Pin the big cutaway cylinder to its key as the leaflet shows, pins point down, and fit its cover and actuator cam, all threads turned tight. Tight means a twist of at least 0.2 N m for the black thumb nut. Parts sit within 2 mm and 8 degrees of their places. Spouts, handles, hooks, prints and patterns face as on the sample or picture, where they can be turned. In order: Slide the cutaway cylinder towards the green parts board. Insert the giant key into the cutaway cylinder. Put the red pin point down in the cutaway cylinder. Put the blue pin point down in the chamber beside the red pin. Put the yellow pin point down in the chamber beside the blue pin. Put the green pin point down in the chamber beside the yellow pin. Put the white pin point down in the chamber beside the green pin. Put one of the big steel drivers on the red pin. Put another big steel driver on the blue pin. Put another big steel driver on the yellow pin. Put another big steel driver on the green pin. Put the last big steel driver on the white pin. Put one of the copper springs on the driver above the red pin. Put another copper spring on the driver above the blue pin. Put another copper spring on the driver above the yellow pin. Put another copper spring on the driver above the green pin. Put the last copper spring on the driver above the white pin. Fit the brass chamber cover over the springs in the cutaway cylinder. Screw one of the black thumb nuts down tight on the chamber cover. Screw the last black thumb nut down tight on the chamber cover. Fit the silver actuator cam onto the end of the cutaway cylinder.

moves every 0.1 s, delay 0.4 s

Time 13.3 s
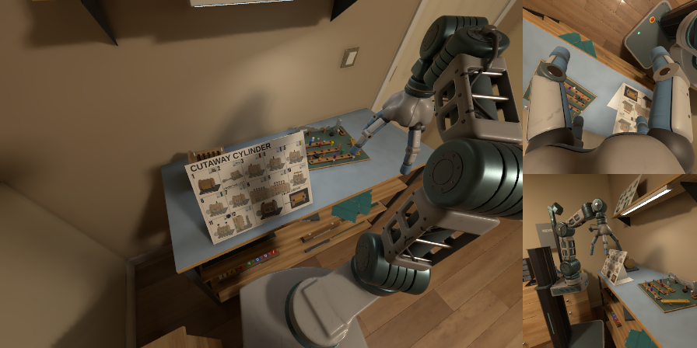C548 R590588359500600500401500483160t500407658i593500658m500593658r407500658e574547292

hold
B502500506
B506500520
R499500501 B512500538
B517501554
R498500502 B519501562
B519501561
B518501553
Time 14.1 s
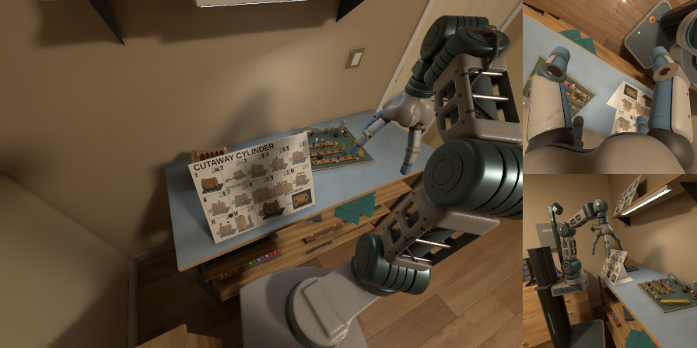C548 R590588359500600500401500483160t500407658i593500658m500593658r407500658e574547293

B514501541
B508500524
R501500498
R502500497
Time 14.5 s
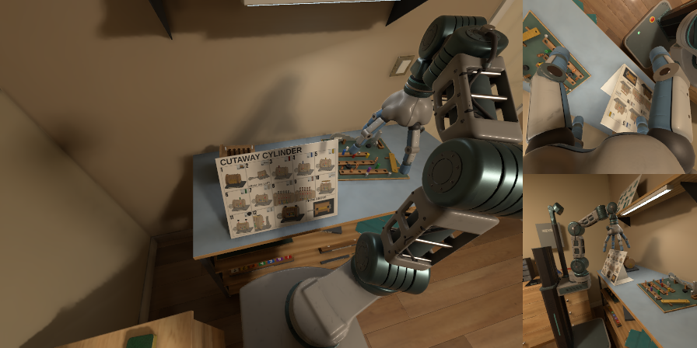C548 R589588359500600500401500483160t500407658i593500658m500593658r407500658e574547293

R501500499
hold
hold
hold
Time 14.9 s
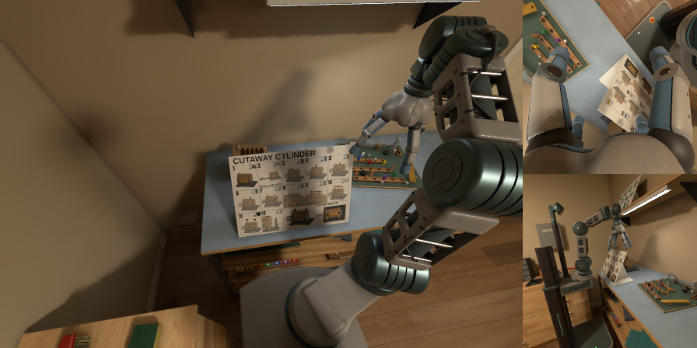C548 R590589359500600500401500483160t500407658i593500658m500593658r407500658e574547292

R506501503500503500500
R513502507500506500500
R525504512500511500500
R533506517500515500500
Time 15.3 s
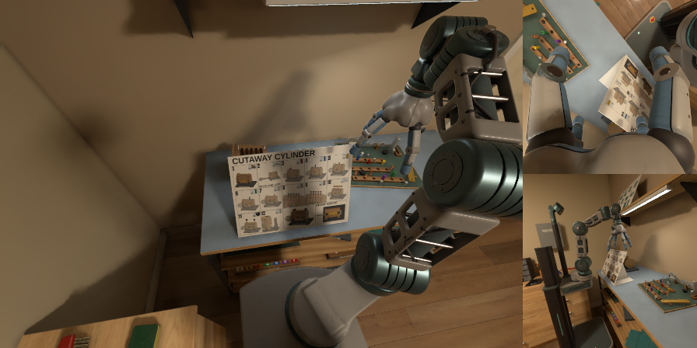C548 R590589359500600500401500483160t500407658i593500658m500593658r407500658e574547292

R536507522500518500500
R535509526500519500500
R530511530500520499500
R523513535500520499500
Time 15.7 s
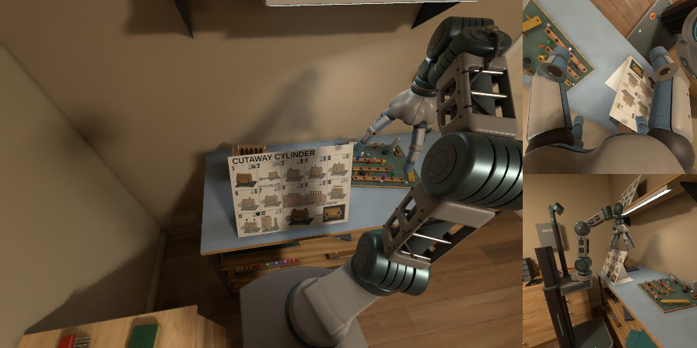C548 R599590364500600500400500498160t500407658i593500658m500593658r407500658e577548299

R512515541500519499500
R502518547500518499500
R489519549501516499500
R479519548501513499500
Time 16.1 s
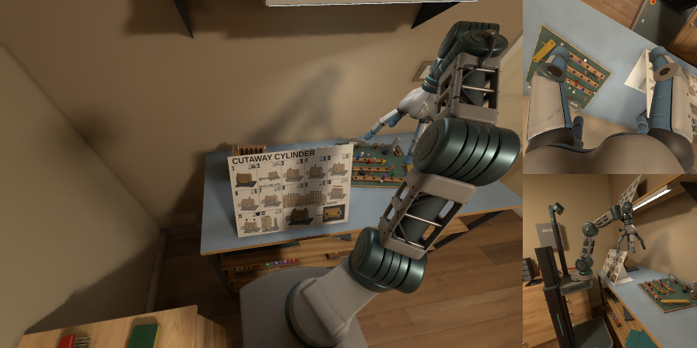C548 R612594376499600500404499527160t500407658i593500658m500593658r407500658e583553315

R470518545500510499500
R465517542500508500500
R460516538501508500500
R456514533501507500500
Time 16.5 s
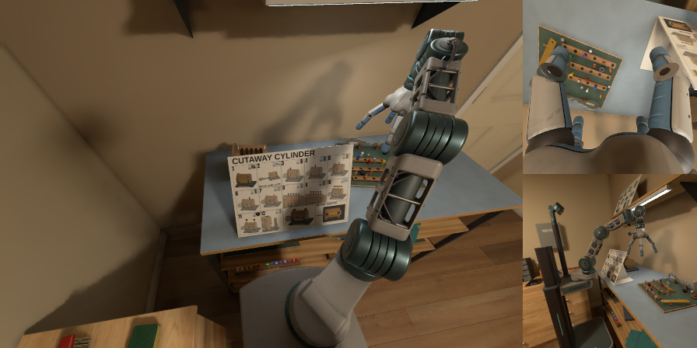C548 R608602396500600500413500549160t500407658i593500658m500593658r407500658e582561334

R451511527501506500500e477508518
R448510521500505500500
R446507513500504500500
R444505508500503500500
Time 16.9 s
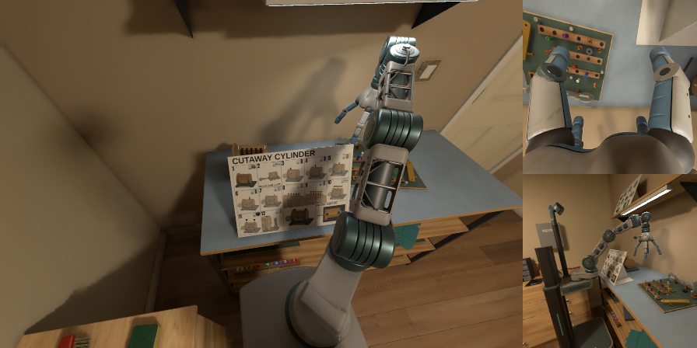C548 R592609412500600500419500559160t500407658i593500658m500593658r407500658e573567347

R443502502501503500500
R443501498
R443500496500501500500
R442500496500501500500
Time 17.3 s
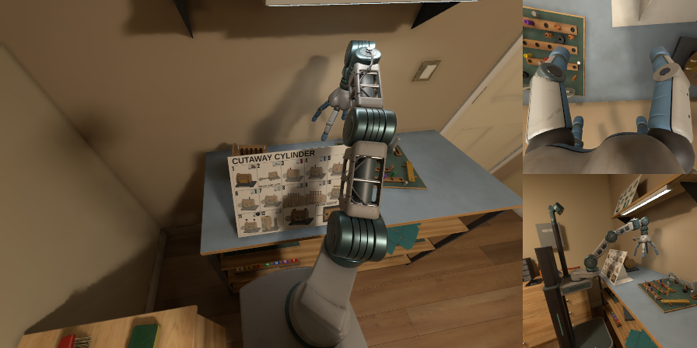C548 R569613419500600499423500564160t500407658i593500658m500593658r407500658e562567350

R443501496500502500500e475498498
R444500495e475501500
R444501496500501500500
R443501496500501500500
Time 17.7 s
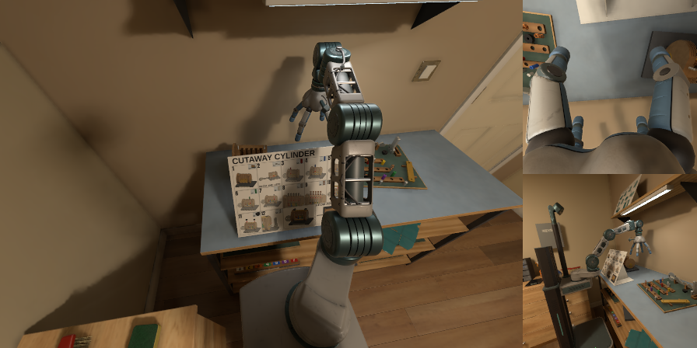C548 R544613418500600500425500566160t500407658i593500658m500593658r407500658e551563347

R442501496500501501500
R443501496500502501500
R443504495
R445508495500501500500
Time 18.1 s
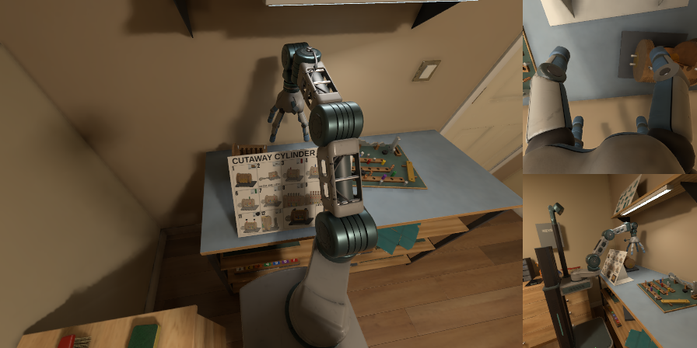C548 R520613416501600500427500568160t500407658i593500658m500593658r407500658e540563348

R446513495
R449517494500501500500e472511504
R457520494e476510502
R467519496e480506500
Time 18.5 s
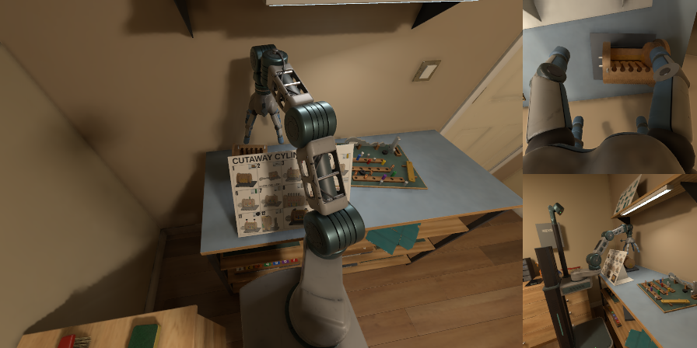C548 R496615414500600500428500570160t500407658i593500658m500593658r407500658e525565350

R478514497e486504500
R486509498e492503499
R494505499e496502499
R496503500e498501499
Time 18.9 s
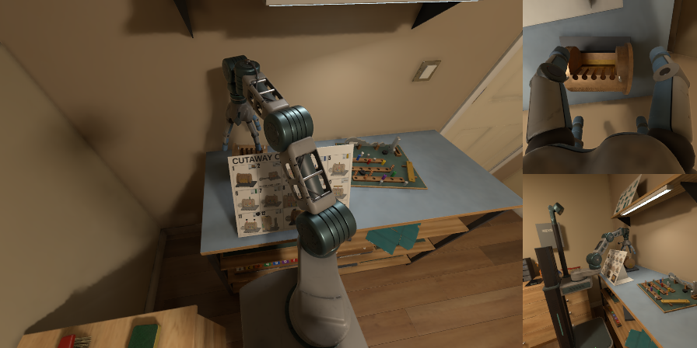C548 R478623411500600500429500570160t500407658i593500658m500593658r407500658e514569351

R498502500e498500501
Re499500501
hold
hold
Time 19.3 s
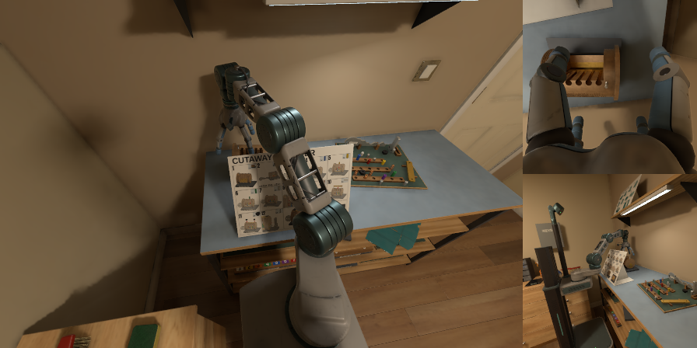C548 R473626411500600500429500570160t500407658i593500658m500593658r407500658e512569351

R500505499
R499512499
R499521499
R500527499
R500530500
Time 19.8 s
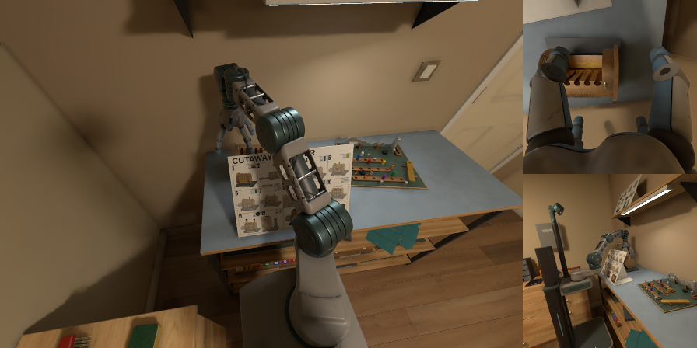C548 R473626411500600500429500570160t500407658i593500658m500593658r407500658e512569351

R500528500
R500523500
R501516500
R500508499
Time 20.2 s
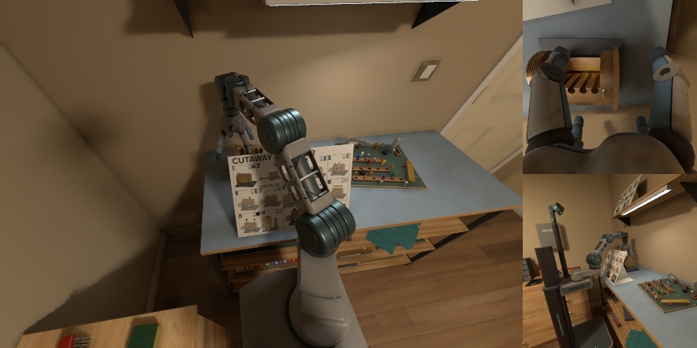C548 R473636410500600500429500570160t500407658i593500658m500593658r407500658e513571351

hold
hold
Rt500505500i495500500m500495500r505500500
hold
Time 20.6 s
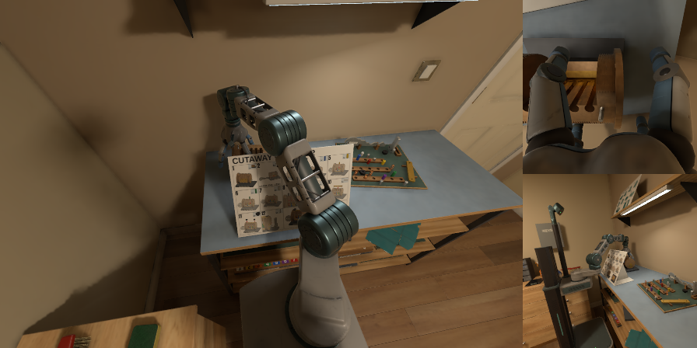C548 R473645411500600500429500570160t500407658i593500658m500593658r407500658e513572351

Rt500505500
Rt500504500i496500500m500496500r504500500
Rt500504500i496500500m500496500r504500500
Rt500504500i496500500m500496500r504500500
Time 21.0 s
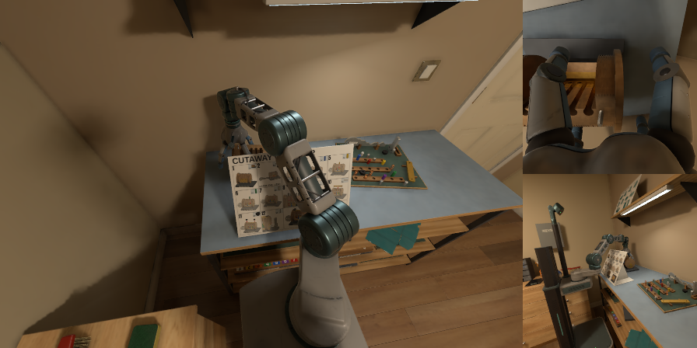C548 R473645410500600500429500570160t500410658i591500658m500591658r409500658e513572351

Rt500504500i496500500m500496500r504500500
Rt500504500i496500500m500496500r504500500
Rt500504500i496500500m500496500r504500500
Rt500504500i496500500m500496500r500500499
Rt500504500i497500500m500497500r498500500
R500500500t500504500i497500500m500497500
Rt500504499i497500499m500497499r499500500
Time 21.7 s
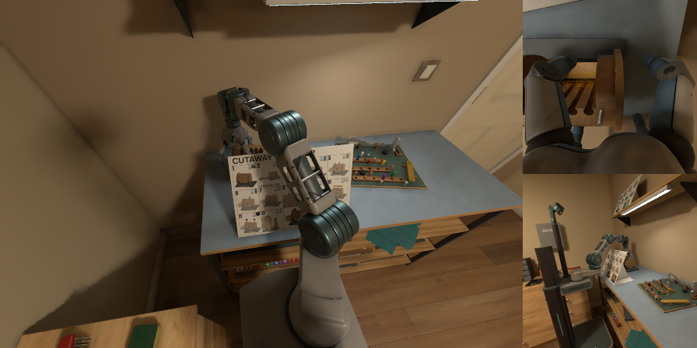C548 R473645410500600500429500570139t500421658i580500658m500580658r418500658e513572351

Rt500504500i497500500m500497500
Rt500504500i496500500m500496500
Rt500505500i495500500m500495500
Rt500505500
Rt500505500i496500500m500496500
Rt500505500i496500500m500496500
Rt500505500i496500500m500496500
Rt500505500i496500500m500496500
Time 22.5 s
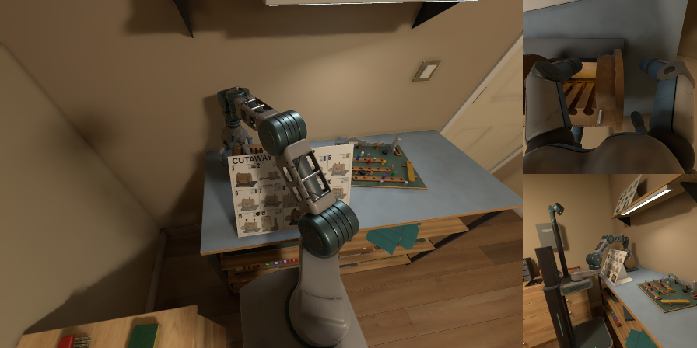C548 R473645411500600500429500570123t500430657i573500658m500573658r417500657e513572351

Rt500505500i495500500m500495500
Rt500505500i495500500m500495500
Rt500505500i495500500m500495500
Rt500505500i495500500m500495500
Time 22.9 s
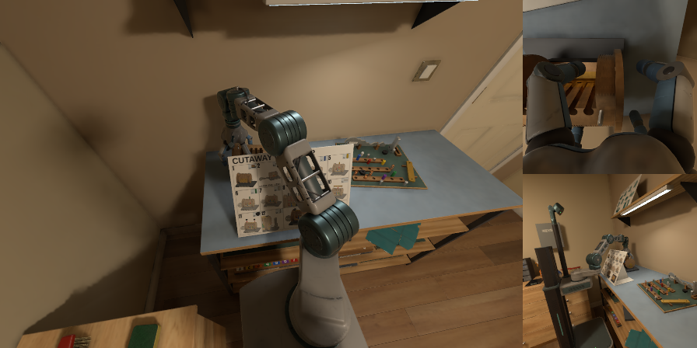C548 R473645411500600500429500570113t500436658i568500658m500568658r417500657e513572351

Rt500505500i495500500m500495500
Rt500505500i495500500m500495500
Rt500505500i495500500m500495500
Rt500505500i495500500m500495500
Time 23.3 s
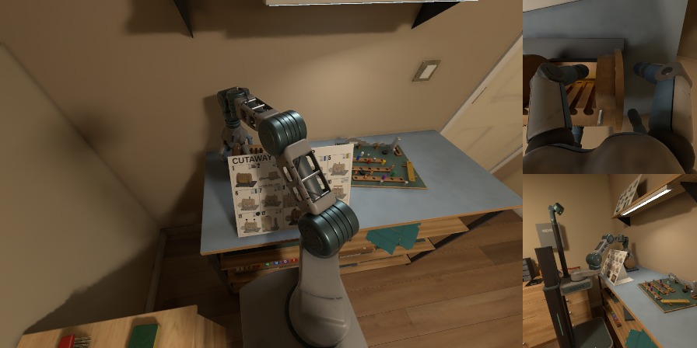C548 R473645411500600500429500570101t500443658i563500658m500563658r417500657e513572351

Rt500505500i495500500m500495500
Rt500505500i495500500m500495500
Rt500505500i495500500m500495500
Rt500505500i495500500m500495500
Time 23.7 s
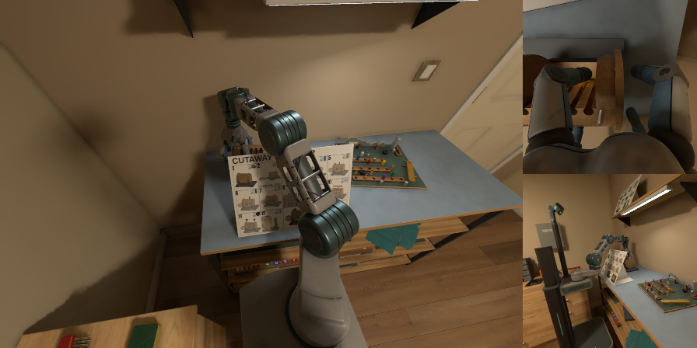C548 R473645411500600500429500570089t500449658i557500658m500557658r417500657e513572351

Rt500505500i495500500m500495500
Rt500505500i495500500m500495500
Rt500505500i495500500m500495500
Rt500505500i495500500m500495500
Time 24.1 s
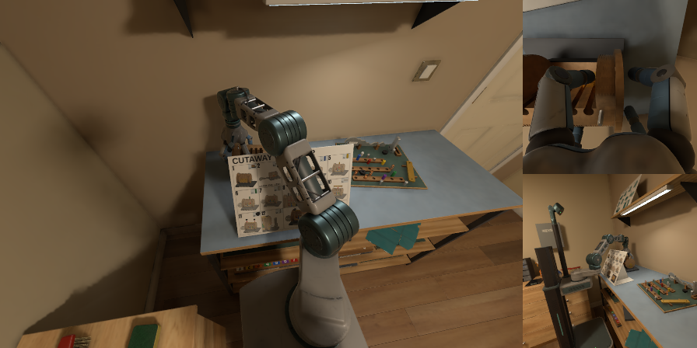C548 R473645411500600500429500570077t500455658i552500658m500552658r417500657e513572351

Rt500505500i494500500m500494500
Rt500505500i494500500m500494500
Rt500505500i494500500m500494500
Rt500501500i494500500m500494500
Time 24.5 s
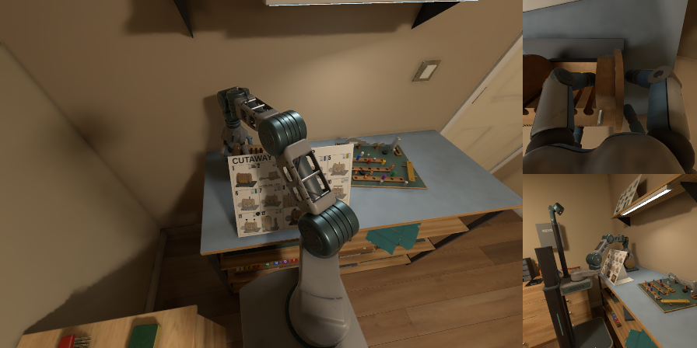C548 R473645411500600500429500570066t500461658i546500658m500546658r417500657e513572351

Ri494500500m500494500
Ri494500500m500494500
Ri494500500m500494500
Ri494500500m500494500
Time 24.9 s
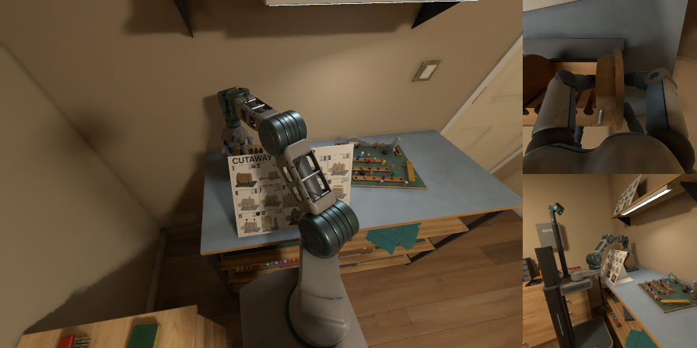C548 R473645410500600500429500570054t500466658i539500658m500539658r417500657e513572351

Ri494500500m500494500
Rt500507498i492500497m500492497r510500502
Rt500518493i477500489m500477489r529500503
Rt500527487i465500479m500465479r546500500
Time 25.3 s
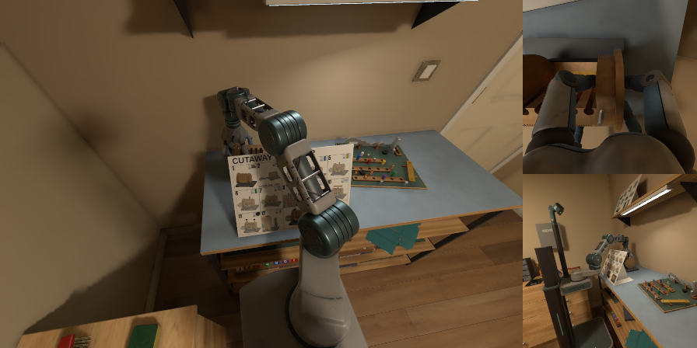C548 R473645411500600500429500570048t500466658i533500658m500533658r417500657e513572351

Rt500528486i463500477m500463477r548500498
Rt500528486m500465479r544500498
Rt500527487i465499479m500467480
Ri466499479r542499498
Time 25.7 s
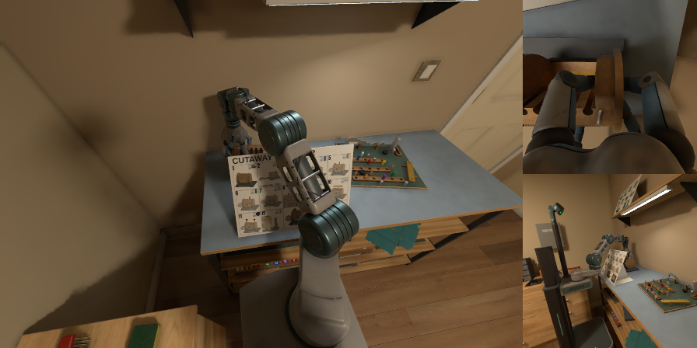C548 R473645411500600500428500569040t500467657i528500656m500527656r424500659e513572351

Ri466499479r541499497
Ri466499480r541499498
Ri466498480r541498498
R502498499i466498480m501469481r540498498
R502497499i466498480m501469481r540498498
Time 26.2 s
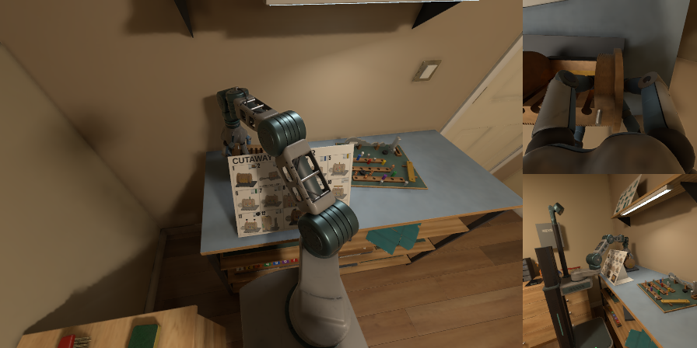C548 R473645411500600500427500568039t500467657i527500656m500525656r426500659e513572351

R503495499i466498480m501469481r540497498
R504494499i466497480m501469481r540497498
R507493499i466497480m501469481r540497498
R510493499500503500500i466497480m501469482r540496498
R514493500500502500500i464500477m500466478r545500496
R519493500
R523493501
R527493501499503500500
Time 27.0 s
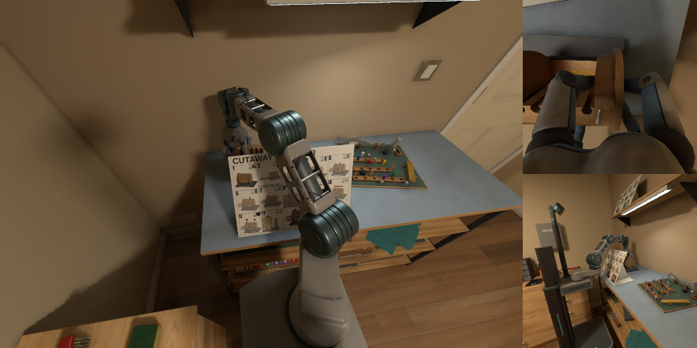C548 R473645410500600500426500568039t500468657i527500656m500525656r426500659e514572351

R531493502e518497500
R534493502499502499500e518498500
R536493503
R538493503
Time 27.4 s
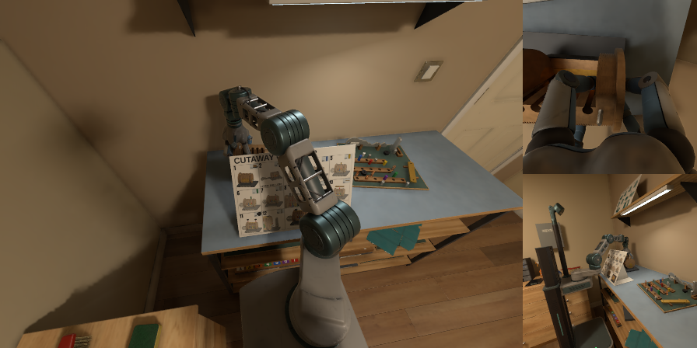C548 R475645411499600501425499567038t500468657i528500656m500525656r428500660e517571350

R540493504499502499500
R542493505
R544493505499502499500
R544493506
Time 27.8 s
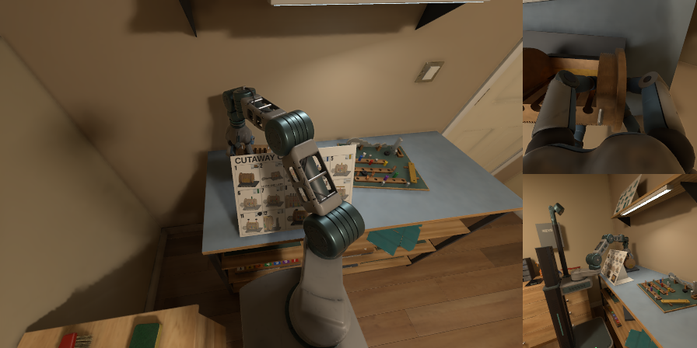C548 R478645411499600501424499566038t500468656i528500657m500525656r429500660e520571350

R544493506499502499500
R542493506499501499500
R541494506
R541494506500501499500
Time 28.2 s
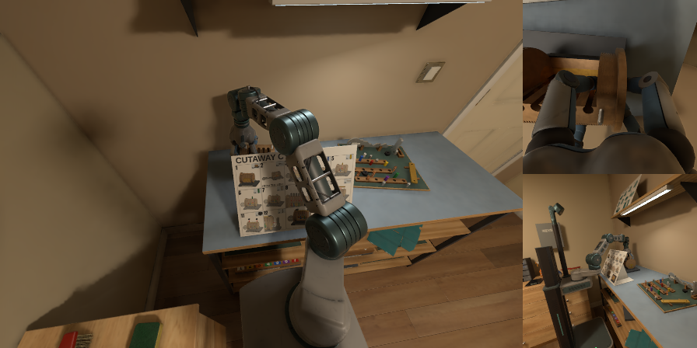C548 R483645411499600501424499565038t500468656i528500657m500525656r429500660e524570350

R542493506
R543493506499501499500
R543494506499500499500
R542493506
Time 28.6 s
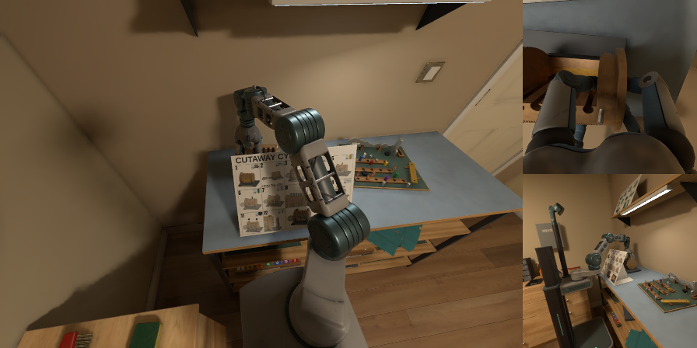C548 R488645412499600500423499564038t500468656i528500657m500525656r430500660e527569350

R542493506
R542494507500500499500
R541494506
R542493506499500499500
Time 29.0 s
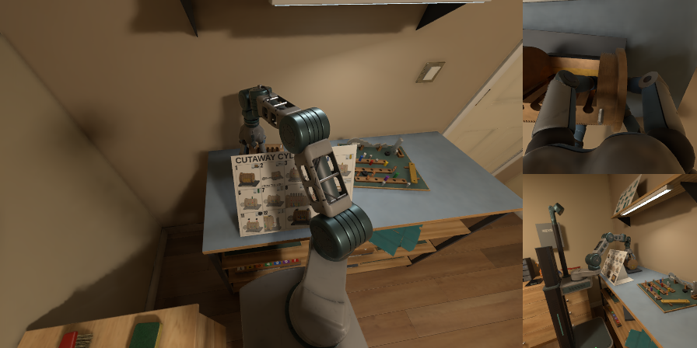C548 R492645412499600501422499562038t500468656i528500657m500525656r430500660e529568349

R542493507499500499500
R542494507
R540494507500500499500
R538494506
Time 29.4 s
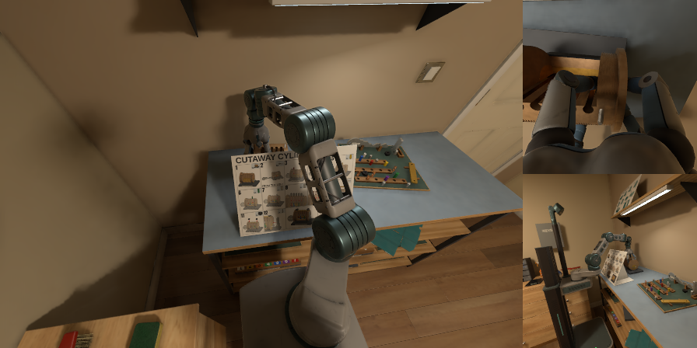C548 R496645412499600501421499561038t500468657i528500657m500525656r430500660e532568349

R539493506500500499500
R541493507
R542494507500500499500
R541494507500500499500
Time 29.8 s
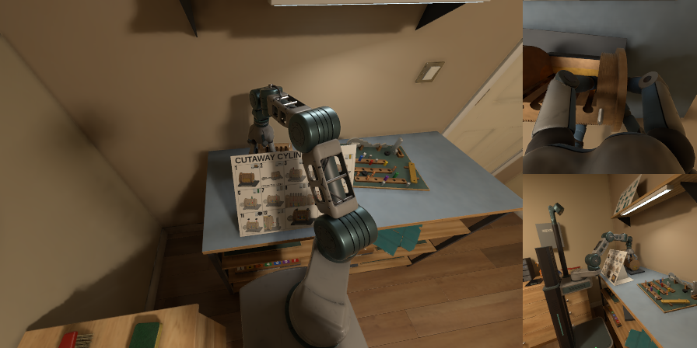C548 R501645413499600500420499560037t500468657i528500657m500524656r430500660e534567349

R540494507500500499500
R541494507499500499500
R542494507500500499500
R541494507500500499500
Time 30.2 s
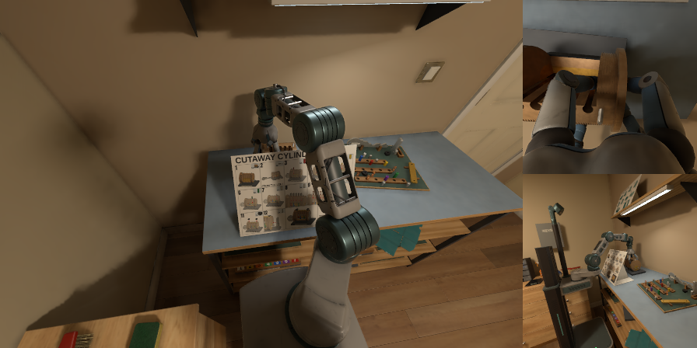C548 R505645413499600500419499558037t500468657i528500657m500524656r430500660e537566348

R540494507500500499500
R539494507500500499500
R538494507
R537494506
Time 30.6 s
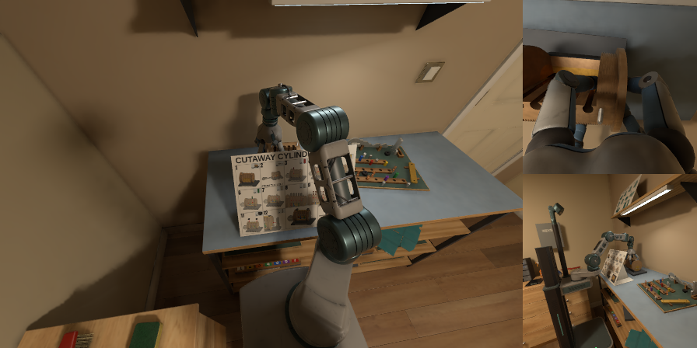C548 R510645414499600500417499557037t500468657i528500657m500524656r431500660e539566348

R534494506500501499500
R533494506
hold
hold
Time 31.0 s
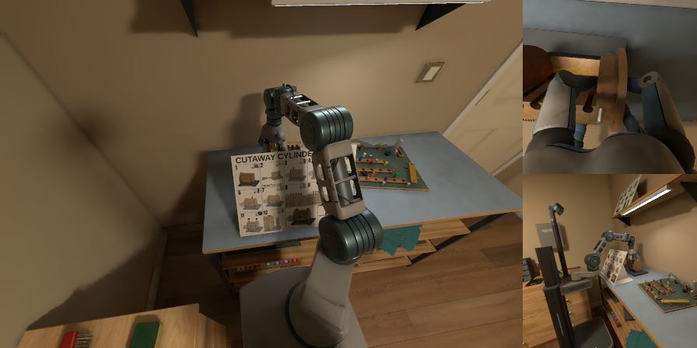C548 R513645414499600500417499555037t500468657i528500657m500524656r431500660e541566348

hold
R525493504500501500500
hold
R521494503
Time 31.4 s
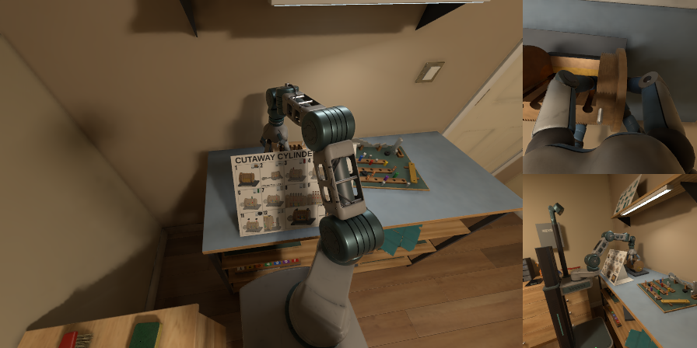C548 R515645414500600500416500555037t500468657i528500657m500524656r431500660e541566348

R519494503500501499500
hold
R518493503
R519493503500501500500
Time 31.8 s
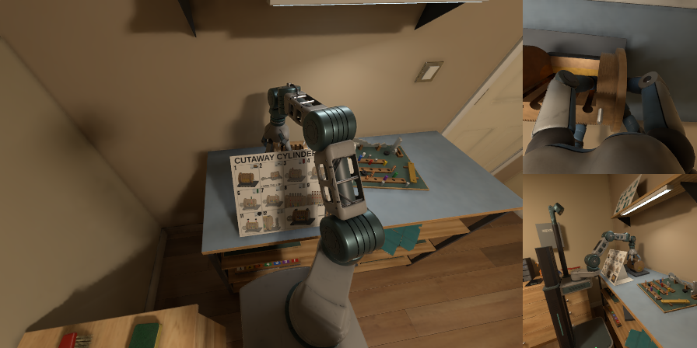C548 R516645415499600500416499555037t500468657i528500657m500524655r430500660e542566348

R521493503500500500500
R524493504
R526494504
R529494504500500500500
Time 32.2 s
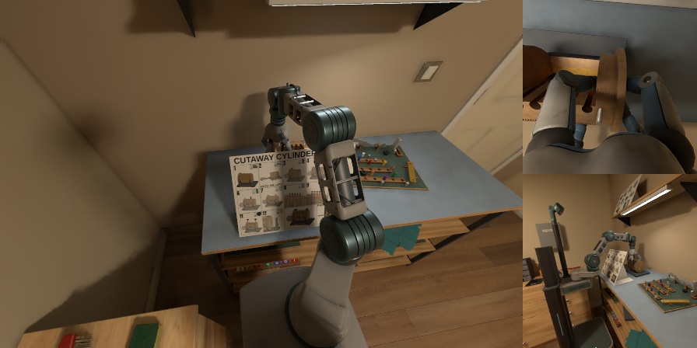C548 R516645415500600500416500554037t500468657i528500657m500524655r430500660e541566348

R531493505500499499500
R534494505
R536494505500500500500
R538493506500499500500
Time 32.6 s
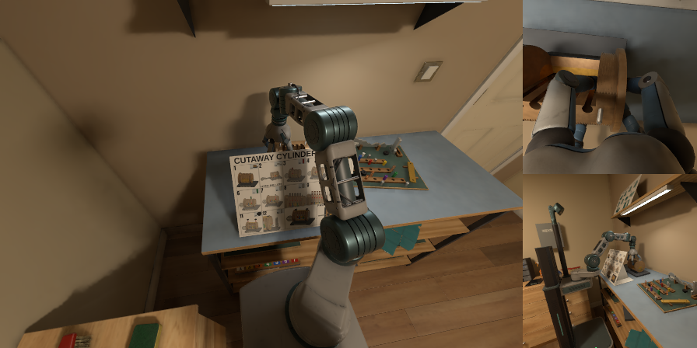C548 R518645415499600500415500553037t500468657i528500657m500524655r431500660e543566348

R539494506
R540494507e517502499
R541494508501500500500e518503501
R542494508501500500500
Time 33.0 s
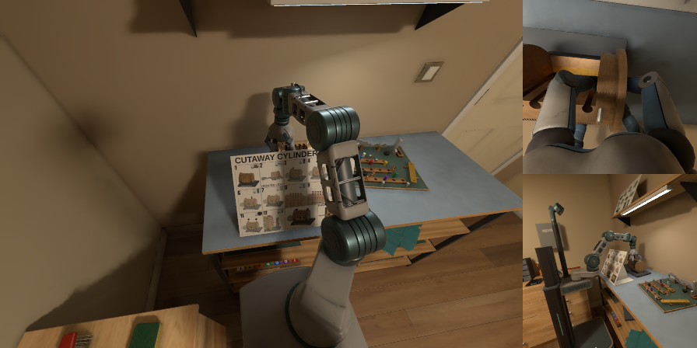C548 R521645415499600500414500551037t500468657i528500657m500523655r431500660e545566348

R542494508500500499500
R541494508500500499500
R539494507
R538494507501500500500
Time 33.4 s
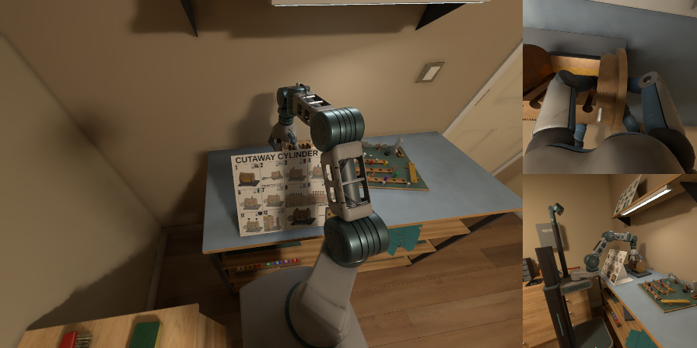C548 R526645416499600500413499549037t500468657i528500657m500523655r431500660e548566348

R539494508
R540494508501500499500
R540494508501500499500
R540494508501500500500
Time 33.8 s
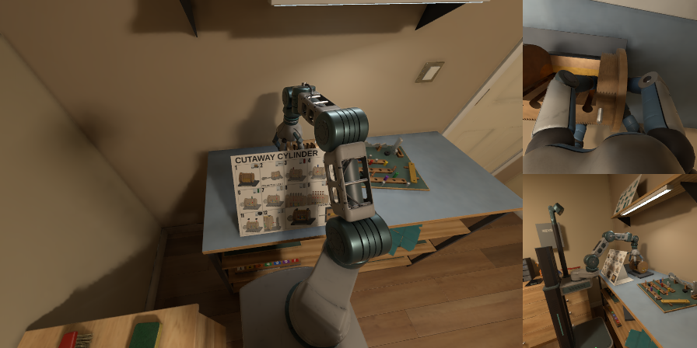C548 R530645416500600499412500547037t500468657i528500657m500523655r431500660e550566348

R540494508501500500500
R541494509
R540494509501500499500
R539494508
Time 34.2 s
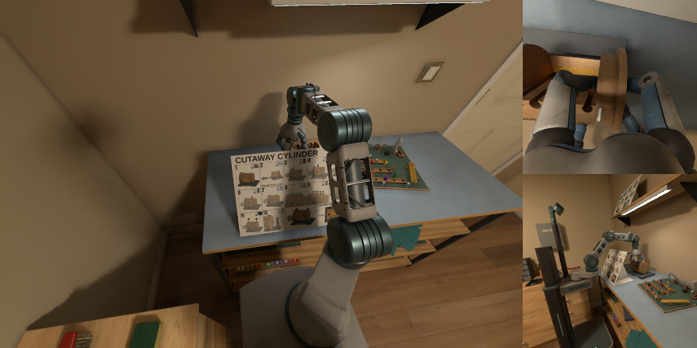C548 R534645417500600499411500545037t500468657i528500657m500523655r431500660e552567348

R538494508501500500500
R538494508
R538494508
R537494508501501499500
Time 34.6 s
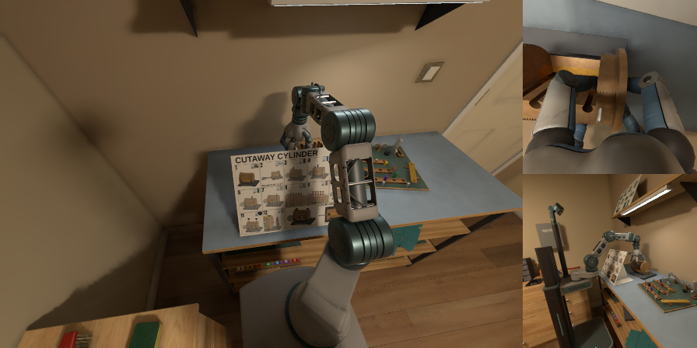C548 R539645417500600499410500543037t500467657i528500657m500523655r431500660e554567348

R535494508
R533494507501501500500
R531494507
hold
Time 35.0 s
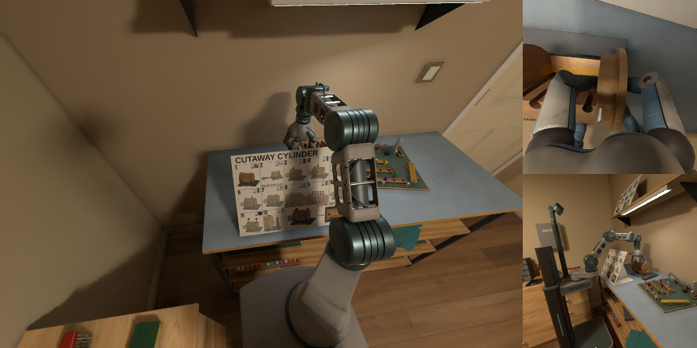C548 R542645418500600499409500541037t500468657i528500657m500523655r431500660e555567348

hold
hold
R523494505
hold
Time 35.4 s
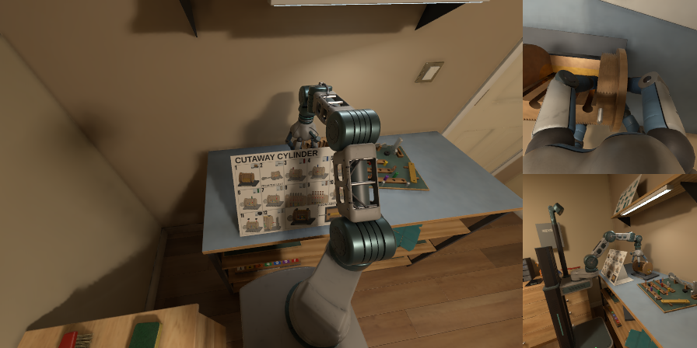C548 R544645418499600499408500540036t500468657i528500657m500523655r431500660e556567348

R517494504
R512495502
R507497501501501499500
R503498500
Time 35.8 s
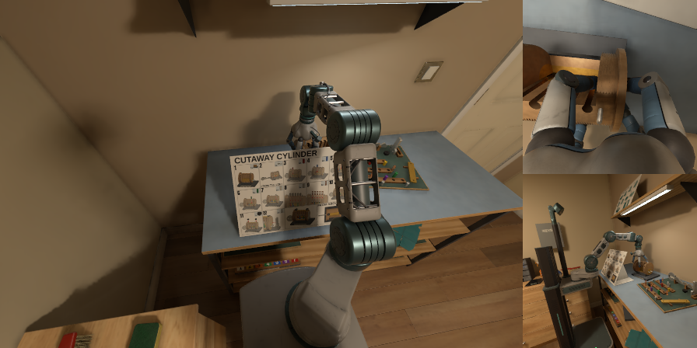C548 R545645418499600499408500540036t500467657i528500656m500523655r431500660e556567348

R500499500500500500500
R497499499t500521491i472500485m500477487r530500499
R496499499500500500500t500508497i490500496m500492496r510500500
Rt500499500i502500500m500502500r499500500
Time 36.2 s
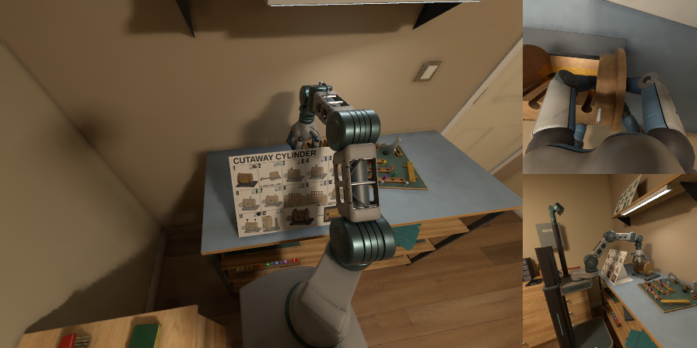C548 R544645418500600500408500540036t500467657i527500656m500522655r431500660e555567348

R497500499t500498500i504500500m500504500r497500500
Rt500497500i506500500m500506501r495500501
Rt500478499i530500500m500532502r480500499
Rt500463499i539500501m500542503r480500498
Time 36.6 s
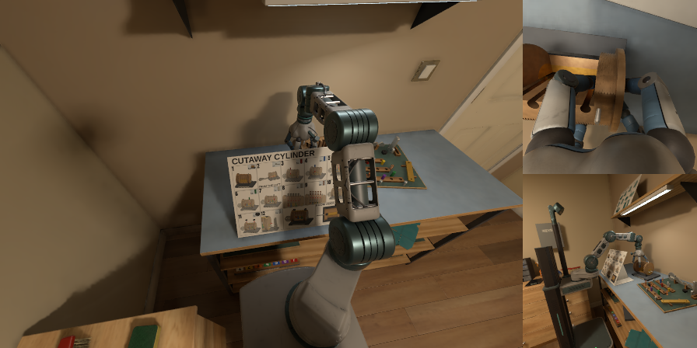C548 R542645418500600500408500539037t500465657i526500656m500522654r430500660e553567348

Rt500456498i544500501m500548502
Rt500463499i541500500m500544500
R502499500t500482501i525500500m500527500
Rt500492501i516500499m500518499
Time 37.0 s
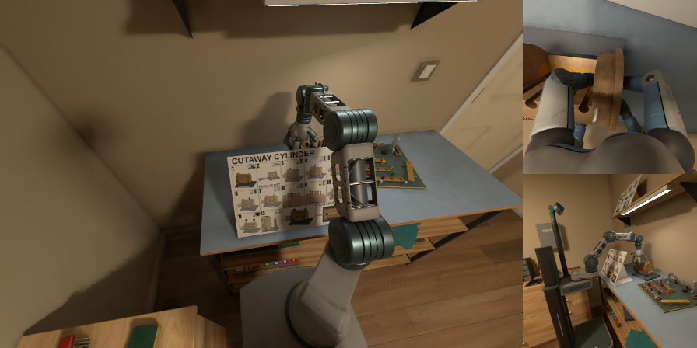C548 R542645418500600500408500539070t500450657i544500657m500540657r417500660e553567348

hold
hold
hold
hold
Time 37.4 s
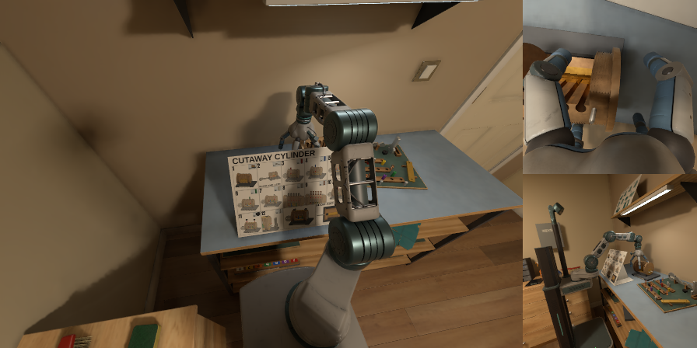C548 R542645418500600500408500539160t500408657i588500658m500588658r408500658e553567348

hold
R500494500
R501487500
R505476499
R511467499500501500500
R521460499500502500500
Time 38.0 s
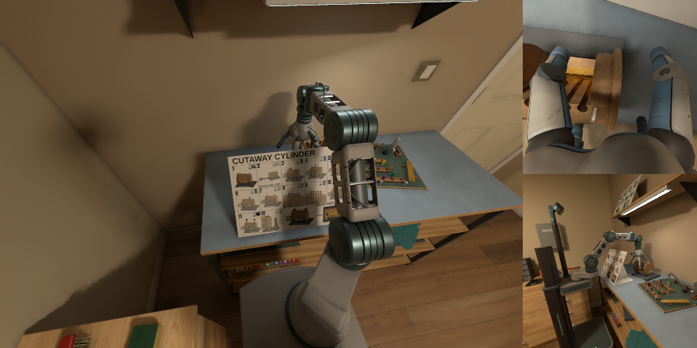C548 R542645418500600500408500539160t500407658i593500658m500594658r408500658e553567348

R530459499
R537462498e517500499
R542467497e515498499
R547475495500499500500e511493499
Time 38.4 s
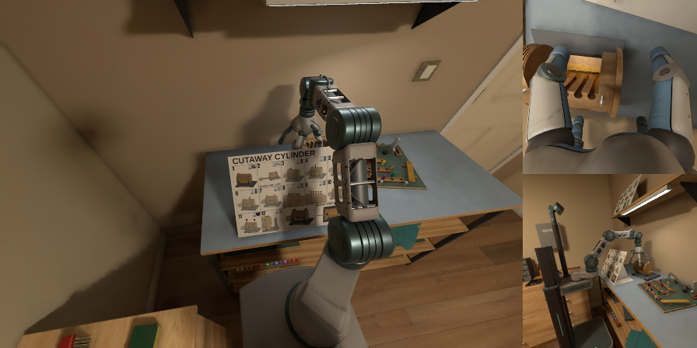C548 R546633418500600500408500540160t500407658i593500658m500594658r408500658e555564346

R548482494500497500500e509494499
R550487493500495500500e515499500
R553489491500495500500
R552488488
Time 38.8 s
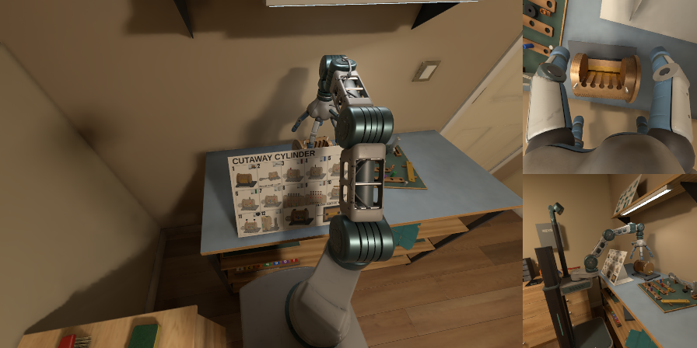C548 R562618417500600500409500541160t500407658i593500658m500594658r407500658e560563345

R549486484
R542482477500503499500
R535479468500507499500
R522475461499512500500
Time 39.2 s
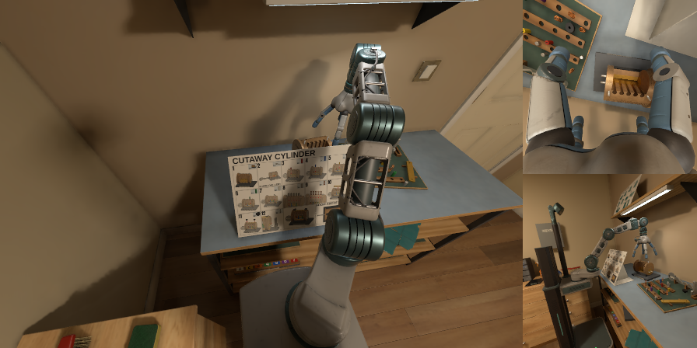C548 R584612413499600500406499535160t500407658i593500658m500594658r407500658e568563345

R510474457499516500500
R500475457500518500500
R494476457500518500500
R492477460499517500500
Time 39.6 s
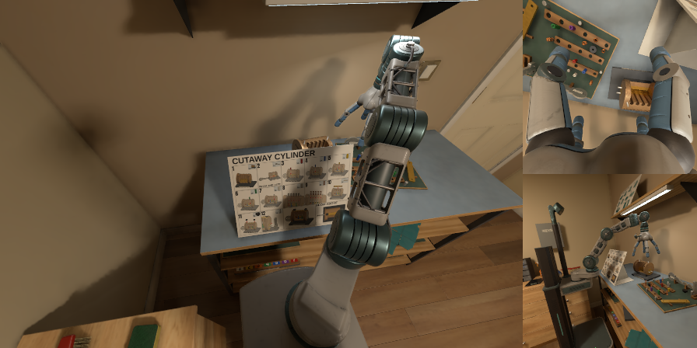C548 R601604402500600500409500541160t500407658i593500658m500594658r407500658e575559336

R492480465499515500500
R494486475499511500500
R496491484499507501500
R498496493
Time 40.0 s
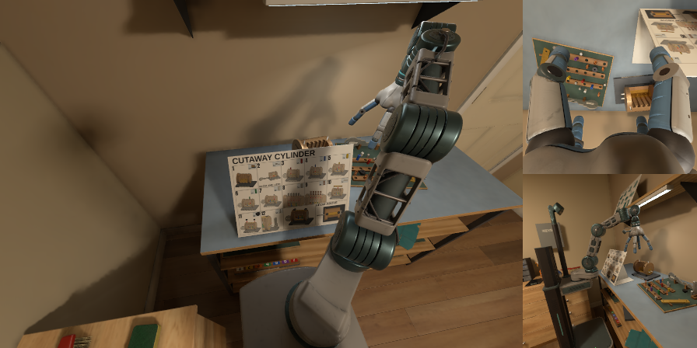C548 R601593384500600501422500563160t500407658i593500658m500594658r407500658e571550320

hold
R500500500500500500500
hold
hold
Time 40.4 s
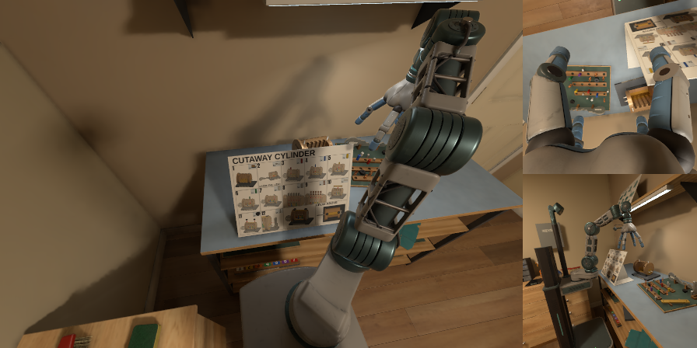C548 R598588374500600500432500574160t500407658i593500658m500594658r407500658e569548313

B498500503
B494500510
B490500518
B486500525
R499500500 B482499531
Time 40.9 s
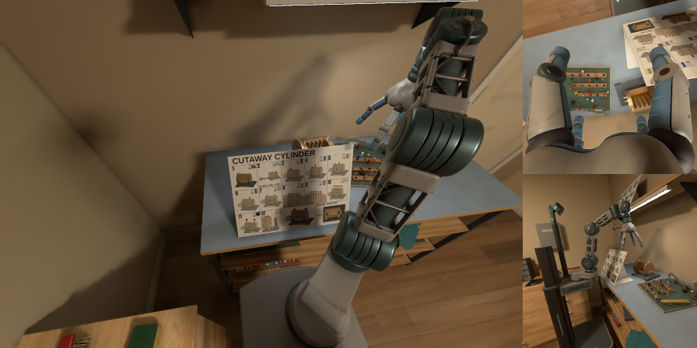C548 R598588374500600500432500574160t500407658i593500658m500594658r407500658e569548313

R499500500 B478499537
B474499542
B471499548
R500500500 B468499555
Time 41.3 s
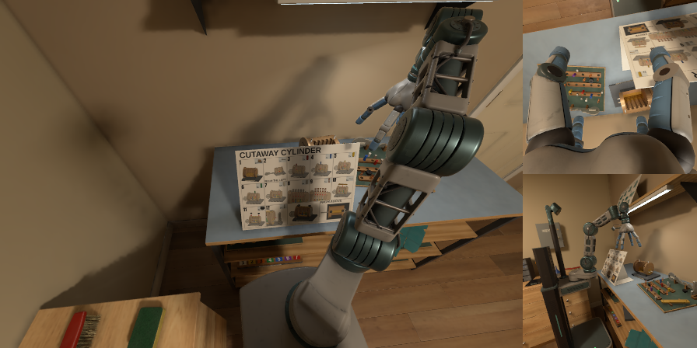C548 R598588374500600500432500574160t500407658i593500658m500594658r407500658e569548313

B465498561
B462498566
B460497570
B458497574
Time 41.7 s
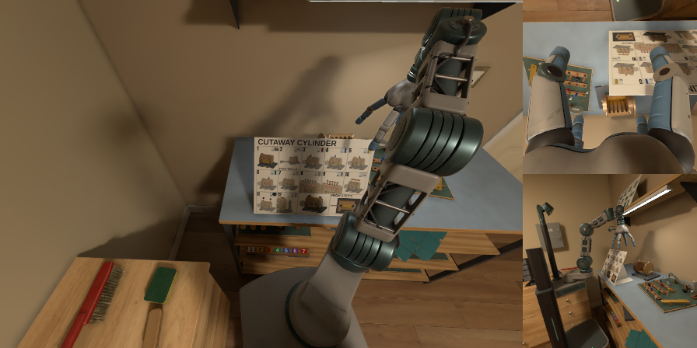C548 R598588374500600500432500574160t500407658i593500658m500594658r407500658e569548314

B457497577
B455497578
R500500500 B454496581
B453496583
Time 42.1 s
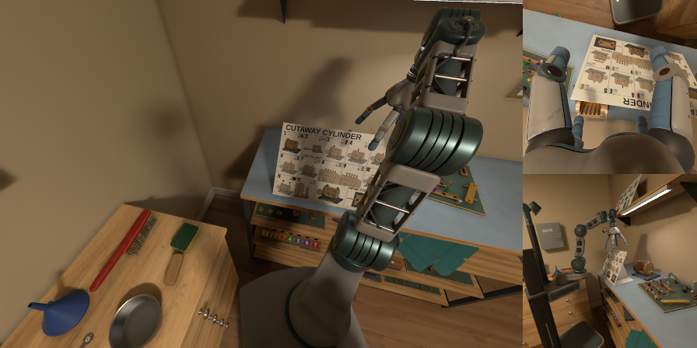C548 R598588374500600500432500574160t500407658i593500658m500594658r407500658e569548314

B454496582
B454496580
B454496580
B455496578
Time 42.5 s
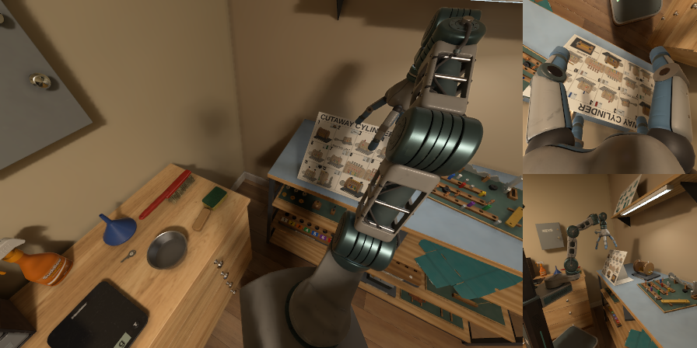C548 R598588375500600500432500574160t500407658i593500658m500594658r407500658e569548314

B457496576
B458496573
B460497568
B462497563
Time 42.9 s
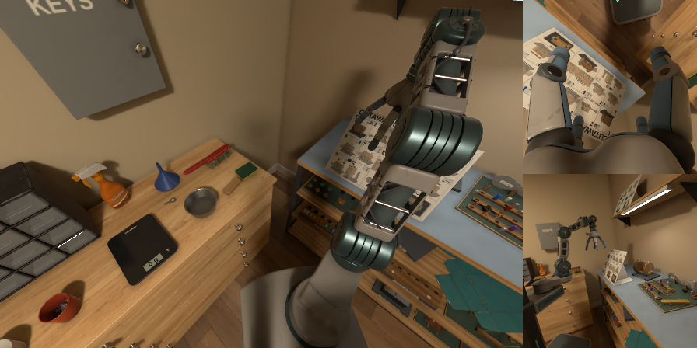C548 R598588375500600500432500574160t500407658i593500658m500594658r407500658e569548314

R501500500 B465497559
B468498555
B472498547
R501500500 B475498541
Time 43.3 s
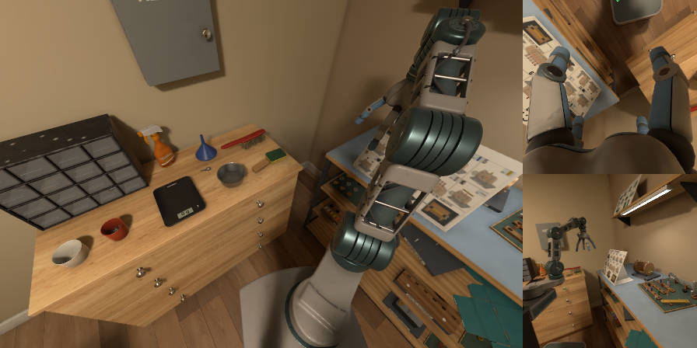C548 R598588375500600500432500574160t500407658i593500658m500594658r407500658e569548314

B478498535
B482499527
R501500500 B486499521
B490499516
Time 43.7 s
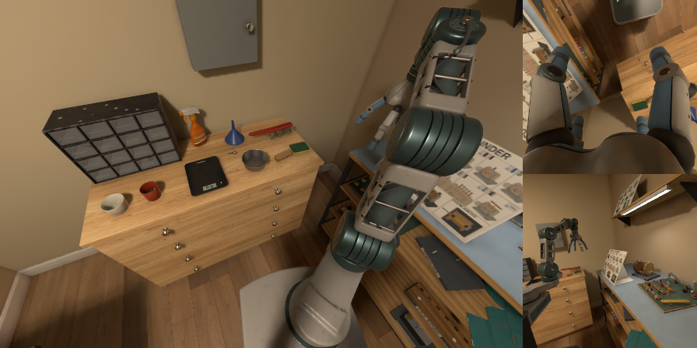C548 R598588374500600500432500574160t500407658i593500658m500594658r407500658e569548314

R501500500 B494499510
hold
B500499498
B501499491
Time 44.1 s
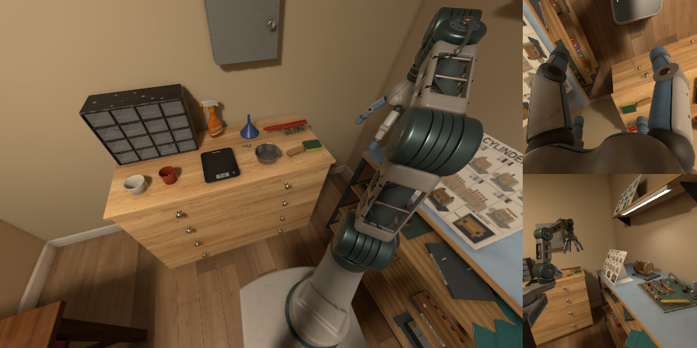C548 R598588374500600500432500574160t500407658i593500658m500594658r407500658e569548314

R499500500 B500499483
B500499475
R501500499 B499499468
B499499460
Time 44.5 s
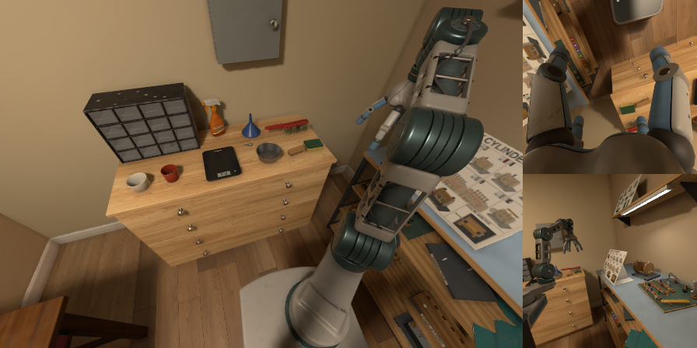C548 R599588374500600500432500574160t500407658i593500658m500594658r407500658e569548314

B499499453
B499499447
B499499442
B499499437
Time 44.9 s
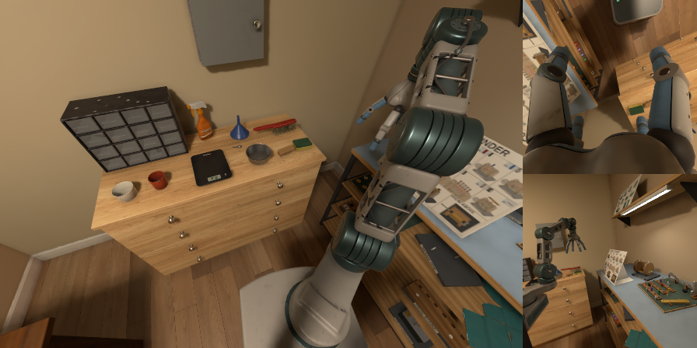C548 R599588374500600500432500574160t500407658i593500658m500594658r407500658e569548313

R501500500 B499499432
B498499428
B498499424
B498499421
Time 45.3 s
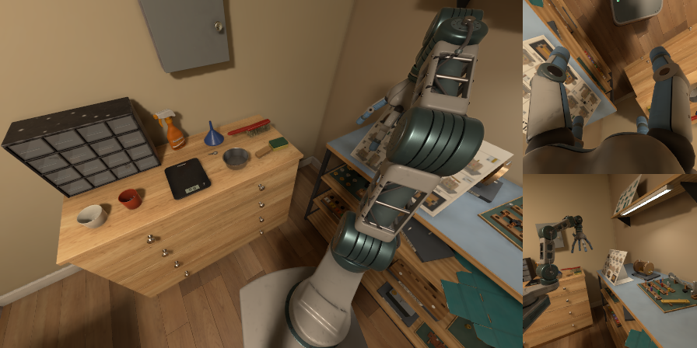C548 R599588374500600500432500574160t500407658i593500658m500594658r407500658e569548313

B498499419
B498499417
B498499416
B498499416
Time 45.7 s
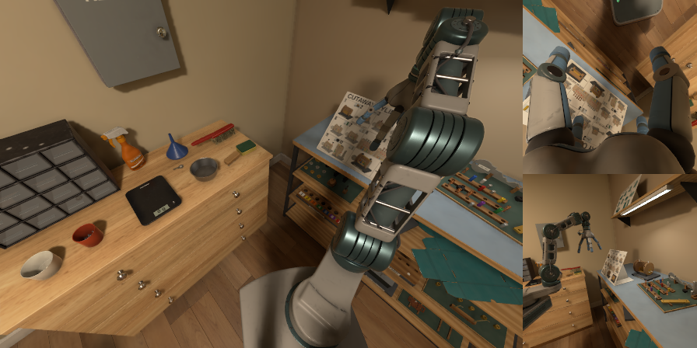C548 R599588374500600500432500574160t500407658i593500658m500594658r407500658e569548314

B498499416
B498499417
B497499419
B497499422
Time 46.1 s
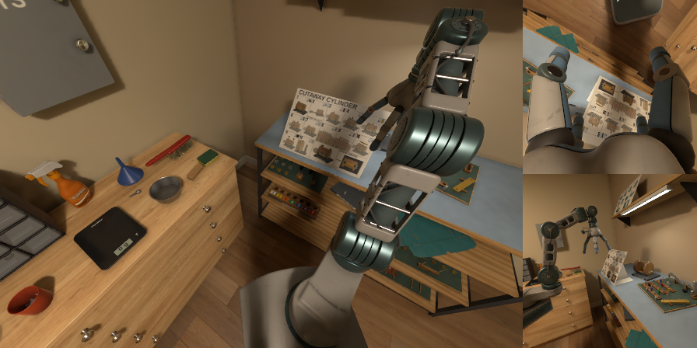C548 R599588374500600500432500574160t500407658i593500658m500594658r407500658e569548314

B498498424
B498498428
B497498434
B497498439
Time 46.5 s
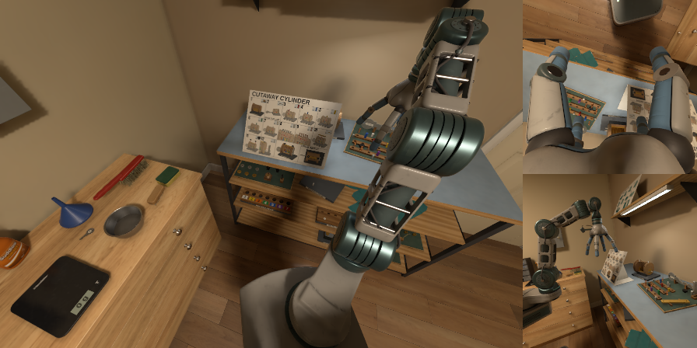C548 R599588374500600500432500574160t500407658i593500658m500594658r407500658e569548314

B498498443
B498498449
R499500500 B498498457
B498498463
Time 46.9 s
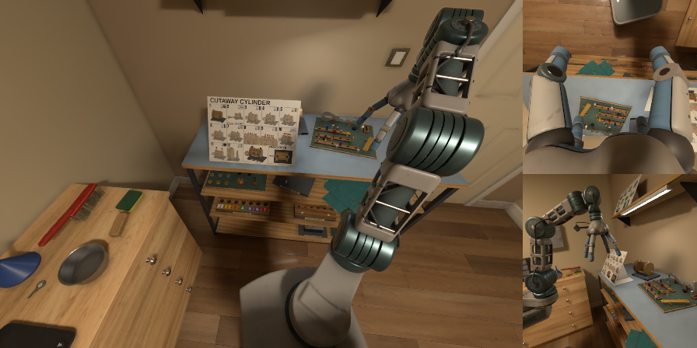C548 R599588374500600500432500574160t500407658i593500658m500594658r407500658e569548314

B498498469
B498498476
R499500500 B499498484
R498500501 B499498491
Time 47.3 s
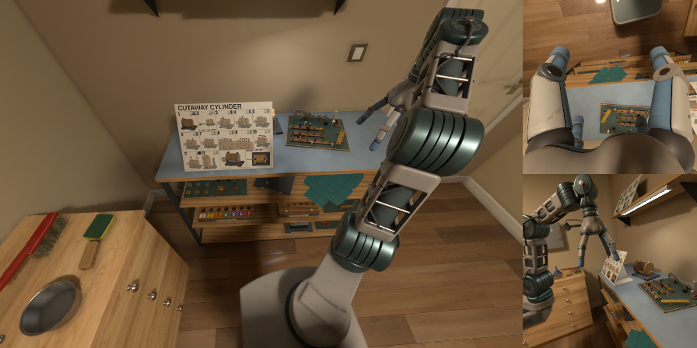C548 R599588374500600500432500574160t500407658i593500658m500594658r407500658e569548314

hold
hold
hold
hold
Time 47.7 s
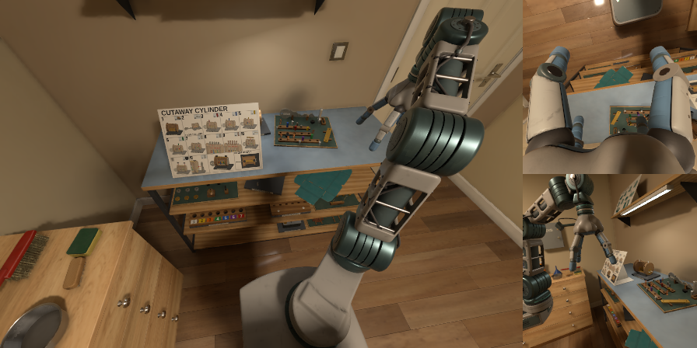C548 R598588374500600500432500574160t500407658i593500658m500594658r407500658e569548313

B502500500
B509500499
B520500499
B531500502
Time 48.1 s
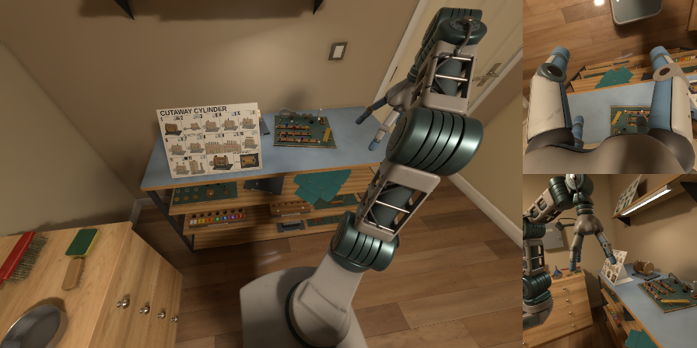C548 R598588374500600500432500574160t500407658i593500658m500594658r407500658e569548314

B541501507
B549501507
B556501505
B561502503
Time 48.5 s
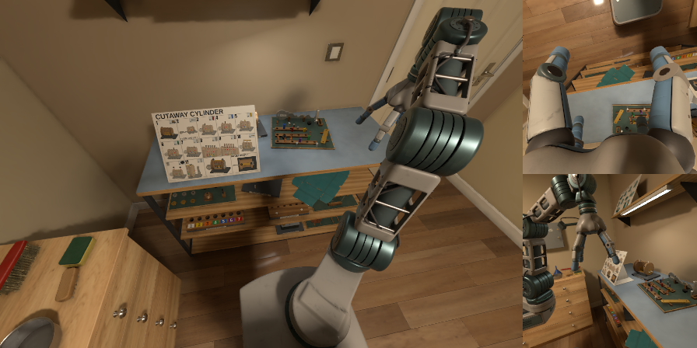C548 R598588374500600501432499574160t500407658i593500658m500594658r407500658e569548314

B564502501
B565502499
B565501497
B562501496
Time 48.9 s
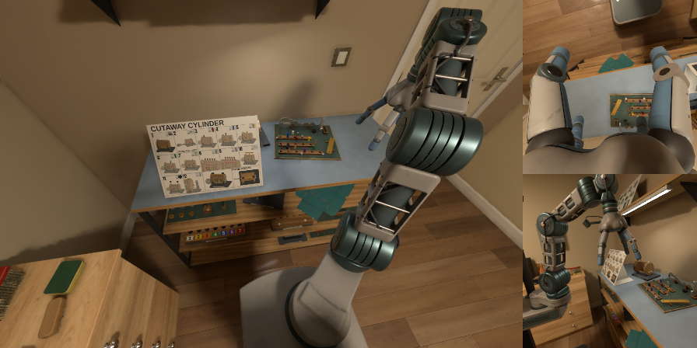C548 R598588374500600500432500574160t500407658i593500658m500594658r407500658e569548314

B558501496
B552501496
B544501495
B534501495
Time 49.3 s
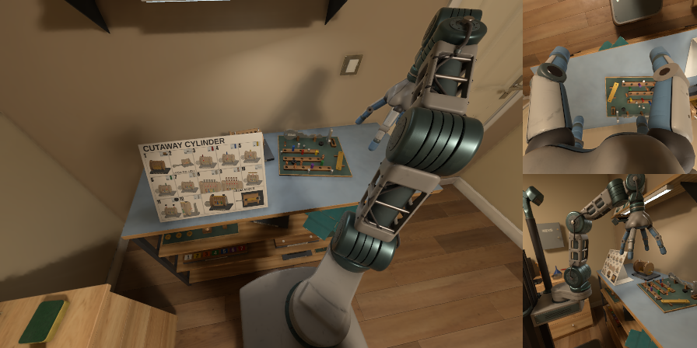C548 R598588374500600500432500574160t500407658i593500658m500594658r407500658e569548313

B524501496
B514501497
hold
hold
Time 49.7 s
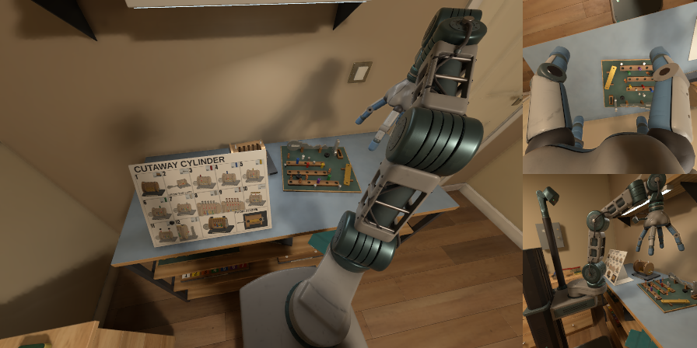C548 R598588374500600500432500574160t500407658i593500658m500594658r407500658e569548313

hold
hold
hold
hold
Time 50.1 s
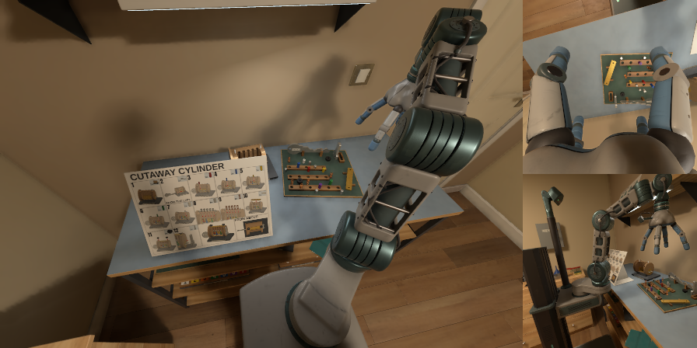C548 R598588374500600500432500574160t500407658i593500658m500594658r407500658e569548314

R496504502 B500500500
R491509506
R484516513
R477523518500499500500
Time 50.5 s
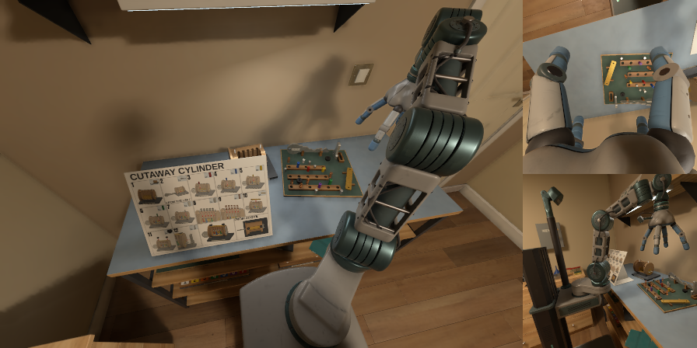C548 R598588374500600500432500574160t500407658i593500658m500594658r407500658e569548314

R471529522
R468532524
R467533525500499500500
R467534525e485502516
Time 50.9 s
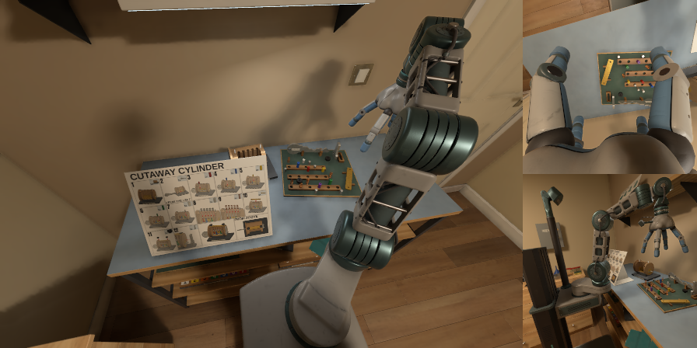C548 R592595379500600500432500573160t500407658i593500658m500594658r407500658e566548315

R467533525
R468531524501499500500
R474527520
R480521515
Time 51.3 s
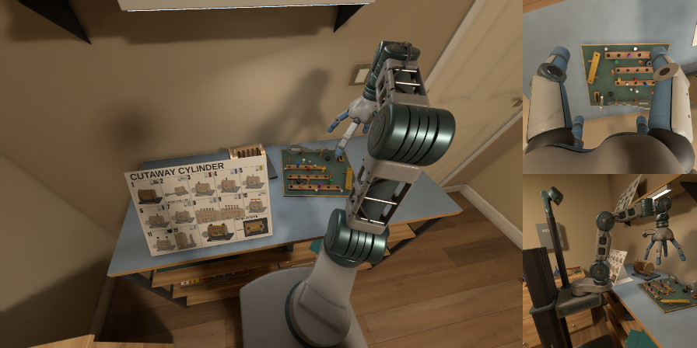C548 R578609390500600499431500573160t500407658i593500658m500594658r407500658e560549320

R486513510
R492508506
R496504503
R498502502
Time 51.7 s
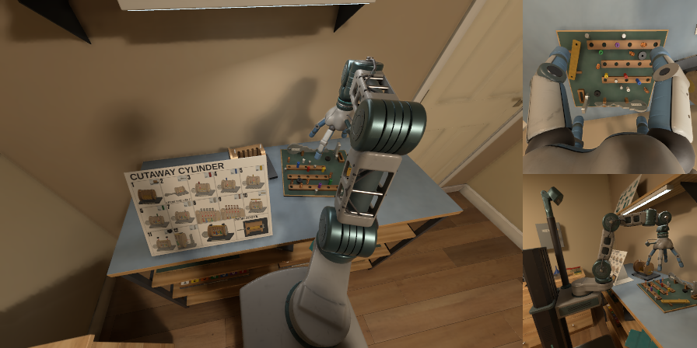C548 R567620398500600500431500572160t500407658i593500658m500594658r407500658e556550327

R498501501
hold
R500500500
hold
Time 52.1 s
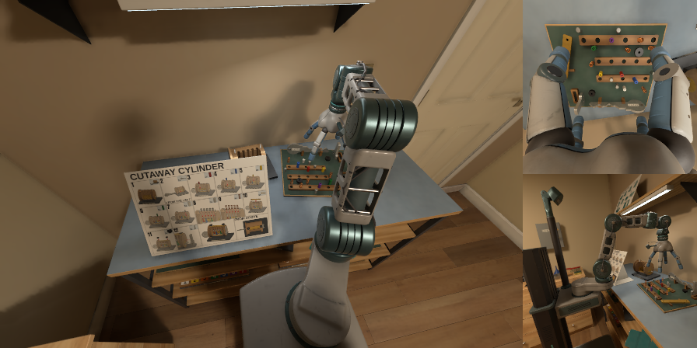C548 R564623400500600500431500572160t500407658i593500658m500594658r407500658e555551329

hold
R500494500
R500486500
R497478504
R493476509t500506500i494500500m500494500r505500500
R486487517t500512500i488500500m500488500r511500500
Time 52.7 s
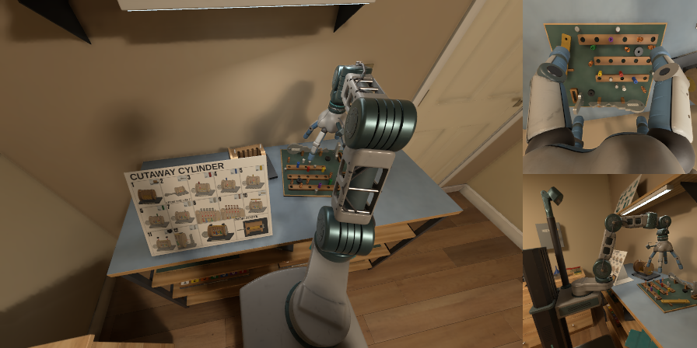C548 R564623400500600500431500572160t500407658i593500658m500594658r407500658e555551329

R480502525t500511500
R477512529t500511499i490500499m500490499r510500499
R476517529t500511499i490500499m500490499r510500499
R477518528t500511500i489500500m500489500r510500500
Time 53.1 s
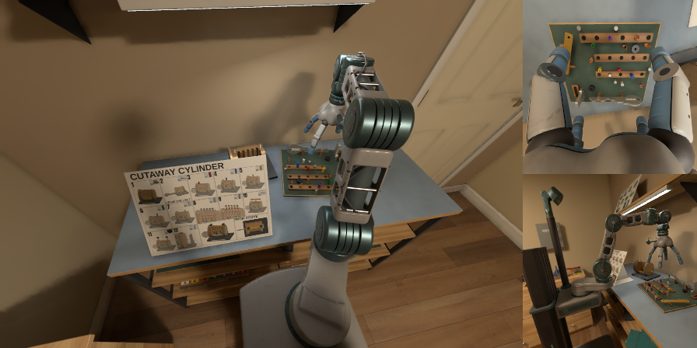C548 R562614403500600501431500572160t500411658i590500658m500590658r410500658e553552332

R477518529t500513500i488500500m500489500r511500500
R477518529t500513500i488500500m500488500r511500500
R477519528t500512500i488500500m500489500r511500500
R478520527t500512500i488500500m500489500r511500500
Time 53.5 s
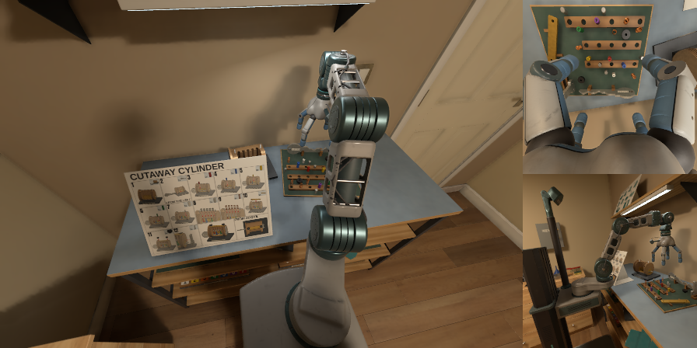C548 R552619415500600500431500572131t500426657i576500657m500576658r424500658e548558344

R480523525t500512500i488500500m500488500r511500500
R484528520t500512500i488500500m500488500r511500500
R490530514t500512500i488500500m500488500r512500500
R495524507t500512500i488500500m500488500r512500500
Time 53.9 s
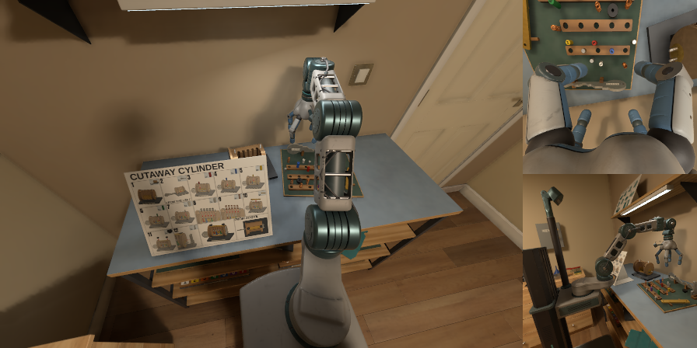C548 R543627427500600500431500572102t500442657i562500658m500563658r436500658e543568357

R498517503t500512500i488500500m500488500r512500500
R500509501t500511500i488500500m500487500r513500500
R501505500500500500500t500505500i488500500m500487500r513500500
Rt500504500i494500500m500493500r512500500
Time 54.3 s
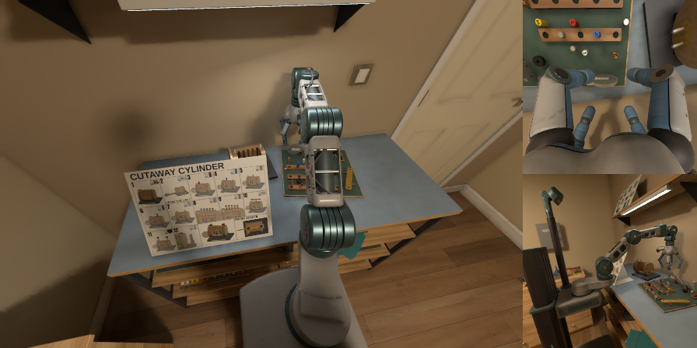C548 R537639434500600500431500572073t500457657i548500658m500549658r450500658e539575362

Ri494500500m500494500r506500500
Rt500503499i496500498m500496498r504500498
Rt500508498i488500496m500488496r510500496
R500500500t500500501i499500500m500498500r501500500
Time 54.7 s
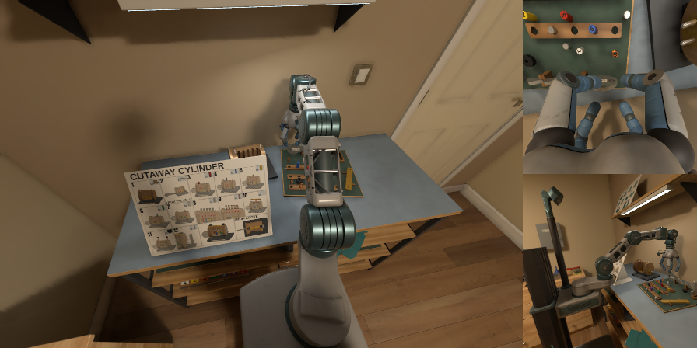C548 R536643435500600500431500572047t500469657i534500658m500534658r465500658e539575363

R500504500t500498501
R500510500
R500516500
R500519500
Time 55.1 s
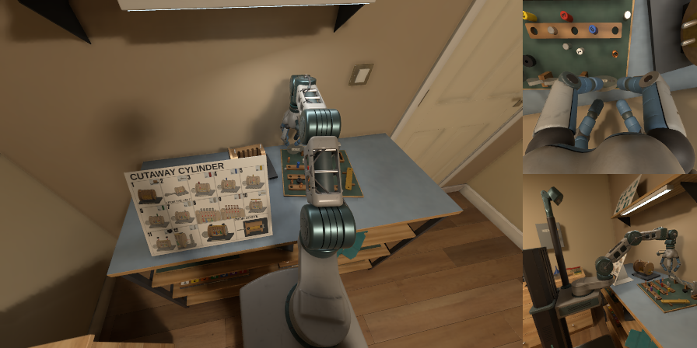C548 R536643435500600500431500572033t500474656i526500655m500526656r474500656e539575363

R500517499
R500513499t500505500i496500500m500495500r505500500
R500507500
R500503500t500505500i495500500m500495500r505500500
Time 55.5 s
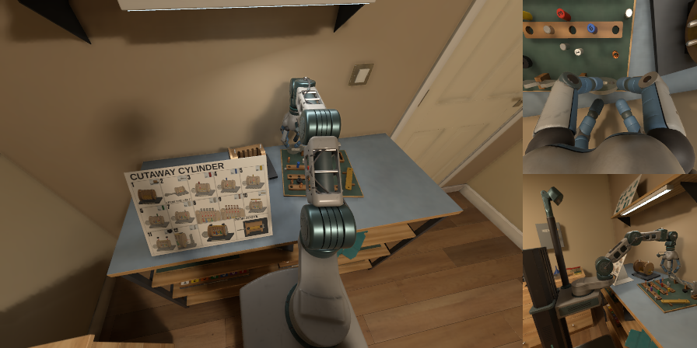C548 R537648435500600500431500572039t500471658i529500657m500529657r471500657e540576363

R500501500t500505500i496500500m500495500r505500500
Rt500505500i496500500m500495500r505500500
Rt500505500i496500500m500495500r505500500
Rt500505500i495500500m500495500r505500500
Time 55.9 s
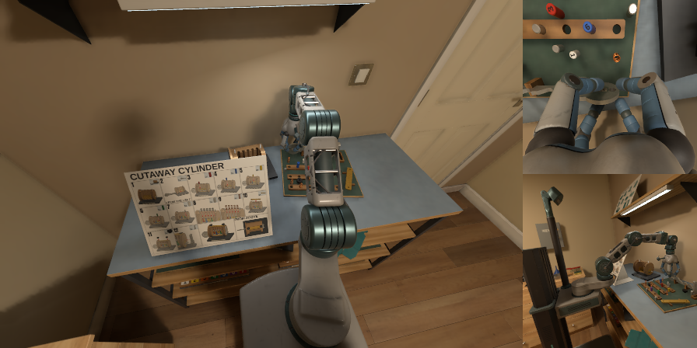C548 R537652435500600500431500572031t500475658i526500657m500525657r475500657e540576363

Rt500505500i495500500m500495500r505500500
Rt500506500i495500500m500495500r505500500
Rt500500499i495500501m500499500r501500500
Rt500503499i499500500m500498499r502500499
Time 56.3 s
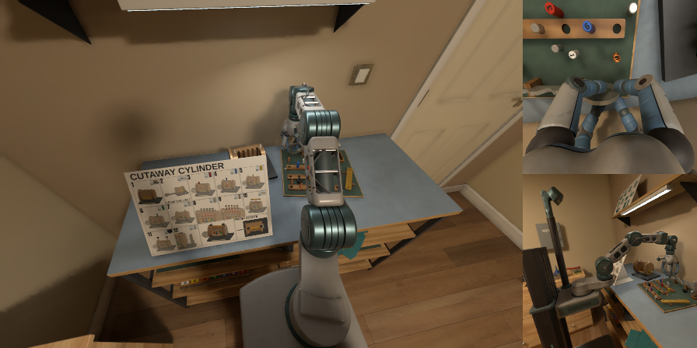C548 R537653435500600500431500572019t500481658i521500657m500519657r480500658e540576363

Rt500512494i485500492m500482491r517500491
Rt500522488i472500481m500468480r531500480
Rt500527482i463500472m500461470r539500470
Ri465500473r538500471
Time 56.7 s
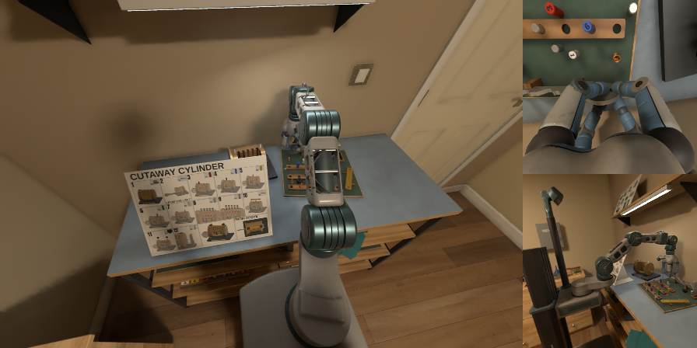C548 R537653435500600500431500572015t500483658i517500658m500518658r482500658e540576363

R500496500m500463471r537500472
R500490500i466500474
R499479500
R499466499
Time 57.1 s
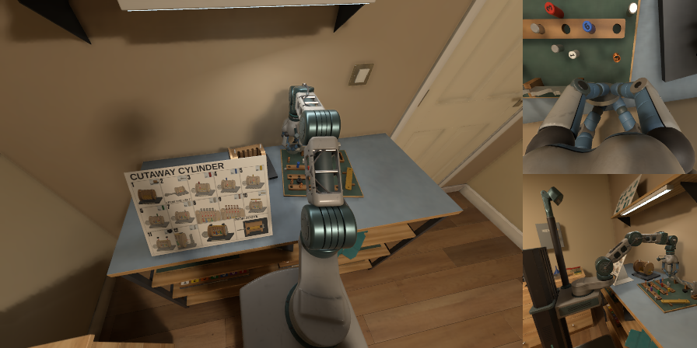C548 R537653435500600500431500572009t500486657i514500656m500514657r485500657e540576363

R495454497
R490449492
R483450487
R476454481
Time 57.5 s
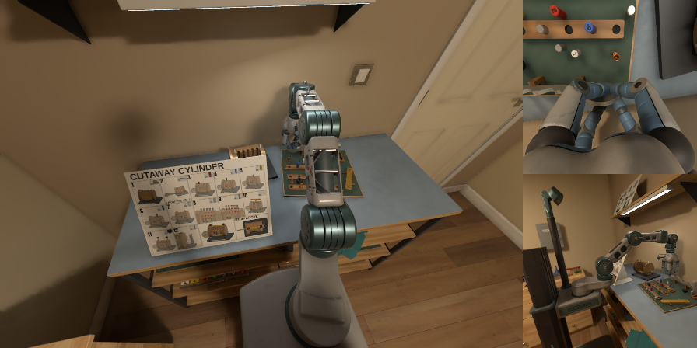C548 R536647435500600500431500572008t500487657i514500656m500514657r485500657e539575362

R469460476
R462468472
R459476469499501500500
R458481468e487482475
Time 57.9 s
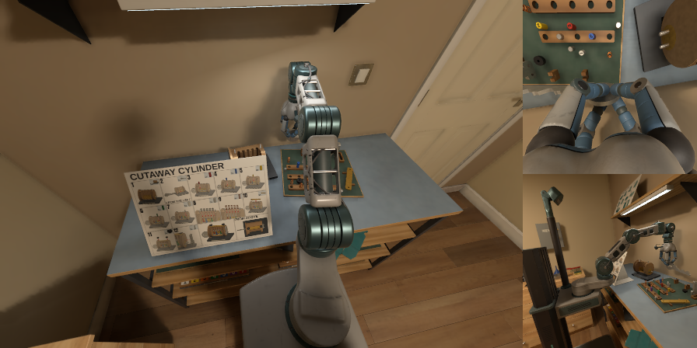C548 R531626431500600501431500572008t500487657i514500656m500514657r485500657e535569358

R456484469
R456487470500501500500
R452490471
R450492473499501499500
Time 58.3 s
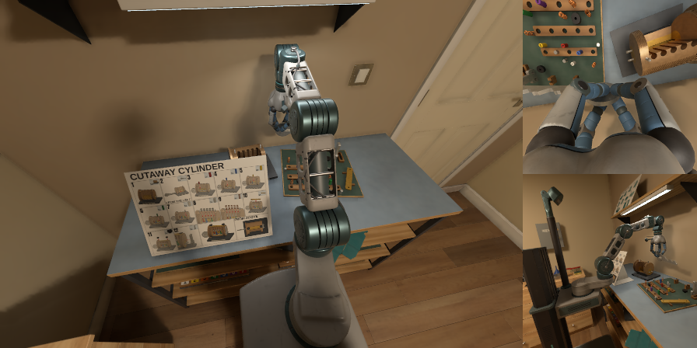C548 R515613419500600500431500572008t500487657i514500656m500514657r485500657e529560347

R450495476
R449498478500501500500
R448501479500501500500
R447503481500501500500
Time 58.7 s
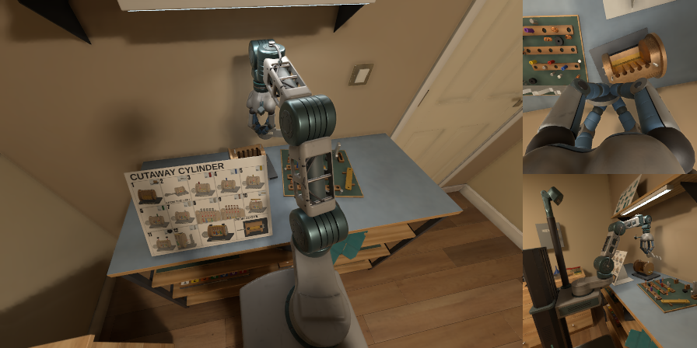C548 R495608406500600501432499573008t500487657i514500656m500514657r485500657e521555339

R446506483500501500500
R446507484500501500500
R447507485500501500500t500525484m499463471
R447508486500501500500m499463471
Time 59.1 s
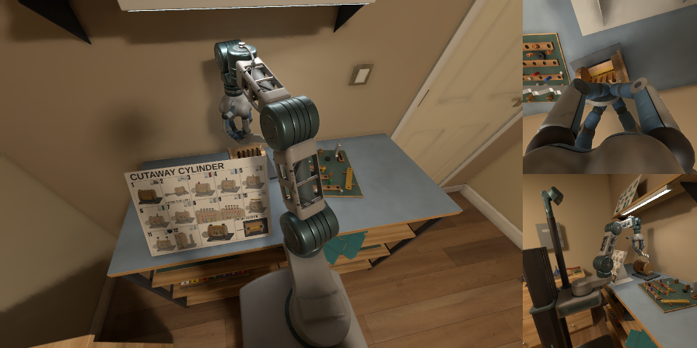C548 R473608397500600500433500574008t500487657i514500656m500514657r485500657e510556336

R446508485500502500500m499463471
R446508485i467500475m499463471
R447510486500499500500m499463471
R449515488500496500500m498463471
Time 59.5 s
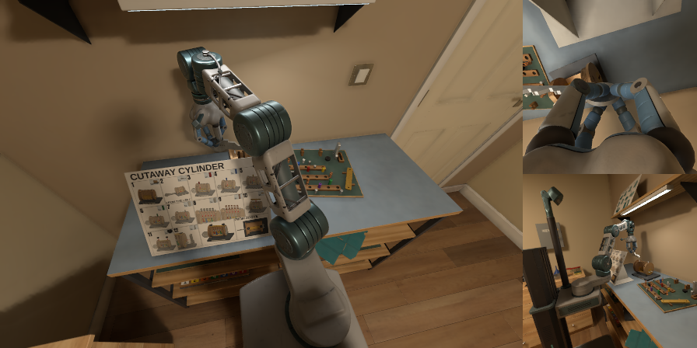C548 R450611390500600500434500575008t500487657i514500656m500514657r485500657e495560336

R456521491500492500500m498463471
R467527495501486500500m498463471
R479529501501483501500m498463471
R489528504500482501500m498463471
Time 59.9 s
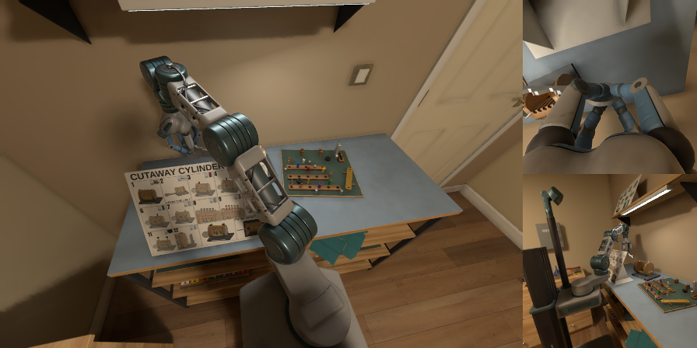C548 R427615384500600499434501575008t500487657i514500656m500514657r485500657e476570337

R495524504500485500500m498463471
R499517503500489500500t499525484m498463471
R500510502500493500500t499525484m498463471
R500505501500496500500t499525484m498463471
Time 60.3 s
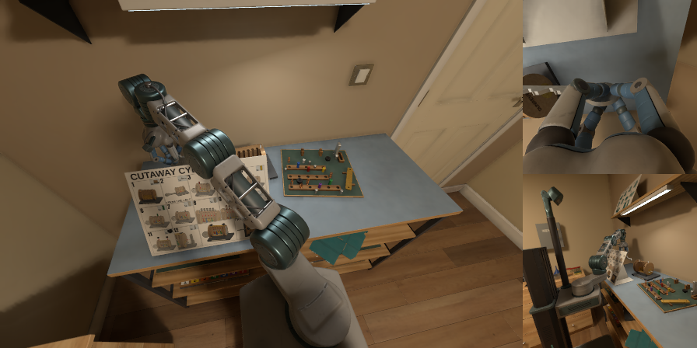C548 R415627382500600500420500561008t500487657i514500656m500514657r485500657e469578337

R500503501500498500500t499525484m498463471
R501501501t499525484m498463471
R501500501500499500500t499525484m498463471
Rt499525484m498463471
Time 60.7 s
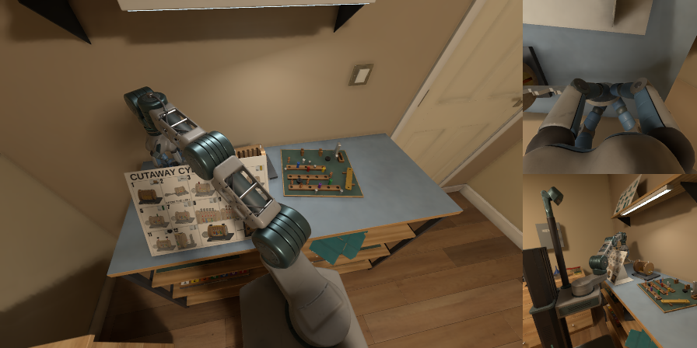C548 R414634383500600500412500548008t500487657i514500656m500514657r485500657e469579338

R500499500t499525484m498463471
Rt499524484m498463471
Rt499524484m498463471
Rt499524484m498463471
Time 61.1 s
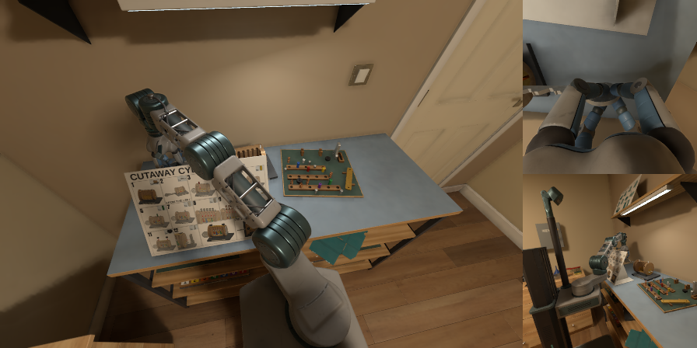C548 R414634384500600500411500546008t500487657i514500656m500514657r485500657e469579338

R500500500t499524484m498463470r537500471
R501505500t499524484m498463470e494493492
R503513501501501499500t499524484m498463471e494492488
R505523500502501498500t499524484m498463471e499494492
R510532503503501498500t499524484m497463471e504493497
R510529503502501498500t499524484m497463471e506495498
R506522501t499524484m497463471
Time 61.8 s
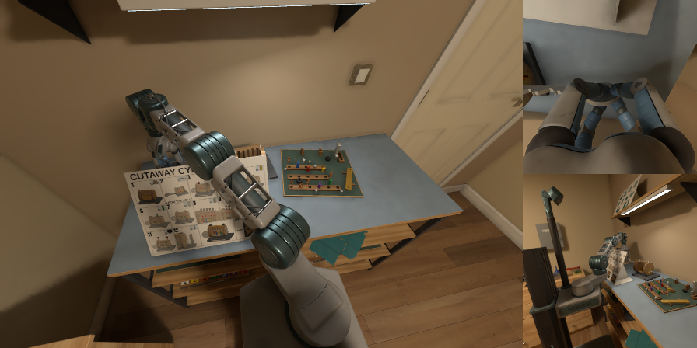C548 R414636384500600500412500547008t500486657i514500656m500514657r485500657e467578336

R504514500t499524484m497463471
R504508501t499524484m497463471
Rt499524484m497463471
R501501500t499524484m497463471
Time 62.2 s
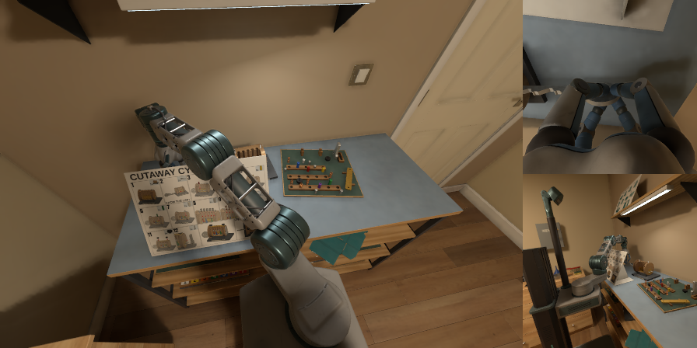C548 R417647385503600503412501548008t500486657i514500656m500514657r485500657e469576336

Rt499524484m497463470
Rt499524484m497463470
Rt499524484m497463470
Rt499524484m497463470
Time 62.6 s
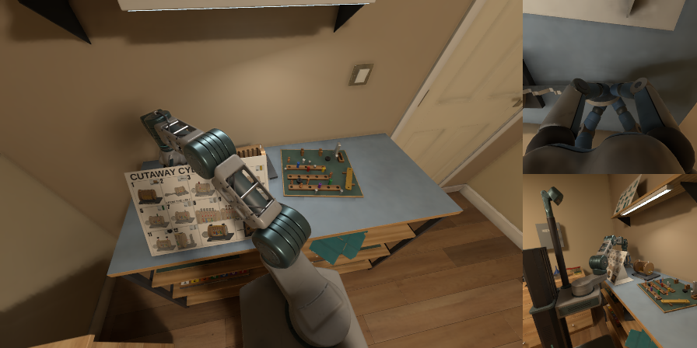C548 R418651385503600503412501548008t500486657i514500656m500514657r485500657e470576337

R501499500t499524484m497463470
R502499500t499524484m497463470
R504499501t499524484m497463470
R505499501t499524484m497463470
R505499501t499524484m497463470
R504500500t499524484m497463470
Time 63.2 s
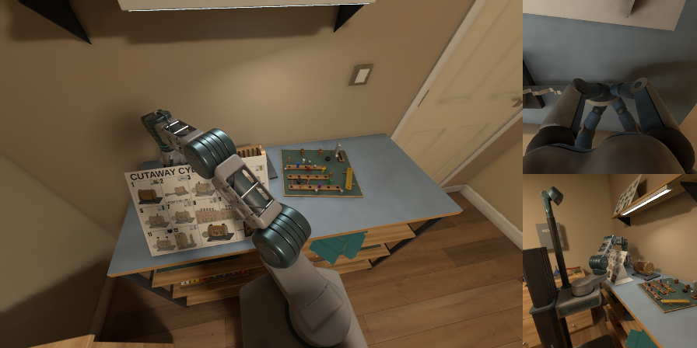C548 R418651386503600503412501548008t500486657i514500656m500514657r485500657e470576337

R504500501t499524484m497463470
R505499501t499524484m497463470
R505499501t499524484m497463470
R505499501t499524484m497463470
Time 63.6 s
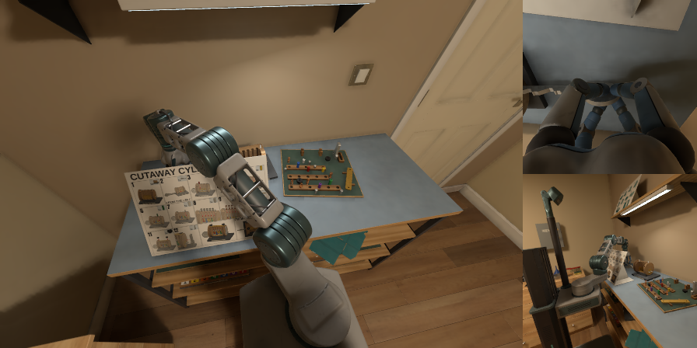C548 R420651386503600503412501548008t500486657i514500656m500514657r485500657e472575337

R504499501t499524485m497463471
R503499501t499524485m497463471
Rt499524485m497463471
Rt499524485m497463471
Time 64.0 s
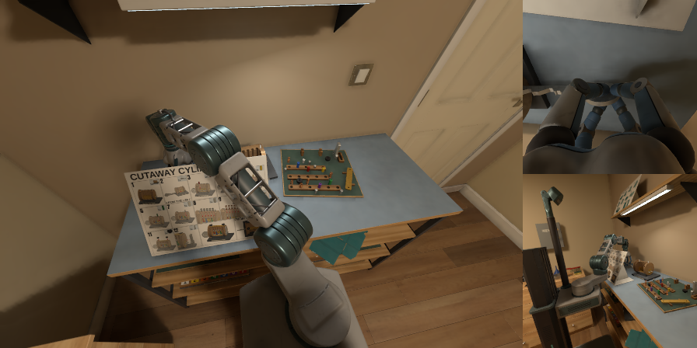C548 R422651387503600503412501548008t500486657i514500656m500514657r485500657e473574337

Rt499524485i467499476m497463471
R501500500t499524485i467499476m497463471
R506500501t499524485i467499476m497463471
R514500504t499524485i467499476m497463471
R524500507t499524485i467499476m497463471
R531501509t499524485i467499476m497463471
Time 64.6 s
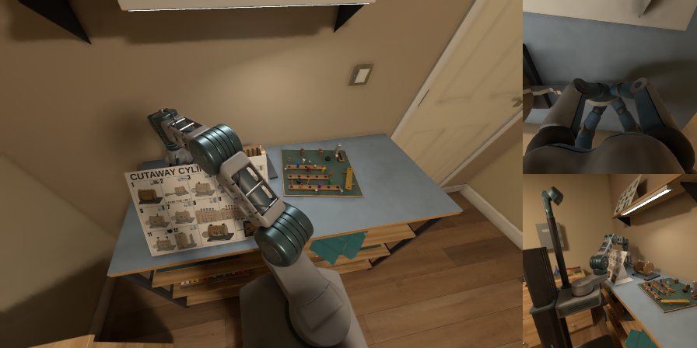C548 R423651387503600503412501548008t500486657i514500656m500514657r485500657e474573337

R533501510t499524485i467499476m497463471
R534500510t499524485i467499476m497463471
R534500510t499524485i467499476m497463471
R533499510t499524485i467499476m497463471
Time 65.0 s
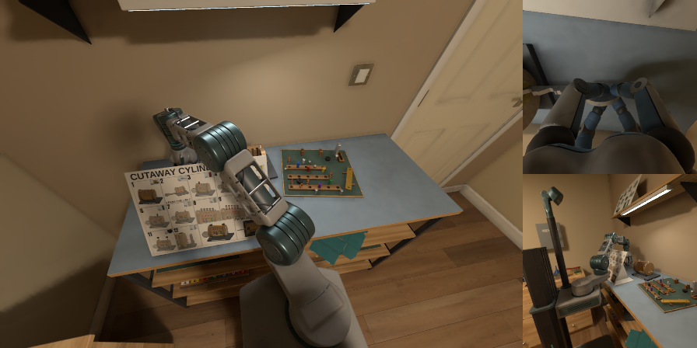C548 R430651389503600503412501548008t500486657i514500656m500514657r485500657e480569338

R529499508t499524485i467499476m497463471
R523499507t499524485i467499476m497463471r538499471
R517500505t499524485i467499476m497463471r538499471
R511500503t499524485i468499476m497463471r538499471
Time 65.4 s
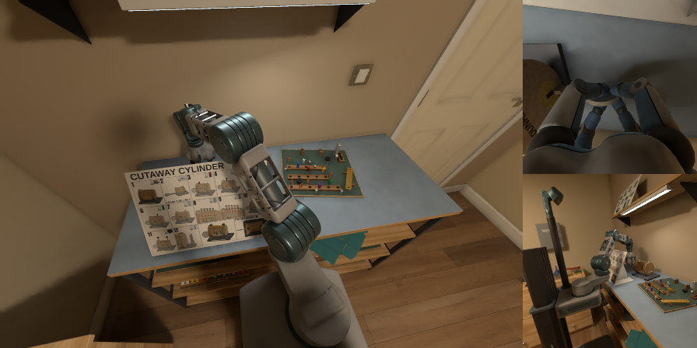C548 R444652393503600503412501548008t500486657i514500656m500514657r485500657e489565340

R506499501t499524485i468499476m497463471r538499471
R502499500t499524485i468499476m497463471r537499471
Rt499524485i468499476m497463471r538499471
Rt499524485i468499476m497463471r538499471
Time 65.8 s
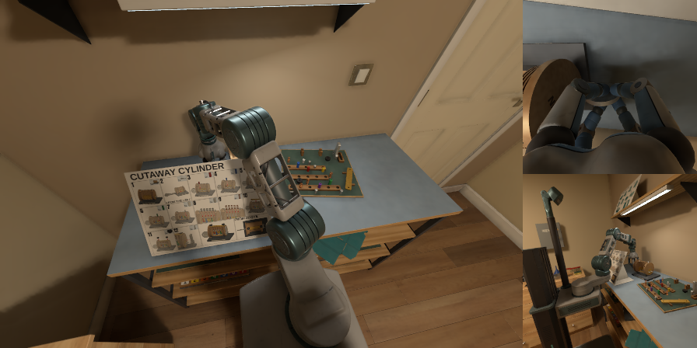C548 R453652396503600503412501548008t500486657i514500656m500514657r486500657e494563341

Rt499518489i474499483m497470479r530499479
Rt500506497i491500495m499489494r511500494
Rt500499500i501500500m500501500r499500500
Rt500497500i503500500m500503500r497500500
Rt500495500i504500500m500504500r495500500
Rt500490500i510500500m500509500r491500500
R500499500t500490500i511500500m500510499r491500499
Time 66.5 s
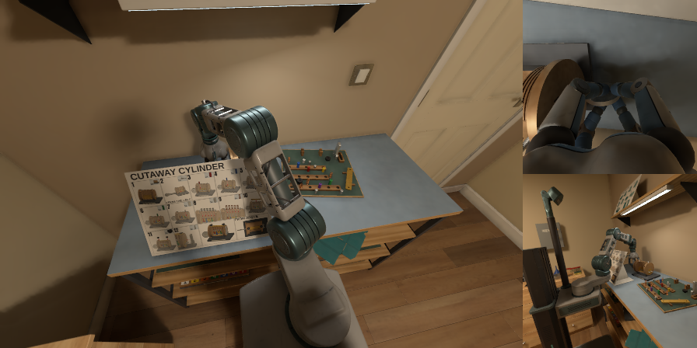C548 R454652396503600503412501548011t500485657i516500656m500516657r484500657e494563341

Rt500494500i506500501m500506500r494500500
R500499500t500499500i501500501m500502500r498500500
R501494500
R501486501500500501500r500500501
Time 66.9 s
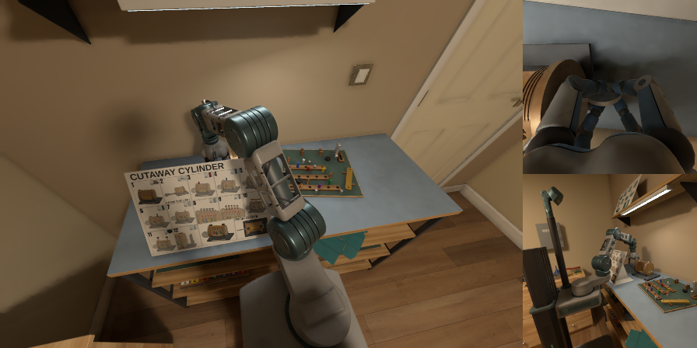C548 R454652396503600503412501548029t500476657i524500657m500524657r476500657e494563341

R501473501499500501500
R501462500498500501500
R500456500498501502500
R500458500
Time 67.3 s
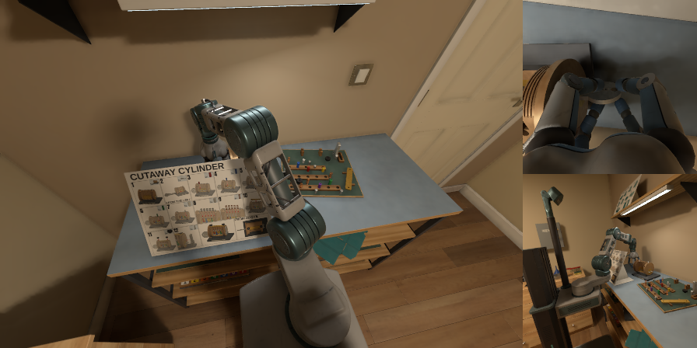C548 R454649396503600503412501548032t500474657i526500658m500526657r474500657e495562340

R500469500499500501500
R499481500
R500491500
hold
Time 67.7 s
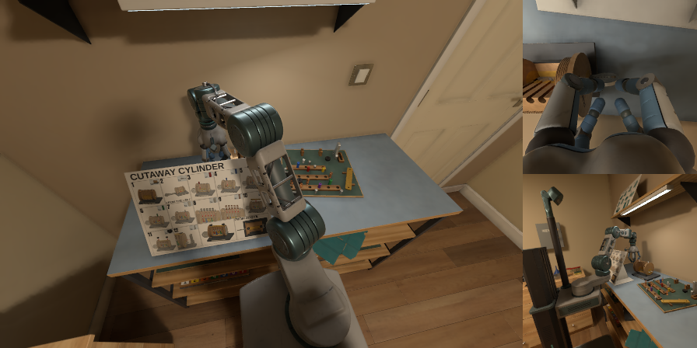C548 R454632396500600501412500548032t500474657i526500658m500526657r474500658e497560338

hold
hold
Rt500497502i505500502m500503502r495500502
Rt500480506i522500505m500519506r472500506
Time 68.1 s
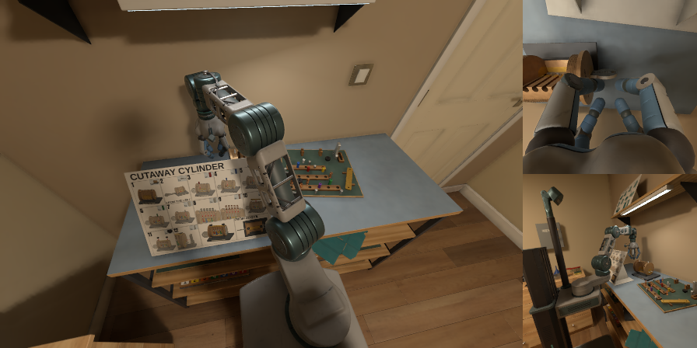C548 R454626396500600500412500548032t500474657i526500658m500526657r474500658e497560338

Rt500458506i566500500m500543506r446500503
Rt500444499i576500490m500557500r424500489
Rt500456495i568500480m500549495r436500482
Rt500473494i542500479m500530493
Ri522500486
Ri511500491r486500490
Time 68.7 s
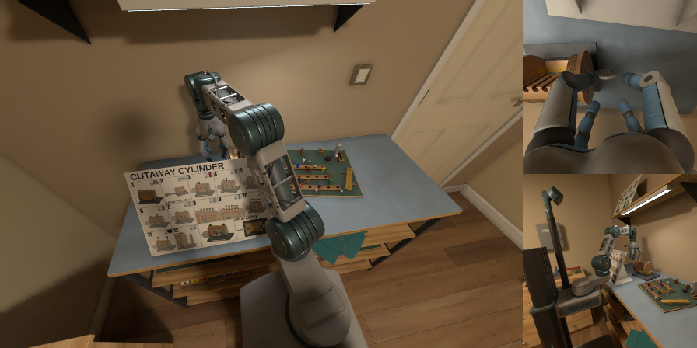C548 R454626396500600500412500548091t500443664i565500664m500553664r438500664e497560338

Ri506500495r489500491
R500497500
R500491500
R502482500
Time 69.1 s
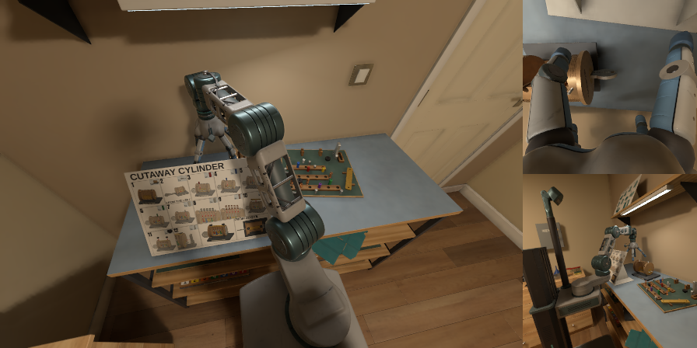C548 R454626396500600500412500548160t500407658i620500642m500592658r386500646e497560338

R507474501500501500500r499500499
R519475502500504500500t500512500m500488500
R535485503499508500500
R548495503499510500500t500510499m500489500
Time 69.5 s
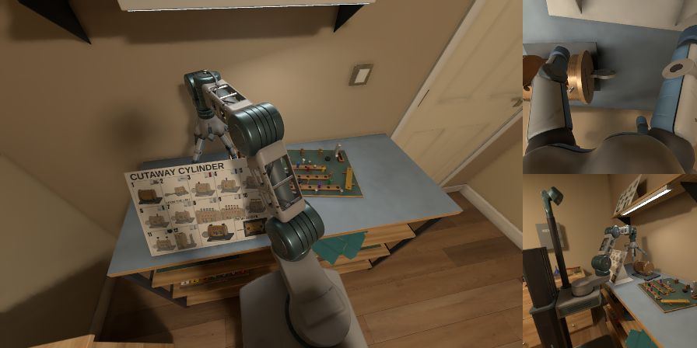C548 R454624396500600500412500548160t500406658i624500638m500593657r377500639e497560338

R553503504500511500500t500510499m500489499
R555507504500511500500t500511500m500489500
R555508504500511500500t500512500m500489500
R555508504500512500500t500512500m500488500
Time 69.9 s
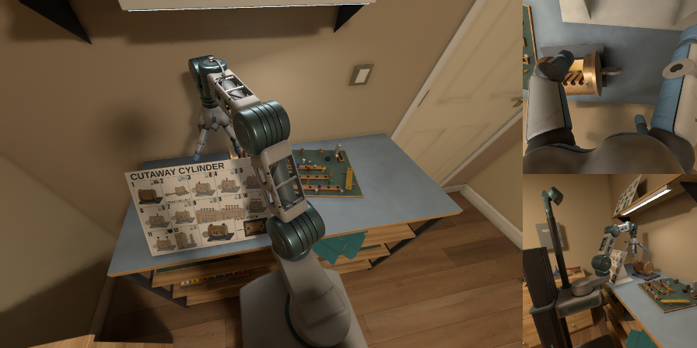C548 R465616397500600500416500555146t500418658i624500638m500583658r376500638e505556336

R555508504499512500500t500511500m500488500
R555508504499511499500t500511500m500488500
R555508504500511499500t500512500m500488500
R554507504500512500500t500512500m500488500
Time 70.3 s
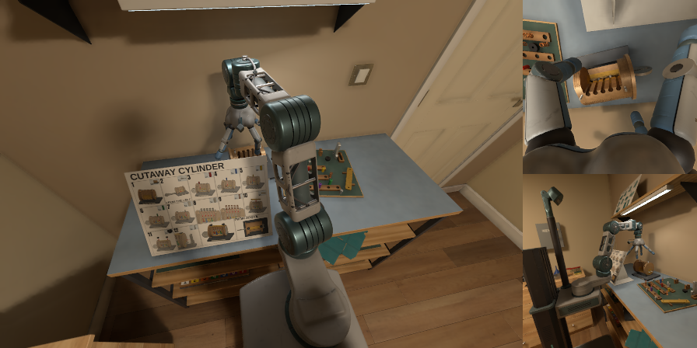C548 R488619399499600501427499568120t500431658i624500638m500570658r376500638e519552332

R554507504500512500500t500512500m500488500
R555508505500511500500t500512500m500488500
R555509504500511499500t500513500m500488500
R553513504500511499500t500513500m500487500
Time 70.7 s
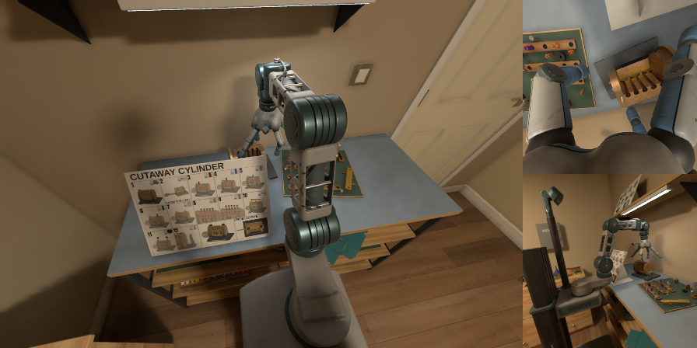C548 R511622401500600500439500579091t500446658i624500638m500556658r376500638e529550331

R550519504500511500500t500513500m500487500
R544527504500510500500t500513500m500487500
R536537503500508500500t500512500m500487500
R524540502500505499500t500506500m500488500
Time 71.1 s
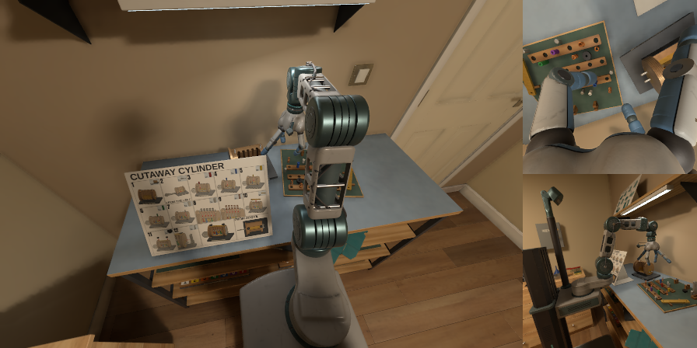C548 R535626403500600500453500588061t500462658i624500638m500542658r376500638e538551332

R513539501t500504500m500494500
R506531500501501500500t500502499m500498499
R502521500501501500500t500505498i499500501m500494497r501500501
R500512500t500501500i500500499m500498500r500500499
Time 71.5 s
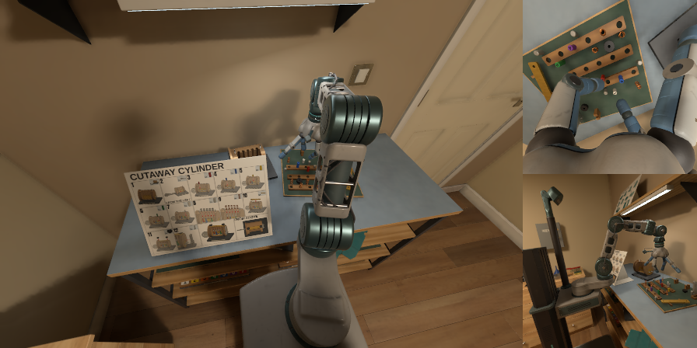C548 R552639404499600499466500594030t500477658i624500638m500526658r376500638e545553337

R499506500i500500499
Rt500498501i501500499r499500499
hold
hold
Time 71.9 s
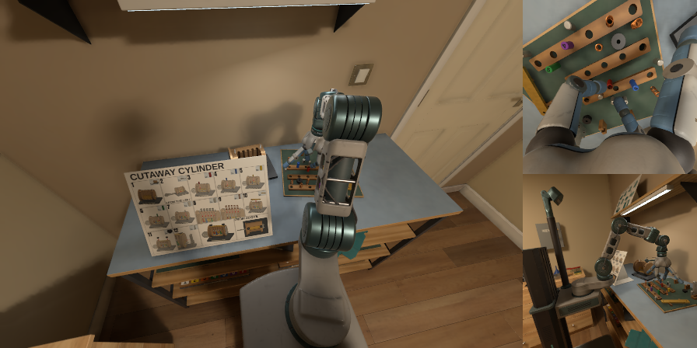C548 R555651404500600500467500595019t500482657i624500639m500520656r376500639e546555340

R500506500
R500512500
R500515500
R500514500t500506500m500495500
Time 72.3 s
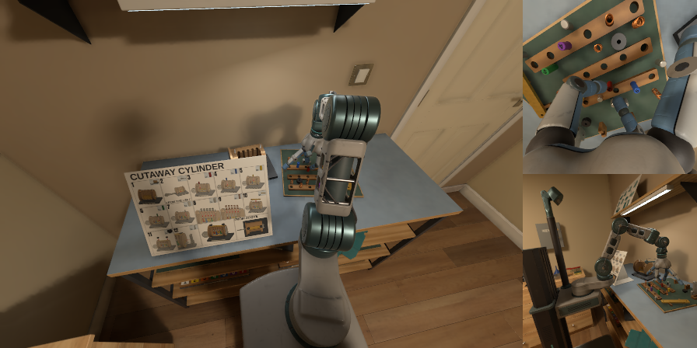C548 R555652404500600500467500594021t500480658i625500637m500520658r376500638e546555340

R500509500
R500504500t500506500m500494500
Rt500503499i499500501m500496499r501500501
Rt500507496i496500503m500490495r504500503
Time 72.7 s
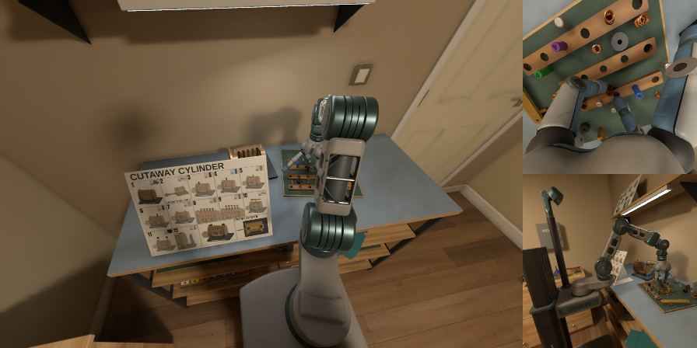C548 R555657404500600500467500594019t500481658i624500638m500519658r376500638e547556342

Rt500510494i493500506m500485491r507500506
Rt500508496i493500506m500486493r507500506
R500499500t500509496i493500505m500485492r507500505
R500493500t500510495i493500505m500483491r507500505
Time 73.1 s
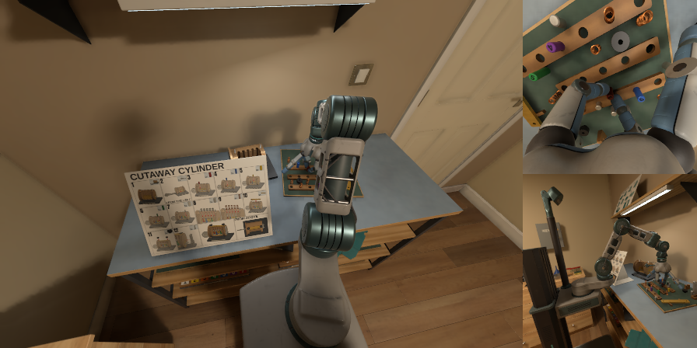C548 R555658404500600500467500594008t500487657i623500639m500514657r377500639e547556343

R500486500i493500505r507500505
R498474500i493500505m500484492r507500505
R495463500t500509495i493500505m500485492r507500505
R484457500500498500500i493500504m500486492r507500504
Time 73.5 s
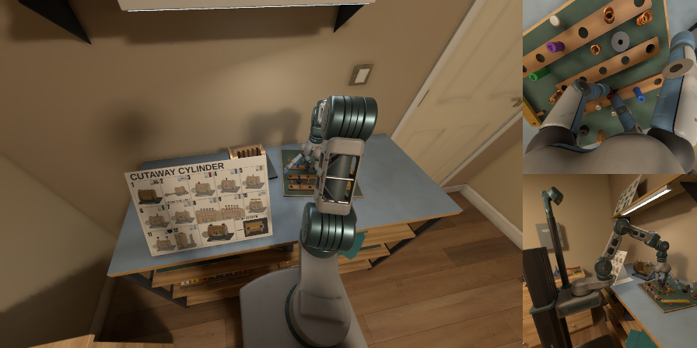C548 R555657404500600500467500594006t500488657i614500646m500513657r386500646e547556342

R472458499499497500500t500508496i493500504m500487493r507500504
R459466499499497500500t500507496i493500504m500488493r507500504
R451476500500496500500i493500503r506500503
R447482500500495500500t500507497m500488494
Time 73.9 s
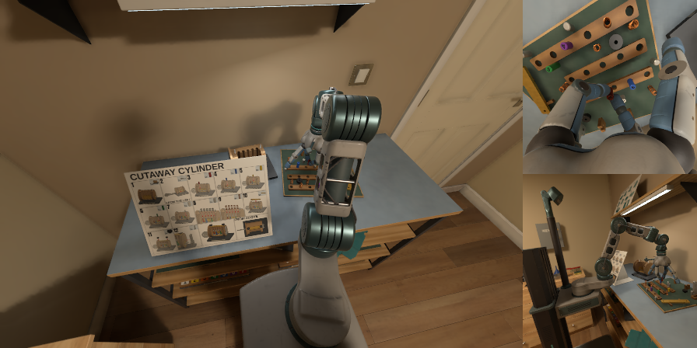C548 R552643405500600501466499594006t500488657i606500651m500513657r394500651e544553337

R446484499500495500500t500508496i497500501m500487493r503500501
R446485499500496500500t500509495m500485492
R446485499499496500500m500486492
R446485500499495500500
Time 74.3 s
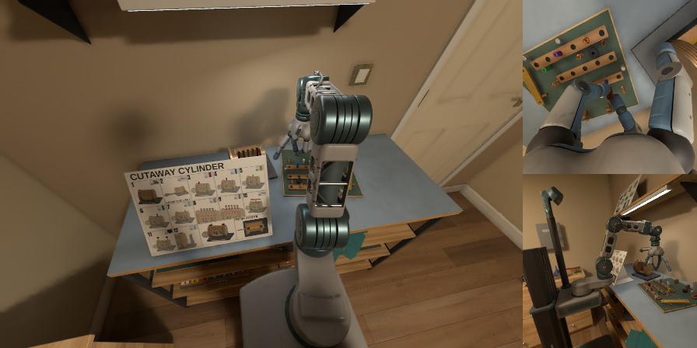C548 R532631404500600500461500592007t500487657i598500655m500513657r401500655e536551333

R446485500500495500500
R446485499500495501500t500509495m500485491
R446485499500495501500t500510495m500484491
R449489500500496500500
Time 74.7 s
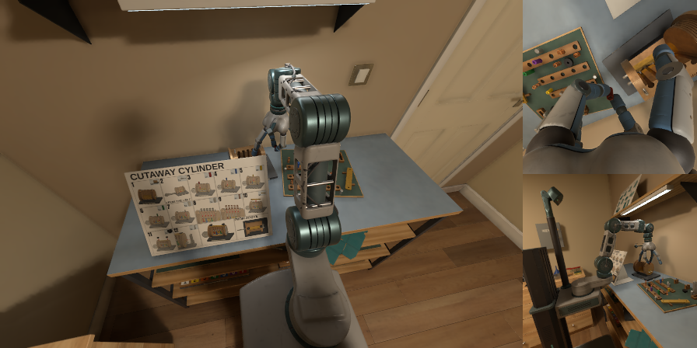C548 R509625404500600500455500589006t500488656i597500656m500513657r403500656e525552334

R452494499500496500500m500483491
R465506499
R480516500500498500500
R492518501
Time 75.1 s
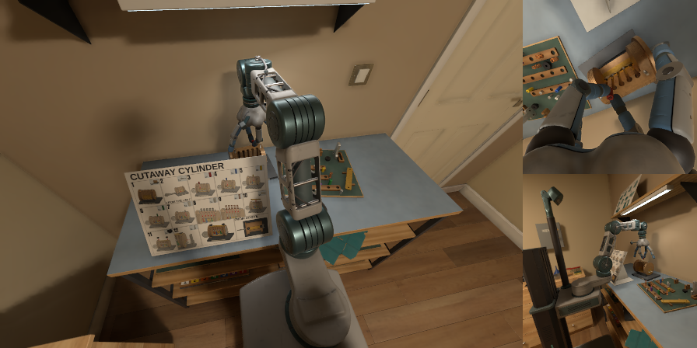C548 R487619403500600500449500586006t500488656i597500656m500513657r403500656e514555337

R497515500m500485491
R500509500501500501500
R501504500t500509496m500486492
hold
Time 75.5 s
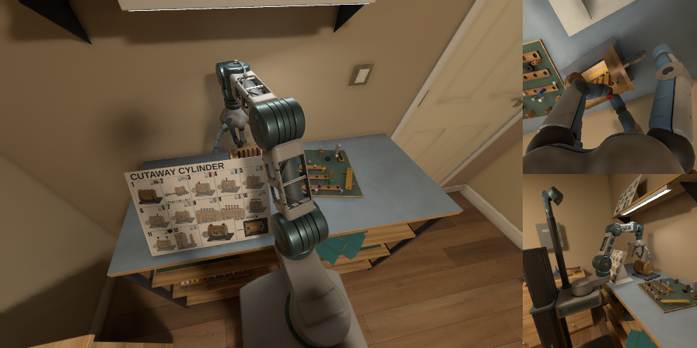C548 R476623403501600499446501584006t500488657i597500656m500513657r403500656e508557339

hold
Rt500508496m500487493
R500501500m500488494
R501503500t500507496
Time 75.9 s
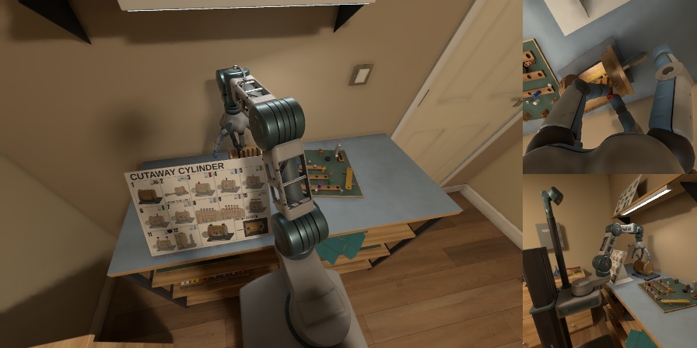C548 R476626403500600500446500584006t500487657i597500656m500513657r403500656e508557339

R501505500m500489494
R501505500
R500505500
R499504500m500488493
R500504500t500508496m500487493
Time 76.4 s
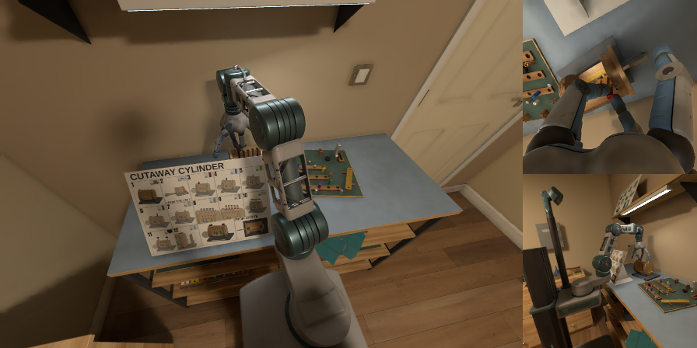C548 R476627403500600500446500584007t500487657i597500656m500513657r403500656e508557339

R500504500
Rt500509495m500486492
R500501500
hold
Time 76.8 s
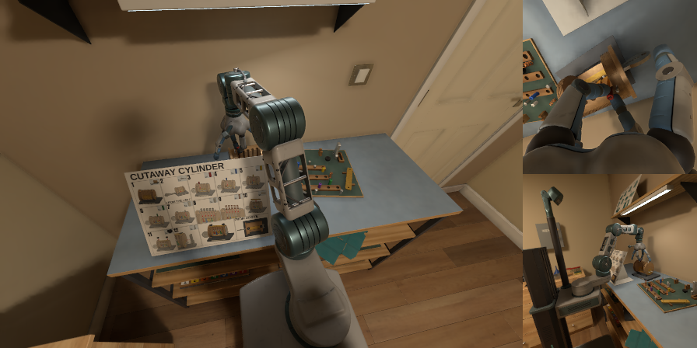C548 R476629403500600500446500584006t500487657i597500656m500513657r403500656e508557339

Rm500485492
Rt500507497m500488494
R500500500t500502499m500496498
R500501500t500499500m500501500
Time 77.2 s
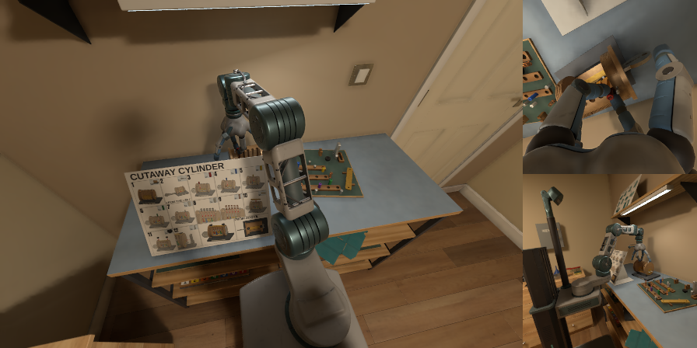C548 R476630403500600500446500584006t500488656i597500656m500513657r403500656e508557339

Rt500497500m500503500
Rt500496500m500504500
Rm500504500
Ri502500499r498500499
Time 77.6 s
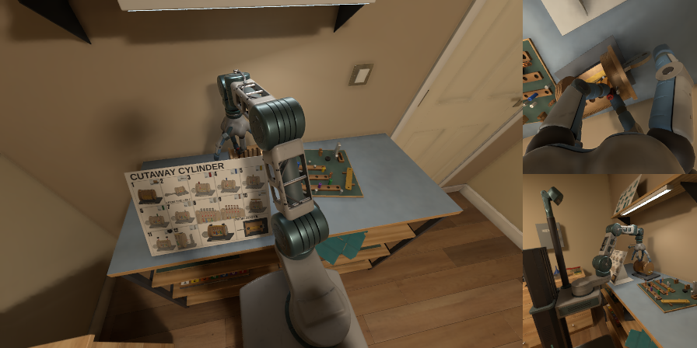C548 R476630403500600500446500584008t500486657i597500656m500514657r403500656e508557339

hold
hold
R500493500
R501486500
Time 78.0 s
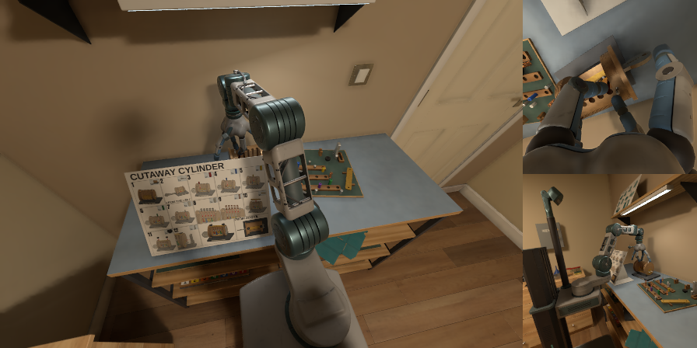C548 R476630403500600500446500584016t500483657i597500655m500517657r402500656e508557339

R505477500t500499500i511500494m500501500r489500494
R512473501500502500500t500498500i514500492r482500489
R528480503500504500500i519500488r483500489
R543491504499506500500i515500489m500501500r486500490
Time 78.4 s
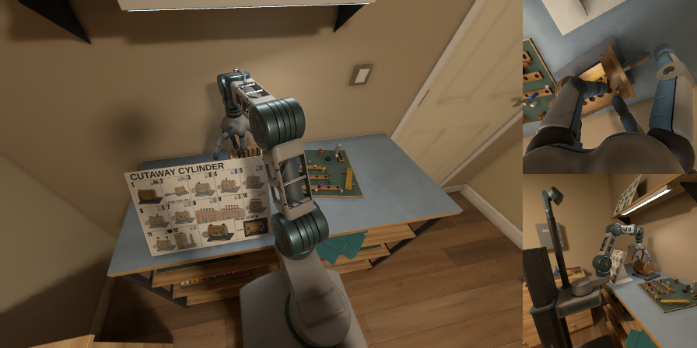C548 R476627403500600500446500584017t500482657i599500655m500518657r401500655e508557339

R552500505499507500500i510500492m500501501r491500493
R555505505500507500500i506500495r494500495
R555507505500507500500r496500497
R556507505500508500500i502500498
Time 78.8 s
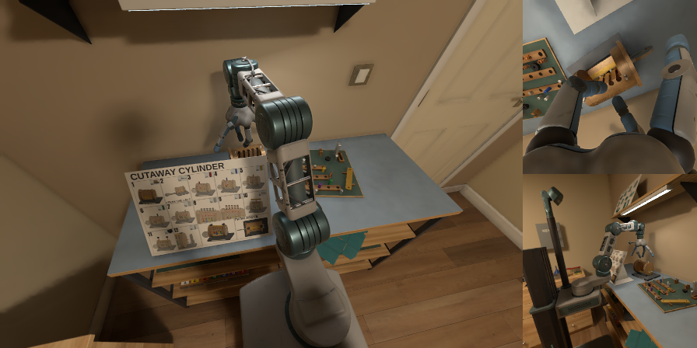C548 R487619404500600500451500587019t500481657i617500644m500519657r383500644e514555337

R556508505500508499500i501500499
R555509505500508499500
R553515504500507500500
R550522505500507500500
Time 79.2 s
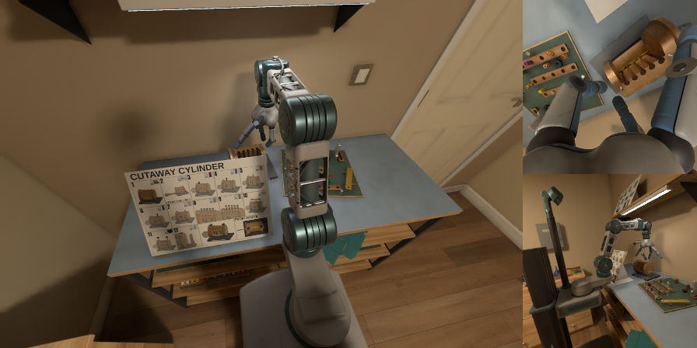C548 R510622407499600500461500592020t500480657i623500639m500520658r376500639e526553336

R541532504500506500500
R531539503500504499500
R519540501500503499500
R510536500
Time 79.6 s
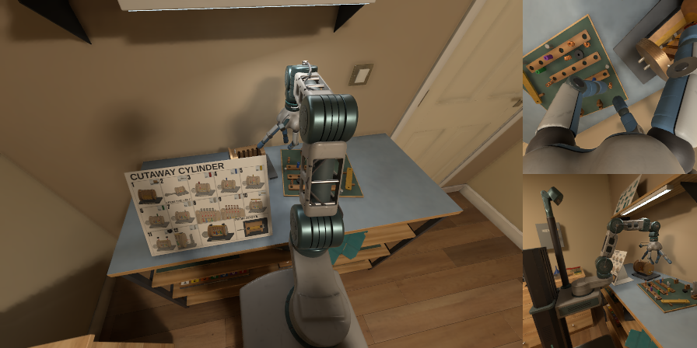C548 R533628409500600500471500596020t500480657i624500638m500520658r376500638e535553337

R504527500
R501517500
R500508500
R499504500
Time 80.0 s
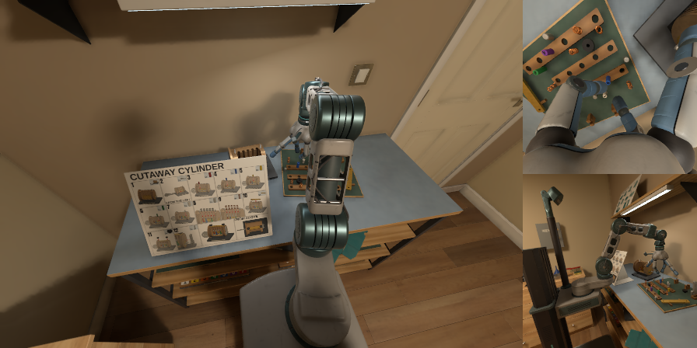C548 R543644409500600500475500597020t500480657i624500638m500520658r376500638e539555342

hold
hold
hold
R500506500
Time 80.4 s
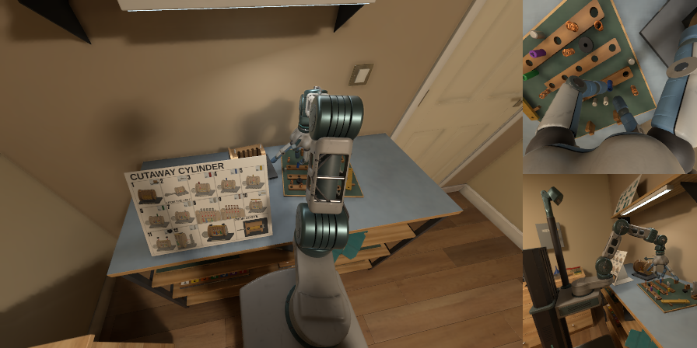C548 R543649410500600500475500597020t500480657i624500638m500520658r376500638e540556343

R500512500
R500515500
R500513500t500504501m500494500
R500509499
Rt500505500m500494500
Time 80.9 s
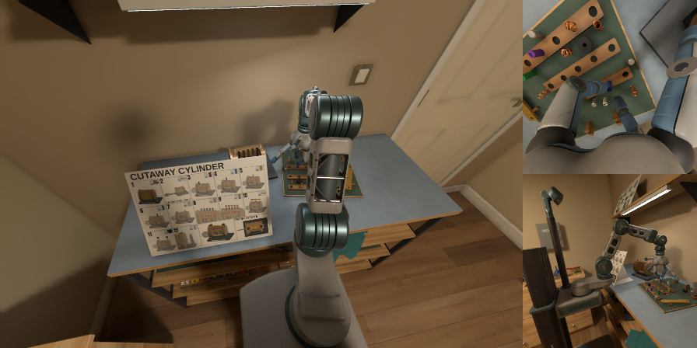C548 R543651410500600500475500597020t500480657i624500638m500520658r376500638e540557344

Rt500503498m500496498
Rt500507497i496500504m500490495r502500502
Rt500502500i501500500m500499500r500500499
Rt500502499i500500501m500496498
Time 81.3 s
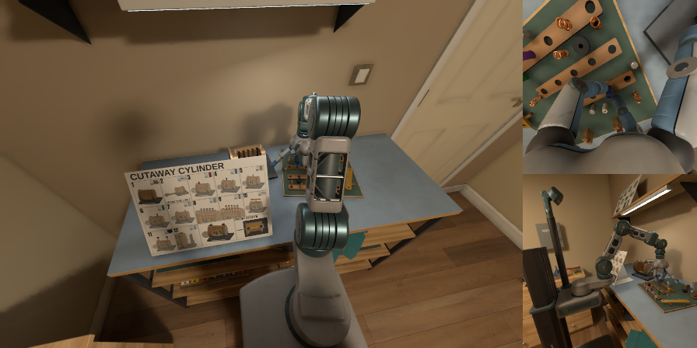C548 R543656409500600500475500597012t500484658i624500638m500515658r376500638e540558346

R500499500t500506496i498500502m500489494r502500502
R500493500t500509495i493500506m500484491r507500506
R500485500t500508496i492500506
R499472500t500510495i493500506m500483491r507500506
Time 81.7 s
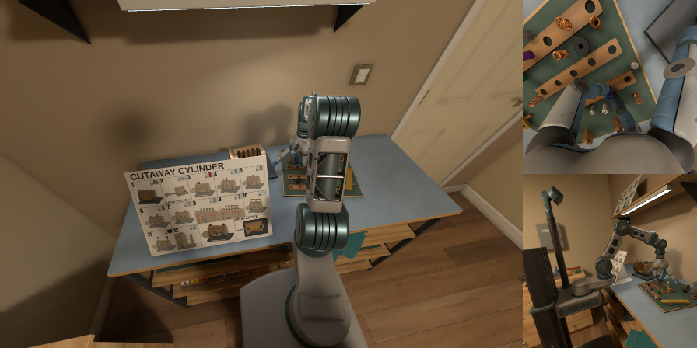C548 R543656410500600500475500597009t500486658i623500639m500514658r377500639e540558346

R496460500t500511494i493500505m500482490r507500505
R489452499500499500500i493500505r507500505
R480450498500498500500i493500505m500483490r507500505
R468454498500496500500i493500505r507500505
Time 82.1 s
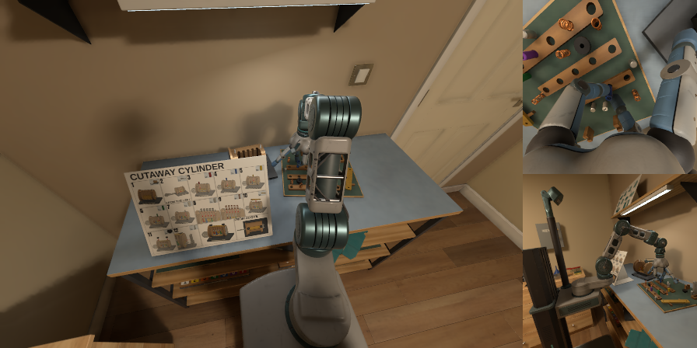C548 R543652409500600500475500597006t500487656i616500645m500512657r382500644e539556343

R459461497499495500500
R452470497499495500500t500510495i499500500r502500501
R447477497499495500500i503500498r498500499
R445481496500494500500i502500498r497500498
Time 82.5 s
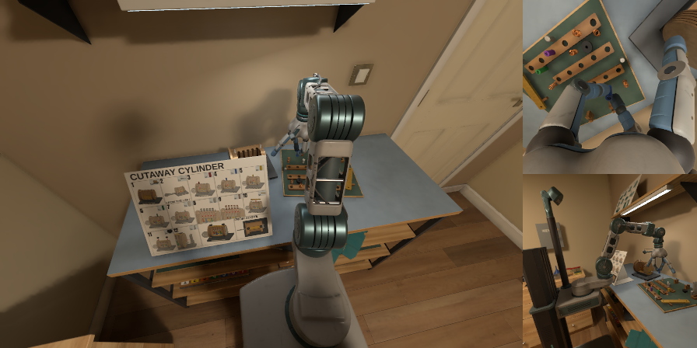C548 R537631409500600501474499596006t500487656i609500650m500512657r390500650e535553337

R445483496500494500500i498500501
R445483495500494500500
R445485496500494500500i495500503m500484491
R449493496500495500500
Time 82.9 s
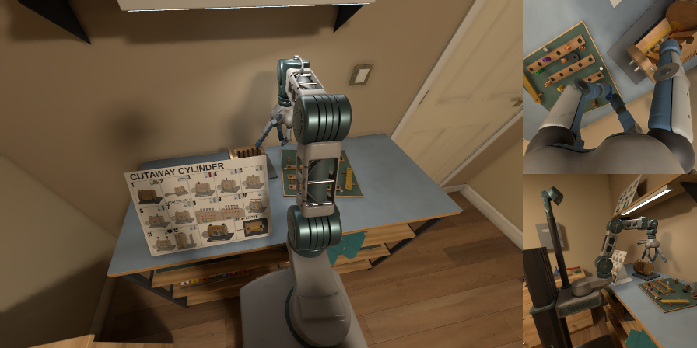C548 R516619408500600500466500594006t500487656i607500651m500512657r393500651e526553336

R455504497500495500500e480507506
R469516498e489505505
R484524500500498500500e495503502
R494522500e498501501
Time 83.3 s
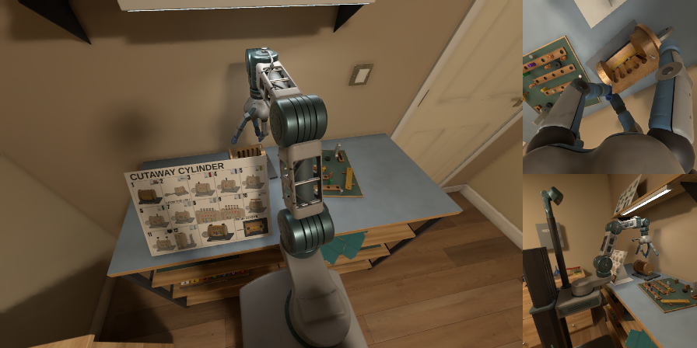C548 R493612406500600500458500591006t500487656i604500653m500512657r391500650e514555338

R498517500e501500500
R500510500500500501500e501499500
R500504500e501499500
R500501500
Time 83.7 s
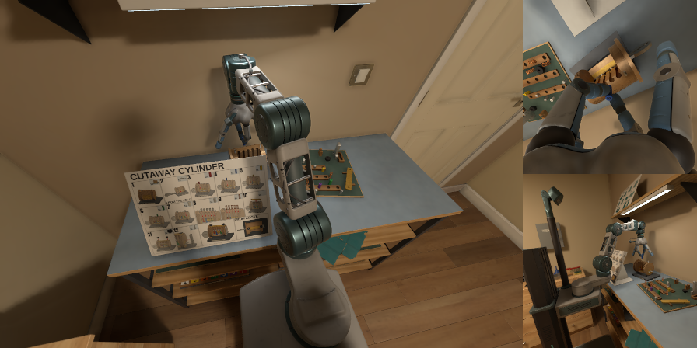C548 R481620405501600500454500589006t500487656i602500654m500512657r391500650e510557339

hold
hold
hold
hold
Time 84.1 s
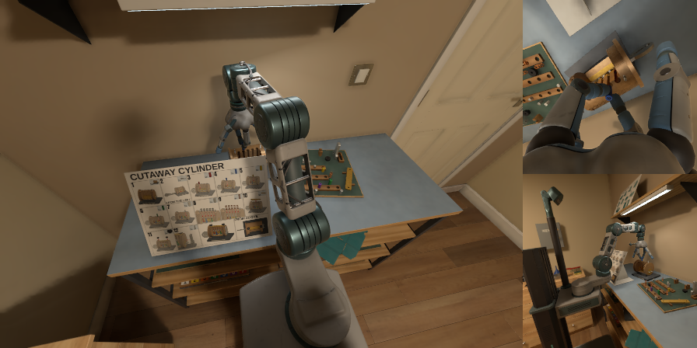C548 R481624405500600500454500589006t500487656i602500654m500512657r391500650e511556339

R500502499
R499503499
R499504500
R499505500
R500505500
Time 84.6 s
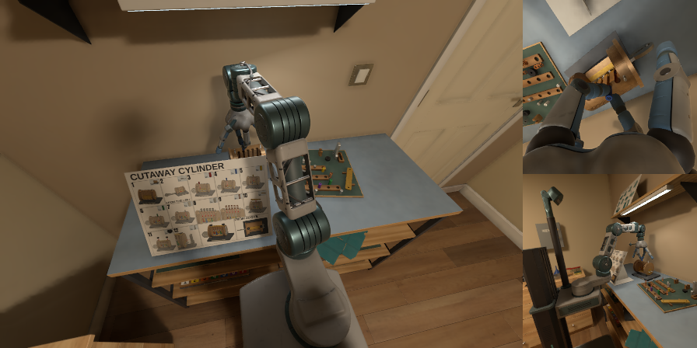C548 R481624405500600500454500589006t500487656i602500654m500512657r391500650e511556339

R500505500
R500505500
R500505500
R500505500
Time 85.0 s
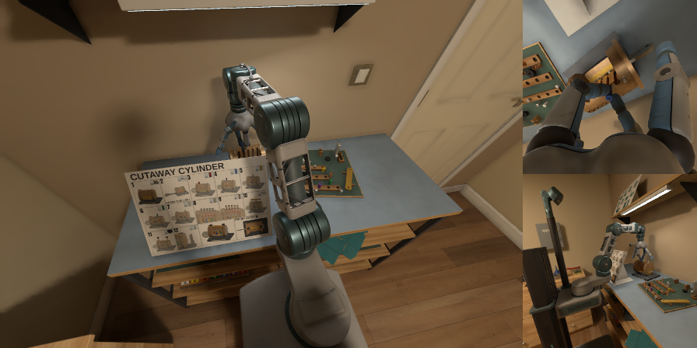C548 R480626405500600500454500589006t500487656i602500654m500512657r391500650e511557339

R500505499
R500504499
R500503500
R500503500
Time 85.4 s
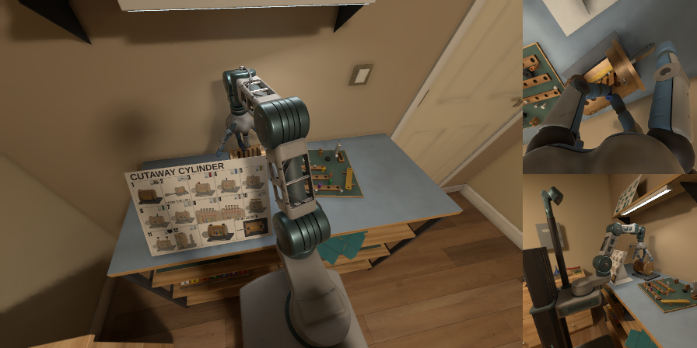C548 R480628405500600500454500589006t500487656i602500654m500512657r391500650e511557339

hold
hold
hold
Rt500505498m500492496
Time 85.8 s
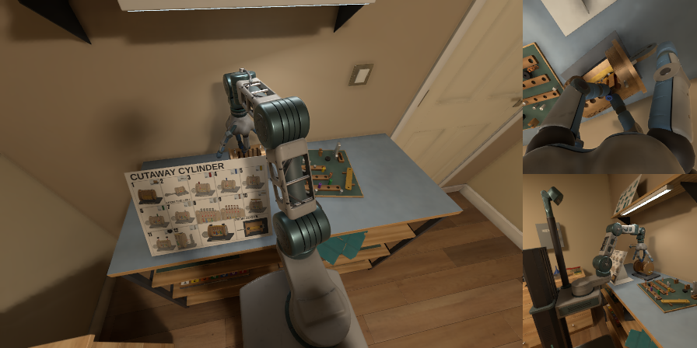C548 R480630405500600500454500589006t500487656i602500654m500512657r391500650e510557340

Rt500501500m500499500
R500501500t500498500m500502500
Rt500496500m500504500
Rt500496499m500504499
R500500500
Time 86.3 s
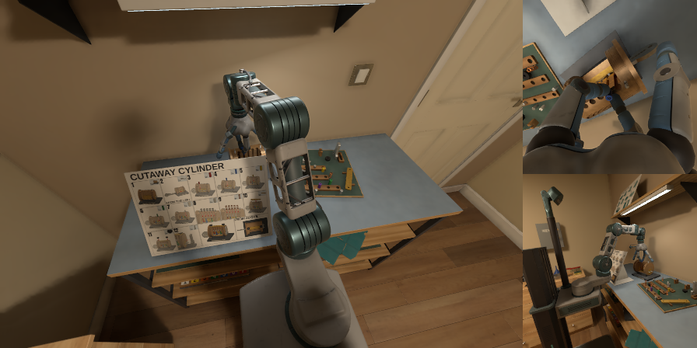C548 R480630405500600500454500589007t500486657i602500654m500512657r391500650e510557340

Rt500499500m500503500
Ri504500498m500503500r497500498
Rt500499501i512500492m500502501r493500495
Ri516500489m500502501
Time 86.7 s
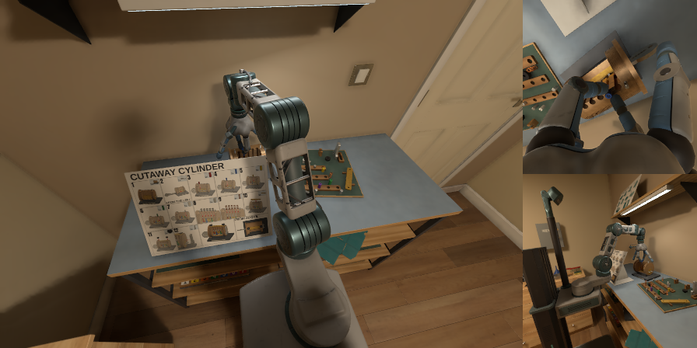C548 R480630405500600500454500589014t500482656i602500654m500516656r391500650e510557340

R500498500i514500490r494500495
R500493500i509500492r494500495
R501485500i506500495r494500495
R504474500t500499500i504500496r494500495
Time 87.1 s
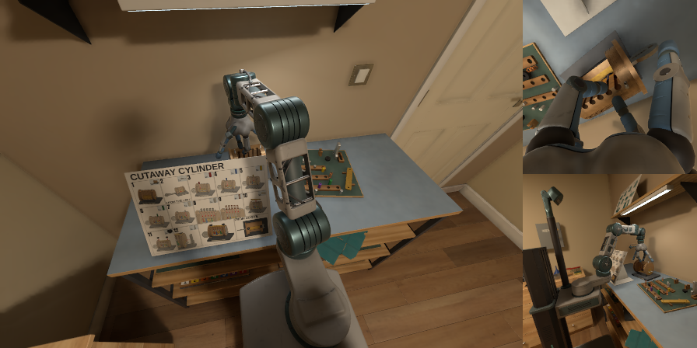C548 R480630405500600500454500589018t500481657i609500650m500519657r387500648e510557340

R511470500500501500500r495500496
R524474499500502500500i502500498
R536484499500503500500r498500498
R547499500500503500500
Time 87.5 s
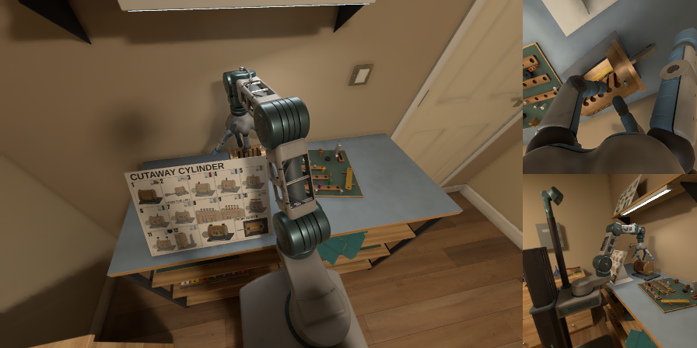C548 R481626405500600500454500589019t500481657i621500641m500519657r380500642e511556339

R552511500499503500500
R554516499499504500500
R553517499500504500500
R553517499500504499500
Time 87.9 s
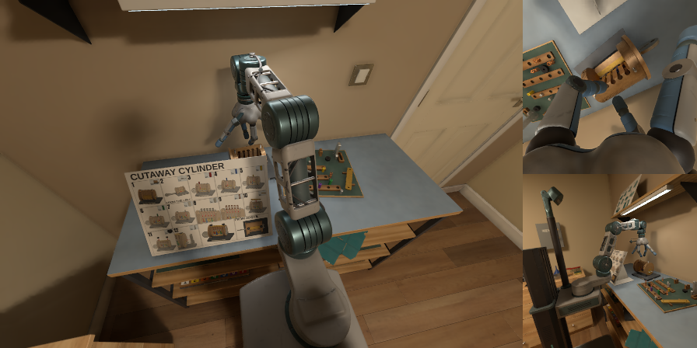C548 R492616405500600501457499590020t500480657i623500639m500519657r377500639e519553336

R553517499500504499500
R553518499500504500500
R553517499500504500500
R553517500500504500500
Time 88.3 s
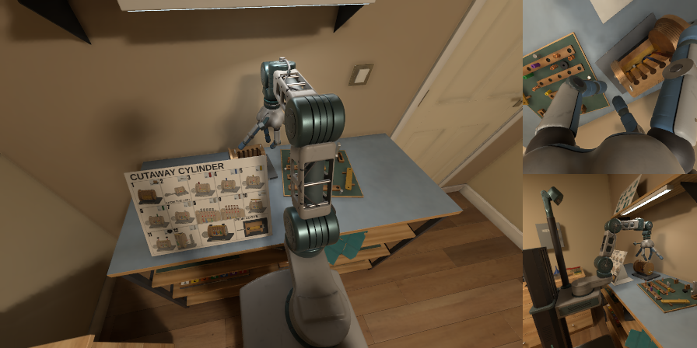C548 R515623404499600500462500592020t500480657i624500639m500519657r376500638e529551334

R553517500500504500500
R553517500500504500500
R552518499500504499500
R550520499500504499500
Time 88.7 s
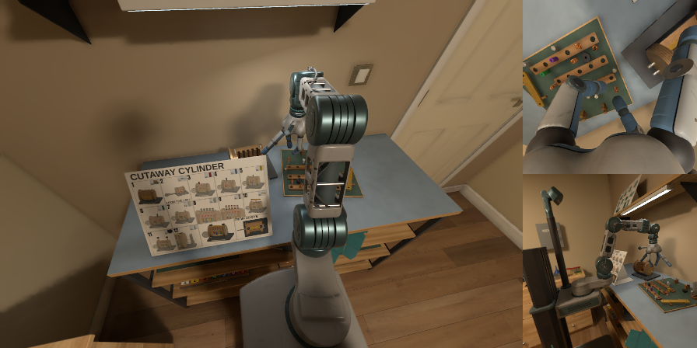C548 R538631404500600500467500594020t500480657i624500639m500519657r376500638e539551334

R544523499500503500500
R531527500500502500500
R517528500
R506522500
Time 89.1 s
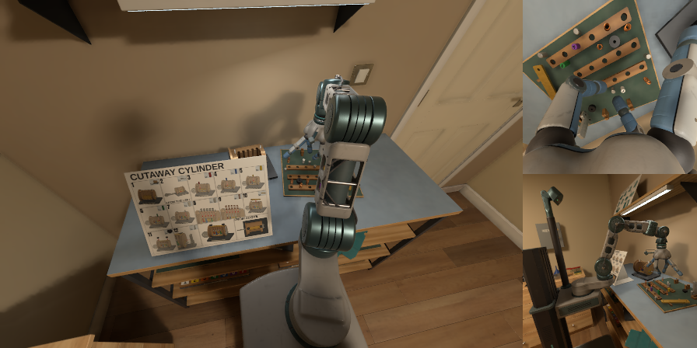C548 R560639404500600500473500596020t500480657i624500639m500519657r376500638e549553337

R502514500
R500507500
R499503500
hold
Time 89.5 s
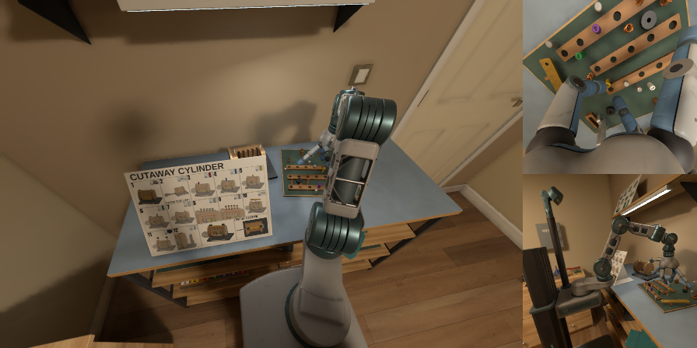C548 R572650404499600499475501597020t500480657i624500639m500519657r376500638e555556341

R500500500
hold
hold
R500506500
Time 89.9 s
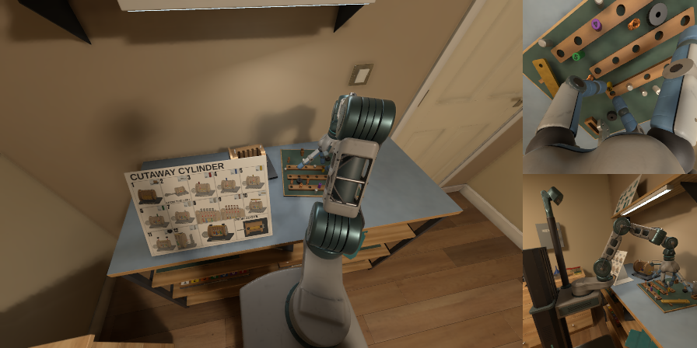C548 R572653404500600500475500597020t500480657i624500639m500519657r376500638e555556341

R500512500
R500514500
R499513500t500504500m500495500
R499509499
R500504500t500504500m500495500
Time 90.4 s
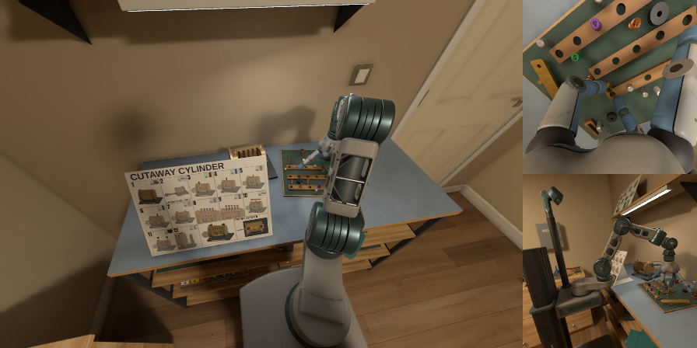C548 R572655404500600500475500597020t500480657i624500639m500519657r376500638e555557342

Rm500499500
Rt500503499m500495498
Rt500508496i497500503m500488494r503500503
Rt500512494i493500506m500481490r507500506
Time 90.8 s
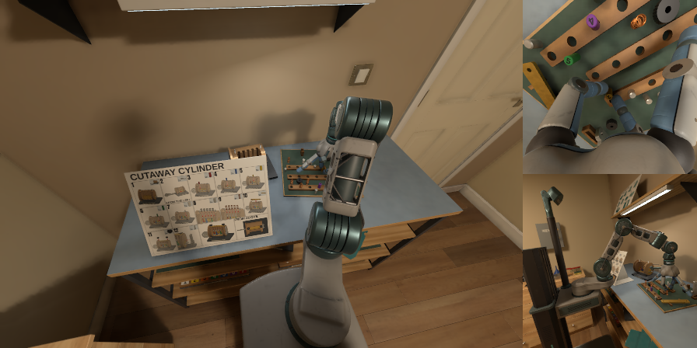C548 R572659404500600500475500597011t500484657i624500639m500515657r376500638e556558344

R500499500t500511494i493500506m500483490r507500506
R500494500i493500506r507500506
R500487500i493500505r507500505
R498475500i493500505r507500505
R495465500i494500504r507500505
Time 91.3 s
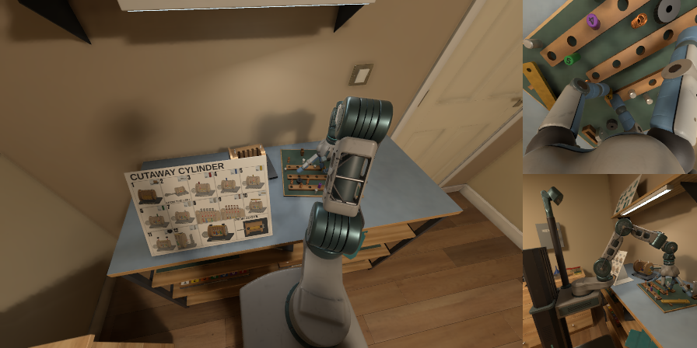C548 R572659404500600500475500597006t500486656i620500642m500512656r380500642e556558344

R486459501500499500500i493500505r507500505
R475459501500498500500
R462466501500497500500r502500501
R453475501500497500500i501500499r498500498
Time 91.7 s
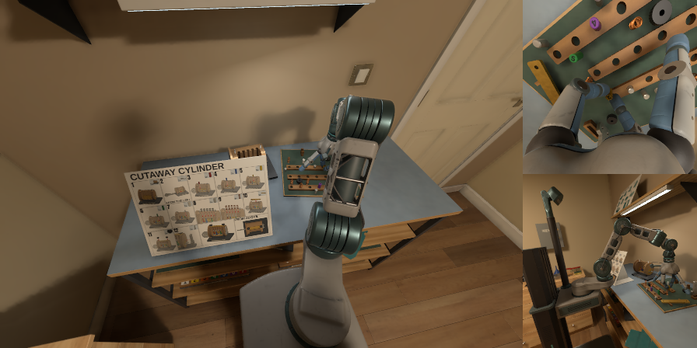C548 R571651404500600500475500597006t500487656i611500648m500512656r389500648e554556340

R449482502500496500500i503500498r498500498
R448486502499496500500r502500501
R448487502499496500500i499500501r506500504
R448487502500496500500
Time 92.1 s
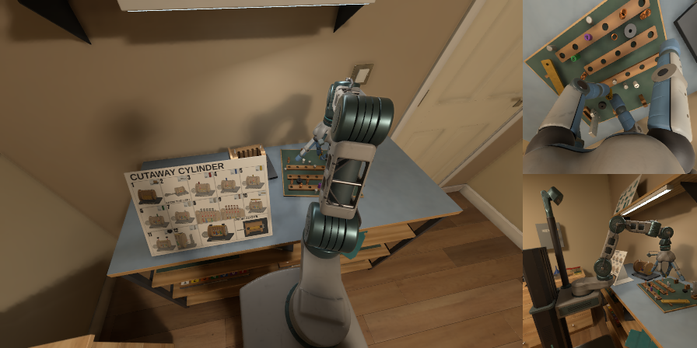C548 R559636404500600501472500596006t500487656i606500652m500512656r394500652e546552335

R448486501500496500500i499500500r504500502
R447486501500496501500i502500498r499500499
R447487502500496501500
R448487502500496500500r501500500
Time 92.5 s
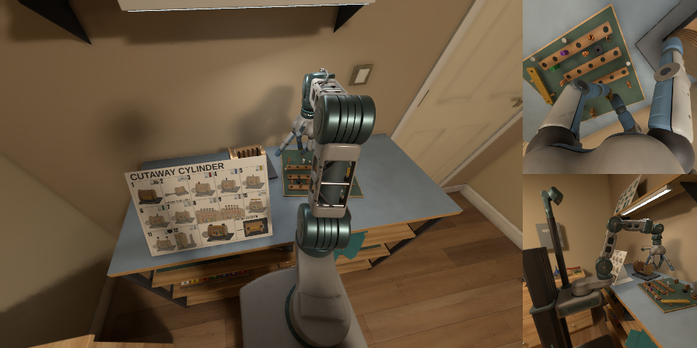C548 R537629405500600500467500594006t500487656i608500651m500512656r396500653e536551334

R448486502500496500500
R448487502500496500500r504500502
R451492502500496500500r504500502
R456498501500496500500
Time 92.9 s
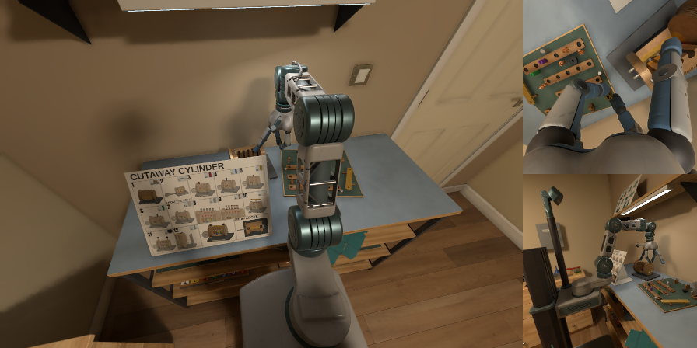C548 R514623405500600500461500592006t500487656i609500651m500512656r397500653e526552335

R469508501
R483517501500499501500
R493518500
R498513500
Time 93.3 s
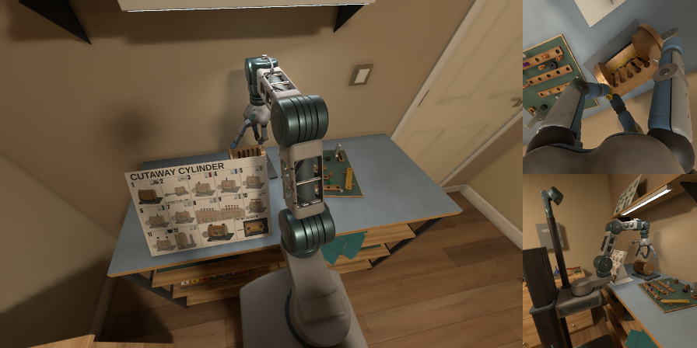C548 R493619406501600500456500590006t500487656i609500650m500512656r401500655e515555338

R500507500
R501504500
hold
hold
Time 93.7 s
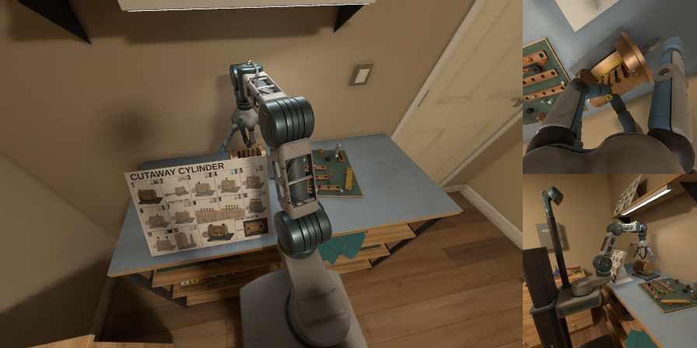C548 R486625406500600500455500589006t500487656i609500650m500512656r402500656e513556340

R500500500
hold
hold
R499501500
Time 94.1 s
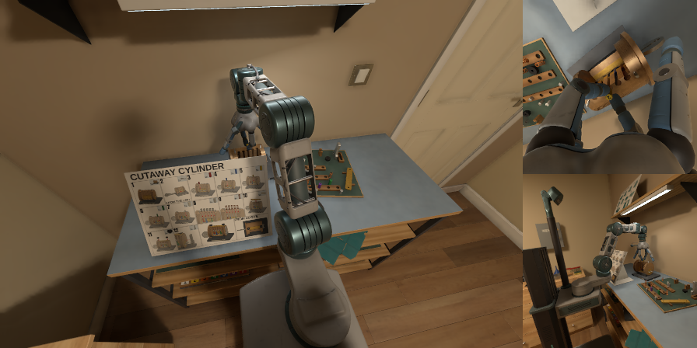C548 R486627406500600500454500589006t500487656i609500650m500512656r402500656e513556340

R498503500
R499505500
R500505500
R500505500
R500505500
hold
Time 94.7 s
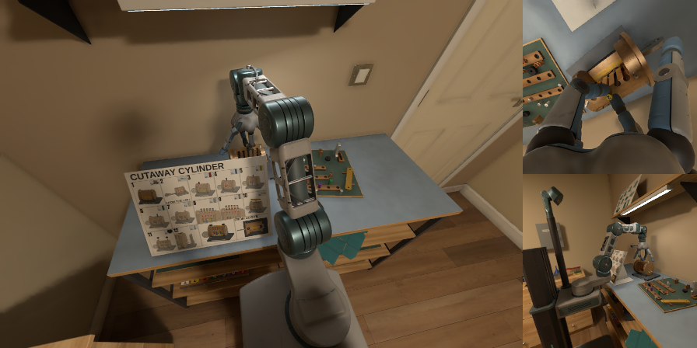C548 R485628406500600500454500589006t500487656i609500650m500512656r402500656e513556340

hold
hold
Rt500505497m500491495
R500501500t500500499m500499500
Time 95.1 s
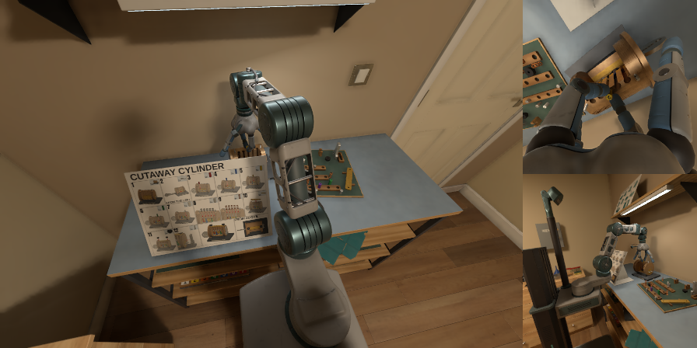C548 R485630406500600500455500589006t500487656i609500650m500512656r402500656e513557340

Rt500498500m500502500
Rt500496500m500504500
Rt500497500
hold
Rt500499501i507500495m500503501r487500493
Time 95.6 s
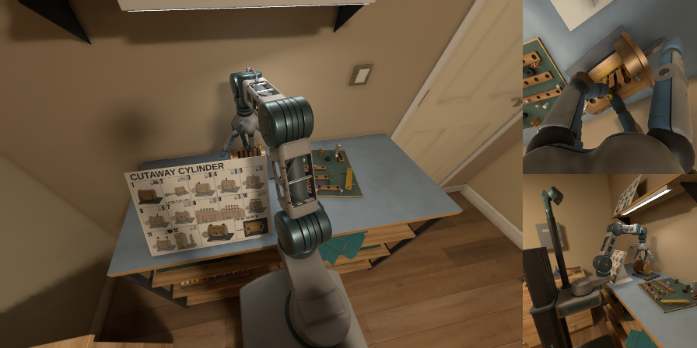C548 R485630406500600500454500589008t500485656i609500650m500513657r402500656e513557340

Rt500499501m500503501r485500491
R500497500t500499501i506500495m500503501r485500491
R500491500i506500495r487500490
R502483499t500499500i506500495m500502500r488500491
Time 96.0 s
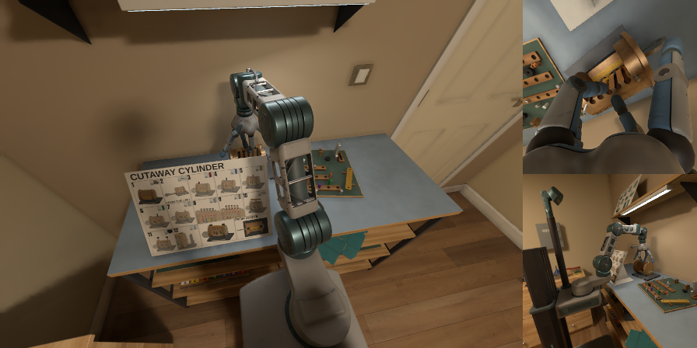C548 R485630406500600500454500589015t500482656i609500650m500516656r402500656e513557340

R508475498t500499500i506500495r491500493
R519477495500501500500i505500495
R535489492500503500500r498500498
R547503488500504500500r499500499
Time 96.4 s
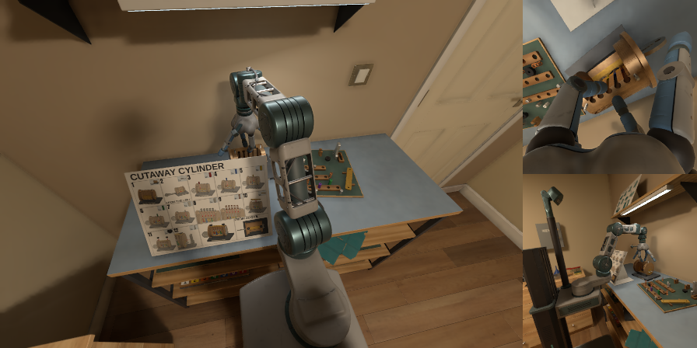C548 R485627406500600500454500589019t500481657i617500644m500519657r383500644e513556340

R553512487500504500500
R554516486500503500500i501500499
R554517486499504499500
R554516486499504499500
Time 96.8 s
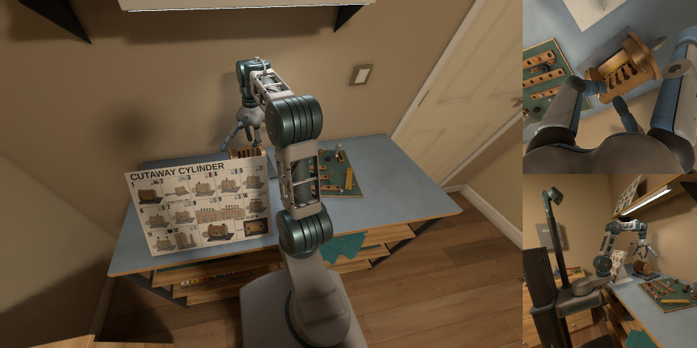C548 R496621404500600500457499590021t500480657i623500639m500520657r377500639e521552334

R554516487500504500500
R554516487500504500500
R554516486500504500500
R553516486500504500500
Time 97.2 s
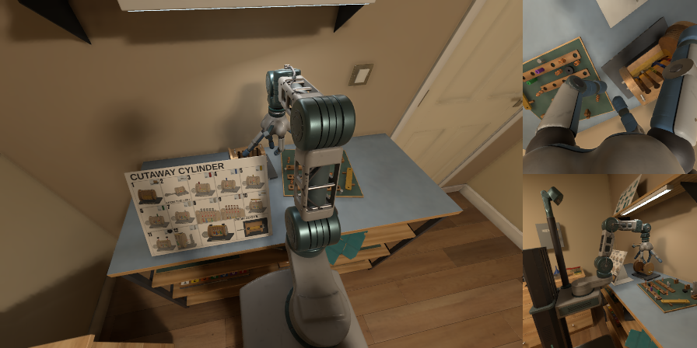C548 R519627398500600500462500592021t500480657i624500638m500520657r376500638e532549327

R553516486500504499500
R554516487499504499500
R554516487499504500500
R550517488500504500500
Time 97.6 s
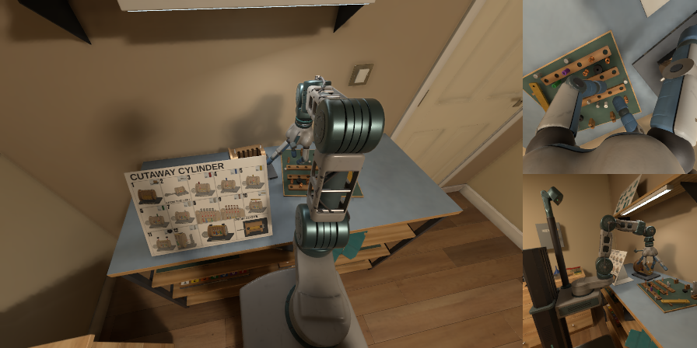C548 R542635392499600500467499594021t500480657i624500638m500520657r376500638e541548323

R541519489500503499500
R528519493500502499500
R514517497
R505512499
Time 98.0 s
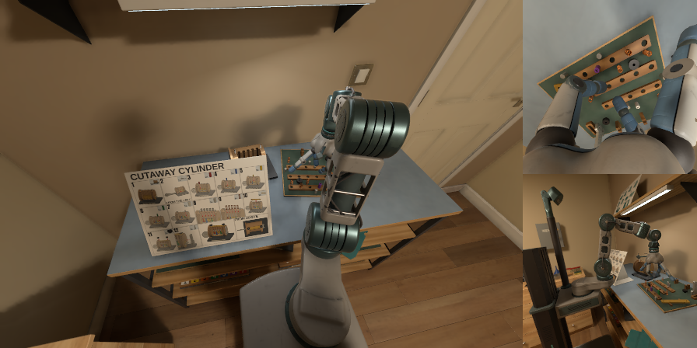C548 R565642386499600500473500596021t500480657i624500638m500520657r376500638e551548322

R500506499
R499503500
hold
hold
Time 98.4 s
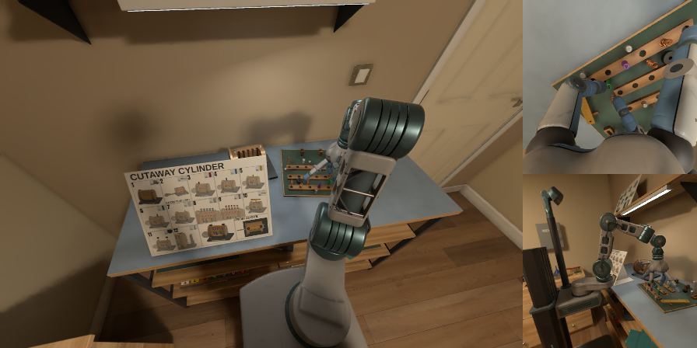C548 R575649384500600500475500597021t500480657i624500638m500520657r376500638e555549325

hold
R500505500
R500511500
R500515500
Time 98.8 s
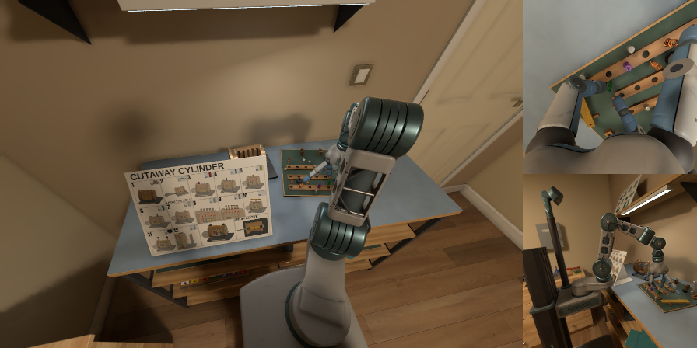C548 R575651384500600500475500597021t500480657i624500638m500520657r376500638e555549325

R500514500t500504500m500496500
R500509500
R500504500t500505500m500496500
Rt500504500m500496500
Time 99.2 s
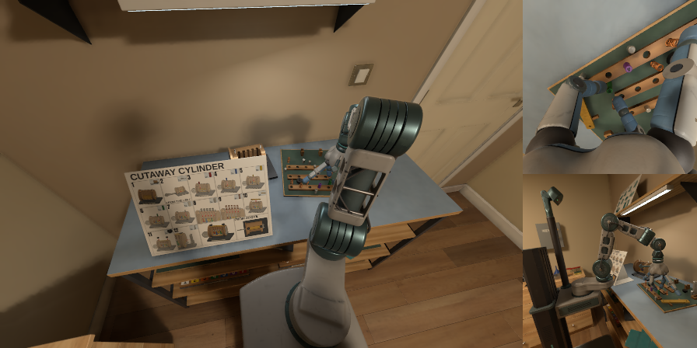C548 R575654384500600500475500597021t500480657i624500638m500520657r376500638e555550327

Rt500503499m500496498
Rt500502500m500497500
Rt500504498i499500501m500494497r501500501
R500498500t500509495i496500504m500487493r504500503
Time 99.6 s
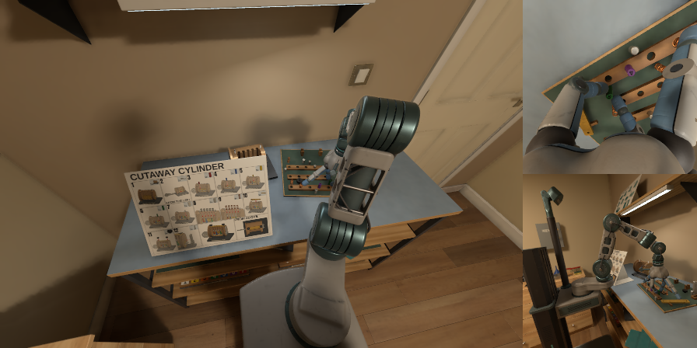C548 R575657384500600500475500597012t500485657i624500638m500516657r376500638e556550328

R500493500t500512493i493500506m500482489r507500506
R499486500i493500506m500483490r507500506
R494475502500499500500i493500505m500483490r507500505
R486467504500497500500i493500505r507500505
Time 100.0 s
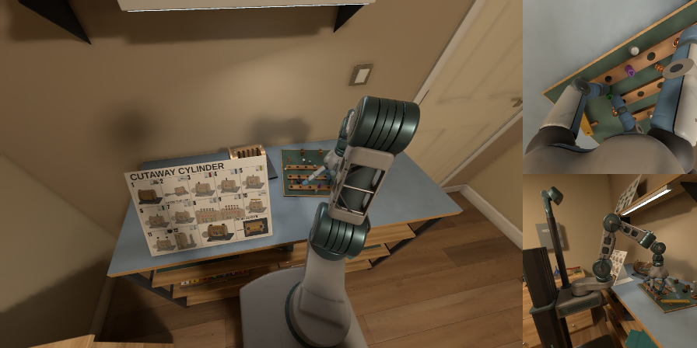C548 R575657384500600500475500597008t500487657i623500639m500514657r377500639e556550328

R470469508500494500500i493500505r507500505
R455476512500492500500i493500505r507500505
R448480515500490500500i493500505r507500505
R447480515499490500500i494500504r507500504
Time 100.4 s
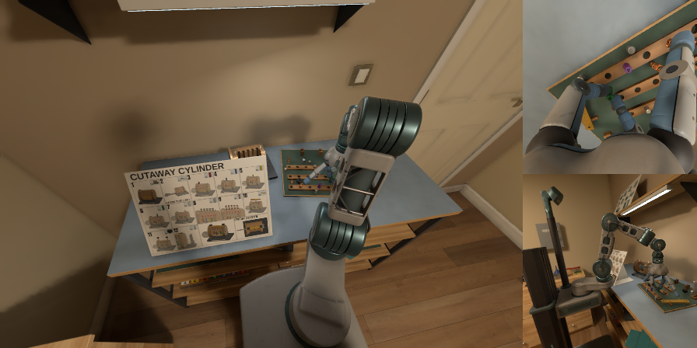C548 R573649385500600500474500597006t500488656i615500646m500513656r385500646e553549323

R448480515499490501500
R447480515500489501500i500500499r502500501
R447480515500489500500i501500499r503500501
R448480515500490500500i499500500r503500502
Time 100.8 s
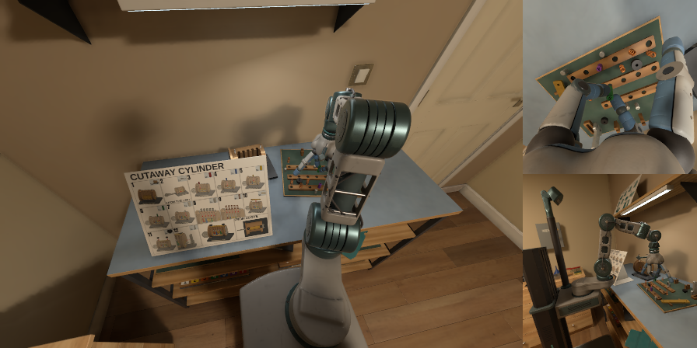C548 R555638390501600500462500593006t500488656i607500652m500513656r393500652e544548323

R448481515500490500500i495500502r503500502
R448480515500490500500i495500503r503500501
R448480515500489501500i495500503r500500499
R448481515500490501500
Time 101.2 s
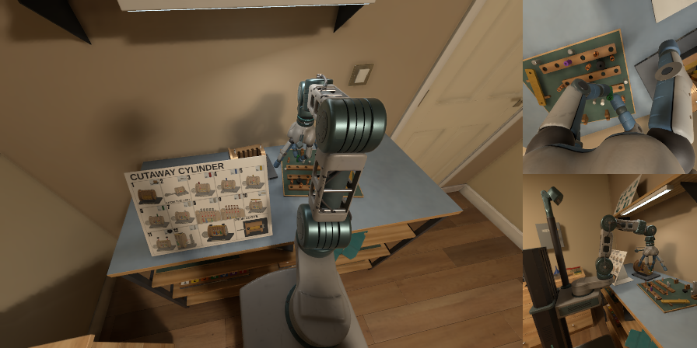C548 R532629396500600500448500586006t500488656i605500652m500513656r398500654e535549327

R450483515500490500500i498500501r502500501
R452488513501491500500
R464502510501493500500
R479514506500495501500
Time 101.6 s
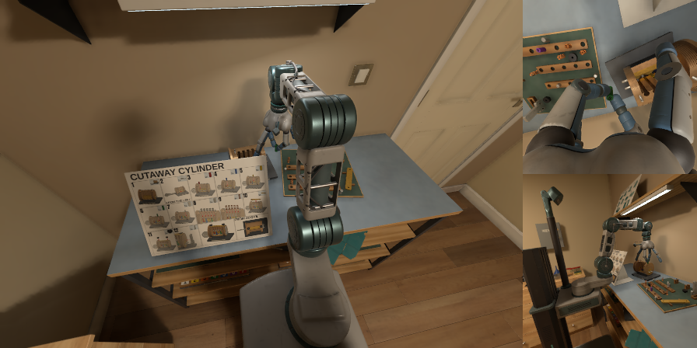C548 R510621402500600500436500577006t500488656i600500655m500513656r400500655e525552334

R490517504
R497514501
R499509500501500500500
R501505500
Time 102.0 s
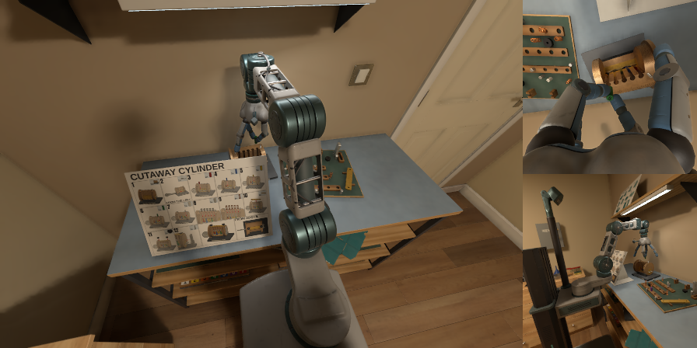C548 R492619407501600500427501569006t500488656i598500656m500513656r402500656e517556340

hold
hold
hold
hold
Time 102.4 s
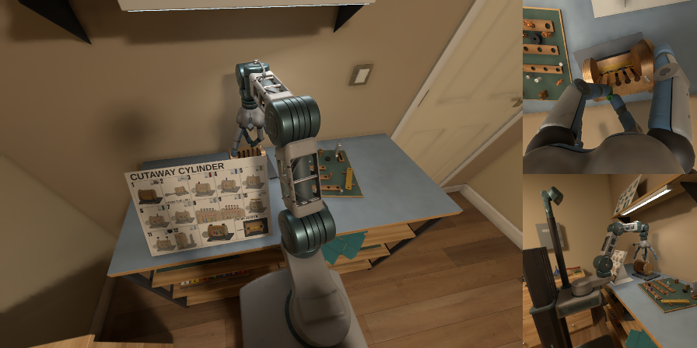C548 R490624408500600500426500568006t500488656i598500656m500513656r403500656e516556340

R500502500
R500504500
R500505500
R500505500
R500505500
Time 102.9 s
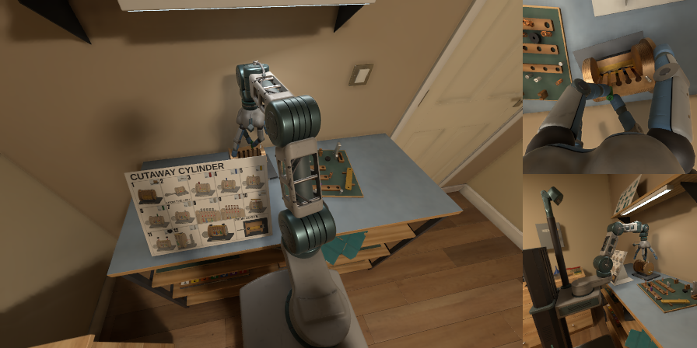C548 R491624408500600500426500568006t500488656i598500656m500513656r403500656e516556340

R500505500
R500505500
R500505500
R500505500
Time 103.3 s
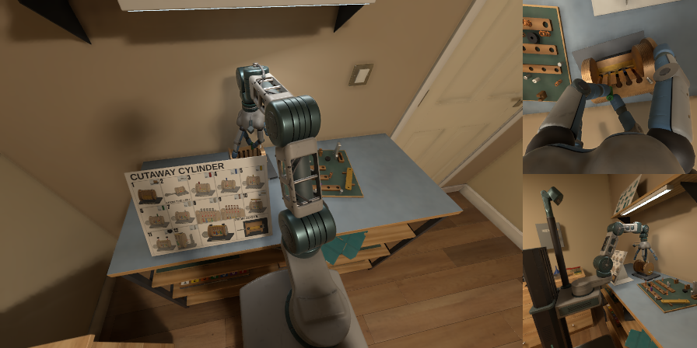C548 R490626408500600500426500568006t500488656i598500656m500513656r403500656e516556341

R500504500
R500503500
R500501500
hold
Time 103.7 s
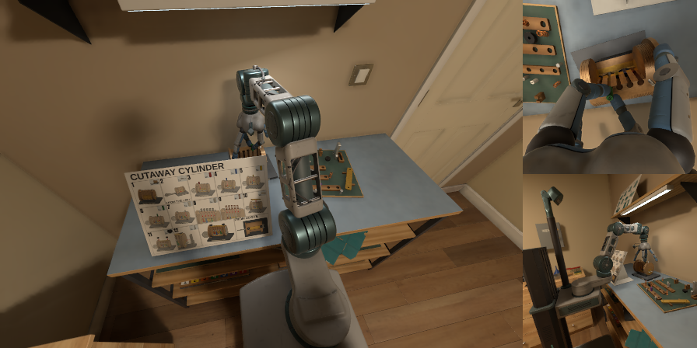C548 R490629408500600500426500568006t500488656i598500656m500513656r403500656e516556341

hold
R500500500t500505497m500491495
R500501500t500499500m500499500
Rt500498500m500502500
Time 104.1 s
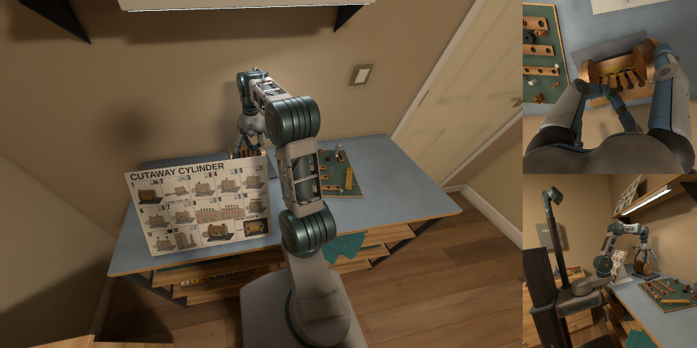C548 R490630408500600500426500568006t500488656i598500656m500513656r403500656e516556341

Rt500497500m500504500
hold
Rt500498500
Rt500497500i513500493m500502500r487500493
Rt500497501i518500489m500502501r483500490
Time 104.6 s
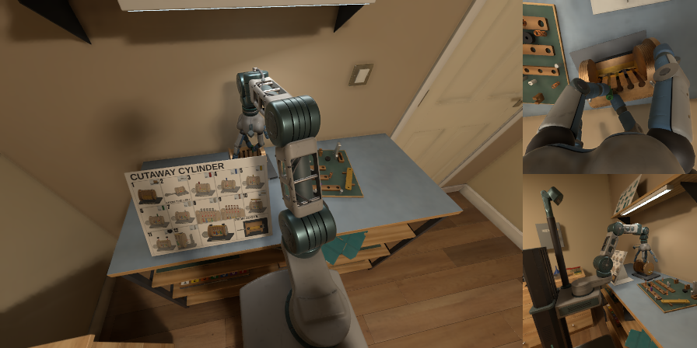C548 R490630408500600500426500568010t500485656i598500656m500515657r403500656e516556341

Ri518500488m500502501r483500490
R500495500i512500491r486500490
R500488500t500499500i509500492r489500491
R504479500500502500500m500501500
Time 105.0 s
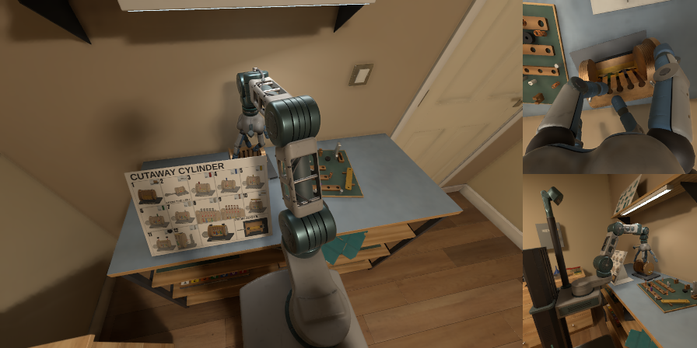C548 R490630408500600500426500568016t500482656i605500653m500518657r397500653e516556341

R510472502500505500500i504500496r495500496
R519476503500511500500
R528485505500516500500
R534494506500519500500i501500499
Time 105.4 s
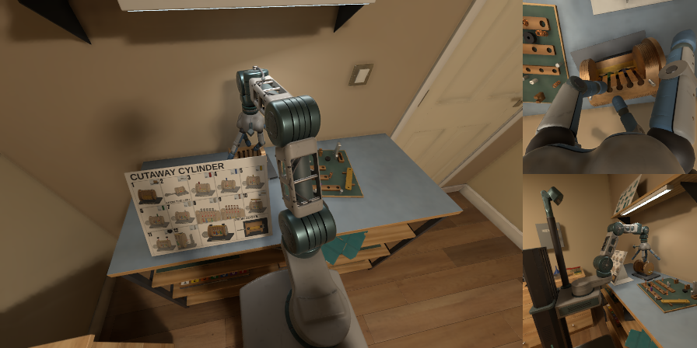C548 R491627408500600500427500568019t500481657i621500641m500519657r379500641e517556340

R535500506499519500500
R535503506499519500500
R534503507500519500500
R535503506500520500500
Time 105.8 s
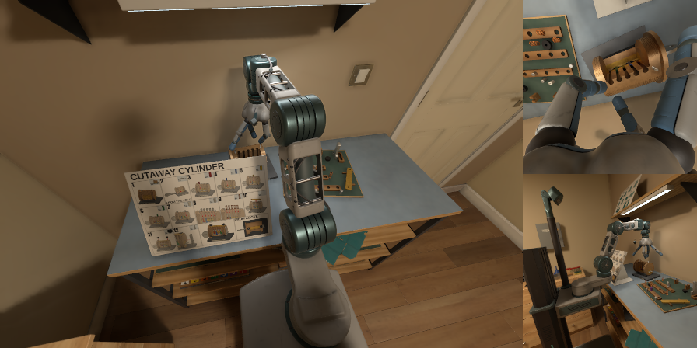C548 R500618409500600501440500580020t500480657i623500639m500520657r376500639e521555340

R535503506500520500500
R535504506500519500500
R534505506500519499500
R534508506500519499500
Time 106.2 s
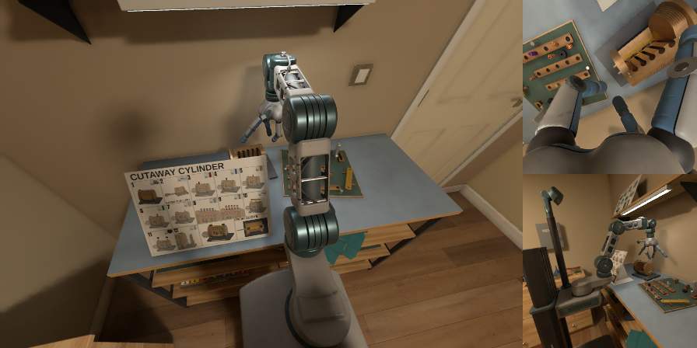C548 R515619412500600500465500594020t500480657i624500638m500520657r376500638e527555341

R534511507500519500500
R535517506500519500500
R535524506500519500500
R531534505501518500500
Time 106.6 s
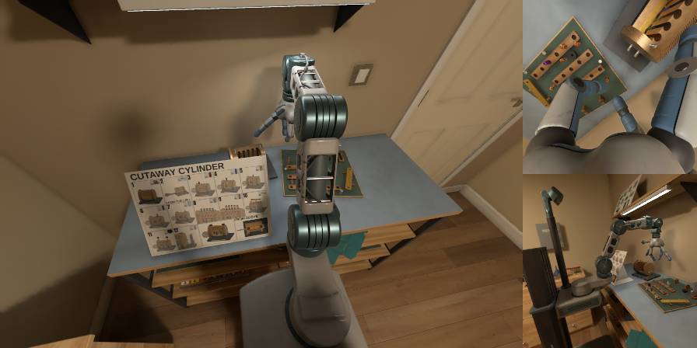C548 R529621415500600500494500600020t500480657i624500638m500520657r376500638e533556343

R527544505501515500500
R519546503500510500500
R510542502500506499500
R503532501
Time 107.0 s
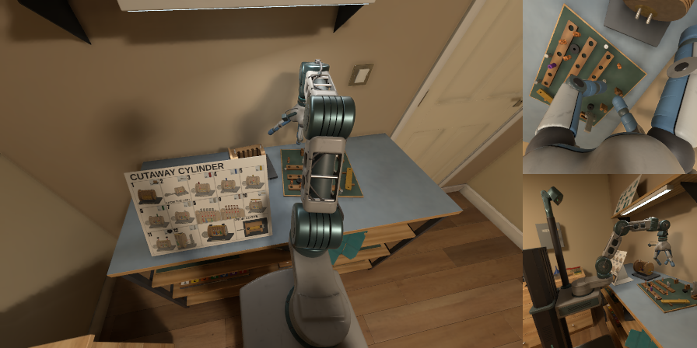C548 R544630417500600499522501598020t500480657i624500638m500520657r376500638e539558347

R500522500
R500512500501500500500
R500506499
hold
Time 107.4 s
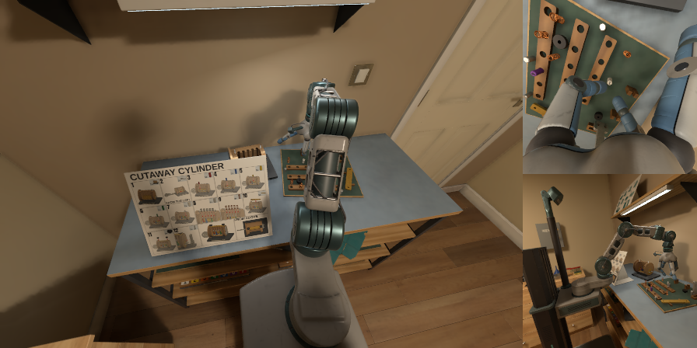C548 R551648419500600499535501593020t500480657i624500638m500520657r376500638e541562351

hold
R501506500
R501512500
R501515500
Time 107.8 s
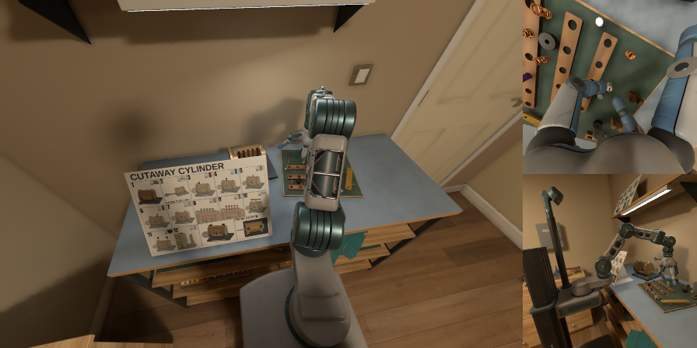C548 R551653419500600500536500593020t500480657i624500638m500520657r376500638e542563352

R500513500t500504500m500495500
R500509500
Rt500504500
Rt500501500m500499500
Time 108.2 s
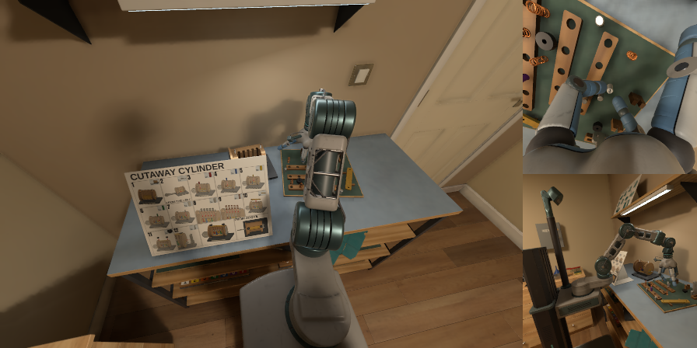C548 R551656419500600500536500593020t500480657i624500638m500520657r376500638e542564353

Rt500503498i498500502m500494497r501500500
Rt500503500i501500500m500498500r500500499
Rt500504498i499500501m500494497r501500501
R500499500t500508496i494500505m500487493r503500503
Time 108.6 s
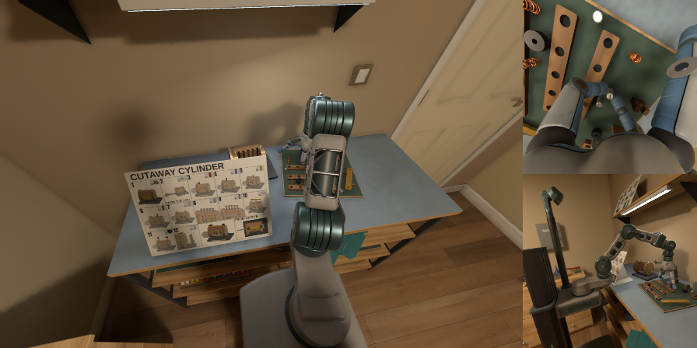C548 R551659419500600500536500593012t500484657i624500638m500515657r376500638e542564353

R500494500t500511494m500481489r506500505
R500486500i493500505r507500506
R499473500i493500505r507500505
R497462500500498500500i493500505m500484491r507500505
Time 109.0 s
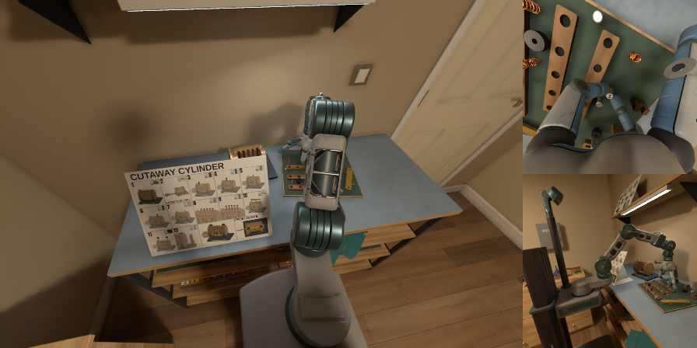C548 R551659419500600500536500593008t500486656i623500639m500514657r377500639e542564353

R490454498500495500500i493500505r507500505
R483451497499492500500i493500505r507500505
R473454496499488500500i493500504r507500505
R466461495500484500500i493500504r507500504
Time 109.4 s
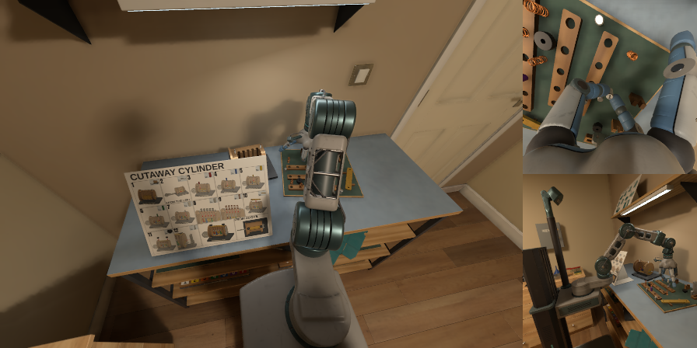C548 R551651419500600500535499594006t500487656i615500646m500512656r385500645e541561350

R462470494500482500500i492500504r507500504
R460477493499481500500
R460483494499481500500i494500503r505500503
R460486493500481500500
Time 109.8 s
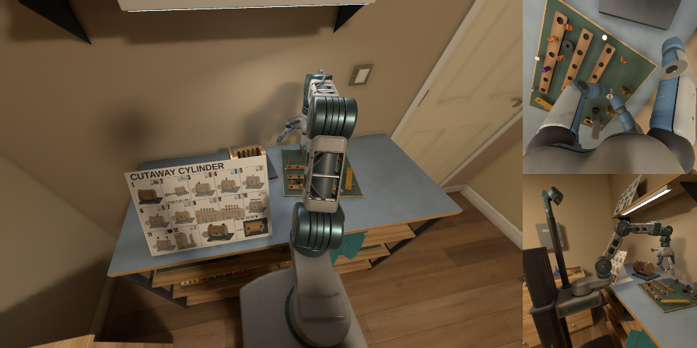C548 R542631417500600500521500598006t500487656i606500651m500512656r393500651e536557345

R459486493500481500500
R460485493500481500500
R460487494499481500500
R461489494499481500500
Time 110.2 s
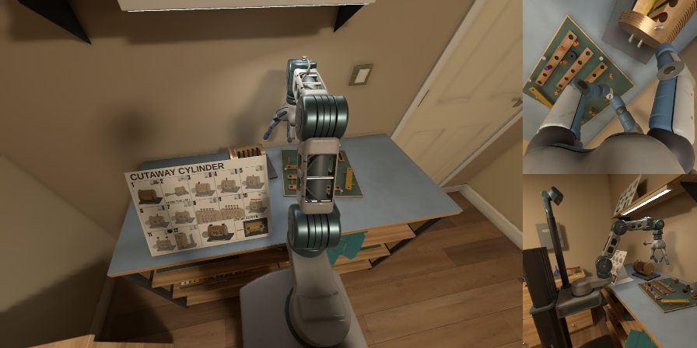C548 R526622414500600500494500600006t500487656i599500655m500512656r399500655e529555342

R462498494500483501500
R467508494500485501500
R477519496500489500500
R487525498500493500500
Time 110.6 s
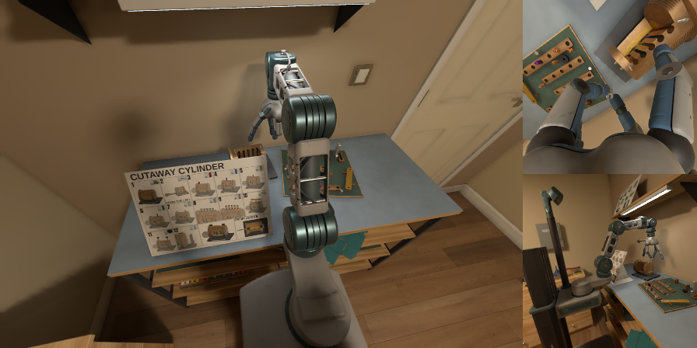C548 R508616411500600500466500594006t500487656i598500656m500512656r401500656e522556341

R495522499
R499515499
R500508500
R500504500
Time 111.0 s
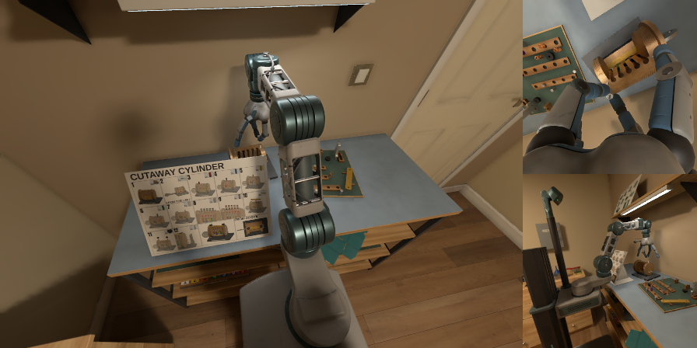C548 R496621409500600500448500585006t500487656i598500656m500512656r401500656e518556341

R501501500500500500500
hold
hold
R500500500
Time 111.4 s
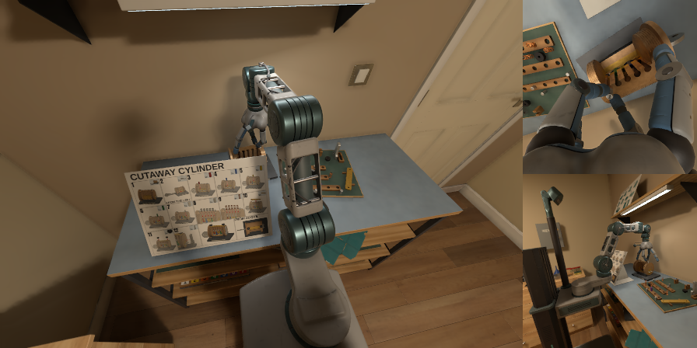C548 R495627409500600500447500585006t500487656i598500656m500512656r401500656e518556341

hold
R500502500
R500504500
R500505501
R500504501
R500504500
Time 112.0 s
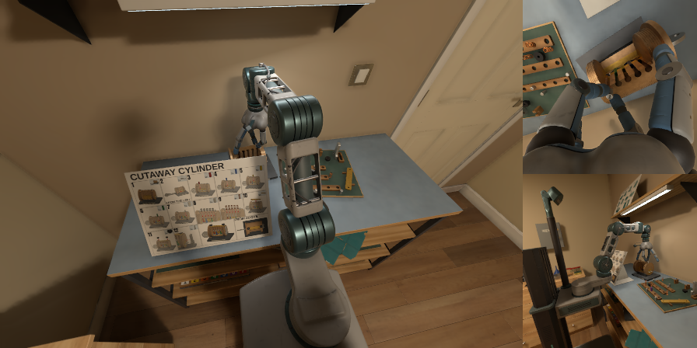C548 R495627409500600500447500585006t500487656i598500656m500512656r401500656e518556341

R500504499
hold
R500501500
hold
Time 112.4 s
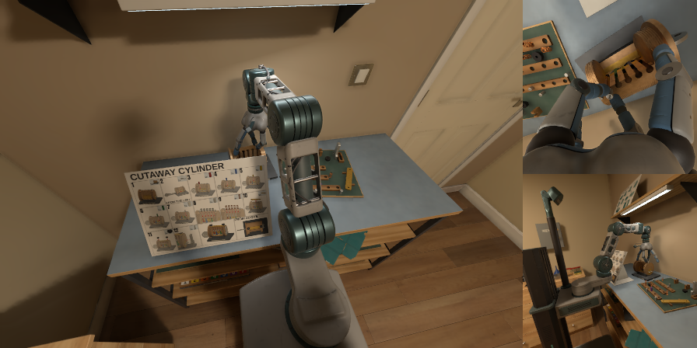C548 R495629409500600500447500585006t500487656i598500656m500512656r401500656e518556341

hold
R500500500t500507496m500487493
R500501500t500503499m500496498
Rt500499500m500501500
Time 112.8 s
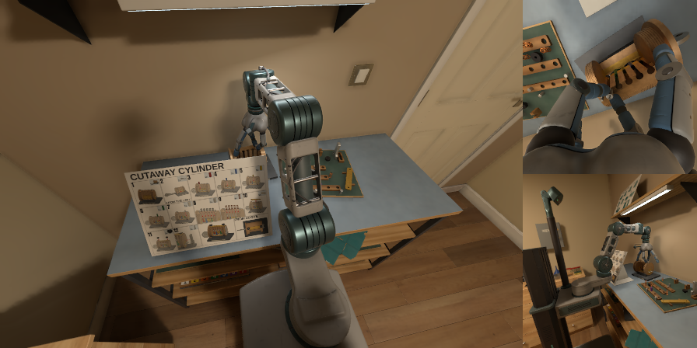C548 R495630409500600500447500585006t500487656i598500656m500512656r401500656e518556341

Rt500497500m500503500
Rt500497500m500503500
hold
Rt500498500i508500496m500502500r493500496
Rt500498501i517500490m500503501r486500492
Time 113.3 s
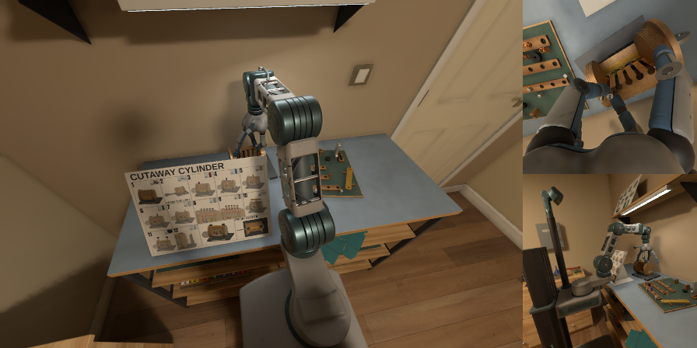C548 R495630409500600500447500585010t500485656i598500656m500515657r401500656e518556341

Rt500498501i518500489r482500488
R501498500t500498501i517500488r484500488
R501493500i512500491m500502500r489500491
R501486500
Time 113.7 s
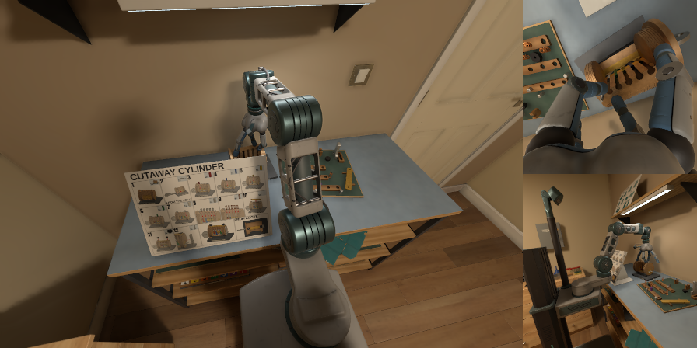C548 R495630409500600500447500585016t500482656i605500652m500517657r395500652e518556341

R502477499500499500500t500499500i504500496m500501500r496500496
R506474499500497500500r497500497
R516481498500493500500i501500499
R526495496500490500500
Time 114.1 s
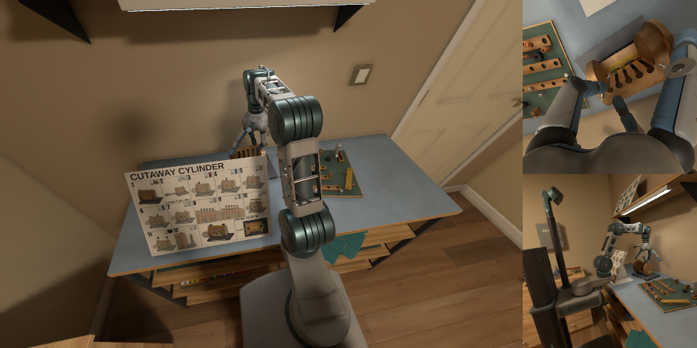C548 R495627409500600500447500585020t500481657i622500640m500520657r379500641e518556341

R534514495500487500500
R538528494500484500500
R539535494499483500500
R538537493500484500500
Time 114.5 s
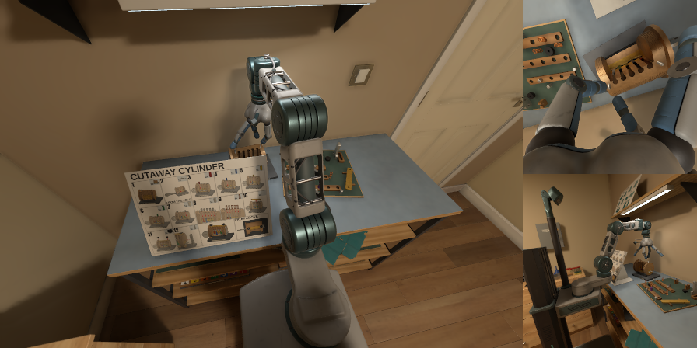C548 R502620408500600500439500579021t500480657i624500638m500520657r376500638e522554339

R536539494500486500500
R531539495500488500500
R521537497500491500500
R511532497500495500500
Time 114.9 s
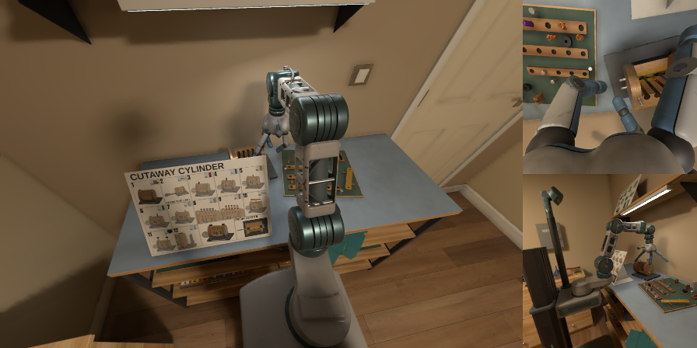C548 R518634406500600500422500563021t500480657i624500638m500520657r376500638e531553336

R505523498
R502514499
R500507500
hold
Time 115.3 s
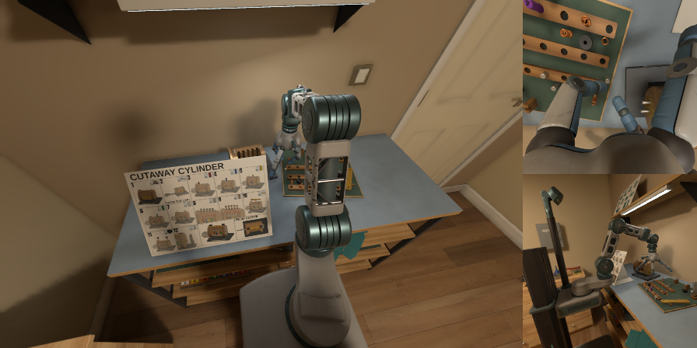C548 R528649404500600500414500551021t500480657i624500638m500520657r376500638e536554339

hold
R500500500
hold
hold
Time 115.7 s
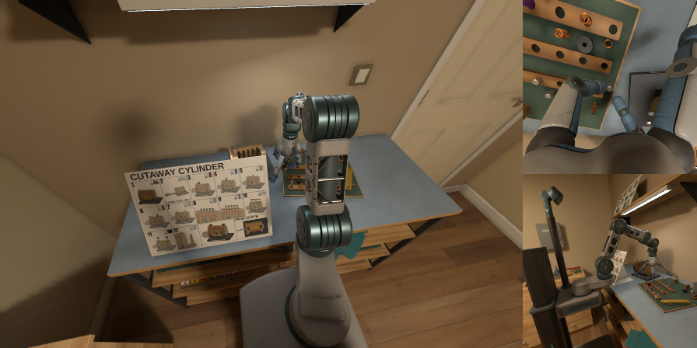C548 R528653404500600500414500551021t500480657i624500638m500520657r376500638e536555341

R500506500
R500512500
R500515500
R500513500t500505500m500495500
R501508500
R501504500t500505500m500495500
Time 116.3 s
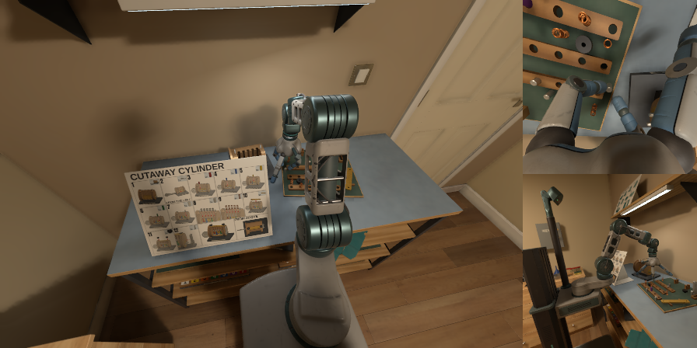C548 R528656404500600500414500551021t500480657i624500638m500520657r376500638e536556342

Rt500501499m500498499
Rt500505497i498500502m500492496r502500502
Rt500503499i500500501m500496498r500500501
Rt500507497i495500504m500490495r505500504
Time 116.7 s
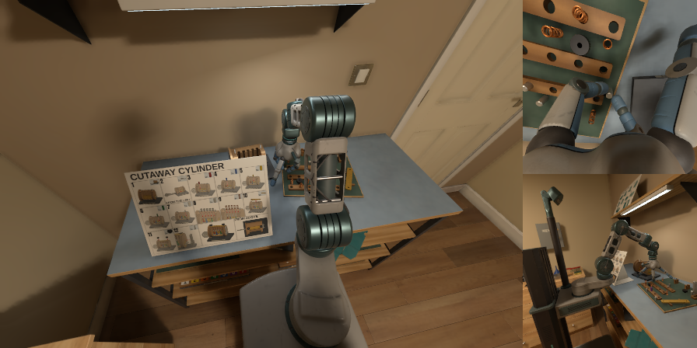C548 R528660404500600500414500551012t500485657i624500638m500516657r376500638e535557343

R500499500t500511495i494500505m500483491r507500506
R500493500t500511494i493500506m500482490
R499484500i493500505r507500505
R499470500i493500505r507500505
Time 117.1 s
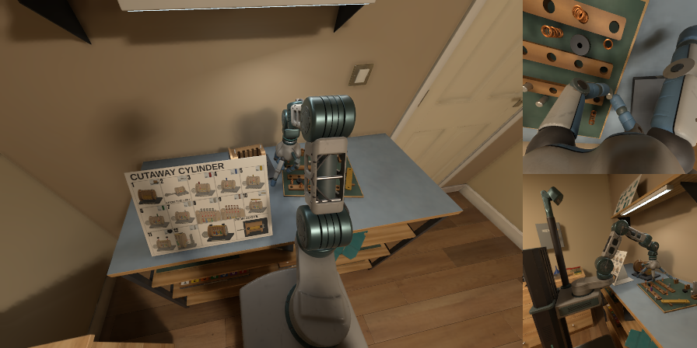C548 R528660404500600500414500551008t500487657i622500640m500514656r377500639e535557344

R498458500i493500505r507500505
R493450500500502500500i493500505r507500505
R486447500500504500500i493500505r507500505
R474450500500506499500i494500504r507500504
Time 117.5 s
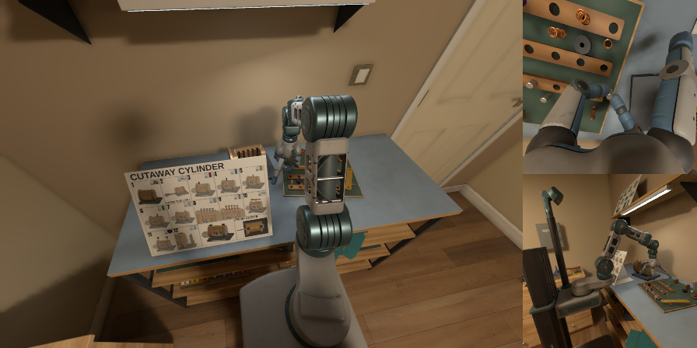C548 R528653404500600500414500551006t500487656i613500647m500513656r386500646e536555340

R464456499499509499500
R454467499499512500500i499500500
R447477500500514500500i501500499r504500502
R444485499500514500500i500500499r504500502
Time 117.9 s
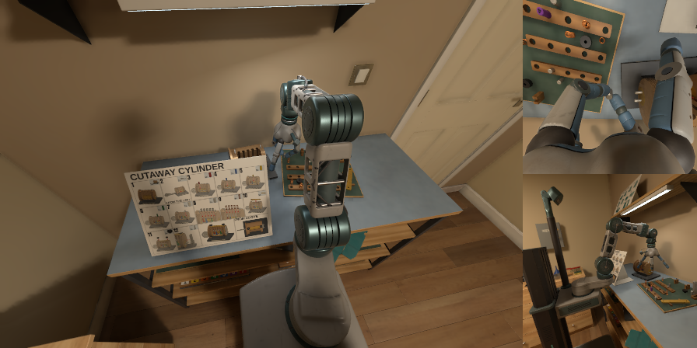C548 R522631404500600501417500556006t500487656i606500652m500513656r394500652e533552334

R442490499500514500500i497500501r504500502
R443494499500515500500i495500502r503500501
R446498499500514500500i494500503
R460509499500510501500
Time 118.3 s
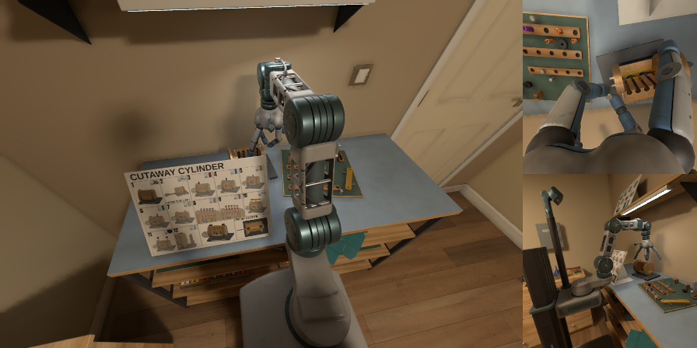C548 R501620404500600500429500571006t500487656i605500652m500513656r399500654e522552335

R476519500500506501500
R490520501500503501500
R496516500
R499509499
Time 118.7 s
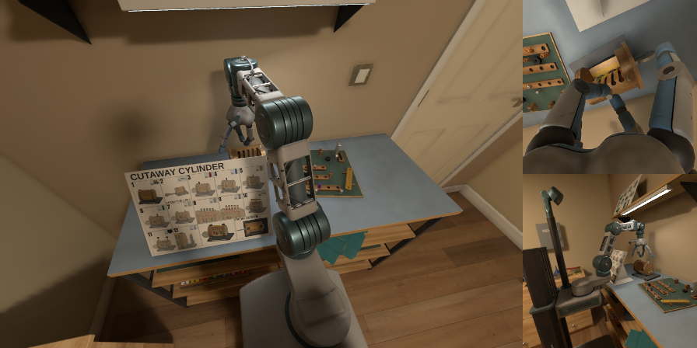C548 R479620403501600500444500583006t500487656i599500655m500513656r402500656e510556338

R501504500
R501501500500500500500
hold
R500500500
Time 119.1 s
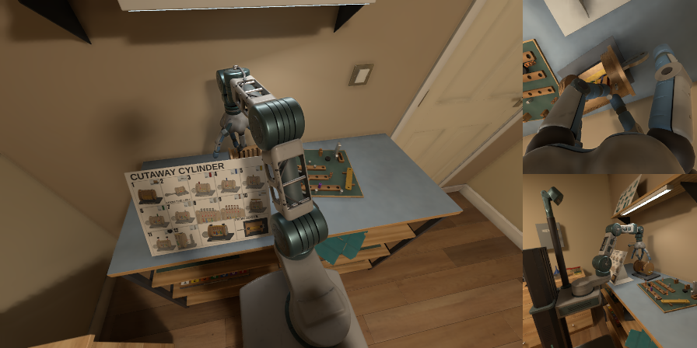C548 R476627403500600500446500584006t500487656i598500656m500513656r402500656e508557339

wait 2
R500501500
R500503500
R499504500
R500504500
R500503500
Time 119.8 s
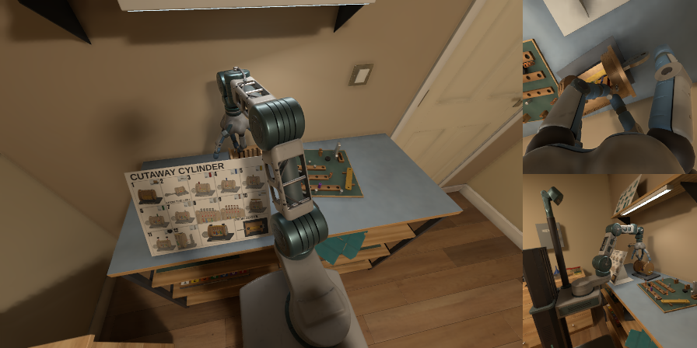C548 R476627403500600500446500584006t500487656i598500656m500513656r402500656e508557339

R500503500
R500502500
hold
hold
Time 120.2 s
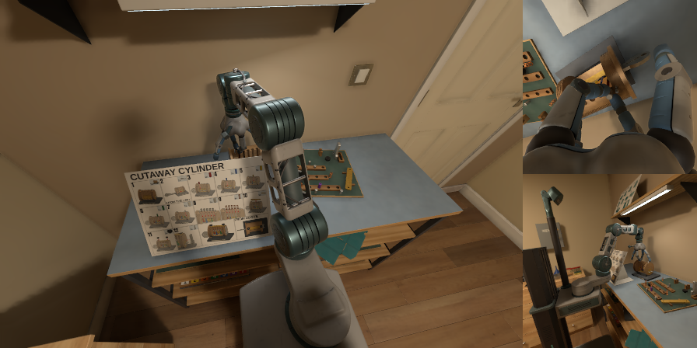C548 R476629403500600500446500584006t500487656i598500656m500513656r402500656e508557339

R500500500t500508496m500487494
R500501500t500503499m500496498
Rt500499500m500501500
Rt500497500m500503500
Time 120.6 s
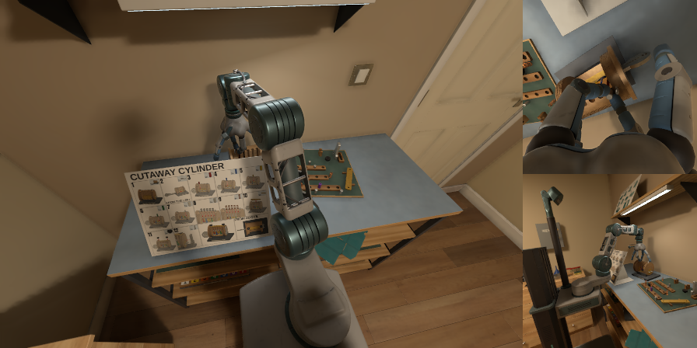C548 R476630403500600500446500584006t500487656i598500656m500513656r402500656e508557339

Rt500496499m500503499
hold
Rt500498500i509500495m500502500r491500496
Rt500498501i515500491m500502501r485500492
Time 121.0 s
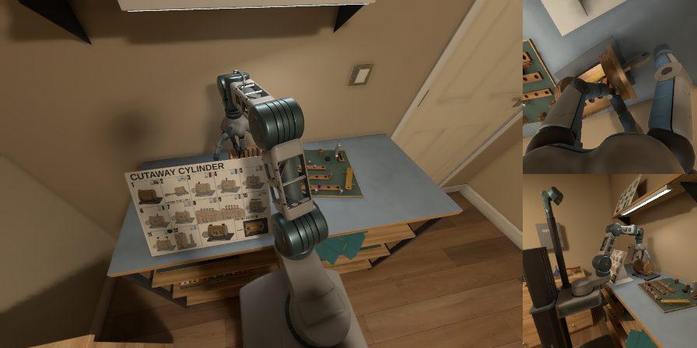C548 R476630403500600500446500584010t500485657i598500656m500515657r402500656e508557339

Ri515500491m500503501r485500491
R500497500t500498501i513500491r486500491
R500491500i510500493r488500491
R502483500i508500494r490500492
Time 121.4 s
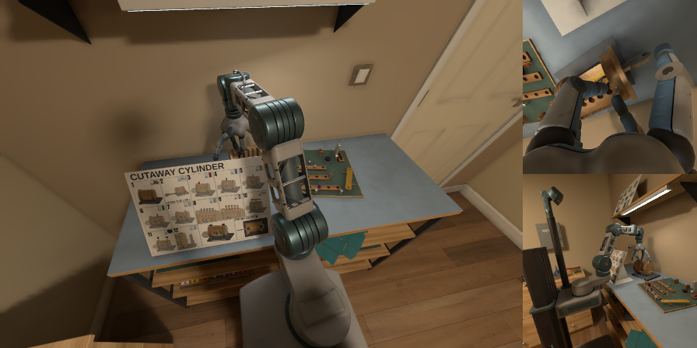C548 R476630403500600500446500584016t500482656i605500652m500517656r395500652e508557339

R508475501500498500500i506500495
R518474503500494500500i505500496
R535484506500488500500r498500498
R548496508500483500500
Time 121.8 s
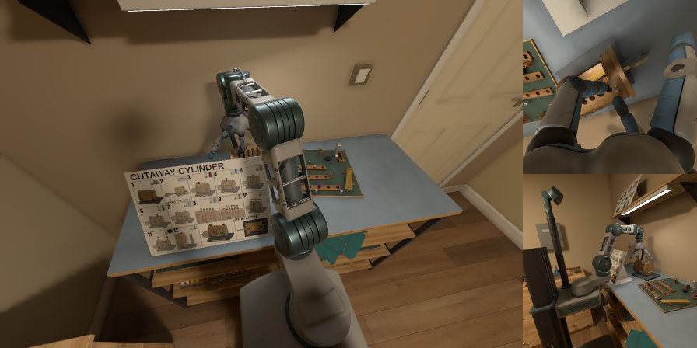C548 R476626403500600500446500584020t500481657i619500642m500520657r380500641e508557339

R555504509500481500500
R556508508500481500500
R557509508500481500500
R557509509500480500500
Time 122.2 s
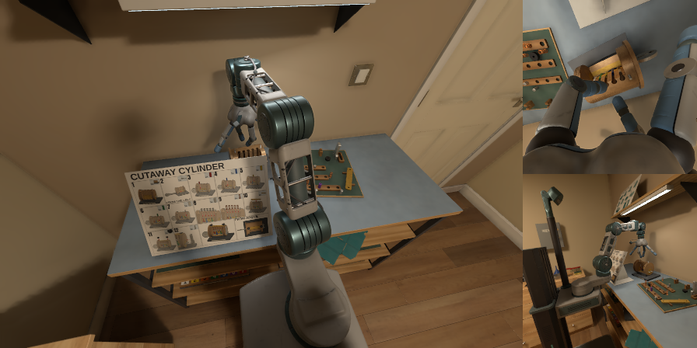C548 R489619406500600500434500575020t500480657i624500638m500520657r376500638e516555338

R557509509500480499500
R556509509500481499500
R556509508500481500500
R557511509500481500500
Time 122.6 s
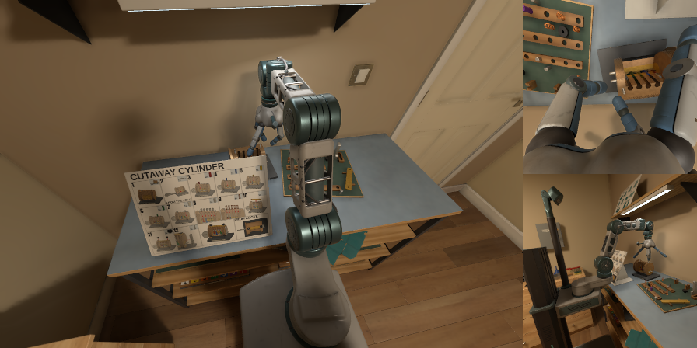C548 R513623409499600500415499552020t500480657i624500638m500520657r376500638e529554339

R555515509500481500500
R549523508500483500500
R541534506500485499500
R531541505501489499500
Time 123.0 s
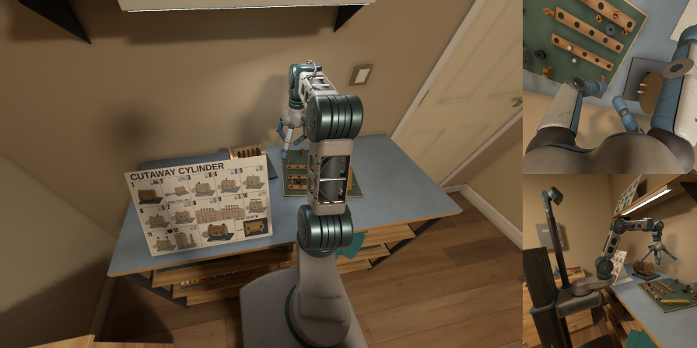C548 R538627413500600500403500526020t500480657i624500638m500520657r376500638e541555341

R518541503501493500500
R509536501
R503526500
R500516500
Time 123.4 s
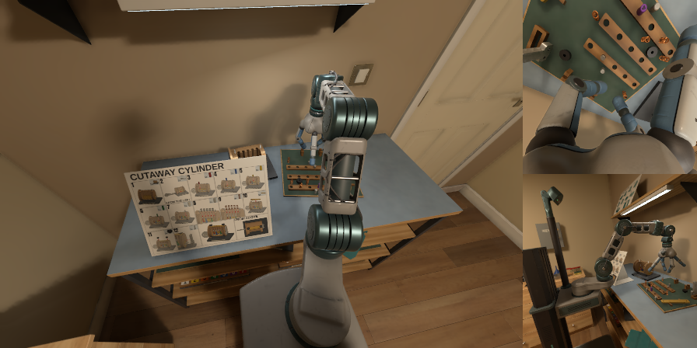C548 R556640416500600500400500504020t500480657i624500638m500520657r376500638e550559346

R500508500
R500503500
hold
hold
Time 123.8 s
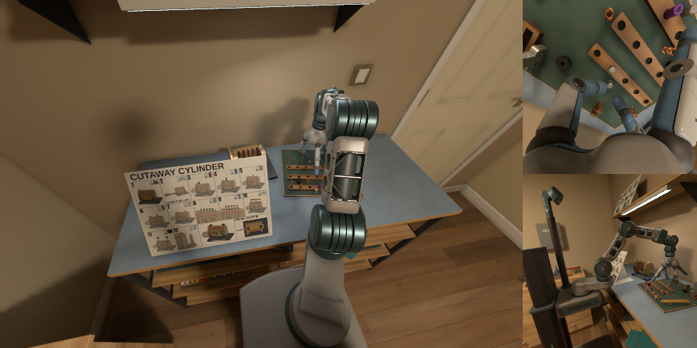C548 R558652416500600500400500502020t500480657i624500638m500520657r376500638e552562349

R499505499
R498511499
R499515499
R499514499t500504500m500496500
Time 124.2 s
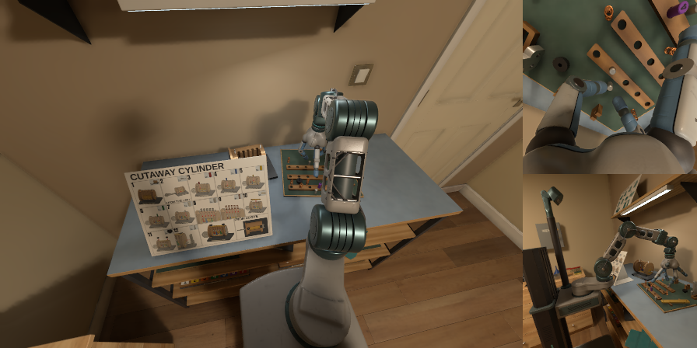C548 R558653416500600500400500502020t500480657i624500638m500520657r376500638e552562349

R500509499
R500504500t500504500m500496500
Rt500504500m500496500
Rt500503499m500496498r501500500
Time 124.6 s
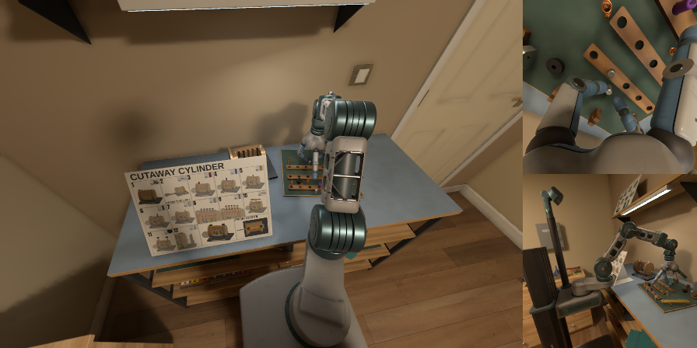C548 R558659416500600500400500502019t500481657i624500638m500519657r376500638e552563351

Rt500502500m500498500r500500499
Rt500504498i499500501m500494497r501500501
R500499500t500508495i496500504m500487493r503500503
R500494500t500512493i493500506m500482489r506500505
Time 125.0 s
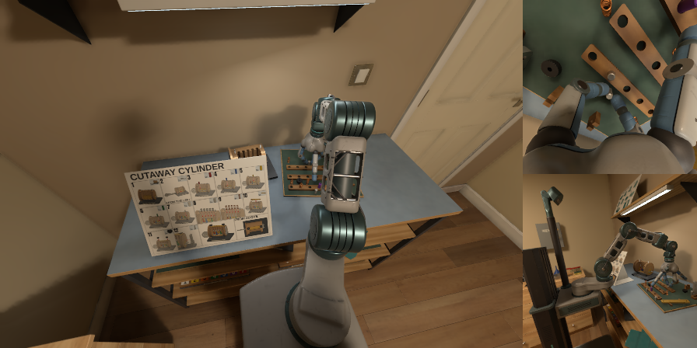C548 R558660416500600500400500502010t500486657i624500638m500515657r376500638e552563351

R500486500i493500506r507500506
R498474500t500510495i493500505r507500505
R494465499500502500500i493500505m500484491r507500505
R482462497500507500500i493500505r507500505
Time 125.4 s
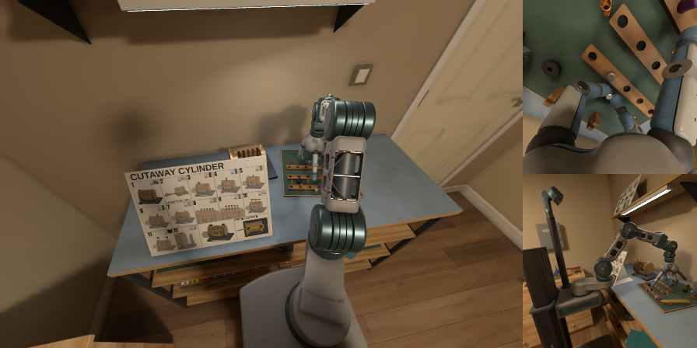C548 R558659416500600500400500502006t500488656i620500641m500513656r379500641e552563351

R469464495499512500500i493500505r507500505
R459471495499516500500i493500505r507500505
R455477494500518500500i494500504r507500504
R454481493500519500500i497500502r507500504
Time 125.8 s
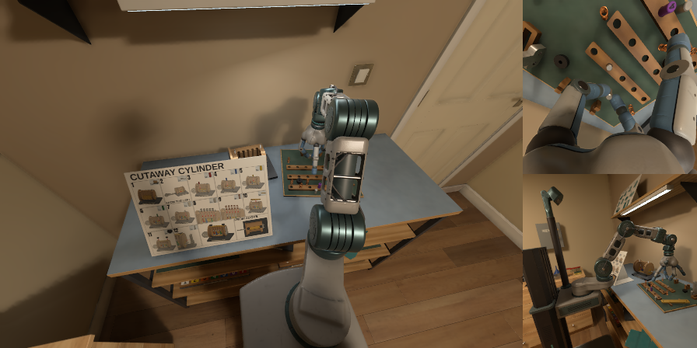C548 R554646415500600501400500506006t500488656i612500648m500513656r388500647e549559346

R454481493499518500500i500500499r506500503
R454481494499518500500i501500499r506500503
R454480494500519500500i499500500r505500502
R454480494500519500500i495500502
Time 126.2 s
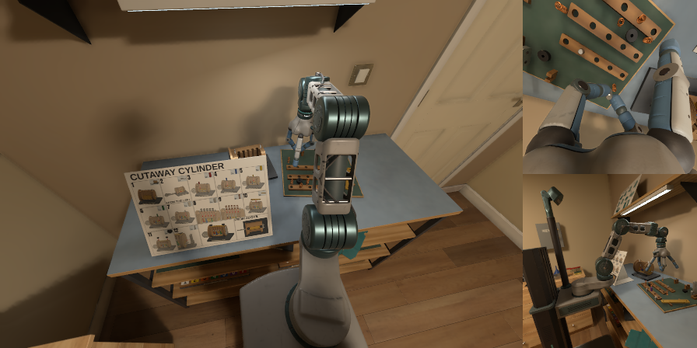C548 R536635413500600501405500532006t500488656i605500653m500513656r396500652e540555342

R454481494500518500500
R455481494499518500500i495500503
R454481493500518500500i496500502
R454482493500518500500
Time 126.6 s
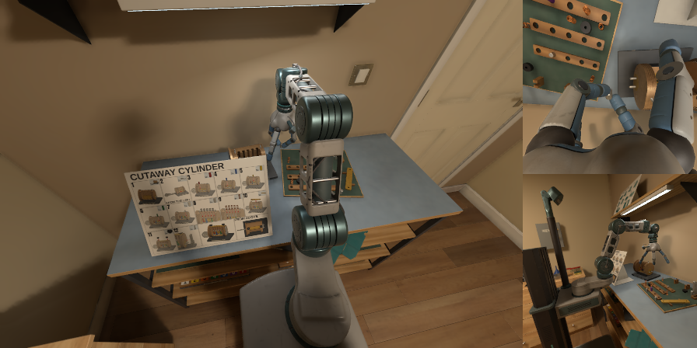C548 R516626410500600500417500556006t500488656i604500653m500513656r402500655e529554339

R455485493500518500500
R460495494500517501500
R466506495500514501500
R477518497500509500500
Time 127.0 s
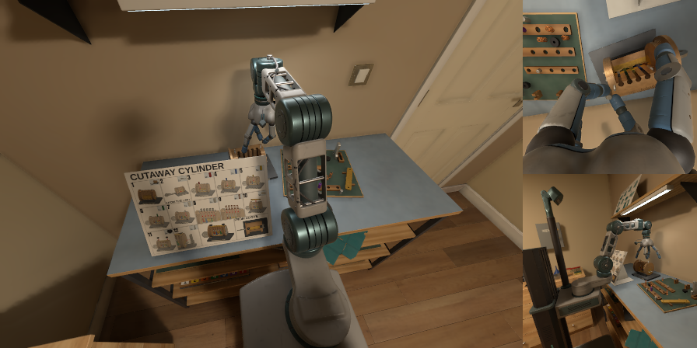C548 R497618407501600500436500576006t500488656i598500656m500513656r403500656e518555338

R487524499500505500500
R495521499
R500514500
R500507500
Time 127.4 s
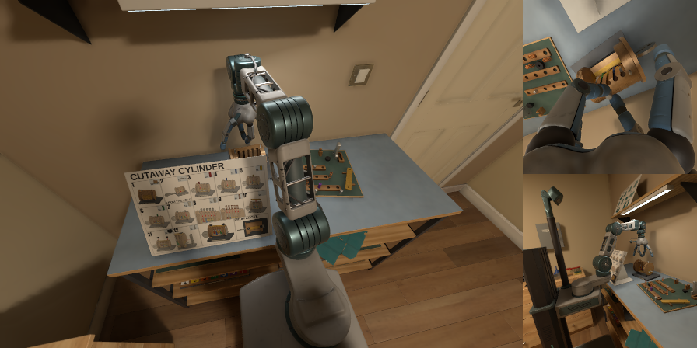C548 R482620405500600500453500588006t500488656i597500656m500513656r403500656e510556339

R500504500
hold
hold
hold
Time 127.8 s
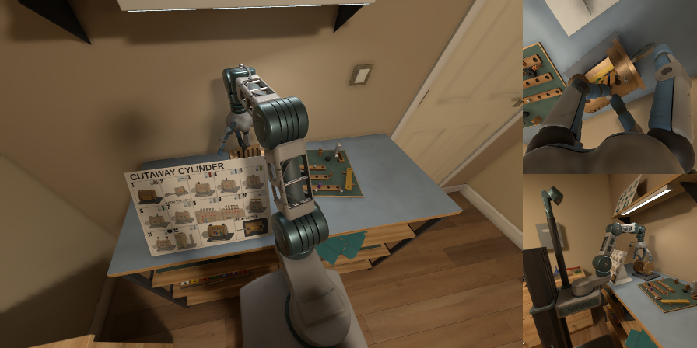C548 R481626405500600500454500589005t500488656i597500656m500512656r403500656e510556339

R500500500
R499502500
R498504499
R498505499
R499504500
R500504500
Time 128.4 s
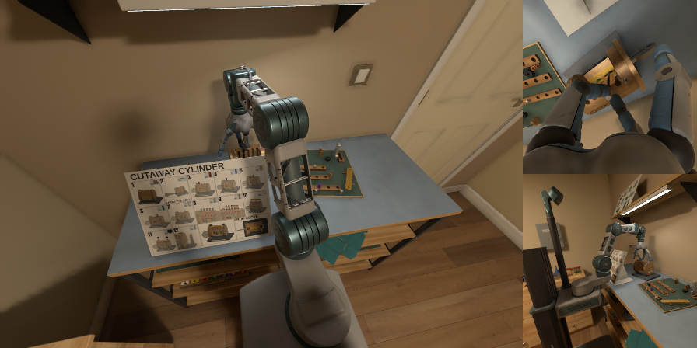C548 R481627405500600500454500589005t500488656i597500656m500512656r403500656e510556339

R500503500
hold
hold
hold
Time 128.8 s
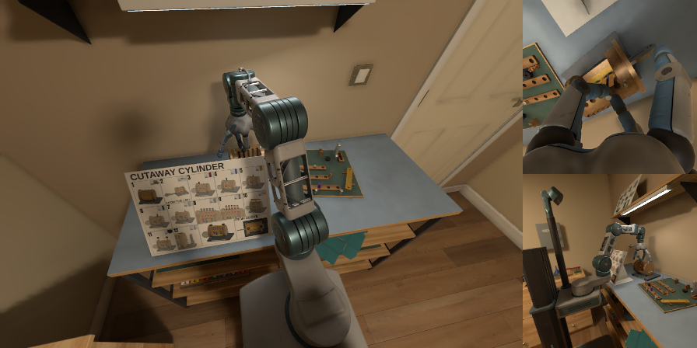C548 R480629405500600500454500589005t500488656i597500656m500512656r403500656e510557339

R500501500t500505497m500492496
Rt500501500m500499500
Rt500498500m500502500
Rt500496500m500504500
hold
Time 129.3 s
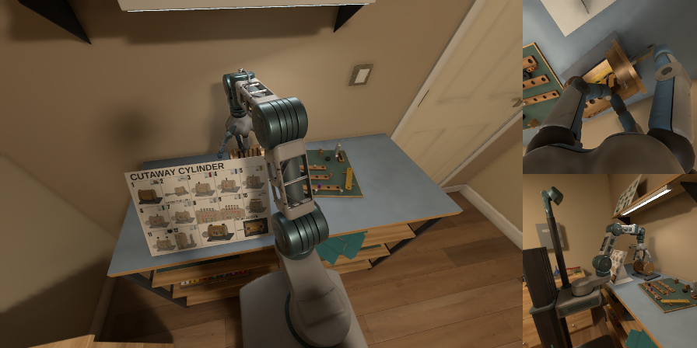C548 R480630405500600500454500589005t500488656i597500656m500512656r403500656e510557339

Rt500497500i503500498r497500498
Rt500497501i514500492m500502501r485500492
Ri515500491m500502501r482500489
R501496500t500498501i519500488m500503501r485500491
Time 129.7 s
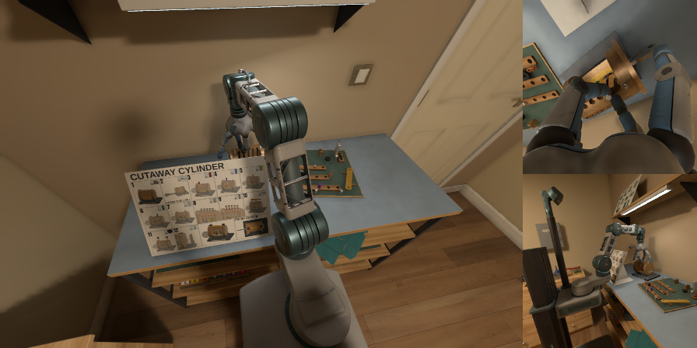C548 R480630405500600500454500589012t500485656i597500656m500516656r403500656e510557339

R501490500i514500490r486500490
R502480500i510500492
R505471500500501500500t500499500i505500495r493500494
R516470501500502500500i503500497
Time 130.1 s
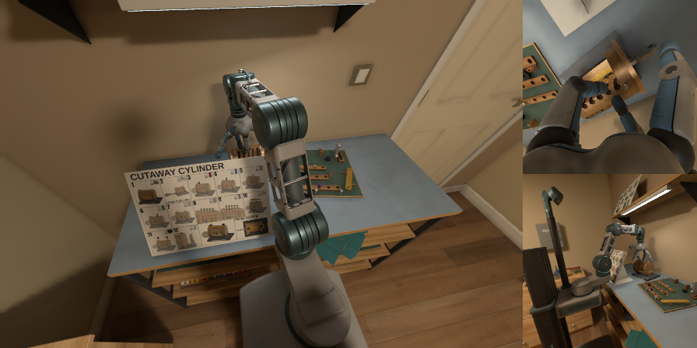C548 R480630405500600500454500589017t500482657i610500649m500518657r389500648e510557339

R532477502500503500500i502500498
R545491503500505500500
R553505503499506500500
R555514503499506500500
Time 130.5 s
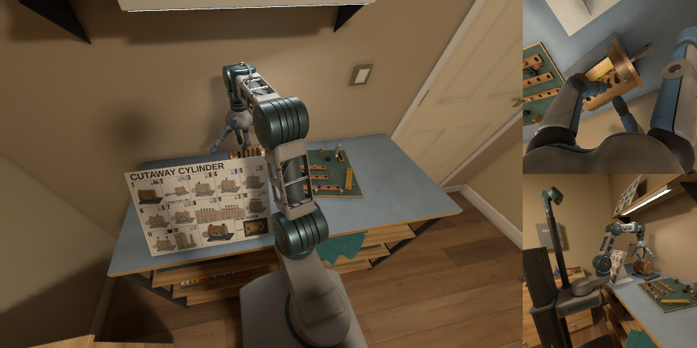C548 R482620405500600500455500589020t500480657i622500640m500520657r377500639e511556338

R556516503500506500500e530496497
R556517502500506500500
R556516502500506500500
R555517503500506500500
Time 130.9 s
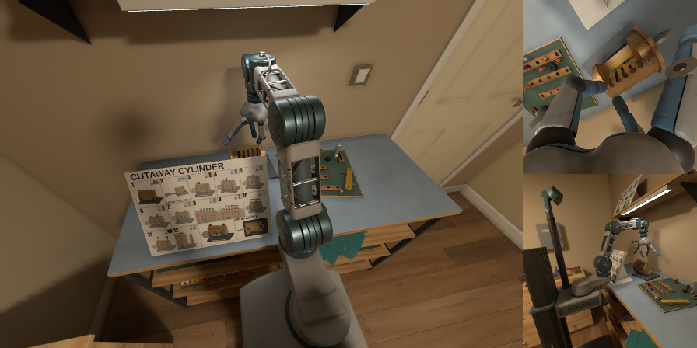C548 R501618406500600500461500592021t500480657i624500638m500520657r376500638e522553336

R555517504500506499500
R556517503500506499500
R556517503500507500500
R553520503500506500500
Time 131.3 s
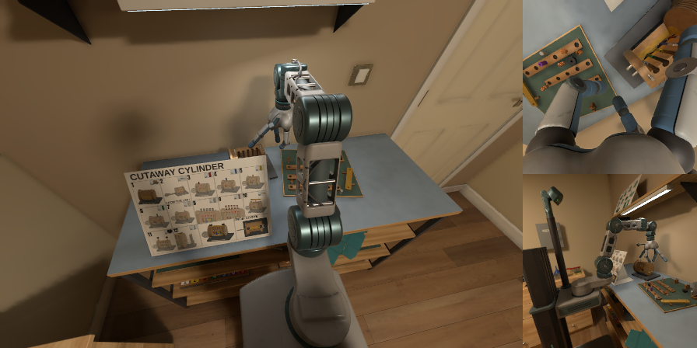C548 R525625407499600500470500595021t500480657i624500638m500520657r376500638e534552336

R548528503500505500500
R537534502501504499500
R523536501501503499500
R511531500
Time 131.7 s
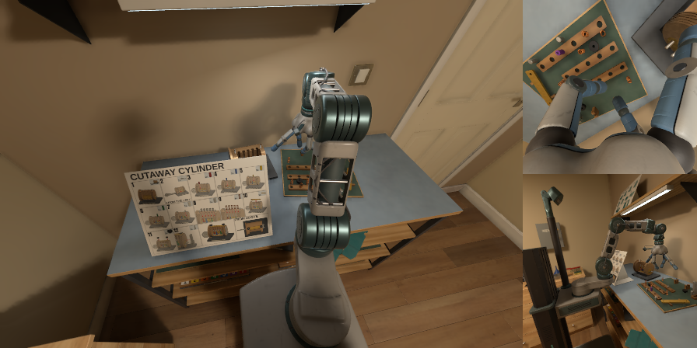C548 R549633408500600500479500598021t500480657i624500638m500520657r376500638e544554339

R504523500500501500500
R502514500
R500507500
R499502500
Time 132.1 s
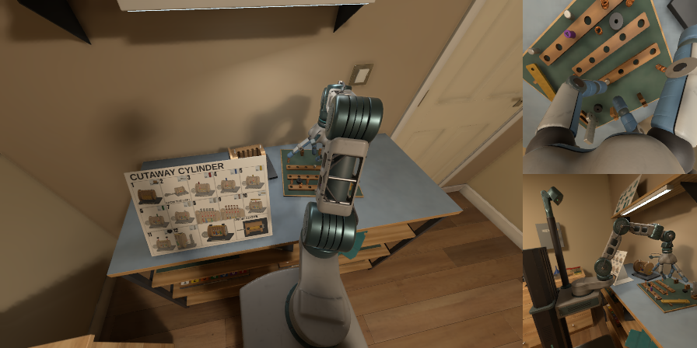C548 R562647409500600500483500599021t500480657i624500638m500520657r376500638e550557343

R499500500
hold
hold
R500506500
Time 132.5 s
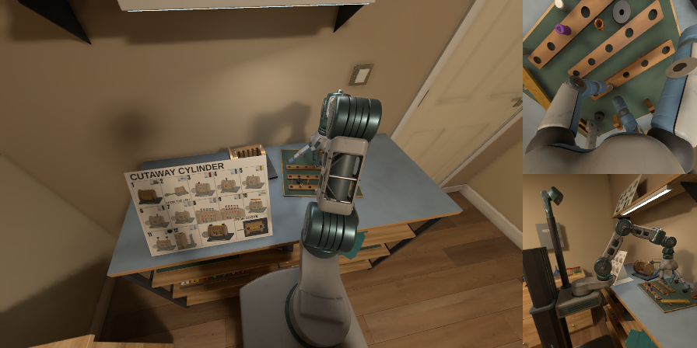C548 R563653409500600500484500599021t500480657i624500638m500520657r376500638e550558345

R500512500
R500515500
R500514500t500504500m500495500
R500509500
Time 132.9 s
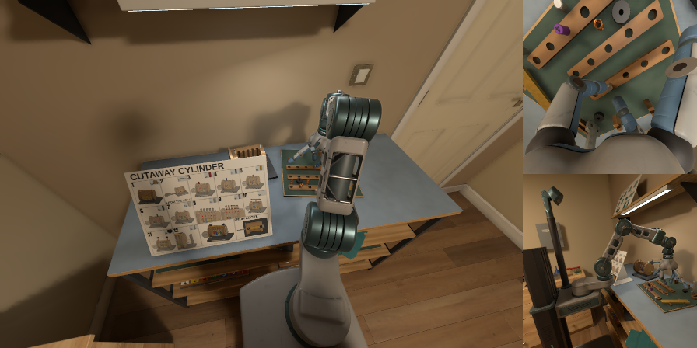C548 R563654409500600500484500599021t500480657i624500638m500520657r376500638e550558345

Rt500505500m500495500
Rt500501500m500499500
R500500500t500504498i498500502m500493497r501500501
Rt500501500i501500500m500499500r500500499
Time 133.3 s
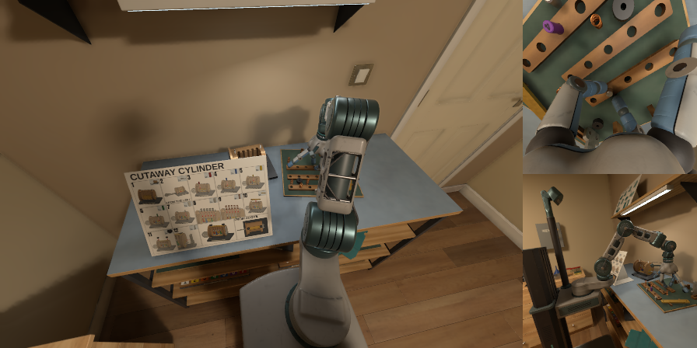C548 R563659409500600500484500599015t500483657i624500638m500517658r376500638e551560347

Rt500505498i498500502m500492496r501500501
R500499500t500509495i496500504m500486492r505500504
R500493500t500512494i493500506m500481489r507500506
R500485500t500510494i493500506
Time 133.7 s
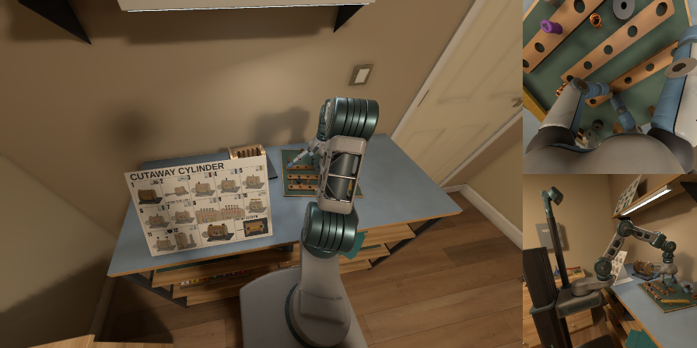C548 R563659409500600500484500599009t500485657i623500639m500514657r377500639e551560347

R498472500t500510495i493500506r507500505
R494461500500499500500i493500505r507500505
R483455499500498500500i494500504r507500505
R471456498500496500500i495500503r507500505
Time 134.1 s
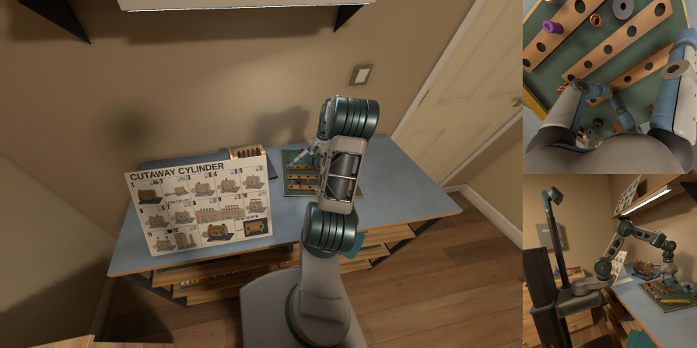C548 R563656409500600500484500599006t500487656i618500644m500513656r382500643e551559346

R459464499500495500500i494500504r507500505
R451474499499494500500i493500504r507500504
R447479498499494500500r506500504
R446481498499494500500
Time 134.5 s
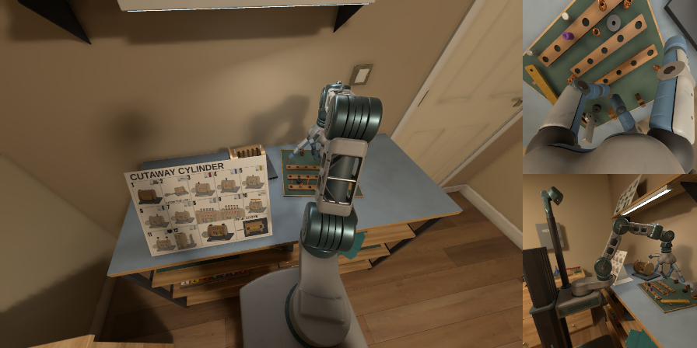C548 R556638409500600501481499598006t500487656i610500649m500512656r390500649e546555340

R446480498500494500500i496500502r504500502
R446481498500494500500i496500502r500500499
R446481498500493500500
R446481498500493500500i497500501r502500501
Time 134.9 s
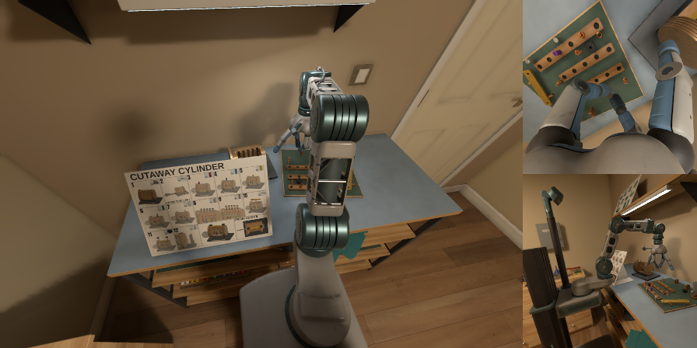C548 R535628408500600500473500596006t500487656i603500653m500512656r397500654e536553337

R446481498500494500500i497500501r505500502
R447483498500494501500
R450493498500494501500
R457504499500495500500
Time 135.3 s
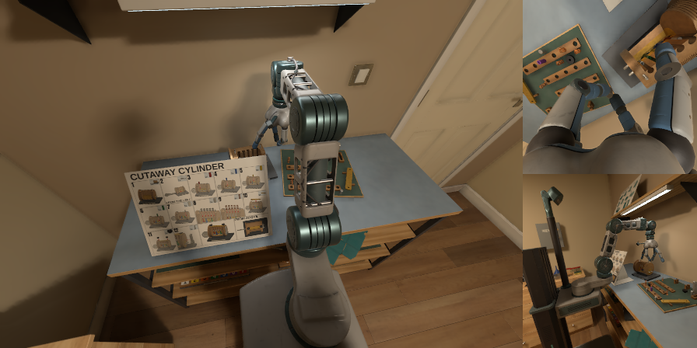C548 R511620407501600500464500593006t500487656i599500655m500512656r398500654e526553336

R470517499500496500500
R483524499
R494522500
R498516500
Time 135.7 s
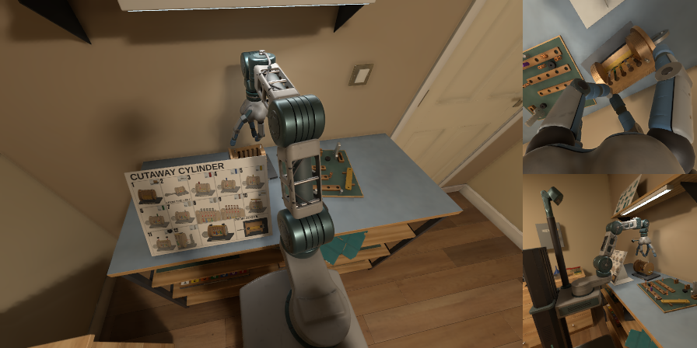C548 R490617406500600500456500590006t500487656i597500656m500512656r403500656e515555339

R500510500
hold
R501501500
hold
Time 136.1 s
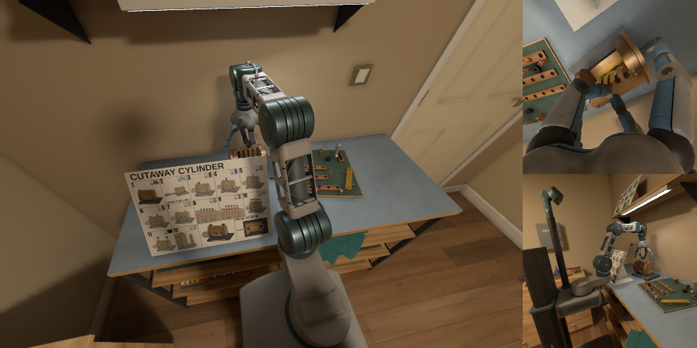C548 R486625406500600500454500589006t500487656i597500656m500512656r403500656e513556339

hold
hold
R500501500
R500502500
R500504500
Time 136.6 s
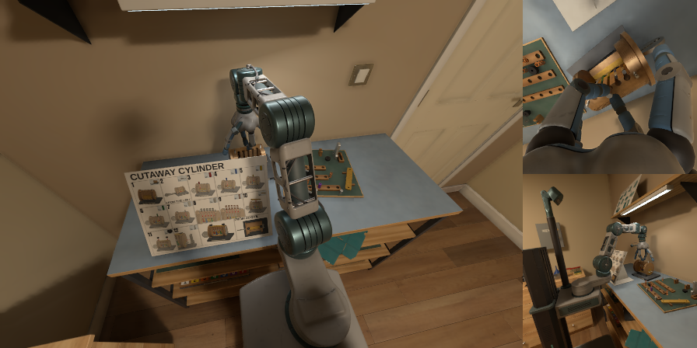C548 R486627406500600500454500589006t500487656i597500656m500512656r403500656e513556339

R500505500
R500505500
R500504500
R500503500
hold
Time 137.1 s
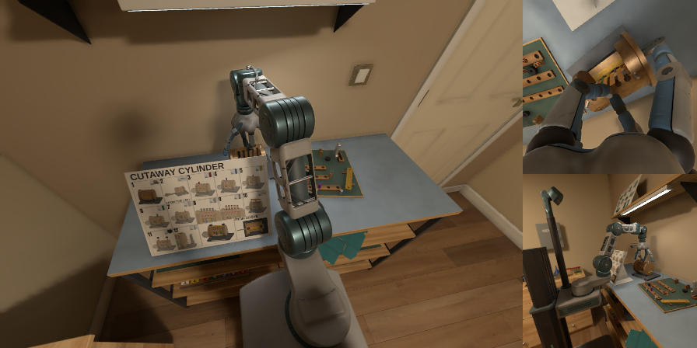C548 R486628406500600500454500589006t500487656i597500656m500512656r403500656e513556340

hold
R500500500
hold
Rt500505497m500491495
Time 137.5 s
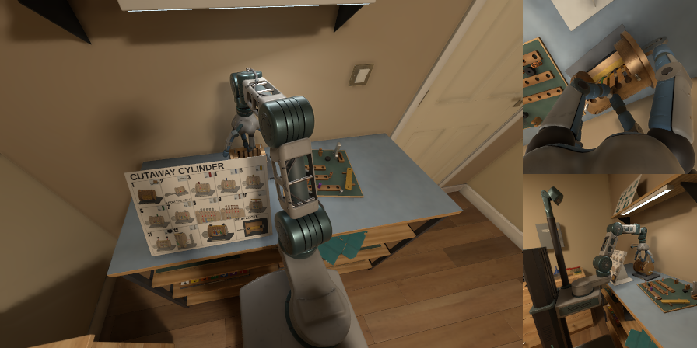C548 R486630406500600500454500589006t500487656i597500656m500512656r403500656e513556340

R500501500t500499500m500499500
Rt500498500m500502500
Rt500496500m500504500
hold
Rt500498500i502500499m500503500r498500499
Rt500498500i513500493m500503500r487500493
R500499500t500498501i518500490m500503501r485500492
R500494500i517500489r481500489
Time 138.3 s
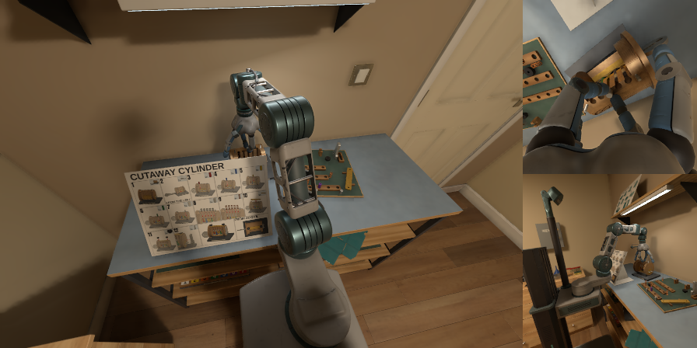C548 R486630406500600500454500589013t500484656i597500656m500515657r403500656e513556340

R501487500500499500500i514500490r487500491
R504479498i510500492r488500491
R509476496500497500500i507500494r493500494
R522484490500493500500
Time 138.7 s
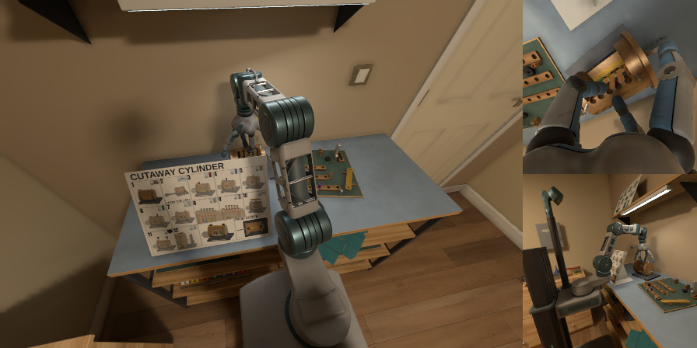C548 R486630406500600500454500589019t500481657i611500649m500519657r391500650e513556340

R534497485499489500500i502500498
R542509481499487500500r499500499
R545516480500486500500r499500499
R545519479500485500500
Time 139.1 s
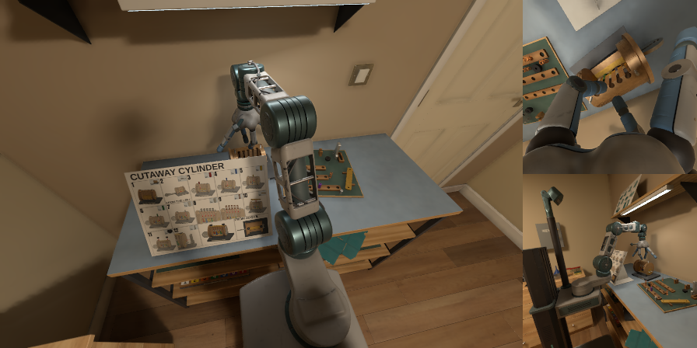C548 R488621405500600501451499587020t500480657i622500640m500519657r378500640e516554337

R546518479500485500500
R546518479499485500500
R546519479499485499500
R545519479500486499500
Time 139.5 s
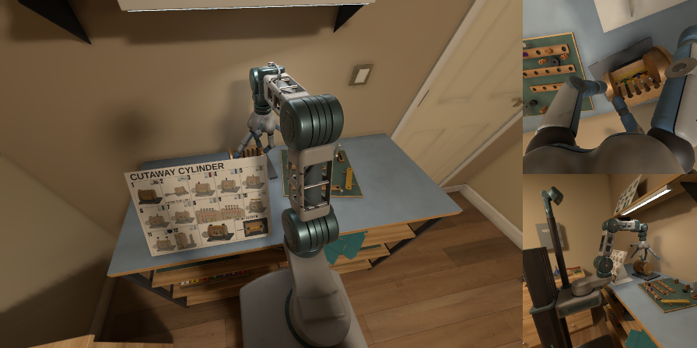C548 R506626397500600501435499576020t500480657i624500638m500519657r377500639e528549327

R545518479500486500500
R546518479500486500500
R546519480500485500500
R545519480500485500500
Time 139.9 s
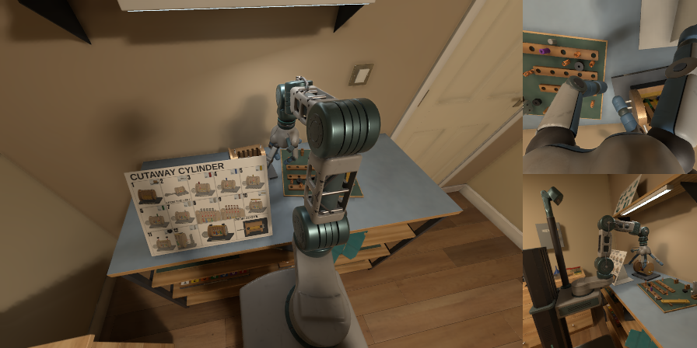C548 R526634388500600500420500559020t500480657i624500638m500519657r376500638e538547319

R543519480499486500500
R533520484499490499500
R521520490500493499500
R510516496
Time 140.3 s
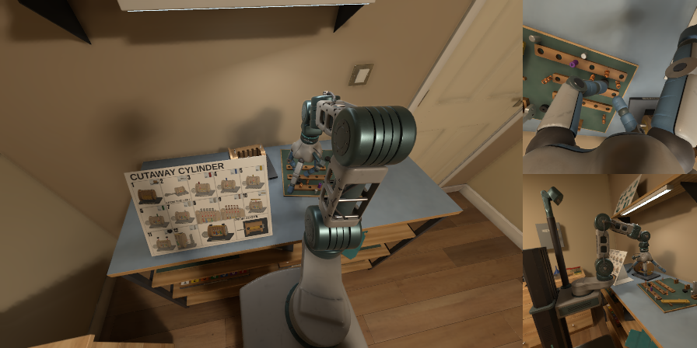C548 R545642379499600500409499541020t500480657i624500638m500519657r376500638e548547313

R504511498
R501507500
R500503500500500500500
R500501500
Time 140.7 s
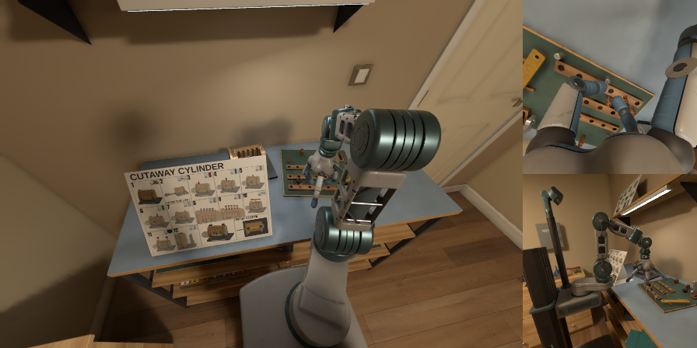C548 R558650374500600500404500527020t500480657i624500638m500519657r376500638e553547313

hold
hold
R499501500
R499506500
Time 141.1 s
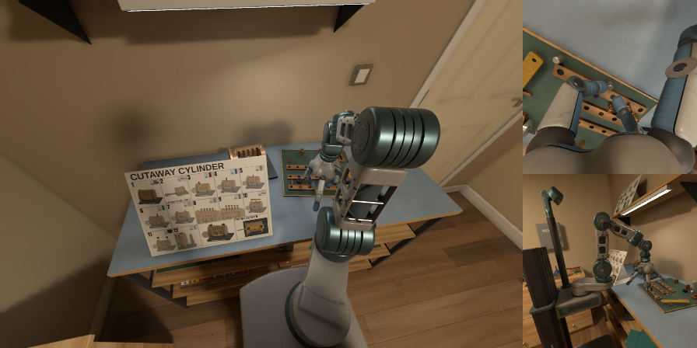C548 R558653374500600500404500527020t500480657i624500638m500519657r376500638e553547314

R499511500
R500514500
R500513500t500504500m500495500
R500509500
Rt500505500m500495500
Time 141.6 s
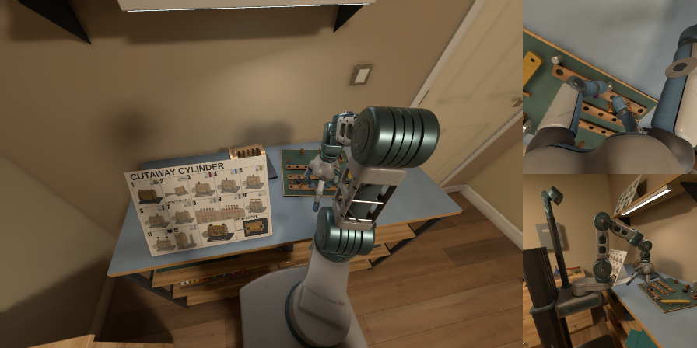C548 R558655374500600500404500527020t500480657i624500638m500519657r376500638e553547316

R500501500t500501500m500498499
Rt500505498i497500502m500492496r501500501
Rt500510495i493500506m500485492r505500504
Rt500513493m500481489r507500506
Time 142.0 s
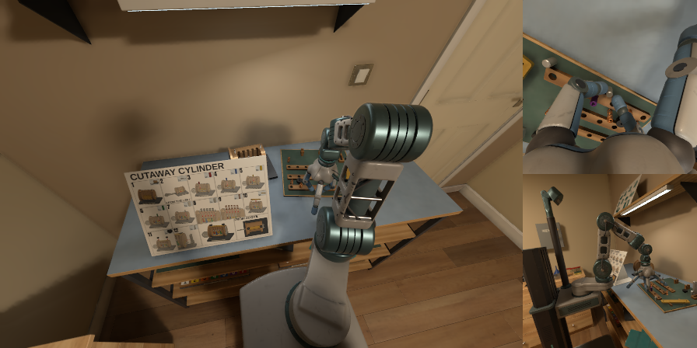C548 R558659374500600500404500527012t500484657i624500638m500515657r376500638e553548319

R500499500i493500505m500483490r507500506
R500494500t500511494i493500505r507500505
R500487500i493500505r507500505
R497477501i493500505m500483490r507500505
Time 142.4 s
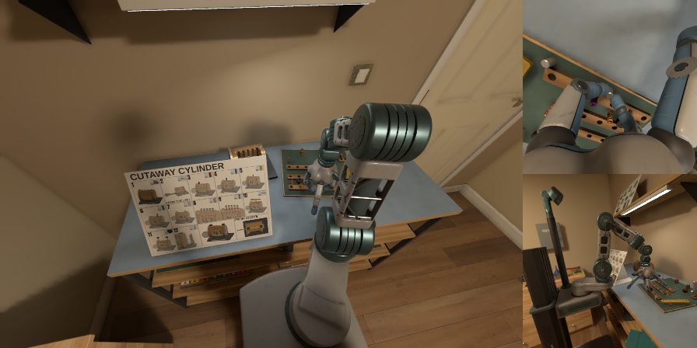C548 R558660374500600500404500527007t500487657i620500642m500512656r379500641e553548319

R491469504500502500500i493500505r507500505
R478469512500504500500i493500504r507500505
R465474518500507500500i493500504r506500503
R457478522499508500500i493500504r502500501
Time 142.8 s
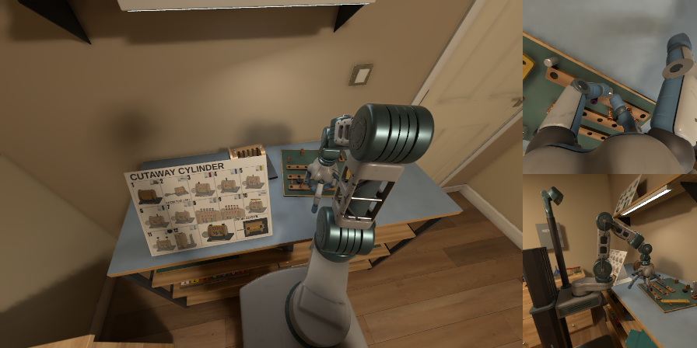C548 R558656374500600500404500527006t500487656i612500648m500512656r388500647e553547315

R456479523499509500500i493500504r501500500
R457479523500509500500r504500502
R456479522500509500500
R456479522500509500500
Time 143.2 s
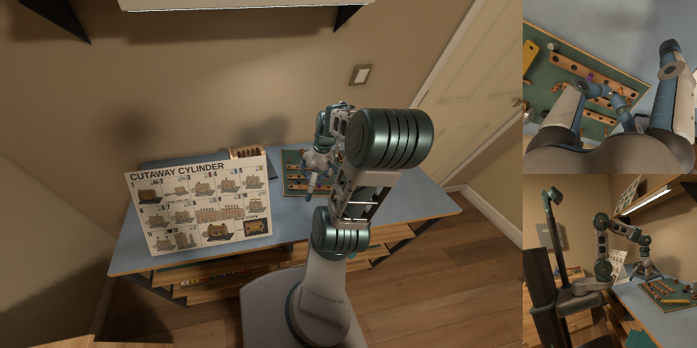C548 R547643379500600500406500534006t500487656i603500653m500512656r395500653e546547315

R456479522500508500500r503500502
R457479522501508500500
R456479523501509501500
R456479523500509501500r499500499
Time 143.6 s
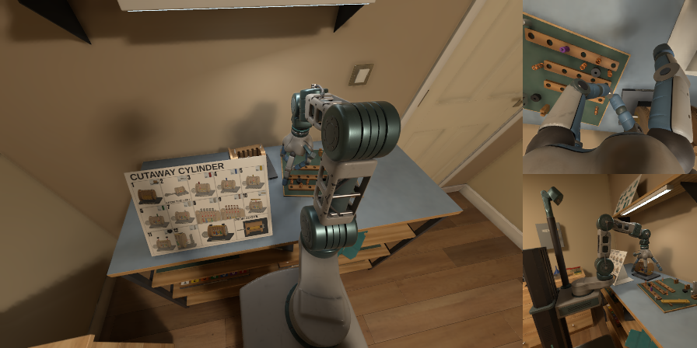C548 R528634389500600500412501547006t500487656i598500656m500512656r399500654e537548322

R457481522500508500500
R460486521500508500500
R464493518501507500500r502500501
R475505513501505500500
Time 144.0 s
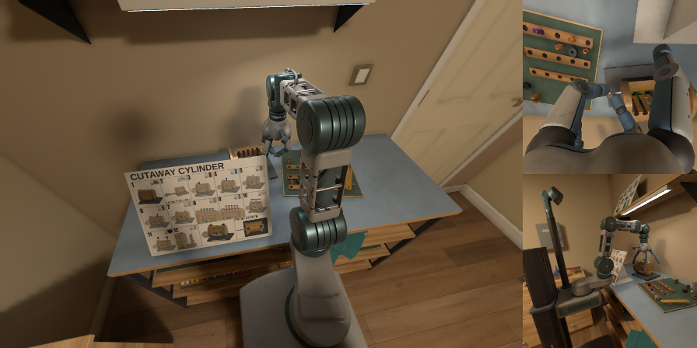C548 R509625398500600500419500558006t500487656i598500656m500512656r401500656e527551331

R486515507
R495516503500501501500
R499512501
R500507500
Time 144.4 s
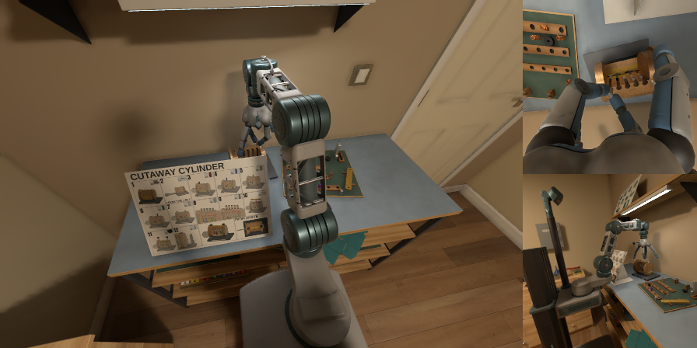C548 R493620406500600500425500567006t500487656i598500656m500512656r400500655e517555339

R500504500
hold
R500500500
hold
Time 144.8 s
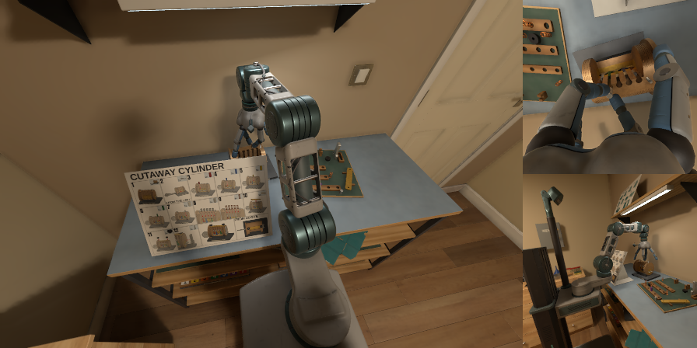C548 R491626408500600500427500568006t500487656i598500656m500512656r402500656e516556341

hold
hold
R500502500
R500503500
R500504500
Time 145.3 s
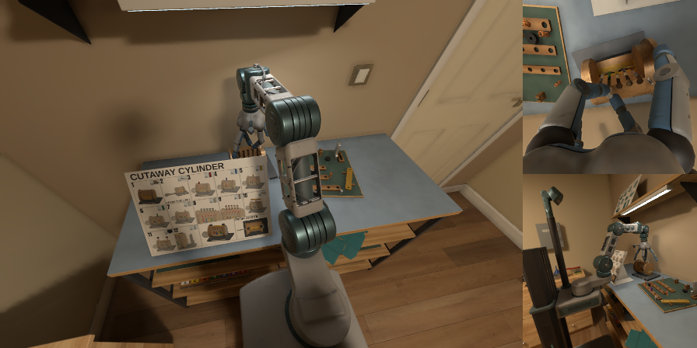C548 R490627408500600500427500568006t500487656i598500656m500512656r402500656e517556341

R500504500
R500504500
R500504501
R500503500
hold
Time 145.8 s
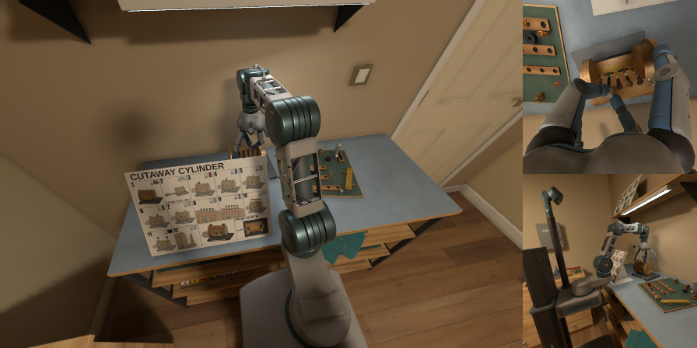C548 R490628408500600500427500568006t500487656i598500656m500512656r402500656e516556341

hold
R500500500t500508496m500487493
R500501500t500503499m500495498
Rt500499500m500501500
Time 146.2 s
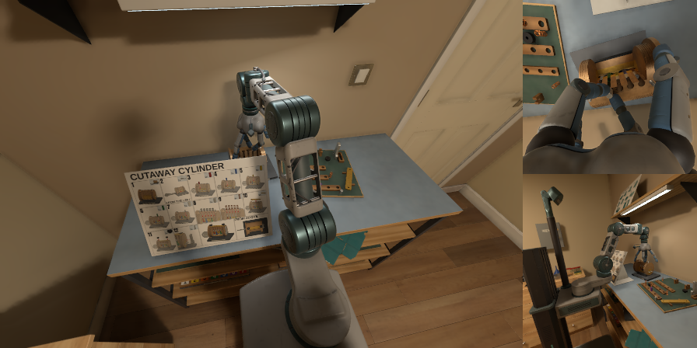C548 R490630408500600500426500568006t500487656i598500656m500512656r402500656e516557341

Rt500497500m500503500
Rt500496499m500504499
hold
Rt500498500i508500496m500503500r493500496
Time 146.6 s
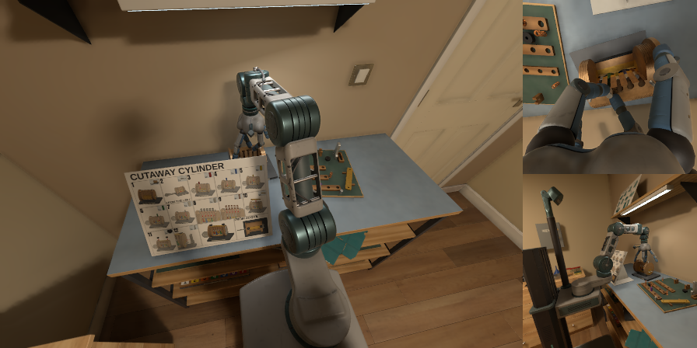C548 R490630408500600500427500568007t500486657i598500656m500513657r402500656e516557341

Rt500498501i515500491m500503501r485500491
R500497500i515500491r482500488
R500491500i514500490m500502501r486500490
R502484499i513500490r489500491
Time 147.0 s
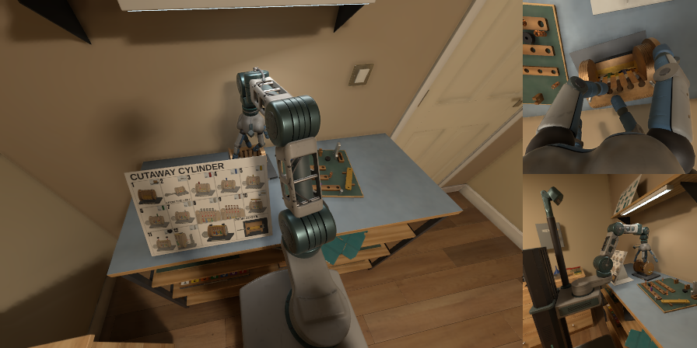C548 R490630408500600500427500568015t500482656i598500656m500517656r402500656e516557341

R507476498500499500500i510500492r493500495
R517476494500497500500t500499501i507500494
R532487488500495500500r496500497
R544500483500493500500
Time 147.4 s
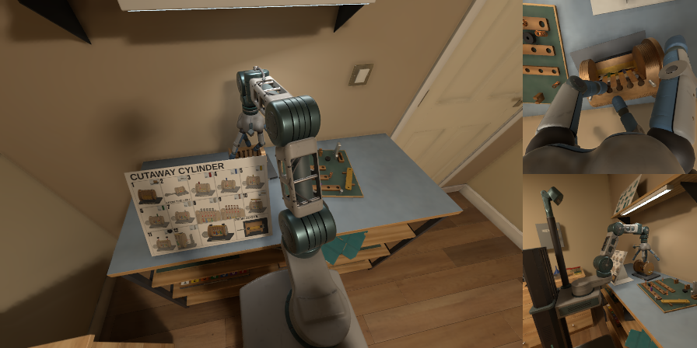C548 R490627408500600500427500568019t500481657i615500646m500519657r384500644e517556340

R551508482500491500500
R552512481500491500500
R552514480499491500500
R553514480499491499500
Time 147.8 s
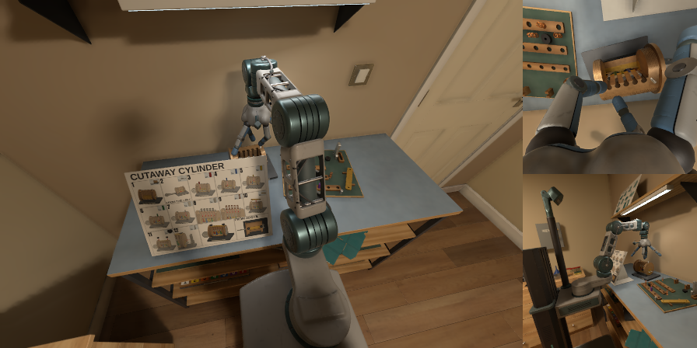C548 R500620404500600500423500564020t500480658i623500638m500519657r377500639e524552334

R553514481500491499500
R552514481500492500500
R552514480500492500500
R552514480500491499500
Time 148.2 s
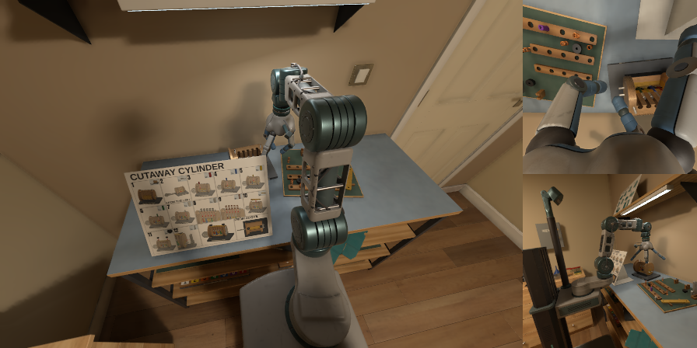C548 R522626396499600500415499552020t500480658i624500638m500519657r376500638e536548325

R552514480499491499500
R553514481499492500500
R553514481500492500500
R552514480500491500500
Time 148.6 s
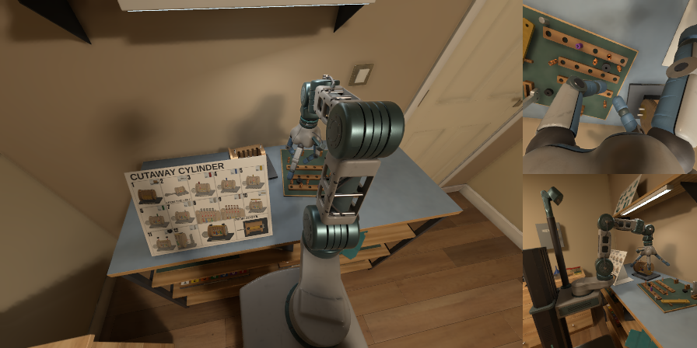C548 R545632388499600500409499541020t500480658i624500638m500519657r376500638e547547317

R550516481500491499500
R544521484500493499500
R531526489500495499500
R517527493500497500500
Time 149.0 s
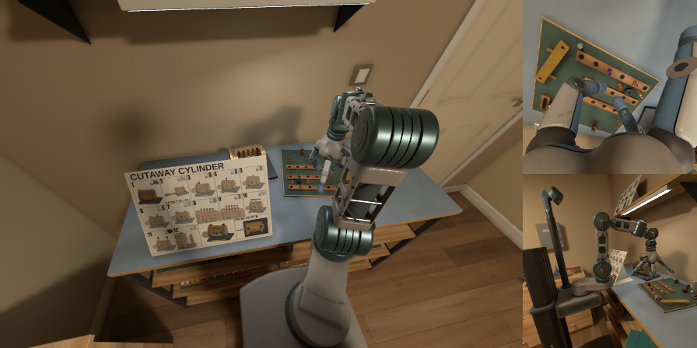C548 R567638379499600500404499529020t500480658i624500638m500519657r376500638e556547313

R507522497
R503514499
R500507500
R499503500
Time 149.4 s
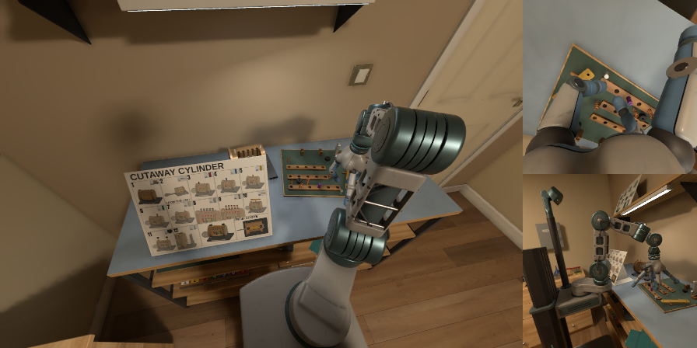C548 R583648374500600500402500519020t500480658i624500638m500519657r376500638e563548315

R499501500
hold
hold
R500506500
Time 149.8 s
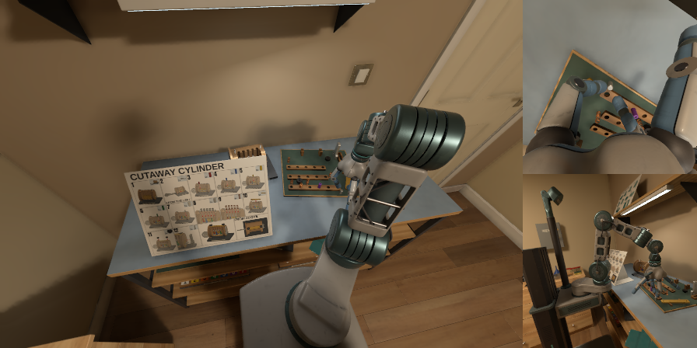C548 R585653373500600500402500519020t500480658i624500638m500519657r376500638e564548316

R499512500
R499515500
R500513500t500506499m500496500
R500509500
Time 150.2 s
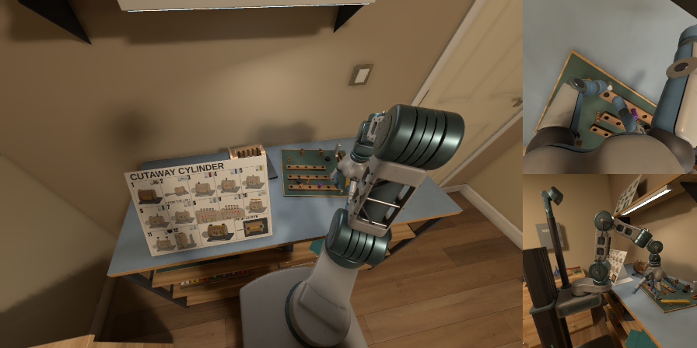C548 R585654373500600500402500519020t500480658i624500638m500519657r376500638e564548317

Rt500506500m500496500
Rt500501500m500499500
R500500500t500503498i499500501m500494497r501500501
Rt500508495i495500505m500487493r503500503
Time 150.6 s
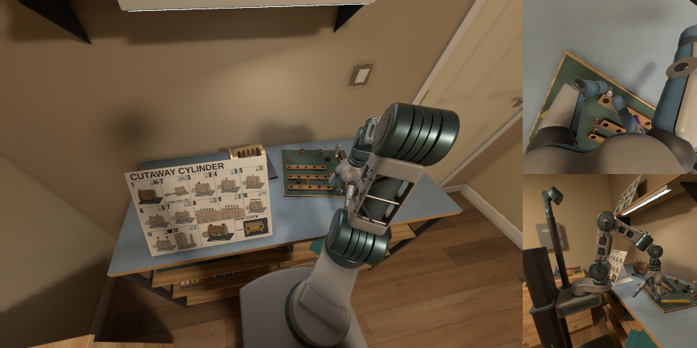C548 R585660373500600500402500519014t500484657i624500638m500517657r376500638e565549320

Rt500513493i493500506m500481489r507500506
R500499500i493500506r507500506
R500493500t500511495i493500505m500483491r507500506
R499485500t500510495i493500505r507500505
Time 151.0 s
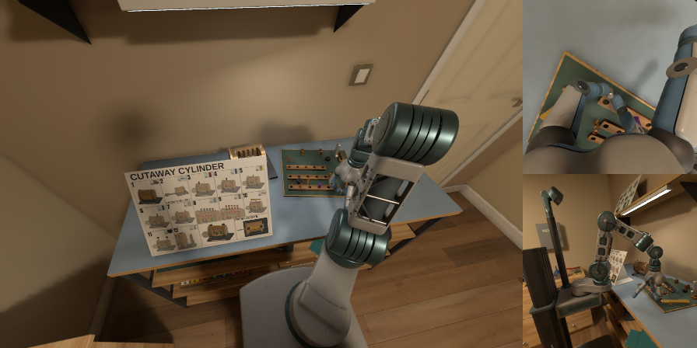C548 R585660373500600500402500519008t500487656i623500639m500514656r377500639e565549320

R497473501i493500505r507500505
R492464503500502500500i493500505r506500504
R479464509500506500500i493500505r507500504
R465469514500510500500i493500504r506500504
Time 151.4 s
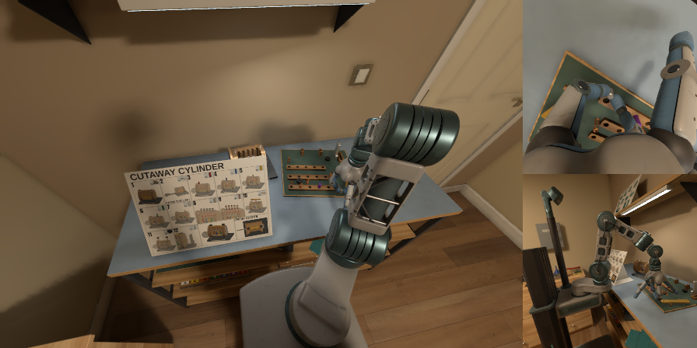C548 R584657373500600500402500519006t500488656i614500646m500513656r386500646e565549318

R454476519499512500500r506500503
R450481520499513500500r505500503
R449484521500513500500i497500502
R449485521500513500500i496500502r504500502
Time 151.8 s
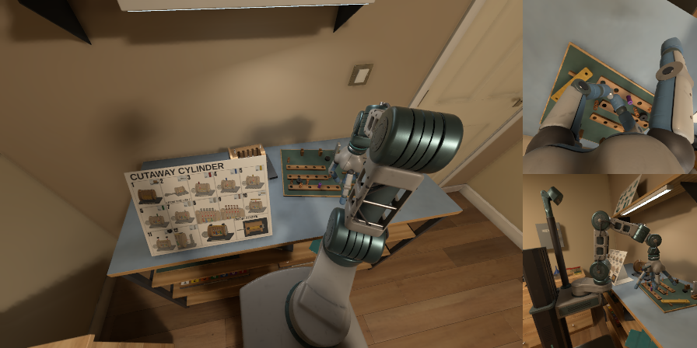C548 R576642377500600501404500527006t500488656i606500652m500513656r394500651e558547313

R449485521500513500500
R450485521500513501500i499500500r501500500
R450484521500513501500i499500500r501500500
R450484520500513500500i498500501r502500501
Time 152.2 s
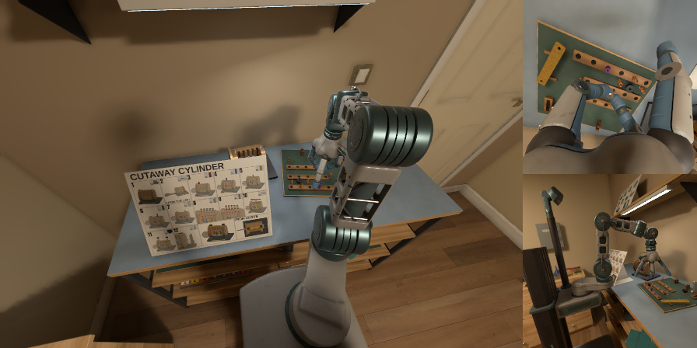C548 R554635385501600500411500545006t500488656i601500654m500513656r399500654e549547317

R449484521500513500500
R449484521500513501500
R450485521501514501500
R450485521501514500500
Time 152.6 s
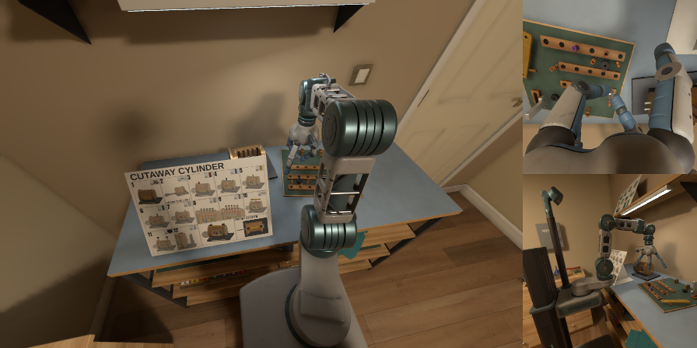C548 R533628394501600500421501562006t500488656i599500655m500513656r401500655e539548324

R450488520500513500500
R454493519500512500500
R467505514500509500500
R480516508501505500500
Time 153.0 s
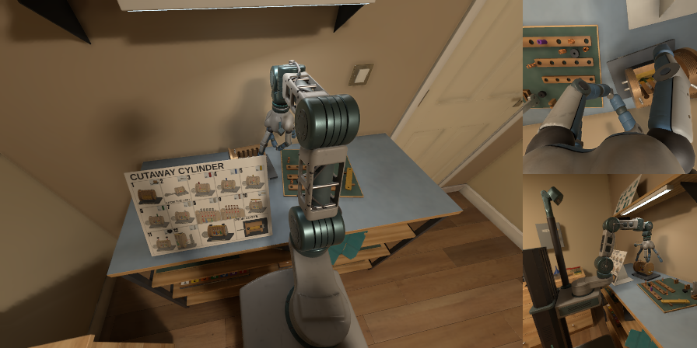C548 R511621403500600500435500576006t500488656i597500656m500513656r402500656e527551333

R491518504501502501500
R497514501
R501509500
R501505500
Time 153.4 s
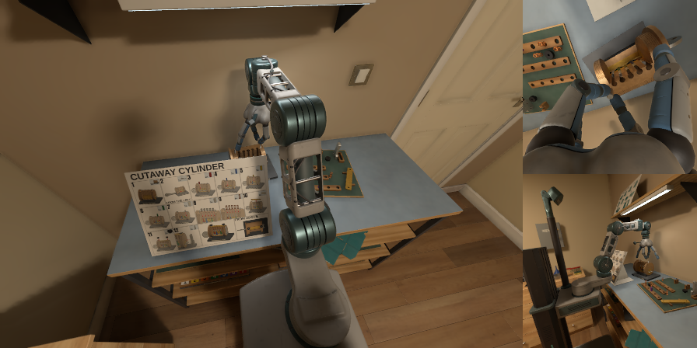C548 R496623409501600500446501584006t500488656i597500656m500513656r402500656e518556340

hold
hold
hold
hold
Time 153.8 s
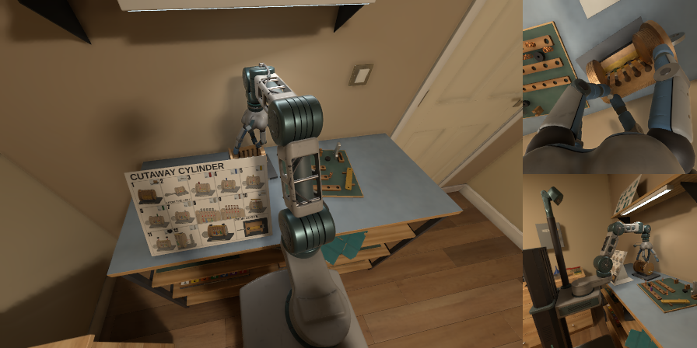C548 R495627409500600500447500585006t500488656i597500656m500513656r402500656e518556341

R500502501
R500503501
R501504501
R501504500
R500504500
hold
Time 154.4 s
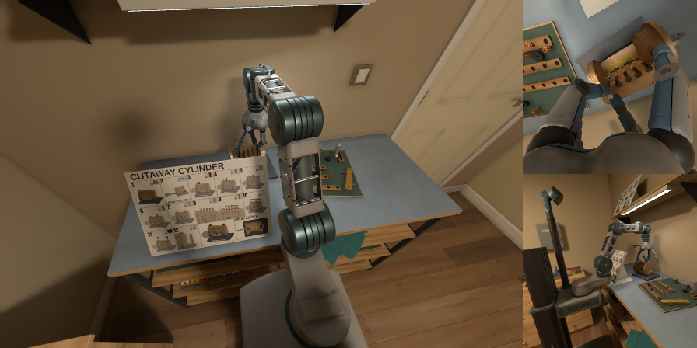C548 R495628409500600500447500585006t500488656i597500656m500513656r402500656e518556341

R500502500
hold
hold
hold
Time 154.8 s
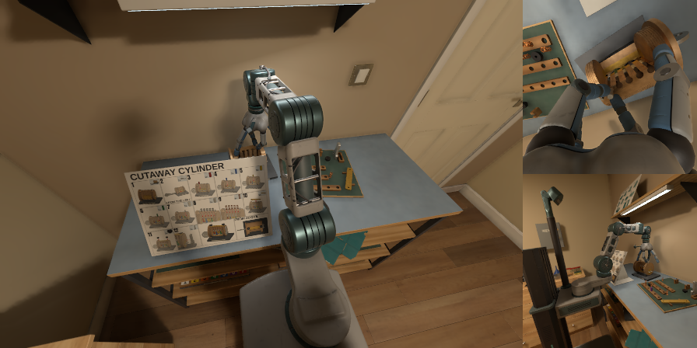C548 R495629410500600500447500585006t500488656i597500656m500513656r402500656e518556341

R500500500t500505497m500491495
R500501500t500500501m500500499
Rt500498500m500502500
Rt500496500m500504500
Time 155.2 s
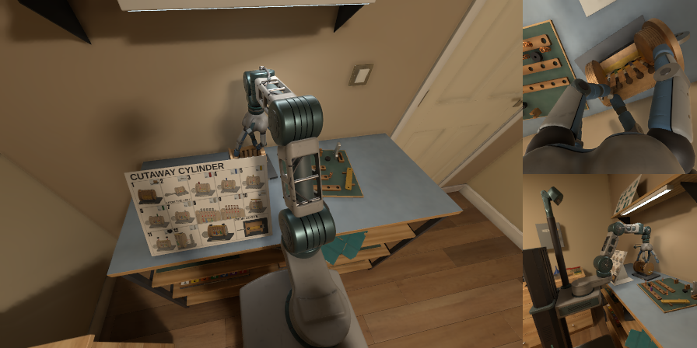C548 R495630409500600500447500585006t500488656i597500656m500513656r402500656e518556341

Rt500497499
Rt500497500i502500499r498500499
Rt500497500i514500492m500502500r486500492
R500499500t500497501i515500491m500502501r480500488
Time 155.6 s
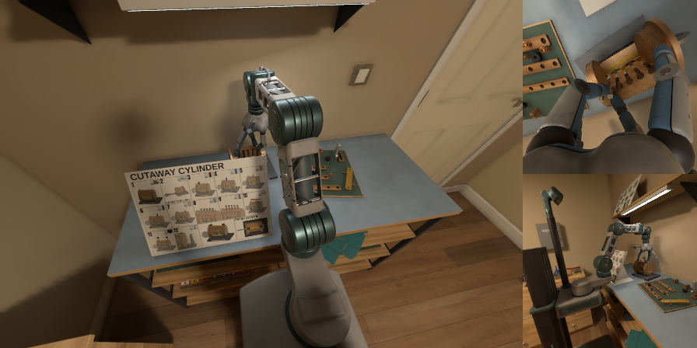C548 R495630409500600500447500585010t500486657i597500656m500515656r402500656e518556341

R500494500i515500491r481500487
R500488500i514500490r488500491
R503480500500503500500i512500491r492500493
R508475502500506500500i508500493r495500495
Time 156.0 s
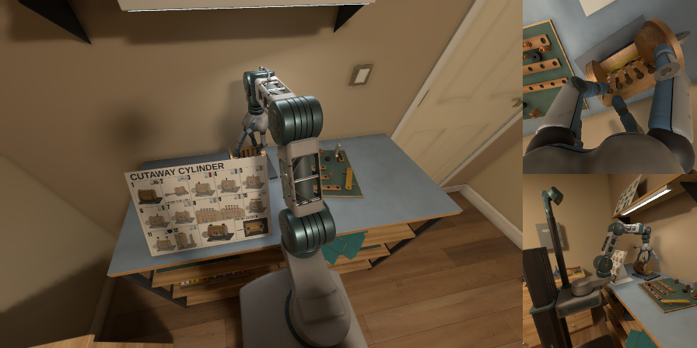C548 R495630409500600500447500585017t500482657i604500652m500518656r395500652e518556341

R515479504500511500500
R521489506500515500500r498500498
R524498507500518500500i501500499
R524504507500519500500
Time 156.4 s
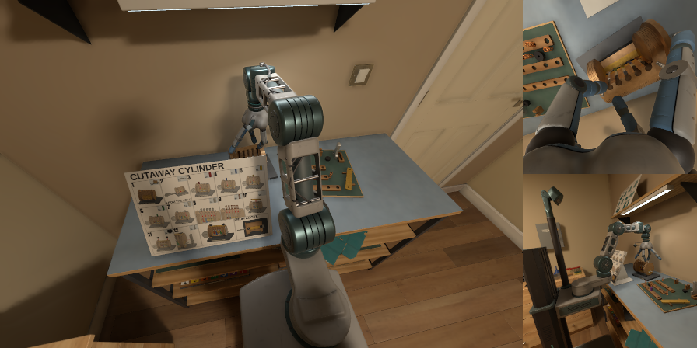C548 R496624410500600500449500586020t500480657i621500641m500519657r379500641e519556341

R524507507500518500500
R524507507500518500500
R525507507500518500500
R524508507500519500500
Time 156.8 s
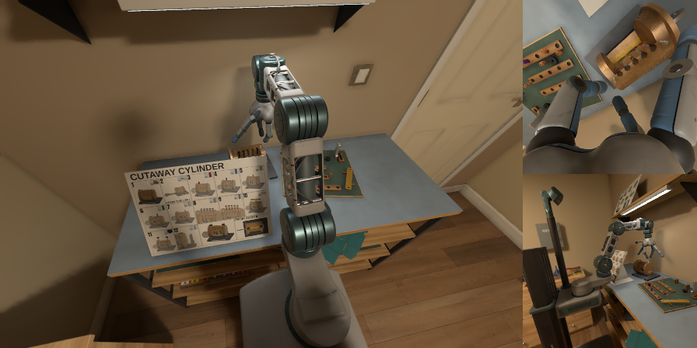C548 R505620412500600500470500595020t500480657i623500639m500519657r376500638e522556342

R524510507500519499500
R524512507500518499500
R524517507500518500500
R524522507500518500500
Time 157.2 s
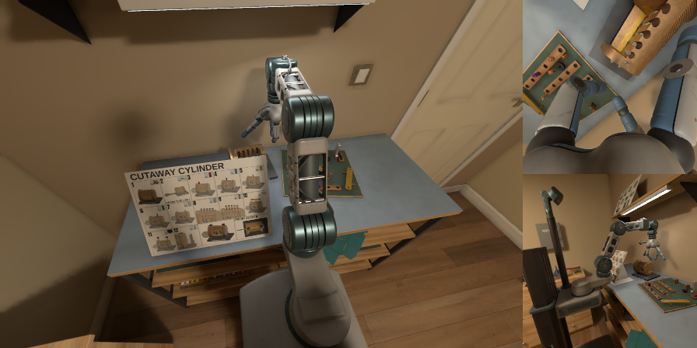C548 R515623415500600500497500600020t500480657i624500639m500519657r376500638e526557344

R523530506500517500500
R520538505500515500500
R514539504501511500500
R508536502501506500500
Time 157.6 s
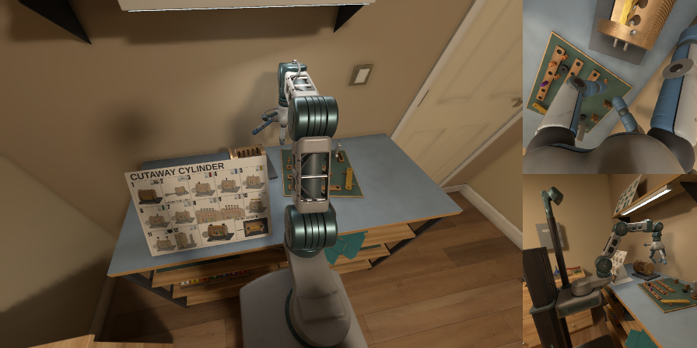C548 R526629418500600500524500597020t500481657i624500639m500519657r376500638e530559347

R503526501
R501516500
R500509500500500500500
R499504500
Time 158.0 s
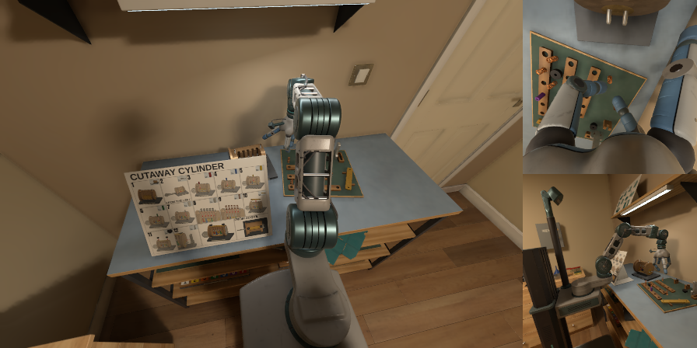C548 R533645420500600500543500590020t500480657i624500639m500519657r376500638e532562351

hold
R500500500
hold
hold
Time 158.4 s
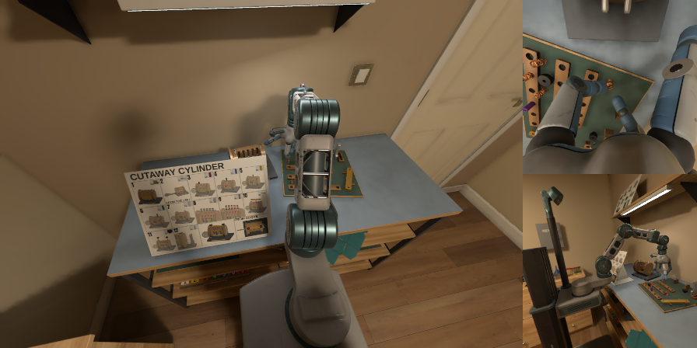C548 R534651420500600500543500590020t500480657i624500639m500519657r376500638e532563352

R500506500
R500511500
R500514500
R500514500t500505500m500495500
R500509500
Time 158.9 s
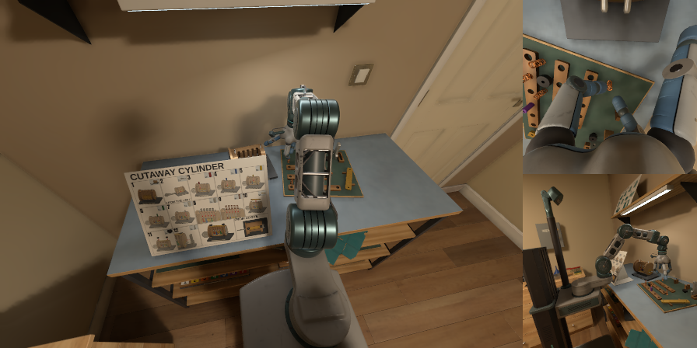C548 R534652420500600500543500590020t500480657i624500639m500519657r376500638e532563352

R500504500t500505500m500495500
Rt500502499m500497499
Rt500506497i499500501m500491495r503500503
Rt500510494i495500504m500484491r507500506
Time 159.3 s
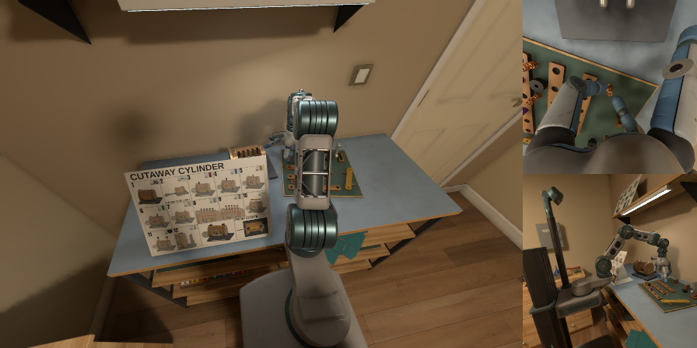C548 R534657420500600500543500590015t500483657i624500639m500517657r376500638e532565354

Rt500512494i493500506m500482490
R500499500i493500506r507500505
R500494500i493500505r507500505
R500486500i493500505r507500505
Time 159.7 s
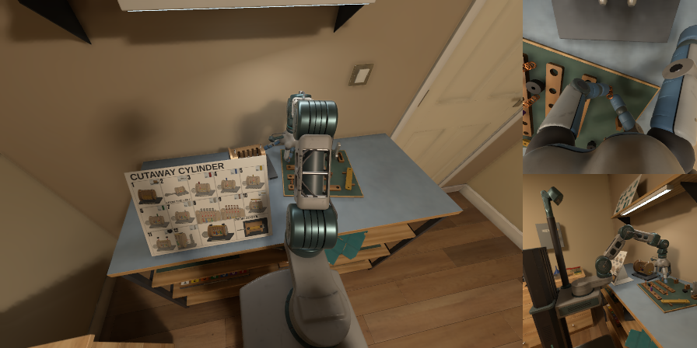C548 R534658420500600500543500590007t500487656i623500639m500513656r377500639e532565354

R499474500i493500505r507500505
R498463499500499500500i493500505r507500505
R493454498500496500500i493500505r507500504
R488450496500494500500i495500503r507500504
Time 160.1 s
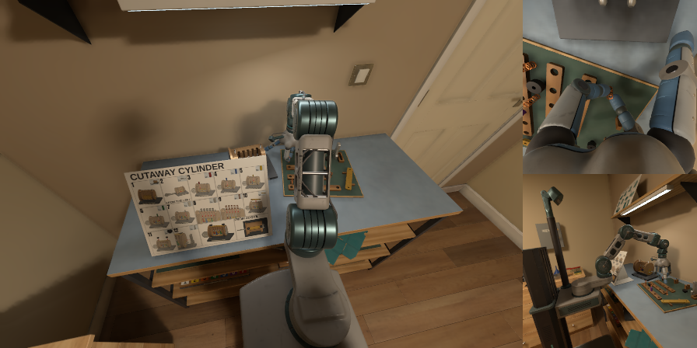C548 R534656420500600500543500590006t500488656i614500646m500513656r386500646e532564353

R479451494499490500500i499500501r506500503
R472456492499486500500i501500499r506500503
R467464490500483500500i501500499r505500502
R464472489500482500500i502500498r504500502
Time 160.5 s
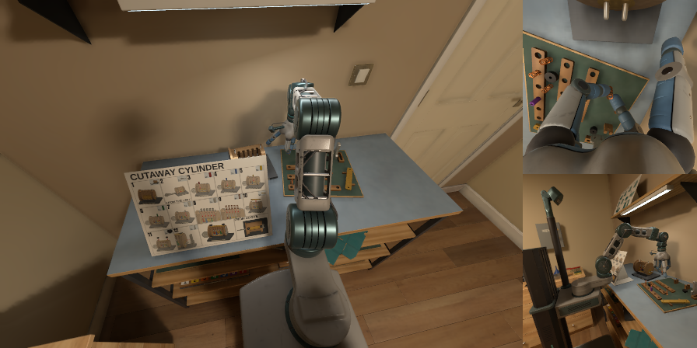C548 R531639420500600501540499592006t500488656i606500652m500513656r395500652e531560348

R463479489499481500500
R464485489499481500500i497500502
R464489489500482500500i494500504
R463491489500482500500
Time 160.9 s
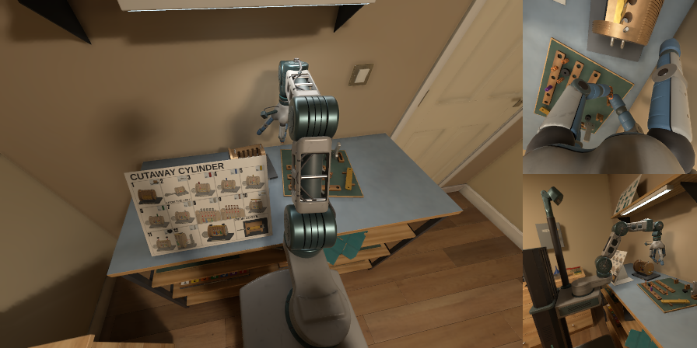C548 R520622416500600501520499598006t500488656i606500652m500513656r401500655e526557343

R463492489500482500500i499500500
R463493489500481500500
R464494489500481500500
R464496489500482500500i497500501
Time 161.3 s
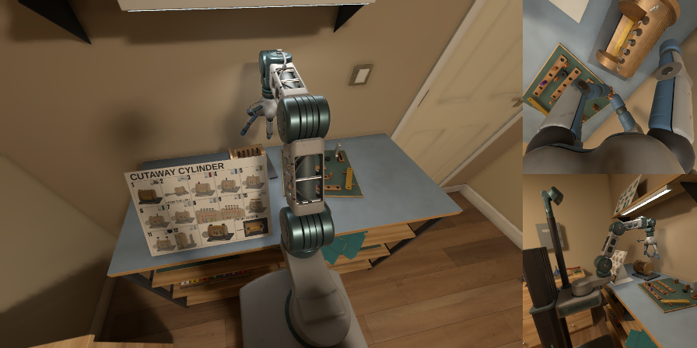C548 R504616411500600500493500600006t500488656i603500654m500513656r403500656e519556341

R467506490499483500500
R470516491499485500500i495500502
R479524493500489500500
R488526496501494500500
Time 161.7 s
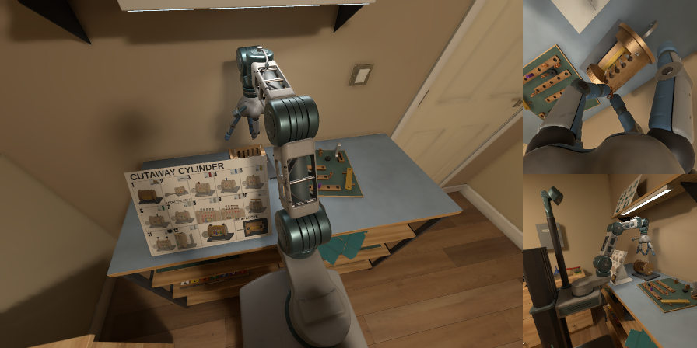C548 R488612407500600500465500594006t500488656i603500653m500513656r403500656e513556340

R496521498501497500500
R499514500
R500508500
hold
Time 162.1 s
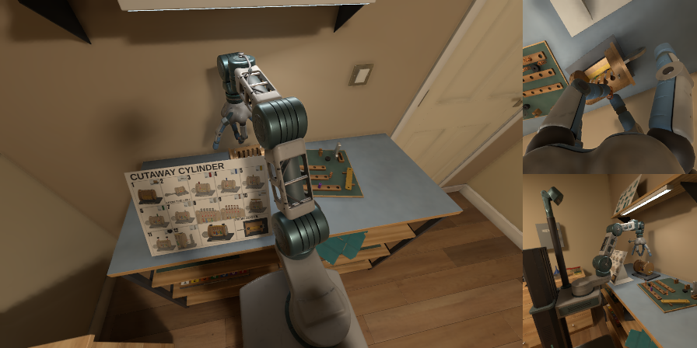C548 R477620403500600500448500585006t500488656i598500655m500513656r403500656e509557339

hold
hold
R500501500
R500503501
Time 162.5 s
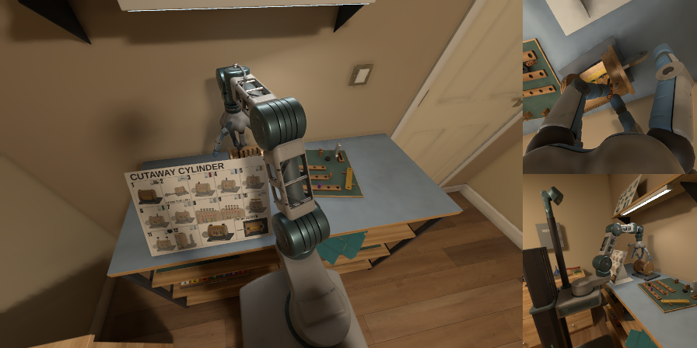C548 R476625403500600500446500584006t500488656i598500655m500513656r403500656e509557339

R500505501
R500506500
R500505500
R500505500
R500505500
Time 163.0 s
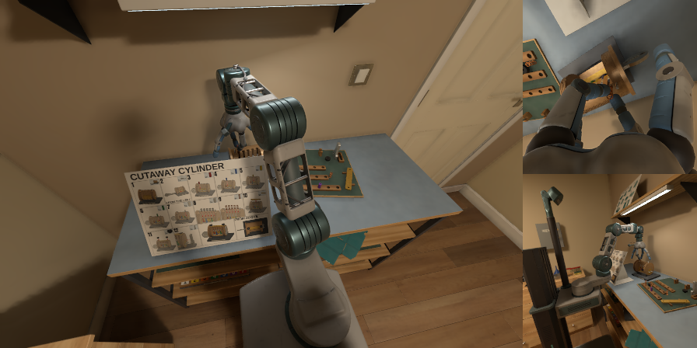C548 R476626403500600500446500584006t500488656i598500655m500513656r403500656e509557339

R500505500
R500504500
hold
hold
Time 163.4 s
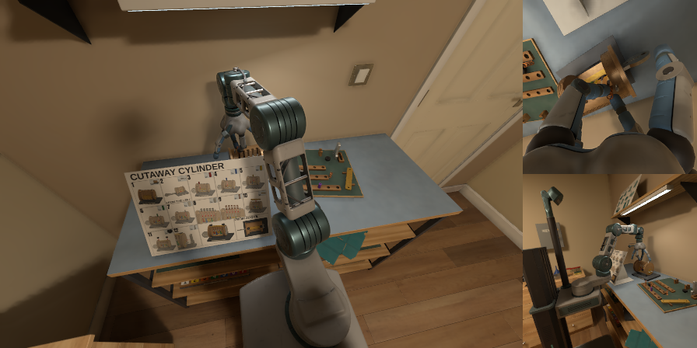C548 R476628403500600500446500584006t500488656i598500655m500513656r403500656e509557339

hold
Rt500505497m500491495
R500501500t500499500m500499500
Rt500498500m500502500
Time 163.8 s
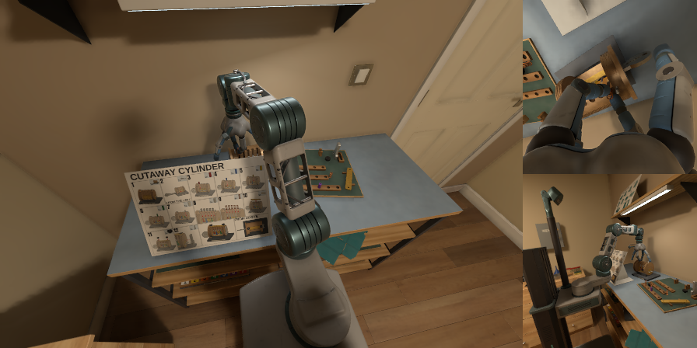C548 R476630403500600500446500584006t500488656i598500655m500513656r403500656e509557339

Rt500496500m500504500
hold
Ri502500499r498500499
Rt500498500i512500493m500503500r486500492
R500499500t500498501i515500491m500503501r485500491
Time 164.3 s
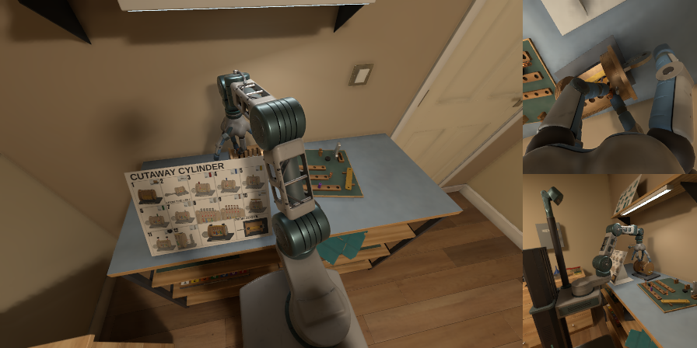C548 R476630403500600500446500584011t500485656i598500655m500515657r403500656e509557339

R500493500t500498501i519500488r485500491
R502487499i512500492r487500491
R510482496500502500500i508500494r489500492
R521480493500504500500i507500494r492500493
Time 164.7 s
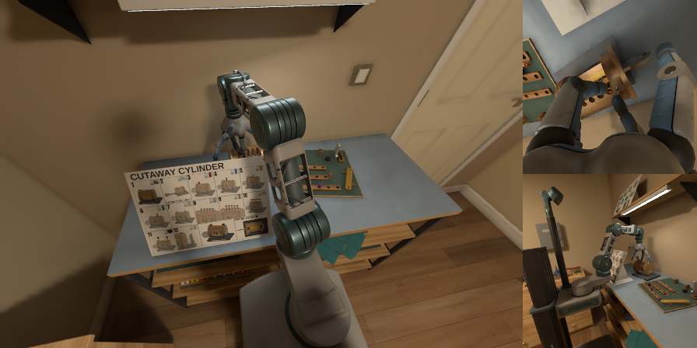C548 R476630403500600500446500584017t500482657i607500650m500518657r393500651e509557339

R537486489499506500500r495500495
R549494484499507500500
R555498482500508500500
R556499482500509500500r499500499
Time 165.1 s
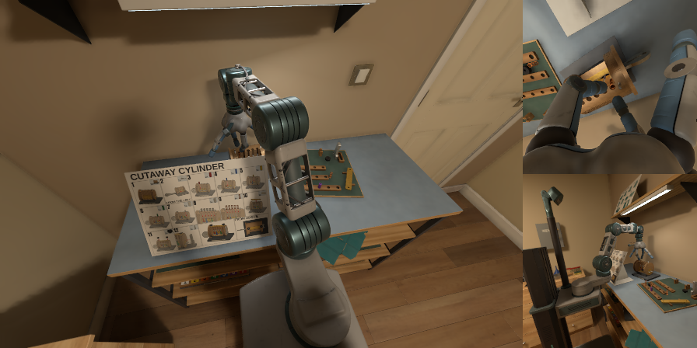C548 R480623402500600501449500586019t500481657i620500641m500519657r379500641e512555337

R555501482499509500500
R555505482499509500500e529494478
R552513483500508499500e526496481
R548523484500507499500
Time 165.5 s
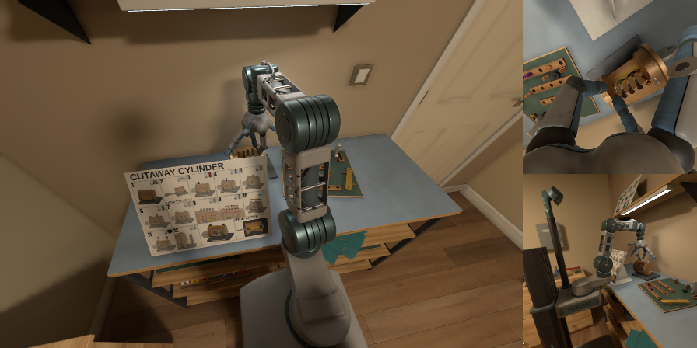C548 R502621395500600501459499591019t500481657i623500638m500519657r376500639e524549326

R538535487499506500500
R529544491499505500500
R518545494
R509541496500501499500
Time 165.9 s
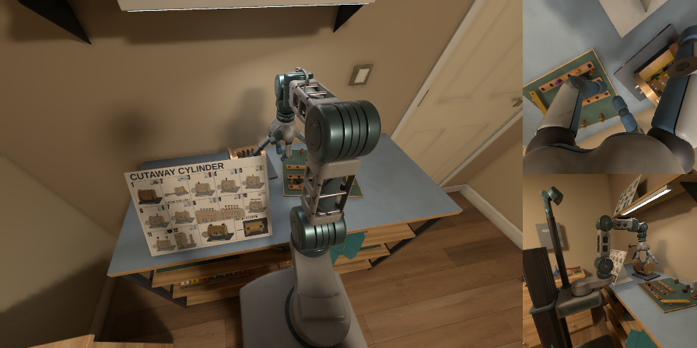C548 R524627388500600501470499595019t500481657i623500638m500519657r376500638e535547318

R503530498
R501520500
R500510500
R500505500
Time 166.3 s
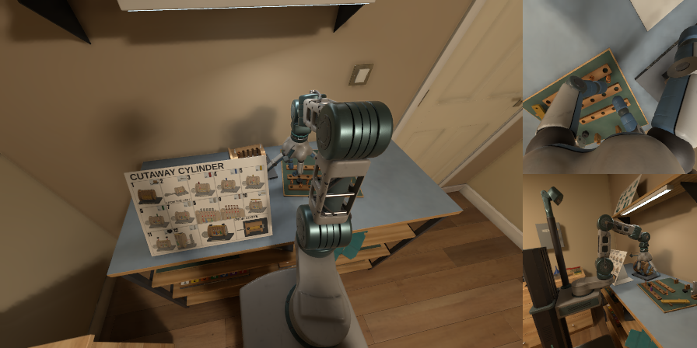C548 R533645385500600500475500597020t500481657i623500638m500519657r376500638e538548321

hold
hold
hold
R500505500
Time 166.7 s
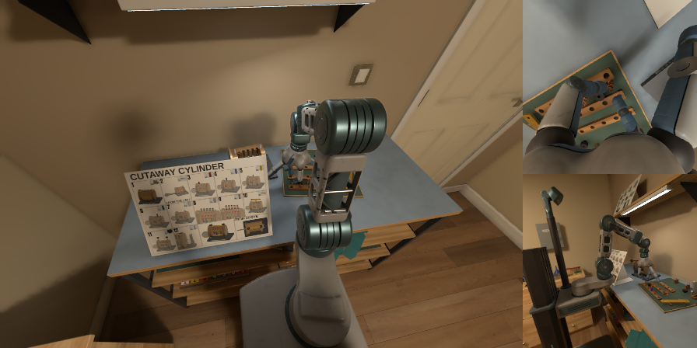C548 R534651385500600500475500597020t500481657i623500638m500519657r376500638e538548324

R500512501
R500515501
R500514500t500505500m500496500
R500509499
Rt500505500m500495500
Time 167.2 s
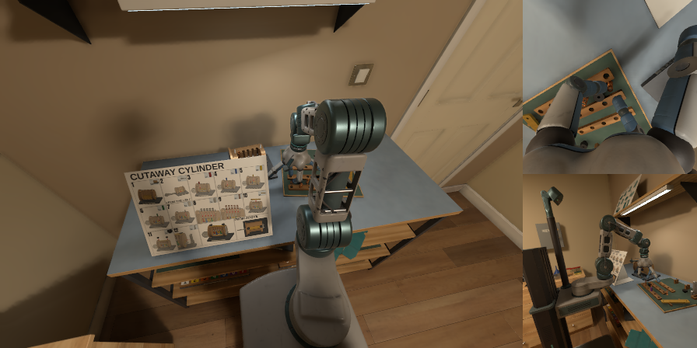C548 R534653385500600500475500597020t500481657i623500638m500519657r376500638e538549325

Rt500501499m500498499
Rt500505497i498500502m500492496r501500501
Rt500510495i496500504m500485492r504500504
Rt500512494i493500506m500481490r507500506
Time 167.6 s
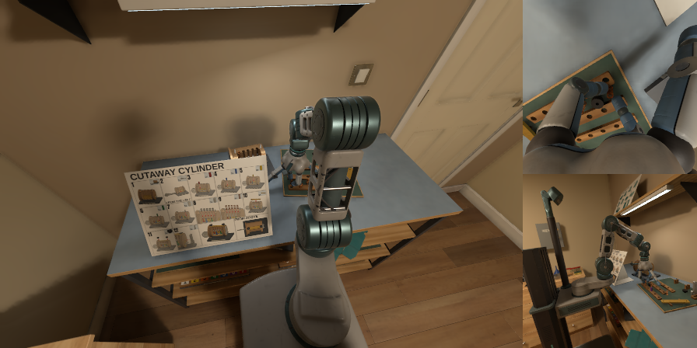C548 R534658385500600500475500597012t500485657i623500638m500516657r376500638e538549327

R500499500i493500505m500483490r507500506
R500494500i493500505r507500505
R500485500i493500505r507500505
R499471500i493500505r507500505
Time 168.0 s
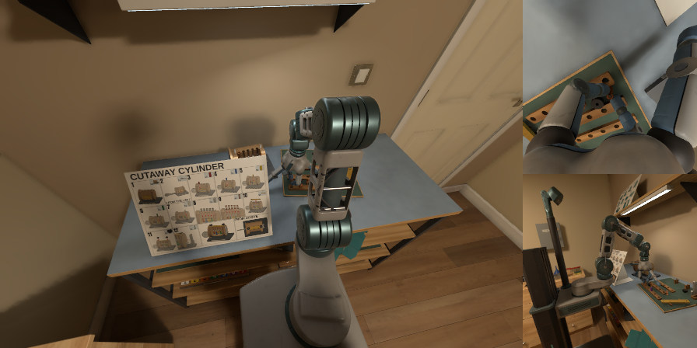C548 R534658385500600500475500597006t500487656i621500641m500513656r378500640e538549327

R498460501i493500505r507500505
R493452503i493500504r507500505
R486449506500499500500i493500504r506500504
R475452510500497500500i492500504m500484491r503500502
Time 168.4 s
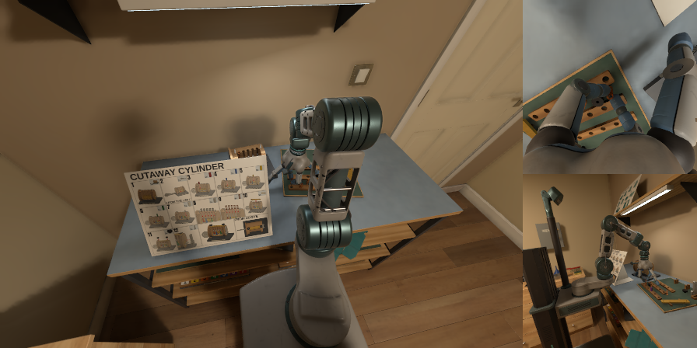C548 R534653385500600500475500597006t500488656i612500647m500513656r387500647e538548323

R465459513499495500500i493500504r501500500
R456471517499494500500
R450481519499494500500
R446489520500494500500i498500501r503500502
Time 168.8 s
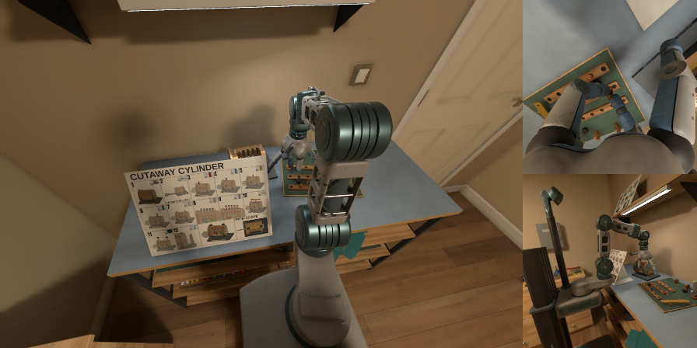C548 R529633387500600501474499597006t500488656i604500652m500513656r395500652e536547318

R445495521500493500500r505500503
R446497521500493500500
R448499520500493501500r501500500
R456503516501495501500
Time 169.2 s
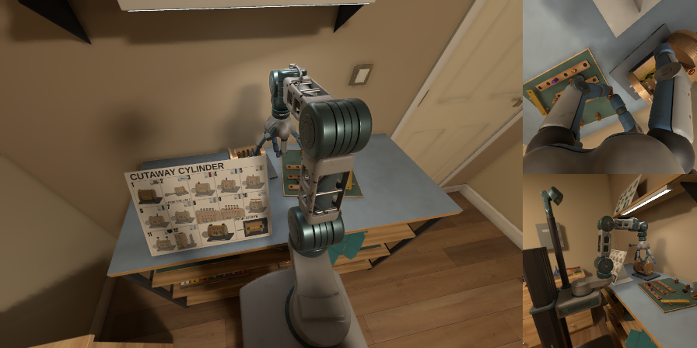C548 R510621394500600500466500594006t500488656i598500656m500513656r395500652e527549326

R468508512501496500500r501500500
R482511507r503500501
R493512503
R499508501
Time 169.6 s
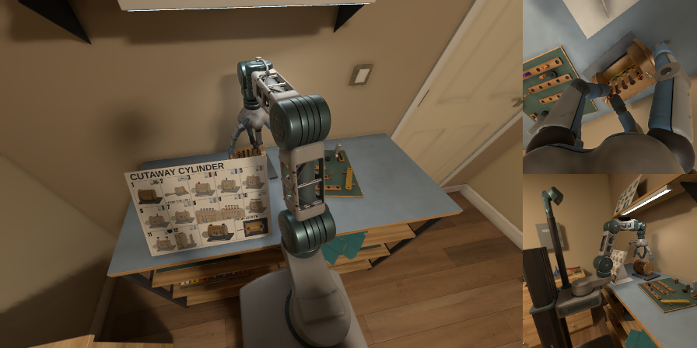C548 R488620402500600499457501590006t500488656i598500656m500513656r399500655e515555337

R500504500
hold
R501500500
hold
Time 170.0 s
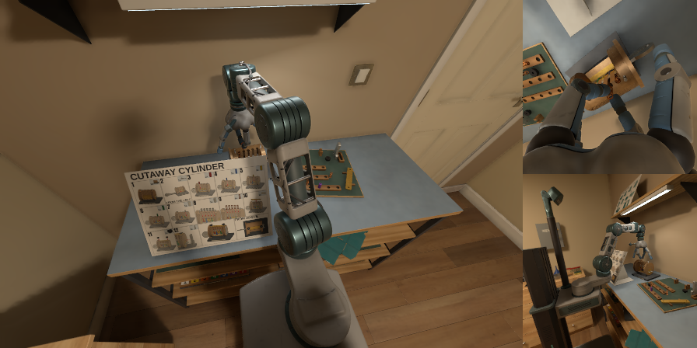C548 R481625405501600500455501589006t500488656i598500656m500513656r402500655e511557339

hold
hold
R500502500
R500504500
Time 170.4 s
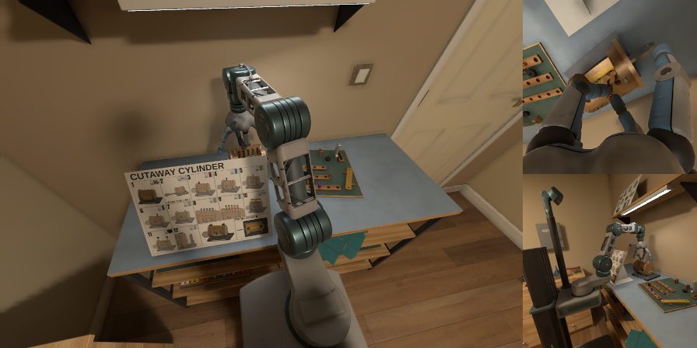C548 R481625405500600500455500589006t500488656i598500656m500513656r402500655e511557339

R500505500
R500505500
R500505500
R500505500
R500505500
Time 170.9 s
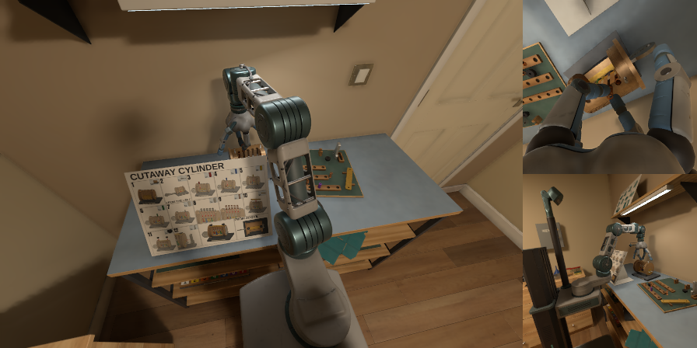C548 R481626405500600500455500589006t500488656i598500656m500513656r402500655e511557339

R500505500
hold
hold
hold
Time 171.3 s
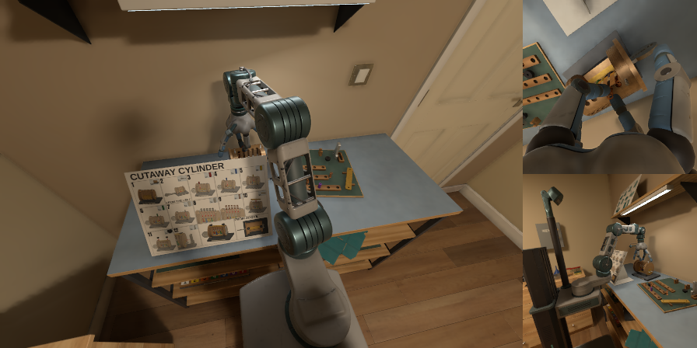C548 R481628405500600500455500589006t500488656i598500656m500513656r402500655e511557340

R500500500t500506497m500492496
R500501500t500501500m500499500
Rt500498500m500502500
Rt500496500m500503500
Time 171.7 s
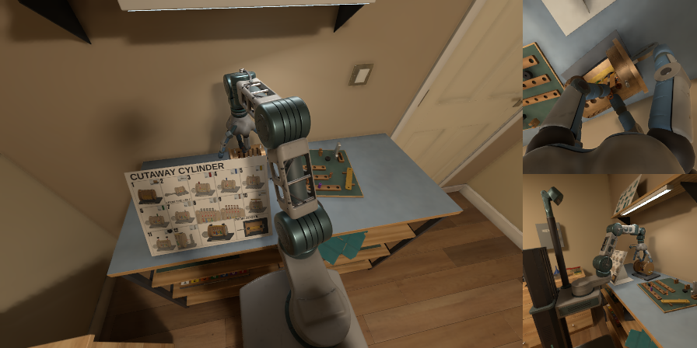C548 R481630405500600500455500589006t500488656i598500656m500513656r402500655e511557340

hold
hold
Rt500498500i512500493m500502500r488500494
Rt500497501i517500490m500503501r485500491
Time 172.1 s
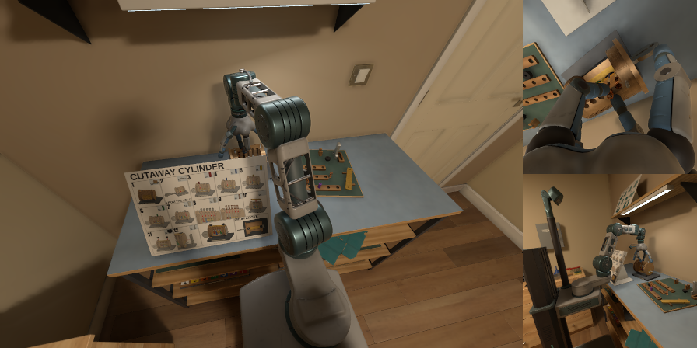C548 R481630405500600500455500589011t500485656i598500656m500515657r402500655e511557340

R500498500i518500489r483500489
R500492500i516500489r486500490
R503486499500498500500i511500491r490500492
R511483497500494500500m500501500r492500494
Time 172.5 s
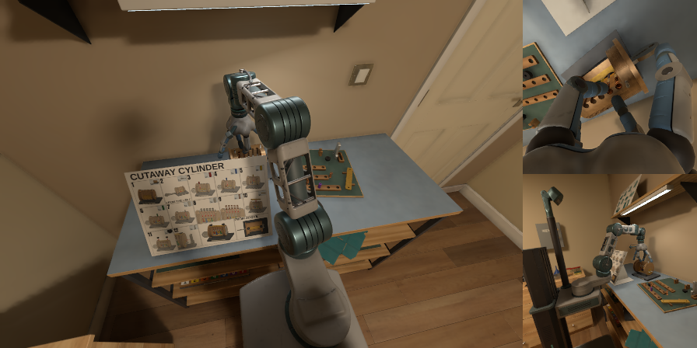C548 R481630405500600500455500589016t500482656i606500651m500518657r393500651e511557340

R521486494500490500500t500499500r495500496
R531496490500486500500i502500498
R538505488499483500500r499500499
R541509487499481500500
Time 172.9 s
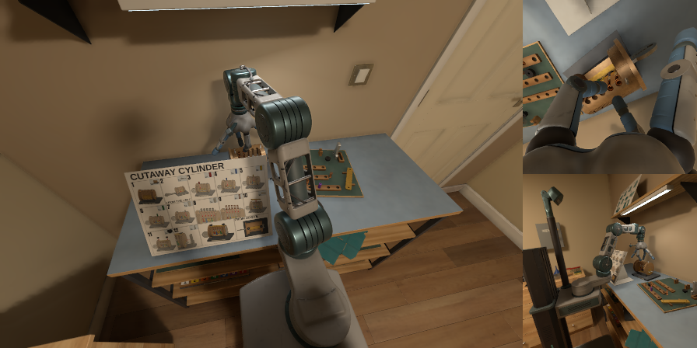C548 R483625404500600500451500587019t500481657i622500640m500519657r379500641e513556339

R541509487500481500500
R540510486500481500500
R540512485500481500500
R541515484499481500500
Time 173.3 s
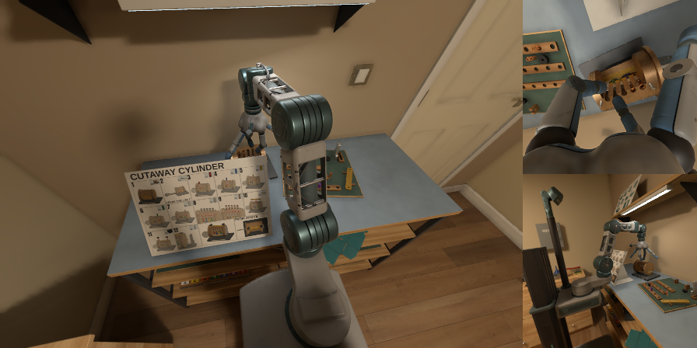C548 R498626400500600500432500573021t500480657i624500638m500520657r376500638e523552333

R542517482499482500500
R542519480500482500500
R542521479500481500500
R542522478500481500500
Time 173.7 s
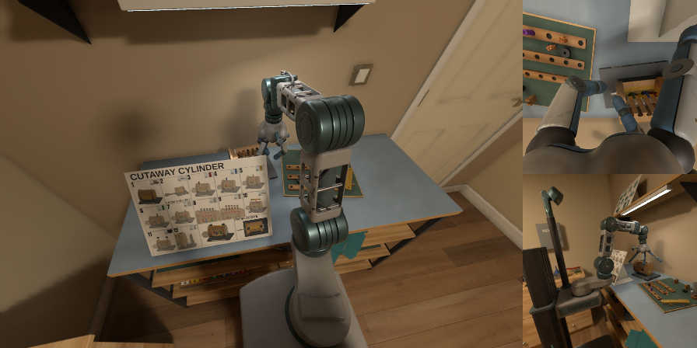C548 R515631393500600500414500551021t500480657i624500638m500520657r376500638e533549326

R539523480500483500500
R531524483500486500500
R521523489500490499500
R510519495
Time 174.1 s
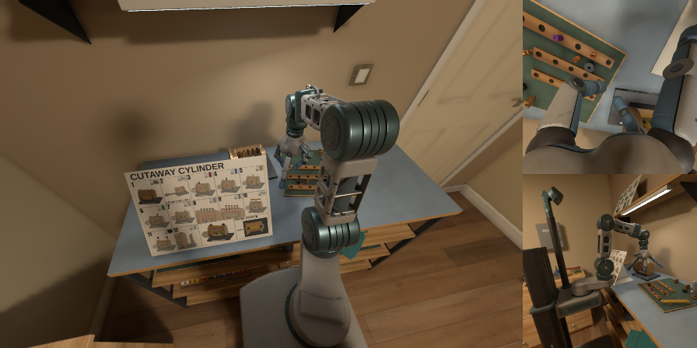C548 R533640385500600500403500525021t500480657i624500638m500520657r376500638e544547318

R503513498
R501507500500500500500
hold
hold
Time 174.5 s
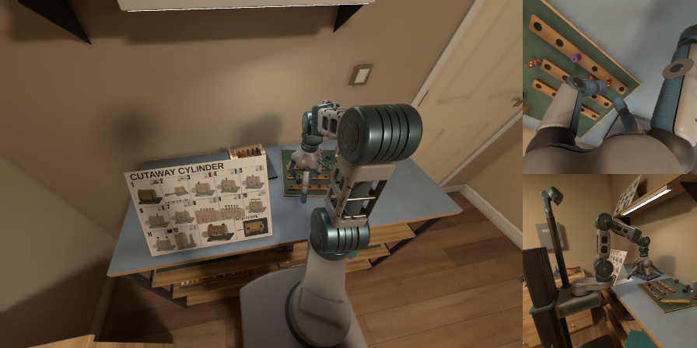C548 R543649380500600500401500510021t500480657i624500638m500520657r376500638e548547318

hold
R499506500
R499512500
R500515500
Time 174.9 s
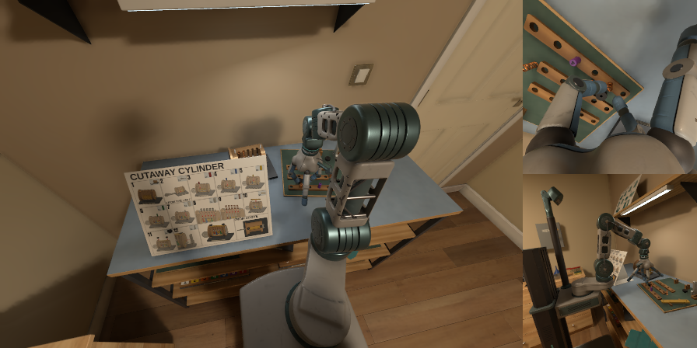C548 R543651380500600500400500510021t500480657i624500638m500520657r376500638e548548319

R500513500t500504500m500495500
R500509500
Rt500504500m500495500
R500501500m500499500
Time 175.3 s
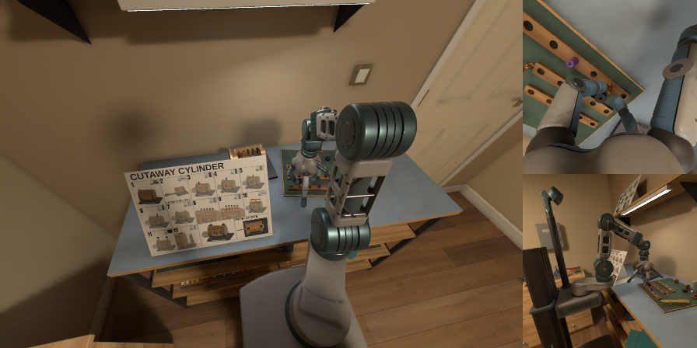C548 R543655380500600500400500510021t500480657i624500638m500520657r376500638e548548321

Rt500503499i499500500m500495498
Rt500503500i500500499m500498500
Rt500504498i499500501m500493497r501500501
R500499500t500508496i497500503m500487493r504500504
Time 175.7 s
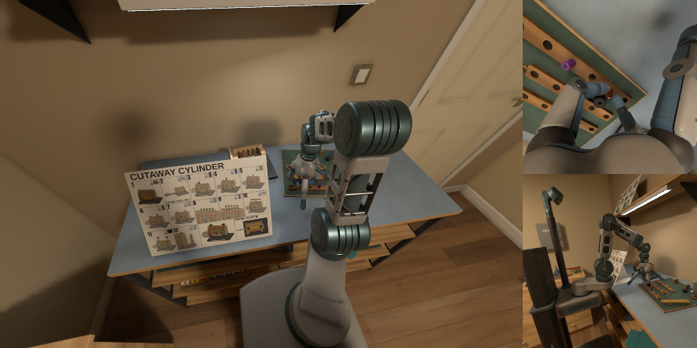C548 R543658380500600500400500510011t500484657i624500638m500515657r376500638e548548323

R500493500t500511493i494500505m500482489r507500506
R500485500t500509494i493500506m500483490r507500506
R497472502500502500500t500510495i493500505m500482490r507500505
R493462505500505500500t500510495i493500505r507500505
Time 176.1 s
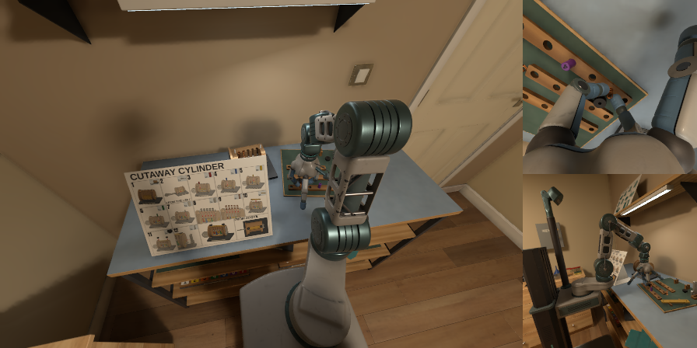C548 R543658380500600500401500510007t500487657i623500639m500513657r377500639e548548323

R484461511500510500500i493500505r507500505
R475467517499515500500i493500505m500483490r507500505
R468474520499519500500i493500505r507500505
R465478521500520500500i493500504r506500504
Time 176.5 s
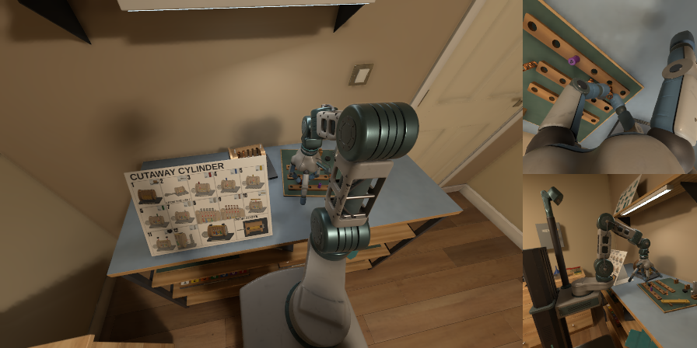C548 R541647381500600501401500513006t500487656i614500646m500512656r386500646e547547317

R464480520500520500500i493500504r503500502
R462483519500520500500i494500503
R459485519500520500500i494500503
R457485518500519500500
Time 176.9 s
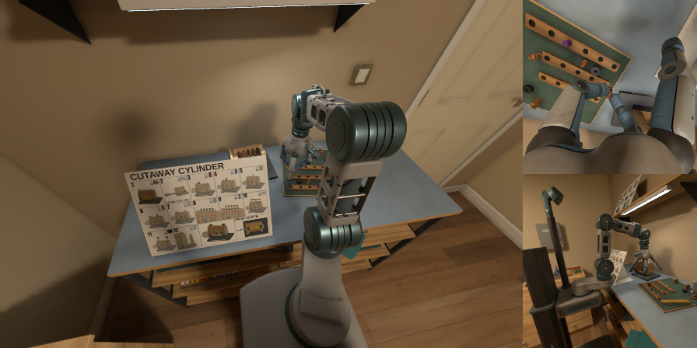C548 R529634388500600500407500538006t500487656i606500651m500512656r394500652e541548320

R456485517500519500500
R456485517500519500500
R457485517501520500500
R458487517501519500500
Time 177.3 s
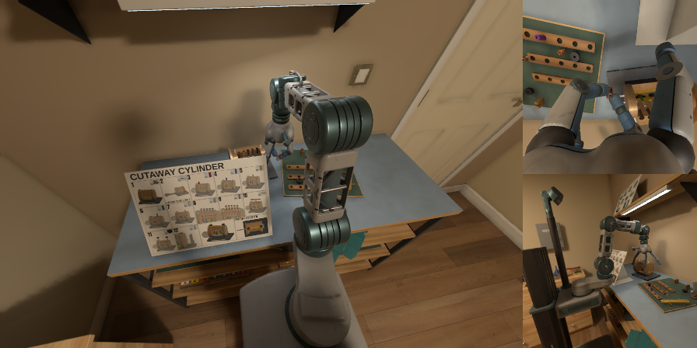C548 R512627396500600500422500563006t500487656i599500655m500512656r395500653e531549328

R464495514500516500500
R473504511500512500500
R485510506500507501500
R494511502501503501500
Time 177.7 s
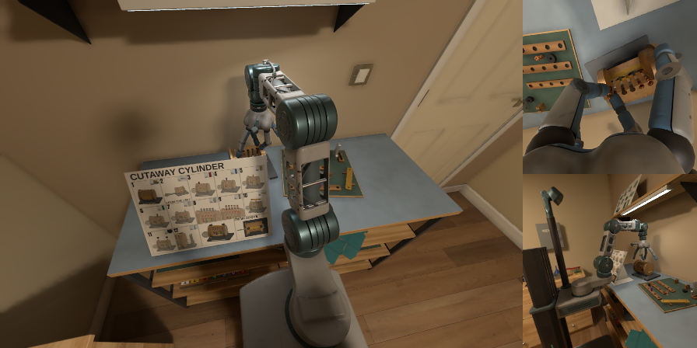C548 R494621403500600500444500583006t500487656i599500655m500512656r395500653e519553336

R500508500
R500504500
R500502500
hold
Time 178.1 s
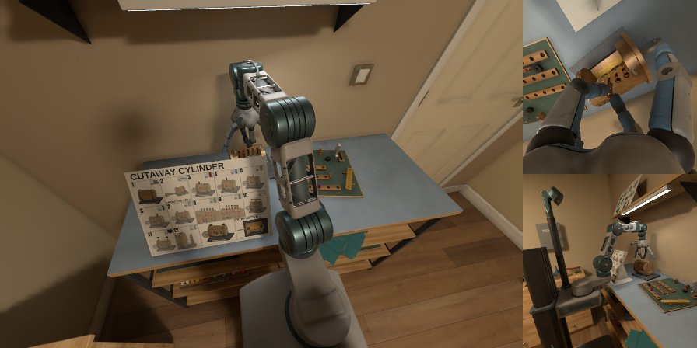C548 R486624406500600500454500589006t500487656i599500655m500512656r395500653e514556340

hold
hold
R500501500
R499503500
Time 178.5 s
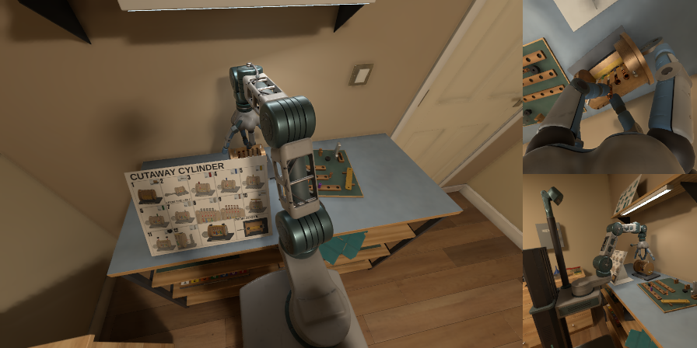C548 R486625406500600500454500589006t500487656i599500655m500512656r395500653e514556340

R499505500
R499506500
R500506500
R500506500
R500500500
hold
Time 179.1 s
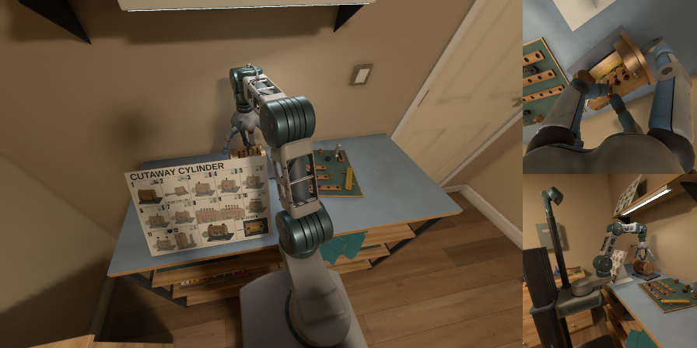C548 R485627406500600500454500589006t500487656i599500655m500512656r395500653e513556340

hold
hold
R500500500
hold
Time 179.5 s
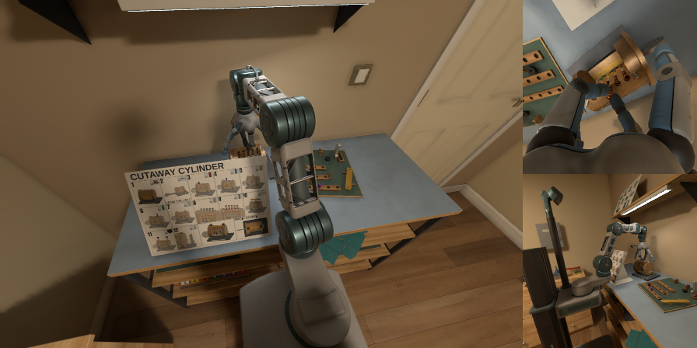C548 R485627406500600500454500589006t500487656i599500655m500511656r395500653e513556340

R500499500
R499498499
R499498499
R499501499
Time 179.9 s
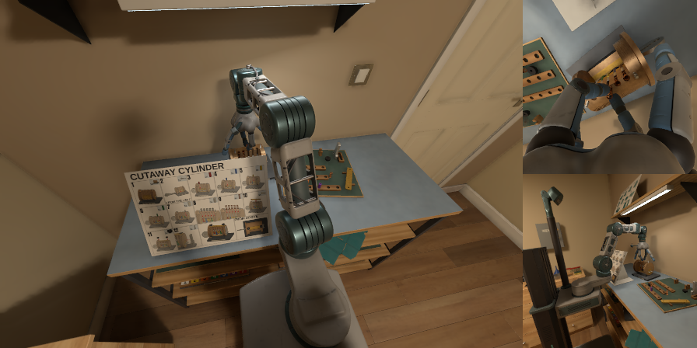C548 R485627406500600500454500589006t500487656i599500655m500511656r395500653e513556340

R500504500
R500506500
R500506500
R500500500
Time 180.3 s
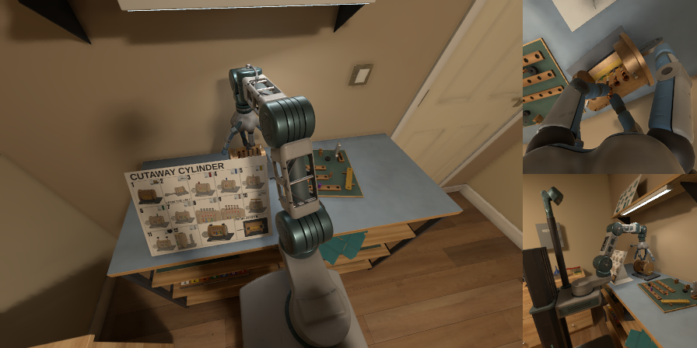C548 R485626406500600500454500589006t500487656i599500655m500511656r395500653e513556340

hold
hold
hold
hold
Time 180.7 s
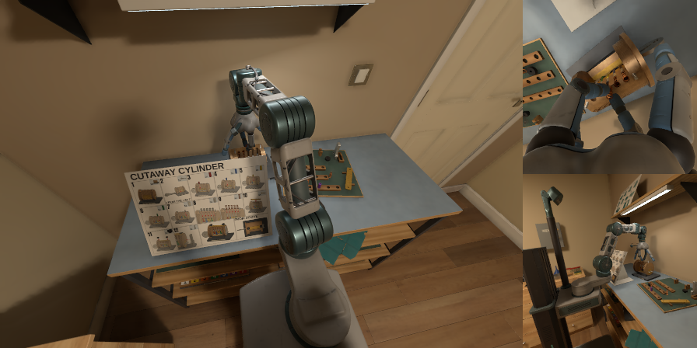C548 R485627406500600501454499589005t500487656i599500655m500511656r395500653e513556340

hold
R500500501
R500498501
hold
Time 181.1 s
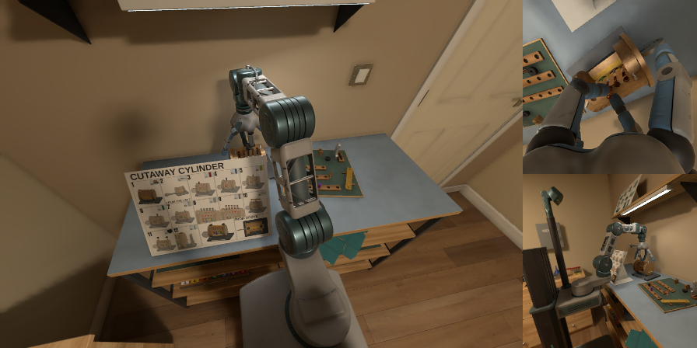C548 R485627406500600500454500589006t500487656i599500655m500511656r395500653e513556340

R501499500
R501501500
R501503501
R500504500
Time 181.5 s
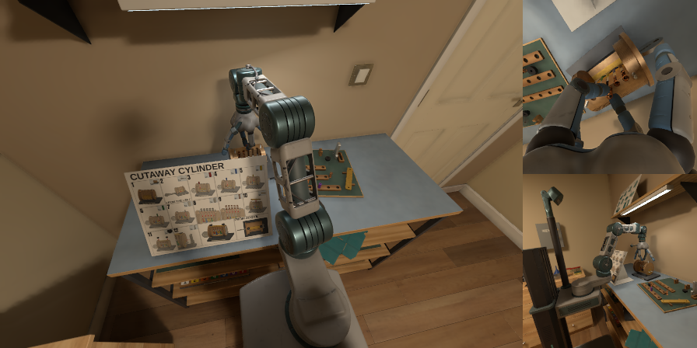C548 R485627406500600500454500589006t500487656i599500655m500511656r395500653e513556340

R500505500
R500500500
hold
hold
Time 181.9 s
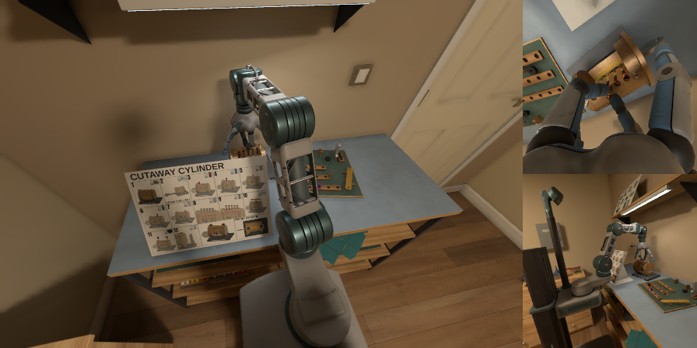C548 R485627406500600500454500589006t500487656i599500655m500511656r395500653e513556340

hold
hold
hold
hold
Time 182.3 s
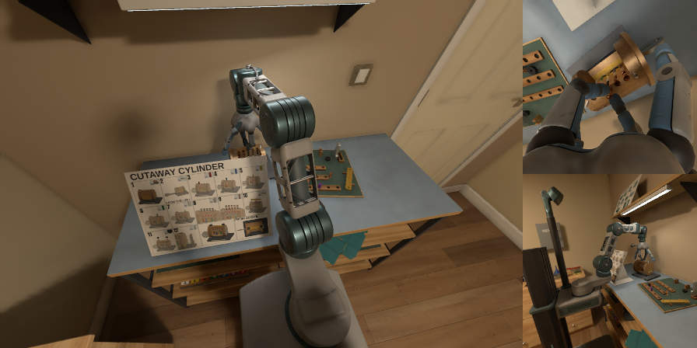C548 R485627406500600500454500589006t500487656i599500655m500511656r395500653e513556340

R500499500
R500498500
R500498499
R501500499
R501502499
R501504500
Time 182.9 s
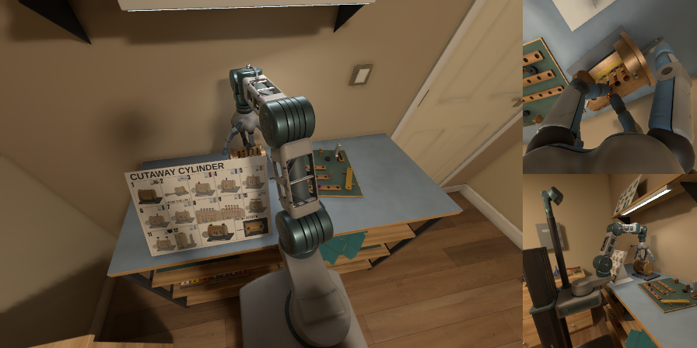C548 R485627406500600500454500589006t500487656i599500655m500511656r395500653e513556340

R500504500
R500506500
R500500500
hold
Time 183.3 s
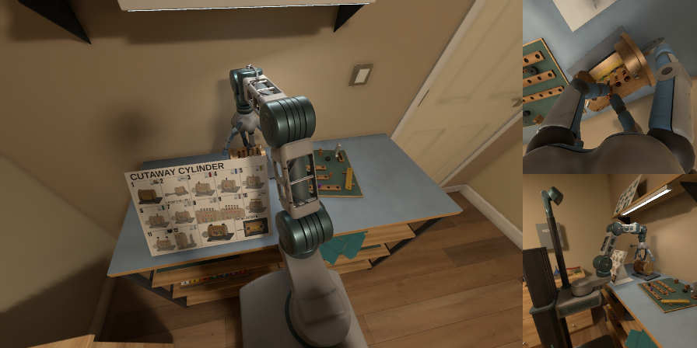C548 R486627406500600500454500589006t500487656i599500655m500511656r395500653e514556340

hold
hold
hold
hold
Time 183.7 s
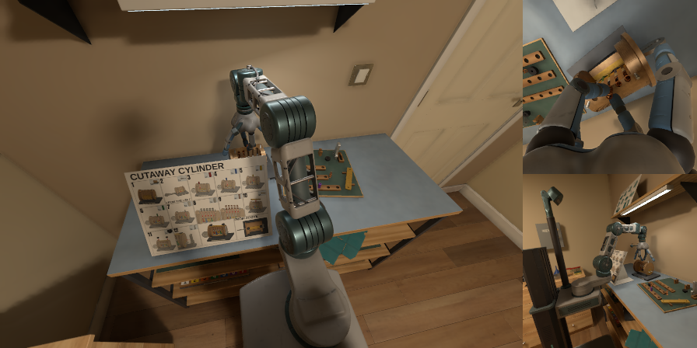C548 R486627406500600500454500589006t500487656i599500655m500511656r395500653e514556339

R500500501
R499498501
R499497501
hold
R500501501
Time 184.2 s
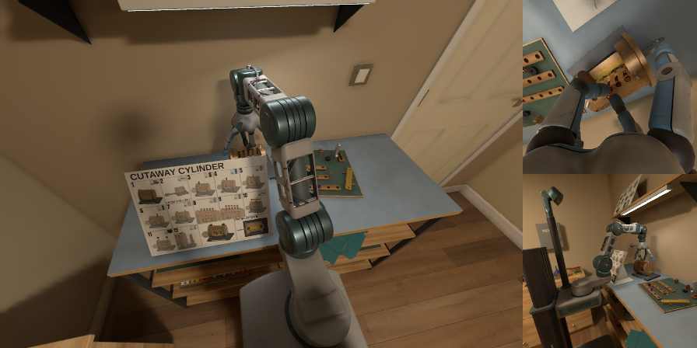C548 R486627406500600500454500589006t500487656i599500655m500511656r395500653e514556340

R500503501
R500505501
R500505500
R500500500
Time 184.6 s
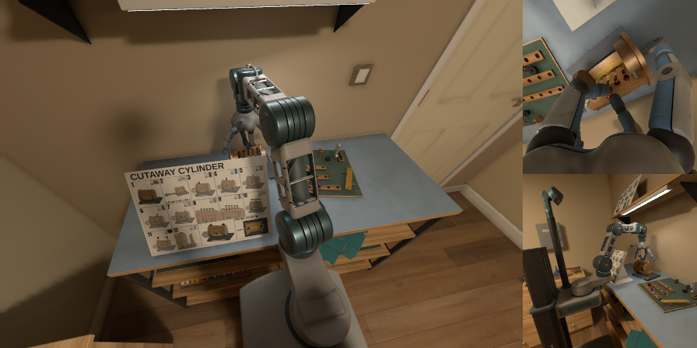C548 R485626406500600500454500589006t500487656i599500655m500511656r395500653e513556340

hold
hold
hold
hold
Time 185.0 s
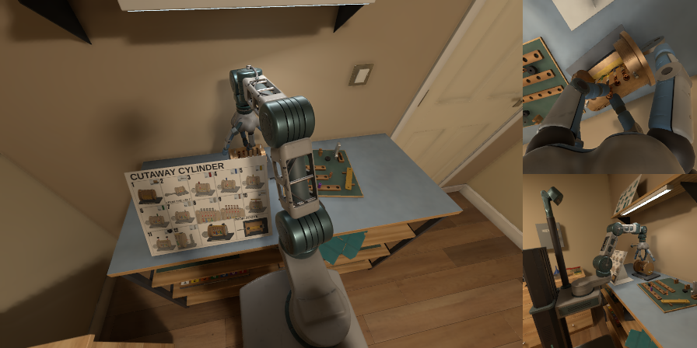C548 R485627407500600500454500589006t500487656i599500655m500511656r395500653e513557340

hold
hold
R500499500
R500498500
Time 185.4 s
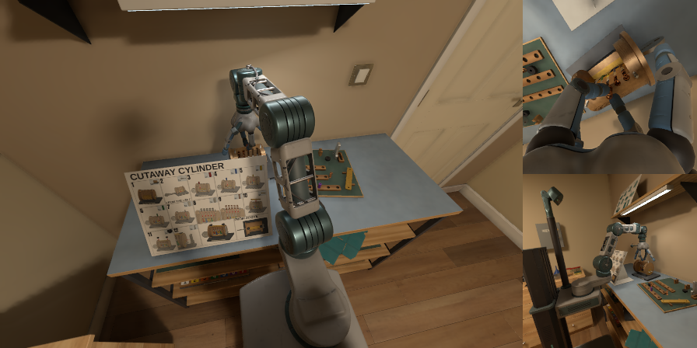C548 R485627407500600500454500589006t500487656i599500655m500511656r395500653e513557340

R501497499
R501499499
R501502499
R501504500
R500504500
R500505500
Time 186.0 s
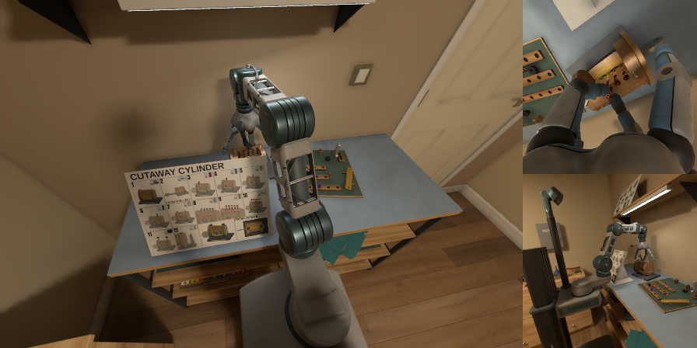C548 R486626406500600500454500589006t500487656i599500655m500511656r395500653e514556340

R500507500
R500500500
hold
hold
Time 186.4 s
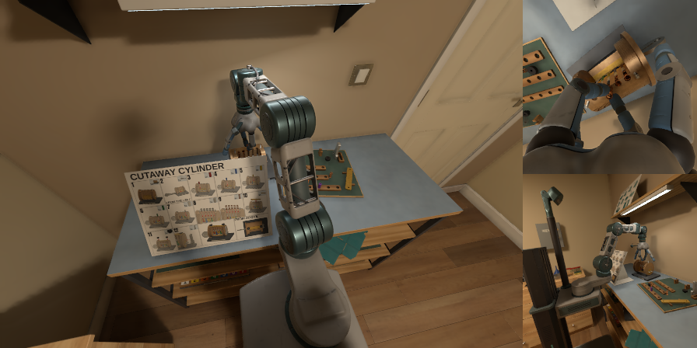C548 R486627406500600500454500589006t500487656i599500655m500511656r395500653e514556340

hold
hold
hold
R500499500
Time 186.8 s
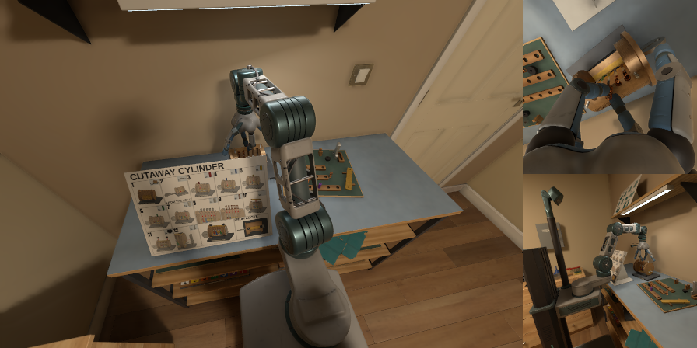C548 R486627406500600500454500589006t500487656i598500655m500511656r395500653e514556340

R501498501
R501499501
R501502501
R501504500
R500504500
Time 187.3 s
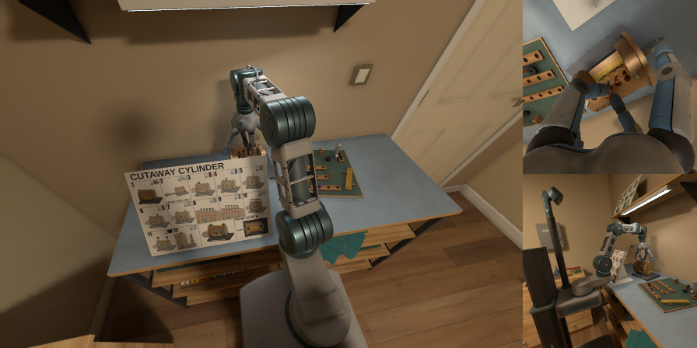C548 R486627406500600500454500589006t500486656i598500655m500511656r395500653e514556340

R499504500
R499504499
R499504499
hold
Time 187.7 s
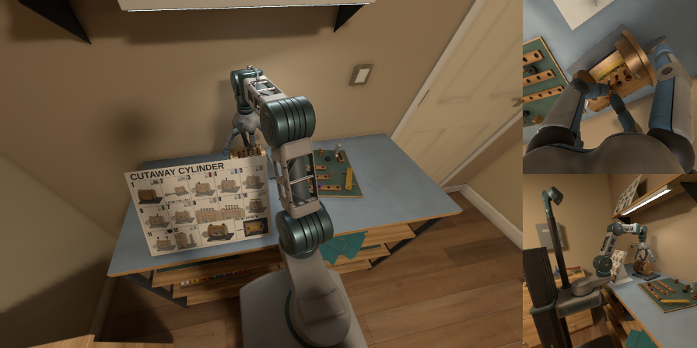C548 R486628407500600500454500589006t500486656i598500655m500511656r395500653e514556340

hold
hold
Rt500507497m500490495
R500501500t500501499m500498499
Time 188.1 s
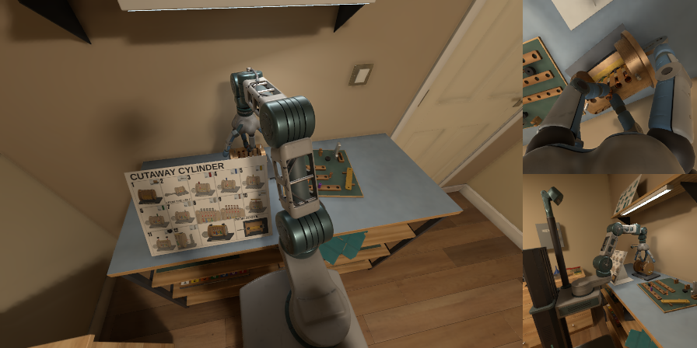C548 R486630406500600500454500589006t500486656i598500655m500511656r395500653e513557340

Rt500498500m500502500
Rt500496500m500504500
hold
hold
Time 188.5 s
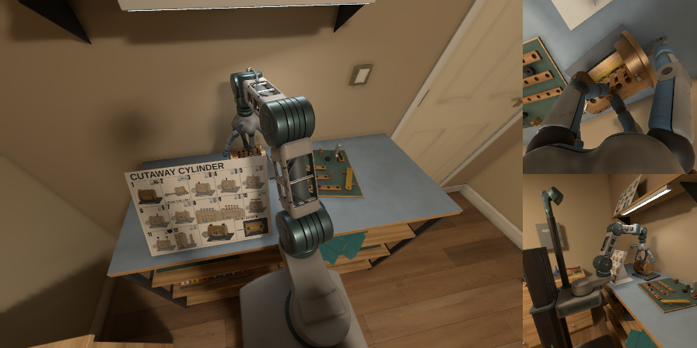C548 R486630406500600500454500589007t500486657i598500655m500512656r395500653e513557340

Ri512500493m500504500r491500494
R500499500t500499501i517500490m500504501r490500493
R500494500i518500489r491500493
R501488499t500499501i515500489r493500495
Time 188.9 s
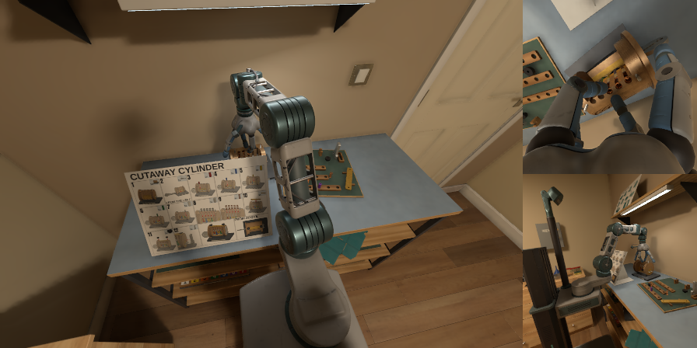C548 R486630406500600500454500589014t500482657i598500655m500515656r395500653e513557340

R504480498t500499500i510500492r494500495
R509475497500501500500m500501500r494500495
R522483494500504500500i503500497r494500495
R536496489500507500500r495500495
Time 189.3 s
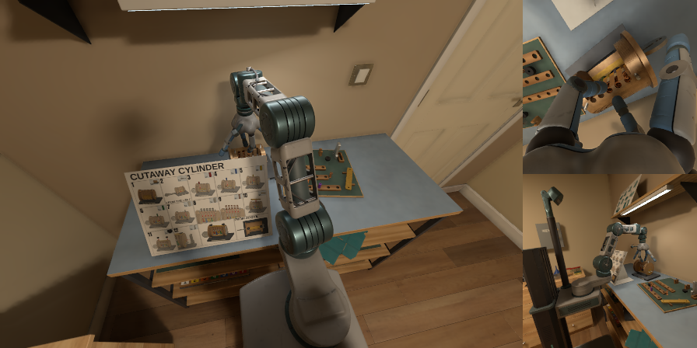C548 R486628406500600500454500589019t500481658i617500644m500519657r385500646e514556340

R545507486499508500500
R548514484499508500500i501500499
R549517484500509500500
R550517484500509500500
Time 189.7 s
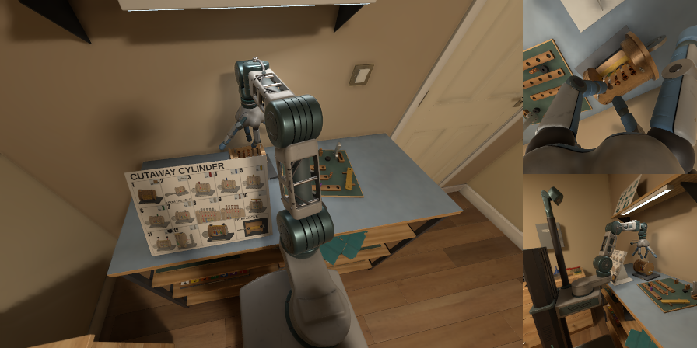C548 R495621404500600501459499591020t500480657i623500639m500520657r378500640e519553335

R550517484500509500500
R549518484499508499500
R549518484499508499500
R549518484500509500500
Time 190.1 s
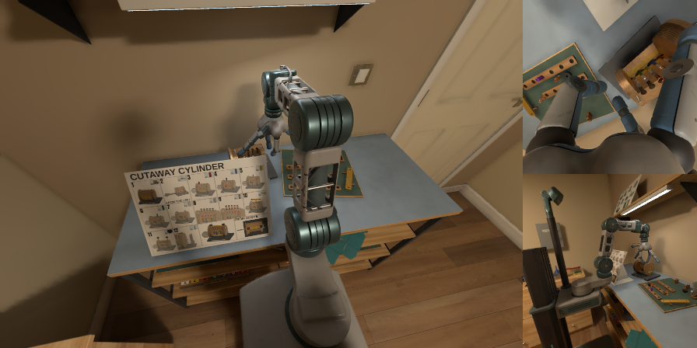C548 R515628397499600501471499596020t500480657i624500638m500520657r376500638e530549327

R547520485500509500500
R543523486500508500500
R531527490500505499500
R519528494500503499500
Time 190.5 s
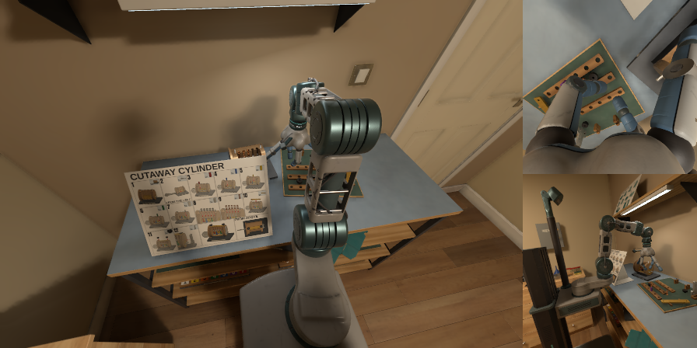C548 R536636390500600500483500599020t500480657i624500638m500520657r376500638e538548322

R508523497
R502515499500501500500
R500508500
R500504500
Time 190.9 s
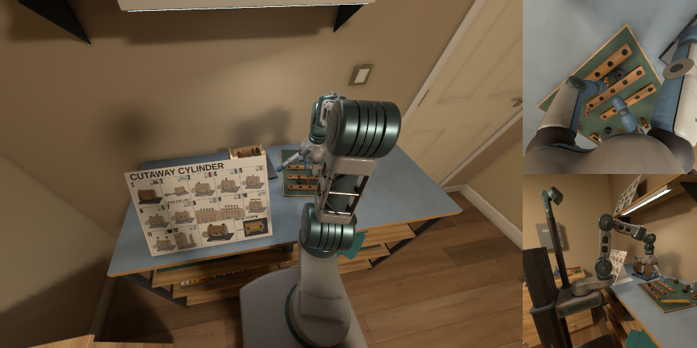C548 R550647386500600500492500600020t500480657i624500638m500520657r376500638e543548322

hold
hold
hold
R499506501
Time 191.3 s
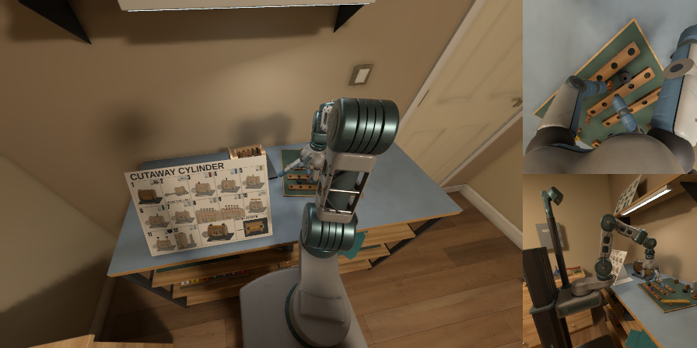C548 R551651386500600500493500600020t500480657i624500638m500520657r376500638e544548324

R499512501
R500515500
R500514500t500505500m500496500
R500509500
Rt500505500m500496500
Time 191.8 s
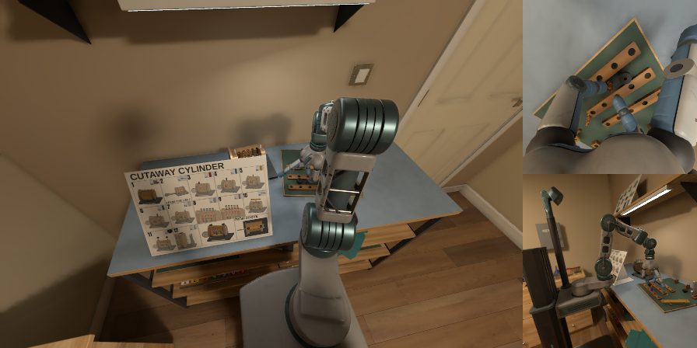C548 R551653386500600500493500600020t500480657i624500638m500520657r376500638e544549326

Rt500501500
R500500500t500504498i499500500m500495497
Rt500502500i500500499m500497500
Rt500504498i499500501m500494497r501500501
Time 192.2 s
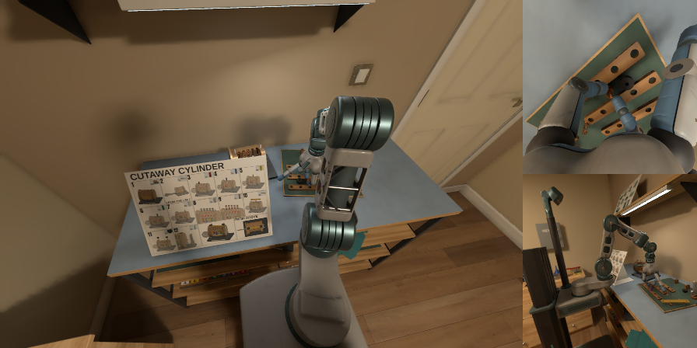C548 R551658386500600500493500600013t500484657i624500638m500517657r376500638e544550328

R500499500t500508496i497500503m500487494r504500504
R500494500t500512493i494500505m500482489r507500506
R500486500i493500506r507500506
R498475500500499500500i493500505m500483490r507500505
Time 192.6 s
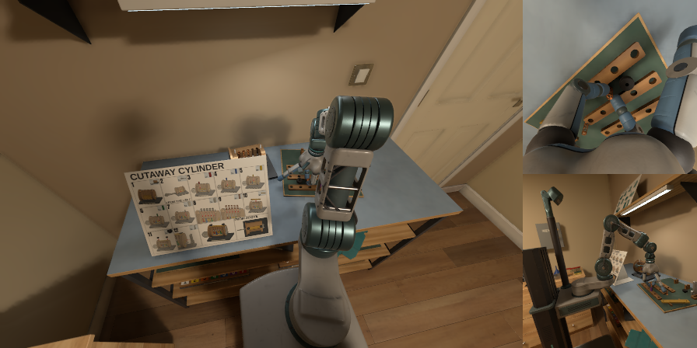C548 R551658386500600500493500600009t500486657i623500638m500515657r376500638e544550328

R494465502500498500500i493500505r507500505
R482462506499494500500i493500505r507500505
R470464511499489500500i493500505r507500505
R460470515500486500500i493500505r507500505
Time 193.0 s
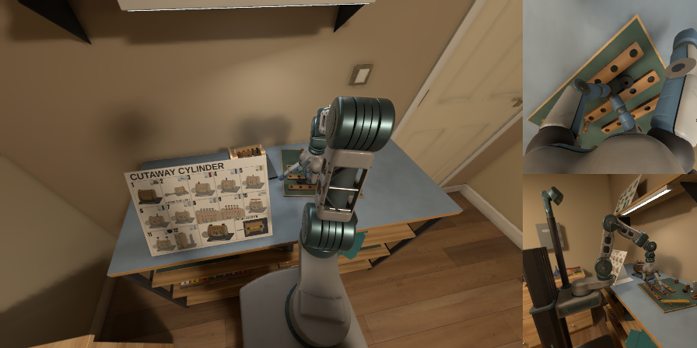C548 R551654386500600500493500600006t500488656i618500644m500513656r383500644e544549325

R455475517500484500500i493500504r506500504
R453478517500483500500i493500504r502500501
R452479518500483500500
R452479518500483500500i494500503
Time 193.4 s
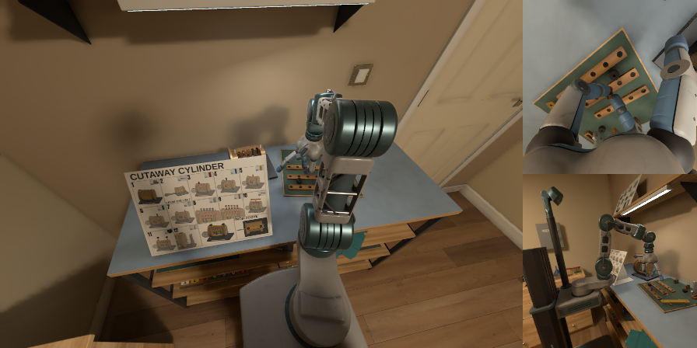C548 R542638389500600500481500598006t500488656i609500650m500513656r391500650e539548322

R453479518500483500500r502500501
R453479517500483500500
R453480517500483500500i498500501r503500502
R455484516500484501500
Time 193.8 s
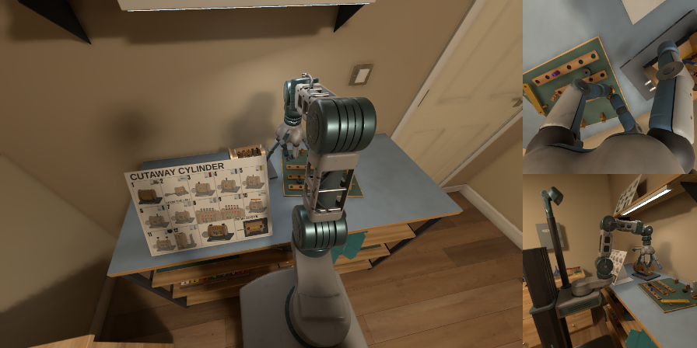C548 R522629396500600500458500591006t500488656i602500654m500513656r395500652e531549327

R459491515500486501500
R472503511500490500500
R484515507500494500500r499500499
R494517503501497500500
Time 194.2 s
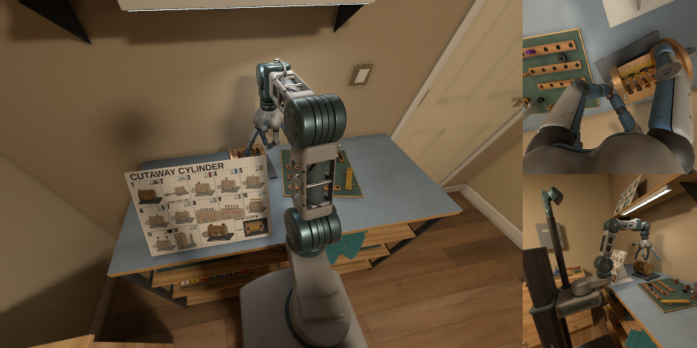C548 R501620404500600500436500577006t500488656i598500656m500513656r397500654e522553336

R498513501
R500508500r502500501
R500504500
hold
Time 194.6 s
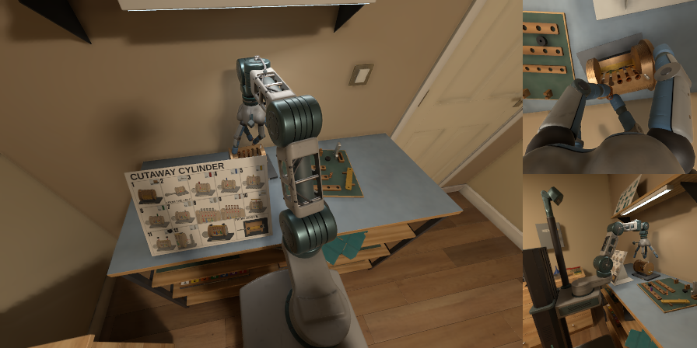C548 R491622408501600499427501568006t500488656i598500656m500513656r397500654e517556341

hold
hold
hold
R501501500
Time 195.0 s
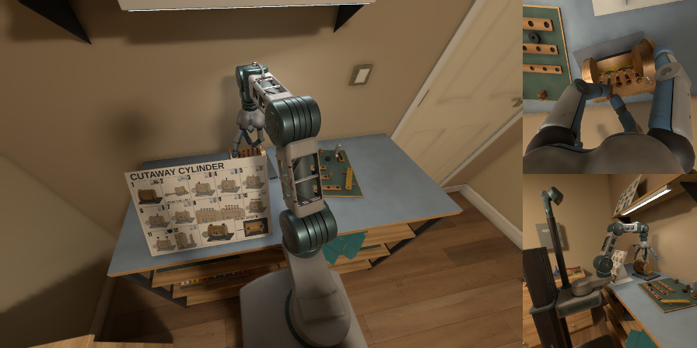C548 R490625408500600500426500568006t500488656i598500656m500513656r398500654e516556340

R501503501
R500505501
R500505501
R500505500
R500505500
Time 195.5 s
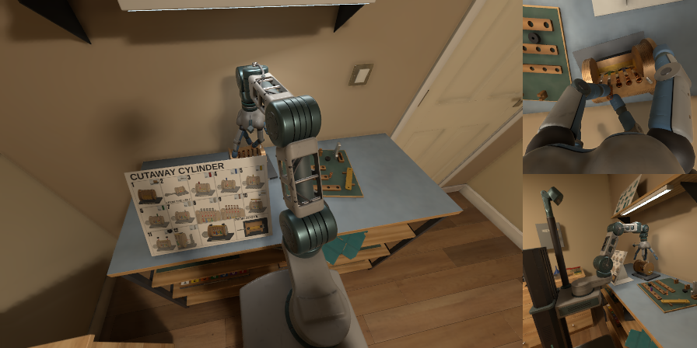C548 R491626408500600500426500568006t500488656i598500656m500513656r399500654e517556341

R500505500
R500505500
R500504500
hold
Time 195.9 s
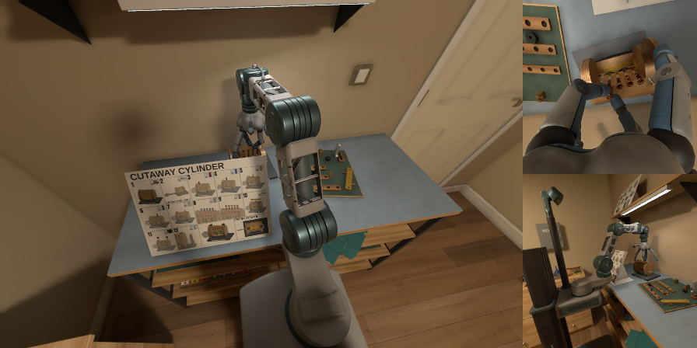C548 R490628408500600500426500568006t500488656i598500656m500513656r399500654e516557341

hold
hold
Rt500505497m500491495
R500501500t500499500m500499500
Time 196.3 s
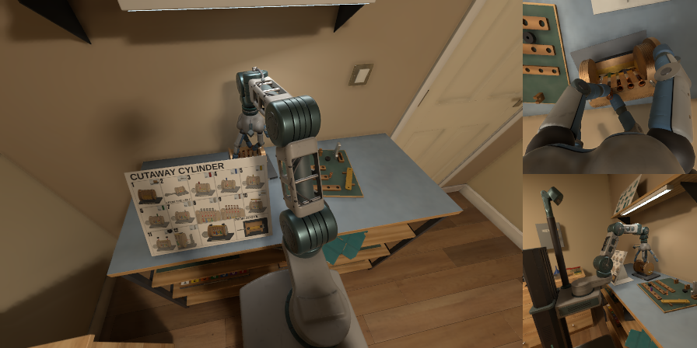C548 R490630408500600500426500568006t500488656i598500656m500513656r399500654e517557341

Rt500498500m500502500
Rt500497500m500504500
hold
Rt500498500
Rt500497500i513500493m500502500r489500493
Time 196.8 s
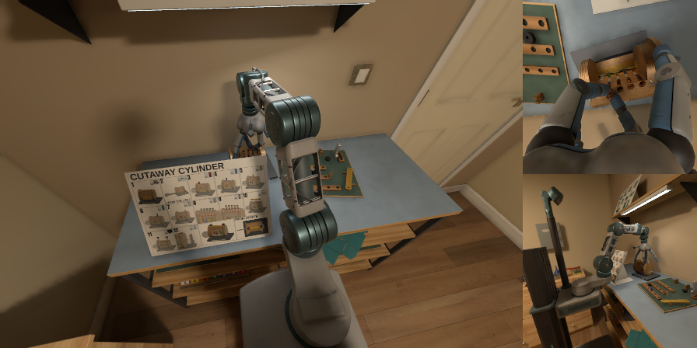C548 R490630408500600500426500568009t500486657i598500656m500514657r399500654e517557341

R500496500t500497501i515500491m500502501r486500491
R501489500i518500488m500502501r486500490
R504480499500499500500i514500490m500502501r487500490
R509474499500497500500t500499500i510500492r490500492
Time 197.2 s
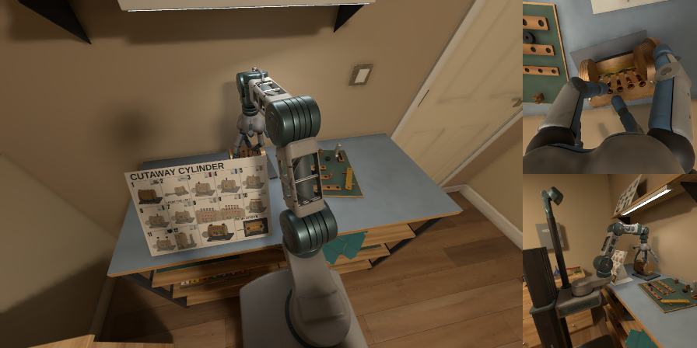C548 R490630408500600500426500568015t500483656i600500655m500517656r397500653e517557341

R522479497500493500500t500499500i507500494
R539492495499488500500i505500496r496500497
R551504493499484500500
R555511493500483500500
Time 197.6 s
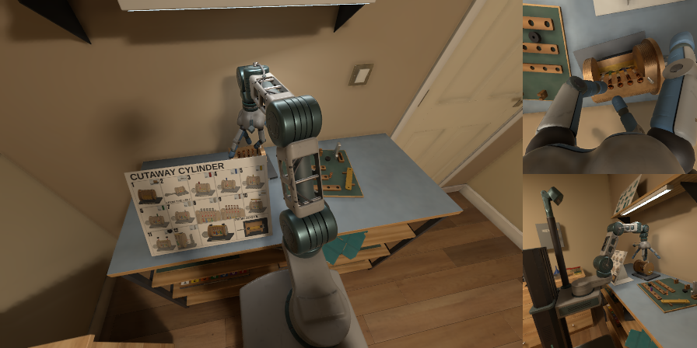C548 R492622408500600500425500566019t500481657i619500642m500519657r380500641e518556340

R555514492500482500500
R555515492500482500500
R556515492500482500500
R556515492500482500500
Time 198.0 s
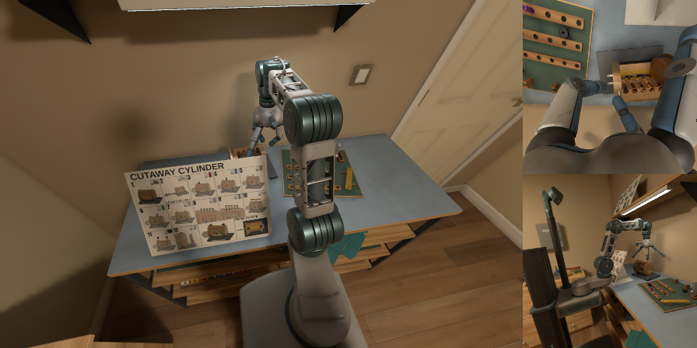C548 R511622405500600500413500549020t500480657i624500638m500519657r376500638e529552335

R555514492500482500500
R555514493500483500500
R555515493500483499500
R555515492500482499500
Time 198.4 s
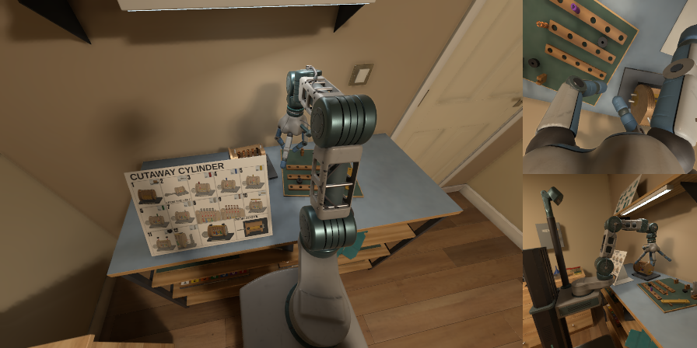C548 R535629402500600500403500524020t500480657i624500638m500519657r376500638e542551331

R554516493500482500500
R554518493500483500500
R544523494500486500500
R529528496500491499500
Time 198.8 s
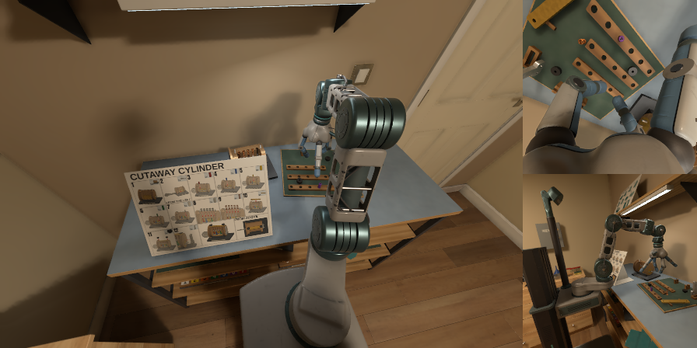C548 R559635399500600500400500498020t500480657i624500638m500519657r376500638e553551329

R514526498500495499500
R505520499
R501512500
R500506500
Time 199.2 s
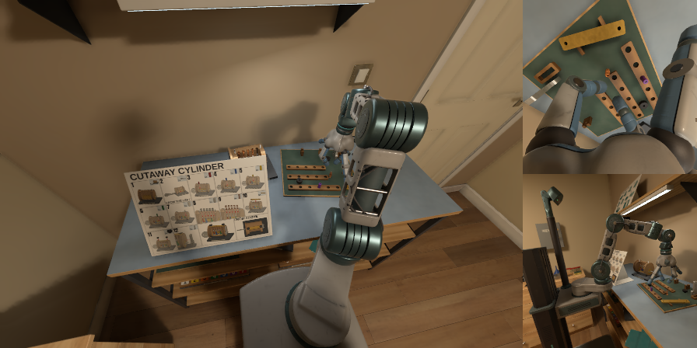C548 R577645396499600500403499477020t500480657i624500638m500519657r376500638e563553331

hold
hold
R500501500
R499506500
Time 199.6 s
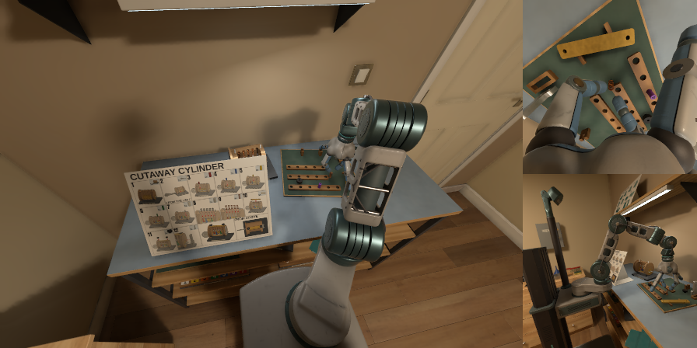C548 R579651396500600500403500476020t500480657i624500638m500519657r376500638e564554333

R498511499
R498514499
R499514500t500505500m500495500
R499509500
R500504500t500505500m500495500
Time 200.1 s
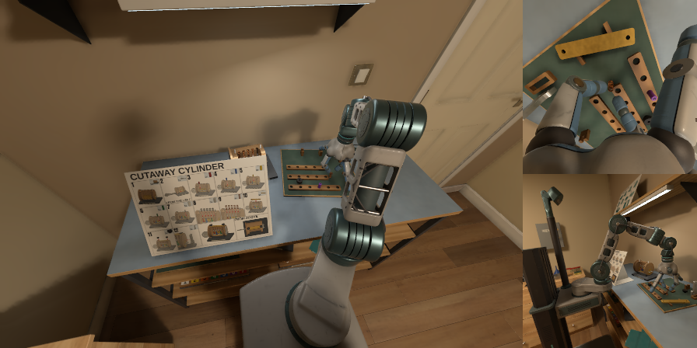C548 R579653396500600500403500476020t500480657i624500638m500519657r376500638e564555334

Rt500501499m500498499
Rt500505497i498500501m500492496r502500501
Rt500510495i495500504m500485492r505500504
Rt500512494i493500506m500481490r507500506
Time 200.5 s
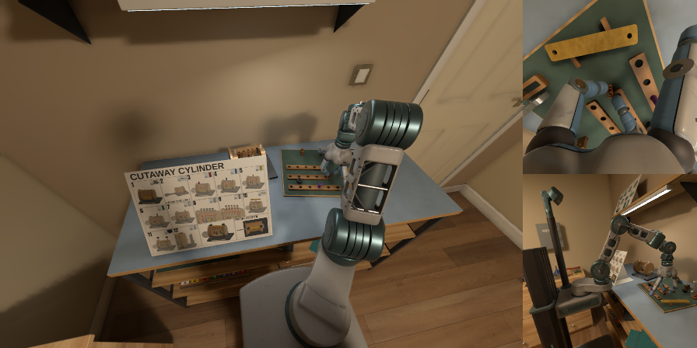C548 R578658396500600500403500476012t500484657i624500638m500516657r376500638e564556336

R500499500i493500505m500483490r507500505
R500493500i493500505r507500505
R499485500i493500505r507500505
R494475501500502500500i493500505r507500505
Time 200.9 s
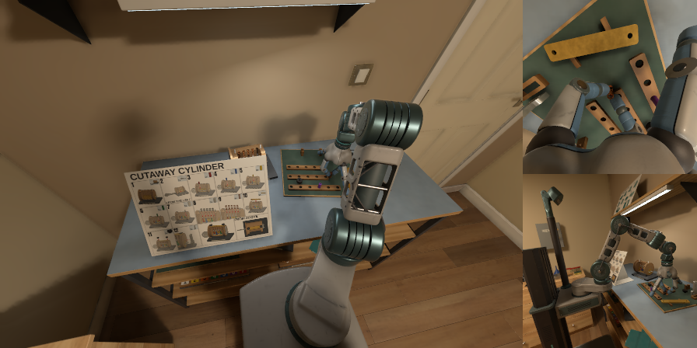C548 R578658396500600500403500476006t500487656i621500641m500512656r379500641e564556336

R486468502500505500500i493500505r507500505
R473471504500511500500i493500504r507500504
R462478506500517500500i493500504m500484491r507500504
R456482508500519500500i492500504r508500504
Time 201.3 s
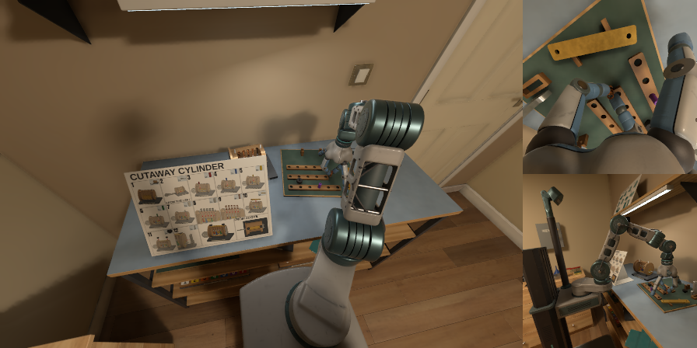C548 R578654396500600500403500476006t500487656i612500647m500512656r388500647e563554333

R455482508499519500500
R455482507499520500500i494500503r506500503
R455483508500520500500
R455483507500519500500
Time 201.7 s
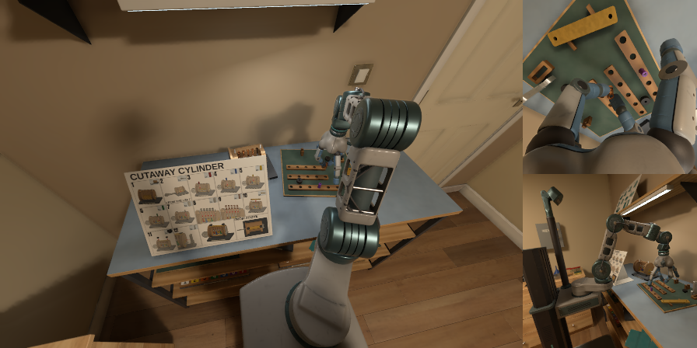C548 R565642398500600500400500495006t500487656i604500652m500512656r396500652e555551331

R455482507500519501500
R455482508500519501500
R455483508500519500500
R456483507500520500500
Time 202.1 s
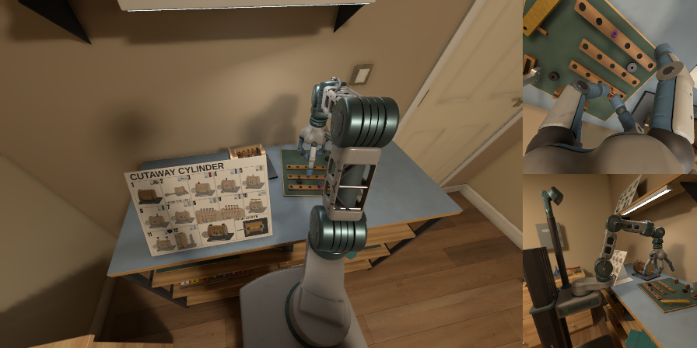C548 R546635401501600500403501524006t500487656i598500655m500512656r402500655e545551331

R455482507500520500500
R456482507500519500500
R455484508500519500500
R456486508500519500500
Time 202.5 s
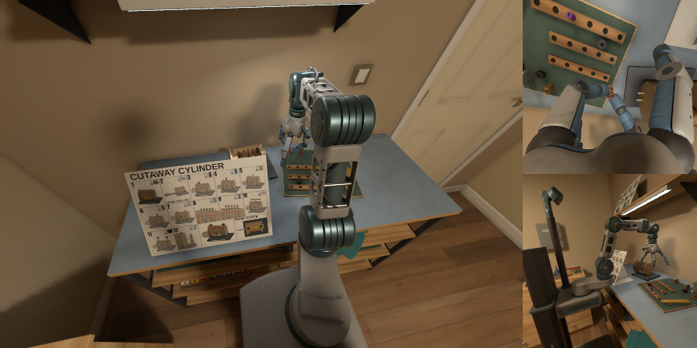C548 R527627404500600500414500550006t500487656i597500656m500512656r403500656e535551334

R458490507500518500500
R468502505500514501500
R480514503500509501500
R491518502
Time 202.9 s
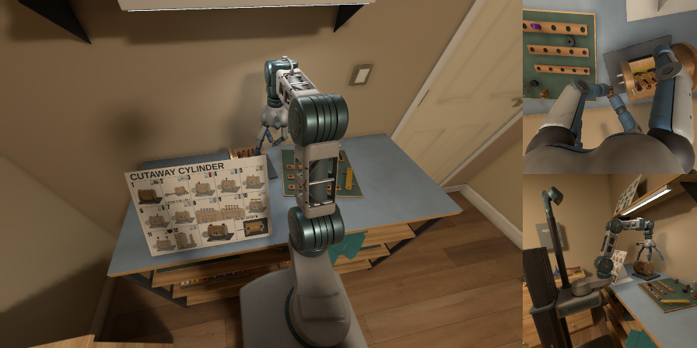C548 R508620407501600500432500573006t500487656i597500656m500512656r403500656e524554338

R497515501501502500500
R499509500
R500504500500500500500
hold
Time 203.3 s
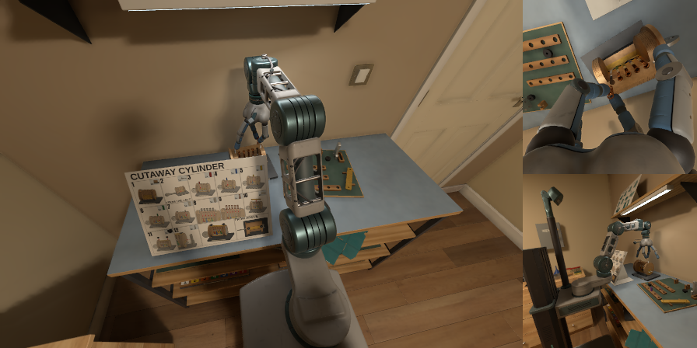C548 R496622409500600499446500584006t500487656i597500656m500512656r403500656e518556341

R501501500
hold
hold
hold
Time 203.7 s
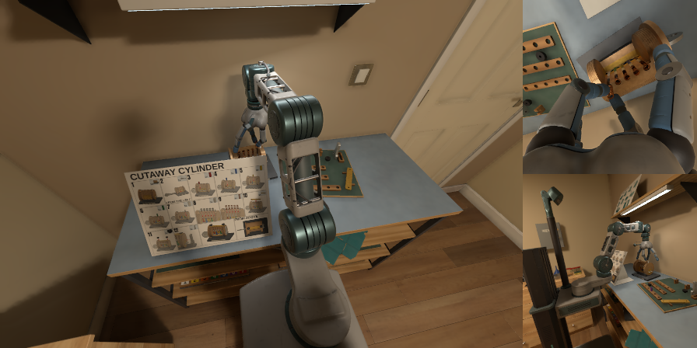C548 R495625409500600500447500585006t500487656i597500656m500512656r403500656e518556341

R500501501
R500503501
R500505501
R500506500
R500505500
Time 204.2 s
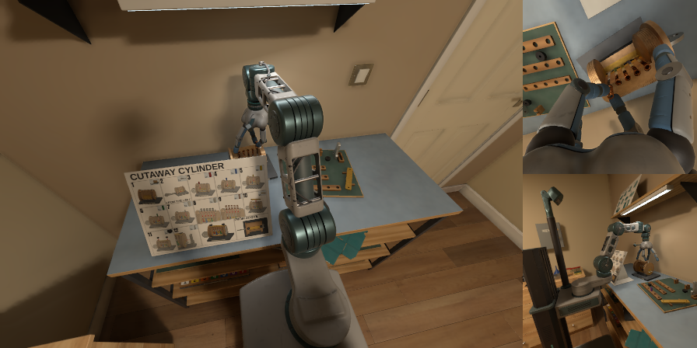C548 R495625409500600500447500585006t500487656i597500656m500512656r403500656e518556341

R500505500
R500505500
R500505500
hold
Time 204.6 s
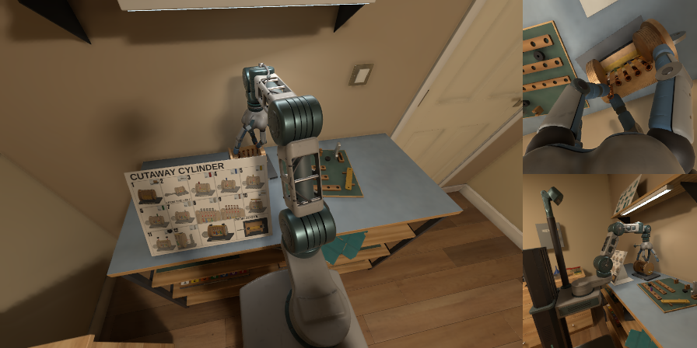C548 R495628410500600500447500585006t500487656i597500656m500512656r403500656e518557342

hold
hold
R500501499t500506498m500492496
Rt500499500m500499500
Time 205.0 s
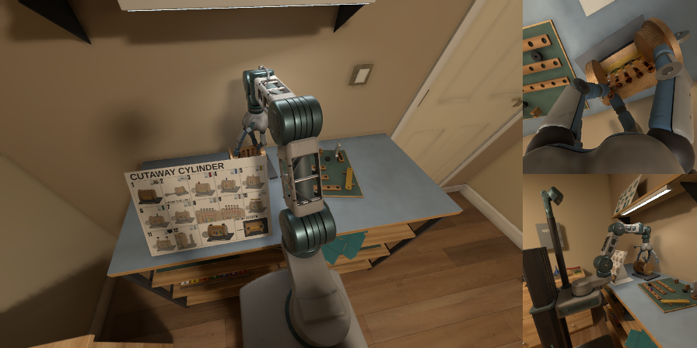C548 R495630410500600500447500585006t500487656i597500656m500512656r403500656e518557342

Rt500498500m500502500
Rt500496500m500504500
hold
hold
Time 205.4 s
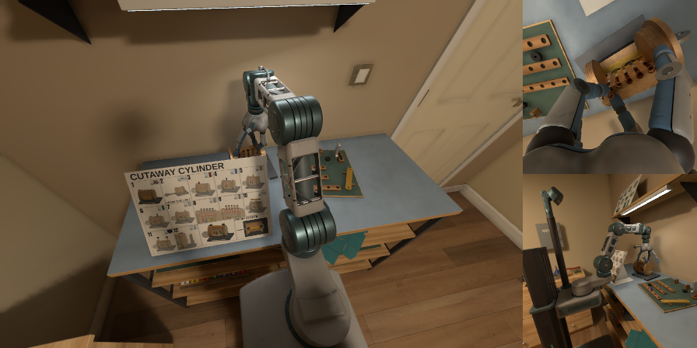C548 R495630409500600500447500585007t500487656i597500656m500512656r403500656e518557342

Rt500499500i512500493m500503500r487500493
R500499501t500498501i515500492m500503501r485500492
R500494500i519500488r485500491
R501487500i515500489m500502501r486500490
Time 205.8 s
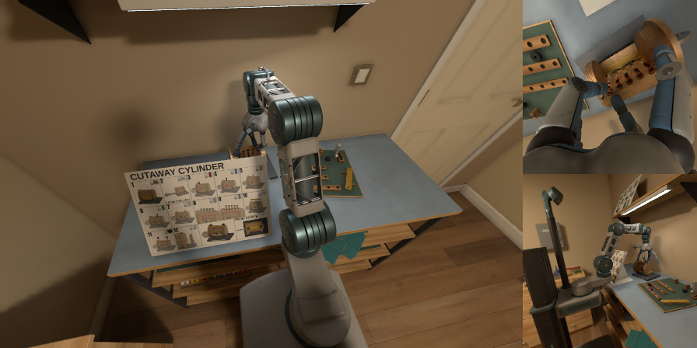C548 R495630409500600500447500585014t500483657i597500656m500516657r403500656e518557342

R504478499500499500500t500499500i511500491r488500490
R510475498500498500500i507500495r491500492
R525482496500496500500r494500495
R540494494500493500500i502500498m500501500r498500498
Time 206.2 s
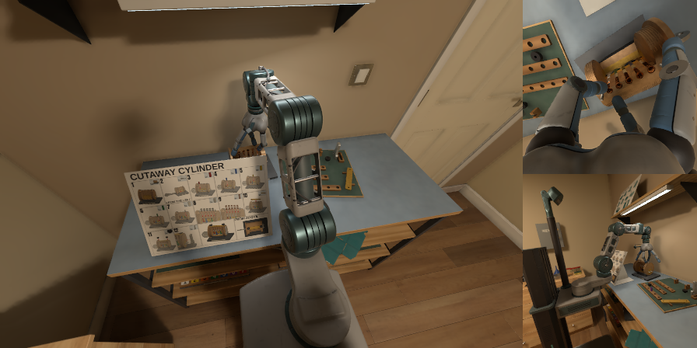C548 R495628409500600500447500585019t500481657i614500646m500519657r388500648e518556341

R549505492500491500500r499500499
R552511490500490500500t500499500m500501500
R552513490500490500500
R553513490499491500500t500499500m500501500
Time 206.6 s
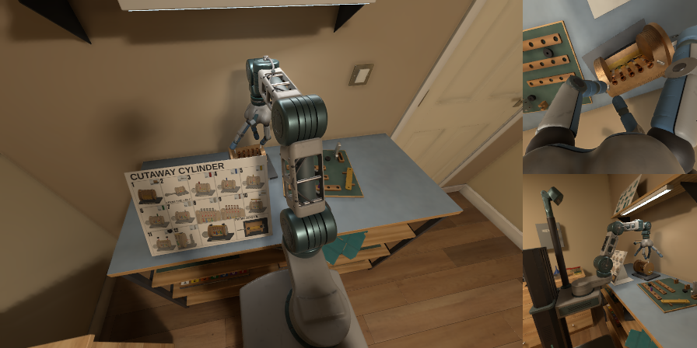C548 R503620408500600500443500582020t500480657i623500639m500520658r377500638e524554338

R553513491499491500500t500499500
R552513491500491500500t500499500m500502500
R552514490500491500500t500499500
R553513490500490499500t500498500m500502500
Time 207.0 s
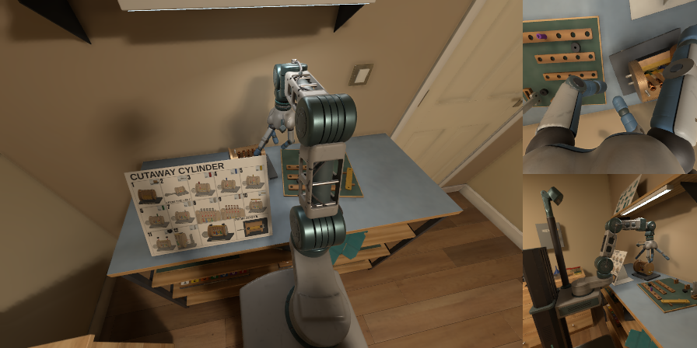C548 R525625404500600500431500573022t500479657i624500638m500520658r377500638e535551333

R553513491500490499500
R552513491500491500500t500498500m500502500
R552514491500491500500
R553514491500491500500t500498500m500503500
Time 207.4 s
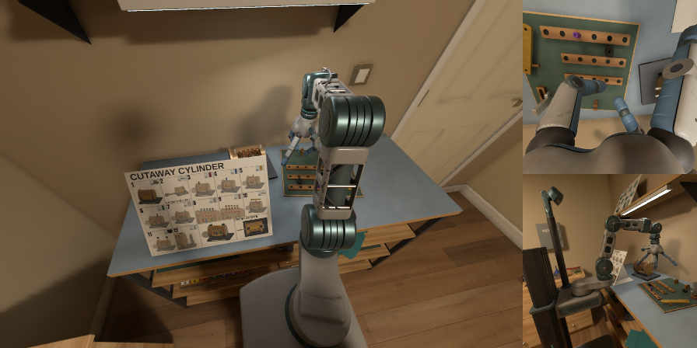C548 R547631400499600500422500563025t500478657i624500638m500522658r377500638e546550330

R553513491500491499500t500498500m500502500
R552514490500491499500t500497500m500503500
R549517491501491500500
R545520492500492500500
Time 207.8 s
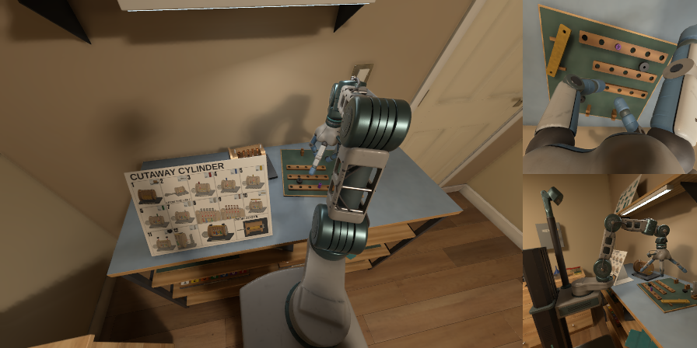C548 R570636397500600500414500551029t500476657i624500638m500524658r377500638e557551329

R532524495500494500500
R518527497500496499500
R507522498
R503514499
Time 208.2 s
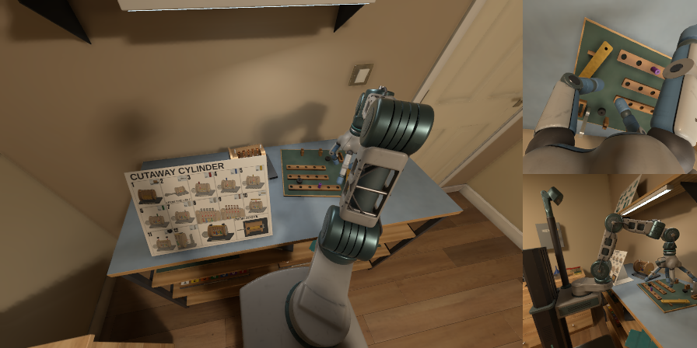C548 R591643393499600500408499539035t500473657i624500638m500527658r377500638e568553330

R500508500
R500504500
hold
hold
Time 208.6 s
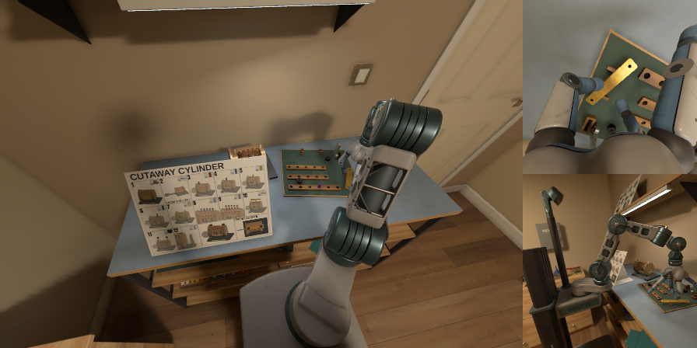C548 R599653391500600500406500534035t500473657i624500638m500527658r377500638e572556333

hold
R499506500
R499512501
R499515501
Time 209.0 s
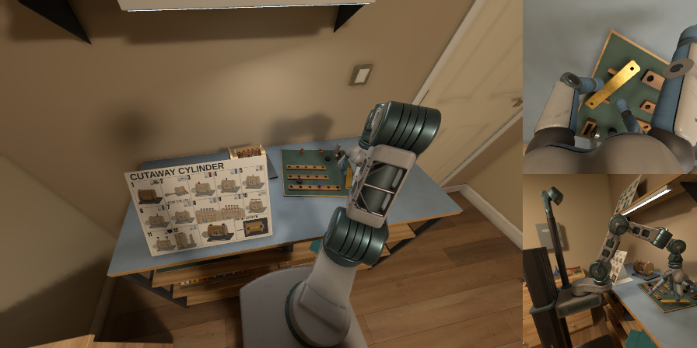C548 R599655391500600500406500534035t500473657i624500638m500527658r377500638e572556334

R500514500t500505500m500495500
R500509500
Rt500505500m500495500
Rt500505500m500495500
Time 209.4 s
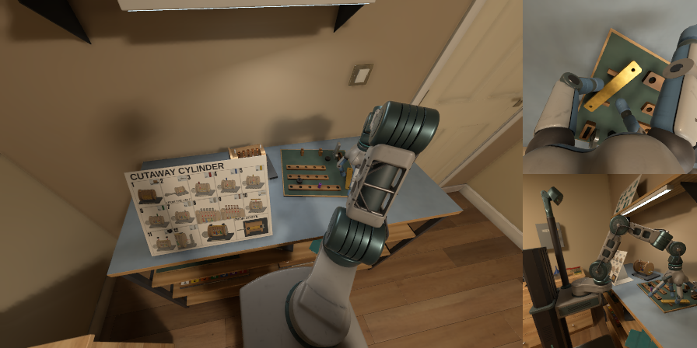C548 R598659392500600499406500534035t500473657i624500638m500527658r377500638e572557335

Rt500503499m500495498
Rt500505497i497500503m500491496r502500502
Rt500506496i493500506m500489494r505500504
R500499500i493500506m500490495r507500505
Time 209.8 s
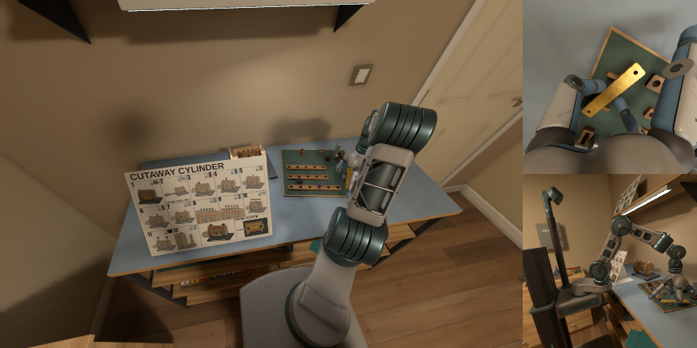C548 R599661392500600500406500534024t500479658i624500638m500522658r377500638e573558336

R500494500t500506498i493500505r507500505
R499486500i493500505r506500505
R497474500500501500500i493500505r505500504
R493465501500502500500i493500505m500490496r505500504
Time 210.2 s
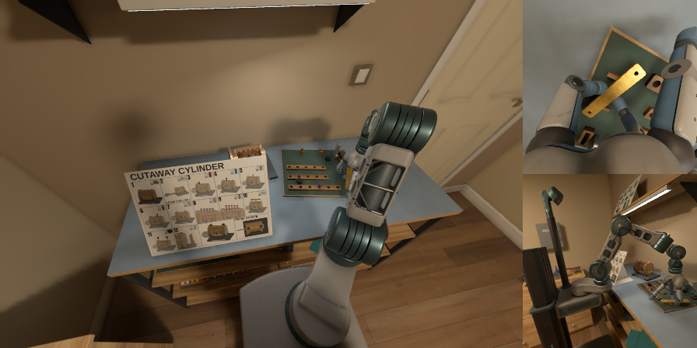C548 R598661392500600500406500534019t500480656i619500643m500519656r381500641e573558336

R479464503500505500500i493500505r507500504
R465469505500508500500i493500504r507500504
R453476506500510500500t500507497i494500503r506500504
R449482506500512501500
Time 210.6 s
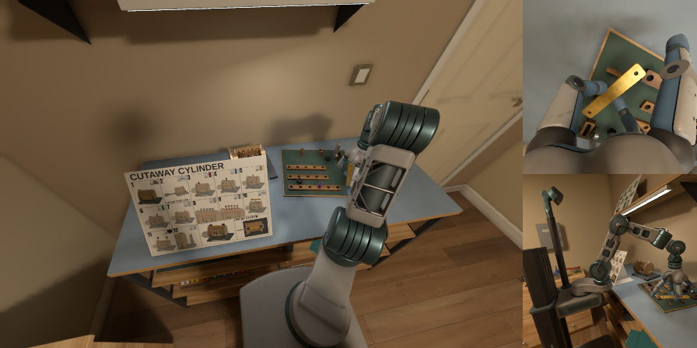C548 R597651392500600500406500535019t500481657i610500649m500519656r387500647e570555332

R448485507500512501500i495500502r504500503
R447485507499512500500i495500503m500489495r505500503e478497498
R447485507499512500500r506500503e478497499
R448485507500512500500i497500501r506500503
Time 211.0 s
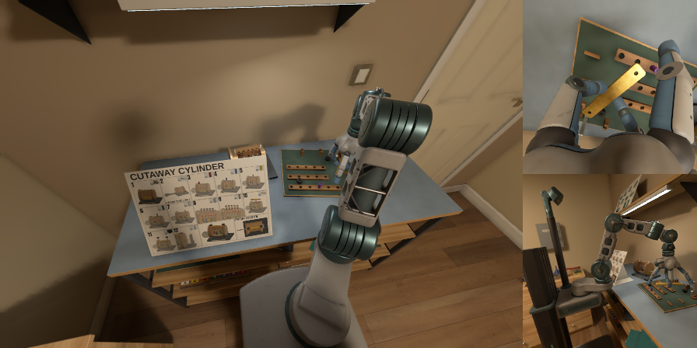C548 R579641394500600501413500549019t500481657i603500653m500519657r394500651e560551329

R447486507500512501500
R447485507500512501500
R448485507500512500500
R448485507500512500500
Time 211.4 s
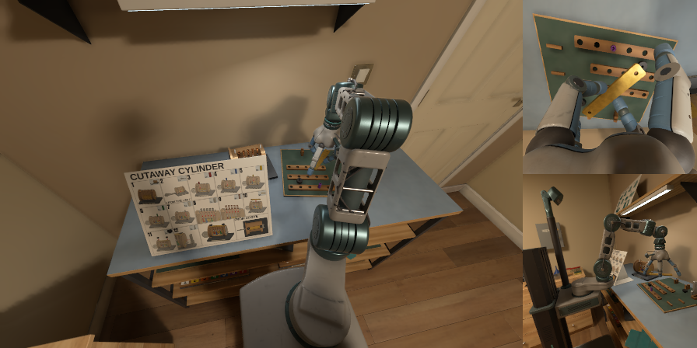C548 R557635397501600500423500564019t500481657i598500656m500519657r400500654e549550328

R448485507500512501500
R448485507500512501500
R448485507500513500500
R447486507500513500500
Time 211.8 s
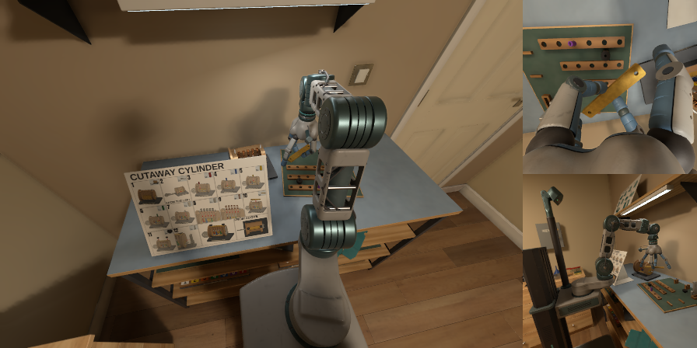C548 R534628400501600500436500577019t500481657i597500656m500519657r402500655e539550329

R447485507500512500500
R449486507500511500500
R451490507500511500500
R455496506500511501500
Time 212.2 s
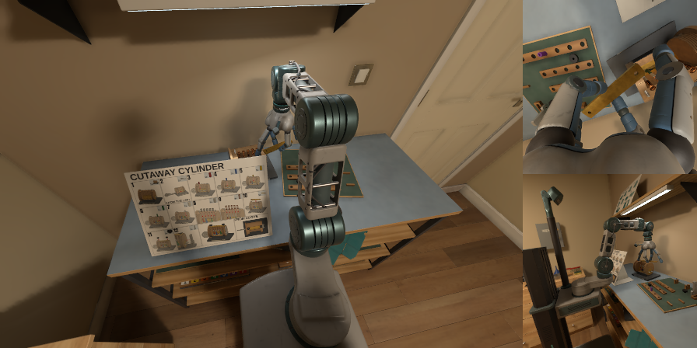C548 R512622403500600500451500587019t500481657i597500656m500519657r402500655e528551333

R468507504500508501500
R482517502501504500500
R493518501
R498513500
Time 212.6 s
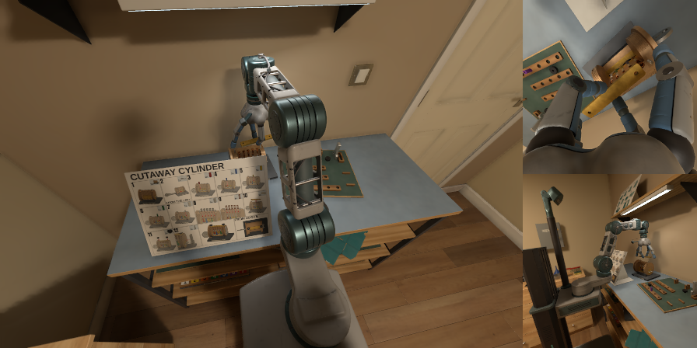C548 R491618406500600499467501594019t500481657i597500656m500519657r402500655e516555338

R501507500500500501500
R501503500
hold
R500500500
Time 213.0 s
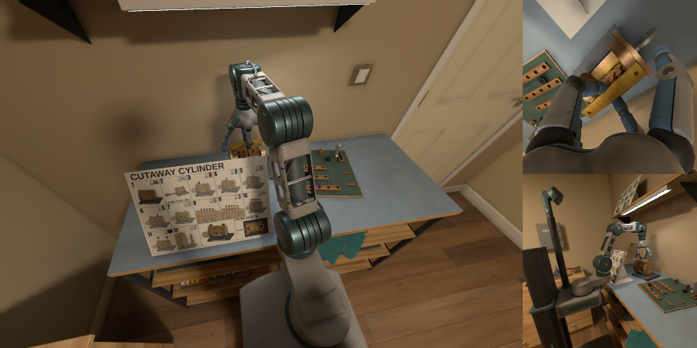C548 R486625406501600500470500595019t500481657i597500656m500519657r402500655e512556339

hold
hold
hold
R501501500
R501503500
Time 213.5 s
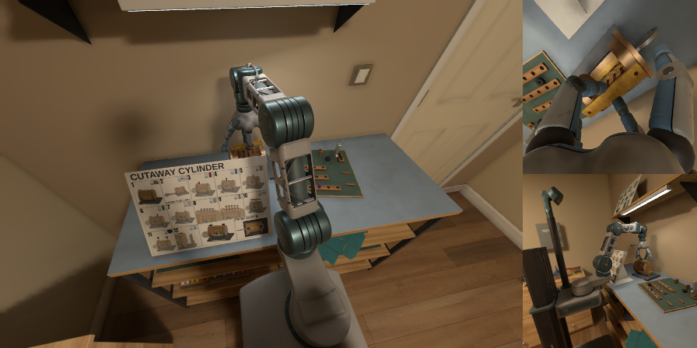C548 R486626406500600500470500595019t500481657i597500656m500519657r402500655e513556340

R501504500
R501504500
R500505500
R500505500
R500504500
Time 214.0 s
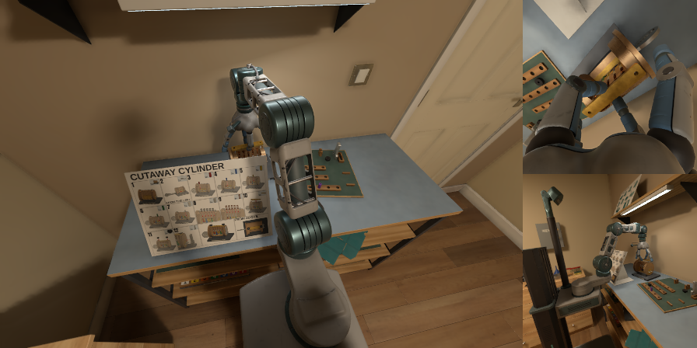C548 R486627406500600500470500595019t500481657i597500656m500519657r402500655e513556340

R500503499
hold
R500500500
hold
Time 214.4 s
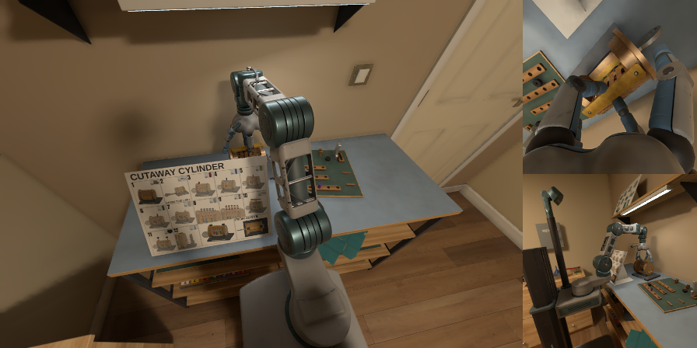C548 R486629406500600500470500595019t500481657i597500656m500519657r402500655e513556340

hold
R500500500t500505498m500492496
R500501500t500502500m500497499
Rt500499500m500501500
Rt500497500m500503500
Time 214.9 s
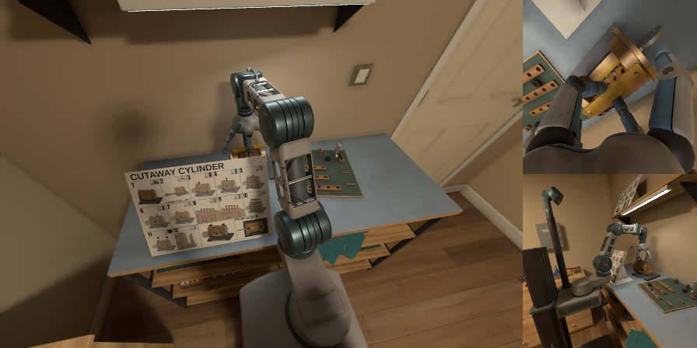C548 R486630406500600500470500595019t500481657i597500656m500519657r402500655e513556340

Rt500496499m500505500
Rt500496500i508500496m500505500r492500496
Rt500497500i517500491m500504500r483500490
R500498500i516500491r482500489
R500494500t500498500i514500490r483500488
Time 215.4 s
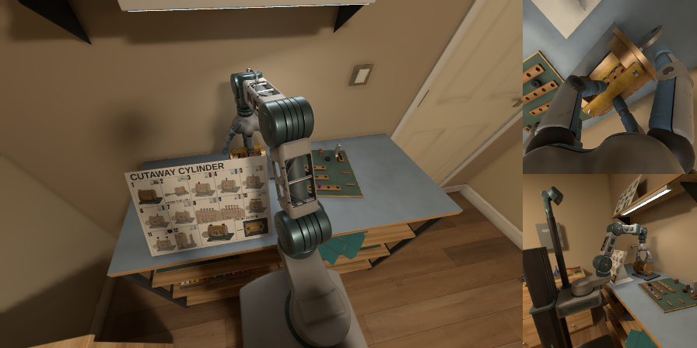C548 R486630406500600500470500595023t500478657i597500656m500521657r402500655e513556340

R500487500i512500490
R501479499t500499501i510500492r492500494
R501478500i505500496
R500484500i503500498
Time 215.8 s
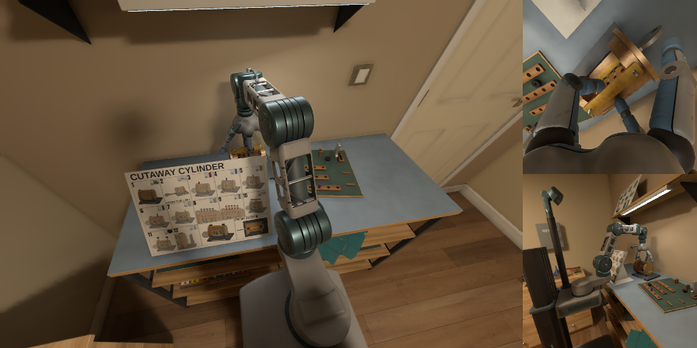C548 R486629406500600500470500595032t500475657i612500648m500526657r386500646e513556340

R499491500r499500499
Ri501500499
R500499500
hold
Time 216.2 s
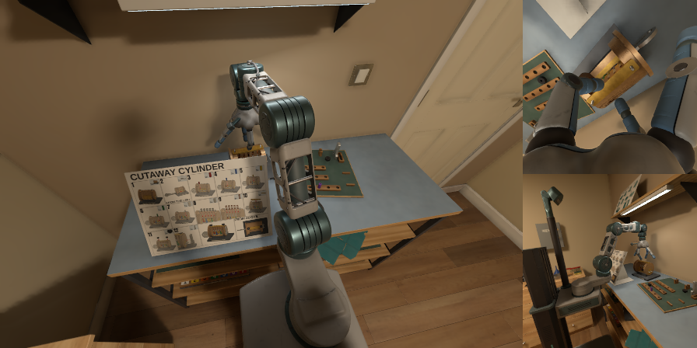C548 R486621406500600500470500595033t500473658i623500639m500526657r377500639e513556339

hold
Rt500497501i499500501m500504502r501500501
Rt500481505i492500507m500520506r508500507
Rt500460505i481500514m500544506r519500514
Rt500446500i474500517m500553501r526500517
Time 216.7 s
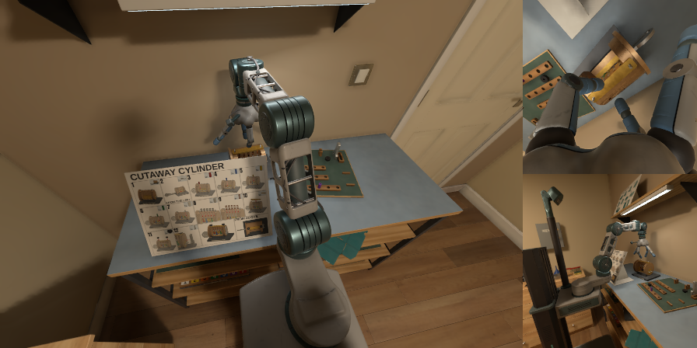C548 R486620406500600500470500595033t500473658i624500638m500526657r376500638e513556339

Rt500453495i477500513m500549495r523500513
Rt500472494
Rm500515495
hold
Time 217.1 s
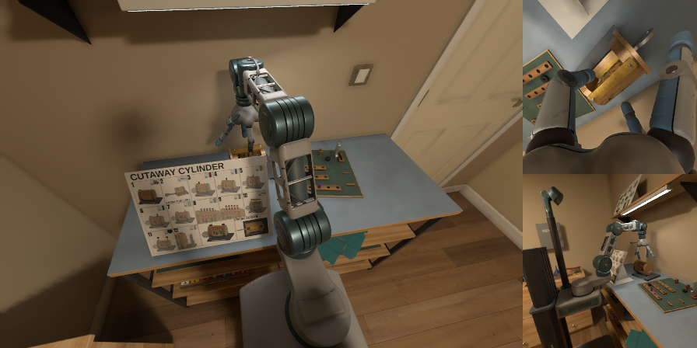C548 R486620406500600500470500595110t500434664i608500651m500563664r392500651e513556339

hold
R500493500
R501486500500499500500
R504480499500497500500
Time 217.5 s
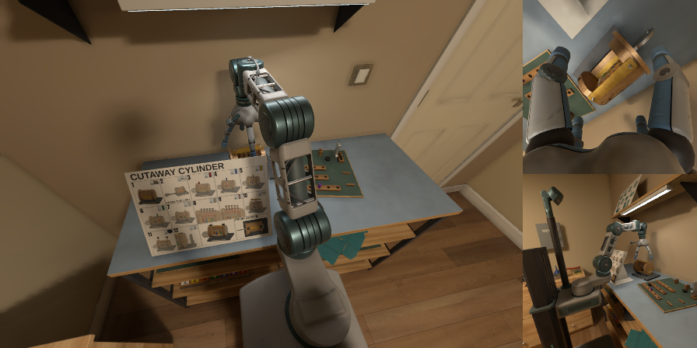C548 R486620406500600500470500595160t500407658i594500657m500593658r406500657e513556339

R508477498500494500500t500506500i494500500m500494500r506500500
R514484495500488500500t500512500i487500500m500488500r512500500
R520496493500483500500t500511500m500488500r511500500
R523506493500482500500t500511500i489500500m500489500r510500500
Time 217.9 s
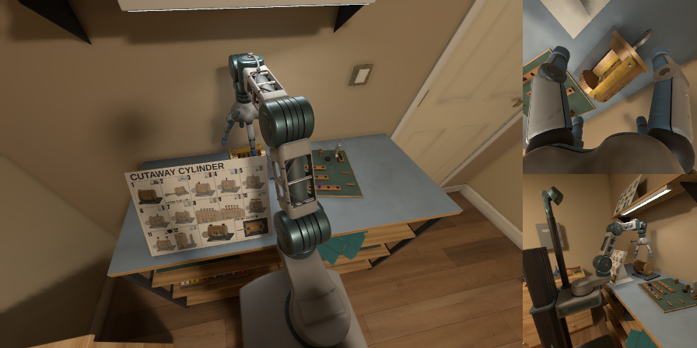C548 R486615406500600500468500595160t500406658i594500657m500593657r406500658e513556339

R523512493500482500500t500511500i489500500m500489500r510500500
R522514492500481499500t500511500i489500500m500489500r510500500
R522513492500481499500t500510500i489500500m500489500r510500500
R522513492500481500500t500511500i489500500m500489500r510500500
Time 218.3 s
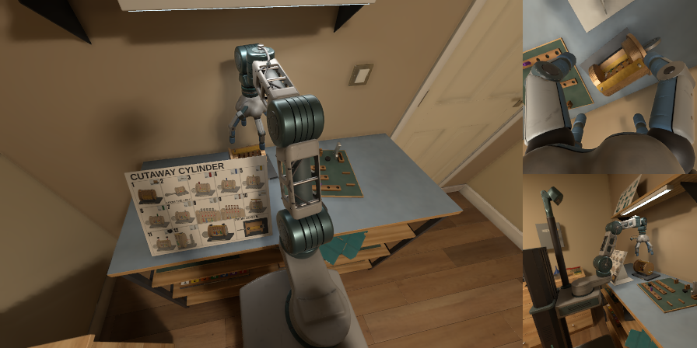C548 R494612404500600500449500586141t500420658i581500658m500580658r419500658e519554336

R522514492500482500500t500511500i489500500m500489500r510500500
R522514492500482500500t500511500i489500500m500489500r510500500
R522514493499481500500t500511500i489500500m500488500r510500500
R523513493499481500500t500512500i489500500m500488500r511500500
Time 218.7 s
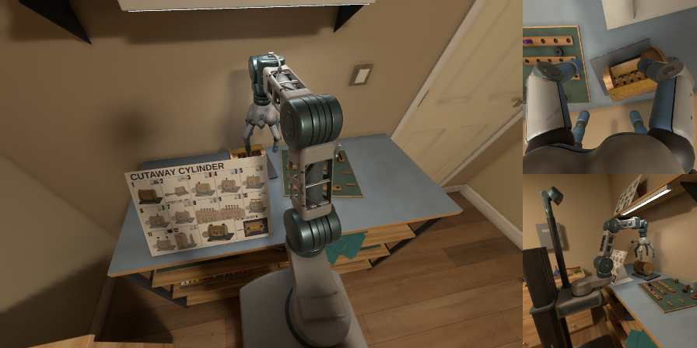C548 R503618400500600500427500568114t500434658i568500658m500567658r431500658e526551332

R523513493500482500500t500512500i488500500m500488500r511500500
R522513492500482500500t500513500i488500500m500488500r512500500
R522514492500481500500t500513499i487500499m500488499r512500499
R522514493500481500500t500513499i487500499m500487499r513500499
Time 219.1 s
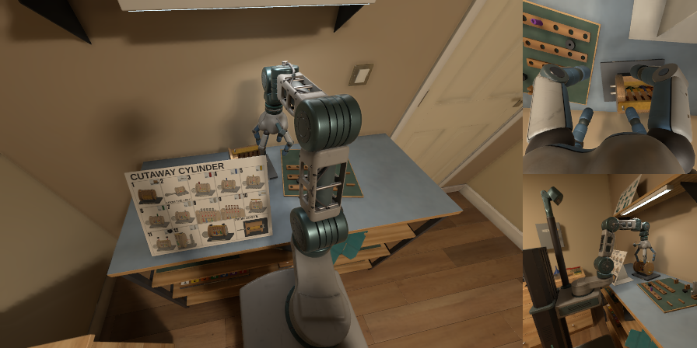C548 R513624397500600500411500545086t500448658i555500658m500554658r443500658e532550328

R522513492500481500500t500512500i487500500m500487500r513500500
R522513492500482500500t500505500i488500500m500488500r512500500
R522513493500482500500t500504500i495500500m500496500r512500500
R523514493500481500500i495500500m500495500r506500500
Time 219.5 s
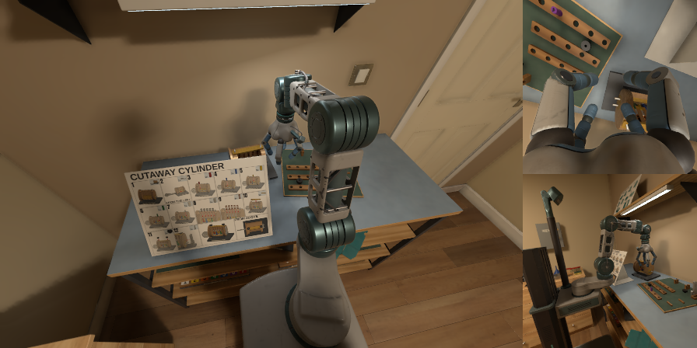C548 R522630394500600500402500519055t500465657i540500657m500539657r457500658e538549325

R522515492500481500500t500502500r505500500
R522517492500481500500t500505498i492500497m500492497r506500497
R521521493500482500500t500501500i499500500m500499500r501500500
R518527494500486500500r501500500
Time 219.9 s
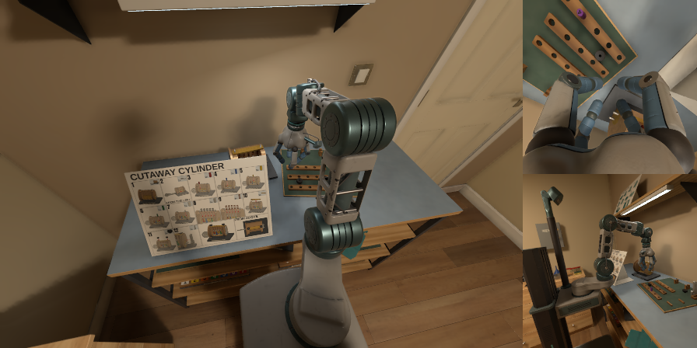C548 R532636391500600500400500491039t500472657i530500658m500530657r470500658e544548323

R513529496500490500500t500498501i502500501r499500501
R507524498500494500500
R502516499
R500508499
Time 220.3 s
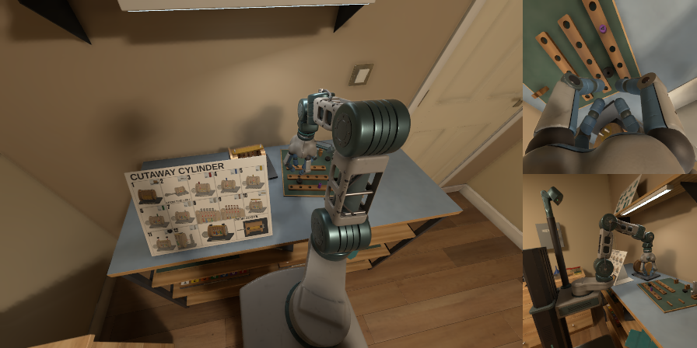C548 R541645388500600500406500466033t500474657i526500657m500526657r473500657e548549324

R500503500
R500501500
hold
hold
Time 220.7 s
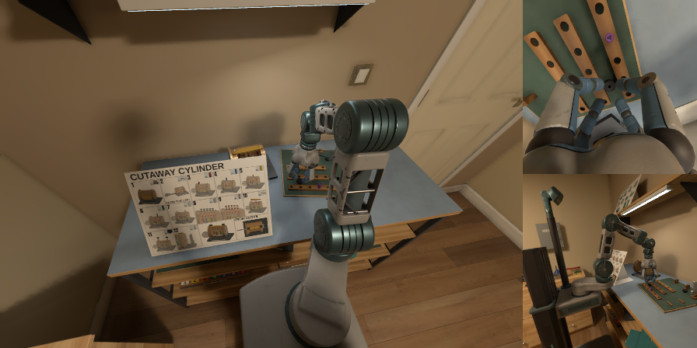C548 R543653387500600499408499461034t500473657i527500657m500527657r473500657e549550327

hold
R500506500
R500512500
R500515500
R500514500t500505500i495500500m500495500r505500500
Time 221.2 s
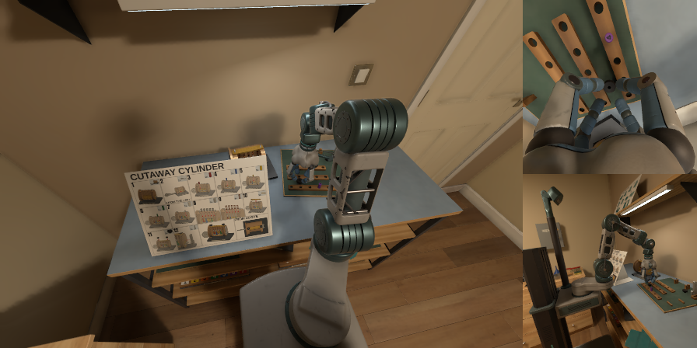C548 R543653387500600500408500461034t500473657i527500657m500527657r473500657e549550327

R500509500
Rt500505500m500495500r505500500
Rt500504500i495500500m500495500r504500500
Rt500501500i499500500m500499500r501500500
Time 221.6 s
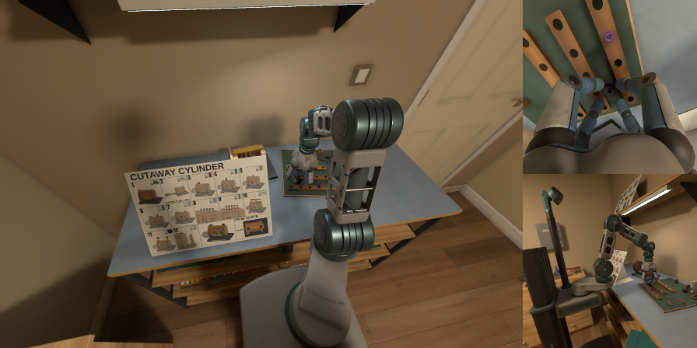C548 R543659387500600499408500461033t500474657i526500657m500526657r474500657e549551330

R500502499t500503498i495500498m500495498r505500498
Rt500505497i493500497m500493496r506500497
R500501500
R500496500t500504499m500493497
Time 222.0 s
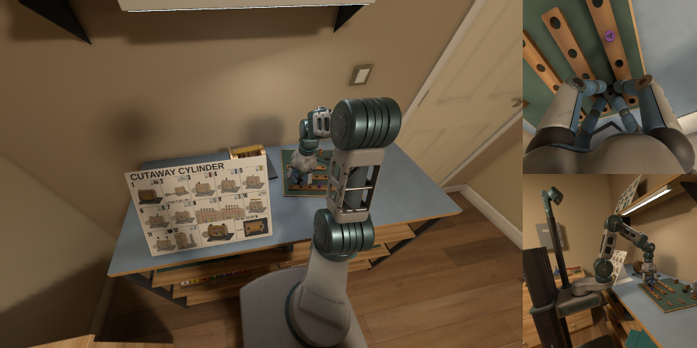C548 R542659388500600500408500461023t500479658i522500657m500521658r478500657e549551330

R499491500
R497490495
R494492489
R491496484
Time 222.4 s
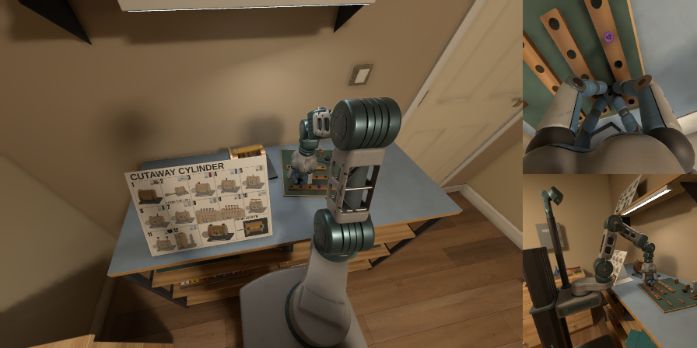C548 R543659387500600499408500461021t500480657i520500657m500520657r480500656e549551330

R490499482
R492502487
R495504493i496500498m500495498r503500499
R498503497500500500500t500501500i499500500m500498500r501500500
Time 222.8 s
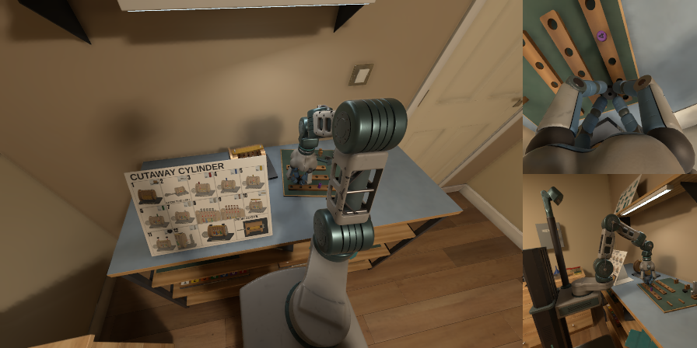C548 R540656383500600500408500461021t500480657i520500657m500520657r480500656e548549325

Rt500499500i501500500m500501500r499500500
Rt500497500i503500500m500503500r497500500
Rt500495500i505500500m500505500r495500500
Rr496500500
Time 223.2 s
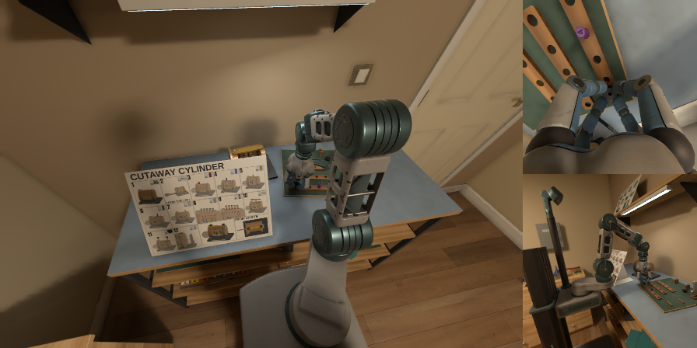C548 R538657379500600500408500461021t500480657i521500657m500520657r480500656e548549322

Rt500496500m500503500
Ri502500500m500502500r498500501
Rm500502500r498500501
Rt500499500
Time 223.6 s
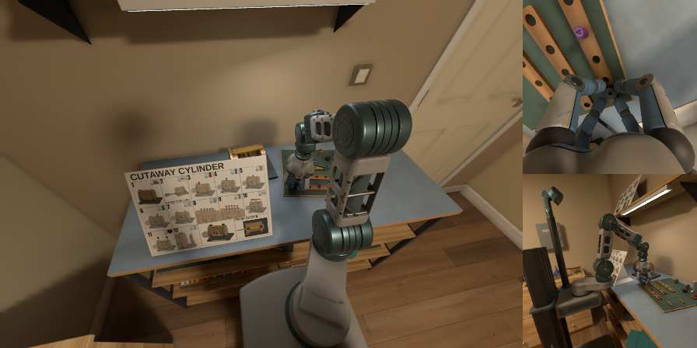C548 R538657379500600500408500461030t500475657i525500657m500525657r476500656e548549322

hold
Ri501500500r499500500
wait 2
R500502500
R500503500t500505500i496500500m500495500r505500500
R500503500
R500502500t500505500i496500500
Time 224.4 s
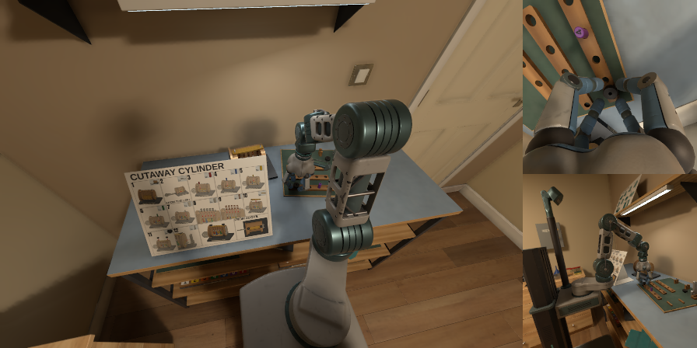C548 R538657380500600500408500461035t500473657i527500657m500527657r473500657e548549322

Rt500505500i496500500m500495500r505500500
Ri496500500
Rt500501500i498500500m500499500r501500500
Rt500506497i491500496m500490495r510500495
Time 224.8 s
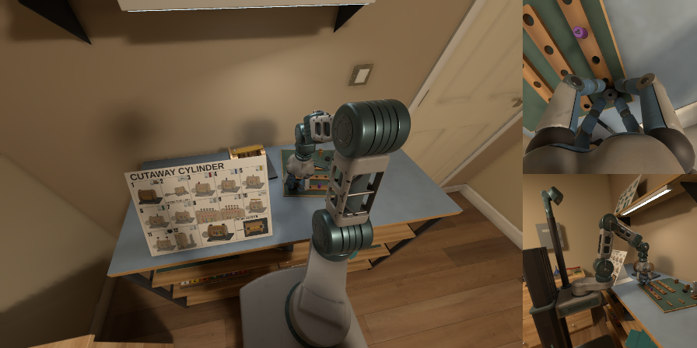C548 R538658380500600500408500461026t500477657i524500657m500523657r477500657e547549323

R500499500t500512493i482500490m500480489r519500490
R500494500t500513493i481500490m500480489r519500489
R500485500i481500490m500480489r519500489
R497473501500498500500t500515492i478500487m500476486r523500487
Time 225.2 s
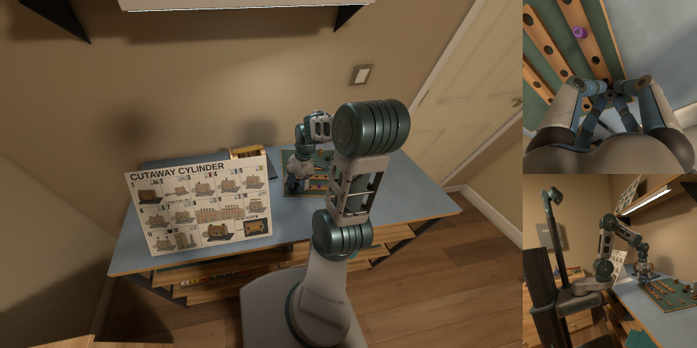C548 R538658380500600500408500461022t500480657i521500657m500521657r480500657e547549323

R492464503500495500500t500516492i476500486m500474485r524500486
R482463506500489500500t500516491i475500485m500474484r525500485
R474469509500484500500m500473484
R469477511499481500500
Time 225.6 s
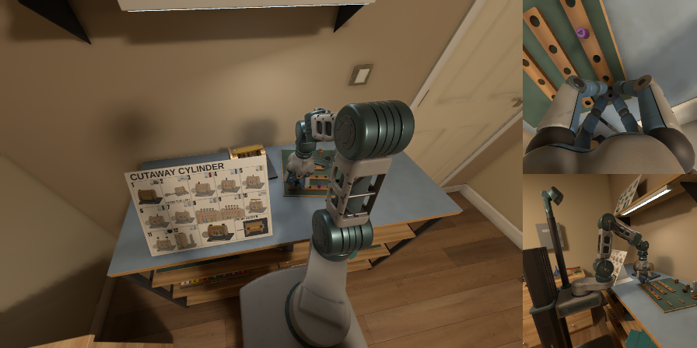C548 R537652380500600500408500460019t500481656i520500656m500520656r482500656e548548319

R468483511499480500500t500517491i475500485m500473483r526500484
R468486511500480500500
R468486511500480500500i474500485m500472483
R469486511500480500500
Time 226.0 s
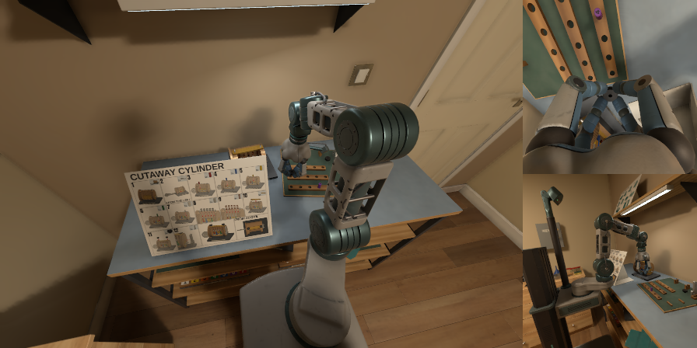C548 R528638383500600500418500442019t500482656i520500656m500520656r482500656e545547318

R469486511500481500500
R469486511500481500500
R468485511500481500500
R468485511500481500500
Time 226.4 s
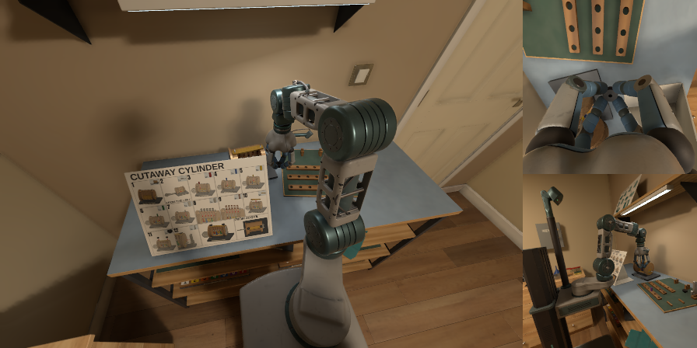C548 R514632388500600500439500421019t500482656i520500656m500519656r482500656e539548323

R469486511500480501500
R469486511500480501500
R469486512500481500500
R468485511501481500500
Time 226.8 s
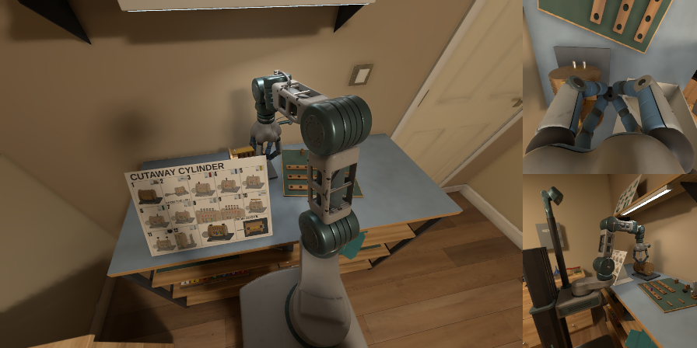C548 R501625392501600500463500407019t500482656i520500656m500519656r482500656e532550328

R468486511501481500500
R470488511500481500500
R470493511500481500500e481517519
R475504509500484500500e490521521
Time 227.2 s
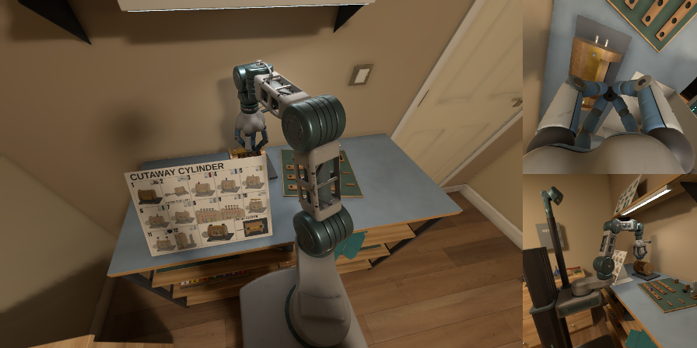C548 R487619397500600500492500400019t500482656i520500656m500519656r482500656e523554335

R484514506500489500500e498520518
R492518504e504516514
R496516501501498501500e508512508
R500511499
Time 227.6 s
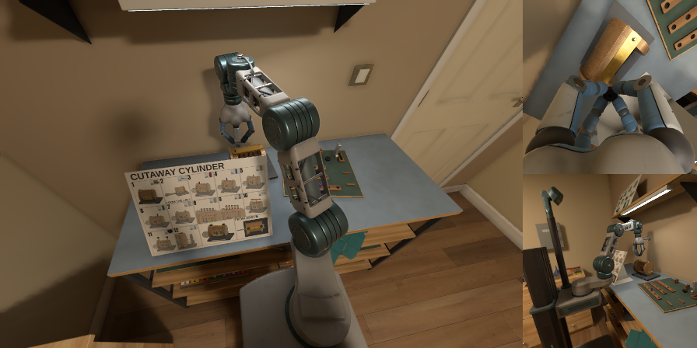C548 R475616401500600500519499402019t500482656i520500656m500519656r482500656e515561343

hold
R500502499
hold
hold
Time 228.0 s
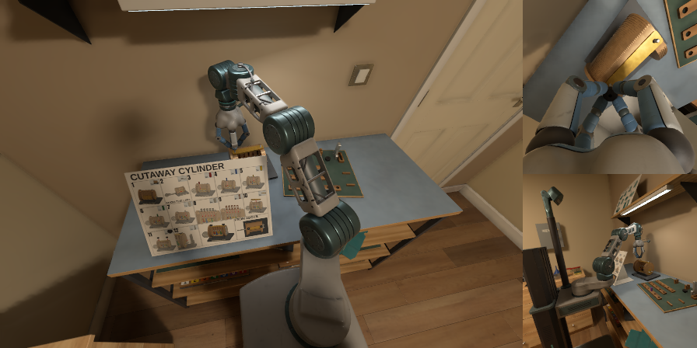C548 R472622402500600500524500403019t500482656i520500656m500519656r482500656e517567347

hold
R500501501
R500503501
R500504501
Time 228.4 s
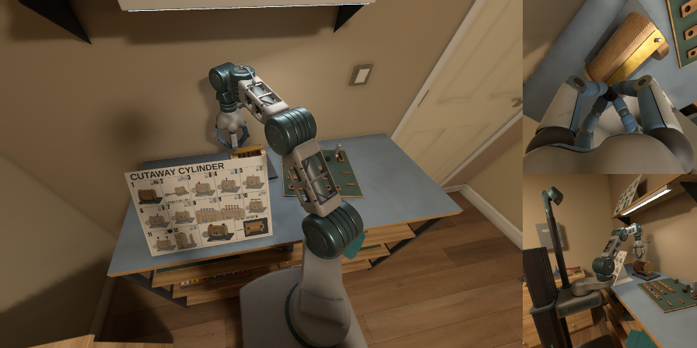C548 R472623402500600500524500403019t500482656i520500656m500519656r482500656e517567347

R500504500
R500505500
R500505500
R500505500
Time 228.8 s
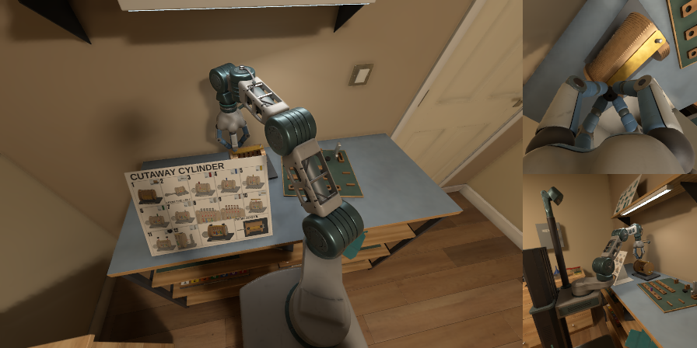C548 R472624402500600500524500403019t500482656i520500656m500519656r482500656e518568347

R500505500
R500504500
hold
hold
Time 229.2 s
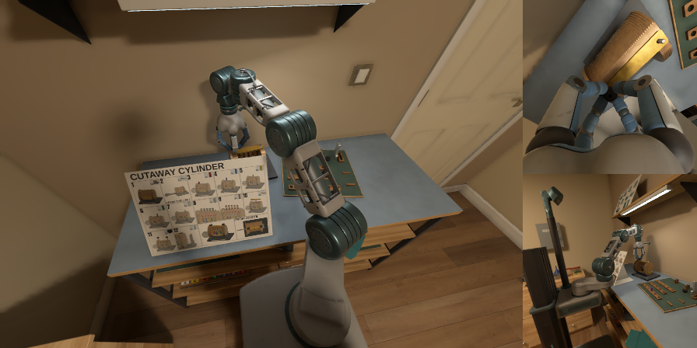C548 R472626402500600500524500403019t500482656i519500656m500519656r482500656e518570348

hold
R500501501500518500500
R500502501499536500500t500515493i476500486m500474485r524500486
R500502500500544500500t500514493i478500487m500476486r523500487e494488491
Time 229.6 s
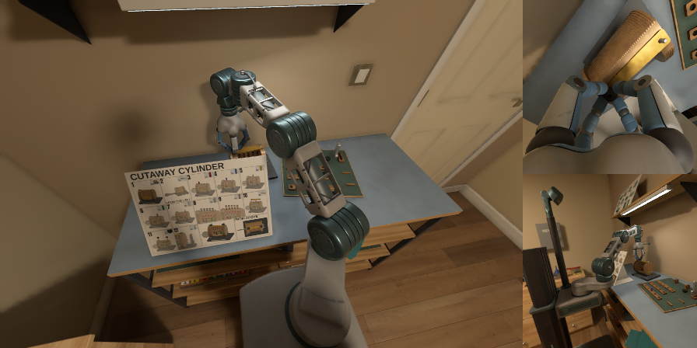C548 R472627402500600500524500403019t500482656i519500656m500519656r482500656e519571348

R500502500500542499500t500513494i479500488r522500488
R500502500500526499500i480500489m500478488r520500489
R500502500500510500500t500512494
Ri481500489m500479488r519500489e500496499
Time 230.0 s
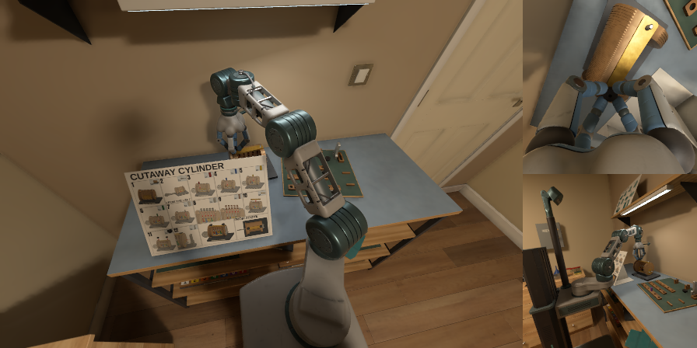C548 R472627402499600500483500401019t500481656i520500656m500519656r482500656e517568346

Ri482500490
Rm500480489r519500490
Rt500511494
Re497494498
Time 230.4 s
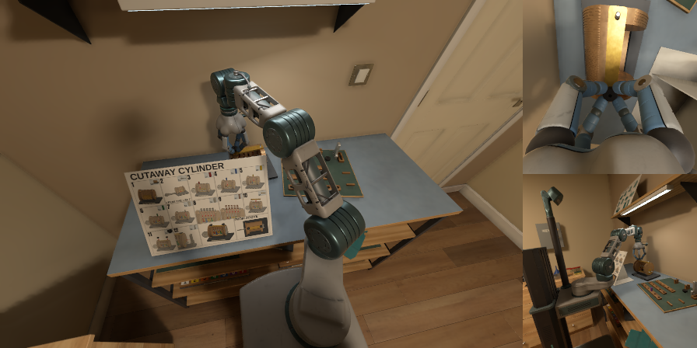C548 R472627402500600500461500408019t500481656i520500656m500519656r481500656e516567346

Re495488496
Rt500513494i480500489m500478487r520500488e493487495
Rt500514493i478500487m500476486r522500487e491488495
Re490490494
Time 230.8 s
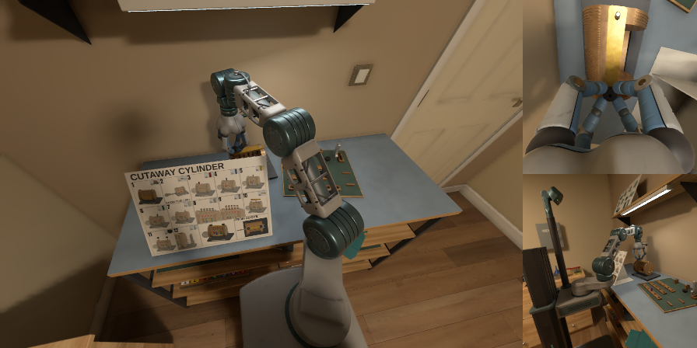C548 R472627402500600500461500408019t500481656i520500656m500519656r481500656e516566345

Re489491494
Rr523500487e489493494
hold
hold
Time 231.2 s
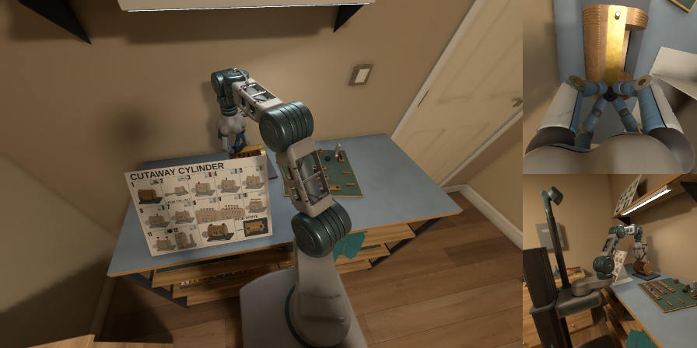C548 R472627402500600500461500408019t500481656i520500656m500519656r482500656e513561343

hold
R500501500500523500500
R500501500500545500500
R499501500500554500500
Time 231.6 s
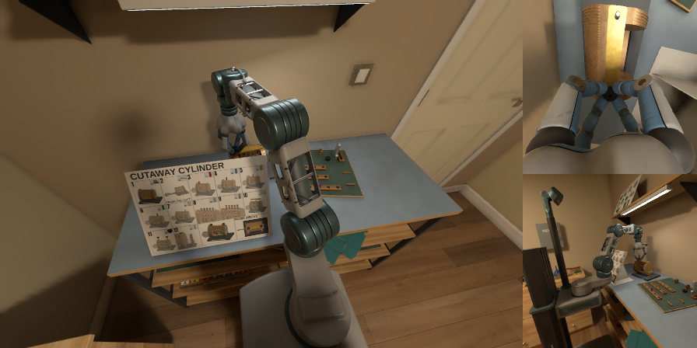C548 R472627402500600500461500408019t500481656i520500656m500519656r482500656e511559341

R499501500500555500500
R499501500500555500500
R499501500499555499500
R499501500499555500500
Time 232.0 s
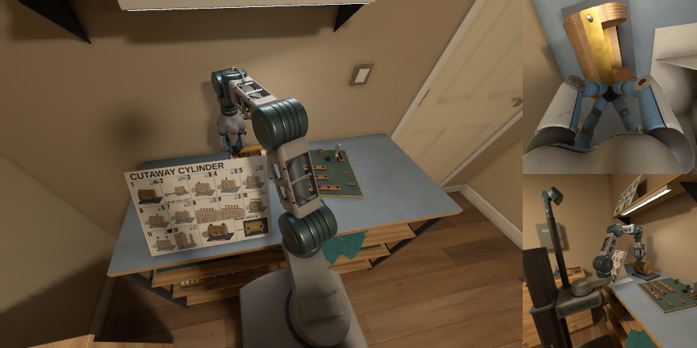C548 R472626402500600500421500439019t500481656i520500656m500519656r482500656e509558340

R499501500500555500500
R499501499500555500500
R499501500500555499500
R499501500500555499500
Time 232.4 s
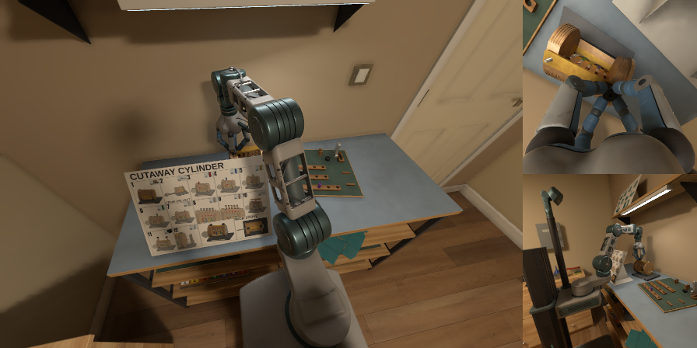C548 R472627402500600500401500516019t500481656i520500656m500519656r482500656e507558339

R499501500500555500500
R499501500500554500500i477500487m500475485r523500486
R499501500500554500500
R499501500500555500500
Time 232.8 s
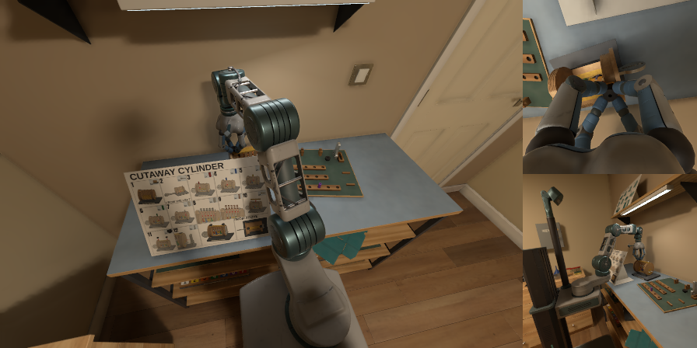C548 R472627402500600500443500582019t500481656i519500656m500519656r481500656e504557338

R499501500500555500500
R499501500500555500500
R499501500500555500500
R499500500500555500500
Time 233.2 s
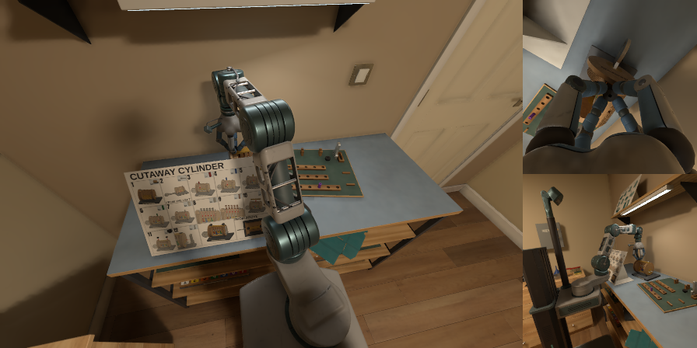C548 R472627402500600500520500598019t500481656i519500656m500519656r481500656e502557337

R499501501500555500500
R499501501500555500500
R499501501500555499500
R499501500500555499500
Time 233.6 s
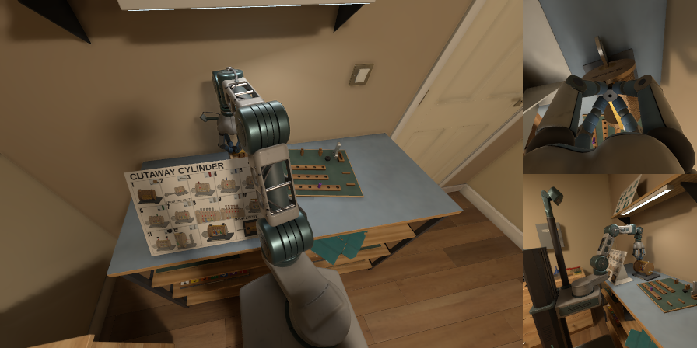C548 R472627402500600500585500553019t500481656i520500656m500519656r481500656e500557336

R499501500501555499500t500511495i482500491m500480489r519500490
R499500500501555499500t500504498i494500497m500493497r506500497
R499500500500551500500t500499500i501500500m500501500r499500500
R500501500500532500500t500497500i503500500m500503500r497500500
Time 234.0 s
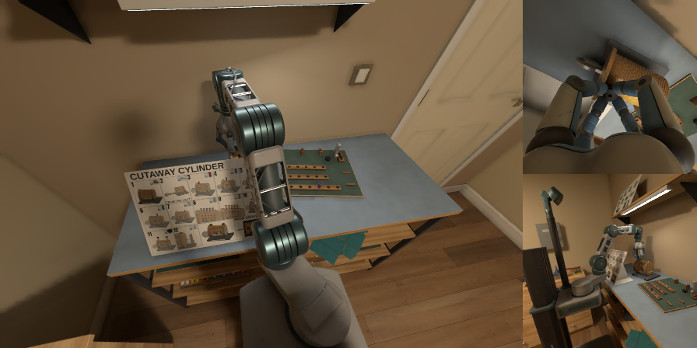C548 R472627402500600499597500475019t500481656i520500656m500519656r481500656e497558335

R500501500500512500500t500495500i504500500m500504500r495500500
Rt500490500i510500500m500510500r489500500
Rt500491501i510500501r486500502
Ri506500501m500506501r490500502
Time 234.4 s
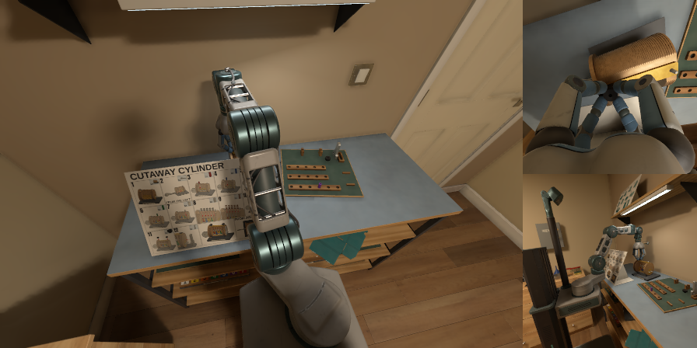C548 R472627402500600500560500420023t500479656i522500656m500522657r480500656e496559334

R500500500500489500500r497500501
R500499500500468500500
R500499500500450500500
R500499500500444500500r501500500
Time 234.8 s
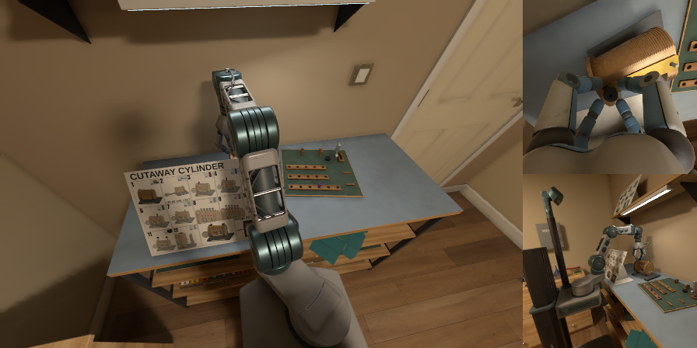C548 R472627402500600500559500419042t500469657i531500657m500530657r468500657e496559334

R501498500500443500500
R501498501500443500500
R500499500500443501500
R500500500500443501500
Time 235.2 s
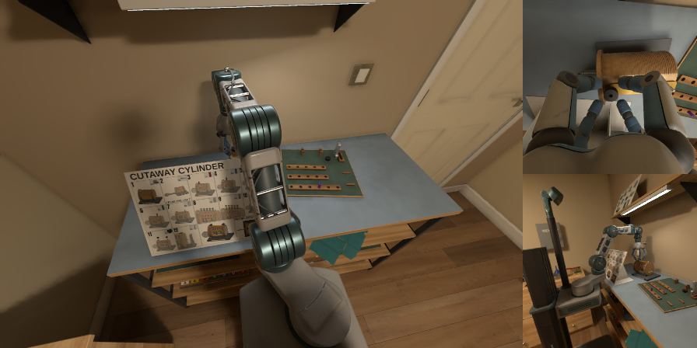C548 R472627402500600500595500469043t500469657i532500657m500531658r468500657e497558335

R500499500500443500500
R500499500500443500500
R500499500500443500500
R501500500500444500500
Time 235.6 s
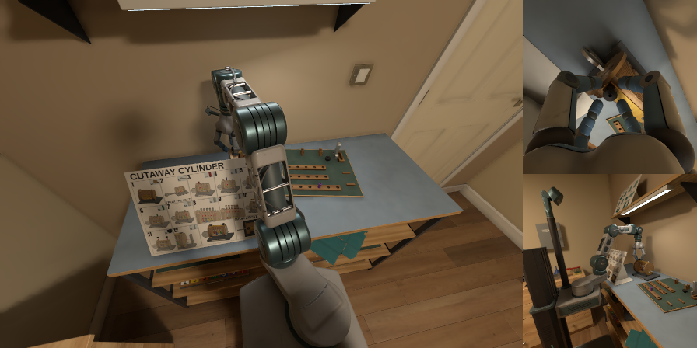C548 R472626402500600500587500550043t500469657i532500657m500531658r468500657e500557335

R500500500499444500500
R500500500499443500500
R500500500500443500500
R500500500500443500500
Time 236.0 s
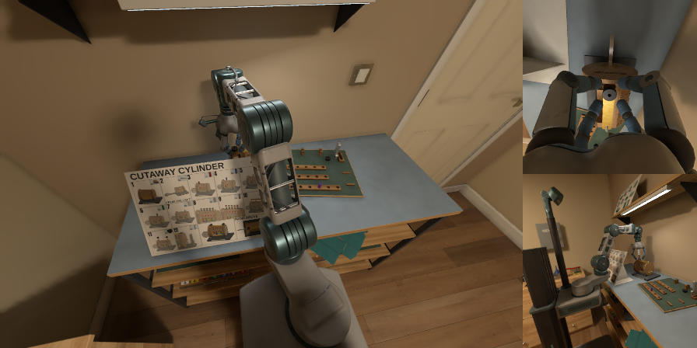C548 R472626402500600501521499598043t500469657i532500657m500531658r468500657e502557336

R500500500500443500500
R500500501500443500500
R501500500500443500500
R500500500500444500500
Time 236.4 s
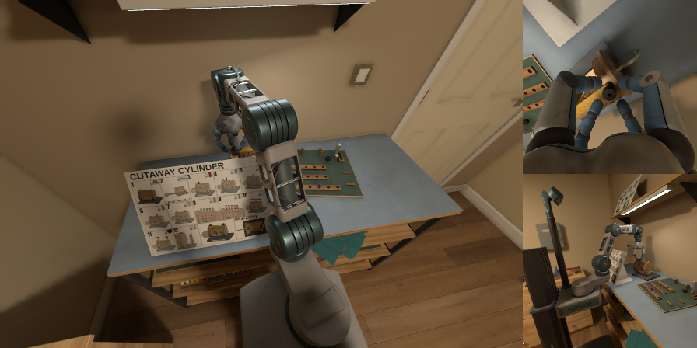C548 R472626402500600500441500581043t500469657i532500657m500531658r469500657e505557338

R500500500499444500500
R500500500499443500500
R500500500500443500500t500501500i498500499m500497499r502500499
R500500499500443501500t500504499i493500498m500492498r508500498
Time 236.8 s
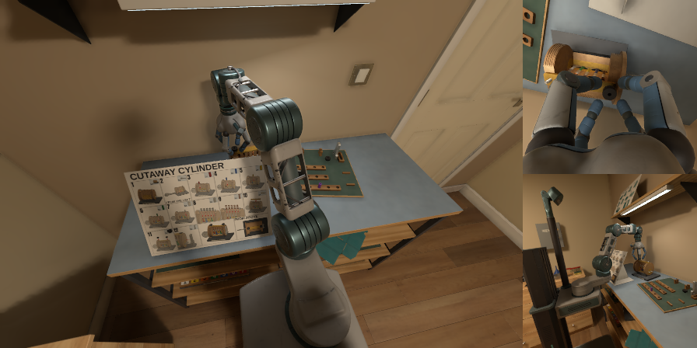C548 R472626402500600500401500511043t500469657i532500657m500531658r469500657e507557339

R500500499500443501500t500501500i498500500m500498500r502500500
R501500500500443500500t500504499i494500498m500493498r507500498
R500500501500443500500t500499501i502500501m500503501r498500501
R500500500500443500500
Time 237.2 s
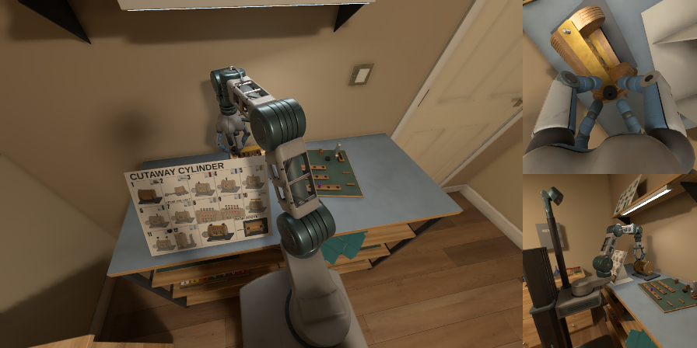C548 R472626402500600500425500433039t500470657i530500657m500528657r471500657e510558341

R500500500500454500500t500508501i493500502m500492502r507500502
R500501500500476500500t500512500i490500501m500490501r510500501
R500502500t500508500i492500500m500496500r507500500
Rt500503498i495500497m500494497r506500497
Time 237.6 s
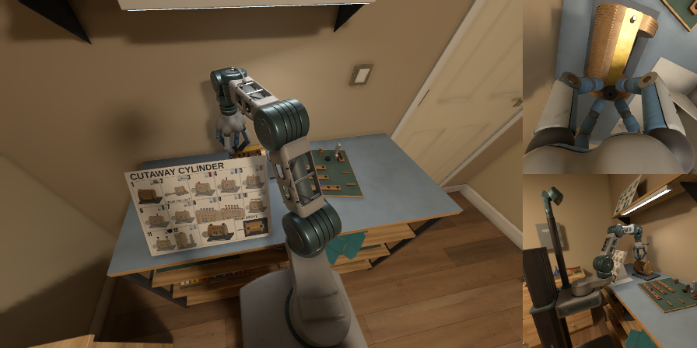C548 R472626402500600500500500400037t500471657i528500657m500527657r473500657e511560342

Rt500505497i491500495m500490495r510500495
Ri491500495m500489495r511500494
Rt500506497i490500495m500489495r512500494
R501501500500511500500i489500495m500488495r514500494
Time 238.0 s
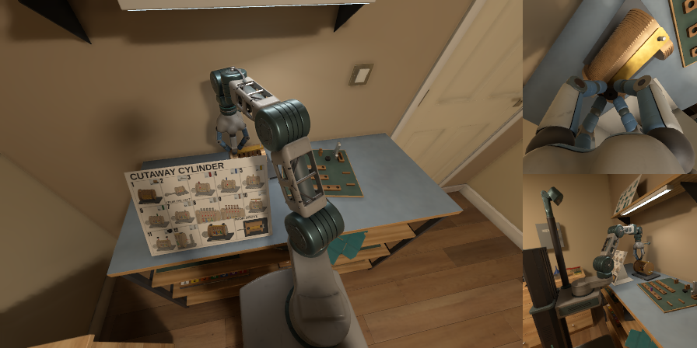C548 R472626402500600500522500402022t500480658i522500658m500521658r478500658e512560342

R501501500500532500500t500507496i488500494m500487493r515500493
R500500500500550500500t500507497i489500495m500488494r510500496
R500500500500556499500t500508496i488500494m500487493r511500495
R500500500500557499500i487500494
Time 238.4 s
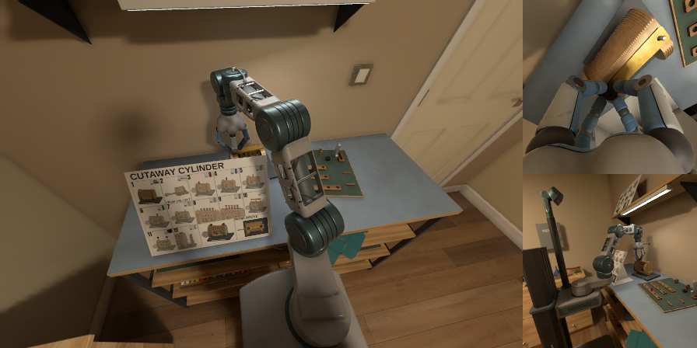C548 R472626402500600500515500401020t500480657i521500657m500520657r481500656e512560342

R500500500500557500500m500486493r512500494
R500500499500557500500
R500500499500557500500
R500500500500557499500
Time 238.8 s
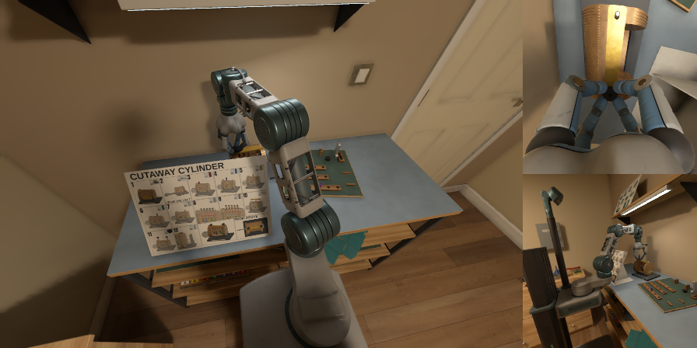C548 R472626402500600500442500418020t500481656i521500656m500519657r481500656e510559341

R500500500500557499500
R499500499500557500500
R499500499500557500500m501487494
R499500499500557500500
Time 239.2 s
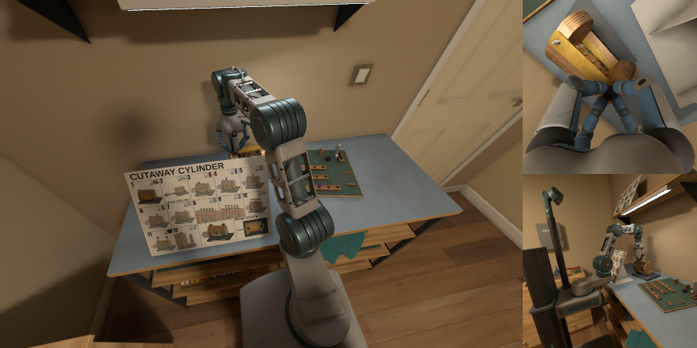C548 R472626402500600500401500488020t500480656i520500656m500519657r481500656e508558340

R499500499500557500500
R499500500500557500500
R499500500500557500500
R499500500500557499500
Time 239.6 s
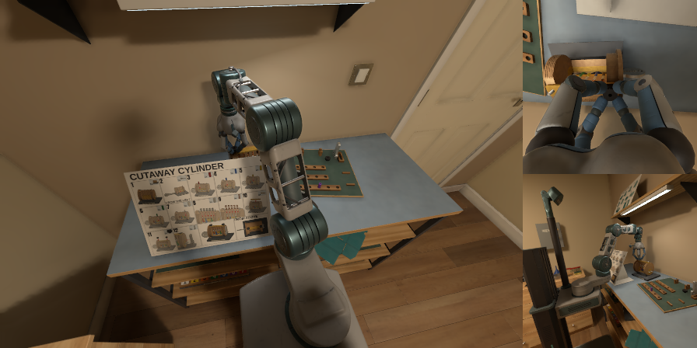C548 R472627402500600500425500566020t500480656i520500656m500519657r481500656e506557338

R499500500500556499500
R498500500500557500500
R499500500500557500500
R499499500500557500500m501487494
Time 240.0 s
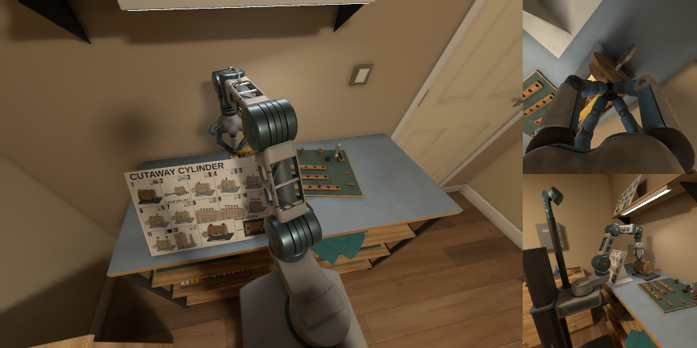C548 R472626402500600500499500600020t500481656i520500656m500520657r481500656e503557337

R498499501501557500500t500508497m501487494
R499499501501557500500m501486494r513499494
R499500501501557500500m502486493
R499500501500557500500m502486493
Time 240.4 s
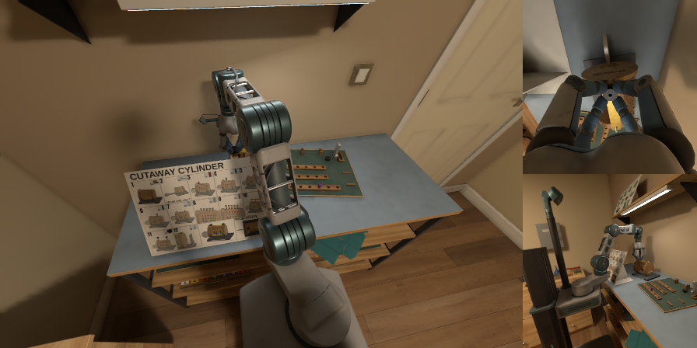C548 R473627402500600499574500567020t500481656i520500656m500520657r481500656e501557336

R499500501500557500500m502486493
R499500501500557499500t500504498i493500497m501492496r507500496
R500499501500557499500t500501500i499500500m500499500r501500500
R500499501501546500500t500498500i502500500m500502500r498500500
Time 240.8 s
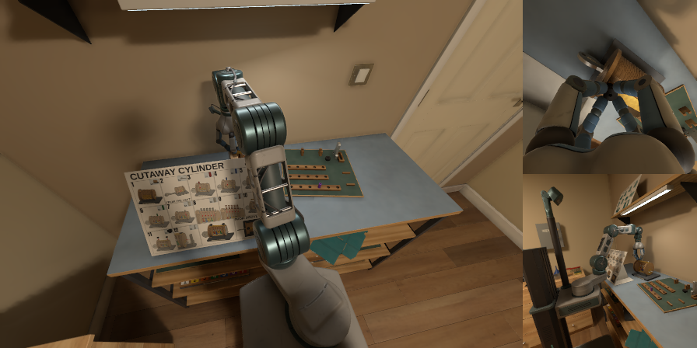C548 R472626402500600500600500490020t500481656i521500657m500520657r482500656e498558335

R500500500501524500500t500496500i504500500m500504500r496500500
R500500500500507500500t500490500i509500500m500510500r490500500
Rt500490500i509500500m500510500r489500500
Ri506500501m500507500
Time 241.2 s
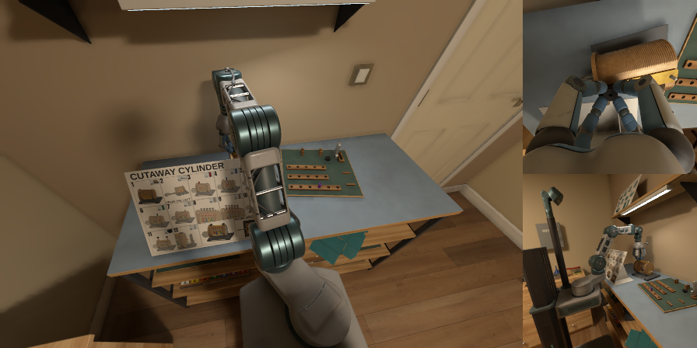C548 R472626402500600500564500423023t500480657i522500657m500522658r480500657e496558334

Rt500497501r496500501
R500500500500489500500i501500500
R500500500500468500500
R501499500500451500500
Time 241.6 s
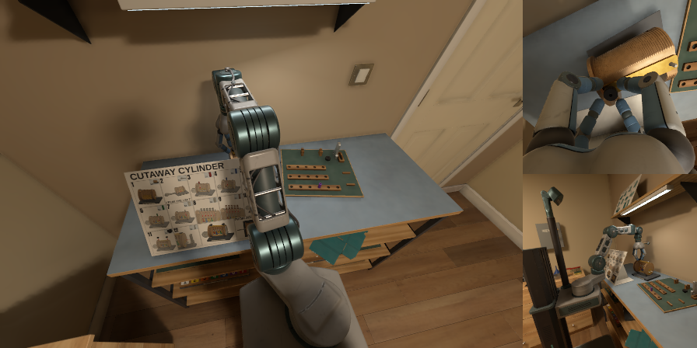C548 R472626402500600500559500419042t500469657i531500657m500531658r470500657e496558334

R501498500500444500500
R500498500500443500500
R500499500500443500500
R500500500500443500500
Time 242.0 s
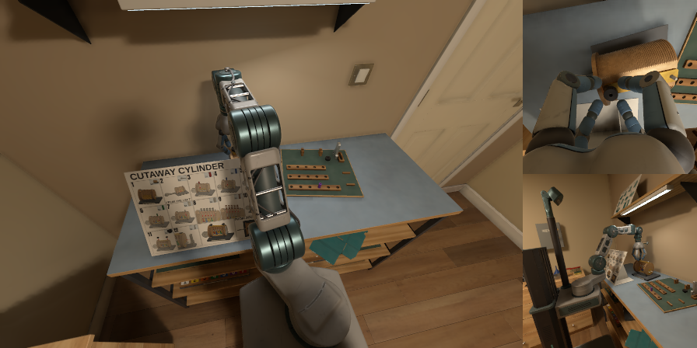C548 R472626402500600500586500449044t500468658i531500657m500532658r468500658e497558335

R500500500500443500500
R500500500499443501500
R500500500499443501500
R501500501500443500500e503499502
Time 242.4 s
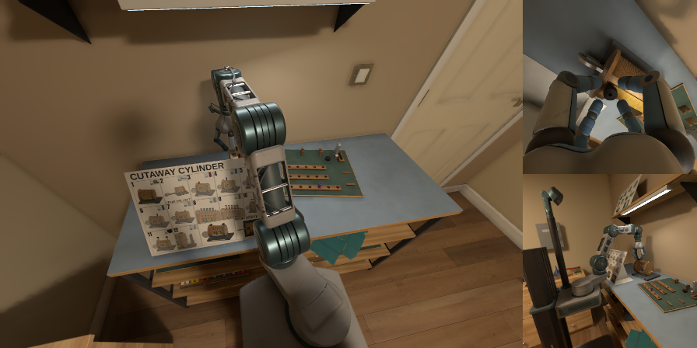C548 R472626402500600500595500530044t500468658i531500657m500532658r468500658e499557335

R500500500500443500500
R499500500500443500500
R501500500500444500500
R501500500500444500500
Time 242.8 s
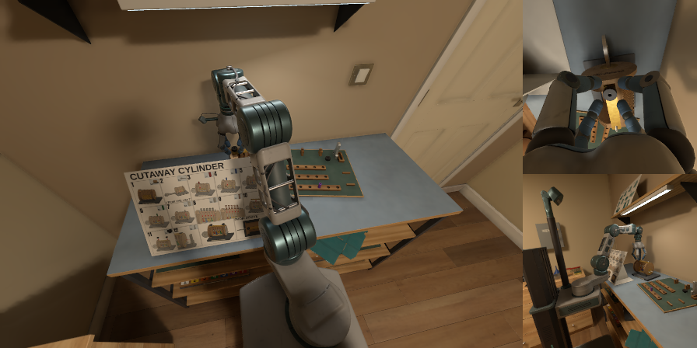C548 R472626402500600500541500591044t500468658i531500657m500532658r468500658e501557336

R500500500500443500500
R500500500500443500500
R500499500499443500500
R500499500499443500500
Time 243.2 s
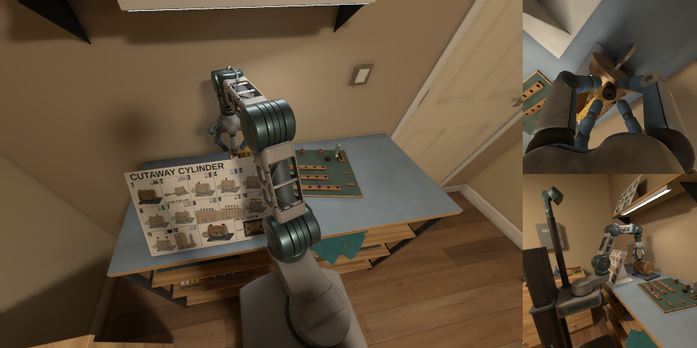C548 R472626402500600500460500592044t500468658i531500657m500532658r468500658e504557337

R500500500500443500500
R501501500500443500500
R500500500500443500500
R500500500500444500500t500503499i497500499m500497499r504500499
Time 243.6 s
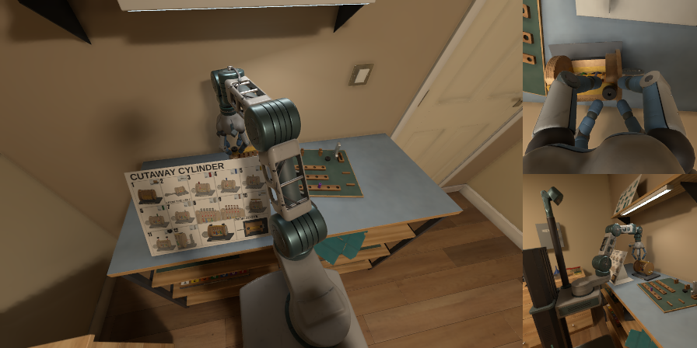C548 R472626402500600500405500531044t500468658i531500657m500532658r468500658e506557339

R500500500500444501500t500506498i492500497m500492497r509500497
R500500500500443500500t500502499i498500499m500497499r503500499
R501500500500443500500t500504499i494500498m500493498r507500498
R500500499500443500500t500498501i503500502m500502502r497500502
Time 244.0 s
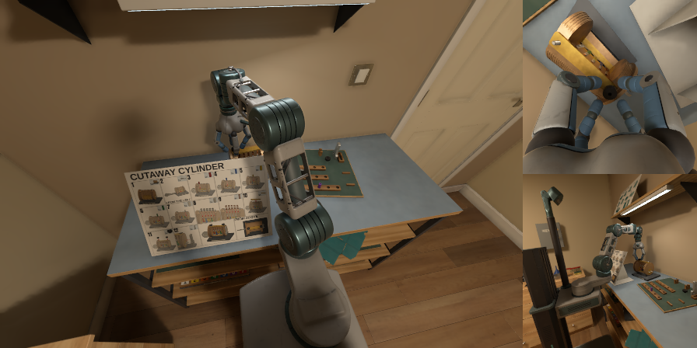C548 R472626402500600500413500450043t500469658i531500657m500531657r469500658e509558340

R500499500500443500500m500503502
R500500500500454500500t500508501i494500502m500494502r506500502
R500502500500476500500t500511501i490500501m500490501r510500501
R500502500500493500500t500504500i497500500m500497499r503500499
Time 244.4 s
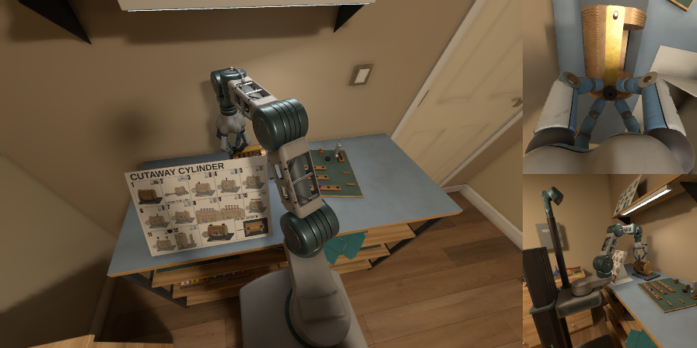C548 R472626402500600500479500402033t500473656i526500656m500525656r475500656e511559341

Rt500503498i494500497m500493497r508500496
Rt500504496i491500495m500491495r511500494
Rt500506497i489500495m500489495r513500494
Ri489500495r514500494
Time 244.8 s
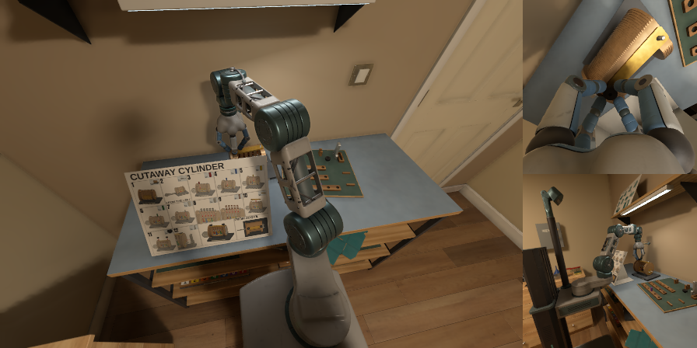C548 R472626402500600500521500402023t500479658i522500658m500521658r477500659e511560342

R501500500500511500500t500506497i488500494m500489495r516500493
R501500500500533500500
R500500501500550500500t500508497i486500494m500488495r518500492
R501500501500557500500
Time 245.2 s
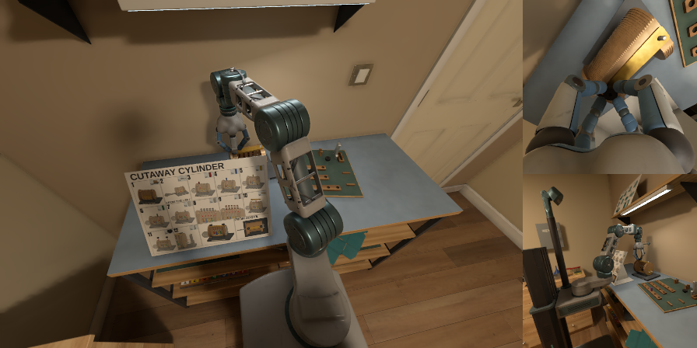C548 R472627402500600500521500402021t500480656i521500657m500520657r478500658e511560342

R501500501500559499500m500490495r522500489
R501501501500559499500t500510495i485499493r520500490
R500500500500558499500t500509496i486499493m500488494r512500495
R501500500500557499500
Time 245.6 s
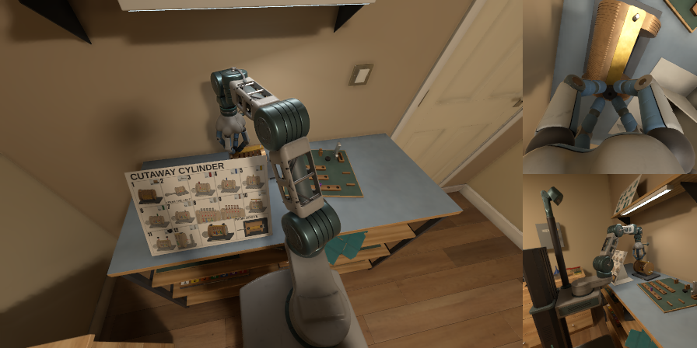C548 R472627402499600500462500408020t500478657i522500657m500518656r475500659e511559341

R500500500500557499500
R500500499500557500500
R500501499500557500500
R500500499500557500500
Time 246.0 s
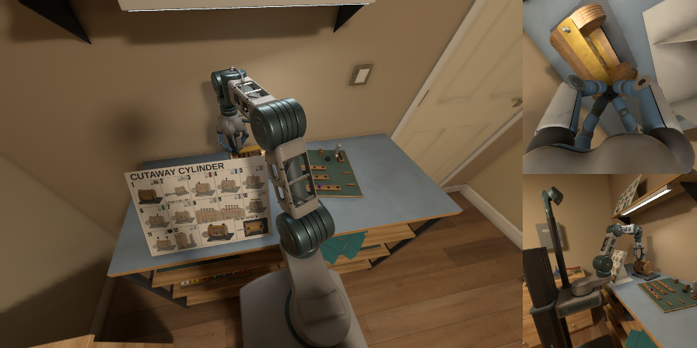C548 R472627402500600500405500468020t500480657i521500657m500518656r481500657e508558340

R500500499500557500500
R500500499500557500500i486499493m501488494r512499494
R499500499499557500500i486499494m501487494r512499494
R499501499499557500500i486499494m501487494r512499494
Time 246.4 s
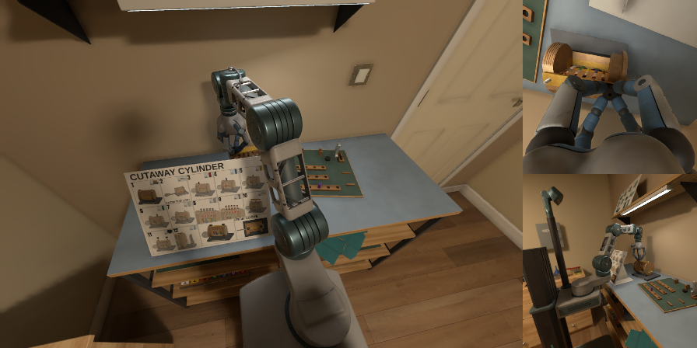C548 R472627402500600500413500549020t500480657i520500657m500519656r481500657e506557338

R499501499500557499500i487498494m501487494r512499494
R499501500500557499500i487498494m501487494r512499494
R499501500500557499500i487498494m501487493r512499494
R498500500500557500500i487498494m501487493r512499494
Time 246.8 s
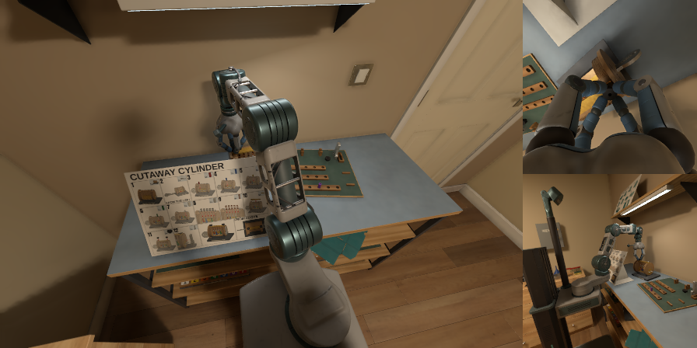C548 R472627402499600500478500598020t500480657i520500656m500519657r481500657e504557337

R498500500501557500500i486498493m502487493r512499494
R498500500501557500500t500508496i486498493m502487493r512499494
R498500500500557500500i486498493m502487493r512499494
R498500501500556500500i486498493m502486493r511499494
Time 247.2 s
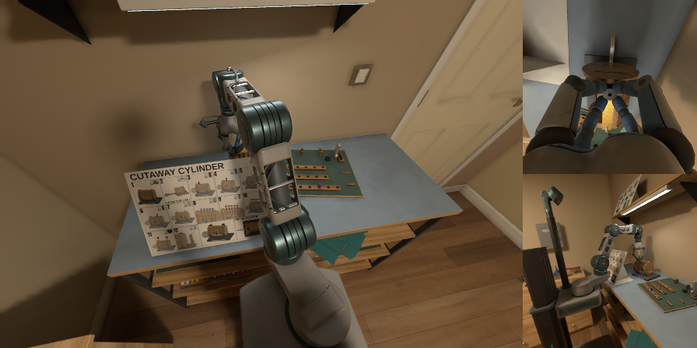C548 R473627402500600499558500581020t500480657i520500657m500519656r481500657e501557336

R498500501501557499500i485498493m502486494r511499495
R498500501501557499500i485498493m502487494r511499495
R499500501500557500500t500504498i492499496m501492496r506499497
R499500501500557500500t500501500i499500500m500499500r501500500
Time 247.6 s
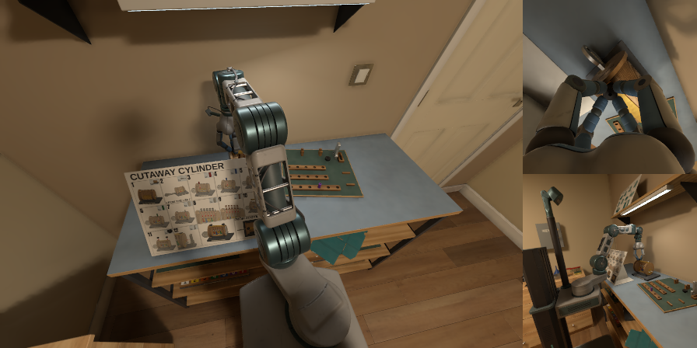C548 R472627402500600499599501512020t500480656i521500657m500519656r481500657e499558335

R499500501501546499500t500498500i502500500m500502500r498500500
R499500501501525499500t500497500i504500500m500504500r496500500
Rt500491499i509500499m500510499r488500500
R500501501t500492501i509500500m500511500r486500501
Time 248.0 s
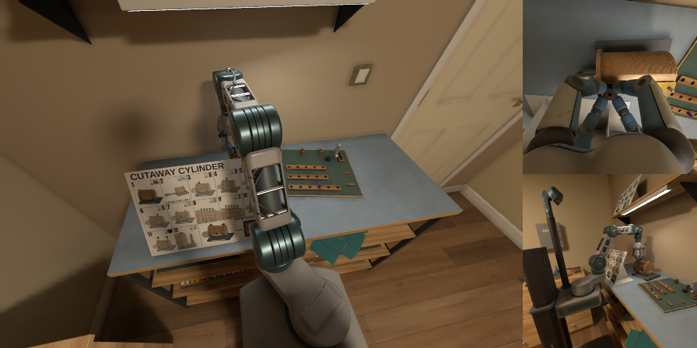C548 R472627402500600499575500434021t500479657i521500657m500519657r481500657e496558335

Rt500494501i506500501m500508501
R500500500500498500500i502500500r496500500
R500499500500481500500
R500499500500459500500t500499500r501500500
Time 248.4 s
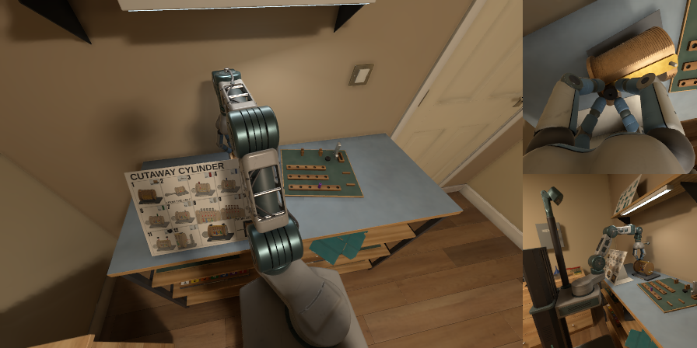C548 R472627402500600500559500419037t500471656i529500657m500528657r472500657e495559334

R500499500500446500500
R501499500500443501500
R501498500500443501500
R500499500500443500500
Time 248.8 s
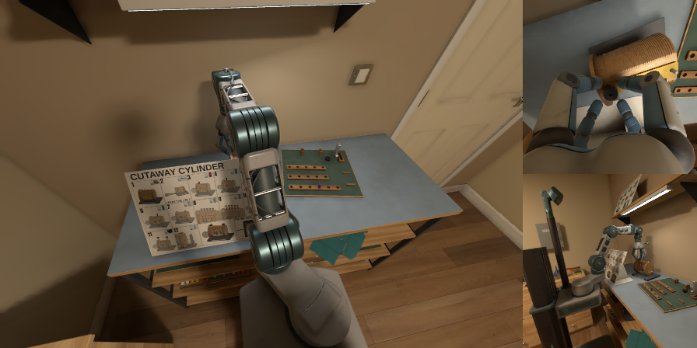C548 R472627402500600500579500439043t500469657i531500657m500532658r468500657e496558334

R500499500500443500500
R500499501500443500500
R501499501500443500500
R500500500499444500500
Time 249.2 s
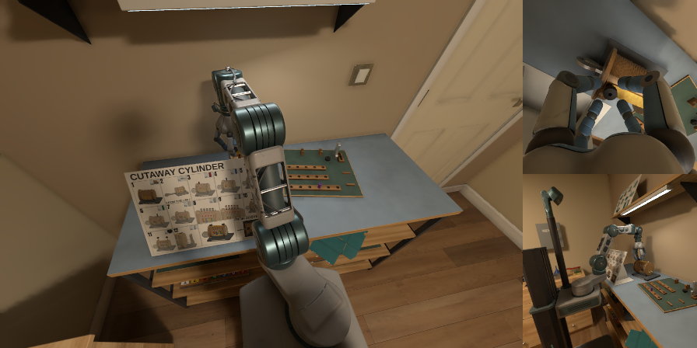C548 R472626402500600500598500518044t500469657i531500657m500532658r468500657e499557335

R500500500499444500500
R500500500500443500500
R500500500500443501500
R500500500500443500500
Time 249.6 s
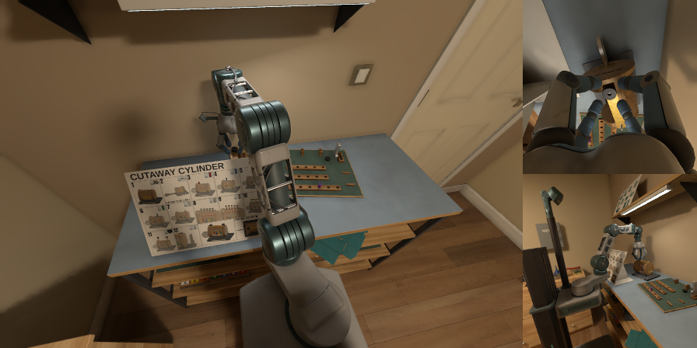C548 R472626402500600500552500585044t500469657i531500657m500532658r468500657e501557336

R501500500500443500500
R500500500500443500500
R500500500500443500500
R500500500500444500500
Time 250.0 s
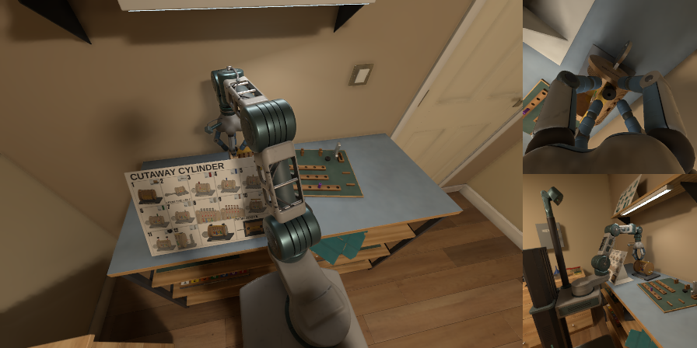C548 R472626402500600500471500596044t500469657i531500657m500532658r468500657e504557338

R500500500499444500500
R500500500499443500500
R500500500500443500500
R500499500500443500500t500502500i498500500m500498500r502500500
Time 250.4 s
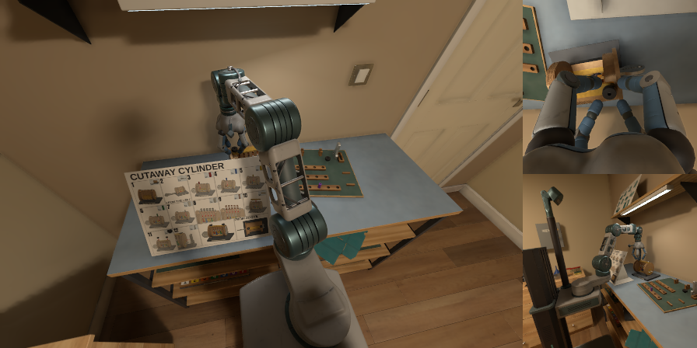C548 R472626402500600500410500543044t500469657i531500657m500532658r468500657e507557339

R500499500500443500500t500502499i497500499m500495498r504500498
R500500500500443500500t500502500i499500500m500498500r502500500
R501501500500444501500t500503499i496500499m500495498r505500498
R501500500500444501500t500506498i491500497m500491497r509500497
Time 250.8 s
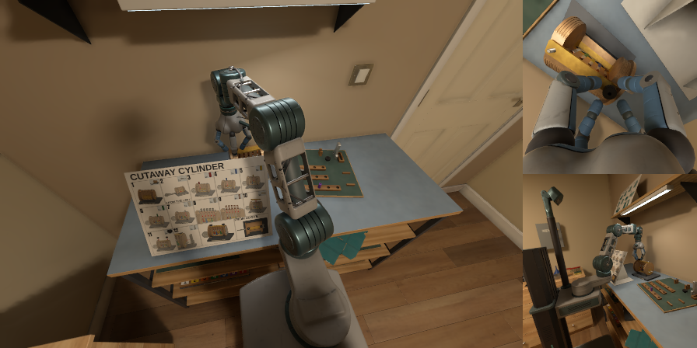C548 R472626402500600500408500462043t500469657i531500657m500531658r468500657e509558340

R500500500500443500500t500500501i500500501m500499500r501500500
R500500500500444500500t500500502i500500502m500500502r499500502
R500501500500462500500t500509501i493500502m500493502r507500502
R501503500500484500500
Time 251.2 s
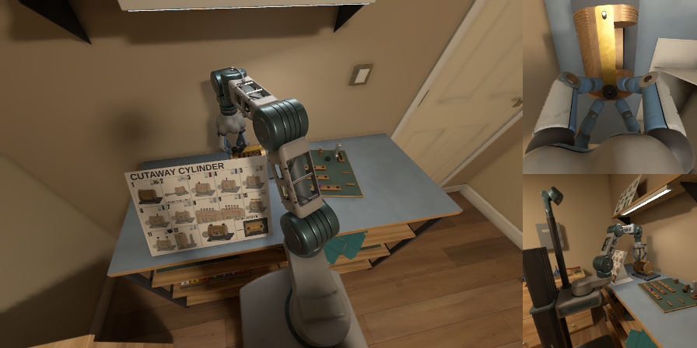C548 R472626402500600500466500406033t500473656i526500656m500526656r474500656e511559342

R500503500t500504498i495500498m500496498r504500498
Rt500504497i491500495m500491495r507500496
Rt500508495i486500492m500486492r512500493
hold
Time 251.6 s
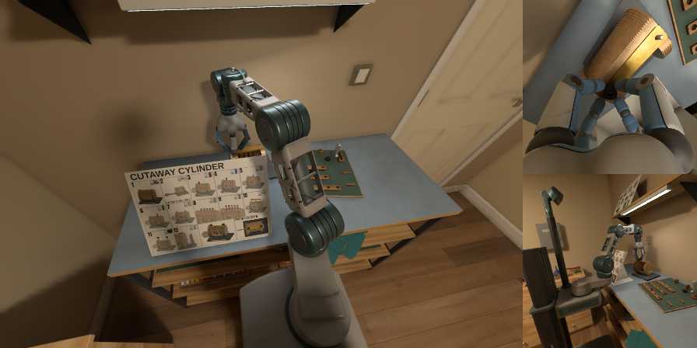C548 R472626402500600500521500402022t500480658i521500658m500521658r479500657e512560342

R500501500500502500500i487500494r511500495
R500501500500519500500m500487494
R499501500500541500500
R499501500500554500500
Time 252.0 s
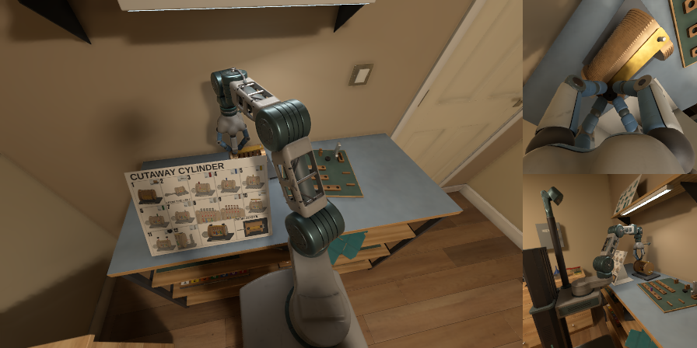C548 R472627402500600500521500402020t500480656i520500656m500520656r481500655e512560342

R499500500500557500500
R500500500500558499500
R499500500500557499500
R499501500500557500500
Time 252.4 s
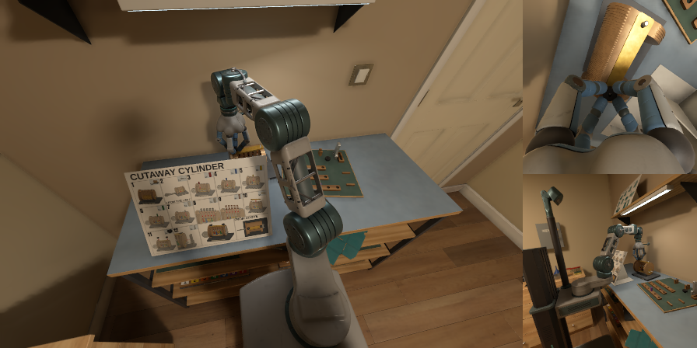C548 R472627402500600500473500404020t500481656i520500656m500520656r481500655e511559342

R499501500500557500500
R499501500500557499500
R499501500500557499500
R499501500500557499500
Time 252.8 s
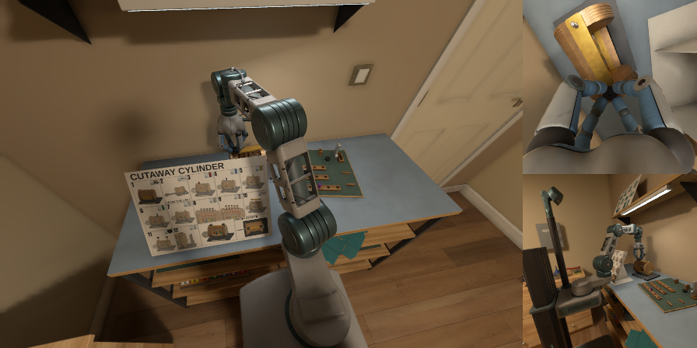C548 R472627402500600500410500456020t500480656i520500656m500519656r480500656e509558341

R499501500500557500500
R499500500500557500500
R499500500500557499500
R499501500500557499500
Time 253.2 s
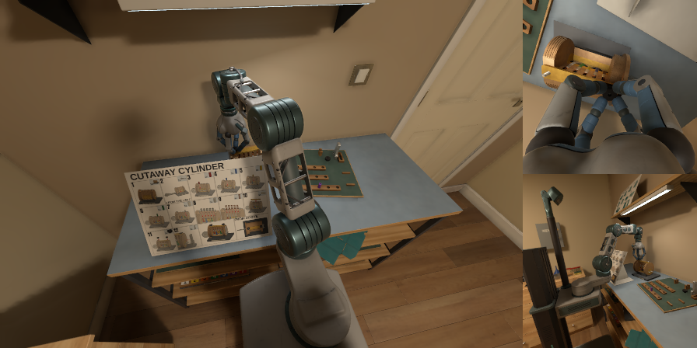C548 R472627402500600500407500538020t500480656i520500656m500519656r480500656e507557339

R499501500501557499500
R500501500501557500500
R500501500500557500500
R499501500500557500500
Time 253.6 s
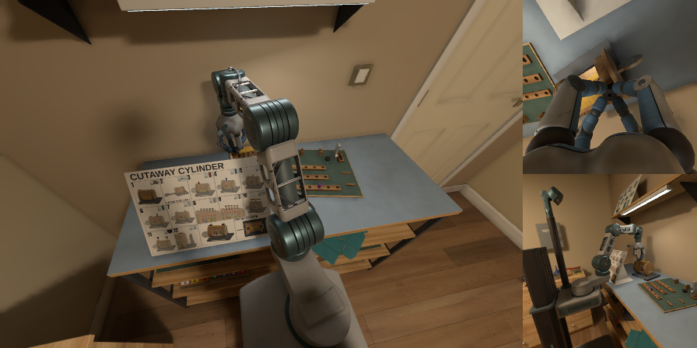C548 R472627402500600500466500594020t500480656i519500656m500520656r480500656e504557338

R499500500500558499500
R499500500500557499500
R499500500500557500500
R499501500500557500500
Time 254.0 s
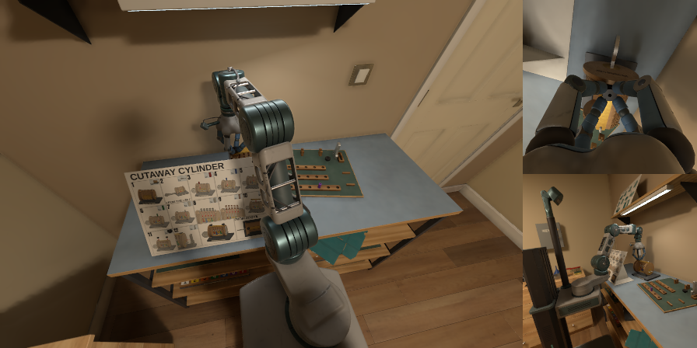C548 R472627402500600500547500588020t500481656i519500656m500520656r480500656e502557336

R499501500500557500500
R499500500500557499500
R500500500500557499500t500505499i489500495m500488495r510500496
R500500500501557499500t500502499i495500498m500495498r504500498
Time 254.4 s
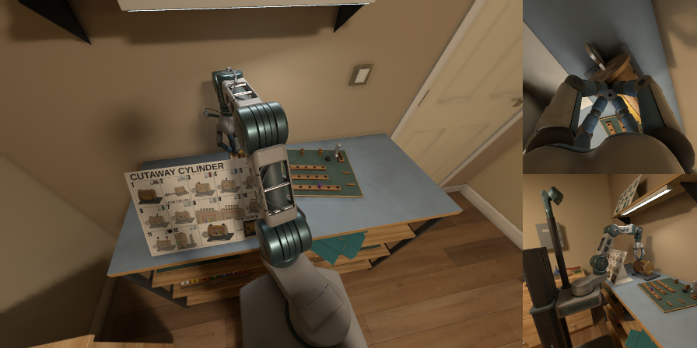C548 R472627402500600500597500524020t500481655i520500656m500520656r480500656e499557336

R499500500501555500500t500500499i501500500m500501500r499500500
R499500500500538500500t500498499i503500500m500503500r497500500
R500501500500516500500t500496500i504500500m500505500r495500500
R500501500t500490501i509500500m500509500r490500501
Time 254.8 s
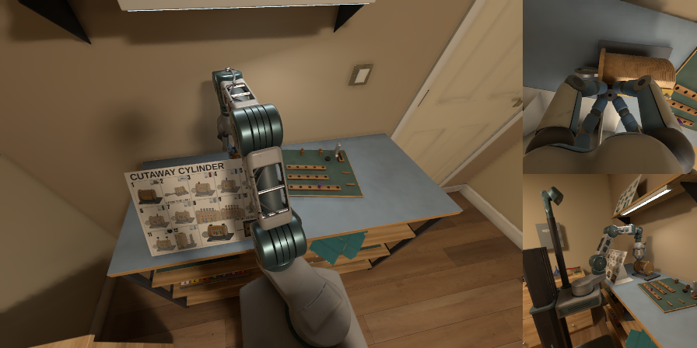C548 R472627402500600500583500444021t500480656i520500657m500520657r480500656e496558335

Rm500509500r488500501
R500500500500500500500t500494501m500506500r491500501
R500500500500493500500r497500501
R500499500500472500500t500499501
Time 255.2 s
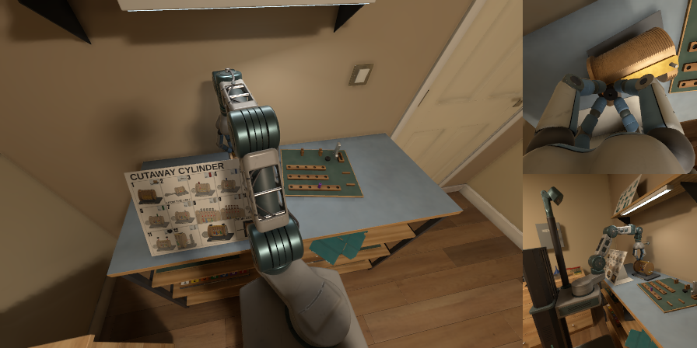C548 R472627402500600500559500419031t500475656i525500657m500526657r476500656e496558334

R500499501500453500500
R501499501500445500500
R501499500500443500500
R500498500500443500500
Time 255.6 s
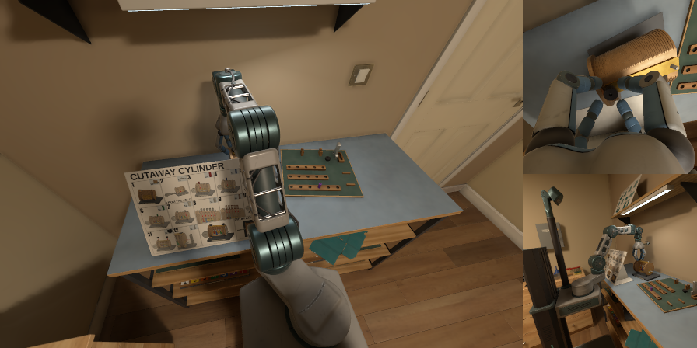C548 R472627402500600500572500431043t500469657i531500657m500531657r468500657e496558334

R500498500500443500500
R501499500500443500500
R501499500500443501500
R500499500499443501500
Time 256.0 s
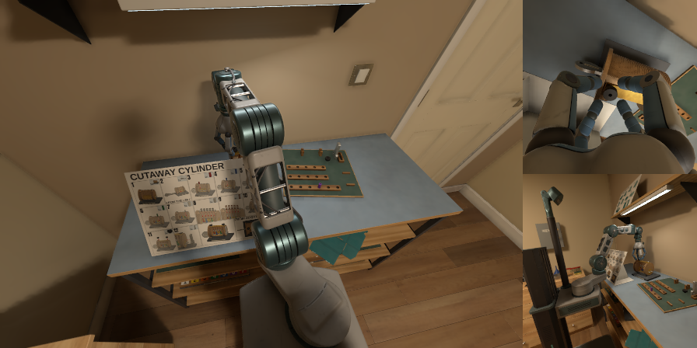C548 R472626402500600500600500506044t500469658i531500657m500531657r468500657e498558335

R500500500499443500500
R500500500500444500500
R500500500500444500500
R501500500500443500500
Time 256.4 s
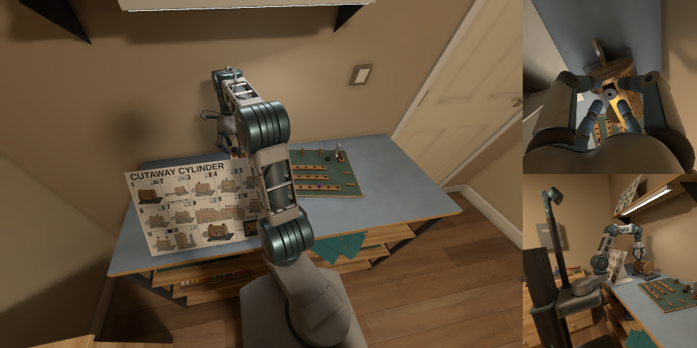C548 R472626402500600500562500578044t500469658i531500657m500531657r468500657e501557336

R500500500500443500500
R500500500500443500500
R500500500500443500500
R500500500499443500500
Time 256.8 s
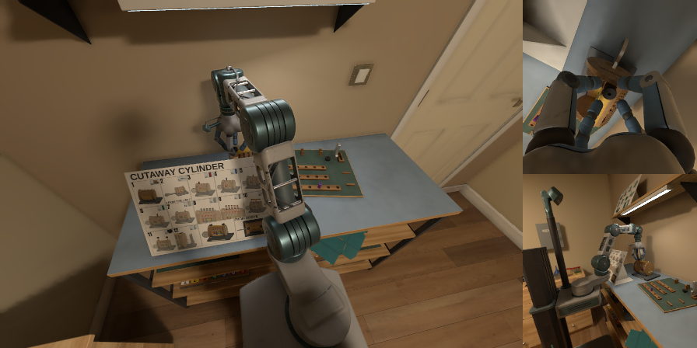C548 R472626402500600500484500599044t500469658i531500657m500531657r468500657e504557338

R500499500499443500500
R500500500500444500500
R500500500500444500500
R500500500500443500500
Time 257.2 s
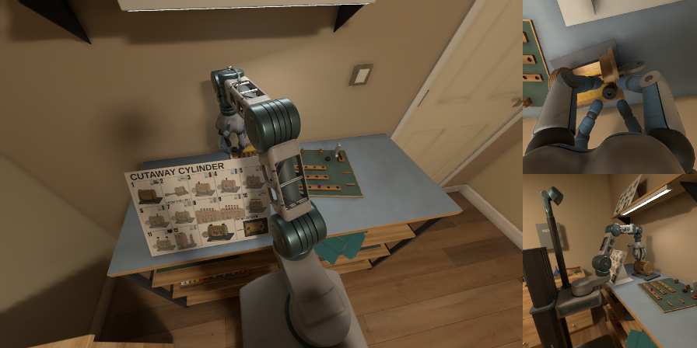C548 R472626402500600500416500554044t500469658i531500657m500531657r468500657e506557339

R500500500500443501500t500501500r501500500
R500500500500443501500t500504498i495500498m500495498r506500498
R501500500500443500500t500501500i499500500m500500501r501500500
R500500500500443500500t500504499i495500499m500495499r506500498
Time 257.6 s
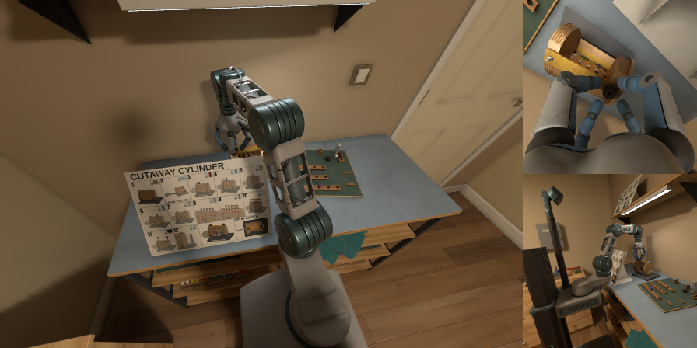C548 R472626402500600500404500474044t500469658i531500657m500531657r468500657e508558340

R500500500500444500500t500507498i490500497m500490497r510500497
R500500500500444500500t500499500i501500500m500500501r500500501
R500500500500450500500t500501500i498500500m500497500r503500500
R500502500500471500500t500503501i498500502m500498502r502500502
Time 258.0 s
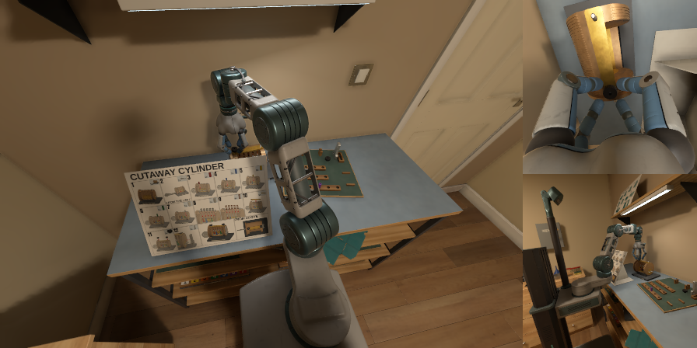C548 R472626402500600500455500411039t500471657i528500656m500529657r472500657e511559341

R501504500500490500500t500509501i492500502m500491501r508500501
Rt500500501i501500501m500500501r500500501
Rt500502499i495500498m500494498r506500498
R500503500t500505497i490500494m500489494r510500495
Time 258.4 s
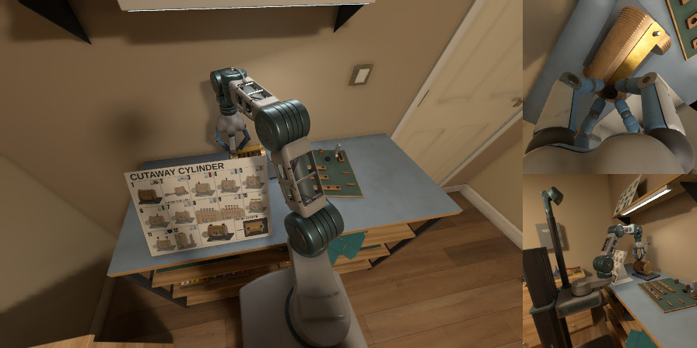C548 R472626402500600500520500402030t500475656i524500656m500524656r477500656e512560342

Rt500508496i487500494m500486493r513500494
R500502500500507500500t500506497i488500494m500488494
R500501500500526500500r511500495
R500501501500544500500r510500495
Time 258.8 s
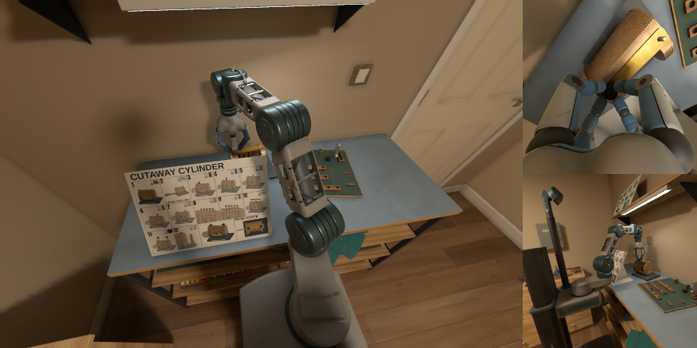C548 R472627402500600500522500402022t500479656i521500656m500520657r481500656e512560342

R500501500500551499500
R500501500500552499500
R500501500500552500500
R500501500500552500500
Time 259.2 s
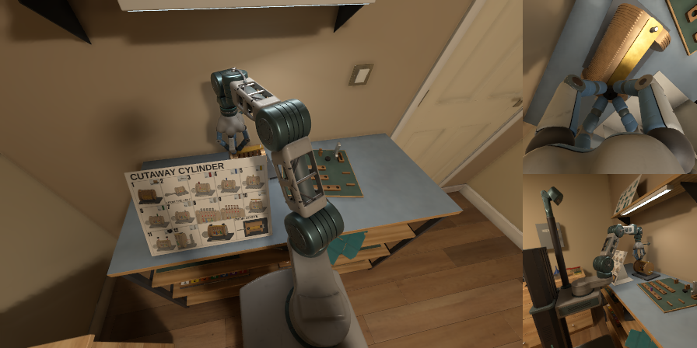C548 R472627402500600500488500401020t500480656i521500656m500519656r482500655e512559342

R500501500500552500500
R500501500500552499500
R500501500500552499500
R500501500500552500500
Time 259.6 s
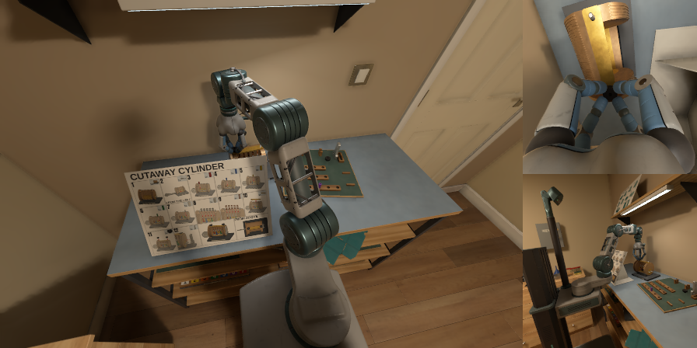C548 R472627402500600500423500437020t500480656i521500656m500519656r481500656e510558341

R500501499500551500500
R500501499500551500500
R499501499500552499500
R499500499500552500500
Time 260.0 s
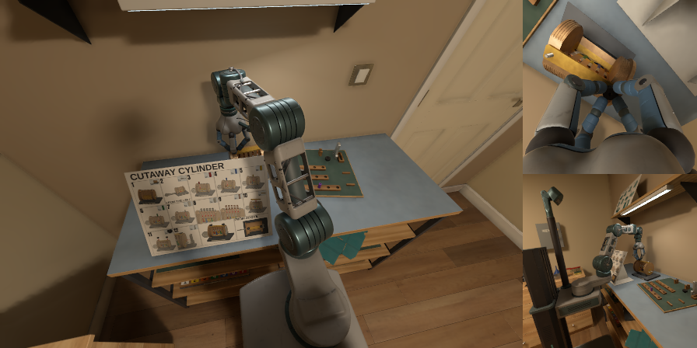C548 R472627402500600500400500508020t500480656i521500656m500519656r481500656e508558340

R499501500500552500500
R499501500500549500500i490500496m500490495r512500494
R499501500500543500500
R499501500500538500500
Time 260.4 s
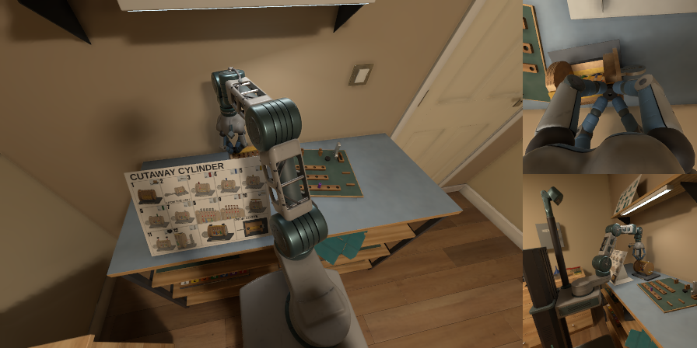C548 R472627402500600500433500574020t500480656i520500655m500519656r481500656e506557338

R499501500500535500500
R499501500500535500500
R499501500500535500500
R499501500500535499500
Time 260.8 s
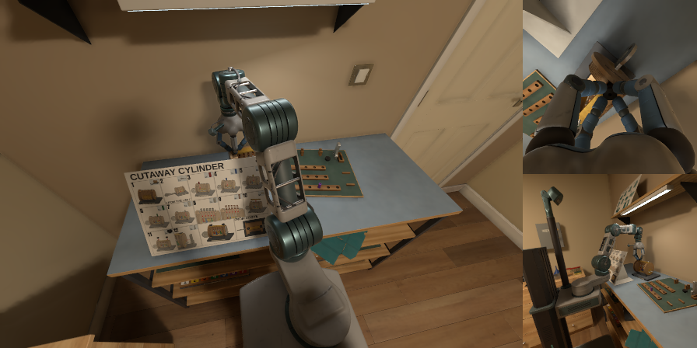C548 R472627402500600500491500600020t500480656i520500655m500520656r481500656e504557338

R498501500500535499500m499489495
R499501500500532500500
R499500500500524500500
R498501500500516500500
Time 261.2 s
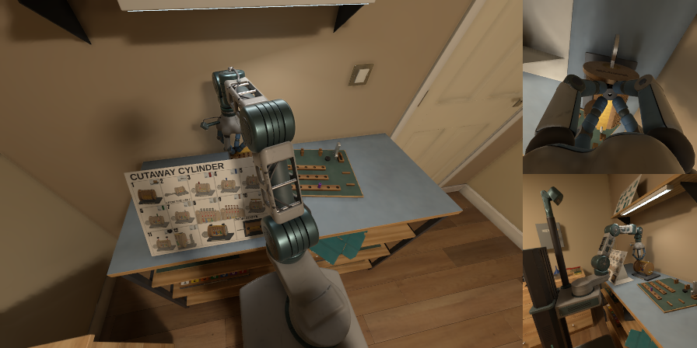C548 R472627402500600500541500591020t500480655i520500656m500520656r481500656e502557337

R498501500500512500500
R499501500501512500500
R499501500501512500500
R499501500500514500500
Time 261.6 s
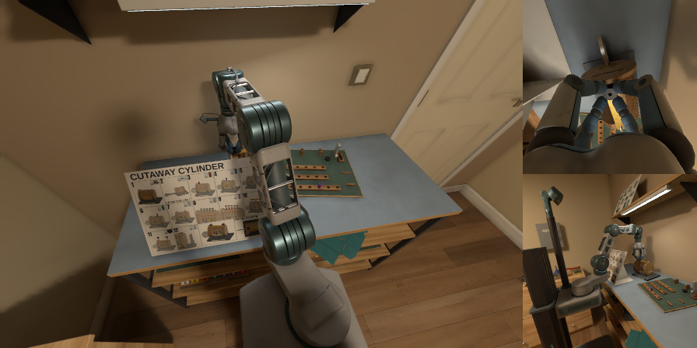C548 R472627402500600499571500571021t500480655i520500656m500520656r481500656e501557337

R499501501500523500500
R499501500500528500500
R499501500500523500500
R499501501500516500500
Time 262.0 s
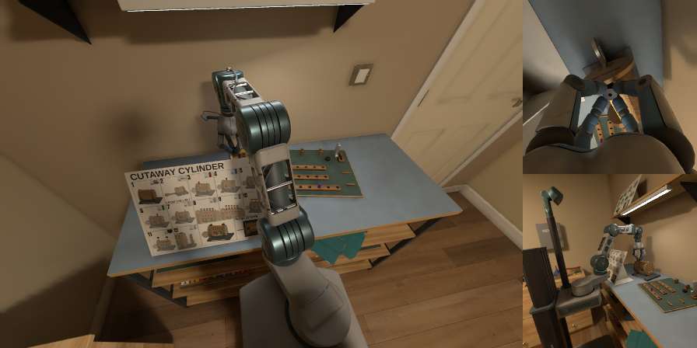C548 R472627402500600500582500557020t500480655i520500656m500520656r481500656e500557336

R499501501500513500500t500504498i489500494m499488494
R499501501500512500500m499488494
R499501501500512500500m499488494r513500493
R499501500500515500500i490500495m499489494
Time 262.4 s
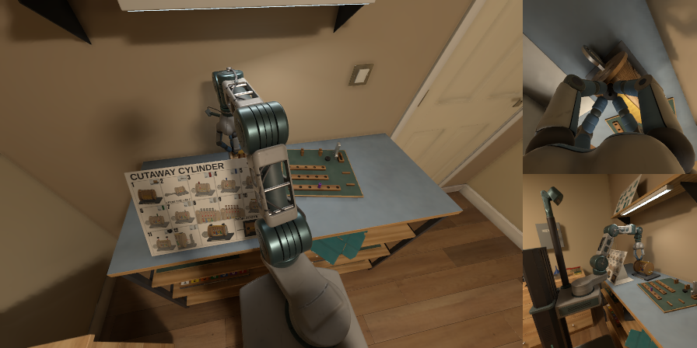C548 R472627402500600500596500528021t500480655i521500656m500520656r481500656e500557336

R499501500501523500500m499489495
R499501501501528499500m499489495
R499501501500523499500m498489495r512500494
R499501501500516500500m498489495
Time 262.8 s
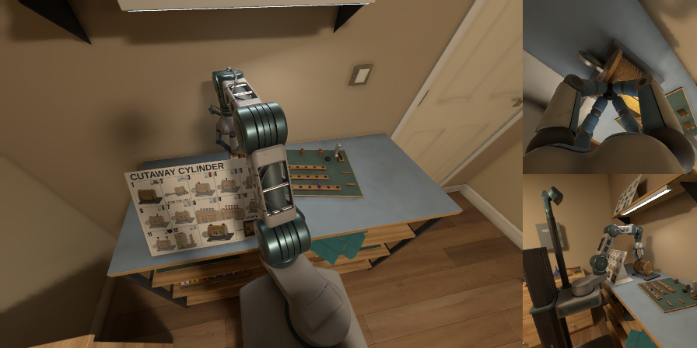C548 R472627402500600499600500509020t500480655i520500656m500520656r481500655e499557336

R499501501500513500500m498489495
R499501501500512500500m498489495
R499501501500512500500m498489495
R499501501500510500500t500504499m498489495
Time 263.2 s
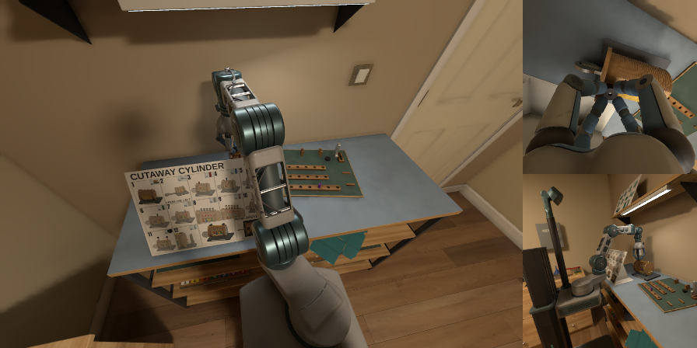C548 R472627402500600500597500477021t500480655i521500656m500520656r481500655e498558335

R499501501500506500500m498489495
Rm498489494
Ri489501495m498489494
Ri489501495m498489494r512501494
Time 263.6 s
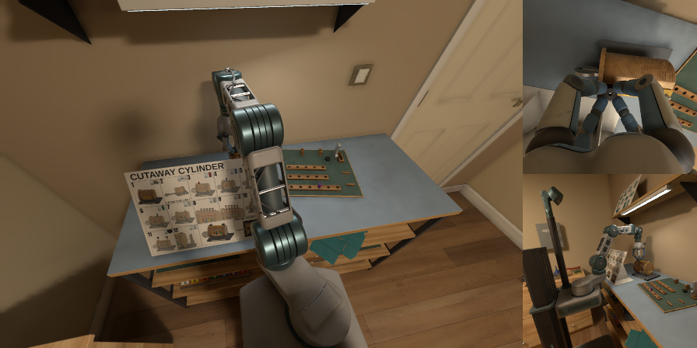C548 R472627402500600500592500461020t500480655i521500656m500520656r482500655e497558335

Rt500507496i484501492m498484492r517501491
R499502501501502500500t500513493i476501486m499476486r525501485
R499503501501507500500i476501486m499476486
R499503501500516500500m499476486r525501485
R499503501500523500500m499476486r525501485
R499503501500526500500i476501486m499476486r525501485
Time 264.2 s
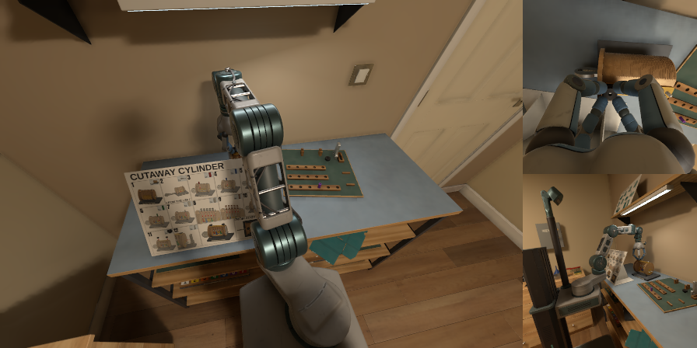C548 R472627402500600500591500458019t500481655i520500655m500519655r482500655e497558335

R500503501500527500500i476501486m499476486r525501485
R499504501500528500500i476501486m498476486r525501485
R499504501500525500500m498476486r525501485
R500505501500515500500t500510495i478501487m498479488r521501487
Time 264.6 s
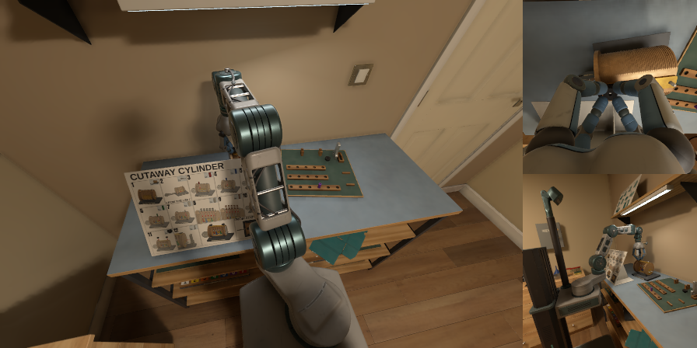C548 R472627402500600500576500435019t500481655i520500655m500519655r482500655e496558335

R500507502t500505498i486500493m500487493r512500493
Rt500506497i485500492m500486492r513500492
Ri484500491m500485491r514500491
Ri485500492m500486492r514500492
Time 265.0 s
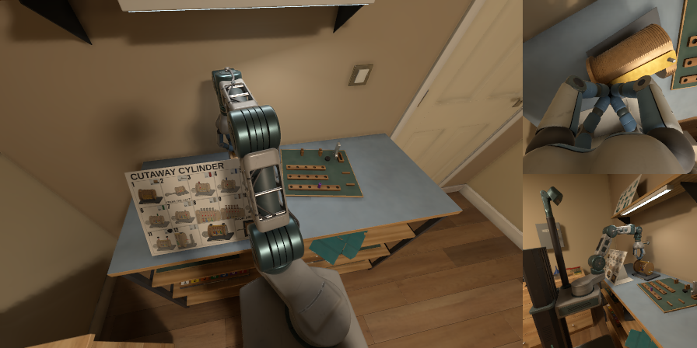C548 R472626402500600501552501414008t500485652i515500653m500513653r488500652e496558334

R500505502t500499500i494500497m500495497r504500497
Rt500489504i508500503m500510503r490500503
R500504501t500483505i516500504m500518504r481500505
R500504501t500482506i519500505m500520505r479500506
Ri518500504m500517504r484500504
Rt500498501i507500502m500506502r494500501
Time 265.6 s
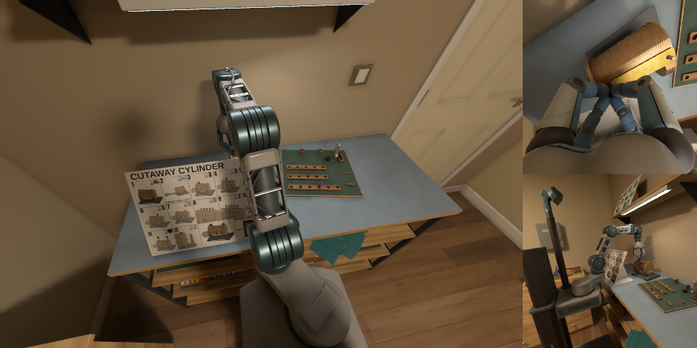C548 R472626402500600501551501414010t500485652i515500653m500514652r487500652e496558334

Ri501500501m500501501r499500500
Ri498500500m500498500r501500500
R500500500500495500500t500502499
R500499500500479500500t500506498i493500498m500493498r507500498
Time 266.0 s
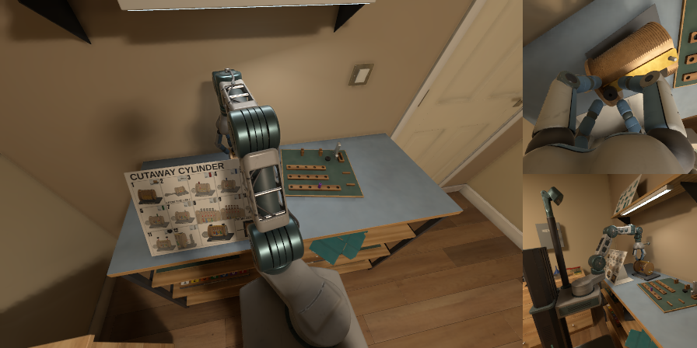C548 R472627402500600500551500414047t500468658i534500658m500533658r467500658e496558334

R500499500500464500500t500502499i497500499m500497499r502500499
R500499500500458500500t500504499i493500498m500493498r507500498
R500499500500457500500t500498501i500500501m500501501r499500501
R500499500500457500500i501500501r499500501
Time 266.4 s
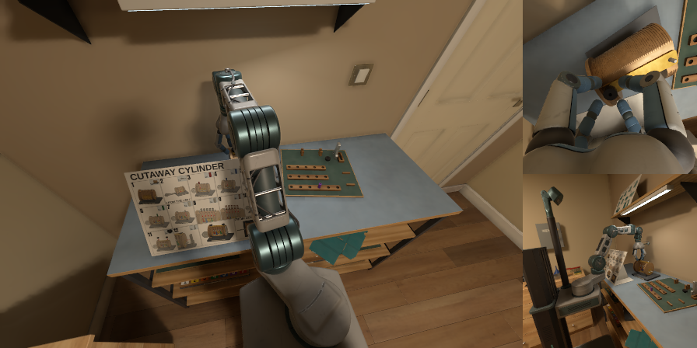C548 R472627402500600500561500421041t500471657i531500657m500531657r469500657e496558334

R500500500500462500500t500506501i495500501m500495501r505500501
R501503500500478500500t500512500i489500500m500489500r511500500
R500504500t500506500i494500500m500494500r506500500
R501504500t500504498i494500498m500494498r506500498
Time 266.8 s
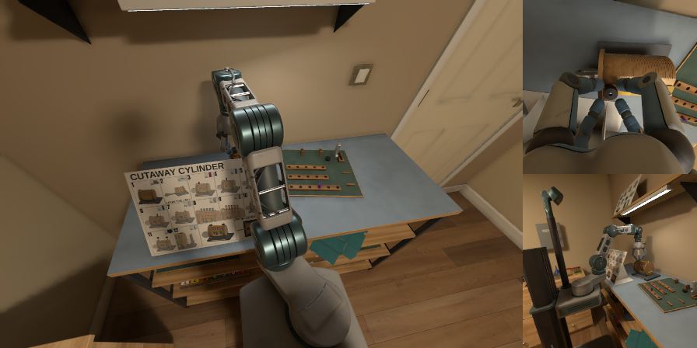C548 R472626402500600500596500472038t500471657i528500657m500528657r472500657e498558335

Rt500507496i491500495m500488494r509500495
Rt500510495i486500493m500484492r513500493
hold
Ri487500493m500484492r512500494
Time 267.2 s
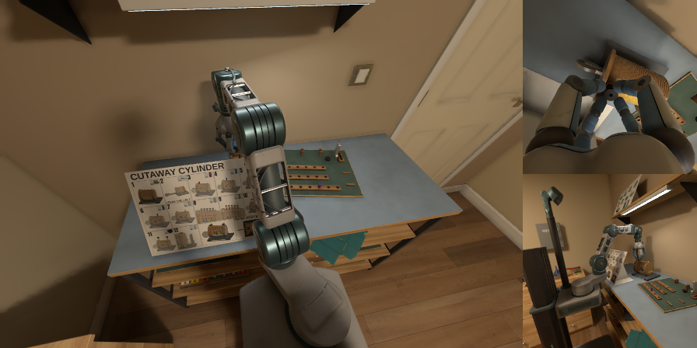C548 R472627402500600501600500492027t500477658i521500657m500523658r479500657e498557335

R500502500499502499500t500512494i478500487m500476487r522500488
R501503500499504500500t500514492i474500484m500472483r526500484
R501503500500512500500
R501502500500521500500t500513493
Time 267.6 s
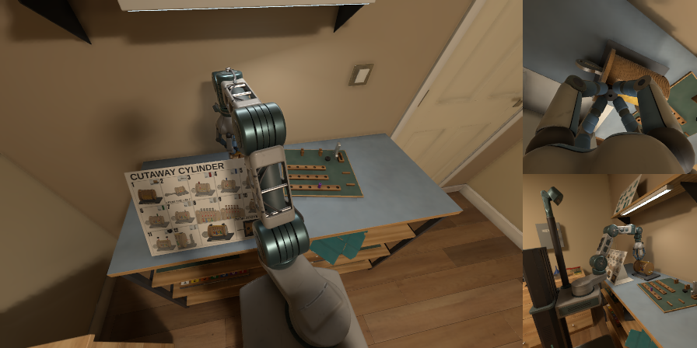C548 R472627402500600501600500492020t500482655i520500656m500521657r481500656e499557335

R501502500499528500500
R500502500499530500500
R500502500500531499500
R501502499500531499500
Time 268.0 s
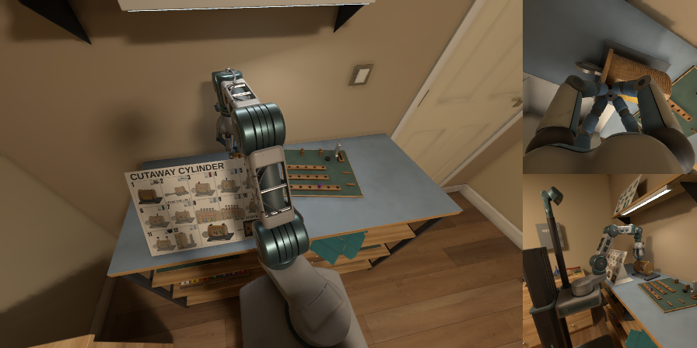C548 R472627402500600500597500477019t500483655i519500656m500520657r481500656e498558335

R501503499500523500500
hold
hold
R500503500499505499500
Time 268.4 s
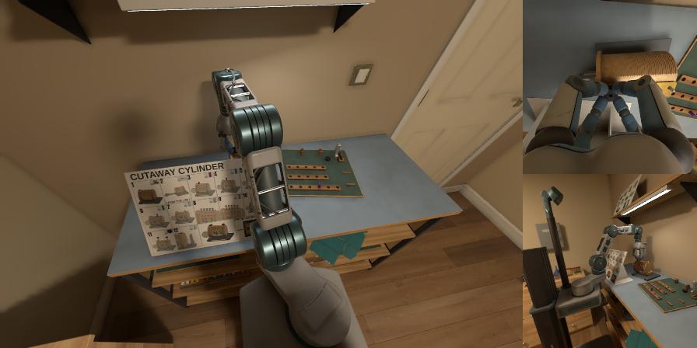C548 R472627403500600500580500440019t500484654i520500656m500521657r482500655e497558335

R500503499499507499500t500512494i474501484r524501485
R500503499499512500500
R501503499500518500500
R501503500500521500500
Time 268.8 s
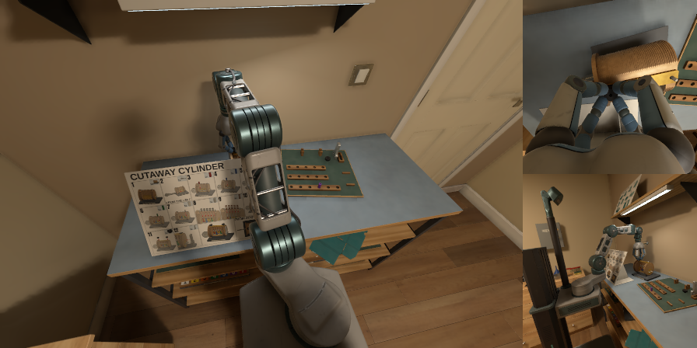C548 R472627403500600500574501432018t500483654i519500656m500521657r482500655e497558335

R500503500499520499500
R500504500499514499500
Ri474501484r523501486
Rt500508496i475501485r514501493
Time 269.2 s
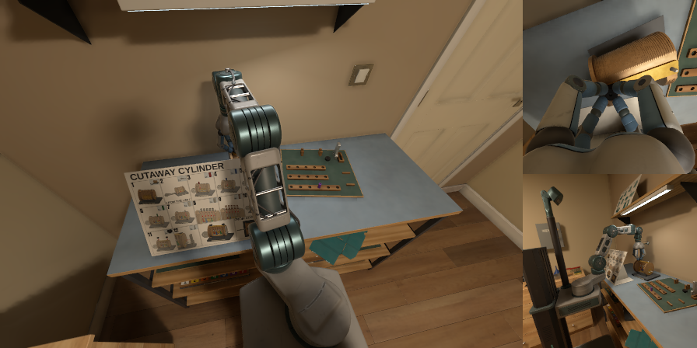C548 R472627403499600501559501419018t500483654i519500656m500520657r482500655e496558334

Ri485500491m500478487r515500492
hold
R500505499t500500499i492500496m500486492r508500496
R500504499t500489504i506500502m500502500r494500502
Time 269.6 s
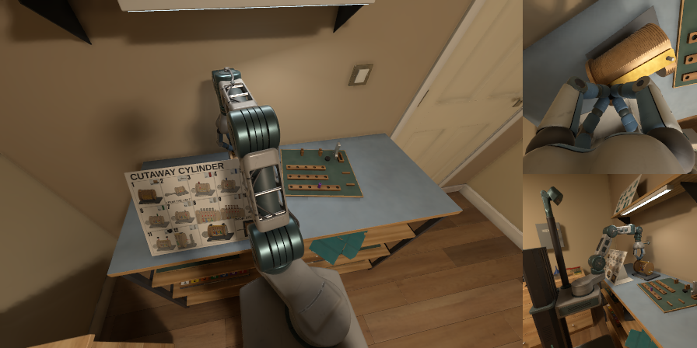C548 R472626403500600501550501413013t500488652i514500653m500519656r486500653e496558334

Rt500482505i516500504m500515504r483500504
Rt500481505i519500505m500518505r481500505
Rt500489502i520500505m500519505r481500504
Rt500497501m500509502r493500502
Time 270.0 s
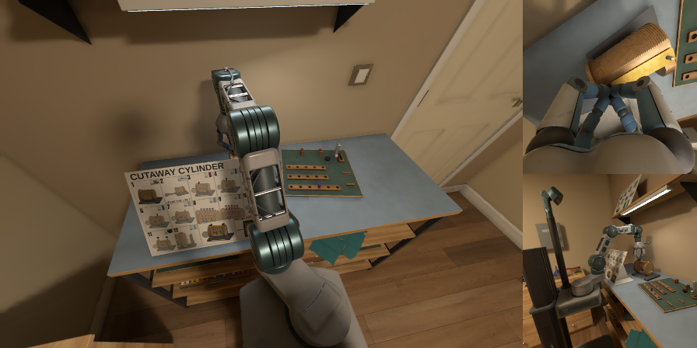C548 R472626403500600501549500413010t500486653i514500653m500515653r486500653e496558334

Ri502500500m500502500r499500500
Rt500501500i498500500m500498500
R500500500500497500500t500502500i495500500m500496500r503500500
R500499500500482500500t500504499i495500499m500495499r505500499
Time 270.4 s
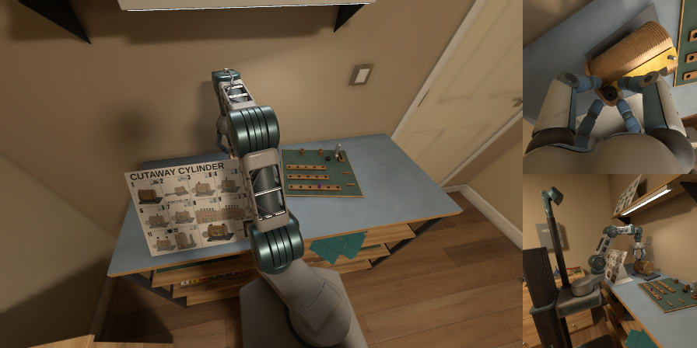C548 R472627402500600500549500413046t500468657i534500658m500533658r467500657e496558334

R500499500500466500500t500502500i498500500m500498500r502500500
R500499500500458501500i499500500
R501499500500456501500
R501498500500456500500
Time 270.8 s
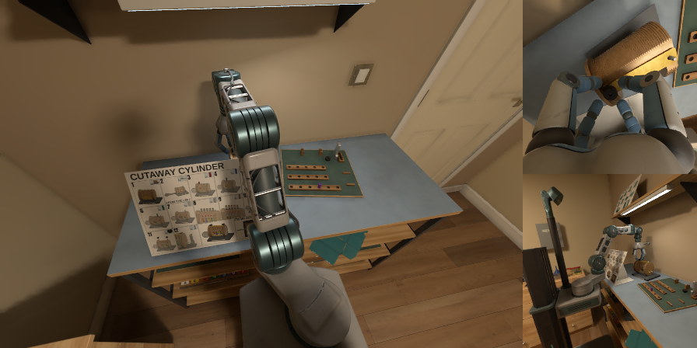C548 R472627402500600500558500418041t500470657i530500658m500530657r470500657e496558334

R500499500500459500500t500506500i494500500m500494500r505500500
R500502500500474500500t500512500i488500500m500488500r511500500
R500505500500490500500t500511500m500488500r512500500
Rt500503499i496500499m500495499r504500499
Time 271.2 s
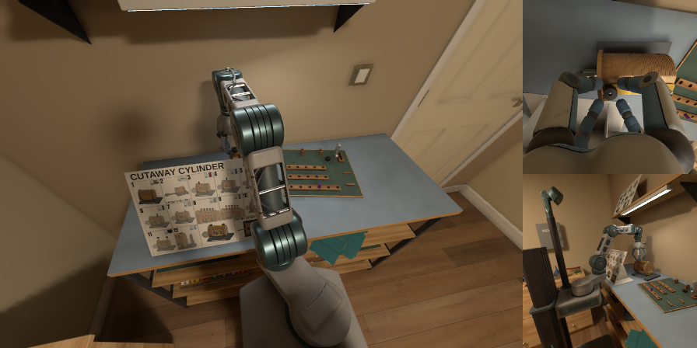C548 R472626402500600500595500469040t500471658i530500657m500530658r470500657e498557335

Rt500506496i493500496m500491495r506500496
Rt500509495i488500493m500486492r511500494
Rt500511495i487500493m500485492r512500494
hold
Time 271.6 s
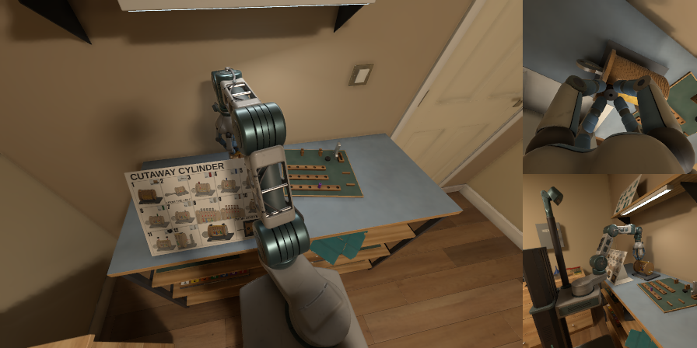C548 R472626403500600501600501492026t500478659i521500658m500523659r479500658e499557335

Rt500510495i481500489m500479489r518500490
R501503500499503500500t500514492i474500485m500472484r525500485
R501503500499510500500t500515492i474500484m500472483
R501503500500519499500
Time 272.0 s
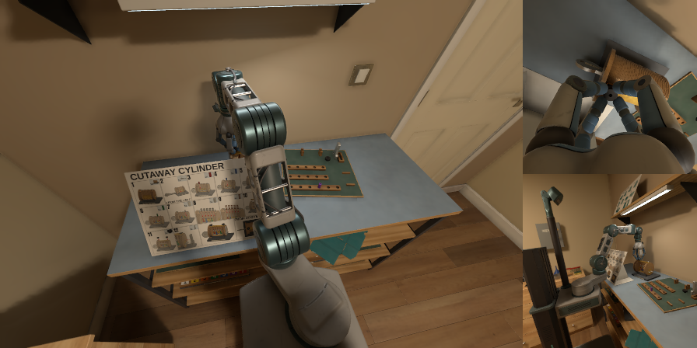C548 R472627402500600501600500492020t500482656i520500656m500521657r480500656e499557335

R501503500500526499500
R501502500500529500500
R500502500499531500500
R500502500499531500500
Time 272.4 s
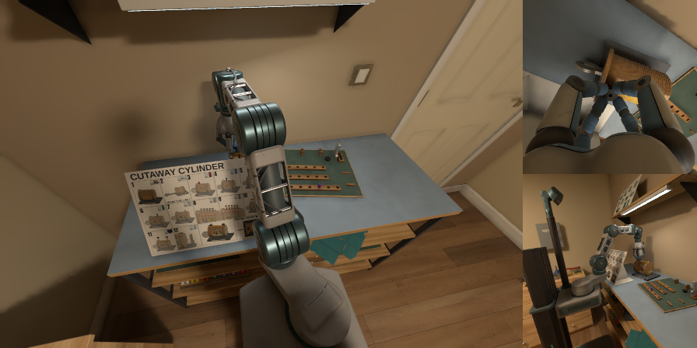C548 R472627402500600500598500479019t500483655i519500656m500520656r481500655e498558335

R501503500500526500500
R501503499500515500500
hold
R501503499499503499500t500512494i474501485m500471483r524501486
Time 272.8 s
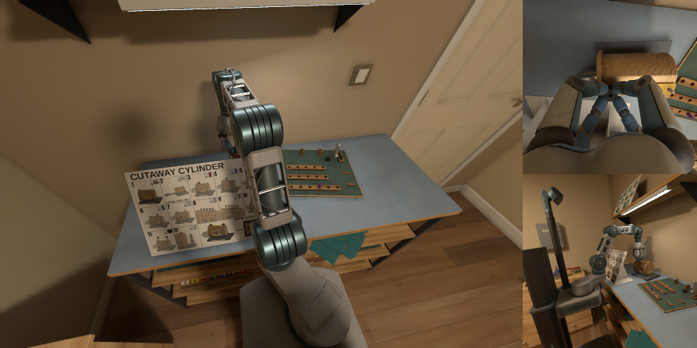C548 R472627403500600500582500442019t500483655i519500656m500522657r481500655e497558335

hold
hold
Ri474501484r524501486
R501503499500503500500i474501484r524501486
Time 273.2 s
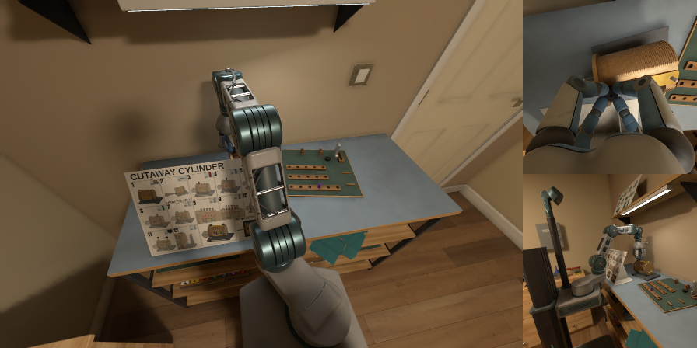C548 R472627403500600500575501433019t500484654i519500656m500522657r482500655e497558335

R501503499500505500500i474501484r524501486
R501503499499509500500i474502484r524502486
R501503499499515499500i474502484r524502486
R501503499499519499500i474502484r524502486
R501503499500521500500t500513493i474502484r524502485
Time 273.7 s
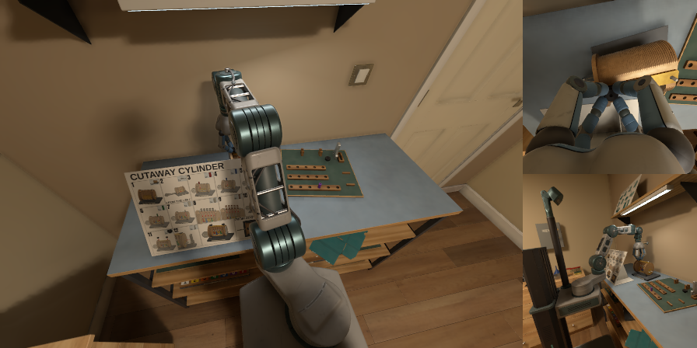C548 R472627403500600501573501432019t500484655i519500656m500522657r482500655e497558335

R501503499500518500500i474502484r524502486
R500503499499511500500i474502484r524502486
Ri474502485r524502486
Ri474502484r523502486
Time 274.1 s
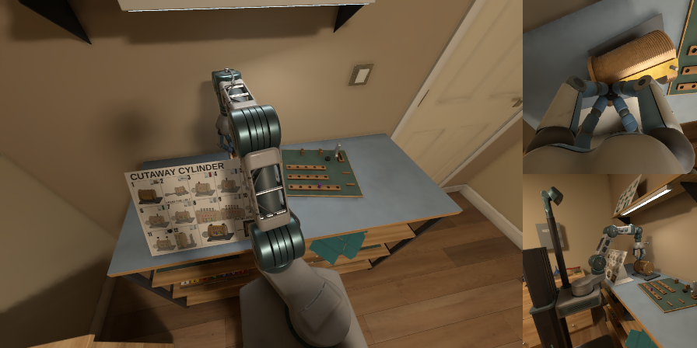C548 R472627403500600501557501418019t500483655i519500656m500521656r482500655e496558334

Ri474502484r523502486
Rt500507497i485501492m500484492r513501493
R501502499t500501500i498500500m500498500r501500500
Rt500498500i502500500m500502500r498500500
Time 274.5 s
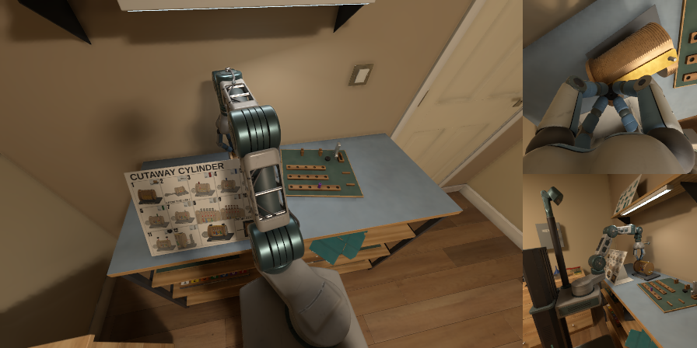C548 R472627403499600500550501414019t500483655i520500656m500521657r482500655e496558334

Rt500496500i503500500m500504500r496500500
Rt500491500i508500499m500508499r491500500
R501501500t500488501i509500500m500508500r488500502
Rt500490501r489500502
Rt500495502i503500501r494500502
Rt500499501r498500501
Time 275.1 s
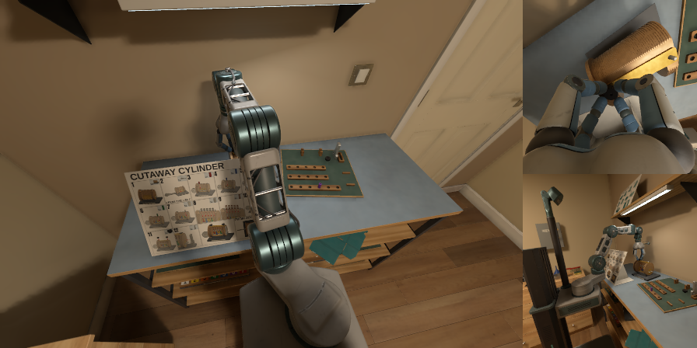C548 R472627402500600500549500413029t500478655i525500657m500526657r478500655e496558334

R500499500500492500500t500499500m500499500
R500499500500475500500t500503499i493500498m500493498r507500498
R500499500500462500500t500501500i498500500m500499500r502500500
R500499500500456500500t500504499i493500498m500494498r506500498
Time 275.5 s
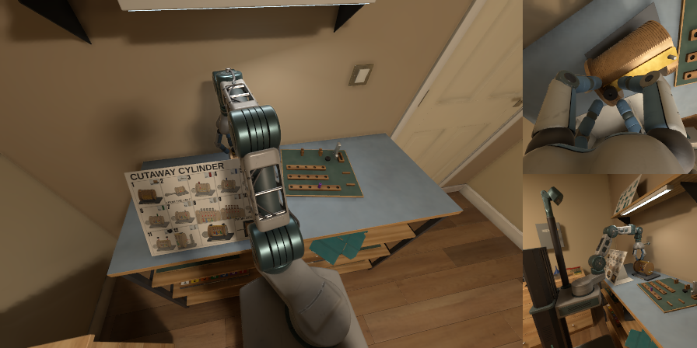C548 R472627402500600500549500413044t500468657i531500657m500531657r468500657e496558334

R500499500500455500500t500501501i502500501m500502501r499500501
R500499500500456500500t500501499i497500499m500497499r503500499
R501500500500464500500t500501501i499500501m500500501r500500501
R500503500500481500500t500510501i490500501m500491501r510500501
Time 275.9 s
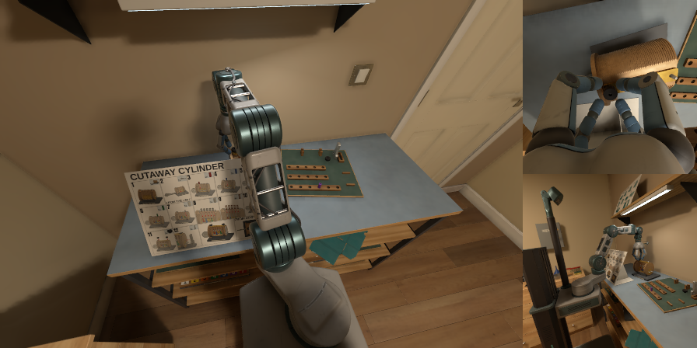C548 R472627402500600500584500445038t500470657i527500657m500528656r472500656e497558335

R500504500m500491501
R500503500t500503500i499500500m500499500r501500500
Rt500503497i496500497m500495497r504500497
Rt500507495i490500494m500489494r509500494
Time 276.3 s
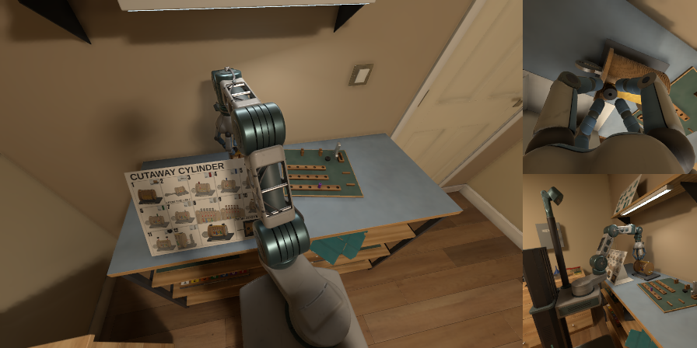C548 R472627402500600500600500491032t500474657i524500657m500525657r475500657e498558335

Rt500510495i487500493m500486493r513500493
Rt500510495i485500492m500484492r514500493
R501503500500502500500t500514493i477500486m500476486r522500487
R500502500500505500500t500513494i474500485m500474485r525500485
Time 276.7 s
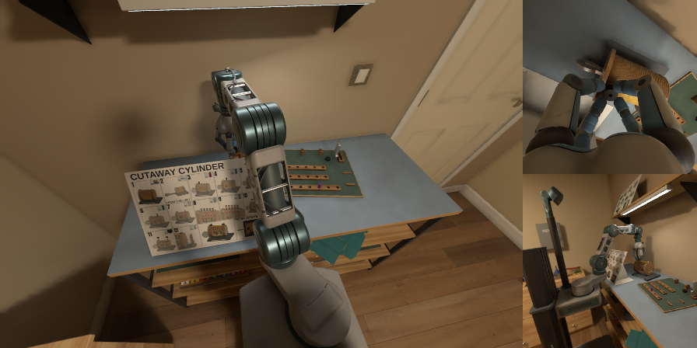C548 R472627402500600500600500492027t500476657i520500656m500523657r480500656e499557335

R500502500500514500500t500512494i475500485
R501502500499523500500
R501501500499528500500
R500501500500530499500
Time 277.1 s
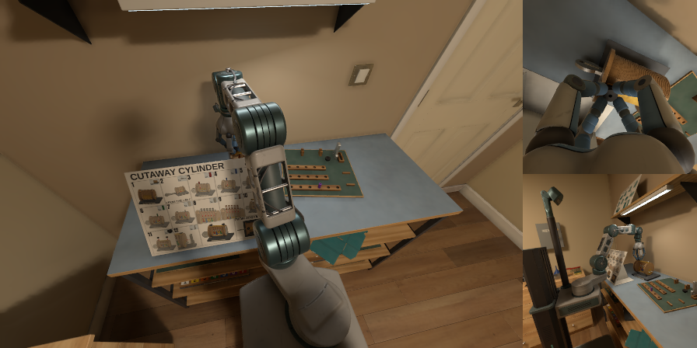C548 R472627402500600501599500489019t500482654i519500656m500521656r481500655e499557335

R500502500500530499500
R500502500500529500500
R500502500500521500500
hold
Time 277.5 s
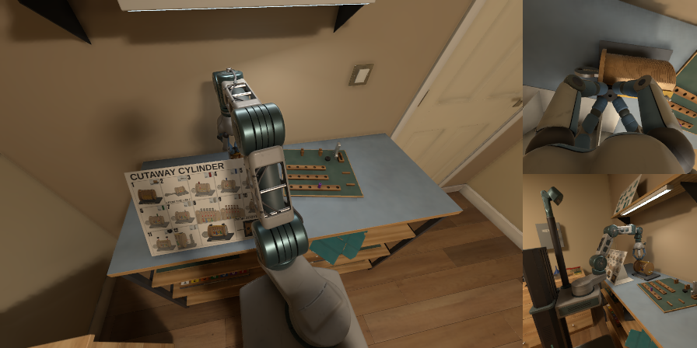C548 R472627402500600500589500455019t500482654i519500656m500520656r481500655e498558335

hold
R500502500500504500500
R500502500500507500500
R500502500500512499500
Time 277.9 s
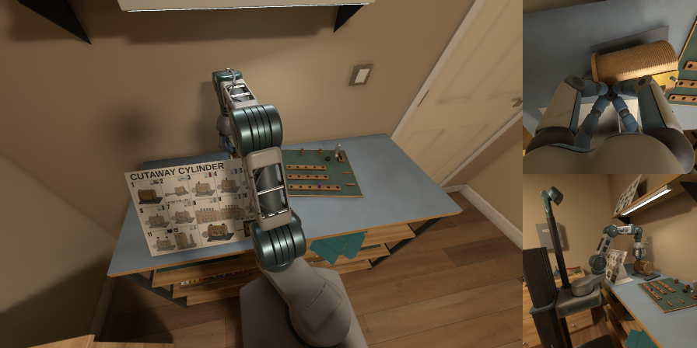C548 R472627402500600500574500433019t500482654i520500656m500520656r482500655e497558335

R500502500499517499500
R500502500499520500500
R500502500500519500500i474500484r522500487
R500503500500513500500
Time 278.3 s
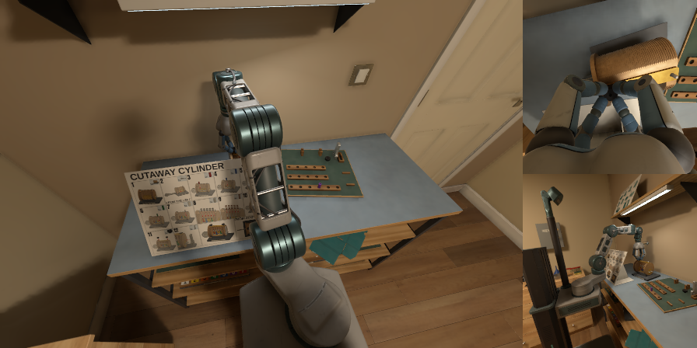C548 R472627402500600501569501427019t500482654i520500656m500520656r482500655e497558334

hold
hold
hold
R500502500t500506497i486500493m500487494r512500494
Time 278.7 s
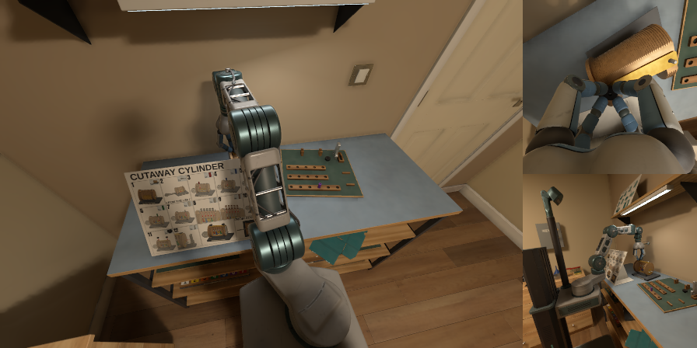C548 R472627402499600500552501414019t500482654i520500656m500520656r482500655e496558334

R500501500t500499500i499500500m500499500r499500500
R500501500t500498500i502500500m500502500r498500500
Rt500496500i504500500m500504500r496500500
Rt500492501i508500500m500507500r492500501
Rt500489503i509500501m500509501r490500502
Rt500492503m500506501r491500502
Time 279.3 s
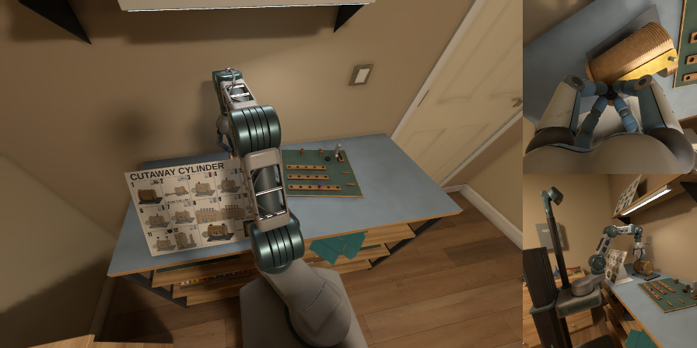C548 R472627402500600500551500414022t500480654i522500657m500522657r480500655e496558334

Rm500504501
R500499500500497500500t500498501i500500501m500501500r498500501
R500499500500482500500t500502499i494500498m500495498r504500499
R500499500500466500500t500502500i498500500m500499500r501500501
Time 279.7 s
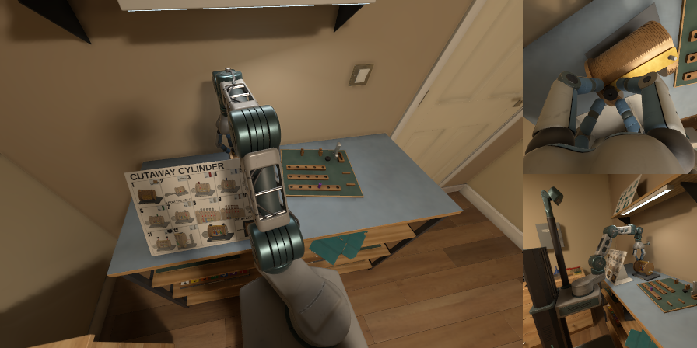C548 R472627402500600500549500413041t500470657i530500657m500530657r471500656e496558334

R500499500500458500500t500504499i495500498m500495499r504500499
R500499500500456500500t500506498i491500497m500491497r509500497
R500499500500456500500t500499501i502500501m500501501r499500501
R500499500500459500500t500503501i498500501m500498501r502500501
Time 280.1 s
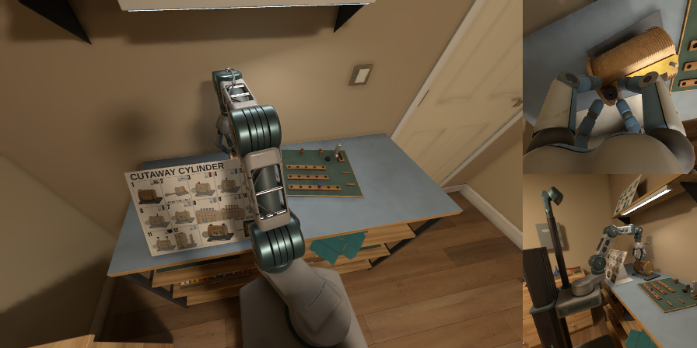C548 R472627402500600500570500428039t500470657i528500657m500528656r471500657e497558335

R501502500500474500500t500509501i493500502m500493502r507500502
R501504500t500502500i499500500m500500501r501500500
R500504500t500504499i493500498m500494498r507500498
Rt500507496i490500494m500489494r510500494
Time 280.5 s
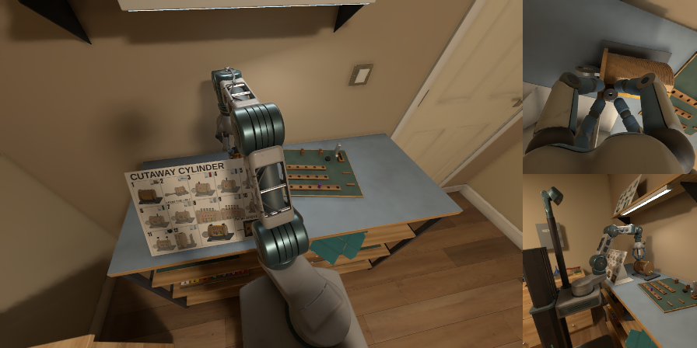C548 R472626402500600500599500483034t500473657i526500657m500525656r474500657e498558335

Rt500509496i486500494m500485493r514500494
hold
Ri488500494
Rt500509495i481500489m500480489r520500489
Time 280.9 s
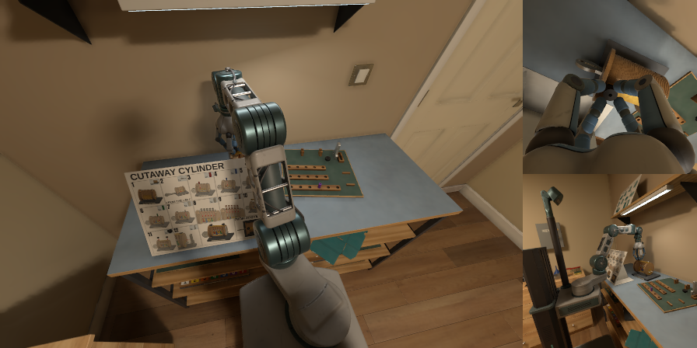C548 R472627402500600501600500492026t500477657i520500656m500522657r479500656e499557335

R500502500500503500500t500513493i475500485m500474485r525500485
R500502500500510500500t500513493i475500485m500473484r526500484
R500502500500520500500i475500485
R500502500499527500500r525500485
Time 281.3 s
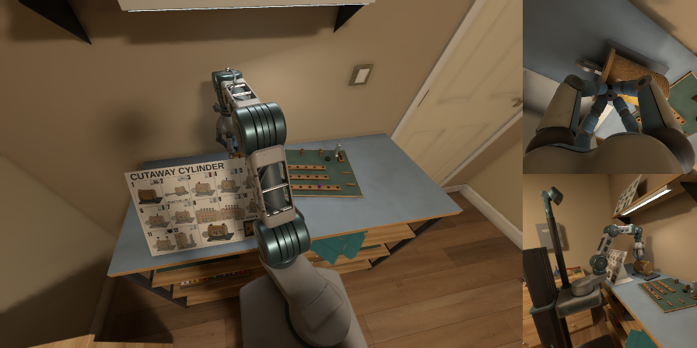C548 R472627402500600500600500492020t500481655i519500656m500521656r480500656e499557335

R500502500499529500500
R500502500500530500500m500475485
R500502500500531499500
R500502500500525499500
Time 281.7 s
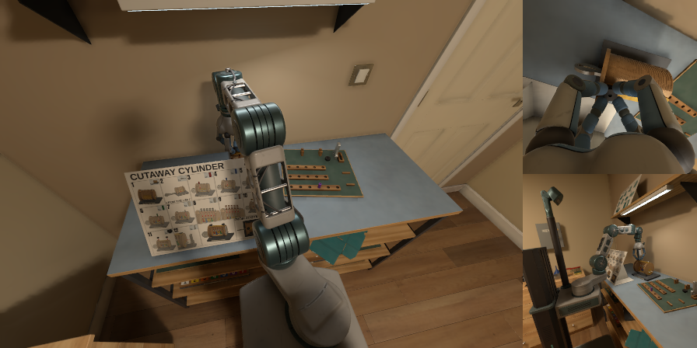C548 R472627402500600500595500468019t500482654i519500656m500520656r481500655e498558335

R500503500500514500500
hold
Ri472500483r523500486
hold
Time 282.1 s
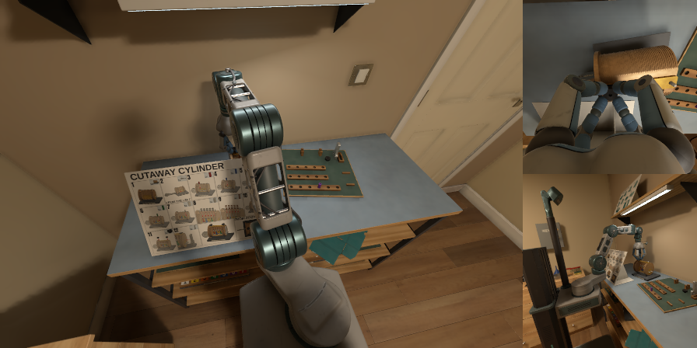C548 R472627402500600500577500436019t500482654i520500656m500520656r482500655e497558335

R501502500499503499500
R501502500499505499500
R501502500500509500500
R501502500500514500500
R500503500500518500500
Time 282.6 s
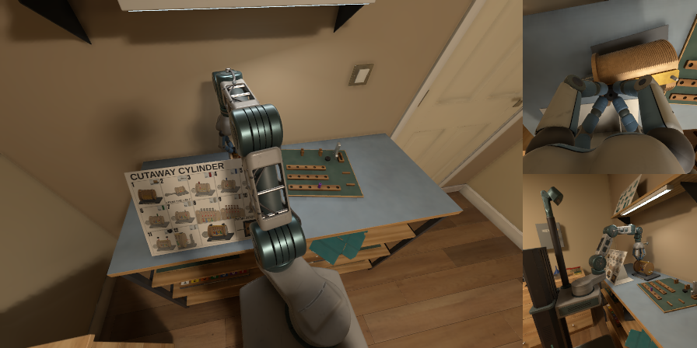C548 R472627402500600500574501433019t500482654i520500656m500520656r482500655e497558335

R500503500500520500500
R500503500500516500500
R500504500499509499500t500511495m501475485
R499505500499504499500i478500487m500478487r521500488
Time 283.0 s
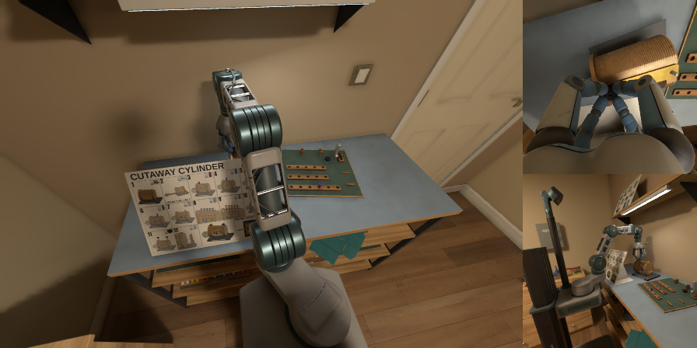C548 R472627402500600500565500424018t500482654i520500656m500520656r482500655e497558335

Rt500506498i485500492m500486492r515500492
Rt500507497i484500491m500484491r516500491
R499506500t500505498i487500493m500487493r514500493
R499505500t500496501i499500498m500499498r502500498
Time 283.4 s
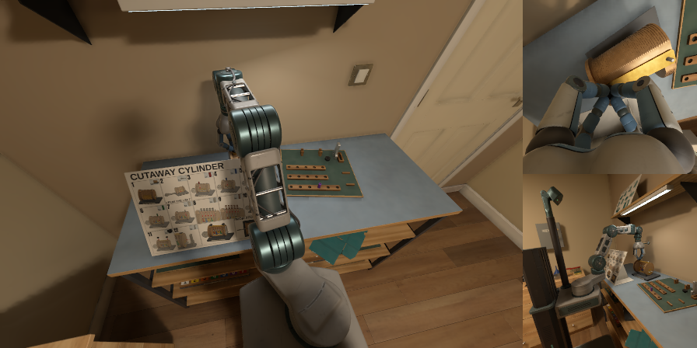C548 R472626403500600501551501414008t500486652i513500653m500513653r486500653e496558335

R499504500t500486504i513500503m500513503r488500503
Rt500483505i518500505m500518505r483500505
Rt500482506i520500506m500520506r480500506
Rt500492502i515500504r487500503
Rt500498501i505500501m500504501r496500501
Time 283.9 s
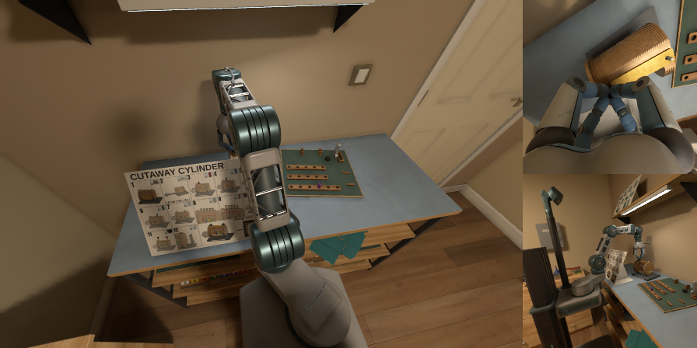C548 R472626402500600500551500414012t500484652i515500653m500515652r485500653e496558334

Rt500501500i499500500
Rm500498499r502500499
R500500500500491500500t500504499i495500499m500495499r505500499
R500499500500474500500t500507498i491500497m500490497r510500497
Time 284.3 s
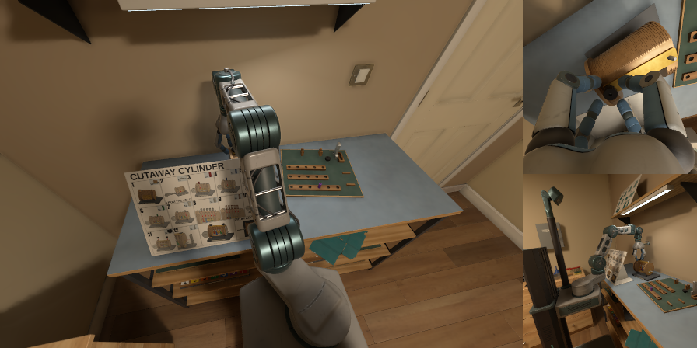C548 R472627402500600500550500413047t500467658i534500658m500533658r467500658e496558334

R500499501500461500500t500503499i496500499m500497499r504500499e501500500
R500499500500457501500t500499500i501500500m500501500r499500500
R500499500500456500500i503500501m500503501r496500501
R501499500500456500500m500502501r497500501
R500501500500466500500t500511501i489500501m500490501r510500501
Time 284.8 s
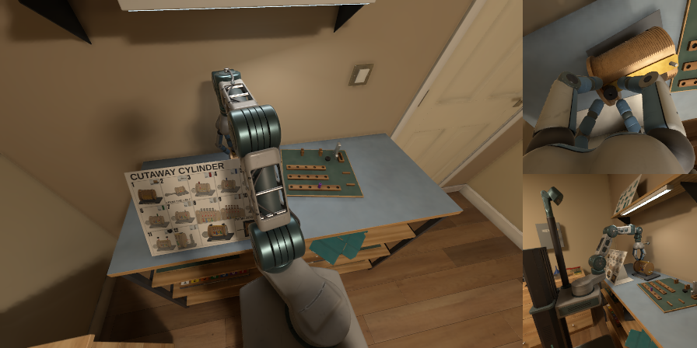C548 R472627402500600500570500428035t500473657i527500657m500527656r474500656e496558334

R500503500500483500500
R500504500t500506500i495500500m500495500r506500500
Rt500504497i495500497m500494497r505500497
Rt500507496i491500495m500489494r509500495
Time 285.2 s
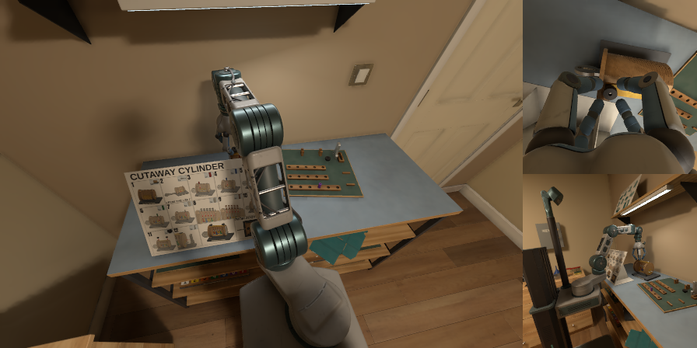C548 R472626402500600500599500483038t500471657i529500657m500529657r471500657e498557335

Rt500511495i486500493m500484492r514500493
Rt500510495
Rt500510495i485500492m500482491r515500492
R501503500499503500500t500513493i476500485m500474485r524500485
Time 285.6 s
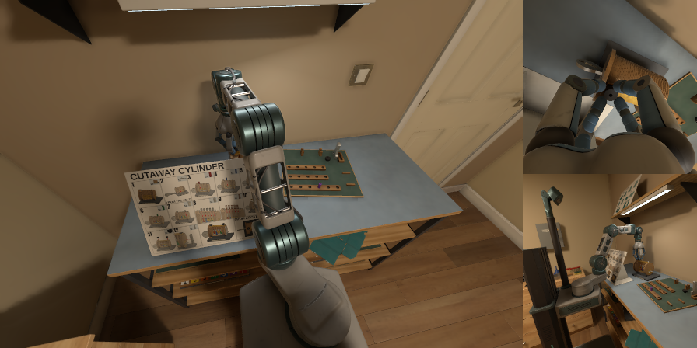C548 R472627402500600501600500492027t500477658i520500657m500523658r479500657e498557335

R501503500499506500500t500514493i474500484m500471483r526500484
R501503500500514500500
R501502500500523499500
R501502499499528499500
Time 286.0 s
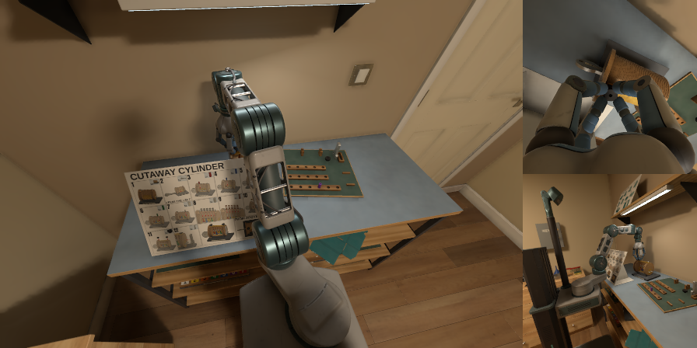C548 R472627402500600501600500492020t500482655i519500656m500522657r481500656e498558335

R501503500499530500500m500473484
R500502500500531500500
R500502500500530500500
R500503500500521500500
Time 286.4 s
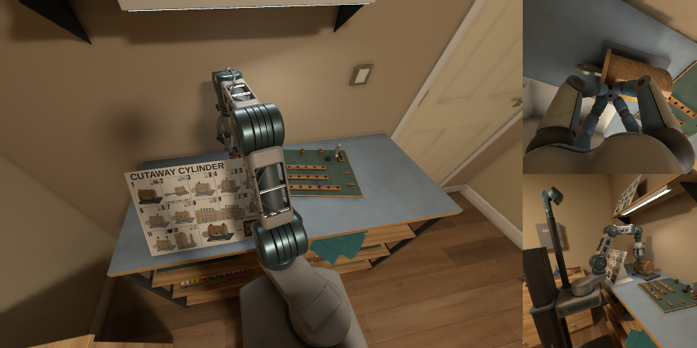C548 R472627402500600500595500470019t500483655i519500656m500520656r481500656e497558335

hold
Rt500512493r522500487
Rm500471483
hold
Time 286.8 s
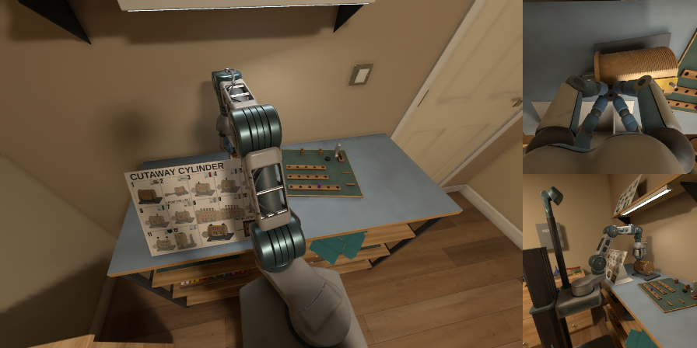C548 R472627402500600500577500436019t500483655i520500657m500522657r483500655e497558335

R502503499499504499500
R502503499499507499500
R502503499500514500500t500512494i472501483m501471483r522501487
R502503499500521500500
R501503500499517500500i471501482m501472483r522501487
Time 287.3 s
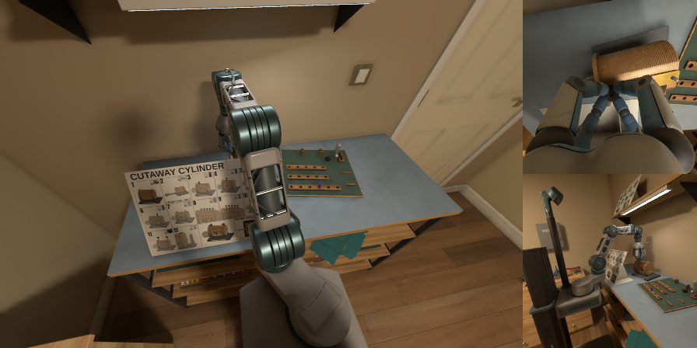C548 R472627402500600500575501434019t500484654i520500657m500522657r483500655e496558335

R501503500i471501482m501473484r522501487
Ri471501482m502473484r522501487
Ri471501482m502473483r522501487
Rt500511495i476501487m501478488r518501491
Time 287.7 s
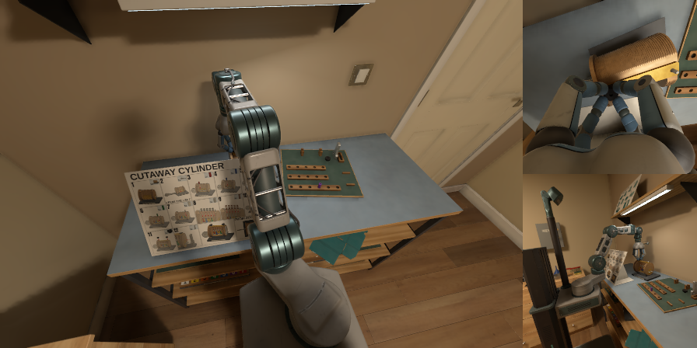C548 R472627402500600501561501421018t500482655i520500656m500520656r483500655e496558334

R501501500t500504498i491500496m501491496r507500497
R501500500t500499500i501500500m500501500r499500500
Rt500497500i503500500m500503500r497500500
Rt500496500i505500500m500505500r496500500
Rt500490501i509500500m500509500r490500501
R500500500t500489501r488500501
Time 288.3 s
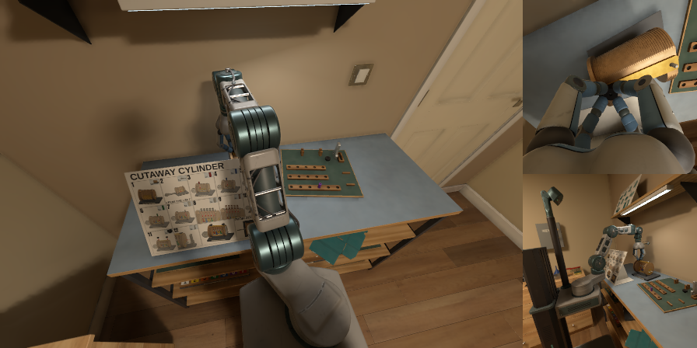C548 R472627402500600500559500419021t500481655i521500657m500521657r481500656e496558334

Rt500493502r488500502
Rr495500501
R500500500500499500500t500501501i499500501m500499501r501500501
R500500500500486500500t500502499i495500499m500495499r505500499
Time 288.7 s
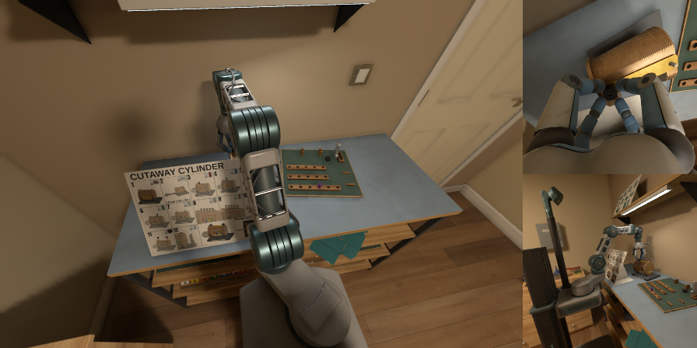C548 R472627402500600500558500418038t500472656i529500657m500529657r473500656e496559334

R500499500500470500500t500501500i499500500m500499500r503500500
R500499500500462500500
R500499500500461500500
R500499500500461500500
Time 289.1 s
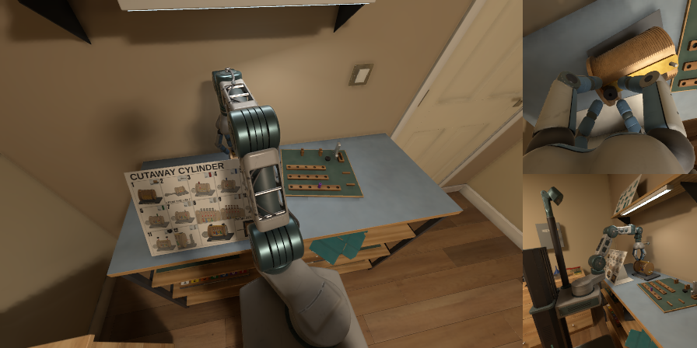C548 R472627402500600500564500423040t500470657i529500657m500529657r469500657e496558335

R501499500500462501500t500505500i496500500m500496500r504500500
R501501500500475501500t500512500i489500500m500489500r511500500
R500504500t500512500m500489500r511500500
Rt500502499i498500499m500498499r502500499
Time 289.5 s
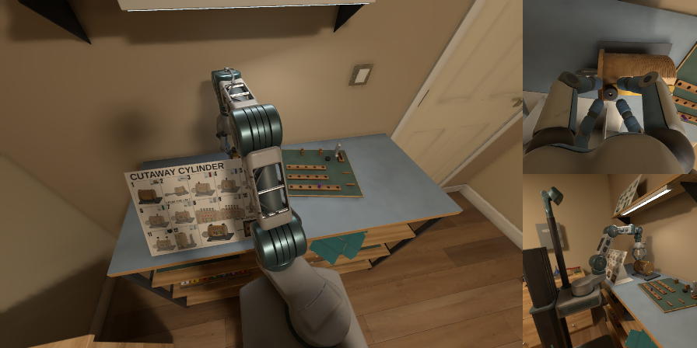C548 R472626402500600500595499470040t500470658i529500657m500529657r471500657e497558335

Rt500505497i495500497m500494496r505500497
Rt500508496i490500495m500488494r510500495
R501503500500500499500t500510495i487500494m500485493r513500494
hold
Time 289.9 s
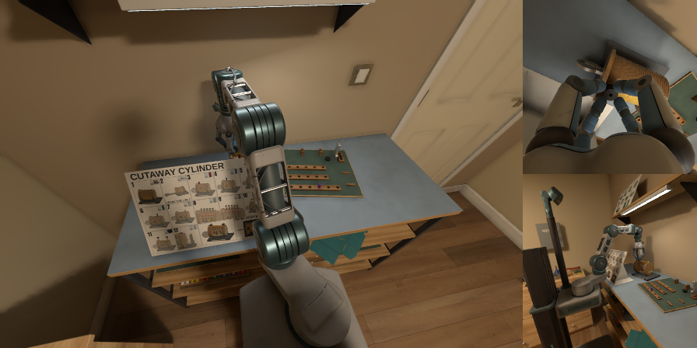C548 R472626403499600500600501492026t500478658i521500657m500524658r479500658e499557335

Rt500506497r512500494
Rt500507497i486500493m500483492r515500492
R501503500499503500500t500512494i477500487m500475486r523500487
R501503500500506500500t500514493i475500485m500472484r525500485
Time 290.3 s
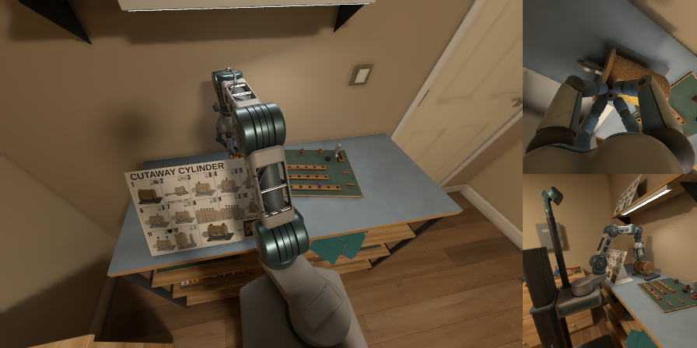C548 R472627402500600500600500492021t500482655i520500656m500522656r480500656e498557335

R501503500500514500500
R501503500500523500500i475500485r525500485
R501503500499528500500
R501502500499530500500
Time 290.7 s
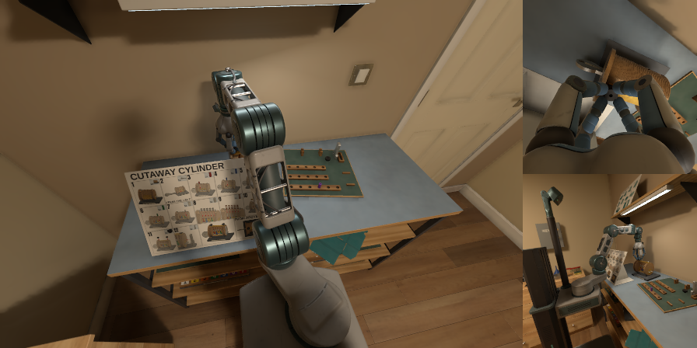C548 R472627402500600500599500489020t500483655i519500655m500522656r481500655e498557335

R501503500499531499500
R500503500500530499500
R501503500500521500500
hold
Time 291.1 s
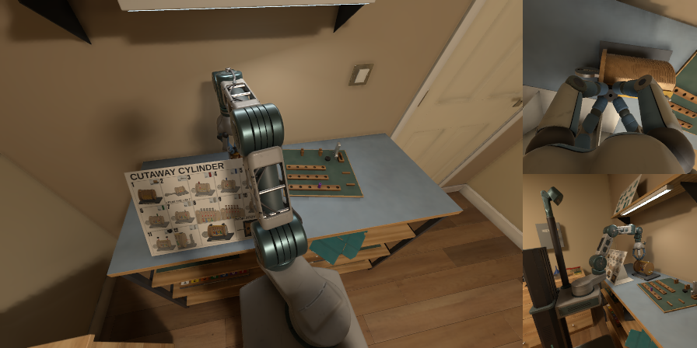C548 R472627402499600500590501456019t500483655i519500655m500521656r481500655e497558335

Ri474501485m500471483r522501487
Rt500511494i473501484r521501488
Rt500506497i481501489m500479488r512501494
R500506500t500500501i497500499m500498499r503500498
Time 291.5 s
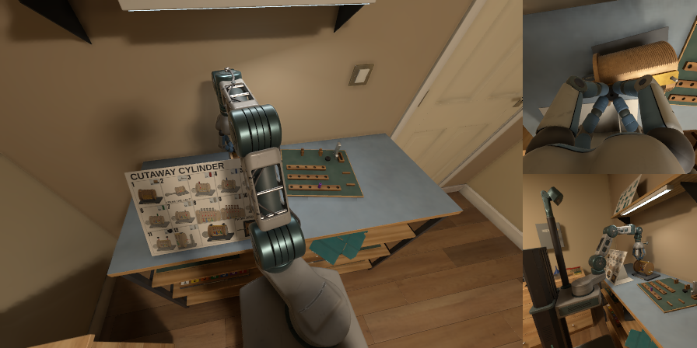C548 R472627403499600501575501433018t500484654i520500656m500522656r484500654e497558334

R500505500t500496501i506500502m500507503r497500500
R501504500t500494502i509500503m500510503r495500501
Rt500492501i511500502m500512503r493500501
Rt500484503i517500504m500517504r487500503
R500504500t500481504i516500503m500511502r484500504
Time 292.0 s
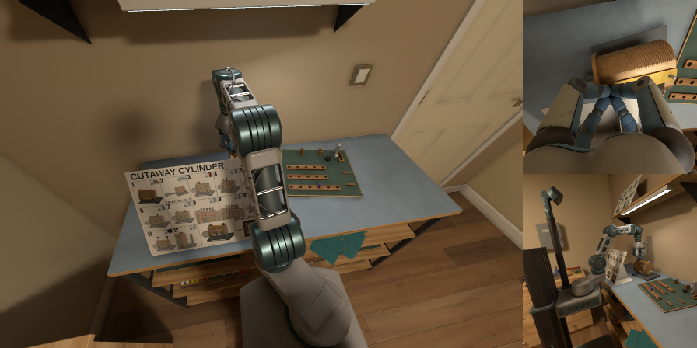C548 R472626403500600501574501433008t500488653i514500653m500515653r487500653e497558335

Rt500483504i507500502m500506501r484500504
Rt500495502m500501500r493500502
R500499500500498500500t500503501i497500500m500498500r500500501
R500499501500484500500i497500500r503500500
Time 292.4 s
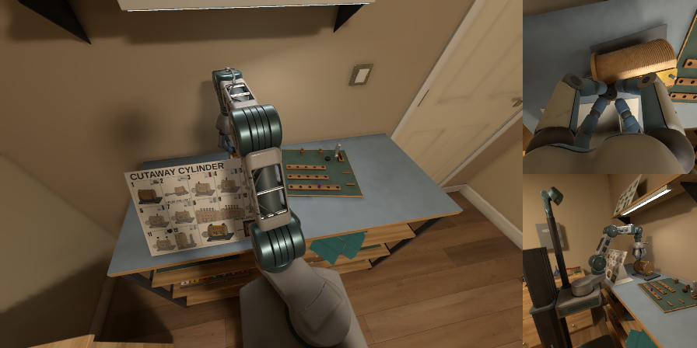C548 R472627402500600500574500432039t500472656i530500657m500530657r475500655e497558334

R500499500500467500500t500502499i496500499m500497499r503500499
R500499500500457500500t500505498i491500497m500491497r509500497
R500499500500457500500t500502500i499500500m500499500r502500500
R500502500500472500500t500504499i496500499m500496499r505500499
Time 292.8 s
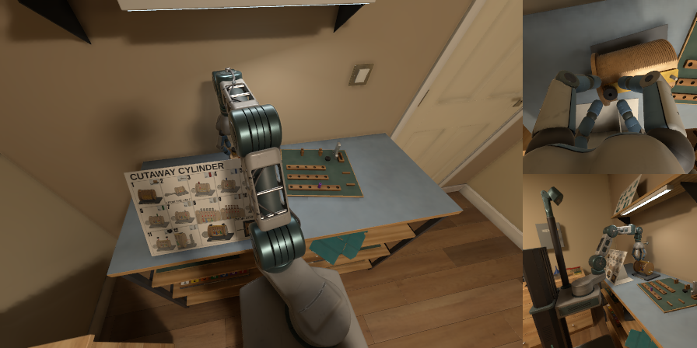C548 R472627402500600500579500439042t500469658i530500657m500530657r469500657e497558335

R501504500500489500500t500506501i495500502m500495502r505500502
Rt500510500i491500501m500491501r509500501
Rt500501501i500500501m500499501r501500501
R501502500t500501498i499500498m500498498r502500498
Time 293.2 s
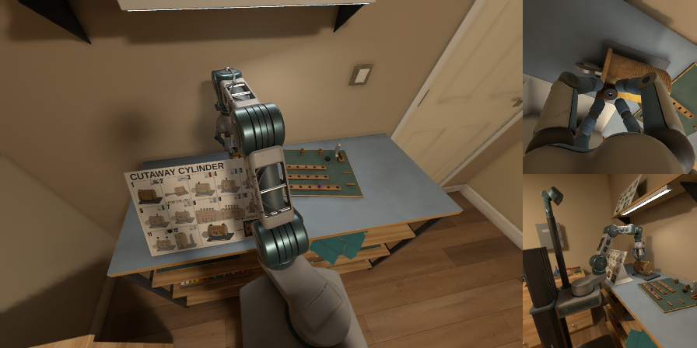C548 R472627402500600500599500490035t500472657i526500656m500526656r474500656e498557335

Rt500505496i493500495m500491494r506500495
Rt500508496i490500494m500489494r510500494
Rt500511494i486500492m500484491r514500492
R501501500500503500500t500516491i479500487m500477486r520500488
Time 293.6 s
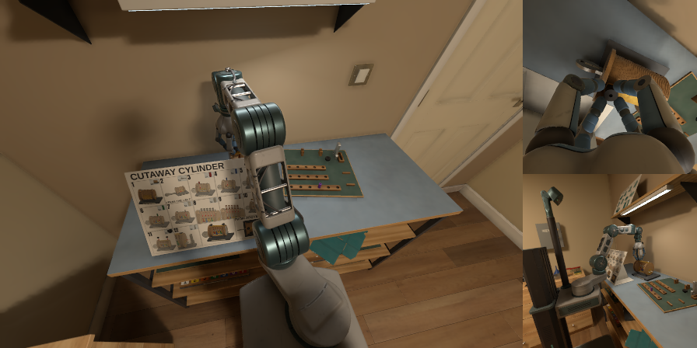C548 R472627402500600500600500492030t500475658i522500657m500523657r478500657e498557335

R501501500500508500500t500517491i479500488m500476486r520500488
R501500500500518499500t500517492r519500489
R502500501500526499500t500516492m500477487r517500490
R502500502500530499500i476500486r515500492
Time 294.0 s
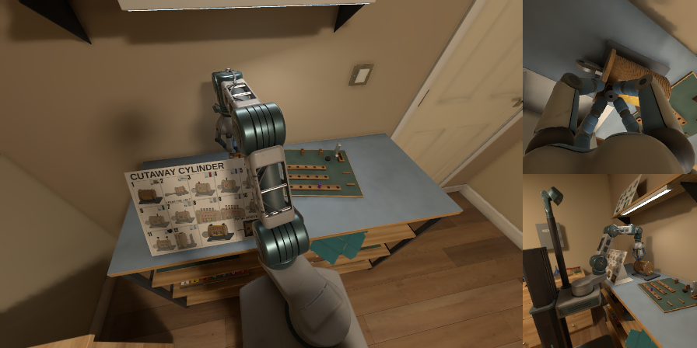C548 R472628402499600500600501491028t500475656i520500655m500522656r481500654e499557335

R503500503500532499500t500517492r512500493
R503501502500532499500m500476486r516500490
R501501501500527500500t500507497i477500487r520500488
R502501501500516500500
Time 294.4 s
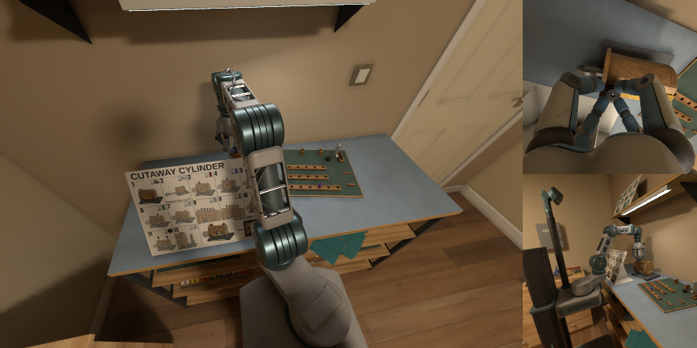C548 R472627402500600500593500462027t500477655i523500656m500523656r485500652e498558335

Rm500477486
R502501500
hold
R502501500500502500500
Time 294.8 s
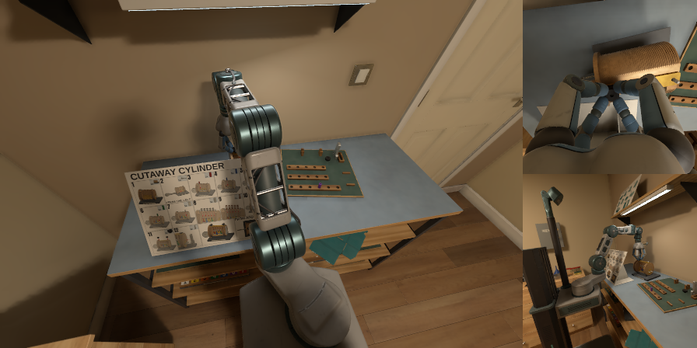C548 R472627402500600500575500434019t500483652i521500655m500521655r483500653e497558335

R502501500500504500500
R502501500500509499500
R502501500500517499500
R501501501500519500500i477501487m499478488
R501501501500512500500t500509496i477501487m499480489r519501488
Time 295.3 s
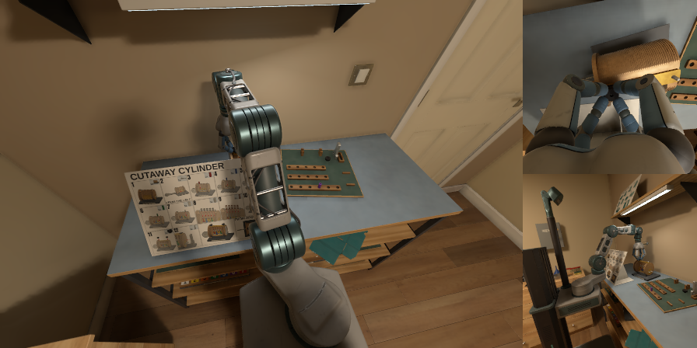C548 R472627402499600500573501432019t500483653i521500655m500521655r483500653e497558335

hold
hold
R501500501t500505498i486500493m499488494r512500494
R501499501t500501500i498500499m500498499r502500499
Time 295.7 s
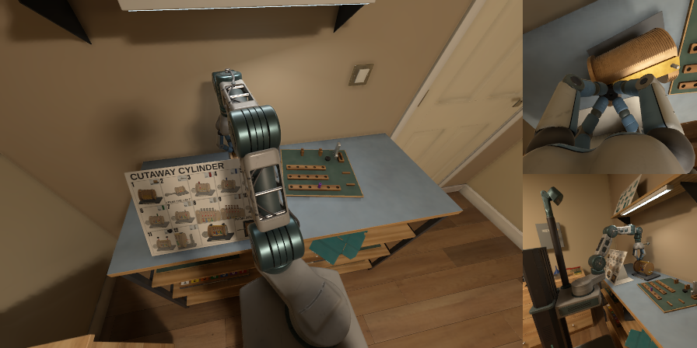C548 R472627402500600500559500419019t500482653i521500655m500520654r483500653e496558334

Rt500498500i502500500m500502500r498500500
Rt500496500i504500500m500504500r497500500
Rr497500500
hold
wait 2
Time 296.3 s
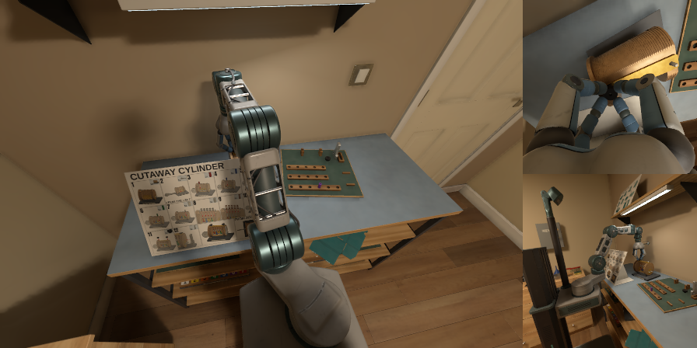C548 R472627402500600500558500419024t500479654i523500655m500522655r480500654e496558334

R499499500500484500500t500492504i504500502m500506503r493500504
R500499500500468500500t500495503i500500501m500501501r497500502
R500499500500461500500t500494503i504500502m500505502r494500503
R500499500500461500500t500499501m500503501
R500498500500461500500r496500501
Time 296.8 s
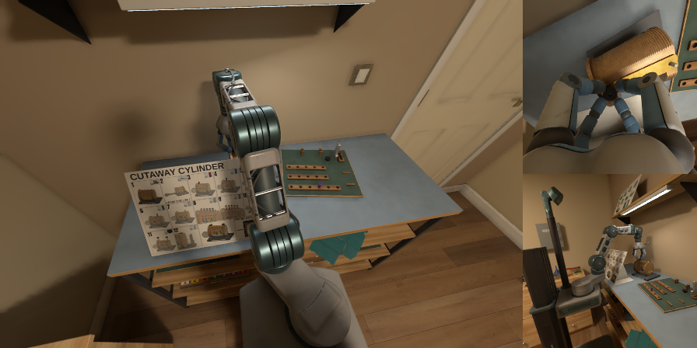C548 R472627402500600500560500420028t500477654i525500655m500524655r478500654e496558334

R500499500500463500500t500505500i495500500m500496500r505500500
R501502500500476500500t500512500i488500500m500489500r511500500
R500505499t500511500r511500500
Rt500502499i497500499m500498499r503500499
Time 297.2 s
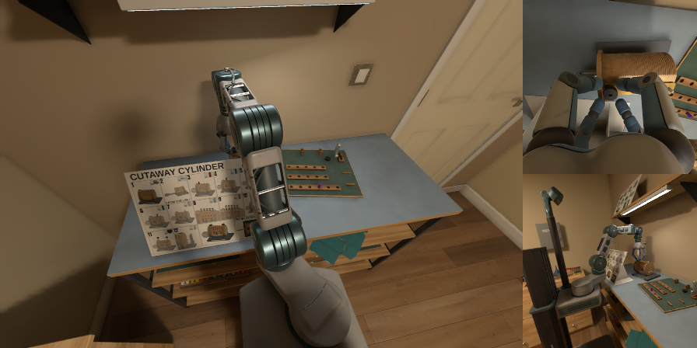C548 R472626402500600500593500464039t500470657i529500657m500529657r472500657e498558335

Rt500504497i495500496m500494496r506500496
Rt500508496i489500494m500488494r511500494
Rt500510495i487500493m500486493r513500493
Rt500509496m500486494
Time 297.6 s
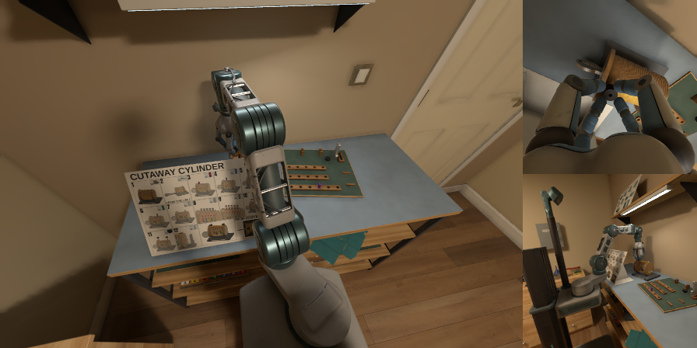C548 R472626403500600501600500492026t500478658i520500658m500523658r479500658e499557335

R501503500499501499500t500510495i481500490m500480490r519500490
R501502500499503500500t500514492i474500484m500473484r526500484
R501503500499510500500
R501502500500519500500t500513493
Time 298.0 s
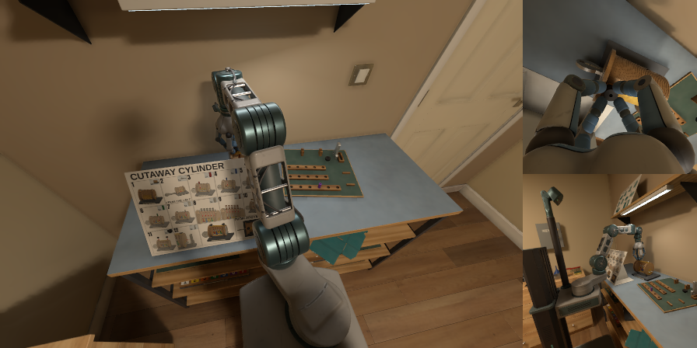C548 R472627402500600501600501492021t500482655i520500656m500522656r480500656e498557335

R501502500500526499500t500512494
R501502499500529500500
R501502500499530500500
R501502500499531500500
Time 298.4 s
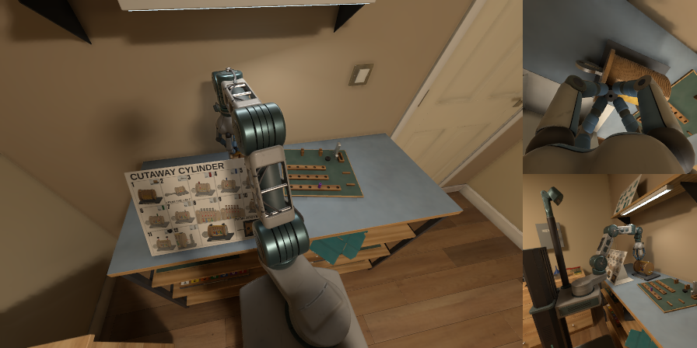C548 R472627402500600500599500483019t500483654i519500656m500521656r481500656e498558335

R500503500500526499500m500475486
R501503499500515499500
hold
R501503499499503500500m500473484r524501486
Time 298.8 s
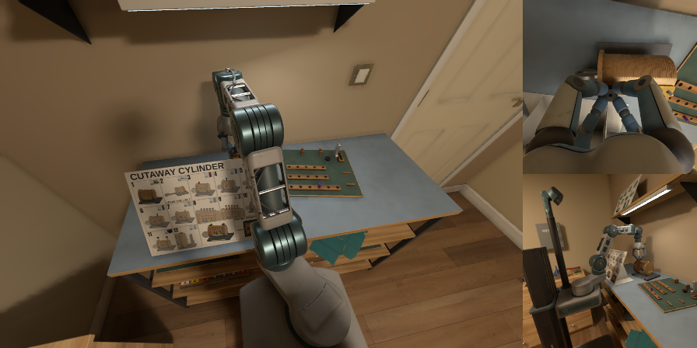C548 R472627403500600500585500447019t500483654i519500656m500521656r481500655e497558335

hold
hold
hold
hold
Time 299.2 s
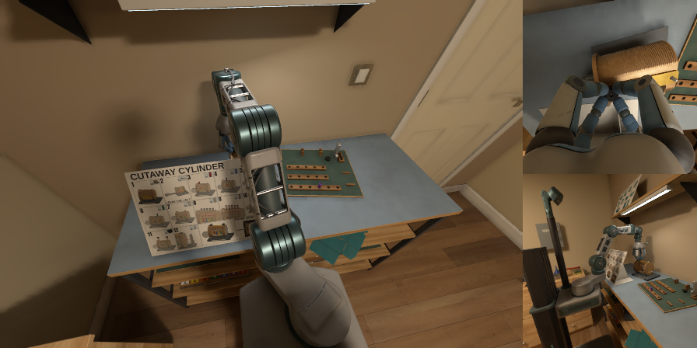C548 R472627403500600501575500434019t500484654i520500656m500522656r482500655e497558335

R502503499500504500500
R502503499500507500500
R501503499499515500500t500511495i474501484m501472484r524501486
R501503499499520499500i473501483r524501486
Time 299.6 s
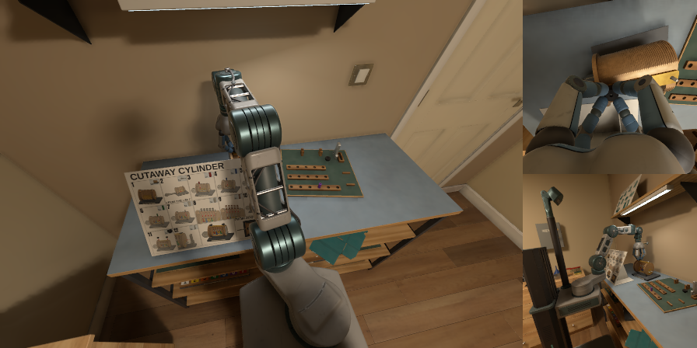C548 R472627403500600500575500433019t500484654i520500656m500522656r482500655e497558335

R501503499499515499500i473501484m501474485r524501486
Ri474501485m501476486r523502487
R500507500499503500500i483500491m500484491r516500491
Ri482500490m500483490r517500490
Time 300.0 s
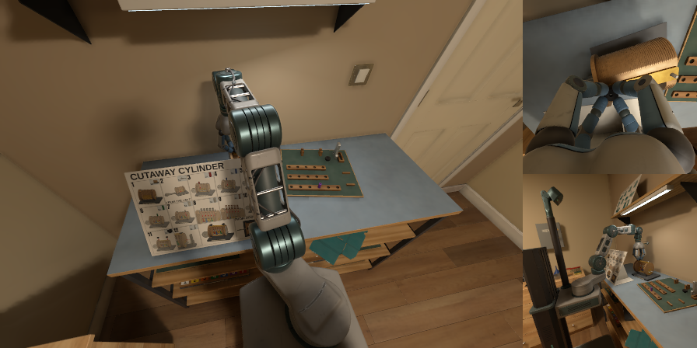C548 R472627403500600500565501424018t500483654i519500656m500520656r482500655e496558335

Rt500509495i481500489m500482489r518500489
hold
R500506500t500503498i489500494m500490494r511500494
R500505500t500491502i505500501m500505501r495500501
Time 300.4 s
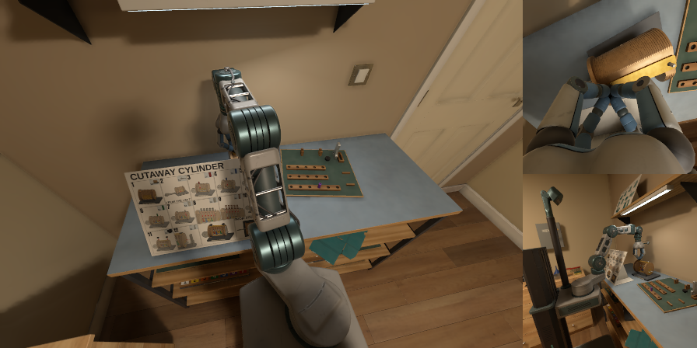C548 R472626403500600501559501419008t500487653i514500653m500514653r487500653e496558334

Rt500483504i516500504m500516504r483500504
Rt500481505i519500505m500519505r480500505
R500504500t500487503i521500505m500520505r479500505
Rt500496501i510500502m500509502r491500502
Ri502500500m500501500r499500500
Ri498500500m500498500r502500500
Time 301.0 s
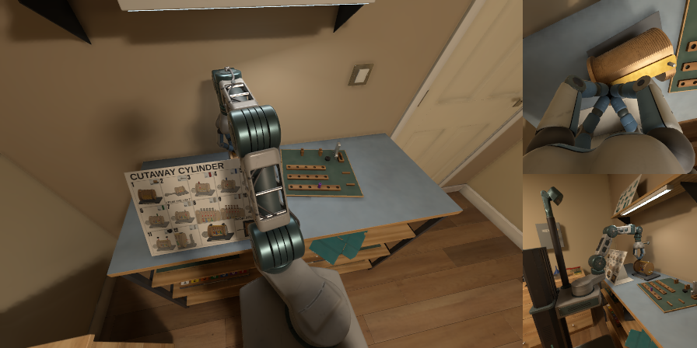C548 R472626402500600500558500419026t500475656i520500654m500521654r479500654e496558335

R500500500500498500500t500502500i496500500m500496500r504500500
R500500500500484500500t500503499i495500499m500496499r505500499
R500499500500469500500t500502500i497500500m500498500r502500500
R500499500500462500500t500503499i495500498m500495498r505500498
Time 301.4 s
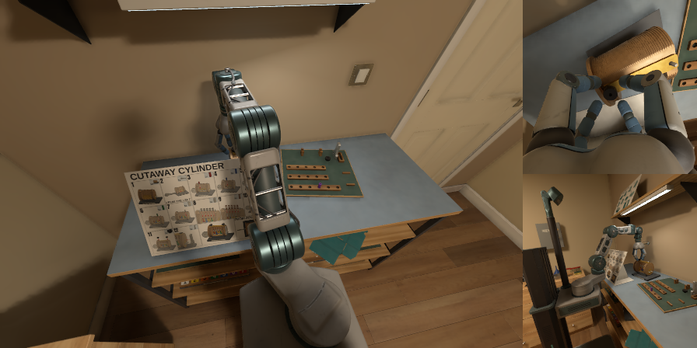C548 R472627402500600500558500418046t500468657i534500657m500533657r467500658e496558334

R500499500500461500500t500499500i501500500m500501500r499500500
R500499500500461500500t500499501i501500501m500500501r499500501
R500499500500463500500t500504501i497500501m500497501r504500501
R501502500500476500500t500511501i490500501m500489501r511500501
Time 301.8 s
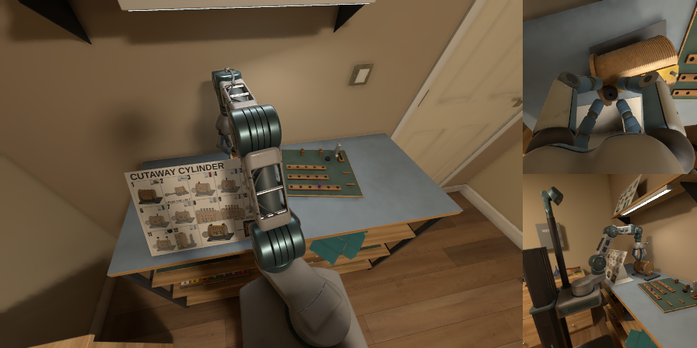C548 R472627402500600500579500439040t500471657i529500657m500530657r471500657e497558335

R500504500t500512500i488500500m500488500r511500500
R500504500t500504498i494500498m500494498r505500498
Rt500507495i492500495m500490494r508500495
R502504500499501500500t500510494i487500492m500484491r513500492
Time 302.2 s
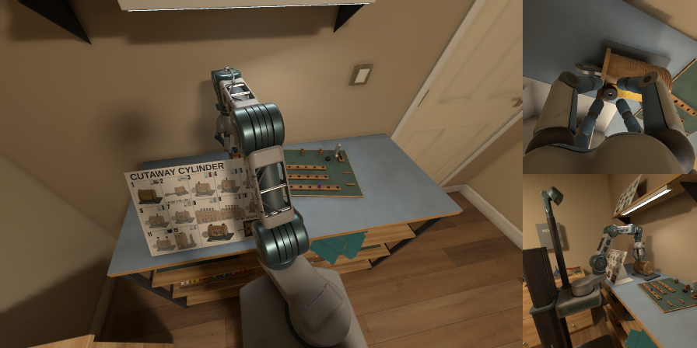C548 R472626402500600500599500489035t500473658i527500657m500527658r473500658e498557335

Rr513500493
R501503500i488500494
Rt500507497i485500492m500482491r516500492
R501502500500502499500t500513493i476500486m500474485r525500485
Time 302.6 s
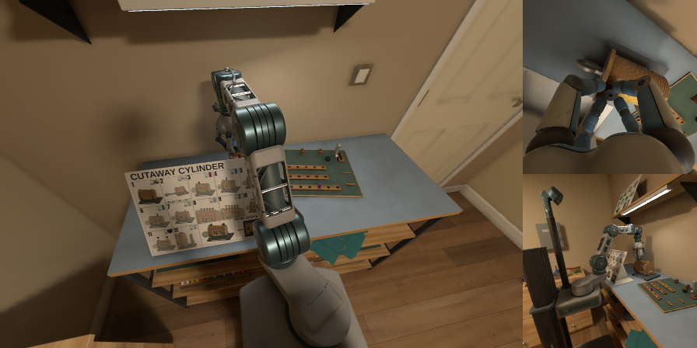C548 R472627402500600501600500492025t500478656i520500656m500523657r480500657e499557335

R501502500500506500500t500514493i475500485m500472484r526500485
R501502500499515500500i475500485r526500484
R501502500499524500500m500472483
R501502500500529500500
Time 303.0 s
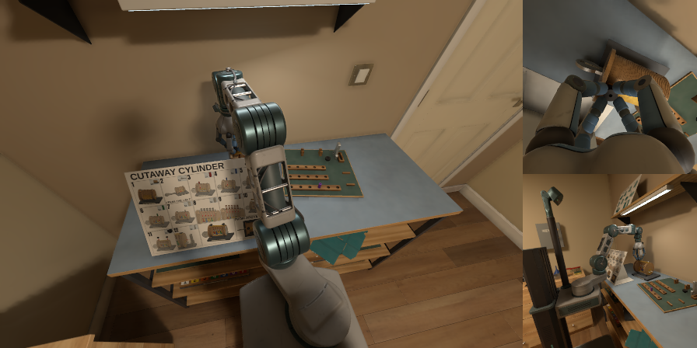C548 R472627402500600500600500492020t500482655i519500656m500522657r480500656e499557335

R501502499500530500500
R500502500500530499500i474500485m500474485
R500502500499529499500
R500502500500520500500
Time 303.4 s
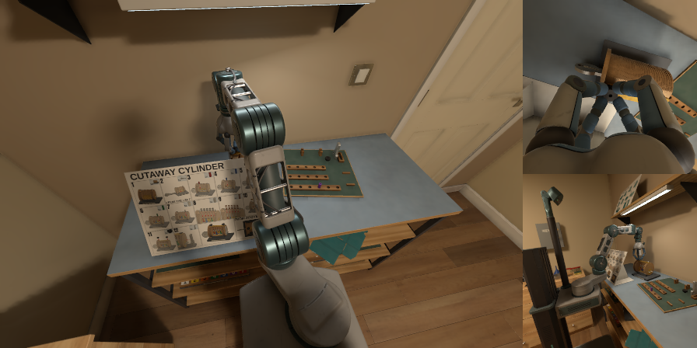C548 R472627402500600500595500468019t500483655i519500656m500520656r481500656e498558335

Rm500472484r523500487
hold
R502503500
hold
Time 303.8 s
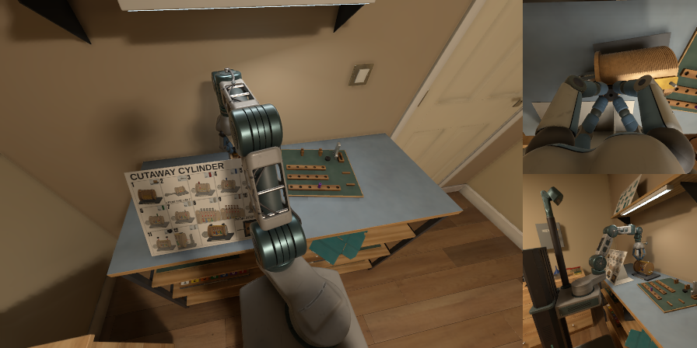C548 R472627402500600500576500436019t500483655i521500657m500521657r483500655e497558335

R502503500499504500500i472501483m501471483r522501487
R502503500499508500500
R502503500499515499500
R502503499500520499500i472501483m501472483r522501488
R501503500500515500500i471501481m501472483r522501487
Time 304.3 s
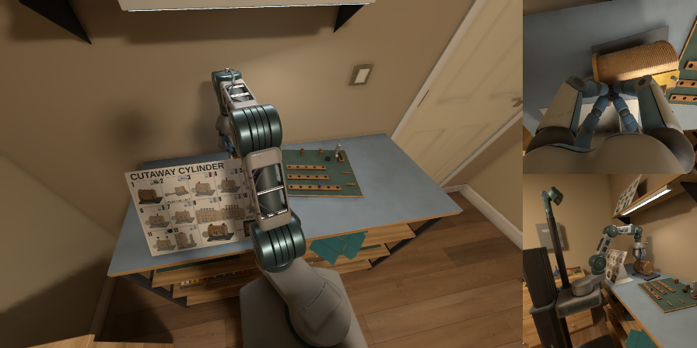C548 R472627403500600500574501433019t500483655i521500657m500521657r483500655e497558335

R501503500500508500500i471501482m502473484r522501487
Ri471501482m502474484r522501487
Ri472501482m502474484r522501487
Rt500510495i478501487m501480489r517501491
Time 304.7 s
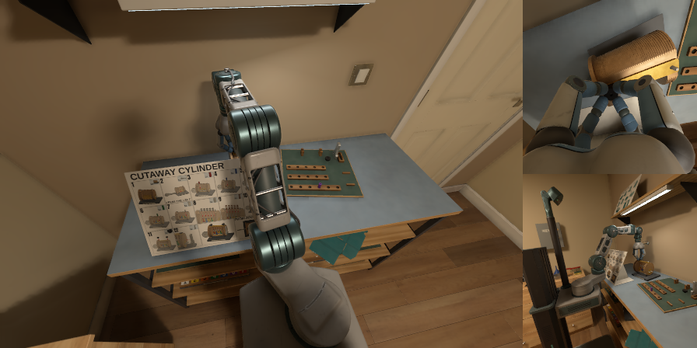C548 R472627402500600501560501420018t500483655i520500656m500520656r483500655e496558334

R501501500t500503499i492500497m501493497r506500498
R501500500t500499500i501500500m500501500r499500500
Rt500497500i503500500m500503500r497500500
Rt500496500i505500500m500505500r495500500
Rt500490501i509500500m500509500r490500501
Rt500489502r487500502
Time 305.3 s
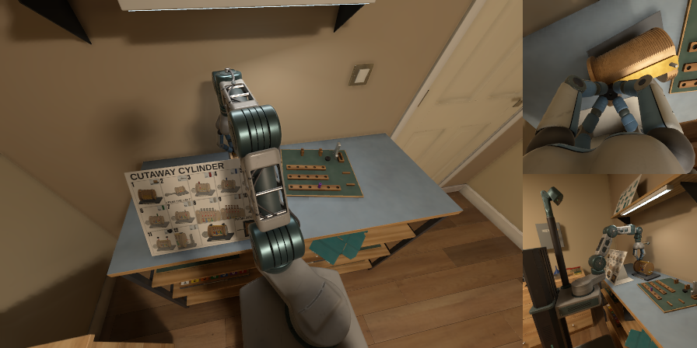C548 R472627402500600500559501419021t500481655i521500657m500521657r481500656e496558334

Rt500493502m500505501r488500502
Rr495500501
R500500500500497500500r500500501
R500499500500484500500t500503499i495500499m500495498r507500498
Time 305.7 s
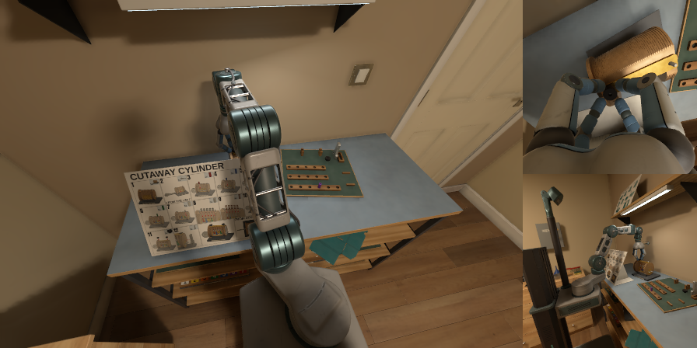C548 R472627402500600500558500418038t500472656i529500657m500529657r472500657e496558334

R500499500500470500500t500502500i498500501m500499500r503500500
R500499500500462500500t500504499i496500499m500494498r505500498
R500499500500460500500t500499501i501500501m500501501r499500501
R500499500500461500500r499500501
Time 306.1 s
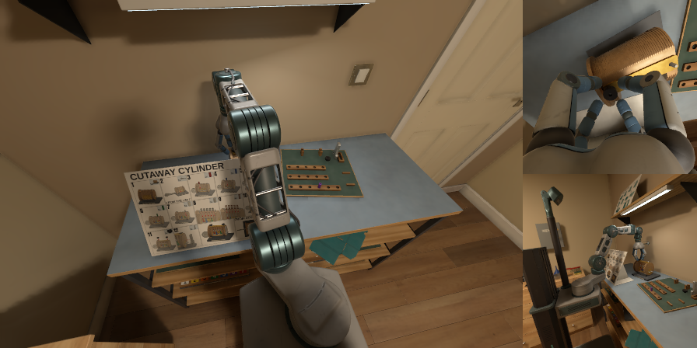C548 R472627402500600500565500424041t500470657i530500657m500530657r469500657e496558334

R500499500499464500500t500505501i496500501m500497501r504500501
R500502500499477500500t500512500i489500500m500489500r511500500
R500505500500491500500t500507500i494500500m500494500r507500500
Rt500505498i493500498m500493498r507500498
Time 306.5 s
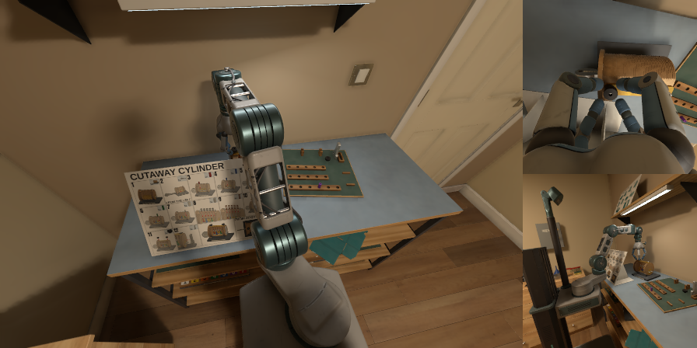C548 R472626402500600500596500471038t500471658i529500657m500528657r471500657e498557335

Rt500507495i491500495m500489494r509500495
Rt500510494i487500493m500484492r513500493
hold
Rt500508497i485500492m500483491r515500492
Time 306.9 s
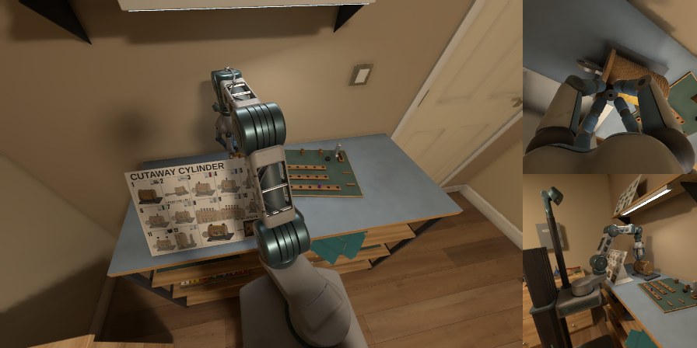C548 R472627403500600501600500492027t500477658i521500657m500523658r479500657e499557335

R501502500499502500500t500513494i476500486m500474485r524500486
R501503500500506500500t500514493i475500485m500472484r525500485
R501503500500515500500i475500485
R501502500500524500500r525500485
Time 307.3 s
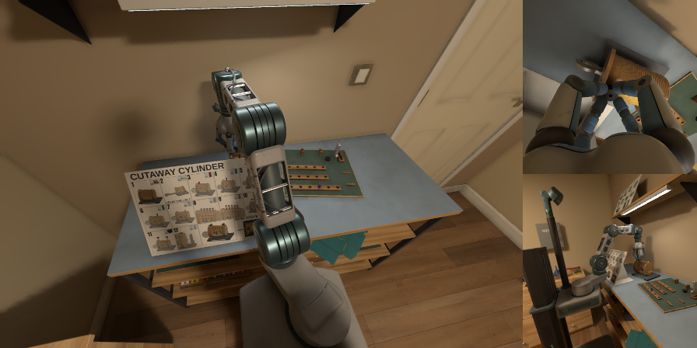C548 R472627402500600500600500492021t500482655i519500656m500522657r480500656e499557335

R501502500499529500500
R501502499499530500500
R500502500500530500500
R500502500500529499500
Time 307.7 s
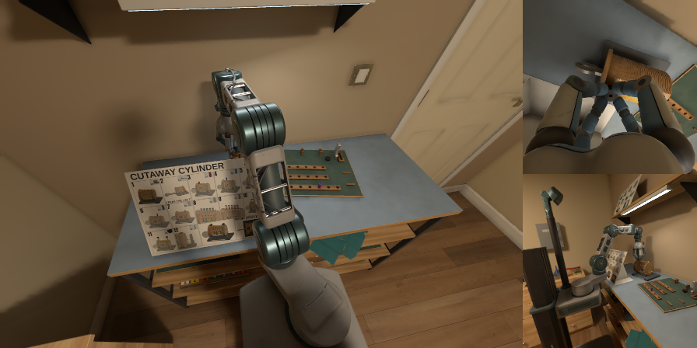C548 R472627402500600501596500474019t500483655i519500656m500521656r481500656e498558335

R501503499500520499500
R501503499
R501503499499504500500t500512494m500471483r523501486
hold
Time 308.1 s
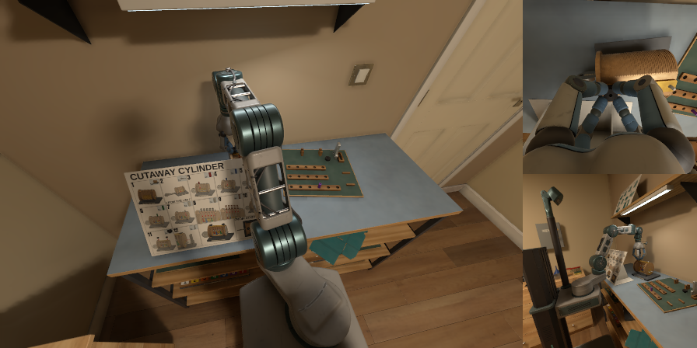C548 R472627403500600501579501438019t500483655i519500656m500522657r481500655e497558335

hold
R502503499500504500500
R502503499500507500500
R501503499499515500500i474501485r523501487
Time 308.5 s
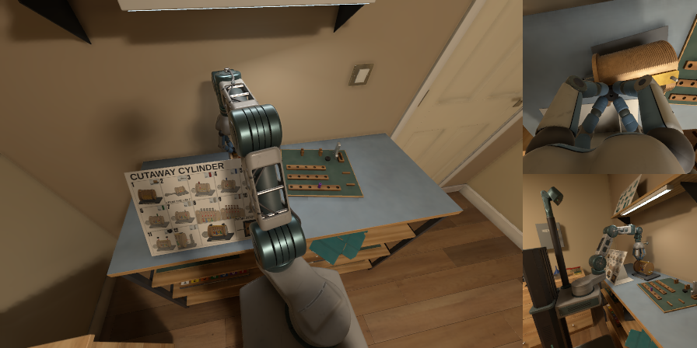C548 R472627403500600500575500433019t500484654i520500656m500522657r482500655e497558335

R501503499499520500500i473501484r523501487
R501503499499515499500i473501484m501472483r523501487
Ri473501484r523501487
Ri474501484m501473484r523502487
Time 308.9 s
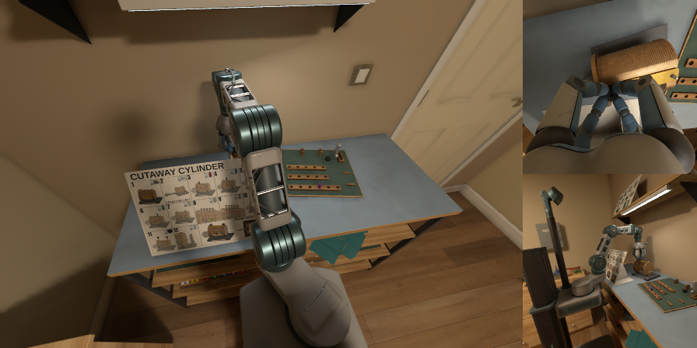C548 R472627403500600501568501427018t500483654i520500656m500521657r482500655e497558335

R500504499500503500500i474502484m501473484r523502487
Ri474502484m501473484r523502487
Ri474502484m501473484r523502487
R500504500t500509496i480501489m501479489r517501491
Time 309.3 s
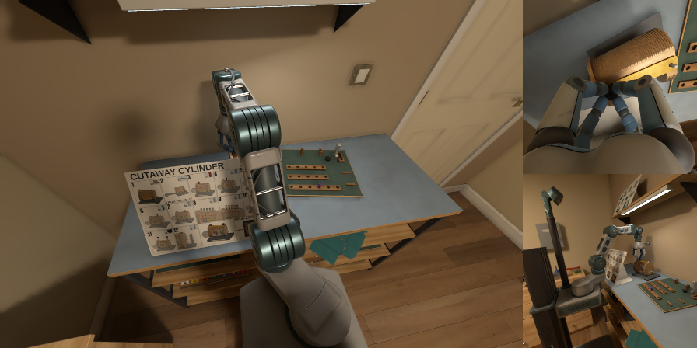C548 R472627403500600500559500420018t500483655i519500656m500520656r482500655e496558335

R500503500t500503499i493500497m500493497r506500498
R500502500t500499500i501500500m500501500r499500500
Rt500497500i503500500m500503500r497500500
Rt500495500i505500500m500505500r495500500
Rt500489501i509500501m500509500r490500501
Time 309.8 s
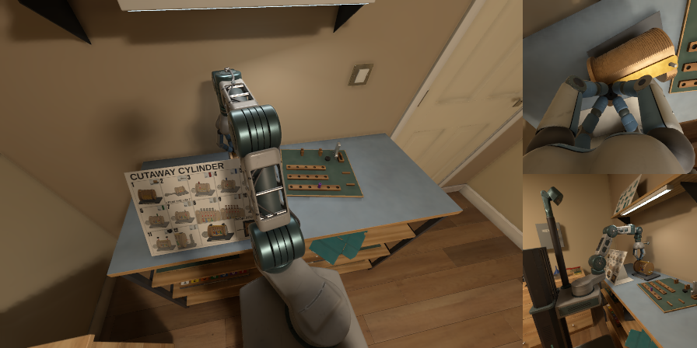C548 R472626403500600501559501419019t500483655i520500656m500520657r482500655e496558334

Rt500489502i510500501r488500502
R500500500t500493502i506500501r488500502
Rr495500501
R500499500500497500500t500499500m500500501r499500500
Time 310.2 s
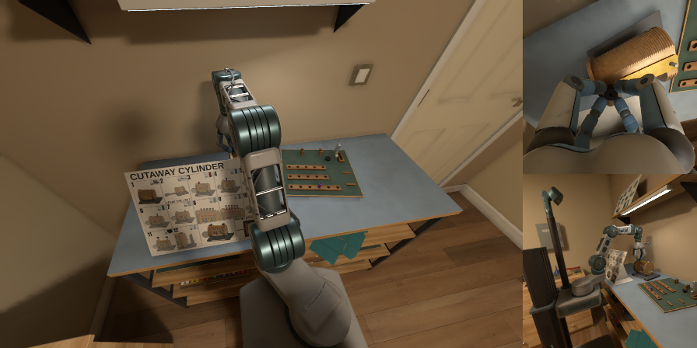C548 R472627402500600500558500418031t500476655i525500656m500526657r477500655e496558334

R500499500500484500500t500503499i495500499m500495499r506500499
R501499500500469500500t500502500i498500500m500498500r503500500
R501499500500462500500t500503500i496500499m500496499r504500499
R500499500500461500500t500498501i501500501m500501501r499500501
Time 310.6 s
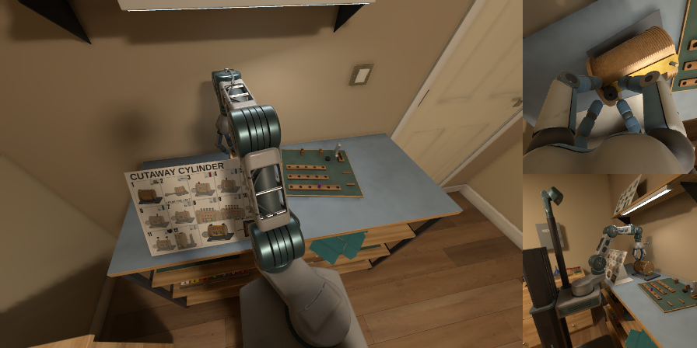C548 R472627402500600500559500419043t500469657i531500657m500531657r467500657e496558334

R499499500500461500500t500499501r500500501
R500500500500463500500t500505501i496500501m500496501r504500501
R501502500499477500500t500512500i488500500m500488500r511500500
R501504500499491500500t500507500i493500500m500494500r507500500
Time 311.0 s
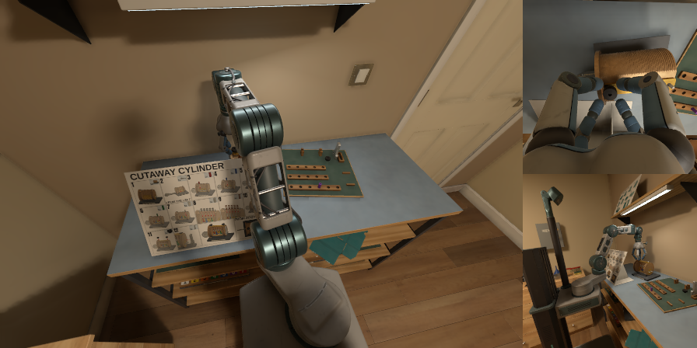C548 R472626402500600500591500458037t500471657i528500657m500528657r471500657e498558335

R500504500t500505497i493500497m500493497r507500497
R501504499500501500500t500508496i491500495m500488494r510500495
Rt500511495i487500493m500484492r514500493
hold
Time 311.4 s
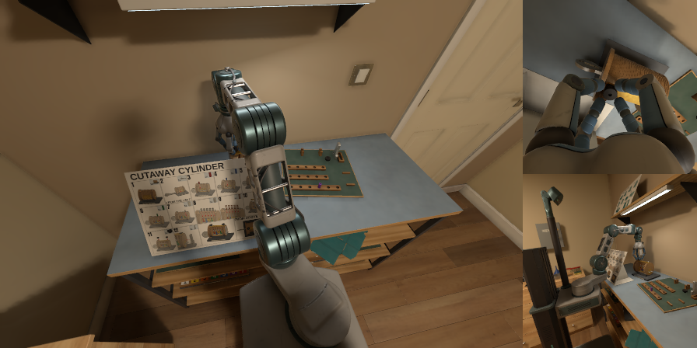C548 R472626403500600500600500492027t500476659i521500658m500523659r478500658e499557336

hold
R500503500499502499500t500508496i484500492m500482491r516500492
R501503500499506500500t500513493i476500486m500473485r525500486
R501503500500515500500t500514492i474500484m500471483r526500484
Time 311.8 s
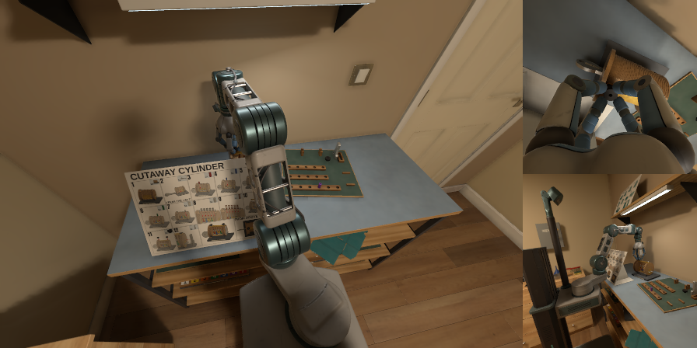C548 R472627402499600501600501492021t500481656i520500656m500521657r480500656e499557335

R501503500500524500500
R500503500500529499500
R500502500499530499500
R500502500500530500500
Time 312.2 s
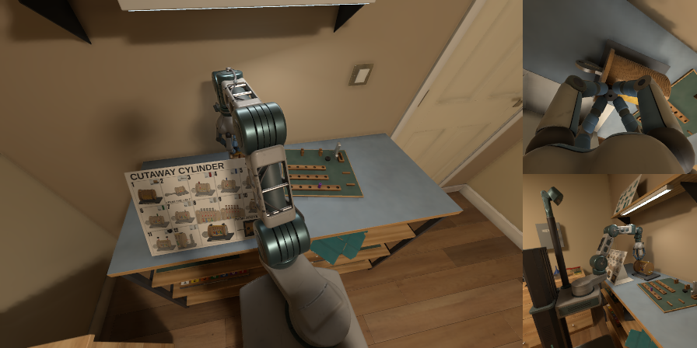C548 R472627402500600500598501483019t500482655i519500656m500521657r481500656e499557335

R500502500500528500500
R500502500500520500500
hold
Rt500512494r523500486
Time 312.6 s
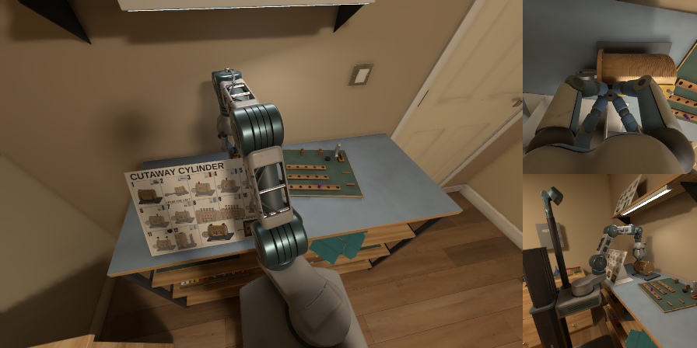C548 R472627402500600500584500446019t500482655i519500656m500520657r481500655e497558335

hold
hold
R501503499500504500500
R501503499500507500500
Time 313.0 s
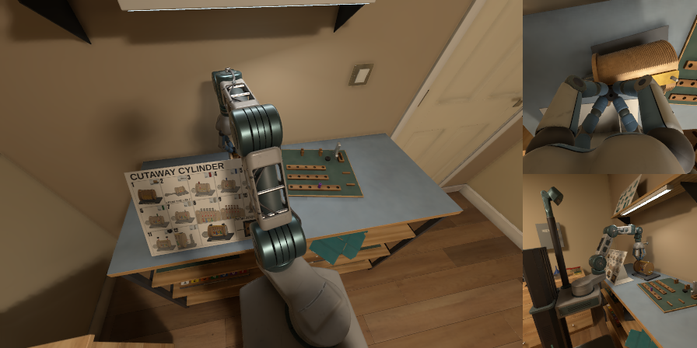C548 R472627402500600500575500433019t500483654i520500656m500521657r482500655e497558335

R501502499499514500500
R501502500499520499500i472501483m501471482r523501486
R500503500500516499500
Ri473501483m501473483r523501486
Ri472501483m501473483r523501487
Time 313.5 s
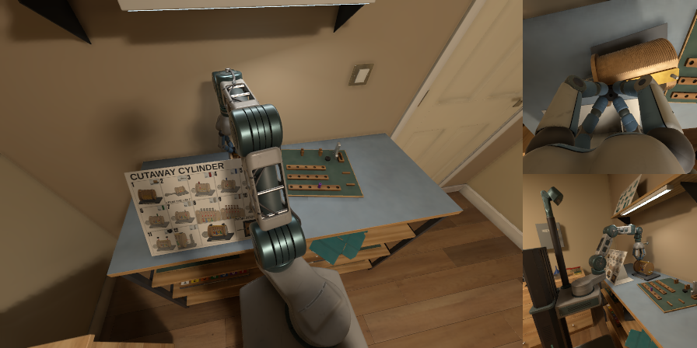C548 R472627402499600500568501427018t500483654i520500656m500520657r482500655e497558335

R500503500
hold
R500502500t500506497i485501493m501485493r512501494
R500501500t500501500i501500500m500501500r500500499
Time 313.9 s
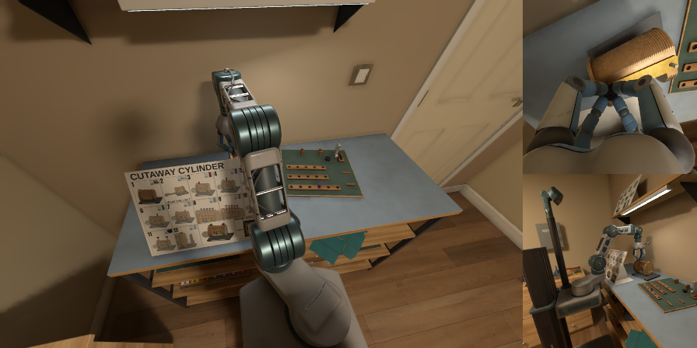C548 R472627402500600501559501419018t500482654i520500656m500520657r482500655e496558334

R500500500t500498500i502500500m500502500r498500500
Rt500496500i504500500m500504500r496500500
Rt500491501i508500500m500509500r492500501
Rt500489502i509500501m500509500r489500502
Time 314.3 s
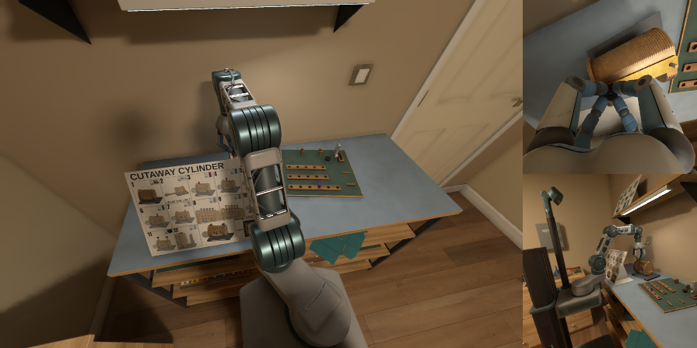C548 R472627402500600501559500419020t500482655i520500656m500521657r481500655e496558334

Rt500492502r489500502
Rm500503500r495500501
hold
R500500500500491500500t500501500i497500499m500497499r503500500
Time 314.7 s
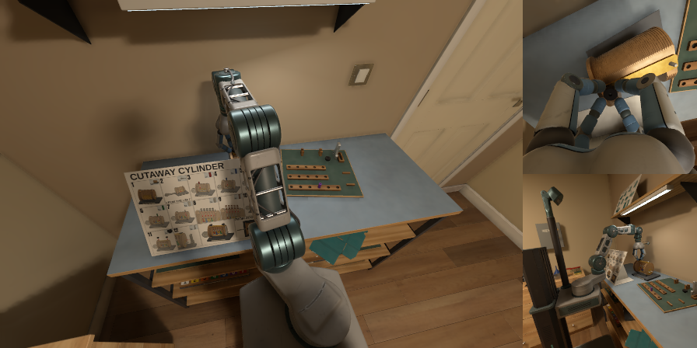C548 R472627402500600500558500418037t500473656i528500657m500529657r474500656e496558334

R500499500500476500500t500504499i492500498m500492498r508500498
R500499500500465500500t500501500i498500500m500498500r501500500
R501499500500461500500t500504499i493500498m500494498r506500498e501500501
R501499500499461500500t500499501i503500501m500503501r498500501
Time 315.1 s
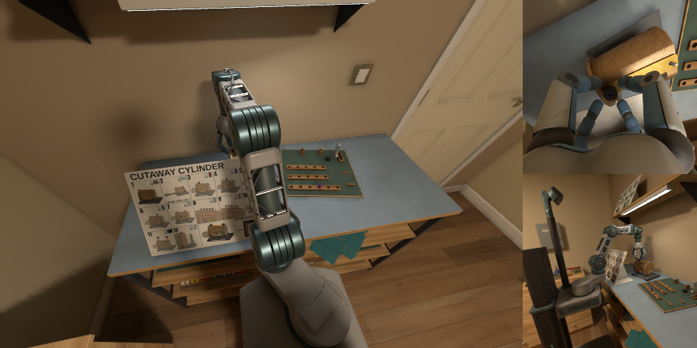C548 R472627402500600500562500421043t500469657i531500657m500531657r469500657e496558334

R500499500499461500500
R500500500500469501500t500509501i492500502m500492502r508500502
R500503500500485501500t500511500i490500501
R500504499500496500500t500508500i493500500m500492500r507500500
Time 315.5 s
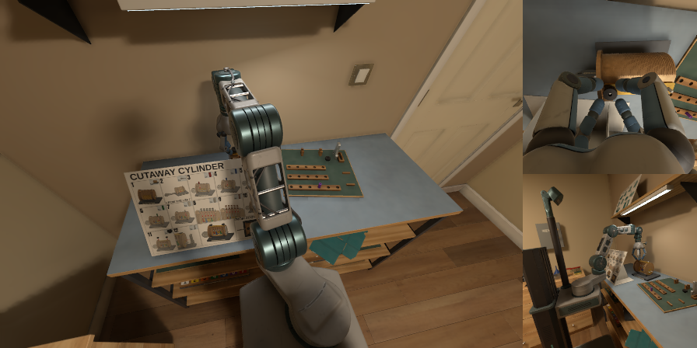C548 R472626402500600500593500464034t500473656i525500656m500526656r474500656e497558335

Rt500504498i496500497m500496497r504500497
Rt500507496i492500495m500490494r509500495
Rt500510494i486500492m500485491r514500492
Rt500510495m500485492
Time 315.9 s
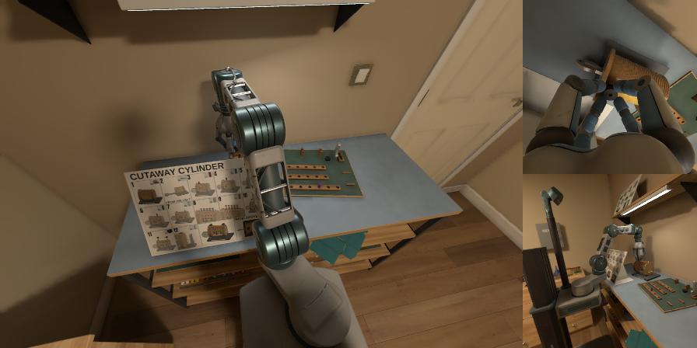C548 R472626403500600501600500492026t500478658i521500658m500523659r479500658e498557335

Rt500509496i484500492m500483492r516500492
R501503500499502499500t500514493i474500485m500473485r526500485
R501503500499505500500t500515492i473500484m500472484r526500484
R501503500500514500500r526500484
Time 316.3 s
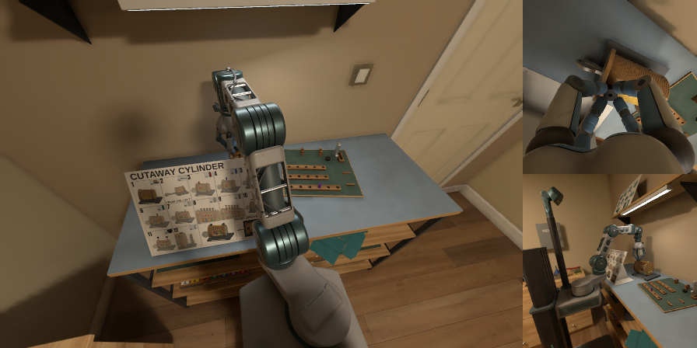C548 R472627402500600500600500492021t500482655i519500656m500522656r480500656e498557335

R501503500500524500500
R501502499500529499500
R501502500499530499500
R500502500499530500500
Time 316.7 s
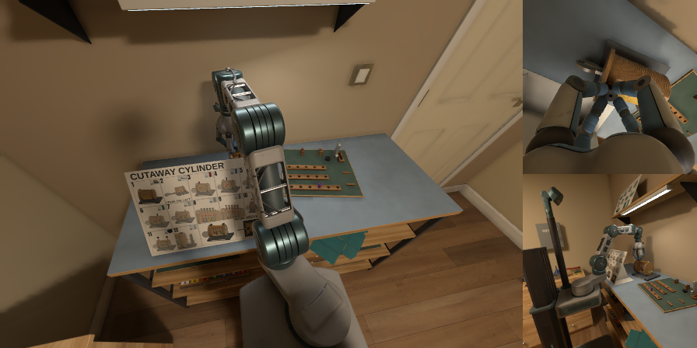C548 R472627402500600500599501484019t500483655i519500656m500521656r481500656e498558335

R500503500500529500500
R501503500500521500500
hold
Rt500512494r523501486
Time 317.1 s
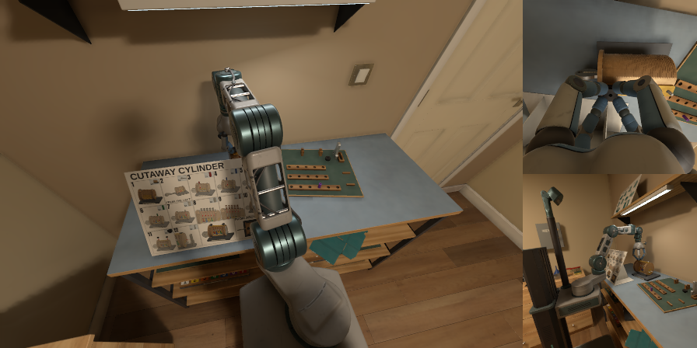C548 R472627402500600500585500447019t500483655i519500656m500521656r481500656e497558335

R502503499
hold
R502503499500504499500i472501483r523501487
R502503499500506499500
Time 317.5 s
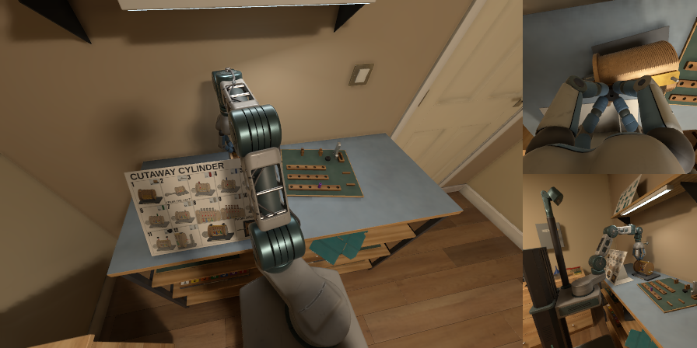C548 R472627403499600500575501434019t500484654i520500657m500522657r483500655e497558335

R502503499499510500500i472501483m501471483r523501487
R502503499499518500500t500511494i472501482m501470482r523502487
R502503499499519500500i472502482m501471482r523502486
R501503499500512500500i471502482m501472483r523502486
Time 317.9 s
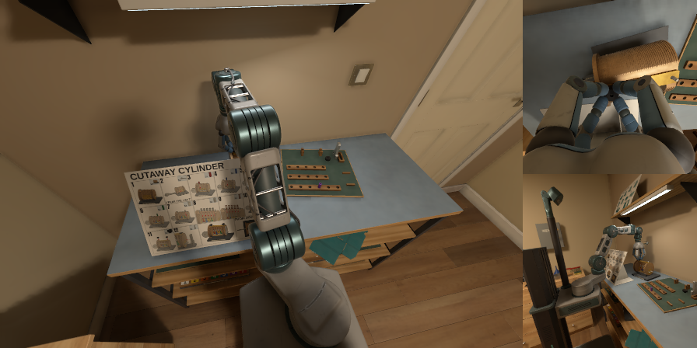C548 R472627403500600501573501432019t500484654i520500657m500522657r483500655e496558334

Ri471502482m501473484r523502486
R500503500499503499500t500513494i472502482m501473484r523502486
Ri472502482m501474484r523502486
Ri472502482m502474484r523502486
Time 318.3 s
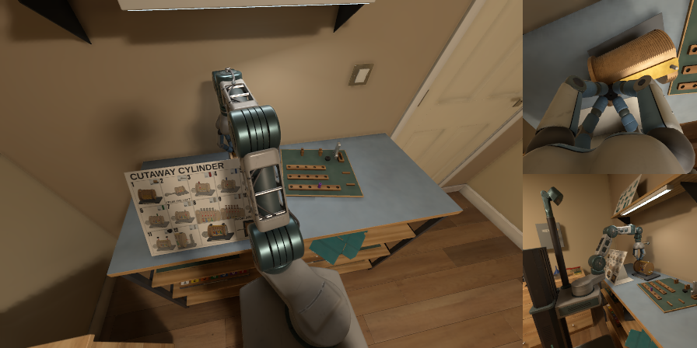C548 R472627402499600501560501420018t500483655i520500656m500520656r482500655e496558334

Ri472502482m502473484r523502486
Rt500507497i483501491m501485492r513501493
R501502500t500501499i498500499m500499499r501500499
R500501500t500498500i502500500m500502500r498500500
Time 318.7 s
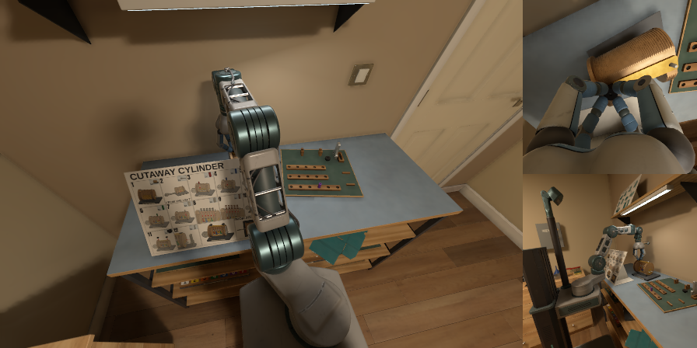C548 R472627403500600500559500419018t500483655i520500656m500520656r482500655e496558334

Rt500496500i504500500m500504500r496500500
Rt500491501i509500500m500508500r491500501
Rt500488501i510500500m500509500r489500501
Rt500492502i507500501m500506501r489500502
Rr495500501
Rt500499501
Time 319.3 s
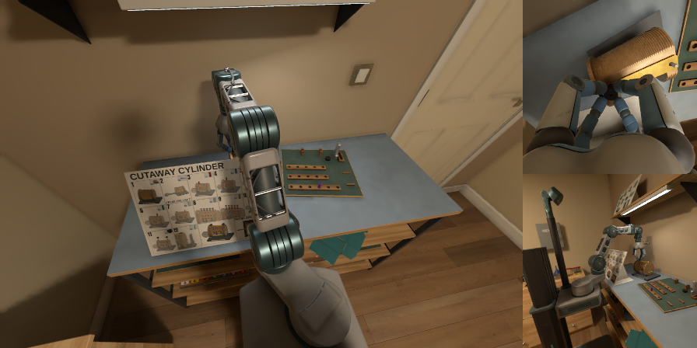C548 R472627402500600500558500419028t500478655i525500657m500525656r477500656e496559334

R501500500500493500500i498500499m500498499r502500499
R501499500500478500500t500504499i492500498m500493498r508500498
R500499500500465500500t500501500i498500500m500498500r501500500
R500499500500461500500t500504499i494500498m500494498r506500498
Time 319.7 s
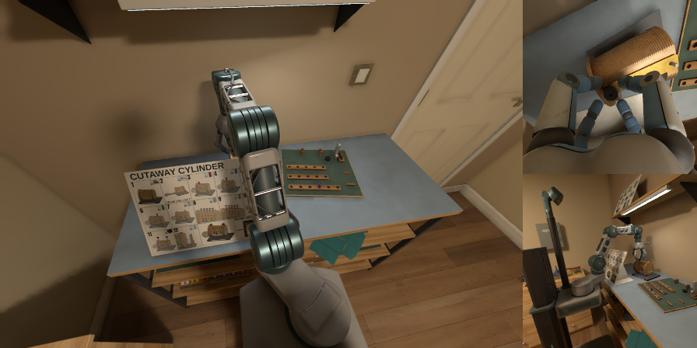C548 R472627402500600500558500418043t500469657i531500657m500531657r468500657e496559334

R500499500500461501500t500499501i503500501m500502501r498500501
R501498500500461501500
R500500500500468500500t500508501i493500502m500493502r507500502
R500503500500483500500t500512500i490500501m500490501r510500501
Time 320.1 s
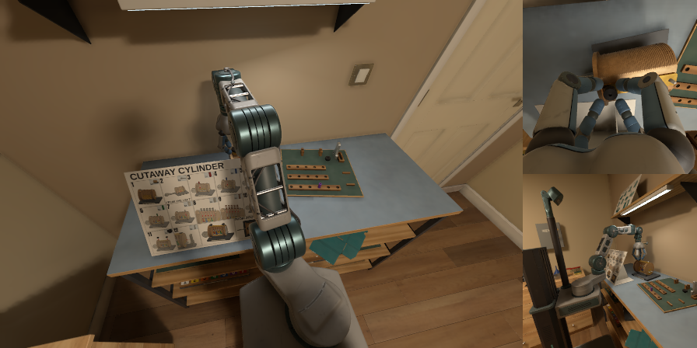C548 R472627402501600500587499450036t500472657i527500656m500527656r472500656e497558335

R500504500t500508500i492500500m500493500r508500500
Rt500504498i496500497m500495497r504500498
Rt500507496i492500495m500489494r507500495
R501504500t500510494i487500492m500484491r513500492
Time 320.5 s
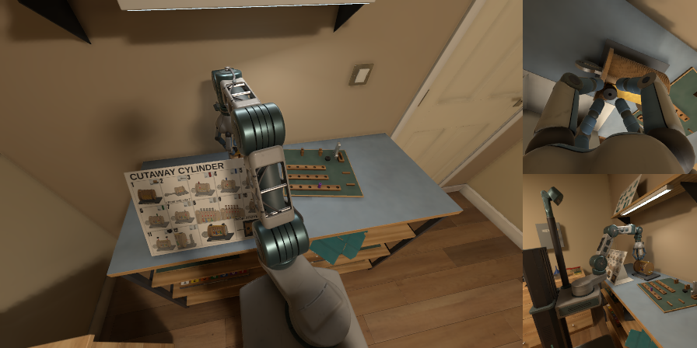C548 R472626402500600500600500492027t500477658i523500658m500523658r477500658e498557335

Rt500510495i488500494
Rt500509496i486500493m500483492r514500493
R501502500500502499500t500513493i477500486m500474485r523500486
R501503500500505499500t500514493i475500485m500472484r525500485
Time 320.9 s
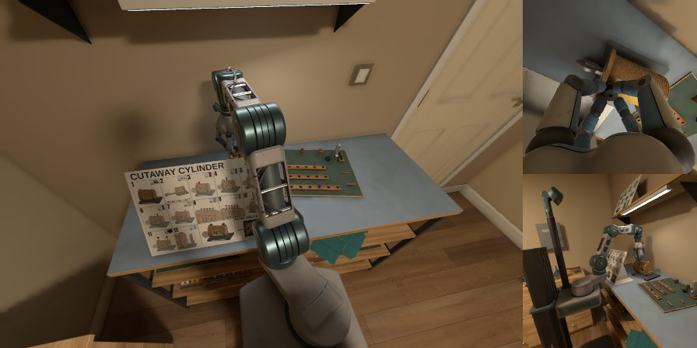C548 R472627402499600500600501492024t500480656i520500656m500523657r480500656e499557335

R501503500500514500500r525500485
R501502500499524500500m500472483
R501502499499529500500
R501502499500530500500
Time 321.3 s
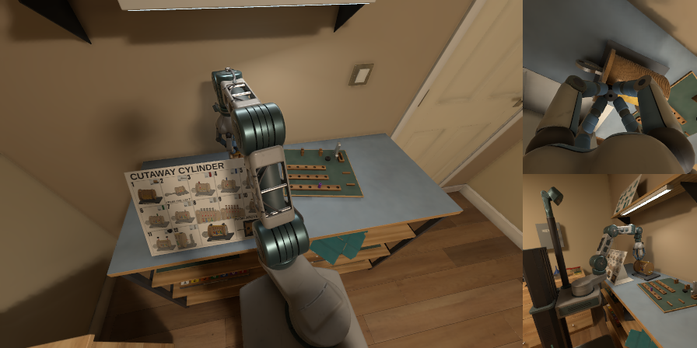C548 R472627402500600501599500489020t500483655i519500655m500522657r481500655e498558335

R501502499500530500500
R500502500500529500500m500474485
R500502500499520499500
R501502499499510499500
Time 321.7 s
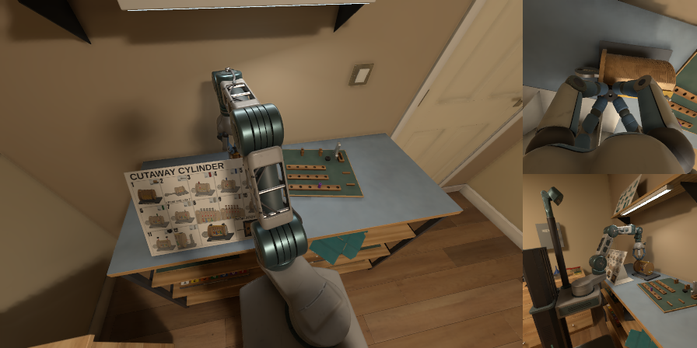C548 R472627402500600500589501455019t500482655i519500656m500520656r481500655e497558335

hold
Rm500471483
hold
R501503499500504500500
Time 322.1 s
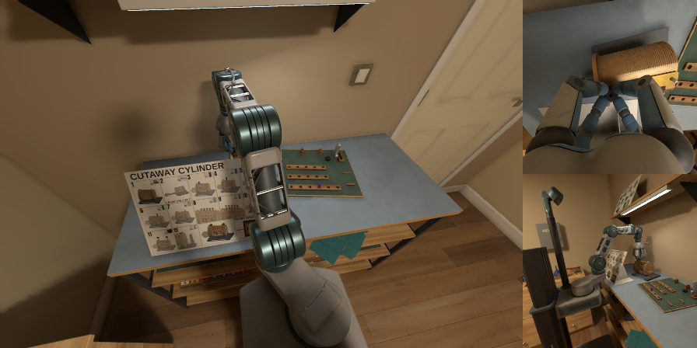C548 R472627403500600500575500434019t500483655i519500656m500522657r482500655e497558335

R501503499500507500500
R501502499500514500500i474501484r523501486
R501503499499520500500
R501503499499516500500
Ri474501484m500474485r523501487
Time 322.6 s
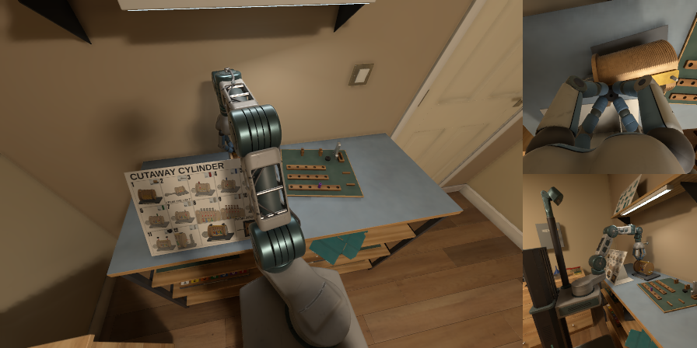C548 R472627403500600501572501431019t500483655i520500656m500522657r482500655e496558335

hold
hold
R500501499t500511495i478501488m501478489r519501490
R500500499t500504498i491500496m500492496r507500497
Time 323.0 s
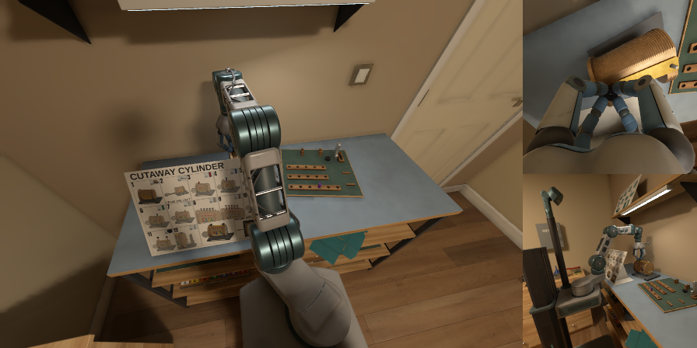C548 R472627402499600500559501420019t500483655i519500656m500520656r482500655e496558334

Rt500499500i501500500m500501500r499500500
Rt500497500i503500500m500503500r497500500
Rt500496500i504500500m500505500r495500500
Rt500490501i508500500m500509500r490500501
Rt500489502i509500501r491500502
Ri506500501r493500502
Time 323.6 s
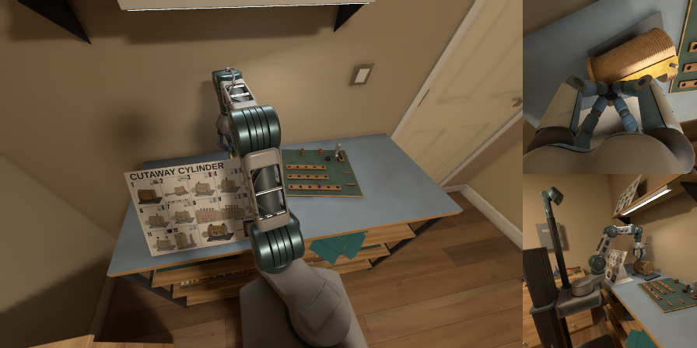C548 R472627402500600500559500419022t500481655i522500656m500522657r480500655e496558334

Rt500497501m500502501
R500499501500492500500t500502500i497500500m500498500r502500500
R500499500500476500500t500506498i492500497m500492497r508500497
R501499500500465500500t500502499i498500499m500498499r502500499
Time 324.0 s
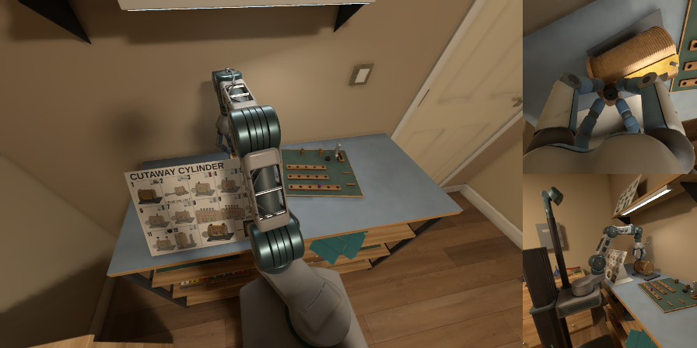C548 R472627402500600500558500419041t500470657i530500657m500530657r472500656e496558334

R501499500500461500500t500499501i502500501m500501501r498500501
R500499500500461500500
R500499500500461500500
R500500500500469500500t500511500i490500500m500490500r510500500
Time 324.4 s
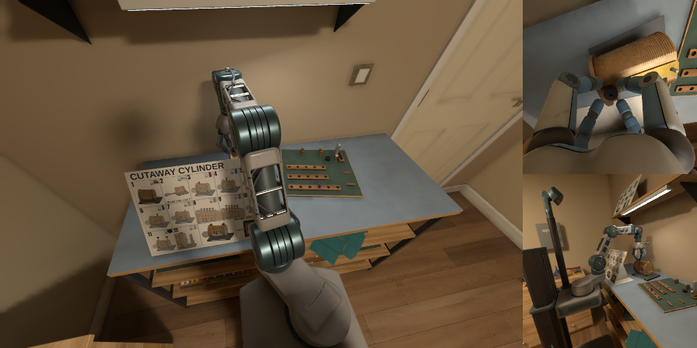C548 R472627402500600500575500434035t500473656i526500656m500527656r474500656e497558335

R500503500500484500500t500513500i488500500m500488500r511500500
R500504500t500504500i497500500m500497500r503500500
Rt500504497i495500497m500494497r505500497
Rt500507496i491500495m500488494r509500495
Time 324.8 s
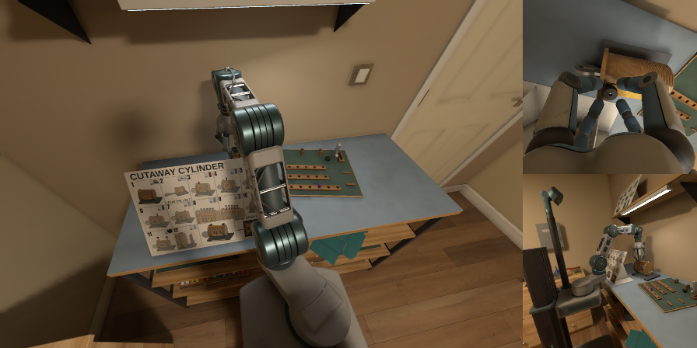C548 R472626402500600500599500484039t500471658i529500657m500529657r471500657e498558335

Rt500511495i486500493m500484492r514500493
Rm500485493
Rt500509495i485500492m500482491r515500492
R501503500500503500500t500514492i475500485m500473484r525500485
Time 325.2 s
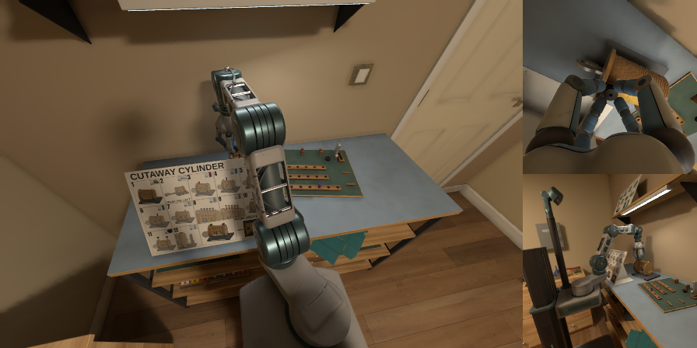C548 R472627402500600500600500493027t500477657i521500657m500523657r479500656e498557335

R501503500500506500500i474500484m500472483
R501503500500515500500r525500485
R501503500499524500500
R501502500499529500500
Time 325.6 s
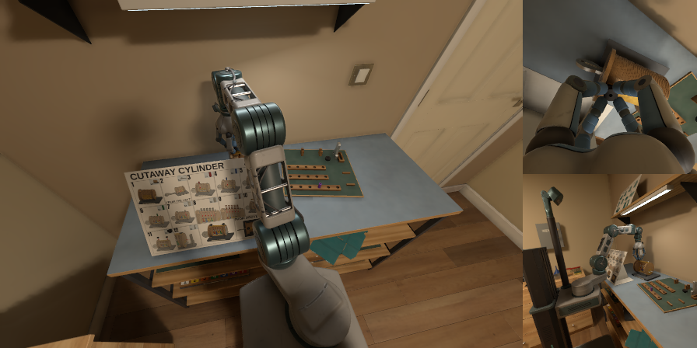C548 R472627402500600500600500492020t500482655i519500656m500522657r481500656e499557335

R501502500499530500500m500473484
R500502500500531499500
R500503500500529499500
R500504500500519500500
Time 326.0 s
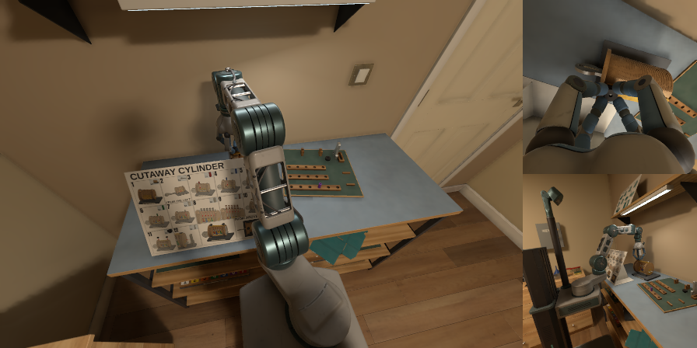C548 R472627402500600500595500469019t500483655i519500656m500521656r481500655e498558335

R501504499499509500500
Rt500508496i479500488m500477487r517500490
Rt500506497i484500491m500484491r515500491
hold
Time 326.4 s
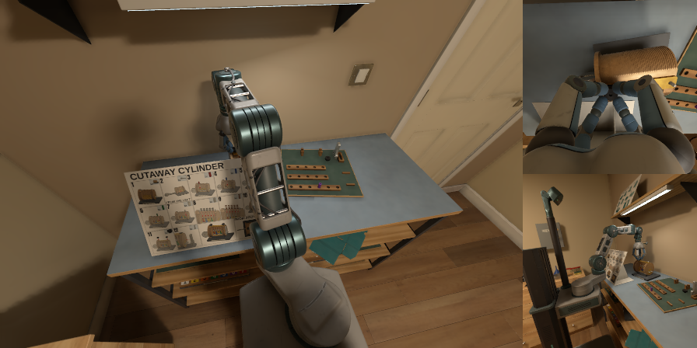C548 R472626403500600501576501436017t500484654i519500656m500521656r483500654e497558335

R500502500t500501500i492500496m500491496r508500496
R500498499t500490503i506500501m500505501r493500501
R500497499t500482505i516500504m500515504r483500504
Rt500481505i519500505m500518505r481500505
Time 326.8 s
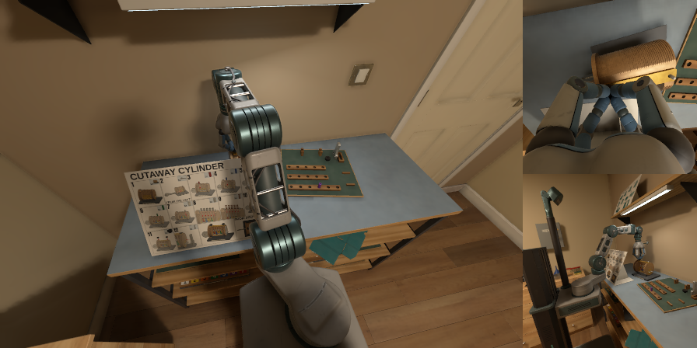C548 R472626403500600501574500433008t500487652i514500653m500515653r487500653e497558335

Ri513500504r487500504
Rt500497500m500506501
R500499500
R500494500t500501500
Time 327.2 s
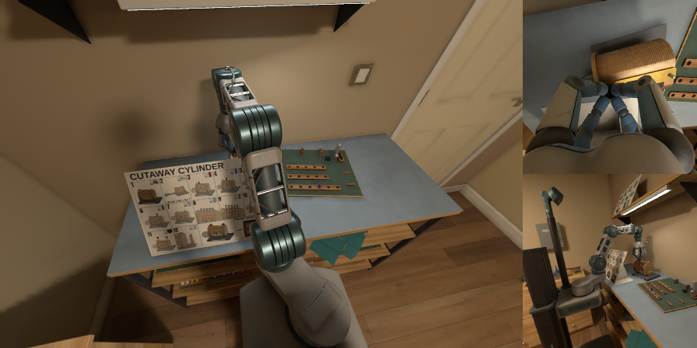C548 R472625402500600500574500432029t500475656i523500655m500523655r477500655e497558335

R502487501500499500500
R508482503500496500500
R516481505500491500500t500504500i496500500m500495500r505500500
R524488507500486500500t500507498i489500496m500490497r511500496
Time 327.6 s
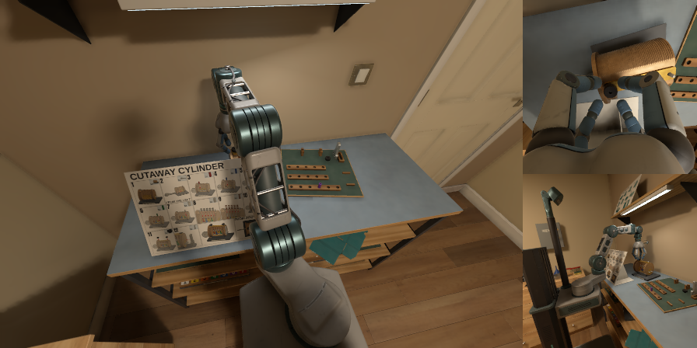C548 R472625402500600500573500432044t500469657i531500658m500532657r469500658e497558335

R530496509500483500500t500503500i496500500m500496500r504500500
R533500510500481500500t500508497i487500495m500489495r512500495
R533500511500481500500t500498501i502500501m500502501r498500501
R533501510500481500500t500498501
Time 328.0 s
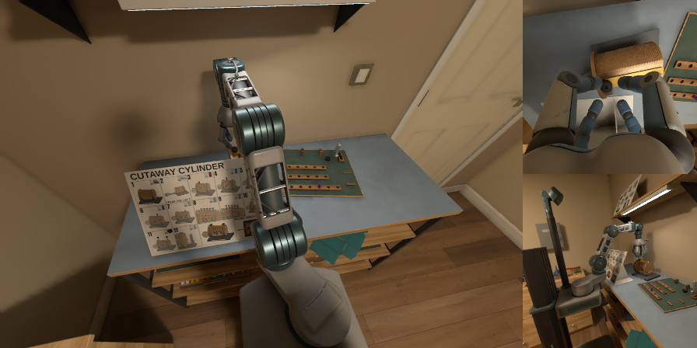C548 R477617404500600500579500439039t500471657i530500658m500529657r471500658e500557336

R533501510500481500500m500505503r494500503
R533502509500481500500
R533503508500481500500
R533504507500481500500
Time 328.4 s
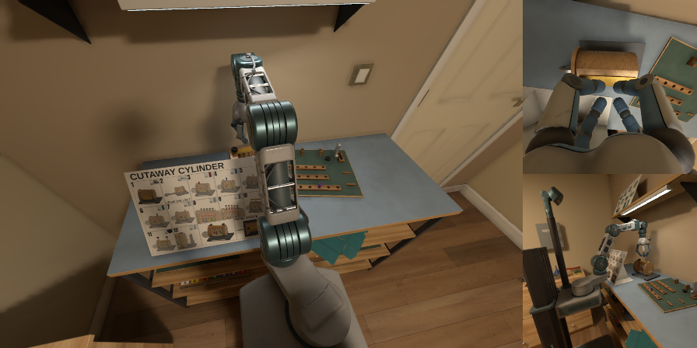C548 R490617408500600500593500463029t500475656i522500656m500523655r478500655e508557338

R534505507500481500500
R534506507500481500500
R534508506500481500500
R535510504500481500500
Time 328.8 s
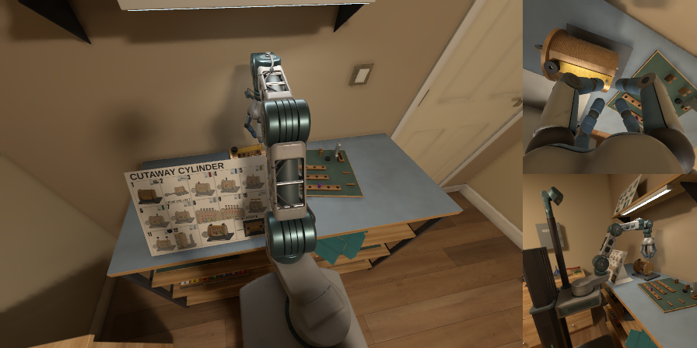C548 R505618412500600500600500491034t500473657i526500657m500527658r473500658e515557341

R535511503500481500500
R535511503501481500500
R536513502500481500500
R536514502500482500500
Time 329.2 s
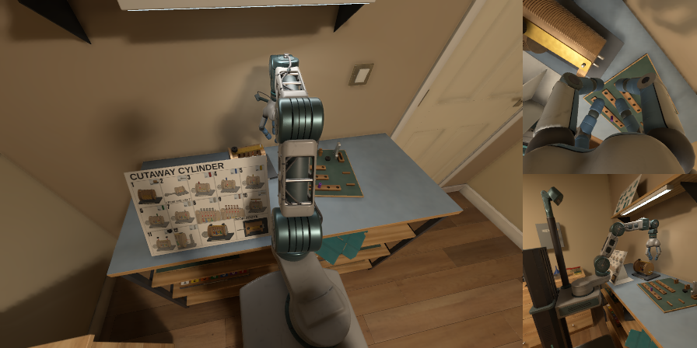C548 R519621414500600500598500519034t500473657i526500657m500527658r473500658e523557343

R536515502500482500500
R536515502500481500500
R536515501500481499500
R536514502501481499500
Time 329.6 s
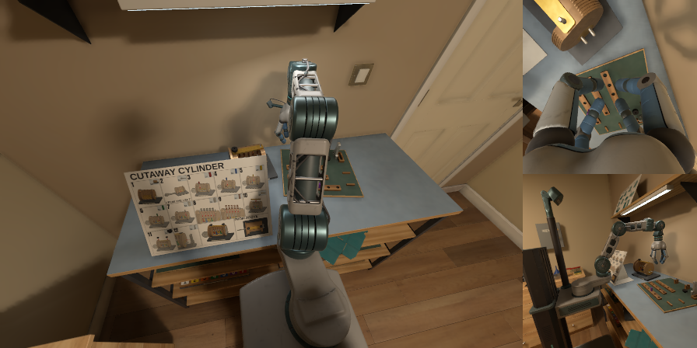C548 R534627415500600500589501546034t500473657i526500657m500527658r473500658e531557344

R535514502501481500500
R536514501500481500500
R536515502500481500500
R535517503500482500500
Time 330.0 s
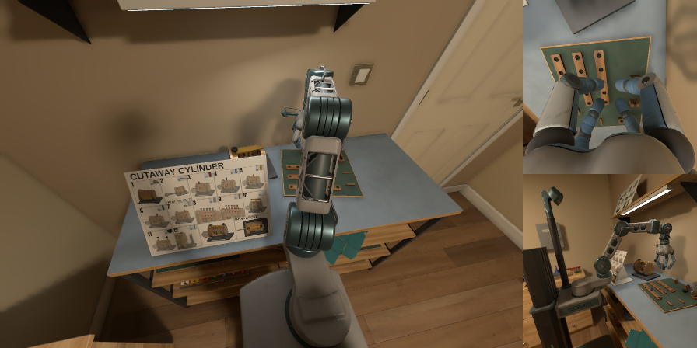C548 R550633416500600500573500568034t500473657i526500657m500527658r473500658e539559346

R534519505500484500500
R531522507500489500500
R526523509500495500500
R519521510
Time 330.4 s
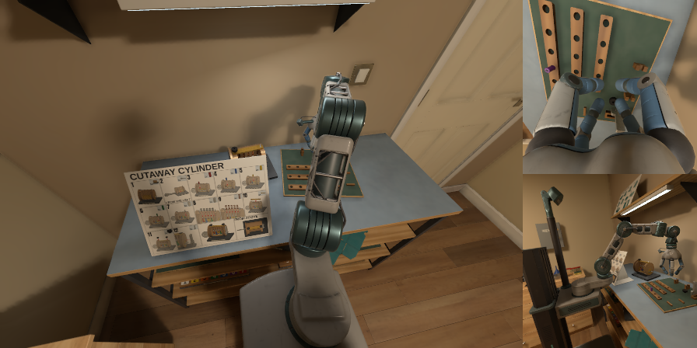C548 R565639417500600500551500586034t500473657i526500657m500527658r473500658e548562349

R513517509
R508511505501500499500
R505506503
hold
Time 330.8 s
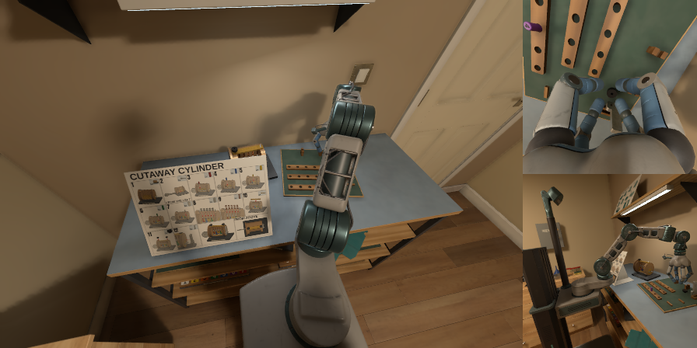C548 R577649420500600499539501592034t500473657i526500657m500527658r473500658e556568355

R501501501
hold
hold
R502506501
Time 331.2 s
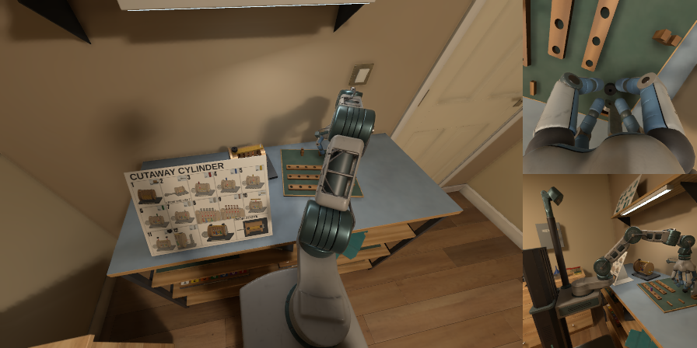C548 R581653423500600500539500592034t500473657i526500657m500527658r473500658e558570357

R503511502
R503514501
R501514500t500505500i496500500m500495500r506500500
R500510500
Rt500505500m500495500r506500500
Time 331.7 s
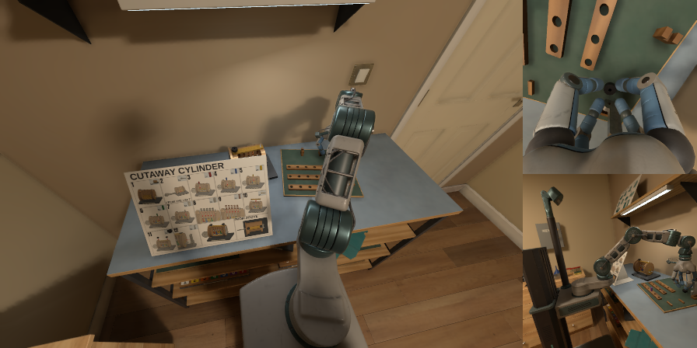C548 R581655423500600500539500592034t500473657i526500657m500527658r473500658e558572357

Rt500504500i496500500m500495500r504500500
R500500500t500501500i499500500m500498499r502500499
Rt500508496i488500494m500487493r514500493
Rt500515492i477500487m500476486r525500486
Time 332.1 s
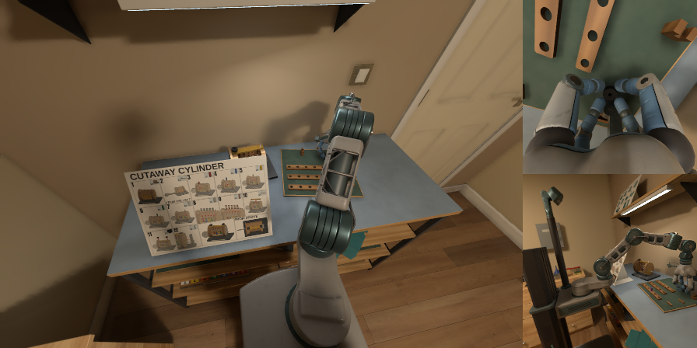C548 R582660423500600500539500592026t500477657i523500657m500523658r478500658e559573358

R500499500t500516491i475500486m500474485r526500485
R500493500t500516491i474500485m500474485r526500484
R498486499t500517491i473500484m500473484r527500483
R491475494t500518490i472500483m500471482r529500482
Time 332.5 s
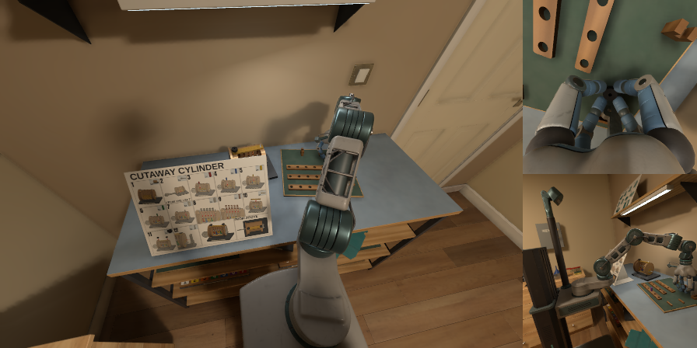C548 R582660423500600500539500592021t500480657i521500657m500520657r481500657e559573358

R483466490500498500500i471500482r529500481
R478467490500493500500
R479475492499487500500
R481485496499483501500
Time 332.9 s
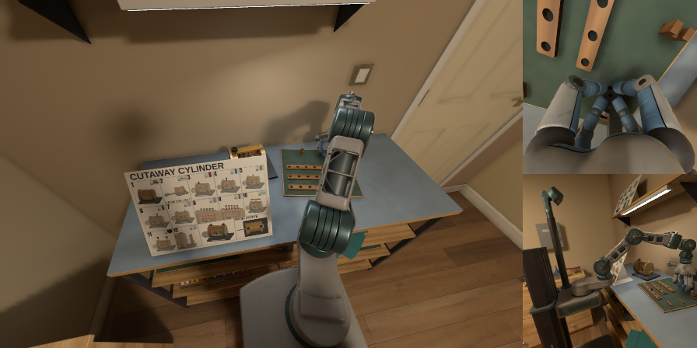C548 R581656423500600500539500592019t500481656i520500656m500519656r482500657e557570356

R482491498500481501500
R483493498500481500500
R483492499500481500500
R484493499499481500500
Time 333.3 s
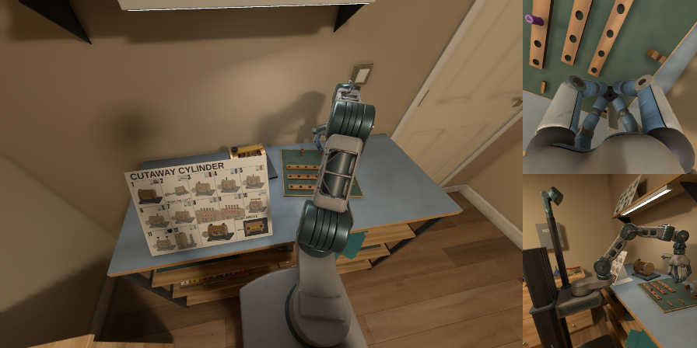C548 R573643419500600500526500596019t500481656i520500656m500519656r482500656e552563351

R484493499499481500500
R484493499500481500500
R483493499500481500500
R484493499500481500500
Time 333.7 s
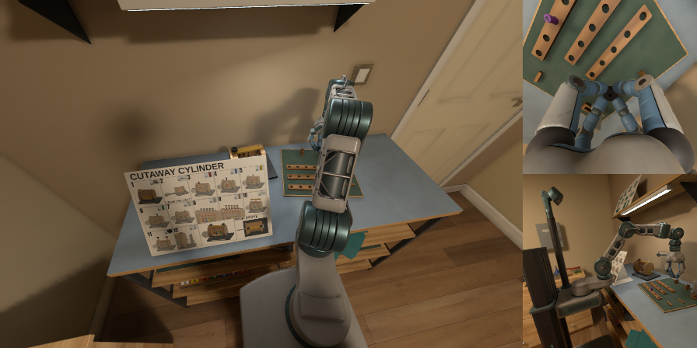C548 R565640418500600500498500600019t500481656i520500656m500519656r482500656e549561349

R484493498500480500500
R484493498500480501500
R483492498500481501500
R484493499500481500500
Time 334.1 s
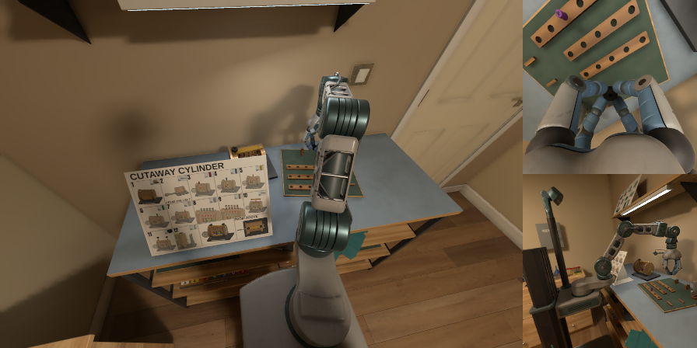C548 R558637418500600500470500595019t500481656i520500656m500519656r482500656e546560348

R483493499500481500500
R483493499500481500500
R484493499500481500500
R484493499500481500500
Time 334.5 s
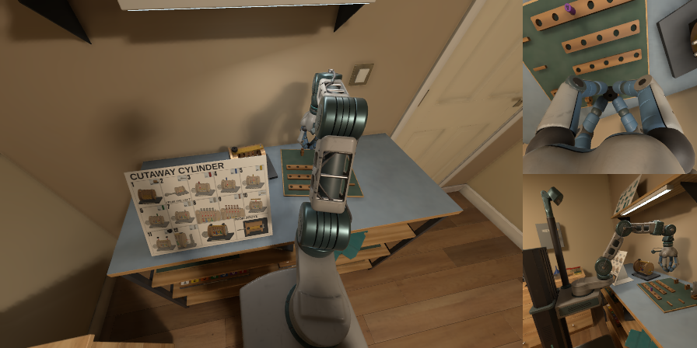C548 R551634417500600500444500583019t500481656i520500656m500519656r482500656e543558346

R484493499500481500500
R483493499500481500500
R483493498500481500500
R484492498499480500500
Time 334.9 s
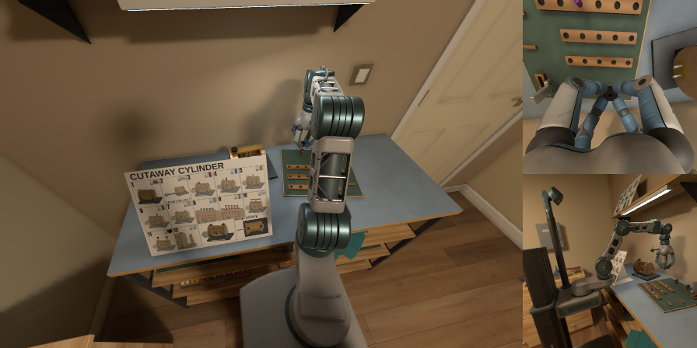C548 R544631417500600500423500564019t500481656i520500656m500519656r482500656e541557345

R484492499500481500500i470500481m501470481
R484493499500481500500
R483493498500481500500
R484493499500481500500
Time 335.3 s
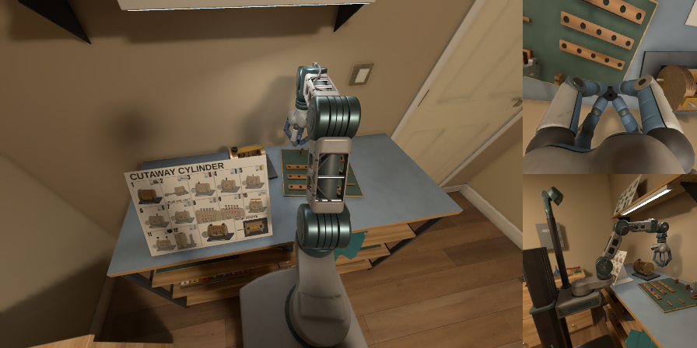C548 R537628416500600500408500539019t500481656i520500656m500519656r482500656e538557344

R484493499500481501500
R484493499500480501500
R484493498500480500500
R483493498500481500500
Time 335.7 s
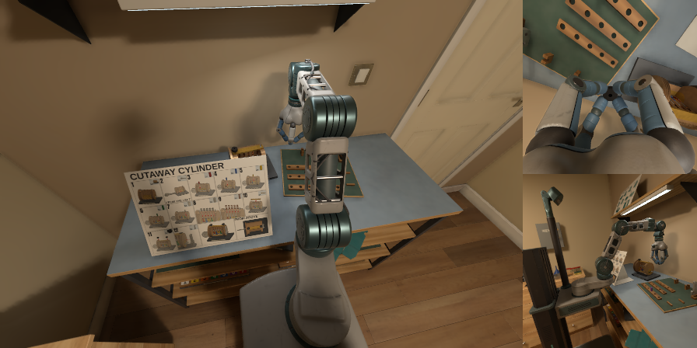C548 R530625416500600500401500511019t500481656i520500656m500519656r482500656e536557344

R483493499500481500500
R484493499500481500500
R484493499500481500500
R483493498500481500500
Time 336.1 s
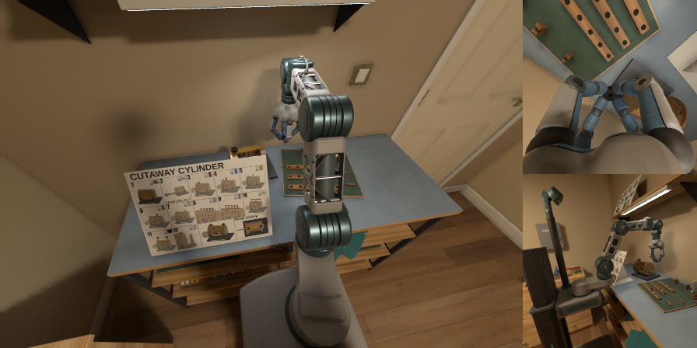C548 R523622415500600500402500482019t500481656i520500656m500519656r482500656e533557343

R483494498500481500500
R482496497500481500500
R481498496500481500500
R480500495500481500500
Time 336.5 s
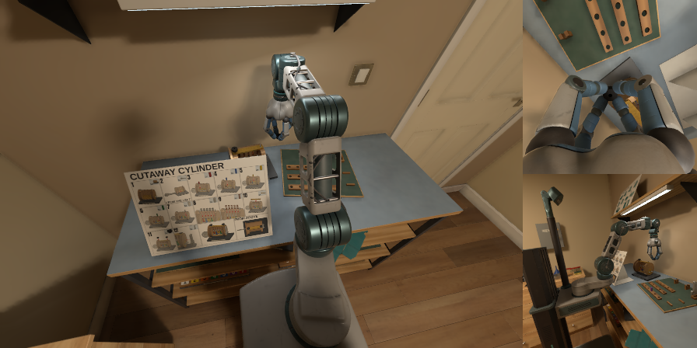C548 R516619414500600500411500455019t500481656i520500656m500519656r482500656e531557344

R479502494500481500500
R479505494500481500500
R481507494500483500500
R487509496500489500500
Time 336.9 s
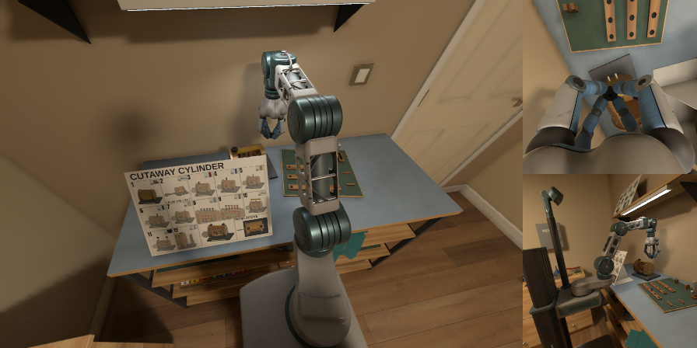C548 R508617413500600500427500432019t500481656i520500656m500519656r482500656e528557344

R494510498500495500500
R499507500
hold
hold
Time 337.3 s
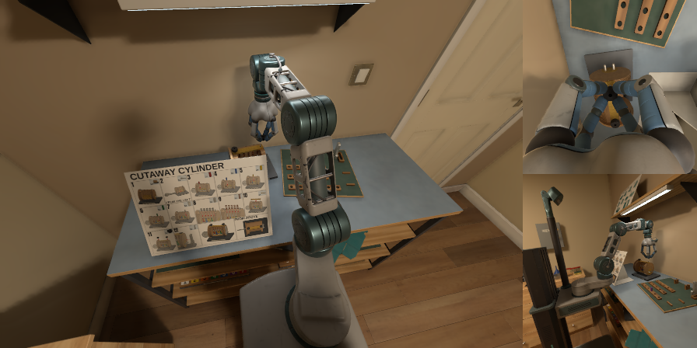C548 R500620410500600500447500415019t500481656i520500656m500519656r482500656e525557343

hold
R500501500
R500502500
hold
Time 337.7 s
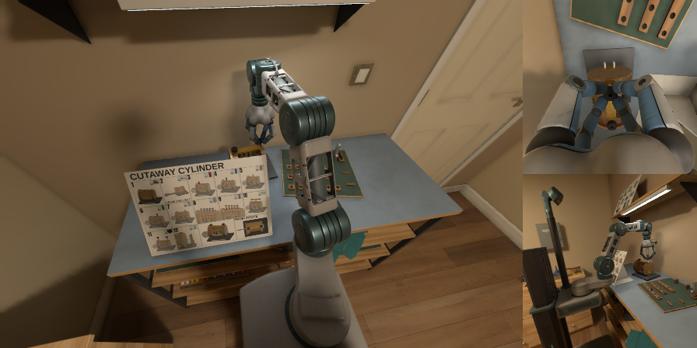C548 R499622410500600500449500414019t500481656i520500656m500519656r482500656e525558343

hold
Ri470500480m501471481
hold
R500500500
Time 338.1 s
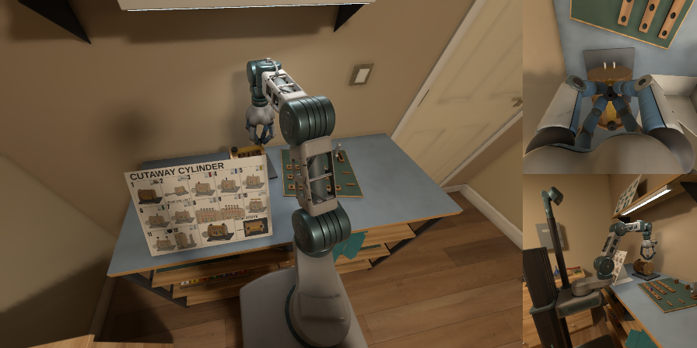C548 R499623410500600500449500414019t500481656i520500656m500519656r482500656e525558343

R500501500
R500503501
R500505501i470500480m501470481r530500480
R500505500
R500505500
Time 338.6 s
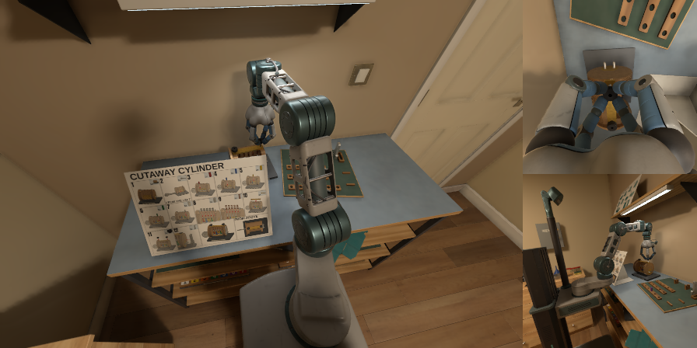C548 R499623410500600500449500414019t500481656i520500656m500519656r482500657e525558343

R500504500
R500504500
R500504500
hold
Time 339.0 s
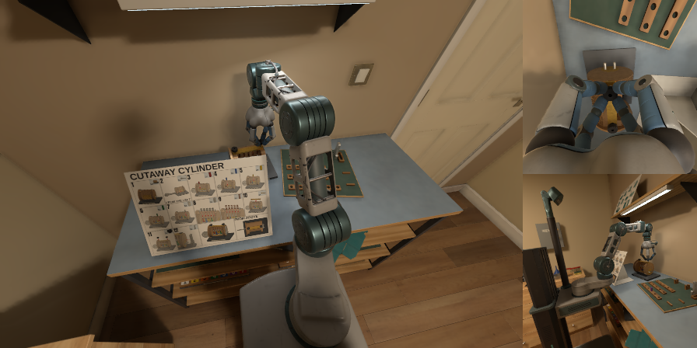C548 R499625411500600500449500414019t500481656i520500656m500519656r482500656e525558343

hold
R500501500500523500500m501471482r529500481
R500501499500545500500t500516491i472500482m501473483r527500483
R500501499500555500500t500515492i473500483m501474485r526500484
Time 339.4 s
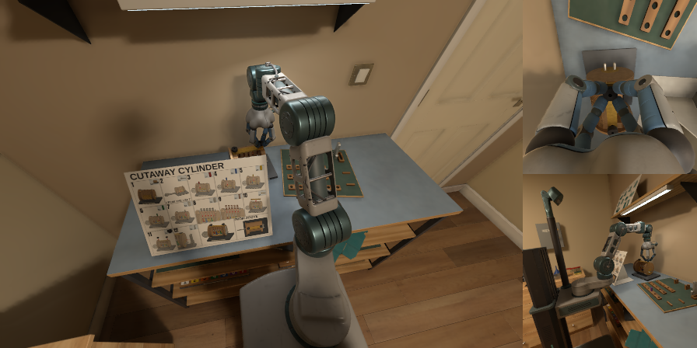C548 R499626411500600500449500414019t500481656i520500656m500519656r482500656e525558343

R500502499500556500500i474500484m501475485
R500502499500556500500m501475486r525500485
R499501499499556500500m501476486
R499501499499556500500t500514493i475499485m501476486
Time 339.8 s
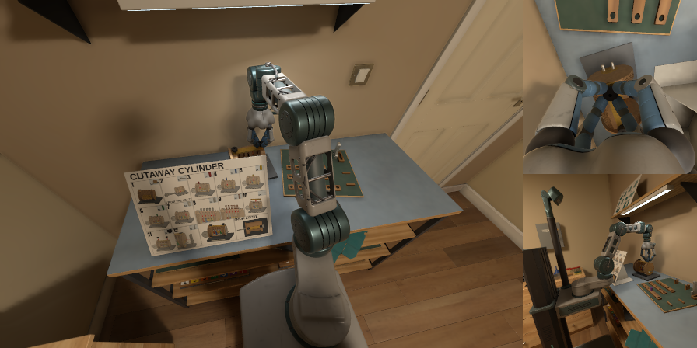C548 R499626411500600500418500442019t500481656i520500656m500519656r482500656e524557343

R499501499499555500500m501476486
R499501499499555500500m501476486
R499501499499555500500
R499501499500556499500
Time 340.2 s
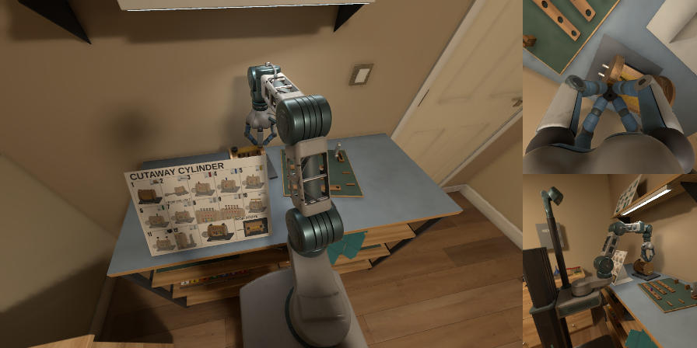C548 R499626411500600500402500521019t500481656i520500656m500519656r482500657e521556342

R499501499500556499500
R499501499500556500500
R499501500500555500500
R499501500500555500500
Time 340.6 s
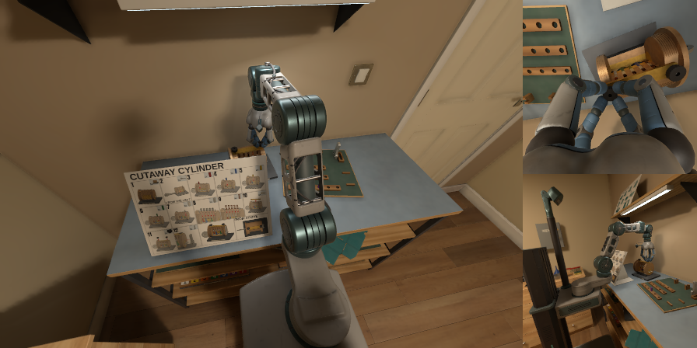C548 R499626411500600500448500585019t500481656i520500656m500519656r482500657e518556341

R499501500500556500500
R499501500500556500500
R499501500500556500500
R499501500500555500500
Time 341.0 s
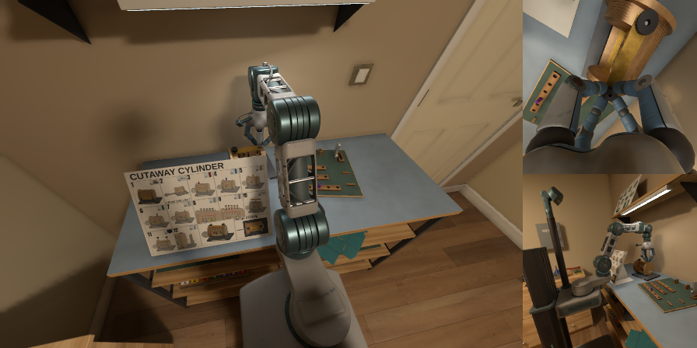C548 R499626411500600500527500596019t500481656i520500656m500519656r482500657e515556340

R499501500500555500500
R499501500500556500500
R499501500500556500500
R499501500500556500500i475499485m501476487r524499486
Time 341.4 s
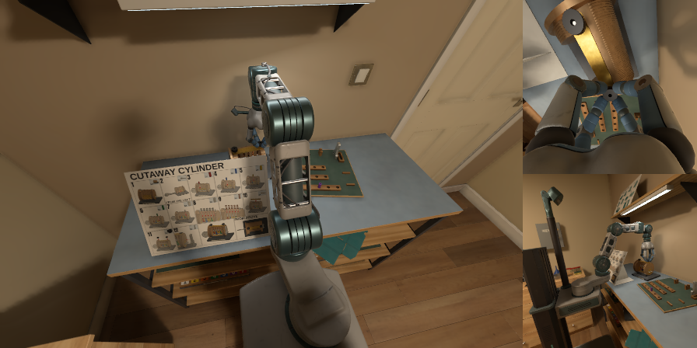C548 R499626410500600500589500546019t500481656i520500656m500519656r482500657e513557340

R499501500500556500500t500511495i481499490m501482491r519499490
R499501500500555499500t500504498i493500497m500494497r507500497
R500501500500552499500t500499500i501500500m500501500r499500500
R500501500500533500500t500497500i503500500m500503500r497500500
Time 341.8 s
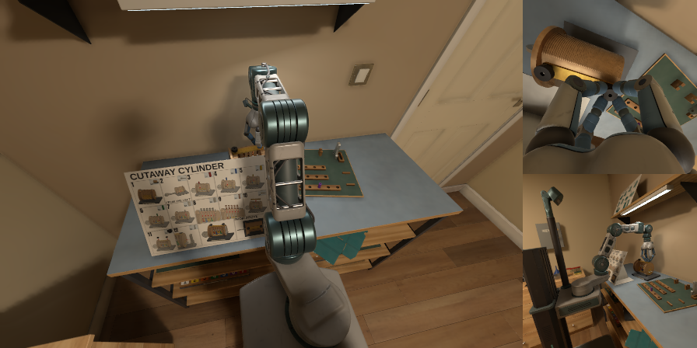C548 R499627410500600500594500466019t500481656i520500656m500519656r482500657e510557339

R500501500500512500500t500495500i504500500m500505500r495500500
Rt500490500i510500500m500510500r488500500
Rt500491501i508500501r490500501
hold
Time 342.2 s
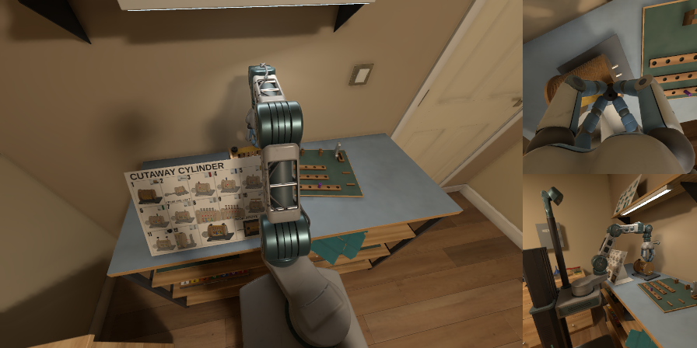C548 R499626410500600500545500411023t500479656i522500656m500521657r480500657e509558339

R501499500500490500500
R500499500500468500500m500501501r499500500
R500499500500450500500
R500500500500444500500
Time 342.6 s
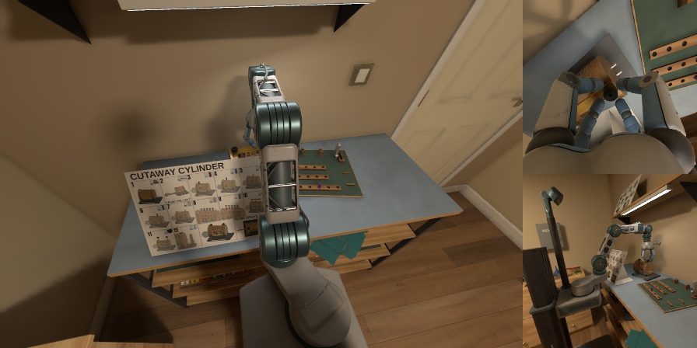C548 R499627410500600500541500409041t500469657i530500657m500530657r470500657e508558339

R500500500500443501500
R501500500500443501500
R501500500500443500500
R500500500500443500500
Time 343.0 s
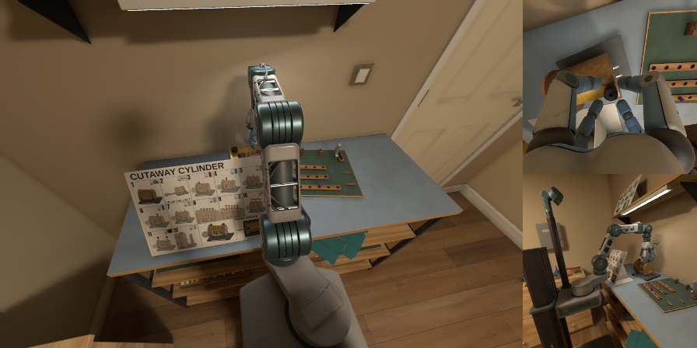C548 R499626410500600500581500441044t500469657i531500657m500532658r469500658e510557339

R500500500500443500500
R501500500500443500500
R500500500500444500500
R500500500499444500500
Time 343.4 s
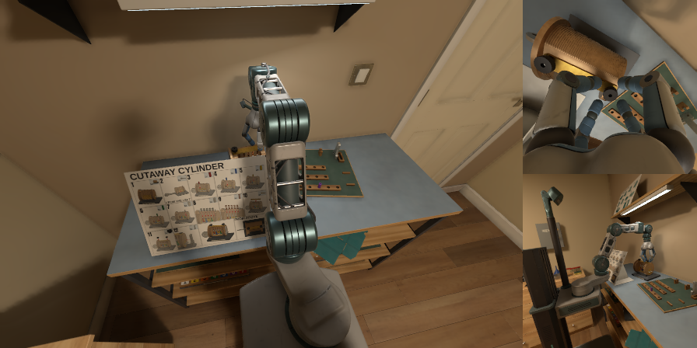C548 R499627410500600500598500520044t500468657i531500657m500532658r469500658e512556340

R500500500499443500500
R500500500500443501500
R500500500500443501500
R500499500500443500500
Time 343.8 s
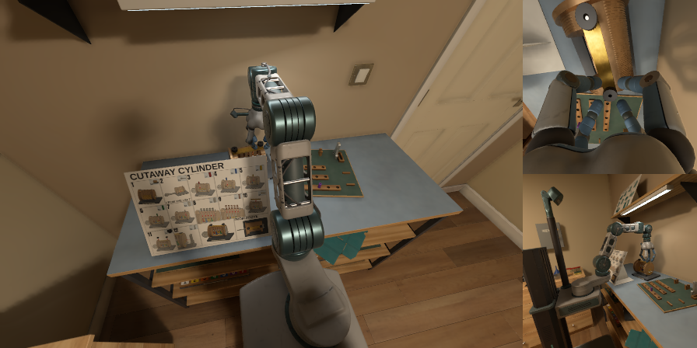C548 R499627410500600500551499586044t500468657i531500657m500532658r469500658e515556340

R500500500500443500500
R500500500500444500500
R501500500500444500500
R500500500500443500500
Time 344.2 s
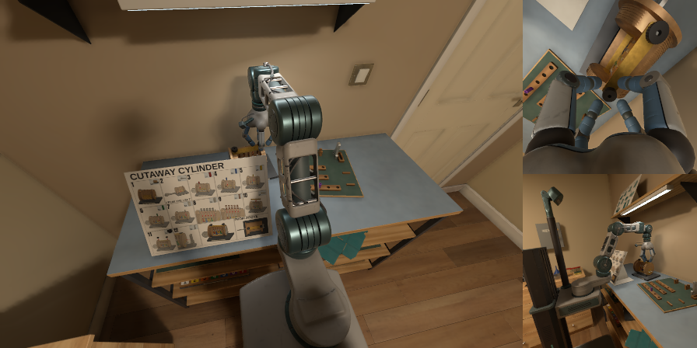C548 R499627410500600500469500595044t500468657i531500657m500532658r469500658e518556341

R500500500500443500500
R500500500500443500500
R500500500500443500500t500501500i498500500m500497499r503500499
R500500500500443500500t500505499i492500498m500491497r509500497
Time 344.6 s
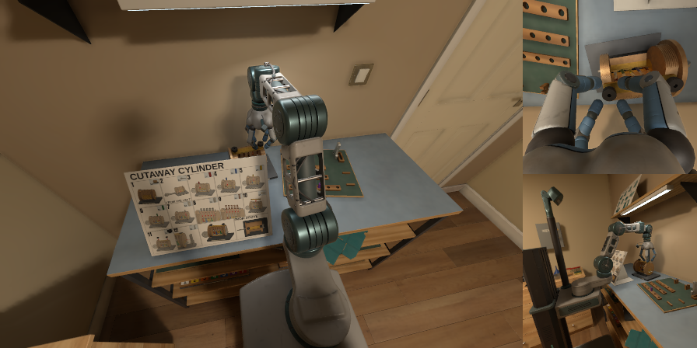C548 R499626410500600500409500541044t500468657i531500657m500532658r469500658e521556342

R500500500500444500500t500501500i498500499m500497499r503500499
R500500500500444500500t500505498i491500497m500491497r509500497
R500500500500443500500t500499501i503500502m500503502r497500502
R500500500500443500500i503500502m500504502r496500502
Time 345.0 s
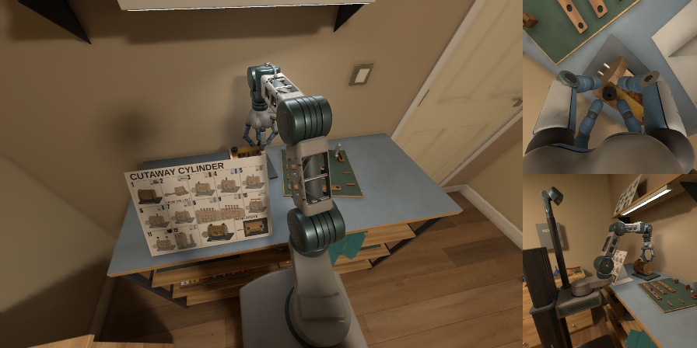C548 R499627410500600500409500460042t500469657i530500657m500530657r470500657e524557343

R500500500500454500500t500507501i494500502m500494502r505500502
R500500500500475500500t500511500i490500500m500490500r510500500
Rt500502499i498500499m500498499r502500499
R500501500t500504498i492500497m500493497r507500497
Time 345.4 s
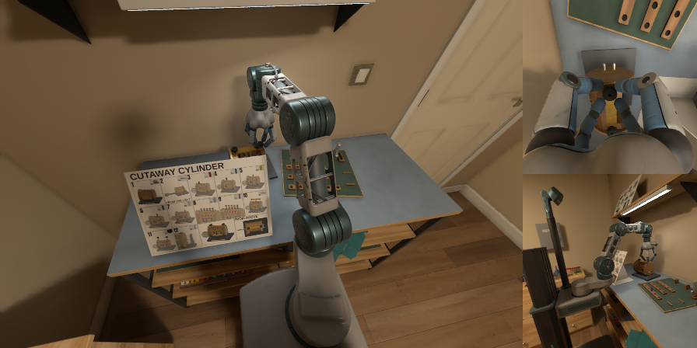C548 R499627410500600500469500405034t500472657i526500656m500525656r475500656e525558344

Rt500508496i486500493m500487493r512500494
Rt500506498i489500495m500489496r510500496
Rt500506497i488500494m500489495r510500495
R500500500500511500500t500506497i487500494m500488494r511500495
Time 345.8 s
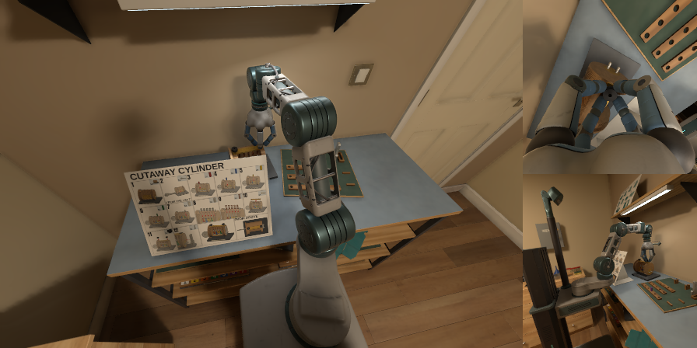C548 R499627410500600500501500400025t500477657i522500658m500522657r478500657e526559344

R500500500500532500500
R500499500500549500500
R500499500500556500500t500507497i486500493m500487494r513500494
R500499500500557500500t500509496i484500492m500485493r515500493
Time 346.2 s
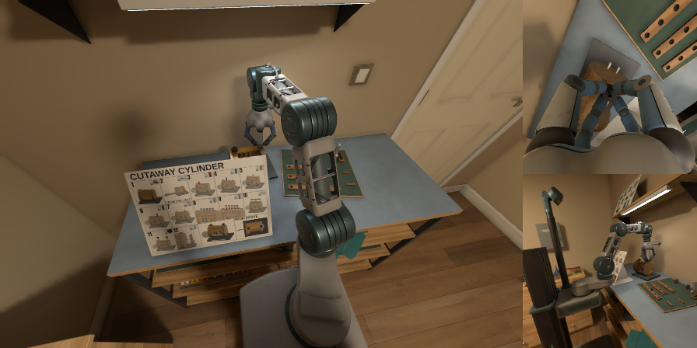C548 R499627410500600500498500400021t500480656i520500657m500520657r481500656e526558344

R500499499500557500500t500510495i482500490m500483491r517500491
R500499499500557500500
R500499499500557500500i482500491
R500499499500557499500i483500491
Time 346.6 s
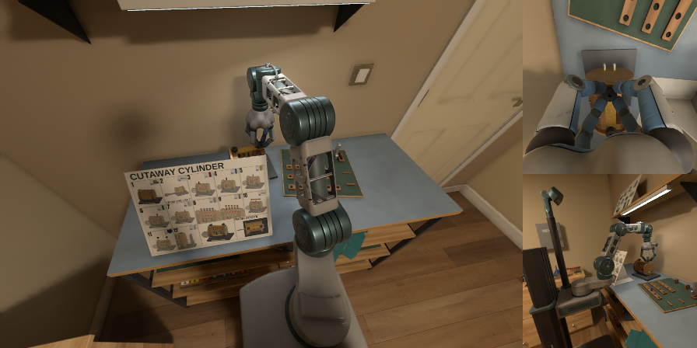C548 R499627410500600500434500425020t500480656i520500657m500519656r481500656e524557343

R500499499500557499500
R500499499500557500500
R500499499500557500500
R499499499500557500500
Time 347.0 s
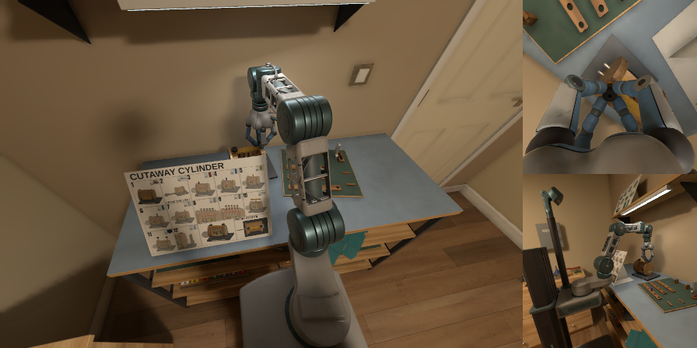C548 R499627410500600500400500499020t500480656i520500656m500519656r481500656e522557342

R499499499500557500500
R499499499500557500500
R499499499500557500500
R499499499500557500500
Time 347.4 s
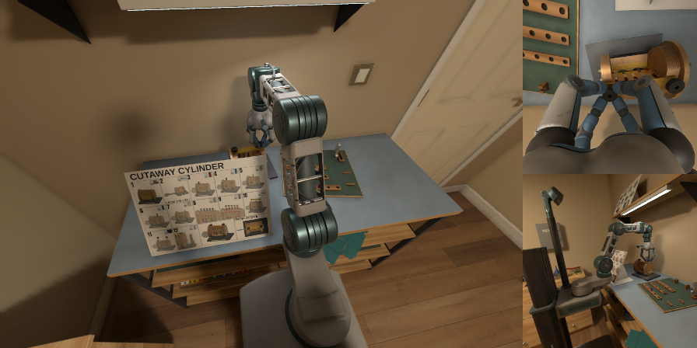C548 R499627410500600500432500574020t500480656i520500656m500519656r481500656e519556341

R499499499500557500500
R499499499500557500500
R499499499500557500500
R499499500500557500500
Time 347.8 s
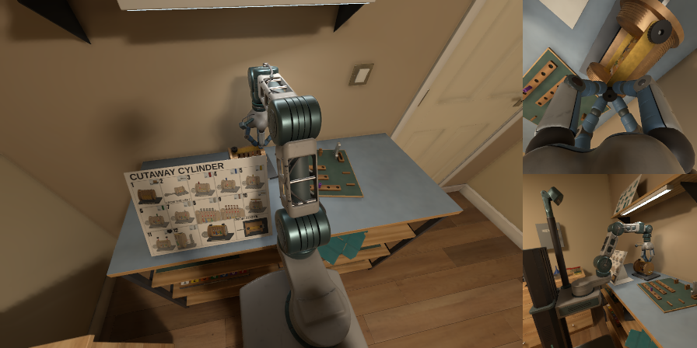C548 R499627410500600500510500600020t500480656i520500656m500519656r481500656e516556340

R499499500500557500500
R499499500500556500500
R499499500500556500500
R499499500500557500500
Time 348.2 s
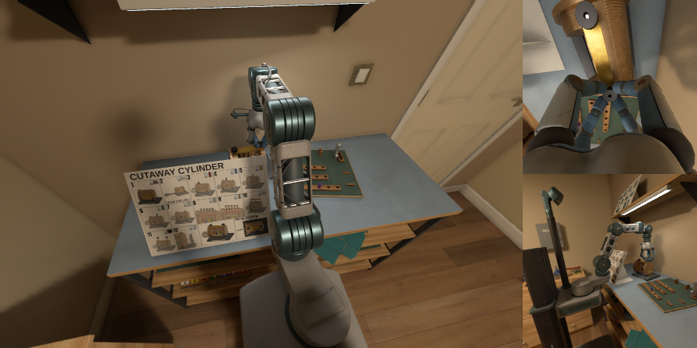C548 R499627410500600500581500559020t500480656i520500656m500519656r481500656e513556340

R499499500500557500500
R499499500500557500500t500505498i490500496m500490496r510500496
R499499500500557499500t500501500i499500500m500499500r501500500
R499499500500547499500t500498500i502500500m500502500r498500500
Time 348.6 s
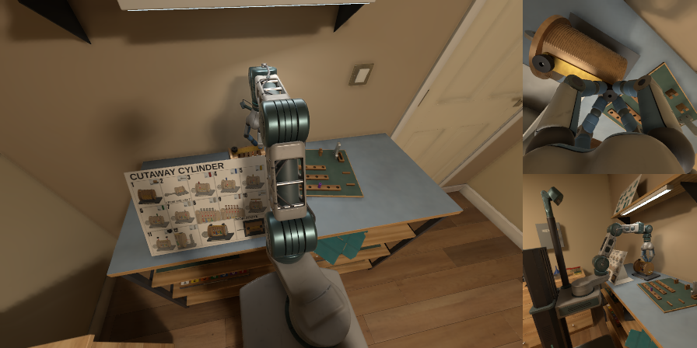C548 R499627410500600500598500480020t500480656i520500656m500519656r481500656e511557339

R499499500501525500500t500496500i504500500m500504500r496500500
Rt500492500i508500499m500509499r491500500
R501500500500500500500t500492501i509500500m500510500r491500501
R501500500t500494501m500507500r493500500
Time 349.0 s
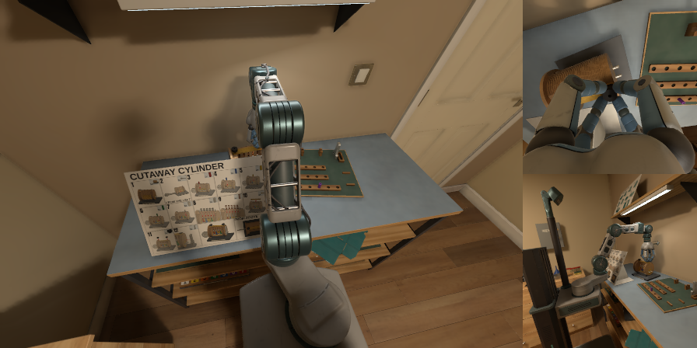C548 R499627410500600499552500415022t500479656i521500657m500520657r480500657e508558339

Ri503500501r496500501
R500499500500489500500m500501501
R500500500500468500500
R500500500500451500500t500499500r499500500
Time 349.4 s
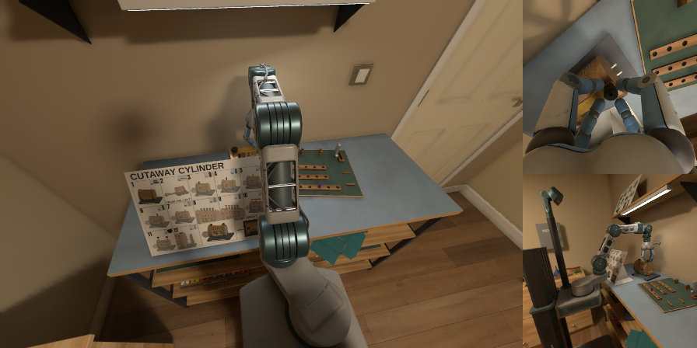C548 R499627410500600500541500409039t500471657i530500657m500529657r472500657e508558339

R500500500500444500500
R500500500500443500500
R501500500500443500500
R501500500500443501500
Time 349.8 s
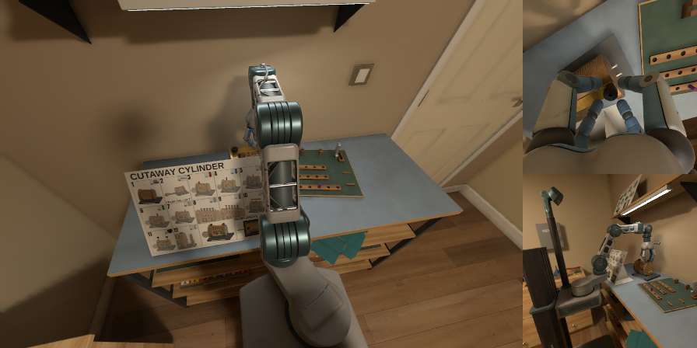C548 R499627410500600500566500425043t500469657i531500658m500531658r469500658e509557339

R500499500500443501500
R500500500500443500500
R500500500500443500500
R500500500499443500500
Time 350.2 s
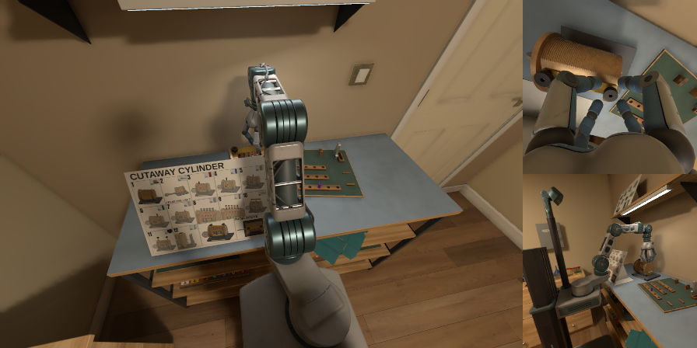C548 R499627410500600500600500499043t500469657i531500658m500531658r469500657e512557339

R501500500499443500500
R500500500500443500500
R500500500500443500500
R500500500500444500500
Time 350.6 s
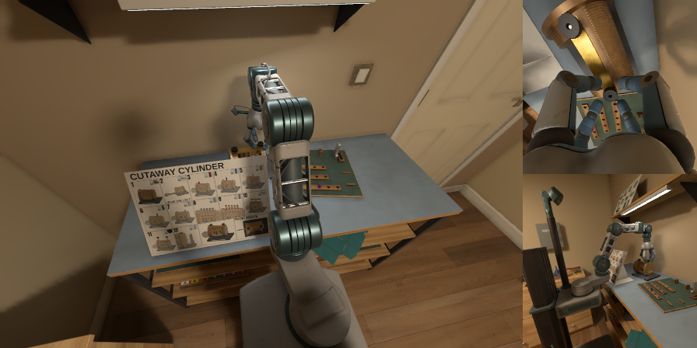C548 R499627410500600500567500574043t500469657i531500658m500531658r468500657e515556340

R500500500500444500500
R500500500500443500500
R500500500500443500500
R500500500499443500500
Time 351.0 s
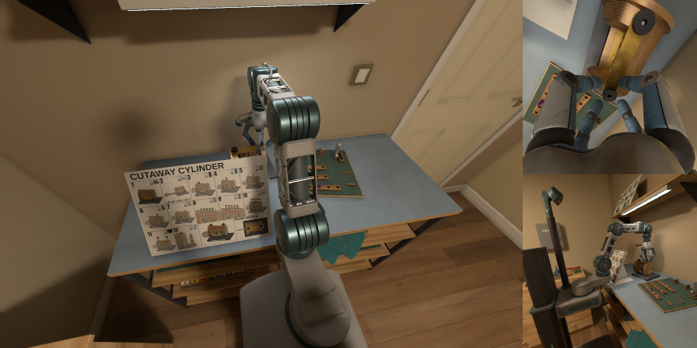C548 R499627410500600500490500599043t500469657i531500658m500531658r468500657e517556341

R500500500499443500500
R500500500500443501500
R500499500500443501500
R501499500500444500500i497500499m500497499r502500499
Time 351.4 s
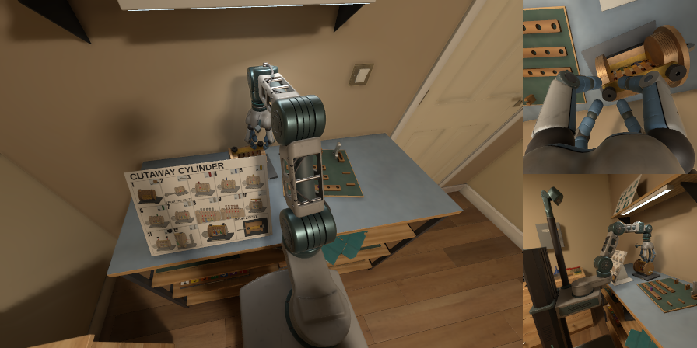C548 R499627410500600500419500559043t500469657i531500658m500531658r468500657e520556342

R500500500500444500500t500504499i491500497m500491497r509500497
R500500500500443500500t500501500i497500499m500497499r503500499
R500500500500443500500t500505498i491500497m500491497r508500497
R500500500500443500500t500500501i500500501m500500501r500500501
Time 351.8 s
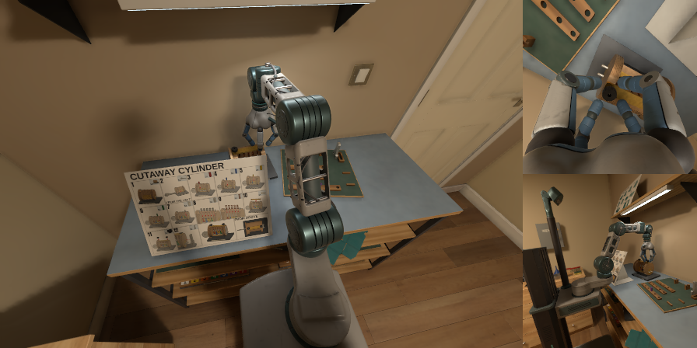C548 R499627410500600500402500479043t500469657i531500658m500531658r469500657e523557343

R500500500500443500500t500504499i494500498m500494498r506500498
R500500500500454501500t500506501i496500502m500496502r504500502
R500501499500476501500t500510501i493500502m500493502r507500502
R501501500500493500500t500508501i505500502m500499502
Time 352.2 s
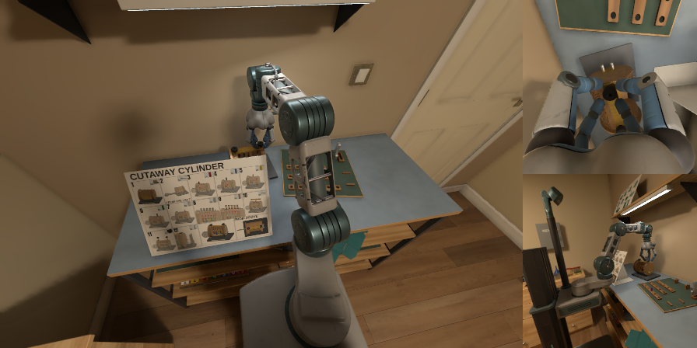C548 R499627410500600500450500414032t500472656i524500655m500524655r475500655e525558344

R500501500t500499500i502500500r499500501
Rt500503498i491500496m500493496r506500497
Rt500508496i483500493m500484492r513500493
Rt500508496m500486493
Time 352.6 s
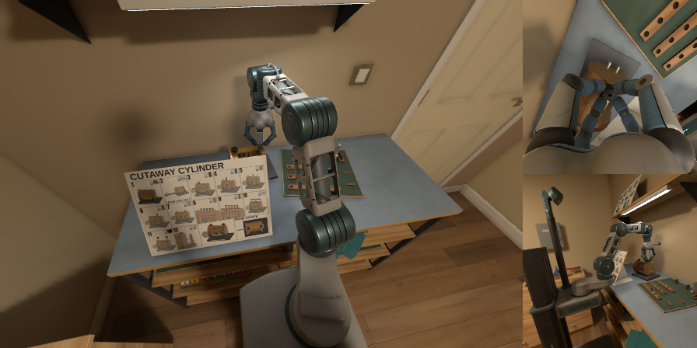C548 R499627410500600500500500400022t500479658i521500658m500520658r479500657e526558344

R500500500500511500500i488500494
R500500500500532500500
R500500500500550500500
R500500500500556500500t500508496i486500493m500486492r514500492
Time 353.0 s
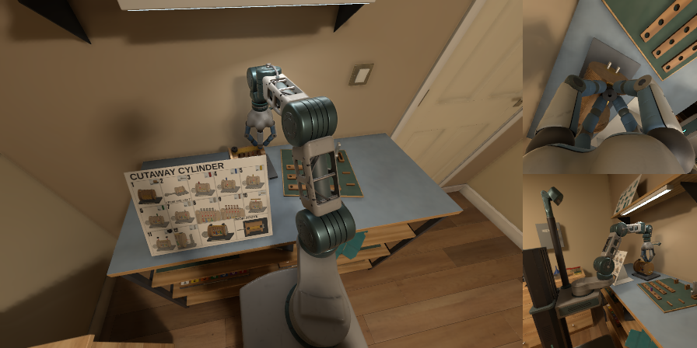C548 R499627410500600500500500400020t500479657i520500657m500519657r480500657e526559344

R500500500500557500500t500509495i484500492m500484491r515500491
R500500500500557500500t500510495i482500491m500482490r517500490
R500499500500557499500
R500499499500557499500
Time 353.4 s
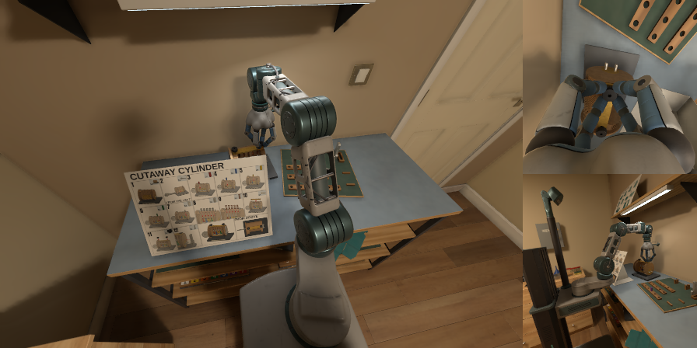C548 R499627410500600500451500413020t500480656i520500657m500519657r481500657e525558343

R500499499500557500500m499482491
R500499499500557500500
R500499499500557500500
R500499499500557500500
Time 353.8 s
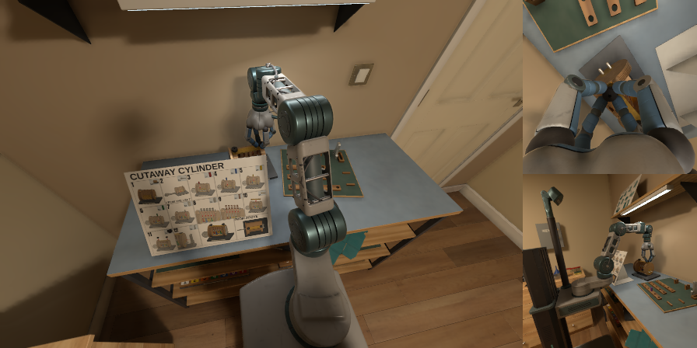C548 R499627410500600500402500478020t500480656i520500657m500519656r481500656e522557342

R500499499500557500500
R500499499500557500500
R499499499500557499500
R499499499500557499500
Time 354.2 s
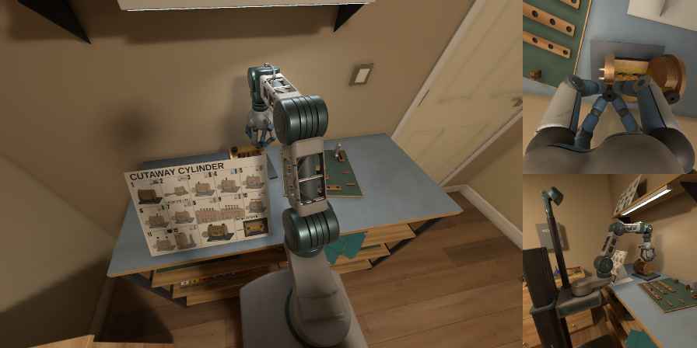C548 R499627410500600500419500558020t500480656i519500657m500519656r481500656e520556341

R499499499500556500500i483500492m499482491
R499499499500556500500m499482491
R499499499500557500500m499482491r518501491
R499499499500557500500m498482490r517501491
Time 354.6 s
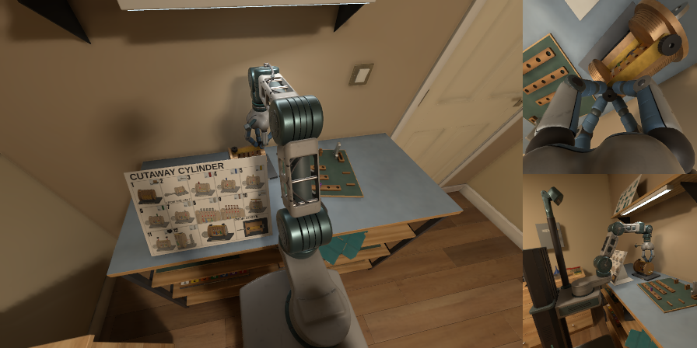C548 R499627410500600500489500599020t500480656i519500656m500519657r481500656e516556340

R499499499500557500500m498482490r517501491
R499499499500557500500i483501491m498482490r517501491
R499499499500557500500i483501491m498482490r517501491
R499499500500556500500i483501491m498482490r517501491
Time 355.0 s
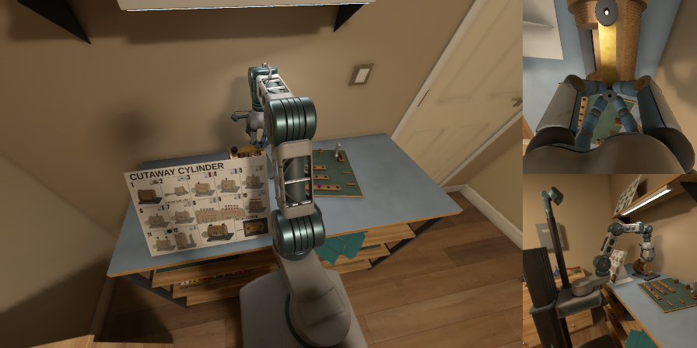C548 R499627410500600500566500575020t500480656i520500657m500519657r481500656e514556340

R499499500500556500500i483501491m498482490r517501491
R499499500500557500500i483501491m498482490r517501491
R499499500500557500500t500505498i490500496m499490495r510501495
R499499500500557500500t500501500i499500500m500499500r501500500
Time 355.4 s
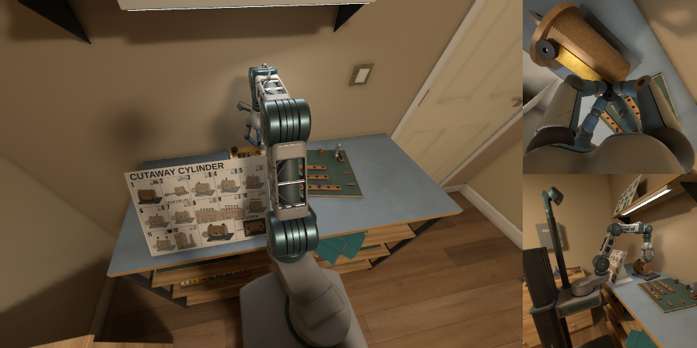C548 R499627410500600500600500500020t500480656i520500657m500519656r481500656e511557339

R499499500500546499500t500498500i502500500m500502500r498500500
R499499500500524500500t500496500i504500500m500504500r496500500
R499500500500507500500t500491500i509500500m500510500r491500500
Ri510500500m500511500r491500501
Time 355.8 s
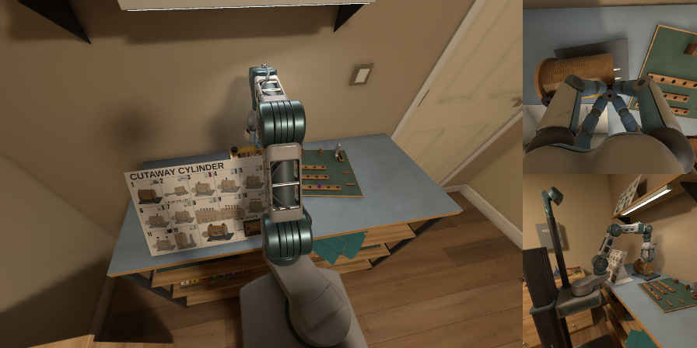C548 R499627410500600500568500426020t500480656i520500657m500519657r481500656e509558339

R500500500t500494501i507500500m500508500r493500501
Ri503500500
R501499500500490500500m500501500r498500500
R501499500500468500500
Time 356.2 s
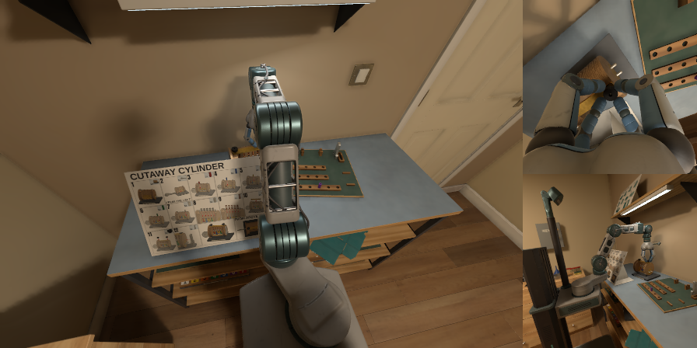C548 R499627410500600500541500409034t500473656i527500657m500526657r474500657e508558339

R500500500500450500500r499500500
R500500500500444500500
R500500500500443500500
R500500500500443500500
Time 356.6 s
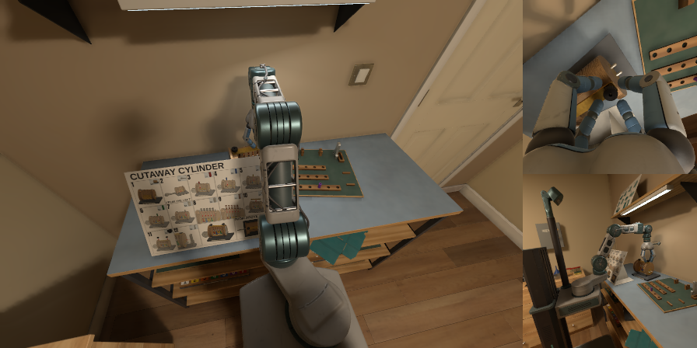C548 R499627410500600500551500414043t500469657i531500657m500532657r469500657e509558339

R500500500500443501500
R500499500499443501500
R501500500500443500500
R501500500500443500500
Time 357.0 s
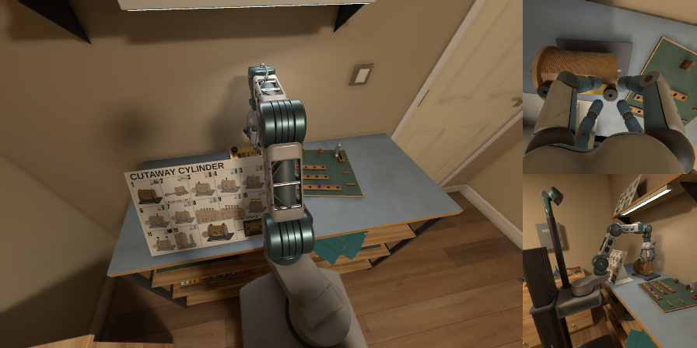C548 R499627410500600500598500478043t500469657i531500657m500532657r469500657e511557339

R500500500500443500500
R500500500500443500500
R500500500500444500500
R500500500500444500500
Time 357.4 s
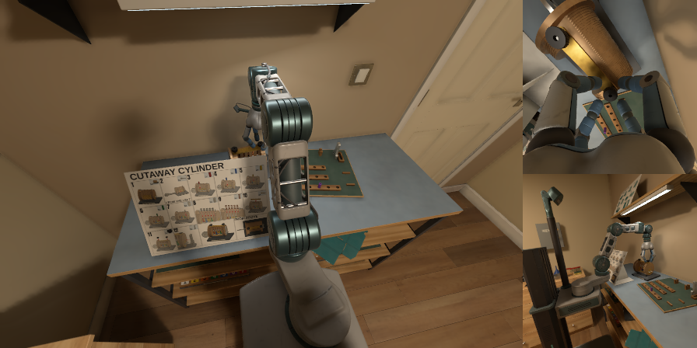C548 R499627410500600500581500558043t500469657i531500657m500532657r469500657e514556340

R500500500500443500500
R500500500499443500500
R500499500499443500500
R500500500500443500500
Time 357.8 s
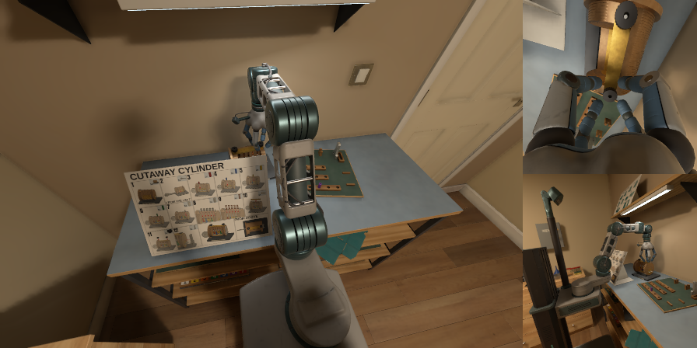C548 R499627410500600500511500599043t500469657i531500657m500532657r469500657e517556340

R501500500500443500500
R500500500500443500500
R500500500500443500500
R500500500500444500500
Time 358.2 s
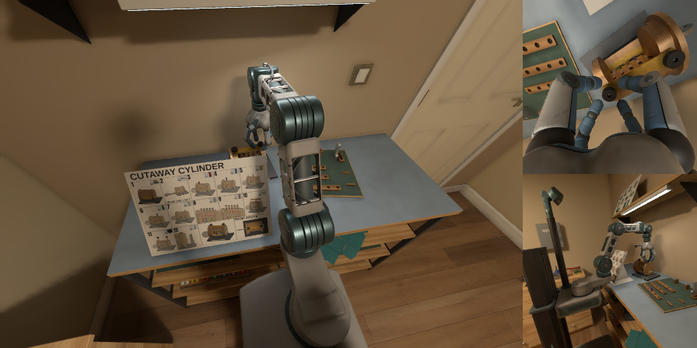C548 R499627410500600500433500575043t500469657i531500657m500532657r469500657e520556341

R500500500500444500500t500501500i497500500m500499500r502500500
R500500500500443500500t500505498i491500497m500492497r508500497
R500500500500443500500t500502499i497500499m500498499r502500499
R500500500499443500500t500506498i492500497m500492497r508500497
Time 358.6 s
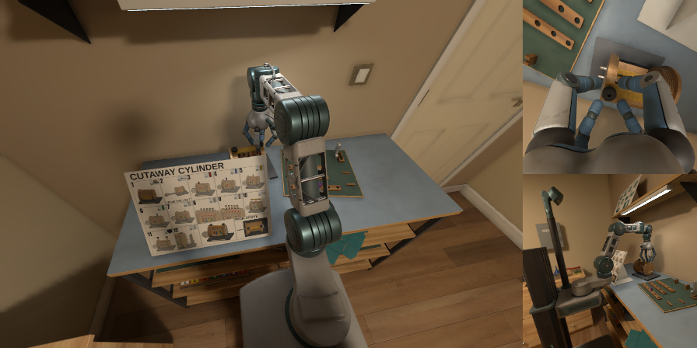C548 R499627410500600500400500500043t500469657i531500657m500532657r469500657e522557342

R500500500499443500500t500499501i500500501m500501501r500500501
R500500500500443501500t500503499i494500498m500495499r506500498
R500500500500454501500t500505501i496500502m500496502r504500502
R501500500500476500500t500509501i493500502m500493502r507500502
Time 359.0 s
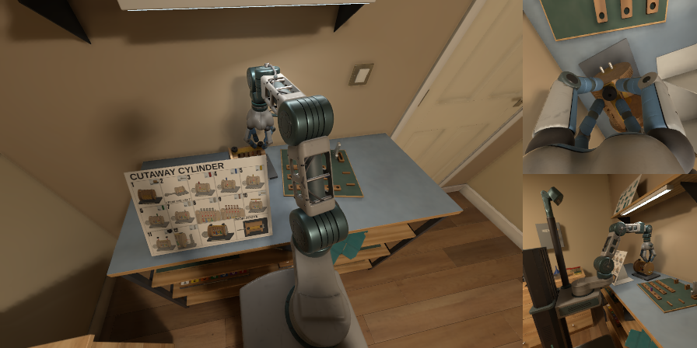C548 R499627410500600500433500426036t500472656i526500656m500528656r473500656e524558343

R500501500t500505502i503500502m500496502r503500502
Rt500498499i498500498m500500499r500500499
Rt500501496i490500493m500494495r507500494
Rt500505495i486500492m500490493r511500492
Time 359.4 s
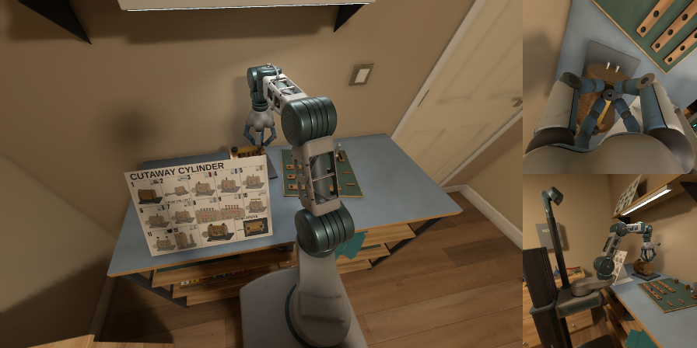C548 R499627410500600500498500400027t500477656i522500656m500523656r478500656e526559344

Rt500503498i491500495m500493496r508500496
R500499500501510500500m500495497r507500497
R500499500501532500500
R500499500500550500500
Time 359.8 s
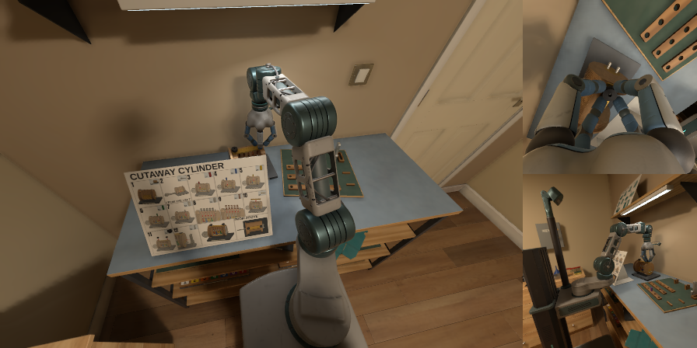C548 R499627410500600500500500400022t500478655i520500656m500520655r480500655e526559344

R500499500500556500500t500503498i490500495m500493496r509500495
R500499500500557500500t500505498i488500494m500491496r511500494
R500499500500557500500t500506497i486500493m500489495r513500493
R500499500500557500500
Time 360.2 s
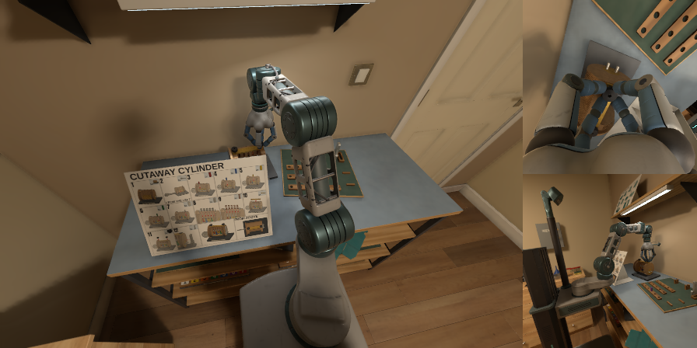C548 R499627410500600500470500405022t500479655i520500655m500520655r480500655e525558343

R500499499500557500500m500490495r512500494
R500499499500557500500t500505498
R500499499500557500500
R500499499500557500500
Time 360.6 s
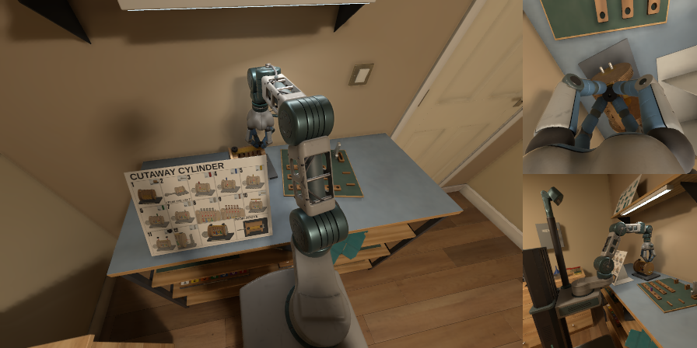C548 R499628410500600500409500458021t500479654i520500655m500519654r481500655e523557342

R500499499499557500500
R500499499499557500500
R500499499500557499500
R500498499500557499500
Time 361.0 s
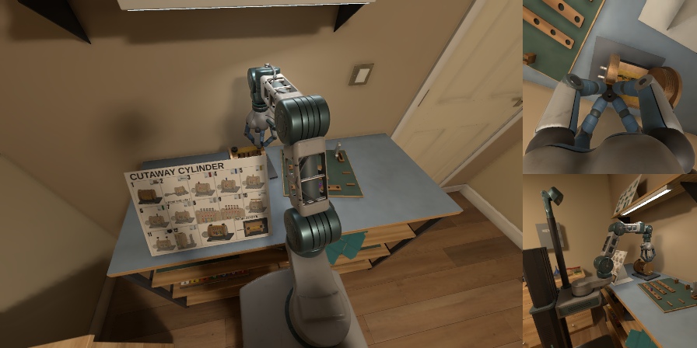C548 R499628410500600500408500540021t500479654i520500655m500519654r480500655e521556341

R499498499500557500500
R499499499500557500500
R499499499500557500500
R499498499500557500500
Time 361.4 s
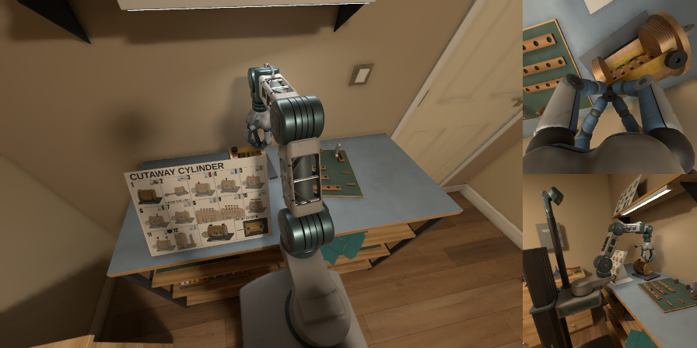C548 R499628410500600500468500595021t500480654i519500655m500519654r480500655e517556341

R499498499500556500500r513500493
R499499499500556500500
R499498499500557500500
R499498499500557499500m499490495
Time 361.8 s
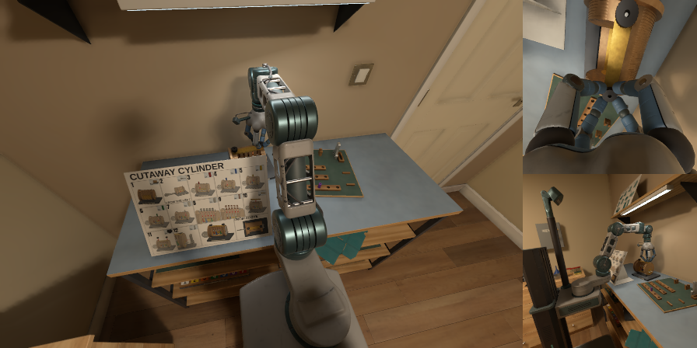C548 R499628410500600500550500587021t500480654i520500655m500519654r480500655e515556340

R499498499500557499500m499490495
R499498500501557500500i486500493m499490495
R499498500501557500500m499490495
R499498500500556500500t500503499i492500496m500494497r507500497
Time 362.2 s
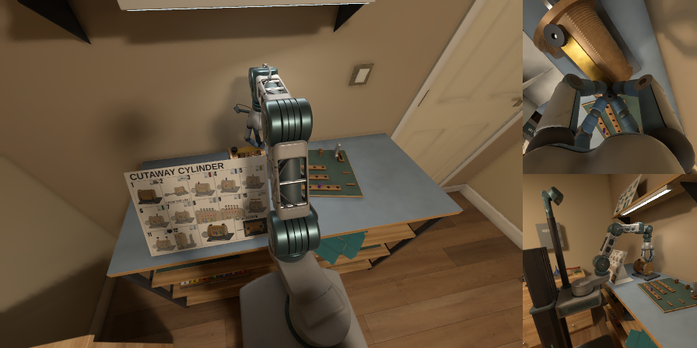C548 R499628410500600500598500521021t500480654i520500655m500519654r481500655e512557340

R499498500500556500500t500501500i499500500m500499500r501500500
R499498500500546500500t500498500i502500500m500502500r498500500
R499499500500525499500t500496500i504500500m500504500r496500500
Rt500496500r496500500
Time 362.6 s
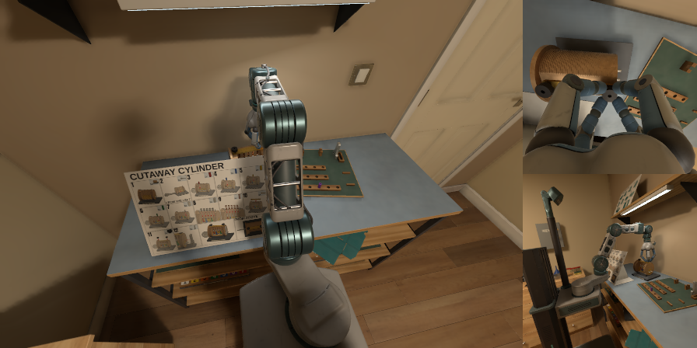C548 R499628410500600500581500442021t500480654i520500655m500519654r481500655e510557339

Rm500503500
Ri503500500r497500500
R501500500500489500500t500497501i505500501m500504501r496500501
R500499500500468501500t500496502i505500502m500505502r495500502
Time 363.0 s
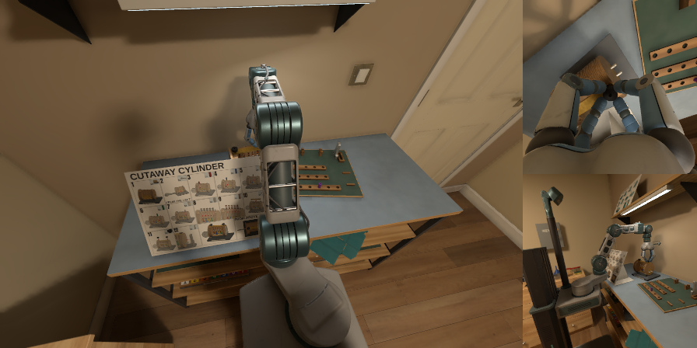C548 R499627410500600500541500409027t500477655i523500656m500523655r478500655e508558339

R500499500500451501500t500495502i504500501m500505502r495500502
R501500500500444500500i503500501m500504501r496500501
R500500500500443500500m500503501
R500500500500443500500t500499500
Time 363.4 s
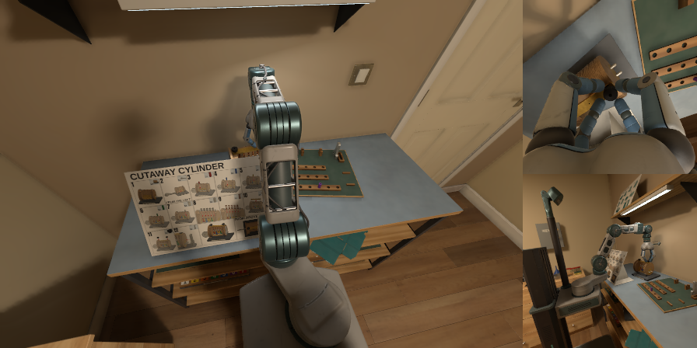C548 R499627410500600500551500414033t500473655i527500656m500526655r474500656e509558339

R501500500500443500500i501500500
R500500500500443500500
R500499500500443500500
R500500500499443500500
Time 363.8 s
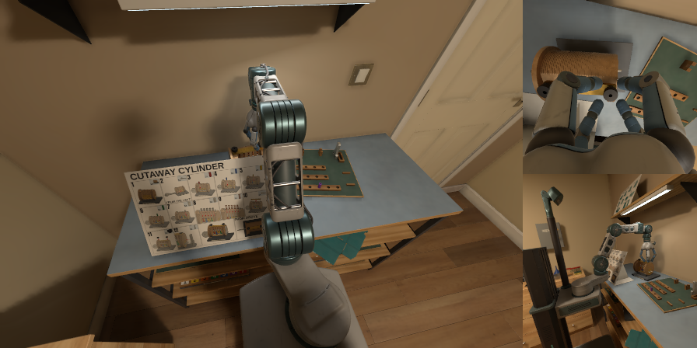C548 R499627410500600500598500478042t500469657i530500657m500531657r469500657e511557339

R501500500499443500500
R500500500500443501500
R500500499500443501500
R500500500500443500500
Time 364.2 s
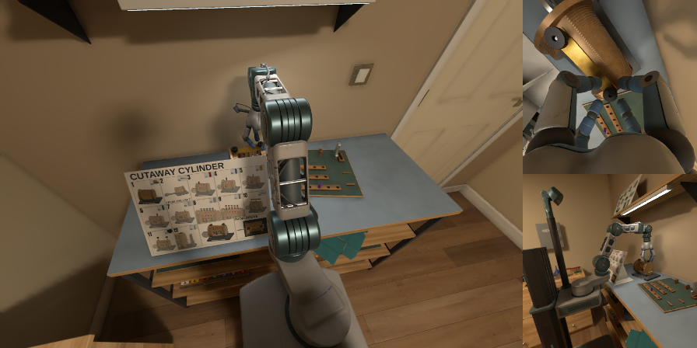C548 R499627410500600500581499558043t500469657i531500657m500531657r469500657e514556340

R500500501500443500500
R500500500500444500500
R501500500500444500500
R500499500500443500500
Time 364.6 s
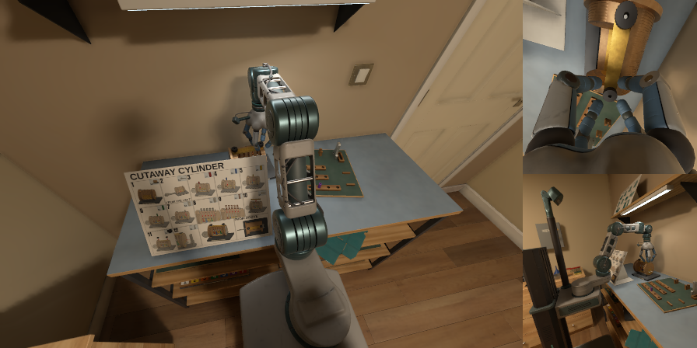C548 R499627410500600500511500599043t500469657i531500657m500531657r469500657e517556341

R500500500500443500500
R500500500500443500500
R500500500500443500500
R500500500499443500500
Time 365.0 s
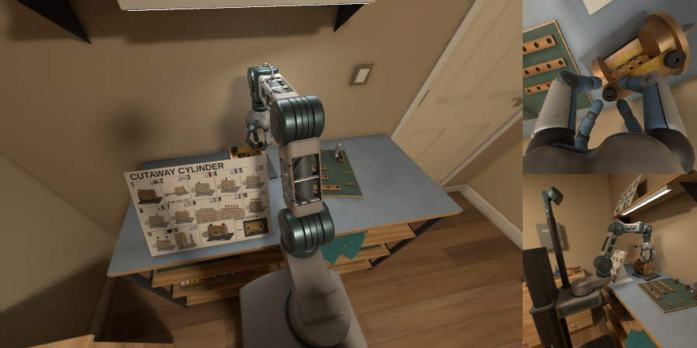C548 R499627410500600500434500575043t500469657i531500657m500531657r469500657e520556341

R500500500500444500500i498500500m500498500r502500500
R500500500500444500500t500505498i492500497m500492497r508500497
R500500499500443500500t500501500i498500499m500497499r502500499
R500500500500443500500t500505498i492500497m500491497r508500497
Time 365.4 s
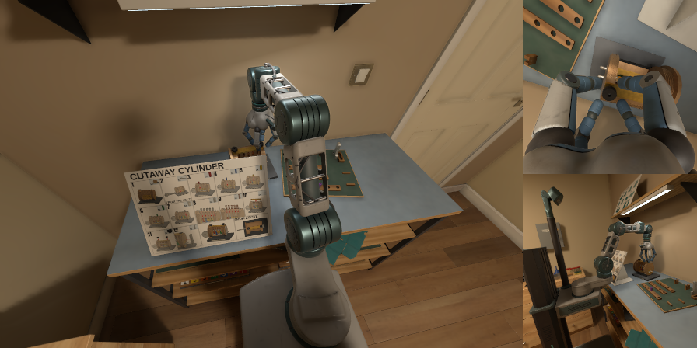C548 R499627410500600500400500500043t500469657i531500657m500531657r469500657e522557342

R501500500500443500500t500499501i500500501m500500501r500500501
R500500500500443500500t500504499i493500498m500493498r507500498
R500500500500454501500t500505501i496500502m500496502r503500502
R500500500500476501500t500509501i493500502m500493502r507500502
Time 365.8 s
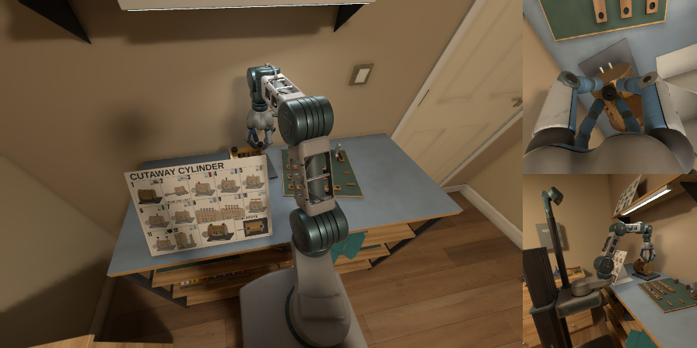C548 R499627410500600500433500426036t500471656i527500656m500526656r473500656e525558343

R501501500500493500500t500508501i505500502m500500502
Rt500503501m500503501r498500501
R500501500t500502498i493500497m500494497r505500497
Rt500507495i483500493m500486493r513500493
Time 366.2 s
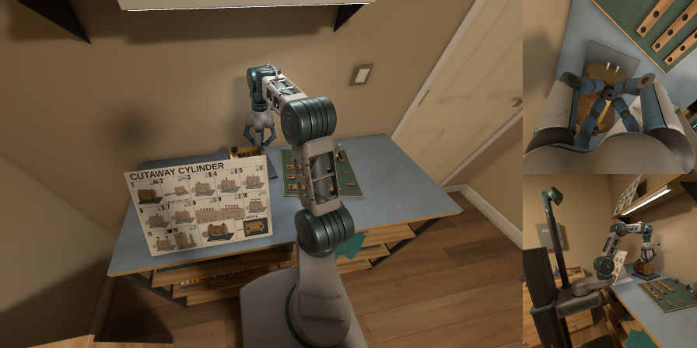C548 R499627410500600500498500400025t500476656i522500656m500521656r478500656e526558344

Rt500509494i480500492m500482491r516500491
R500500500500510500500t500507496i488500495m500488494r512500494
R500500500500531500500
R500500500500548500500m500488494r512500494
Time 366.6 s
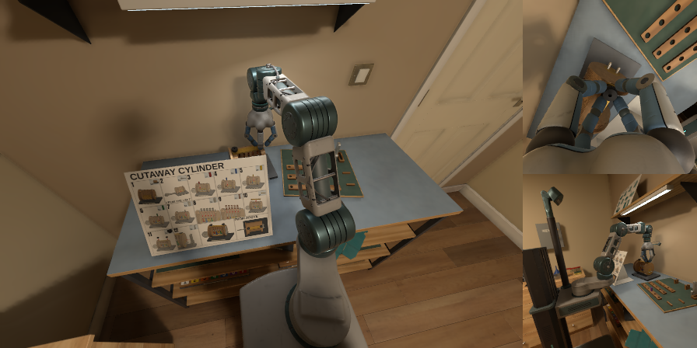C548 R499627410500600500500500400022t500479657i521500656m500520657r480500657e526558344

R500499500500554500500t500508496i486500493m500486493r514500492
R500499500500555500500t500509496i484500492m500484492r516500492
R500500499500555500500t500510495i483500491m499483491r517500490
R500499499500554499500m499483491r517500491
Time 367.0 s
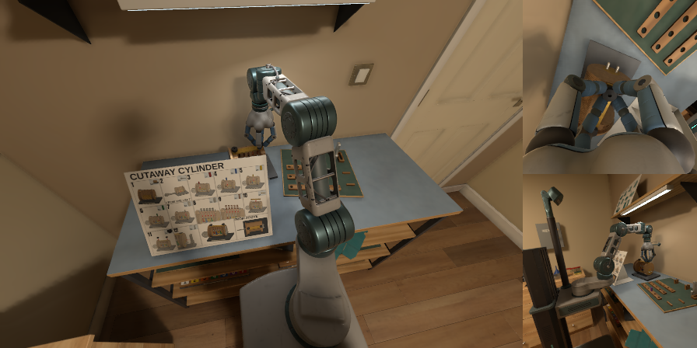C548 R499628410500600500471500404020t500480656i520500656m500519657r481500656e525558343

R500499499500554499500m499483492
R500499499500555500500m499483492
R500499499500555500500
R500499499500554500500
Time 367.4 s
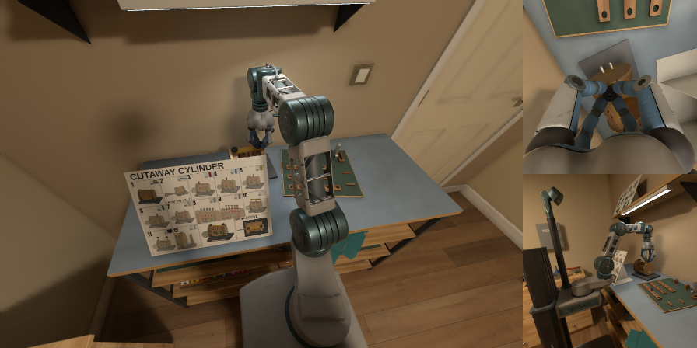C548 R499628410500600500411500454020t500480656i520500656m500519656r481500656e523557343

R500499499500554500500t500510496i483499492m499483491
R500499499500554500500i483499492m499483491
R499499499500554499500i483499492m499483491r518499491
R499499499499555499500i483499491m498483491
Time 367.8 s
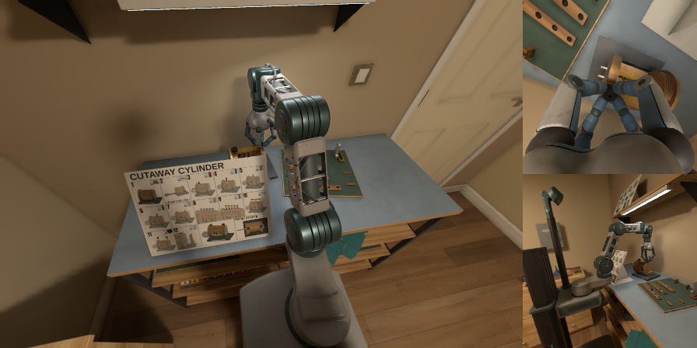C548 R499628410500600500405500532020t500480656i519500656m500519657r481500656e521556341

R499499499500555500500i483499491m498483491r518499490
R499499499500554500500i483499491m498483491r518499490
R499499499500554500500i483499491m498483491r518499490
R499499499500550500500i483499491m498483491r518499490
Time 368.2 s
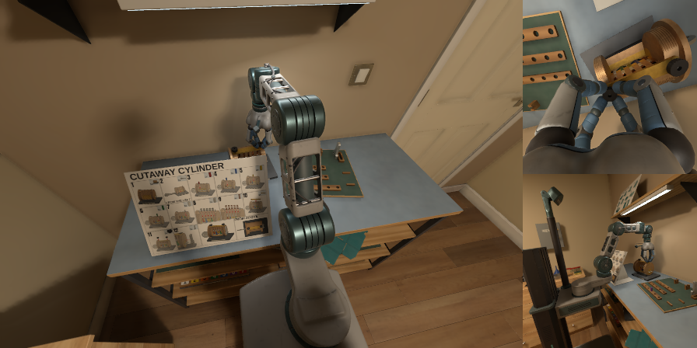C548 R499628410500600500457500590019t500480656i519500656m500519657r481500656e518556341

R499499499500543500500i483499491m498483491r518499490
R499499499500536500500i483499491m498483491r518499490
R499499499500534500500i483499491m498483491r518499490
R499499499500533500500i483499491m497483491r518499490
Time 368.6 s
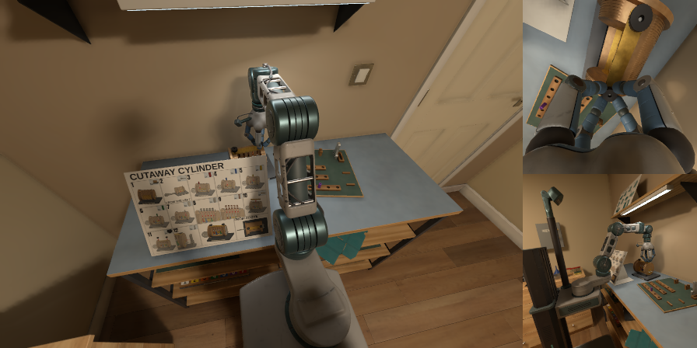C548 R499628410500600500534500594019t500480656i519500656m500519657r481500656e515556340

R499499500500533500500i483499491m497483491r518499490
R499499500500534500500i483499491m497483491r518499490
R499499500500534500500i483499491m497483491r518499490
R499499500500530500500i483499491m497483491r518499490
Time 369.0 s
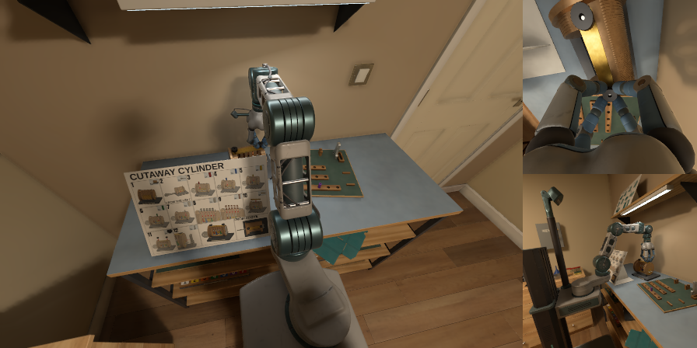C548 R499628410500600500578500562019t500480656i519500656m500519657r481500656e513556340

R499499500500521500500i483499491m497483491r518499490
R499499500500514500500t499509495i483499491m497483491r518499490
R499499500500512500500t499509495i483499491m497483491r518499490
R500500500500496500500t499509495i483499491m497483491r518499490
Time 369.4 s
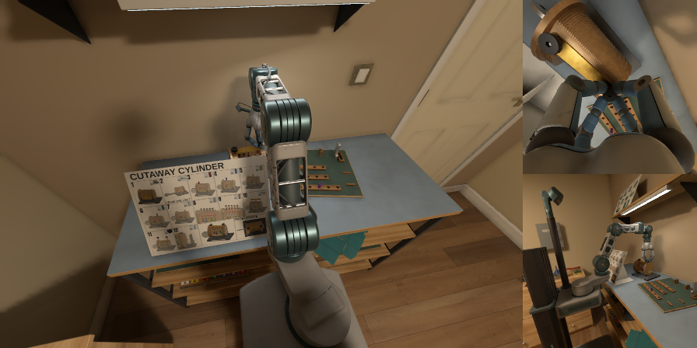C548 R499628410500600500598500519020t500480656i519500656m500519657r481500656e512557340

Ri483499491m497483491r518499490
Rt499509496i483499491m497483491r519499490
Rt499509496i483499491m496483491r519499490
Rt499509496i483499492m496483492r519499490
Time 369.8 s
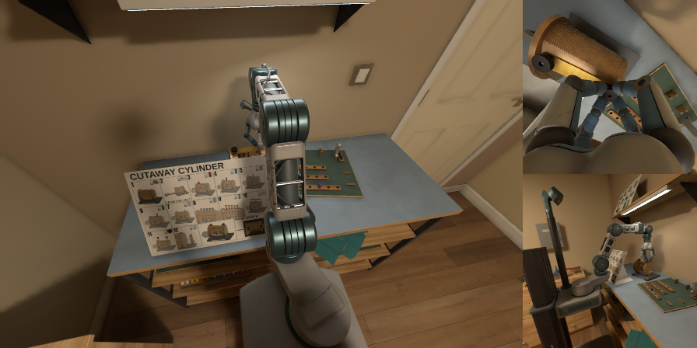C548 R499628410500600500600500500020t500480656i519500656m500519657r481500656e512557340

R500500500500502500500t499515492i474499485m496474485r527499483
R499501500500503500500t499522487i465499476m497465476r536499474
R499501500500508500500t499522487i464499475m497464475r537499473
R499501500500516500500t499522487i465499475m497464475r537499473
R499501500500522500500t499522487i465499475m497464475r537499473
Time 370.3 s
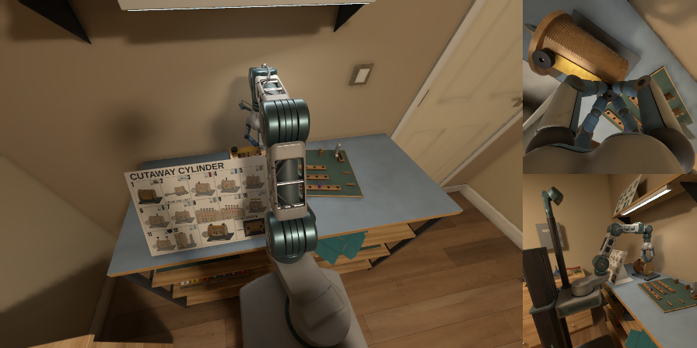C548 R499628410500600500600500507019t500480656i519500656m500519657r481500656e512557340

R499501500500525500500i465499475m497464475r537499473
R499501500500521500500i465499475m497464475r537499473
R499501500500512500500t499522487i465499475m496464475r537499472
Rt499522487i465499475m496464475r537499472
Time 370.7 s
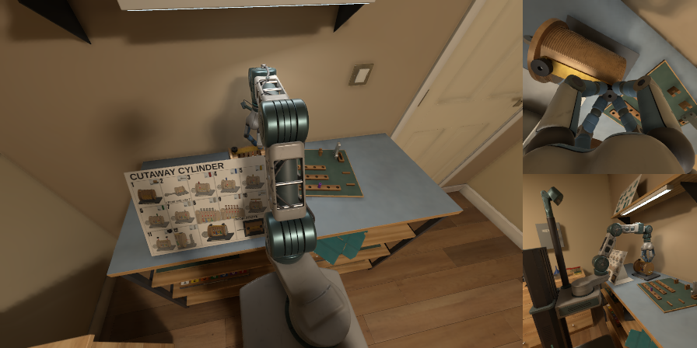C548 R499628411500600500599500488018t500481655i519500656m500519657r481500656e511557340

Rt499522488i465499475m496464475r537499473
Rt499522488i465499475m496464475r536499474
R499499500t500512494i479499488m498479488r522499487
R499496500t500501499i498500499m500498499r502500499
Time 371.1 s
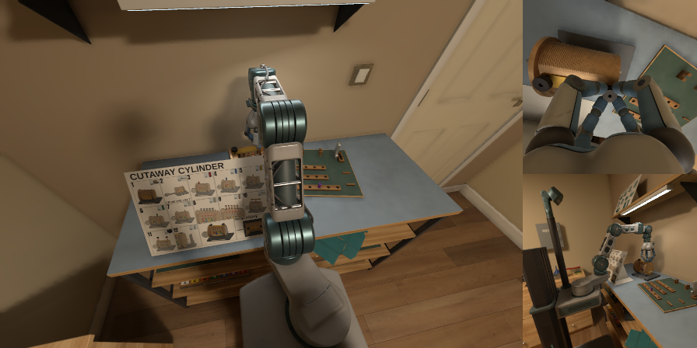C548 R499628411500600500596500471018t500481655i519500656m500519657r481500656e510557339

R499494500t500498500i502500500m500502500r498500500
Rt500496500i504500500m500503500r496500500
Rt500491501i509500500m500509500r492500500
Rt500491501i510500500m500510499r491500500
Ri507500501r493500501
R501499500t500497501m500503500r496500501
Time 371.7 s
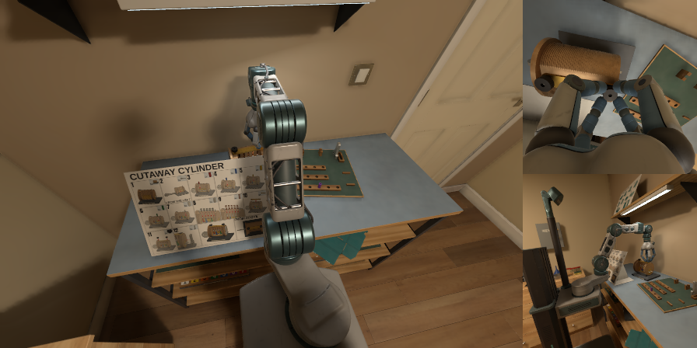C548 R499626410500600500595500470025t500479655i522500657m500523658r478500656e510557339

R501495500
R501489501
R505481501500501500500t500499500r499500500
R511477502500502500500
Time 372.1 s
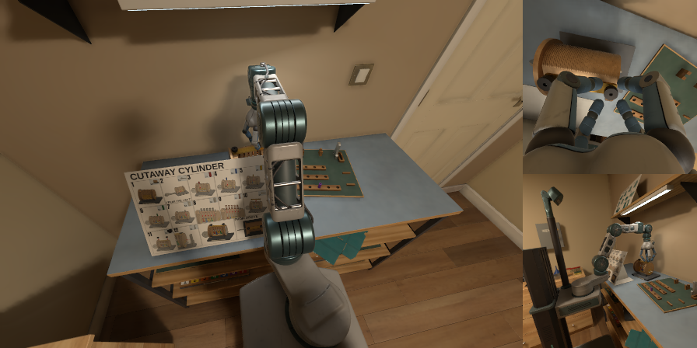C548 R499626410500600500595500470043t500470657i531500657m500532657r470500657e510557339

R525485505500504500500
R539497509499507500500t500499500i502500500m500501500r498500500
R549505511499509500500t500499500
R552509511500510500500t500497500i503500500m500503500r497500500
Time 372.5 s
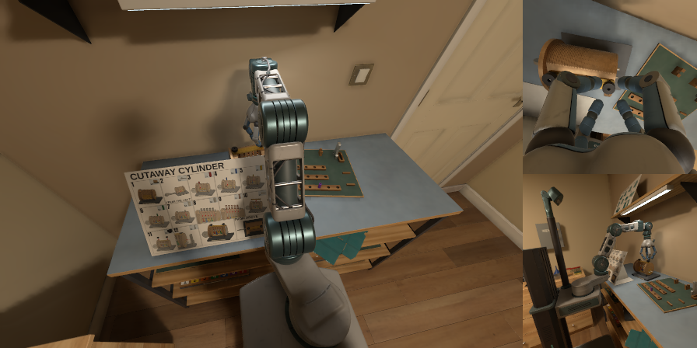C548 R501619411500600500595500468044t500469657i531500658m500531657r469500657e512557339

R552510511500509500500
R552510511500509500500t500497500i503500500m500504500r497500500
R552510512500509500500t500498500
R551510512501510500500t500496500i505500500m500505500r495500500
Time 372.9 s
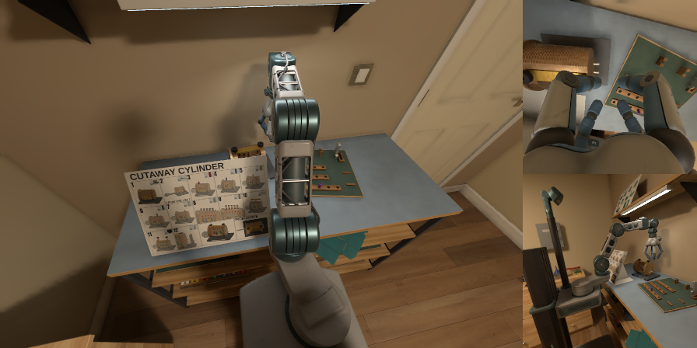C548 R520620415500600500590500457046t500467657i533500658m500533657r467500657e520558343

R551510511501510500500r496500500
R552510511500509500500t500495500i505500500m500504500r495500500
R552510512500509500500t500496500i504500500m500504500r496500500
R551510512500509500500t500495500i505500500m500505500r495500500
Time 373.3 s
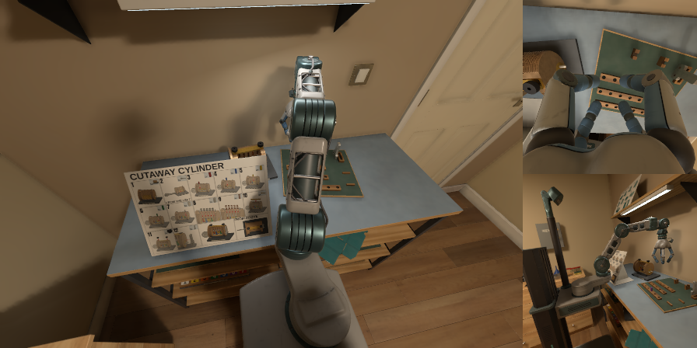C548 R542624420500600500583500445054t500463657i536500658m500537657r464500657e532562349

R551511511501509500500t500495500i505500500m500505500r495500500
R550512511501509500500t500496500i505500500m500505500r496500500
R543514510500506500500m500503500r497500500
R533516508500503500500
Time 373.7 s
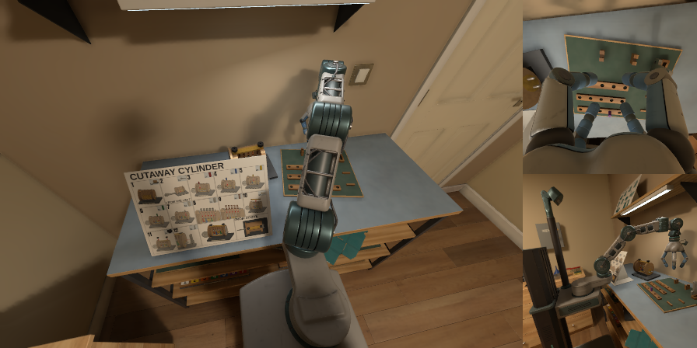C548 R564628425500600499575500434065t500458657i542500658m500542657r458500658e545569356

R522514505e512516506
R513509502e505511503
R506505502e502506501
hold
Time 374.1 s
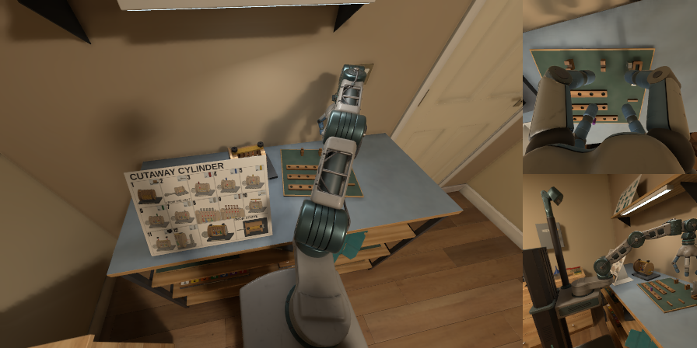C548 R582634429500600499569500427073t500454657i546500658m500546658r454500658e558579362

hold
R500500500
hold
hold
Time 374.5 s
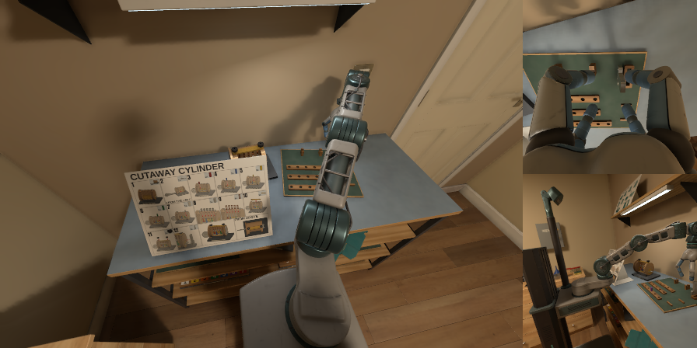C548 R586637430500600500569500427073t500454657i547500658m500546658r454500658e560583363

R500505500t500504500i495500500m500495500r505500500
R500511500t500501500i497500500m500498500r502500500e501495496
R500515500t500504499i492500498m500493498r507500498e502494496
R501514499t500509500i490500500m500490500r510500500
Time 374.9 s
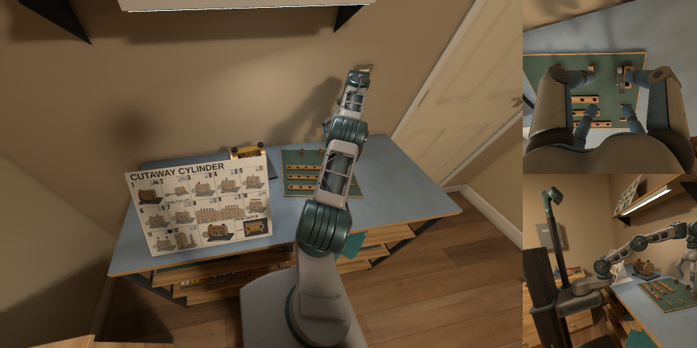C548 R586638430500600500569500427073t500454657i547500658m500546658r454500658e560583363

R500509500t500511500i488500500m500489500r511500500
Rt500511501i489500501m500490501r510500501
Rt500511500i488500500m500489500r511500500
R500500500t500512500i488500500m500488500r512500500
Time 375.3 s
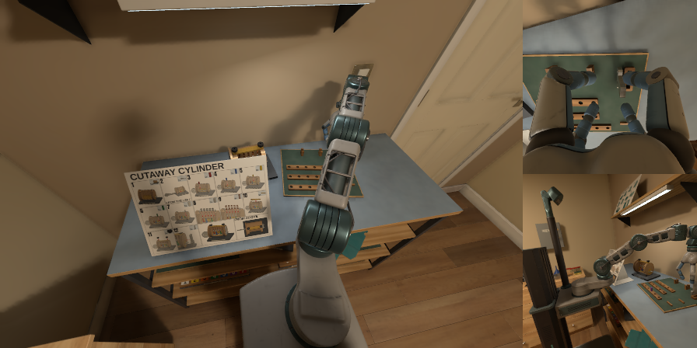C548 R586643430500600500569500427061t500459657i539500657m500540657r460500657e561581363

Rt500502499i496500499m500497499r503500499
Rt500501498i494500496m500494496r504500497
Rt500502497i489500493m500489494r507500495
hold
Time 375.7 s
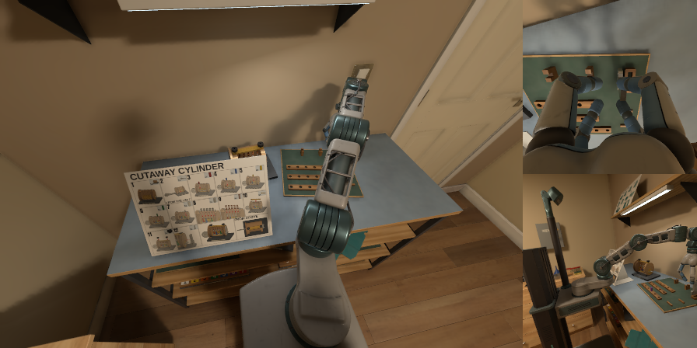C548 R586643430500600500569500427035t500474657i527500658m500528658r474500657e561581363

Ri490500496r505500498
Ri490500496
hold
R500497500
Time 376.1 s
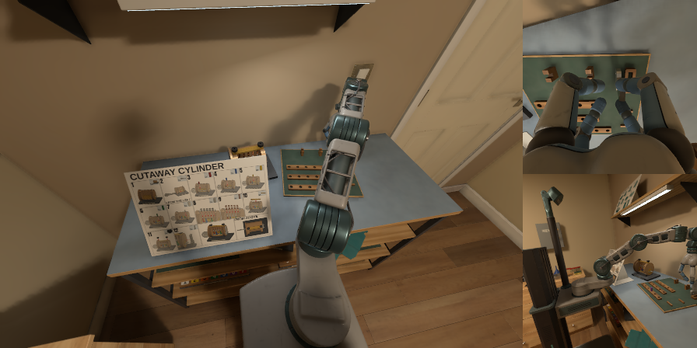C548 R586644430500600500569500427031t500477655i526500656m500528657r480500653e561581363

R500491500
R496485496500499500500r499500500
R488482486500496500500
R479484478500491500500
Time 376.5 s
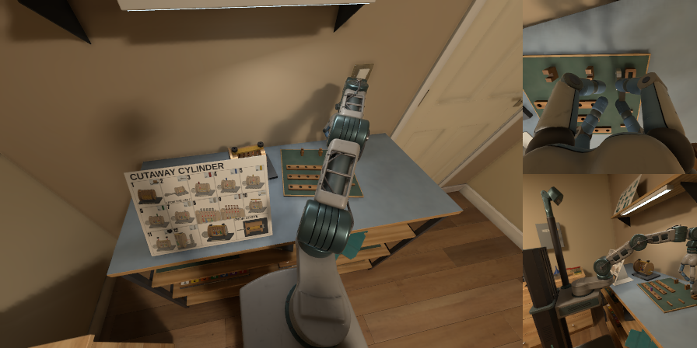C548 R586643430500600500569500427031t500478654i526500656m500528657r482500653e561581363

R473489475500485500500
R475495478500482500500
R481498486500481500500
R486498493499481500500
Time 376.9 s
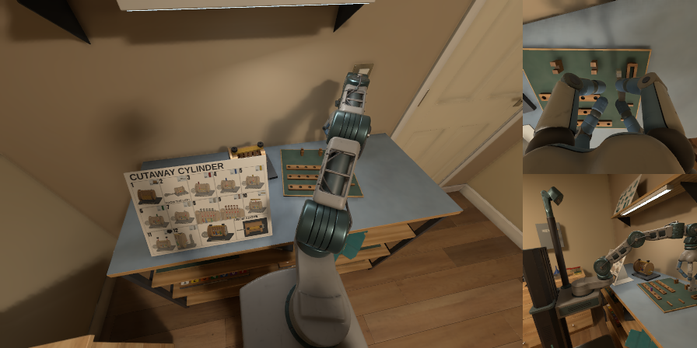C548 R582637425500600500573500432031t500478654i526500656m500528657r482500653e556572358

R488499497499481500500
R489499497500481500500
R490499497500481500500
R490498498500481500500
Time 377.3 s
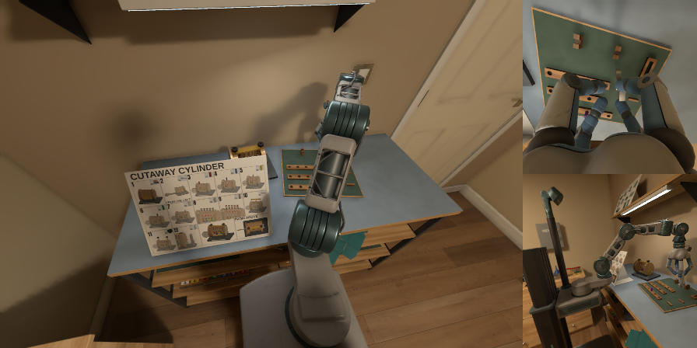C548 R573635419500600500589500454031t500478654i526500656m500528657r482500653e549564351

R490499498500481500500
R490499498500481500500
R490499497500481500500
R490499498500480500500
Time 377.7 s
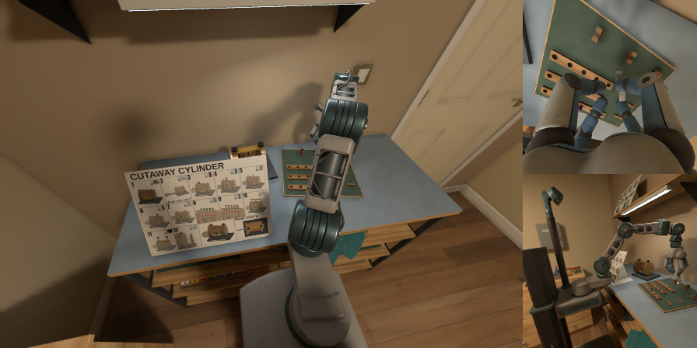C548 R569635417500600500598500481031t500478654i526500656m500528657r482500653e547562349

R490499498500480500500
R490499498500481500500
R490499498499481500500
R490498498500481500500
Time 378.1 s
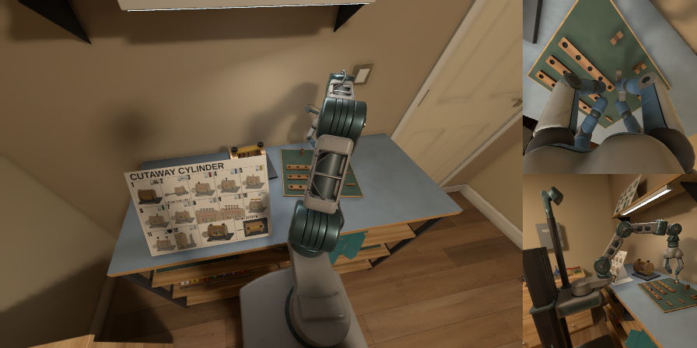C548 R564635416500600500599500510031t500478654i526500656m500528657r482500653e545560347

R489498498500481500500
R489499498500481500500
R489500499500481500500
R489499499500481501500
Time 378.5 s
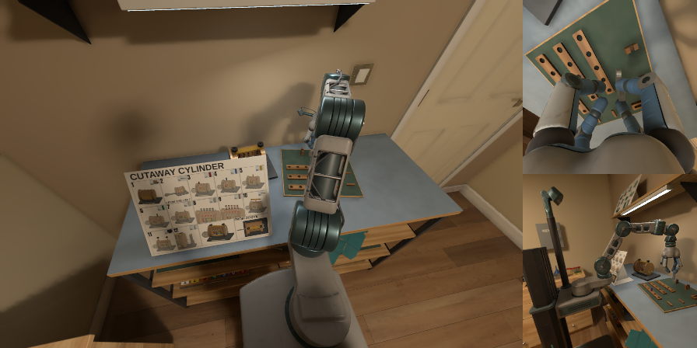C548 R560634416500600500592500538031t500478654i526500656m500528657r482500653e543559346

R489499498500481501500
R490499499500481500500
R489499500500481500500
R489499500500481500500
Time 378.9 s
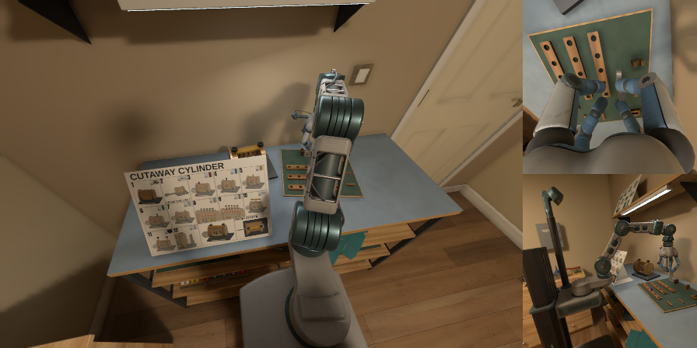C548 R555634415500600500578500563031t500478654i526500656m500528657r482500653e542558345

R489500499500481500500
R489500500500481500500
R489499500500481500500
R489499501500480500500
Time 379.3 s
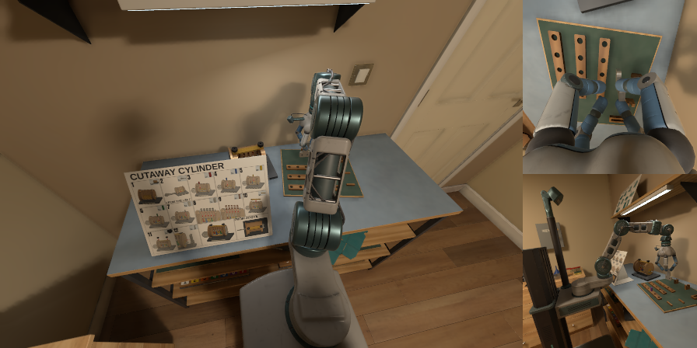C548 R551634415500600500557500582031t500478654i526500656m500528657r482500653e540557344

R489499501500481500500
R489500501500481500500
R489500501500481500500
R488499501500481500500
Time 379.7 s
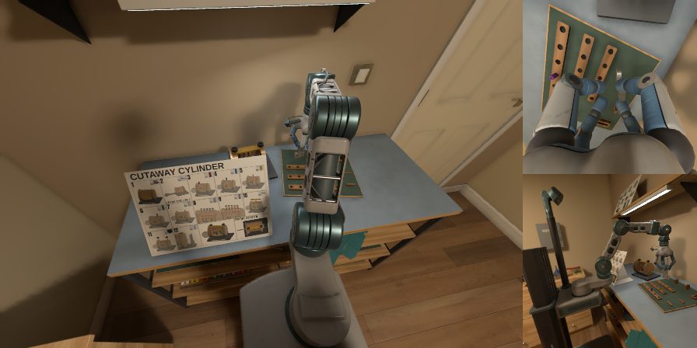C548 R546634415500600500531500595031t500478654i526500656m500528657r482500653e539557344

R488499501500481500500
R488500501500481500500
R488500501500481500500
R488500502500480500500
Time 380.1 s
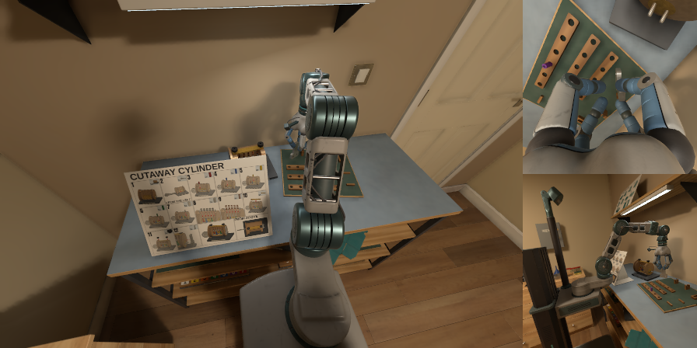C548 R541634415500600500503500600031t500478654i526500656m500528657r482500653e537557344

R488500501500481500500
R489500501500481501500
R489499501500481501500
R489499501500481500500
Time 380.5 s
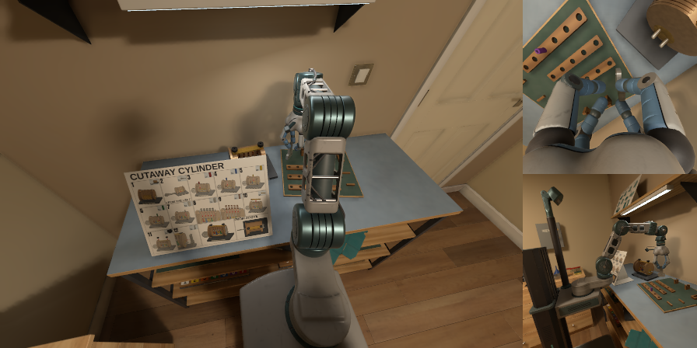C548 R536634416500600500474500597031t500478654i526500656m500528657r482500653e536557345

R488500501500481500500
R488500501500481500500
R489500502500481500500
R491500501500484500500
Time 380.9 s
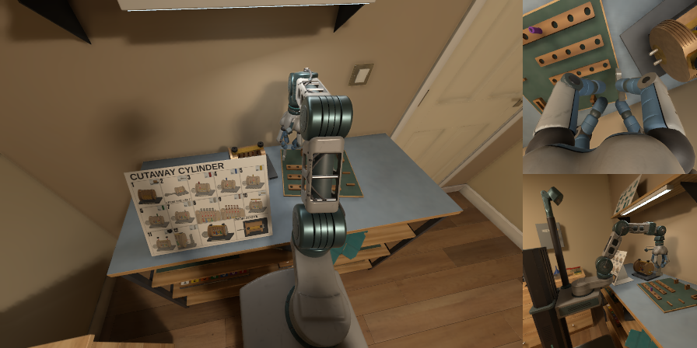C548 R531634416500600500448500585031t500478654i526500656m500528657r482500653e534557345

R495500500
R499499500500498500500
hold
hold
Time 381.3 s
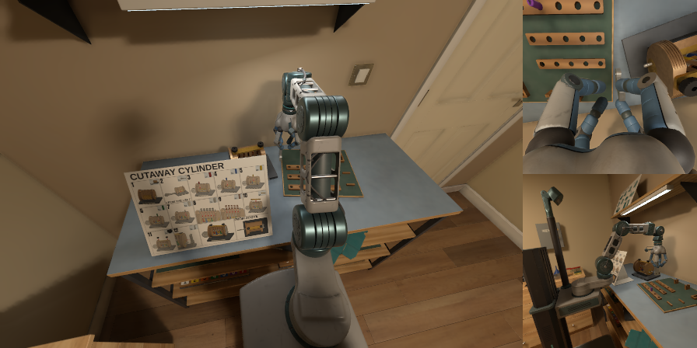C548 R526634417500600500427500568031t500478654i526500656m500528657r482500653e533558346

hold
R495500500500492500500
R490500501500485500500
R484500500500483500500
R481500498500485500500
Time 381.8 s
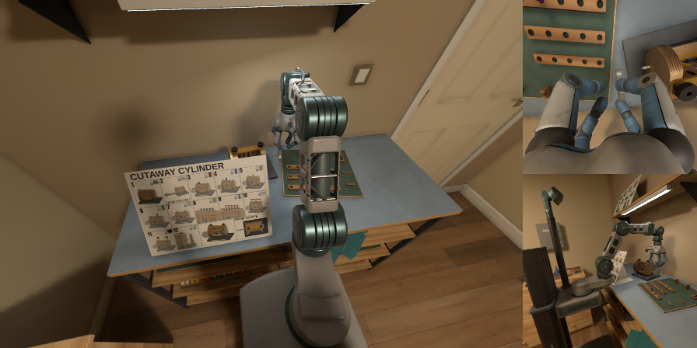C548 R526634417500600500426500567031t500478654i526500656m500528657r482500653e533558346

R482501496500491500500
R486501496
R492500498
R496500499
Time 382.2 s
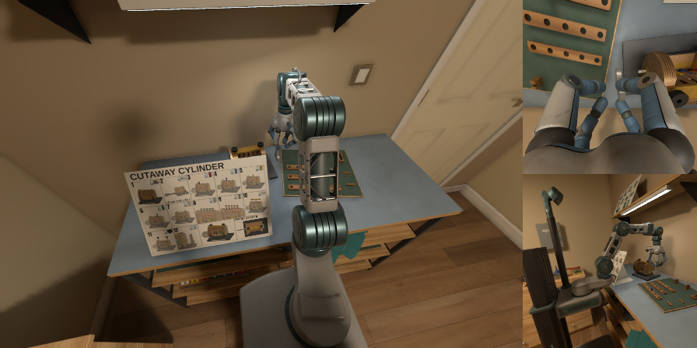C548 R521634417500600500414500551031t500478654i526500656m500528657r482500653e530558346

R498500499
hold
hold
hold
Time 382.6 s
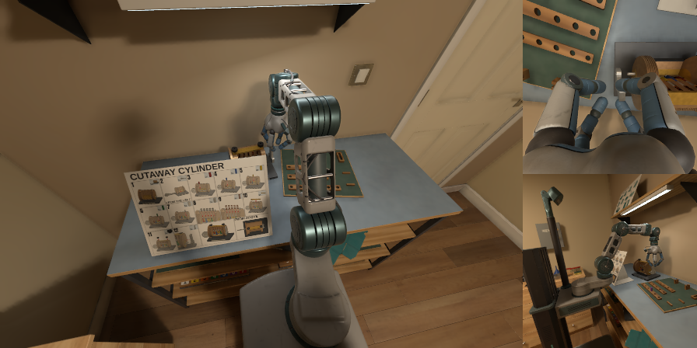C548 R516634416500600500412500547031t500478654i526500656m500528657r482500653e529558346

hold
hold
hold
hold
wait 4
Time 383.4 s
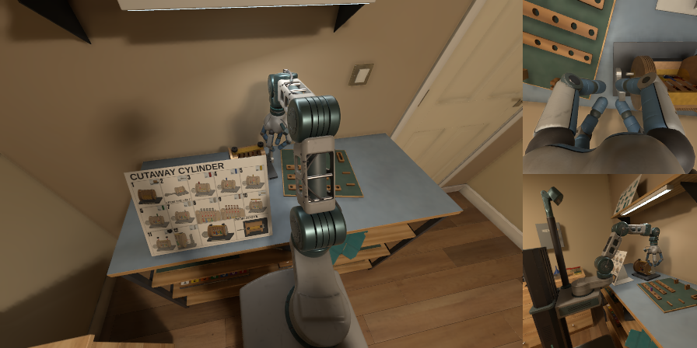C548 R516634415500600500412500547031t500478654i526500656m500528657r482500653e529558345

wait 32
R498500500
R497500499
R495500499
R495500499500501500500
R495500499
R495500499
R495499499
R495500499500501500500
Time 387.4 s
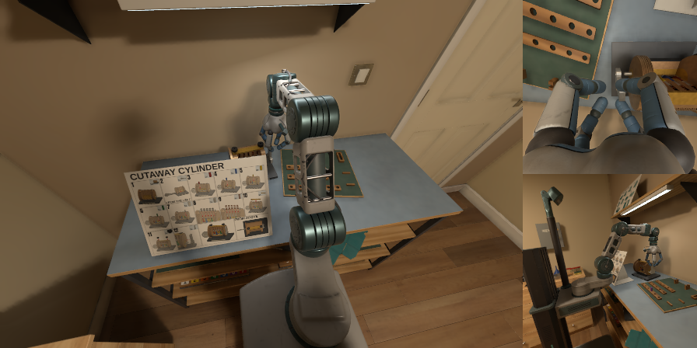C548 R514635415500600500412500547031t500478654i526500656m500528657r482500653e528558345

R496500499
R498501499
R499501499
R500502500
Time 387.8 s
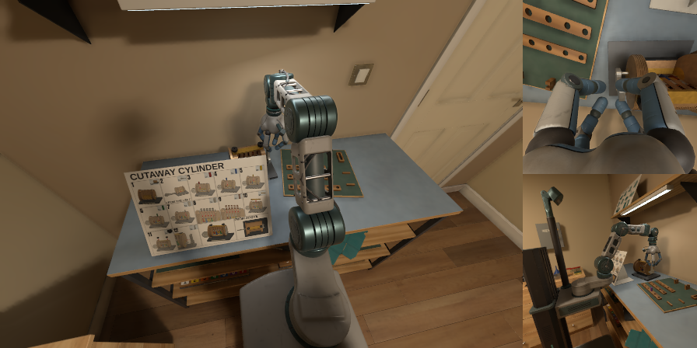C548 R512635415500600500412500548031t500478654i526500656m500528657r482500653e527558345

hold
R500501500
hold
hold
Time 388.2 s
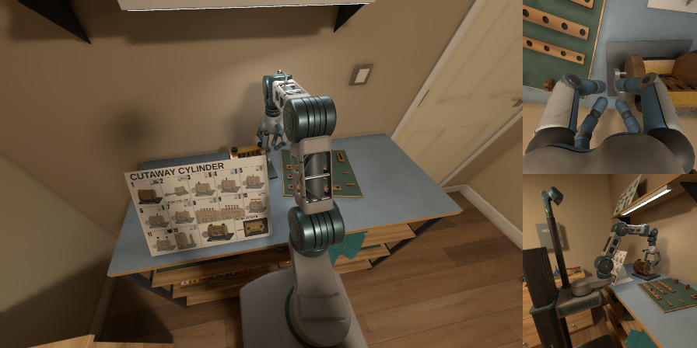C548 R511635415500600500413500548031t500478654i526500656m500528657r482500653e526558345

R500500500
hold
hold
hold
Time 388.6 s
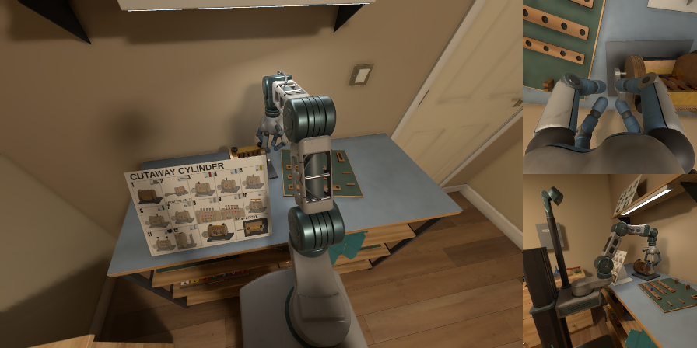C548 R511636415500600500413500548031t500478654i526500656m500527657r482500653e526558345

hold
hold
R500499500
hold
R500498500
R500498500
R500498500
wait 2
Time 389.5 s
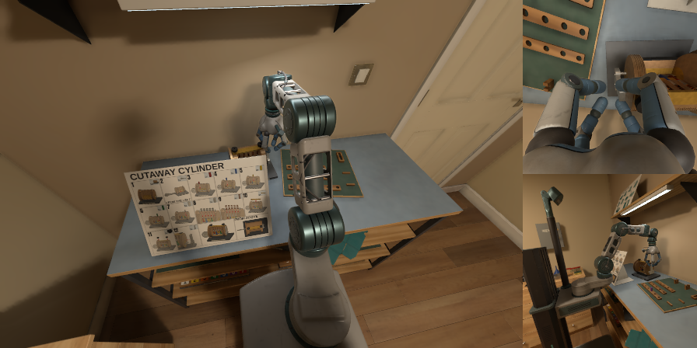C548 R511635415500600500413500548031t500478654i526500656m500528657r482500653e526558345

hold
hold
hold
hold
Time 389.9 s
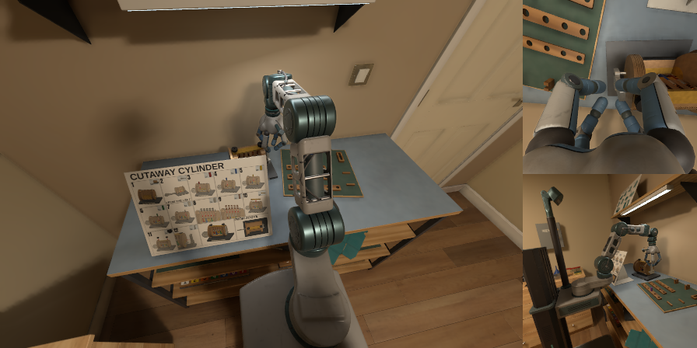C548 R511635415500600500413500548031t500478654i526500656m500527657r482500653e526558345

hold
hold
hold
hold
R500500499
hold
R500500499
R500501499
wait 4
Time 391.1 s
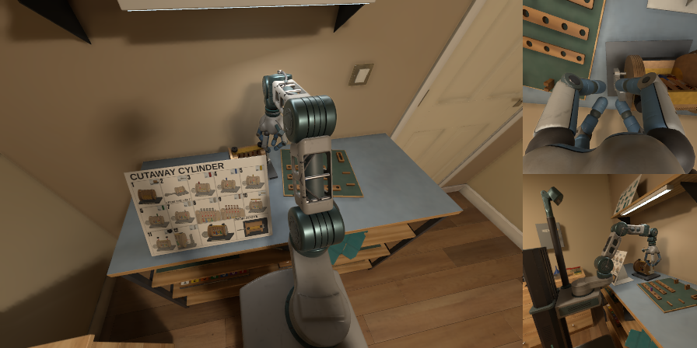C548 R511635414500600500413500548031t500478654i526500656m500528657r482500653e526558345

hold
hold
hold
hold
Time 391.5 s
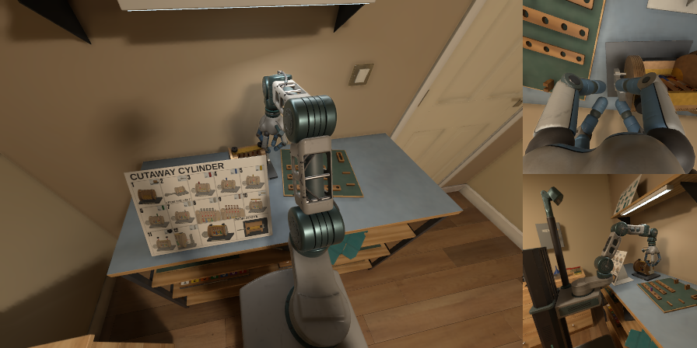C548 R511635414500600500413500548031t500478654i526500656m500527657r482500653e526558345

R498500499
R497500499
R496499499
R497499499
R496500499
R496500499
R500500500
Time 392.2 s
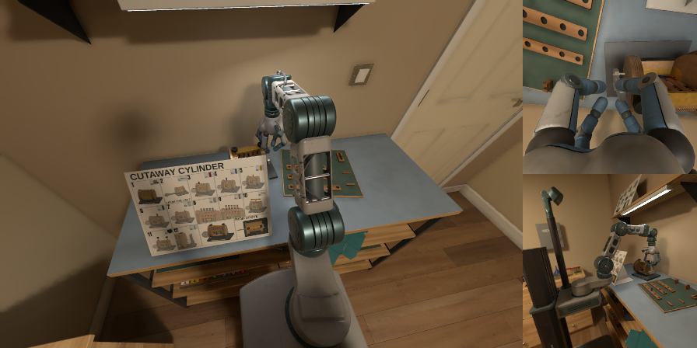C548 R510635414500600500413500549031t500478654i526500656m500528657r482500653e526558345

hold
hold
hold
hold
hold
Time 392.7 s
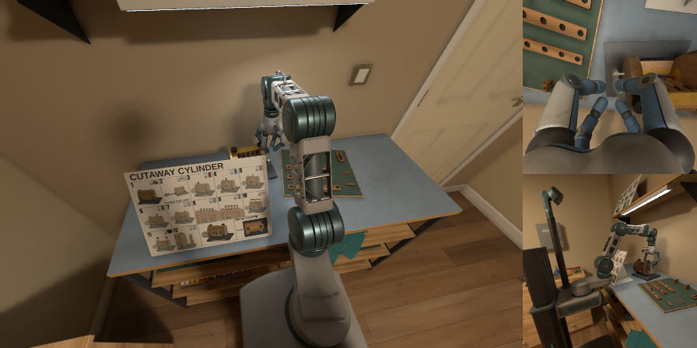C548 R510635414500600500412500548031t500478654i526500656m500528657r482500653e526558345

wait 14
R500500501
hold
hold
hold
R500499500
hold
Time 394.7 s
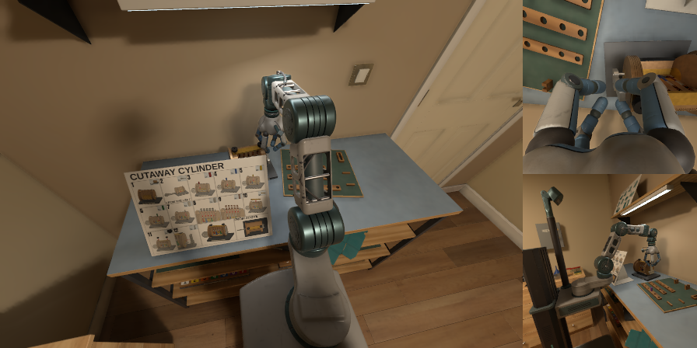C548 R510635414500600500412500548031t500478654i525500656m500528657r482500653e526558345

hold
hold
hold
hold
hold
hold
R500500500
hold
R500501500
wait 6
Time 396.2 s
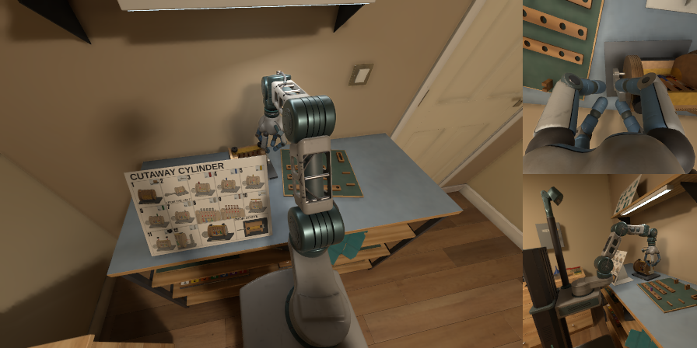C548 R510636414500600500412500548031t500478654i526500656m500528657r482500653e526558345

hold
R500500499
hold
hold
R500499500
hold
R500498499
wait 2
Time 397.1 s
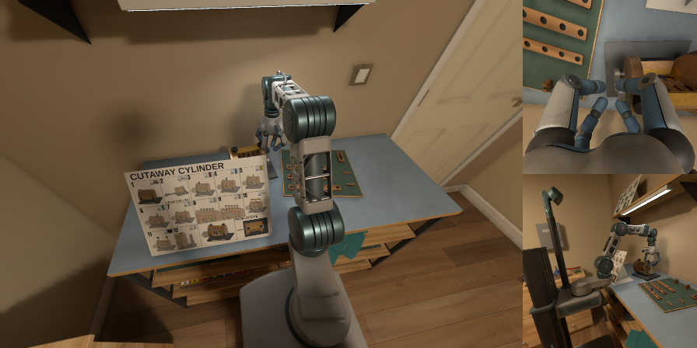C548 R510636414500600500412500548031t500478654i526500656m500528657r482500653e526558345

hold
hold
hold
hold
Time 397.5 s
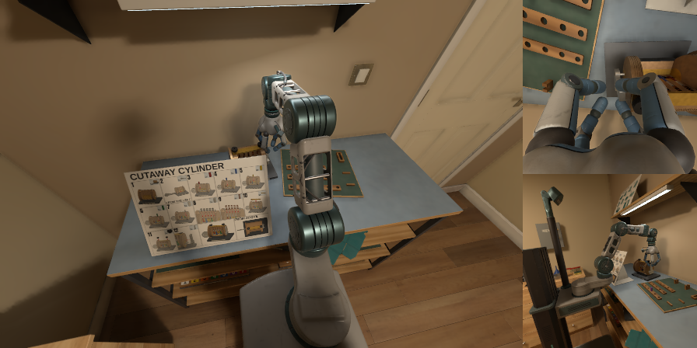C548 R510635414501600500412500548031t500478654i526500657m500528657r482500653e526558344

hold
R500499500
hold
hold
R500500500
hold
hold
R500501500
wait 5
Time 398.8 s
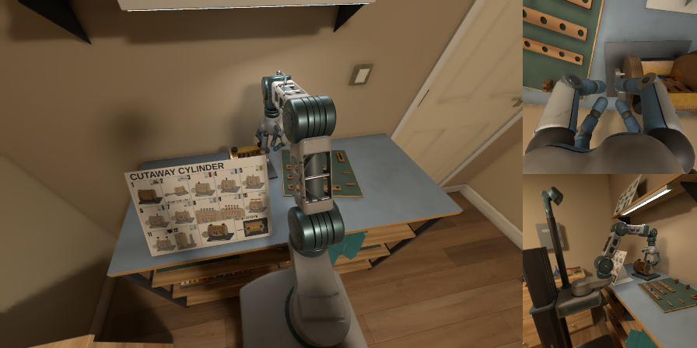C548 R510636414500600500412500548031t500478654i526500656m500528657r482500653e526558345

hold
R501500500i491500496m500491496
R502500501t500496501i496500498m500495498r495500502
R502500501t500492503i504500500m500502500r489500504
Rt500490503i507500501m500505501r486500504
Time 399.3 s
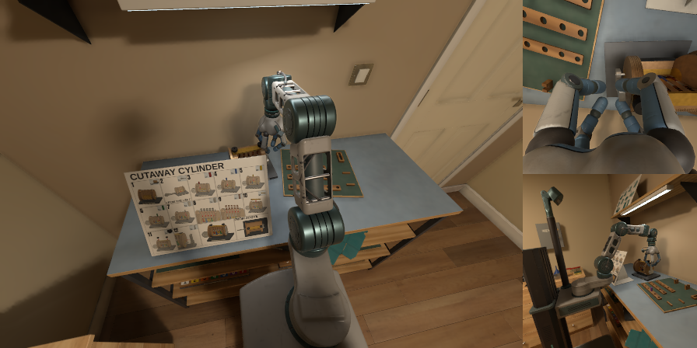C548 R510636414500600500412500548031t500478654i526500656m500528657r482500653e526558345

Ri506500501m500505501
Ri505500501m500504501
Rm500502500
R500499500i504500501
R502494500
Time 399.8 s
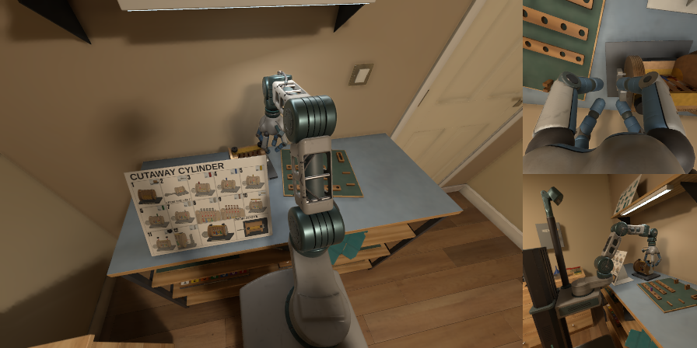C548 R511636414500600500413500548042t500469657i531500657m500531657r471500656e526558345

R506489501500499500500t500494500i510500500m500506500r494500500
R516493505500492500500t500493500i508500500m500507500r493500500
R525501509500485500500i504500500m500505500
R529506511500481501500t500486500i512500500m500514500r486500500
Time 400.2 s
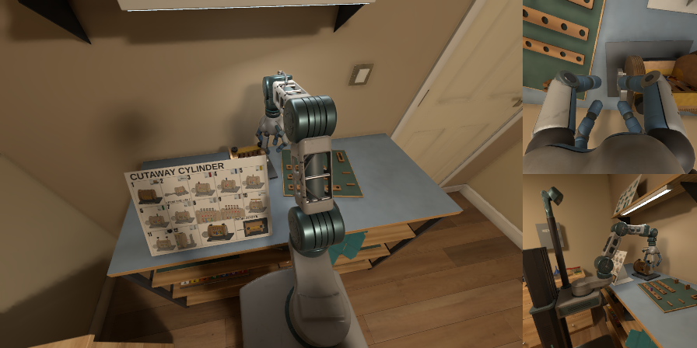C548 R511635414500600500412500548047t500467657i533500657m500533657r467500657e526558345

R528506510500480501500t500494500i504500500m500506500r494500500
R525508508500481500500t500486500i514500500m500515500r485500500
R520510507500481500500t500496500i505500500m500505500r495500500
R514514504500481500500t500485500i515500500m500515500r484500500
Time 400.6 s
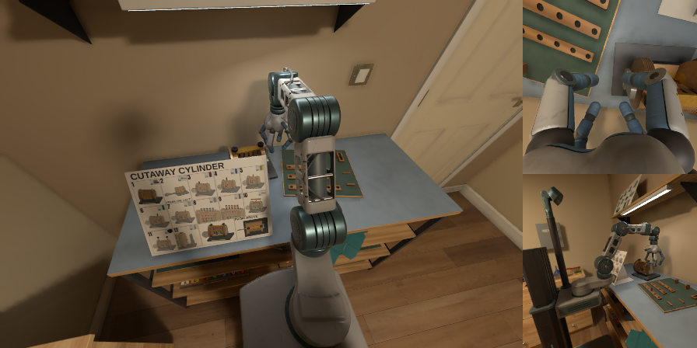C548 R519634417500600500406500535060t500460658i541500658m500540657r460500657e531559347

R510515503501480500500t500477500i523500500m500523500r476500500
R507517501501480500500t500470500i533500500m500533500r467500500
R504517500500481500500t500477499
R503515500500485500500i515500499
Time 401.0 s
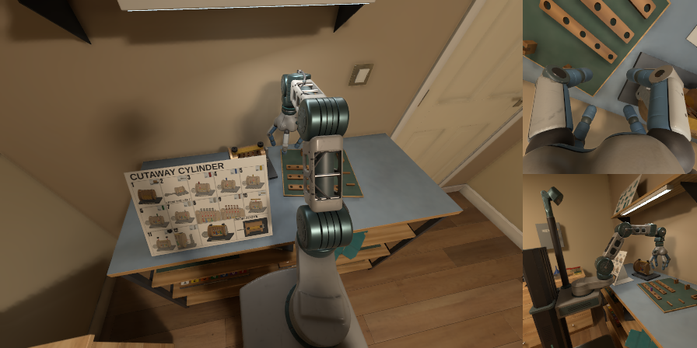C548 R528637420500600499400500506085t500447658i552500658m500552658r448500657e537561350

R502512500500489500500
R501506500501494500500
hold
hold
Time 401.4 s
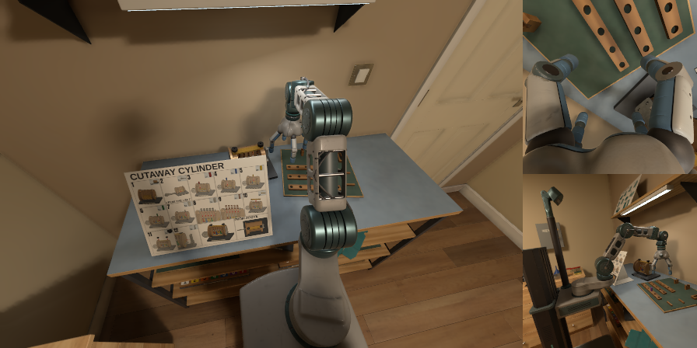C548 R531645421500600500402500478148t500416658i584500658m500583658r416500658e538563351

hold
hold
R498500499
R496500498
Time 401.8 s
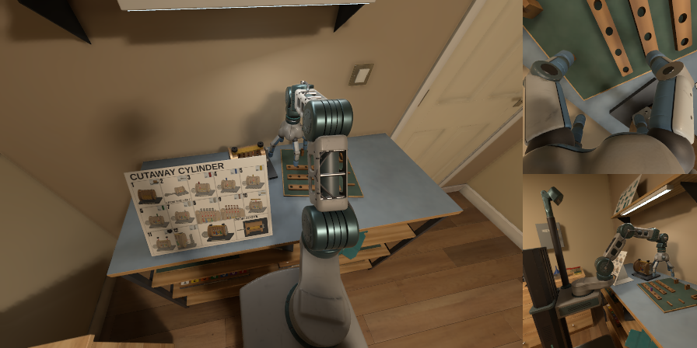C548 R531647421500600500404500470153t500414657i586500658m500586658r414500658e539563351

R495500498
R495500499
R495500499
R494500498
R494500498
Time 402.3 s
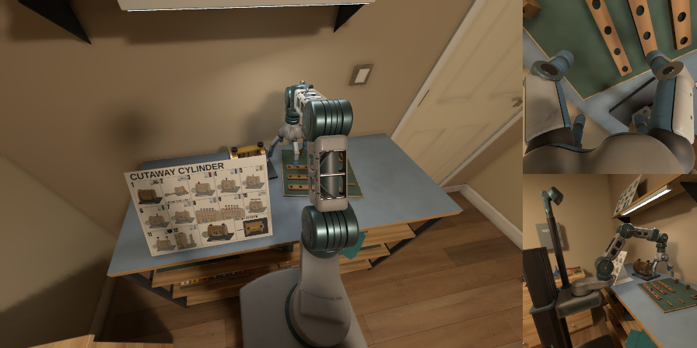C548 R530647420500600500404500471153t500414657i586500658m500586658r414500658e538562351

R495500498
R495500498
R495499498
R494500498m500502499
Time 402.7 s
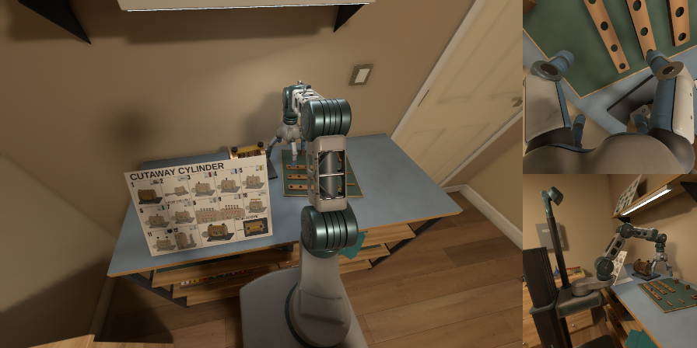C548 R528647420500600500404500471153t500414657i586500658m500586658r414500658e537562350

R493500498m500504499
R493500498m500507498
R493500498m500509497
R494501498499499499500m500512497
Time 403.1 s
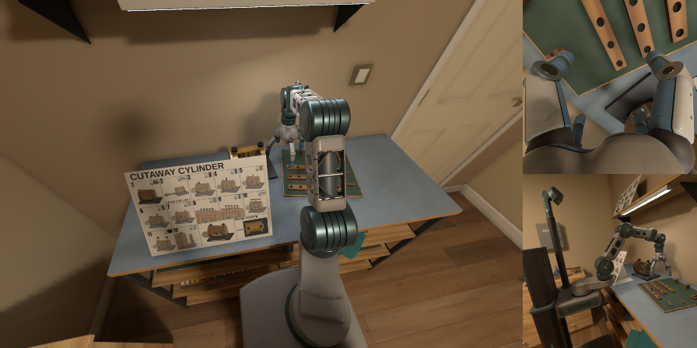C548 R526647419500600501404500471150t500414657i586500658m500583659r414500658e536562350

R500500500500499499500m500514496
Rm500516495
R499500500m500516495
Rm500516494
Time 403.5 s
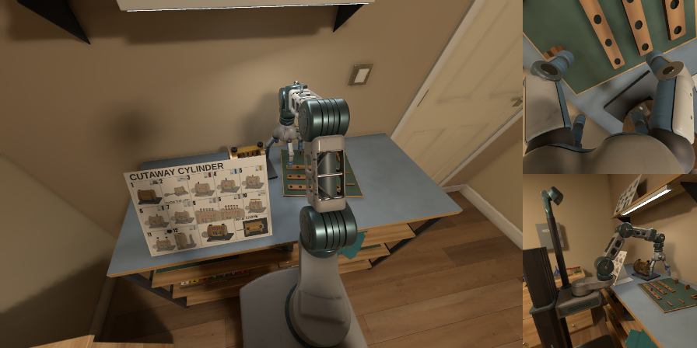C548 R525647418499600500404499471145t500414657i587500658m500578660r414500658e535562350

Rm500517494
hold
R498500500m500518493
R501499501m500519493
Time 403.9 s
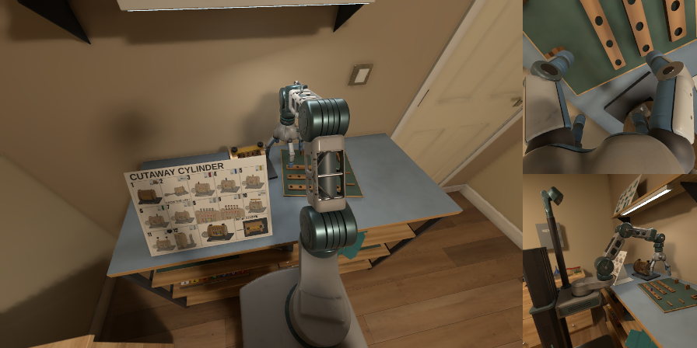C548 R526647419500600500404500471149t500414657i587500658m500582659r414500658e536562350

R502491501m500519493
R499477499m500518493
R501465497
R509460497
R514464498
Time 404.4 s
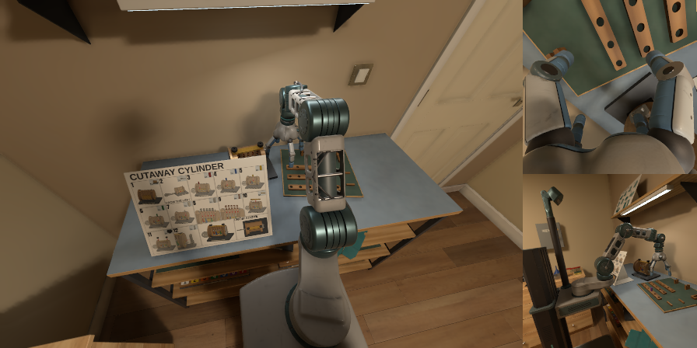C548 R527647419501600500404501471153t500414657i587500658m500586658r414500658e536562350

R513475499
R509486500m500494502
R505494500499500500500m500487505
R502497500m500487505
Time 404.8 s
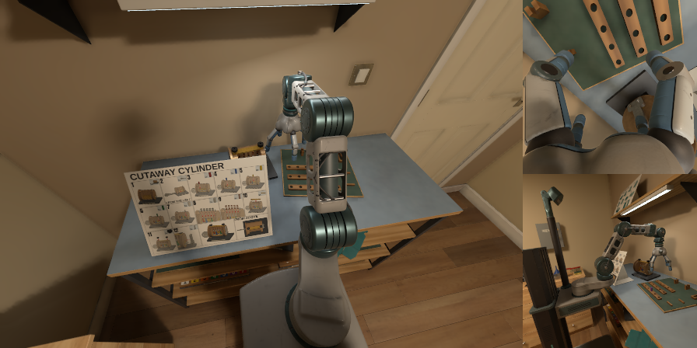C548 R530633418501600501404501471160t500414657i587500658m500596654r414500658e538559346

R501499500
hold
Rm500498501
hold
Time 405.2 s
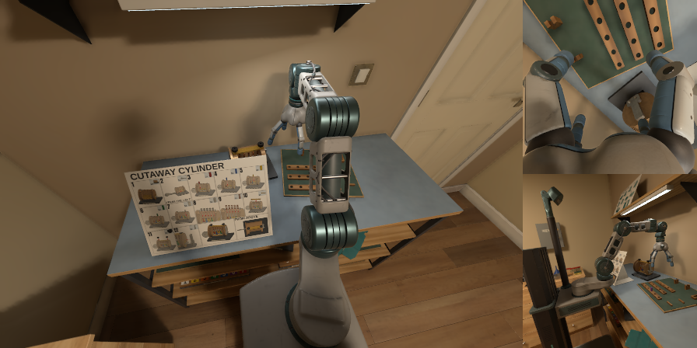C548 R533627418500600500404500470160t500414657i587500658m500593655r414500658e539559346

hold
R499500500
hold
hold
hold
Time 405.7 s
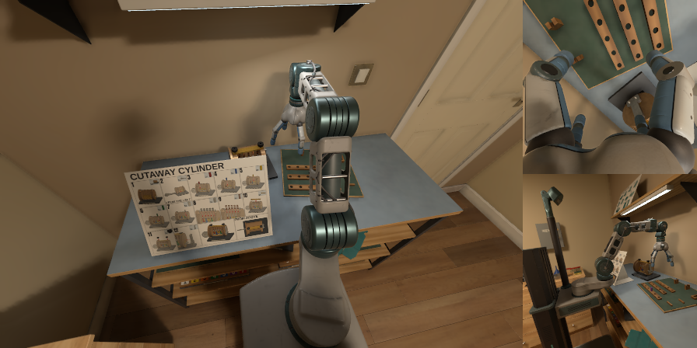C548 R533627418500600500404500471154t500414657i587500658m500587658r414500658e539559346

hold
hold
hold
hold
hold
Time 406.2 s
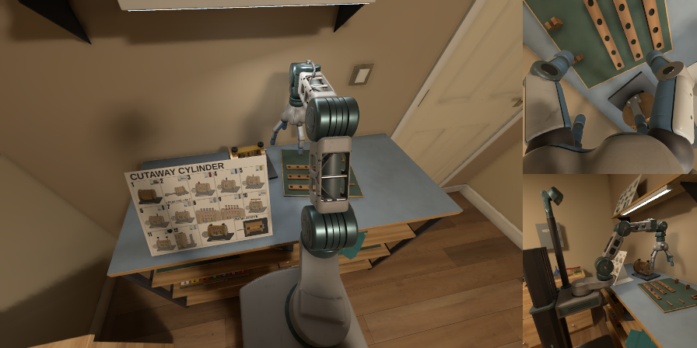C548 R533627418500600500404500470154t500414657i587500658m500587658r414500658e539559346

hold
hold
hold
hold
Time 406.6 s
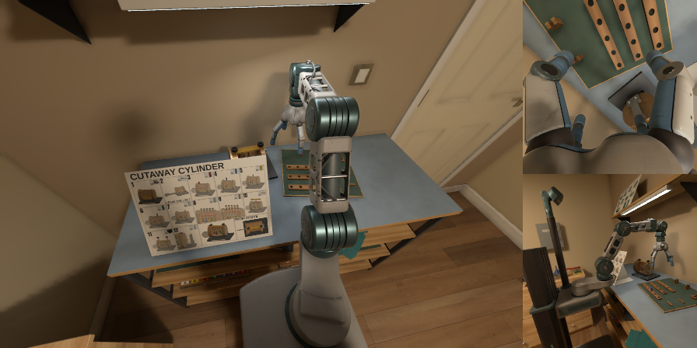C548 R533627418500600500404500470154t500414657i587500658m500587658r414500658e539559346

done
